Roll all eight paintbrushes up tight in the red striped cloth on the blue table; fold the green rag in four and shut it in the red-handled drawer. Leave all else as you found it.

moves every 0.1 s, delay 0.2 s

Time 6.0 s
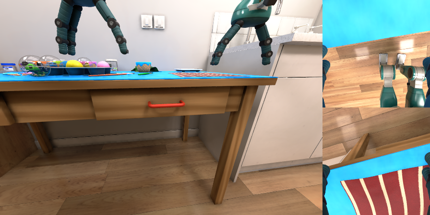C521 R560494334500600500400500509126t500425646i512574647m488574647e613447283 L460489321500600500600500490126t500575645i512426647m488426647e390444294 E506520

hold
R500498500 L500498500
R500495500e500501501 L500495500e500500501
R500490500e499501501 L500490500e501499502
R500486500e499496501 L500486500e501495501
R500482499e498492500 L500482500e502491501
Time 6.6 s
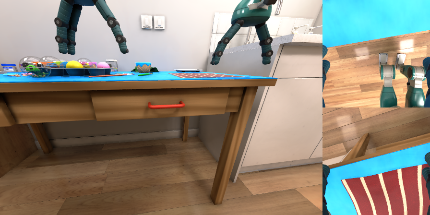C521 R560493335500600500400500509126t500425646i512574647m488574647e613448283 L460488321501600500600499490126t500575645i512426647m488426647e390445294 E506520

R499477500501500500500e497488500 L500478500501500500500e502487500
R499475500e497486500 L500475499e502485500
R500475500e496485500 L500475500e503484500
R500479500e497485500 L500479501e502484500
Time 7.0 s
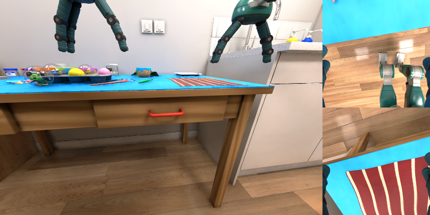C520 R558490339500600501400500510126t500425646i512574647m488574647e610450288 L458485326501600501599499490126t500575645i512426647m488426647e389446300 E506520

R500480500e497485499 L500479500e501483499
R500477500e497482499 L500477500e502482499
R500480500e497484499 L500480500e502483499
R500483500e498486499 L500483500e501485499
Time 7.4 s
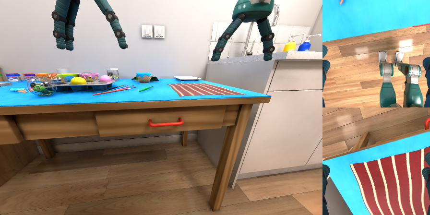C521 R556491338500600501400500509126t500425646i512574647m488574647e606454286 L455486324501600501600499491126t500575645i512426647m488426647e387450297 E506520

R500480501e498483499 L500481500e501483499
R500475500e497480499 L500476500e502480499
R500475500e497480499 L500475500e503479499
R500480500e498482498 L500479500e501481498
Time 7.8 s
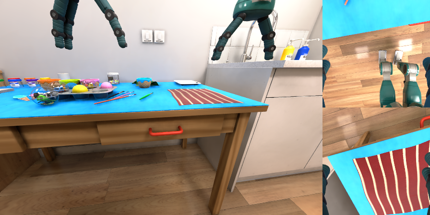C520 R560487339500600501400500509126t500425646i512574647m488574647e610453287 L459483326501600500600499490126t500575645i512426647m488426647e393448298 E506520

R500480500e498482498 L500480500501500500500e501481498
R500477500501500500500e497480498 L500478500e501480497
R500476500e497479497 L500476500e502479497
R500477499e497478497 L500476499e502477496
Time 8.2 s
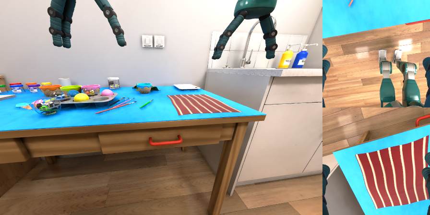C521 R558490337500600501400500509126t500425646i512574647m488574647e606457285 L457486323501600501600500490126t500575645i512426647m488426647e391453295 E506520

R500480500e497480497 L500480500e501479496
R500483500e496484497 L500483500e501483496
R500479500e496480496 L500480500e502480495
R500477500501500500500e495477495 L500478500e501477494
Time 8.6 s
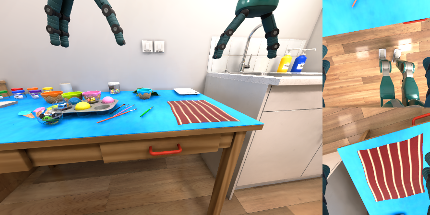C520 R560488337500600501400499508126t500425646i512574647m488574647e607455283 L459483322500600501600500491126t500575645i512426647m488426647e394450292 E506520

R500479499e495478494 L500479499e502477493
R500479500e493478494 L500479499e502477492
R500479500e492478493 L500478500e503476491
R500481500e490479493 L500480500e504477490
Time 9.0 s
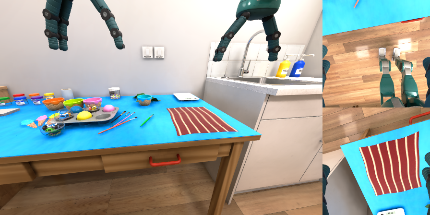C521 R558489336500600502400499509126t500425646i512574647m488574647e603457281 L457485322501600501600500491126t500575645i512426647m488426647e393452290 E506520

R500484500e488480491 L501483500e504479489
R501489500499500499500e486482490 L500489501e505481487
Re488490493 L500495501499500500500e504488491
R500502501499500500500 L500501501e503498497
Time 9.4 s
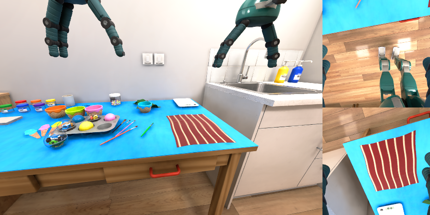C521 R559496331500600502400499510126t500425646i512574647m488574647e599462272 L458491318501600501599500490126t500575645i512426647m488426647e395456283 E506520

R500506501 L500505502499500500500
R500499501500500500500 L500499502500500500500
R500495500
hold
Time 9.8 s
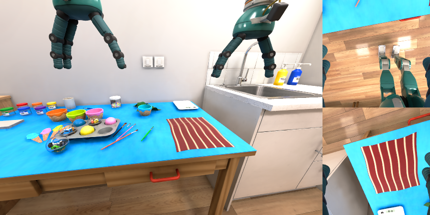C521 R561504332500600499400500509126t500425646i512574647m488574647e598467271 L460499319500600499599500490126t500575645i512426647m488426647e399461280 E506520

hold
E507502
E529510
E561521
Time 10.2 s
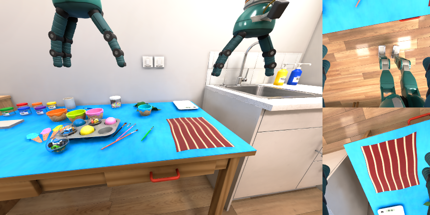C521 R561503332500600500400500509126t500425646i512574647m488574647e598466271 L460498319500600499599500490126t500575645i512426647m488426647e399460281 E506520

E590532
E603536
E594533
E566523
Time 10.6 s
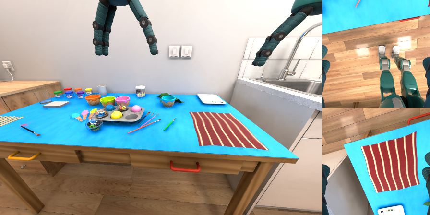C524 R578500321500600500404500528126t500425646i512574647m488574647e602464254 L476495327500600500596500471126t500575645i512426647m488426647e408458302 E521526

hold
hold
hold
hold
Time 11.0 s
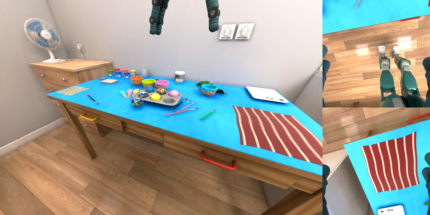C532 R604501288500600500418500557126t500425646i512574647m488574647e607465217 L510496326500600499582500443126t500575645i512426647m488426647e438458322 E537531

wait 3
B502498501
B505495503
B510490505
B515485508
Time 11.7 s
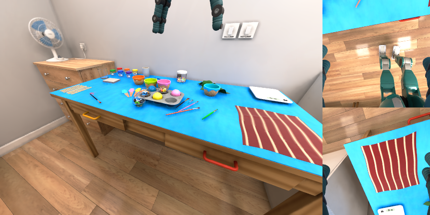C532 R605500286500600500418500558126t500425646i512574647m488574647e607464215 L511495325500600500581500441126t500575645i512426647m488426647e439458323 E537531

L502500500 B519480510
B523476512
B527473514
B531470516
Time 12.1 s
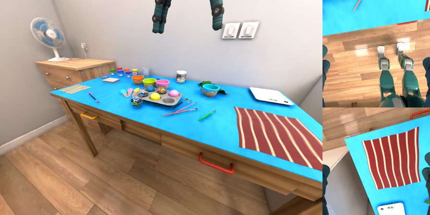C531 R606498288500600500420500560126t500425646i512574647m488574647e606462216 L513493330500600500579499439126t500575645i512426647m488426647e441455330 E537531

B533468518
B535466519
B536464519
B537463519
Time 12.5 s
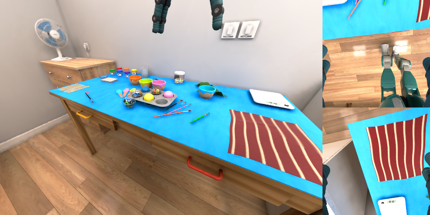C531 R609496287500600500419500559126t500425646i512574647m488574647e609460215 L516491327500600500580500440126t500575645i512426647m488426647e443454326 E537531

B537463520
B537464520
B536465519
B534467518
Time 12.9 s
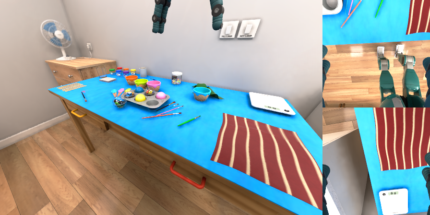C532 R609498292500600500420500560126t500425646i512574647m488574647e609462220 L516493333500600500580500440126t500575645i512426647m488426647e443455332 E537531

B531469516
B528472515
B525476513
B521480511
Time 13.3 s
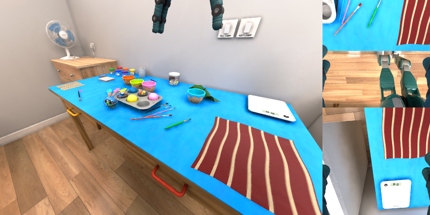C532 R607497288500600500419500559126t500425646i512574647m488574647e608460217 L514491328500600500580500440126t500575645i512426647m488426647e441454327 E537531

B516483509
B512488507
B507493504
hold
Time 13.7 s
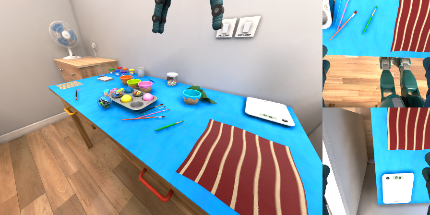C532 R606496287500600500419500559126t500425646i512574647m488574647e606460215 L512491327500600499580500440126t500575645i512426647m488426647e440454326 E537531

hold
hold
hold
hold
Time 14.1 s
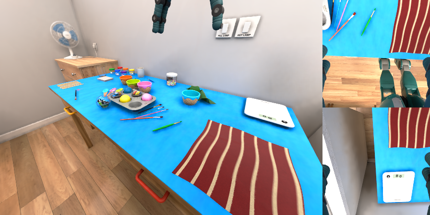C531 R610498283500600500420500560126t500425646i512574647m488574647e609462212 L517493325500600500579500439126t500575645i512426647m488426647e445456324 E537531

E497501
E479508
E451519
E426528
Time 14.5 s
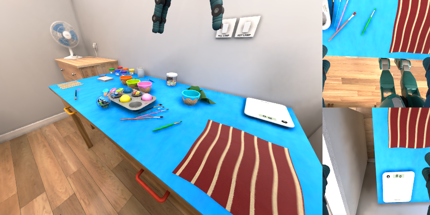C531 R610498283500600500420500560126t500425646i512574647m488574647e610462212 L517493325500600500579500439126t500575645i512426647m488426647e445456324 E537531

E418531
E432526
hold
hold
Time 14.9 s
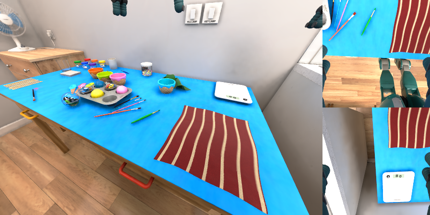C536 R594495308500600500409500542126t500425646i512574647m488574647e608459238 L494490330500600500590500457126t500575645i512426647m488426647e423452314 E523537

hold
hold
hold
hold
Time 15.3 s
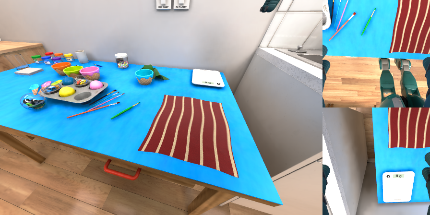C540 R571492323500600500403500524126t500425646i512574647m488574647e599456257 L470487325500600500597500475126t500575645i512426647m488426647e403449296 E514540

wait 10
L500504500500501500500t500492500i500508500m500508500
L499508501500502500500t500488500i500512500m500512500e497499498
L498511501500502500500t500489500i500511500m500511500e496497498
L498511501500502500500t500491500i500511500m500511500e496498498
L499514500500502500500t500493500i500511500m500511500e497503499
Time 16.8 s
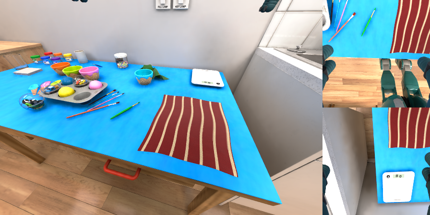C540 R571492323500600500403500524126t500425646i512574647m488574647e599456257 L469489325500600500596500474112t500566646i512436647m488436647e403450295 E514540

L499513501500503500500t500494500i500511500m500511500e497504499
L498515501500503500500t500494500i500511500m500511500
L498516501500503500500t500494499i500511496m500511496
L498515502500503500500t500493499i500511492m500511492
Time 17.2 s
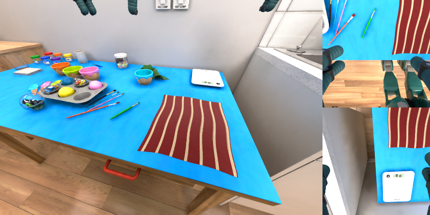C540 R571492323500600500403500524126t500425646i512574647m488574647e599456257 L468495325500600500595500470090t500557646i512449647m488449647e401450295 E514540

L498516502500503500500t500492500i500513486m500513486
L498517501500503500500t500491497i500512488m500512488
L498518501500504500500t500491493i500511492m500511492
L498518501500504500500t500491490i500510497m500510497
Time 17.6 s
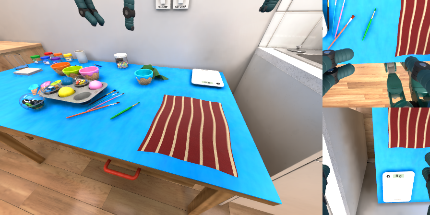C540 R571492323500600500403500524126t500425646i512574647m488574647e599456257 L468502326500600500594500466065t500548645i512466636m488466636e400453295 E514540

L498518501500503500500t500488487i500510499m500510499
L498518502500503500500t500489490i500506499m500506499
L498519502500504500500t500492495i500505500m500505500
L498520501500504499500t500494499
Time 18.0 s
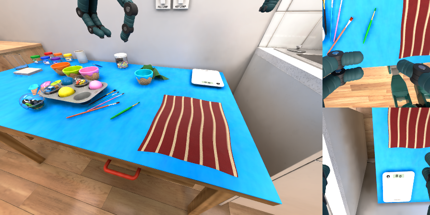C540 R571492323500600500403500524126t500425646i512574647m488574647e599456257 L467510326500600500592500461038t500533633i512478631m488478631e399457295 E514540

L497520501500504500500t500495500
L497519502500504500500t500493500
L498519502500504500500t500496499i500502499m500502499
L498520501501504500500t500492497i500506497m500506497
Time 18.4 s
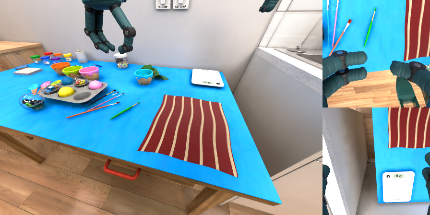C540 R571492323500600500403500524126t500425646i512574647m488574647e599456257 L465518327500600499590500455027t500525630i512481631m488481631e398461294 E514540

L498520501501504500500t500499499i500501499m500501499
L497520502500504500500t500495498i500504498m500504498
L497519502500504500500t500500502i500497502m500497502
L497519502500503500500
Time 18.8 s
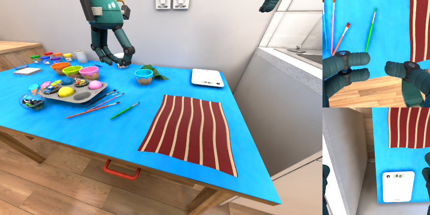C540 R571492323500600500403500524126t500425646i512574647m488574647e599456257 L465527327500600500587500450018t500519628i512484629m488484629e397465294 E514540

L498519502500503500500
L498519501500504500500i500499500m500499500
L498518501500504500500
L498518501500503500500
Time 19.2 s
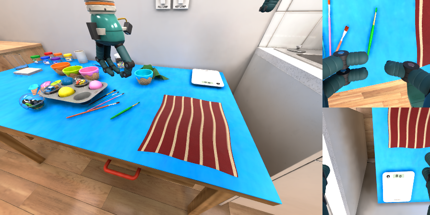C540 R571492323500600500403500524126t500425646i512574647m488574647e599456257 L463535328500600500584500446019t500519630i512482631m488482631e397469294 E514540

L498518501500503500500
L498517502500504499500
L498517502500503499500
L498516501501503500500
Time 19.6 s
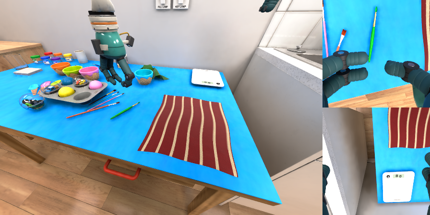C540 R571492323500600500403500524126t500425646i512574647m488574647e599456257 L463543329500600500581500441020t500519630i512482630m488482630e397473293 E514540

L498515501501503500500
L498515501500503500500
L499514501500503500500
L499512501500503500500
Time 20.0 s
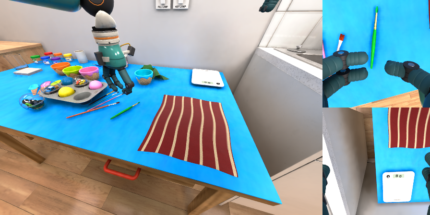C540 R571492323500600500403500524126t500425646i512574647m488574647e599456257 L461550329500600500578500437020t500519630i512482630m488482630e397476293 E514540

L499512501500502500500
L498512501500502500500
L498510501
L499505501500501500500
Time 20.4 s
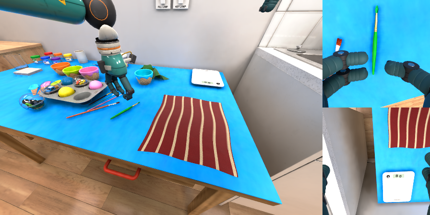C540 R571492323500600500403500524126t500425646i512574647m488574647e599456257 L461556330500600500575500434020t500519630i512482630m488482630e398479292 E514540

hold
hold
hold
L500502500
L500505499
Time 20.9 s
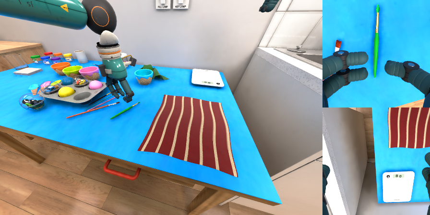C540 R571492323500600500403500524126t500425646i512574647m488574647e599456257 L461558330500600500575500433020t500519630i512482630m488482630e398480292 E514540

L499506499
L499506500
L499506500
L499506499
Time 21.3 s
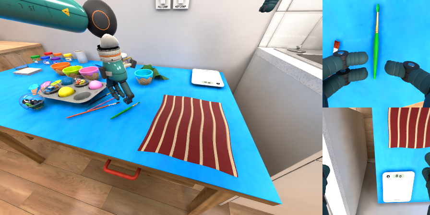C540 R571492323500600500403500524126t500425646i512574647m488574647e599456257 L460559330500600500575500433020t500519630i512482630m488482630e398481292 E514540

L499506499
L499506500
L499505500
L499505500
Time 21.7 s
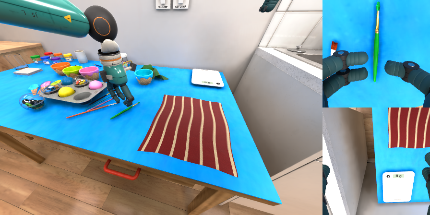C540 R571492323500600500403500524126t500425646i512574647m488574647e599456257 L460562330500600500575500433020t500519630i512482630m488482630e398482292 E514540

L499505499
L499506499
L499506499
L499506500500499500500
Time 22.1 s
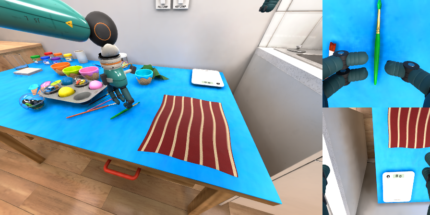C540 R571492323500600500403500524126t500425646i512574647m488574647e599456257 L460564329500600500575500433020t500519630i512482630m488482630e398483292 E514540

L499505500
L499506499
L499506499
L500505500
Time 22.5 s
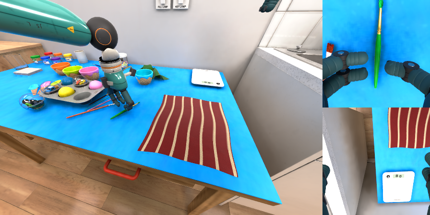C540 R571492323500600500403500524126t500425646i512574647m488574647e599456257 L459567329500600500575500434020t500519630i512482630m488482630e399484291 E514540

L500503501
L500503500
L500503500
L500503500
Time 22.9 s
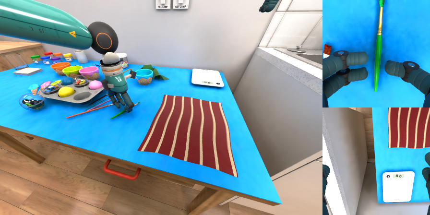C540 R571492323500600500403500524126t500425646i512574647m488574647e599456257 L459569329500600500575500434020t500519630i512482630m488482630e399485291 E514540

L500504500
L500504500
L500503500
L500503500
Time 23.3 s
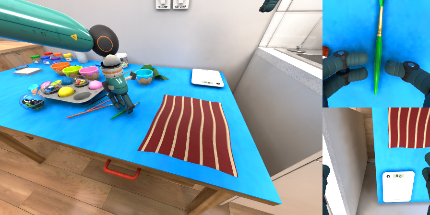C540 R571492323500600500403500524126t500425646i512574647m488574647e599456257 L459570329500600500575500434020t500519630i512482630m488482630e399486291 E514540

L500504500
L500504500
L500503500
L500503500
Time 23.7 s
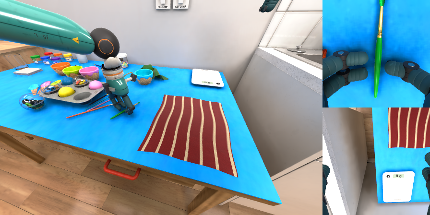C540 R571492323500600500403500524126t500425646i512574647m488574647e599456257 L459572329500600500575500434020t500519630i512482630m488482630e400487291 E514540

L500504500
L500504500
L500500500
hold
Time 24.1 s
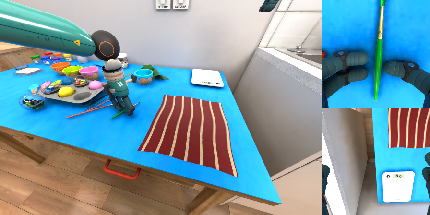C540 R571492323500600500403500524126t500425646i512574647m488574647e599456257 L459573329500600500575500434019t500519629i512482630m488482630e400488291 E514540

L500500500
hold
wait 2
L500500499t500495500i500505500m500505500
hold
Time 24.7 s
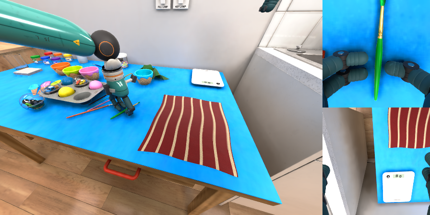C540 R571492323500600500403500524126t500425646i512574647m488574647e599456257 L459573329500600500575500434019t500519629i512482630m488482630e400488291 E514540

L501500499t500495500i500505500m500505500
Lt500497500i500505500m500505500
Lt500497500i500505500m500505500
Lt500497500i500505500m500505500
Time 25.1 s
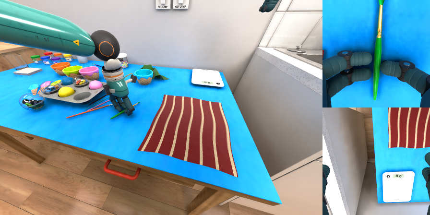C540 R571492323500600500403500524126t500425646i512574647m488574647e599456257 L459573329500600500575500434009t500514629i512487630m488487630e400488291 E514540

Lt500496500i500505500m500505500
Lt500500499i500500499m500500499
L500501500t500499498i500501499m500501499
Lt500497497i500502498m500502498
Lt500497498
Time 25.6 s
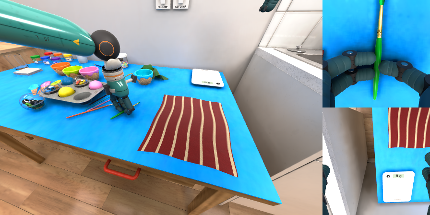C540 R571492323500600500403500524126t500425646i512574647m488574647e599456257 L459573329500600500575500434003t500512630i512491631m488491631e400488291 E514540

L500499500t500497499i500503499m500503499
L500495500
L500491500
L500490500
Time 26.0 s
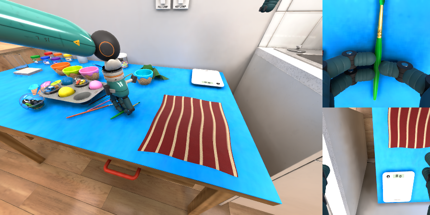C540 R571492323500600500403500524126t500425646i512574647m488574647e599456257 L459573329500600500575500434003t500511629i512491630m488491630e400488291 E514540

L499490500m500503499
L499489500
L500487500
L500485500
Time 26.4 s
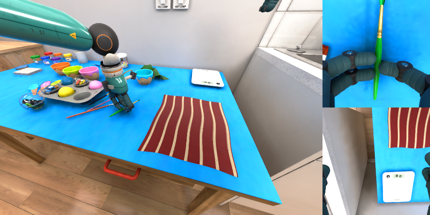C540 R571492323500600500403500524126t500425646i512574647m488574647e599456257 L459569329500600500575500434003t500512629i512492630m488492630e399486291 E514540

L500486500
hold
hold
L500500500
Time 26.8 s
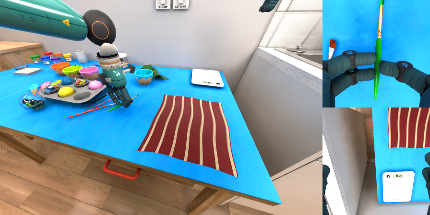C540 R571492323500600500403500524126t500425646i512574647m488574647e599456257 L459563329500600500575500434002t500512629i512492630m488492631e397482291 E514540

hold
L502499499500501500500
L507499497500504500500
L511498494500507500500
L514497492500508500500
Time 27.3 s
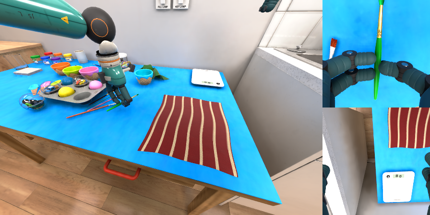C540 R571492323500600500403500524126t500425646i512574647m488574647e599456257 L459562329500600500575500434002t500512629i512492630m488492631e397482291 E514540

L515497491501508500500
L516498491500509500500
L517498490500510500500
L519498490500511500500
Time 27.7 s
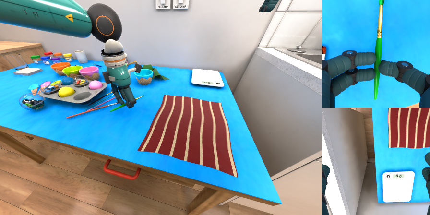C540 R571492323500600500403500524126t500425646i512574647m488574647e599456257 L465561326500600501567500426002t500512629i512492630m488492631e400482293 E514540

L520499489500512500500
L521499488500512500500
L521499488500512500500
L522499488500512500500
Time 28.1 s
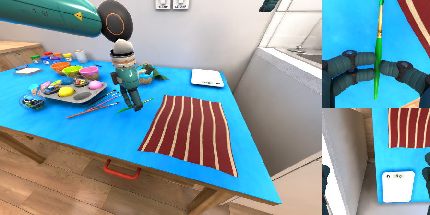C540 R571492323500600500403500524126t500425646i512574647m488574647e599456257 L473560321500600500554500416002t500512629i512492630m488492631e405483295 E514540

L523500488500512500500
L523500488500513500500
L523500488500513500500
L524500487500513500500
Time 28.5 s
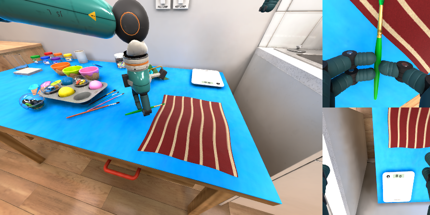C540 R571492323500600500403500524126t500425646i512574647m488574647e599456257 L483560316500600500538500407002t500512629i512492630m488492631e412484297 E514540

L524501487500513500500
L525503487500513500500
L525503487500513500500
L525504487500512500500
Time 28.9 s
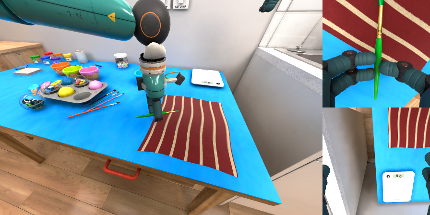C540 R571492323500600500403500524126t500425646i512574647m488574647e599456257 L493560310500600500519500402002t500512629i512492630m488492631e420485298 E514540

L524505487500512500500
L522506488500511500500
L521507490500511499500
L518508492500511499500
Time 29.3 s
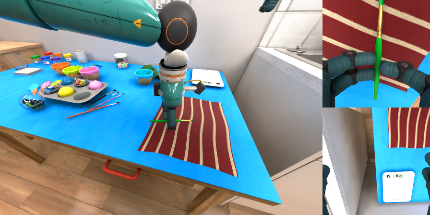C540 R571492323500600500403500524126t500425646i512574647m488574647e599456257 L504562305500600500500500400002t500512629i512492630m488492631e431487299 E514540

L515508492500510500500t500497499i500504499m500504498
L513507494500509500500
L511508495500507500500
L508513497500505500500
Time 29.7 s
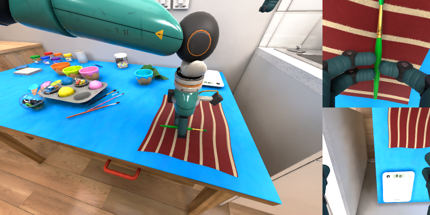C540 R571492323500600500403500524126t500425646i512574647m488574647e599456257 L512565301500600500484500401002t500512629i512492631m488492631e439489298 E514540

L505514497
hold
hold
hold
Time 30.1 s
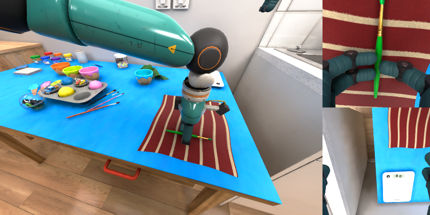C540 R571492323500600500403500524126t500425646i512574647m488574647e599456257 L515570299500600500476500403002t500512630i512492631m488492630e443492297 E514540

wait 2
L501501500
L501503500
hold
L500502500
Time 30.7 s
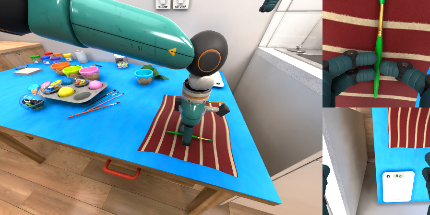C540 R571492323500600500403500524126t500425646i512574647m488574647e599456257 L516571299500600500476500403002t500512630i512492631m488492630e443492297 E514540

L500502500
L500503500
L500503500
L500500500
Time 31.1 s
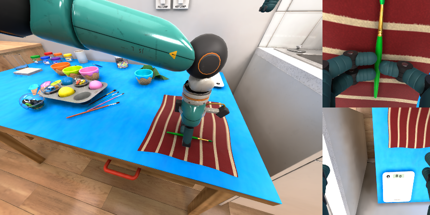C540 R571492323500600500403500524126t500425646i512574647m488574647e599456257 L516572299500600500476500403002t500512630i512493631m488492630e443492296 E514540

hold
hold
hold
hold
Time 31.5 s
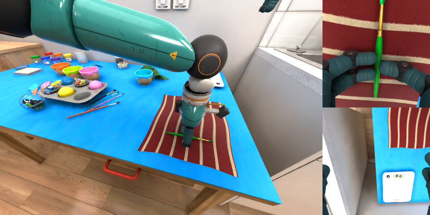C540 R571492323500600500403500524126t500425646i512574647m488574647e599456257 L516572299500600500476500403002t500512630i512492631m488492631e444493297 E514540

hold
L499500500i500502498m500502499
L499499500t500499500i500501500m500501500
Lt500501500i500499500m500499500
L501499500t500502500i500498500m500498500
L501499500t500504500i500496500m500496500
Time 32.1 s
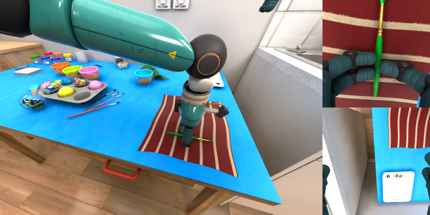C540 R571492323500600500403500524126t500425646i512574647m488574647e599456257 L516572299500600500476500403002t500512630i512492631m488492631e443492297 E514540

L500498500t500506500i500491500m500492500
L500496500t500504500i500493500
L500495500
hold
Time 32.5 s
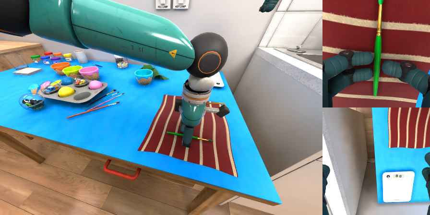C540 R571492323500600500403500524126t500425646i512574647m488574647e599456257 L516571299500600500476500403013t500517630i512486631m488487631e443492297 E514540

hold
hold
hold
L497492501
L493484503499498500500
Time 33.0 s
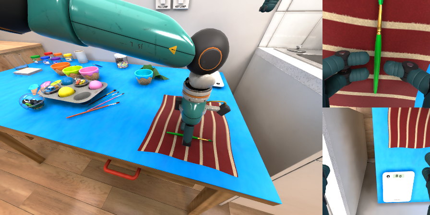C540 R571492323500600500403500524126t500425646i512574647m488574647e599456257 L516570299500600500476500403017t500518630i512484631m488484631e443491297 E514540

L490482505499497500500
L488485506500497500500
L486488507500495500500
L483490508500494500500
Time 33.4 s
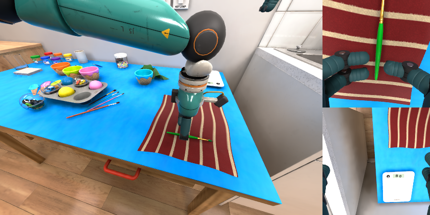C540 R571492323500600500403500524126t500425646i512574647m488574647e599456257 L513564301500600500479500402017t500518630i512484631m488484631e440489298 E514540

L479492510500493501500
L477492511500492501500
L474493512500491500500
L471493513500491500500
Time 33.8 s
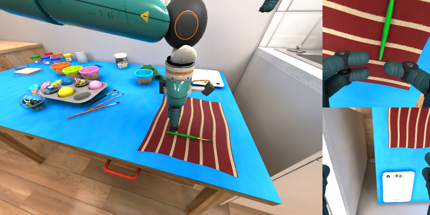C540 R571492323500600500403500524126t500425646i512574647m488574647e599456257 L505560304500600500489500401017t500518630i512484631m488484631e432485300 E514540

L468494515499491500500
L467495516499491500500
L467496516500491500500
L466496516500491500500
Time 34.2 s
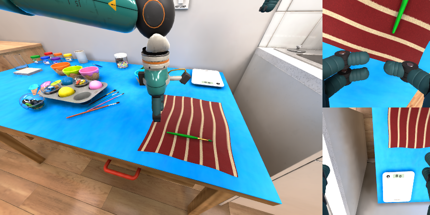C540 R571492323500600500403500524126t500425646i512574647m488574647e599456257 L492557310500600499502499400017t500518630i512484631m488484631e421482299 E514540

L466498516500491500500
L467499516500491500500
L467499517500491501500
L466500517500491501500
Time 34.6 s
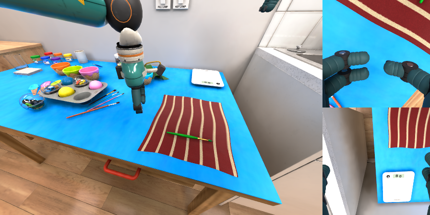C540 R571492323500600500403500524126t500425646i512574647m488574647e599456257 L477555317501600499516499401017t500518630i512484631m488484631e408479297 E514540

L466501517500492500500
L466502517500492500500
L467503517500492500500
L468504516500492500500
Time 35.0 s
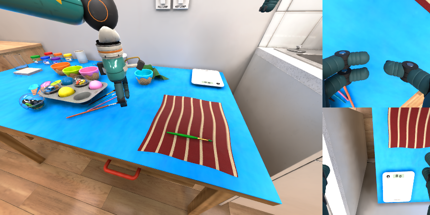C540 R571492323500600500403500524126t500425646i512574647m488574647e599456257 L462555325500600499529499404017t500518630i512484631m488484631e398477293 E514540

L471504515500493500500
L473505514500493500500
L477505512500493500500
L480505510500494500500
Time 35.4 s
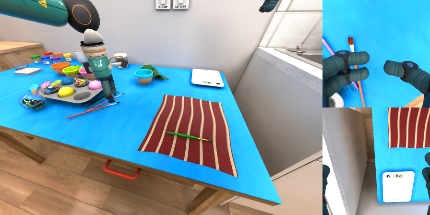C540 R571492323500600500403500524126t500425646i512574647m488574647e599456257 L449557331501600499539499408017t500518630i512484631m488484631e391476289 E514540

L484506508501495501500
L487508507501495501500
L490512505500497500500
L494515503
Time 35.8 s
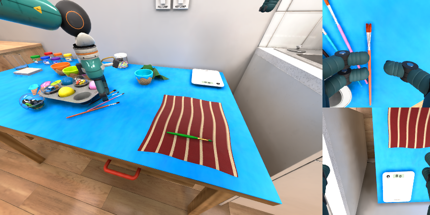C540 R571492323500600500403500524126t500425646i512574647m488574647e599456257 L441560335500600500547500412017t500518630i512484631m488484631e388476287 E514540

L497511502500499500500
hold
hold
hold
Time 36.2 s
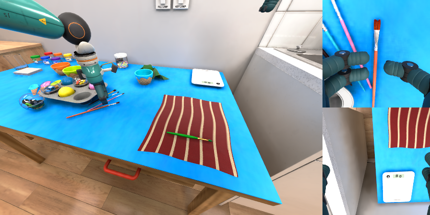C540 R571492323500600500403500524126t500425646i512574647m488574647e599456257 L438564337500600500550499413017t500518630i512484631m488484631e389478287 E514540

L500502499
L500504500
L500506500
L501506500
L500506500
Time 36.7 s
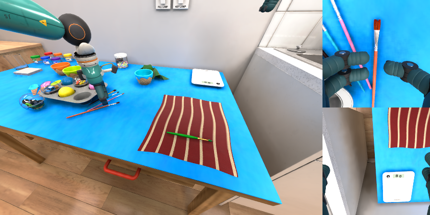C540 R571492323500600500403500524126t500425646i512574647m488574647e599456257 L438565337500600500550500413017t500518630i512484631m488484631e389479287 E514540

L500505500
L500505500
L500506500
L500506500
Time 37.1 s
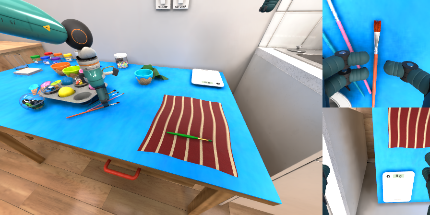C540 R571492323500600500403500524126t500425646i512574647m488574647e599456257 L438568337500600500550500413017t500518630i512484631m488484631e389480287 E514540

L500506500
L500505500
L500505500
L500504501
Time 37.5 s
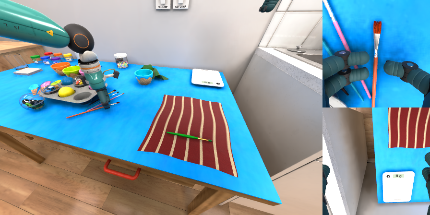C540 R571492323500600500403500524126t500425646i512574647m488574647e599456257 L438570337500600500550500413017t500518630i512484631m488484631e390482287 E514540

L500503500
L500503500
L500503500
L500503500
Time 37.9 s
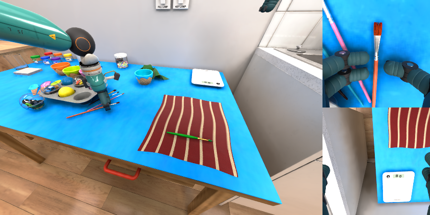C540 R571492323500600500403500524126t500425646i512574647m488574647e599456257 L438572337500600500550500413017t500518630i512484631m488484631e391483287 E514540

L500500500
hold
Lm500499501
hold
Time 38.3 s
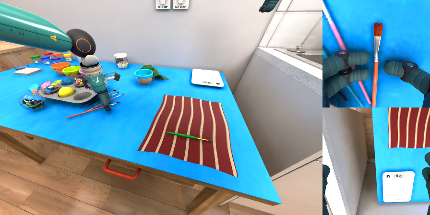C540 R571492323500600500403500524126t500425646i512574647m488574647e599456257 L438573337500600500550500413017t500518630i512484631m488484630e391483287 E514540

Lm500499501
L500500500
Lt500494500i500505500m500505501
Lm500505500
Li500506500m500505500
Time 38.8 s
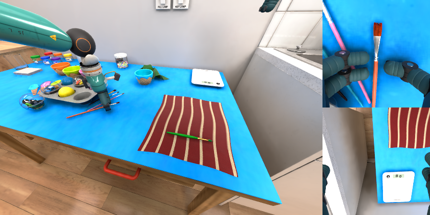C540 R571492323500600500403500524126t500425646i512574647m488574647e599456257 L438572337500600500550500413017t500518630i512484631m488484631e391483287 E514540

Lt500496500i500506500m500506500
Li500506500m500505500
Lt500496500i500506500m500505500
Lt500496499m500504499
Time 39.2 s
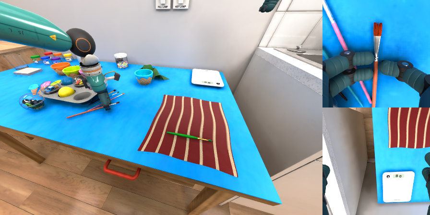C540 R571492323500600500403500524126t500425646i512574647m488574647e599456257 L438572337500600500550500413005t500512630i512490631m488490631e391483287 E514540

L500501500t500500499i500501499m500501499
Lt500498497i500502497m500502498
Lt500497497i500503497
Lm500503499
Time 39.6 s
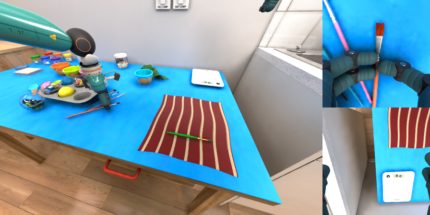C540 R571492323500600500403500524126t500425646i512574647m488574647e599456257 L438572337500600500550500413000t500510630i512494632m488493631e391483287 E514540

L500501500t500496498m500503499
hold
hold
hold
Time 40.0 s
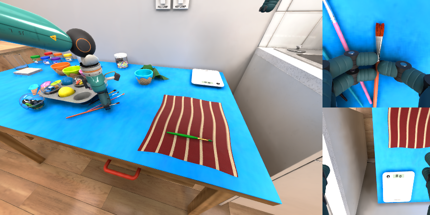C540 R571492323500600500403500524126t500425646i512574647m488574647e599456257 L438573337500600500550500413000t500510629i512493631m488493630e391483287 E514540

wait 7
L500497499
L500493499
L500491501
L500490501
L500488500
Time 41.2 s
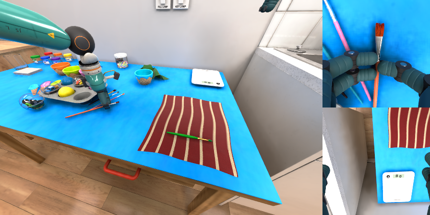C540 R571492323500600500403500524126t500425646i512574647m488574647e599456257 L438571336500600500550500413000t500510630i512493631m488493631e390482287 E514540

L500487500
L500486500
L500485500
L500484500
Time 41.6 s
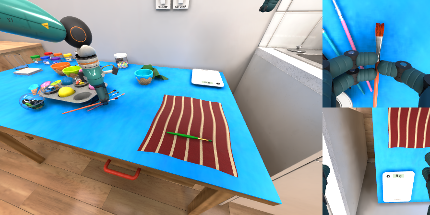C540 R571492323500600500403500524126t500425646i512574647m488574647e599456257 L438566337500600500550500413000t500510630i512493631m488493631e389480287 E514540

L500486500
L500491500
hold
hold
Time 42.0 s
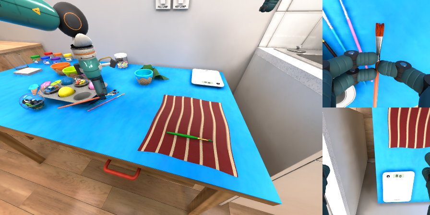C540 R571492323500600500403500524126t500425646i512574647m488574647e599456257 L438559337500600500550500413000t500510630i512493631m488493631e388476287 E514540

hold
L507499497500502501500
L515498494500504501500
L519497492500505500500
L520497491500504500500
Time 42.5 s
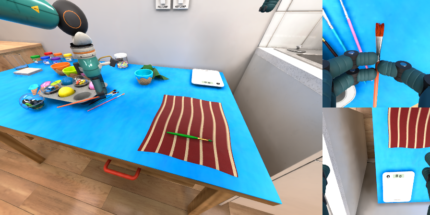C540 R571492323500600500403500524126t500425646i512574647m488574647e599456257 L439559336500600500549500413000t500510630i512493631m488493631e388476287 E514540

L523497491501505500500
L525497490500506500500
L525498489500506500500
L526498488500506500500
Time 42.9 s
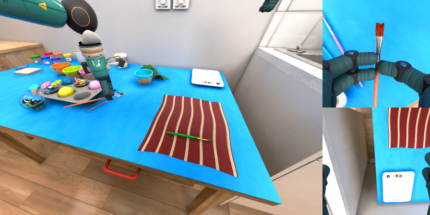C540 R571492323500600500403500524126t500425646i512574647m488574647e599456257 L448558333500600500542500409000t500510630i512493631m488493631e391476289 E514540

L527498488500506500500
L529498487500506500500
L530499486500507500500
L531499486500507500500
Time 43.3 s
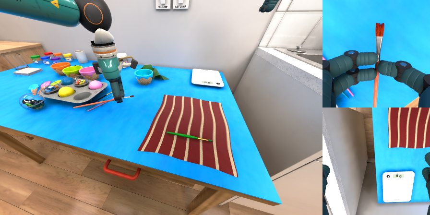C540 R571492323500600500403500524126t500425646i512574647m488574647e599456257 L460556328500600500534500406000t500510630i512493631m488493631e397478292 E514540

L531499486500508500500
L531500485500508500500
L532501484500509500500
L532502484500509500500m500504498
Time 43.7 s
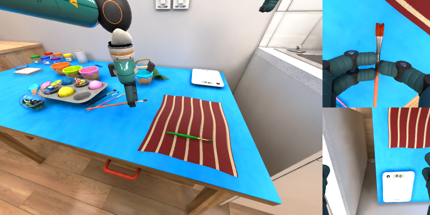C540 R571492323500600500403500524126t500425646i512574647m488574647e599456257 L473556322499600500524501403000t500510630i512493631m488493631e405480295 E514540

L532503484500509499500
L532503484500508499500
L532503483500508500500
L531504483500509500500
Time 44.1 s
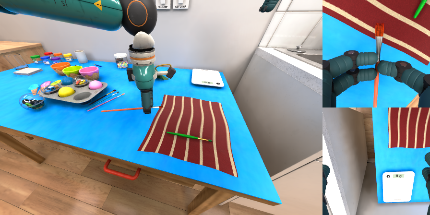C540 R571492323500600500403500524126t500425646i512574647m488574647e599456257 L487557315500600501510501401000t500510630i512493631m488493631e415482298 E514540

L530504484500509500500
L530504485500508500500
L529505485500508500500
L528506485500508500500
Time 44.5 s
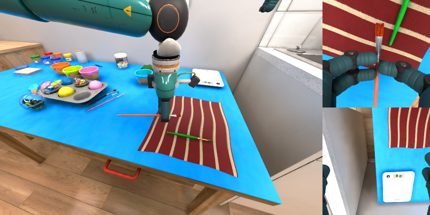C540 R571492323500600500403500524126t500425646i512574647m488574647e599456257 L501558308500600501497501400000t500510630i512493631m488493631e427485299 E514540

L527505486500507500500
L526505486500507500500
L525506486500506499500
L525507486500504499500
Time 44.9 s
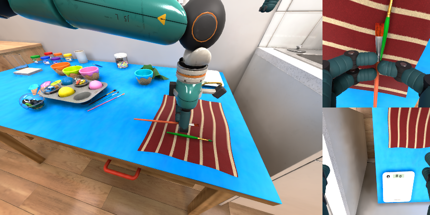C540 R571492323500600500403500524126t500425646i512574647m488574647e599456257 L513561301499600501486501401000t500510630i512493631m488493631e440487299 E514540

L521509488500503500500
L517511491500503500500
L511513495500503500500
L506515497
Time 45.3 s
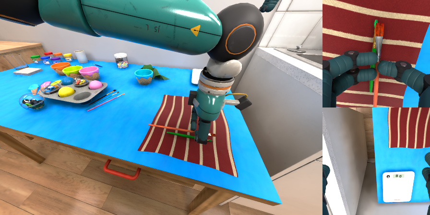C540 R571492323500600500403500524126t500425646i512574647m488574647e599456257 L523564296500600501479501402000t500510630i512493631m488493631e450489297 E514540

L502510499
hold
hold
L500500500
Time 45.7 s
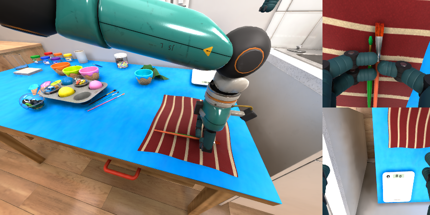C540 R571492323500600500403500524126t500425646i512574647m488574647e599456257 L527569294499600501476500403000t500510630i512493631m488493631e454492295 E514540

hold
L499501500499500499500
L499502500
L500502500
L500502500
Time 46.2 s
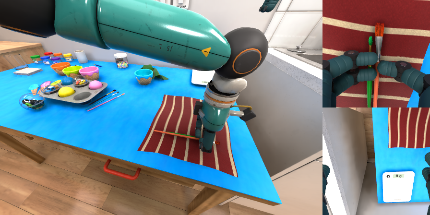C540 R571492323500600500403500524126t500425646i512574647m488574647e599456257 L526569294500600500476500403000t500510630i512493631m488493631e453492295 E514540

L500502500
L500502500
L500502500
L500503500
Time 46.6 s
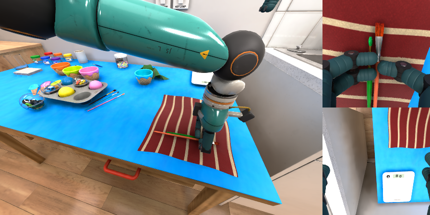C540 R571492323500600500403500524126t500425646i512574647m488574647e599456257 L526570294500600500476500403000t500510630i512493631m488493631e453493294 E514540

hold
hold
hold
hold
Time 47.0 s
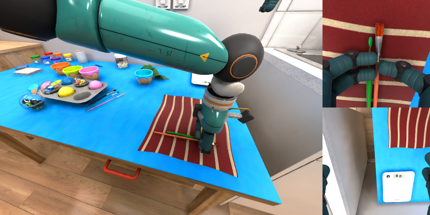C540 R571492323500600500403500524126t500425646i512574647m488574647e599456257 L527571294500600500476500403000t500510630i512493631m488494631e453493294 E514540

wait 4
L500499500t500498499i500502499m500503498
L500498500t500499500i500501500m500501500
Lt500501500i500499500m500499500
Lt500503500i500497500m500497500
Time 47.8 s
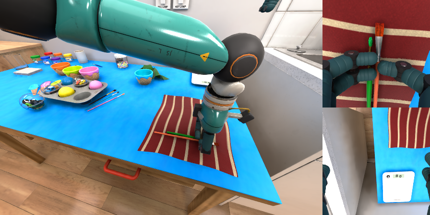C540 R571492323500600500403500524126t500425646i512574647m488574647e599456257 L526571294500600500476500403000t500510630i512493631m488494631e453493294 E514540

L500499500t500504500i500496500m500496500
Lt500507500i500491500m500491500
L500497500t500505500
L500495500
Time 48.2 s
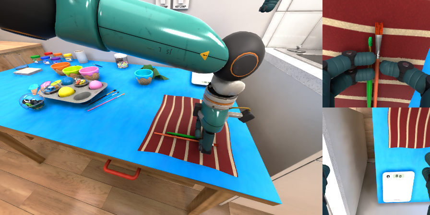C540 R571492323500600500403500524126t500425646i512574647m488574647e599456257 L527570294500600500476500403006t500514630i512490631m488490631e453493294 E514540

L500496500
L500498500
hold
hold
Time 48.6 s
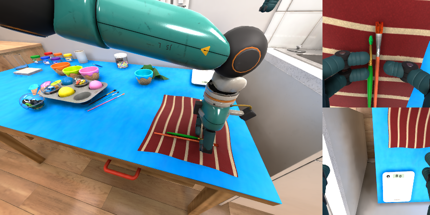C540 R571492323500600500403500524126t500425646i512574647m488574647e599456257 L526569294500600500476500403017t500518630i512484631m488484631e453492295 E514540

L497493502500499500500
L493486505500498500500
L490483507500497500500
L488486508500496501500
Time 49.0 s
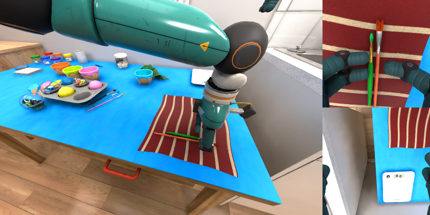C540 R571492323500600500403500524126t500425646i512574647m488574647e599456257 L526567295500600500477500403017t500518630i512484631m488484631e453491295 E514540

L486489509500494501500
L485492510500493500500
L481493513500492500500
L479494514500491500500
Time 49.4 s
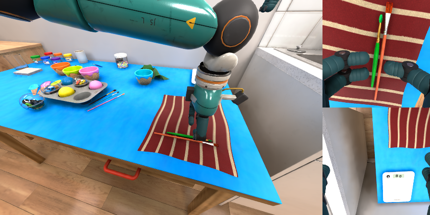C540 R571492323500600500403500524126t500425646i512574647m488574647e599456257 L520561298500600500485500401017t500518630i512484631m488484631e447488298 E514540

L477494515500491500500
L474494516500491500500
L472495518500490500500
L471496519500490500500
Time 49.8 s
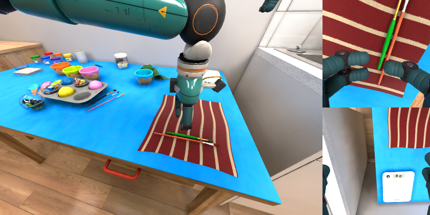C540 R571492323500600500403500524126t500425646i512574647m488574647e599456257 L511558305500600500498500400017t500518630i512484631m488484631e438486299 E514540

L470496519500490501500
L468496520500490501500
L468497521500489500500
L468498521500489500500
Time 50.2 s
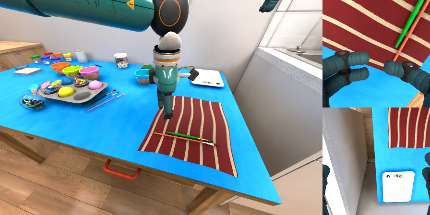C540 R571492323500600500403500524126t500425646i512574647m488574647e599456257 L498556313500600500513500401017t500518630i512484631m488484631e427483300 E514540

L468499520500490500500
L469499521500490500500
L469500521500489500500
L469500521500489500500
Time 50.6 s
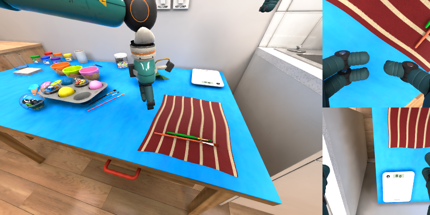C540 R571492323500600500403500524126t500425646i512574647m488574647e599456257 L484555322500600500528500404017t500518630i512484631m488484631e415481298 E514540

L469501521500489500500
L469501522500489500500
L469502522500489500500
L469502521500489500500
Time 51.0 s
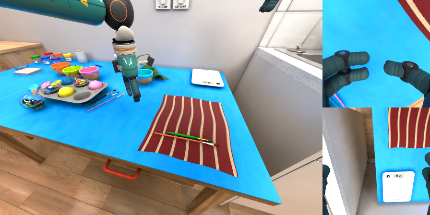C540 R571492323500600500403500524126t500425646i512574647m488574647e599456257 L470556331500600500544500410017t500518630i512484631m488484631e406479296 E514540

L471503520500490501500
L472504520500490501500
L475504518500490500500
L477504516500491500500
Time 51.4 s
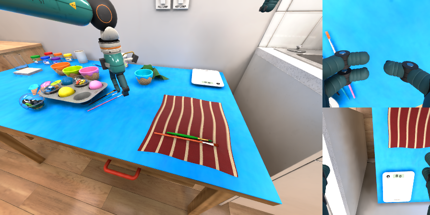C540 R571492323500600500403500524126t500425646i512574647m488574647e599456257 L457557340500600500558500418017t500518630i512484631m488484631e401479294 E514540

L480504515501491500500
L483505513500492500500
L485506510500493500500
L488508508500494500500
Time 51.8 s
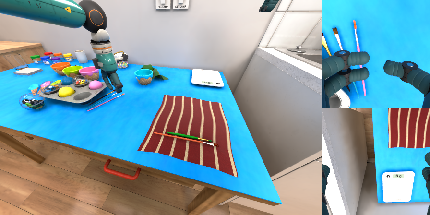C540 R571492323500600500403500524126t500425646i512574647m488574647e599456257 L447558347500600500569500427017t500518630i512484631m488484631e399479293 E514540

L490512507500495500500
L493515506500497500500
L496510503
hold
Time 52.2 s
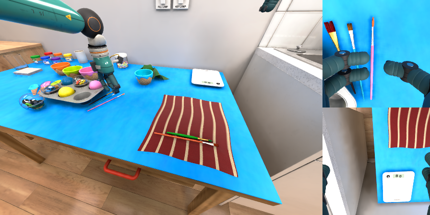C540 R571492323500600500403500524126t500425646i512574647m488574647e599456257 L442563350500600499574499433017t500518630i512484631m488484631e399481293 E514540

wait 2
L500501500
L500503500
L500505500
L500506500
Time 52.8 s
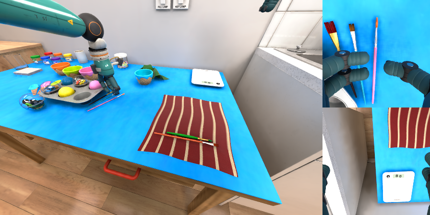C540 R571492323500600500403500524126t500425646i512574647m488574647e599456257 L441564351500600500575500434017t500518630i512484631m488484631e400482293 E514540

L500506500
L500506500501499500500
L500505500
L500505500
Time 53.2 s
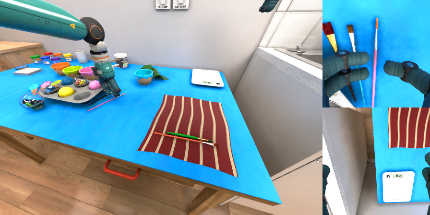C540 R571492323500600500403500524126t500425646i512574647m488574647e599456257 L441567351500600500575500433017t500518630i512484631m488484631e401484293 E514540

L500506501
L500506500
L500506500
L500506500
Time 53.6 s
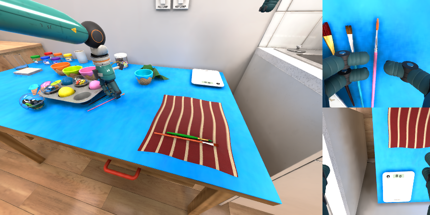C540 R571492323500600500403500524126t500425646i512574647m488574647e599456257 L441569351500600500575500434017t500518630i512484631m488484631e401485292 E514540

L500505500
L500503500
L500503500
L500503500
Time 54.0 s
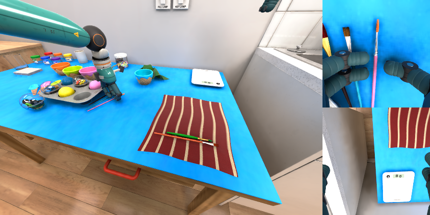C540 R571492323500600500403500524126t500425646i512574647m488574647e599456257 L441572351500600500575500434017t500518630i512484631m488484631e402486292 E514540

L500503500
L500503500
L500500500
Lm500499501
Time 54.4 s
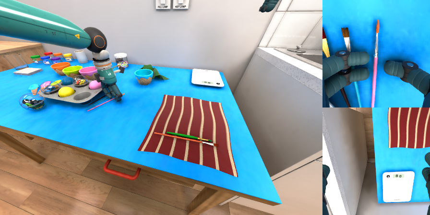C540 R571492323500600500403500524126t500425646i512574647m488574647e599456257 L441573351500600501575501434017t500518630i512484631m488484630e402487292 E514540

hold
Lm500499501
hold
Lm500499501
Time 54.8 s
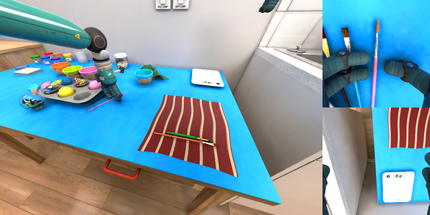C540 R571492323500600500403500524126t500425646i512574647m488574647e599456257 L441573351500600501575501434017t500518630i512484631m488484630e402487292 E514540

Lt500494500i500505500m500504500
Lm500505500
Li500505500m500505500
Lt500496500i500505500m500505500
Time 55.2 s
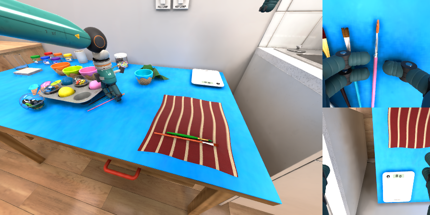C540 R571492323500600500403500524126t500425646i512574647m488574647e599456257 L441572351500600501575500434012t500515630i512486631m488486631e402487292 E514540

Lt500497500i500505500m500505500
Lt500497500i500505500m500505500
Lt500496500i500505500m500505500
Lt500496500
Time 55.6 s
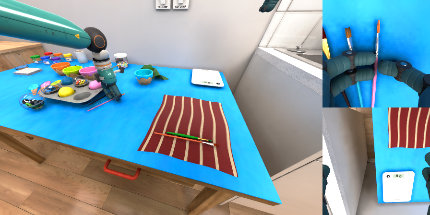C540 R571492323500600500403500524126t500425646i512574647m488574647e599456257 L441572351500600501575500434001t500510630i512492631m488492631e402487292 E514540

Lt500499498i500501499m500501499
L500502500t500498497i500503498m500503498
Lt500497496i500503497m500503497
Lt500496497i500503498m500503498
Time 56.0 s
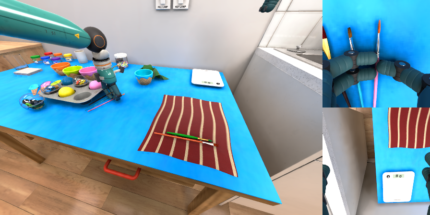C540 R571492323500600500403500524126t500425646i512574647m488574647e599456257 L441572351500600501575500434000t500509630i512493631m488493631e402487292 E514540

hold
hold
hold
hold
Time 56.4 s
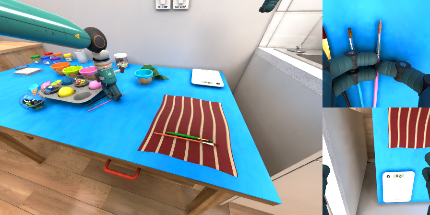C540 R571492323500600500403500524126t500425646i512574647m488574647e599456257 L441572351500600501575501434000t500510630i512494630m488494630e402487292 E514540

hold
L500497499
L500493499
L500490501
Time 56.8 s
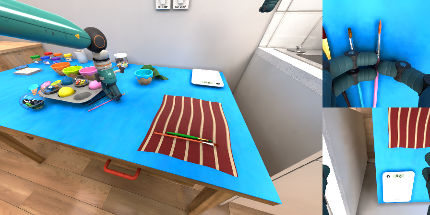C540 R571492323500600500403500524126t500425646i512574647m488574647e599456257 L441572351500600501575501434000t500510630i512493630m488493630e402487292 E514540

L500490500
L500489500
L500487500
L500485500
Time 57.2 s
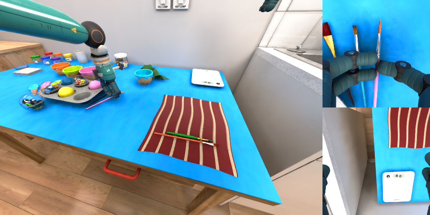C540 R571492323500600500403500524126t500425646i512574647m488574647e599456257 L441568350500600501575500434000t500510630i512493630m488493630e401485292 E514540

L500484500
L500486500
L500489500
L500493500
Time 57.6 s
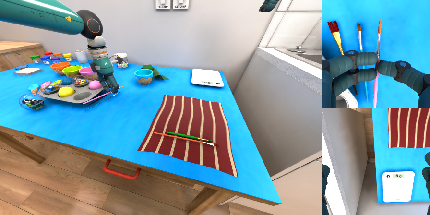C540 R571492323500600500403500524126t500425646i512574647m488574647e599456257 L441562351500600501575500434000t500510630i512493630m488493630e399481292 E514540

hold
hold
hold
L506500496500503500500
L513498491500505500500
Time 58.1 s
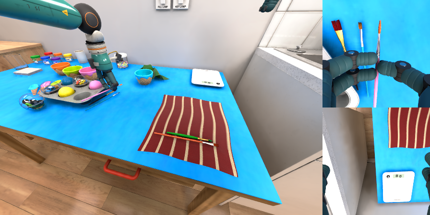C540 R571492323500600500403500524126t500425646i512574647m488574647e599456257 L441559351500600500575500434000t500510630i512493630m488493630e398480292 E514540

L516497488500506500500
L517497487500507500500
L518498486500508500500
L520498486500508500500
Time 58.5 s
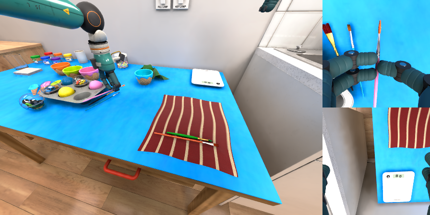C540 R571492323500600500403500524126t500425646i512574647m488574647e599456257 L446559348500600501571500430000t500510630i512493630m488493630e398479293 E514540

L521498485499508500500
L522498484499509500500
L523498483500510500500
L525498482500510500500
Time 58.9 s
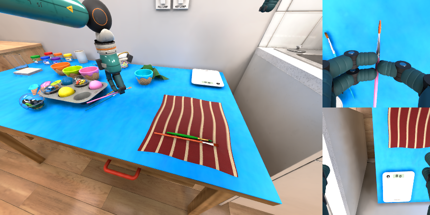C540 R571492323500600500403500524126t500425646i512574647m488574647e599456257 L455558342500600500562500422000t500510630i512493630m488493630e400479293 E514540

L526498482500510500500
L526499482500510500500
L526500481499511500500
L526500480499511500500
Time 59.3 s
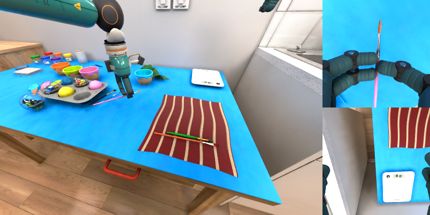C540 R571492323500600500403500524126t500425646i512574647m488574647e599456257 L465557334500600500550500413000t500510630i512493630m488493630e403480295 E514540

L527500480500511500500
L528500480500511500500
L528501480500511500500
L528502479500511500500
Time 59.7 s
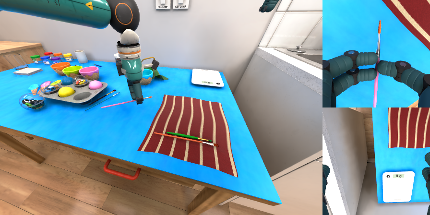C540 R571492323500600500403500524126t500425646i512574647m488574647e599456257 L477557326500600500535500406000t500510630i512493630m488493630e409481297 E514540

L527502479500512500500
L527502479500512500500
L527503480500511500500
L527504480500511500500
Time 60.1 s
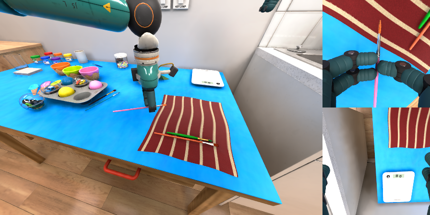C540 R571492323500600500403500524126t500425646i512574647m488574647e599456257 L489557317500600500518500402000t500510630i512493630m488493630e418483298 E514540

L527504481500511499500
L526504481500511499500
L525504482500510500500
L524504483500510500500
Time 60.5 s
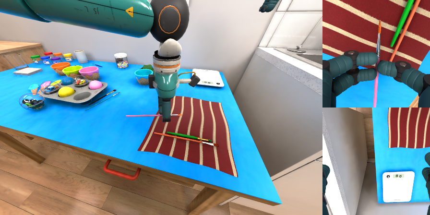C540 R571492323500600500403500524126t500425646i512574647m488574647e599456257 L501559308500600500501500400000t500510629i512493630m488493630e428485299 E514540

L524505484500509500500
L523505484500508500500
L522506484500506500500
L522508485500504500500
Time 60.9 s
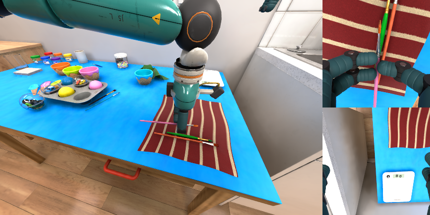C540 R571492323500600500403500524126t500425646i512574647m488574647e599456257 L512561301500600500487500401000t500510629i512493630m488493630e438487299 E514540

L519510488499504500500
L515511491
L509514495500502499500
L505515497
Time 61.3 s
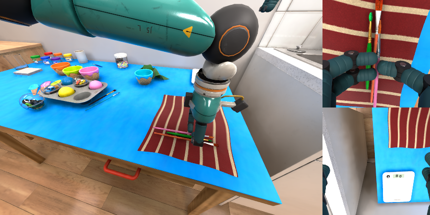C540 R571492323500600500403500524126t500425646i512574647m488574647e599456257 L521564294499600500479500402000t500510629i512493630m488493630e448489297 E514540

L501510499500501500500
hold
hold
Lt500496499i500504498m500504498
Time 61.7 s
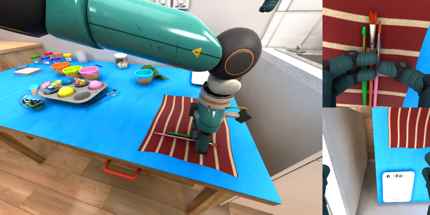C540 R571492323500600500403500524126t500425646i512574647m488574647e599456257 L523569293500600500477500403000t500510629i512493630m488493630e451492295 E514540

hold
hold
L500501500
hold
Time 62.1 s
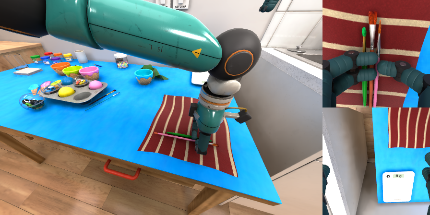C540 R571492323500600500403500524126t500425646i512574647m488574647e599456257 L523569293500600500476500403000t500510630i512494631m488494631e451492295 E514540

L500502500
L500502500
L500503500
L500503500
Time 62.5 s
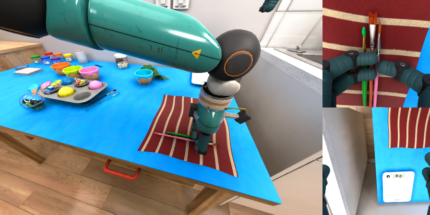C540 R571492323500600500403500524126t500425646i512574647m488574647e599456257 L523570293500600500476500403000t500509630i512494631m488494631e451493295 E514540

L500502500
L500501500
hold
hold
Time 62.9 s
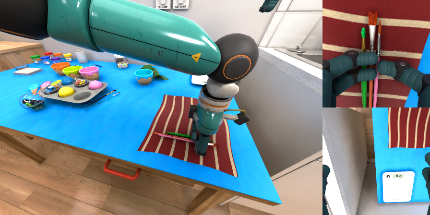C540 R571492323500600500403500524126t500425646i512574647m488574647e599456257 L523571293500600500476500403000t500509630i512494631m488494631e451493295 E514540

hold
L500499500t500498499i500502499m500502499
L500498500t500501500i500501500m500501500
Lt500502500i500498500m500498500
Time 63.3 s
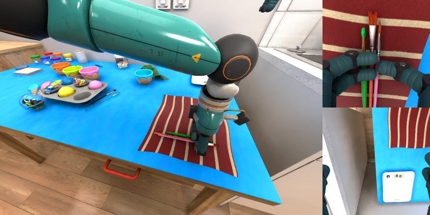C540 R571492323500600500403500524126t500425646i512574647m488574647e599456257 L523571293500600500476500403000t500509630i512494631m488494631e451493295 E514540

Lt500503500i500497500m500497500
L500499500t500505500i500493500m500493500
Lt500507500i500491500m500491500
L500497500t500505499
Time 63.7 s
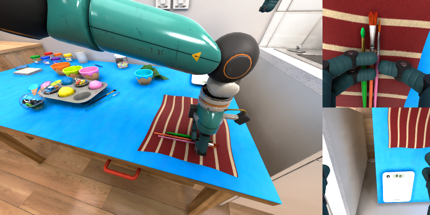C540 R571492323500600500403500524126t500425646i512574647m488574647e599456257 L523571293500600500476500403002t500511630i512492631m488492631e451493295 E514540

L500495500
L500495501
hold
hold
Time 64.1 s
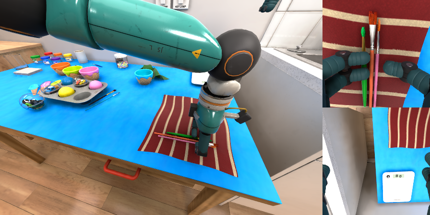C540 R571492323500600500403500524126t500425646i512574647m488574647e599456257 L523569293500600500476500403016t500517630i512484631m488484631e451492295 E514540

hold
L497492502500499500500
L494485504500497500500
L492483506500496500500
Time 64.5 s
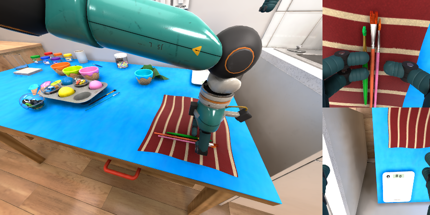C540 R571492323500600500403500524126t500425646i512574647m488574647e599456257 L523568293500600500477500403017t500518629i512483631m488483631e450492296 E514540

L490485507500496500500t500504500i500496500m500496500
L487488509500494500500t500512501i500488500m500488500
L485491510500492500500t500517504i500481505m500481505
L483493512500491500500t500515505i500485505m500485505
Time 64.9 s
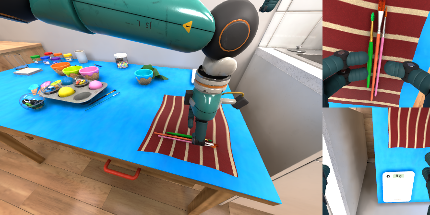C540 R571492323500600500403500524126t500425646i512574647m488574647e599456257 L519561296500600500482500402021t500520629i512481631m488481631e446488298 E514540

L480493514500491500500
L478493516500490500500
L476493517500490500500
L473494518500490500500
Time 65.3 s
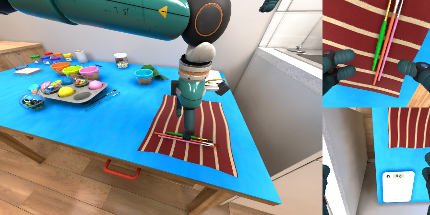C540 R571492323500600500403500524126t500425646i512574647m488574647e599456257 L511558301500600500496500400054t500537634i512465636m488465636e438486299 E514540

L472495519500489500500
L471495521500489500500
L469496522500489501500
L468497522500489501500
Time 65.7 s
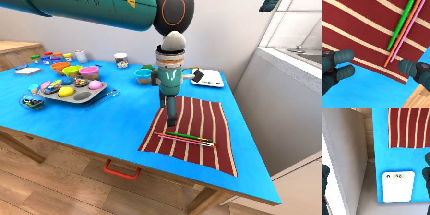C540 R571492323500600500403500524126t500425646i512574647m488574647e599456257 L500556309501600500512500401055t500537635i512465636m488465636e427483300 E514540

L469498522500488500500
L470498522500488500500
L470499522500488500500
L470500522500488500500
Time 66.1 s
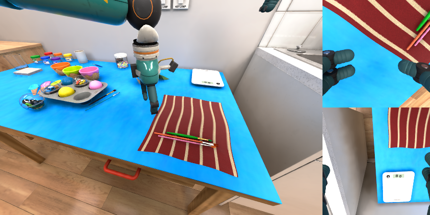C540 R571492323500600500403500524126t500425646i512574647m488574647e599456257 L486554319500600500529500404055t500537635i512465636m488465636e416481299 E514540

L470500521500488500500
L470500521500488500500
L469501522500488500500
L469502522500489500500
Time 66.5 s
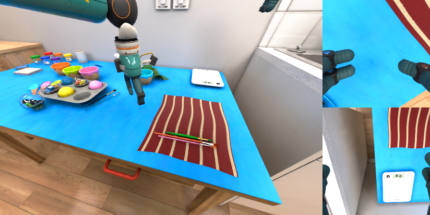C540 R571492323500600500403500524126t500425646i512574647m488574647e599456257 L473554328500600500546500411055t500537635i512465636m488465636e408479296 E514540

L470501521500489500500
L472501520500489501500
L473502519500489501500
L475503517500490500500
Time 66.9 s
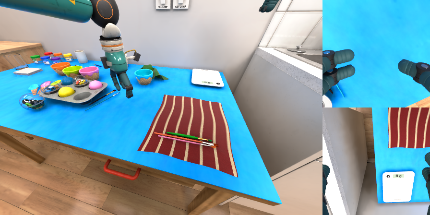C540 R571492323500600500403500524126t500425646i512574647m488574647e599456257 L460554337500600500560500420055t500537635i512465636m488465636e401478294 E514540

L477503516501490500500
L480503515501491500500
L482503513500491500500
L484504511500492500500
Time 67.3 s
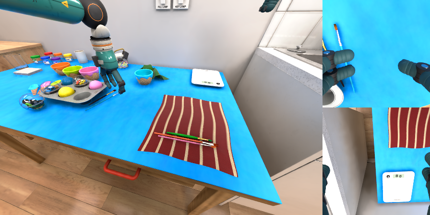C540 R571492323500600500403500524126t500425646i512574647m488574647e599456257 L449556345500600500572500431055t500537635i512465636m488465636e398478293 E514540

L486505510500493500500
L489509508500495500500
L493513506500497500500
L496510503
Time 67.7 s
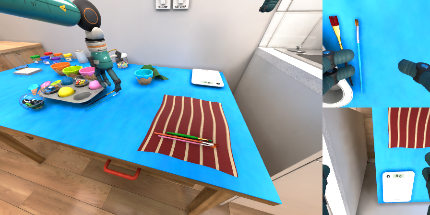C540 R571492323500600500403500524126t500425646i512574647m488574647e599456257 L442558349500600500579500439055t500537635i512465636m488465636e397479292 E514540

hold
hold
L500500500
L500501500500499500500
L501502502
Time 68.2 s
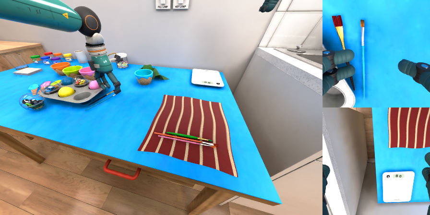C540 R571492323500600500403500524126t500425646i512574647m488574647e599456257 L441561350500600500580500441055t500537635i512465636m488465636e398480292 E514540

L502503503
L503503504
L503504504
L502504503
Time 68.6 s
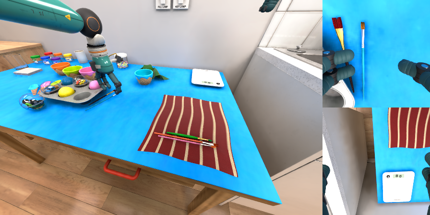C540 R571492323500600500403500524126t500425646i512574647m488574647e599456257 L441562351500600500581500441055t500537635i512465636m488465636e399481293 E514540

L501505502
L501505502
L501506502500499501500
L501506501
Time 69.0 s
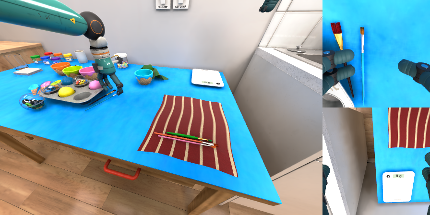C540 R571492323500600500403500524126t500425646i512574647m488574647e599456257 L442564353500600500581500441055t500537635i512465636m488465636e401482293 E514540

L500505500
L500506500
L500506500
L500506500
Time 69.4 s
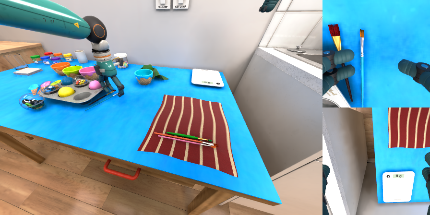C540 R571492323500600500403500524126t500425646i512574647m488574647e599456257 L442566353499600500581501442055t500537635i512465636m488465636e403484294 E514540

L500506500
L500506500
L500505500
L500504500
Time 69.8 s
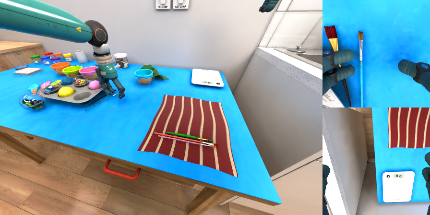C540 R571492323500600500403500524126t500425646i512574647m488574647e599456257 L442569353499600500581501442055t500537635i512465636m488465636e404485294 E514540

L500503500
L500503500
hold
L500501500
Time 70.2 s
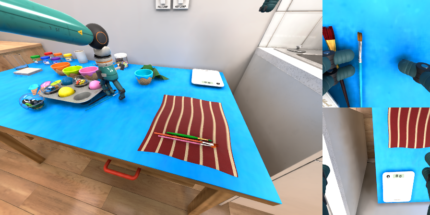C540 R571492323500600500403500524126t500425646i512574647m488574647e599456257 L442570353499600500581501442055t500537635i512465636m488465636e404486293 E514540

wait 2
L500500500500501499500t500497497i500502497m500502497
Lt500497499i500502500m500502500
Lt500498498i500503496m500503496
L500501499t500498499i500501500m500501500
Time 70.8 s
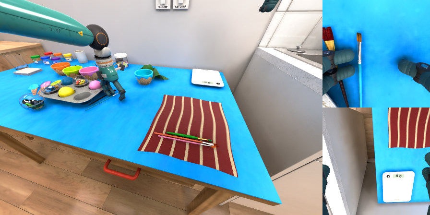C540 R571492323500600500403500524126t500425646i512574647m488574647e599456257 L442571353500600500581500441054t500536634i512465635m488465635e405486293 E514540

Lt500498501i500501500m500501500
Lt500498498i500501498m500501498
Lt500500501i500501499m500501499
Lt500501499i500501497m500501497
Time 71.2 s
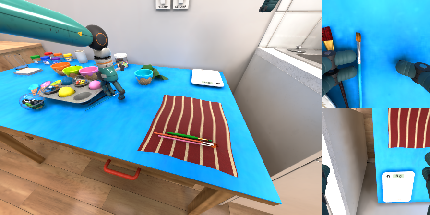C540 R571492323500600500403500524126t500425646i512574647m488574647e599456257 L442571353500600500581500441049t500533632i512467634m488467634e404486293 E514540

Li500499500m500499500
Lt500498498i500501499m500501499
Lt500500499i500499500m500499500
Lt500498499i500502499m500502499
Lt500501500i500499500m500499500
Lt500499500i500501500m500501500
Lt500498499i500503499m500502499
Lt500499500i500502499
Lt500498499i500503499m500503499
Lt500496499i500503500m500504500
L501501500t500497499i500501500m500501500
Lt500497500i500503500m500502500
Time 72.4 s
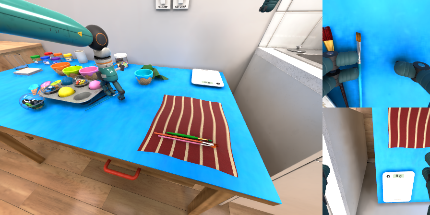C540 R571492323500600500403500524126t500425646i512574647m488574647e599456257 L442571353500600500581500441042t500530630i512471630m488471630e404486293 E514540

L501501499t500499500i500501500m500501500
Lt500498499i500502499m500502499
Lt500501500i500500501m500500501
Lt500499500i500502500m500501500
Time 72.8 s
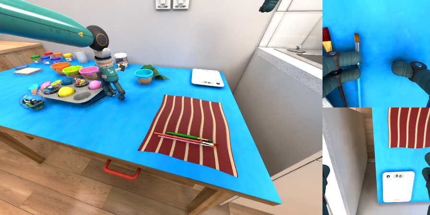C540 R571492323500600500403500524126t500425646i512574647m488574647e599456257 L443572352500600500581500441036t500527629i512474630m488474630e404487293 E514540

Lt500498501i500502501m500503501
Lt500499500i500501500m500501500
Lt500497499i500503499m500503499
L500501500
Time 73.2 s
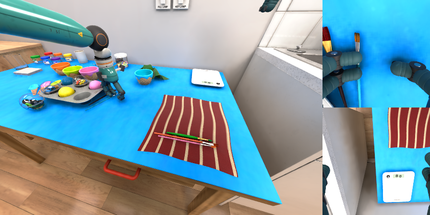C540 R571492323500600500403500524126t500425646i512574647m488574647e599456257 L443571352500600500581500441033t500526629i512475630m488475630e404487293 E514540

Lt500497499
L500501500i500502500m500502500
Lt500498500m500502500
Lt500498500i500502500m500502500
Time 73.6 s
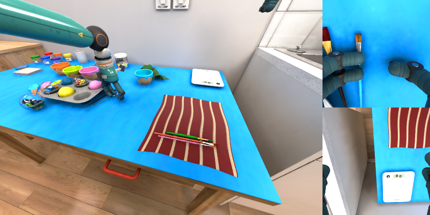C540 R571492323500600500403500524126t500425646i512574647m488574647e599456257 L443572352500600500581500441028t500523628i512478630m488477629e404487293 E514540

Lt500498500i500502500m500502500
hold
L501501500t500498499i500502500m500502500
Lt500499500
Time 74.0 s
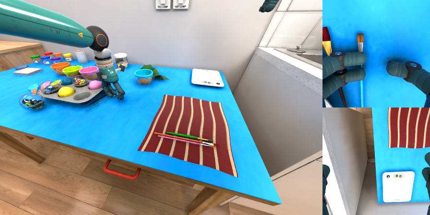C540 R571492323500600500403500524126t500425646i512574647m488574647e599456257 L443572352500600500581500441024t500521628i512480629m488480629e404487293 E514540

L501501499t500498500m500502500
Lt500498500i500502500
Lm500502500
Lt500498499i500502500
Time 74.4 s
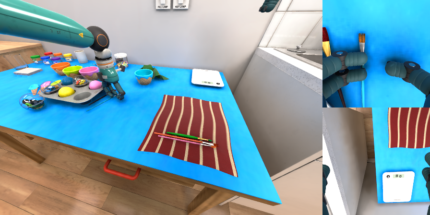C540 R571492323500600500403500524126t500425646i512574647m488574647e599456257 L443572352500600500581500441020t500519628i512482629m488481629e405487293 E514540

L500501500m500502500
Lt500498500
Li500501500
Li500501500m500501500
L500501500t500499500i500502501m500502501
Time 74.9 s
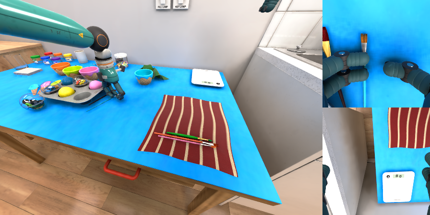C540 R571492323500600500403500524126t500425646i512574647m488574647e599456257 L443572352500600500581500441016t500517627i512484629m488484629e405487293 E514540

Lt500499500
Lt500498500
Lt500501502i500498502m500499502
Lm500498503
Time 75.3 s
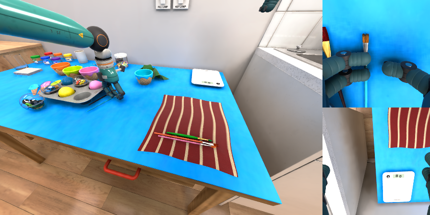C540 R571492323500600500403500524126t500425646i512574647m488574647e599456257 L443572352500600500581500441013t500515628i512486629m488485629e405487293 E514540

Lt500502501i500497502
Lm500498502
Lt500501500i500497502m500497502
L500500500i500497502
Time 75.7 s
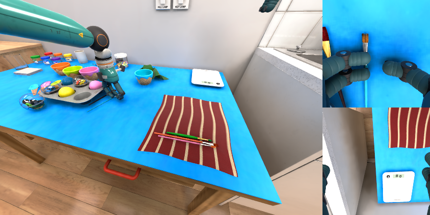C540 R571492323500600500403500524126t500425646i512574647m488574647e599456257 L443572352500600500581500441014t500517629i512485630m488485630e405487293 E514540

L499498500m500497502
L494497501i500497501m500497502
L489497502i500498501
L492498502i500500499m500500499
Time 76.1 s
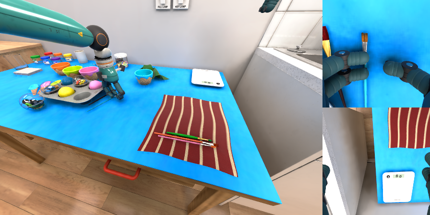C540 R571492323500600500403500524126t500425646i512574647m488574647e599456257 L443571352500600500581500441017t500517629i512483631m488483631e404487293 E514540

Li500501499m500502499
L500500500i500502499
hold
Li500501500
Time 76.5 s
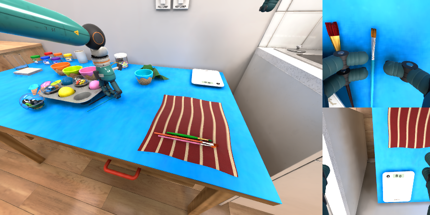C540 R571492323500600500403500524126t500425646i512574647m488574647e599456257 L440571353500600500581500441018t500517629i512482631m488483631e403486293 E514540

hold
L500501500
L499502500500499500500
L499503501
L499502501
L500502500
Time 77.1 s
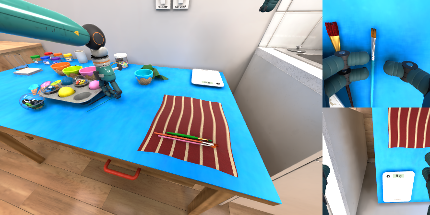C540 R571492323500600500403500524126t500425646i512574647m488574647e599456257 L440571353500600500581500442017t500518630i512484631m488484631e403486293 E514540

L500503500
L500504500
L500503500
L499503500
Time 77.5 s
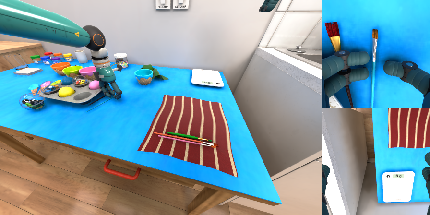C540 R571492323500600500403500524126t500425646i512574647m488574647e599456257 L440572353500600500581500442017t500518630i512484631m488484631e403487293 E514540

L499500500
Lm500499499
hold
hold
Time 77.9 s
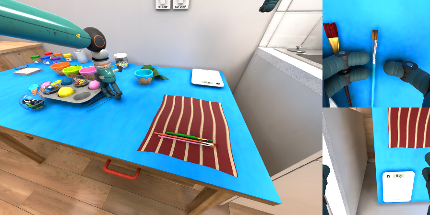C540 R571492323500600500403500524126t500425646i512574647m488574647e599456257 L440573353500600500581500442016t500518630i512484631m488484631e403487293 E514540

Lm500499500
hold
Lt500495500i500505500m500504501
hold
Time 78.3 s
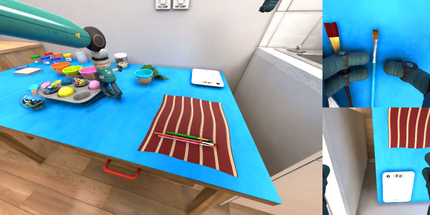C540 R571492323500600500403500524126t500425646i512574647m488574647e599456257 L440572353500600500581500442017t500517630i512484631m488483630e403487293 E514540

Li500505500m500505500
Lt500497500i500505500m500505500
Lt500497500i500505500m500505500
Lt500497500i500505500m500505500
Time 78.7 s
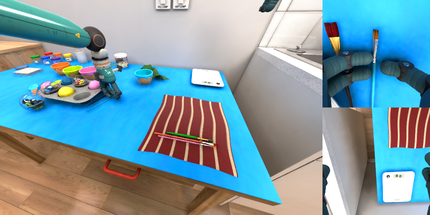C540 R571492323500600500403500524126t500425646i512574647m488574647e599456257 L440572353500600500581500442008t500513630i512488631m488487631e403487293 E514540

Lt500496500i500505500m500505500
Lt500496500m500505500
L500501500t500500499i500501499m500500499
Lt500498498i500503498m500501499
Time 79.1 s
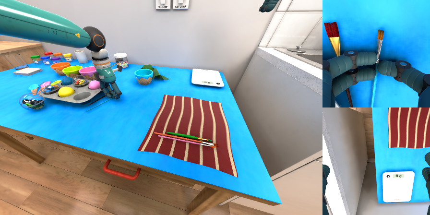C540 R571492323500600500403500524126t500425646i512574647m488574647e599456257 L440572353500600500581500442000t500510630i512493631m488493631e403487293 E514540

Lt500496496i500504497m500503497
L500501500t500496497m500503498
hold
Lm500503499
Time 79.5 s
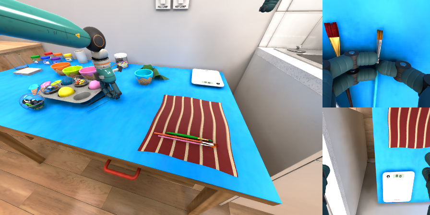C540 R571492323500600500403500524126t500425646i512574647m488574647e599456257 L440572353500600500581500442000t500510630i512494631m488493631e403487293 E514540

hold
hold
L500497499
L500493499
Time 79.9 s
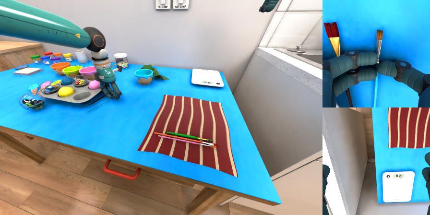C540 R571492323500600500403500524126t500425646i512574647m488574647e599456257 L439572353500600500581500442000t500510630i512494631m488494631e403487293 E514540

L500490501
L500490501
L500489500
L500487500
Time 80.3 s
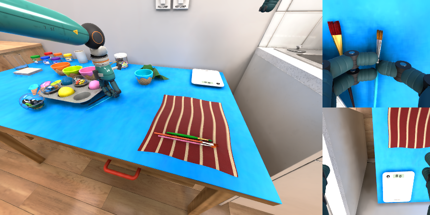C540 R571492323500600500403500524126t500425646i512574647m488574647e599456257 L440570353500600500581500442000t500510630i512494631m488494631e402486293 E514540

L500485500
L500484500
L500486500
L500489500
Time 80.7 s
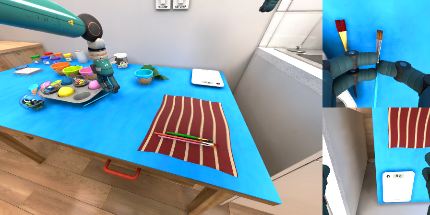C540 R571492323500600500403500524126t500425646i512574647m488574647e599456257 L439564353500600500581500442000t500510630i512494631m488494631e401483293 E514540

L500493500
hold
hold
hold
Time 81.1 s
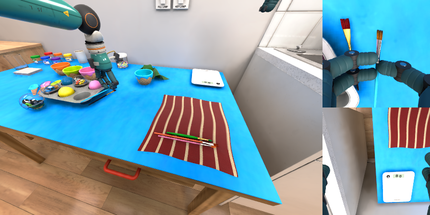C540 R571492323500600500403500524126t500425646i512574647m488574647e599456257 L440560353500600500581500442000t500510630i512494631m488494631e399480293 E514540

L506499496500503500500
L513498491500505500500
L516497488500507501500
L517497486500507500500
L519498485500508500500
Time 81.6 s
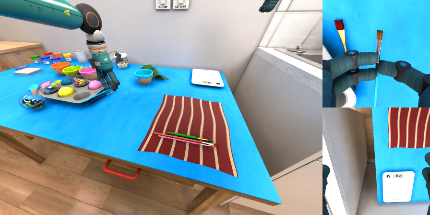C540 R571492323500600500403500524126t500425646i512574647m488574647e599456257 L442559351500600500579500439000t500510630i512494631m488494631e399480293 E514540

L520498484500509500500
L523497484500509500500
L523497483499509500500
L524498482499510500500
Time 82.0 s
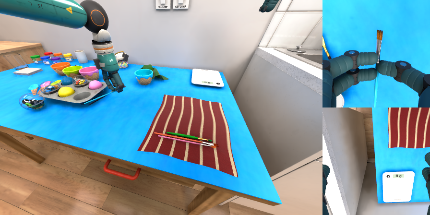C540 R571492323500600500403500524126t500425646i512574647m488574647e599456257 L451558345500600500571500430000t500510630i512494631m488494631e400479293 E514540

L525498481500511500500
L526498480500511500500
L527499480500511500500
L527500480500512500500
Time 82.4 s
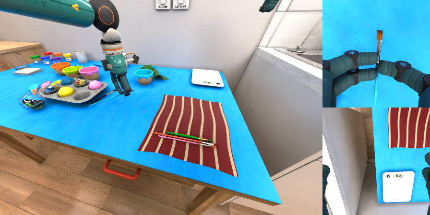C540 R571492323500600500403500524126t500425646i512574647m488574647e599456257 L461557337500600500560500420000t500510630i512494631m488494631e402479294 E514540

L528500479500512500500
L528499479500512500500
L529500478499512500500
L528501478499512500500
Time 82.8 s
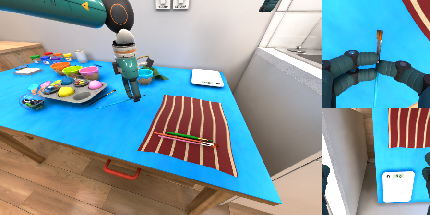C540 R571492323500600500403500524126t500425646i512574647m488574647e599456257 L473557328500600500545501411000t500510630i512494631m488494631e407481296 E514540

L528502478500513500500
L528502478500513500500
L529502478500513499500
L529503478500512499500
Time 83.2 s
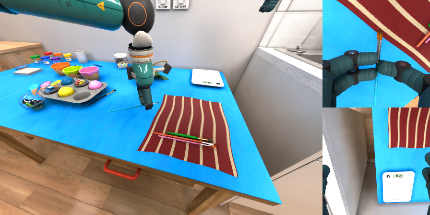C540 R571492323500600500403500524126t500425646i512574647m488574647e599456257 L485557319499600500527500404000t500510630i512494631m488494631e415482298 E514540

L528504478500512500500
L527504479500512500500
L527503480500512500500
L525504481500512500500
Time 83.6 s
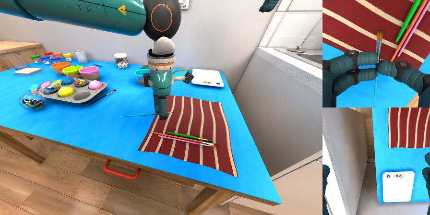C540 R571492323500600500403500524126t500425646i512574647m488574647e599456257 L498558309500600500509500400000t500510630i512494631m488494631e425485299 E514540

L524505481500511500500
L524505482500510500500
L524505483500509500500
L523507484500507500500
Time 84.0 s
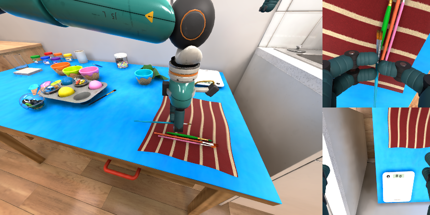C540 R571492323500600500403500524126t500425646i512574647m488574647e599456257 L509560301500600500491500400000t500510630i512494631m488494631e435486299 E514540

L522508485500505499500
L519510487500503499500
L515511490500503500500
L510514493
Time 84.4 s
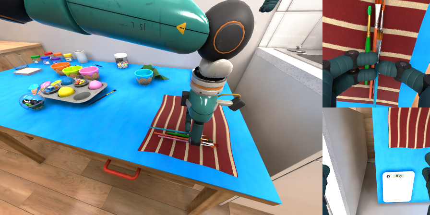C540 R571492323500600500403500524126t500425646i512574647m488574647e599456257 L519563294500600500480500402000t500510630i512494631m488494631e446489298 E514540

L506515496500502500500
L502510499
hold
hold
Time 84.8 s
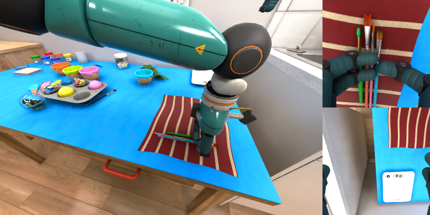C540 R571492323500600500403500524126t500425646i512574647m488574647e599456257 L524569291499600500477500403000t500510630i512494631m488494631e451492295 E514540

hold
L500501500
L500502500499500499500
L500502500
L500502501
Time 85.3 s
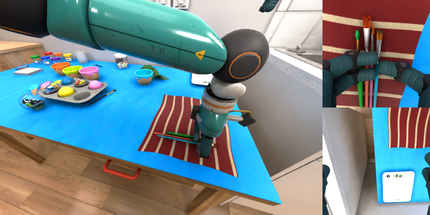C540 R571492323500600500403500524126t500425646i512574647m488574647e599456257 L524570291500600501476500403000t500510630i512494631m488494631e451492295 E514540

L500502500
L500503500
hold
hold
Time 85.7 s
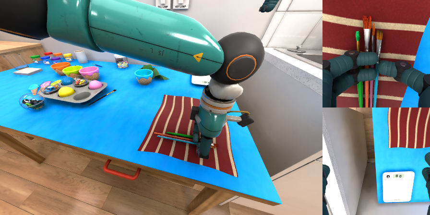C540 R571492323500600500403500524126t500425646i512574647m488574647e599456257 L524570291501600500476500403000t500510630i512494631m488494631e451493295 E514540

hold
L500499500t500498499i500502499m500501500
Lt500501500i500501500m500501500
L500498500t500502500i500498500m500498500
Lt500503500i500497500m500497500
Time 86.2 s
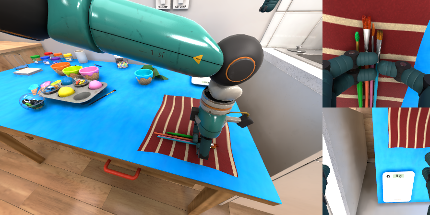C540 R571492323500600500403500524126t500425646i512574647m488574647e599456257 L524571291500600500476500403000t500510630i512494631m488494631e451493295 E514540

Lt500506500i500492500m500492500
L500499500t500508500i500489500m500489500
L500497500t500506500
L500495500i500495500m500495500
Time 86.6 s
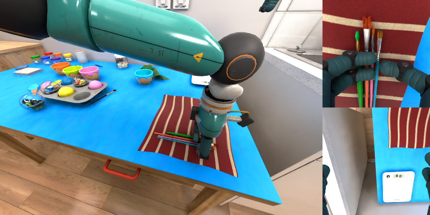C540 R571492323500600500403500524126t500425646i512574647m488574647e599456257 L524570291501600500476500403006t500513630i512491631m488491631e451493295 E514540

L500496500
hold
hold
hold
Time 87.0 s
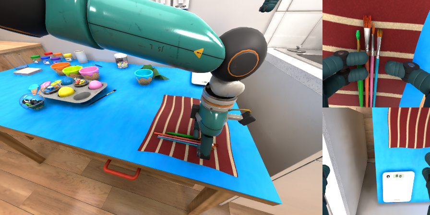C540 R571492323500600500403500524126t500425646i512574647m488574647e599456257 L524569291500600500476500403020t500519630i512482631m488482631e451492295 E514540

L497492502500499500500
L494484505500497500500
L491481508500496501500
L489484509500495501500t500503500i500496500m500496500
L487487510500492500500t500511500i500488500m500488500
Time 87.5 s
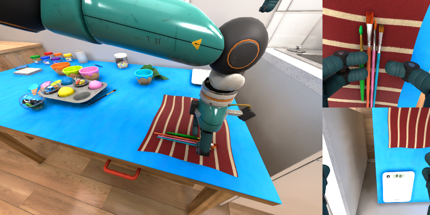C540 R571492323500600500403500524126t500425646i512574647m488574647e599456257 L523565292501600500478500402020t500520630i512482631m488482631e449490296 E514540

R500500500 L484489512500490500500t500516505i500480508m500480508
L481490515500489500500t500519513i500480515m500480515
L478491517500488500500t500523514i500479513m500479513
L476492518500487500500t500526509i500475507m500475507
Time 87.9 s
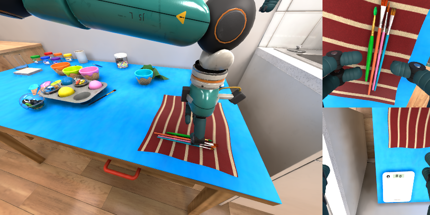C540 R571492323500600500403500524126t500425646i512574647m488574647e599456257 L517559296500600500489500401040t500529631i512471633m488471633e443487299 E514540

L474492519500487501500t500529504i500472502m500472502
L472493521500486501500t500524501i500477501m500477501
L471494522500486500500i500486500m500486500
L470495523500486500500
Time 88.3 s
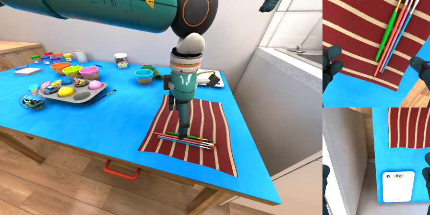C540 R571492323500600500403500524126t500425646i512574647m488574647e599456257 L507555304500600500508500400104t500561646i512440647m488440647e433484300 E514540

L470495524500486500500i500499500
L471497524500485500500
L472498523500485500500
L474500522500486500500
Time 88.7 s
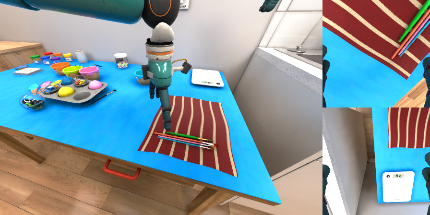C540 R571492323500600500403500524126t500425646i512574647m488574647e599456257 L494553314500600500529500404126t500575646i512426647m488425647e421481300 E514540

L475501522500486500500
L476501522500486500500
L477502522500486501500
L478503522500486501500
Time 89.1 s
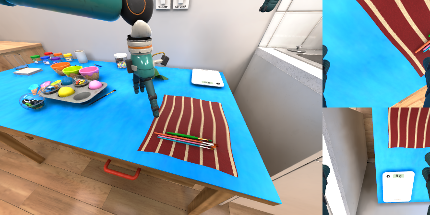C540 R571492323500600500403500524126t500425646i512574647m488574647e599456257 L482553324500600500549500413126t500575646i512426647m488425647e413480298 E514540

L478504521500486500500
L479504520500487500500
L480504519500488500500
L482505519501489500500
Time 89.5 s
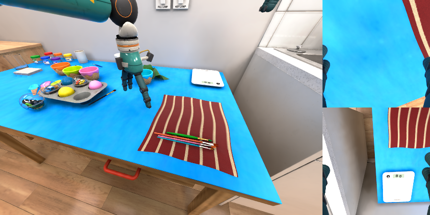C540 R571492323500600500403500524126t500425646i512574647m488574647e599456257 L472554333500600500567500426126t500575646i512426647m488425647e408480297 E514540

L483506518501489500500
L485506516500489500500
L486506515500490500500
L487506514500492500500
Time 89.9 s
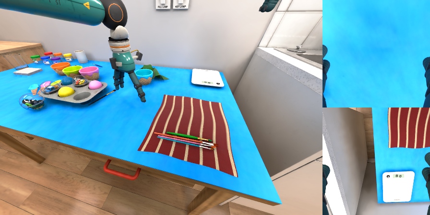C540 R571492323500600500403500524126t500425646i512574647m488574647e599456257 L464556341500600500579500438126t500575646i512426647m488425647e407480296 E514540

L489505512500493500500
L494503507
hold
hold
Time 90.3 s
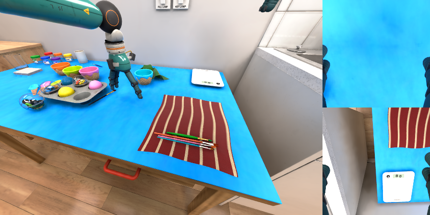C540 R571492323500600500403500524126t500425646i512574647m488574647e599456257 L458559347500600499586500449126t500575646i512426647m488425647e407481296 E514540

hold
L500500500500499500500t500501499i500498499m500499499
Lt500509495i500491495m500491495
Lt500518488i500481489m500481489
Lt500523483i500476484m500476484
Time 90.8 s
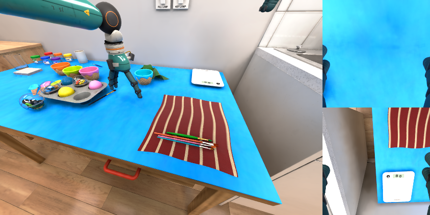C540 R571492323500600500403500524126t500425646i512574647m488574647e599456257 L458559348500600500587500451126t500576645i512425646m488425646e407482296 E514540

Lt500518485i500480486m500481486
hold
Li500495496m500495496
hold
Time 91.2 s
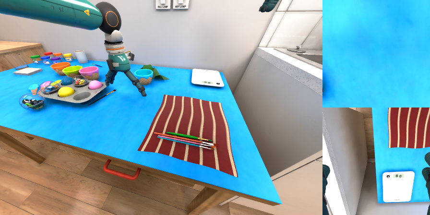C540 R571492323500600500403500524126t500425646i512574647m488574647e599456257 L458559348500600500587500451126t500599628i512400631m488401631e407482296 E514540

hold
L499501500
L499503502
L498505503
L498505502
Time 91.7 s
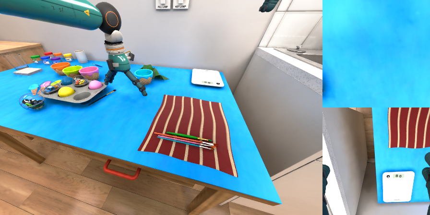C540 R571492323500600500403500524126t500425646i512574647m488574647e599456257 L458559348500600500587500451126t500602626i512398629m488398629e407482296 E514540

L498505502501500500500
L499505503
L499505503
L498505502
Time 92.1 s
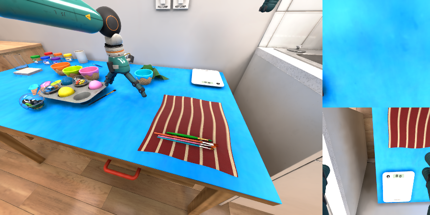C540 R571492323500600500403500524126t500425646i512574647m488574647e599456257 L457561349500600500587500451126t500602626i512398629m488398629e407483296 E514540

L498505501
L498505501
L498505501
L498505501
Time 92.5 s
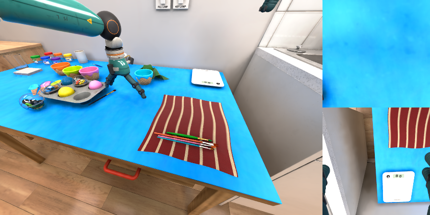C540 R571492323500600500403500524126t500425646i512574647m488574647e599456257 L456564350500600500587500451126t500602626i512398629m488398629e408484295 E514540

L498505501
L498506502
L497506502
L497505501
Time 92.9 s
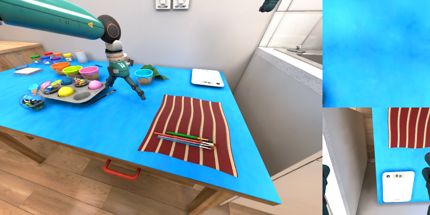C540 R571492323500600500403500524126t500425646i512574647m488574647e599456257 L455566350500600500587500451126t500602626i512398629m488398629e408485295 E514540

L498505501
L498505501
L498505501
L498505502
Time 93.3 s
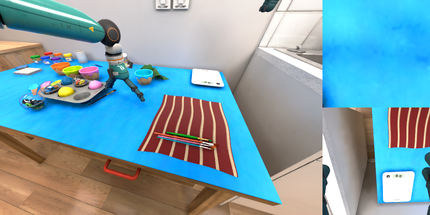C540 R571492323500600500403500524126t500425646i512574647m488574647e599456257 L454568351500600500587500451126t500602626i512398629m488398629e409486295 E514540

L498505502
L497505501
L497504502
L497504502
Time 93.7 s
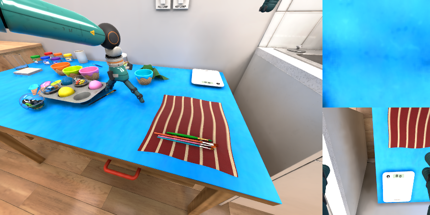C540 R571492323500600500403500524126t500425646i512574647m488574647e599456257 L453570351500600500587500451126t500602626i512398629m488398629e410487295 E514540

L497504502
L497504501
L499503501
L500502501
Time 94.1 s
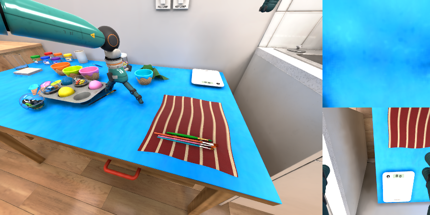C540 R571492323500600500403500524126t500425646i512574647m488574647e599456257 L452572352500600500587500451126t500602626i512398629m488398629e410488295 E514540

L500501500
hold
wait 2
L502500499
L504500498
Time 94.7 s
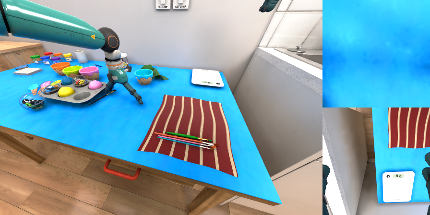C540 R571492323500600500403500524126t500425646i512574647m488574647e599456257 L452573352500600500587500451126t500602626i512398629m488398629e410488295 E514540

L506500496499501500500
L507500495
L507500493500500500500
L506500490
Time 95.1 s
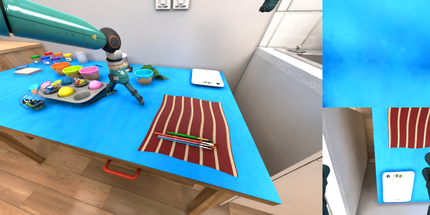C540 R571492323500600500403500524126t500425646i512574647m488574647e599456257 L453573351500600500587500450126t500602626i512398629m488398629e411489295 E514540

L506500489
L506500488
L507500489
L507500490
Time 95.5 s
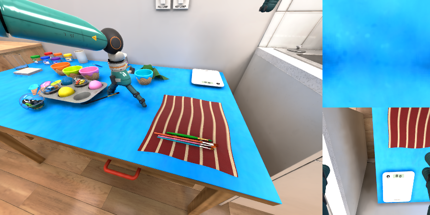C540 R571492323500600500403500524126t500425646i512574647m488574647e599456257 L456573347500600500587500450126t500602626i512398629m488398629e409489294 E514540

L508500490
L507500491
L507500492
L506500494
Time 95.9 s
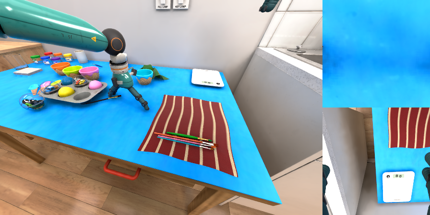C540 R571492323500600500403500524126t500425646i512574647m488574647e599456257 L460573342500600500587500450126t500602626i512398629m488398629e408489294 E514540

L505500496
L503500498
L502500499
hold
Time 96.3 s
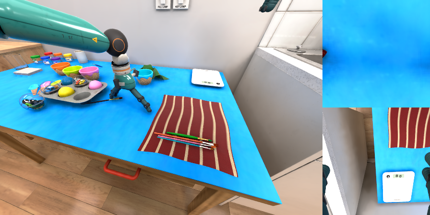C540 R571492323500600500403500524126t500425646i512574647m488574647e599456257 L462573340500600500587500450126t500602626i512398629m488398629e408489294 E514540

hold
hold
L498494500
L497488501
L495482502500503500500
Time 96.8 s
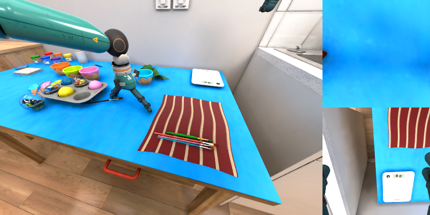C540 R571492323500600500403500524126t500425646i512574647m488574647e599456257 L462573340500600500587500450126t500602626i512398629m488398629e408489294 E514540

L494482503500505500500
L496488502500504500500
L498496501
hold
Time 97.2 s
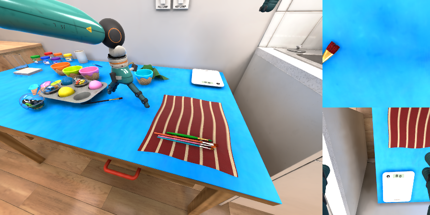C540 R571492323500600500403500524126t500425646i512574647m488574647e599456257 L460566341500600500585500447126t500602626i512398629m488398629e406485294 E514540

hold
hold
Lt500497503i500504503m500504503
Lt500488511i500513510m500513510
Lt500480516i500522515m500522515
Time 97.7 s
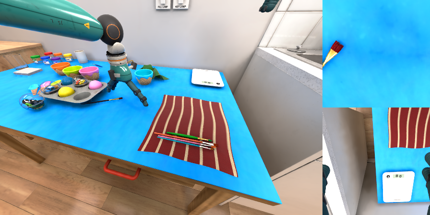C540 R571492323500600500403500524126t500425646i512574647m488574647e599456257 L460565341500600500584500446126t500602626i512398629m488398629e405484294 E514540

Lt500478515i500523514m500523514
Lt500484510i500517509m500517509
hold
hold
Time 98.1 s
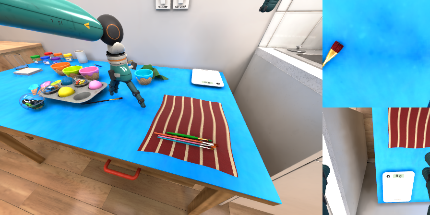C540 R571492323500600500403500524126t500425646i512574647m488574647e599456257 L460565341500600500584500446126t500584641i512417642m488417642e405484294 E514540

hold
L499499500500501500500t500495500i500505500m500505500
L498498499500503500500t500488500i500513500m500513500
L497498499500504500500i500512500m500512500
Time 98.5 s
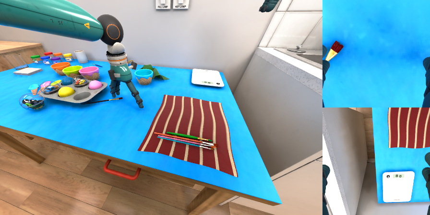C540 R571492323500600500403500524126t500425646i512574647m488574647e599456257 L460565341500600500584500446126t500575646i512425646m488426646e405484294 E514540

L497498499500504500500t500491500i500511500m500512500
L497498499500504500500t500493500i500511500m500512500
L496497499500504500500t500494500i500511500m500512500
L496497500500504500500t500494499i500511500m500512500
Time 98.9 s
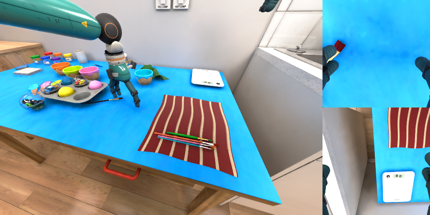C540 R571492323500600500403500524126t500425646i512574647m488574647e599456257 L459564341500600500581500442106t500563646i512440647m488440647e404484294 E514540

L496498500500504500500t500493499i500511497m500512495
L496498500500505500500t500492500i500512493m500512491
L495498500500505500500t500492500i500513487m500513485
L495498500500505500500t500491498i500512487m500511489
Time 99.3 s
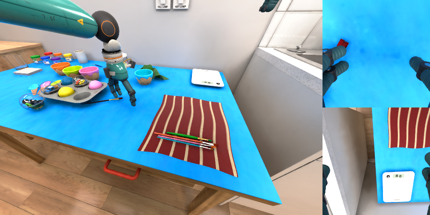C540 R571492323500600500403500524126t500425646i512574647m488574647e599456257 L457563341500600500578500437083t500555646i512454646m488455645e403483294 E514540

L495498500500506500500t500491493i500510491m500510493
L494498500500506500500t500491490i500510496m500510498
L494498500500506500500t500487487i500510499m500512500
L494499500500506500500t500489490i500511500m500505500
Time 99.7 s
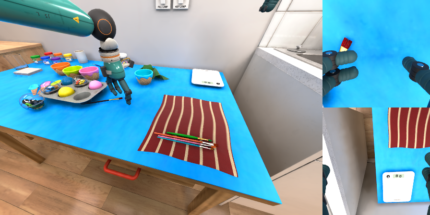C540 R571492323500600500403500524126t500425646i512574647m488574647e599456257 L455562341500600500572500431056t500543643i512470632m488471631e401482293 E514540

L494499501500506500500t500491494i500505500m500505500
L494499501500506500500t500494498i500505500m500504500
L494499502500506500500t500495500
L494499501500506500500t500492501i500502500
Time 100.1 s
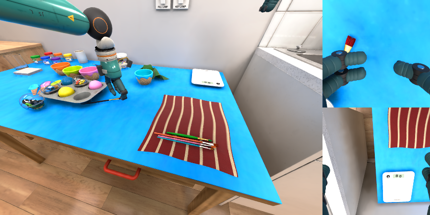C540 R571492323500600500403500524126t500425646i512574647m488574647e599456257 L452562341500600500565500424031t500529630i512481631m488480631e399481292 E514540

L493499501500506500500t500493500
L494500501500506500500t500494500
L494500502500506500500t500500499i500501499m500501499
L493500502500506500500t500499499i500503499m500502499
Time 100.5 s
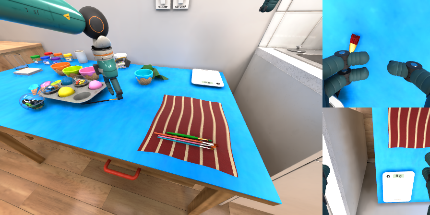C540 R571492323500600500403500524126t500425646i512574647m488574647e599456257 L450561341500600500558500419020t500521630i512483631m488484631e397480292 E514540

L493500502500505500500t500498500i500499500m500499500
L494501502500505500500i500499500m500499500
L494501502500506500500
L494502503500506500500
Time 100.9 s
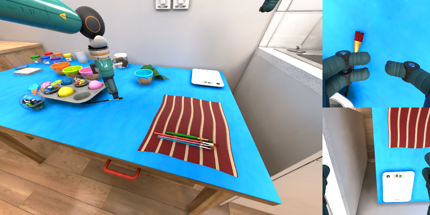C540 R571492323500600500403500524126t500425646i512574647m488574647e599456257 L447561342500600500551500414017t500519629i512485630m488484630e396480291 E514540

L494502503500506500500
L494502503500505501500
L494502503500505501500
L494502504500505500500
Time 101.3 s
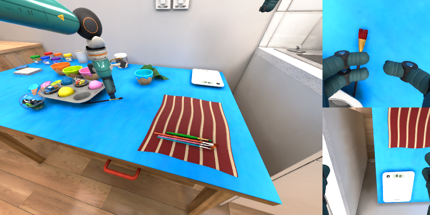C540 R571492323500600500403500524126t500425646i512574647m488574647e599456257 L444562343500600500543500410017t500517630i512484630m488483630e395480291 E514540

L494502504500505500500
L495502503500504500500
L495502503500504500500
L495502503500504500500
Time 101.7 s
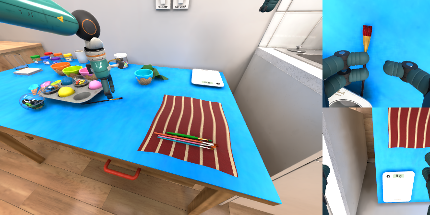C540 R571492323500600500403500524126t500425646i512574647m488574647e599456257 L441563345500600500536500407017t500517630i512483630m488483630e395480291 E514540

L496502503500504500500
L496502503500504500500
L497502503500503500500
L498501501
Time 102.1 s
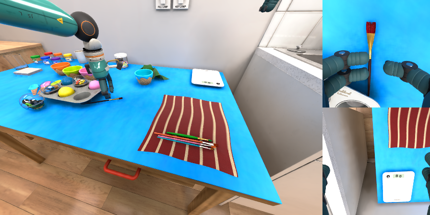C540 R571492323500600500403500524126t500425646i512574647m488574647e599456257 L439564346500600500531500405017t500517630i512483630m488483630e395480291 E514540

hold
L500500500
hold
hold
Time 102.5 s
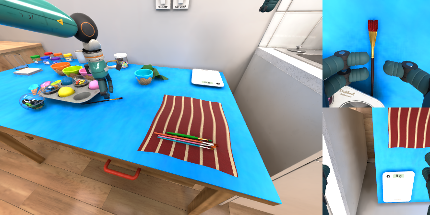C540 R571492323500600500403500524126t500425646i512574647m488574647e599456257 L438564346500600500528500404017t500517630i512483630m488483630e395481290 E514540

L499502501
L499505501
L499506500
L498506501
L498505501500499500500
L498506500
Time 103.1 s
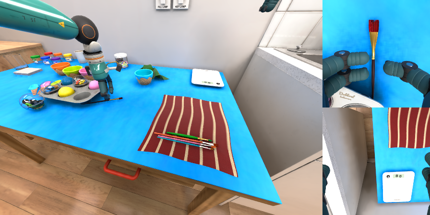C540 R571492323500600500403500524126t500425646i512574647m488574647e599456257 L438566347500600500528500404017t500517630i512483630m488483630e396481291 E514540

L498506501
L498506501
L499505501
L499505501
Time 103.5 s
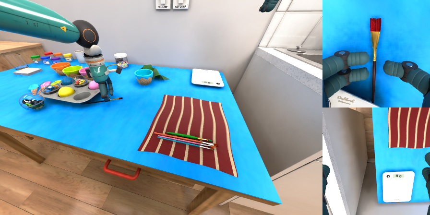C540 R571492323500600500403500524126t500425646i512574647m488574647e599456257 L437568347500600500529500404017t500517630i512483630m488483630e396483290 E514540

L499505501500499499500
L499505500
L500504500
L500503500
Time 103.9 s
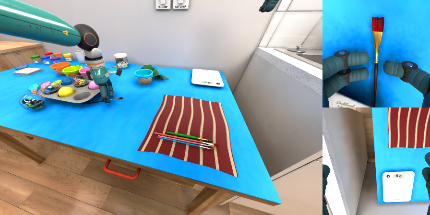C540 R571492323500600500403500524126t500425646i512574647m488574647e599456257 L437571348500600500529500404017t500517630i512483630m488483630e397484290 E514540

L500503500
L500503500
L500503500
L499503500
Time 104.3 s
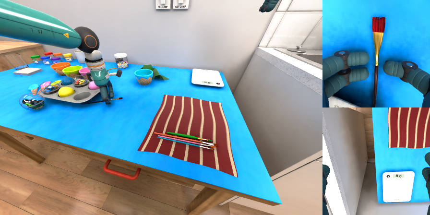C540 R571492323500600500403500524126t500425646i512574647m488574647e599456257 L437572348500600500530500405017t500517630i512483630m488483630e397485290 E514540

L500500500
hold
Lt500501500
hold
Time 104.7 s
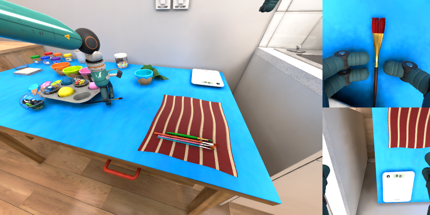C540 R571492323500600500403500524126t500425646i512574647m488574647e599456257 L437573348500600500530500405016t500517629i512484630m488484630e397485290 E514540

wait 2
Lt500498500i500501500m500501500
Lt500495500i500505500m500505500
L499501500
Lt500496500i500505500m500505500
L500502500t500497500i500505500m500504500
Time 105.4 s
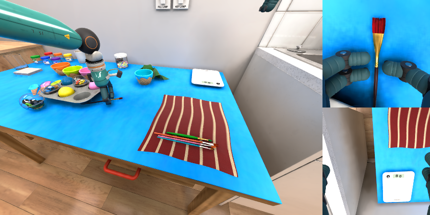C540 R571492323500600500403500524126t500425646i512574647m488574647e599456257 L437573348500600500530500405012t500515629i512486630m488486630e397485290 E514540

Lt500497500i500505500m500504500
Lt500497500i500504500m500504500
Lt500497501i500504501m500504501
Lt500497501i500504501m500504501
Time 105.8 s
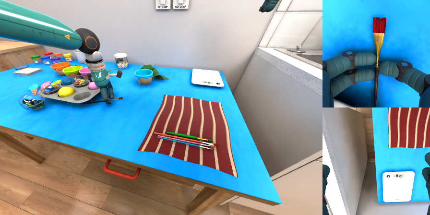C540 R571492323500600500403500524126t500425646i512574647m488574647e599456257 L437573348500600500530500405002t500511629i512492630m488491630e397485290 E514540

L500501499t500500499i500500499m500500499
Lt500498497i500501498m500501498
hold
Lt500497499i500503499m500502499
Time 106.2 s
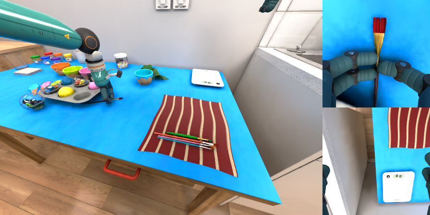C540 R571492323500600500403500524126t500425646i512574647m488574647e599456257 L437573348500600500530500405000t500510629i512493630m488493630e397485290 E514540

L500500500m500502500
hold
hold
L500498500500500501500
L500496500
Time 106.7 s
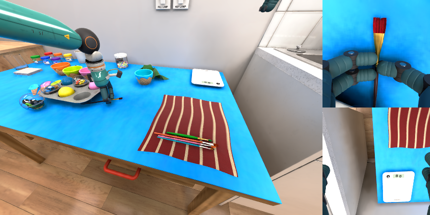C540 R571492323500600500403500524126t500425646i512574647m488574647e599456257 L437573348500600500530500405000t500509629i512493630m488493630e397485290 E514540

L504494502
L508494503t500496498i500503498m500503498
L513496504
L516498505
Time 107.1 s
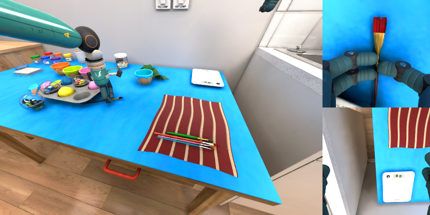C540 R571492323500600500403500524126t500425646i512574647m488574647e599456257 L437571348499600500530500405000t500510629i512493630m488493630e397484291 E514540

L520498506
L521497507
L523495507
L522493506
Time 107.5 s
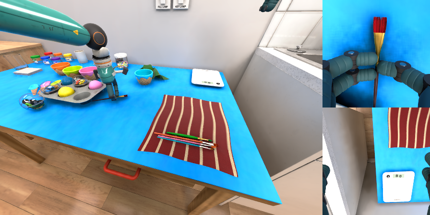C540 R571492323500600500403500524126t500425646i512574647m488574647e599456257 L444570350500600500530500405000t500510629i512493630m488493630e403485293 E514540

L514494504
L505498502
hold
hold
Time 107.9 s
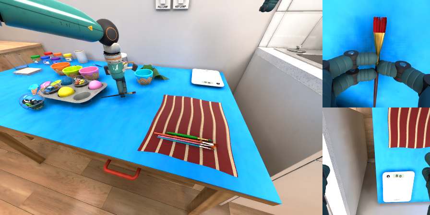C540 R571492323500600500403500524126t500425646i512574647m488574647e599456257 L452567352499600500530500405000t500510629i512493630m488493630e409485296 E514540

L506497495500501500500
L513494489500503500500
L517492486500504500500
L518491485500504500500
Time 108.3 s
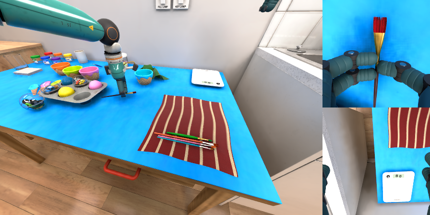C540 R571492323500600500403500524126t500425646i512574647m488574647e599456257 L453567352499600500529500404000t500510629i512493630m488493630e410485296 E514540

L519490483500504500500
L520491482500505499500
L522491480499505499500
L524492479499505500500
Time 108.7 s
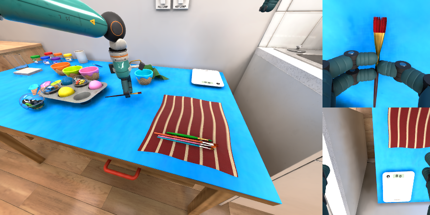C540 R571492323500600500403500524126t500425646i512574647m488574647e599456257 L461563345499600500523500403000t500510629i512493630m488493630e409483296 E514540

L525493478500506500500
L524495477500506500500
L524497475500506500500
L525500474499507500500
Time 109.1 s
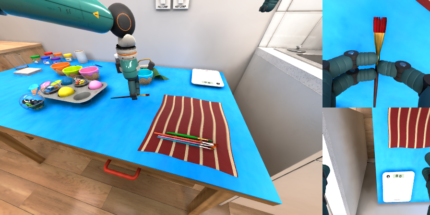C540 R571492323500600500403500524126t500425646i512574647m488574647e599456257 L471560337500600500515500401000t500510629i512493630m488493630e410482297 E514540

L525501472499507500500
L525501471500507500500
L525501470500507499500
L524501470500507499500
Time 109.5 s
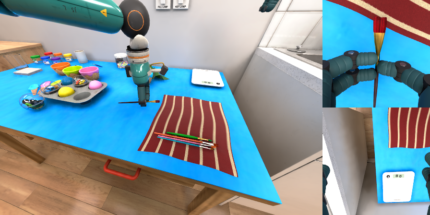C540 R571492323500600500403500524126t500425646i512574647m488574647e599456257 L482559325500600500505500400000t500510629i512493630m488493630e415482298 E514540

L523502470500507500500
L523502471500507500500
L523503472499507500500
L523503474500507500500
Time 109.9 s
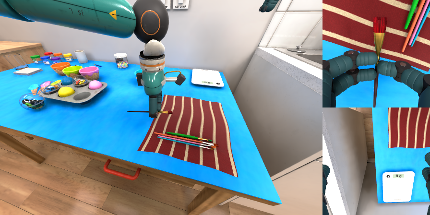C540 R571492323500600500403500524126t500425646i512574647m488574647e599456257 L493560312500600500495500400000t500510629i512493630m488493630e420484299 E514540

L523503476500506500500
L523504477500506500500
L524505479500505500500
L525507481500504500500
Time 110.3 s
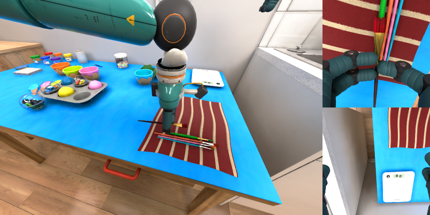C540 R571492323500600500403500524126t500425646i512574647m488574647e599456257 L503561301500600500485500401000t500510629i512493630m488493630e429487299 E514540

L522509484500503500500
L518511488500502500500
L512514493500502500500
L506516496
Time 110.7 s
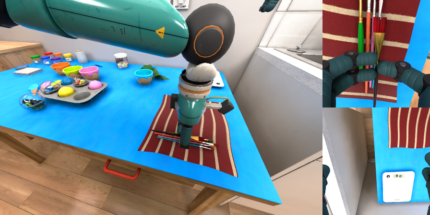C540 R571492323500600500403500524126t500425646i512574647m488574647e599456257 L513564293500600500478500402000t500510629i512493630m488493630e440490298 E514540

L502511498
hold
hold
hold
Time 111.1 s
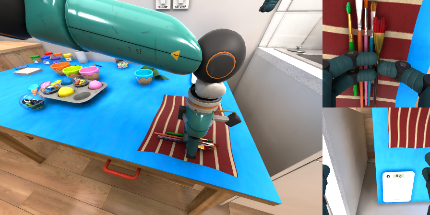C540 R571492323500600500403500524126t500425646i512574647m488574647e599456257 L517570290500600500477500403000t500510629i512493630m488493630e444493296 E514540

L500500501
L500501501499500499500
L500502501
L500502500
L500502500
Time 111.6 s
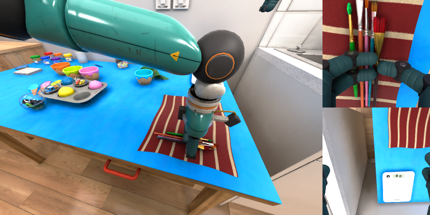C540 R571492323500600500403500524126t500425646i512574647m488574647e599456257 L517570291500600500477500403000t500510629i512493630m488493630e443493296 E514540

L500503500
hold
hold
hold
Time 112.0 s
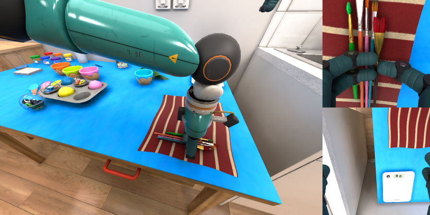C540 R571492323500600500403500524126t500425646i512574647m488574647e599456257 L517571291501600499477499403000t500510629i512493630m488493630e443494296 E514540

L500499500t500498499i500502499m500502499
L500498500t500500501i500501500m500501500
Lt500502500i500498500m500498500
L500499500t500503500i500497500m500497500
Lt500505500i500494500m500494500
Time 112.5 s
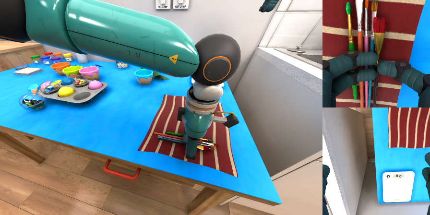C540 R571492323500600500403500524126t500425646i512574647m488574647e599456257 L517571291501600499477500403000t500510630i512493630m488493630e443494296 E514540

L500499500t500506500i500492500m500492500
L500497500t500505500i500493500m500493500
L500495500
L500496500
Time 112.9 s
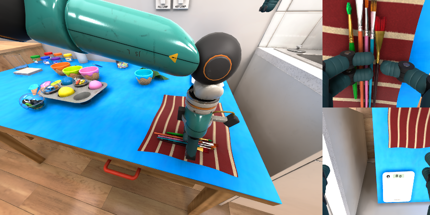C540 R571492323500600500403500524126t500425646i512574647m488574647e599456257 L517570291501600499477500403009t500515630i512488630m488488630e443494296 E514540

L500498500
hold
hold
L496490502501498500500
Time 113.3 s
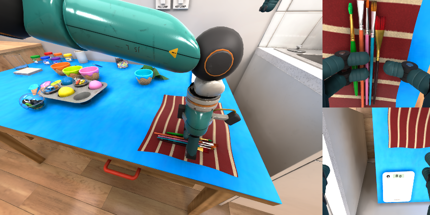C540 R571492323500600500403500524126t500425646i512574647m488574647e599456257 L517569291501600499477500403017t500518630i512484630m488484630e443493296 E514540

L493480504501496501500
L490476505500495501500
L489478506500493501500
L488481507500490500500
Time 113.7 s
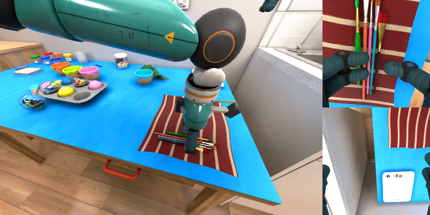C540 R571492323500600500403500524126t500425646i512574647m488574647e599456257 L515563292500600500480500402017t500518630i512484630m488483630e442490297 E514540

L486484508500488500500
L484485509500487500500
L484485509500486500500
L483486509500484500500
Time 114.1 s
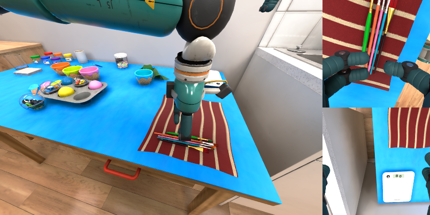C540 R571492323500600500403500524126t500425646i512574647m488574647e599456257 L509555295500600500496500400017t500518630i512484630m488483630e435486299 E514540

L482487510500484501500
L480487511500484501500
L480488511500483500500
L479489512500483500500
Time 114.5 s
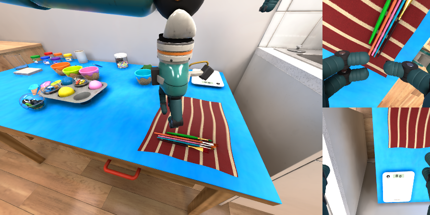C540 R571492323500600500403500524126t500425646i512574647m488574647e599456257 L501549299500600500519501402017t500518630i512484630m488483630e428483300 E514540

L478489512500483500500
L478490512500482500500
L479491512500482500500
L479491513500483500500
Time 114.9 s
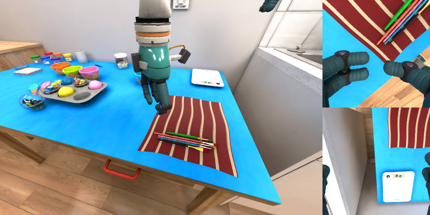C540 R571492323500600500403500524126t500425646i512574647m488574647e599456257 L492544304500600501544500410017t500518630i512484630m488483630e418480299 E514540

L479491512500483500500
L479491512499483500500
L479492512499483501500
L480492512500483501500
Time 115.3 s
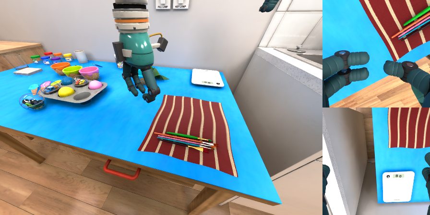C540 R571492323500600500403500524126t500425646i512574647m488574647e599456257 L483540309500600500566500425017t500518630i512484630m488483630e409477298 E514540

L481493511500484500500
L482493511500485500500
L483493511500485500500
L483494510500486500500
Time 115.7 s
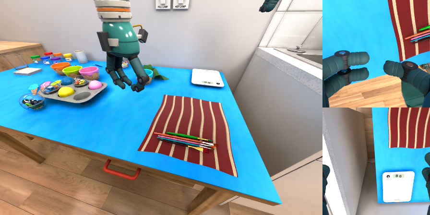C540 R571492323500600500403500524126t500425646i512574647m488574647e599456257 L474537314500600500582500443017t500518630i512484630m488483630e402474295 E514540

L484495510500487500500
L486495509500488500500
L486496508500488501500
L487497507500489501500
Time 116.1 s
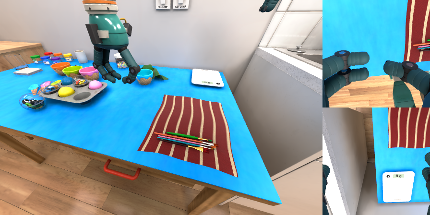C540 R571492323500600500403500524126t500425646i512574647m488574647e599456257 L467534319500600500592500461017t500518630i512484630m488483630e397472293 E514540

L489497507500491500500
L494498504
hold
L500500500
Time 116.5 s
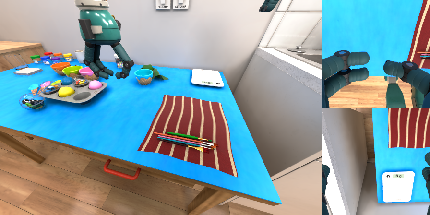C540 R571492323500600500403500524126t500425646i512574647m488574647e599456257 L462533322500600500597500475017t500518630i512484630m488483630e394471291 E514540

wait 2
B500501500
B500503500
B500505500
B500507500
B500510500
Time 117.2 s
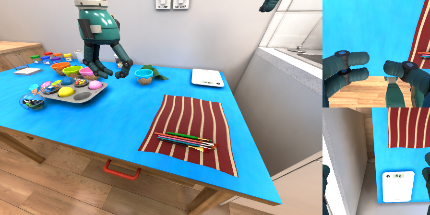C540 R571492323500600500403500524126t500425646i512574647m488574647e599456257 L462533322500600500597500475017t500518630i512484630m488483630e393470291 E514540

B500512500
B500514500
L500500500500499500500 B500515500
L500500500 B500517500
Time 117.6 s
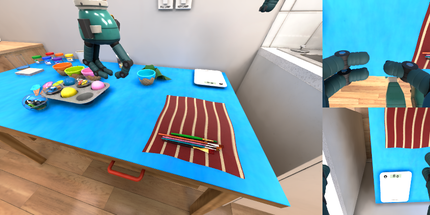C541 R575496323500600500403500524126t500425646i512574647m488574647e603460257 L466537322500600500597500475017t500518630i512484630m488483630e397475292 E514540

B500519501
B500521501
B500523500
B501525500
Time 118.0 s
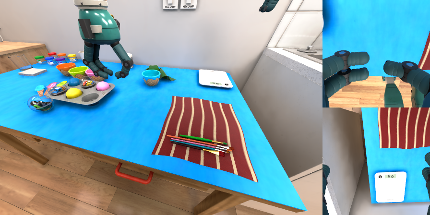C539 R579491320500600500403500526126t500425646i512574647m488574647e605455254 L469532321500600500597500474017t500518630i512484630m488483630e400470292 E514540

B501527500
B500528500
B500530500
B500531501
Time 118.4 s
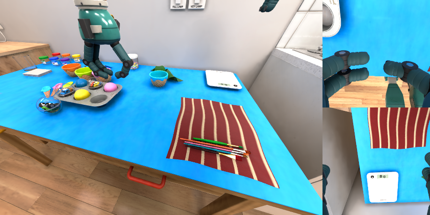C540 R576493324500600500403500524126t500425646i512574647m488574647e603457258 L466534323500600500597500476017t500518630i512484630m488483630e398472293 E514540

B500532501
B500533500
B500535500
B500536500
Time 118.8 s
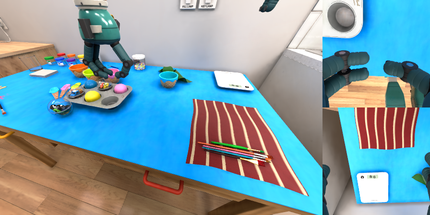C541 R573489323500600500403500524126t500425646i512574647m488574647e600453257 L463530323500600500597500475017t500518630i512484630m488483630e395468293 E514540

B500537500
B501538501
B501538501
B500539500
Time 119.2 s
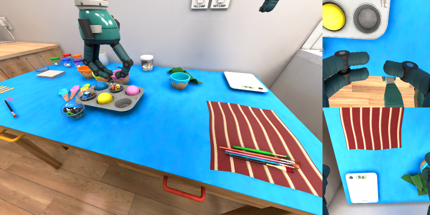C540 R573493325500600500403500525126t500425646i512574647m488574647e600457259 L463534325500600500597500475017t500518630i512484630m488483630e395471296 E514540

B500540500
B500540501
B500540501
B500541500
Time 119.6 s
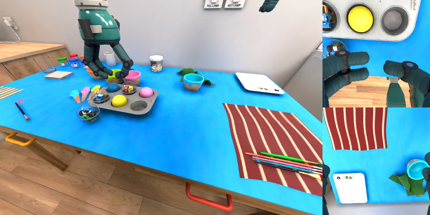C540 R572493325500600500403500523126t500425646i512574647m488574647e600456260 L463533323500600500597500477017t500518630i512484630m488483630e394471292 E514540

B501541500
B501541500
B500540501
B500540501
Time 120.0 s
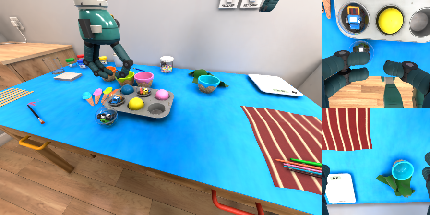C540 R574493326500600500403500524126t500425646i512574647m488574647e602457261 L465534326500600500597500476017t500518630i512484630m488483630e396471295 E514540

B500540500
B500540500
B500539500
B500538501
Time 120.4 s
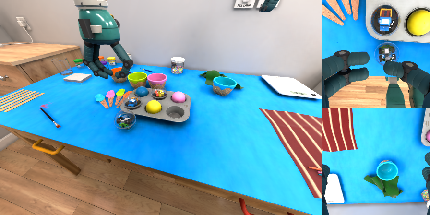C540 R573494325500600500403500525126t500425646i512574647m488574647e600458259 L464535325500600500597500475017t500518630i512484630m488483630e395472295 E514540

B500538501
B501537500
B501536500
B500534500
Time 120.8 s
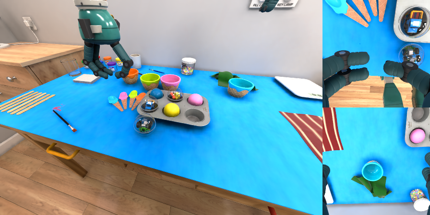C541 R571495325500600500403500525126t500425646i512574647m488574647e598459258 L462536325500600500597500475017t500518630i512484630m488483630e393474296 E514540

B500533501
B500532500
B500531500
B500530500
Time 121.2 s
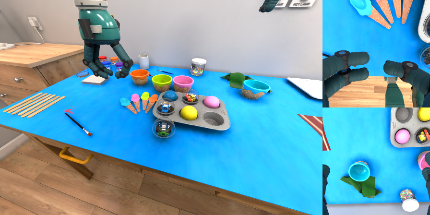C540 R571496327500600500403500524126t500425646i512574647m488574647e599460261 L462537327500600500597500475017t500518630i512484630m488483630e393475297 E514540

B500528501
B500526501
B500525500
B501523500
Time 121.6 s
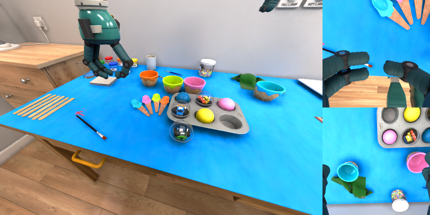C540 R568493328500600500403500524126t500425646i512574647m488574647e596457262 L459534327500600500597500476017t500518630i512484630m488483630e391471296 E514540

B501521500
B500519500
B500517500
B500515500
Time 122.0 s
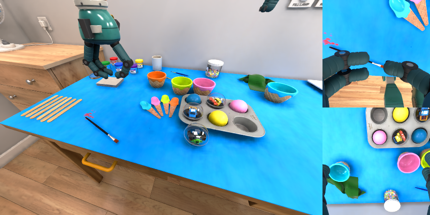C540 R571490325500600500403500525126t500425646i512574647m488574647e598454259 L462531326500600500597500474017t500518630i512484630m488483630e393469296 E514540

B500513500
B500511500
B500509500
B500507500
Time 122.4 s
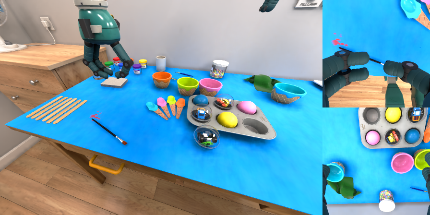C540 R573494326500600500403500525126t500425646i512574647m488574647e600458260 L464535326500600500597500475017t500518630i512484630m488483630e395473296 E514540

B500505500
B500503500
hold
hold
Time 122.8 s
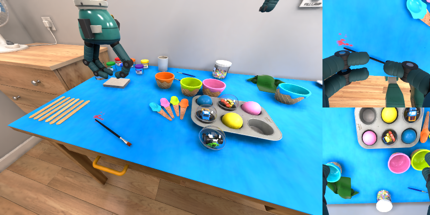C541 R572497320500600500403500525126t500425646i512574647m488574647e599461254 L462538320500600500597500475017t500518630i512484630m488483630e394475290 E514540

L500500498500503500500
L499501497500507500500
L498502497500509500500
L499502496500509500500
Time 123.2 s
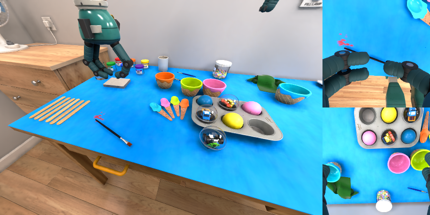C541 R572497320500600500403500525126t500425646i512574647m488574647e599461254 L463538320500600500596500473017t500518630i512484630m488483630e394475290 E514540

L499502496500510500500
L499502496500510500500
L499503495500511500500
L499504495500512500500
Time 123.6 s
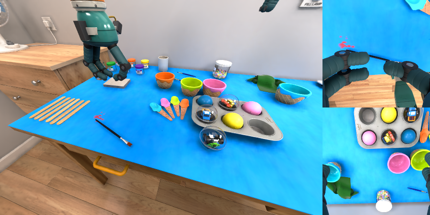C541 R572497320500600500403500525126t500425646i512574647m488574647e599461254 L462539318500600500592500460017t500518630i512484630m488483630e393475290 E514540

L499504495500512500500
L499504495500513500500
L498505494500514500500
L498505494500514500500
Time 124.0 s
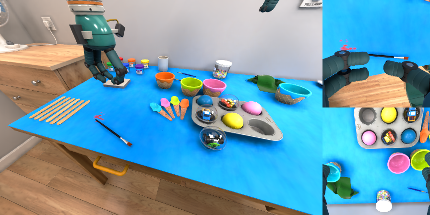C541 R572497320500600500403500525126t500425646i512574647m488574647e599461254 L462540316500600500584500445017t500518630i512484630m488483630e392476289 E514540

L498506495500514500500
L498506495500514500500
L498507495500514500500
L499507495500515500500
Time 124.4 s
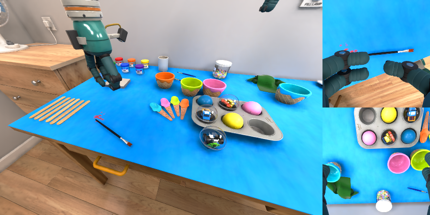C541 R572497320500600500403500525126t500425646i512574647m488574647e599461254 L461542314500600500570500429017t500518630i512484630m488483630e391476288 E514540

L499508494500515500500
L498508494500515500500
L498508494500515500500
L499508495500516500500
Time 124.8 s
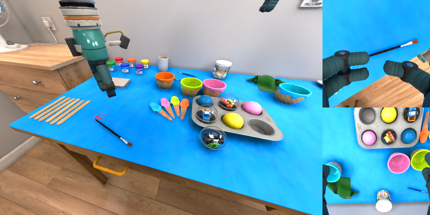C541 R572497320500600500403500525126t500425646i512574647m488574647e599461254 L460545312500600500553500415017t500518630i512484630m488483630e390477288 E514540

L499509495500516500500
L499509494500515500500
L498510494500515500500
L498510495500515500500
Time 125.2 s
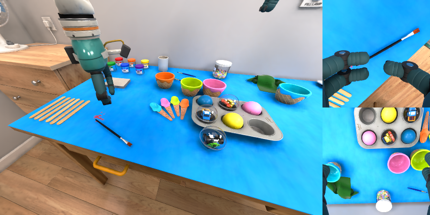C541 R572497320500600500403500525126t500425646i512574647m488574647e599461254 L460549309500600500531500405017t500518630i512484630m488483630e389479287 E514540

L499509495500515500500
L499509495500515500500
L499509495500515500500
L498510496499514500500
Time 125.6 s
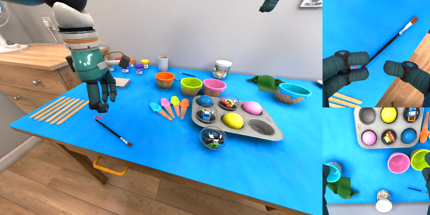C541 R572497320500600500403500525126t500425646i512574647m488574647e599461254 L459553307500600501509501400017t500518630i512484630m488483630e388480286 E514540

L498510496499514500500
L499510496500514500500
L500510496500513499500
L499511496500513499500
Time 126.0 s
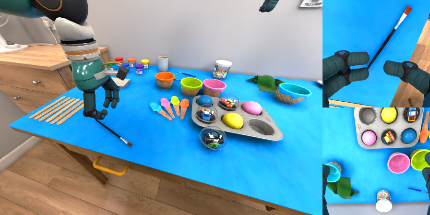C541 R572497320500600500403500525126t500425646i512574647m488574647e599461254 L458557305500600500487500401017t500518630i512484630m488483630e388481285 E514540

L498512496500512500500
L499512496500512500500
L499511497500511500500
L499510498500511500500
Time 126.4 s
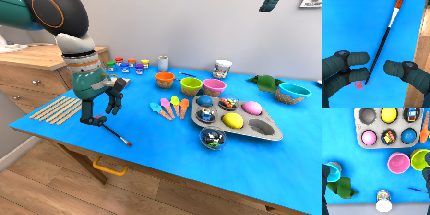C541 R572497320500600500403500525126t500425646i512574647m488574647e599461254 L458562303500600500468500405017t500518630i512484630m488483630e387483285 E514540

L499510498500510500500
L499510497500509500500
L499509497500509500500
L500508498500508500500
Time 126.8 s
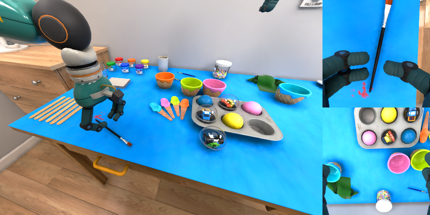C541 R572497320500600500403500525126t500425646i512574647m488574647e599461254 L457567302500600500453500412017t500518630i512484630m488483630e388485285 E514540

L500505499
hold
L500500500501500500500
hold
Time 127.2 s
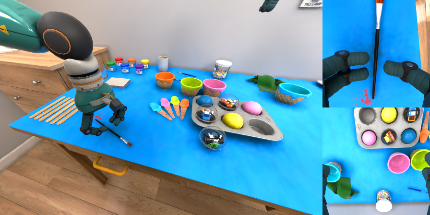C541 R572497320500600500403500525126t500425646i512574647m488574647e599461254 L457570301500600500444500417017t500518630i512484630m488483630e388487284 E514540

L500500500500500500500
hold
L500502500
L500504500
L500506500
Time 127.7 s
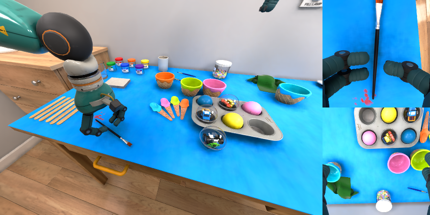C541 R572497320500600500403500525126t500425646i512574647m488574647e599461254 L457570301500600500444500417017t500518630i512484630m488483630e388487284 E514540

L500506500
L500506500
L500506500
L500506500
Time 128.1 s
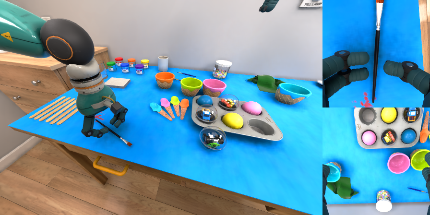C541 R572497320500600500403500525126t500425646i512574647m488574647e599461254 L457572301500600500444500417017t500518630i512484630m488483630e388488284 E514540

L499506500
L500505500
L500505500
L500504500
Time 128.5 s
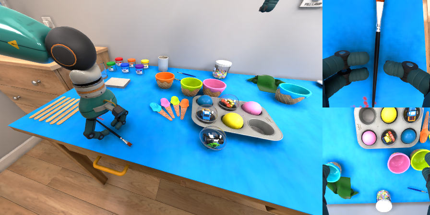C541 R572497320500600500403500525126t500425646i512574647m488574647e599461254 L457575301500600500444500417017t500518630i512484630m488483630e389489284 E514540

L500503500
L501503501
L500503500
L500503500
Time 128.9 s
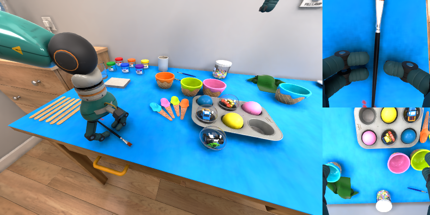C541 R572497320500600500403500525126t500425646i512574647m488574647e599461254 L457577301500600500444500417017t500518630i512484630m488483630e389490284 E514540

L500503500
L500503500
L500500500
hold
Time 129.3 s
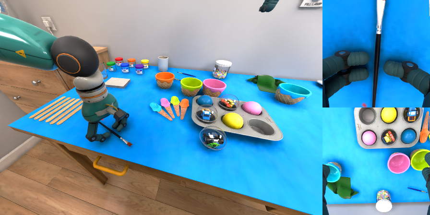C541 R572497320500600500403500525126t500425646i512574647m488574647e599461254 L457578301500600500444500417017t500517629i512484630m488484630e389491284 E514540

hold
hold
hold
hold
Lt500494500i500505500m500505500
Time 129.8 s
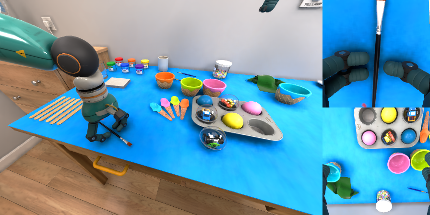C541 R572497320500600500403500525126t500425646i512574647m488574647e599461254 L457578301500600500444500417017t500517629i512484630m488484630e389491284 E514540

L499500500
Li500505500
L500500500t500497500i500505500m500505500
Lt500497500i500505500m500505500
Lt500497500i500505500m500505500
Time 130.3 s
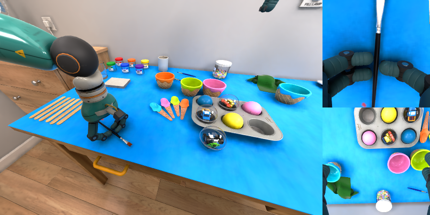C541 R572497320500600500403500525126t500425646i512574647m488574647e599461254 L457578301500600500444500417006t500512629i512489630m488488630e389491284 E514540

Lt500499500i500505500m500505500
L500501500t500500499i500500499m500500499
Lt500498497i500501498m500501498
hold
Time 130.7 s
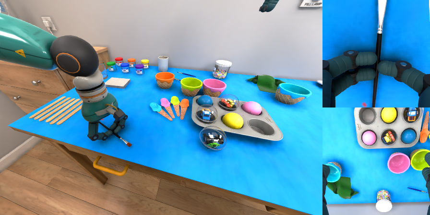C541 R572497320500600500403500525126t500425646i512574647m488574647e599461254 L457578301500600500444500417001t500511630i512493631m488493631e389491284 E514540

Lt500497498i500502499m500502499
Lt500497500
L500501500
hold
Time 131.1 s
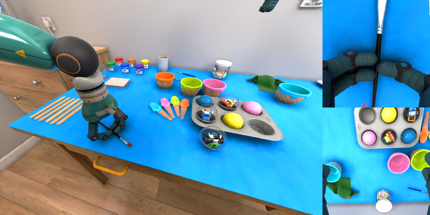C541 R572497320500600500403500525126t500425646i512574647m488574647e599461254 L457578301500600500444500417001t500510628i512492630m488492630e389491284 E514540

Lt500498499
hold
hold
hold
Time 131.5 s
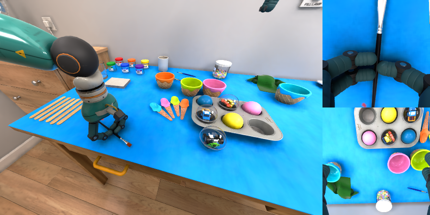C541 R572497320500600500403500525126t500425646i512574647m488574647e599461254 L457578301500600500444500417000t500510629i512492630m488492630e389491284 E514540

hold
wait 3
L500497500
L500493500
L500490501
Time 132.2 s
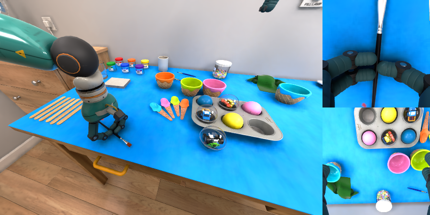C541 R572497320500600500403500525126t500425646i512574647m488574647e599461254 L457578301500600500444500417000t500510629i512492630m488492630e389491284 E514540

L500490500
L500489500
L500488500
L500492500
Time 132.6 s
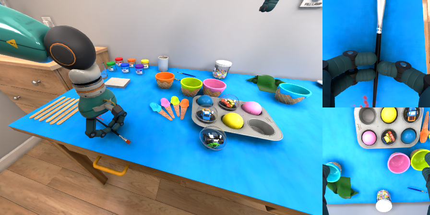C541 R572497320500600500403500525126t500425646i512574647m488574647e599461254 L457574301500600500444500417001t500510629i512492630m488492630e388489284 E514540

hold
hold
L501493500500499500500
L501485501500498500500
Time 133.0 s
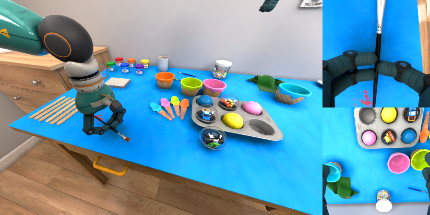C541 R572497320500600500403500525126t500425646i512574647m488574647e599461254 L457571301500600500444500417001t500510629i512492630m488492630e388487284 E514540

L502479502500497500500
L503477501499496500500t500497499i500503499m500503499
L504476502499495501500
L506475504500495501500
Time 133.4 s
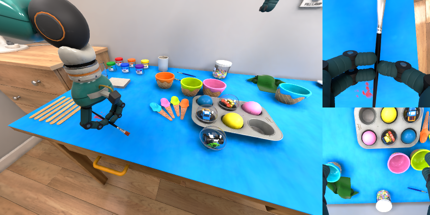C541 R572497320500600500403500525126t500425646i512574647m488574647e599461254 L458564302500600500447500415001t500510629i512492630m488492630e387484285 E514540

L508475504500493500500
L509475505500491500500
L511476507500491500500
L513477508500491500500
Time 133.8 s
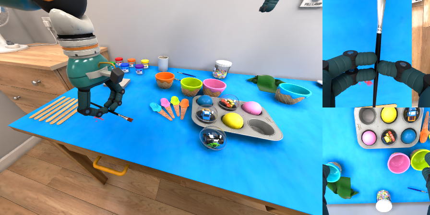C541 R572497320500600500403500525126t500425646i512574647m488574647e599461254 L460553303500600500455500411000t500510630i512492631m488492630e388480286 E514540

L514479508500492500500
L514481508500492500500
L513484508500493500500
L511487507500494500500
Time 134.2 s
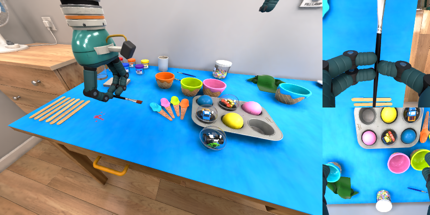C541 R572497320500600500403500525126t500425646i512574647m488574647e599461254 L466544307500600500467500406000t500510630i512492631m488492630e393476289 E514540

L507493504
hold
hold
hold
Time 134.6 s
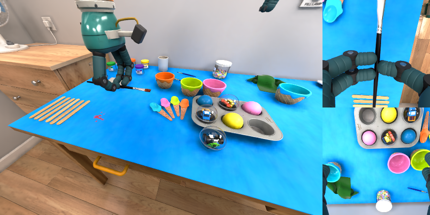C541 R572497320500600500403500525126t500425646i512574647m488574647e599461254 L470539309500600500474500404000t500510630i512492631m488492630e397475292 E514540

B501501501
B504504505
B508509510
B513515515
B517519520
B520524526
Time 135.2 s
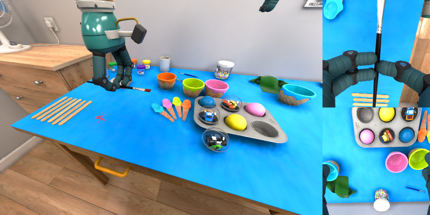C541 R571497321500600500403500524126t500425646i512574647m488574647e598461256 L469539310500600500474500403000t500510630i512492631m488492630e396475293 E514540

B523527530
B526530533
Li500504498 B529533535
B530536538
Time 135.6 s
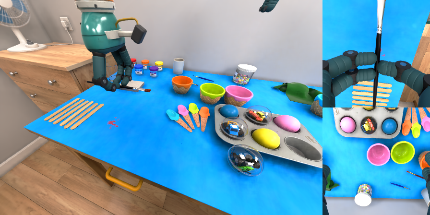C540 R577495329500600500403500524126t500425646i512574647m488574647e604459263 L475537316500600500475500403000t500510630i512492631m488492630e402473299 E514540

B532538540
B532539541
B532539541
B532538541
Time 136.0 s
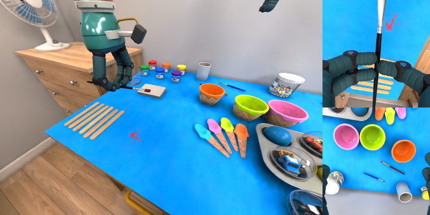C540 R572494328500600500403500524126t500425646i512574647m488574647e599458263 L470536316500600500475500403000t500510630i512493631m488492630e397472298 E514540

B531537540
B530535538
B528533535
B526530532
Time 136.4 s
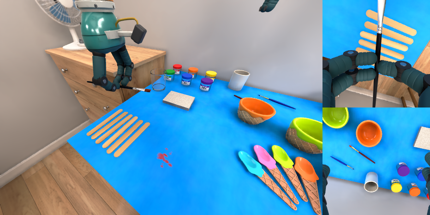C540 R572493328500600500403500523126t500425646i512574647m488574647e600457262 L470535314500600500476500403000t500510630i512493631m488492630e397471295 E514540

B522526528
B519522524
B516518520
B512513515
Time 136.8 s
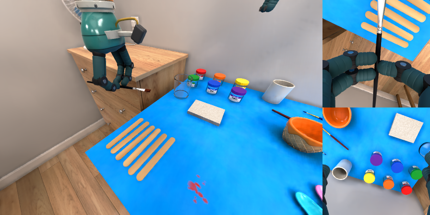C540 R567491327500600500403500524126t500425646i512574647m488574647e596455261 L466533314500600500475500403000t500510630i512493631m488492630e393469296 E514540

B507508509
B503504504
hold
hold
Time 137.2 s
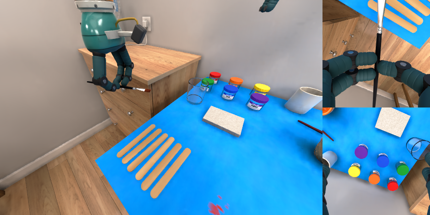C540 R575494325500600500403500524126t500425646i512574647m488574647e603458259 L473536312500600500475500403000t500510630i512493631m488492630e400472294 E514540

hold
hold
hold
hold
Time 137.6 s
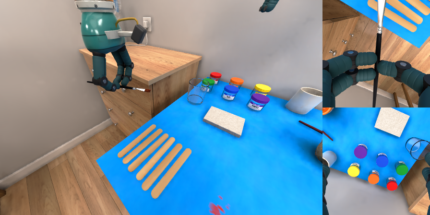C540 R575494324500600500403500524126t500425646i512574647m488574647e603458259 L473536312500600500474500403000t500510630i512493631m488492630e400472295 E514540

hold
E493499
E472496
E440493
E407489
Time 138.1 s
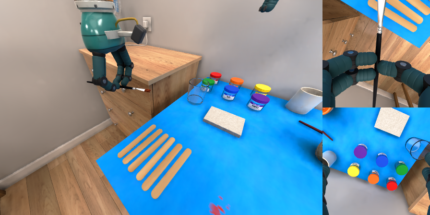C540 R575494324500600500403500524126t500425646i512574647m488574647e603458259 L473536312500600500474500403000t500510630i512493631m488492630e400472294 E514540

E381487
E370485
E375486
E395488
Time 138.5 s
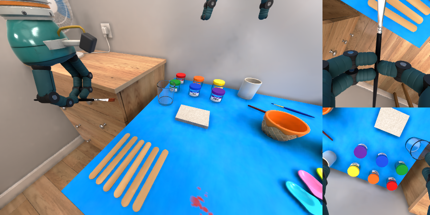C538 R551495344500600500400500499126t500425646i512574647m488574647e594459287 L455537307500600500499500400000t500510630i512493631m488492630e389473272 E495538

E429492
hold
hold
hold
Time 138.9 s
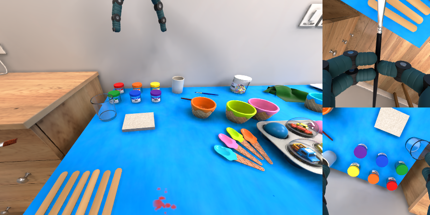C534 R483500351500600500414500449126t500425646i512574647m488574647e549464324 L419542271500600500550500413000t500510630i512493631m488492630e379478207 E468535

hold
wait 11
Rt500501500i500499500m500499500
R502503502500503500500t500509500i500491500m500491500
R505506504500506500500t500512500i500488500m500488500e506499501
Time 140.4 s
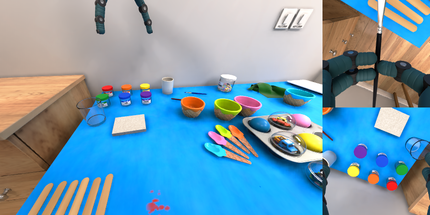C535 R476496347500600500419500442126t500425646i512574647m488574647e544460325 L419539262500600500557500418000t500510630i512493631m488492630e384475195 E465534

R507508505500508500500t500511499i500489499m500489499e509497501
R507507505500509500500t500508499i500490499m500490499e509497501
R507508505500509500500t500506500i500489500m500489500
R507509506500509500500t500506500i500488500m500488500
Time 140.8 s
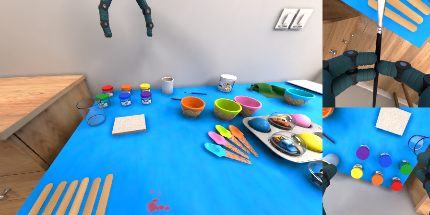C535 R478499348500600500414500448108t500437646i512562647m488562647e546460326 L419539262500600500557500418000t500510630i512493631m488492630e385475195 E465534

R508509506500510500500t500506500i500488499m500488499
R509509506500511500500t500507500i500488494m500488494
R509510507500511500500t500508500i500487489m500487489
R509510507500511500500t500509500i500487486m500487486
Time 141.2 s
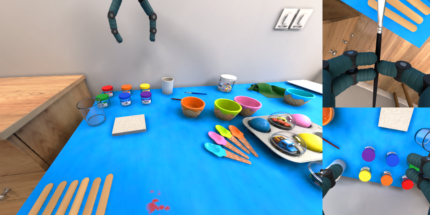C535 R481502351500600500408500461086t500445646i512548646m488548646e549461326 L419539262500600500557500418000t500510630i512493631m488492630e385475195 E465534

R509511507500512500500t500509496i500489490m500489490
R510512507500512500500t500509492i500490495m500490495
R510511507500512500500t500509488i500491498m500491498
R510511507500513500500t500512487i500488499m500488499
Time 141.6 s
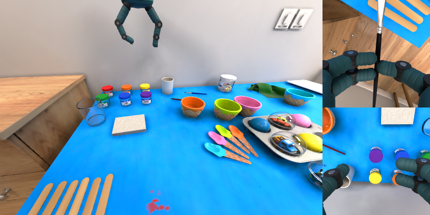C535 R485507354500600500403500477058t500455645i512530632m488530632e553464327 L419539262500600500557500418000t500510630i512493631m488492630e385475195 E465534

R510512507500513500500t500510492i500495500m500495500
R510512507500513500500t500508496i500495500m500495500
R511512507500514500500t500506499i500497500m500497500
R511512507501514500500t500505500
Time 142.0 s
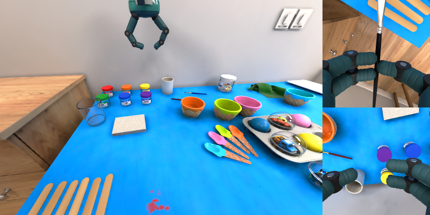C535 R489512357500600500400500496033t500469630i512519631m488519631e556466327 L419539262500600500557500418000t500510630i512493631m488492630e384475195 E465534

R511513507501514500500t500507500
R511513507500514500500t500506500
R511512508500514501500t500505500
R511512507500515501500t500501500i500499500m500499500
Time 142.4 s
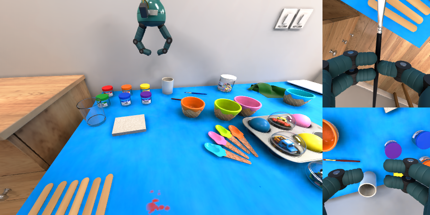C535 R494517360500600500402500517023t500477630i512517631m488517631e560469327 L419539262500600500557500418000t500510630i512493631m488492630e384475195 E465534

R511513507500515500500t500505497i500495498m500495498e508502500
R511514507500515500500t500502499i500499499m500499499
R511512507500515500500t500505498i500496498m500496498
R511512506500515500500t500500501i500502501m500502501
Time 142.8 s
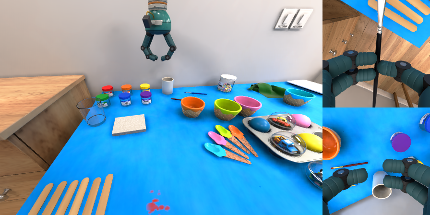C535 R499523363500600500408500539016t500481629i512515630m488515630e564471327 L419539262500600500557500418000t500510630i512493631m488492630e384475195 E465534

R512513506500515500500
R512513506500515500500t500498502
R511513507500515500500t500499501
R510513506500515500500
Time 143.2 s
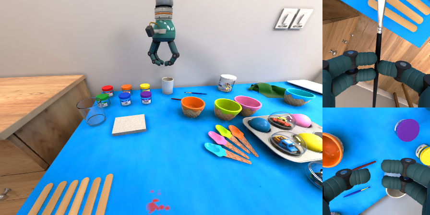C535 R503528366500600500419500559013t500484628i512514630m488514630e567473327 L419539262500600500557500418000t500510630i512493631m488492630e384474195 E465534

R511513506500514500500
R511513506501514500500
R511512506501514500500
R511512505500514500500
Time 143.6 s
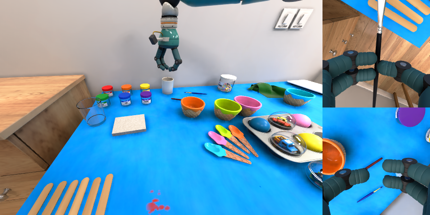C535 R508534369500600499434500575015t500483629i512515630m488515630e570476326 L419539262500600500557500418000t500510630i512493631m488492630e384475195 E465534

R510511505500514500500
R510511505500514500500
R510512505500514500500
R510511505500514500500
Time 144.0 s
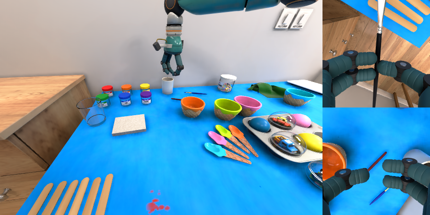C535 R513539371500600500452500587015t500483629i512515630m488515630e572478326 L419539262500600500557500418000t500510630i512493631m488492630e384475195 E465534

R510511505500514500500
R509511505500513500500
R509511504500512500500
R509510503501512500500
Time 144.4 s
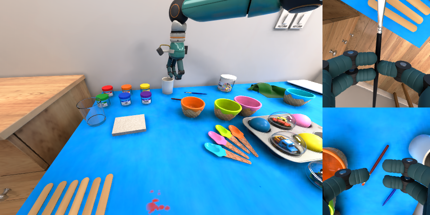C535 R517544373500600500471500596015t500483629i512515630m488515630e574480325 L419539262500600500557500418000t500510630i512493631m488492630e384475195 E465534

R509509504501512500500
R508509504500511500500
R507510503500511500500
R507509503500511500500
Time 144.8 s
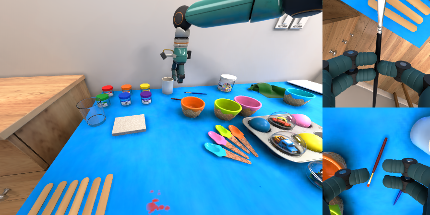C535 R521548375500600500489500599015t500483629i512515630m488515630e576482324 L419539262500600500557500418000t500510630i512493631m488492630e384475195 E465534

R507507503500510500500 Lt500496498i500504497m500502500
R507507503500510500500
R506508502500509500500
R506508502500509500500
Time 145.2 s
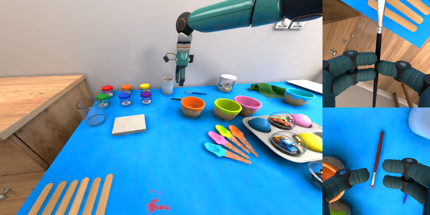C535 R524552376500600500505500600015t500483629i512515630m488515630e576484324 L419539262500600500557500418000t500510630i512493631m488492631e384475195 E465534

R506506502500508500500
R505505502501507500500
R503503501
R501501501500501500500
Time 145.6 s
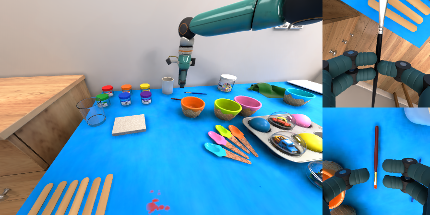C535 R527555377500600499519500598015t500483629i512515630m488515630e577485323 L419539262500600500557500418000t500510630i512493630m488492631e384475195 E465534

hold
R500500500
R500502499
R501509498500501500500
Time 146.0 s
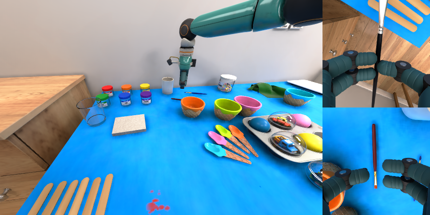C535 R527556378500600500522500598015t500483629i512515630m488515630e577486323 L419539262500600500557500418000t500510630i512493630m488492631e384475195 E465534

R502516497500502500500
R502520497500502500500 Li500504498m500503498
R501520498500502501500
R500520498
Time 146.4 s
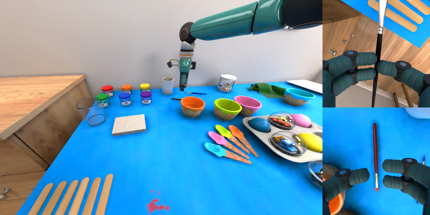C535 R528560377500600500524500597015t500483629i512515630m488515630e577487323 L419539262500600500557500418000t500510630i512493630m488492631e384475195 E465534

R500520499
R500521499
R500519499
R500511500
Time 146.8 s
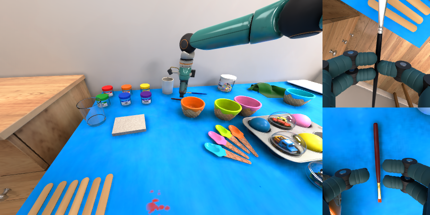C535 R528568376499600500526500597015t500483629i512515630m488515630e576492322 L419539262500600500557500418000t500510630i512493630m488492631e384475195 E465534

hold
hold
hold
R501501501
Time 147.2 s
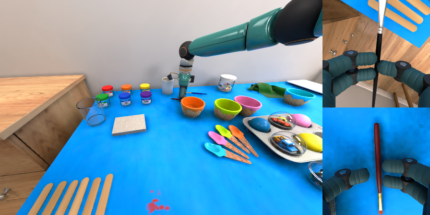C535 R528574376499600500525500597015t500483629i512515630m488515630e575495321 L419539262500600500557500418000t500510630i512493630m488492631e384474195 E465534

R501503501
R500505500500500499500
R500505500
R500504500
R500503500
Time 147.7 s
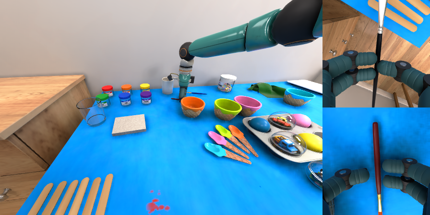C535 R528575376500600500525500597015t500483629i512515630m488515630e574495321 L419539262500600500557500418000t500510630i512493630m488492631e384475195 E465534

R500503500
R500503500 Li500503499
R500500500
hold
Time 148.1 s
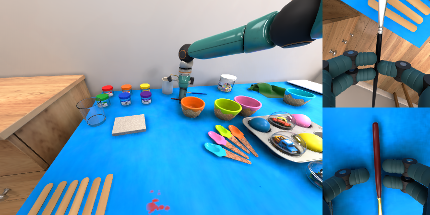C535 R528576376500600500525500597015t500483629i512515630m488515630e573496321 L419539262500600500557500418000t500510630i512493630m488492631e384474195 E465534

hold
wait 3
Rt500503500i500498500m500498500
Rt500505500i500495500m500495500
R500500501t500505500
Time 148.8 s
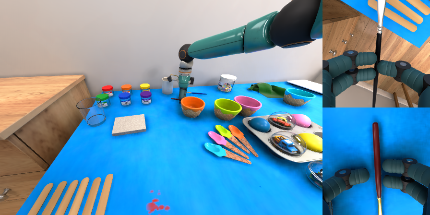C535 R528576376500600500525500597015t500483629i512515630m488515630e573496321 L419539262500600500557500418000t500510630i512493631m488492631e384475195 E465534

Rt500504500i500495500m500495500
Rt500503500i500495500m500495500
Rt500503500i500495500m500495500
R500501500t500499500i500500499m500500499
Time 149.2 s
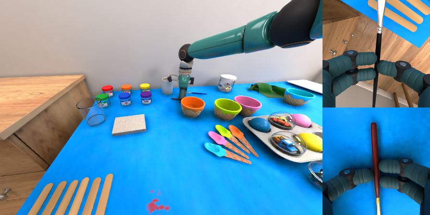C535 R528576377500600500525500597005t500488629i512511630m488511630e573496321 L419539262500600500557500418000t500510630i512493631m488492631e384475195 E465534

R500502500t500501499i500499499m500499499
R500502499500499500500t500503497i500498498m500498498
Rt500503498
R500501500m500497499
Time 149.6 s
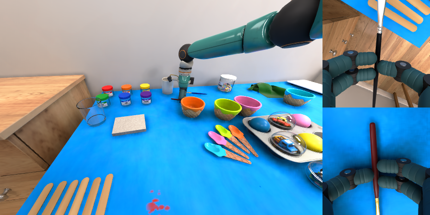C535 R528576377500600500525500597004t500488629i512509630m488509630e573496321 L419539262500600500557500418000t500510630i512493631m488492631e384475195 E465534

hold
R500501500
hold
Lm500504497
hold
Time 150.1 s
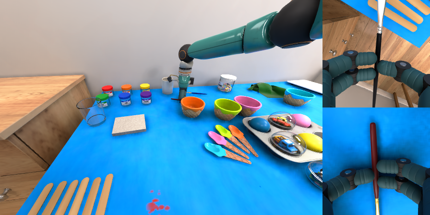C535 R528576376500600500525500597002t500489628i512509630m488509630e573496321 L419539262500600500557500418000t500510630i512493631m488492631e384475195 E465534

hold
R500497500
R500494500
R500491501
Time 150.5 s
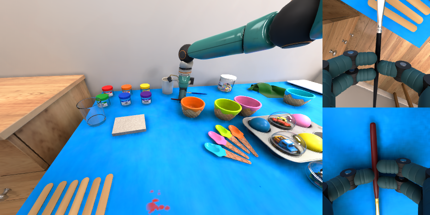C535 R528576376500600500525500597002t500489628i512509630m488509630e573496321 L419539262500600500557500418000t500510630i512493631m488493631e384475195 E465534

R500490500t500503499
R500487500
R500484500i500498500
R500481500m500497499
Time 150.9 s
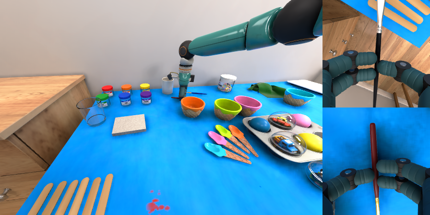C535 R528572376500600500524500597002t500489629i512508630m488508630e575494321 L419539262500600500557500418000t500510630i512493631m488493631e384474195 E465534

R500478500
R500475500
R500473500
R500472501
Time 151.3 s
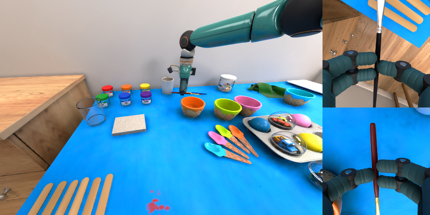C535 R528564376500600500524500597002t500489629i512508630m488508630e577491322 L419539262500600500557500418000t500510630i512493631m488493631e384474195 E465534

R500473500
R500483500
hold
R500500500
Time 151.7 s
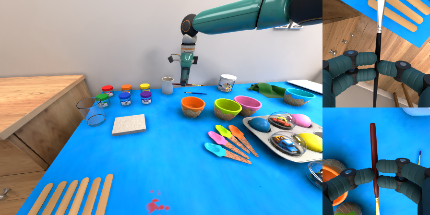C535 R528552376500600500524500597002t500489629i512508630m488508630e580485323 L419539262500600500557500418000t500510630i512493631m488493631e384474195 E465534

hold
R500498499
R497492494500498500500
R494485488500496500500
R492480484500494500500
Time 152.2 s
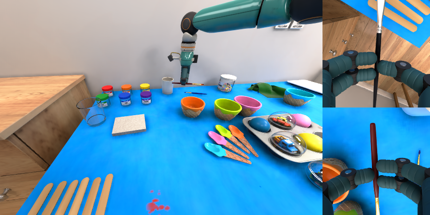C535 R528551376500600500524500597002t500489629i512508630m488508630e580485323 L419539262500600500557500418000t500510630i512493631m488493631e384475195 E465534

R491479481500493500500
R489481478500492500500e508488500
R487485476499491500500
R486489473499489500500
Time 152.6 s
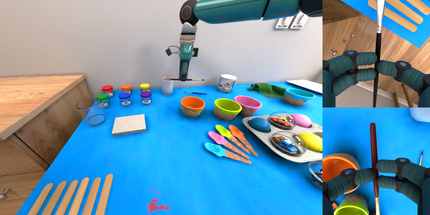C535 R525544370500600501516499599002t500489629i512508630m488508630e583481323 L419539262500600500557500418000t500510630i512493631m488493631e384474195 E465534

R485491472500488501500
R484493470499488500500
R482495468499487500500
R480495467499487500500
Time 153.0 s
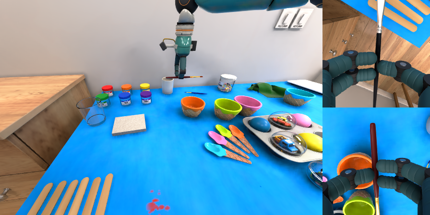C535 R519538359500600501500499600002t500489629i512508630m488508630e585478323 L419538262500600500557500418000t500510630i512493631m488493631e384474195 E465534

R479495466500487500500
R479495466500487500500
R479496466499487500500
R478497466499487500500
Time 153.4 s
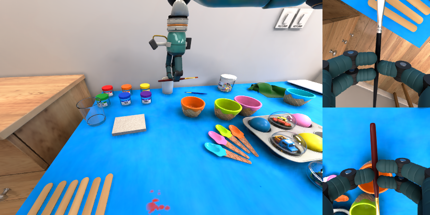C535 R511535344500600501481499598002t500489629i512508630m488508630e583479323 L419538262500600500557500418000t500510630i512493631m488493631e384474195 E465534

R478497465499487500500
R478498467500488500500e481502503
R479498468500489500500
R479498470499490500500
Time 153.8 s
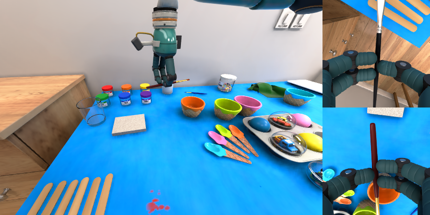C535 R502534329500600500462500593002t500489629i512508630m488508630e576481325 L419538262500600500557500418000t500510630i512493631m488493631e384474195 E465534

R481500471499491500500
R482500474499492501500
R485500478500493501500
R491500487500495500500
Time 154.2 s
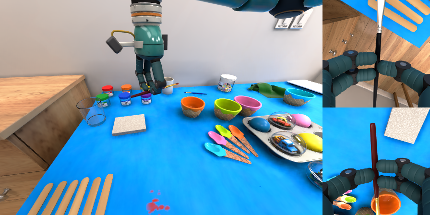C535 R493534316500600500448500586002t500489629i512508630m488508630e567482326 L419539262500600500557500418000t500510630i512493631m488493631e384475195 E465534

hold
R500500500
hold
hold
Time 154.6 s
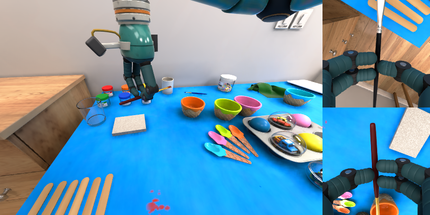C535 R489533310500600500442500582002t500489629i512508630m488508630e562484325 L419539262500600500557500418000t500510630i512493631m488493631e384474195 E465534

B500499500
B499498499
B498496499
Lm500503498 B497494498
B497493498
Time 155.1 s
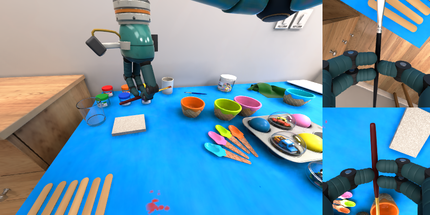C535 R489533310500600500442500582002t500489629i512508630m488508630e562484325 L419539262500600500556500417000t500510630i512493631m488493631e385474195 E465534

B496491497
B496489496
B495488496
B494487496
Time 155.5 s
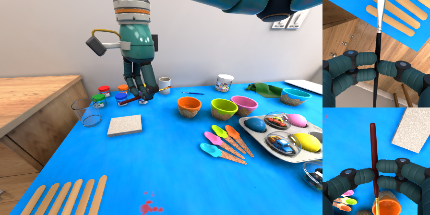C534 R488533310500600500442500581002t500489629i512508630m488508630e561483326 L418538261500600500557500418000t500510630i512493631m488493631e384474194 E465534

B493485495
B493483494
B492481494
B491480494
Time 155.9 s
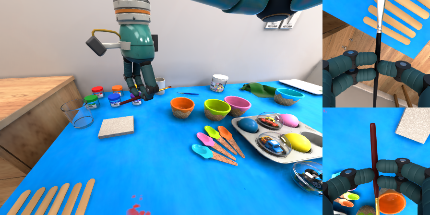C534 R487528314500600500443500582002t500489629i512508630m488508630e561478329 L418533266500600500556500417000t500510630i512493631m488493631e383469199 E465534

B491479493
B490478493
B490476492
B489475492
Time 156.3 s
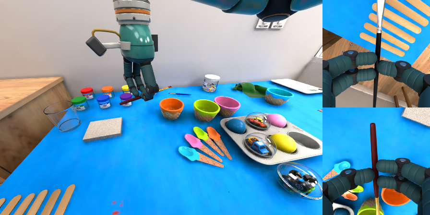C535 R490534310500600500442500582002t500489629i512508630m488508630e562484325 L420539261500600500557500418000t500510630i512493631m488493631e386475194 E465534

B488474492
B488472491
B487471490
B487470490
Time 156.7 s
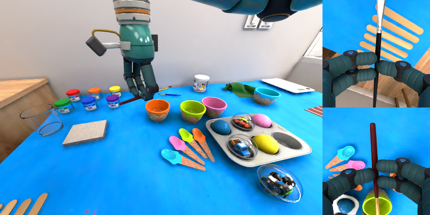C534 R488532311500600500442500581002t500489629i512508630m488508630e561482327 L418537262500600500557500418000t500510630i512493631m488493631e385473195 E465534

B486469490
B486468490
B485467489
B485465489
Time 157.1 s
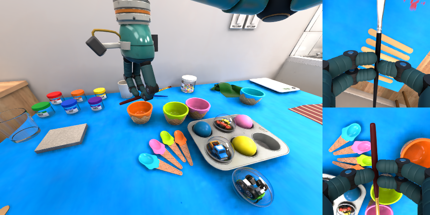C535 R490535311500600500442500581002t500489629i512508630m488508630e563486326 L421541262500600500557500418000t500510630i512493631m488493631e387476195 E465534

B485465489
B484464488
B484463488
B484463488
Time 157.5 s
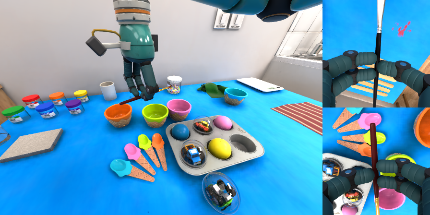C534 R492533310500600500443500582002t500489629i512508630m488508630e565483325 L422538262500600500556500417000t500510630i512493631m488493631e387474196 E465534

B483462488
B482461487
B483461487
B483461487
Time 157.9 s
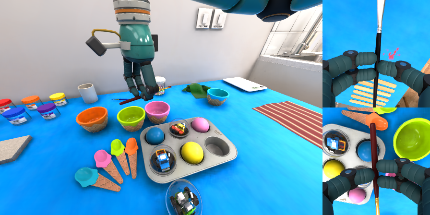C535 R490531310500600500443500582002t500489629i512508630m488508630e563481325 L420536262500600500556500417000t500510630i512493631m488493631e385472195 E465534

B482460487
B482459487
B482459487
B482459487
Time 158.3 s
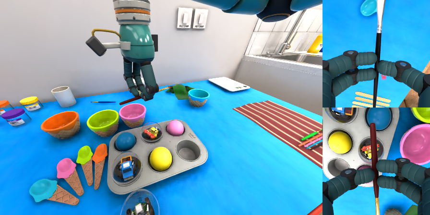C534 R492534311500600500442500581002t500489629i512508630m488508630e565484326 L422539262500600500557500418000t500510630i512493631m488493631e389475195 E465534

B482459487
B482459486
B481459486
B481459487
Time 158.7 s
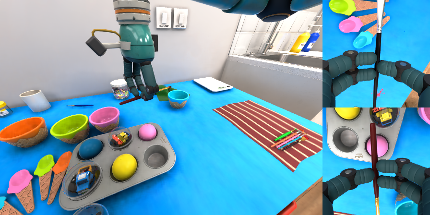C534 R493533307500600500443500582002t500489629i512508630m488508630e566483322 L423538258500600500556500417000t500510630i512493631m488493631e388474192 E465534

B482459487
B482459487
B482460487
B482460487
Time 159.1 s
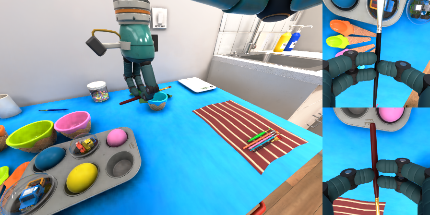C534 R492529310500600500443500582002t500489629i512508630m488508630e565480325 L422535262500600500556500417000t500510630i512493631m488493631e387471195 E465534

B482460487
B483460487
B483461487
B483462487
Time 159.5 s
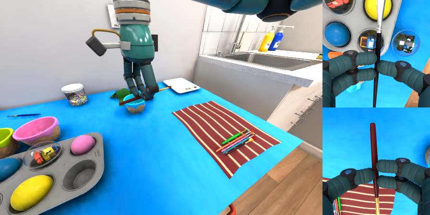C534 R491532310500600500442500582002t500489629i512508630m488508630e564482326 L421537261500600500557500418000t500510630i512493631m488493631e387473195 E465534

B483463488
B484463488
B484464488
B484464488
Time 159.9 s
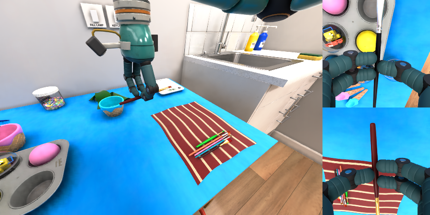C535 R494532313500600500442500581002t500489629i512508630m488508630e567482329 L424537264500600500557500418000t500510630i512493631m488493631e390473197 E465534

B485465489
B485466489
B486468490
B486469490
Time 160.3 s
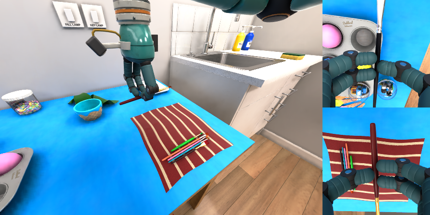C534 R487535310500600500442500581002t500489629i512508630m488508630e560485326 L418540261500600500557500418000t500510630i512493631m488493631e384476195 E465534

B486469490
B487470490
B488472491
B488473491
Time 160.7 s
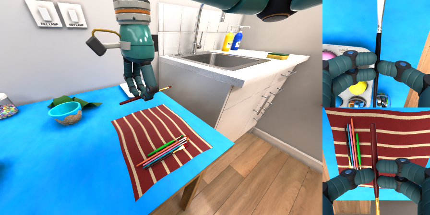C534 R488534311500600500443500582002t500489629i512508630m488508630e561485326 L418540263500600500556500417000t500510630i512493631m488493631e384476196 E465534

B489474492
B489475492
B490477492
B490478493
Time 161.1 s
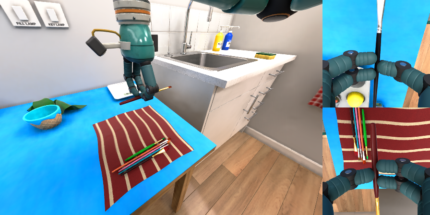C534 R486533306500600500444500583002t500489629i512508630m488508630e559484321 L416539259500600500555500417000t500510630i512493631m488493631e380474193 E465534

Lt500496497i500503498m500502499 B491480494
B492481494
B493483494
B493484495
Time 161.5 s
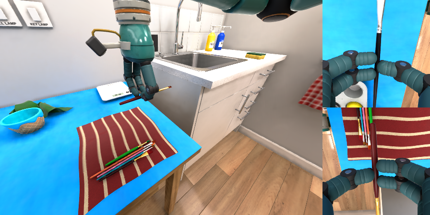C535 R491532311500600500443500582002t500489629i512508630m488508630e564482326 L421537262500600500556500417000t500510630i512493631m488492631e387473196 E465534

B493485495
B494487496
B495489496
B496491497
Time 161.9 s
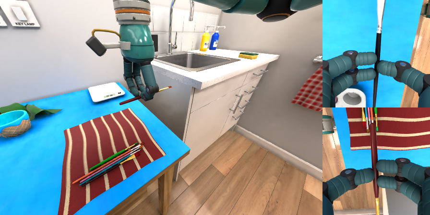C535 R491532311500600500443500582002t500489629i512508630m488508630e564483326 L420538263500600500556500417000t500510630i512492631m488492631e385473197 E465534

B497492497
B498493498
B498495499
B498497499
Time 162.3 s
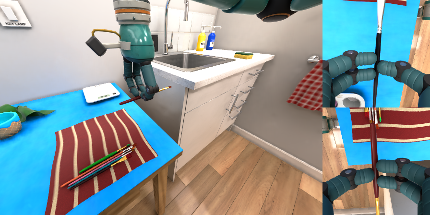C535 R489532311500600500442500581002t500489629i512508630m488508630e561482327 L419537262500600500557500418000t500510630i512492631m488492631e385473195 E465534

hold
hold
hold
hold
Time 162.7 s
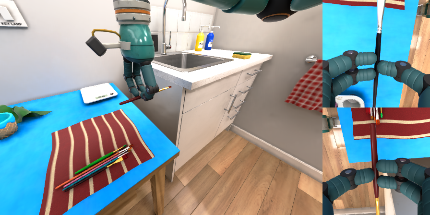C535 R490534310500600500442500582002t500489629i512508630m488508630e562484325 L420539261500600500557500418000t500510630i512492631m488492631e385475194 E465534

hold
hold
E512504
E539512
E572523
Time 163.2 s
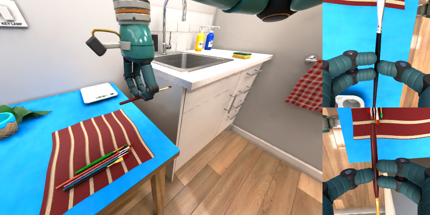C535 R490534310500600500442500582002t500489629i512508630m488508630e562484325 L420539261500600500557500418000t500510630i512492631m488492631e385475194 E465534

E599532
E610535
E601532
E572523
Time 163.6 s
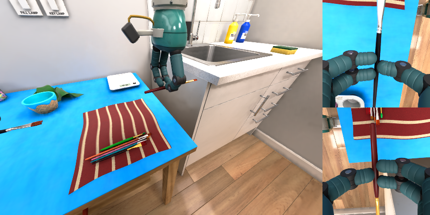C538 R504530312500600500458500591002t500489629i512508630m488508630e578481315 L426536277500600500541500409000t500510630i512492631m488492631e380471218 E479539

hold
hold
hold
hold
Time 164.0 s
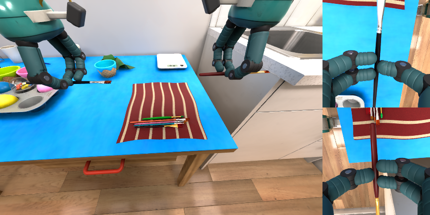C545 R535528306500600500497500600002t500489629i512508630m488508630e604478278 L450533304500600500501500400000t500510630i512492631m488492631e384469268 E499545

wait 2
R499501500
R494504500
R488509500
R484512500
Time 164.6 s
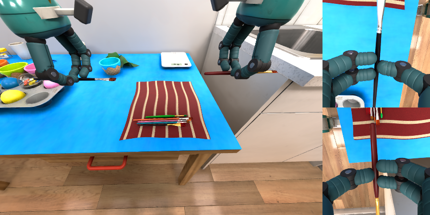C545 R538528305500600500501500600002t500489629i512508630m488508630e606478275 L453533306500600500498500400000t500510630i512492631m488492631e386469272 E500546

R482513499500499500500
R481515499
R480516499
R478518500
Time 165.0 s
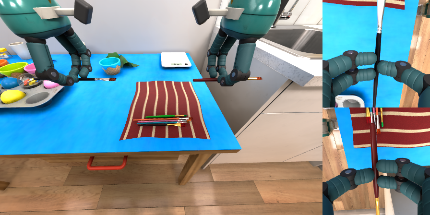C545 R531533305500600500500500600002t500489629i512508630m488508630e601482277 L453533306500600500498500400000t500510630i512492631m488492631e386469272 E500546

R477519500
R476519499500499500500
R477519499
R477520500
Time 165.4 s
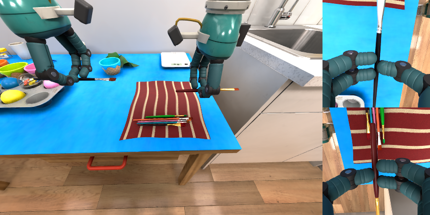C545 R522541305500600500500500600002t500489629i512508630m488508630e592487280 L453533306500600500498500400000t500510630i512492631m488492631e386469272 E500546

R477520500501499500500
R476520499
R476519499
R477518500
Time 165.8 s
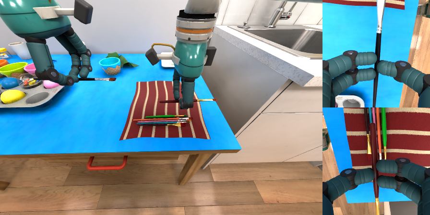C545 R512549304500600500499500600002t500489629i512508630m488508630e583492282 L453533306500600500498500400000t500510630i512492631m488492631e386469272 E500546

R478518500
R482518500
R485517499
R490516499
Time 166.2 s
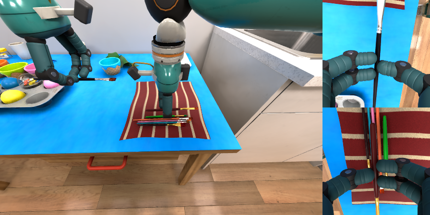C545 R502557304500600500498500600002t500489629i512508630m488508630e573497282 L453533306500600500498500400000t500510630i512492631m488492631e386469272 E500546

R494514500
R497509500500499501500
R499503500
hold
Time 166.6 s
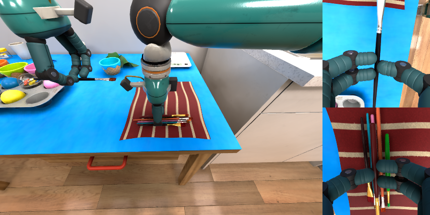C545 R497564304500600500498500600002t500489629i512508630m488508630e568500282 L453533306500600500498500400000t500510630i512492631m488492631e386469272 E500546

hold
R500501501
R500503502
R500504503500500499500
R500505502
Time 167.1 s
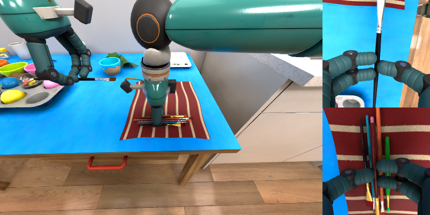C545 R497566304500600500497500600002t500489629i512508630m488508630e568501281 L453533306500600500498500400000t500510630i512492631m488492631e386469272 E500546

R500505501e499498501
R500504500
R500502500
R500502500
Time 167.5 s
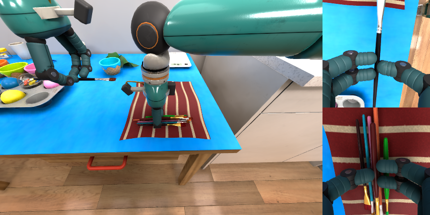C545 R497568305500600500497500600002t500489629i512508630m488508630e567501281 L453533306500600500498500400000t500510630i512492631m488492631e386469272 E500546

R500502500
R500502500
R500503500
R500503500
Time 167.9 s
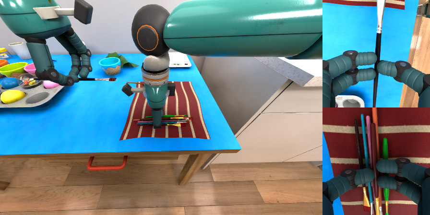C545 R497568305500600500498500600002t500489629i512508630m488508630e567501281 L453533306500600500498500400000t500510630i512492631m488492631e386469272 E500546

R500500500
Rt500504498
hold
hold
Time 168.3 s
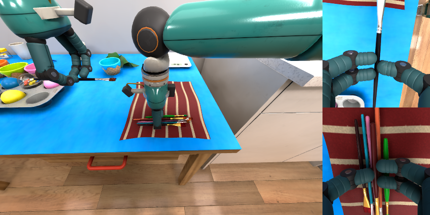C545 R497569305500600500497500600002t500489629i512508630m488508630e567501281 L453533306500600500498500400000t500510630i512492631m488492631e386469272 E500546

hold
hold
R500499500t500503498
R500498500t500501500i500499500m500499500
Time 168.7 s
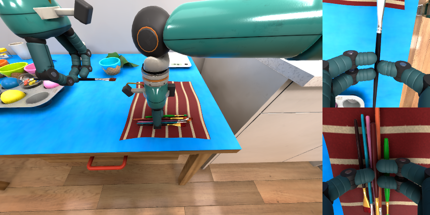C545 R497569305500600500498500600002t500489629i512508631m488508630e567501281 L453533306500600500498500400000t500510630i512492631m488492631e386469272 E500546

Rt500499500i500501500m500501500
R500499500t500497500i500503500m500503500
Rt500496500i500504500m500504500
R500499500t500494500i500507500m500507500
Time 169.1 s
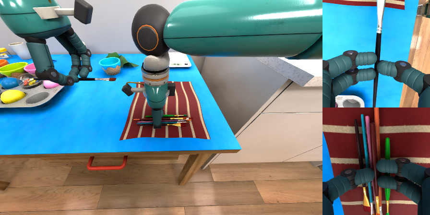C545 R497568305500600500498500600003t500489630i512509631m488509631e567501281 L453533306500600500498500400000t500510630i512492631m488492631e386469272 E500546

R500496500i500506500m500506500
R500494500
hold
hold
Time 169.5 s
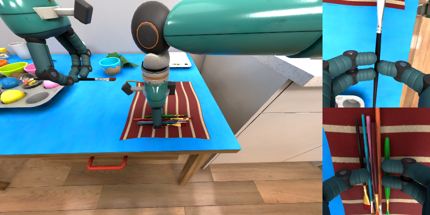C545 R497567305500600500497500600015t500483630i512515631m488515631e567501282 L453533306500600500498500400000t500510630i512492631m488492631e386469272 E500546

R500500500
hold
R500499500 L501500500
R501494500 L505501499500498500500
R504488500 L510502498500496500500
R506484500 L514502497500497500500
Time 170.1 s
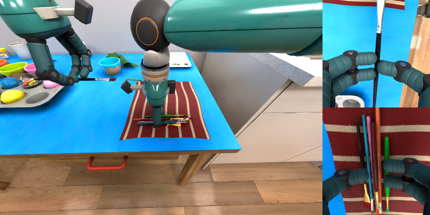C545 R497566305500600500497500600017t500482630i512516631m488516631e567500282 L453533306500600500498500400000t500510630i512492631m488492631e386469272 E500546

R507483500 L516503498500498500500
R507483500 L516504498
R509484500 L517505499t500496498i500504498m500503499
R512485499500501500500 L519506499
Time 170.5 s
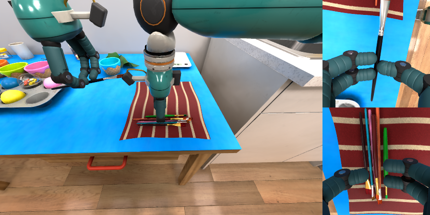C545 R499559305500600500497500600017t500482630i512516631m488516631e570498283 L459535305500600500503500400000t500509629i512492631m488493630e389471274 E500546

R515486500 L520507499
R518487500 L521508499
R520487499 L521509499i500506497m500501499
R522488498 L521510499
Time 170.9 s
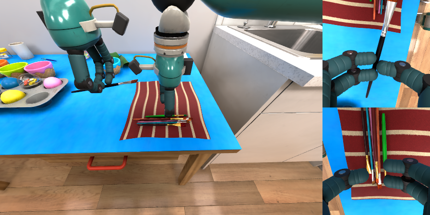C545 R505553305500600500498500600017t500482630i512516631m488516631e575495283 L467537304500600500503500400000t500509629i512492631m488495630e396474278 E500546

R524488499 L522510499
R526488499 L523510500
R527488498 L522511500
R527489498 L521512500
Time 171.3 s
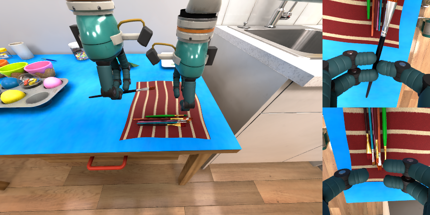C545 R515547304500600501498499600017t500482630i512516631m488516631e585492282 L477542304500600500503500400000t500509630i512492631m488496629e404478282 E500546

R526488498e525488492 L520515499
R525487498 L520516498
R525488498 L520514499
R525491497 L518513500
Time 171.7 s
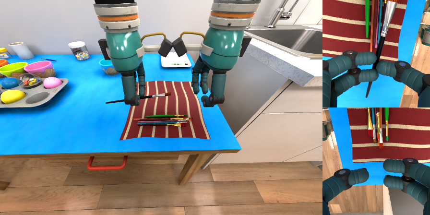C545 R527543303500600501498499600017t500482630i512516631m488516631e596488278 L486547304501600500503500400000t500509630i512492631m488496629e411481285 E500546

R524491497 L517513500
R523491496 L516514499
R522492495 L515515499
R521493495 L514515500
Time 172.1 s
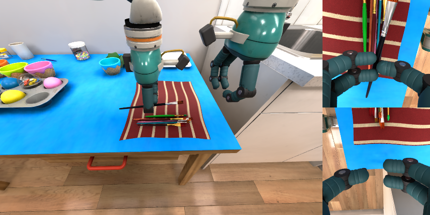C545 R537538302500600501498499600017t500482630i512516631m488516631e605484273 L494553303500600500503500400000t500509630i512492631m488496629e420485286 E500546

R520493495 L512514500
R518494495 L511514500
R517494495 L510514499
R516495496 L509512500
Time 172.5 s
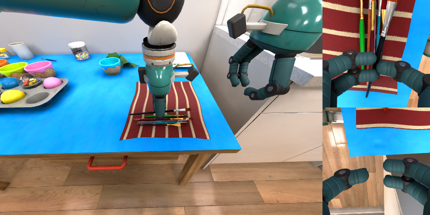C545 R546535300500600501498499600017t500482630i512516631m488516631e613480268 L499559303499600500503500400000t500509630i512492631m488496629e426489287 E500546

R513496496 L507510500
R507498497 L504506500
hold
L500500500
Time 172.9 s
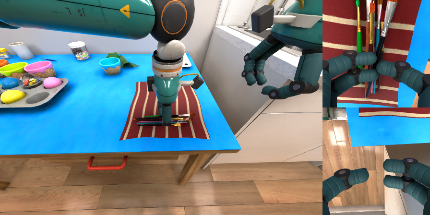C545 R552533298500600501498499600017t500482630i512516631m488516631e618478263 L503564303499600500502500400000t500509630i512492631m488496629e431492286 E500546

hold
hold
L500500502500498499500
L500499505500496499500
L499499506500495500500
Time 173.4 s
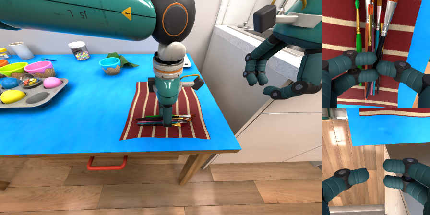C545 R553533298500600500498500600017t500482630i512516631m488516631e619477263 L503564303500600500503500400000t500509630i512492631m488496629e431492286 E500546

L500500506500495500500
L500501506500496500500
L500501506500496500500
L500501505500496500500
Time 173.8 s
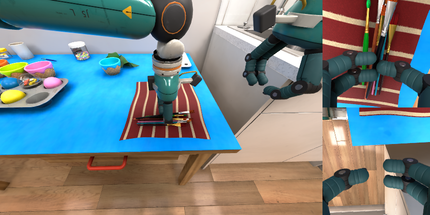C545 R553533298500600500498500600017t500482630i512516631m488516631e619477263 L503564305500600500510500400000t500509630i512492631m488496629e431492286 E500546

L500502505500496500500
L500503505500496500500
L500504503
L500505500
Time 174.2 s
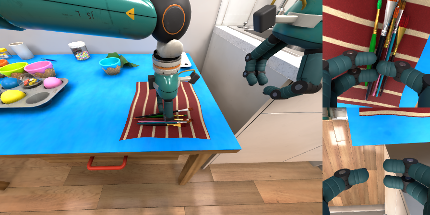C545 R553533298500600500498500600017t500482630i512516631m488516631e619477263 L503565308500600500516500401000t500509630i512492631m488496629e432492286 E500546

L500506499
L500506500t500497499i500507496
L500504500
L500503500
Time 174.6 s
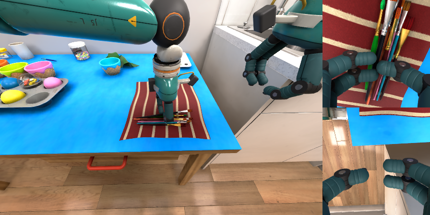C545 R553533298500600500498500600017t500482630i512516631m488516631e619477263 L503567308500600500517500401000t500509630i512492631m488496629e432493286 E500546

L500503500
L500503500
L500503500
Lt500495496i500503498
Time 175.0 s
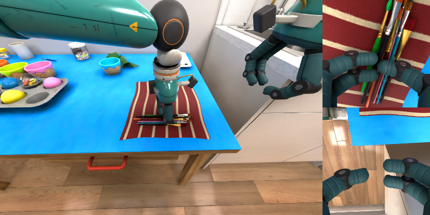C545 R553533298500600500498500600017t500482630i512516631m488516631e619477263 L503569308500600500517500401000t500510631i512494630m488496629e433494285 E500546

L500502500
hold
hold
hold
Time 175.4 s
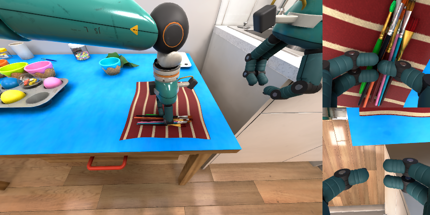C545 R553533298500600500498500600017t500482630i512516631m488516631e619477263 L503569308500600500517500401000t500510631i512494629m488496628e433495285 E500546

Li500502500m500500501
hold
hold
L500499500t500497498i500501500
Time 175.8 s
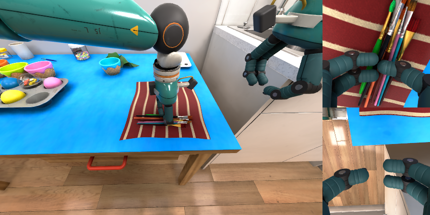C545 R553533298500600500498500600017t500482630i512516631m488516631e619477263 L503569308500600500517500401000t500510631i512494629m488496629e433495285 E500546

L500498500t500500499i500500499m500500499
Lt500502500i500499500m500498500
L500499501t500503500i500497500m500497500
Lt500505500i500495501m500494501
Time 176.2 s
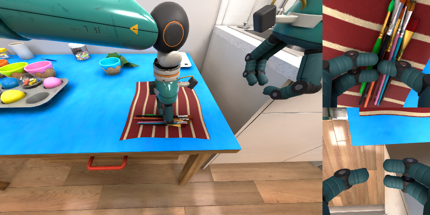C545 R553533298500600500498500600017t500482630i512516631m488516631e619477263 L503569308500600500517500401000t500510631i512494629m488496628e433494285 E500546

L500499500t500507499i500491501m500490501
L500497500t500505499
L500495500m500494501
L500496500m500497501
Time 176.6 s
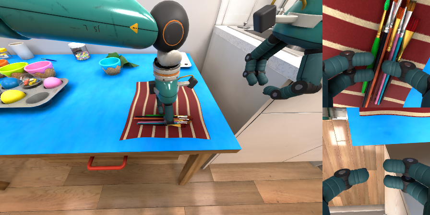C545 R553533298500600500498500600017t500482630i512516631m488516631e619477263 L503569308500600500517500401011t500517631i512487630m488488629e433494285 E500546

Lt500500499m500498501
Li500499501
hold
L500498500
L499491500i500499500
L496483500500499500500
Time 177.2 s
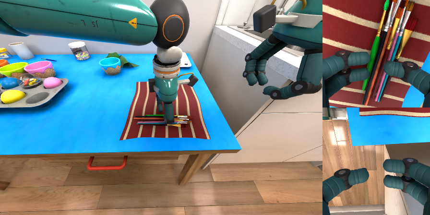C545 R553533298500600500498500600017t500482630i512516631m488516631e619477263 L503567308500600500517500401017t500518629i512484631m488484630e432494286 E500546

L494479500
L492478501
L489479502499499500500
L484480502499498500500
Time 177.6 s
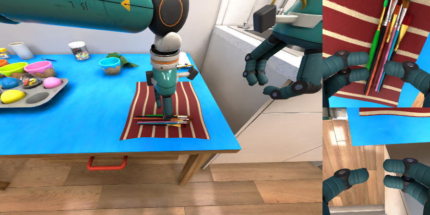C545 R553533298500600500498500600017t500482630i512516631m488516631e619477263 L501561308500600500518500402017t500518629i512483631m488484630e430490287 E500546

L480481502500497500500
L475481503500497500500
L471482504500498500500
L468483504500498501500e472491494
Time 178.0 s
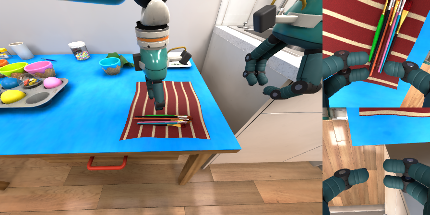C545 R553533298500600500498500600017t500482630i512516631m488516631e619477263 L495552309501600500521500402017t500518629i512483631m488484630e423485287 E500546

L465484504500497501500
L463484504500497500500
L463485504500498500500
L464487504499498500500
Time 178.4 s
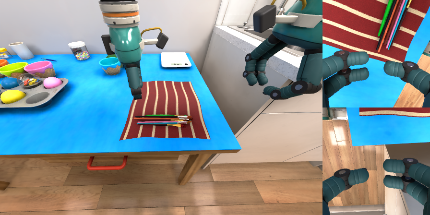C545 R553533298500600500498500600017t500482630i512516631m488516631e619477263 L481545311500600500524500403017t500518629i512483631m488484630e411481285 E500546

L466488504499497500500
L468488505500497501500
L470489504500498501500
L472490504500498500500
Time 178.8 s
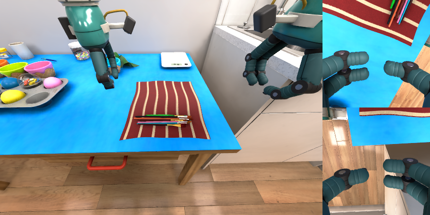C545 R553533298500600500498500600017t500482630i512516631m488516631e619477263 L466539313501600500528499404017t500518629i512483631m488484630e398476280 E500546

L474491504500498500500
L475492503500498500500
L478494503
L482495503500499500500
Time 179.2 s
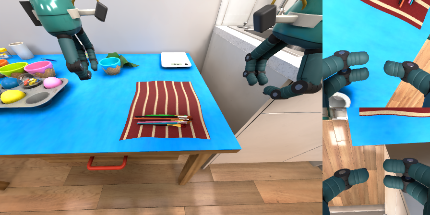C545 R553533298500600500498500600017t500482630i512516631m488516631e619477263 L453534315501600500531500405017t500518629i512483631m488484630e390472274 E500546

L489497502
hold
hold
hold
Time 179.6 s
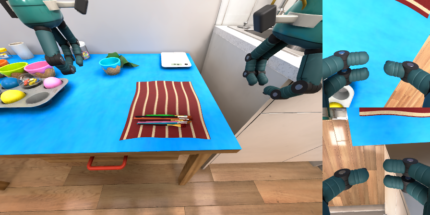C545 R553533298500600500498500600017t500482630i512516631m488516631e619477263 L446532316501600500533500406017t500518629i512483631m488484630e385470271 E500546

hold
B500502499
B500505497
B500508495
B500510493
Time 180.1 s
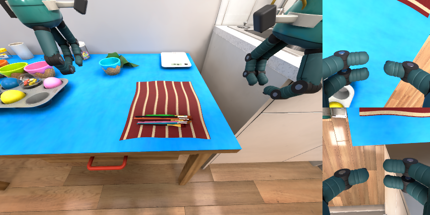C545 R552533298500600500498500600017t500482630i512516631m488516631e619477263 L445532316500600500533500406017t500518629i512483631m488484630e385470271 E500546

R500500500 B500512492
B500514491
B500517489
B500519488
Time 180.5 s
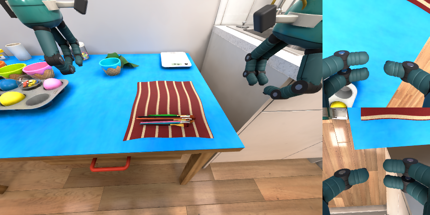C546 R555535294500600500498500600017t500482630i512516631m488516631e622479260 L448533311501600500533500406017t500518629i512483631m488484630e388471266 E500546

B500522487
B500524485
B501525483
B501527482
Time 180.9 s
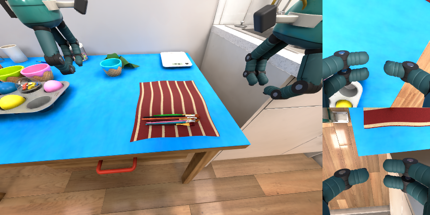C545 R552534298500600500497500600017t500482630i512516631m488516631e620478264 L445533315500600500534500406017t500518629i512483631m488484630e386470269 E500546

B500529482
B500531481
B501532479
B501534478
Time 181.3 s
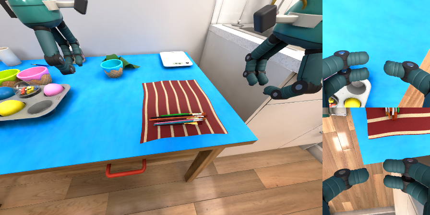C546 R551534297500600500497500600017t500482630i512516631m488516631e619478264 L444532313500600500534500406017t500518629i512483631m488484630e385470267 E500546

R500500501 B501535477
B500536477
B500537476
B501538476
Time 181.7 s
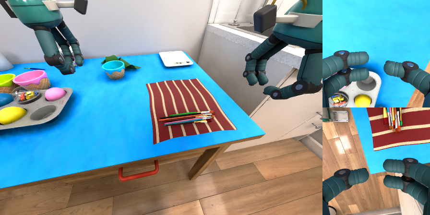C546 R554533297500600500497500600017t500482630i512516631m488516631e622477264 L447532313501600500534500406017t500518629i512483631m488484630e389470266 E500546

B501539475
B501540475
B501540474
B501540474
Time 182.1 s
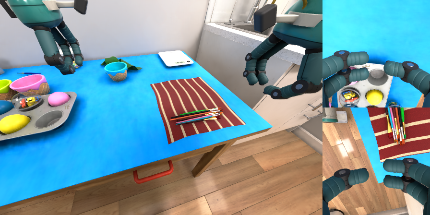C546 R552532296500600500498500600017t500482630i512516631m488516631e619476262 L445531314500600500533500405017t500518629i512483631m488484630e385468268 E500546

B501540474
B501541474
B501540474
B501540474
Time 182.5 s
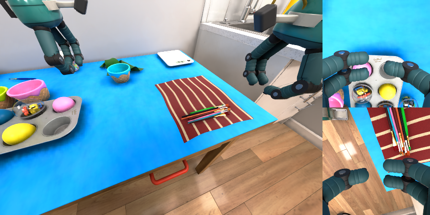C545 R550531297500600501498499600017t500482630i512516631m488516631e618475263 L443530316500600500533500405017t500518629i512483631m488484630e384468270 E500546

B501540475
B500539475
B500538476
B501537476
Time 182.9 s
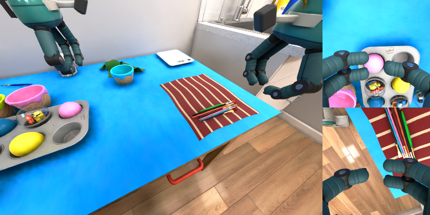C546 R553534297500600501498499600017t500482630i512516631m488516631e621478263 L446533315501600500533500406017t500518629i512483631m488484630e387471269 E500546

B501536477
B501535477
B500533479
B500532480
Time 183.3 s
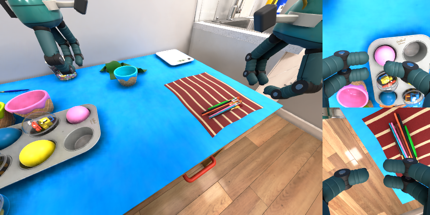C546 R552534298500600500498500600017t500482630i512516631m488516631e620478264 L445532316501600500533500406017t500518629i512483631m488484630e386470270 E500546

B501530480
B501528481
B500527483
B500525484
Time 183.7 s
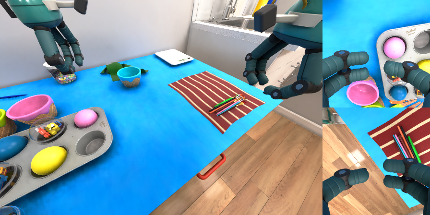C546 R554535297500600501498499600017t500482630i512516631m488516631e621479263 L447533315501600500533500406017t500518629i512483631m488484630e387471269 E500546

B500523485
B500521487
B500519489
B500516490
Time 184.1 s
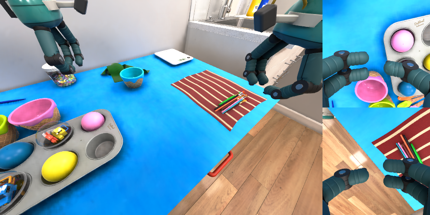C546 R552532295500600501498499600017t500482630i512516631m488516631e619477260 L445531313501600500533500405017t500518629i512483631m488484630e385469268 E500546

B500514491
B500511492
B500509494
B500507496
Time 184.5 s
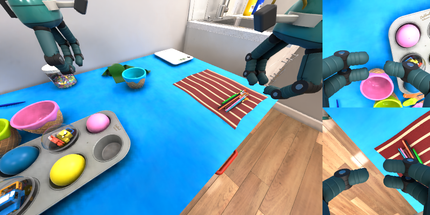C545 R553532298500600501498500600017t500482630i512516631m488516631e620476264 L446531317501600500533500405017t500518629i512483631m488484630e386469271 E500546

B500505497
hold
hold
hold
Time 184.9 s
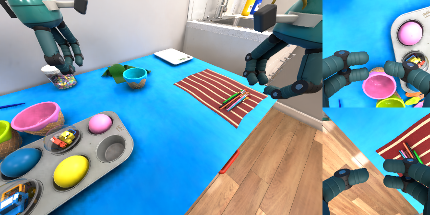C546 R554536293500600500498500600017t500482630i512516631m488516631e620480258 L447535311501600500533500406017t500518629i512483631m488484630e386473266 E500546

E507499
E528493
E561485
E594477
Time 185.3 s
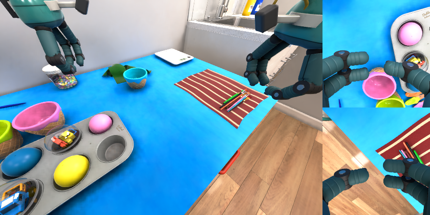C546 R554536292500600500499500600017t500482630i512516631m488516631e620480257 L447535311501600500532500405017t500518629i512483631m488484630e386473266 E501546

E616472
E621471
E609474
E579481
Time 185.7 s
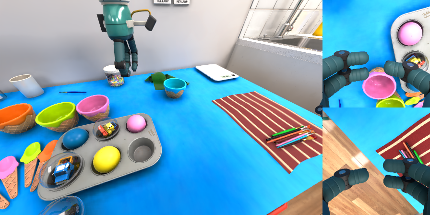C540 R574534269500600500532500595017t500482630i512516631m488516631e624478214 L479532323501600500499500400017t500518629i512483631m488484630e407470301 E523540

hold
hold
hold
hold
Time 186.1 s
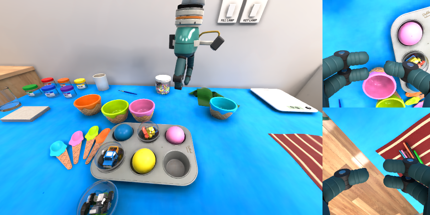C535 R584536242501600500564500577017t500482630i512516631m488516631e611480172 L514535325500600500464500407017t500518629i512483631m488484630e439473330 E542536

hold
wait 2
L491500505t500501500m500499500
L482500511
L477501515
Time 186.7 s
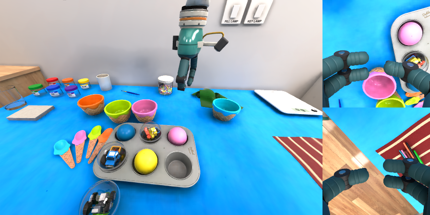C535 R584537240501600500565500576017t500482630i512516631m488516631e610481170 L516535325500600500461500408017t500518629i512483631m488484630e441473332 E543535

L476501517
L475501518
L473502519
L472502521
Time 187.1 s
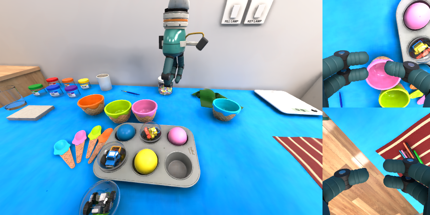C535 R584537240501600500565500576017t500482630i512516631m488516631e610481170 L506535332501600500462500408019t500519629i512483631m488483630e432471331 E543535

L471503523
L471503524
L471504525
L471505526
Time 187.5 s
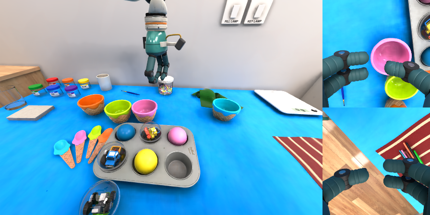C535 R584537240501600500565500576017t500482630i512516631m488516631e610481170 L493537341501600499461500408019t500519629i512483631m488483630e421468329 E543535

L471506526
L472506527
L472506528501501501500
L473507528
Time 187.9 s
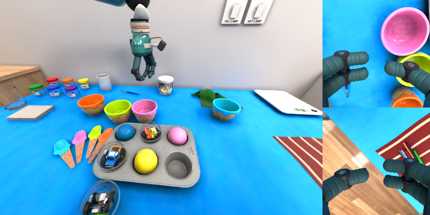C535 R584537240501600500565500576017t500482630i512516631m488516631e610481170 L481539352501600500462500408019t500519629i512483631m488483630e412466326 E543535

L474508528
L476508529500500500500
L477509529
L477512531
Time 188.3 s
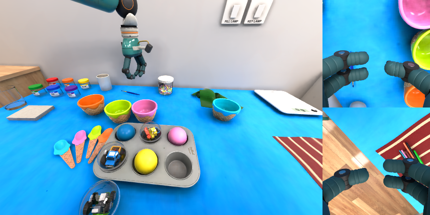C535 R584537240501600500565500576017t500482630i512516631m488516631e610481170 L469542364500600500461500408019t500519629i512483631m488483630e408465324 E543535

L477515533
L480518532
L483520529
L487521523
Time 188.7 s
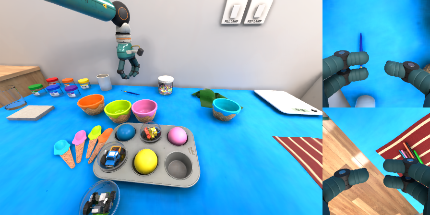C535 R584537240501600500565500576017t500482630i512516631m488516631e610481170 L458548378500600500461500408019t500519629i512483631m488483630e408468325 E543535

L491522516
L494523510
L496524506
L499525503
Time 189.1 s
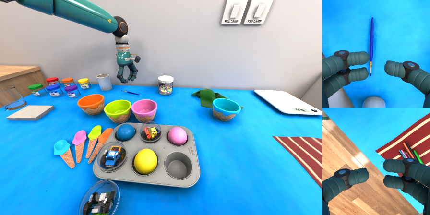C535 R584537240501600500565500576017t500482630i512516631m488516631e610481170 L453557386500600500461500408019t500519629i512483631m488483630e414475326 E543535

L500523502
L500514501
hold
hold
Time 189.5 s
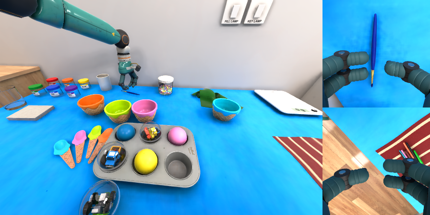C535 R584537240501600500565500576017t500482630i512516631m488516631e610481170 L452567387500600500461500408019t500519629i512483631m488483630e417481327 E543535

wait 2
L500502500
L500505501
L500506501
L500506501
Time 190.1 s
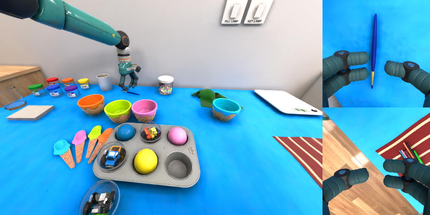C535 R584537240501600500565500576017t500482630i512516631m488516631e610481170 L452567388500600500461500408019t500519629i512483631m488483630e418482327 E543535

L500506501
L499506501
L499505501
L500505501
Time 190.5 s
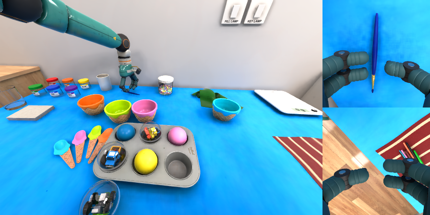C535 R584537240501600500565500576017t500482630i512516631m488516631e610481170 L452570388500600500461500408019t500519629i512483631m488483630e419484327 E543535

L500506502
L500506502
L500505501
L500503500
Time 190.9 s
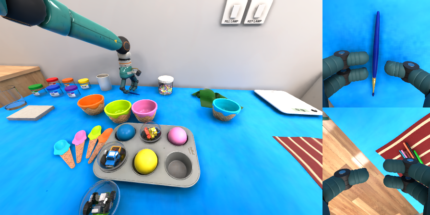C535 R584537240501600500565500576017t500482630i512516631m488516631e610481170 L452573388500600500461500408019t500519629i512483631m488483630e421485327 E543535

L500503500
L501503500
L501503500
L500503500
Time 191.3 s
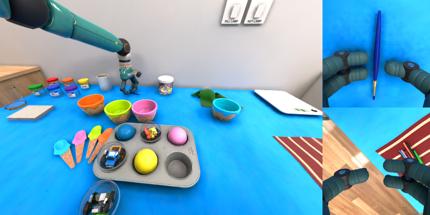C535 R584537240501600500565500576017t500482630i512516631m488516631e610481170 L452574389500600500461500408019t500519629i512483631m488483630e421487327 E543535

L499503500
L499503500
L500503500499499500500i500499500
L500500500500500500500
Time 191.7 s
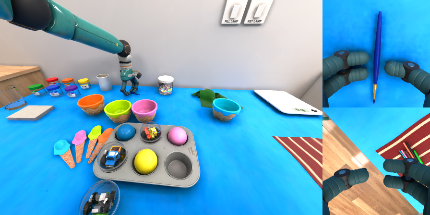C535 R584537240501600500565500576017t500482630i512516631m488516631e610481170 L452576389500600500461500408019t500519629i512483631m488483630e422487326 E543535

Lt500500501
L500500500500500500500
hold
hold
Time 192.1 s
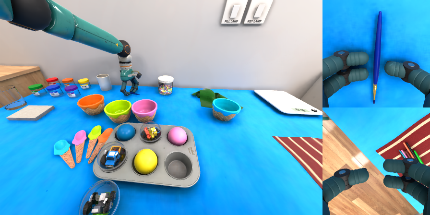C535 R584537240501600500565500576017t500482630i512516631m488516631e610481170 L452576389500600500461500408019t500519629i512483630m488483630e422487327 E543535

hold
Lt500495500i500505500m500505500
hold
L500501501i500505500m500505500
Lt500497500i500505500m500505500
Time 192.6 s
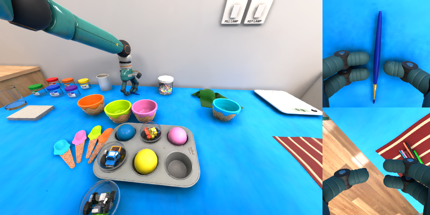C535 R584537240501600500565500576017t500482630i512516631m488516631e610481170 L452575389500600500461500408014t500516629i512485630m488485630e422487327 E543535

Lt500497500i500505500m500505500
Lt500497500i500505500m500505500
Lt500496500i500505500m500505500
L500502500t500500499i500500499m500500499
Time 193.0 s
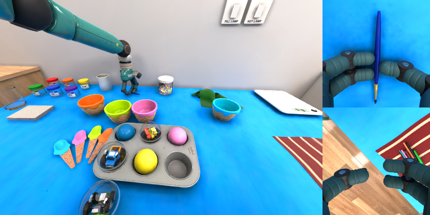C535 R584537240501600500565500576017t500482630i512516631m488516631e610481170 L452576389500600500461500408004t500512629i512490630m488491630e423488327 E543535

Lt500499499i500501499m500501499
L500501499t500497497i500502498m500502498
Lt500497498i500502499m500502499
L499501500i500503499m500503499
Lt500497499
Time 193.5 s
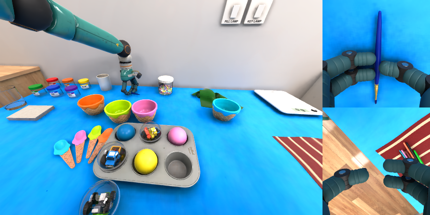C535 R584537240501600500565500576017t500482630i512516631m488516631e610481170 L452576389500600500461500408003t500512629i512491630m488492630e422488327 E543535

L500501500
hold
hold
L500498500
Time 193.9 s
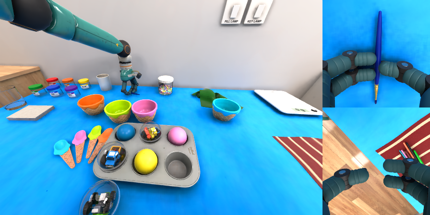C535 R584537240501600500565500576017t500482630i512516631m488516631e610481170 L452576389500600500461500408002t500511629i512492630m488492630e422488327 E543535

L500494500
L500490500
L500489500
L500488500
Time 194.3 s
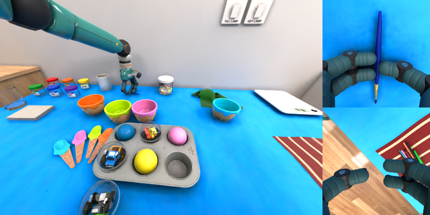C535 R584537240501600500565500576017t500482630i512516631m488516631e610481170 L452575389500600500461500408002t500511629i512492630m488492630e422487327 E543535

L500485500
L500481500
L500478500
L500474500
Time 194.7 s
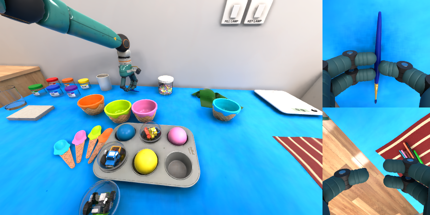C535 R584536240501600500565500576017t500482630i512516631m488516631e610481170 L452569389500600500461500408002t500511629i512492630m488492630e419483327 E543535

L500474500
L500484500
L500495499
hold
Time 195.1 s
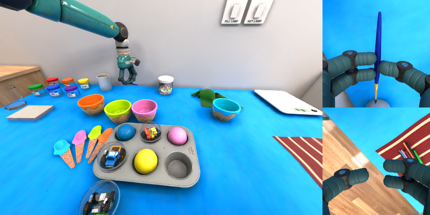C535 R584536240501600500565499576017t500482630i512516631m488516631e610481170 L452559389500600500461500408002t500511629i512492630m488492630e416477327 E543535

hold
L502492496500497500500
L504485492500495500500
L506480490500493500500
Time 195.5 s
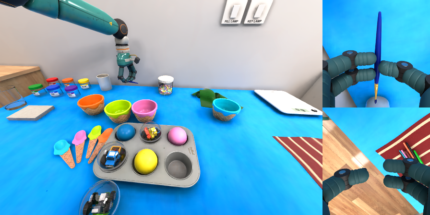C535 R584537240501600500565500576017t500482630i512516631m488516631e610481170 L452557389500600500461500408002t500511629i512492630m488492630e416477327 E543535

L507480488499492500500
L509482487499492500500
L510487486500491500500
L511491485500490500500
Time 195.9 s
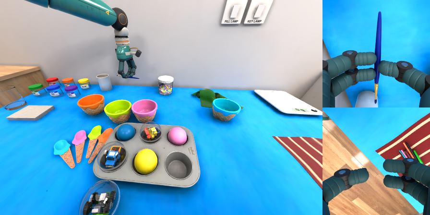C535 R584537240501600500565500576017t500482630i512516631m488516631e610481170 L455549384500600500472500404002t500511629i512492630m488492630e412472326 E543535

L512494484500489500500
L513495482499488500500
L514496481499487500500
L515496481500487500500
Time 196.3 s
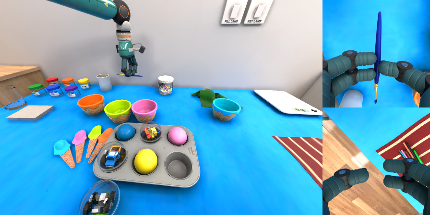C535 R584537240501600500565500576017t500482630i512516631m488516631e610481170 L460545377500600500487500401002t500511629i512492630m488492630e410468325 E543535

L515496480500487500500
L516496479500486499500
L517496479500486499500
L518496478500486500500
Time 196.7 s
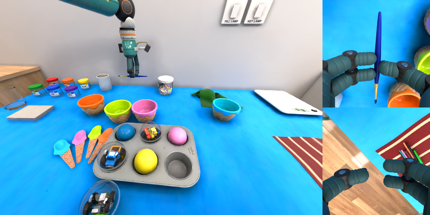C535 R584537240501600500565500576017t500482630i512516631m488516631e610481170 L467543369500600500507500400002t500511629i512492630m488492630e409467325 E543535

L519497478499486500500
L520497477499485500500
L521497477500485500500
L521497476500485500500
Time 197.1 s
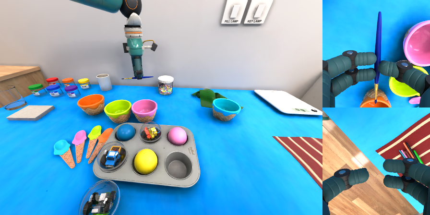C535 R584537240501600500565500576017t500482630i512516631m488516631e610481170 L475542360501600500527500404002t500511629i512492630m488492630e410466325 E543535

L521498476500486500500
L522498476500486500500
L522499476500485500500
L522499476499486500500
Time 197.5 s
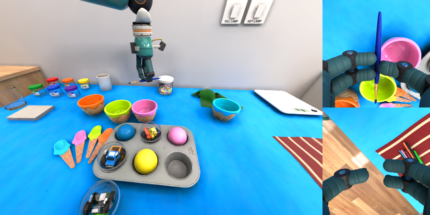C535 R584537240501600500565500576017t500482630i512516631m488516631e610481170 L485540349500600500548500412002t500511629i512492630m488492630e413468327 E543535

L522498476499486500500e517503505
L523499477500486500500
L523499477500487500500
L522499477500488500500
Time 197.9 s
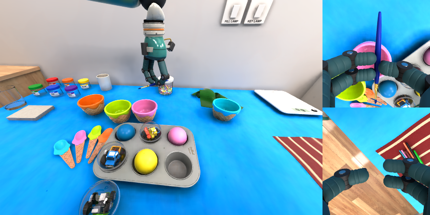C535 R584537240501600500565500576017t500482630i512516631m488516631e610481170 L495539339500600500565500424002t500511629i512492630m488492630e420470329 E543535

L521499478500488500500
L521500479500489500500
L521500480500489499500
L519500481500490500500
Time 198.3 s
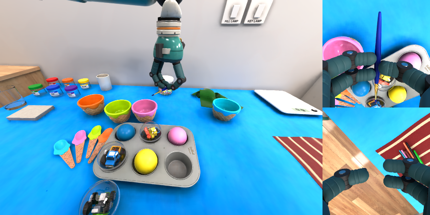C535 R584536240501600500565500576017t500482630i512516631m488516631e610481170 L504539329500600500578500437002t500511629i512492630m488492630e428473330 E543535

L518500483500491500500
L518499484500491500500
L515500486500492500500
L508500491
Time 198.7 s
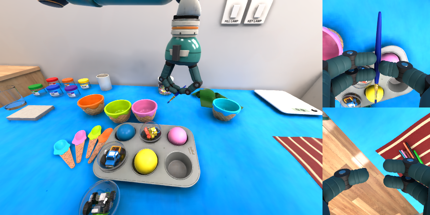C535 R584536240501600500565500576017t500482630i512516631m488516631e610481170 L513539321500600500586500449002t500511629i512492630m488492630e437476331 E543535

L503500497
L500500500
hold
hold
B500499501
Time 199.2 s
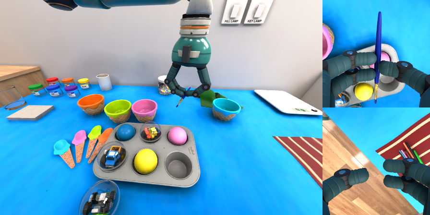C535 R584536240501600500565500576017t500482630i512516631m488516631e610481170 L516539318500600500589500454002t500511629i512492630m488492630e442478331 E543535

B500497502
B500494503
B500492505
B500490507
B500487508
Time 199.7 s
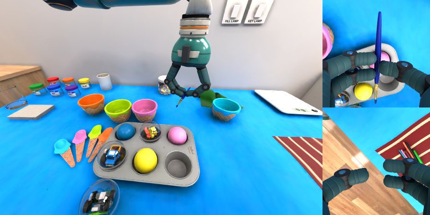C535 R584536240501600500565500576017t500482630i512516631m488516631e611481170 L516539318500600500589500454002t500511629i512492630m488492630e442478331 E543535

B500485509
B500483510
B501481512
B501479513
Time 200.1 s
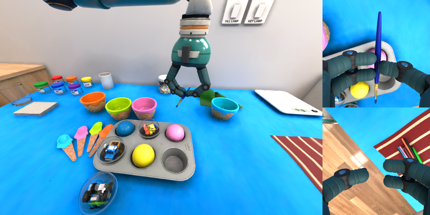C535 R583534242501600500566500575017t500482630i512516631m488516631e608478172 L516537321500600500588500453002t500511629i512492630m488492630e442475335 E543535

B500477514
B500475515
B501473517
B501472518
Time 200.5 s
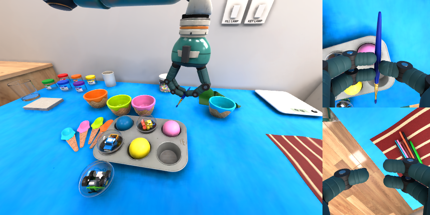C535 R586537243501600500565500576017t500482630i512516631m488516631e612482173 L518540321500600500589500454002t500511629i512492630m488492630e443479333 E543535

B501470519
B501468519
B500467520
B500466521
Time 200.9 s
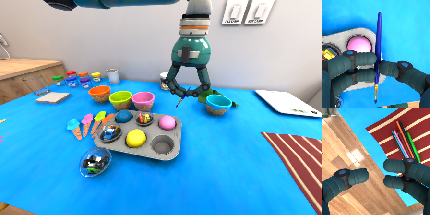C535 R586536243501600500565500576017t500482630i512516631m488516631e612480172 L518539321500600500589500454002t500511629i512492630m488492630e444477334 E543535

B501464522
B501463523
B501462524
B501462524
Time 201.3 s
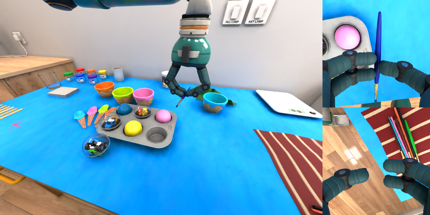C536 R586539241501600500565499576017t500482630i512516631m488516631e612483171 L518542319500600500589500454002t500511629i512492630m488492630e444480332 E543535

B501461524
B501461524
B501460525
B502459525
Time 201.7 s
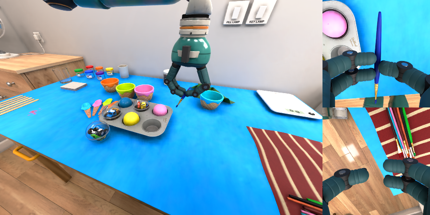C535 R590534238501600500566500575017t500482630i512516631m488516631e616478168 L523536317500600500588500453002t500511629i512492630m488492630e449475330 E543535

B502459525
B501460525
B501460525
B501460525
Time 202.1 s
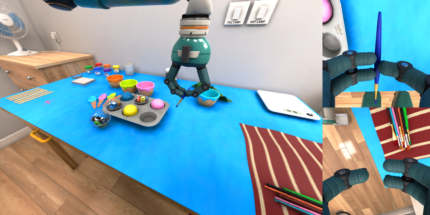C535 R588535240501600500567500575017t500482630i512516631m488516631e613479170 L521538320500600500588500452002t500511629i512492630m488492630e447477334 E543535

B501460525
B501460525
B501461524
B501462523
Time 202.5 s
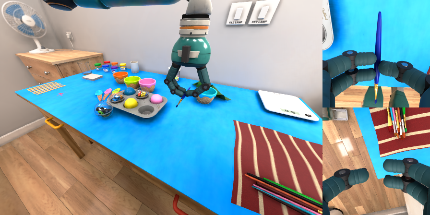C535 R586536240501600500566500575017t500482630i512516631m488516631e611480169 L518539318500600500588500453002t500511629i512492630m488492630e444477332 E543535

B501464523
B501465522
B501465521
B501466521
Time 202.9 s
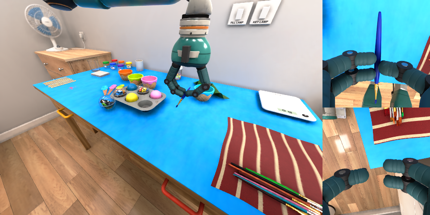C535 R585538243501600500566500576017t500482630i512516631m488516631e611483173 L517541322500600500589500454002t500511629i512492630m488492630e443480335 E543535

B501468520
B501470519
B500471518
B500473517
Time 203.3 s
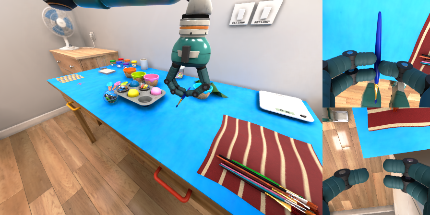C536 R586537241501600500566500575017t500482630i512516631m488516631e612481171 L518539320500600500588500453002t500511629i512492630m488492630e444478333 E543535

B500474516
B501476515
Lt500497499m500504498 B501478513
B500480512
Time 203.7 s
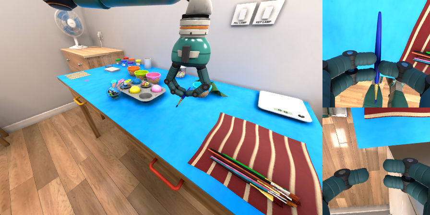C535 R586536242501600500566500575017t500482630i512516631m488516631e612480172 L519539321500600500588500453002t500511629i512492630m488492630e444478334 E543535

B500483511
B500485510
B500487508
B500489507
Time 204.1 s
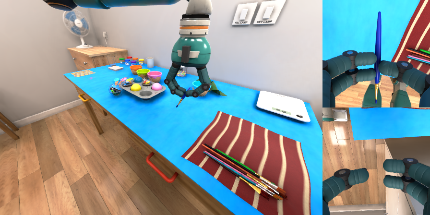C536 R585536241501600500566500575017t500482630i512516631m488516631e610480171 L518538321500600500588500453002t500512629i512492630m488492630e444477335 E543535

B500491505
B500494504
B500496502
hold
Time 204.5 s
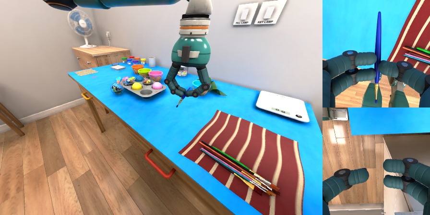C535 R582536245501600500566500575017t500482630i512516631m488516631e607480175 L515538324500600500588500453002t500512629i512492630m488492630e440477337 E543535

hold
hold
E494502
E472507
E439515
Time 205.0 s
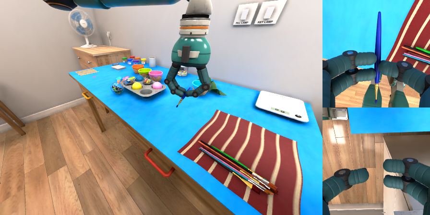C536 R584538241501600500567500574017t500482630i512516631m488516631e609482170 L518541320500600500588500452002t500512629i512492630m488492630e444479335 E543535

E406523
E384528
E379529
E391526
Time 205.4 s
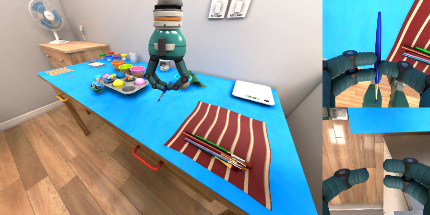C538 R581536254501600500555500584017t500482630i512516631m488516631e616480188 L503538323500600500594500466002t500512629i512492630m488492630e428477325 E531538

E421519
hold
hold
hold
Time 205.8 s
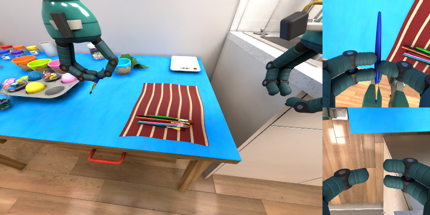C544 R560534292500600500508500600017t500482630i512516631m488516631e622478251 L459537315500600500599500515002t500512629i512492630m488492630e391475281 E504545

hold
hold
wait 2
L503501500500497500500
L505502499500494500500
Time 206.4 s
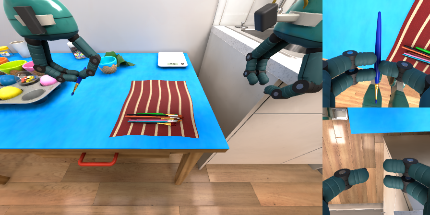C546 R553532296500600500498500600017t500482630i512516631m488516631e619476261 L450535308500600500597500525002t500512629i512492630m488492630e386473268 E500546

L507503499500493500500
L508504499500492500500
L509504499500491500500
L509505499500490500500
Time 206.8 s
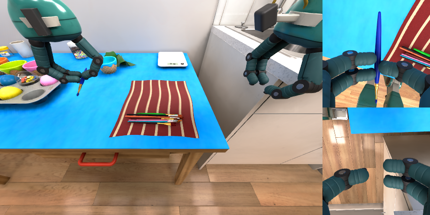C546 R553532296500600500498500600017t500482630i512516631m488516631e619476261 L452536308500600500595500532002t500512629i512492630m488492630e388474269 E500546

L510505498500489500500
L511505498500489500500
L512506499500489500500
L512507499500488500500
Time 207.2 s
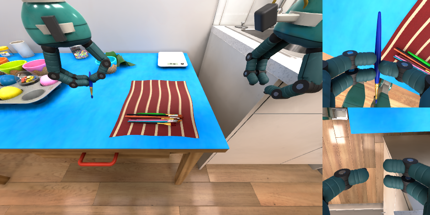C546 R553532296500600500498500600017t500482630i512516631m488516631e619476261 L456538307500600500589500546002t500512629i512492630m488492630e390477271 E500546

L513507498500488500500
L514507498500488499500
L514507499500487499500
L514508499500487500500
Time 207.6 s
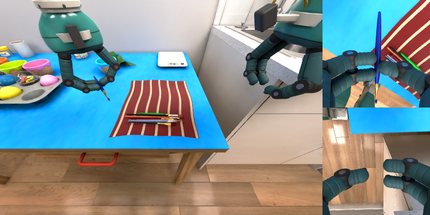C546 R553532296500600500498500600017t500482630i512516631m488516631e619476261 L461540307500600500580500561002t500512629i512492630m488492630e394480273 E500546

L514509498500487500500
L515509498500487500500
L516508498500486500500
L516508499500486500500
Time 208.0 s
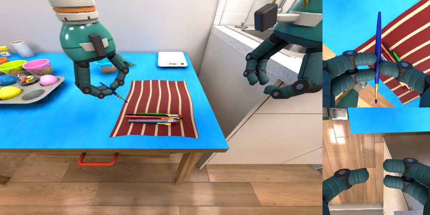C546 R553532296500600500498500600017t500482630i512516631m488516631e619476261 L467544306500600500566500575002t500512629i512492630m488492630e399484275 E500546

L517509499500487500500
L518509498500487500500
L518508498500487500500
L519508498500487499500
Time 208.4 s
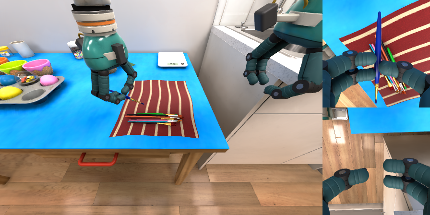C546 R553532296500600500498500600017t500482630i512516631m488516631e619476261 L475548305500600500550500587002t500512629i512492630m488492630e405488277 E500546

L518509498500488499500
L517509498500488500500
L516509499500489500500
L515510500500489500500
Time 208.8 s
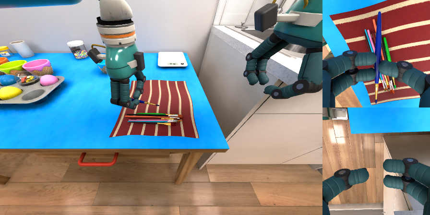C546 R553532296500600500498500600017t500482630i512516631m488516631e619476261 L482551305500600500532500595002t500512629i512492630m488492630e412492278 E500546

L514511499500489500500
L512511499500490500500
L510511499500491500500
L508512499500492500500
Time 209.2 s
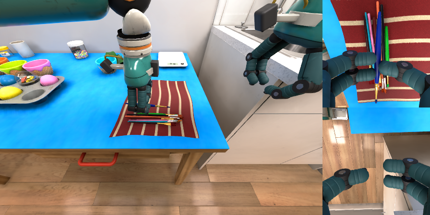C546 R553532296500600500498500600017t500482630i512516631m488516631e619476261 L489556304500600499516501599002t500512629i512492630m488492630e418496279 E500546

L507514500500494500500
L505514501501496500500
L503509500
L500504500500499500500
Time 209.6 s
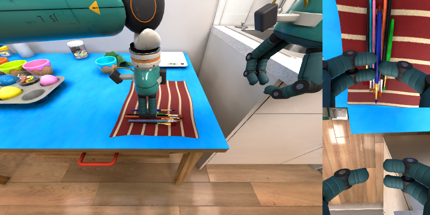C546 R553532296500600500498500600017t500482630i512516631m488516631e619476261 L493561304500600499504501600002t500512629i512492630m488492630e422499278 E500546

hold
hold
hold
L500502501500501500500
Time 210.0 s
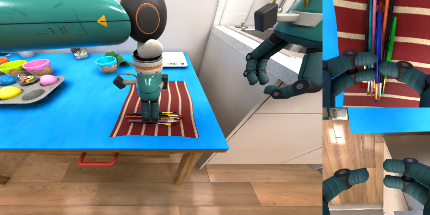C546 R553532296500600500498500600017t500482630i512516631m488516631e619476261 L493564304500600500502500600002t500512629i512492630m488492630e423500278 E500546

L500504502500503499500
L500505501
L500505501
L500504500
L500504500
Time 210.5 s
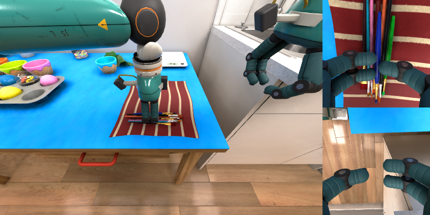C546 R553532296500600500498500600017t500482630i512516631m488516631e619476261 L493565304501600500504500600002t500512629i512492630m488492630e423501278 E500546

L500503500
L501502500
L501502500
L500503500
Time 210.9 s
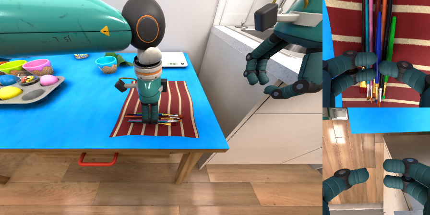C546 R553532296500600500498500600017t500482630i512516631m488516631e619476261 L493567304501600500504500600002t500512629i512492630m488492630e423501277 E500546

hold
L500502500
L500502500
L500502500
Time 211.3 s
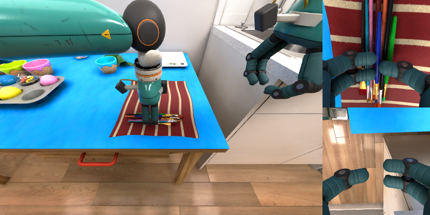C546 R553532296500600500498500600017t500482630i512516631m488516631e619476261 L493568304501600500504500600002t500512629i512492630m488492630e423502277 E500546

L500502500
L500501500
L500500500
hold
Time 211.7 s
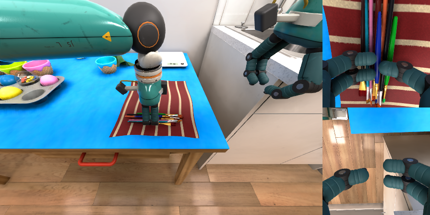C546 R553532296500600500498500600017t500482630i512516631m488516631e619476261 L494569304501600500504500600002t500512629i512492630m488492630e424502277 E500546

hold
hold
hold
hold
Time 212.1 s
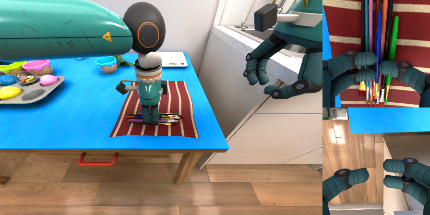C546 R553532296500600500498500600017t500482630i512516631m488516631e619476261 L494568304501600500504500600002t500512629i512492630m488492630e424502277 E500546

L500499500m500502499
L500498500t500499500i500501500m500501500
Lt500501500i500499500m500499500
Lt500502500i500498500m500498500
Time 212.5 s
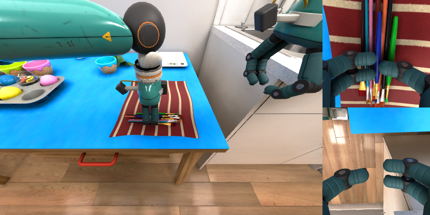C546 R553532296500600500498500600017t500482630i512516631m488516631e619476261 L494568304501600500504500600002t500512629i512492630m488492630e424502277 E500546

L500499500t500504500i500496500m500496500
Lt500507500i500491500m500491500
L500497500m500492500
L500495500m500494500
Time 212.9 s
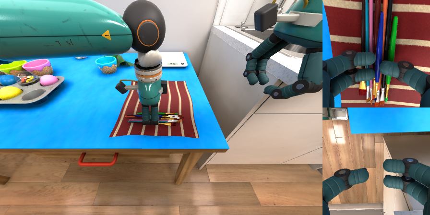C546 R553532296500600500498500600017t500482630i512516631m488516631e619476261 L494568304501600500504500600006t500514630i512490630m488491630e423502277 E500546

L500495500
L500498500
Li500499500
hold
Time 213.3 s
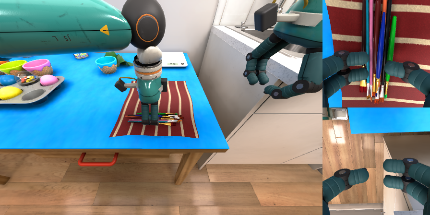C546 R553532296500600501498500600017t500482630i512516631m488516631e619476261 L494566304501600500504500600019t500519629i512483630m488483630e423501277 E500546

L500499500t500503500i500496500m500496500
L498493499t500510500i500490500m500490500
L496486498501499501500
L493483498501498501500
L492484497
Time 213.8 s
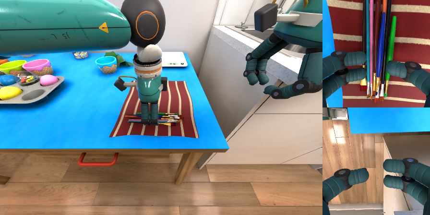C546 R553532296500600500498500600017t500482630i512516631m488516631e619476261 L493565304501600500504500600027t500523629i512478630m488479630e423501278 E500546

L489486495500499500500
L488488495500499500500
L492493497
hold
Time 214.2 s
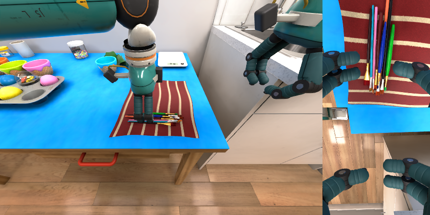C546 R553532296500600500498500600017t500482630i512516631m488516631e619476261 L490558303500600501502499600040t500529629i512472630m488473631e418498278 E500546

hold
Lm500499500
Lt500505506i500494506m500494506
Lt500517514i500480514m500480514
Lt500533516i500465516m500465516
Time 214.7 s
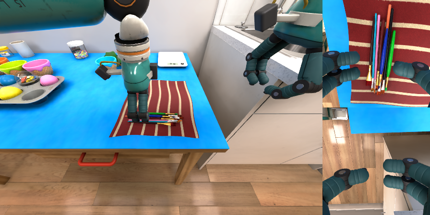C546 R553532296500600500498500600017t500482630i512516631m488516631e619476261 L488556302500600501502499600041t500530630i512472631m488472631e416497278 E500546

Lt500534510i500463509m500463509
Lt500526502
Lt500515499i500489499m500489499
hold
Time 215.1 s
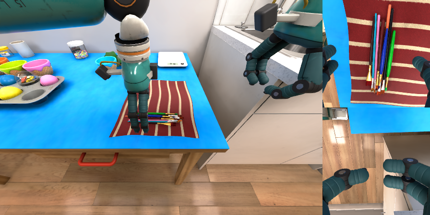C546 R553532296500600500498500600017t500482630i512516631m488516631e619476261 L488556302500600501502499600115t500565647i512433647m488432648e416497278 E500546

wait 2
Rt500494506i500507506m500507506
Rt500477516i500524516m500524516
Rt500459517i500544517m500544517
Rt500455509i500548508m500548508
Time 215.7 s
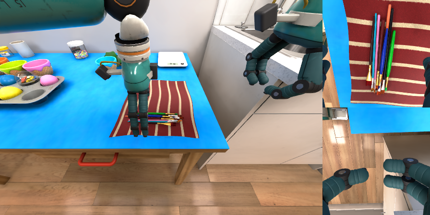C546 R553532296500600500498500600020t500481631i512518632m488518632e619476261 L488556302500600501502499600126t500576646i512426647m488426647e416497278 E500546

Rt500468501
Rt500481497i500516497m500516497
Rt500492498
hold
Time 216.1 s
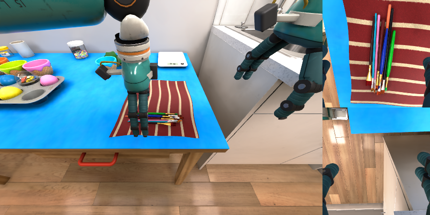C546 R553532296500600500498500600118t500433648i512568648m488568648e619476261 L488556302500600501502499600126t500576646i512426647m488426647e416497278 E500546

R500500500500499500500t500504500i500496500m500496500 Lt500495500i500504500m500504500
R498500500500496500500t500512500i500488500m500488500 L499499499t500487500i500512500m500512500
R496501500500492500500t500512500i500488500m500488500 L498498499i500512500m500512500
R495501499500490500500t500510499i500489499m500489499 L497498499500499500500t500491499i500511499m500511499
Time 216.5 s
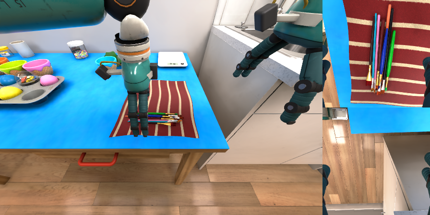C546 R553532296500600500497500600126t500427646i512572647m488572647e619476261 L488556302500600501502499600126t500574646i512428647m488427647e416497278 E500546

R495501499500489500500t500507500i500489500m500489500 L497499499t500494499i500511499m500511499
R494501500500489500500t500505500i500488500m500488500 L497499498t500494500i500512500m500511500
R494502500500488500500t500505500i500488500m500488500 L497499498t500494500i500513500m500513500
R494502499500487500500t500506500i500488500m500488500 L497498499t500493500i500513500m500513500
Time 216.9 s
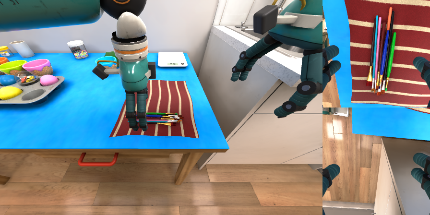C546 R551534298500600501483500599098t500441646i512556647m488556647e618478266 L487557304500600501500499600100t500560646i512444646m488443646e415498279 E500546

R494502499500486500500t500508500i500488500m500488500 L497498499t500492500i500512500m500512500
R494502500500486500500t500509500i500488500m500488500 L497498498t500491500i500512500m500512500
R493502500500486500500t500509500i500488500m500488500 L497499498t500491500i500512500m500512500
R493503499500485500500t500509500i500488500m500488500 L496499498t500491500i500512500m500512500
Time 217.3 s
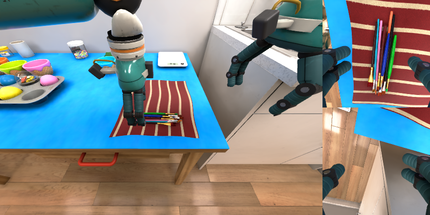C546 R549533295500600500465500594077t500448646i512542647m488542647e617477264 L485555301500600501501499600076t500552646i512459646m488458646e414496277 E500546

R493503499500484500500t500509500i500489500m500489500 L496499498t500491500i500511500m500511500
R493503499500484500500t500511500i500495500m500495500 L496499498499499500500t500489500i500505500m500505500
R493503499500483500500t500512500i500496500m500496500 L496499498t500488500i500504500m500504500
R492503499500483500500t500512500 L496499498t500488500
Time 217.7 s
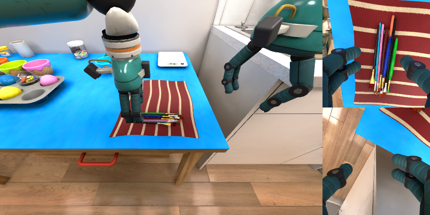C546 R546535295500600500445500583051t500459646i512528647m488528647e614478266 L484554300500600501501499600051t500541646i512473646m488472647e412496277 E500546

R492503500500483500500t500502499i500496499m500496499 L496499498t500498499i500502500m500502500
R493504500500482500500t500504498i500494499m500494499 L496499499t500496498i500505499m500505499
R493504499500482500500t500503499i500499500m500499500 L496499499t500498500i500501500m500501500
R492504499500482500500t500506500i500498500m500498500 L496500498t500494500i500502500m500502500
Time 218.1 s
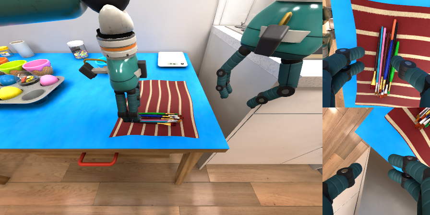C546 R542536295500600500425500567035t500471646i512524647m488524647e612479268 L482554299500600500500500600035t500529646i512477646m488476646e411496276 E500546

R492504499500481500500t500507499i500498499m500498499 L496500497t500493499i500503499m500503499
R493505499500481500500t500499500i500502500m500502500 L496500498t500501500i500498500m500499500
R493505499500481500500t500499501 L496500498t500501501
R492504500500481500500 L496500498500499500500t500501501m500497501
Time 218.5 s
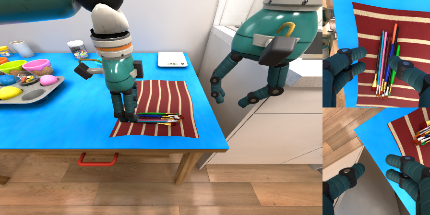C546 R539538294500600500410500543027t500477645i512520646m488520646e610480270 L480554299500600500500500600028t500524645i512479646m488479646e409496275 E500546

R492504500500481500500 L495500498
R493505499500481500500 L495500499
R493505499500481500500 L496500499
R493505500500480500500 L497499498
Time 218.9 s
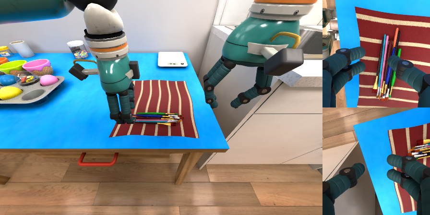C546 R536540294500600500401500516030t500475646i512523646m488523646e607480272 L479554298500600500499500600030t500525645i512477646m488477647e407496274 E500546

R493506500500480500500 L496500498
R493506499500481500500 L496500498
R494505499500481500500 L496500498
R494505499500481500500 L496500499
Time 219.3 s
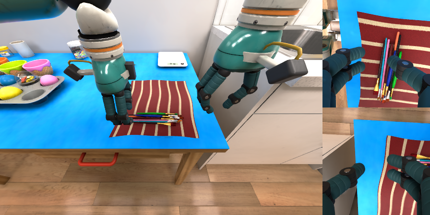C546 R533542294500600500401500486030t500476646i512523646m488523646e605481273 L477554297500600500499500600030t500525645i512477646m488477647e405496274 E500546

R493506500500481500500 L496501499
R493507500500481500500 L497502498
R494507499500481500500 L497502498
R495507499500482500500 L496502498
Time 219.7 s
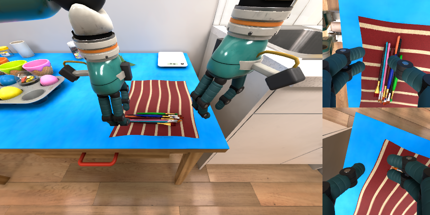C546 R530544294500600500409500459030t500476646i512523646m488523646e602482275 L475554296500600500499500600030t500525645i512477646m488477647e404496273 E500546

R494507499500482500500 L496502499
R494507500500482500500 L497503499
R495506500500483500500 L497503499
R495507499500483500500 L497503498
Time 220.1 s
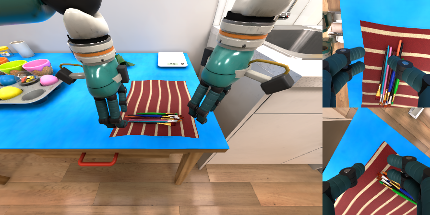C546 R527548293500600500424500435030t500476646i512523646m488523646e600483276 L473555296500600500499500600030t500525645i512477646m488477647e402496272 E500546

R495507499500483500500 L497503498
R495506500500484500500 L497503499
R495506500500484500500 L497503499
R496507500500484500500 L497503499
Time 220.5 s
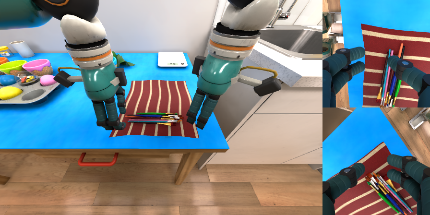C546 R525551293500600500444500417030t500476646i512523646m488523646e597483277 L472556295500600500499500600030t500525645i512477646m488477647e401496271 E500546

R496507500500485500500 L497503499
R496507500500486500500 L497503499
R496506499500487500500 L497503499
R496506499500487500500 L498503499
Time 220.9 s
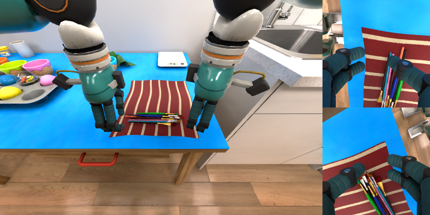C546 R523553293500600500464500407030t500476646i512523646m488523646e595484278 L471557295500600500499500600030t500525645i512477646m488477647e400497270 E500546

R497506500500487500500 L498503499
R497506500500488500500 L498503499
R497505500500489500500 L498503499
R497504500500490500500 L499503499
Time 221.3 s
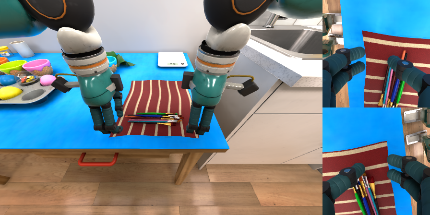C546 R521556293500600500484500401030t500476646i512523646m488523646e593484279 L470558294500600500499500600030t500525645i512477646m488477647e399497269 E500546

R498504500500491500500 L499502500
R499503500 L499501500
R500501500500498500500
hold
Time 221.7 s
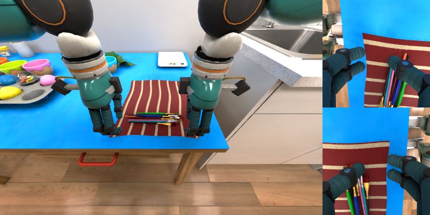C546 R520560295500600500500500400030t500476646i512523646m488523646e592486282 L469561296500600500499500600030t500525645i512477646m488477647e399499270 E500546

hold
R500500500
R500502500 L500502501
R500505501 L499505501
R499506501501500501500 L499506501
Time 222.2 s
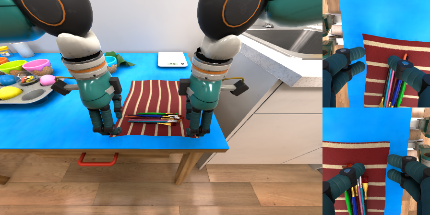C546 R520558293500600500501500400030t500476646i512523646m488523646e592485279 L469560294500600500499500600030t500525645i512477646m488477647e398497268 E500546

R499506500 L500505502
R500506500 L500505502
R500506501 L500505502
R500505501 L499505501
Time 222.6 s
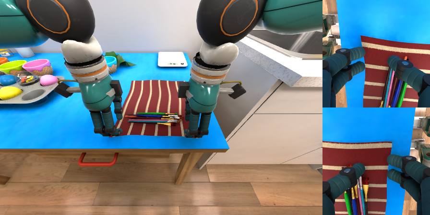C546 R520562296499600501502501400030t500476646i512523646m488523646e592487282 L469563297500600500498500600030t500525645i512477646m488477647e399500270 E500546

R500505501 L499505501
R500506501 L499505501
R500505500 L500505501
R500504500 L500504500
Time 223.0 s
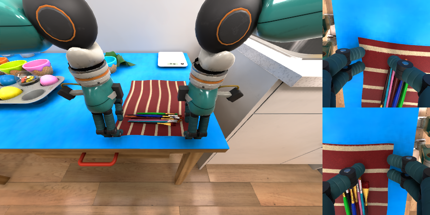C546 R520563294500600501501501400030t500476646i512523646m488523646e592487279 L468564295500600500499500600030t500525645i512477646m488477647e399499268 E500546

R500504500 L500503500
R500503500 L500503500
R500502500 L500503500
R500502500 L500502500
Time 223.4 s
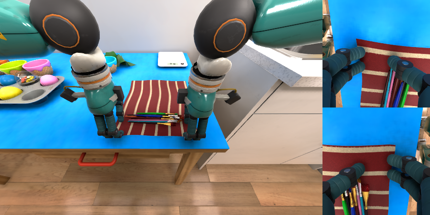C546 R520565294499600501501501400030t500476646i512523646m488523646e591488278 L468566295500600500499500600030t500525645i512477646m488477647e399500267 E500546

Ri500501501
R500500500
Rm500501501
hold
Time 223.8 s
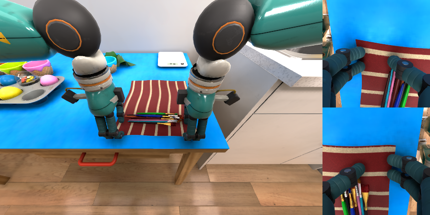C546 R520565294499600501501501400030t500476646i512523646m488523646e591489278 L468567295500600500499500600030t500525645i512477646m488477647e399500267 E500546

Ri500502501
hold
Ri500502500
hold
R501501499 L500501500
R501502499m500501500 L500502500
R500502500 L500503500
Rm500501500
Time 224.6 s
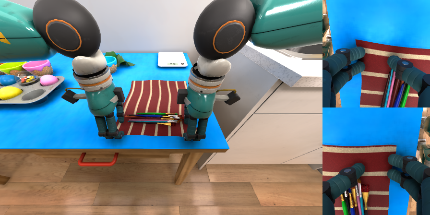C546 R520567296499600500501500400031t500476646i512524647m488523647e591490281 L468568298500600500499500600030t500525645i512477646m488477647e399502269 E500546

R500503500
hold
R500502500m500501500 Li500499501
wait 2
R500502501t500504499i500498500m500499500 Lt500496499i500502500m500502500
R500502502t500512496i500492498m500492498 L500502501t500488496i500508498m500508498
R500502503t500519493i500486496m500486496 L500502503t500481493i500514496m500514496
R500501503t500519492i500485495m500485495 L500502504t500481492i500515495m500515495
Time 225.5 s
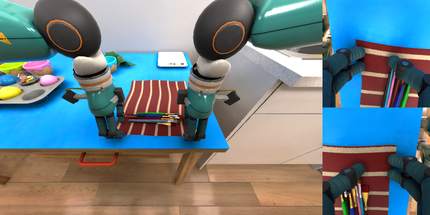C546 R520565294499600500501500400030t500476645i512524646m488523646e591489278 L468567295500600500499500600029t500524645i512477646m488477646e399500267 E500546

R500500503t500513495i500488497m500488497 L500500503t500487495i500512496m500512496
R500500500t500508498i500492498m500491498 L500500500t500510507i500495504m500495504
Rt500506499i500493499m500493499 Lt500508506i500496504m500496504
Rt500507498i500492498m500493498 Lt500498500i500503500m500503500
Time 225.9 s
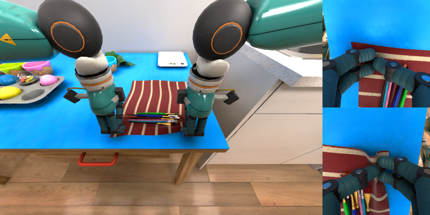C546 R520567297500600500500500400000t500496638i512509642m488508642e591490280 L468569300500600500500500600000t500503638i512493642m488492642e399502271 E500546

Rt500508497i500491497m500492497 Lt500484492i500512495m500513495
Ri500491497m500491497 Lt500485493i500512495
Lt500511505i500492503m500492503
Rt500504499i500494499m500495499 Lt500515506i500489504m500489504
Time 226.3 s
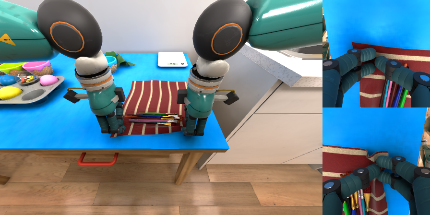C546 R520566295499600501501501400000t500497640i512508644m488507643e591489278 L468567296500600500499500600000t500504640i512494643m488494643e399500267 E500546

Rt500501501i500497500m500498500
Rt500499502i500499500m500499500 Lt500508502i500492502m500493502
Rt500498502m500500501 Lt500506502i500494502m500494502
Rt500497502i500500501m500501501 Lt500506502i500494502m500494502
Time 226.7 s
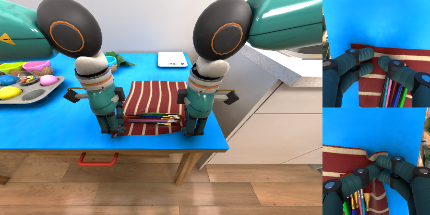C546 R520566295499600501501501400000t500496641i512508645m488507644e591489278 L469567296500600500499500600007t500512644i512488645m488488645e399500267 E500546

Ri500501501 Lt500506502i500494502
Rt500498501m500502501 Lm500495502
Ri500502501 Lm500495502
Rt500498501 Li500495502m500495501
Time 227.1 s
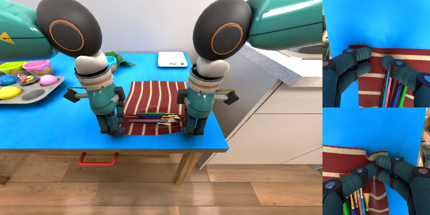C546 R520566294499600501501501400000t500493644i512508645m488507645e591489278 L469567296500600500499500600013t500516645i512485646m488485646e399500267 E500546

Rm500502501 L500500499t500505501i500495502m500495501
L500497499t500506501i500494502m500494501
L500495500t500513501i500486501m500487501
Ri500502501m500502501 L501495501t500506500i500490500m500493500
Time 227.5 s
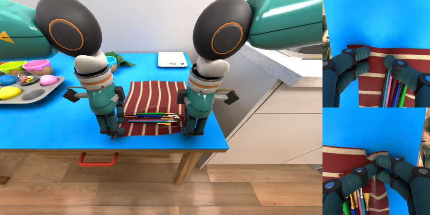C546 R520566295499600501501501400000t500493644i512508645m488507645e591489278 L469567296500600500499500600020t500520646i512483647m488482647e399500267 E500546

Rt500498501 L501496501t500502499i500497499m500497499
Ri500502501 L501498501m500501499
L501500501
hold
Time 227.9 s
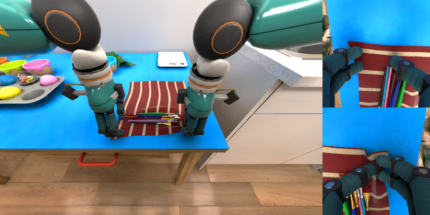C546 R520566295499600501501501400000t500492644i512508645m488508645e591489278 L469565296500600500499500600035t500526646i512473647m488475647e399499268 E500546

Li500501500
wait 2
L500501500
L500504500
L500507500
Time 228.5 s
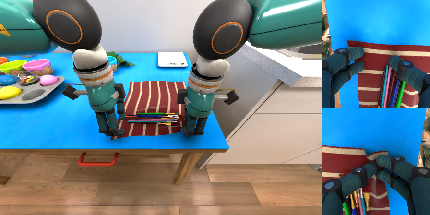C546 R520566295499600501501501400000t500492644i512508645m488508646e591489278 L469565296500600500499500600033t500526645i512475647m488475647e400499268 E500546

L500507500
L500506500
L500506500
hold
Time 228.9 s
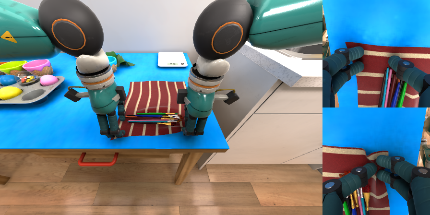C546 R520566295499600501501501400000t500492644i512508646m488508646e591489278 L469567297500600500499500600033t500526645i512475647m488475647e400500268 E500546

L500504500
hold
L500503500
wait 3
L500503501t500492498i500506499m500506499
L500503502t500484495i500512497m500512497
L499502503t500479492i500516495m500516495
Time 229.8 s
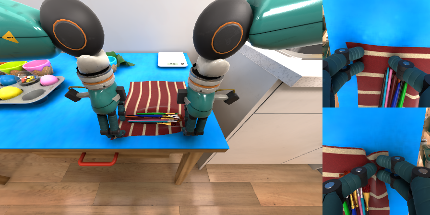C546 R520566295499600501501501400000t500492644i512508646m488508646e591489278 L469567297500600500499500600032t500526645i512476646m488476646e400500268 E500546

L499502503t500483494i500514496m500514496
L500501502t500489496i500510497m500510497
L501500502t500510507i500494504m500495504
Lt500509508i500495505m500495505
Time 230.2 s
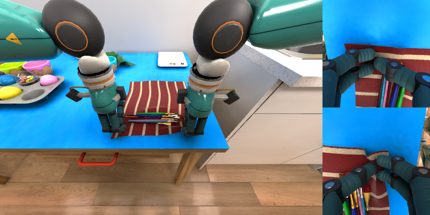C546 R520565295499600501501501400000t500492644i512509646m488508646e591489278 L469568298500600500499500600000t500504638i512492642m488492642e400500268 E500546

L500500501t500506506i500497504m500497504
Lt500500502i500500502m500501502
L499503500t500498501i500502501m500503501
Lt500497501i500503501m500504501
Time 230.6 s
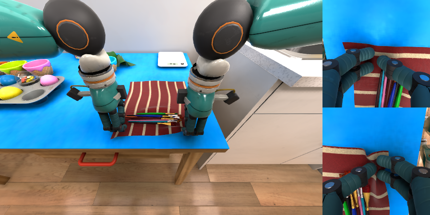C546 R520566295499600501501501400000t500492645i512509646m488508646e591489278 L469567298500600500499500600003t500510645i512490646m488490646e401500268 E500546

Lt500496501i500503501m500504501
Lt500496500i500504500m500504500
Lt500495500i500504500m500505500
L500503499i500505500m500505500
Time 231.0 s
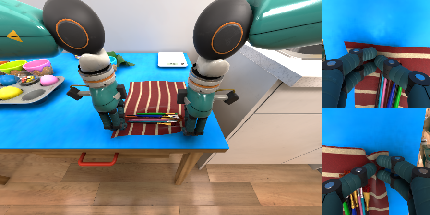C546 R520566295499600501501501400000t500492645i512509646m488508646e591489278 L469567298500600500499500600000t500506645i512493646m488494647e400500268 E500546

Lt500501500i500505500m500505500
Lt500497499i500502499m500503499
Lt500488495i500508496m500508496
L499503500t500481490i500513493m500514493
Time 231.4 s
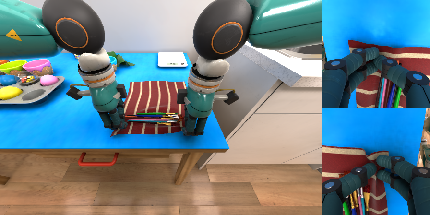C546 R520566295499600501501501400000t500492645i512509646m488508646e591489278 L469567298500600500499500600000t500506646i512496647m488497647e400500268 E500546

Lt500479487i500516491m500516491
Li500515492
L500502500t500483489
L500502500t500483490
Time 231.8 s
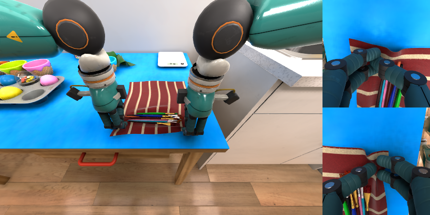C546 R520565295499600501501501400000t500492645i512509646m488508646e591489278 L469567298500600500499500600000t500500644i512498645m488500646e400500268 E500546

L500503500
hold
hold
hold
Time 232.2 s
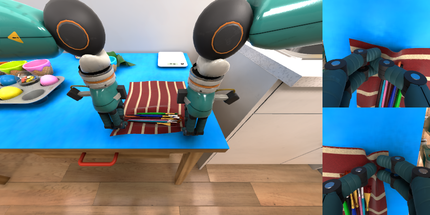C546 R520566295499600501501501400000t500492645i512509646m488508646e591489278 L469567298500600500499500600000t500500644i512498645m488500645e401500268 E500546

R500500500t500501500i500500501m500500501 L500500499
R500498500t500507497i500496498m500495498 L500498499
R500495501t500514493i500490495m500490495 L500495499
R500493501t500518490i500486493m500486493 L500492499
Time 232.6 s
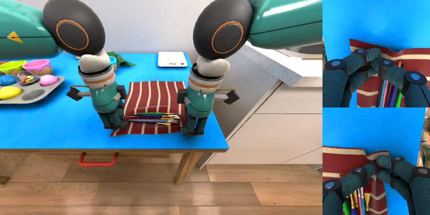C546 R520565295500600500501500400000t500492644i512508646m488508646e591489278 L469567298500600500499500600000t500500644i512498645m488500645e400500268 E500546

R500492501 L500491498
R500493502t500515492 L500492497
R500496502 L500495498t500505502i500498501m500496501
Lt500506502
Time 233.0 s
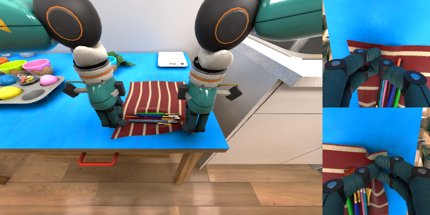C546 R520562295499600501501501400000t500496643i512507645m488506645e591487279 L469564297500600500499500600000t500499644i512498645m488500645e400499268 E500546

hold
Lt500498499i500503499m500501499
hold
Lt500501500i500501500m500499501
Lt500503501i500499500m500498501
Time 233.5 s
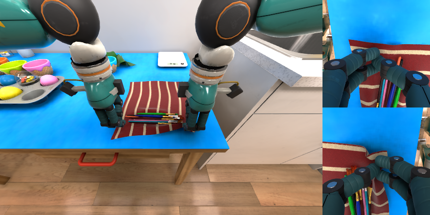C546 R520562295499600501501501400000t500496643i512507645m488506645e592486279 L469563297500600500499500600000t500503644i512496646m488498646e400498269 E500546

Lm500497501
Lt500503500
hold
Lt500502500i500501500m500498500
Lt500501500m500498500
L499501500499501500500t500504500i500498500m500496501
L499502500498501500500t500513502i500489501m500486502
L499502500t500523502i500479501m500476502
L500503499t500522501i500479501m500477501
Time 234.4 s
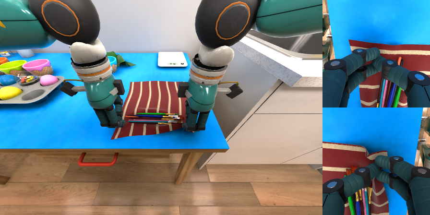C546 R520562295499600501501501400000t500496643i512507645m488506645e592486279 L469563297500600499500501600000t500504643i512497646m488498645e400499269 E500546

L500504499t500514500m500486500
L500504500t500506500
L500503500t500501500
L500503500
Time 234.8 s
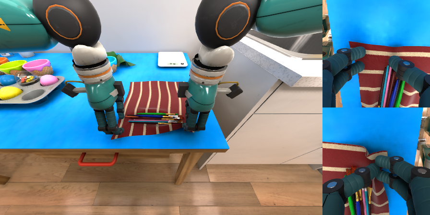C546 R520562295499600501501501400000t500496643i512507645m488506645e592486279 L469564297500600498500502600035t500527645i512476647m488474647e400499268 E500546

Lm500501500
L500502500
L500502500
L500502500t500499501i500501500
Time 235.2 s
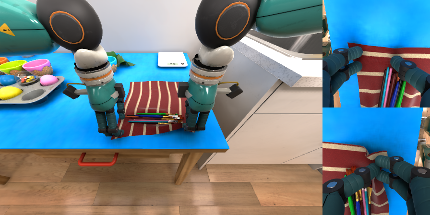C546 R520562295499600501501501400000t500496643i512507645m488506645e592486279 L469565297500600498500502600038t500529645i512473647m488473647e400499268 E500546

hold
L500501500t500499500
hold
hold
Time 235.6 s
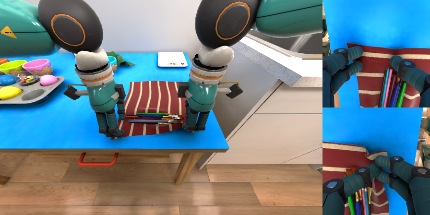C546 R520562295499600501501501400000t500496643i512507645m488506645e592486279 L469566297500600498500502600037t500528646i512474647m488473647e400500268 E500546

hold
L500501500
L500503500
L500505500
L500506500
hold
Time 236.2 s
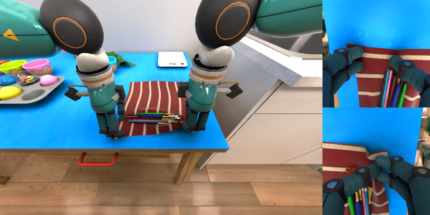C546 R520562295499600501501501400000t500496643i512507645m488506645e592486279 L469567297500600498500502600036t500527645i512474647m488473647e400500268 E500546

L500505499m500501500
L500504499
Li500499500
L500503500
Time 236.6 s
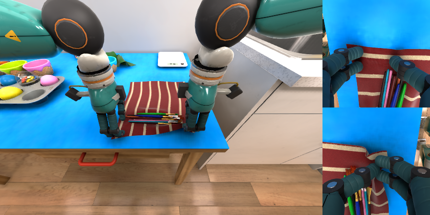C546 R520562295499600500501500400000t500496643i512507645m488506645e591487279 L469567297500600498500502600036t500527645i512474647m488474647e400500268 E500546

hold
Lt500501501
hold
hold
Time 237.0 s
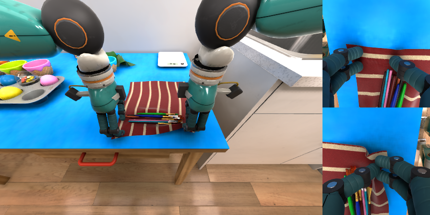C546 R520562295499600500501500400000t500496643i512507645m488506645e591487279 L469567297500600498500502600036t500527645i512474647m488474647e400500268 E500546

L500503499
Lt500496500i500505500m500505500
hold
Lt500495500i500505500m500505500
Lt500496500i500505500m500505500
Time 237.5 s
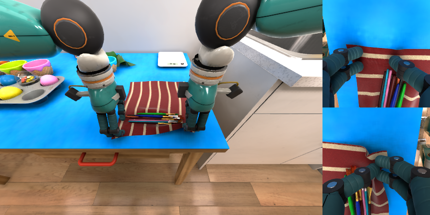C546 R520562295499600501501501400000t500496643i512507645m488506645e592487279 L469567297500600499500501600034t500526645i512475647m488475647e400500268 E500546

Lt500496500i500505500m500505500
Lt500496500i500505500m500505500
L499504499t500496500i500504500m500504500
Lt500496500i500504500m500504500
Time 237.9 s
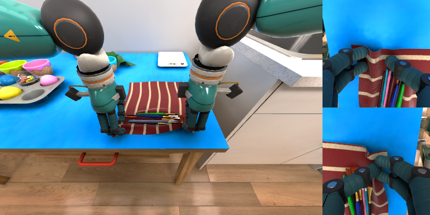C546 R520562295499600501501501400000t500496643i512507645m488506645e591487279 L469567297500600499500501600022t500520645i512481646m488481646e400500268 E500546

Lt500496500i500504500m500504500
R499500500 Lt500497501i500504501m500504501
Lt500497501i500504501m500504501
Lt500497501i500504501m500504501
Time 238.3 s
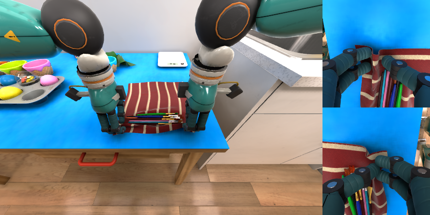C546 R520562295499600501501501400000t500496643i512507645m488506645e591487279 L469567297500600499500501600012t500515645i512486646m488487646e400500268 E500546

Lt500496500i500505500m500505500
L499503499t500495500i500505500m500505500
Lt500495500i500505500m500505500
Li500505500m500505500
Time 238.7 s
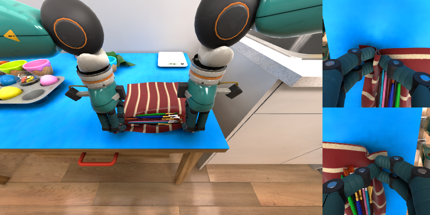C546 R520562295499600501501501400000t500496643i512507645m488506645e591487279 L469567297500600499500501600002t500511645i512491647m488492647e400500268 E500546

Lt500499500i500506500m500505500
Lt500498499i500502499m500501499
Lt500494498i500504498m500504498
Lt500490496i500507497m500506497
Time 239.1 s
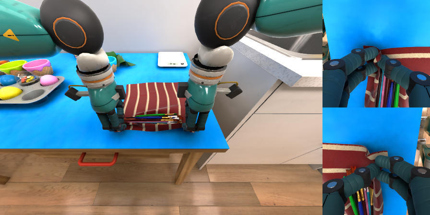C546 R520562295499600501501501400000t500496643i512507645m488506645e591487279 L469567297500600499500501600000t500509646i512495647m488496647e400500268 E500546

Lm500507497
hold
Li500507497
L500504499
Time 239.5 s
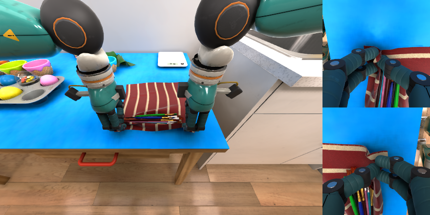C546 R520562295499600501501501400000t500496643i512507645m488506645e591487279 L469567297500600499500501600000t500509646i512495647m488496647e400500268 E500546

hold
hold
hold
R501498501 L499502499
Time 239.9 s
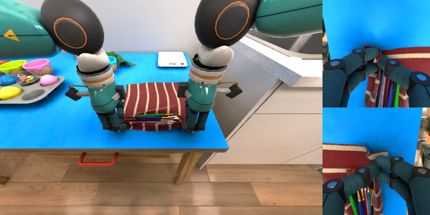C546 R520562295499600501501501400000t500496643i512507645m488506645e591487279 L469567297500600499500501600000t500509646i512495647m488496647e400500268 E500546

R501497502499500499500 L499500499
R501495503 L499497499500499500500
R500495503 L500495500501499500500
R500496504 L500493501
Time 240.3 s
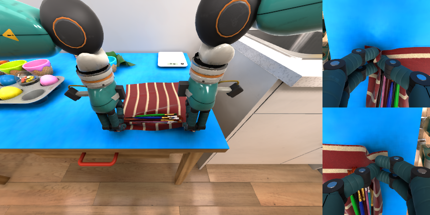C546 R520561296500600500501500400000t500496643i512507645m488506645e591486279 L469567297500600498500502600000t500509646i512495647m488496647e400500268 E500546

R500497505 L500492502
R500497506 L500492503
R500497507 L500493503
R500497508 L499495504
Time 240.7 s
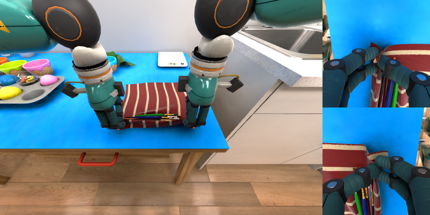C546 R520559297500600500501500400000t500496643i512507645m488506645e591485280 L469564297500600499499501600000t500508646i512495647m488496647e400499268 E500546

R500498508 L499496506
R500499508 L500496508
R500499508 L501497509
R500499508 L500498509
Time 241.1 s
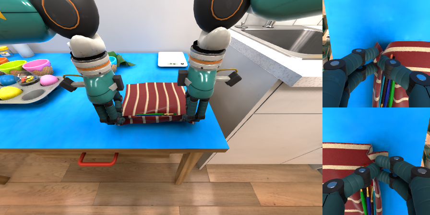C546 R520558301500600500501500400000t500496643i512507645m488506645e590484280 L468561299500600499499501600000t500508646i512495647m488496647e400497269 E500546

R500499507 L500499508
R500499507 L500499507
R500500507 L500499507
R500500507 L500499507
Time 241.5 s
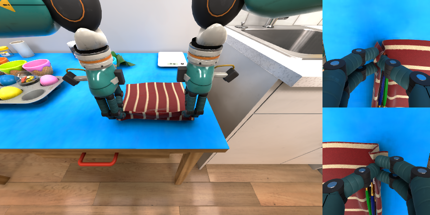C546 R520557304500600499501499400000t500496643i512507645m488506645e589483281 L469560303500600499499501600000t500508646i512495647m488496647e401496271 E500546

R500500506 L500500507
R500500505 L500500506
R500500504 L500500505
R500500503 L500500503
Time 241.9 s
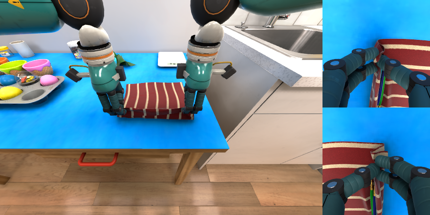C546 R520557307500600500501500400000t500496643i512507645m488506645e589483281 L468560306500600499499501600000t500508646i512495647m488496647e402496272 E500546

hold
hold
hold
R500500502 L500500501
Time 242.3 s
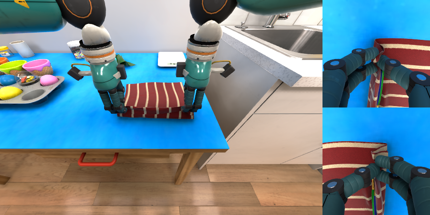C546 R520557308500600500501500400000t500496643i512507645m488506645e588483281 L469560307500600499499501600000t500508646i512495647m488496647e403496272 E500546

R500500504 L500501503
R500501505 L500501505
R500501505 L500501505
R500501506 L500500505
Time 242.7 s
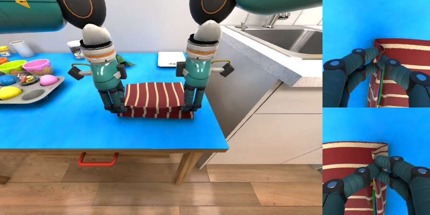C546 R520557309500600500501500400000t500496643i512507645m488506645e588483282 L469560308500600499499501600000t500508646i512495647m488496647e403496272 E500546

R499501507 L500500505
R499502507 L500501505501500500500
R500502508501501500500 L500502505
R500502508 L500502506
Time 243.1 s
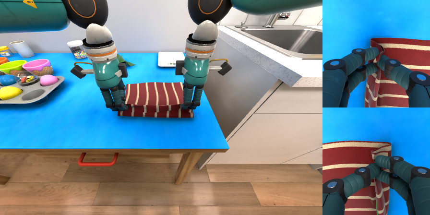C546 R520557311500600499501499400000t500496643i512507645m488506645e587483282 L469560310500600499499501600000t500508646i512495647m488496647e404495273 E500546

R500502507 L500502506
R500503507 L500502505
R500504508 L500503505
R500504507 L500504505
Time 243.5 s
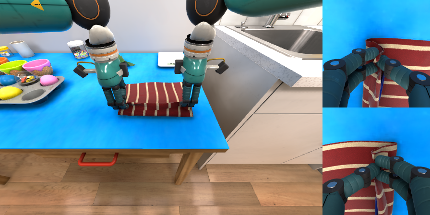C546 R520558315500600500500500400000t500496643i512507645m488506645e585483282 L469561313500600500499500600000t500508646i512495647m488496647e405495273 E500546

R500504506 L500504505
R500504506 L500504505
R500505505 L500503504
R500505504 L500504503
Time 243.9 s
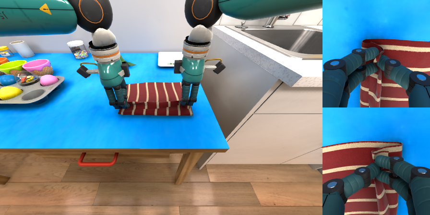C546 R520560318500600500500500400000t500496643i512507645m488506645e584484283 L469562315500600500499500600000t500508646i512495647m488496647e406496274 E500546

R500505503 L500504502
R500505502 L500504502
R500504502 L500503502
hold
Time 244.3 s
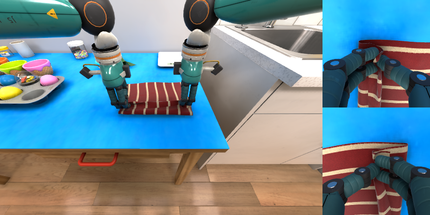C546 R520562320500600500500500400000t500496643i512507645m488506645e582485283 L469564316500600500499500600000t500508646i512495647m488496647e407496274 E500546

L500501500
R500500500
hold
Rt500514492
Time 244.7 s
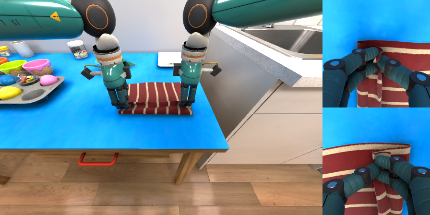C546 R520563320500600500500500400000t500496643i512507645m488506645e582486283 L469565317500600500499500600000t500508646i512495647m488496647e407497274 E500546

R500500501t500507496i500493497m500493497 L500500501t500496497i500502498m500501498
R500500502t500494500i500504500m500504500 L500500502t500505499i500493499m500492499
R500500503t500485503i500511502m500512502 L500499503t500511500i500487500m500486500
R500499503t500483503i500513502m500514502 L500498503t500512501i500486500m500486501
R500498503t500488502m500510501 L500498503i500491501
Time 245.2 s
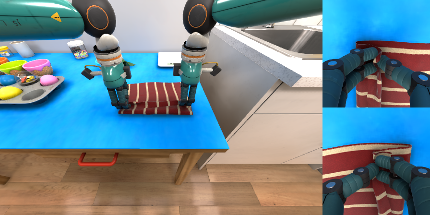C546 R520563321500600500500500400000t500494643i512508645m488508645e582486283 L468565317500600500499500600001t500510645i512492646m488493646e407497274 E500546

R500496503t500495500i500504500m500504500 L500497502t500503500i500496500
R500493502t500499500i500501500 L500493502
R500490501 L500489501
R500487500 L500487500
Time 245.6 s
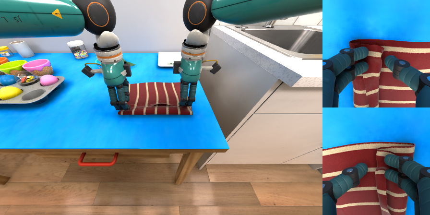C546 R520562322500600500500500400023t500479645i512519646m488519646e581485283 L469563318500600500499500600022t500520646i512481647m488481647e408496275 E500546

R500485499 L500485499
R500483498 L500483498
R500483497 L500483497
R500489498 L500490498
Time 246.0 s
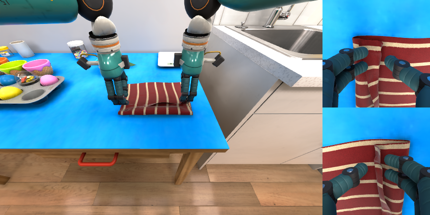C546 R520556322500600500500500400023t500479645i512519647m488519646e582483284 L469557318500600500499500600022t500520645i512481646m488481647e407494275 E500546

L500497500
L500500500
hold
hold
Lt500499500
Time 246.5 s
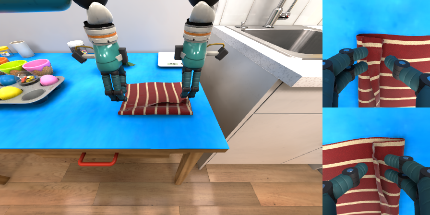C546 R520552321500600500500500400023t500479645i512519647m488519646e583480284 L469554318500600500499500600022t500520645i512481646m488481647e406492276 E500546

Lt500490501i500502502m500502502
Lt500474500i500505505m500504506
Lt500456493i500507508m500508507
Lt500453485i500505507m500505506
Lt500466485i500507503m500507502
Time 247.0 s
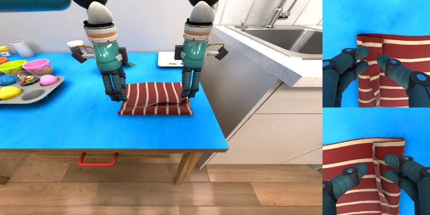C546 R520552321500600500500500400023t500479645i512519647m488519646e583480284 L469554318500600500499500600004t500504647i512482651m488482651e406491276 E500546

Lt500479488i500507500m500507500
Lt500482487i500507499m500509499
Lt500484489m500508499
Rt500501500 Lt500485489i500507500m500508500
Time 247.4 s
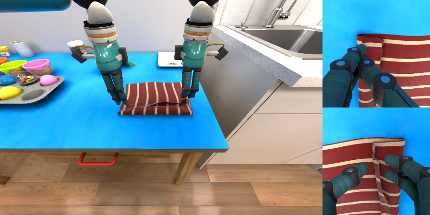C546 R520552321500600500500500400023t500479645i512519647m488519646e583480284 L469554318500600500499500600000t500479644i512477657m488478657e406491276 E500546

Rt500510501i500498502m500498502 Lt500486489m500508500
Rt500526501i500498506m500496506 Lm500508500
Rt500544493i500492507m500492508 Lt500485488i500511499m500511499
Rt500547485i500491506m500495507 Lt500484487i500512499m500513498
Rt500534485m500493502 Li500512498
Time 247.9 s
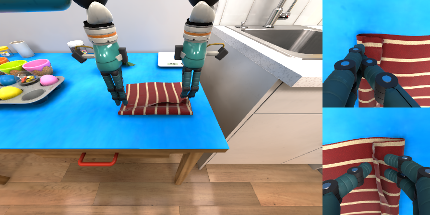C546 R520552321500600500500500400012t500490647i512519649m488518649e583480284 L469554318500600500499500600000t500480644i512476658m488476658e406491276 E500546

Rm500494500 Lt500484487m500511499
Rm500493499 Lt500483486i500509499
Rt500516489i500489499 Lt500484486i500506499
Rt500514490i500489499m500493500 Lt500484485m500509499
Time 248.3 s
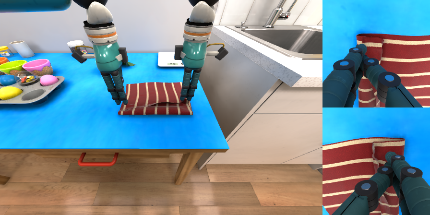C546 R520552321500600500500500400000t500520644i512522657m488522657e583480284 L469554318500600500499500600000t500481644i512478658m488478658e406491276 E500546

R499499498503500500500t500514489i500490499 L501499499503500500500t500485486i500508499
R498499497506500500500 L502499498506500500500t500482484i500509499m500510499
R497499496507500500500t500516488i500488499m500493499 L502499497508500500500t500481483
R497499495508499500500t500517487m500492499 L502498497508500500500i500508499
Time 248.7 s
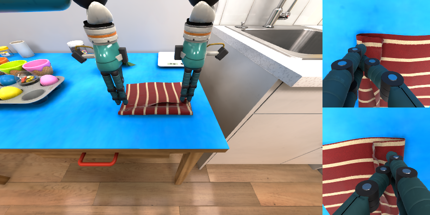C546 R520552321500600502500502400000t500519644i512523658m488524658e584480284 L469553317500600502499498600000t500481643i512477657m488477658e406491276 E500546

R497498495509499500500t500517486m500492499 L502498497509500500500t500482484i500507499
R497498495510500501500i500490499 L503498497510500500500t500483484
R496498494511500501500t500517486e505497499 L503499496511500500500
R496499494511500500500t500518485i500491499m500494499 L503499496511500500500t500483483i500508499
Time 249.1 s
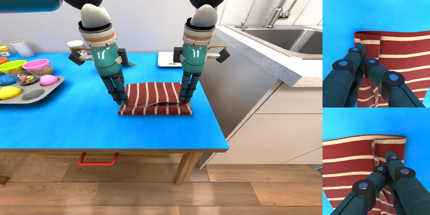C546 R518553322500599514502514401000t500518645i512521658m488522658e586481286 L470554319500599514499486599000t500480642i512477658m488477658e403493276 E500546

R497499495511500500500t500522481 L502499496511500500500t500484484i500508499m500509499
R497500494512500500500t500521482i500492499 L503499496512500500500t500484484
R496500494512500500500t500520482m500495500 L504500496512500500500t500483483
R496500494512500500500t500518483 L504500496513500500500t500484484
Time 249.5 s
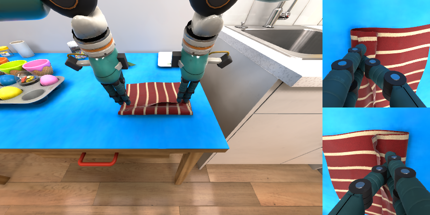C546 R517551317500595530501530405000t500518644i512521658m488522658e588479282 L471552315500595530499470595000t500481641i512478657m488477658e400494272 E500546

R496500494513499500500t500521481 L503500496513500500500t500484484
R496500494513499500500t500519483i500492499 L503500495513499500500t500483483
R495501494513500500500t500517484 L504501495513499500500t500484484
R496502494513500500500t500519481i500493499m500496500 L504501496513500500500t500483484e502507497
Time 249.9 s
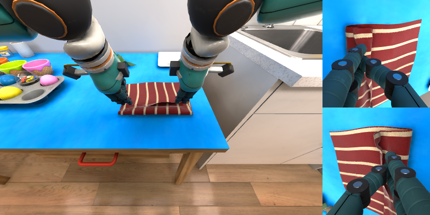C546 R515550315499588548501548412000t500518643i512521658m488522658e588482282 L472552314500588548499452588000t500481641i512478657m488478658e399497269 E500546

R496501495512500500500 L503502496511500501500e502497504
R497501496510500500500 L505501496509500500500t500484485e507478517
R497502496508500500500t500518483m500496500 L505501496508500500500e515452532
R498502497508500500500t500518482m500497500 L504502496508500500500t500483484e530436541
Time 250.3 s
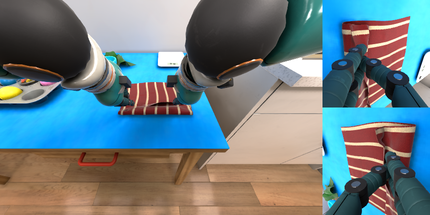C546 R514552314499577564501564423000t500518642i512521658m488522658e587489282 L474554313499577563499437577000t500481641i512478657m488478658e400501269 E500546

R498501497508500500500t500517483 L502503496507500500500t500484485e545433539
R497502496508500500500t500518482m500496500 L500504496507499500500t500483484e557439533
R497502496510500500500t500517483 L499503497509499500500t500484485e567450524
R497504495511500500500t500518482 L499504497510499501500t500483484e569468514
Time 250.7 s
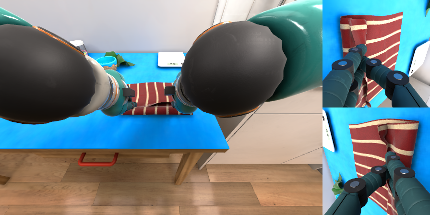C546 R512552315499569573501573431000t500518641i512521658m488523658e584492283 L476554313500568573499427568000t500481641i512478657m488478658e412477286 E500546

R496503495512500500500t500518483 L500503497511499501500t500484485e559487505
R496502496512500500500 L501503497511499501500t500483485m500507499e546501500
R496503496511500500500t500518483 L502503497510499500500t500484485e536509498
R497503497510500500500 L502503497510499500500t500483485e529513497
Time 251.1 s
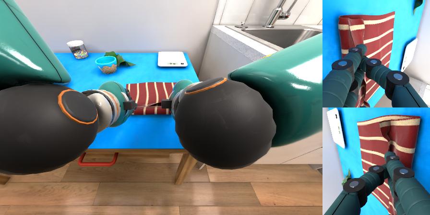C546 R511553313500556583500583444000t500517641i512520657m488522658e580497281 L476554313501556583500417556000t500481641i512478657m488478658e439463294 E500546

R498504497510500500500t500519483 L502504497509499500500t500484486e523516497
R498504497509500500500t500518483 L502503497509500500500e519516496
R497503497508500500500t500516485 L501503497508500501500
R497501498507500500500 L502502497507500501500t500483485e512514495
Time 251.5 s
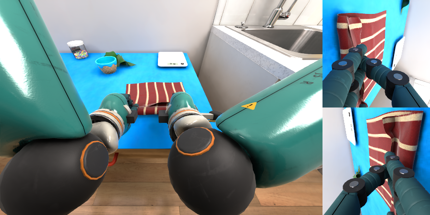C546 R510553309500542591501591458000t500517641i512520657m488522658e576501278 L477554309499543590499410543000t500482641i512478657m488478658e453466289 E500546

R498502498504499500500t500517484 L501503498504500500500t500484486
R500501500502500500500t500516485 L500501499502500500500
L500500500t500483485
Rt500520481
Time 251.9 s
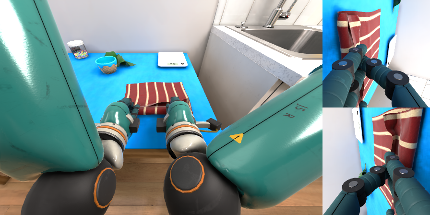C546 R509555309499533594501594467000t500517641i512520657m488522658e574506277 L478556309499533594500406533000t500482641i512479657m488478658e458473289 E500546

Rt500518484
R500502500 L500502500
R500504500 L500504500t500483484m500507499
R500505499t500520482 L500505500
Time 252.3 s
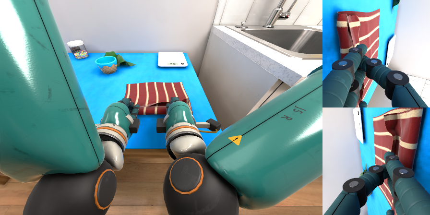C546 R509554309500533595501595467000t500517641i512519657m488521658e573504276 L478555308499533595500405533000t500482641i512479657m488478658e458472288 E500546

R500498500 L500498500
Rt500519483 Lt500483485
hold
Rt500516485
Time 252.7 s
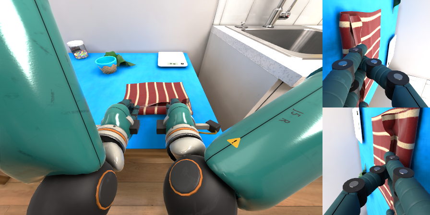C546 R509555311501533595500595467000t500518641i512520657m488522658e573506278 L478556311500533595500405533000t500482641i512479657m488478658e458474291 E500546

Rt500518484
Rt500518483
R500501500t500518484
L500502500
R500502500t500518483
R500503500t500518484 L500503500
R500503500 L500503500
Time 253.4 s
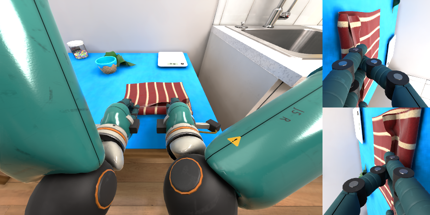C546 R509554309500533594501594467000t500518641i512520657m488522658e573504276 L478555308499533594500406533000t500482641i512479657m488478658e458473288 E500546

R500503500t500518483 L500503500t500483484
R500503500t500518484 L500502500e504501499
R500503500 L500503500
R500502500t500519483 Lt500482484
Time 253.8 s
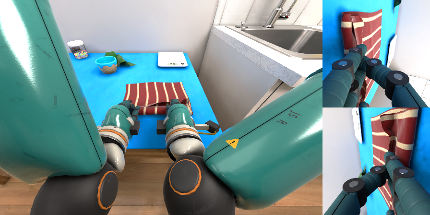C546 R509557311501533595501595467000t500518641i512520657m488522658e573506278 L478558311500533594500406533000t500482641i512479657m488478658e457475291 E500546

R500502500t500518484 L500502500
R500502500 L500502500
R500502499t500518483 L500503500t500483484
R500502500t500518484 Lt500482484
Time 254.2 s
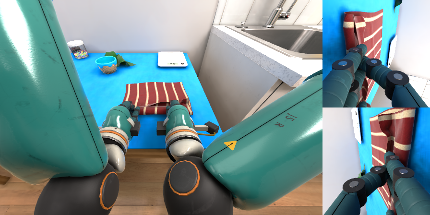C546 R509558311501533595501595467000t500518641i512520657m488522658e573507277 L478558311500533595500405533000t500481641i512479657m488478658e458475290 E500546

R500502500 L500502500
R500502500t500519484i500494499m500496500 L500502500m500508499
R500502500t500519486i500493499m500495499 Lt500481486i500508499m500510499
R500500500t500520486i500492499m500494499 L500500500i500509499m500511499
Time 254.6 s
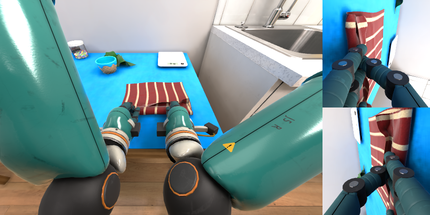C546 R509558311501533595501595467000t500518641i512520657m488522658e573507277 L478559312500533595500405533000t500481641i512479657m488478658e458476290 E500546

Rt500520486m500496500 Lt500480486m500512498
Ri500491499m500491499 Lt500481487i500509499m500515498
Rt500518487i500489499 Li500509499m500517497
Rt500519487m500492499 Lt500482487i500511499m500515497
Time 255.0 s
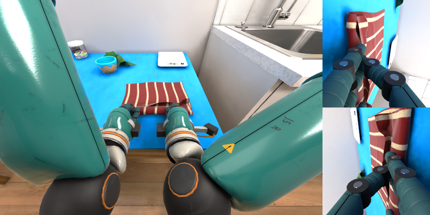C546 R509559311501533595501595467000t500520642i512521658m488523658e573507277 L478560312500533595500405533000t500480642i512477658m488479658e458476290 E500546

Rm500494499 Lt500483487i500514498m500516497
Rt500516489 Lt500484488i500515498m500511498
Rt500515489i500489499m500490499 Lt500484488i500518497m500511498
Rt500514490m500487498 Lt500483488i500520496
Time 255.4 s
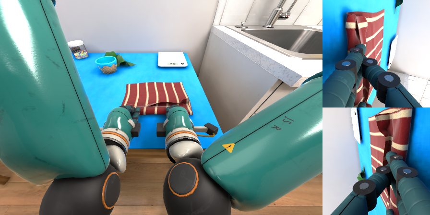C546 R509558311501533595500595467000t500522642i512523658m488523658e573507277 L478559312500533595500405533000t500479643i512477658m488479657e458476290 E500546

R500500502i500487498m500486498 L500500501t500484489i500521495
R500500504i500486498 L500500503t500485490i500514497
R500499506t500515490m500487498 L500500506i500507499m500513498
R500499507 L500500507i500508499m500513498e502495500
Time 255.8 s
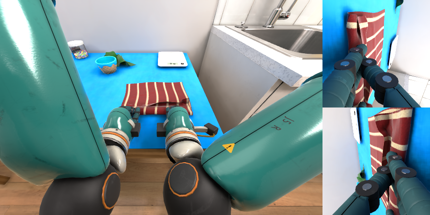C546 R509559311501533594501594467000t500522643i512523658m488522658e573507277 L478560312500533594500406533000t500478643i512479657m488479657e458476290 E500546

R500500507t500514490 L500500507t500487491i500509499m500512498e502495500
R500500507t500513491 L500499507i500509499m500512498e501496501
R500500507t500514491 L500500507t500488492i500509499e500497501
R500500507 L500500507i500510499m500513498e500497501
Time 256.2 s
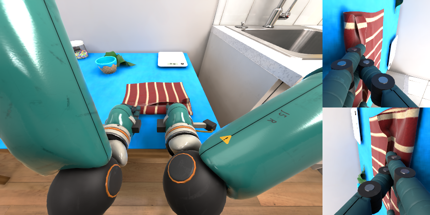C546 R509559314499533595501595467000t500522643i512522658m488522658e573507278 L478560313499533595500405533000t500477643i512476658m488478657e459475289 E500546

R500499507 L500500507e499497500
R500500507t500513491 L499501507i500510499e499497500
R499500507t500514491 L499500507e500497500
R499501505 L500500506
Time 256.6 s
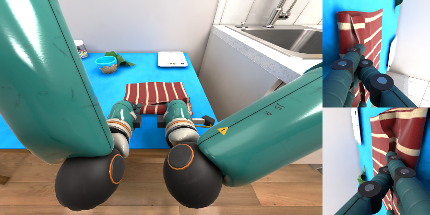C546 R509558317501533594501594467000t500522643i512522658m488522658e573505278 L478559317500533595500405533000t500477642i512475658m488478657e459474291 E500546

R500501504 L500500504
R500500503t500513491 L500500503
R500500501
Rt500514491
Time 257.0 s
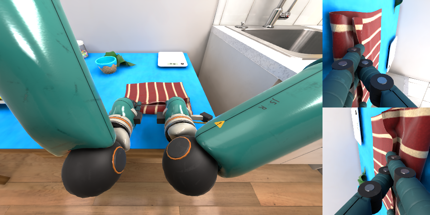C546 R509557317500533595501595467000t500522643i512522658m488522658e574504277 L478558317499533594500406533000t500477642i512475658m488477657e459472288 E500546

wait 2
Rt500513491
hold
Rt500514491 L499497500498500500500
R500499500 L498490501495500500500
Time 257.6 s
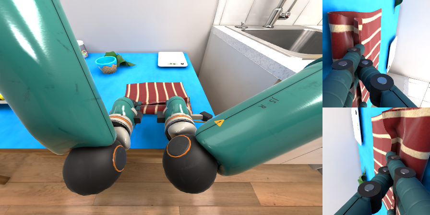C546 R509557317500533595501595467000t500522643i512522658m488522657e574503277 L478558317499533594500406533000t500477642i512475658m488477657e459472288 E500546

R500497500 L497485502493500500500e486476506
R500497500t500513491 L498487502492501501500e482476505
R500497500 L498490502491502502500e481478504
R500496500500499501500t500514491 L499489503491503503500e480478503
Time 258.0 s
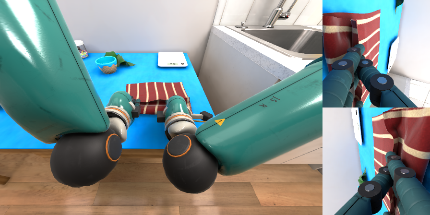C546 R509557317500533595501595467000t500522643i512522658m488522657e574503277 L477555317499538592500408538000t500477642i512475658m488477657e456465289 E500546

R501498499 L499492502491503503500e477480502
R501497500t500513491i500488497 L499491503491504504500e475480500
R500497500t500512492i500489497m500488499 L498491503490504504500t500489491i500510499m500513499e474480499
R500499499i500489496 L498493503489504504500e474481499
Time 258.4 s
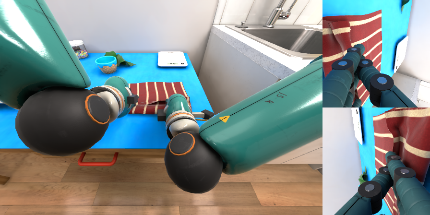C546 R509557320500533594500594467000t500522643i512521658m488522657e574503279 L476552321501551586506414550000t500477642i512475658m488477657e447457294 E500546

R500499499 L499493503488505504500m500511499e475482498
R500498500m500490499 L500492504488505505500t500487489i500509499m500508499e477482496
R500499498i500495498 L499493504488505505500t500487488e480484495
R500500497i500495499 L499493504488505505500m500509499e482485495
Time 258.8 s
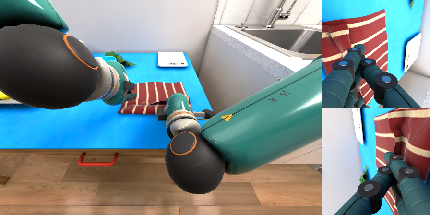C546 R509556318498533594500594467000t500522643i512519656m488523658e575504278 L476550320502564577514424563000t500478642i512476658m488477658e436450290 E500546

R500501496 L499496503488505505500t500486487e485487495
R499500497t500511492 L500496504487505505500t500485486e488489495
R499499497t500510492i500494500m500489499 L500496504487506506500i500507499e494487496
R500501495t500510491 L500499503488507506500t500486487m500508499e502486497
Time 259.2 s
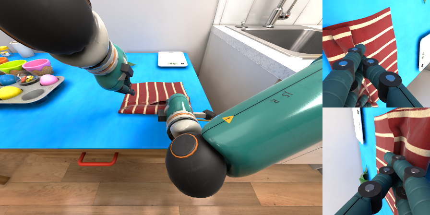C546 R509556317498533594500594467000t500523643i512519656m488525658e575504278 L475547321501577564524438574000t500479642i512477658m488477658e429443289 E500546

R500499495t500511490i500495500 L500499503489508505500t500485485
R500499496t500512489i500495500 L501498503491511504500t500484484i500505500m500507499e499491497
R500501495i500496500 L502501502492513504500t500481482i500505500e496498499
R500500495t500516485i500496500 L503500503493513504500t500485486
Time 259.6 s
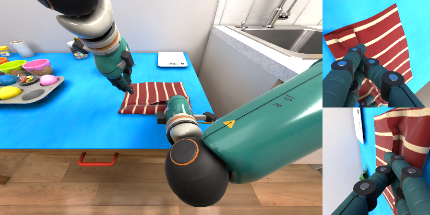C546 R509555316498533594500595467000t500522642i512520657m488524658e575504280 L475546324500587549536454581000t500479641i512477657m488477658e428437288 E500546

R500499495t500515486i500497500 L504498504493513504500t500483484i500508499e500498499
R500500495t500514487i500498500 L505500502492514505500t500484486i500510499m500506499e500501500
R499500495t500516485i500497500 L506501502492514504500t500484485i500510499
R499500496t500516485i500495499 L507500502493514504500t500483484i500509499m500505500
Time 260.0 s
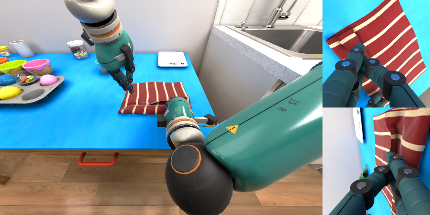C546 R509556313498533594500594467000t500521642i512521658m488524658e575505277 L477546324503592539554466577000t500480641i512477658m488478658e428436286 E500546

R500500496 L508499502493514504500t500484485
R500500497t500515486i500497500 L508500502493513504500t500484485i500508499
R499500497t500515485 L507500502493513504500t500484484
R499500498t500515486i500498500 L507500502493513504500t500485485m500503500
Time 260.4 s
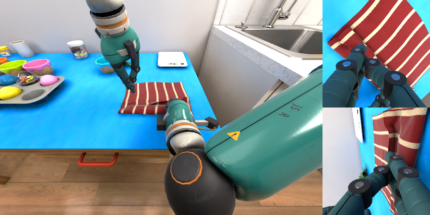C546 R509556312498533594501594467000t500521641i512520657m488523658e574505279 L479546326504596527570478568000t500480641i512478658m488478658e430436288 E500546

R499500498t500515485i500494499 L508500502493513504500
R498500498t500516485i500493499 L508500502493513504500t500484485i500508499m500504500
R497500498t500515485 L507500502494513503500t500485486
R497500498t500516485i500496500 L506500502495513503500
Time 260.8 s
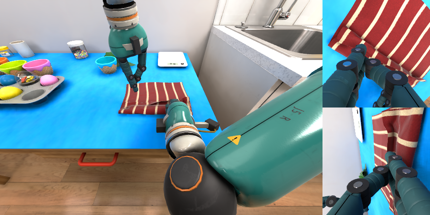C546 R508556311498533594501594467000t500520641i512520657m488523658e574506279 L483546327502599516583489555000t500481641i512478658m488478658e432440289 E500546

R498500498 L506501501496513502500
R498500498i500494499 L506501501497512501500t500485487
R497500499 L506503501497512501500i500507499m500503500
R496500499 L506503501498512500500
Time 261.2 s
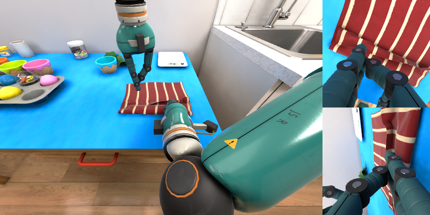C546 R507556310498533594501594467000t500520641i512520658m488522658e573507279 L486546327500600508592497539000t500481641i512478658m488479658e434444290 E500546

R497500499t500516486 L505504501498512500500t500486487
R497499499 L505504501498511500500t500486487m500504500
R497500499 L505504501498510500500
R497500499t500516487 L505503501498509501500t500486487
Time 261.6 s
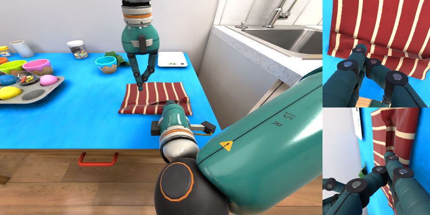C546 R506554307499533594500594467000t500519641i512519657m488522658e571506276 L488546325500600504598499521000t500481641i512478658m488478658e435446289 E500546

R497500499t500516488 L505504500499509501500
R497500499 L505504500499509500500
Rt500516488i500495498 L503502501499506500500t500487488
L501501500499503500500i500507498
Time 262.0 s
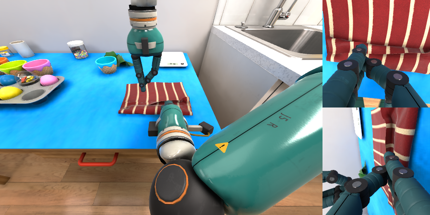C546 R504556309498533594501594467000t500519642i512519657m488521658e570508278 L490549327500600501600500508000t500481641i512478658m488479658e437451292 E500546

Rt500516486 Lt500486488i500507498
Rt500516487 Lt500486489i500506498
Li500506498m500502500
Rt500518485i500494498 Lt500490492i500500499m500503500
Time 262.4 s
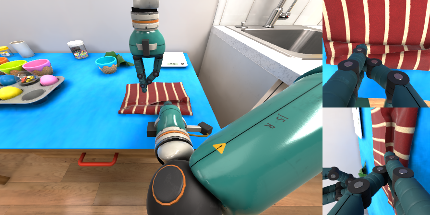C546 R504554307499533594500594467000t500520642i512520657m488522658e570506275 L491548325500600500600500501000t500482641i512479658m488479658e437451290 E500546

Rt500516488i500494498 Lt500515506i500486500m500489500
Rt500514490i500494497 Lt500549514i500470498m500470498
Rt500516488 Lt500581509i500448490m500456494
Rt500515489 Lt500578498i500452488m500460492
Rt500515487i500494498 Lt500553489i500467490m500470491
Rt500515487i500496500 Lt500525491
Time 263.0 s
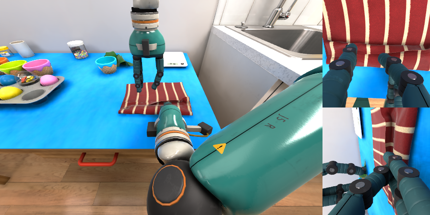C546 R504554307499533594500594467000t500521642i512518656m488523658e570506275 L491548325500600500600500501054t500526655i512456657m488455656e437451290 E500546

Rt500512489 Lt500508496i500492496
Rt500513488i500495500
R498500500t500515486i500492499 L501502501t500499500i500500499
R495500501i500493500 L502507503501501500500
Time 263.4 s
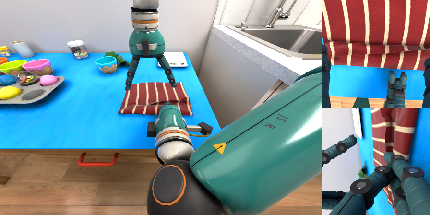C546 R504554307499533594500594467000t500522641i512519656m488523658e570506275 L491548325500600500600500501126t500578645i512425648m488426648e437451290 E500546

R492500501t500514488i500494500 L503511505501502501500t500499500
R491500501500501500500t500512488i500495500 L504514506501502501500m500500499
R490500502t500515486 L504516505501502501500
R489501501t500515486 L503517503501503501500t500499500m500500499
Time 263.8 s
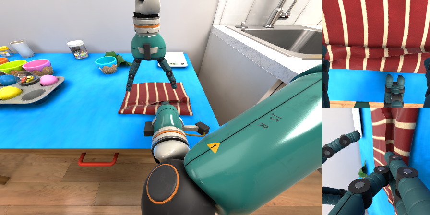C546 R502554307499533594500594467000t500521641i512520658m488523658e568507275 L492551326499600501600501499126t500577645i512425647m488425648e439453290 E500546

R490502501501500500500t500518484i500494499 L503517502i500501500
R491503501t500514487 L502517501500501500500
R491504501t500515486 L502517499
R492504501t500516486 L502514499
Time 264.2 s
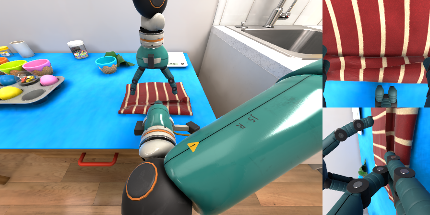C546 R498555308500532595500595468000t500520641i512520657m488522658e564508275 L493558328498600502600502496126t500576645i512425647m488426647e443459290 E500546

R495503501t500516487 L501510499m500501500
Rt500516488 L500505499
R500501500i500495498
Ri500495498
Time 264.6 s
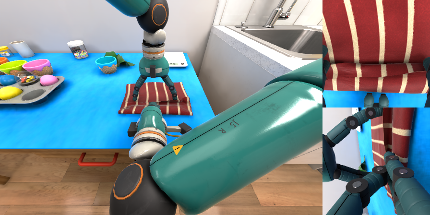C546 R495556308500532595500595468000t500520641i512519657m488521658e561509274 L494564328498600501600502496126t500575645i512426647m488426647e445464290 E500546

Rt500515489i500494498
Ri500494497
Rt500515489 L500502500
Rt500515488 L500503500
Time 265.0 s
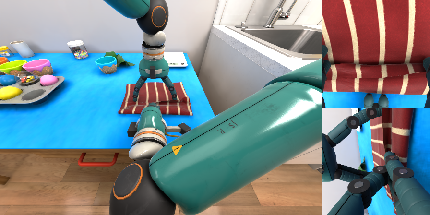C546 R494556308499532595500595468000t500520642i512520657m488521658e561509274 L494565327498600502600502496126t500575645i512426647m488427647e444464290 E500546

Rt500514489i500494498 L500504500
Rt500512490i500496500 L500503500
L500504500
Rt500516486 L500504500
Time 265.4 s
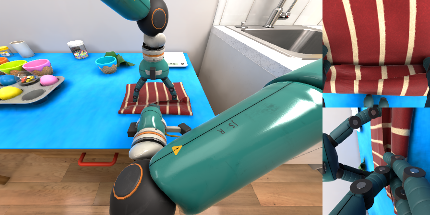C546 R495556308499532595500595468000t500522641i512518655m488523658e561509274 L494566327498600502600502496126t500575645i512426647m488427647e445465290 E500546

Rt500512489i500495500 L500504500
Ri500493499 L500500500t500499501
Rt500516485i500494500
Rt500512488i500495500
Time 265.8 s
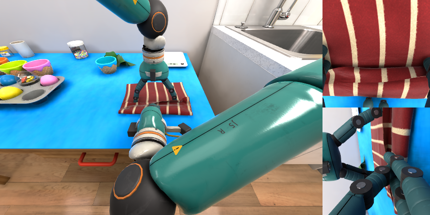C546 R494558310499532595500595468000t500522641i512519657m488523658e561511277 L494568330499600502600501496126t500576645i512426647m488426647e445467292 E500546

Rt500514487
Ri500497500
Rt500513488
Rt500514487
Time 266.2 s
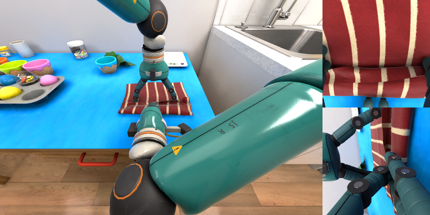C546 R495556308499532595500595468000t500521641i512520658m488522658e561509274 L494566328499600502600501496126t500575646i512426647m488426647e445466290 E500546

Rt500517485 Lt500499500
R500502500t500514489
R500504500t500515488
R500504500t500515489i500497499
R500503500t500515488
Rt500514489
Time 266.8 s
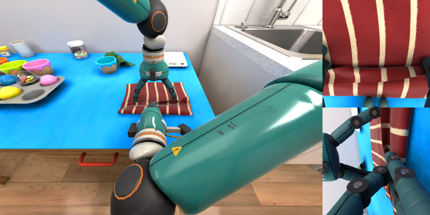C546 R495557308500532595500595468000t500520641i512520658m488521658e561510274 L494567328499600502600501496126t500575645i512426647m488426647e445466290 E500546

R500501500t500515488i500496499m500491499
R500501501t500515490i500495499
R500501502t500516489i500494499m500490499 Lt500498501
R500501504t500520486
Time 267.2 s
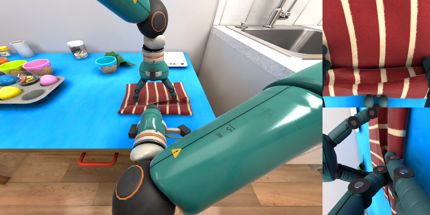C546 R495558308500532595500595468000t500520642i512521657m488521658e561510274 L494566328499600502600501496126t500576645i512426647m488426647e445466290 E500546

R500500505t500516489i500493499m500489499
R500500504t500515490
R500501504
R500501504t500514490i500492499
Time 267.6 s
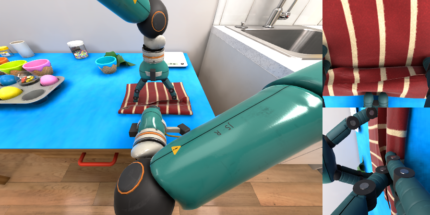C546 R495558309499532595500595468000t500522642i512521658m488522658e561510274 L494566328499600502600501496126t500575645i512426647m488426647e445466290 E500546

R500501504m500488498
R500501504
R500501504
R500500504t500515490i500492499
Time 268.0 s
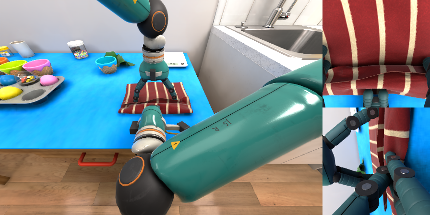C546 R494559311499532595500595468000t500522643i512521658m488522658e561510274 L494566328499600502600501496126t500575645i512426647m488426647e445466290 E500546

R500500505m500488498
R500501505t500515490m500487498
R500502504t500513491m500486497
R500501504m500484497
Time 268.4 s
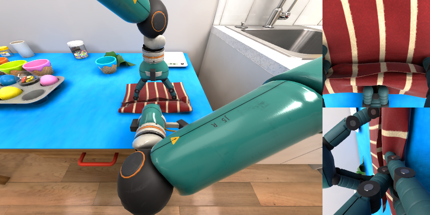C546 R494559313500532595500595468000t500522643i512521658m488522658e561509274 L494566328499600502600501496126t500575645i512426647m488426647e445466290 E500546

R500500504m500484496
R500500504t500514491m500483496
R500501504m500482495
Rm500481495
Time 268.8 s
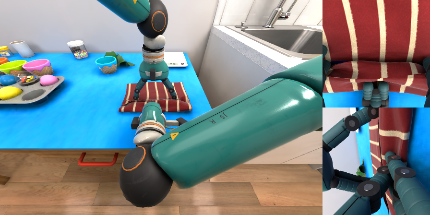C546 R494559315499532595500595468000t500521644i512521658m488521657e561509274 L494566328499600502600501496126t500575645i512426647m488426647e445466290 E500546

Rm500481494
Rm500486496
Rm500490498
Rm500494499
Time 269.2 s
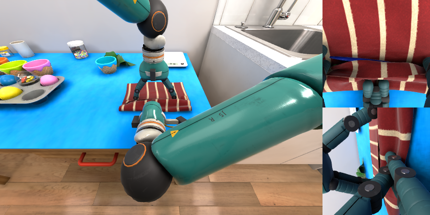C546 R494560316500532595500595468000t500522643i512521658m488517656e561509275 L494566328499600502600501496126t500575645i512426647m488426647e445466290 E500546

Rm500494500
R500501500
hold
Rm500490499
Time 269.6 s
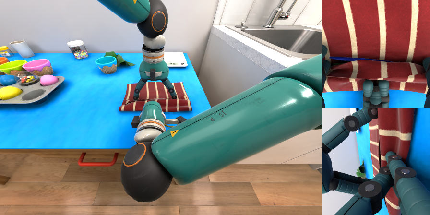C546 R494559316499532595500595468000t500523643i512522658m488519657e561509275 L494566328499600502600501496126t500575645i512426647m488426647e445466290 E500546

R500501500
Rm500489498
Rm500486497
Ri500489498
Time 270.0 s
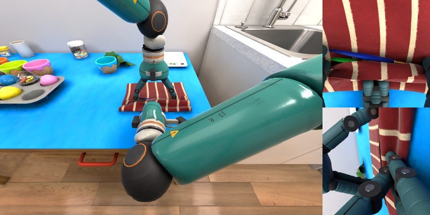C546 R494560316500532595500595468000t500523643i512522658m488521658e561509274 L494566328499600502600501496126t500575645i512426647m488426647e445466290 E500546

R500501500i500488498m500492499
Ri500486497m500495499
Ri500485497
Ri500484497m500493499
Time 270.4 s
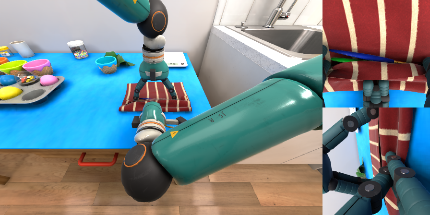C546 R494560316499532595500595468000t500522643i512521658m488519657e561509274 L494566328499600502600501496126t500575645i512426647m488426647e445466290 E500546

Ri500483496
R500501500i500482496
Ri500481495m500492499
Rt500514490i500486497m500491498
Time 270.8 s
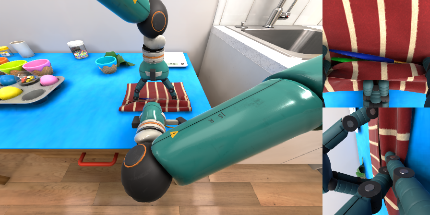C546 R494560316499532595500595468000t500522643i512521657m488519657e561509274 L494566328499600502600501496126t500575645i512426647m488426647e445466290 E500546

Rt500516489i500490498m500489498
Rt500518487i500493499m500488498
Rt500520485i500490498m500487498
Rt500521484i500490498m500485497
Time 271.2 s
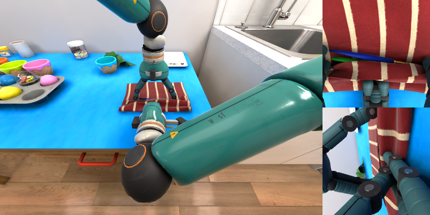C546 R494560315499532595500595468000t500523643i512518657m488519657e561509274 L494566328499600502600501496126t500575645i512426647m488426647e445466290 E500546

Rt500522482i500488498m500484497
R500500501t500524480m500480496
Rt500525478i500486498
Rt500526476i500484497m500479495
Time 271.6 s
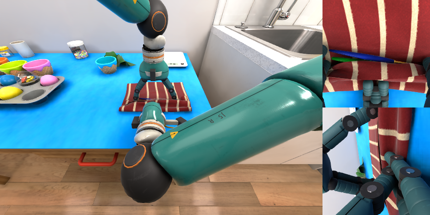C546 R494560315499532595500595468000t500525641i512520657m488520657e561509274 L494566328499600502600501496126t500575645i512426647m488426647e445466290 E500546

Rt500528474m500475494
Rt500530472i500483497m500474493
Rt500531470i500481496
Rt500531468i500479496m500474493
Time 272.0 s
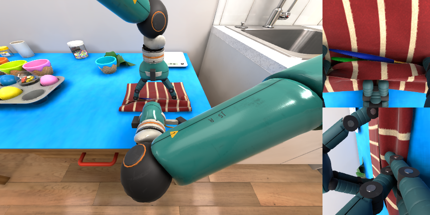C546 R494560315499532595500595468000t500525641i512520657m488519657e561509274 L494566328499600502600501496126t500575645i512426647m488426647e445466290 E500546

Rt500531468i500478495m500489498
R500500501t500532467i500476495m500494499
Rt500532467m500492499
Rt500532466i500474494m500489498
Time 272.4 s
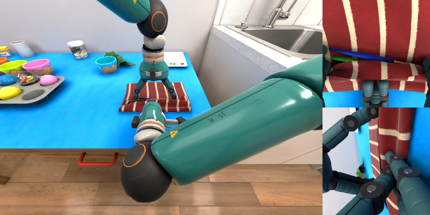C546 R494560315499532595500595468000t500526641i512521657m488519657e561509274 L494566328499600502600501496126t500575645i512426647m488426647e445466290 E500546

Ri500475494m500486498
Rt500532465i500473494m500484498
Ri500473493m500483497
R500500500i500472492
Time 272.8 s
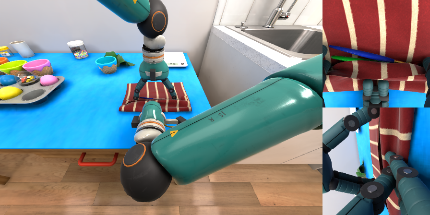C546 R494560316499532595500595468000t500527640i512521657m488522657e561509274 L494566328499600502600501496126t500575645i512426647m488426647e445466290 E500546

Ri500488498m500479496
Ri500488498m500475495
Ri500489498m500473494
Rt500531466i500488498m500473494
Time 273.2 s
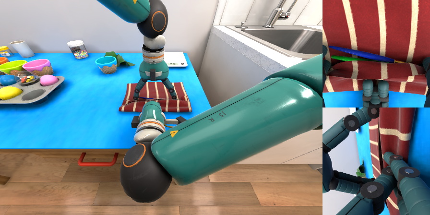C546 R494559315499532595500595468000t500527640i512520657m488521657e561509274 L494566328499600502600501496126t500575645i512426647m488426647e445466290 E500546

Rm500474494
R500501501m500473494
Rm500472493
Rm500480496
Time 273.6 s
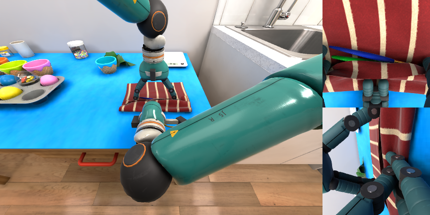C546 R494559315499532595500595468000t500527640i512522657m488521657e561509274 L494566328499600502600501496126t500575645i512426647m488426647e445466290 E500546

Rm500478495
Rm500477495
Rm500472493
Rt500531467m500470492
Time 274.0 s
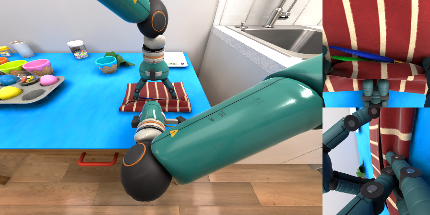C546 R494559316499532595500595468000t500527640i512522657m488521657e561509274 L494566328499600502600502496126t500575646i512426647m488426647e445466290 E500546

R501500500i500486498m500469491 L500500500
R501497500i500484497m500481496 L500498500
R500494500i500482497m500488498 L500496500
R499491500t500520483i500485498m500489498 L500494501
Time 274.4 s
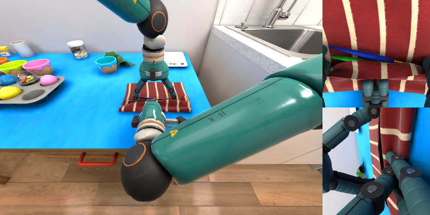C546 R494560316499532595500595468000t500527640i512522657m488519657e561509275 L494566328499600502600501496126t500575646i512426647m488426647e445466290 E500546

R499490499t500511491i500487498m500488498 L500493501t500496500i500505500m500505500
R500490499t500509493i500489499 L500493502t500498501i500503501m500502501
R501490498t500509493i500490499 L501494502t500495502i500505502m500504502
R500491498498500500500t500510493 L501495502t500493502i500506502m500506502
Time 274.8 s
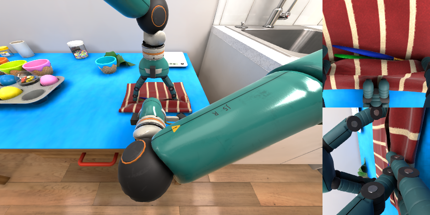C546 R494556315499532595500595468000t500526640i512522658m488521657e562507275 L494564328498600502600502496126t500573646i512427647m488428647e444464290 E500546

R501492498497500500500t500510493i500491498m500490498 L500496503500501501500t500499499i500502499m500502499
R502492497497500500500i500492497m500491497 L500497504500502500500t500494498i500507498m500507498
R503492496496500500500t500510492 L500498504500502500500t500494498i500506498m500507498
R505492495495500500500t500509494i500492496m500491496 L500498505500502500500t500492499i500509499m500509499
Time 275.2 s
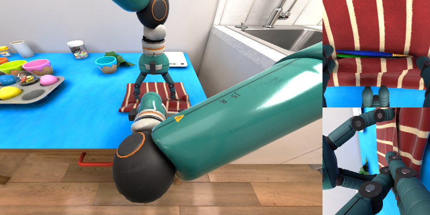C546 R495552314499534594500594466000t500524642i512522658m488518657e563505277 L494562329498600502600502495116t500567648i512434649m488434648e444463290 E500546

R506492494496500500500t500508494i500490496m500493497 L501498506499502500500t500493499i500510499
R507493493496500500500t500508494i500492496 L500498507499503499500t500493500i500504500m500505500
R508494493496500500500t500507495m500494497 L500499507t500494500i500505500m500505500
R509494493496500499500i500494497 L499499508500502500500t500494500i500505500m500505500
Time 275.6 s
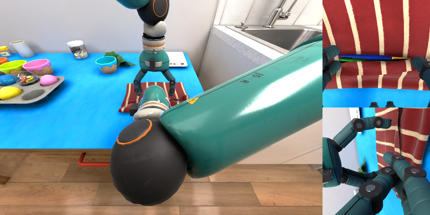C546 R497550315499540592500592460000t500526641i512518655m488517655e566505281 L494562333498600501600502493098t500559646i512444647m488443647e445465292 E500546

R509495492496500499500i500495497m500495497 L500500508500502500500t500493500i500509500m500509500
R509496492496500500500t500506496 L500500508500502500500t500493500i500505500m500505500
R508498492497500500500t500505496 L500500507499502500500t500493500i500508500m500508500
R508498493497500500500t500503497i500496498m500496498 L500500507t500494500i500505500m500505500
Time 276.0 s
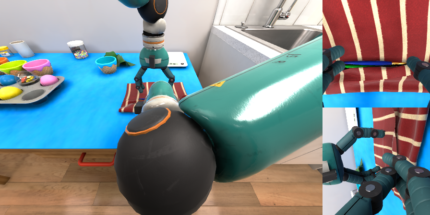C546 R500548311499546589501589454000t500527640i512517653m488517653e570503281 L494561337499600501599502489084t500551646i512451647m488449647e446466292 E500546

R507499495m500496497 L500500507500501500500t500494500i500505500m500505500
R504499497499501500500t500504497i500496499m500496498 Li500505500m500505500
Lt500499500m500505500
Rt500505497i500496500m500497500 Lt500499500i500502500m500502500
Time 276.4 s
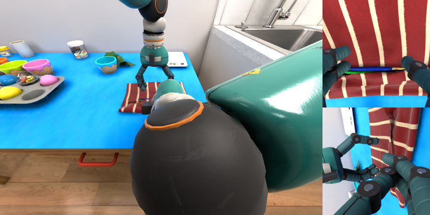C546 R504545306499549587501587451000t500527639i512516652m488517652e574501278 L494560337499600500599501486069t500543646i512457647m488456647e448467290 E500546

Ri500496500 Lt500494499i500504500m500504500
Ri500496500m500496500 L500501500t500498499i500502500m500502500
Rt500502498m500496500 L500505499500500499500t500501500i500499500m500501500
Rt500503497m500496501 L500510497t500502500i500499500
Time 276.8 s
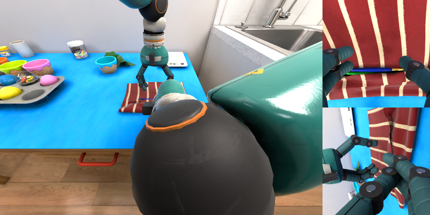C546 R504547308499550587501587450000t500527640i512517653m488517652e574502281 L494561340499600500599502487062t500540646i512461647m488460647e448469292 E500546

Rt500502498 L500512496i500499500
Rt500505497 L501512496
Rt500505497i500497500 L501509495
L500506494
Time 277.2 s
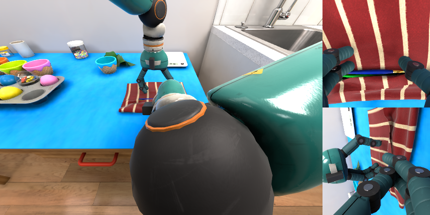C546 R504547308499550587501587450000t500526640i512516653m488517654e574502281 L494565339499600500599501487061t500540645i512461647m488462647e448471292 E500546

Rt500503497i500496501 L499503494
Rt500503498i500496500m500496499 L499501495
Rt500502497 L500501495
Rt500505496 L500501495
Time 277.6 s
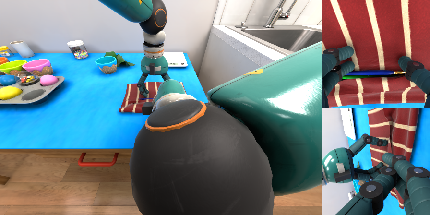C546 R504545306500550587500587450000t500526641i512517654m488517654e574501278 L494566334499600500599501486061t500540645i512462647m488462647e447470289 E500546

Rt500505497i500496498m500497500 L500501494
Rt500505497i500497498 L500501494
L500500495m500499500
Rt500503497 L500500495i500499500
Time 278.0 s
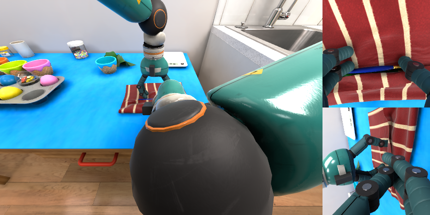C546 R504545306500550587500587450000t500526641i512516654m488516654e574501278 L494566332499600501599501486061t500540645i512461647m488461647e446469290 E500546

Rt500504497i500497500 L500501495
Ri500497501 L500500495
Rm500496499 L500500494
L500500494
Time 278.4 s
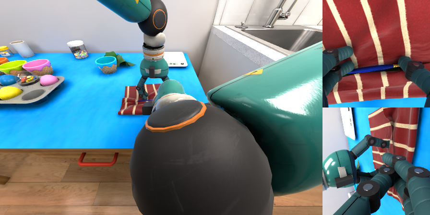C546 R504545306500550587500587450000t500526640i512516653m488517654e574501278 L494566330499600500599501486062t500540645i512461646m488461647e445468290 E500546

L500500495
Rm500497499 L500500495
Rt500505496 L500500495
Ri500496499m500497500 L500500495i500501500
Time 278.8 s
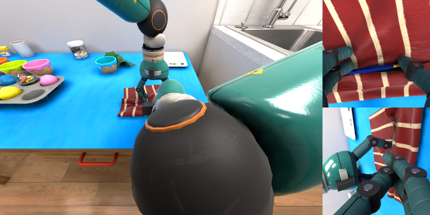C546 R504545306500550587500587450000t500525641i512517655m488516654e574501278 L494566328499600500599501486062t500540645i512460646m488461647e444467290 E500546

hold
Rt500505497i500496498m500497501
Ri500497498
Ri500497499m500496499
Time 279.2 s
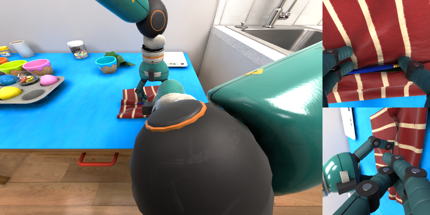C546 R504545306500550587500587450000t500525641i512517655m488517655e574501278 L494566326499600500599501486062t500540645i512461646m488461647e443466290 E500546

hold
Rt500504497i500497501
R500500500499500500500 L500499500
R503500501498500500500m500496498 L500491502
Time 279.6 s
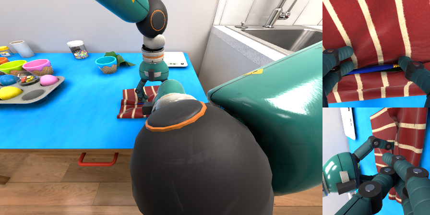C546 R504545306500550587500587450000t500525641i512516654m488517655e574501278 L494566326499600500599501486062t500540645i512461647m488461647e443466290 E500546

R507498502496500500500t500505496i500496499 L500482504
R509498503495500500500m500497499 L500481503499498500500
R510498503494500500500 L499485502499495500500
R511498504493500500500i500497498m500497500 L498487502500492500500
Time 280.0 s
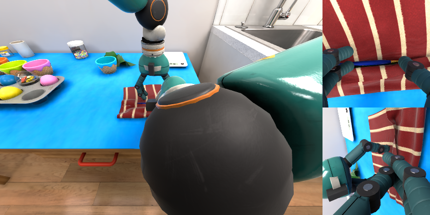C546 R506546309499553585501585447000t500525641i512517655m488516654e576501281 L494562329500600500599500487062t500540645i512461647m488461647e443465292 E500546

R511498504493500500500m500497501 L498487501500489500500t500499500m500501500
R511498505493500500500 L496489500500488500500i500501500
R511498505492500500500 L495489501500487500500t500497500i500503500m500503500
R511498505492500500500i500497500m500496499 L494490501500486500500t500497500e497488500
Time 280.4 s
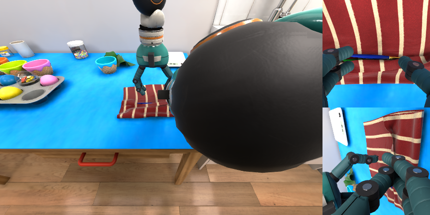C546 R510544308500561579500579439000t500525641i512516654m488517655e582496278 L494556327500600500600500500061t500540645i512461647m488461647e441459290 E500546

R511498505492500500500 L493491500500486500500t500497500i500503500m500503500
R510497506492500500500i500497501m500496498 L493492500500486500500
R509497506491500500500 L493493500500486500500t500494499i500505499m500505499
R509499506491500500500i500497501 L492494501500485500500t500499500i500501500m500501500
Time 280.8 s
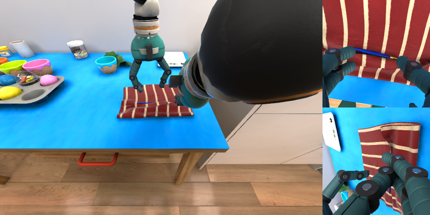C546 R515543310499570571500571430000t500525641i512516654m488517655e588492278 L491551327500600500598500520055t500537645i512464647m488464647e439454290 E500546

R508498507491500500500i500496500 L492495500500484500500t500496500i500503500m500503500
R507498507491500500500i500496499m500497500 L493496500499484500500i500503501m500503501
R505498507490500500500 L493496500499484500500t500498500i500502500m500502500
R504499507490500500500i500496498m500497501 L493497500500484500500t500494499i500505499m500505499
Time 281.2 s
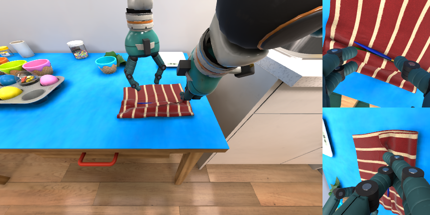C546 R519543312499579561501561421000t500525641i512517656m488516654e593487278 L488549328500600500591500542049t500533645i512467646m488467646e436451290 E500546

R502499507490500500500 L494497500500484501500t500496500i500505500m500505500
R501499508491500500500 L493497500499484501500
R500500508491500500500m500496499 L493497500499484500500i500501500m500501500
R500500508490500500500i500497500m500496498 L493498500500484500500t500495499i500504499m500504499
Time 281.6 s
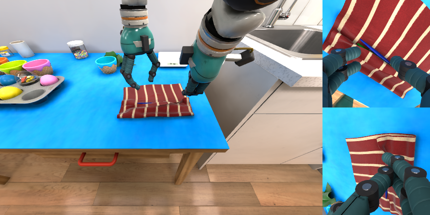C546 R520544317499587549501549413000t500525641i512516654m488517656e595484282 L485549330500600500577500563039t500528645i512472646m488472646e434450292 E500546

R500500508490500500500 L494498500500484500500t500500501i500501500m500501500
R500500508491500499500 L494498499500484500500t500497500i500503500m500503500
R500500508491500499500 L493498500500485501500t500500501
R499500508491500500500 L493498500499485501500t500497499
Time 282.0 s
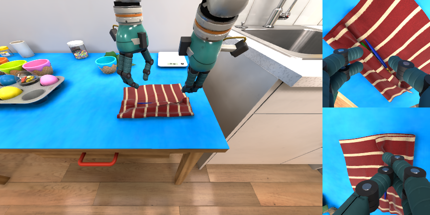C546 R520544320499594535501535406000t500525641i512517655m488516655e593481283 L482548330501600499560500580035t500526645i512474646m488474646e433448291 E500546

R498501509491500500500 L494498500499485500500t500500501
R498501509492500500500i500497499m500497500 L494499500500486500500t500501500
R498500508492500500500 L494499499500486500500t500501500e500493499
R498501507492500500500i500497498 L494499499500486500500
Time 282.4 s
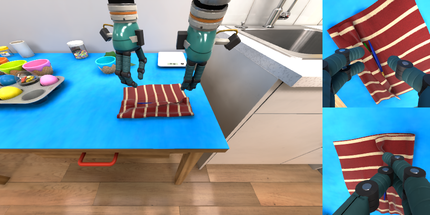C546 R519543321500597522501522403000t500525641i512517655m488516655e590479282 L479545328500600499541501591031t500525646i512476646m488476646e431445289 E500546

R498501507493500500500 L495499500500487500500
R498501507493500500500i500497499 L495500500499488501500
R497500507493500500500i500498500m500496499 L495500499499488501500
R497501507494500499500 L495500499500489500500
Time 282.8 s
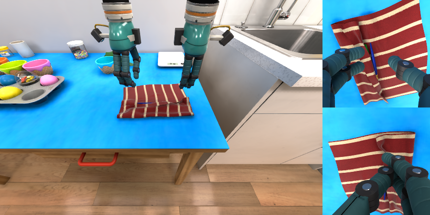C546 R519544327499599511500511401000t500525641i512516654m488517655e586480286 L477546330500600499523501597032t500525645i512476646m488476646e430444292 E500546

R496501506494500499500i500497501m500497498 L495500500500490500500
R497501505495500500500m500497498 L496500500500491500500
R497501505496500500500 L497499500500492500500
R498501503497500500500i500496499
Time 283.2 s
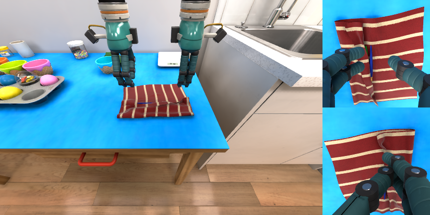C546 R517545329500600501500501400000t500525641i512517655m488516654e580480287 L475546330500600499507501600032t500525645i512476646m488476646e429443291 E500546

Rm500498500
hold
Ri500497498m500497501
Rm500497501
hold
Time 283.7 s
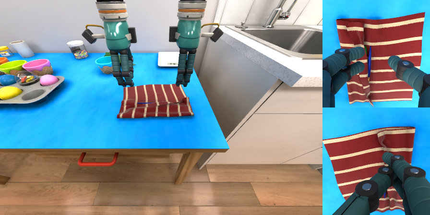C546 R516545328500600497501498400000t500525641i512517655m488516654e578480287 L474547328500600499500501600032t500525645i512476646m488476646e430443288 E500546

Rt500501500i500501500m500500501
Rt500477511i500517502m500516501
Rt500447515i500541499m500539497
Rt500416511i500554495m500554492
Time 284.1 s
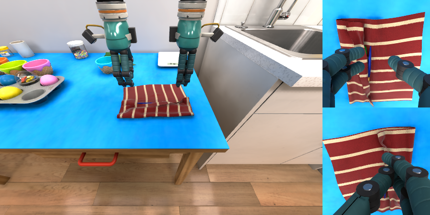C546 R516545330500600498500498400000t500525641i512516654m488518656e577480288 L474546330500600499501501600032t500525645i512476646m488476646e429442291 E500546

Rt500411502i500554491m500549491
Rt500447491i500529491m500528491
Rt500473491i500512495m500512495
Rm500504498
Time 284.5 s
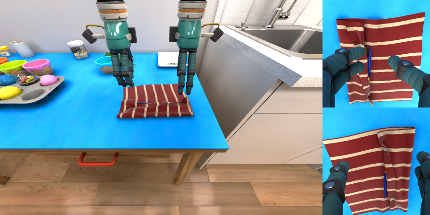C546 R516545330500600498500498400110t500442653i512569650m488568650e577480288 L474546330500600499501501600032t500525645i512476646m488476646e429442291 E500546

Ri500500499
B505500500
B517501501
B532503502
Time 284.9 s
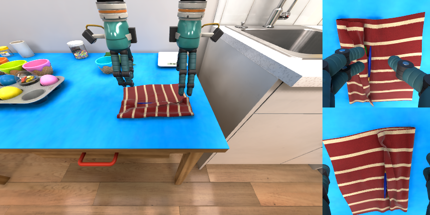C546 R516545330500600498500498400126t500424646i512575646m488575647e577480288 L474546330500600499501501600032t500525645i512476646m488476646e429442291 E500546

Rm500499500 L499503504 B541504503
Ri500499501 B540504503
B528502502
hold
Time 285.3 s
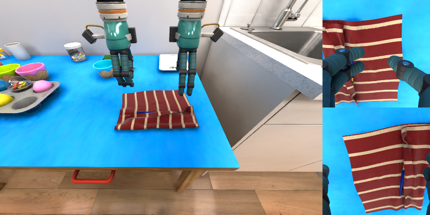C546 R514544331500600497501497400126t500424646i512575646m488574647e576479287 L472545331500600498500502600032t500525645i512476646m488476646e428441289 E500546

Rt500501500i500499500
hold
hold
hold
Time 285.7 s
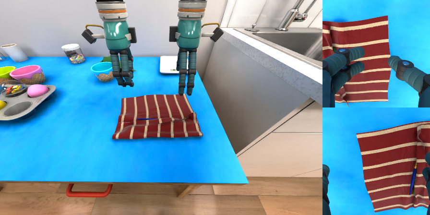C546 R516545327500600498501498400126t500425646i512574647m488574647e577480287 L474546327500600499500501600032t500525645i512476646m488476646e429443288 E500546

hold
hold
hold
hold
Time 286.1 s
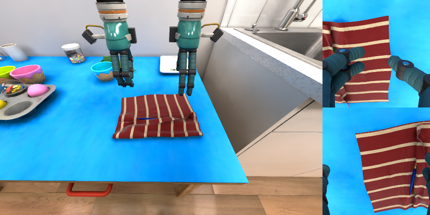C546 R516545328500600498501498400126t500425646i512574647m488574647e577480287 L474546328500600499500501600032t500525645i512476646m488476646e429443288 E500546

hold
R500501500t500502500i500499500m500499500 L500501500i500499500m500499500
R499502500t500506502i500495502m500495502 L500502500500499500500
R499503501t500503500i500497500m500497500 L501504500
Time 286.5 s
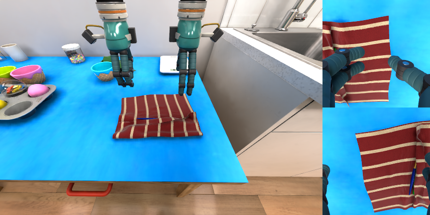C546 R516545328500600498501498400126t500425646i512574647m488574647e577480287 L474547328500600499500501600032t500525645i512476646m488476646e429443288 E500546

R499504501500499500500t500503499i500496499m500496499 L501504500500499500500
R499504501i500497499m500498499 L500504500500499500500
R498504501t500506499i500496499m500497499 L500504499500498500500
R498505501t500503500i500495500m500496500 L500505499
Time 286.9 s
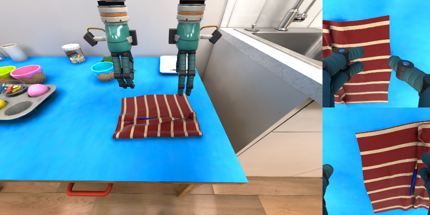C546 R516547328500600498502498400121t500430646i512568647m488569647e577481287 L474548328500600499499501600033t500525645i512475646m488475646e429443289 E500546

R498505500t500507500i500495500m500495500 L501505500500499500500
R499505501500499500500t500502500i500495500m500495500 L501505501500498500500
R499505501t500506500i500495500m500496500 L501505500
R499505501t500506500i500495500m500496500 L500506500500498500500
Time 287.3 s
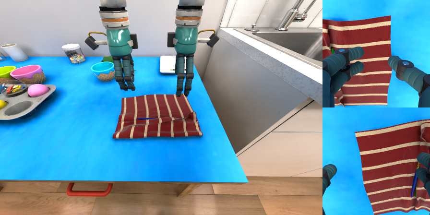C546 R515549329500600497502497400110t500436646i512563647m488564647e575482287 L474550328501600499497502600033t500525645i512475646m488475646e430445289 E500546

R499505501i500495500m500496500 L500506500
R499506501500499500500t500506500i500495500m500496500 L500505500500498500500
R499506500i500495500m500492500 L501506500
R498506500t500506500i500495500m500495500 L501506500500498500500
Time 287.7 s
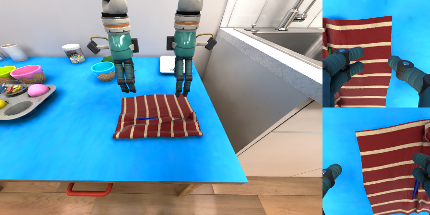C546 R514551329500600498503498400098t500443646i512557646m488559647e574483287 L474552328501600499494502600033t500525645i512475646m488475646e431446289 E500546

R498506501501499500500t500504500i500495500m500493500 L500506500
R499506501t500506500i500495500 L500506500500498500500
R500506501t500503500i500495500m500495500 L501506500500498500500
R499506501500499500500t500506499i500495500m500495500 L501506500500498501500
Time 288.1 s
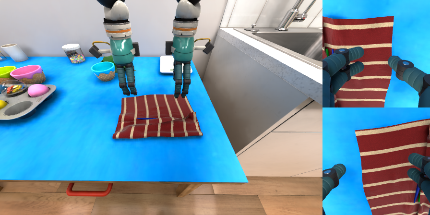C546 R514554329500600498505498400085t500449646i512551646m488551647e573484287 L474555328501600498491502600033t500525645i512475646m488475646e431448290 E500546

R499506501i500495500m500495500 L500506500500498501500
R500506500t500506500i500495500m500495500 L500506500500498500500
R500506500i500495500m500495500 L500506500500498500500
R499506500500499500500t500506500i500495500m500495500 L500507499500498500500
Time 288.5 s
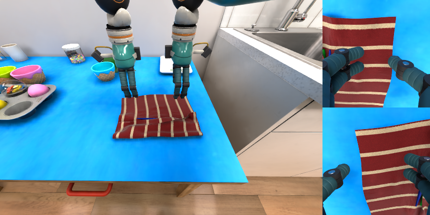C546 R513556330500600498506498400073t500455645i512545646m488546647e572485286 L475558328500600498488502599033t500525645i512475646m488475646e433450290 E500546

R499506500t500504500i500495500m500495500 L500507500500498500500
R500506500t500504500i500495500m500495500 L500506500
R500506500t500505500i500495500m500495500 L500505500500499500500
R500506500t500505500i500495500m500495500 L500506500
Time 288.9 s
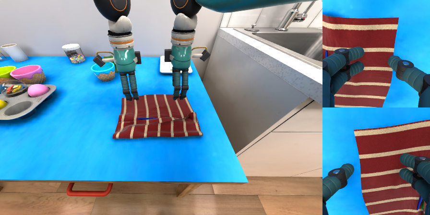C546 R513559330500600498506498400062t500460645i512539646m488540647e572487286 L475560328500600498485502599033t500525645i512475646m488475646e433452291 E500546

R500506500t500505500i500495500m500495500 L500506500
R500505500t500505500i500495500m500495500 L500506500
R500505500t500505500i500495500m500495500 L500505500
R500505500t500505500i500495500m500495500 L500505500
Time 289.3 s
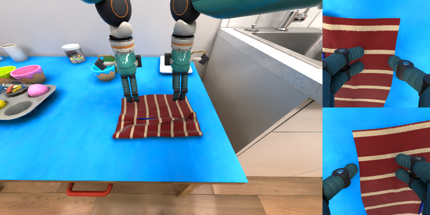C546 R513561330500600498506498400051t500466646i512534646m488534647e571488286 L475563328500600498485502599033t500525645i512475646m488475646e434454291 E500546

R500505500t500505500i500495500m500495500 L500505500
R500504500t500505500i500495500m500495500 L500504500
R500504500t500503500i500498500m500498500 L500504500
R500504500t500508498i500494499m500493499 L500504500
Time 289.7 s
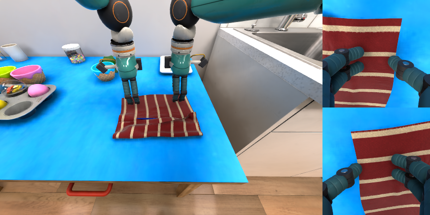C546 R513564330500600498506498400039t500472646i512528646m488529647e571489285 L475565328500600498485502599033t500525645i512475646m488475646e434456291 E500546

R500504500t500501500i500498500m500497500 L500504500
R500504500t500499500 L500504500
R500503500 L500503500
R500502500 L500502500
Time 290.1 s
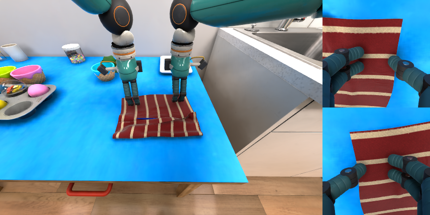C546 R513565330500600498506498400030t500477645i512524646m488524646e570490285 L475567328500600498485502599033t500525645i512475646m488475646e434457291 E500546

hold
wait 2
R500500499 L500499499t500501500
R500500498 L500498498
R501500497 L500499497
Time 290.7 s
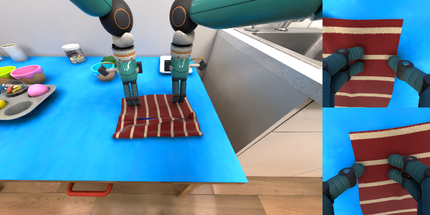C546 R514567331500600498507498400032t500475645i512524646m488524647e571492286 L475569328500600498485502599032t500525645i512475646m488475646e435459292 E500546

R501501497 L501501497
hold
hold
hold
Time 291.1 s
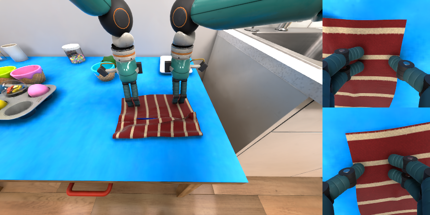C546 R513566329500600498506498400032t500475645i512524646m488524647e571491285 L475567327500600498485502599033t500526645i512475646m488475646e435457291 E500546

R499501500 L500501500
R499504500 L500504500
R500506500 L500506500
R500506500 L500506499
Rm500501500 L500506499499500500500t500501501
L500505499t500500501i500501500m500501500
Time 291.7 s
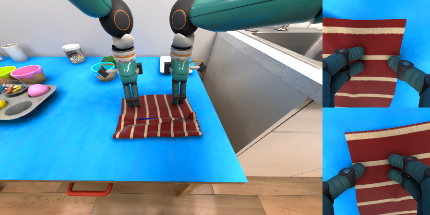C546 R514568330500600498507498400032t500475645i512524646m488524647e571493285 L475569328500600499484501599032t500525645i512475646m488475646e436459292 E500546

R501505500t500499501 Lt500496500i500503500m500504500
R501504500i500501501 L500504498t500494499i500505499m500505499
L500503498i500505499m500505499
R501503500m500501501
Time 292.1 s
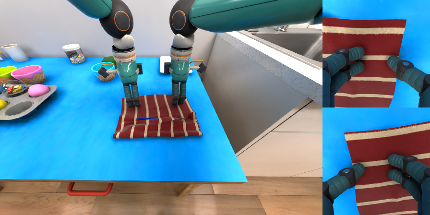C546 R514569330500600498507498400032t500475645i512524646m488524646e571493286 L475570328500600499484501599030t500524644i512476646m488476646e436459292 E500546

Rt500498501 Lt500500501m500501501
Li500500501
Lt500502502i500499501
Rt500498501
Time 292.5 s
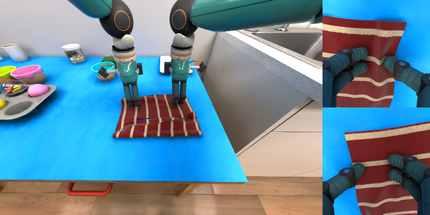C545 R513567329500600498506498400032t500475645i512524647m488524647e570491285 L475568327500600499485501599021t500519643i512481645m488480645e435458291 E500546

hold
Ri500502500
Rt500504500i500495500m500495500 Lt500499500i500503500m500502500
Rt500505500 Lt500496499i500505499m500505499
Rt500505500i500495500m500495500 Lt500495499i500505499
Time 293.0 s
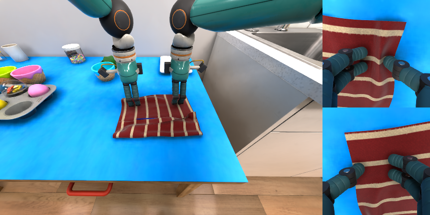C546 R514568330500600498507499400032t500475645i512524647m488524647e571493286 L476569328500600499484501599021t500518644i512480646m488481646e435459292 E500546

Rt500505500i500495500m500495500 Li500504499m500504499
Rt500504500i500495500m500495500 L500503499t500497500i500503500m500503500
Rt500504500i500495500m500495500 Lt500498500i500503500m500503500
R501504500t500504500i500495500m500495500 L500504500t500498500
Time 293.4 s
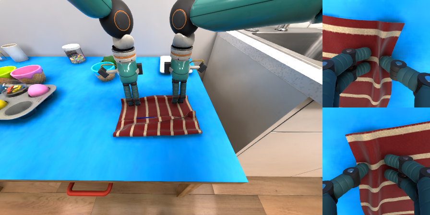C545 R513567329500600498506499400019t500481645i512518647m488518647e571491285 L475568327500600498485502599011t500514643i512485645m488485645e435458291 E500546

Rt500504500i500495500m500495500 Lt500498500i500502500m500502500
Rt500504500i500495500m500495500 Li500502500m500502500
R500505500t500504500i500496500m500496500 Lt500499500i500502500m500502500
Ri500496500m500496500 Lt500499500
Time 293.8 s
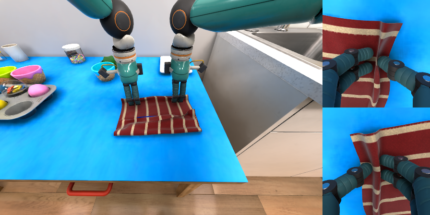C546 R514568330500600498507498400008t500487645i512512646m488512646e571493286 L476570328500600498484502599005t500510642i512488645m488488645e436459292 E500546

Rt500503501i500496501m500496501 Li500501500m500501500
R501504500t500503501i500496501m500496501 L499504499i500501500m500501500
Rt500503501i500496501m500496501
Rt500505500i500495500m500495500 Lt500499501
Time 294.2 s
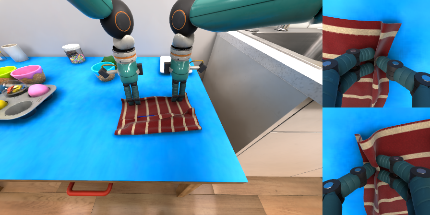C546 R514568330500600498507498400000t500491645i512507646m488507646e571493286 L476570328500600498484502599002t500509642i512490644m488490644e436460292 E500546

Rt500501499i500499499m500498499
R501504499t500505498i500496498m500495498 Li500501501m500501501
Rt500509496i500493497m500492497
Rt500510496i500492497m500492497 Lt500500501
R501504500 Lt500499500i500501500m500501500
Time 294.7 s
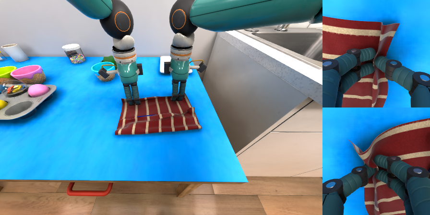C546 R514568330500600498507498400000t500491646i512505647m488505647e571493286 L476570327500600498484502599000t500507642i512491644m488491644e435459292 E500546

L499504500i500502500m500502500
Lt500499500
hold
hold
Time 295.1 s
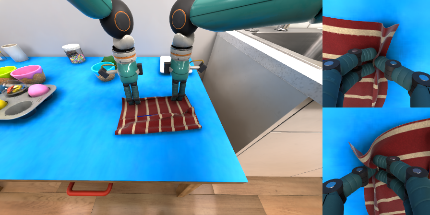C546 R514568330499600498507498400000t500492646i512504647m488505647e571493286 L476570327500600498484502599000t500507642i512492644m488492644e435459292 E500546

R502501500 L500501501
R502498501500499499500 L500498502
R503495503500500499500 L501495504t500498500m500502500
R504493503 L502493505500501500500i500502500
R505493504500502500500 L502494506500503500500
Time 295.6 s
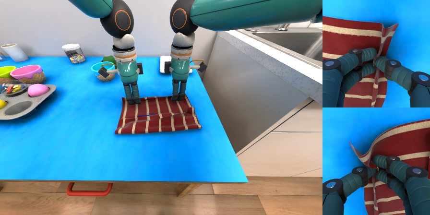C545 R513566329500600498507498400000t500492646i512504647m488505647e571491285 L475568327500600498485502599000t500507643i512493645m488493645e435458291 E500546

R505494504501502500500 L503496506500504500500t500497499i500503499m500503499
R505493504501502500500 L503497507501504500500
R504492501500502500500 L503496506501505500500i500503499
R503491499500502500500 L503493503501505500500
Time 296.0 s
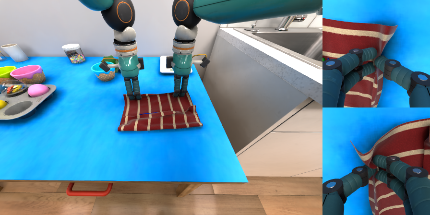C546 R515563331500600499505499400000t500492646i512504647m488505647e572489285 L476565330500600498488502599000t500507643i512493645m488493645e435457291 E500546

R503490497 L502492500500503500500
R503489496500501500500 L502490497500503500500
R502489495500502500500 L502488495500503500500
R501489494 L501487494500503500500
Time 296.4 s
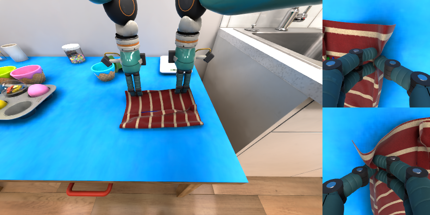C546 R516559331500600500503500400000t500492646i512504647m488505647e574487285 L478562331500600500494500600000t500507643i512493645m488493645e436456291 E500546

R501490493499501500500 L501488493500503500500
R501491492 L501488492m500503499
R501491491 L501490491499501501500
R501491490 L501491490
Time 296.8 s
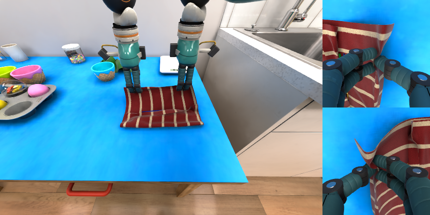C546 R517554328500600500501500400000t500492646i512504647m488505647e577485285 L478556329500600500499500600000t500507643i512493645m488493645e434450290 E500546

R501492489 L501491489i500503499
R500493488 L500491489
R500494487 L500492488
R501495487 L500494487m500503499
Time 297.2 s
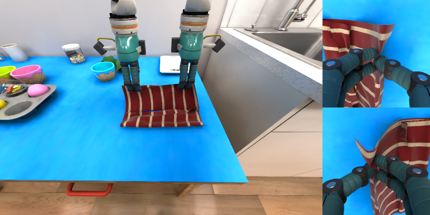C546 R517550324500600500501500400000t500492646i512504647m488505647e581484285 L479552325499600499500501600000t500507643i512493645m488493645e434445290 E500546

R501496488500500500500 L500494487
R500496489501500500500 L500496487501500500500
R500497489502500500500 L500496488502500500500
R500497488503500500500 L500497488502500500500
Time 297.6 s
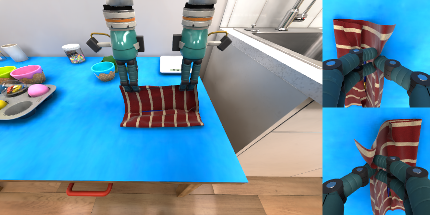C546 R518547318500600500501500400000t500492646i512504647m488505647e584483284 L479548319499600499500501600000t500507643i512493646m488493645e432440288 E500546

R500498488 L500497488503500500500
R500498489502500500500 L500498488503500500500
R500499490502500500500 L500499489
R500499490502500500500 L500499489502500500500
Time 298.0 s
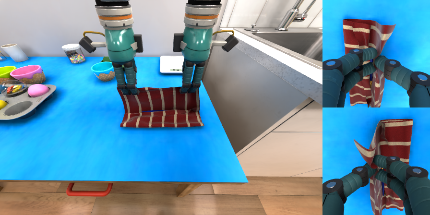C546 R518546314500600504501504400000t500492646i512504647m488505647e587483283 L479547314500600503500497600000t500507643i512493646m488493645e433435287 E500546

R500499491502500500500 L499499490
R500500492 L500499490502500500500e497497499
R500501493501500500500 L500500492e495500500
R500500495
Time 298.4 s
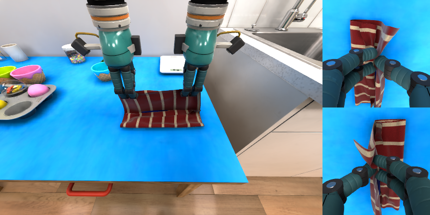C546 R518545310500600507501507400000t500492646i512504647m488505647e589483282 L479546310500600507500493600000t500507643i512493646m488493645e434431286 E500546

L500499499
hold
hold
hold
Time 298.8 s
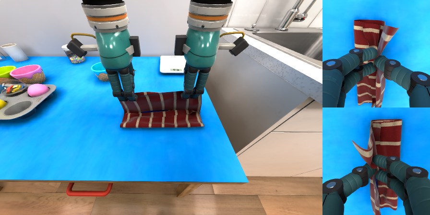C546 R518545308500600508500508400000t500492646i512504647m488505647e589483282 L479546308500600508500492600000t500507643i512493646m488493645e433431286 E500546

hold
hold
R500499497501500500500e501496500 L500499497501500500500e498499499
R500497494502500500500 L500497494502500500500e496498498
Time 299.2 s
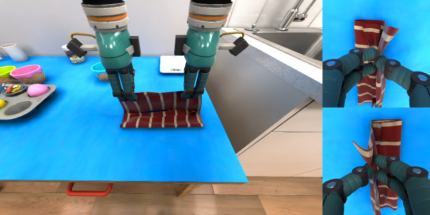C546 R518545308500600508501508400000t500492646i512504647m488505647e589483282 L479546307500600508500492600000t500507643i512493646m488493645e433431286 E500546

R499496492503501500500 L500496492503501500500e496496498
R499496491503501500500 L500497491503501500500e496496498
R500497490503500500500 L501497490503500499500e496497499
R500495490503500500500 L501495490504500499500e496496498
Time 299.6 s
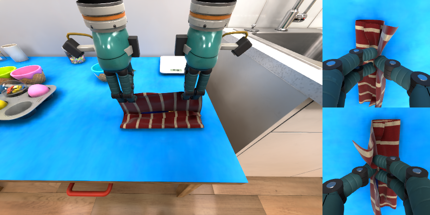C546 R518545306500599511500511401000t500492646i512504647m488505647e591483283 L480547306500599511500489599000t500507643i512493646m488493645e433432286 E500546

R500498488503500500500 L500498488504500500500i500503499e497499499
R499498488503500501500 L500498489504500500500e498499499
R499500487503500501500 L500500488503500500500
R500501487503500500500 L500501488503500500500t500496499
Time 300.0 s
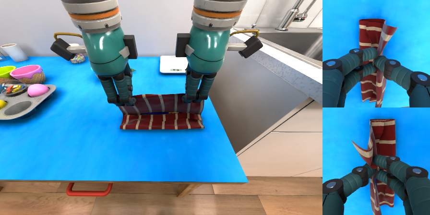C546 R517542301500599516500516401000t500492646i512504647m488505647e591481282 L479543301500599516500484599000t500507643i512493646m488494645e431429284 E500546

R500500488503500500500 L500501489504500501500
R500502488503500500500 L500502488503500500500m500503499
R500503489503500500500 L501503488503500500500i500504499
R499503489503500500500 L500503489503500500500m500504499
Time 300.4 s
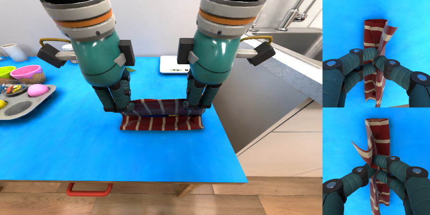C546 R517542296500598521500521402000t500492646i512504647m488505647e592483281 L479544296500598521500479598000t500506644i512493646m488493645e431429284 E500546

R500503489502500500500 L500503490503500500500
R500504490502500500500 L500503490502500500500t500496498
R500504491502500500500 L500504491502500500500t500495498i500504498e505503502
R500503493502500500500 L501504493
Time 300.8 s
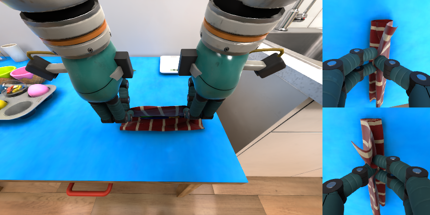C546 R518545292500597525500525403000t500492646i512504647m488505647e593486281 L480546292500597526500474597000t500506644i512493646m488494646e433432286 E500546

R500502496 L500502496501500500500
L500500499
hold
hold
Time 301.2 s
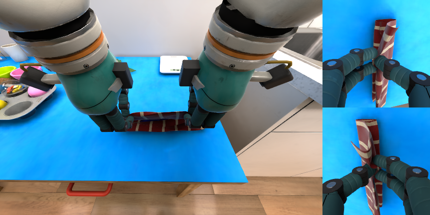C546 R517545288500596527499527404000t500492646i512504647m488505647e592486280 L480546288500596528500472596000t500506644i512494646m488494646e433432286 E500546

hold
hold
hold
R500502498501500500500 L500502498501500500500
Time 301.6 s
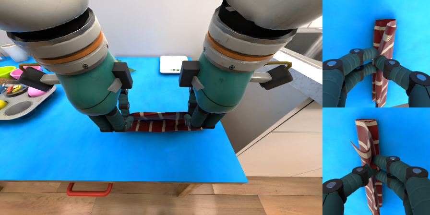C546 R517545288500596527500527404000t500492646i512504647m488505647e592486280 L480546288500596528500472596000t500506644i512493646m488494646e433432286 E500546

R500504495 L500505495
R500506494502500500500 L500507494501500500500
R500507494502500500500 L499507494502500500500
R500508493502500499500 L500508493502500500500
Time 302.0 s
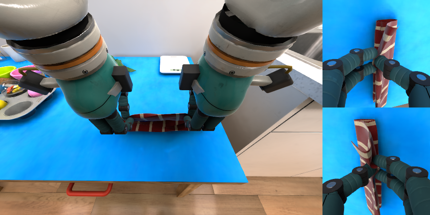C546 R518547288500596528500528404000t500492646i512504647m488504647e592488281 L480549288500596529500471596000t500506644i512493646m488494646e434435287 E500546

R500508493503500499500 L500508493503500500500
R500509494503500500500 L500509494
R501510494503500500500 L500509494502500500500
R500510494503500500500 L500510494503500500500
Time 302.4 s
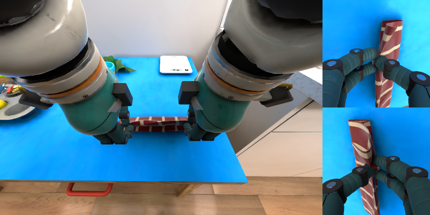C546 R517549285501595532500532405000t500492646i512504647m488504647e590490279 L480550285500595532500468595000t500506644i512493646m488494646e435439288 E500546

R500511493503500500500 L500511494504500500500
R500511494503500500500 L500511494503500500500e501523504
R500511495503500500500 L501511495503500500500e498525503
R500511496503500500500 L501511496504500500500e498524502
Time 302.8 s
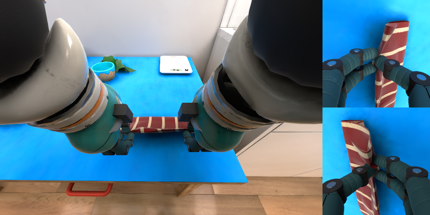C546 R518555283501593536500536407000t500492646i512504647m488504647e590495279 L480556283500593536500464593000t500506644i512493646m488494646e437447290 E500546

R500511497503500500500 L501511498504500500500e498522501
R500512498502499500500 L500512498e496521501
R500511499 L500511499501500500500e495519501
R500509500501500500500 L500509501
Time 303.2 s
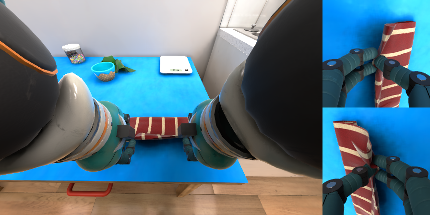C546 R518560281501592540500540408000t500492646i512504647m488504647e589499277 L481561281500591540500460591000t500506644i512493646m488494646e436457291 E500546

R500509500 L500509500501500500500
R500508500501500500500 L500508500501500500500
R500507500 L500507500
R500504500 L499504500
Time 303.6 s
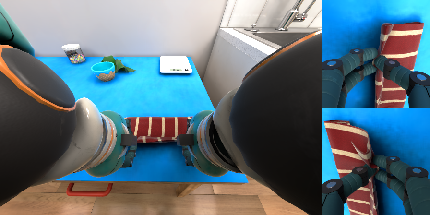C546 R518564281501591542500542409000t500492646i512504647m488504647e589501276 L481566281500591542500458591000t500506644i512494646m488494646e435464292 E500546

hold
L500500500
hold
R500500500t500509496i500494497m500493497
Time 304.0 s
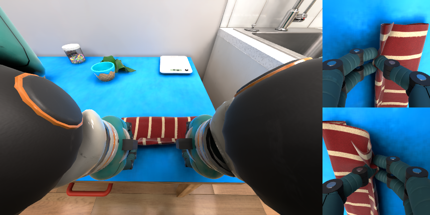C546 R518566281501591542500542409000t500492646i512504647m488504647e589502276 L480567281500591542500458591000t500506644i512494646m488494646e435466292 E500546

R500502500t500505497i500498498m500497498 L500502500t500499499i500501499m500501499
R500504500501500501500t500502499i500502499m500501499 L500503500t500503500i500498500m500497500
Rt500490500i500513500m500512500 L500503500t500512502i500489501m500489501
Rt500488500i500514500m500514500 Lt500513502i500489501m500489501
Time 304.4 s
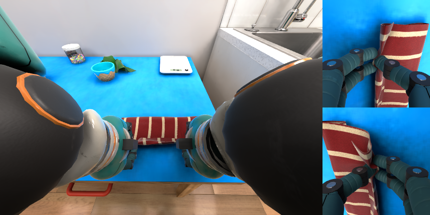C546 R518566281500591542500542409000t500492646i512504647m488505647e589502276 L481568281500591542500458591000t500506644i512493646m488494646e435466292 E500546

Rt500489500i500512500 Lt500509501
Rt500496500i500505500m500505500
hold
Rt500499500i500501500m500501500 Lt500501500i500497500m500497500
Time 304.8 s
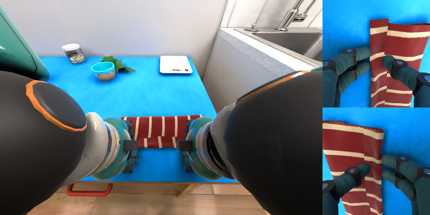C546 R518567281500590543500543410018t500482645i512517646m488517647e589503275 L481569281500591542500458591017t500518646i512484646m488484647e435467292 E500546

R500499500 L500499499t500501500i500497500
R500498499t500497500i500503500m500503500 L500497499t500503500i500495500m500495500
R500494498499500500500t500498500 L500494498
R499489497497500500500t500496500i500504500m500504500 L501490498498499500500t500504500i500496500m500496500
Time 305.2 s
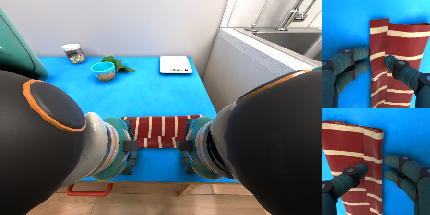C546 R518567281500590543500543410022t500480645i512519646m488519647e589503275 L481568281500591542500458591021t500520646i512481646m488481646e435467292 E500546

R498485499495500500500i500504500m500504500 L501486500495499500500t500504500i500497500m500497500e497480500
R498484502492500500500t500496500i500504500m500504500 L501484502492500500500t500504500i500496500m500497500
R497484508489500500500t500496500i500504500m500505500 L501484506489501500500t500504500i500496500m500496500
R495486513487501499500t500496500i500504500 L501485511486500500500t500504500i500496500m500496500
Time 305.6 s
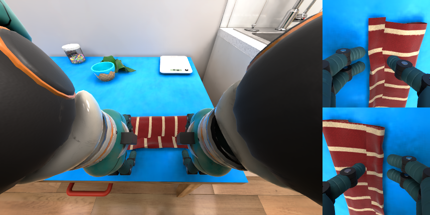C546 R517562280500593538500538407030t500476645i512523646m488523647e589500277 L481563281500593538500462593030t500524646i512477646m488477646e435462292 E500546

R494488517486501499500t500495500i500505500m500505500 L503487517486500500500t500505500i500495500m500495500
R494491519486500500500 L504491519486500500500e497476496
R494494520487500501500t500495500i500506500m500505500 L504494519487500500500t500505500i500495500m500495500
R495497518488500500500i500504500 L503496517488500500500
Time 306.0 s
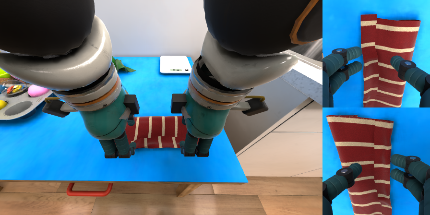C546 R515556285501598519500519402041t500470645i512528646m488528647e589494280 L482557286500598519500481598041t500530646i512471646m488472647e430450290 E500546

R496498513490500500500t500494500i500506500m500506500 L502498513490500500500t500506500i500494500m500494500
R497499509493500500500 L501500509492500500500
Li500497500
R500500501499500500500
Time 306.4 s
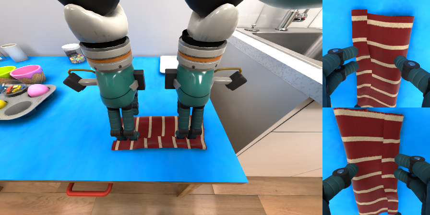C546 R513553291500600502500502400052t500465645i512534646m488534647e587489281 L482554291500600503499497600052t500535646i512466646m488466647e428444289 E500546

R500500500
hold
R500501501t500497500i500503500m500503500 L500500501t500504500i500496500m500496500
R500502504 L500502504
R500503507m500503500 L501503508499501500500
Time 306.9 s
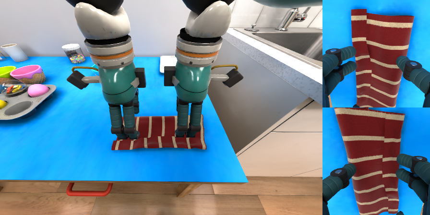C546 R512553292500600500500500400055t500463645i512536646m488536647e586488282 L482555292500600500499500600055t500537646i512464646m488464647e428444289 E500546

R499505510 L501504510
R499506511 L501505511
R500507510 L500507511
R500508509 L500508510
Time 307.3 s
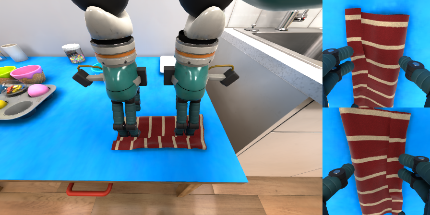C546 R512554294500600500500500400061t500460645i512538646m488539647e585489282 L483556295500600500500500600062t500540646i512461646m488461646e428446289 E500546

R500509508 L501509507e505506501
R500510506499500500500 L501510505e505506501
R500510503 L500510504500500500500e503507501
R500512501 L500512502e503509502
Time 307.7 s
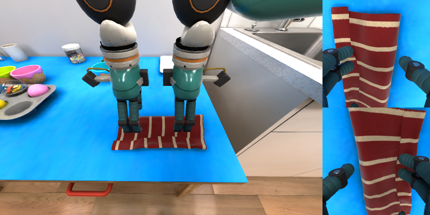C546 R512558299500600500499500400061t500460645i512538646m488539647e584490282 L483559299500600499501501600062t500541646i512461646m488461646e429449290 E500546

R500511501 L500511502
R500511501 L500511501
R500510501 L500510501
R500509500 L500509500
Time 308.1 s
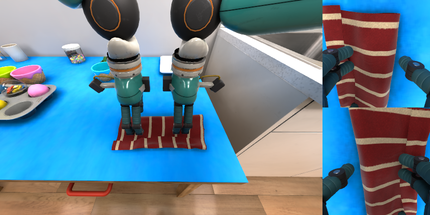C546 R513564300500600499500499400061t500460645i512538646m488539647e584494282 L484565301500600499500501600062t500541646i512461646m488461646e431454291 E500546

R500506500 L500506500
hold
hold
hold
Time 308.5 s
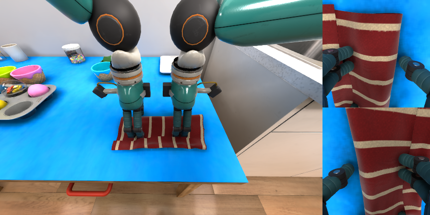C546 R513568300500600499500499400061t500460645i512538646m488539647e583495281 L484569301500600499500501600062t500541646i512461646m488461646e432457291 E500546

L500500500
R500501501 L500501501
R500502502 L500502502
R500503502 L500503502
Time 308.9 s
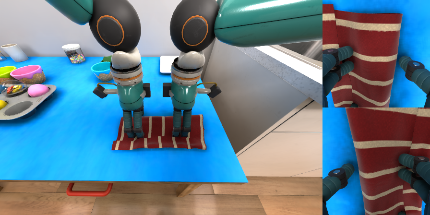C546 R513568300500600499500499400061t500460645i512538646m488539647e583495281 L484569301500600499500501600062t500541646i512461646m488461646e432457291 E500546

R500503501 L500503501
hold
Rt500508500i500492500m500492500 L500503500499500500500t500492500i500509500m500509500
Rt500512500i500488500m500488500 L500502500t500488500i500512500m500512500
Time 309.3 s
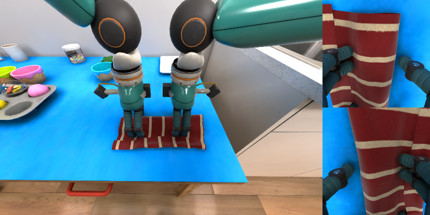C546 R512569301500600499500499400061t500460645i512538646m488539646e583496281 L484570301500600500500500600062t500540645i512461646m488461646e432458291 E500546

R500502501501500500500t500512500i500488500m500488500 Lt500488500i500512500m500512500
R501501500t500512500i500488500m500488500 L499501499t500488500i500512500m500512500
Rt500512500i500489500m500488500 Lt500488500i500511500m500512500
Rt500503499i500499500m500499500 Lt500498500i500501500m500501500
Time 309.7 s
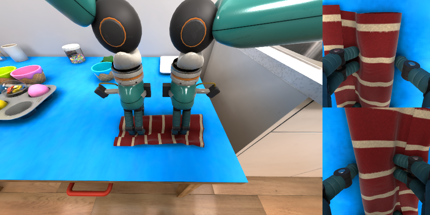C546 R512569301500600499500499400043t500469646i512529646m488530646e583496281 L484570302500600500500500600045t500533646i512471647m488470647e432458291 E500546

Rt500506498i500496499m500496499 Lt500495499i500504499m500504499
Rt500507498i500495499m500495499 Lt500492498i500506499m500505499
Lm500506499
hold
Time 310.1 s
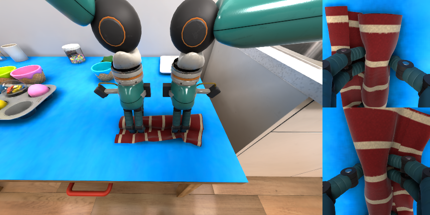C546 R512567300500600500500500400027t500478645i512522646m488522646e583494281 L483568301500600499501501600030t500525645i512478646m488478646e431456291 E500546

Rt500503500i500497500m500497500 L500500500t500496499i500503499m500504499
R500501501 Lt500496499i500503499
Rt500503499i500497499m500497499 L500501500t500497500
Rt500504499i500496499m500496499 Lm500502500
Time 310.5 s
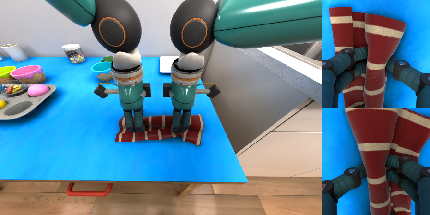C546 R512567300500600499500499400018t500483644i512518646m488519646e583494281 L483568301500600499501501600019t500519644i512483646m488483646e431456291 E500546

hold
Li500503500m500502500
Lm500503500
R500501500 Lt500497499
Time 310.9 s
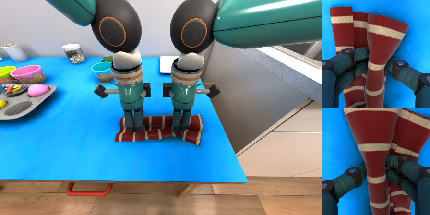C546 R513569301500600499500499400017t500484644i512517646m488518646e583496281 L484569301500600499500501600017t500518644i512483646m488484646e432458291 E500546

Li500503499
hold
Rt500503499 Lt500499500i500502500
Lt500501501m500501500
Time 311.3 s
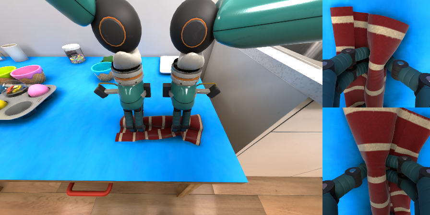C546 R513569301500600499500499400015t500484644i512516645m488517645e583496281 L484569301500600499500501600015t500517644i512484646m488485646e432458291 E500546

Rt500500501m500499500 Li500500501
Rt500499501i500500501m500500501
Ri500501501
hold
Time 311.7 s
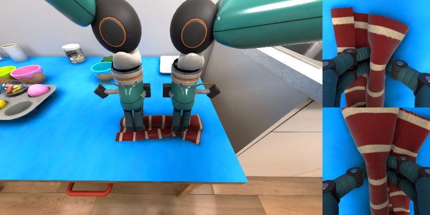C546 R513569301500600500500500400012t500486644i512515645m488516645e583496281 L484570301500600499500501600014t500516644i512485646m488486646e432458291 E500546

hold
hold
hold
Rt500499500 Lm500499500
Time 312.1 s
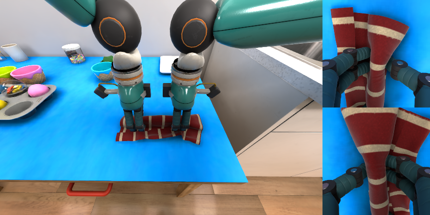C546 R513569301500600500500500400013t500485645i512515646m488516646e583496281 L484570301500600499500501600014t500516644i512486646m488486646e432458291 E500546

hold
hold
R500499500t500503499i500498500m500498500 L500499501t500497499i500502499m500503499
R500496501t500505498i500496499m500496499 L499495501t500495499i500504499m500505499
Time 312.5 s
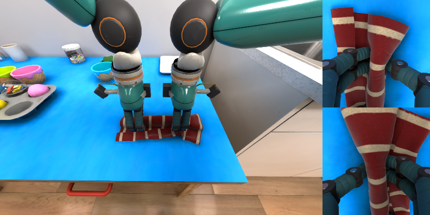C546 R513569301500600500500500400014t500484645i512515646m488516646e583496281 L484570301500600499500501600014t500516644i512486646m488485646e432458291 E500546

R500492501 L499492501
R500490501t500504499 L500490502501500500500
R500489502501500500500 L501490502502500500500i500502500
R500489503502500500500 L500489502503500500500t500499500i500501500m500501500
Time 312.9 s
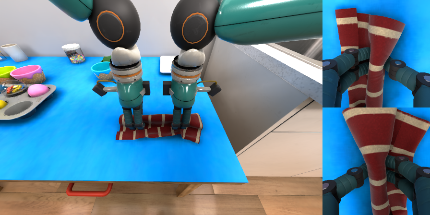C546 R512565301500600500500500400010t500487644i512513645m488514646e583493281 L483566301500600499501501600008t500513644i512488646m488488646e430455290 E500546

R500488503504500500500i500498500 L500488503504500500500t500500501
R500487504504500500500 L500487504504500500500t500501500
R500487504504500500500m500498500 L500488504504500500500t500501500
R500488505504500500500t500501500i500499500m500499500 L500488505504500500500
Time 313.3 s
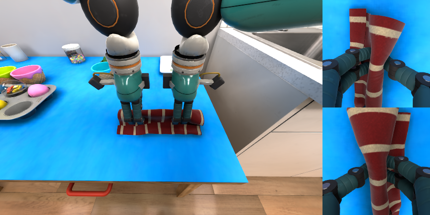C546 R513562302500600503500503400008t500488644i512513645m488514646e584492282 L483563303500600503500497600007t500513644i512489646m488488646e430452290 E500546

R500488505505500500500t500500501 L500488505505500500500i500500501m500500501
R500488505505500500500i500501500 L500488505505500500500
R500489505505500500500 L500490505505500500500
R500490505505500500500 L500490505505500500500t500500501e502489498
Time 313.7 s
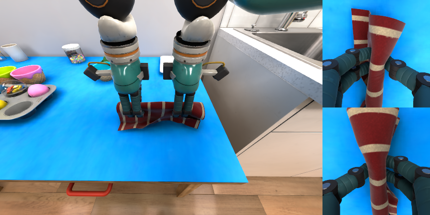C546 R513556305500600510500510400008t500488644i512512646m488514646e585489283 L484557305500599510500490599009t500514644i512489646m488488646e430447290 E500546

R500490505505500500500t500499500 L500491505505500500500
R500491505505500500500m500500501 L500491505505500500500
R500492505505500500500 L500492504505500500500t500499500
R500493505505500500500 L500493504504500500500m500501500
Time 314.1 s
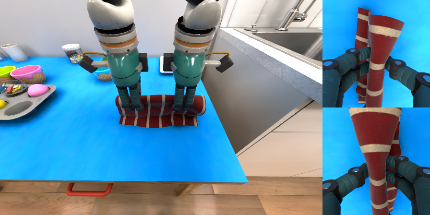C546 R512550306500599517500517401009t500487645i512513646m488514646e585485283 L483551307500598518501482598009t500515645i512488647m488488647e430441288 E500546

R500494504504500500500 L500494504504500500500
R500495503503500500500 L500495504503500500500t500499500i500501500
R500497502 L500497502502500500500
hold
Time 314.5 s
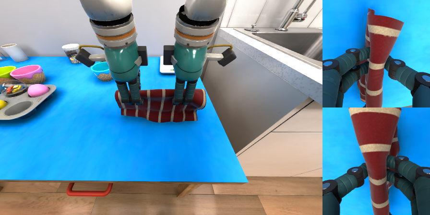C546 R513548309500597524500524403010t500486645i512513646m488514647e586485284 L484550310500597524501476597008t500514645i512488647m488488647e430440288 E500546

Li500501499m500502499
L500500500
Lt500499500
Li500501500
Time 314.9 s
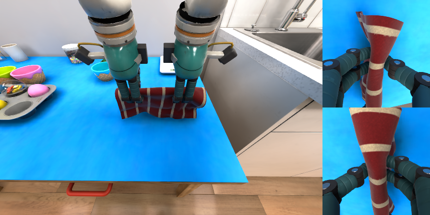C546 R512546309500597525500525403011t500486645i512513646m488514647e586483283 L483547309500597526501474597008t500514645i512489647m488489647e429438287 E500546

hold
hold
hold
hold
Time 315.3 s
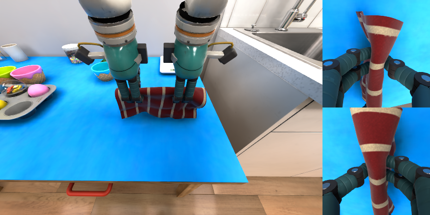C546 R512546309500597525500525403011t500486645i512513646m488514647e586483283 L483547309500597526501474597007t500514646i512489646m488489646e429438287 E500546

hold
hold
hold
hold
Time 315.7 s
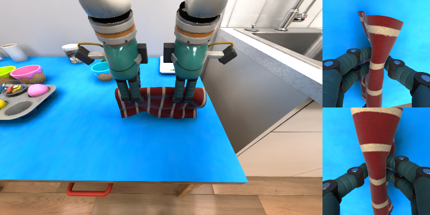C546 R512546309500597525500525403010t500486645i512513646m488514647e586483283 L483547309500597526501474597007t500514646i512490646m488489646e429438287 E500546

hold
hold
hold
hold
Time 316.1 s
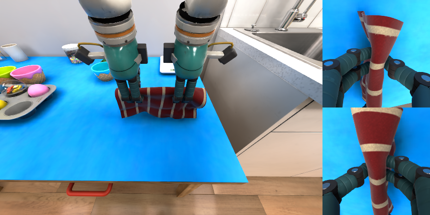C546 R512546309500597525500525403010t500486645i512513646m488514647e586483283 L483547309500597526501474597007t500514646i512490646m488489646e429438287 E500546

hold
R500502498502500500500 L500502497502499500500
R500504495504500500500 L500505494504499500500
R500507492506500500500 L500507492505500500500
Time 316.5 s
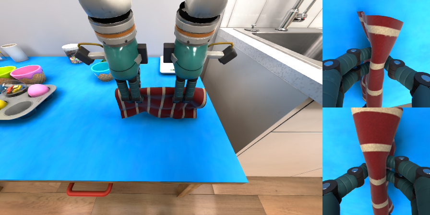C546 R512546309500597525500525403010t500486645i512513646m488514647e586483283 L483547309500597526501474597007t500514646i512490646m488489646e429438287 E500546

R500507490505499500500 L500508491505500500500e506505502
R500508488 L501509489e506505502
R500509488 L501509487500500500500e503507502
R500511486498500500500 L500510485497500500500e501508502
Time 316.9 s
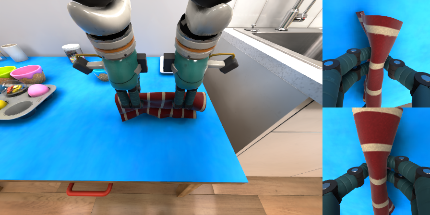C546 R512549306500595532500532405011t500486645i512513646m488514647e586485283 L483550306500595532500468595007t500514646i512490647m488489646e431440288 E500546

R500511485496500500500 L500511485496500500500e501508502
R500510486495500500500 L500509487495500500500e501506502
R500508488495500500500 L500508489494500500500e501504501
R500507490493500500500 L499507490493500500500
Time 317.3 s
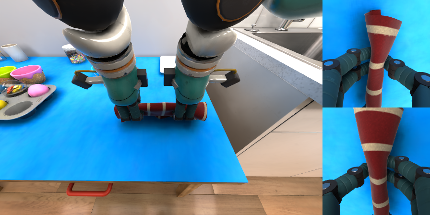C546 R513555301500595530500530405011t500486645i512513646m488514647e587490282 L484556301500596530500470596007t500514646i512490647m488489646e433445290 E500546

R499505492492500500500 L500505492492500500500
R500506492491500500500 L499506493491500500500
R500505493491500500500 L500505493491500500500
R500505494491500500500 L500504494491500500500
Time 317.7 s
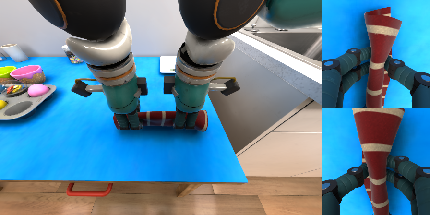C546 R513558296500598521500521402011t500486645i512513646m488514647e587492282 L484559296500598520500480598007t500514646i512490647m488489646e433447290 E500546

R500505495491500500500 L500504495491500500500e501501500
R500504495491500500500 L500504495491500500500
R500503495491500500500 L501503495491500500500
R500504496491500500500 L500504495490500500500
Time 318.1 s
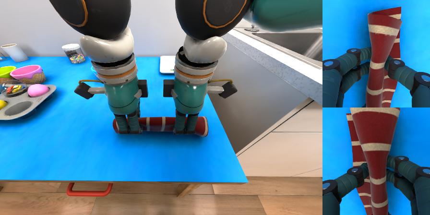C546 R513560293500600507501507400010t500486645i512513646m488514647e587493281 L483561293500600506500494600007t500514646i512490646m488489646e432448290 E500546

R500504496491500500500 L500504496490500500500
R500504496491501500500 L500503496491500500500
R500504496490500500500 L500503496491500500500
R500503496490500500500 L500503497491500500500
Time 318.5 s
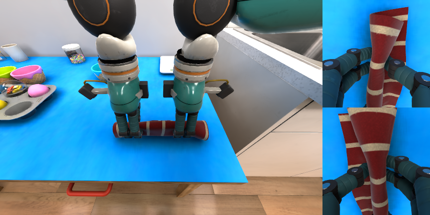C546 R513562291500600494501494400010t500486645i512513646m488514647e586494281 L484563291500600492500508600007t500514646i512490646m488489646e431451290 E500546

R500503496491500500500 L500504497491500500500
R501503497492500500500 L500503497491500500500
R501503498491500499500 L500503497491500500500
R500503498491500499500 L500503498491500500500
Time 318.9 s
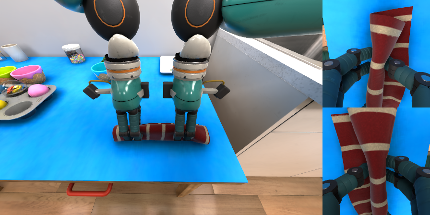C546 R513563289500598479500479402010t500486645i512513646m488514647e584495281 L484564289500598479500521598007t500514646i512490646m488489646e429457291 E500546

R499503499491500500500 L500503499491500500500
R500503499492500500500 L500502499492500500500
R500502499492500500500 L500502500492500500500
R500502500492500500500 L500502500492500500500
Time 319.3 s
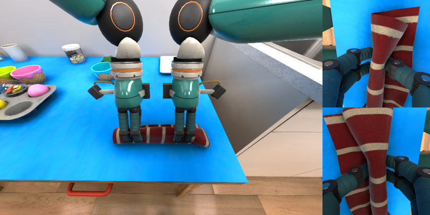C546 R513564288500594466500466406010t500486645i512513646m488514647e582497281 L484565288500594466499534594007t500514646i512490646m488490646e428463291 E500546

R500502501492500500500 L500502500492500500500
R500502500493500500500 L500502500493500500500
R500502500493500500500 L500502500493500500500
R500502500493500500500 L500502500493500500500
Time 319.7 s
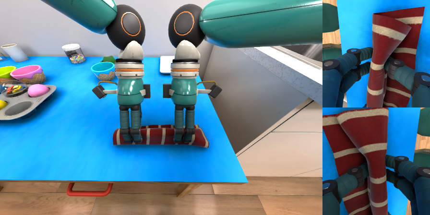C546 R513565287500589455500455411010t500486645i512513646m488514647e578499281 L484566288500589455500545589007t500514646i512490647m488490646e429468291 E500546

R500502500494500500500 L500502500493500500500
R501501500494500500500 L500501500494500500500
R500501500494500500500 L500501501495500500500
R500501500495500500500 L500501501495500500500
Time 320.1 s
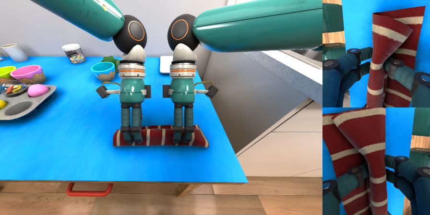C546 R512566287500584446501446416010t500486645i512513646m488514647e575500281 L484567287500584445500555584007t500514646i512490647m488490646e430473290 E500546

R500501500496500500500 L500501500495500500500
hold
R500501500499500500500
hold
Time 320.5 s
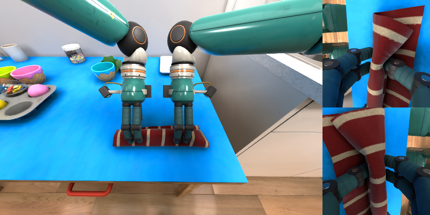C546 R513566287500580440501440420010t500486645i512513646m488514647e573501281 L484567287500579439500561579007t500514646i512490646m488490646e432477290 E500546

R500500500
hold
hold
hold
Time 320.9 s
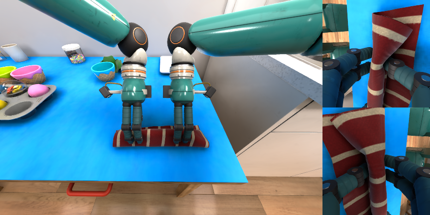C546 R513566287500579439501439421010t500486645i512513646m488514647e572501281 L484567287500579438500562579007t500514646i512490646m488490646e432477290 E500546

hold
hold
hold
hold
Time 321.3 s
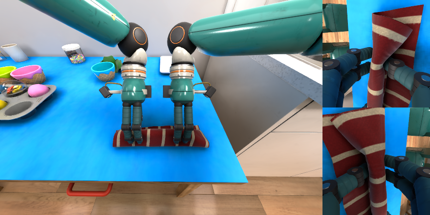C546 R513566287500579439501439421010t500486645i512513646m488514647e572501281 L484567287500579439499561579007t500514646i512490646m488490646e432477290 E500546

hold
hold
hold
hold
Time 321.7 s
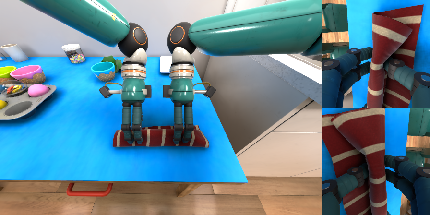C546 R513566287500579439501439421010t500486645i512513646m488514647e572501281 L484567287500579439499561579007t500514646i512490646m488490646e432477290 E500546

hold
hold
hold
R500500500500500499500 L500500501
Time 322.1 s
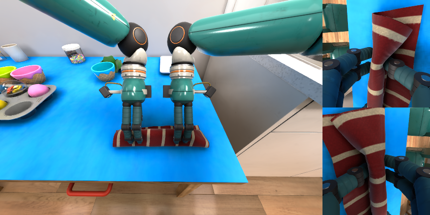C546 R513566287500579439501439421010t500486645i512513646m488514647e572501281 L484567287500579439499561579007t500514646i512490646m488490646e432477290 E500546

R500499501t500499500m500501499 L499500502500501500500i500499500m500500501
R500499502t500496501i500504501m500503500 L499500502t500504500i500495500m500495500
R500499503t500495501m500504500 L500499502t500503500m500496500
R500498503t500491500i500509500m500508500 L500498502t500510500i500489500m500489500
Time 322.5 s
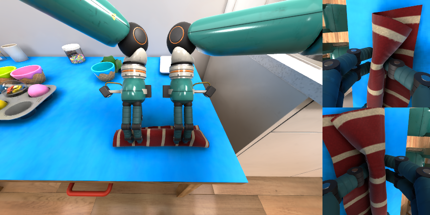C546 R513566287500579439500439421011t500486645i512513646m488514647e572501282 L484567288500579439500561579007t500514646i512490647m488489647e433477290 E500546

R500498503t500496500i500504500m500503500 L500498503t500503500i500496500m500496500
R500498502t500493500i500508500m500507500 L500498503t500508500i500491500m500490500
R500498502t500496500i500504500m500504500 L501498502t500503500i500496500m500496500
R500498503t500493500i500507500m500507500 L500498502t500508500i500492500m500492500
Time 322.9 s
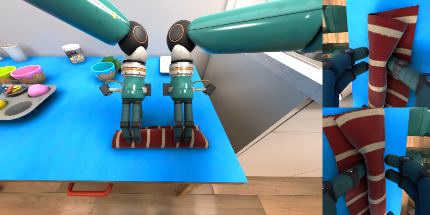C546 R513565288500579439500439421024t500479646i512520646m488520646e571501282 L483566289500579439500561579022t500521646i512481647m488481647e433477290 E500546

R500498503t500497500i500503500m500504500 L500498503t500503500i500497500m500497500
R500498502t500494500i500506500m500506500 L500498503t500507500i500493500m500493500
R500498502t500496500i500504500m500504500 L500498502t500503500i500497500m500497500
R500498503t500494500i500506500m500506500 L500498502t500506500i500493500m500493500
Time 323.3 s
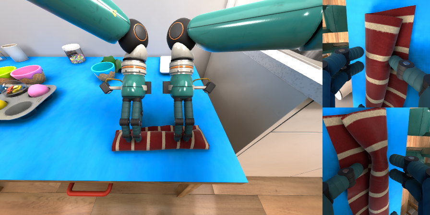C546 R513564289500579439500439421036t500473646i512526646m488526647e571500282 L483566290500579439500561579035t500527646i512475647m488475647e433476290 E500546

R500498503t500496500m500503500 L500498503t500503500i500497500m500497500
R500498502t500495500i500505500m500505500 L500498503t500506500i500494500m500494500
R500498502 L500499502t500503500i500497500m500497500
R500498503t500494500i500505500m500506500 L500499502t500506500i500494500m500494500
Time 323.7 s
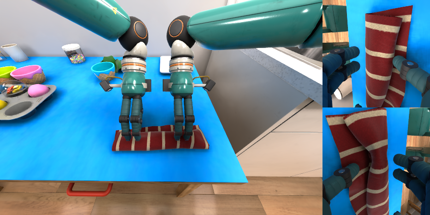C546 R513564291500579439500439421048t500467646i512532647m488532647e570499283 L483565291500579439500561579047t500533646i512469647m488469647e433476290 E500546

R500498503t500496500m500504500 L500498503t500503500i500496500m500496500
R500495504t500496500i500504500m500504500 L500494505t500505500i500496500m500496500
R500491506502501500500t500498500m500502500 L500491506502500500500
R500487506506501500500 L500487506506500500500t500502500i500498500
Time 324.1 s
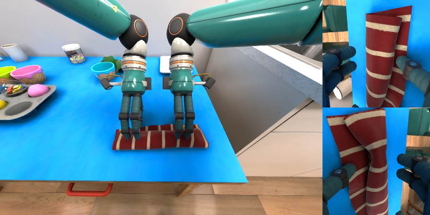C546 R513563292500579439500439421058t500462646i512537646m488537647e570499283 L483564292500579439500561579057t500537646i512464647m488464647e434476290 E500546

R500485505510500500500 L500485504510500500500
R500484503513500500500e516484504 L500484503513500500500
R500484502513500500500 L500484502513500500500
R500486501511500500500 L500486501512500500500
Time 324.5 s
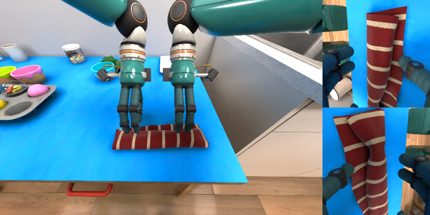C546 R513558294500584446500446416061t500460646i512539646m488539647e573495284 L484559294500584445500555584061t500540646i512461647m488462647e431469291 E500546

R500489501509500500500 L500489500510500500500e495476499
R500494501506500500500 L500494500
hold
L500500500500500500500
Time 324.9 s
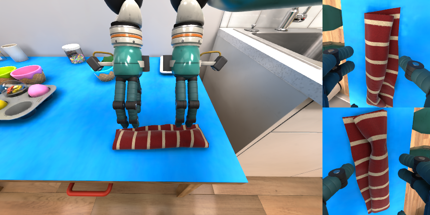C546 R513552295500592461499461408062t500460646i512539646m488539647e579490285 L484553295500592461500539592061t500540646i512461647m488462647e427458291 E500546

R500499500
hold
R500500499
R500500497502500500500t500504500i500497500m500497500 L499500498502500500500
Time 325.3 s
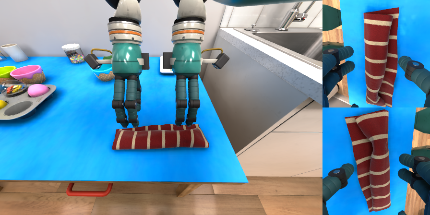C546 R512550295500593463499463407062t500460646i512539646m488539647e579488284 L483551295499593463500537593061t500540646i512461647m488462647e427455290 E500546

R501500494504500500500t500502500i500498500m500498500 L499500495505500500500
R502500492506500500500t500504500i500497500m500497500 L499500493507500500500
R502501491508500500500t500501500i500499500m500499500 L499500492508500500500
R501501490508500500500 L499501493508499500500
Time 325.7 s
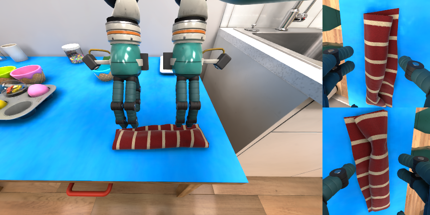C546 R512550293500594466499466406058t500462646i512537646m488537647e580488284 L483551294499594466500534594061t500540646i512461647m488462647e426454290 E500546

R501502490509500500500 L499501492509499500500
R501502490509499500500 L499502492509500500500
R501502490509499500500i500499500 L499502492510500500500
R501503491510500500500 L499503492510500500500
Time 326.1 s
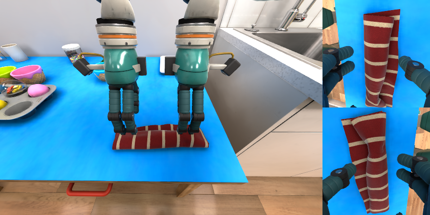C546 R513552290500598478499478402056t500463646i512537647m488536647e585489283 L483553292500598478500522598062t500540646i512461647m488462647e426450289 E500546

R501504492510500500500t500501500 L499503493510500500500
R501504493510500500500t500501500m500499500 L499504494510500500500
R501505494510500500500 L500505495511500500500
R501506495510500500500i500499500 L500505496510500500500e512494500
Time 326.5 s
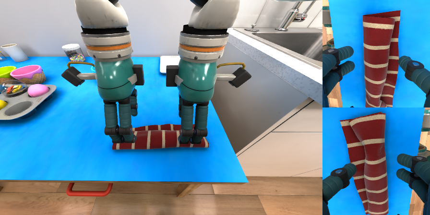C546 R514553287501600493500493400056t500463646i512536647m488536647e588489282 L482554289500600493500507600062t500540646i512461647m488462647e428444289 E500546

R501506496510500500500 L500506497510500500500e510498501
R500507497510500500500 L499507498510500500500e508503502
R500510498509499500500t500501500 L499509498509500500500e507509503
R500514499508499500500i500499500m500499500 L500513500508500499500e505515504
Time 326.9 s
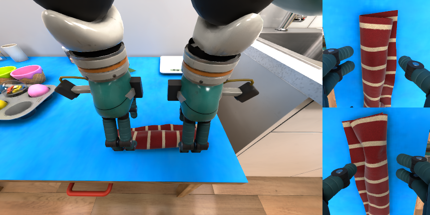C546 R514556285501600508500508400054t500464646i512536647m488536647e589491281 L482556287500600508500492600062t500540646i512461647m488462647e433442289 E500546

R500518499507500500500 L501518500507500499500e505521504
R500519498506500500500i500499500 L501520499507499500500e505524504
R500516500506500500500m500499500 L500517500506499500500e504521503
R500511499 L500511499503500500500
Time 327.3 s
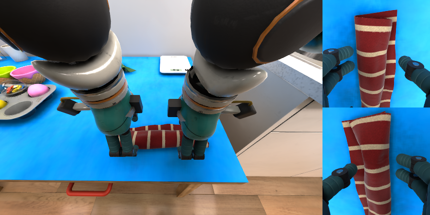C546 R514560284501598520500520402053t500465646i512535647m488535647e587493279 L482561286500598520500480598062t500540646i512461647m488462647e435447290 E500546

hold
hold
hold
R500501501500500501500 L499501500
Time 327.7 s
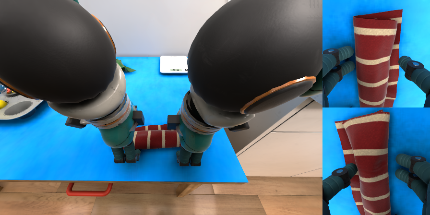C546 R514565284501597525500525403053t500465646i512535647m488535647e587496278 L482565286500597526500474597062t500540646i512461647m488462647e436452291 E500546

R500501502t500504499i500497499m500497499 Lt500496500i500503500m500503500
R500501502t500504500i500497500m500496500
Rt500502500i500498500m500498500 Lt500498500i500502500m500502500
Rt500505499i500496500m500496500 L500501500t500494499i500505500m500505500
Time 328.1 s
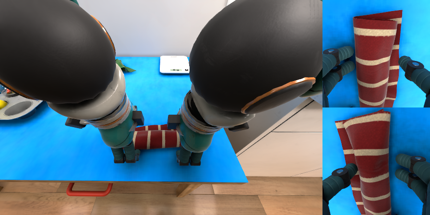C546 R514565284500597526500526403051t500466645i512534646m488534647e587496278 L482566286500597525500475597060t500540646i512462647m488462647e436453291 E500546

Rt500501500i500500501m500500501 Lt500496500i500503500m500504500
R500500501t500503500i500498500m500497500 Lt500497500m500502500
R500501501t500501501i500497500 L500500501t500494499i500505499m500505499
Rt500502500m500497499 Lt500500499i500502500m500501500
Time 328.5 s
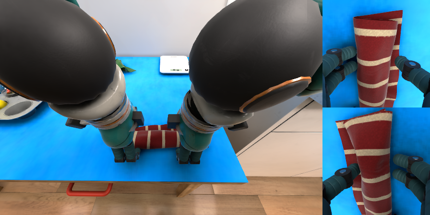C546 R514565285500597526500526403043t500470645i512531647m488530647e587496278 L482566286500597525500475597050t500534645i512466647m488467647e436453291 E500546

Rt500499500i500498500m500499500 Lt500501500
Rt500501500i500497500m500498500 Lt500501500m500500501
Rt500503500 Lt500496500i500503500m500503500
R500500501t500507498i500496499m500496499 L500501500t500499500i500502500m500502500
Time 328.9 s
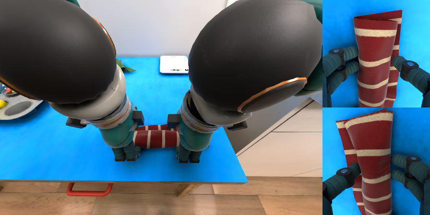C546 R514565285500597526500526403040t500471645i512528647m488528646e587496278 L482566287500597525500475597046t500532645i512468646m488469647e436453291 E500546

Rt500507498i500496499m500495499 Lt500497500i500503500m500503499
Ri500496499 Lt500501501i500501500m500500499
R500500500t500503500m500497500 Lt500501500m500501500
Rt500503500i500497500m500497500 Lt500497500i500503500m500503500
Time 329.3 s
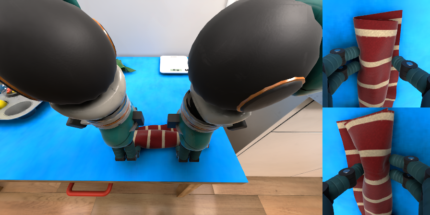C546 R514565285500597525500525403031t500477644i512525646m488525646e587496278 L481566287500597525500475597043t500530645i512470647m488470647e436453291 E500546

R500501500t500503500i500497500m500497500 Lm500503500
R500501501t500503500i500497500m500497500 L500501500m500501500
Rt500503500i500497500m500497500 Lt500494499i500505499m500504499
Rm500498500 Lt500499500i500501500m500501500
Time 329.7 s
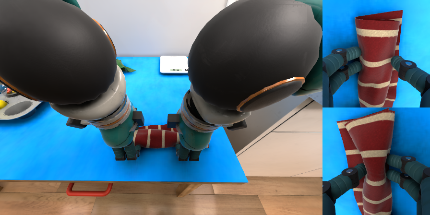C546 R514565285500597526500526403023t500480644i512521646m488521646e587496278 L481566287500597526500474597038t500528645i512472647m488473646e436453291 E500546

Rt500502500i500498500m500498500 Lt500496499i500503499m500504499
Rt500502500i500498500m500498500 Lt500495498i500504499m500505499
R500501501t500502500i500498500m500498500
Rt500503500i500497500m500497500 L500501500t500496500i500504500
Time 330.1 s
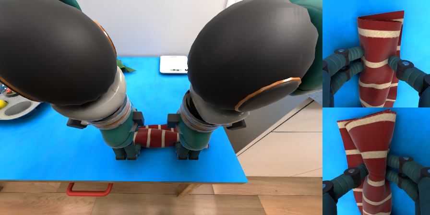C546 R514566285500597525500525403018t500483644i512518646m488519646e587496278 L481566287500597526500474597032t500525645i512475646m488475646e436453291 E500546

Lm500502500
Lt500498500i500503500m500502500
L500500501t500497500i500503500m500503500
Li500503500m500503500
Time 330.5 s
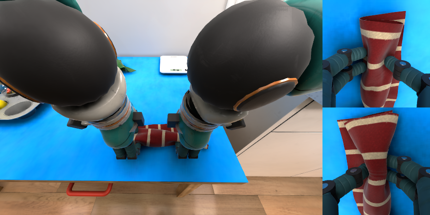C546 R514566286500597526500526403013t500486644i512516646m488516646e587496278 L482567287500597525500475597023t500519644i512479646m488479645e436454291 E500546

Rt500499501 Lt500497500m500503500
Lt500499500i500502500
Rt500499501i500501501m500500501
Lt500501501m500500501
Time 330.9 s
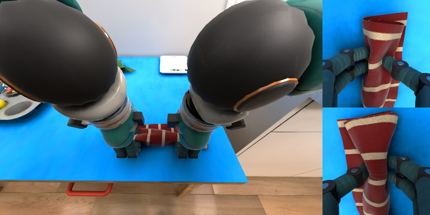C546 R514566286500597525500525403012t500486644i512515646m488516646e587497278 L482567287500597525500475597017t500517644i512482646m488482645e436453291 E500546

Li500500501
Ri500499500
hold
hold
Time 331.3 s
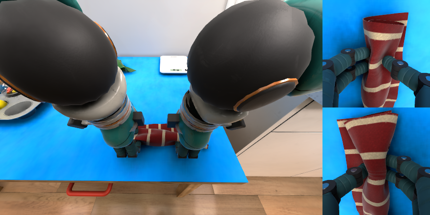C546 R514566285500597525500525403014t500485645i512517647m488516647e587497278 L482567287500597526500474597017t500517645i512483646m488483646e436453291 E500546

hold
hold
hold
hold
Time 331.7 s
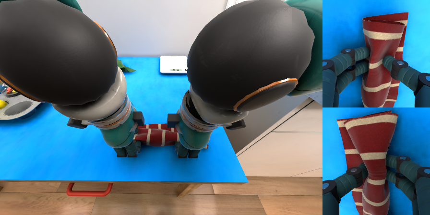C546 R514566285500597525500525403014t500485645i512516646m488516647e587497278 L481567287500597526500474597017t500517645i512483647m488482646e436453291 E500546

hold
hold
hold
hold
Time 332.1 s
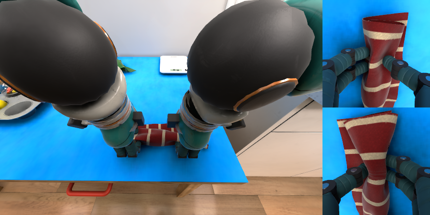C546 R514566286500597525500525403014t500485645i512516646m488516647e587497278 L481567287500597526500474597017t500517645i512483647m488482646e436453291 E500546

hold
hold
hold
hold
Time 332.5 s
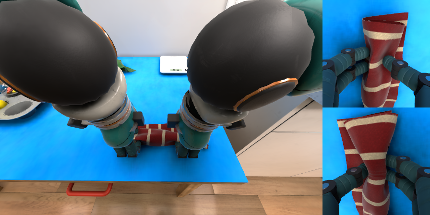C546 R514566286500597525500525403014t500485645i512516646m488516647e587497278 L481567287500597526500474597017t500517645i512483647m488482646e436453291 E500546

hold
hold
hold
hold
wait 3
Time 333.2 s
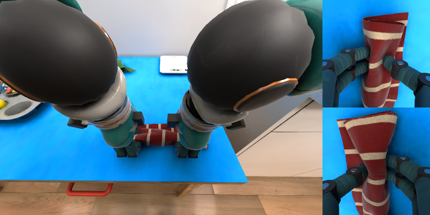C546 R514566286500597525500525403014t500485645i512516646m488516647e587497278 L482567287500597526500474597017t500517645i512483647m488482646e436453291 E500546

hold
hold
hold
hold
hold
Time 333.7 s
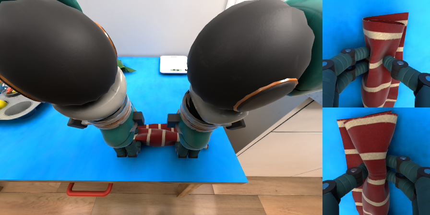C546 R514566286500597525500525403014t500485645i512516646m488516647e587497278 L482567287500597525500475597017t500517645i512483647m488482646e436453291 E500546

hold
hold
hold
hold
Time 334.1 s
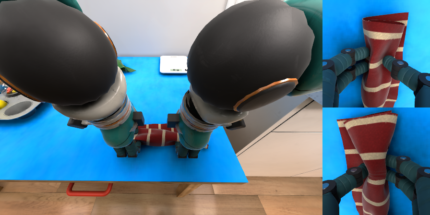C546 R514566286500597525500525403014t500485645i512516646m488516647e587497278 L482567287500597525500475597017t500517645i512483647m488482646e436453291 E500546

hold
hold
hold
hold
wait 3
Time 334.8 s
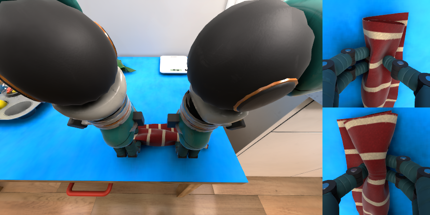C546 R514566286500597525500525403014t500485645i512516646m488516647e587497278 L482567287500597525500475597017t500517645i512483647m488482646e436453291 E500546

hold
hold
hold
hold
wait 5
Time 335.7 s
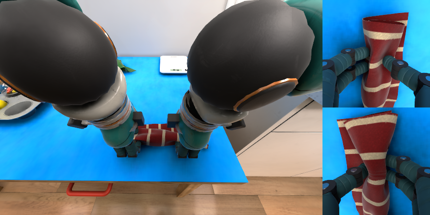C546 R514566286500597525500525403014t500485645i512516646m488516647e587497278 L482567287500597525500475597017t500517645i512483647m488482646e436453291 E500546

hold
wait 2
R500500501497500500500 L500500500497500501500
R500499502494500500500 L500499501494501501500
R500498502491500500500 L501498502491501500500
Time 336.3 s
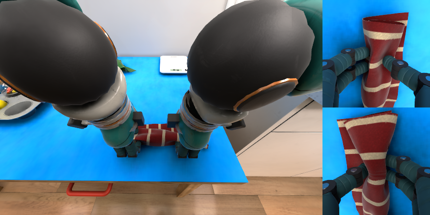C546 R514566286500597525500525403014t500485645i512516646m488516647e587497278 L482567287500597526500474597017t500517645i512483647m488482646e436453291 E500546

R501498502489500500500 L500497502489500500500
R501497503488500500500 L500497502488500500500e502487498
R500498503487500500500 L500497502487500500500
R500498503486500500500 L500497503486500500500
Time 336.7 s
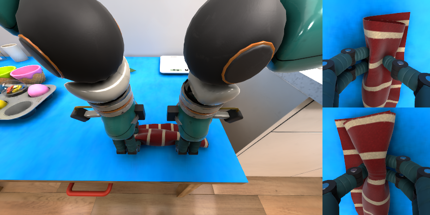C546 R514565286500599513500513401014t500485645i512516646m488516647e588494279 L481566287499599513501487599017t500517645i512483647m488483646e436450290 E500546

R500498503485500500500 L500498503485500500500
R500497504485500500500 L500498503484500500500
R500498504484500500500 L500497503483500500500
R500498504483500500500 L500497503483500500500
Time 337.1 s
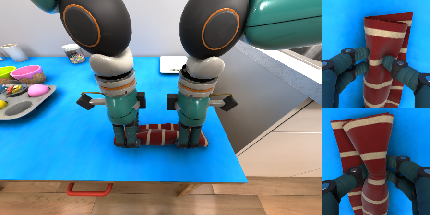C546 R514566287500600492500492400014t500485645i512516646m488516647e587494280 L482566289499600493500507600017t500517645i512483647m488483646e435450291 E500546

R500498503483500500500 L501498502483501500500
R500499503484500500500 L500498502483501500500t500505501i500496500m500496501
R501499503484500499500 L500498503483500500500
R500499503487500499500 L500499503487500500500m500497500
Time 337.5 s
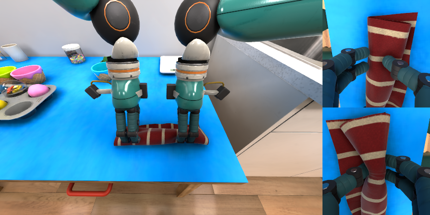C546 R514564288500595468500468405014t500485645i512516646m488516647e584495282 L482565289499595469500531595017t500517645i512483647m488483646e430459291 E500546

R500500502494500500500 L500500501493500500500
R500500500
R500500499500500500500
hold
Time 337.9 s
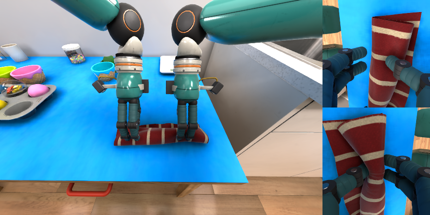C546 R514564289500587451500451413014t500485645i512516646m488516647e579496282 L482564290500587451500549587025t500522646i512479647m488479647e430466291 E500546

hold
hold
hold
hold
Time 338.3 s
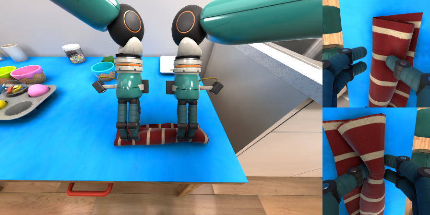C546 R514564289500587451500451413014t500485645i512516646m488516647e579496282 L482565290499587451500549587026t500522646i512479647m488479646e430467291 E500546

hold
hold
hold
R500500502494500500500 L500499501
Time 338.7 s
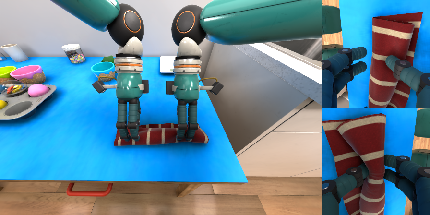C546 R514564289500587451500451413014t500485645i512516646m488516647e579496282 L482565290499587451500549587026t500522646i512479647m488479646e430467291 E500546

R500501503488500500500 L500498501501500500500t500503500i500497500m500497500
R500502503485500500500 L500497502502500500500
R500502503485500499500 L500497502503500500500t500503500i500497500m500497500
R500502503484500499500 L500497501t500503500i500497500m500497500
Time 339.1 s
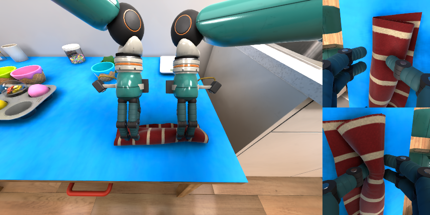C546 R514564289500583444500444417014t500485645i512516646m488516647e575497283 L482564290499588452500548588027t500523646i512478647m488479646e430466291 E500546

R500501503484500500500 L500497501502500500500t500504500i500496500m500496500
R500502503485500500500 L500497502503500500500t500504500i500495500m500495500
R500501503487500500500 L500497502503500500500i500497500m500497500
R500500502t500499500i500501500m500501500 L500498501503500500500t500505500i500496500m500496500
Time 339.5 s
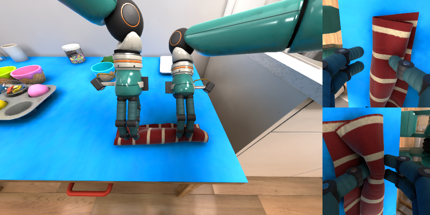C546 R514564290500567426500426433014t500485645i512516646m488516647e563501283 L482563291499589455500545589035t500527646i512474647m488474647e430464291 E500546

R501499503498500499500t500496500i500503500m500502500 L500499501503499499500t500504500i500497500m500497500
R501498503t500492500i500506500m500506500 L500499501503500499500t500505500i500495500m500495500
R500498503t500495500i500504500m500504500 L500500502503500500500
R500498504t500493500i500507500m500507500 L500500502504500500500t500504500i500495500m500495500
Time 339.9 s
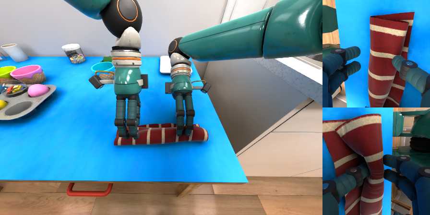C546 R514564291500557418500418443016t500484645i512517646m488517647e553502282 L483562291500591459500541591045t500532646i512470647m488470647e429462291 E500546

R500498503501500500500t500496500i500504500m500504500 L500500501504500500500
R500498502503500500500t500494500i500506500m500506500 L500500501503500500500
R500498502505500500500 L500500501503500500500
R500498502505500500500t500495500i500506500m500506500 L500500501504500500500
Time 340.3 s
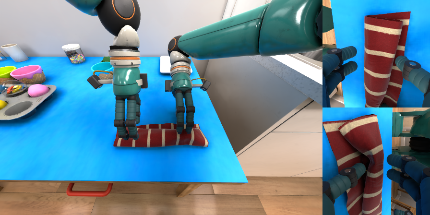C546 R514563292500557418500418443030t500476645i512523646m488523647e552501282 L482562292500593464500536593054t500536646i512465647m488465647e429459291 E500546

R500498502505500500500i500504500 L501500501504500500500
R500499501506500500500t500495500i500505500m500505500 L500500501503500500500
R500499501506500501500m500504500 L500500501503500500500
R500498501506500501500t500495500i500505500m500505500 L501500501504500500500
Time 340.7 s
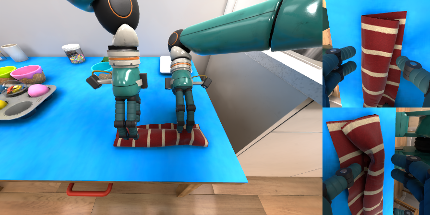C546 R514562293500563423500423437042t500470645i512529647m488529647e557500283 L482562293500595469500531595055t500537646i512464647m488464647e429457291 E500546

R500498501506500500500 L501500501504500500500
R500499500505500500500t500495500i500505500m500505500e511494502 L501500500503500500500
R500499500506500500500t500498500i500502500m500502500 L500500500503500500500
R500496501510500500500 L500500500503500500500
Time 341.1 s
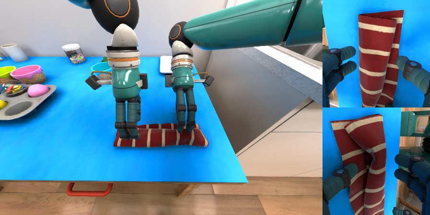C546 R514562294500570429500429430052t500465645i512534647m488534647e564498284 L483562293500597474500526597055t500537646i512464647m488464647e429455291 E500546

R499493501514500500500 L500500501503500500500
R498492501516500500500 L501500501503500500500
R498494500517500500500 L501501500503500500500
R498496500518500500500 L501501500503500500500
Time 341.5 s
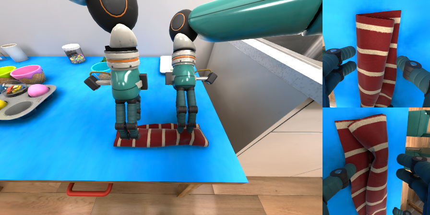C546 R514561294500580440500440420056t500463645i512536647m488536647e571495284 L483562294500598478500522598055t500537646i512464647m488464647e430454291 E500546

R498499500518500501500 L501500500503500500500
R499501500517500501500 L500500500
R499503499515500500500 L500500500502500500500
R498504499514500500500 L500501500502500500500
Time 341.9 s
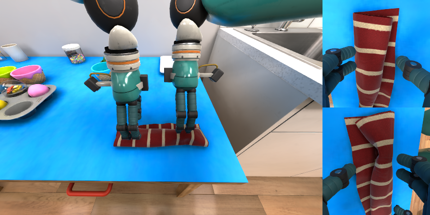C546 R513559295500593464500464407056t500463645i512536647m488536647e579491284 L483562294500599483500517599055t500537646i512464647m488464647e431452291 E500546

R498504500512500500500 L501500500502500500500
hold
R500501500502500500500 L500500500
hold
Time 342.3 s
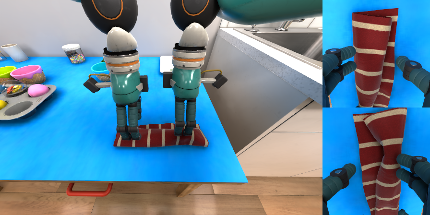C546 R513561295500599484500484401056t500463645i512536647m488536647e583490283 L483562294500599486500514599055t500537646i512464647m488464647e432451290 E500546

hold
R501497499e502495501 L499498498501500500500t500499500i500501500
R501495497501500500500t500504500i500497500m500497500 L499496497t500496499i500503499m500503499
R501494496502500500500t500503500m500496500 L499495496502500500500t500496500i500504500m500503500
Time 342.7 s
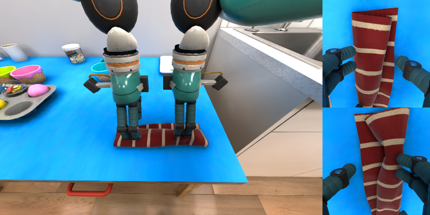C546 R513561295500599486500486401056t500463645i512536647m488536647e584490283 L483562294500599486500514599055t500537646i512464647m488464647e432451290 E500546

R501494495502500500500i500498500m500498500 L499496495503499501500t500498500i500502500m500502500
R501494495503500500500t500506499i500495499m500495499 L500496494503500501500t500495499i500504500m500504500
R501496494503500501500t500505500i500495500m500495500 L500497494502500500500t500495500i500505500m500505500
R502498493502500500500t500504500i500495500m500495500 L499498493502500500500i500505500
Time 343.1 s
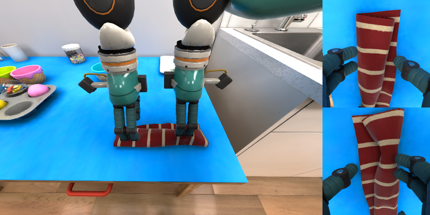C546 R513559294500599489500489401051t500466645i512534647m488533647e585488284 L483561292500599489500511599049t500533646i512467646m488467646e432448290 E500546

R502499491502500500500t500504500i500496500m500495500 L498499492502500500500t500496500i500505500m500504500e505491499
R502500490502500500500t500504500i500496500m500495500 L498500491503500500500t500496500i500505500m500504500
R503500489503500500500t500504500i500496500m500495500 L498499491t500495500i500505500m500504500
R503500489503500500500t500504500i500496500m500495500 L498499490502500500500t500496500i500505500m500504500
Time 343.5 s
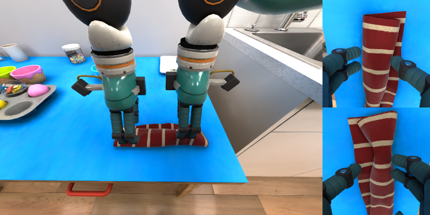C546 R514558291500600493500493400040t500471645i512528646m488528647e587488283 L482560289500600492500508600039t500528645i512472646m488471646e434445290 E500546

R502500489502500500500t500504500i500496500m500495500 L498500491503500500500t500496500i500505500m500504500
R501500490502500500500t500504500i500496500m500495500 L499500491t500496500i500505500m500504500
R500501491502500500500t500504500i500496500m500495500 L500501492502500500500t500496500i500505500m500504500
R500504492t500504500i500496500m500496500 L500503493502500500500t500496500i500504500m500504500
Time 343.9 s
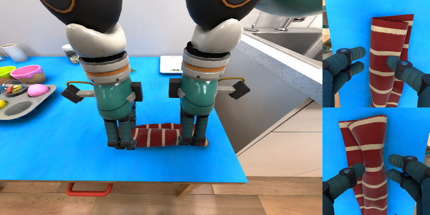C546 R514556286500600497500497400029t500476645i512524646m488522647e588487281 L481558285500600497500503600028t500523645i512478646m488476646e435440289 E500546

R500507493501500500500i500496500m500497500 L500505493m500504500
R500509495t500501500i500499500m500499500 L500507495501500500500m500504500
R499509497501500500500t500502499i500498499m500497499 L500507497t500498500i500502500m500501500
R500508499t500502500i500498500m500499500 L500507498t500495498i500504499m500503499
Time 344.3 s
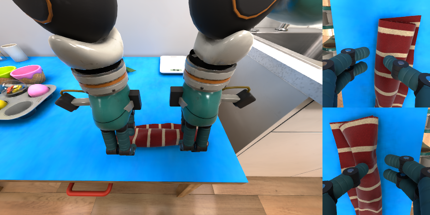C546 R514558282500600499500499400020t500481645i512519646m488517647e589488281 L481559282500600499500501600019t500518645i512483646m488481646e437440289 E500546

R500507500t500501500i500499500m500498500 L500506500t500499500i500501500m500501500
R500507501t500504499i500497499m500496499 L499506501t500501501i500499501e504503500
R500506501t500500501i500499501m500501500 L500505501i500498501
Rt500501500i500499500m500499500 L500503501i500499500
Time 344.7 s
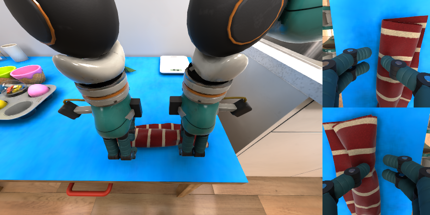C546 R514561281500600500499500400016t500483645i512517646m488515646e588490280 L481562281500600500500500600013t500515644i512486646m488484646e438443289 E500546

Rt500499501i500500501m500502501
R500500500 L500500500
hold
Rm500501500
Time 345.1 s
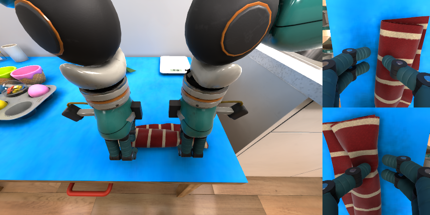C546 R515565282500600500500500400014t500484645i512516646m488514646e589493280 L481565282500600500500500600016t500517646i512484647m488483646e439445290 E500546

hold
R500500503 L500500503
R500501505 L500501505
R500501506 L500501506
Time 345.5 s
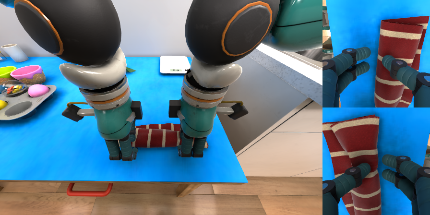C546 R515565282500600500500500400015t500483645i512516647m488516647e589493280 L482565282500600500500500600016t500517646i512484646m488483646e439445290 E500546

R500501506 L500502506
R500501507 L500501506
R500501506 L500501506
R500501506 L500501506
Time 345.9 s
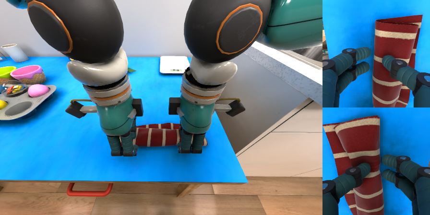C546 R515565285500600500500500400015t500483645i512516647m488516647e589493281 L482566284500600500500500600016t500517646i512484646m488483646e439446290 E500546

R500501506 L500500506
R500500506 L500500506
R500500506 L500500506
R500500506 L500500506
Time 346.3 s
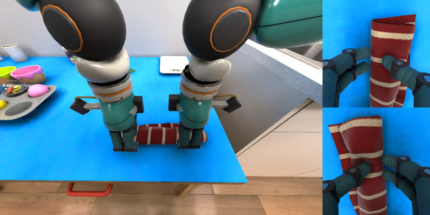C546 R515565287500600500500500400015t500483645i512516647m488516647e588492281 L482566287500600500500500600016t500517646i512484646m488483646e438446290 E500546

R500500506 L500500507
R500500506 L500500506
R500500506 L500500506
R500500506 L500500506
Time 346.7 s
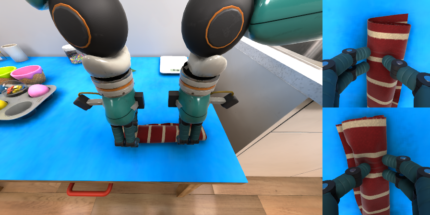C546 R515565290500600500500500400015t500483645i512516647m488516647e588492281 L482566289500600500500500600016t500517646i512484646m488483646e438447290 E500546

R500500506 L500500506
R500500506 L500500506
R500500506 L500500506
R500500506 L500500506
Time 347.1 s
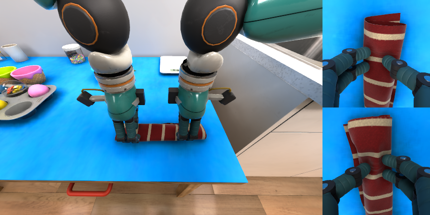C546 R515565293500600500500500400015t500483645i512516647m488516647e588491281 L482566292500600500500500600016t500517646i512484646m488483646e437447290 E500546

R500500506 L500500506
hold
hold
hold
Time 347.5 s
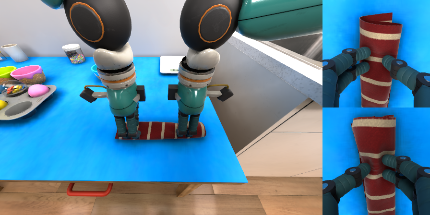C546 R515565295500600500500500400015t500483645i512516647m488516647e587491282 L482566295500600500500500600016t500517646i512484646m488483646e437448290 E500546

R500500500
hold
hold
hold
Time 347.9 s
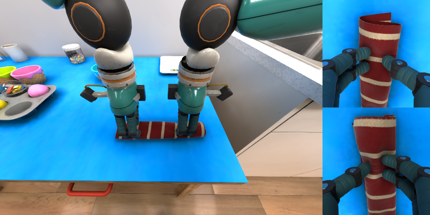C546 R515565295500600500500500400015t500483645i512516647m488516647e587491282 L482566295500600500500500600016t500517646i512484646m488483646e436448290 E500546

hold
hold
hold
hold
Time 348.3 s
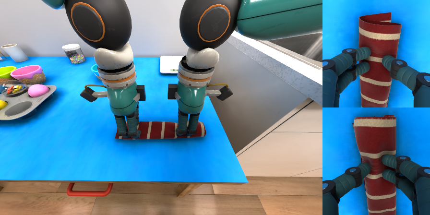C546 R515565295500600500500500400015t500483645i512516647m488516647e587491282 L482566295500600500500500600016t500517646i512484646m488483646e437448290 E500546

hold
R500500503 L500500503
R500500505 L500500505
R500500506 L500500506
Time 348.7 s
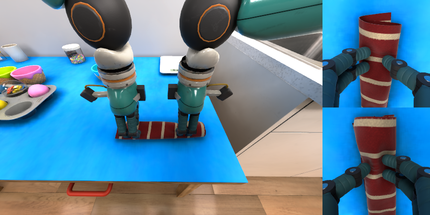C546 R515565295500600500500500400015t500483645i512516647m488516647e587491282 L482566295500600500500500600016t500517646i512484646m488483646e437448290 E500546

R500500507 L500500506
R500500507 L500500506
R500500506 L500500506
R500500506 L500500506
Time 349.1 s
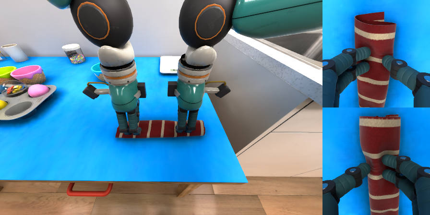C546 R515565298500600500500500400015t500483645i512516647m488516647e587491282 L482566297500600500500500600016t500517646i512484646m488483646e436448290 E500546

R500500507 L500500506
R500500507 L500501505
R500500506 L500501506
R500500506 L500500506
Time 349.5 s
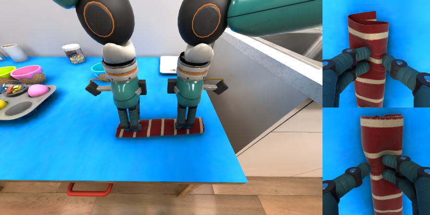C546 R515565301500600500500500400015t500483645i512516647m488516647e586490282 L482566300500600500500500600016t500517646i512484646m488483646e435449290 E500546

R500500506 L500500505
R500500506 L500500505
R500500506 L500500506
R500500507 L500500506
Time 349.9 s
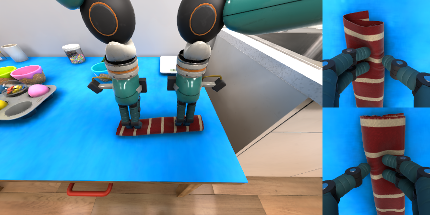C546 R515565304500600500500500400015t500483645i512516647m488516647e585490283 L482566302500600500500500600016t500517646i512484646m488483646e435450291 E500546

R500500506 L500500506
R500500504 L500499505
R500499503 L500499503
R500497502 L500497502
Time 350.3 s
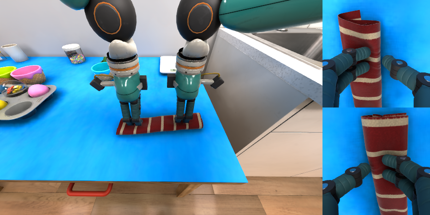C546 R515565306500600499500499400015t500483645i512516647m488516647e584490283 L482566305500600500500500600016t500517646i512484646m488483646e435451291 E500546

R500495501 L500495501e501493499
R500492501 L500492501
R500490500 L500490500
R500487499 L500487499
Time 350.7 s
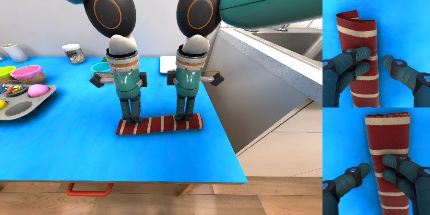C546 R515564307500600500500500400015t500483645i512516647m488516647e584489283 L482564306500600500500500600016t500517646i512484646m488483646e435450290 E500546

R500484499 L500484499
R500481499 L500481498
R500481498 L500481497
R500482497 L500482498
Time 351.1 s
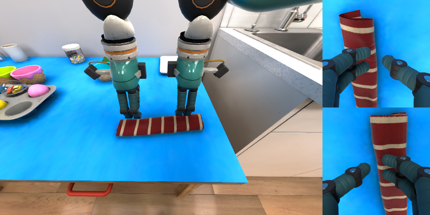C546 R515557307500600500500500400015t500483645i512516647m488516647e585486284 L482558305500600500500500600016t500517646i512484646m488483646e433445290 E500546

R500486498 L500486498
R500492499 L500492499
hold
L500500500
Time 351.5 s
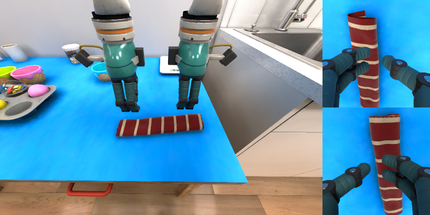C546 R515551306500600500500500400015t500483645i512516647m488516647e586483285 L482551304500600500500500600016t500517646i512484646m488483646e431440288 E500546

hold
R501500500t500497500i500502500m500503500 L499499500t500503500i500497500m500498500
R502498500501500500500 L495498498
R504496501502500500500t500496500i500504500m500504500 L490496496t500504499i500496500m500497500
R505494501502500500500 L486494495i500497500m500497500
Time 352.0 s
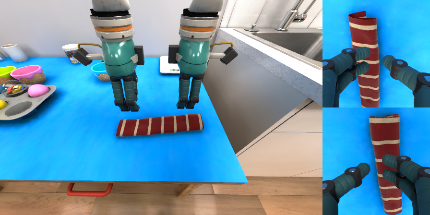C546 R515550306500600500500500400018t500482645i512517647m488517647e586482285 L481551304500600500500500600018t500518646i512483646m488483646e431439288 E500546

R506494501502500500500t500496500i500504500m500504500 L484493495t500504500i500496500m500496500
R507493501503500500500i500503500 L483493494t500504500i500496500m500496500
R508493501503499500500t500496500i500504500m500504500 L482493493t500505500i500495500m500495500
R508492502503500500500 L481492493500500500500t500504500
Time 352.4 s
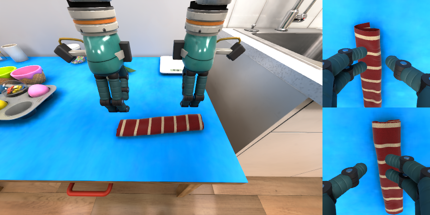C546 R518548306500600503500503400026t500478645i512521647m488521647e589481284 L475548302500600500500500600026t500522645i512479647m488479646e426436286 E500546

R508492502504500500500t500496500i500504500m500504500 L480491493t500504500i500496500m500496500
R508492501504500500500 L480491493t500503500i500496500m500496500
R508493501503500499500t500496500i500504500m500504500 L481492493500500500500t500504500i500495500m500496500
R507493501502500499500 L483493494t500504500m500496500
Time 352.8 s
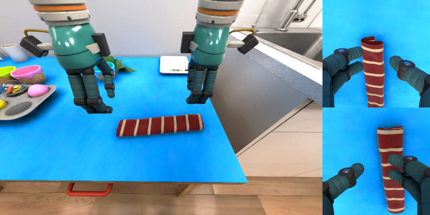C546 R521544307500600509500509400034t500474645i512525647m488525647e593478283 L467545299500600500500500600036t500527645i512474647m488474646e418432283 E500546

R507494501502500500500t500497500i500504500m500504500 L484493494t500504500i500496500m500496500e478500490
R507495501502500500500t500497500 L485494495t500504500i500496500m500496500
R505496501502500500500t500498500 L488495496
R503497501 L493498497
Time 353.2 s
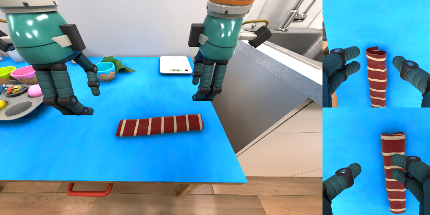C546 R524542308500599513500513401042t500470645i512529647m488529647e596476282 L459542296500600500500500600046t500532645i512469647m488469646e410430278 E500546

hold
R500500500
hold
hold
B501503500
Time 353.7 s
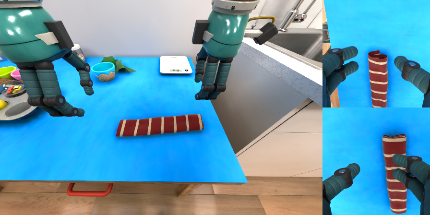C546 R525541308500599514500514401045t500469645i512530647m488530647e597475281 L457541295500600500500500600050t500534645i512467647m488467646e406430276 E500546

B504508500
B507514500
B509519500
B511524500
B514528500
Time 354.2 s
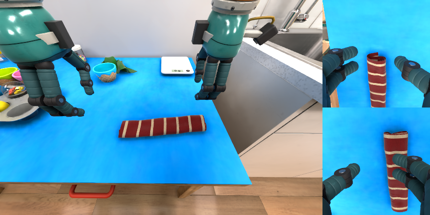C546 R523540310500599514499514401045t500469645i512530647m488530647e595474283 L454540298500600500501500600050t500534645i512467647m488467646e403429279 E500546

B515532500
B516534499
B517536499
B518536500
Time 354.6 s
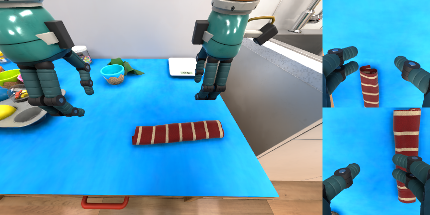C545 R523538310500599514500514401045t500469645i512530647m488530647e595473283 L454538297500600500499500600050t500534645i512467647m488467646e403428278 E500546

B517536500
B516534500
B515532500
B514529500
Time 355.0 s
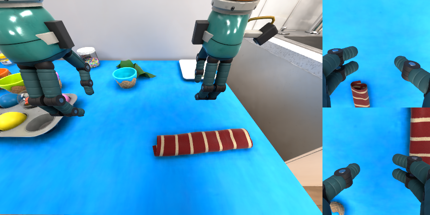C546 R523540309500599514499514401045t500469645i512530647m488530647e595474282 L454540297500600500500500600050t500534645i512467647m488467646e403429279 E500546

B513525499
B510521499
B508516500
L501499499 B505511500
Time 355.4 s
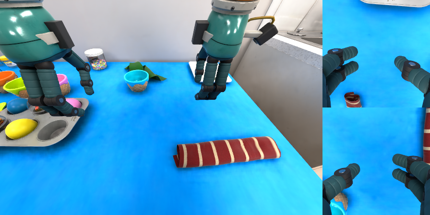C546 R525538308500599514501514401045t500469645i512530647m488530647e597473282 L456538295500600500499500600050t500534645i512467647m488467646e406428275 E500546

hold
hold
hold
hold
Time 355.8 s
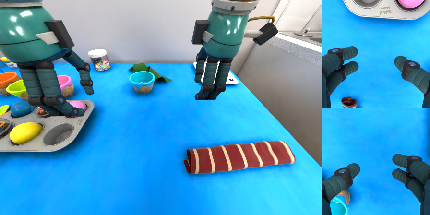C546 R525540309500599514500514401045t500468645i512530647m488530647e597474282 L456540296500600500500500600050t500534645i512467647m488467646e406429277 E500546

hold
hold
hold
hold
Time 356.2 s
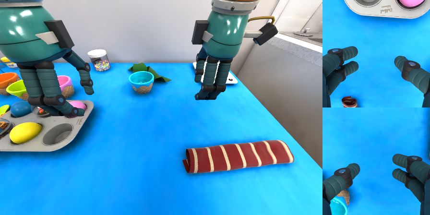C546 R526538307500599514499514401045t500468645i512530647m488530647e597473280 L457538295500600500500500600050t500534645i512467647m488467646e406427276 E500546

B500500502
B501500512
B502500527
B502500542
B503500554
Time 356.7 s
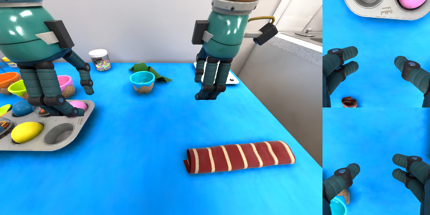C546 R524540309500599514501514401045t500468645i512530647m488530647e596474283 L455540296500600500499500600050t500534645i512467647m488467646e405429276 E500546

B503499563
B504499569
B504500571
B504500569
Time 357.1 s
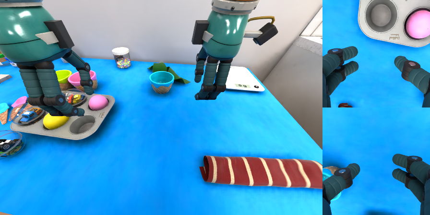C546 R524542308500599514504514401045t500468645i512530647m488530647e597476284 L456542293500600500496500600050t500534645i512467647m488467646e406431272 E500546

B503500563
B503500553
B502500541
B501500526
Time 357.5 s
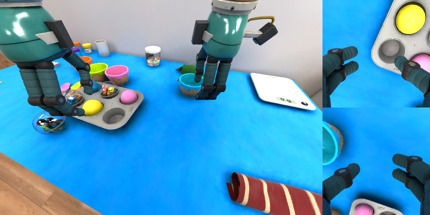C546 R520539306500599514502514401045t500468645i512530647m488530647e593474280 L452539292500600500498500600050t500534645i512467647m488467646e402429272 E500546

hold
hold
hold
hold
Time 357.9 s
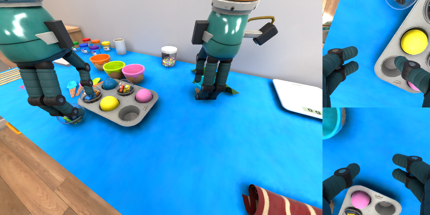C546 R521537305500599514500514401045t500468645i512530647m488530647e593472278 L452538293500600500500500600050t500534645i512467647m488467646e401427274 E500546

hold
R504499501500504500500i500499500m500499500
R508498502499508500500t500504499i500496499m500497499
R510498502499509501500t500503500i500496500m500496500
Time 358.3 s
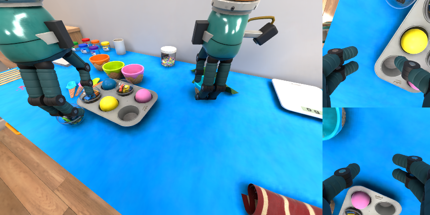C546 R521537305500599514500514401045t500468645i512530647m488530647e593472278 L452537293500600500500500600050t500534645i512467647m488467646e401427274 E500546

R511498503499510501500t500502500i500498500m500498500
R512497503499511501500t500505499i500496499m500496499
R512497503499512501500t500504500i500495500m500495500
R513498503499512501500t500504500
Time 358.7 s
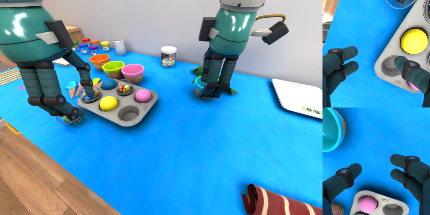C546 R525537306501599512487512402039t500471645i512527647m488527647e595472277 L452537293500600500500500600050t500534645i512467647m488467646e401427274 E500546

R513499504499513501500t500503501i500496501m500496501
R513498504499514501500t500504500i500497500m500496500
R514498504499514500500t500502500m500498500
R514498504499514501500t500505499i500495499m500495499
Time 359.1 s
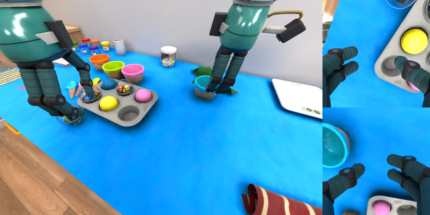C546 R530536308501599511469511406029t500476645i512522647m488523647e599471275 L452537293500600500500500600050t500534645i512467647m488467646e401427274 E500546

R514499505498515501500t500501500i500498500m500499500
R514499505498515501500i500501500
R515499505499515501500i500502500
R515499505499516501500
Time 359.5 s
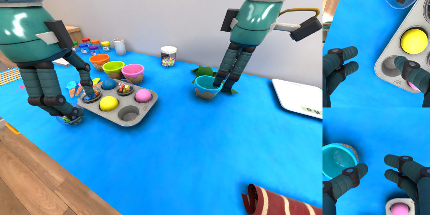C546 R536535309502600508449508414021t500480645i512518646m488519646e602471273 L452537293500600500500500600050t500534645i512467647m488467646e401427274 E500546

R514499506499517501500
R514499507499517501500
R514499507498517501500
R514500507498517501500
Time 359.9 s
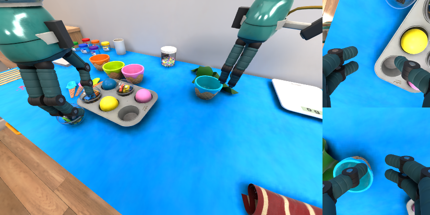C546 R543535312502600506430506429023t500479645i512520646m488519647e605470270 L452537293500600500500500600050t500534645i512467647m488467646e401427274 E500546

R513500507499517501500
R513500508499517501500
R513500508498518501500
R512500508498518501500
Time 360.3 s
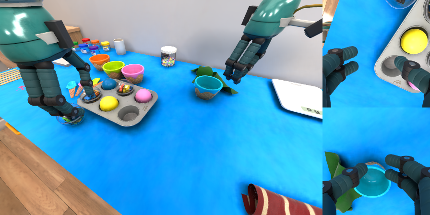C546 R549534315502600503414503449023t500479645i512520646m488519647e608470269 L452537293500600500500500600050t500534645i512467647m488467646e401427274 E500546

R511500509499518501500
R510500509500518501500
R510501509500518500500e501497500
R510502509500518500500
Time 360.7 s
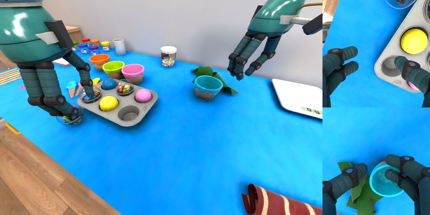C546 R554534318500600500403500474023t500479645i512520646m488519647e608471268 L452537293500600500500500600050t500534645i512467647m488467646e401427274 E500546

R510502510500518500500
R510502510500517500500
R509503509500517500500
R509504509501517500500
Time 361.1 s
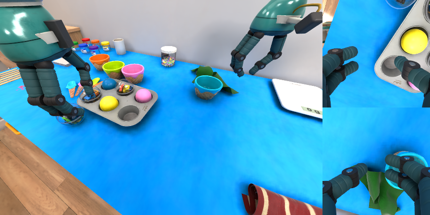C546 R558535322500600500400500501023t500479645i512520646m488519647e609470268 L452537293500600500500500600050t500534645i512467647m488467646e401427274 E500546

R509504509501517500500
R508505509500517500500
R508505509500517500500
R508506509500516500500
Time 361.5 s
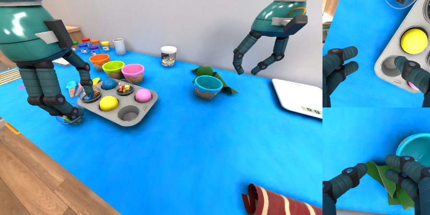C546 R562536326500600500404500527023t500479645i512520646m488519647e608471268 L452537293500600500500500600050t500534645i512467647m488467646e401427274 E500546

R508506509500516500500
R507506509500516500500
R507505509501515500500
R507506509501514499500
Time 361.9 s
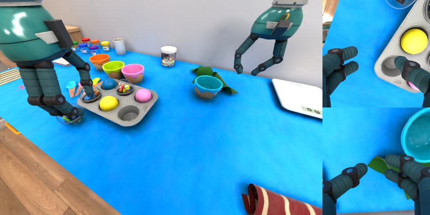C546 R565539330500600499413500550023t500479645i512520646m488519647e607473268 L452537293500600500500500600050t500534645i512467647m488467646e401427274 E500546

R506506508500514499500
R505506508500514500500
R505506508500513500500
R506506507500512500500
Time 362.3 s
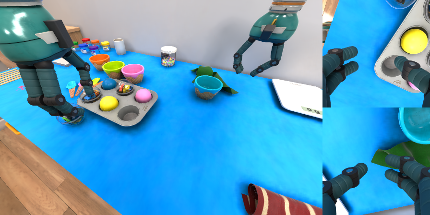C546 R568541334500600500427500568023t500479645i512520646m488519647e605475270 L452537293500600500500500600050t500534645i512467647m488467646e401427274 E500546

R505505507500512500500e496500503
R504505507501511500500e496499503
R503505507501510500500
R504505506500510500500
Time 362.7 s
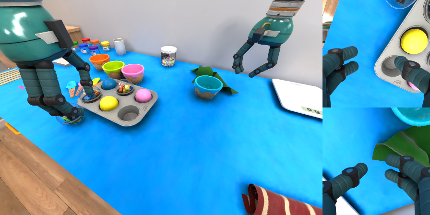C546 R571544337500600499441500581023t500479645i512520646m488519647e603476271 L452537293500600500500500600050t500534645i512467647m488467646e401427274 E500546

R503505505500509500500
R501502504500505500500
hold
hold
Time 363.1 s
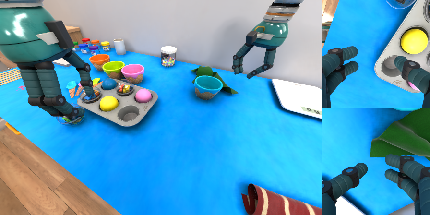C546 R572546340500600500453500588023t500479645i512520646m488519647e602477272 L452538293500600500500500600050t500534645i512467647m488467646e401427274 E500546

hold
R500504501t500499500i500501500m500502500
R500508502
R500510503500499500500m500501500
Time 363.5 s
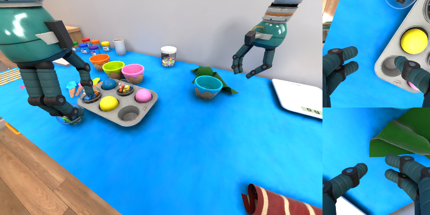C546 R572546340500600500454500589024t500479645i512520646m488520647e601477272 L452537293500600500500500600050t500534645i512467647m488467646e401427274 E500546

R499511504
R499513504501499500500
R499514503501498500500
R499514503
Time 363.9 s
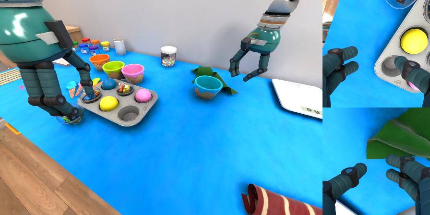C546 R572551342500600500454500589026t500478645i512521646m488521647e599479273 L452538293500600500500500600050t500534645i512467647m488467646e401427274 E500546

R498514502500499499500
R499514501
R498514501500499500500
R499513501
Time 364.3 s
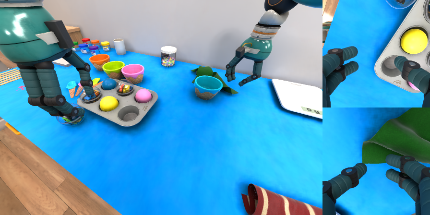C546 R571557343500600500452500588026t500478645i512521646m488521647e596482274 L452537293500600500500500600050t500534645i512467647m488467646e401427274 E500546

R499512500
R499511500
R499509500
R499505500
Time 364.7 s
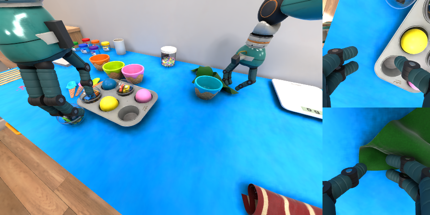C546 R571563343500600500451500587026t500478645i512521646m488521647e594485274 L452537293500600500500500600050t500534645i512467647m488467646e401427274 E500546

hold
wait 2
R500500500
R500502500
R500505500
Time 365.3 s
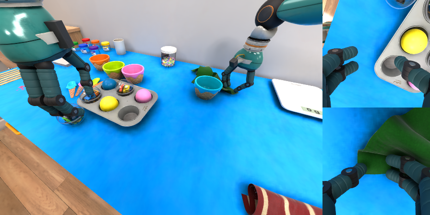C546 R570564343500600500451500587026t500478645i512521646m488521647e593487274 L452537293500600500500500600050t500534645i512467647m488467646e401427274 E500546

R500506500
R500506500
R500506499
Ri500501501
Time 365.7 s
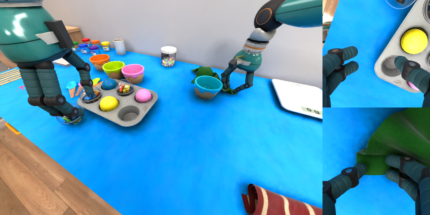C546 R570566343500600501451499587025t500478645i512520646m488520646e593487274 L452537293500600500500500600050t500534645i512467647m488467646e401427274 E500546

R500505499t500499501
Rm500501500
R501504499i500502502
Rm500502501
hold
R500504499m500501501
Ri500503501
hold
Rt500504501i500497501m500495500
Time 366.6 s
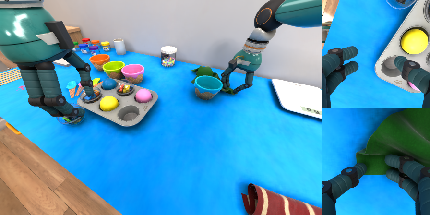C546 R570566343500600501451499587025t500478645i512520646m488521647e593487275 L452538293500600500500500600050t500534645i512467647m488467646e401427274 E500546

Rt500505500i500496500
R501504499t500506500i500495500m500494500
R501504499t500506500i500495500m500494500
Rt500505500i500495500m500494500
Rt500505500i500496500m500494500
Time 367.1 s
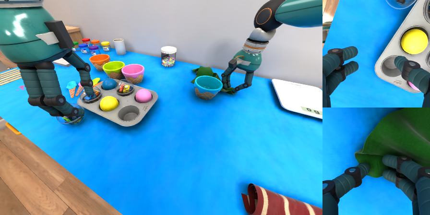C546 R570566343500600501451499587015t500483646i512516646m488516647e593487275 L452538293500600500500500600050t500534645i512467647m488467646e401427274 E500546

Rt500505500i500496500m500494500
Rt500505500i500496500m500494500
Rt500505500i500496500m500494500
Rt500505500i500496501m500494500
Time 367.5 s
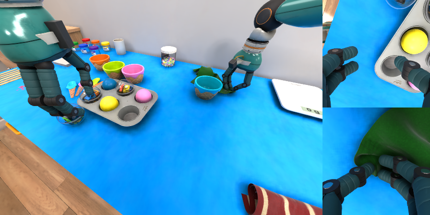C546 R570566343500600501451499587003t500489645i512511646m488508647e593487275 L452538293500600500500500600050t500534645i512467647m488467646e401427274 E500546

Rt500501499i500496500m500494499
Rt500501499i500495500m500494499
Rt500504498i500498499m500496498
Rt500508497i500496498m500495497
Rt500512495i500494497m500493496
Rt500511496
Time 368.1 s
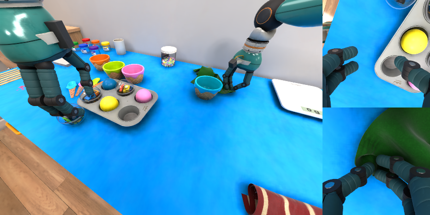C546 R570565344500600501451499587000t500489646i512508647m488504648e593487275 L452538293500600500500500600050t500534645i512467647m488467646e401427274 E500546

hold
hold
hold
hold
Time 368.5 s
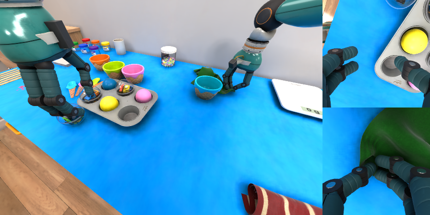C546 R570565343500600501451499587000t500491646i512507646m488504647e593487275 L452537293500600500500500600050t500534645i512467647m488467646e401427274 E500546

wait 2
R501499499t500512495i500494498m500490496
R503495499t500514493i500493497m500489495
R504490500i500493497
R504486500
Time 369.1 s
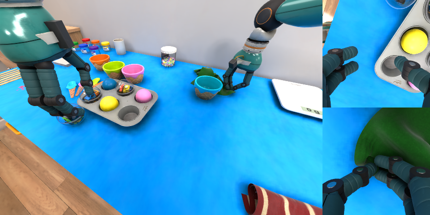C546 R570565343500600500451500587000t500493646i512506645m488504647e593487274 L452538293500600500500500600050t500534645i512467647m488467646e401427274 E500546

R506485500499501500500
R508485501
R509485501
R510485501
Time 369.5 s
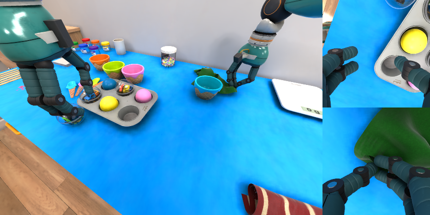C546 R572560343500600500452500588000t500493645i512505645m488504647e595484274 L452537293500600500500500600050t500534645i512467647m488467646e401427274 E500546

R510484500
R509483499
R508483498
R507483497
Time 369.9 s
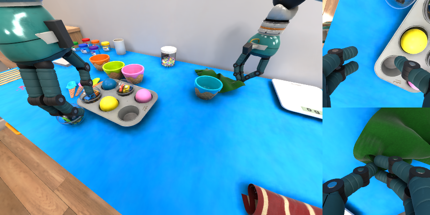C546 R576553343500600500452500588000t500493645i512505645m488504647e598481273 L452537293500600500500500600050t500534645i512467647m488467646e401427274 E500546

R507483497
R507483497
R506483498
R505484498
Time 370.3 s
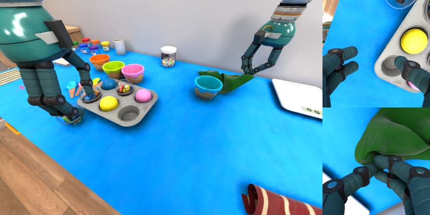C546 R580545342500600500452500588000t500493645i512505645m488504647e602477272 L452537293500600500500500600050t500534645i512467647m488467646e401427274 E500546

R504485498
R504486498
R504487498
R503490498
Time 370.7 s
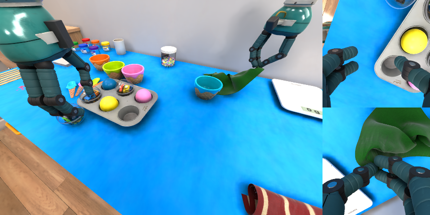C546 R582538341500600500452500588000t500493645i512505645m488504647e604474270 L452537293500600500500500600050t500534645i512467647m488467646e401427274 E500546

R501495499
hold
R500500500
hold
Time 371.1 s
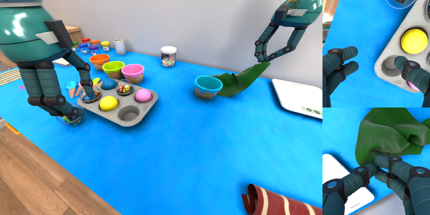C546 R583534341500600500452500588000t500493645i512505645m488504647e606472270 L452537293500600500500500600050t500534645i512467647m488467646e401427274 E500546

hold
R502494499501500500500
R503488498501500499500e506490497
R503484497501500499500
R502483497502500499500
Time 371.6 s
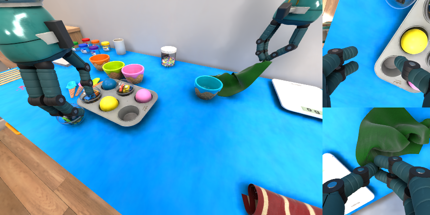C546 R584532340500600500452500588000t500493645i512505645m488504647e606471269 L452537293500600500500500600050t500534645i512467647m488467646e401427274 E500546

R503481496
R503481495502500500500
R502480494502500499500
R501479494502500499500
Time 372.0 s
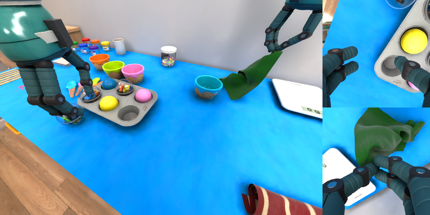C546 R585524339502600503452498588000t500493645i512505645m488504647e609467267 L452537293500600500500500600050t500534645i512467647m488467646e401427274 E500546

R501479494502500499500
R501479492502500499500
R500478491
R499478491501500500500
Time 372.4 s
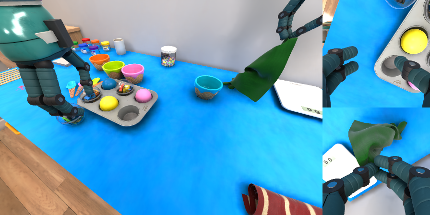C546 R586515336504600507452496588000t500493645i512505645m488504647e613462264 L452537293500600500500500600050t500534645i512467647m488467646e401427274 E500546

R498477489502500500500
R498475486502500499500
R496475484
R494477483501500499500
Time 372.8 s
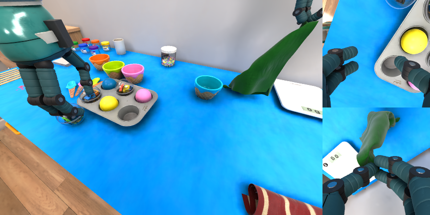C546 R585505332504599509452494587000t500493645i512505645m488504647e616458261 L452537293500600500500500600050t500534645i512467647m488467646e401427274 E500546

R494479482
R493482481501500500500e507487489
R492486481
R492490481
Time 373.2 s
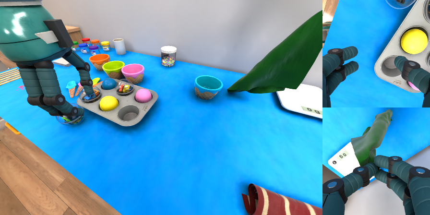C546 R583495324506599511452493587000t500493645i512505645m488504647e619453257 L452537293500600500500500600050t500534645i512467647m488467646e401427274 E500546

R491492482498500501500
R490494482497500501500
R489496482497500501500
R488497481497500502500
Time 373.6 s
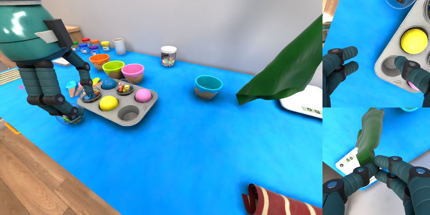C546 R579491316505599510452493587000t500493645i512505645m488504647e621450253 L452537293500600500500500600050t500534645i512467647m488467646e401427274 E500546

R488497481496500502500
R488497482496500502500
R487498483497500502500
R487498483497500501500
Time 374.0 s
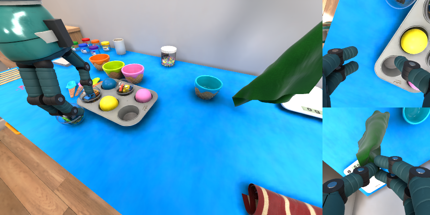C546 R574489308503600506452496587000t500493645i512505645m488504647e622448251 L452537293500600500500500600050t500534645i512467647m488467646e401427274 E500546

R488499483497500501500
R488499485498500502500
R489500486498500501500
R491500488498500501500
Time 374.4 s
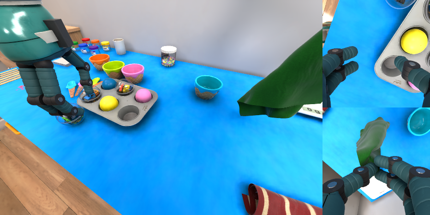C546 R569489300501600502452499588000t500493645i512505645m488504647e622448251 L452537293500600500500500600050t500534645i512467647m488467646e401427274 E500546

R494500493
hold
hold
hold
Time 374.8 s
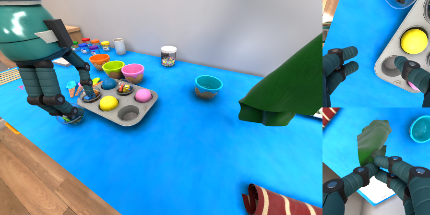C546 R565489296500600500452500588000t500493645i512505645m488504647e622448251 L452537293500600500500500600050t500534645i512467647m488467646e401427274 E500546

hold
hold
R499500501 B500500498
R498500503500499500500 B499500496
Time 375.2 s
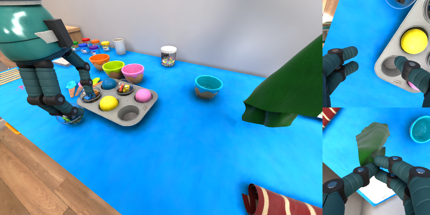C546 R565489296500600500452500588000t500493645i512505645m488504647e622448251 L452537293500600500500500600050t500534645i512467647m488467646e401427274 E500546

R497500504500498500500 B499500494
R495500505 B498501493
R494499506500498500500 B498501491
R493499507500498500500 B498501489
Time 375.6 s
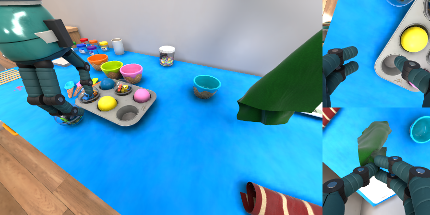C546 R565489297500600500450500587000t500493645i512505645m488504647e622448252 L452537293500600500500500600050t500534645i512467647m488467646e401427274 E500546

R493500508500497500500 B498501487
R492501510500497500500 B497501486
R490500510500497500500 B497501485
R489500510500497500500 B497501483
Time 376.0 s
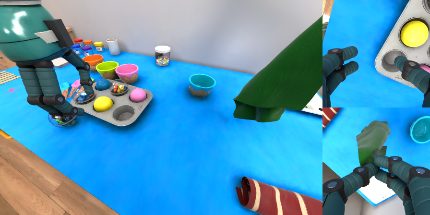C546 R566490301500600500449500586000t500493645i512505645m488504647e622450256 L456538296500600500502500600050t500534645i512467647m488467646e405428278 E500546

R488500511500496500500 B496501481
R487500513500496500500 B496501480
R486500513501496500500 B496502479
R485500513501496500500 B496502478
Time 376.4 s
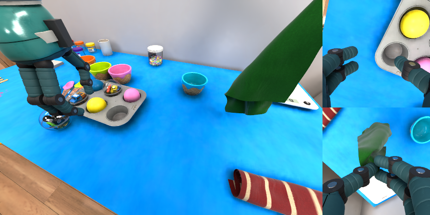C546 R561490307500600500443500582000t500493645i512505645m488504647e619452264 L457539294500600500500500600050t500534645i512467647m488467646e406428275 E500546

R484500513500496500500 B496502478
R484500513500495500500 B496501477
R484500513500495500500 B495501476
R484500513501495500500e483497512 B495502476
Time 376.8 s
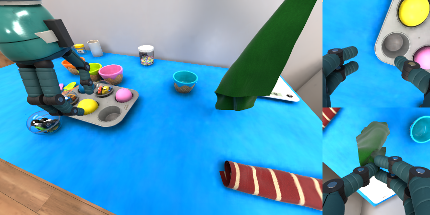C546 R555491313500600500438500579000t500493645i512505645m488504647e613454271 L457540296500600500500500600050t500534645i512467647m488467646e406429277 E500546

R483500512501495500500 B495502476
R482499512500495500500 B495502476
R482501513500496500500 B495502476
R483500513500496500500 B496502476
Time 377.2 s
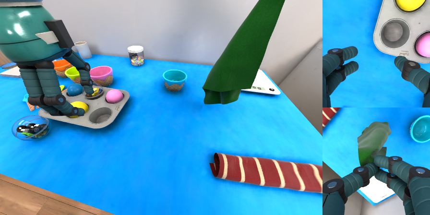C546 R547488317500600500433500574000t500493645i512505645m488504647e605451274 L457537294500600500501500600050t500534645i512467647m488467646e405426275 E500546

R483500511500495500500 B496501476
R483500510500495500500 B496501477
R483500509501496500500 B496502478
R483500509501496500500 B496502479
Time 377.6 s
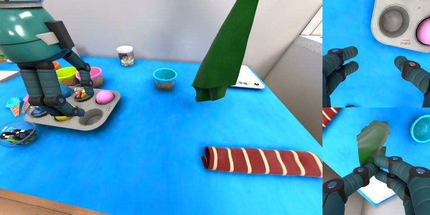C546 R539489322500600500427500568000t500493645i512505645m488504647e597451280 L456538294500600500500500600050t500534645i512467647m488467646e405427274 E500546

R484500509500496500500 B496501480
R485500508500496500500 B496501481
R487500507500497500500 B496501482
R487500506500497500500 B497501483
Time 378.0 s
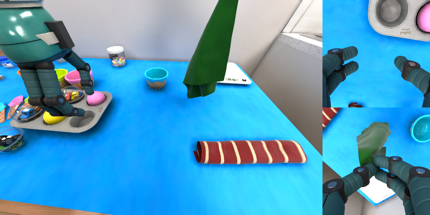C546 R534491328500600500423500564000t500493645i512505645m488504647e591454285 L458540295500600500500500600050t500534645i512467647m488467646e407429276 E500546

R488499506501497500500 B497501485
R490500506501497500500 B497501487
R491500504500498500500 B498501489
R492500503500498500500 B498501490
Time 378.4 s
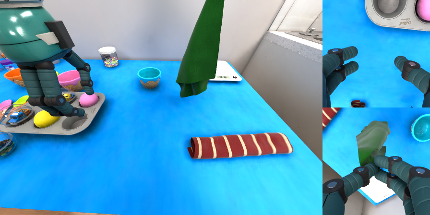C546 R528490330500600500421500561000t500493645i512505645m488504647e585452286 L457538295500600500500500600050t500534645i512467647m488467646e406428275 E500546

R493500503 B499501492
R495500502500499500500 B499501494
R497499502500499500500 B499500496
R499500501 B499500497
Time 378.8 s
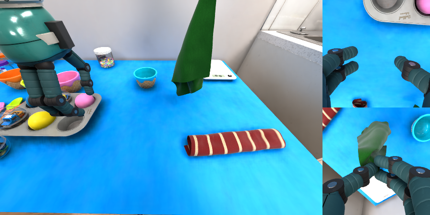C546 R525491332500600500419500558000t500493645i512505645m488504647e582453288 L458539295500600500500500600050t500534645i512467647m488467646e407429276 E500546

R500500500
hold
hold
hold
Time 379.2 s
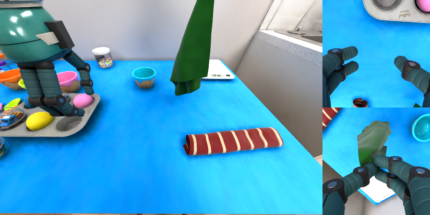C546 R524491332500600500418500558000t500493645i512505645m488504647e581453288 L458539295500600500500500600050t500534645i512467647m488467646e407429276 E500546

E499494
E496474
E492447
E489427
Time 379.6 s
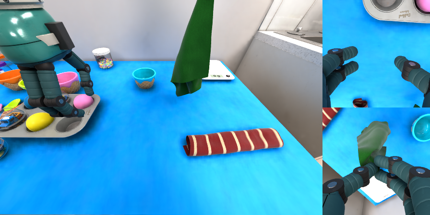C545 R524491332500600500418500558000t500493645i512505645m488504647e581453288 L458539295500600500500500600050t500534645i512467647m488467646e407429276 E500545

E489428
E492450
hold
hold
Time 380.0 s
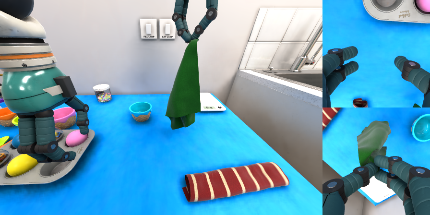C531 R520495331500600500416500555000t500493645i512505645m488504647e579456289 L455543292500600500497500600050t500534645i512467647m488467646e405433271 E498529

hold
hold
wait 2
R500499500500503500500 L502499501501499498500t500496500i500504500m500504500
R499499500500507500500e501494499 L503499502502498497500i500505500m500505500
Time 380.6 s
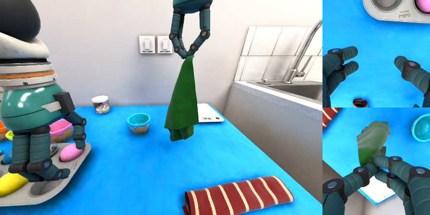C526 R517495329500600500415500552000t500493645i512505645m488504647e576457288 L452544288500600500494500600050t500534645i512467647m488467646e403433266 E497526

R499499499500509500500e501489498 L504499503502497496500t500500501i500501500m500500501
R499499499500510500500 L505498503502496495500t500496500i500503500m500503500
R499498500500510500500 L505498504503496495500t500498500i500502500m500502500
R499500500500511500500 L505499503503496495500t500496499i500503499m500503499
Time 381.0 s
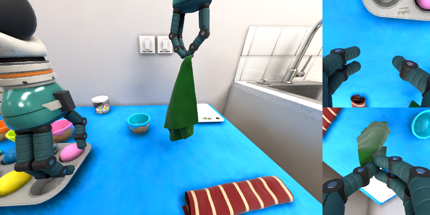C526 R516495329500600500420500560000t500493645i512505645m488504647e576455288 L453544289504600502491498600044t500531645i512470647m488470647e402433265 E497526

R499500500500512500500 L505499503502496495500t500499500i500501500m500501500
R499499499500512501500 L506498504503496494500
R499498499500513501500 L506498504503495494500t500501500
R499498499500513500500 L506498504503495494500
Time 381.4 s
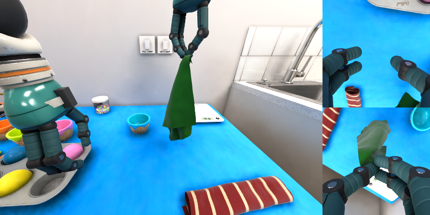C526 R516495329501600500431500572000t500493645i512505645m488504647e576454288 L456543291511599507485495599039t500528645i512472646m488472646e399434264 E497526

R498499499500513500500 L506498505504495494500
R498499500500514500500m500489495 L507498505504495494500
R499499500500515500500 L507498505504495493500
R499499499500515500500 L507498505504495493500
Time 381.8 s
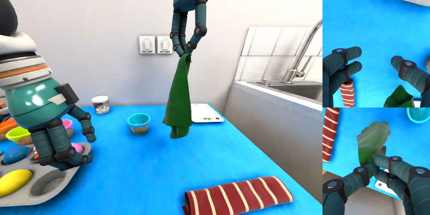C526 R515494329500600500446500584000t500493645i512505645m488504647e575454288 L459542293519597513477492597040t500529645i512472647m488472647e397435262 E497526

R499499499500515500500 L507498505504495493500
R499499499500516500500e500495500 L507498505504495493500
R499499500500516500500 L508498505504495492500
R499499500500516500500 L508497506504494492500
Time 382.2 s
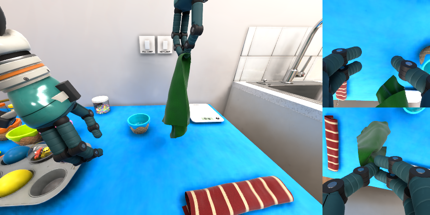C526 R515494328500600500466500594000t500493645i512505645m488504647e575454288 L462541295527594520469489594040t500529645i512472647m488472647e394437261 E497526

R498499499500516501500 L507497506504494493500
R498499499500516501500 L507498506504494493500
R499500499500516500500 L508498505504494492500
R499500499500517500500 L508497505504494492500
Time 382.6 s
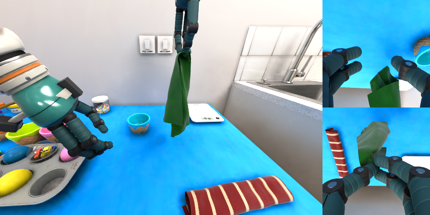C526 R514493328500600500490500599000t500494645i512505645m488504647e575452288 L466540298535589528460487591040t500529645i512472647m488472647e389442259 E497526

R498500499500517500500 L507497506505495492500
R498500500500516500500 L508498506505495492500e492517497
R499500500500516500500 L508499505504494492500
R499500499500517500500 L508498505504494493500
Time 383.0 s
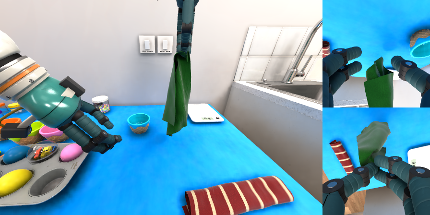C526 R514493328500600500515500599000t500494645i512505645m488504647e575453288 L469539300543583537451487586040t500529645i512472647m488472647e385449257 E497526

R499499499500517500500 L508497506504494493500e491525495
R499500499500516500500 L508498506504494492500e491529493
R499500500500515500500 L507499505504495492500e491531492
R498500500500515500500t500512494 L507498505505495493500e493531493
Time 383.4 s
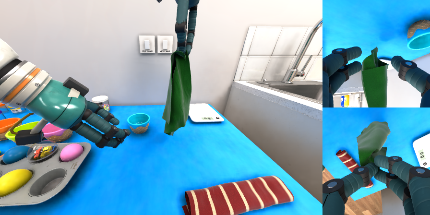C526 R513493327500600500539500592000t500494645i512505645m488503647e574452288 L473538303548575546442488581040t500529645i512472647m488472647e382458256 E497526

R498501499500516500500 L507498505504495493500e494532493
R499499499500515500500 L508497506504495493500e496531493
R500500500500515500500 L508499505504495493500e498530493
R499500500500514500500 L507499504504495493500e500528493
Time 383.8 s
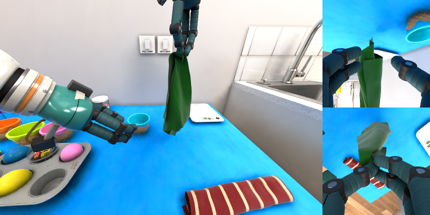C526 R512493327500600500560500580000t500494645i512505645m488503647e574452288 L476537305552567554435490575040t500529645i512472647m488472647e379471253 E497526

R499500499500514500500 L507499504504495494500e500529493
R499500499500514500500 L508498504504495494500e502533491
R499500500500513500500 L508498504504496494500e503542486
R499500500500512500500 L506498504504496494500e505549480
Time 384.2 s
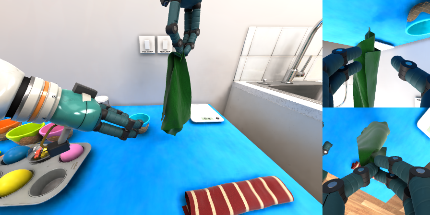C526 R512493327500600500576500566000t500494645i512505645m488503647e574452288 L480536307553558561429493570040t500529645i512472647m488472647e378484250 E497526

R499502499500512500500 L505500504503496494500e508552478
R499499499501511500500 L505498505503496495500e513551476
R500499500500510500500 L505498504503496495500e517549475
R500499500500510500500 L504498503503496495500e520546474
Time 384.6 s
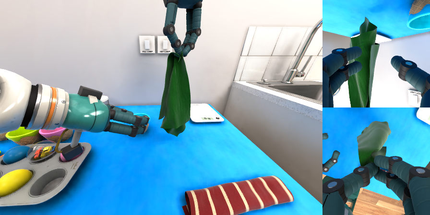C526 R512493327500600500587500550000t500494645i512505645m488503647e573452288 L483535309554550567424496565040t500529645i512472647m488472647e381503243 E497526

R499501500500509500500 L504500503503496496500e523543475
R499500500500508500500 L503499503503497497500e524537477
L502499502502498498500
hold
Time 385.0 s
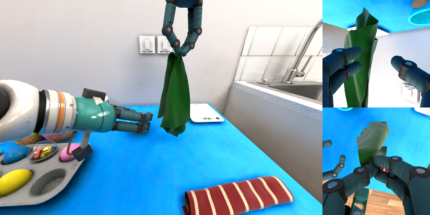C526 R511493327500600500593500537000t500494645i512505645m488503647e573451288 L485535311554544572420499560040t500529645i512472647m488472647e389523233 E497526

hold
hold
L503501502t500498500i500502500m500502500
L505501505t500497500
L506501507i500503500m500503500
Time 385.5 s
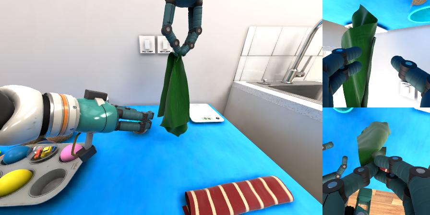C526 R511493327500600500594500533000t500494645i512505645m488503647e573451288 L485535311553542574419499559040t500529645i512472647m488472647e393528229 E497526

L507501507i500501500
L507502508499500499500t500496499i500504499m500504499e511506505
L507503509t500496500i500504500m500504500
L508504509t500499500i500502500m500501500
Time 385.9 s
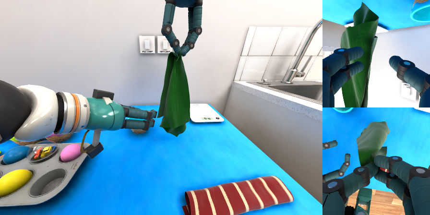C526 R511493327500600500594500533000t500494645i512505645m488503647e573451288 L488535314553542573419499559034t500527645i512475646m488475647e395529231 E497526

L509503509t500496499i500503499m500504499
L508504510t500500501i500501500m500501500
L507504510t500497500i500502500m500502500
L507504509t500501501i500499501m500499501
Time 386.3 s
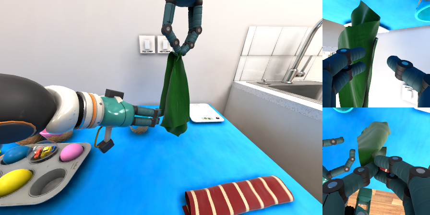C526 R511493327500600500594500533000t500494645i512505645m488503647e573451288 L491536318554542573419500559028t500523645i512478646m488478646e400531234 E497526

L507504509t500496499i500502500m500503500e512505502
L506505509t500500501i500500501m500500501
L505505508t500501500
R500501500500501500500 L505505506m500499500
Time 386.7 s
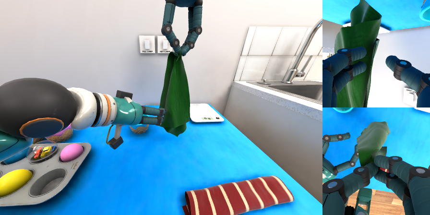C526 R511493327500600500594500533000t500494645i512505645m488503647e573451288 L494538322554542573419500559025t500522645i512479646m488479646e404532236 E497526

L504503505t500501500
L502502503
hold
hold
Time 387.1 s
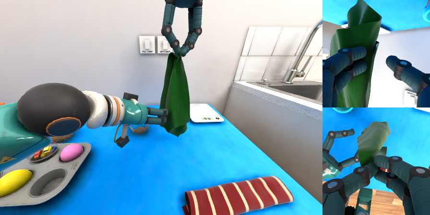C526 R511493327500600500595500532000t500494645i512505645m488503647e573451288 L496540325554542573419501559026t500522645i512479647m488479647e407533237 E497526

hold
hold
hold
hold
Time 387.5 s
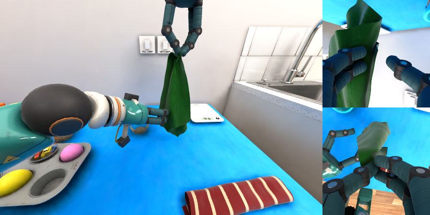C526 R511493327500600500595500532000t500494645i512505645m488503647e573451288 L496541325554542573419500559026t500522645i512479647m488479647e407533238 E497526

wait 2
Lt500495500i500506499m500505500
hold
Lt500495500i500506500m500505500
Lt500495500i500505500m500505500
Lt500495500i500505500m500505500
Lt500495500i500505500m500505500
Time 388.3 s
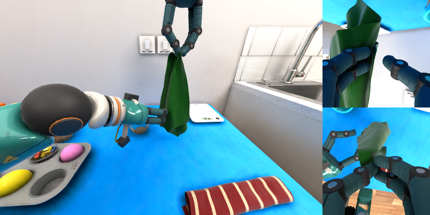C526 R511493327500600500595500532000t500494645i512505645m488503647e573451288 L496541325554542573419500559015t500517645i512485647m488484647e407533238 E497526

Lt500495500i500505500m500505500
Lt500495500i500505500m500505500
Lt500495500i500505500m500505500
Lt500495500i500505500m500505500
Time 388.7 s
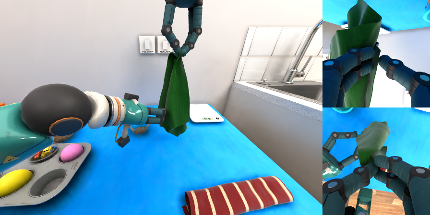C526 R511493327500600500595500532000t500494645i512505645m488503647e573451288 L496541325554542573419500559003t500511645i512490647m488490647e407533238 E497526

Lt500495500i500506500m500505500
Lt500495500i500506500m500506500
Lt500497499i500503499m500503499
Lt500492497i500507497m500507497
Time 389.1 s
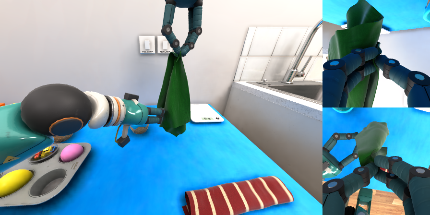C526 R511493327500600500595500532000t500494645i512505645m488503647e573451288 L496541325554542573419500559000t500507646i512494648m488494648e407533238 E497526

Lt500486494i500511495m500512495
Lt500483492i500513494m500514494
Li500513494
hold
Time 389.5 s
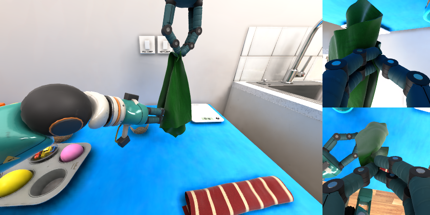C526 R511493327500600500595500532000t500494645i512505645m488503647e573451288 L496541325554542573419500559000t500506646i512496648m488495648e407533238 E497526

hold
hold
hold
hold
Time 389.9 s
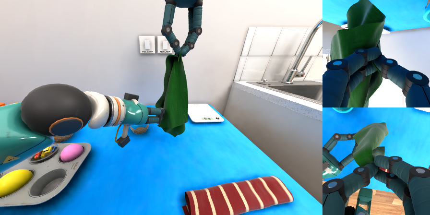C526 R511493327500600500595500532000t500494645i512505645m488503647e573451288 L496541325554542573419500559000t500505646i512498647m488495648e407533238 E497526

hold
hold
hold
hold
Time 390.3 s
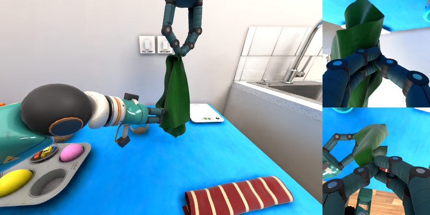C526 R511493327500600500595500532000t500494645i512505645m488503647e573451288 L496541325554542573419500559000t500505646i512498647m488495648e407533238 E497526

hold
hold
hold
hold
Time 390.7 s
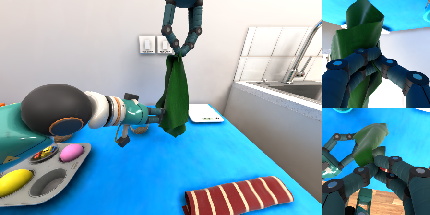C526 R511493327500600500595500532000t500494645i512505645m488503647e573451288 L496541325554542573419500559000t500505646i512498647m488495648e407533238 E497526

hold
hold
hold
hold
hold
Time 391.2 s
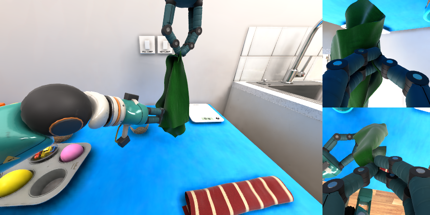C526 R511493327500600500595500532000t500494645i512505645m488503647e573451288 L496541325554542573419500559000t500505646i512498647m488495648e407533238 E497526

hold
R500500500500498500500 L498499500499500501500
R500501499500495500500 L496499499498501502500
R499502499500494500500 L495499499498502503500
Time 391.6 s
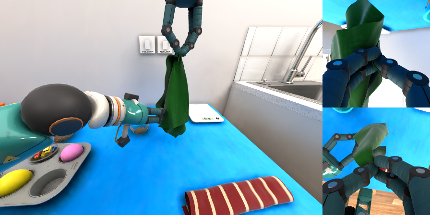C526 R511493327500600500595500533000t500494645i512505645m488503647e573451288 L496541325553543573419501559000t500505646i512498647m488495648e407533238 E497526

R499502500500494500500 L494499499497502503500
R500502499500494500500 L493498499497501503500
R500502499500494500500 L493498498497502503500
R500502499500493500500 L493498498496502503500
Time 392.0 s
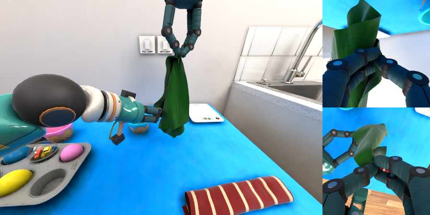C526 R511494326500600500591500541000t500494645i512505645m488503647e573452288 L494540325553547570421500561000t500505646i512498647m488495648e404530240 E497526

R499502499500493500500 L493497498496502504500
R499502499500492500500 L493497498496502504500
R500502498500492500500 L492497498496502504500
R500502498500492500500 L491497498496503504500
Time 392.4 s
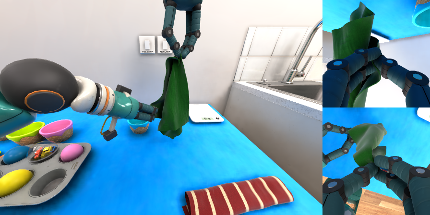C526 R511495326500600500587500550000t500494645i512505645m488504647e574453288 L491539324553554566422499563000t500505646i512498647m488495648e401526242 E497526

R500502498500491500500e502498500 L491496498496504505500
R499503498500490500500 L491496497496504506500
R499503498500490500500 L490495497495505506500
R499502498500490500500 L489493497495506507500
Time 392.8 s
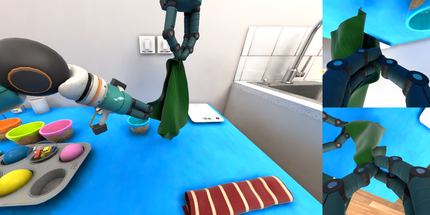C526 R511496325500600500579500561000t500494645i512505645m488504647e574453288 L487538323552561560425497567000t500505646i512498647m488495648e397521245 E497526

R500503497499490500500 L489493497495506507500
R500504496499490500500 L489493496495506507500
R499503496500490500500 L489492497495506508500
R499503497500489500500 L489491497495506508500
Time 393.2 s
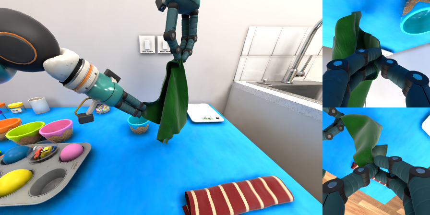C526 R511497324500600499569500572000t500494645i512505645m488504647e574453288 L482535321550570551432496573000t500505646i512499647m488495648e393513250 E497526

R499504497500489500500 L488491496494506507500
R499504496500489500500 L489491496494507507500
R499504496500489500500 L489490497495507508500
R500504496500490500500 L490491497495506508500
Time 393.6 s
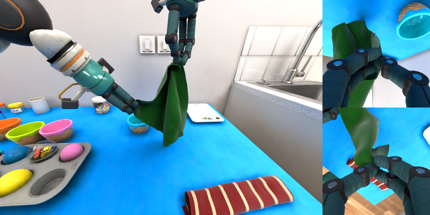C526 R510499323500600500557500582000t500494645i512505645m488504647e575454288 L477531319546579541439495579000t500505646i512499647m488495648e390504253 E497526

R500505497500490500500 L490491497495506508500
R499505497500490500500 L491491497495508508500
R499506496500490500500 L491491497496509507500
R499506496500490500500 L491491497497509507500
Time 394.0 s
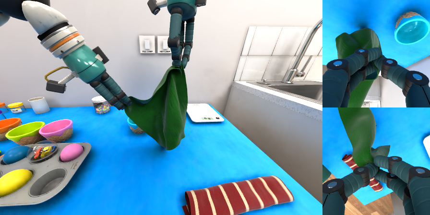C526 R510501321500600500543500590000t500494645i512505645m488504647e576456288 L473527317540587530448494585000t500505646i512499646m488495648e390497257 E497526

R499507497500490500500 L491491497497508507500
R499507497500490500500 L492490497496508507500
R499508497500491500500 L492490497496509507500
R499507497500491500500 L493491498497508507500
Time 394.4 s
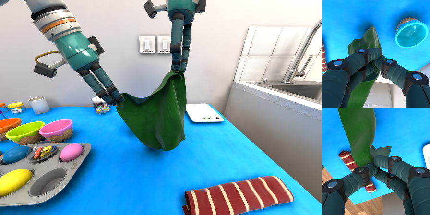C526 R510503319500600500529500596000t500494645i512505645m488504647e576458288 L469523316534592521460494592000t500505646i512499646m488495648e390491260 E497526

R500507497500491500500 L493491498497508507500
R500507497500491500500 L494491498497508507500
R499506498499492500500 L494492498497508507500
R499505498499492500500 L495492498497507506500
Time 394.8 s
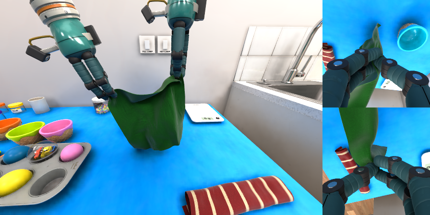C526 R509506318500600500515500599000t500494645i512505645m488504647e577460288 L465519315527596512473495596000t500505646i512499646m488495648e392485264 E497526

R499505498500493500500 L496492499497506506500
R499504498501494500500 L496493499498505505500
R499504499500495500500 L496493499498505505500
R499503499500496500500 L496494500498504505500
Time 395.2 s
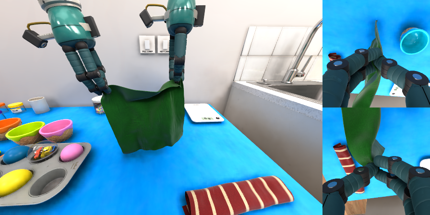C526 R509509317500600500504500600000t500494645i512505645m488504647e577461289 L463516314519598506483497598000t500504646i512499646m488495648e394480267 E497526

R499503499500496500500 L498495500499503505500
R499503499500496500500e500498500 L499495499499503504500e503489503
R499502498500496500500 L498495499499503504500e502486503
R499501499500497500500 L498495500499503504500e502486503
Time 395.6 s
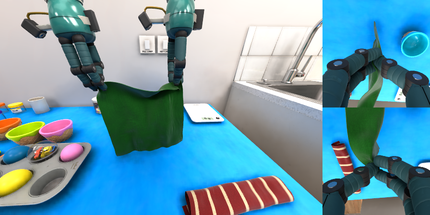C526 R508510317500600500498500600000t500494645i512505645m488504647e577462289 L462513313512599503489498599000t500504646i512499646m488495648e396477269 E497526

R499502499500497500500 L498496500498503503500e502489503
Le501493501
hold
hold
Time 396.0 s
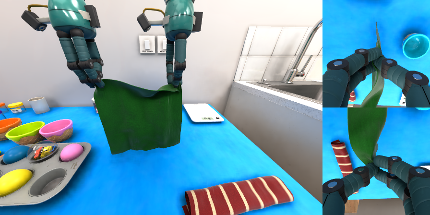C526 R508511316500600500493500600000t500494645i512505645m488504647e577462289 L461511313507600500493500600000t500504646i512499646m488495648e397472270 E497526

hold
hold
hold
hold
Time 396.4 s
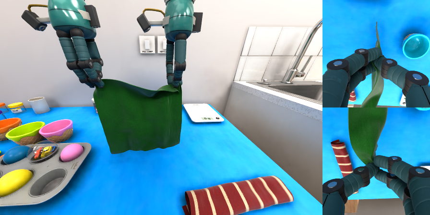C526 R508511316500600500493500600000t500494645i512505645m488504647e577462289 L461511313508600500493500600000t500504646i512499646m488495648e397471270 E497526

hold
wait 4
R500501496 L499500496
R499502493 L498500492500500501500
R499502491 L498500490
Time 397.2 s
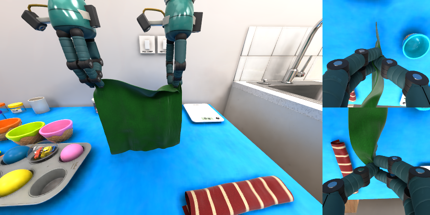C526 R508511316500600500493500600000t500494645i512505645m488504647e577462289 L461511313508600500493500600000t500504646i512499646m488495648e397471270 E497526

R499502490 L498500490e494494496
R500502490 L498500489e493491495
R500502490 L498500489500500501500e493492495
R499503489 L499501489e494496496
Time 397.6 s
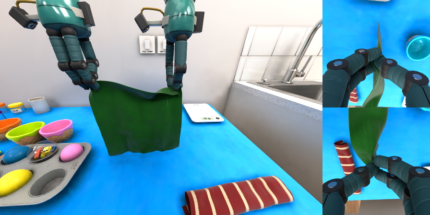C526 R508512312500600500493500600000t500494645i512505645m488504647e578462288 L460512309507600500493500600000t500504646i512499646m488495648e395470268 E497526

R499503489 L498501489
R499503490 L498501490500500501500
R499503490 L498501490
R500504489 L498502489
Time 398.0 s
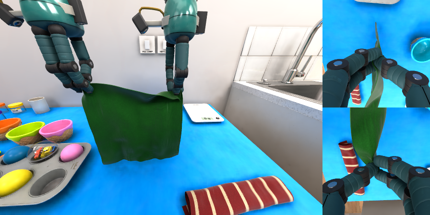C526 R508513308500600500493500600000t500494645i512505645m488504647e579463288 L459512304506600500493500600000t500504646i512499646m488495648e392468266 E497526

R501504489 L498501489
R500504489 L499502489500500501500
R500504489499500501500 L499503488
R501505489 L498504489
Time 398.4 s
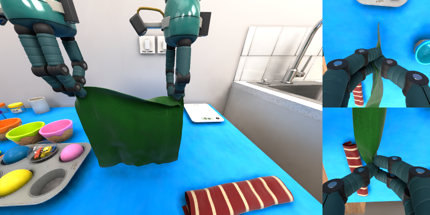C526 R508515303500600500493500600000t500494645i512505645m488504647e580464288 L458512299505600501493500600000t500504646i512499646m488495648e390468265 E497526

R501505490 L499504491
R500506494 L499504494500500501500
R500507497 L499505497499500501500
R500508501499500499500 L499507501498500501500
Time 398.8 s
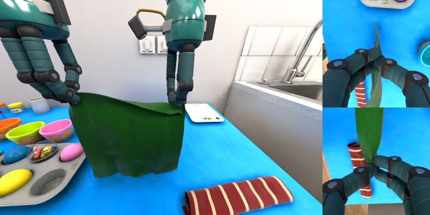C526 R508517299499600500493500600000t500494645i512505645m488504647e582465287 L458514295504600501493499600000t500504646i512499646m488495648e388469263 E497526

R499509505498500499500 L500508506498500501500
R499510510498500500500 L499509510498500501500
R500511513498500500500 L499511512498500502500
R500511514498500500500 L499512513498500502500
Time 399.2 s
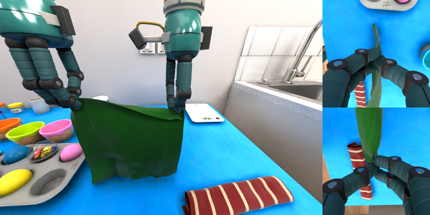C526 R508521300500600498493502600000t500494645i512505645m488504647e581467288 L457517296502600499493502600000t500504646i512499646m488495648e389470264 E497526

R499511513498500500500 L500512514498500501500
R499511513 L499511513
R499512512 L499511512
R499512512 L499511512
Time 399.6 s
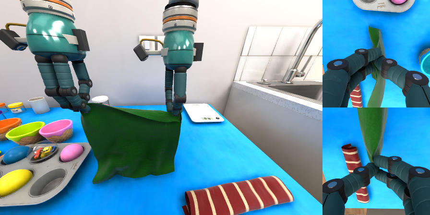C526 R507525305500600494493506600000t500494645i512505645m488504647e579470288 L457522302500600495493505600000t500504646i512499646m488495648e392472266 E497526

R500512512 L500512512
R500512512 L500512513
R499512512 L499512513
R499511512 L499512512
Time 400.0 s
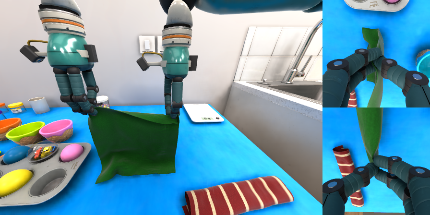C526 R507531311500600494493506600000t500494645i512505645m488504647e577473288 L457527307500600495493505600000t500504646i512499646m488495648e394475267 E497526

R499511512 L500512511
R500511512501500500500 L499511512
R500511512 L499511512
R499510511501500500500 L500510511501500500500
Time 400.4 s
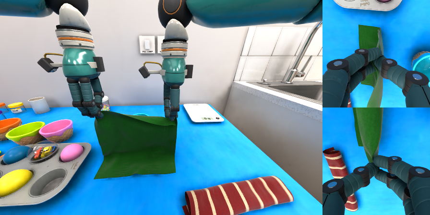C526 R506536316500600494493506600000t500494645i512505645m488504647e575475289 L456533312500600495493505600000t500504646i512499646m488495648e396477269 E497526

R499509511502500500500 L500510511502500500500
R499509510503500500500 L499509510503500500500
R499509509 L499509509
R500509509502500500500 L499509510502500500500
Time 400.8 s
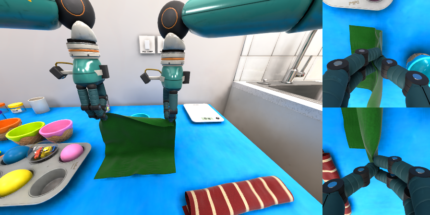C526 R506540321500600496493504600000t500494645i512505645m488504647e573477289 L456537317500600497493503600000t500504646i512499646m488495648e398479270 E497526

R500509509503500500500 L500509509503500501500
R500508509503500500500e498500500 L500508508503500501500
R500507508502499500500e497500501 L500508508502500500500
R499506508502499501500e497501500 L499508508502500500500
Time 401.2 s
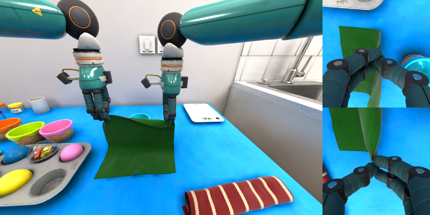C526 R506544325500600500493500600000t500494645i512505645m488504647e571479289 L455541321499600501493499600000t500504646i512499646m488495648e400481270 E497526

R499507507502500501500 L499508507502500500500
R500506507502500500500 L500506507502500500500
R500507506502500500500 L500507506502500500500
R500506506502500500500 L500505507
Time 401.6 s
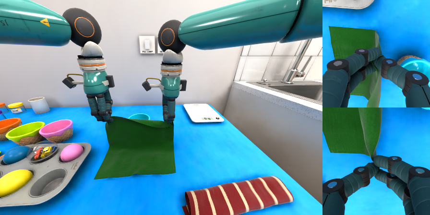C526 R506547328499600503493497600000t500494645i512505645m488504647e570480289 L455544325499600503493496600000t500504646i512499646m488495648e401483270 E497526

R500504506502500500500 L500504506502500500500
L500503503
R499501501
hold
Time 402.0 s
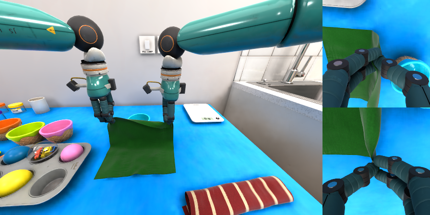C526 R506549331499600505493495600000t500494645i512505645m488504647e569481288 L455547327499600506493494600000t500504646i512499646m488495648e402484271 E497526

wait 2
E501502
E508518
E520545
E531572
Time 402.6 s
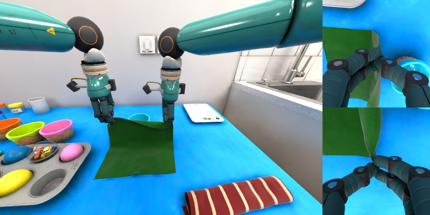C526 R505549331499600505493495600000t500494645i512505645m488504647e569481288 L455547327499600506493494600000t500504646i512499646m488495648e402484271 E497526

E536583
E531571
hold
hold
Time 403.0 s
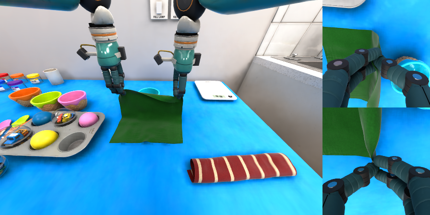C537 R515548333500600505501495600000t500494645i512505645m488504647e574480285 L464545333500600506501494600000t500504646i512499646m488495648e407482281 E503540

hold
hold
hold
hold
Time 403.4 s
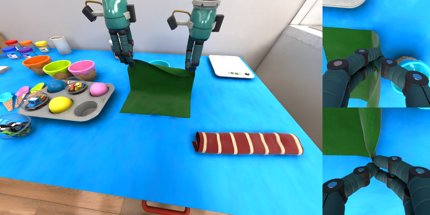C549 R524544333500600505511495599000t500494645i512505645m488504647e578476280 L474541338500600506511494599000t500504646i512499646m488495648e411479293 E507548

hold
R500499497 L500500497501500500500
R500499493501500500500 L499500494502500500500
R500499490 L498500491503501500500
R499499489502500500500 L498500490504500499500
R499500489 L499501489504500499500
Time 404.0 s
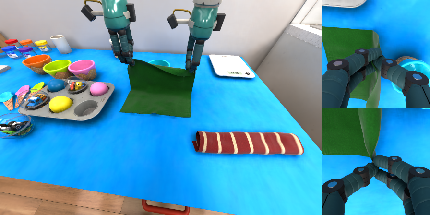C549 R524544332500600506511494599000t500494645i512505645m488504647e580476279 L474541337501600507511493599000t500504646i512499646m488495648e410479292 E507549

R499500488502500499500 L499501488505500500500
R499500487 L498502487505500500500
R499501487502501500500 L498502486506500499500
R499503486 L498505485507500499500
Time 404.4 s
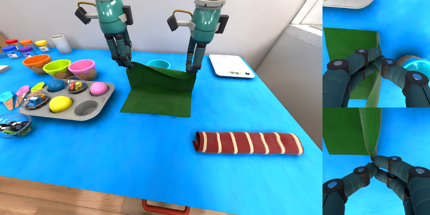C549 R524543327501600509511491599000t500494645i512505645m488504647e583476278 L473542333501599514512486598000t500504646i512499646m488495648e405479290 E507549

R499505486501500500500 L499507485508500499500
R499508486 L498510484508500499500
R499511486501500500500 L499511484508500499500
R499512487502500500500 L499513485508500499500
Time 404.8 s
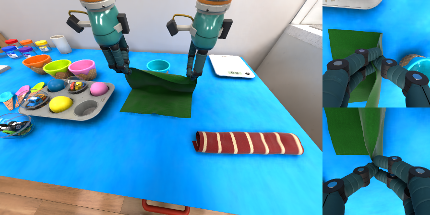C549 R523544321501599511512489599000t500494645i512505645m488504647e586477277 L472544327503597524511475596000t500504646i512499646m488495648e400481287 E507549

R499511488 L499513487508500499500
R499511490499500500500e501503500 L499513488507500499500
R499511492 L499513488506500499500
R499511493498500500500 L499513490505500499500
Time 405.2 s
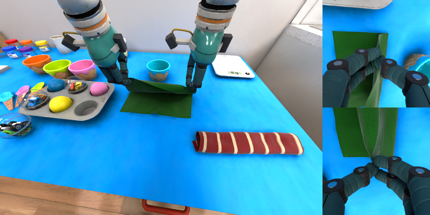C549 R523549315501599513512487598000t500494645i512505645m488504647e588480275 L472549321504593536511464593000t500504646i512499647m488495648e396485284 E507549

R499511493498500500500 L500512491505500500500
R499511494498500500500 L500513492505500500500e499508495
R499511495 L500513493505500499500e499508495
R500510496499500500500 L499512494504500499500
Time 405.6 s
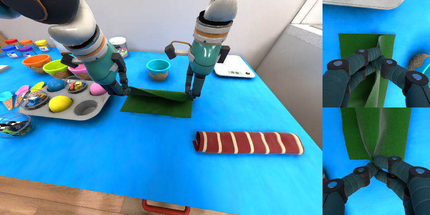C549 R522554312501599511512489599000t500494645i512505645m488504647e588481275 L472554316505590544510456589000t500504646i512499647m488495648e395490281 E507549

R500510496498500500500 L500511495
L500505498502500500500
R500501500
hold
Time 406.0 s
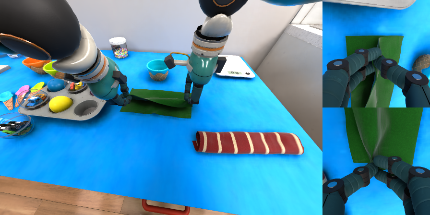C549 R522558310501600509512491599000t500494645i512505645m488504647e588484274 L472559314506587549510451587000t500504646i512499647m488495648e394494279 E507549

hold
hold
Le501492505
R500500500 Le504479512
L500500499e507471516
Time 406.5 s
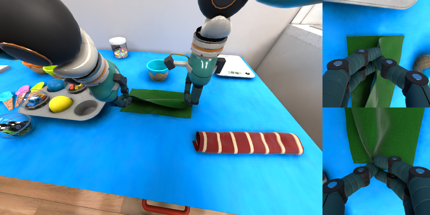C549 R522559310501600508512492599000t500494645i512505645m488504647e588484274 L471560314506587550510450586000t500504646i512499647m488495648e394494279 E507549

Le509468517
L500501499499500500500e511469517
Le513469516
Le515469514
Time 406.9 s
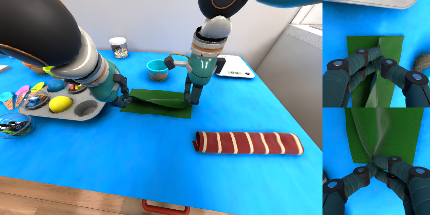C549 R522559310501600508512492599000t500494645i512505645m488504647e587484274 L471560314506586550510450586000t500504646i512499647m488495648e397484285 E507549

Le518469513
L501500499e520470512
L500501499e522472512
Le523471510
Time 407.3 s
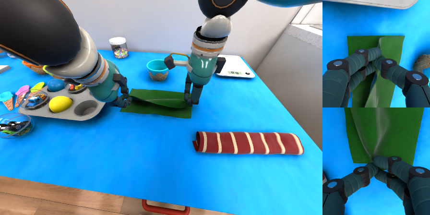C549 R522558310501600508512491599000t500494645i512505645m488504647e588484274 L471559314506586550510450586000t500504646i512499647m488495648e404470291 E507549

L500501500499500500500e526472509
L501499500e528472507
R500502499 L500502498e524481506
R499502497 L499502497502500500500e513494503
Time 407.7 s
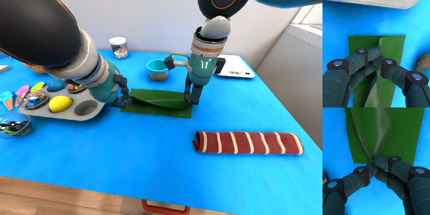C549 R522558310501600508512491599000t500494645i512505645m488504647e587484274 L471559314506586550510450586000t500504646i512499647m488495648e414458296 E507549

R498504495499499501500 L498505495503500500500
R498504495498499501500 L499505495504500500500
R499506495497500500500 L499507494504500500500
R499506495498500500500 L499507494504500500500
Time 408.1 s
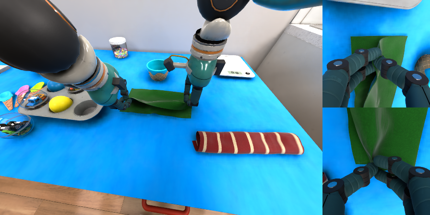C549 R522559309501600508512492599000t500494645i512505645m488504647e588485274 L471560313506585552510448585000t500504646i512499647m488495648e420454297 E507549

R499506497498500500500 L499507495505500500500
R499506499498500501500 L499507496506500499500e507513501
R499506500498500501500 L503510491505500498500e531502505
R499506500498500500500 L505510489504500499500e574481507
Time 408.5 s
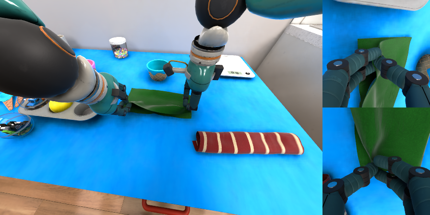C549 R521562307501600504512496599000t500494645i512505645m488504647e587486274 L471563310506582557510442581000t500504646i512499647m488495648e420460297 E507549

R500506500 L498505498505499501500e590472501
R501505500499500500500 L495500505505499501500e558484497
R500504500499500500500 L497501503504499501500e521499498
R499502500
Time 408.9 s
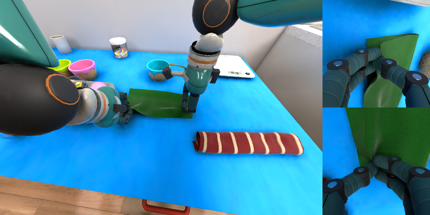C549 R521565307500600502512498599000t500494645i512505645m488504647e586488274 L471567308508577564509436576000t500504646i512499647m488495648e445456299 E507549

hold
hold
hold
hold
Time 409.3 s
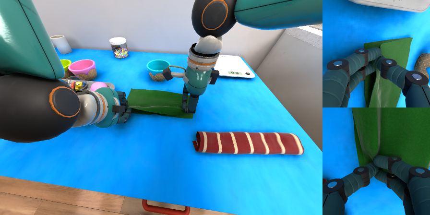C549 R521566307500600501512499599000t500494645i512505645m488504647e586489274 L471567309507574566509433574000t500504646i512499647m488495648e451456298 E507549

hold
Lt500488493i500509495
R500500499499500500500t500507497i500498499m500494497 Lt500492496i500505497m500509495
R500500498t500496499i500506501m500505499 L500499500t500506499i500493500m500497498
R499500498t500495501i500505502m500506500 L500498499500499499500t500504500i500495500m500499498
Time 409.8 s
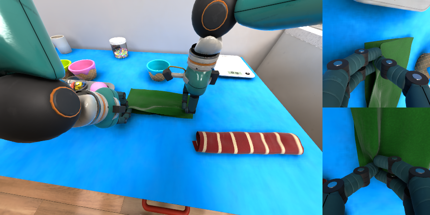C549 R521566307500600500512500599000t500494645i512505645m488504647e585489274 L471567309507575566509433574000t500504645i512499646m488495648e451456298 E507549

R500500497t500487501i500512502m500513500 L501497498t500513501i500487500m500490499
R500500497t500493501i500505501m500507500 L500496497t500508501i500492500m500494500e503496500
R500499497t500491500i500509500m500509500 L500495496t500512500i500487500m500489500e504496499
R500498498t500497500i500503500m500503500 L499495494t500503500i500496500m500496500e502497500
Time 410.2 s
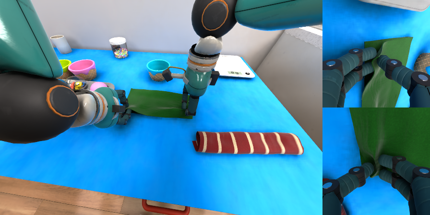C549 R521566306500600500512500599010t500485646i512513647m488513647e586489274 L471566308507575566508433574005t500512645i512490646m488489646e450455298 E507549

R500495498t500494500i500507500m500507500 L498493492498501499500t500507500i500492500m500492500e499493500
R499494496t500497500i500504500m500504500 L497492491496501499500t500504500i500496500m500495500e495488500
R500487497500498501500t500496500i500505500m500505500 L498488493494501500500t500505500i500495500m500494500e485482499
R503481497500496501500 L500486495492502501500m500497500e478478499
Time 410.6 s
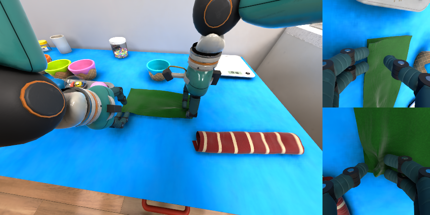C549 R521564305500600500512500599023t500479646i512519647m488520646e586488274 L470563305508576565508435575022t500520646i512481646m488481646e451453298 E507549

R505479496500496500500 L500485496490502502500e476475498
R507480496500495499500 L501485497489501502500e477474496
R508481496500493500500 L502484498489501502500e479473494
R510482495499491500500 L502486499488503502500e482474492
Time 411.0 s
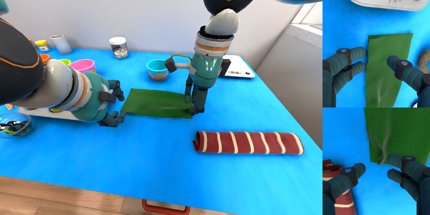C549 R522556303500600500506500600029t500476646i512523647m488523647e589484274 L470557303507584555511445583029t500524646i512478646m488477646e443444298 E507549

R513484494499489500500 L502488500489505503500e486477492
R515483494500489500500 L503487501490507503500e490478492
R518484493500489500500 L504488501490509504500e496479492
R520485493500489500500 L504489502490510504500e502479492
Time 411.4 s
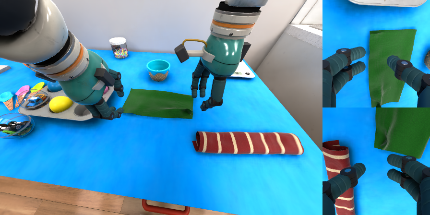C549 R527549301500600500492500600030t500476646i512523647m488523647e594479272 L471551302506591540517460590029t500524646i512477646m488477646e435433295 E507549

R522484494500489500500 L505489504491509503500e507478491
R524487493499489500500 L505491504491509503500e514481491
R525488492499489500500 L506491505491509504500e521480490
R526491492500489500500 L506493505491509504500e524484491
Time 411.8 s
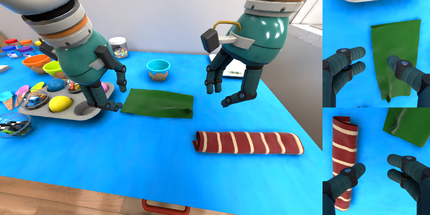C549 R536542298499600500476500597030t500476646i512523647m488523647e603473268 L472547303506597525531474591029t500524646i512477646m488477646e436424291 E507549

R527494492500490500500 L507494506492508503500e515491495
R527495492500491499500 L508495507492508502500e496502501
R525496492500491499500 L508496507492508502500e479512507
R523497494500492500500 L505496506493507502500e475517509
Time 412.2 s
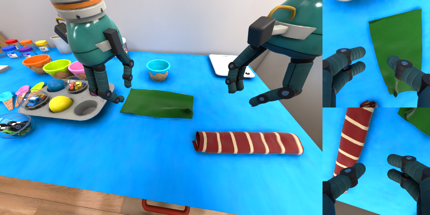C549 R547538294499600500461500592030t500476646i512523647m488523647e612468261 L475544305503599513544487589029t500524646i512477646m488477646e443418288 E507549

R514501496 L502500503496504502500e484513507
R505500499
hold
L500500499
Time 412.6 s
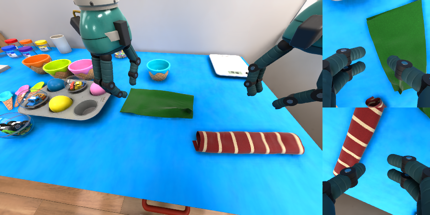C549 R555537292500600500453500588030t500476646i512523647m488523647e619466254 L478542307501600505551495586029t500524646i512477646m488477646e436423291 E507549

hold
hold
L505500501499504500500t500497499i500501500m500501500
L511500502499508500500t500493498i500504499m500504499e498510504
L514501503499510500500t500498500i500502500m500502500e497514506
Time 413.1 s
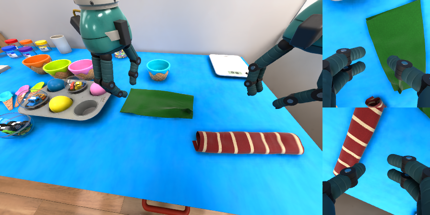C549 R555537292500600500453500588030t500476646i512523647m488523647e619465254 L478542307501600505551495586029t500524646i512477646m488477646e435423291 E507549

R500500500 L515502504500511500500t500502500i500500501m500500501e501513506
L516503504499513501500t500503501i500499501m500499501
R500499500500499500500 L518502504499514501500
L520503504499514500500
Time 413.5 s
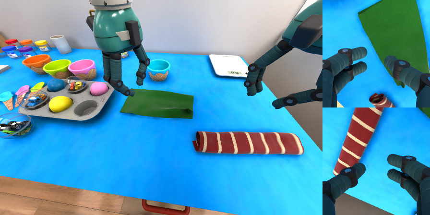C549 R555538292500600500453500588030t500476646i512523647m488523647e619466254 L483543308502600503562496578024t500521645i512479646m488479647e435428293 E507549

L520504504499515500500
L519505505499516500500
L520505505499516500500
L520506504499516501500
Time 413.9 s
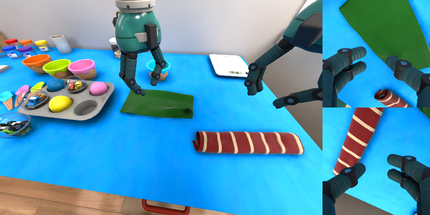C549 R555537292500600500452500588030t500476646i512523647m488523647e619465254 L491544310501600501578498563027t500522645i512479647m488478647e439433295 E507549

L520506504500517501500
L520507504500517500500
L519507504500517500500
L518508504500517500500
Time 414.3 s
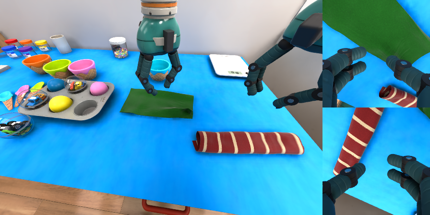C549 R555537292500600500452500588030t500476646i512523647m488523647e619465254 L500547312500600500591500542027t500522645i512479647m488478647e445439297 E507549

L518508503500516499500
L517509503500516499500
L515510503500515500500
L514511503500515500500
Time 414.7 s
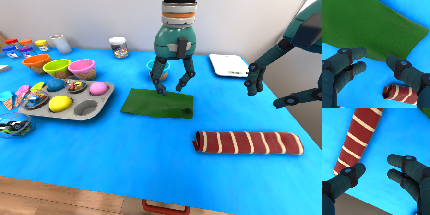C549 R555537292500600500452500588030t500476646i512523647m488523647e619465254 L508550313500600499598500518027t500522645i512479647m488478647e451446297 E507549

L514510503500514500500
L513510503501513499500
L511510502501512499500
L509509501500510500500
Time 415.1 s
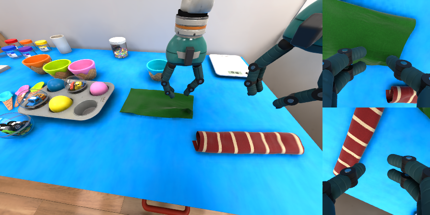C549 R555537292500600500452500588030t500476646i512523647m488523647e619465254 L515554314499600499600501496027t500522645i512479647m488478647e456452297 E507549

L508507501500509500500
L505504500
hold
L500500501500500500500
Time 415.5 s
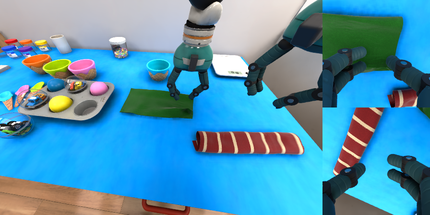C549 R555537292500600500452500588030t500476646i512523647m488523647e619465254 L519558315500600500598500480027t500522645i512479647m488478647e460457297 E507549

hold
hold
L500503501
L500506501
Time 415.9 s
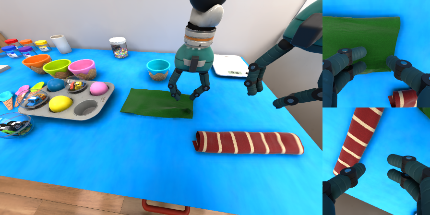C549 R555537292500600500452500588030t500476646i512523647m488523647e619465254 L519559315500600500598500478027t500522645i512479647m488478647e460458297 E507549

L499509501
L499510502
L500511502
L500510502501500499500
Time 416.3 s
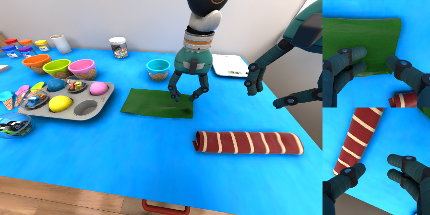C549 R555537292500600500452500588030t500476646i512523647m488523647e619465254 L519561315500600500598500478027t500522645i512479647m488478647e460460297 E507549

L500509501
L499508501
hold
L500501501
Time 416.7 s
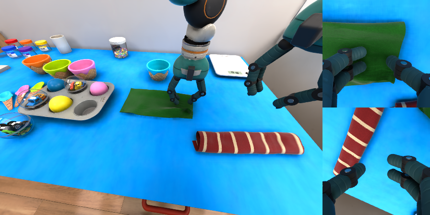C549 R555537292500600500452500588030t500476646i512523647m488523647e619465254 L519565316500600500598500478027t500522645i512479647m488478647e461463296 E507549

hold
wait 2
L500502500
L500505500
L500506500
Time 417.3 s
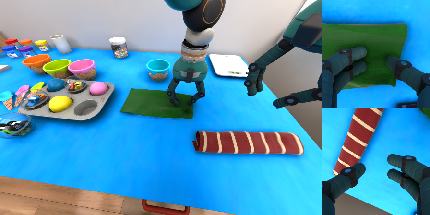C549 R555537292500600500452500588030t500476646i512523647m488523647e619465254 L519566316500600500598500478027t500522645i512479647m488478647e461464296 E507549

L500506500
hold
L500504499i500499500m500499500
hold
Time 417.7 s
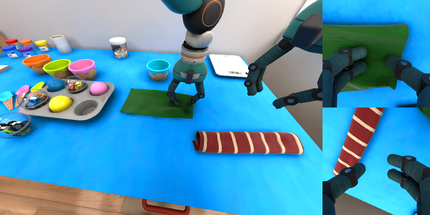C549 R555537292500600500452500588030t500476646i512523647m488523647e619465254 L519567317500600501598500478026t500522645i512479646m488479647e461465296 E507549

L500503499t500501500
hold
hold
Li500499501
hold
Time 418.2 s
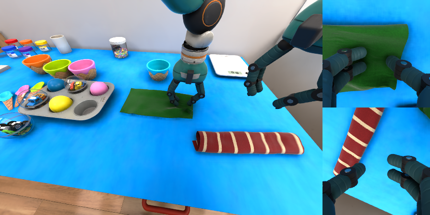C549 R555537292500600500452500588030t500476646i512523647m488523647e619465254 L519567317500600501598500478026t500522645i512479646m488479646e461465296 E507549

hold
Lt500496500i500504500m500504500
hold
Lt500496500i500504500m500504500
Lt500496500i500504500m500504500
L499503499t500496500i500504500
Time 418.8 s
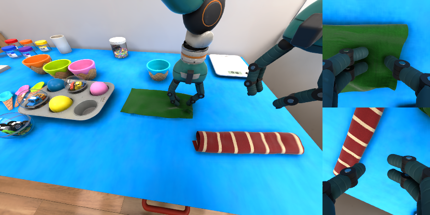C549 R555537292500600500452500588030t500476646i512523647m488523647e619465254 L519567317500600501598500478021t500520645i512482646m488482646e461465296 E507549

L499504499t500496500m500504500
Lt500496500i500504500
Lt500496500m500504500
Lt500496500i500504500
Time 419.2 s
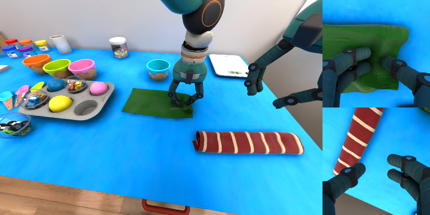C549 R555537292500600500452500588030t500476646i512523647m488523647e619465254 L519567317501600501598500478013t500516645i512485646m488485646e461465296 E507549

Lt500496500i500504500m500504500
L500503499t500496500i500504500m500504500
L500503499t500496500i500504500m500504500
Li500504500m500504500
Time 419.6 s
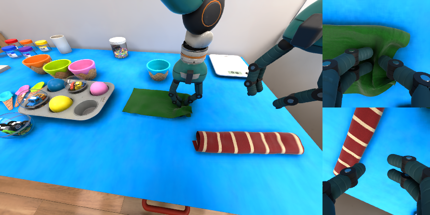C549 R555537292500600500452500588030t500476646i512523647m488523647e619465254 L519567317500600501598500478006t500511645i512488646m488488646e461465296 E507549

Lt500496500i500505500m500505500
Lt500501500i500505500m500505500
Li500506500m500506500
Li500507499m500501499
Li500507499
L500503499i500502499m500503499
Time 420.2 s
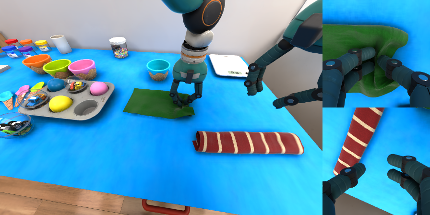C549 R555537292500600500452500588030t500476646i512523647m488523647e619465254 L519567317500600501598500478002t500511646i512491647m488491647e461465296 E507549

Lt500495498i500504498m500506498
Lt500492497i500506497m500509497
L500503499t500492497
hold
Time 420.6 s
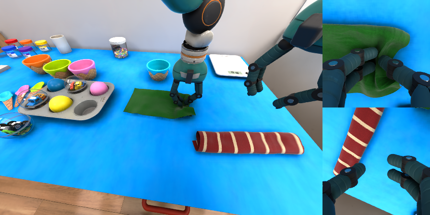C549 R555537292500600500452500588030t500476646i512523647m488523647e619465254 L519567317500600501598500478001t500511645i512494647m488492647e461465296 E507549

L499504499
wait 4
L499499499t500490496i500508497m500509497
L498495498t500489495i500508496
L498490499499500501500
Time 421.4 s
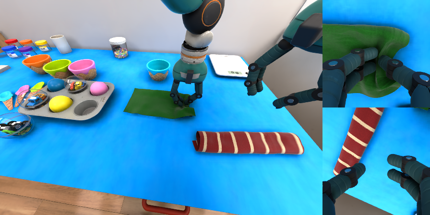C549 R555537292500600500452500588030t500476646i512523647m488523647e619465254 L519567317501600501598499478000t500511645i512494647m488493647e461465296 E507549

L499486500m500508496
L499485500
L498485499
L498484500500499500500
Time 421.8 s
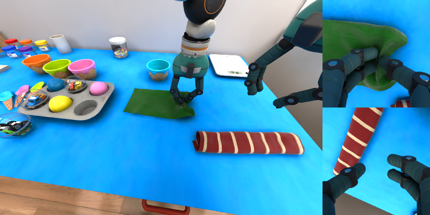C549 R555537292500600500452500588030t500476646i512523647m488523647e619465254 L518562316500600500598500478000t500511645i512494646m488494646e460462297 E507549

L498483500500498500500
L499484500
L499484500499499500500
L499485500499498500500
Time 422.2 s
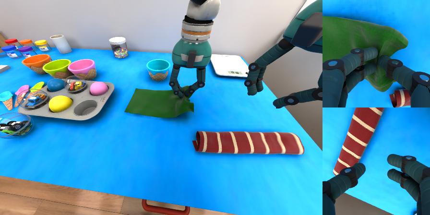C549 R555537292500600500452500588030t500476646i512523647m488523647e619465254 L518555316500600500598500480000t500511645i512494646m488494646e458456297 E507549

L499486499
L499488499500499500500
L499490500500499501500
hold
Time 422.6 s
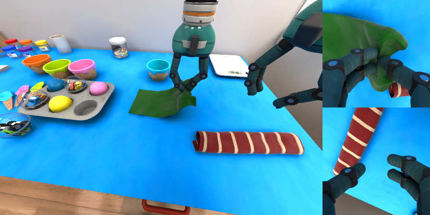C549 R555537292500600500452500588030t500476646i512523647m488523647e619465254 L517549316500600499598500482000t500511645i512494646m488494646e456452297 E507549

hold
hold
L500500500
L500499500
L500494500500499499500
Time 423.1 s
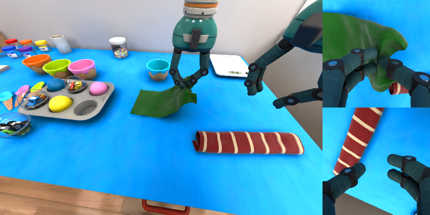C549 R555537292500600500452500588030t500476646i512523647m488523647e619465254 L517547316499600499598501483000t500511645i512494646m488494646e456450297 E507549

L500489500
L500486500500499500500
L500484500500498500500
L501481500501498500500
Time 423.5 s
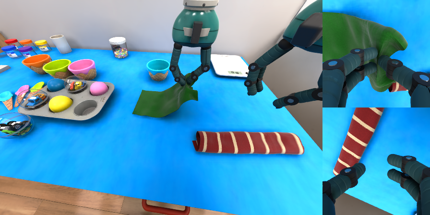C549 R555537292500600500452500588030t500476646i512523647m488523647e619465254 L517544316500600499599500483000t500511645i512494646m488494646e455448297 E507549

L501480500501498500500
L501479500500498500500
L502478501
L502478500500498500500e500485496
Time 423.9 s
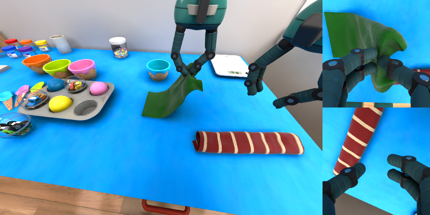C549 R555537292500600500452500588030t500476646i512523647m488523647e619465254 L517535316500600500599500486000t500511645i512494646m488494646e454443296 E507549

L502478500
L503478499
L504479499
L504479500
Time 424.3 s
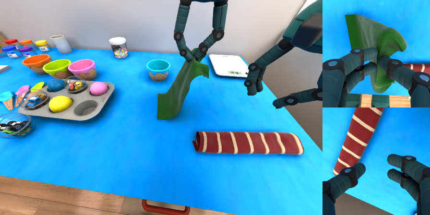C549 R555537292500600500452500588030t500476646i512523647m488523647e619465254 L518526316500600501599500489000t500511645i512494646m488494646e453437295 E507549

L504479500
L505481499
L505483499
L505485499
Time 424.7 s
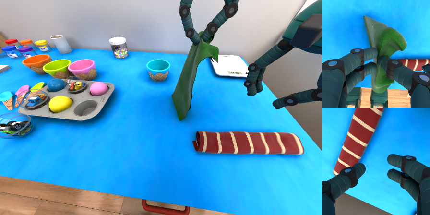C549 R555537292500600500452500588030t500476646i512523647m488523647e619465254 L520517316500600500599500489000t500511645i512494646m488494646e453433294 E507549

L504488499
hold
L501498500
hold
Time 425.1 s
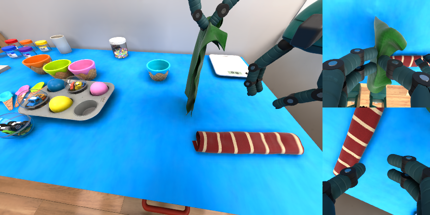C549 R555537292500600500452500588030t500476646i512523647m488523647e619465254 L522511315500600500599500489000t500511645i512494646m488494646e454430292 E507549

hold
hold
hold
hold
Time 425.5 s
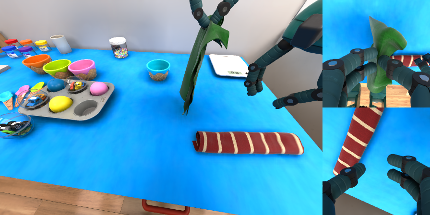C549 R555537292500600500452500588030t500476646i512523647m488523647e619465254 L522511315500600500599500489000t500511645i512494646m488494646e454430292 E507549

hold
hold
hold
hold
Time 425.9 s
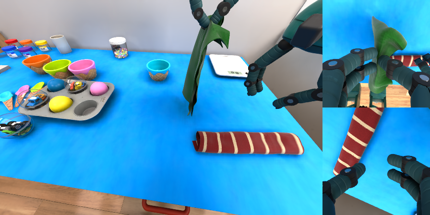C549 R555537292500600500452500588030t500476646i512523647m488523647e619465254 L522511315500600500599500489000t500511645i512494646m488494646e454430292 E507549

hold
hold
hold
hold
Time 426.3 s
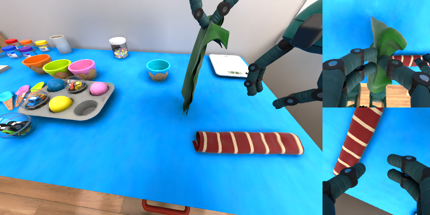C549 R555537292500600500452500588030t500476646i512523647m488523647e619465254 L522511315500600500599500489000t500511645i512494646m488494646e454430292 E507549

hold
hold
hold
L496502500
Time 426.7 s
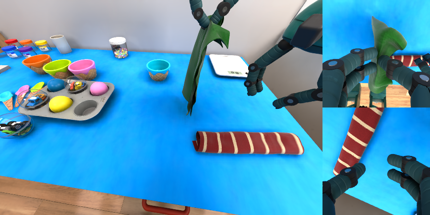C549 R555537292500600500452500588030t500476646i512523647m488523647e619465254 L522511315500600500599500489000t500511645i512494646m488494646e454430292 E507549

L492505501
L489507501
L488507501
L487508502
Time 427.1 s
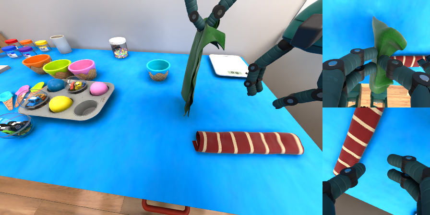C549 R555537292500600500452500588030t500476646i512523647m488523647e619465254 L520512316500600500599500489000t500511645i512494646m488494646e452430293 E507549

L486509502
L485509501
L485509501e490499501
L485510502
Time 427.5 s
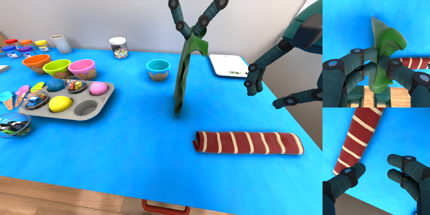C549 R555537292500600500452500588030t500476646i512523647m488523647e619465254 L514516316500600500599500489000t500511645i512494646m488494646e448431294 E507549

L484510502
L483511502
L483512502
L484514502
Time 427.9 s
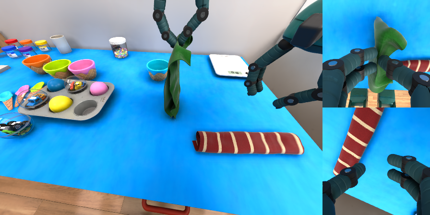C549 R555537292500600500452500588030t500476646i512523647m488523647e619465254 L507520317500600500599500489000t500511645i512494646m488494646e443431294 E507549

L485514501
L485514501
L485514502
L485515501
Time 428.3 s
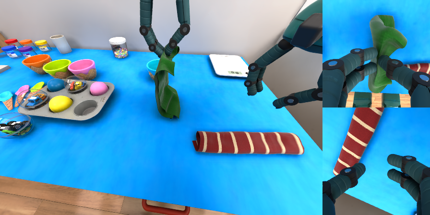C549 R555537292500600500452500588030t500476646i512523647m488523647e619465254 L500526318500600500599500489000t500511645i512494646m488494646e437433295 E507549

L486515502
L486515502
L487515501
L488514501
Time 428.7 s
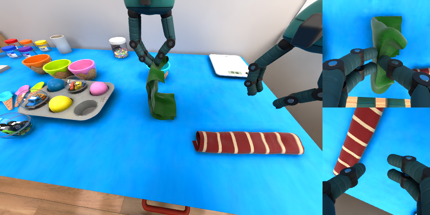C549 R555537292500600500452500588030t500476646i512523647m488523647e619465254 L494532319500600500599500489000t500511645i512494646m488494646e433436296 E507549

L489514501
L490513502
L490513501
L490512501e497504500
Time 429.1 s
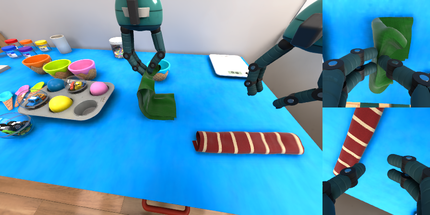C549 R555537292500600500452500588030t500476646i512523647m488523647e619465254 L489538319500600500599500489000t500511645i512494646m488494646e430439296 E507549

L491511501
L493510501
L494510500
L497505500
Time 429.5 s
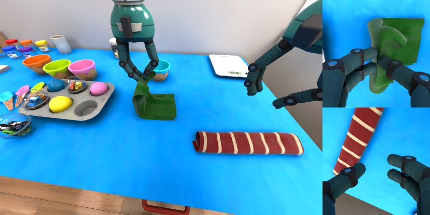C549 R555537292500600500452500588030t500476646i512523647m488523647e619465254 L485544320500600500599500488000t500511645i512494646m488494646e428442296 E507549

L499501500
hold
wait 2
L504500500
L508501499
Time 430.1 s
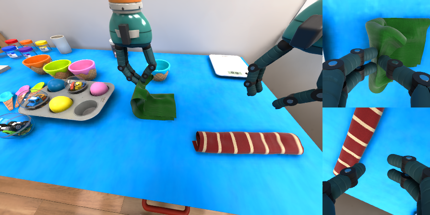C549 R555538292500600500452500588030t500476646i512523647m488523647e618466254 L484546320500600500599500489000t500511645i512494646m488494646e427443297 E507549

L512502498
L513503498499500500500
L513503499
L513505498
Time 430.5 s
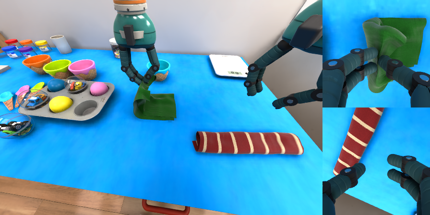C549 R555538292500600500452500588030t500476646i512523647m488523647e619466254 L486546319500600500599500488000t500511645i512494646m488494646e430444297 E507549

L513507498
L514510498
L513511498
L513512498
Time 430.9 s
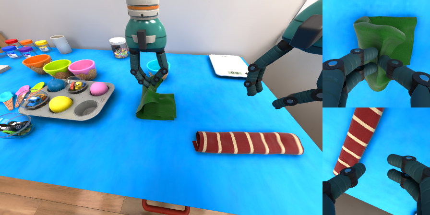C549 R555538292500600500452500588030t500476646i512523647m488523647e618466254 L492548319500600499599500488000t500511645i512494646m488494646e435446298 E507549

L512513499
L511513499
L509513499
L509512499
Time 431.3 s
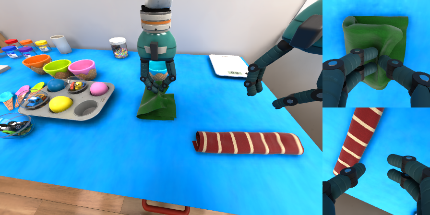C549 R555538292500600500452500588030t500476646i512523647m488523647e618466254 L498554318500600499599500488000t500511645i512494646m488494646e440451299 E507549

L508512498
L506512498
L505510499
L504509500
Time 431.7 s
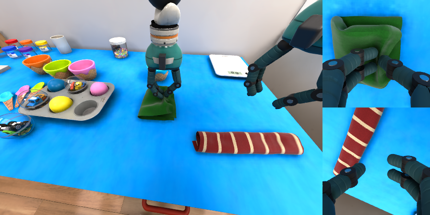C549 R555538292500600500452500588030t500476646i512523647m488523647e618466254 L502559317500600499599500488000t500511645i512494646m488494646e444455299 E507549

L503505500
L501502500
hold
hold
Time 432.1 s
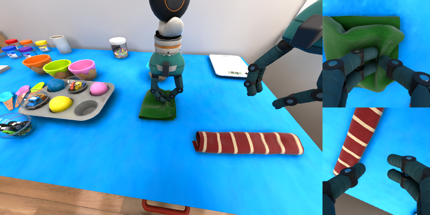C549 R555538292500600500452500588030t500476646i512523647m488523647e619466254 L504563317500600499599500488000t500511645i512494646m488494646e447459299 E507549

hold
hold
L500502500
L500504500
L500505501
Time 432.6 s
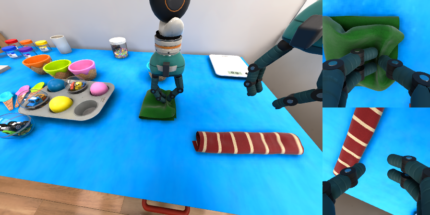C549 R555538292500600500452500588030t500476646i512523647m488523647e619466254 L504563317500600500599500488000t500511645i512494646m488494646e447459299 E507549

L500504501
L501504501
L501504501
L501504501
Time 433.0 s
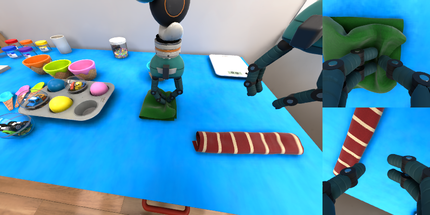C549 R555538292500600500452500588030t500476646i512523647m488523647e619466254 L504565317500600500599500488000t500511645i512494646m488494646e447460299 E507549

L500503500
hold
hold
hold
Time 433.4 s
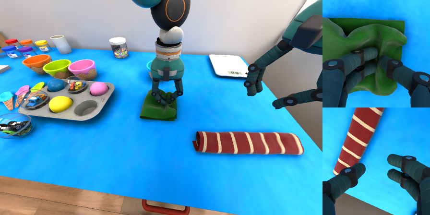C549 R555538292500600500452500588030t500476646i512523647m488523647e618466254 L504566317500600500599500488000t500511645i512494646m488494646e448461299 E507549

Lt500491496i500506497m500506497
L500501500t500499498i500498499m500497499
Lt500508500i500489500m500488500
L500501500t500511500i500486500m500486500
Lt500510501i500487501m500488501
Li500493501
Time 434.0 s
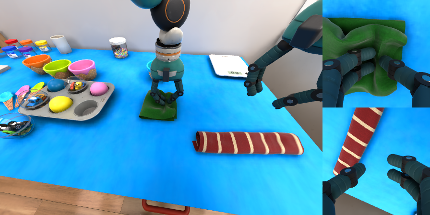C549 R555538292500600500452500588030t500476646i512523647m488523647e619466254 L504566317500600500599500488009t500515645i512488646m488488646e448461299 E507549

Li500497500
Lm500499500
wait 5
L500498500
L500495500
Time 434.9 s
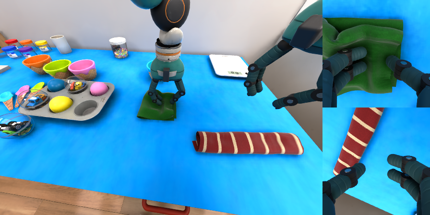C549 R555538292500600500452500588030t500476646i512523647m488523647e619466254 L504566317500600500599500488026t500522645i512479646m488479646e448462299 E507549

L500491500e500491500
L500489500e500489500
L500485500
L500482500
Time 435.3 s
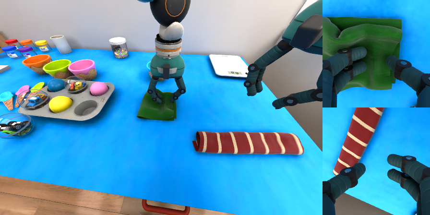C549 R555538292500600500452500588030t500476646i512523647m488523647e619466254 L504564317500600500599500488026t500522645i512479646m488479646e448460299 E507549

L500479500
L500478500
L500478500
L500479500
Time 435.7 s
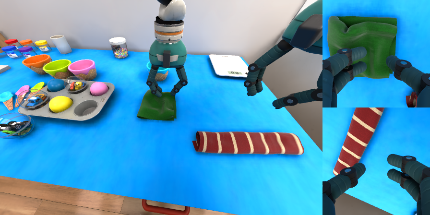C549 R555537292500600500452500588030t500476646i512523647m488523647e619465254 L504556317500600500599500489026t500522645i512479646m488479646e446454299 E507549

L500483500
L500488500
L500494500
hold
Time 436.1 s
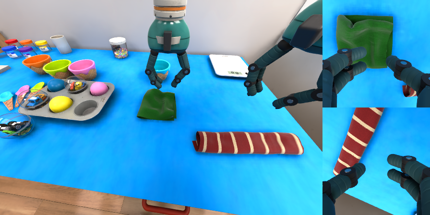C549 R555537292500600500452500588030t500476646i512523647m488523647e619465254 L504547318500600500599500489026t500522645i512479646m488479646e444448298 E507549

hold
L498501502
L495503504
L493505505
L492506505
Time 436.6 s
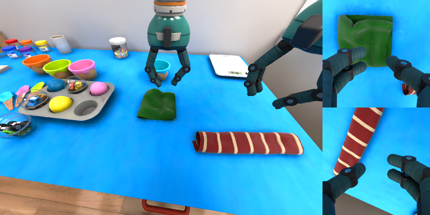C549 R555537292500600500452500588030t500476646i512523647m488523647e619465254 L504546318500600500599500488026t500522645i512479646m488479646e443447298 E507549

L491506506
L490506506
L490506506
L491506506
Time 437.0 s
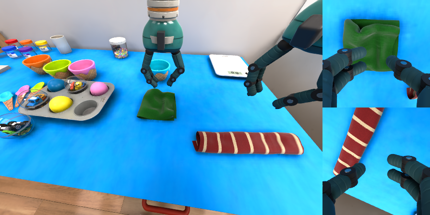C549 R555537292500600500452500588030t500476646i512523647m488523647e619465254 L500549320500600499599500488026t500522645i512479646m488479646e441449299 E507549

L491506506500501500500
L492506506
L493505505
L494504504
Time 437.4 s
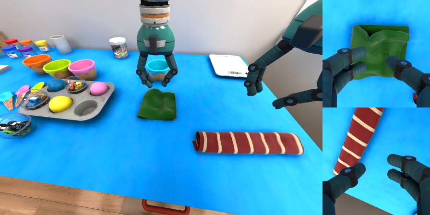C549 R555537292500600500452500588030t500476646i512523647m488523647e619465254 L496551323500600499599500488026t500522645i512479646m488479646e439451299 E507549

hold
L499501501
L500500500
hold
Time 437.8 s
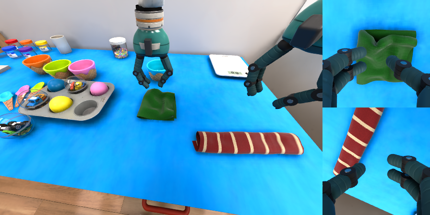C549 R555537292500600500452500588030t500476646i512523647m488523647e619466254 L494553324500600499599500488026t500522645i512479646m488479646e437452299 E507549

hold
L502502500
L504503500
L505505499
L505505500
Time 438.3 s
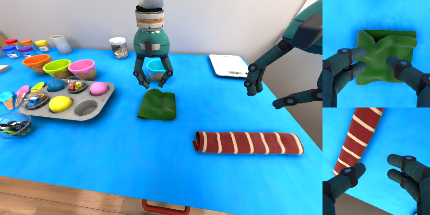C549 R555537292500600500452500588030t500476646i512523647m488523647e619465254 L494554324500600499599500488026t500522645i512479646m488479646e437452299 E507549

L504506500501499500500
L503506500
L502507500
L501508501
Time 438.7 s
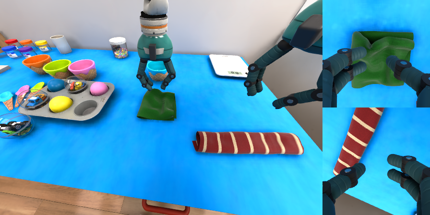C549 R555537292500600500452500588030t500476646i512523647m488523647e619465254 L496556324500600500599500488026t500522645i512479646m488479646e439454299 E507549

L500509502
L499509502
L498508502
L498507502
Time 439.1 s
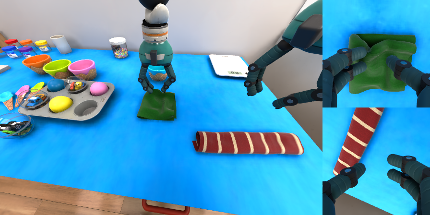C549 R555537292500600500452500588030t500476646i512523647m488523647e619466254 L496560325500600500599500489026t500522645i512479646m488479646e441457299 E507549

L497507502
L496508502
L496507502
L496505501
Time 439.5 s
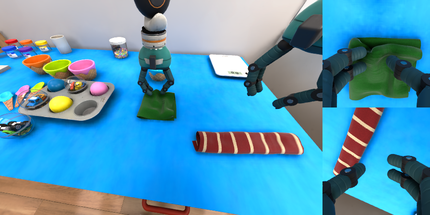C549 R555537292500600500452500588030t500476646i512523647m488523647e619465254 L495563326500600500599500489026t500522645i512479646m488479646e441459299 E507549

L496504501
L497504501
L498503501
hold
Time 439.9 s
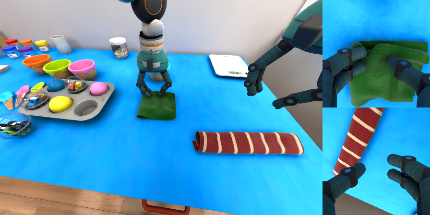C549 R555537292500600500452500588030t500476646i512523647m488523647e619465254 L494565326500600500599500488026t500522645i512479646m488479646e440461299 E507549

Li500500501
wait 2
L500502500
L500504500
Li500499500
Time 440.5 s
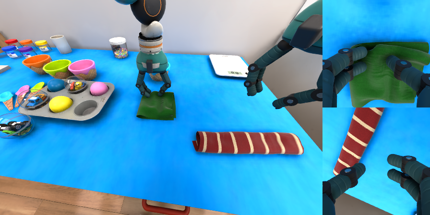C549 R555538292500600500452500588030t500476646i512523647m488523647e619466254 L493565326500600500599500489026t500522645i512480647m488479646e440461299 E507549

L500502500
L500502500
Lt500501500i500497500m500498500
L500502500t500502500
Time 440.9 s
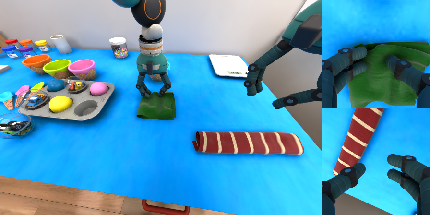C549 R555537292500600500452500588030t500476646i512523647m488523647e619466254 L493567326500600500599500488026t500522645i512479647m488479646e440462299 E507549

Lt500504500i500495500m500497500
L500503500
Lt500505501i500493501m500495501
Lt500505501
Li500493501
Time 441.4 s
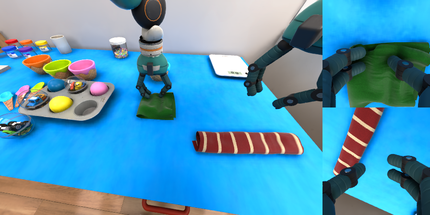C549 R555538292500600500452500588030t500476646i512523647m488523647e618466254 L493567326500600500599500489030t500525645i512478646m488477646e440463299 E507549

L499503500m500496500
Lt500503500i500494501m500495500
Li500494502m500495501
hold
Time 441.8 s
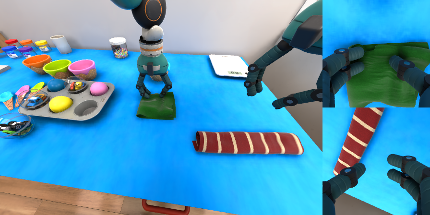C549 R555538292500600500452500588030t500476646i512523647m488523647e618466254 L494567326500600500599500489034t500527646i512476646m488475646e440463299 E507549

Lt500501500i500496501m500497501
Lt500495499i500501500m500502500
Lt500491498i500505499m500506499
L499499500t500490498i500507499m500507499
L500495500
L501491500t500498500i500503500
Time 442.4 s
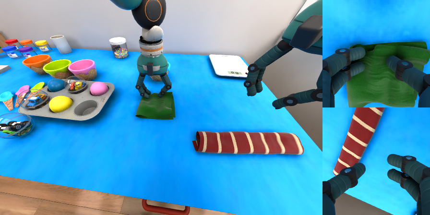C549 R555538292500600500452500588030t500476646i512523647m488523647e619466254 L493567326500600500599500489026t500521644i512478645m488477645e440463299 E507549

L500489500t500500501i500501501
L499489499t500501501i500500501m500500501
L498490498t500509502i500493502m500493502
L497491497i500493501
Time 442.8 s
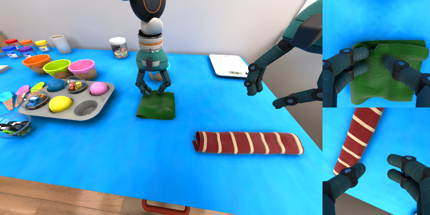C549 R555537292500600500452500588030t500476646i512523647m488523647e619465254 L493563326500600500599500489019t500518644i512482645m488481645e439460299 E507549

L497494498
L499498499i500497500m500498500
hold
L500500500t500499500i500501500m500502500
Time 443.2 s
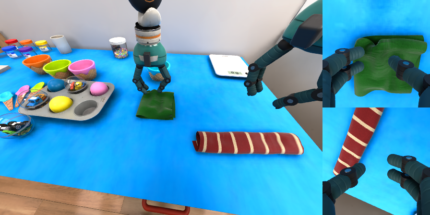C549 R555537292500600500452500588030t500476646i512523647m488523647e619465254 L492560325500600501599500489033t500526645i512476647m488475647e437457299 E507549

L497500499500500499500t500497499i500503499m500503499
L495500496500500498500t500499500i500501500m500501500
L493501493500500498500i500501500
L491501493500500497500
L491501493499500497500
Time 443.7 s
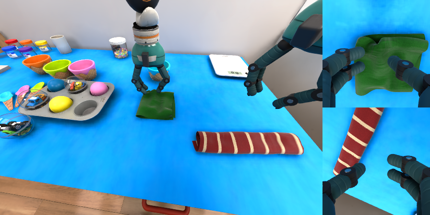C549 R555537292500600500452500588030t500476646i512523647m488523647e618465254 L491560325501600500599499488031t500524645i512476646m488477646e435457299 E507549

L491501492499500497500
L492501492499500497500
L492502493499500496500
L493503494499500496500
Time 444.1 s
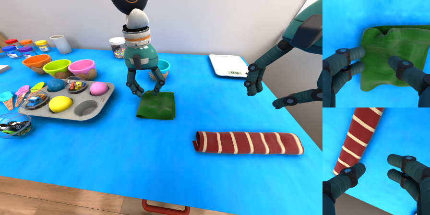C549 R555537292500600500452500588030t500476646i512523647m488523647e619465254 L488561321506600500599494489031t500525645i512477646m488476647e430456299 E507549

L495504494500500497500
L496506496500500498500
L496508496500500498500
L497509497500500498500
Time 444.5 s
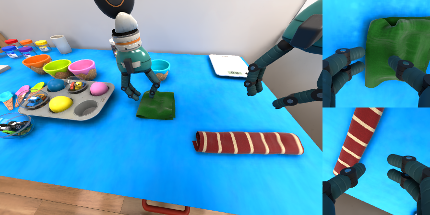C549 R555537292500600500452500588030t500476646i512523647m488523647e619465254 L485562319511599499599489489031t500525645i512477646m488476647e424456298 E507549

L498509498
L499506499500500499500
hold
hold
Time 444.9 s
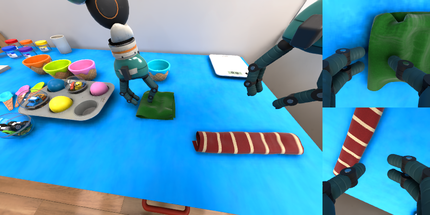C549 R555537292500600500452500588030t500476646i512523647m488523647e619465254 L483565317513599499598487488031t500525645i512477646m488476647e422458298 E507549

hold
L500502500
L501505500
L501507500
L501506500
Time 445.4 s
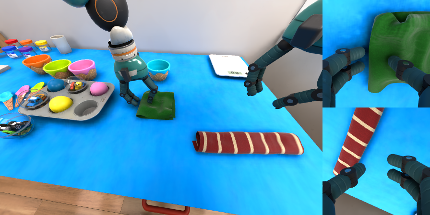C549 R555537292500600500452500588030t500476646i512523647m488523647e619465254 L483566317514599499598486488031t500525645i512477646m488476647e422459298 E507549

L501506500
L501505500i500499501
L501504500
L501503500
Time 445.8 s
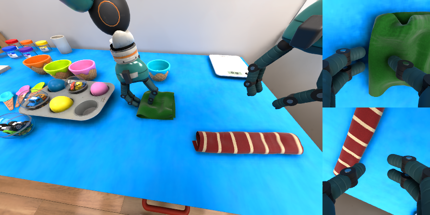C549 R555538292500600500452500588030t500476646i512523647m488523647e619466254 L484568317513599499598487489030t500525645i512478646m488477646e423460298 E507549

Li500498501
L501502500
hold
Li500498501m500499501
hold
Li500498501
Lt500499500i500499501m500500501
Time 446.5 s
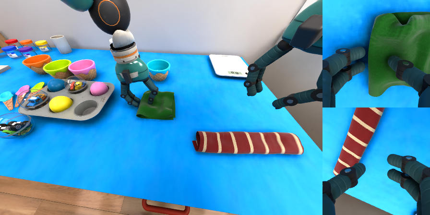C549 R555537292500600500452500588030t500476646i512523647m488523647e619466254 L484567317513599499598487489031t500525645i512477646m488477646e423460298 E507549

Lt500495500i500504501m500504501
Li500504500m500505500
Lt500495500i500505500m500505500
Lt500495500i500505500m500505500
Lt500495500m500505500
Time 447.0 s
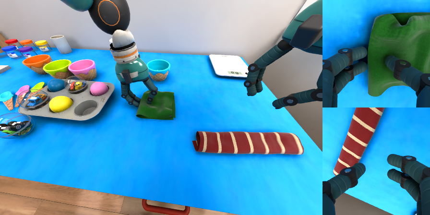C549 R555538292500600500452500588030t500476646i512523647m488523647e619466254 L484567318513599499598487489023t500521645i512480646m488480647e423460298 E507549

Lt500495500i500504500m500504500
L501502499t500495500i500504500m500504500
L501503499t500495500i500504500m500504500
Lt500495500i500504500m500504500
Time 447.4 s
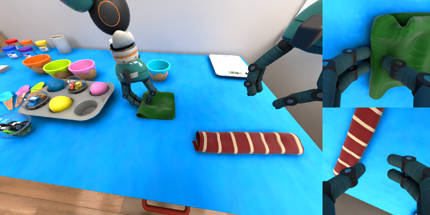C549 R555537292500600500452500588030t500476646i512523647m488523647e619465254 L484568317513599499598486489012t500515645i512485646m488486646e423460298 E507549

Lt500495500i500504501m500504501
Lt500494500m500504501
L500503499t500494499i500504500m500504500
Lt500498499i500505500m500505500
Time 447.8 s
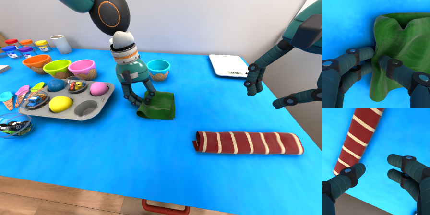C549 R555537292500600500452500588030t500476646i512523647m488523647e619465254 L484568318514599499598486488004t500511646i512489646m488490647e423460298 E507549

L500504499499500500500i500506500m500506500
Lm500506500
L500503499i500506500m500507500
Lt500497499i500506500
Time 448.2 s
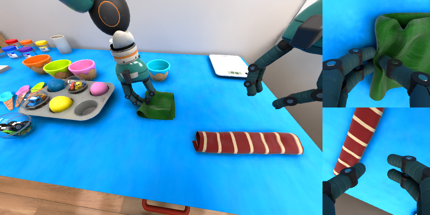C549 R555538292500600500452500588030t500476646i512523647m488523647e619466254 L484568318514599499598486489001t500512647i512492647m488494647e423460298 E507549

Li500507499m500505499
L501503499t500493497i500504498m500505497
Lt500489496i500506497m500507497
L501502499t500487495i500507496m500509496
hold
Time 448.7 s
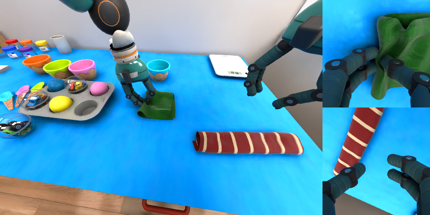C549 R555538292500600500452500588030t500476646i512523647m488523647e619466254 L484568318514599499598486489001t500513647i512495647m488497648e423460298 E507549

L500503499
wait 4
L500501499t500486494i500509496m500510495
L500498499t500483493i500511495m500512494
L501495499m500513494
L501493499i500512495
L501492500
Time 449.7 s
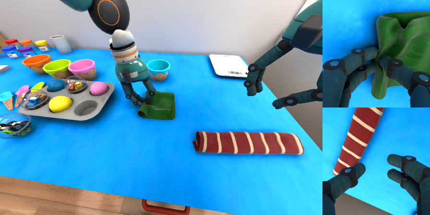C549 R555538292500600500452500588030t500476646i512523647m488523647e619465254 L484567317514599498598486489000t500512647i512495647m488497648e422460298 E507549

L501492500
L502491500
L503491499t500483492
L503492499
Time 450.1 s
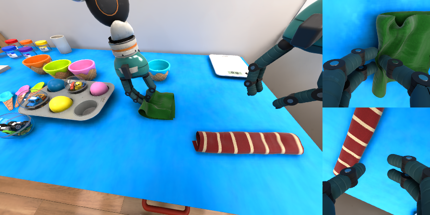C549 R555537292500600500452500588030t500476646i512523647m488523647e619465254 L484563317514599498598486489000t500512647i512494647m488497648e422458298 E507549

L503494499
L503494500
L503495500
hold
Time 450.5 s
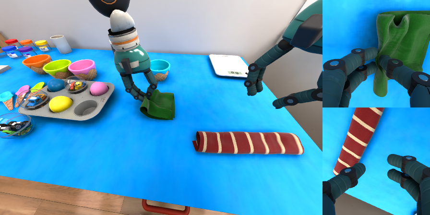C549 R555537292500600500452500588030t500476646i512523647m488523647e619465254 L486560317514599498598486489000t500512647i512494647m488497648e422455298 E507549

hold
L500500500
hold
L500499500
L502497500500500501500
L504495500
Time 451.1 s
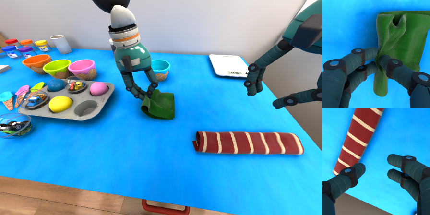C549 R555537292500600500452500588030t500476646i512523647m488523647e619465254 L486559317514599498598486489000t500512647i512494647m488497648e422455298 E507549

L505493499500501502500
L505492499
L506491499500500502500
L506491499500500502500
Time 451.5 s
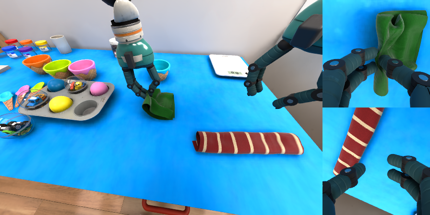C549 R555537292500600500452500588030t500476646i512523647m488523647e619465254 L488556317512599498599488488000t500512647i512494647m488497648e424453298 E507549

L506490499500500503500
L507490499500500503500
L508489500501500503500
L508489499
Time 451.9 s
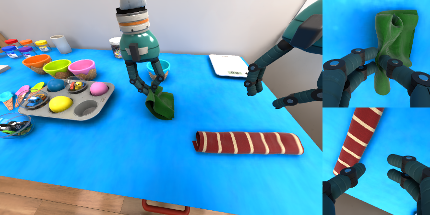C549 R555537292500600500452500588030t500476646i512523647m488523647e619465254 L490552316508600498599492488000t500512647i512494647m488497648e427451298 E507549

L509489499500500502500
L510488499500500503500
L510488498500500503500
L510489498500500502500
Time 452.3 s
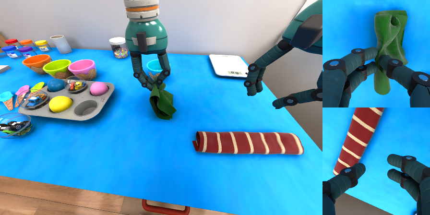C549 R555537292500600500452500588030t500476646i512523647m488523647e619465254 L494547316505600499599495488000t500512647i512494647m488497648e431448298 E507549

L508489498500500502500
L507489498500500503500
L505488498
L504488498
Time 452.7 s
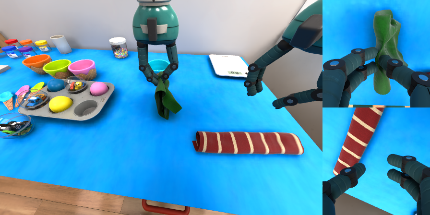C549 R555537292500600500452500588030t500476646i512523647m488523647e618465254 L498542315501600499599499488000t500512647i512494647m488497648e435445298 E507549

L502489498e501490498
L501489497
L501490496
L501490496
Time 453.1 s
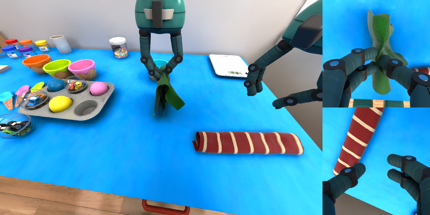C549 R555537292500600500452500588030t500476646i512523647m488523647e619465254 L499537314500600500599500488000t500512647i512494647m488497648e437441297 E507549

L500491497
L500492497
hold
hold
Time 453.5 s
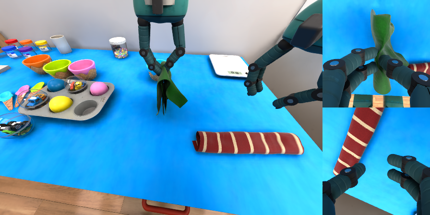C549 R555537292500600500452500588030t500476646i512523647m488523647e619465254 L500533312500600500599500488000t500512647i512494647m488497648e436438296 E507549

hold
hold
hold
hold
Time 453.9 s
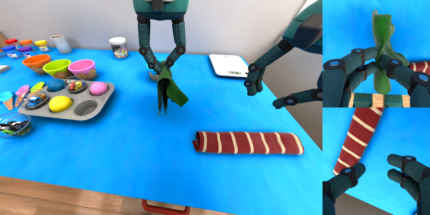C549 R555537292500600500452500588030t500476646i512523647m488523647e619465254 L500532312500600499599500488000t500512647i512494647m488497648e436437296 E507549

hold
hold
hold
hold
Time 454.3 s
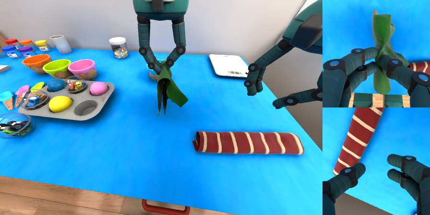C549 R555537292500600500452500588030t500476646i512523647m488523647e619465254 L500532312500600499599500488000t500512647i512494647m488497648e436437296 E507549

hold
hold
hold
hold
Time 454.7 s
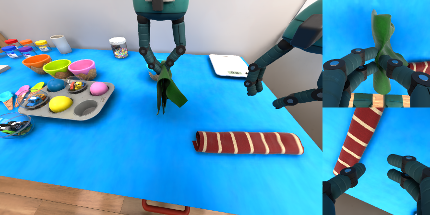C549 R555537292500600500452500588030t500476646i512523647m488523647e619465254 L500532312500600499599500488000t500512647i512494647m488497648e436437296 E507549

hold
hold
hold
B499501500
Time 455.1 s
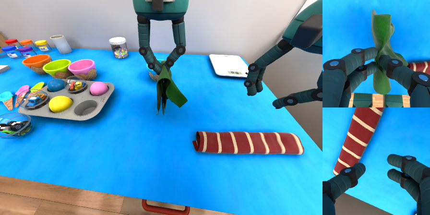C549 R555537292500600500452500588030t500476646i512523647m488523647e619465254 L500532312500600499599500488000t500512647i512494647m488497648e436437296 E507549

B495504500
B488509500
L499499499501500500500 B481515501
B474521501
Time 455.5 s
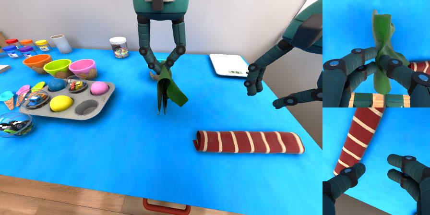C549 R555538291499600500452500588030t500476646i512523647m488523647e618465254 L499533312500600499599500488000t500512647i512494647m488497648e436437296 E507549

L498499498 B469525501
B465528502
B461531502
B458534502
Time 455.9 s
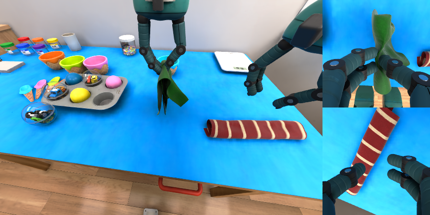C548 R555536293500600500452500587030t500476646i512523647m488523647e620464257 L499531313500600500599500489000t500512647i512494647m488497648e438435298 E507549

B455535501
B454536502
B454536502
B455536502
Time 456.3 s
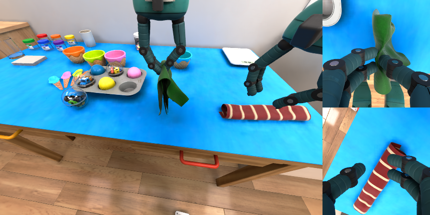C548 R549534287500600500452500588030t500476646i512523647m488523647e615462252 L494529308500600500599500488000t500512647i512494647m488497648e433434294 E507549

B457535501
B460532501
B464529502
B468525502
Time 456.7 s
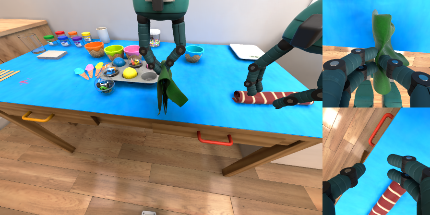C549 R554534292500600500451500587030t500476646i512523647m488523647e619462257 L498529312500600500599500489000t500512647i512494647m488497648e437433298 E507549

B474521501
B480516500
B486511500
B492506501
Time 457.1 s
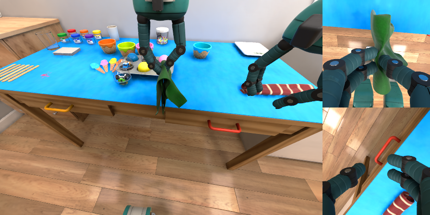C548 R554540293500600500451500587030t500476646i512523647m488523647e619468258 L498535313500600500599500489000t500512647i512494647m488497648e436439298 E507549

hold
hold
hold
hold
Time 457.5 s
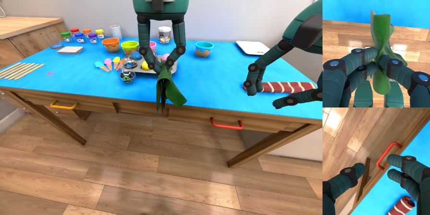C548 R557532290500600500452500588030t500476646i512523647m488523647e620460253 L502527311500600500599500488000t500512647i512494647m488497648e438431295 E507549

hold
hold
E497501
E479502
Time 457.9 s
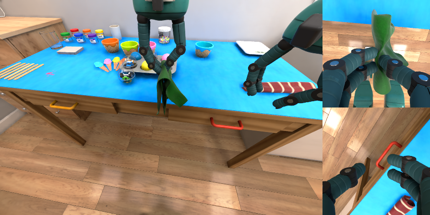C548 R556537290500600500452500588030t500476646i512523647m488523647e619466252 L500532310500600500599500488000t500512647i512494647m488497648e437437294 E507549

E449504
E415506
E390508
E381508
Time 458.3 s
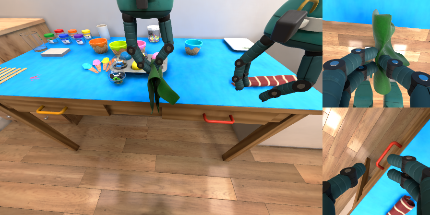C548 R551537294500600500446500584030t500476646i512523647m488523647e617465261 L494532310500600500600500496000t500512647i512494647m488497648e432437289 E500549

E390508
E417506
hold
hold
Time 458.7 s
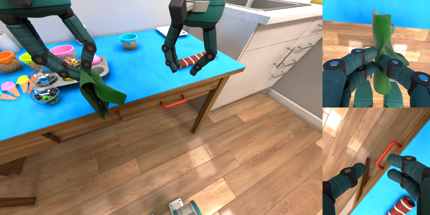C551 R515534310500600500413500550030t500476646i512523647m488523647e589462311 L457529298500600500591500542000t500512647i512494647m488497648e412433251 E472551

hold
hold
hold
hold
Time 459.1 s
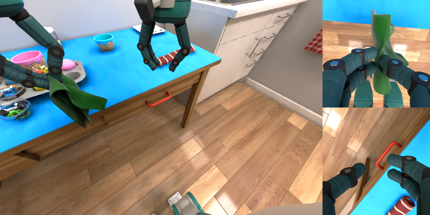C552 R500536314500600500406500534030t500476646i512523647m488523647e573464328 L445531293500600500582500557000t500512647i512494647m488497648e408436239 E466552

hold
hold
hold
R502504499502501502500t500494500i500505500m500505500
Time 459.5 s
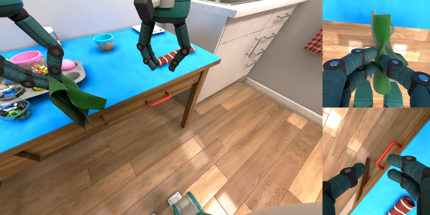C552 R500536314500600500406500534030t500476646i512523647m488523647e573464328 L445531293500600500582500557000t500512647i512494647m488497648e408436238 E466552

R504507499503503503500i500506500m500506500
R506509498504504504500t500495500
R506509498505504504500
R506510498505504505500
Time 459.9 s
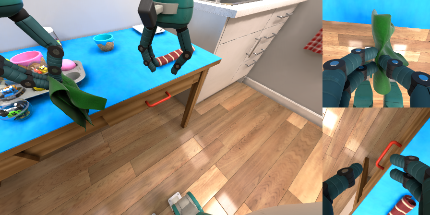C552 R501538314497600503407496537039t500471646i512527647m488528647e574465327 L445531293500600500582500557000t500512647i512494647m488497648e408436238 E466552

R506511498505505505500
R507512498505505506500
R507512497506505506500
R506512497506506506500
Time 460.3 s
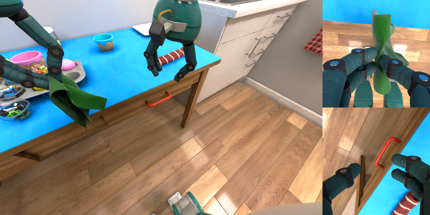C552 R504543313490599511410486542042t500470646i512529647m488529647e579467326 L445531293500600500582500557000t500512647i512494647m488497648e408436238 E466552

R506513498506506506500
R507514498507506507500
R506515498507506507500
R505515498507506507500
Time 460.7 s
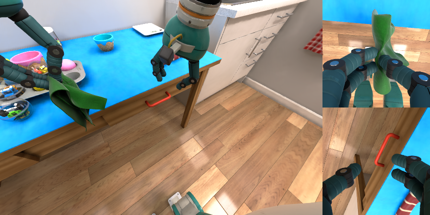C552 R506548313482596521416474548042t500470646i512529647m488529647e584472325 L445531293500600500582500557000t500512647i512494647m488497648e408436238 E466552

R505515497507506507500
R504515498507506507500
R504515498508506507500
R503516499508507508500e504521492
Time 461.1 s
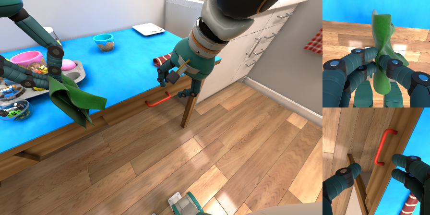C552 R508555312475591533424460552042t500470646i512529647m488529647e588479322 L445531293500600500582500557000t500512647i512494647m488497648e408436238 E466552

R502516499508507508500
R502515500508505508500
R501515499507504509500
R501515499507503509500
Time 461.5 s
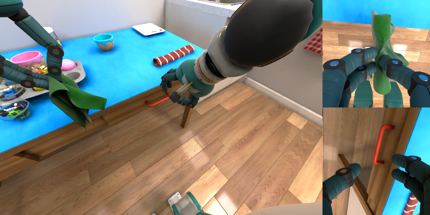C552 R509562312469583546435446553042t500470646i512529647m488529647e590488318 L445531293500600500582500557000t500512647i512494647m488497648e408436238 E466552

R501515499508503509500
R500515500508503510500
R500514500507503510500
R500514500507503509500
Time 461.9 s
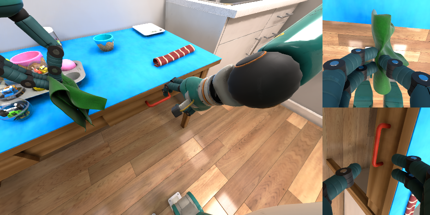C552 R510568312461573557446432550042t500470646i512529647m488529647e594498313 L445531293500600500582500557000t500512647i512494647m488497648e408436238 E466552

R500514500507503509500e502518487
R500514500507503509500e501517488
R500514500507503508500
R500514501506503508500
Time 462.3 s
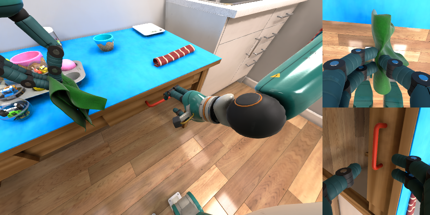C552 R509574313455560566459420544042t500470646i512529647m488529647e596506306 L445531293500600500582500557000t500512647i512494647m488497648e408436238 E466552

R499514501506502508500
R498514503505502506500
R496514505504501505500
R493514509504501505500
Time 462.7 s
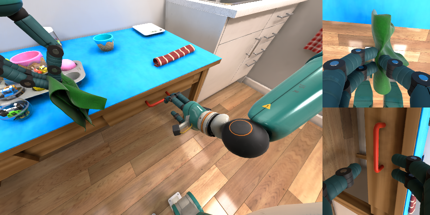C552 R509579313451548573470412538042t500470646i512529647m488529647e596513300 L445531293500600500582500557000t500512647i512494647m488497648e408436238 E466552

R491514512504501504500
R491512513503501504500e488507499
R491511512502500503500
R495507507502500502500
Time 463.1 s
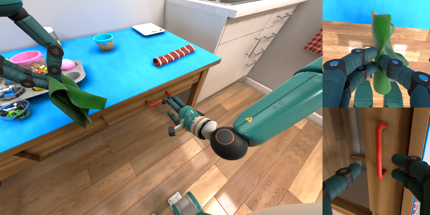C552 R506585318450540576477408533042t500470646i512529647m488529647e593519297 L445531293500600500582500557000t500512647i512494647m488497648e408436238 E466552

hold
R500500500500500500500
hold
hold
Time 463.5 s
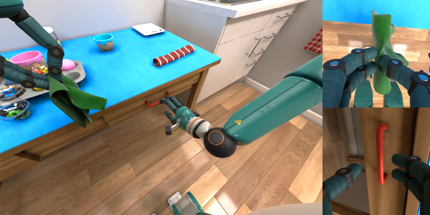C552 R504588320449537577480407531042t500470646i512529647m488529647e590521297 L445531292500600500582500557000t500512647i512494647m488497648e408436238 E466552

R499500503t500501500i500499500m500499500
R497500506
R495501508t500505499i500496499m500497499
R494501508t500503500i500497500m500497500
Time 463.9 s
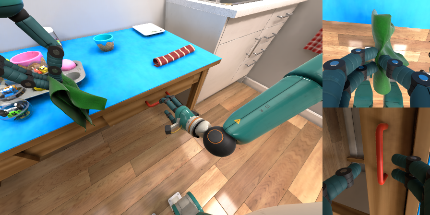C552 R504588321449537577479407531041t500470646i512529647m488529647e589520297 L445531293500600500582500557000t500512647i512494647m488497648e408436238 E466552

R494501509t500507498i500494499m500495499
R494501509499500499500t500502500i500498500m500498500
R494502509t500505499i500496499m500497500
R494502509500500500500t500509498i500493498m500493499
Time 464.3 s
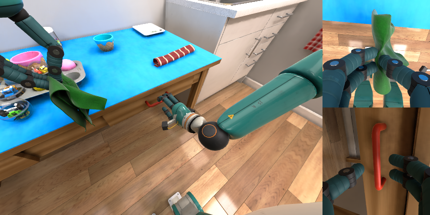C552 R501588325449537577479407531031t500476645i512524646m488525646e588520298 L445531293500600500582500557000t500512647i512494647m488497648e408436238 E466552

R494503508t500501500i500499500m500499500
R495504508t500504499i500496499m500496499e493500504
R496504507t500495502i500502501m500501501
R497504505i500502501
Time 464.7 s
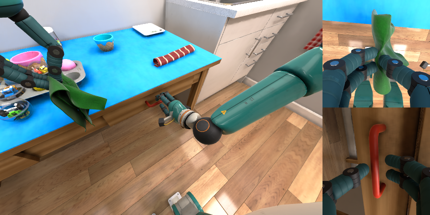C552 R499589328449538577479407531023t500481644i512520646m488521646e586520299 L445531293500600500582500557000t500512647i512494647m488497648e408436238 E466552

R498502503
hold
hold
Rt500504500i500496500m500496500
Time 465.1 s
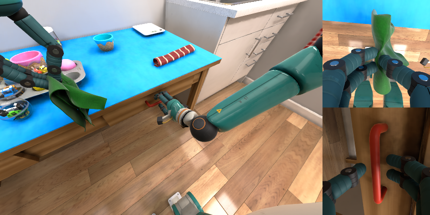C552 R498590330449538577479407531028t500477646i512522646m488522647e583520300 L445531293500600500582500557000t500512647i512494647m488497648e408436238 E466552

Rt500505500m500495500
Rt500505500i500495500m500495500
Rt500505500i500495500m500495500
Rt500505500i500495500m500495500
Rt500505500i500495500m500495500
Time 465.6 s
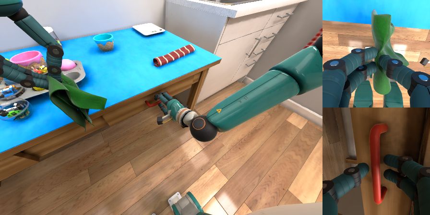C552 R498590330449538577479407532018t500482646i512517646m488517647e583520300 L445531293500600500582500557000t500512647i512494647m488497648e408436238 E466552

Rt500505500i500495500m500495500
Rt500505500i500495500m500495500
Rt500501500i500495500m500495500
Rt500502500i500499500m500499500
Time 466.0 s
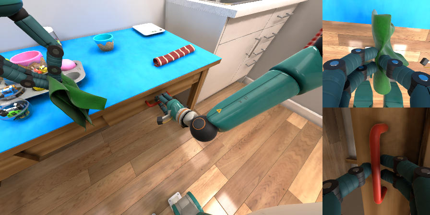C552 R498590330449538577479407532007t500487646i512512647m488512647e583520300 L445531293500600500582500557000t500512647i512494647m488497648e408436238 E466552

Rt500514493i500490495m500490495
Rt500527484i500481490m500481490
Rt500534476i500474485m500474485
Rt500532478
hold
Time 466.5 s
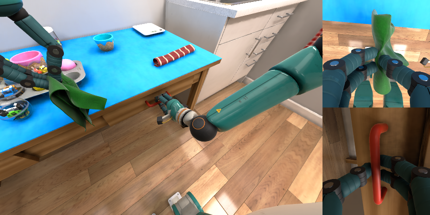C552 R497590331449538577479408532001t500490645i512509646m488508646e583521300 L445531293500600500582500557000t500512647i512494647m488497648e408436238 E466552

Rt500528481
hold
Ri500481489
hold
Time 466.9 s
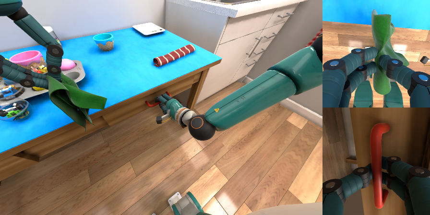C552 R497591331449538577479408532000t500495643i512503644m488502644e583521299 L445531292500600500582500557000t500512647i512494647m488497648e408436238 E466552

hold
hold
hold
R503495493
R504497491501500501500
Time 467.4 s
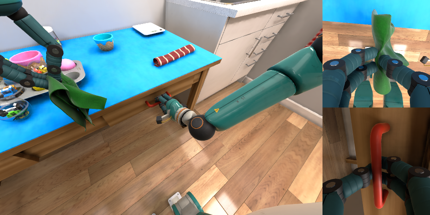C552 R497591331449538577479408532000t500495643i512503644m488502644e583521299 L445531292500600500582500557000t500512647i512494647m488497648e408436238 E466552

R506498489502500502500
R507499487
R508499485
R509499484
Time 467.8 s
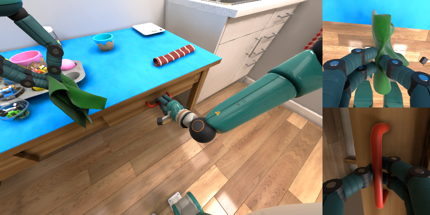C552 R498592330449536578480407530000t500496642i512503644m488503644e583522298 L445531292500600500582500557000t500512647i512494647m488497648e408436238 E466552

R510499483
R510498483
R511498482
R511499481
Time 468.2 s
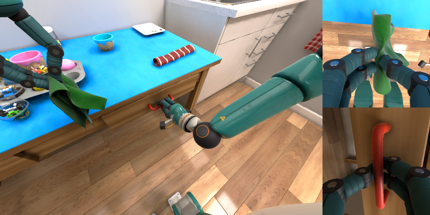C552 R500592327449536578480407530000t500497642i512503644m488503644e585522297 L445531292500600500582500557000t500512647i512494647m488497648e408436238 E466552

R511499480
R512499480
R512499479
R512499479i500480488m500480488
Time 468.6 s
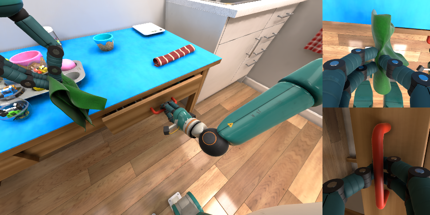C552 R503592322449536578480407530000t500497642i512503644m488503644e588523295 L445531292500600500582500557000t500512647i512494647m488497648e408436238 E466552

R513499478
R513499478
R513499478
R513499478
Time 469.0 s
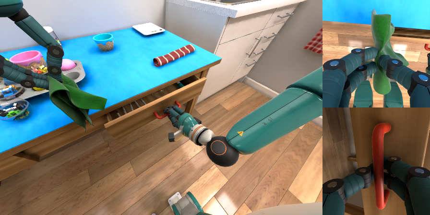C552 R507592316449536578480407530000t500498642i512503644m488503644e591524292 L445531292500600500582500557000t500512647i512494647m488497648e408436238 E466552

R513499478
R513499478
R513499478
R512500479
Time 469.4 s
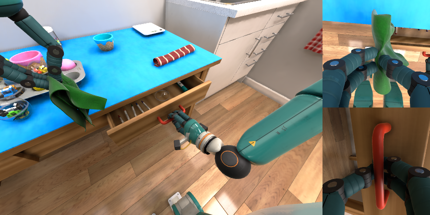C552 R511592310449536578480407530000t500498642i512503644m488503644e594524289 L445531292500600500582500557000t500512647i512494647m488497648e408436238 E466552

R512500479
R512500479
R512500479
R511499480
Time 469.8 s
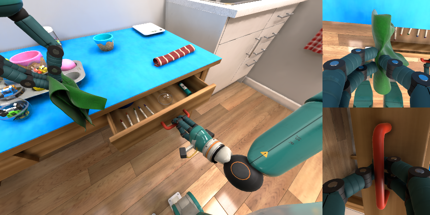C552 R515592304449536578480407530000t500498642i512503644m488503644e597525286 L445531293500600500582500557000t500512647i512494647m488497648e408436238 E466552

R510500481
R510500482
R509500483
R509500484
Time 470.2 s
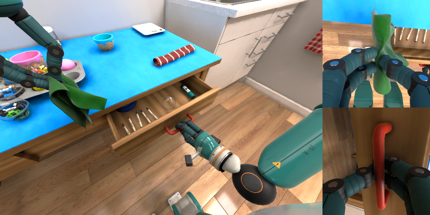C552 R518592300449536578480407530000t500498642i512503644m488503644e599525283 L445531292500600500582500557000t500512647i512494647m488497648e408436238 E466552

R508500485
R508500485
hold
R505500490
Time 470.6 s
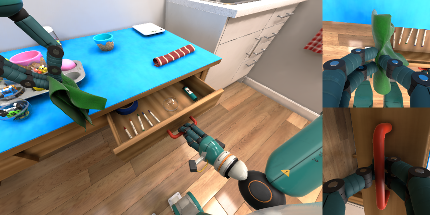C552 R520592296449536578480407530000t500499642i512503644m488503644e600526281 L445531292500600500582500557000t500512647i512494647m488497648e408436238 E466552

hold
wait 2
R504499491
R506499489
R507500487
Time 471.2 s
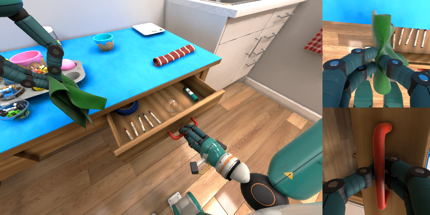C552 R520593296449536578480407530000t500499642i512503644m488503644e601526281 L445531292500600500582500557000t500512647i512494647m488497648e408436238 E466552

R507500486
R507499486
R507499487
R507499487
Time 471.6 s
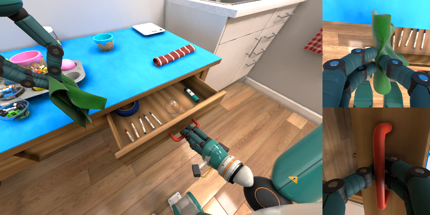C552 R522593294449536578480407529000t500499642i512503644m488503644e602526280 L445531292500600500582500557000t500512647i512494647m488497648e408436238 E466552

R507499487
R507499487
R507499487
R507499486
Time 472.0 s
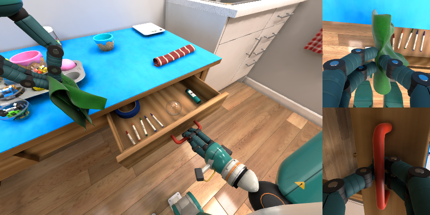C552 R523592292449536578480407530000t500499642i512503644m488503644e603526279 L445531292500600500582500557000t500512647i512494647m488497648e408436238 E466552

R507499486
R507499487
R507499487
R507499487
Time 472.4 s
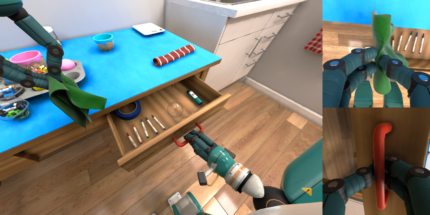C552 R524593289449536578480407530000t500499642i512503644m488503644e603526277 L445531292500600500582500557000t500512647i512494647m488497648e408436238 E466552

R507499487
R507499487
R507499487
R507499487
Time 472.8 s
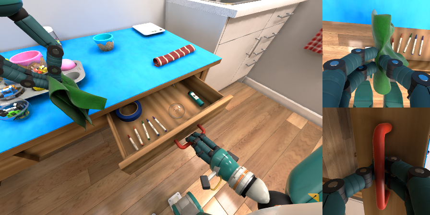C552 R526593287449536578480407530000t500499642i512503644m488503644e604526276 L445531292500600500582500557000t500512647i512494647m488497648e408436238 E466552

R507499487e501500497
R507499487
R507499487
R507499486
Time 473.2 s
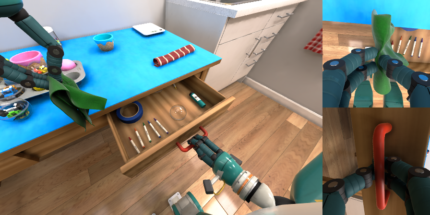C552 R527593285449536578480407530000t500499642i512503644m488503644e605526275 L445531292500600500582500557000t500512647i512494647m488497648e408436238 E466552

R507499487
R507499487
R507499487
R507499487
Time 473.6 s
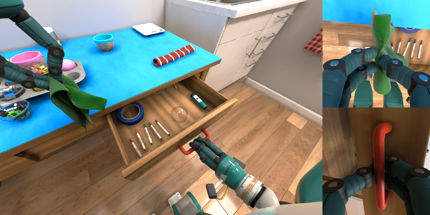C552 R528593283449536578480407529000t500499642i512503644m488503644e605527274 L445532292500600500582500557000t500512647i512494647m488497648e408436238 E466552

R507499487
R507499486
R507499486
R507499487
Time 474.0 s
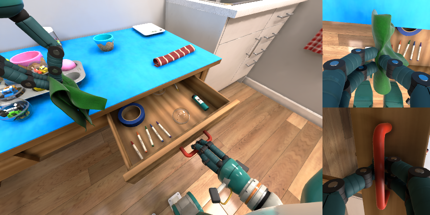C552 R530593281449536578480407529000t500499642i512503644m488503644e606527273 L445532292500600500582500557000t500512647i512494647m488497648e408436238 E466552

R507499487
R507499486
R507499486
R507499486
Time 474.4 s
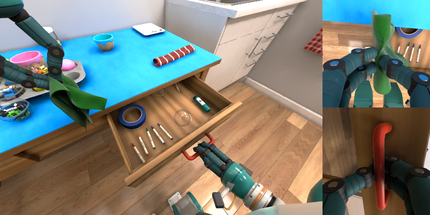C552 R531593279449536578480407529000t500499642i512503644m488503644e607527272 L445532292500600500582500557000t500512647i512494647m488497648e408436238 E466552

R507499487
R507499487
R507499487
R507499487
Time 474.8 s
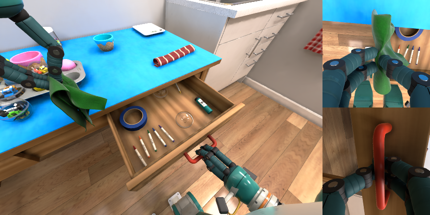C552 R533593277449536578480407529000t500499642i512503644m488503644e607527270 L445532292500600500582500557000t500512647i512494647m488497648e408436238 E466552

R507499487
R507499486
R507499486
R507499487
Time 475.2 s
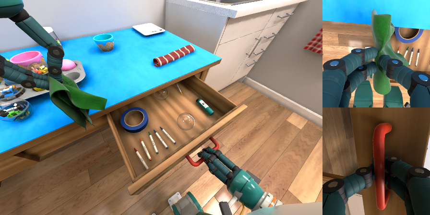C552 R534593275449536578480407529000t500499642i512503644m488503644e608527269 L445532292500600500582500557000t500512647i512494647m488497648e408436238 E466552

R507499487
R507499487
R507499486
R507499487e501501496
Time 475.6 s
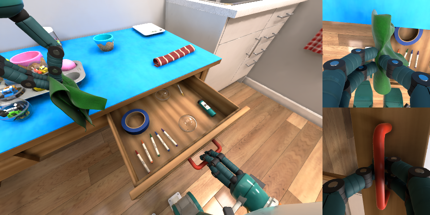C552 R535593273449536578480407529000t500499642i512503644m488503644e609527268 L445532292500600500582500557000t500512647i512494647m488497648e408436238 E466552

R507499487
R507499487
R507499487
R507499486
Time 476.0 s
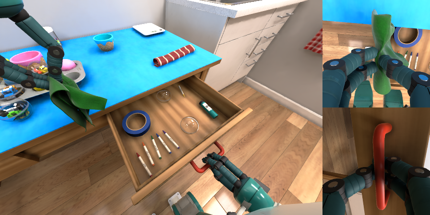C552 R537593271449536578480407529000t500499642i512503644m488503644e609527267 L445532292500600500582500557000t500512647i512494647m488497648e408436238 E466552

R507499486
R507499486
R507499487
R507499487
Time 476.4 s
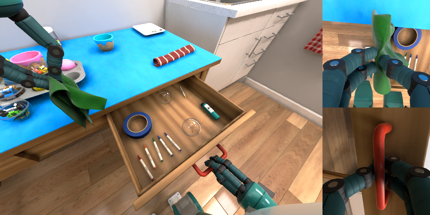C552 R538593269449535578480407529000t500499642i512503644m488503644e609527266 L445531292500600500582500557000t500512647i512494647m488497648e408436238 E466552

R507499487
R507499487
R507499486
R507499488
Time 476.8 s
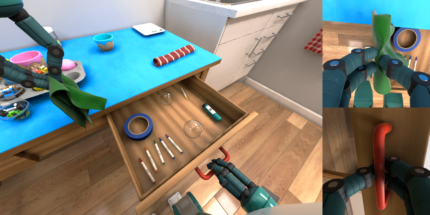C552 R539593267449535578480407529000t500499642i512503644m488503644e610527264 L445531292500600500582500557000t500512647i512494647m488497648e408436238 E466552

hold
R504499491
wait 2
L504500499500503500500
L508500498500506500500
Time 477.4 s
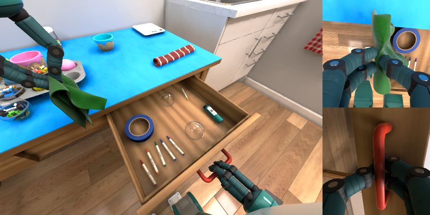C552 R540593265449535578480406529000t500499642i512503644m488503644e611527263 L445531292500600500582500557000t500512647i512494647m488497648e408436238 E466552

L511500497500508500500
L511499498500509500500
L512500498500510500500
L513500497500510500500
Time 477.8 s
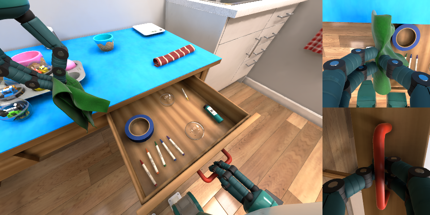C552 R540593265449535578480406529000t500499642i512503644m488503644e610527263 L448532292500600500586500551000t500512647i512494647m488497648e409436239 E466552

L513500497500510500500
L513500498501511500500
L514501497501512500500
L515502496500512500500
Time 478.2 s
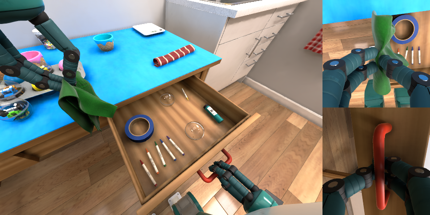C552 R540593265449535578480406529000t500499642i512503644m488503644e610527263 L453532291500600499593500537000t500512647i512494647m488497648e411437241 E466552

L516502496500512500500
L516502496500513499500
L516502496500514499500
L516502496500513500500
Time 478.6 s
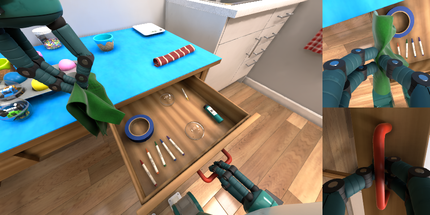C552 R540593265449535578480406529000t500499642i512503644m488503644e610527263 L459533290499600500598500520000t500512646i512494647m488497648e414437243 E466552

L517502496500513500500
L517502496500514500500
L517503495500515500500
L517503495501515500500e510500507
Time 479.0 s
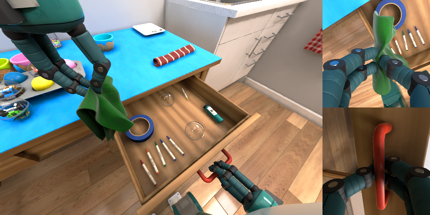C552 R540593265449535578480406529000t500499642i512503644m488503644e611527263 L467534289500600500600500500000t500512646i512494647m488497648e417439246 E466552

L517503495501514500500e510500507
L517503495500514500500e510502506
L517503495500515500500e510504506
L517504495500515500500e510504506
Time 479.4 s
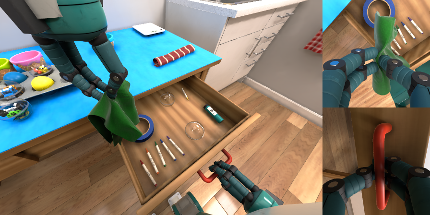C552 R540593265449536578480407529000t500499642i512503644m488503644e611527263 L474535287500600500598500478000t500512646i512494647m488497648e421439249 E466552

L517505494500514499500e510505507
L518504494500514499500
L518505494500514500500
L518506494500514500500
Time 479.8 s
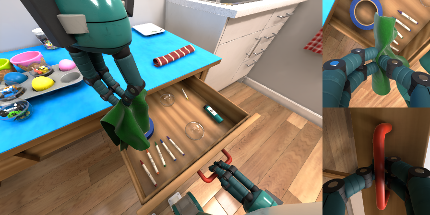C552 R540593265449535578480407529000t500499642i512503644m488503644e610527263 L481537285500600500590500457000t500511646i512494647m488497647e425441252 E466552

L517507494500514500500
L515507494500514500500
L514508494500513500500
L513509494501513500500
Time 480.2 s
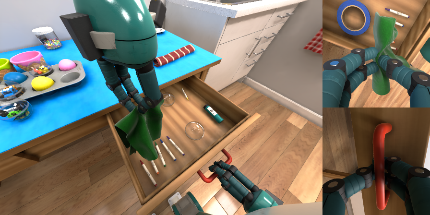C552 R540593265449535578480407529000t500499642i512503644m488503644e610527263 L489540283500600500579500439000t500511646i512494647m488497647e430443255 E466552

L512510494501513500500
L511511494500511500500
L510516494500508499500
L509521494500506499500
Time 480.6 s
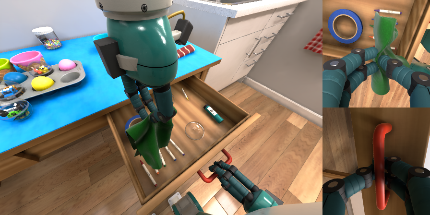C552 R540593265449535578480407529000t500499642i512503644m488503644e610527263 L494544281500600500565500424000t500511646i512494647m488497647e434447257 E466552

L508526494500504500500
L506527495500504500500
L504525496
L502522497
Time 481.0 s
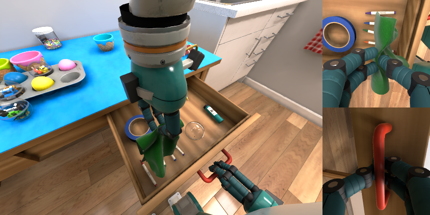C552 R540593265449535578480407529000t500499642i512503644m488503644e611527263 L498553278500600500558500418000t500511646i512494647m488497647e438453259 E466552

L502520497
L501518498
L501511498
hold
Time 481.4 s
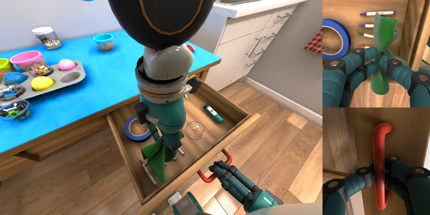C552 R540593265449535578480407529000t500499642i512503644m488503644e611527263 L499563277500600500556500417000t500511646i512494647m488497647e441460260 E466552

hold
hold
hold
hold
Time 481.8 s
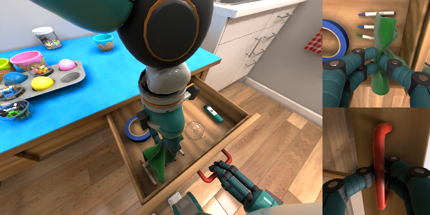C552 R540593265449535578480406529000t500499642i512503644m488503644e610527263 L500566277500600500556500417000t500511646i512494647m488497647e441463260 E466552

hold
hold
hold
hold
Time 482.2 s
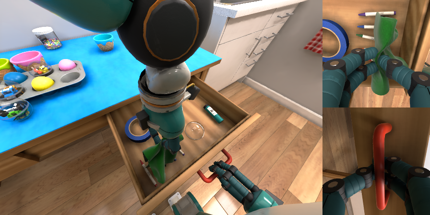C552 R540593265449535578480407529000t500499642i512503644m488503644e611527263 L500566277500600500556500417000t500511646i512494647m488497647e441463260 E466552

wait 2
L502501497e504498501
L503502495
L504503494500501501500
L505504493
L505503492
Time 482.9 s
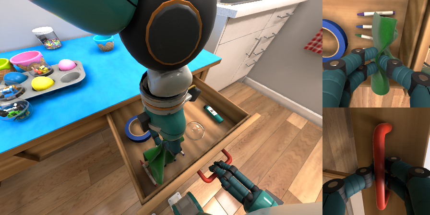C552 R540593265449535578480406529000t500499642i512503644m488503644e611527263 L500566276500600500556500417000t500511646i512494647m488497647e442462260 E466552

L505503491
L505503492
L505502492
L505501493
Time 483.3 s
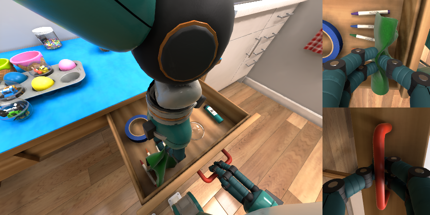C552 R540593265449535578480407529000t500499642i512503644m488503644e610527263 L502568273500600500555500417000t500511646i512494647m488497647e444463260 E466552

L504501494
L502501496
hold
hold
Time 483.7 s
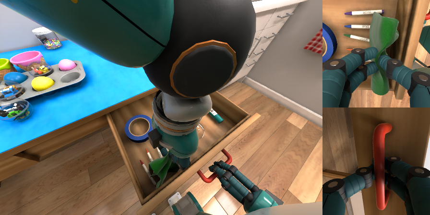C552 R540593265449535578480407529000t500499642i512503644m488503644e610527263 L504568270500600500555500417000t500511646i512494647m488497647e446464261 E466552

hold
hold
hold
hold
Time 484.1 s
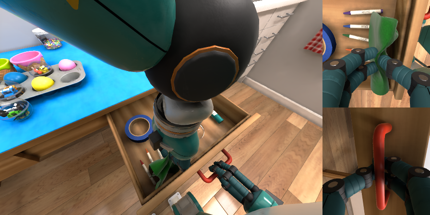C552 R540593265449535578480407529000t500499642i512503644m488503644e610527263 L504569270500600500555500417000t500511646i512494647m488497647e446464261 E466552

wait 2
L502495497
L504492495
L504493495
L502496497
L500501500500499500500
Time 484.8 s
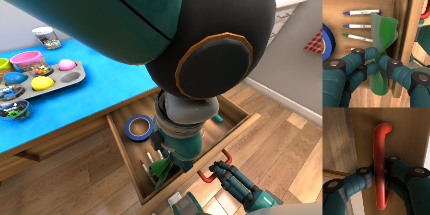C552 R540593265449535578480407529000t500499642i512503644m488503644e611527263 L505567269500600500555500417000t500511646i512494647m488497647e446463261 E466552

L498504502
L498506503
L497506504
L497505504
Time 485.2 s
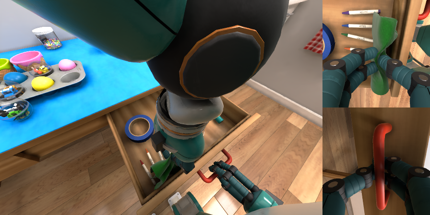C552 R540593265449535578480407529000t500499642i512503644m488503644e610527263 L505567269500600500556500417000t500511646i512494647m488497647e446463261 E466552

L497504504
L497505505
L496505505
L497504505
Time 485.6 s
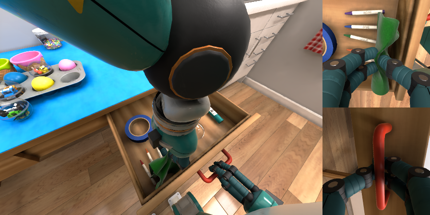C552 R540593265449535578480407529000t500499642i512503644m488503644e611527263 L504569271500600500556500417000t500511646i512494647m488497647e445465261 E466552

L497504505
L497505504
L497505504
L497504504
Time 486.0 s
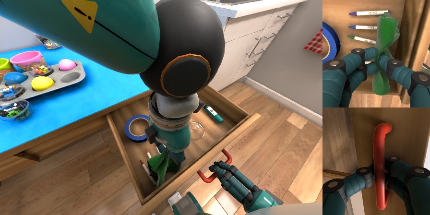C552 R540593265449535578480407529000t500499642i512503644m488503644e611527263 L502571274500600500556500417000t500511646i512494647m488497647e445466260 E466552

L497505504
L497505504
L497505504
L497505504
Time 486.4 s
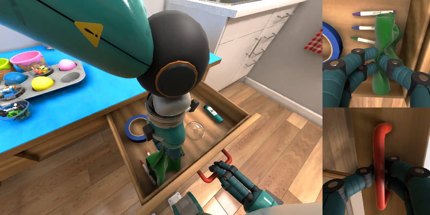C552 R540593265449535578480407529000t500499642i512503644m488503644e611527263 L501574276500600500556500417000t500511646i512494647m488497647e444468260 E466552

L497505504
L497505504
L497504504
L499503502
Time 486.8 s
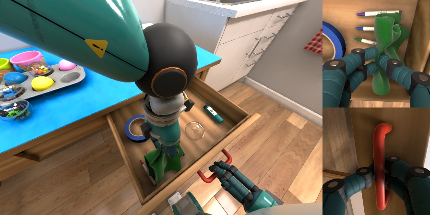C552 R540593265449535578480407529000t500499642i512503644m488503644e611527263 L499576278500600500556500417000t500511646i512494647m488497647e444470260 E466552

L500501501
hold
hold
hold
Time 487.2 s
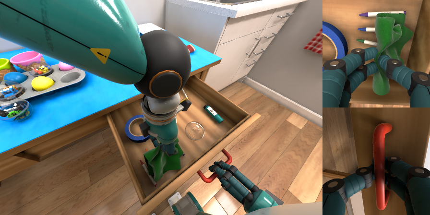C552 R540593265449535578480407529000t500499642i512503644m488503644e611527263 L498577279500600500556500417000t500511646i512494647m488497647e444471260 E466552

hold
L499501501
L497504504
L496506505
L496506505
L496507506
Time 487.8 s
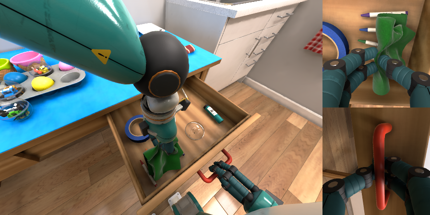C552 R540593265449535578480407529000t500499642i512503644m488503644e610527263 L498578280500600500556500417000t500511646i512494647m488497647e444472259 E466552

L495508507
L495508507501501499500
L495509507
L495509507500500500500
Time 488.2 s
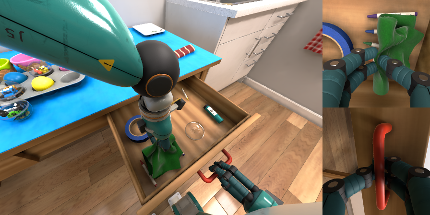C552 R540593265449535578480407529000t500499642i512503644m488503644e610527263 L496581283500600500556500417000t500511646i512494647m488497647e443474259 E466552

L495509507
L496509506
L496509506
L496508506
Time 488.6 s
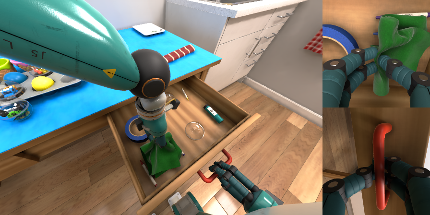C552 R540593265449535578480407529000t500499642i512503644m488503644e611527263 L493585286500600500555500417000t500511646i512494647m488497647e443478258 E466552

L497508505
L498507504
L498506503
hold
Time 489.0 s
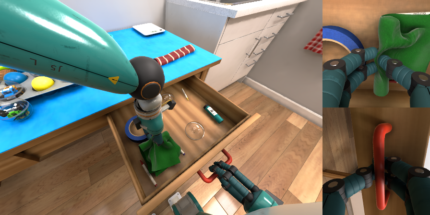C552 R540593265449535578480407529000t500499642i512503644m488503644e611527263 L492589289500600500555500417000t500511646i512494647m488497647e444482257 E466552

hold
hold
hold
Lt500486494i500510495m500510495
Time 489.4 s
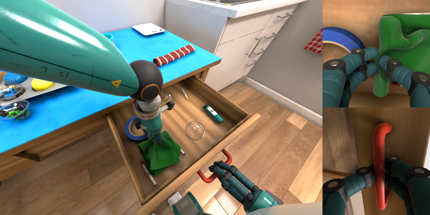C552 R540593265449535578480407529000t500499642i512503644m488503644e611527263 L491591290500600500555500417000t500511646i512494647m488497647e444483257 E466552

Lt500496497i500500498m500499498
Lt500506499i500490499m500487499
L500500500t500510499i500487499m500484499
Lt500511501i500487500m500485500
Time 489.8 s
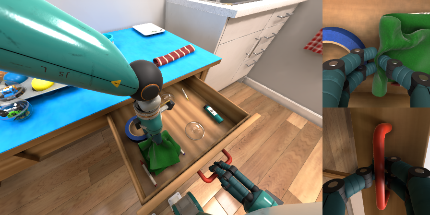C552 R540593265449535578480407529000t500499642i512503644m488503644e611527263 L491590290500600500555500417000t500511645i512493647m488495647e444483257 E466552

Lt500506500i500493500m500492500
Lt500502500
hold
hold
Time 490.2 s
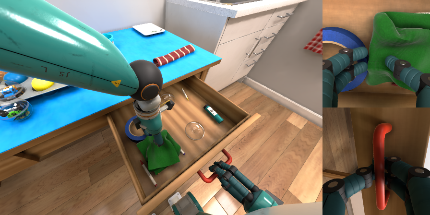C552 R540593265449535578480407529000t500499642i512503644m488503644e611527263 L491591290500600500555500417024t500521645i512480646m488480646e444483257 E466552

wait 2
L500499499
hold
L500498500
L500497500
L500496500
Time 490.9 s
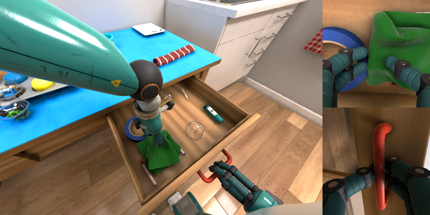C552 R540593265449535578480407529000t500499642i512503644m488503644e611527263 L491590290500600500555500417024t500521645i512480646m488480646e444483257 E466552

L500494500
L500491501
L499487501
L499484501
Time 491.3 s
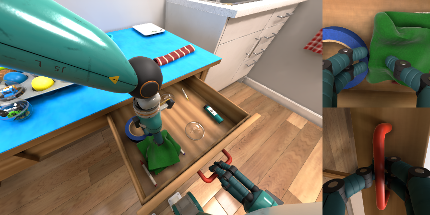C552 R540593265449535578480407529000t500499642i512503644m488503644e611527263 L491589290500600500555500417024t500521645i512480646m488480646e443482257 E466552

L499481501
L499478501
L499477500
L499477500
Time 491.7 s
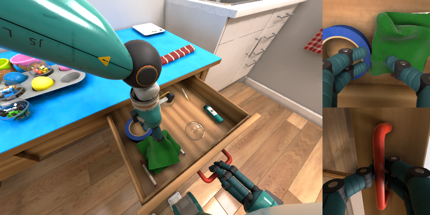C552 R540593265449535578480407529000t500499642i512503644m488503644e611527263 L490582291500600500555500417024t500521645i512480646m488480646e441477258 E466552

L500479499
L501481500e498483502
L501487499
hold
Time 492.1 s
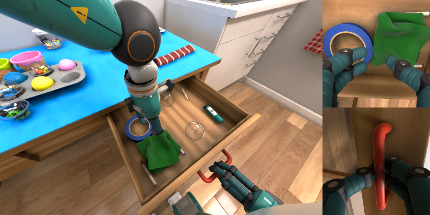C552 R540593265449535578480407529000t500499642i512503644m488503644e611527263 L490573291500600500555500417024t500521645i512480646m488480646e439469259 E466552

hold
hold
L498494501t500508500i500492500m500492500
L496488503
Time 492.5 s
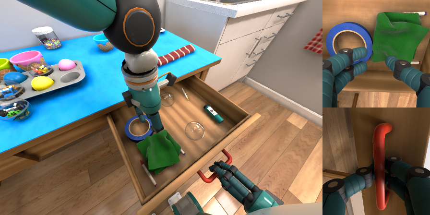C552 R540593265449536578480407529000t500499642i512503644m488503644e611527263 L490569291500600500555500417024t500521645i512480646m488480646e439466259 E466552

L494484504
L493483504
L490482504
L488483504
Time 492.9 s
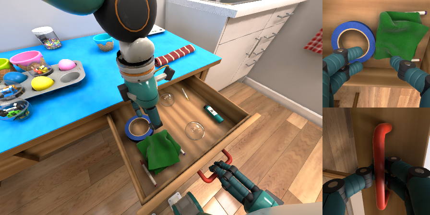C552 R540593265449535578480407529000t500499642i512503644m488503644e611527263 L489565292500600500555500417038t500528645i512473646m488473646e437463259 E466552

L488485504
L487486503
L486488502
L488491501
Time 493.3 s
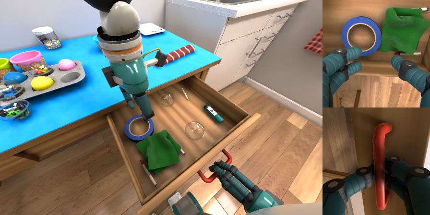C552 R540593265449535578480407529000t500499642i512503644m488503644e611527263 L484558294500600500555500417040t500529645i512472646m488472646e433458257 E466552

L493495500
hold
hold
hold
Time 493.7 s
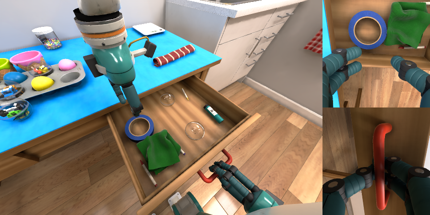C552 R540593265449535578480407529000t500499642i512503644m488503644e611527263 L479554295500600500556500417040t500529645i512472646m488472646e429455256 E466552

L503503493500502501500t500496500i500504500m500505500
L505507487500504500500
L506510483500505500500t500498500i500501500m500501500
L506511482500506500500t500497500i500503500m500502500
L507513481500507500500t500498500i500502500
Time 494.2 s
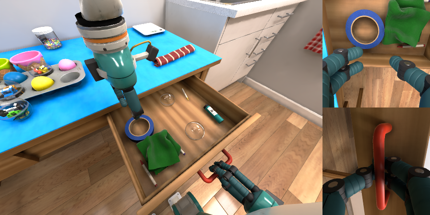C552 R540593265449535578480407529000t500499642i512503644m488503644e611527263 L480555293500600500553500415034t500526645i512475646m488475646e429456256 E466552

L507515481500507500500t500496499i500503499m500504499
L507517481500508500500t500501500i500499500m500499500
L507518482500508500500t500501500i500500501m500500501
L507519483500508500500t500501501i500500501m500499501
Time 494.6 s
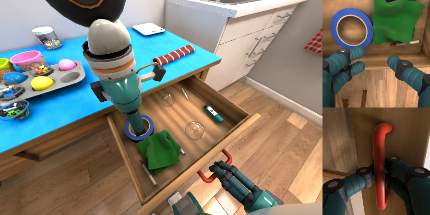C552 R540593265449535578480407529000t500499642i512503644m488503644e611527263 L483561285500600500544500410029t500524645i512477646m488477646e429458256 E466552

L506520485500508500500e508510503
L506521487501508500500
L505522488501508500500
L505523489500508500500
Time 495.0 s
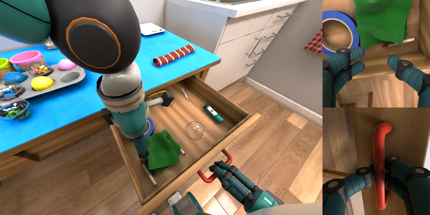C552 R540593265449536578480407529000t500499642i512503644m488503644e611527263 L485569278500600500533500406030t500524645i512477647m488477647e432463257 E466552

L504522491500507500500
L504522493500506500500
L503520495500505500500
L502518496500503500500
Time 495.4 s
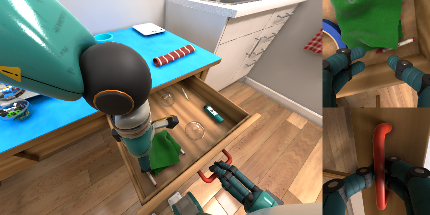C552 R540593265449536578480407529000t500499642i512503644m488503644e611527263 L487579273500600500522500402030t500524646i512477647m488477647e435469257 E466552

L501515499
L502511500
L503508500
L503506500
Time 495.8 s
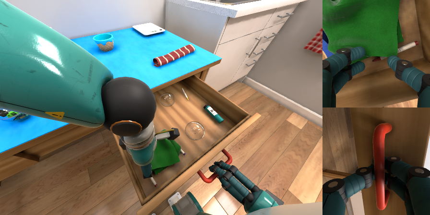C552 R540593265449536578480407529000t500499642i512503644m488503644e611527263 L488587272500600500517500401030t500524646i512477647m488477647e437476257 E466552

L503505501
L504505501
L504505501
L504504501
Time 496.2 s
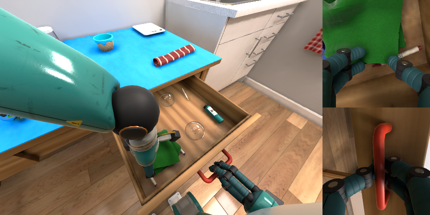C552 R540593265449535578480407529000t500499642i512503644m488503644e611527263 L489590273500600500517500401030t500524646i512477647m488477647e439478257 E466552

L504504501
L504504501
L503503500
L502501500
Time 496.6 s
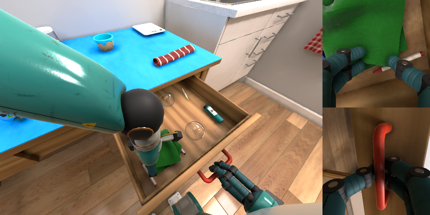C552 R540593265449535578480407529000t500499642i512503644m488503644e611527263 L491592273500600500517500401030t500524646i512477647m488477647e441481257 E466552

hold
hold
hold
hold
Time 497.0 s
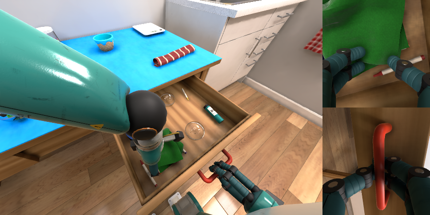C552 R540593265449535578480407529000t500499642i512503644m488503644e611527263 L492593274500600500517500401030t500524646i512477647m488477647e442481257 E466552

hold
hold
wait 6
L500494499
L500488499
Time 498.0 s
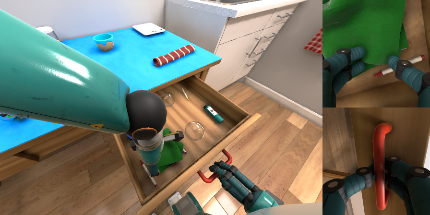C552 R540593265449535578480407529000t500499642i512503644m488503644e611527263 L492593274500600500517500401030t500524646i512477647m488477647e442481257 E466552

L500484500500501500500
L500482500
L499480500500499500500
L499480501500497500500
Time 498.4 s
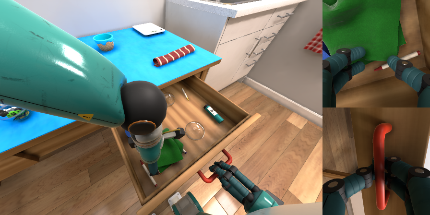C552 R540593265449535578480407529000t500499642i512503644m488503644e611527263 L492588274500600500516500401030t500524646i512477647m488477647e440478258 E466552

L497479503500495500500
L495478505500495500500
L493477508500494500500
L492478509500494500500
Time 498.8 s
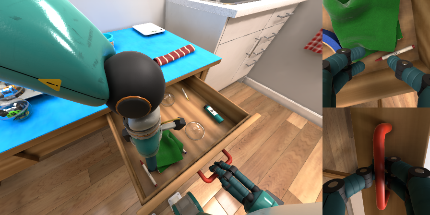C552 R540593265449535578480407529000t500499642i512503644m488503644e611527263 L491579275500600501522501402030t500524646i512477647m488477647e438471258 E466552

L492478510500494500500
L491479511500494500500
L491480511500493500500
L490481511500493500500e494485498
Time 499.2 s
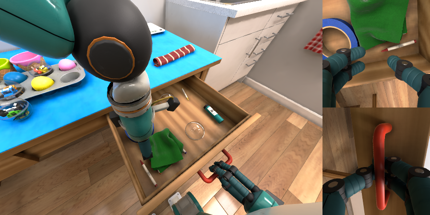C552 R540593265449535578480407529000t500499642i512503644m488503644e611527263 L487569279500600501530501405030t500524646i512477647m488477647e433464257 E466552

L490482512500492500500
L490483512500492500500
L490484512500492500500
L490485512500493500500
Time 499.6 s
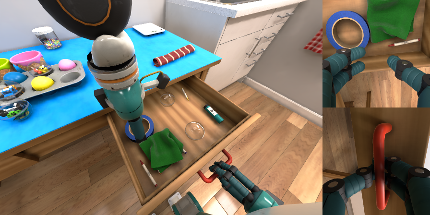C552 R540593265449535578480407529000t500499642i512503644m488503644e611527263 L483561284500600500541500409030t500524646i512477647m488477647e430458256 E466552

L490487511500493500500
L490489511500494500500
L491490510500495500500
L493492508500495500500
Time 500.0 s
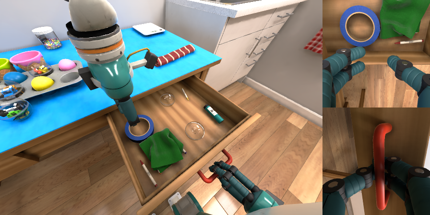C552 R540593265449535578480407529000t500499642i512503644m488503644e611527263 L478555290500600500551500414030t500524646i512477647m488477647e427454255 E466552

L496495505
hold
hold
hold
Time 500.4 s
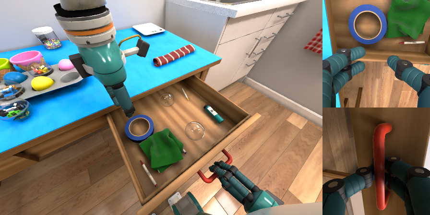C552 R540593265449536578480407529000t500499642i512503644m488503644e611527263 L476552293500600500555500417030t500524646i512477647m488477647e426453254 E466552

R502498495 L497498496500498501500
R501498496 L494496494500496501500t500502500i500498500m500498500
R500499498t500525482i500480488m500480488 L492494492500495500500
R498499500 L491494491500494500500t500503500i500496500m500497500
R497498503 L490494491500494500500t500503500
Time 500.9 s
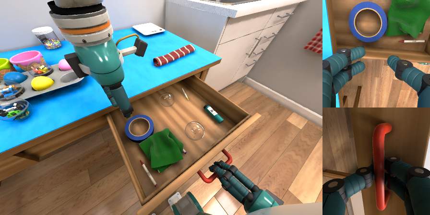C552 R540593265449536578480407530000t500499642i512502644m488502644e611527263 L475552292499600500557501418031t500524646i512477647m488476647e425452254 E466552

R496498505m500481489 L490494491500494500500t500503500i500497500m500497500
R495498507 L489493490499494500500t500503500i500497500m500497500
R495499508m500481489 L489493490499493500500t500503500i500497500m500497500
R494499509i500481489 L489494490500493500500t500503500i500497500m500497500
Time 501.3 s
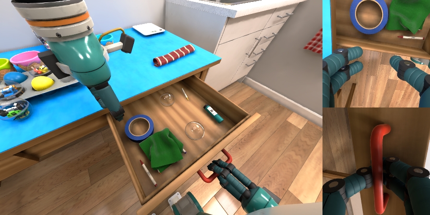C552 R539593267449536578480407530000t500500641i512501643m488501643e610527265 L470549288500600501565501424038t500528646i512473647m488473647e420449251 E466552

R496500506t500523483 L493497493500495500500
R500500500500500500500 L500500501500500500500
L503502503
hold
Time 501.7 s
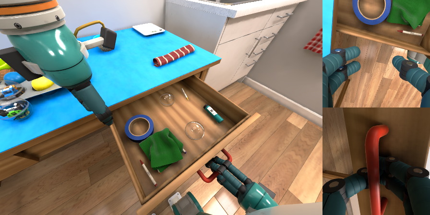C552 R538593269449536578480407530000t500501641i512500643m488500643e610527266 L466546284500600500571501430044t500531646i512470647m488470647e416446248 E466552

hold
hold
R499500502 L498499498500499500500t500499500m500501500
R498500503t500521486i500484491m500484491 L495498496500497500500t500501500i500499500m500499500
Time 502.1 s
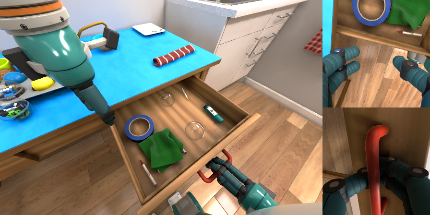C552 R538593268449536578480407530000t500501640i512500643m488499643e610527265 L467547285500600500570500429045t500532646i512470647m488469647e417446248 E466552

R497500505t500515490i500489494m500489494 L493497495500495500500
R495500508t500510494i500494497m500493497 L493497495500494500500t500503500i500497500m500497500
R493500510t500511493i500492496m500492496 L492496494500494500500
R492500513t500522484i500483489m500483489 L492496493499494500500t500503500i500497500m500497500
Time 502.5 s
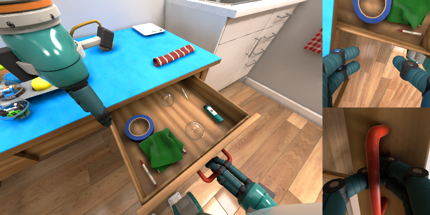C552 R538593268449536578480407530000t500501640i512500643m488500643e610527265 L465546284500600500573501432046t500532646i512469647m488469647e415445247 E466552

R491500514i500482489 L491497493499494500500t500503500i500497500m500497500
R490500516t500523484m500482489 L491497492500494500500t500503500i500497500m500496500
R489499517 L491496492500493500500t500503500i500497500
R489499517 L491496491500493499500t500503500i500496500m500497500
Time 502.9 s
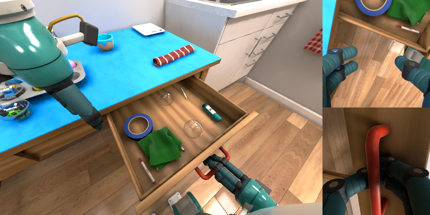C552 R543592270448537577479407530000t500501640i512500642m488499642e617526267 L469543279499600500580500440052t500535646i512466647m488466647e419442243 E466552

R489499517m500483490 L490496491500492499500t500503500m500497500
R488499518 L490496490500492500500t500504500i500496500m500496500
R488499519e492500512 L490497489499492500500
R487500519 L490497489499492500500t500504500i500496500m500496500
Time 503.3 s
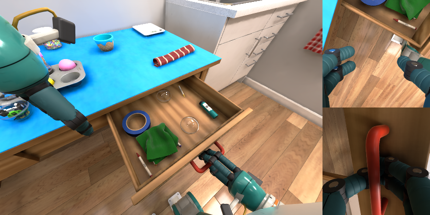C552 R540592275448537577479407531000t500501640i512499642m488499642e616526270 L465541275500600501586500449059t500539646i512462647m488463647e415440238 E466552

R487499520t500522484 L490497488499492500500
R487499520t500521484i500484490m500484490 L489497488500492500500t500504500i500496500m500496500
R486499521 L489497488500492500500e492492489
R486499522t500520484 L489497488500492500500t500504500i500496500m500496500
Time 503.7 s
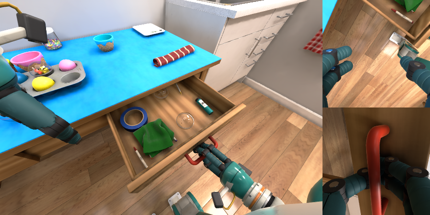C552 R530593280449537577479407531000t500501640i512499642m488499642e606527272 L454540272500600500591500458067t500543646i512458647m488458647e404439235 E466552

R486499521502500501500i500485491m500485491 L489497488499492500500
R486499521 L490497487499491500500t500504500i500496500m500496500
R485499522502500501500m500484490 L490498486500491500500
R485499523502500501500i500484491 L490498486500492500500t500503500i500496500m500496500
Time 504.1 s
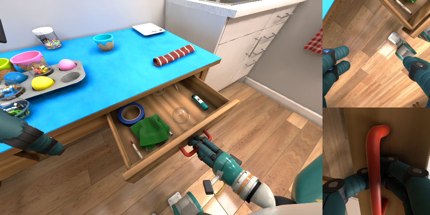C552 R533592286448537577479407530000t500501639i512499642m488499642e612525276 L456538265500600500596500471075t500547646i512455647m488455647e408435228 E466552

R485499522502500502500t500521486e490500512 L490498486500492500500
R485499522502500502500 L490498486500492500500t500503500i500497500m500496500
R485499523 L490498486500492500500
R485499523502500501500t500522485i500483490m500483490 L491498486499492500500t500504500i500496500m500497500
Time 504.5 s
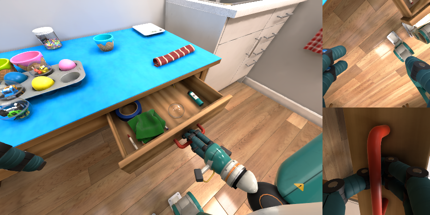C552 R529592292447535578480406529000t500501639i512499642m488498642e609526279 L452537258500600500599500484082t500550646i512451647m488451647e404433222 E466552

R485498523 L492498485499493500500
R485498522502500501500t500522485 L492498485500493500500t500503500i500496500m500497500
R485498522503500502500 L492498486500493500500t500503500e495495485
R485499522 L492499486500493500500t500503500i500497500m500496500
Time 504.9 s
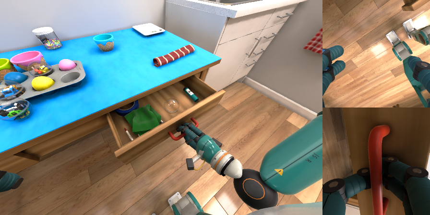C552 R524592299447533578481406527000t500501639i512499642m488498642e606526282 L448535252500600500600500495089t500554646i512447647m488448647e400432215 E466552

R486498522502499501500i500484490m500484490 L493499487500494500500t500503500
R486498522502500501500t500521485e489499512 L493500487499494500500t500504500i500496500m500496500
R485498522502500501500i500485491m500485491 L493499489499494500500
R485498522502500501500t500520484 L494499489500495500500t500504499i500496499m500496499
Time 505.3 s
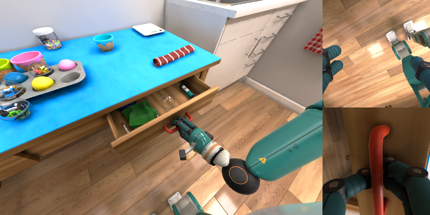C552 R520592305446530579483405525000t500501640i512499642m488498642e603526284 L445535245500600501600500505096t500557646i512444647m488444647e398431208 E466552

R486498521502500502500 L495499490500495500500
R487498520i500486491m500486491 L495500491500496500500t500502500
R487498520502500501500t500519484 L497501495i500499500
R487497520502500501500t500520485
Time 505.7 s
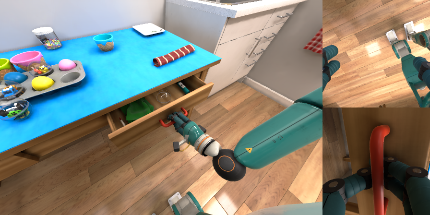C552 R509593312447528580484404524000t500501639i512499642m488498642e593527286 L435535242500600500599500513104t500561645i512440647m488440647e388432204 E466552

R487497519502500501500i500486491m500486491
R487497519502500501500t500521486i500485491m500485491
R488497518
R488497518
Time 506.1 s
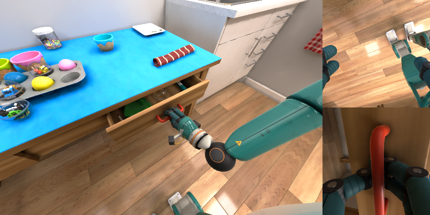C552 R506593317447527581485404522000t500501639i512498642m488498641e590528287 L435535240500600500599500514106t500562646i512439646m488439646e387432203 E466552

R489498517501500501500e490498509
R489498516t500522486
R490497515i500484491m500484491 L499500500
R491497514t500522486
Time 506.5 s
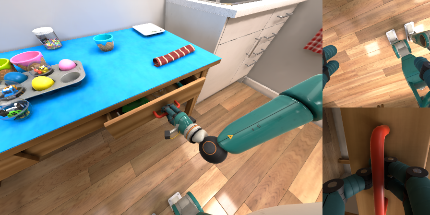C552 R509592321446526580485403521000t500501639i512498642m488498641e594527290 L442534239500600500599500515106t500562646i512439646m488439646e395431201 E466552

R491497513
R492497512t500521485
R492497512t500521484i500485490m500485490
R493498511
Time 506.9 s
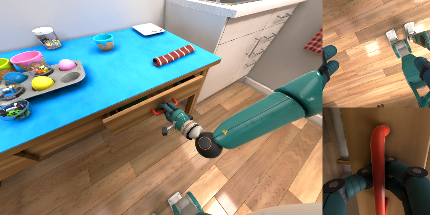C552 R501593325447526581486403522000t500501640i512499642m488498642e585527291 L435535240500600500599500514106t500562646i512439646m488439646e387432203 E466552

Rt500520484i500485491m500485491
R495497508i500486491m500486491
R495497507
Rt500519485
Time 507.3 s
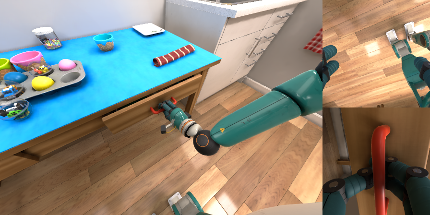C552 R500593326447526581486403521000t500502639i512499642m488498642e585527291 L435535240500600500599500514106t500562646i512439646m488439646e387432203 E466552

Rt500518485i500487492m500487492
hold
Rt500519485
Rt500520486i500486492m500486492 L499500501
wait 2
Rt500521487i500485492
Rm500485491
R495497507i500485491
R493497510t500521486
R492497512t500522486i500484491m500484491
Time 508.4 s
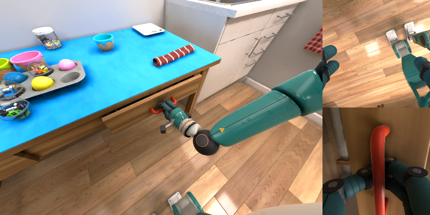C552 R506592326446526580486403521000t500501639i512498642m488498642e591526291 L442534239500600500599500515106t500562646i512439646m488439646e395431201 E466552

hold
Ri500484490
Rt500522485
R500500500500500500500t500521484i500484490m500484490
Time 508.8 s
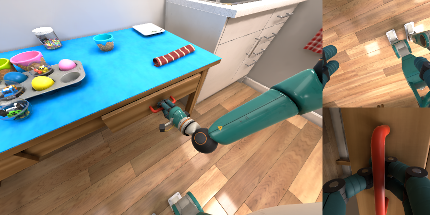C552 R499593328447526581486403522000t500502640i512499642m488498642e584527292 L435535240500600500599500514106t500562646i512439646m488439646e387432203 E466552

hold
Ri500485490m500485490
Rt500520484
Rt500519484i500486491m500485491
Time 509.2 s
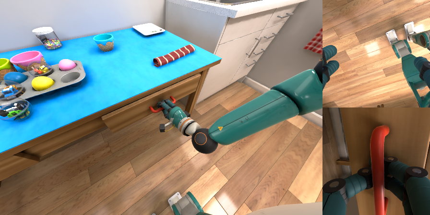C552 R499593328447526581486403522000t500502640i512499642m488498642e584527291 L435535240500600500599500514106t500562646i512439646m488439646e388432202 E466552

R499500501t500516487i500489493m500489493
R498500503t500511491i500493496m500493496
R497500505t500505496i500497499m500497499
R496499507t500510493i500492497m500493497
R495499508t500520485i500484491m500485491
R494499510t500488506i500509505m500510505
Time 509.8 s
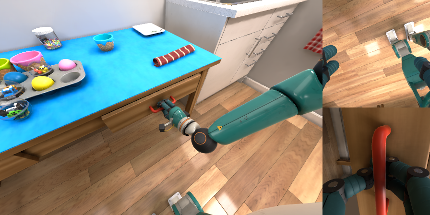C552 R499593328447526581486403522000t500501639i512500642m488499642e584527291 L435535240500600500599500514106t500562646i512439646m488439646e388432203 E466552

R493499512t500491506i500506505m500506505
R492499513
R492498512t500495504
R493498512t500496504
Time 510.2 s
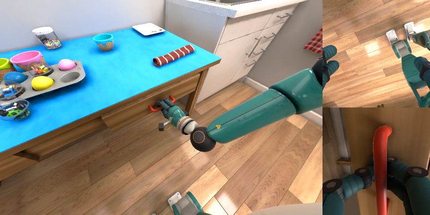C552 R504592328446527580485404522000t500498641i512500643m488499643e590526292 L442534239500600500599500515106t500562646i512439646m488439646e395431201 E466552

R493499512t500497501i500502501m500503501
R493498512t500510494i500491495m500492496
R493498511t500521486i500482489m500482490
R493498511t500525483i500479487m500480488
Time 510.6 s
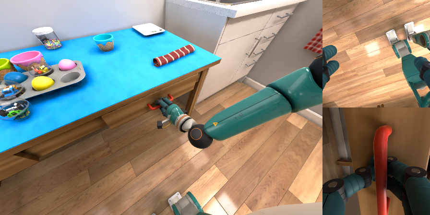C552 R503592331446527580485404522000t500498642i512499644m488499644e589526293 L442534239500600500599500515106t500562646i512439646m488439646e395431201 E466552

R493497511t500523484
R494497510t500523484i500482489
R494497510
R494496510
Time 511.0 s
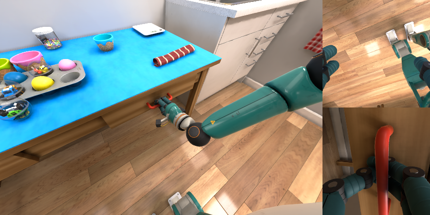C552 R496594333447527580485404522000t500500640i512496642m488496642e581527293 L435535240500600500599500514106t500562646i512439646m488439646e387432203 E466552

R494496510
R494497510
hold
R494496509t500522484i500483489m500484489
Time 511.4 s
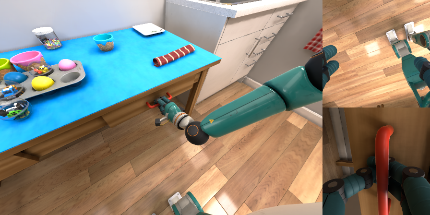C552 R495594334447527580485404523000t500500640i512496642m488496642e580527293 L435535240500600500599500514106t500562646i512439646m488439646e387432203 E466552

R494496509i500484489
R494496510t500521484m500484490
R494496510m500485490
R494496510t500520484i500485490
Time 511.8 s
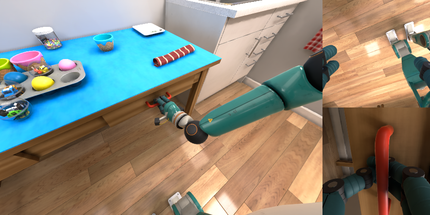C552 R494594335447527580485404523000t500500640i512496642m488496642e580527293 L435535240500600500599500514106t500562646i512439646m488439646e387432203 E466552

R494496510
Rt500520484i500486490m500486490
R494497509t500520485i500486491m500487491
R494497510t500519484i500487491
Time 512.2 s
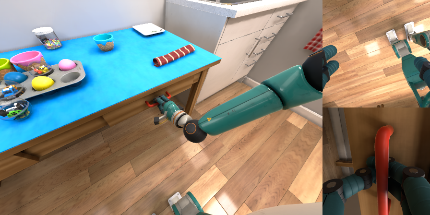C552 R494594335447527580485404523000t500499639i512495642m488496642e579527293 L435535240500600500599500514106t500562646i512439646m488439646e387432203 E466552

Rt500518485
Ri500487492m500488492
R495496509t500519486i500487492m500487492
Rt500520487
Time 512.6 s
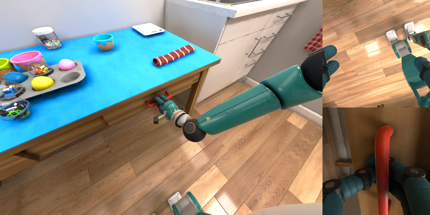C552 R500593335446527580485404522000t500499638i512495641m488495641e586526294 L442534239500600500599500515106t500562646i512439646m488439646e395431201 E466552

Ri500486491m500486492
R496496507t500521488
R498496504i500485491e498498504
R501497500t500522487m500485491e500498503
R503497497t500522486
R503498496i500484490m500484490
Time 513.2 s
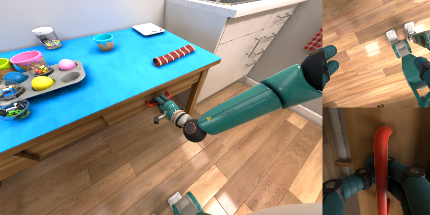C552 R494593336447527581485404522000t500499639i512495641m488496641e579527294 L435535240500600500599500514106t500562646i512439646m488439646e387432203 E466552

Rt500522485i500483490
R501500499m500483489
Rt500521485m500484490
R500500500t500519486i500485490m500486491 L500500500
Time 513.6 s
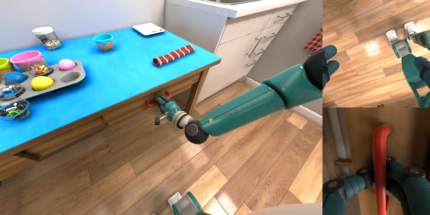C552 R495593334447526581486403522000t500500640i512496642m488496642e580527294 L435535240500600500599500514106t500562646i512439646m488439646e388432203 E466552

R501499498t500510492i500494495m500495496
R502499496t500489501i500515503m500515503
R503498496t500472504i500530505m500530505
R502498496t500470505i500530505m500530505
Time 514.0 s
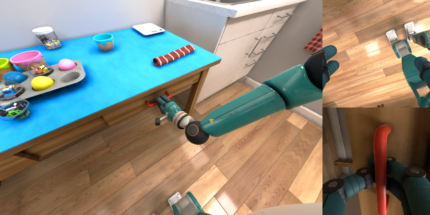C552 R495593334447526581486403522000t500500640i512498643m488498642e580527294 L435535240500600500599500514106t500562646i512439646m488439646e388432202 E466552

R502499497t500478504
R501499498i500509500m500509500
R501499499t500498501
R501499499t500500501
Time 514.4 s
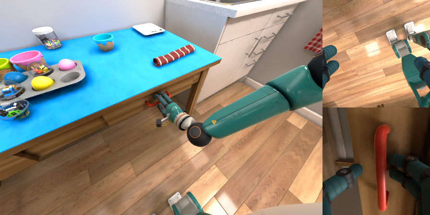C552 R496592332447526581486403522039t500471644i512527648m488527647e582527293 L435535240500600500599500514106t500562646i512439646m488439646e387432203 E466552

Ri500499500m500499500
Rt500501500i500499500m500499500
Rt500501500
Rm500499500
R500500500
R500500499
R502499497
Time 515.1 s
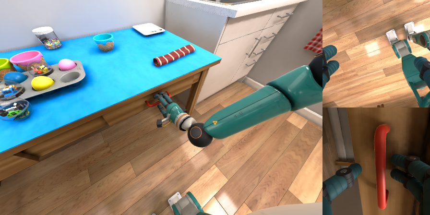C552 R497592332447526581486403522039t500471645i512528647m488527647e582527293 L435535240500600500599500514106t500562646i512439646m488439646e387432203 E466552

R503498495
R505497493
R507496490
R509496486
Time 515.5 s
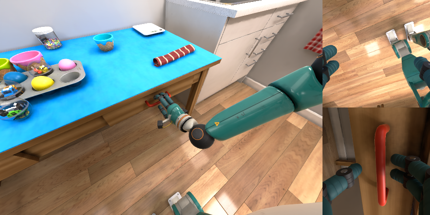C552 R497592330447526581486403522039t500471645i512528647m488527647e583527292 L435535240500600500599500514106t500562646i512439646m488439646e388432202 E466552

R511495484
R512494483e511497497
R513493482e512497497
R513493483e513497496
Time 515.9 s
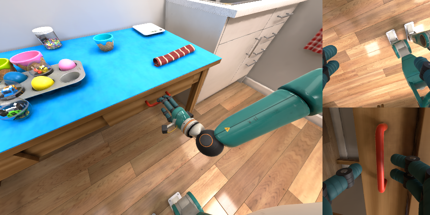C552 R502590324447526581486403522039t500471645i512528647m488527647e587526291 L435535240500600500599500514106t500562646i512439646m488439646e388432202 E466552

R512494485e512497496
R507495492
R503498498
hold
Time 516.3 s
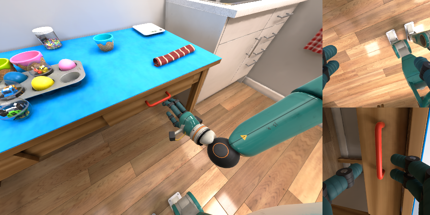C552 R507587317447526581485403522039t500471645i512528647m488527647e593525289 L435535240500600500599500514106t500562646i512439646m488439646e388432202 E466552

R500500500
Rt500497501i500503500m500503500 Lt500503500i500497500m500497500
R503499497499500500500 Lt500511500i500489500m500489500
R506497494t500497500m500503500 Lt500512500i500488500m500487500
R509496493499500499500t500494500i500506500m500506500
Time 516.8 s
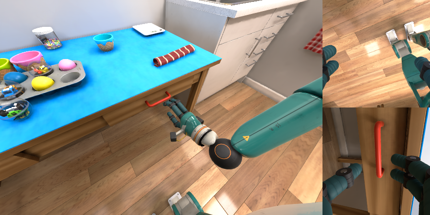C552 R507587317447526581486403522041t500470646i512529647m488528647e593525289 L435535240500600500599500514110t500564646i512437646m488437646e388432202 E466552

R510496492498500499500t500498500i500502500m500503500 Lm500497500
R511496492498500499500t500492500i500509500m500509500
R512495492498500499500t500497500i500503500m500503500
R513494492498500498500t500490500i500510500m500510500
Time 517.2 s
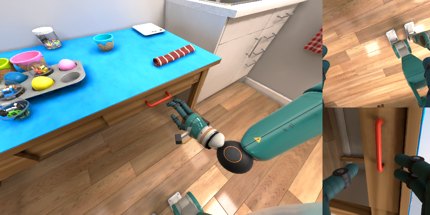C552 R511585314447529580485404524050t500466646i512533647m488533647e597523288 L435535240500600500599500514126t500575646i512426646m488426646e388432202 E466552

R513493493498500498500t500497500i500503500m500503500
R514492494497500499500t500491500i500510500m500510500e511489504
R515492494497500498500t500497500i500503500m500503500
R515492495497500498500t500490500i500511500m500511500
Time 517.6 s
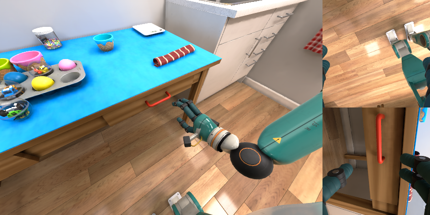C552 R517583310448533579482406527065t500458646i512541647m488540647e602520288 L435535240500600500599500514126t500575646i512426646m488426646e388432202 E466552

R514492495496500497500t500496500i500504500m500504500
R514491496496500497500t500489499i500511499m500511499
R514491497496500497500t500496499i500503499m500503499
R515492498496500498500t500490500i500510500m500510500
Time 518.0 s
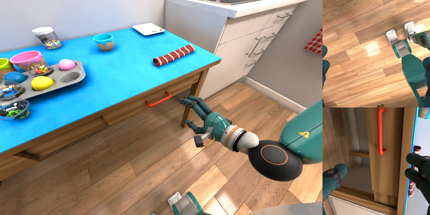C552 R523579308449539577479408533082t500450646i512549647m488549647e608515290 L435535240500600500599500514126t500575646i512426646m488426646e388432202 E466552

R514492499496500498500t500495500i500501500m500501500
R513492500497500498500t500492500i500508500m500508500
R512492500497500498500t500496500i500501500m500502500
R511492501497500498500t500493500i500510500m500510500
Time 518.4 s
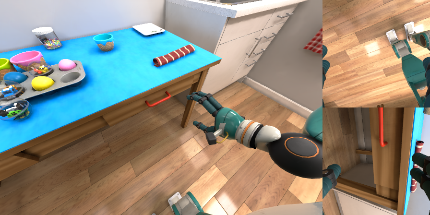C552 R529576307451545574475411538098t500441646i512556647m488556647e613508291 L435535240500600500599500514126t500575646i512426646m488426646e388432202 E466552

R509494501497500498500t500489501i500515500m500515500
R505496501t500489500
Ri500507499
R500500500
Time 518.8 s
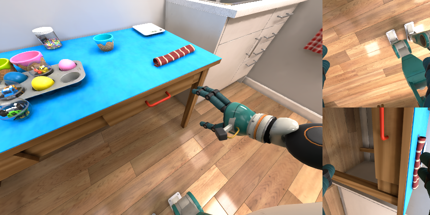C552 R534573307452550572473413542124t500430646i512571647m488571647e616501293 L435535240500600500599500514126t500575646i512426646m488426646e388432202 E466552

hold
E501499
E516489
E544471
E576451
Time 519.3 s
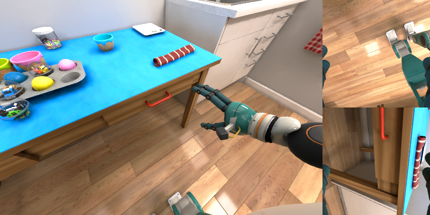C552 R534573307452550572473413542126t500425646i512574646m488574647e617501293 L435535240500600500599500514126t500575646i512426646m488426646e388432202 E466552

E598438
E601436
E582448
E550468
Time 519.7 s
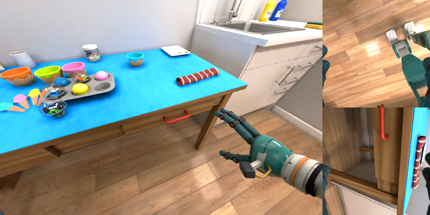C543 R549573299467550580481413546126t500425646i512574646m488574647e627501269 L438536253500600500600500494126t500575646i512426646m488426646e385432225 E480542

hold
hold
hold
hold
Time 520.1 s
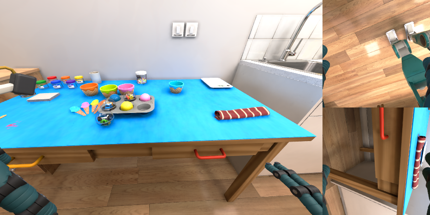C532 R568578276495550587497413550126t500425646i512574646m488574647e632506222 L448540269500600500593500462126t500575646i512426646m488426646e389437260 E497532

hold
hold
hold
hold
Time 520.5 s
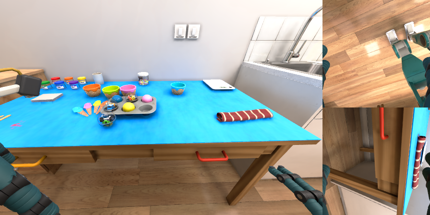C531 R569578275496550587498413550126t500425646i512574646m488574647e632506220 L449540269500600500592500461126t500575646i512426646m488426646e389437261 E497532

hold
hold
hold
hold
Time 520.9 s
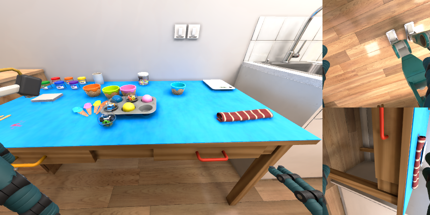C531 R569578275496550587498413550126t500425646i512574646m488574647e632506220 L449540269500600500592500461126t500575646i512426646m488426646e389437261 E497532

done
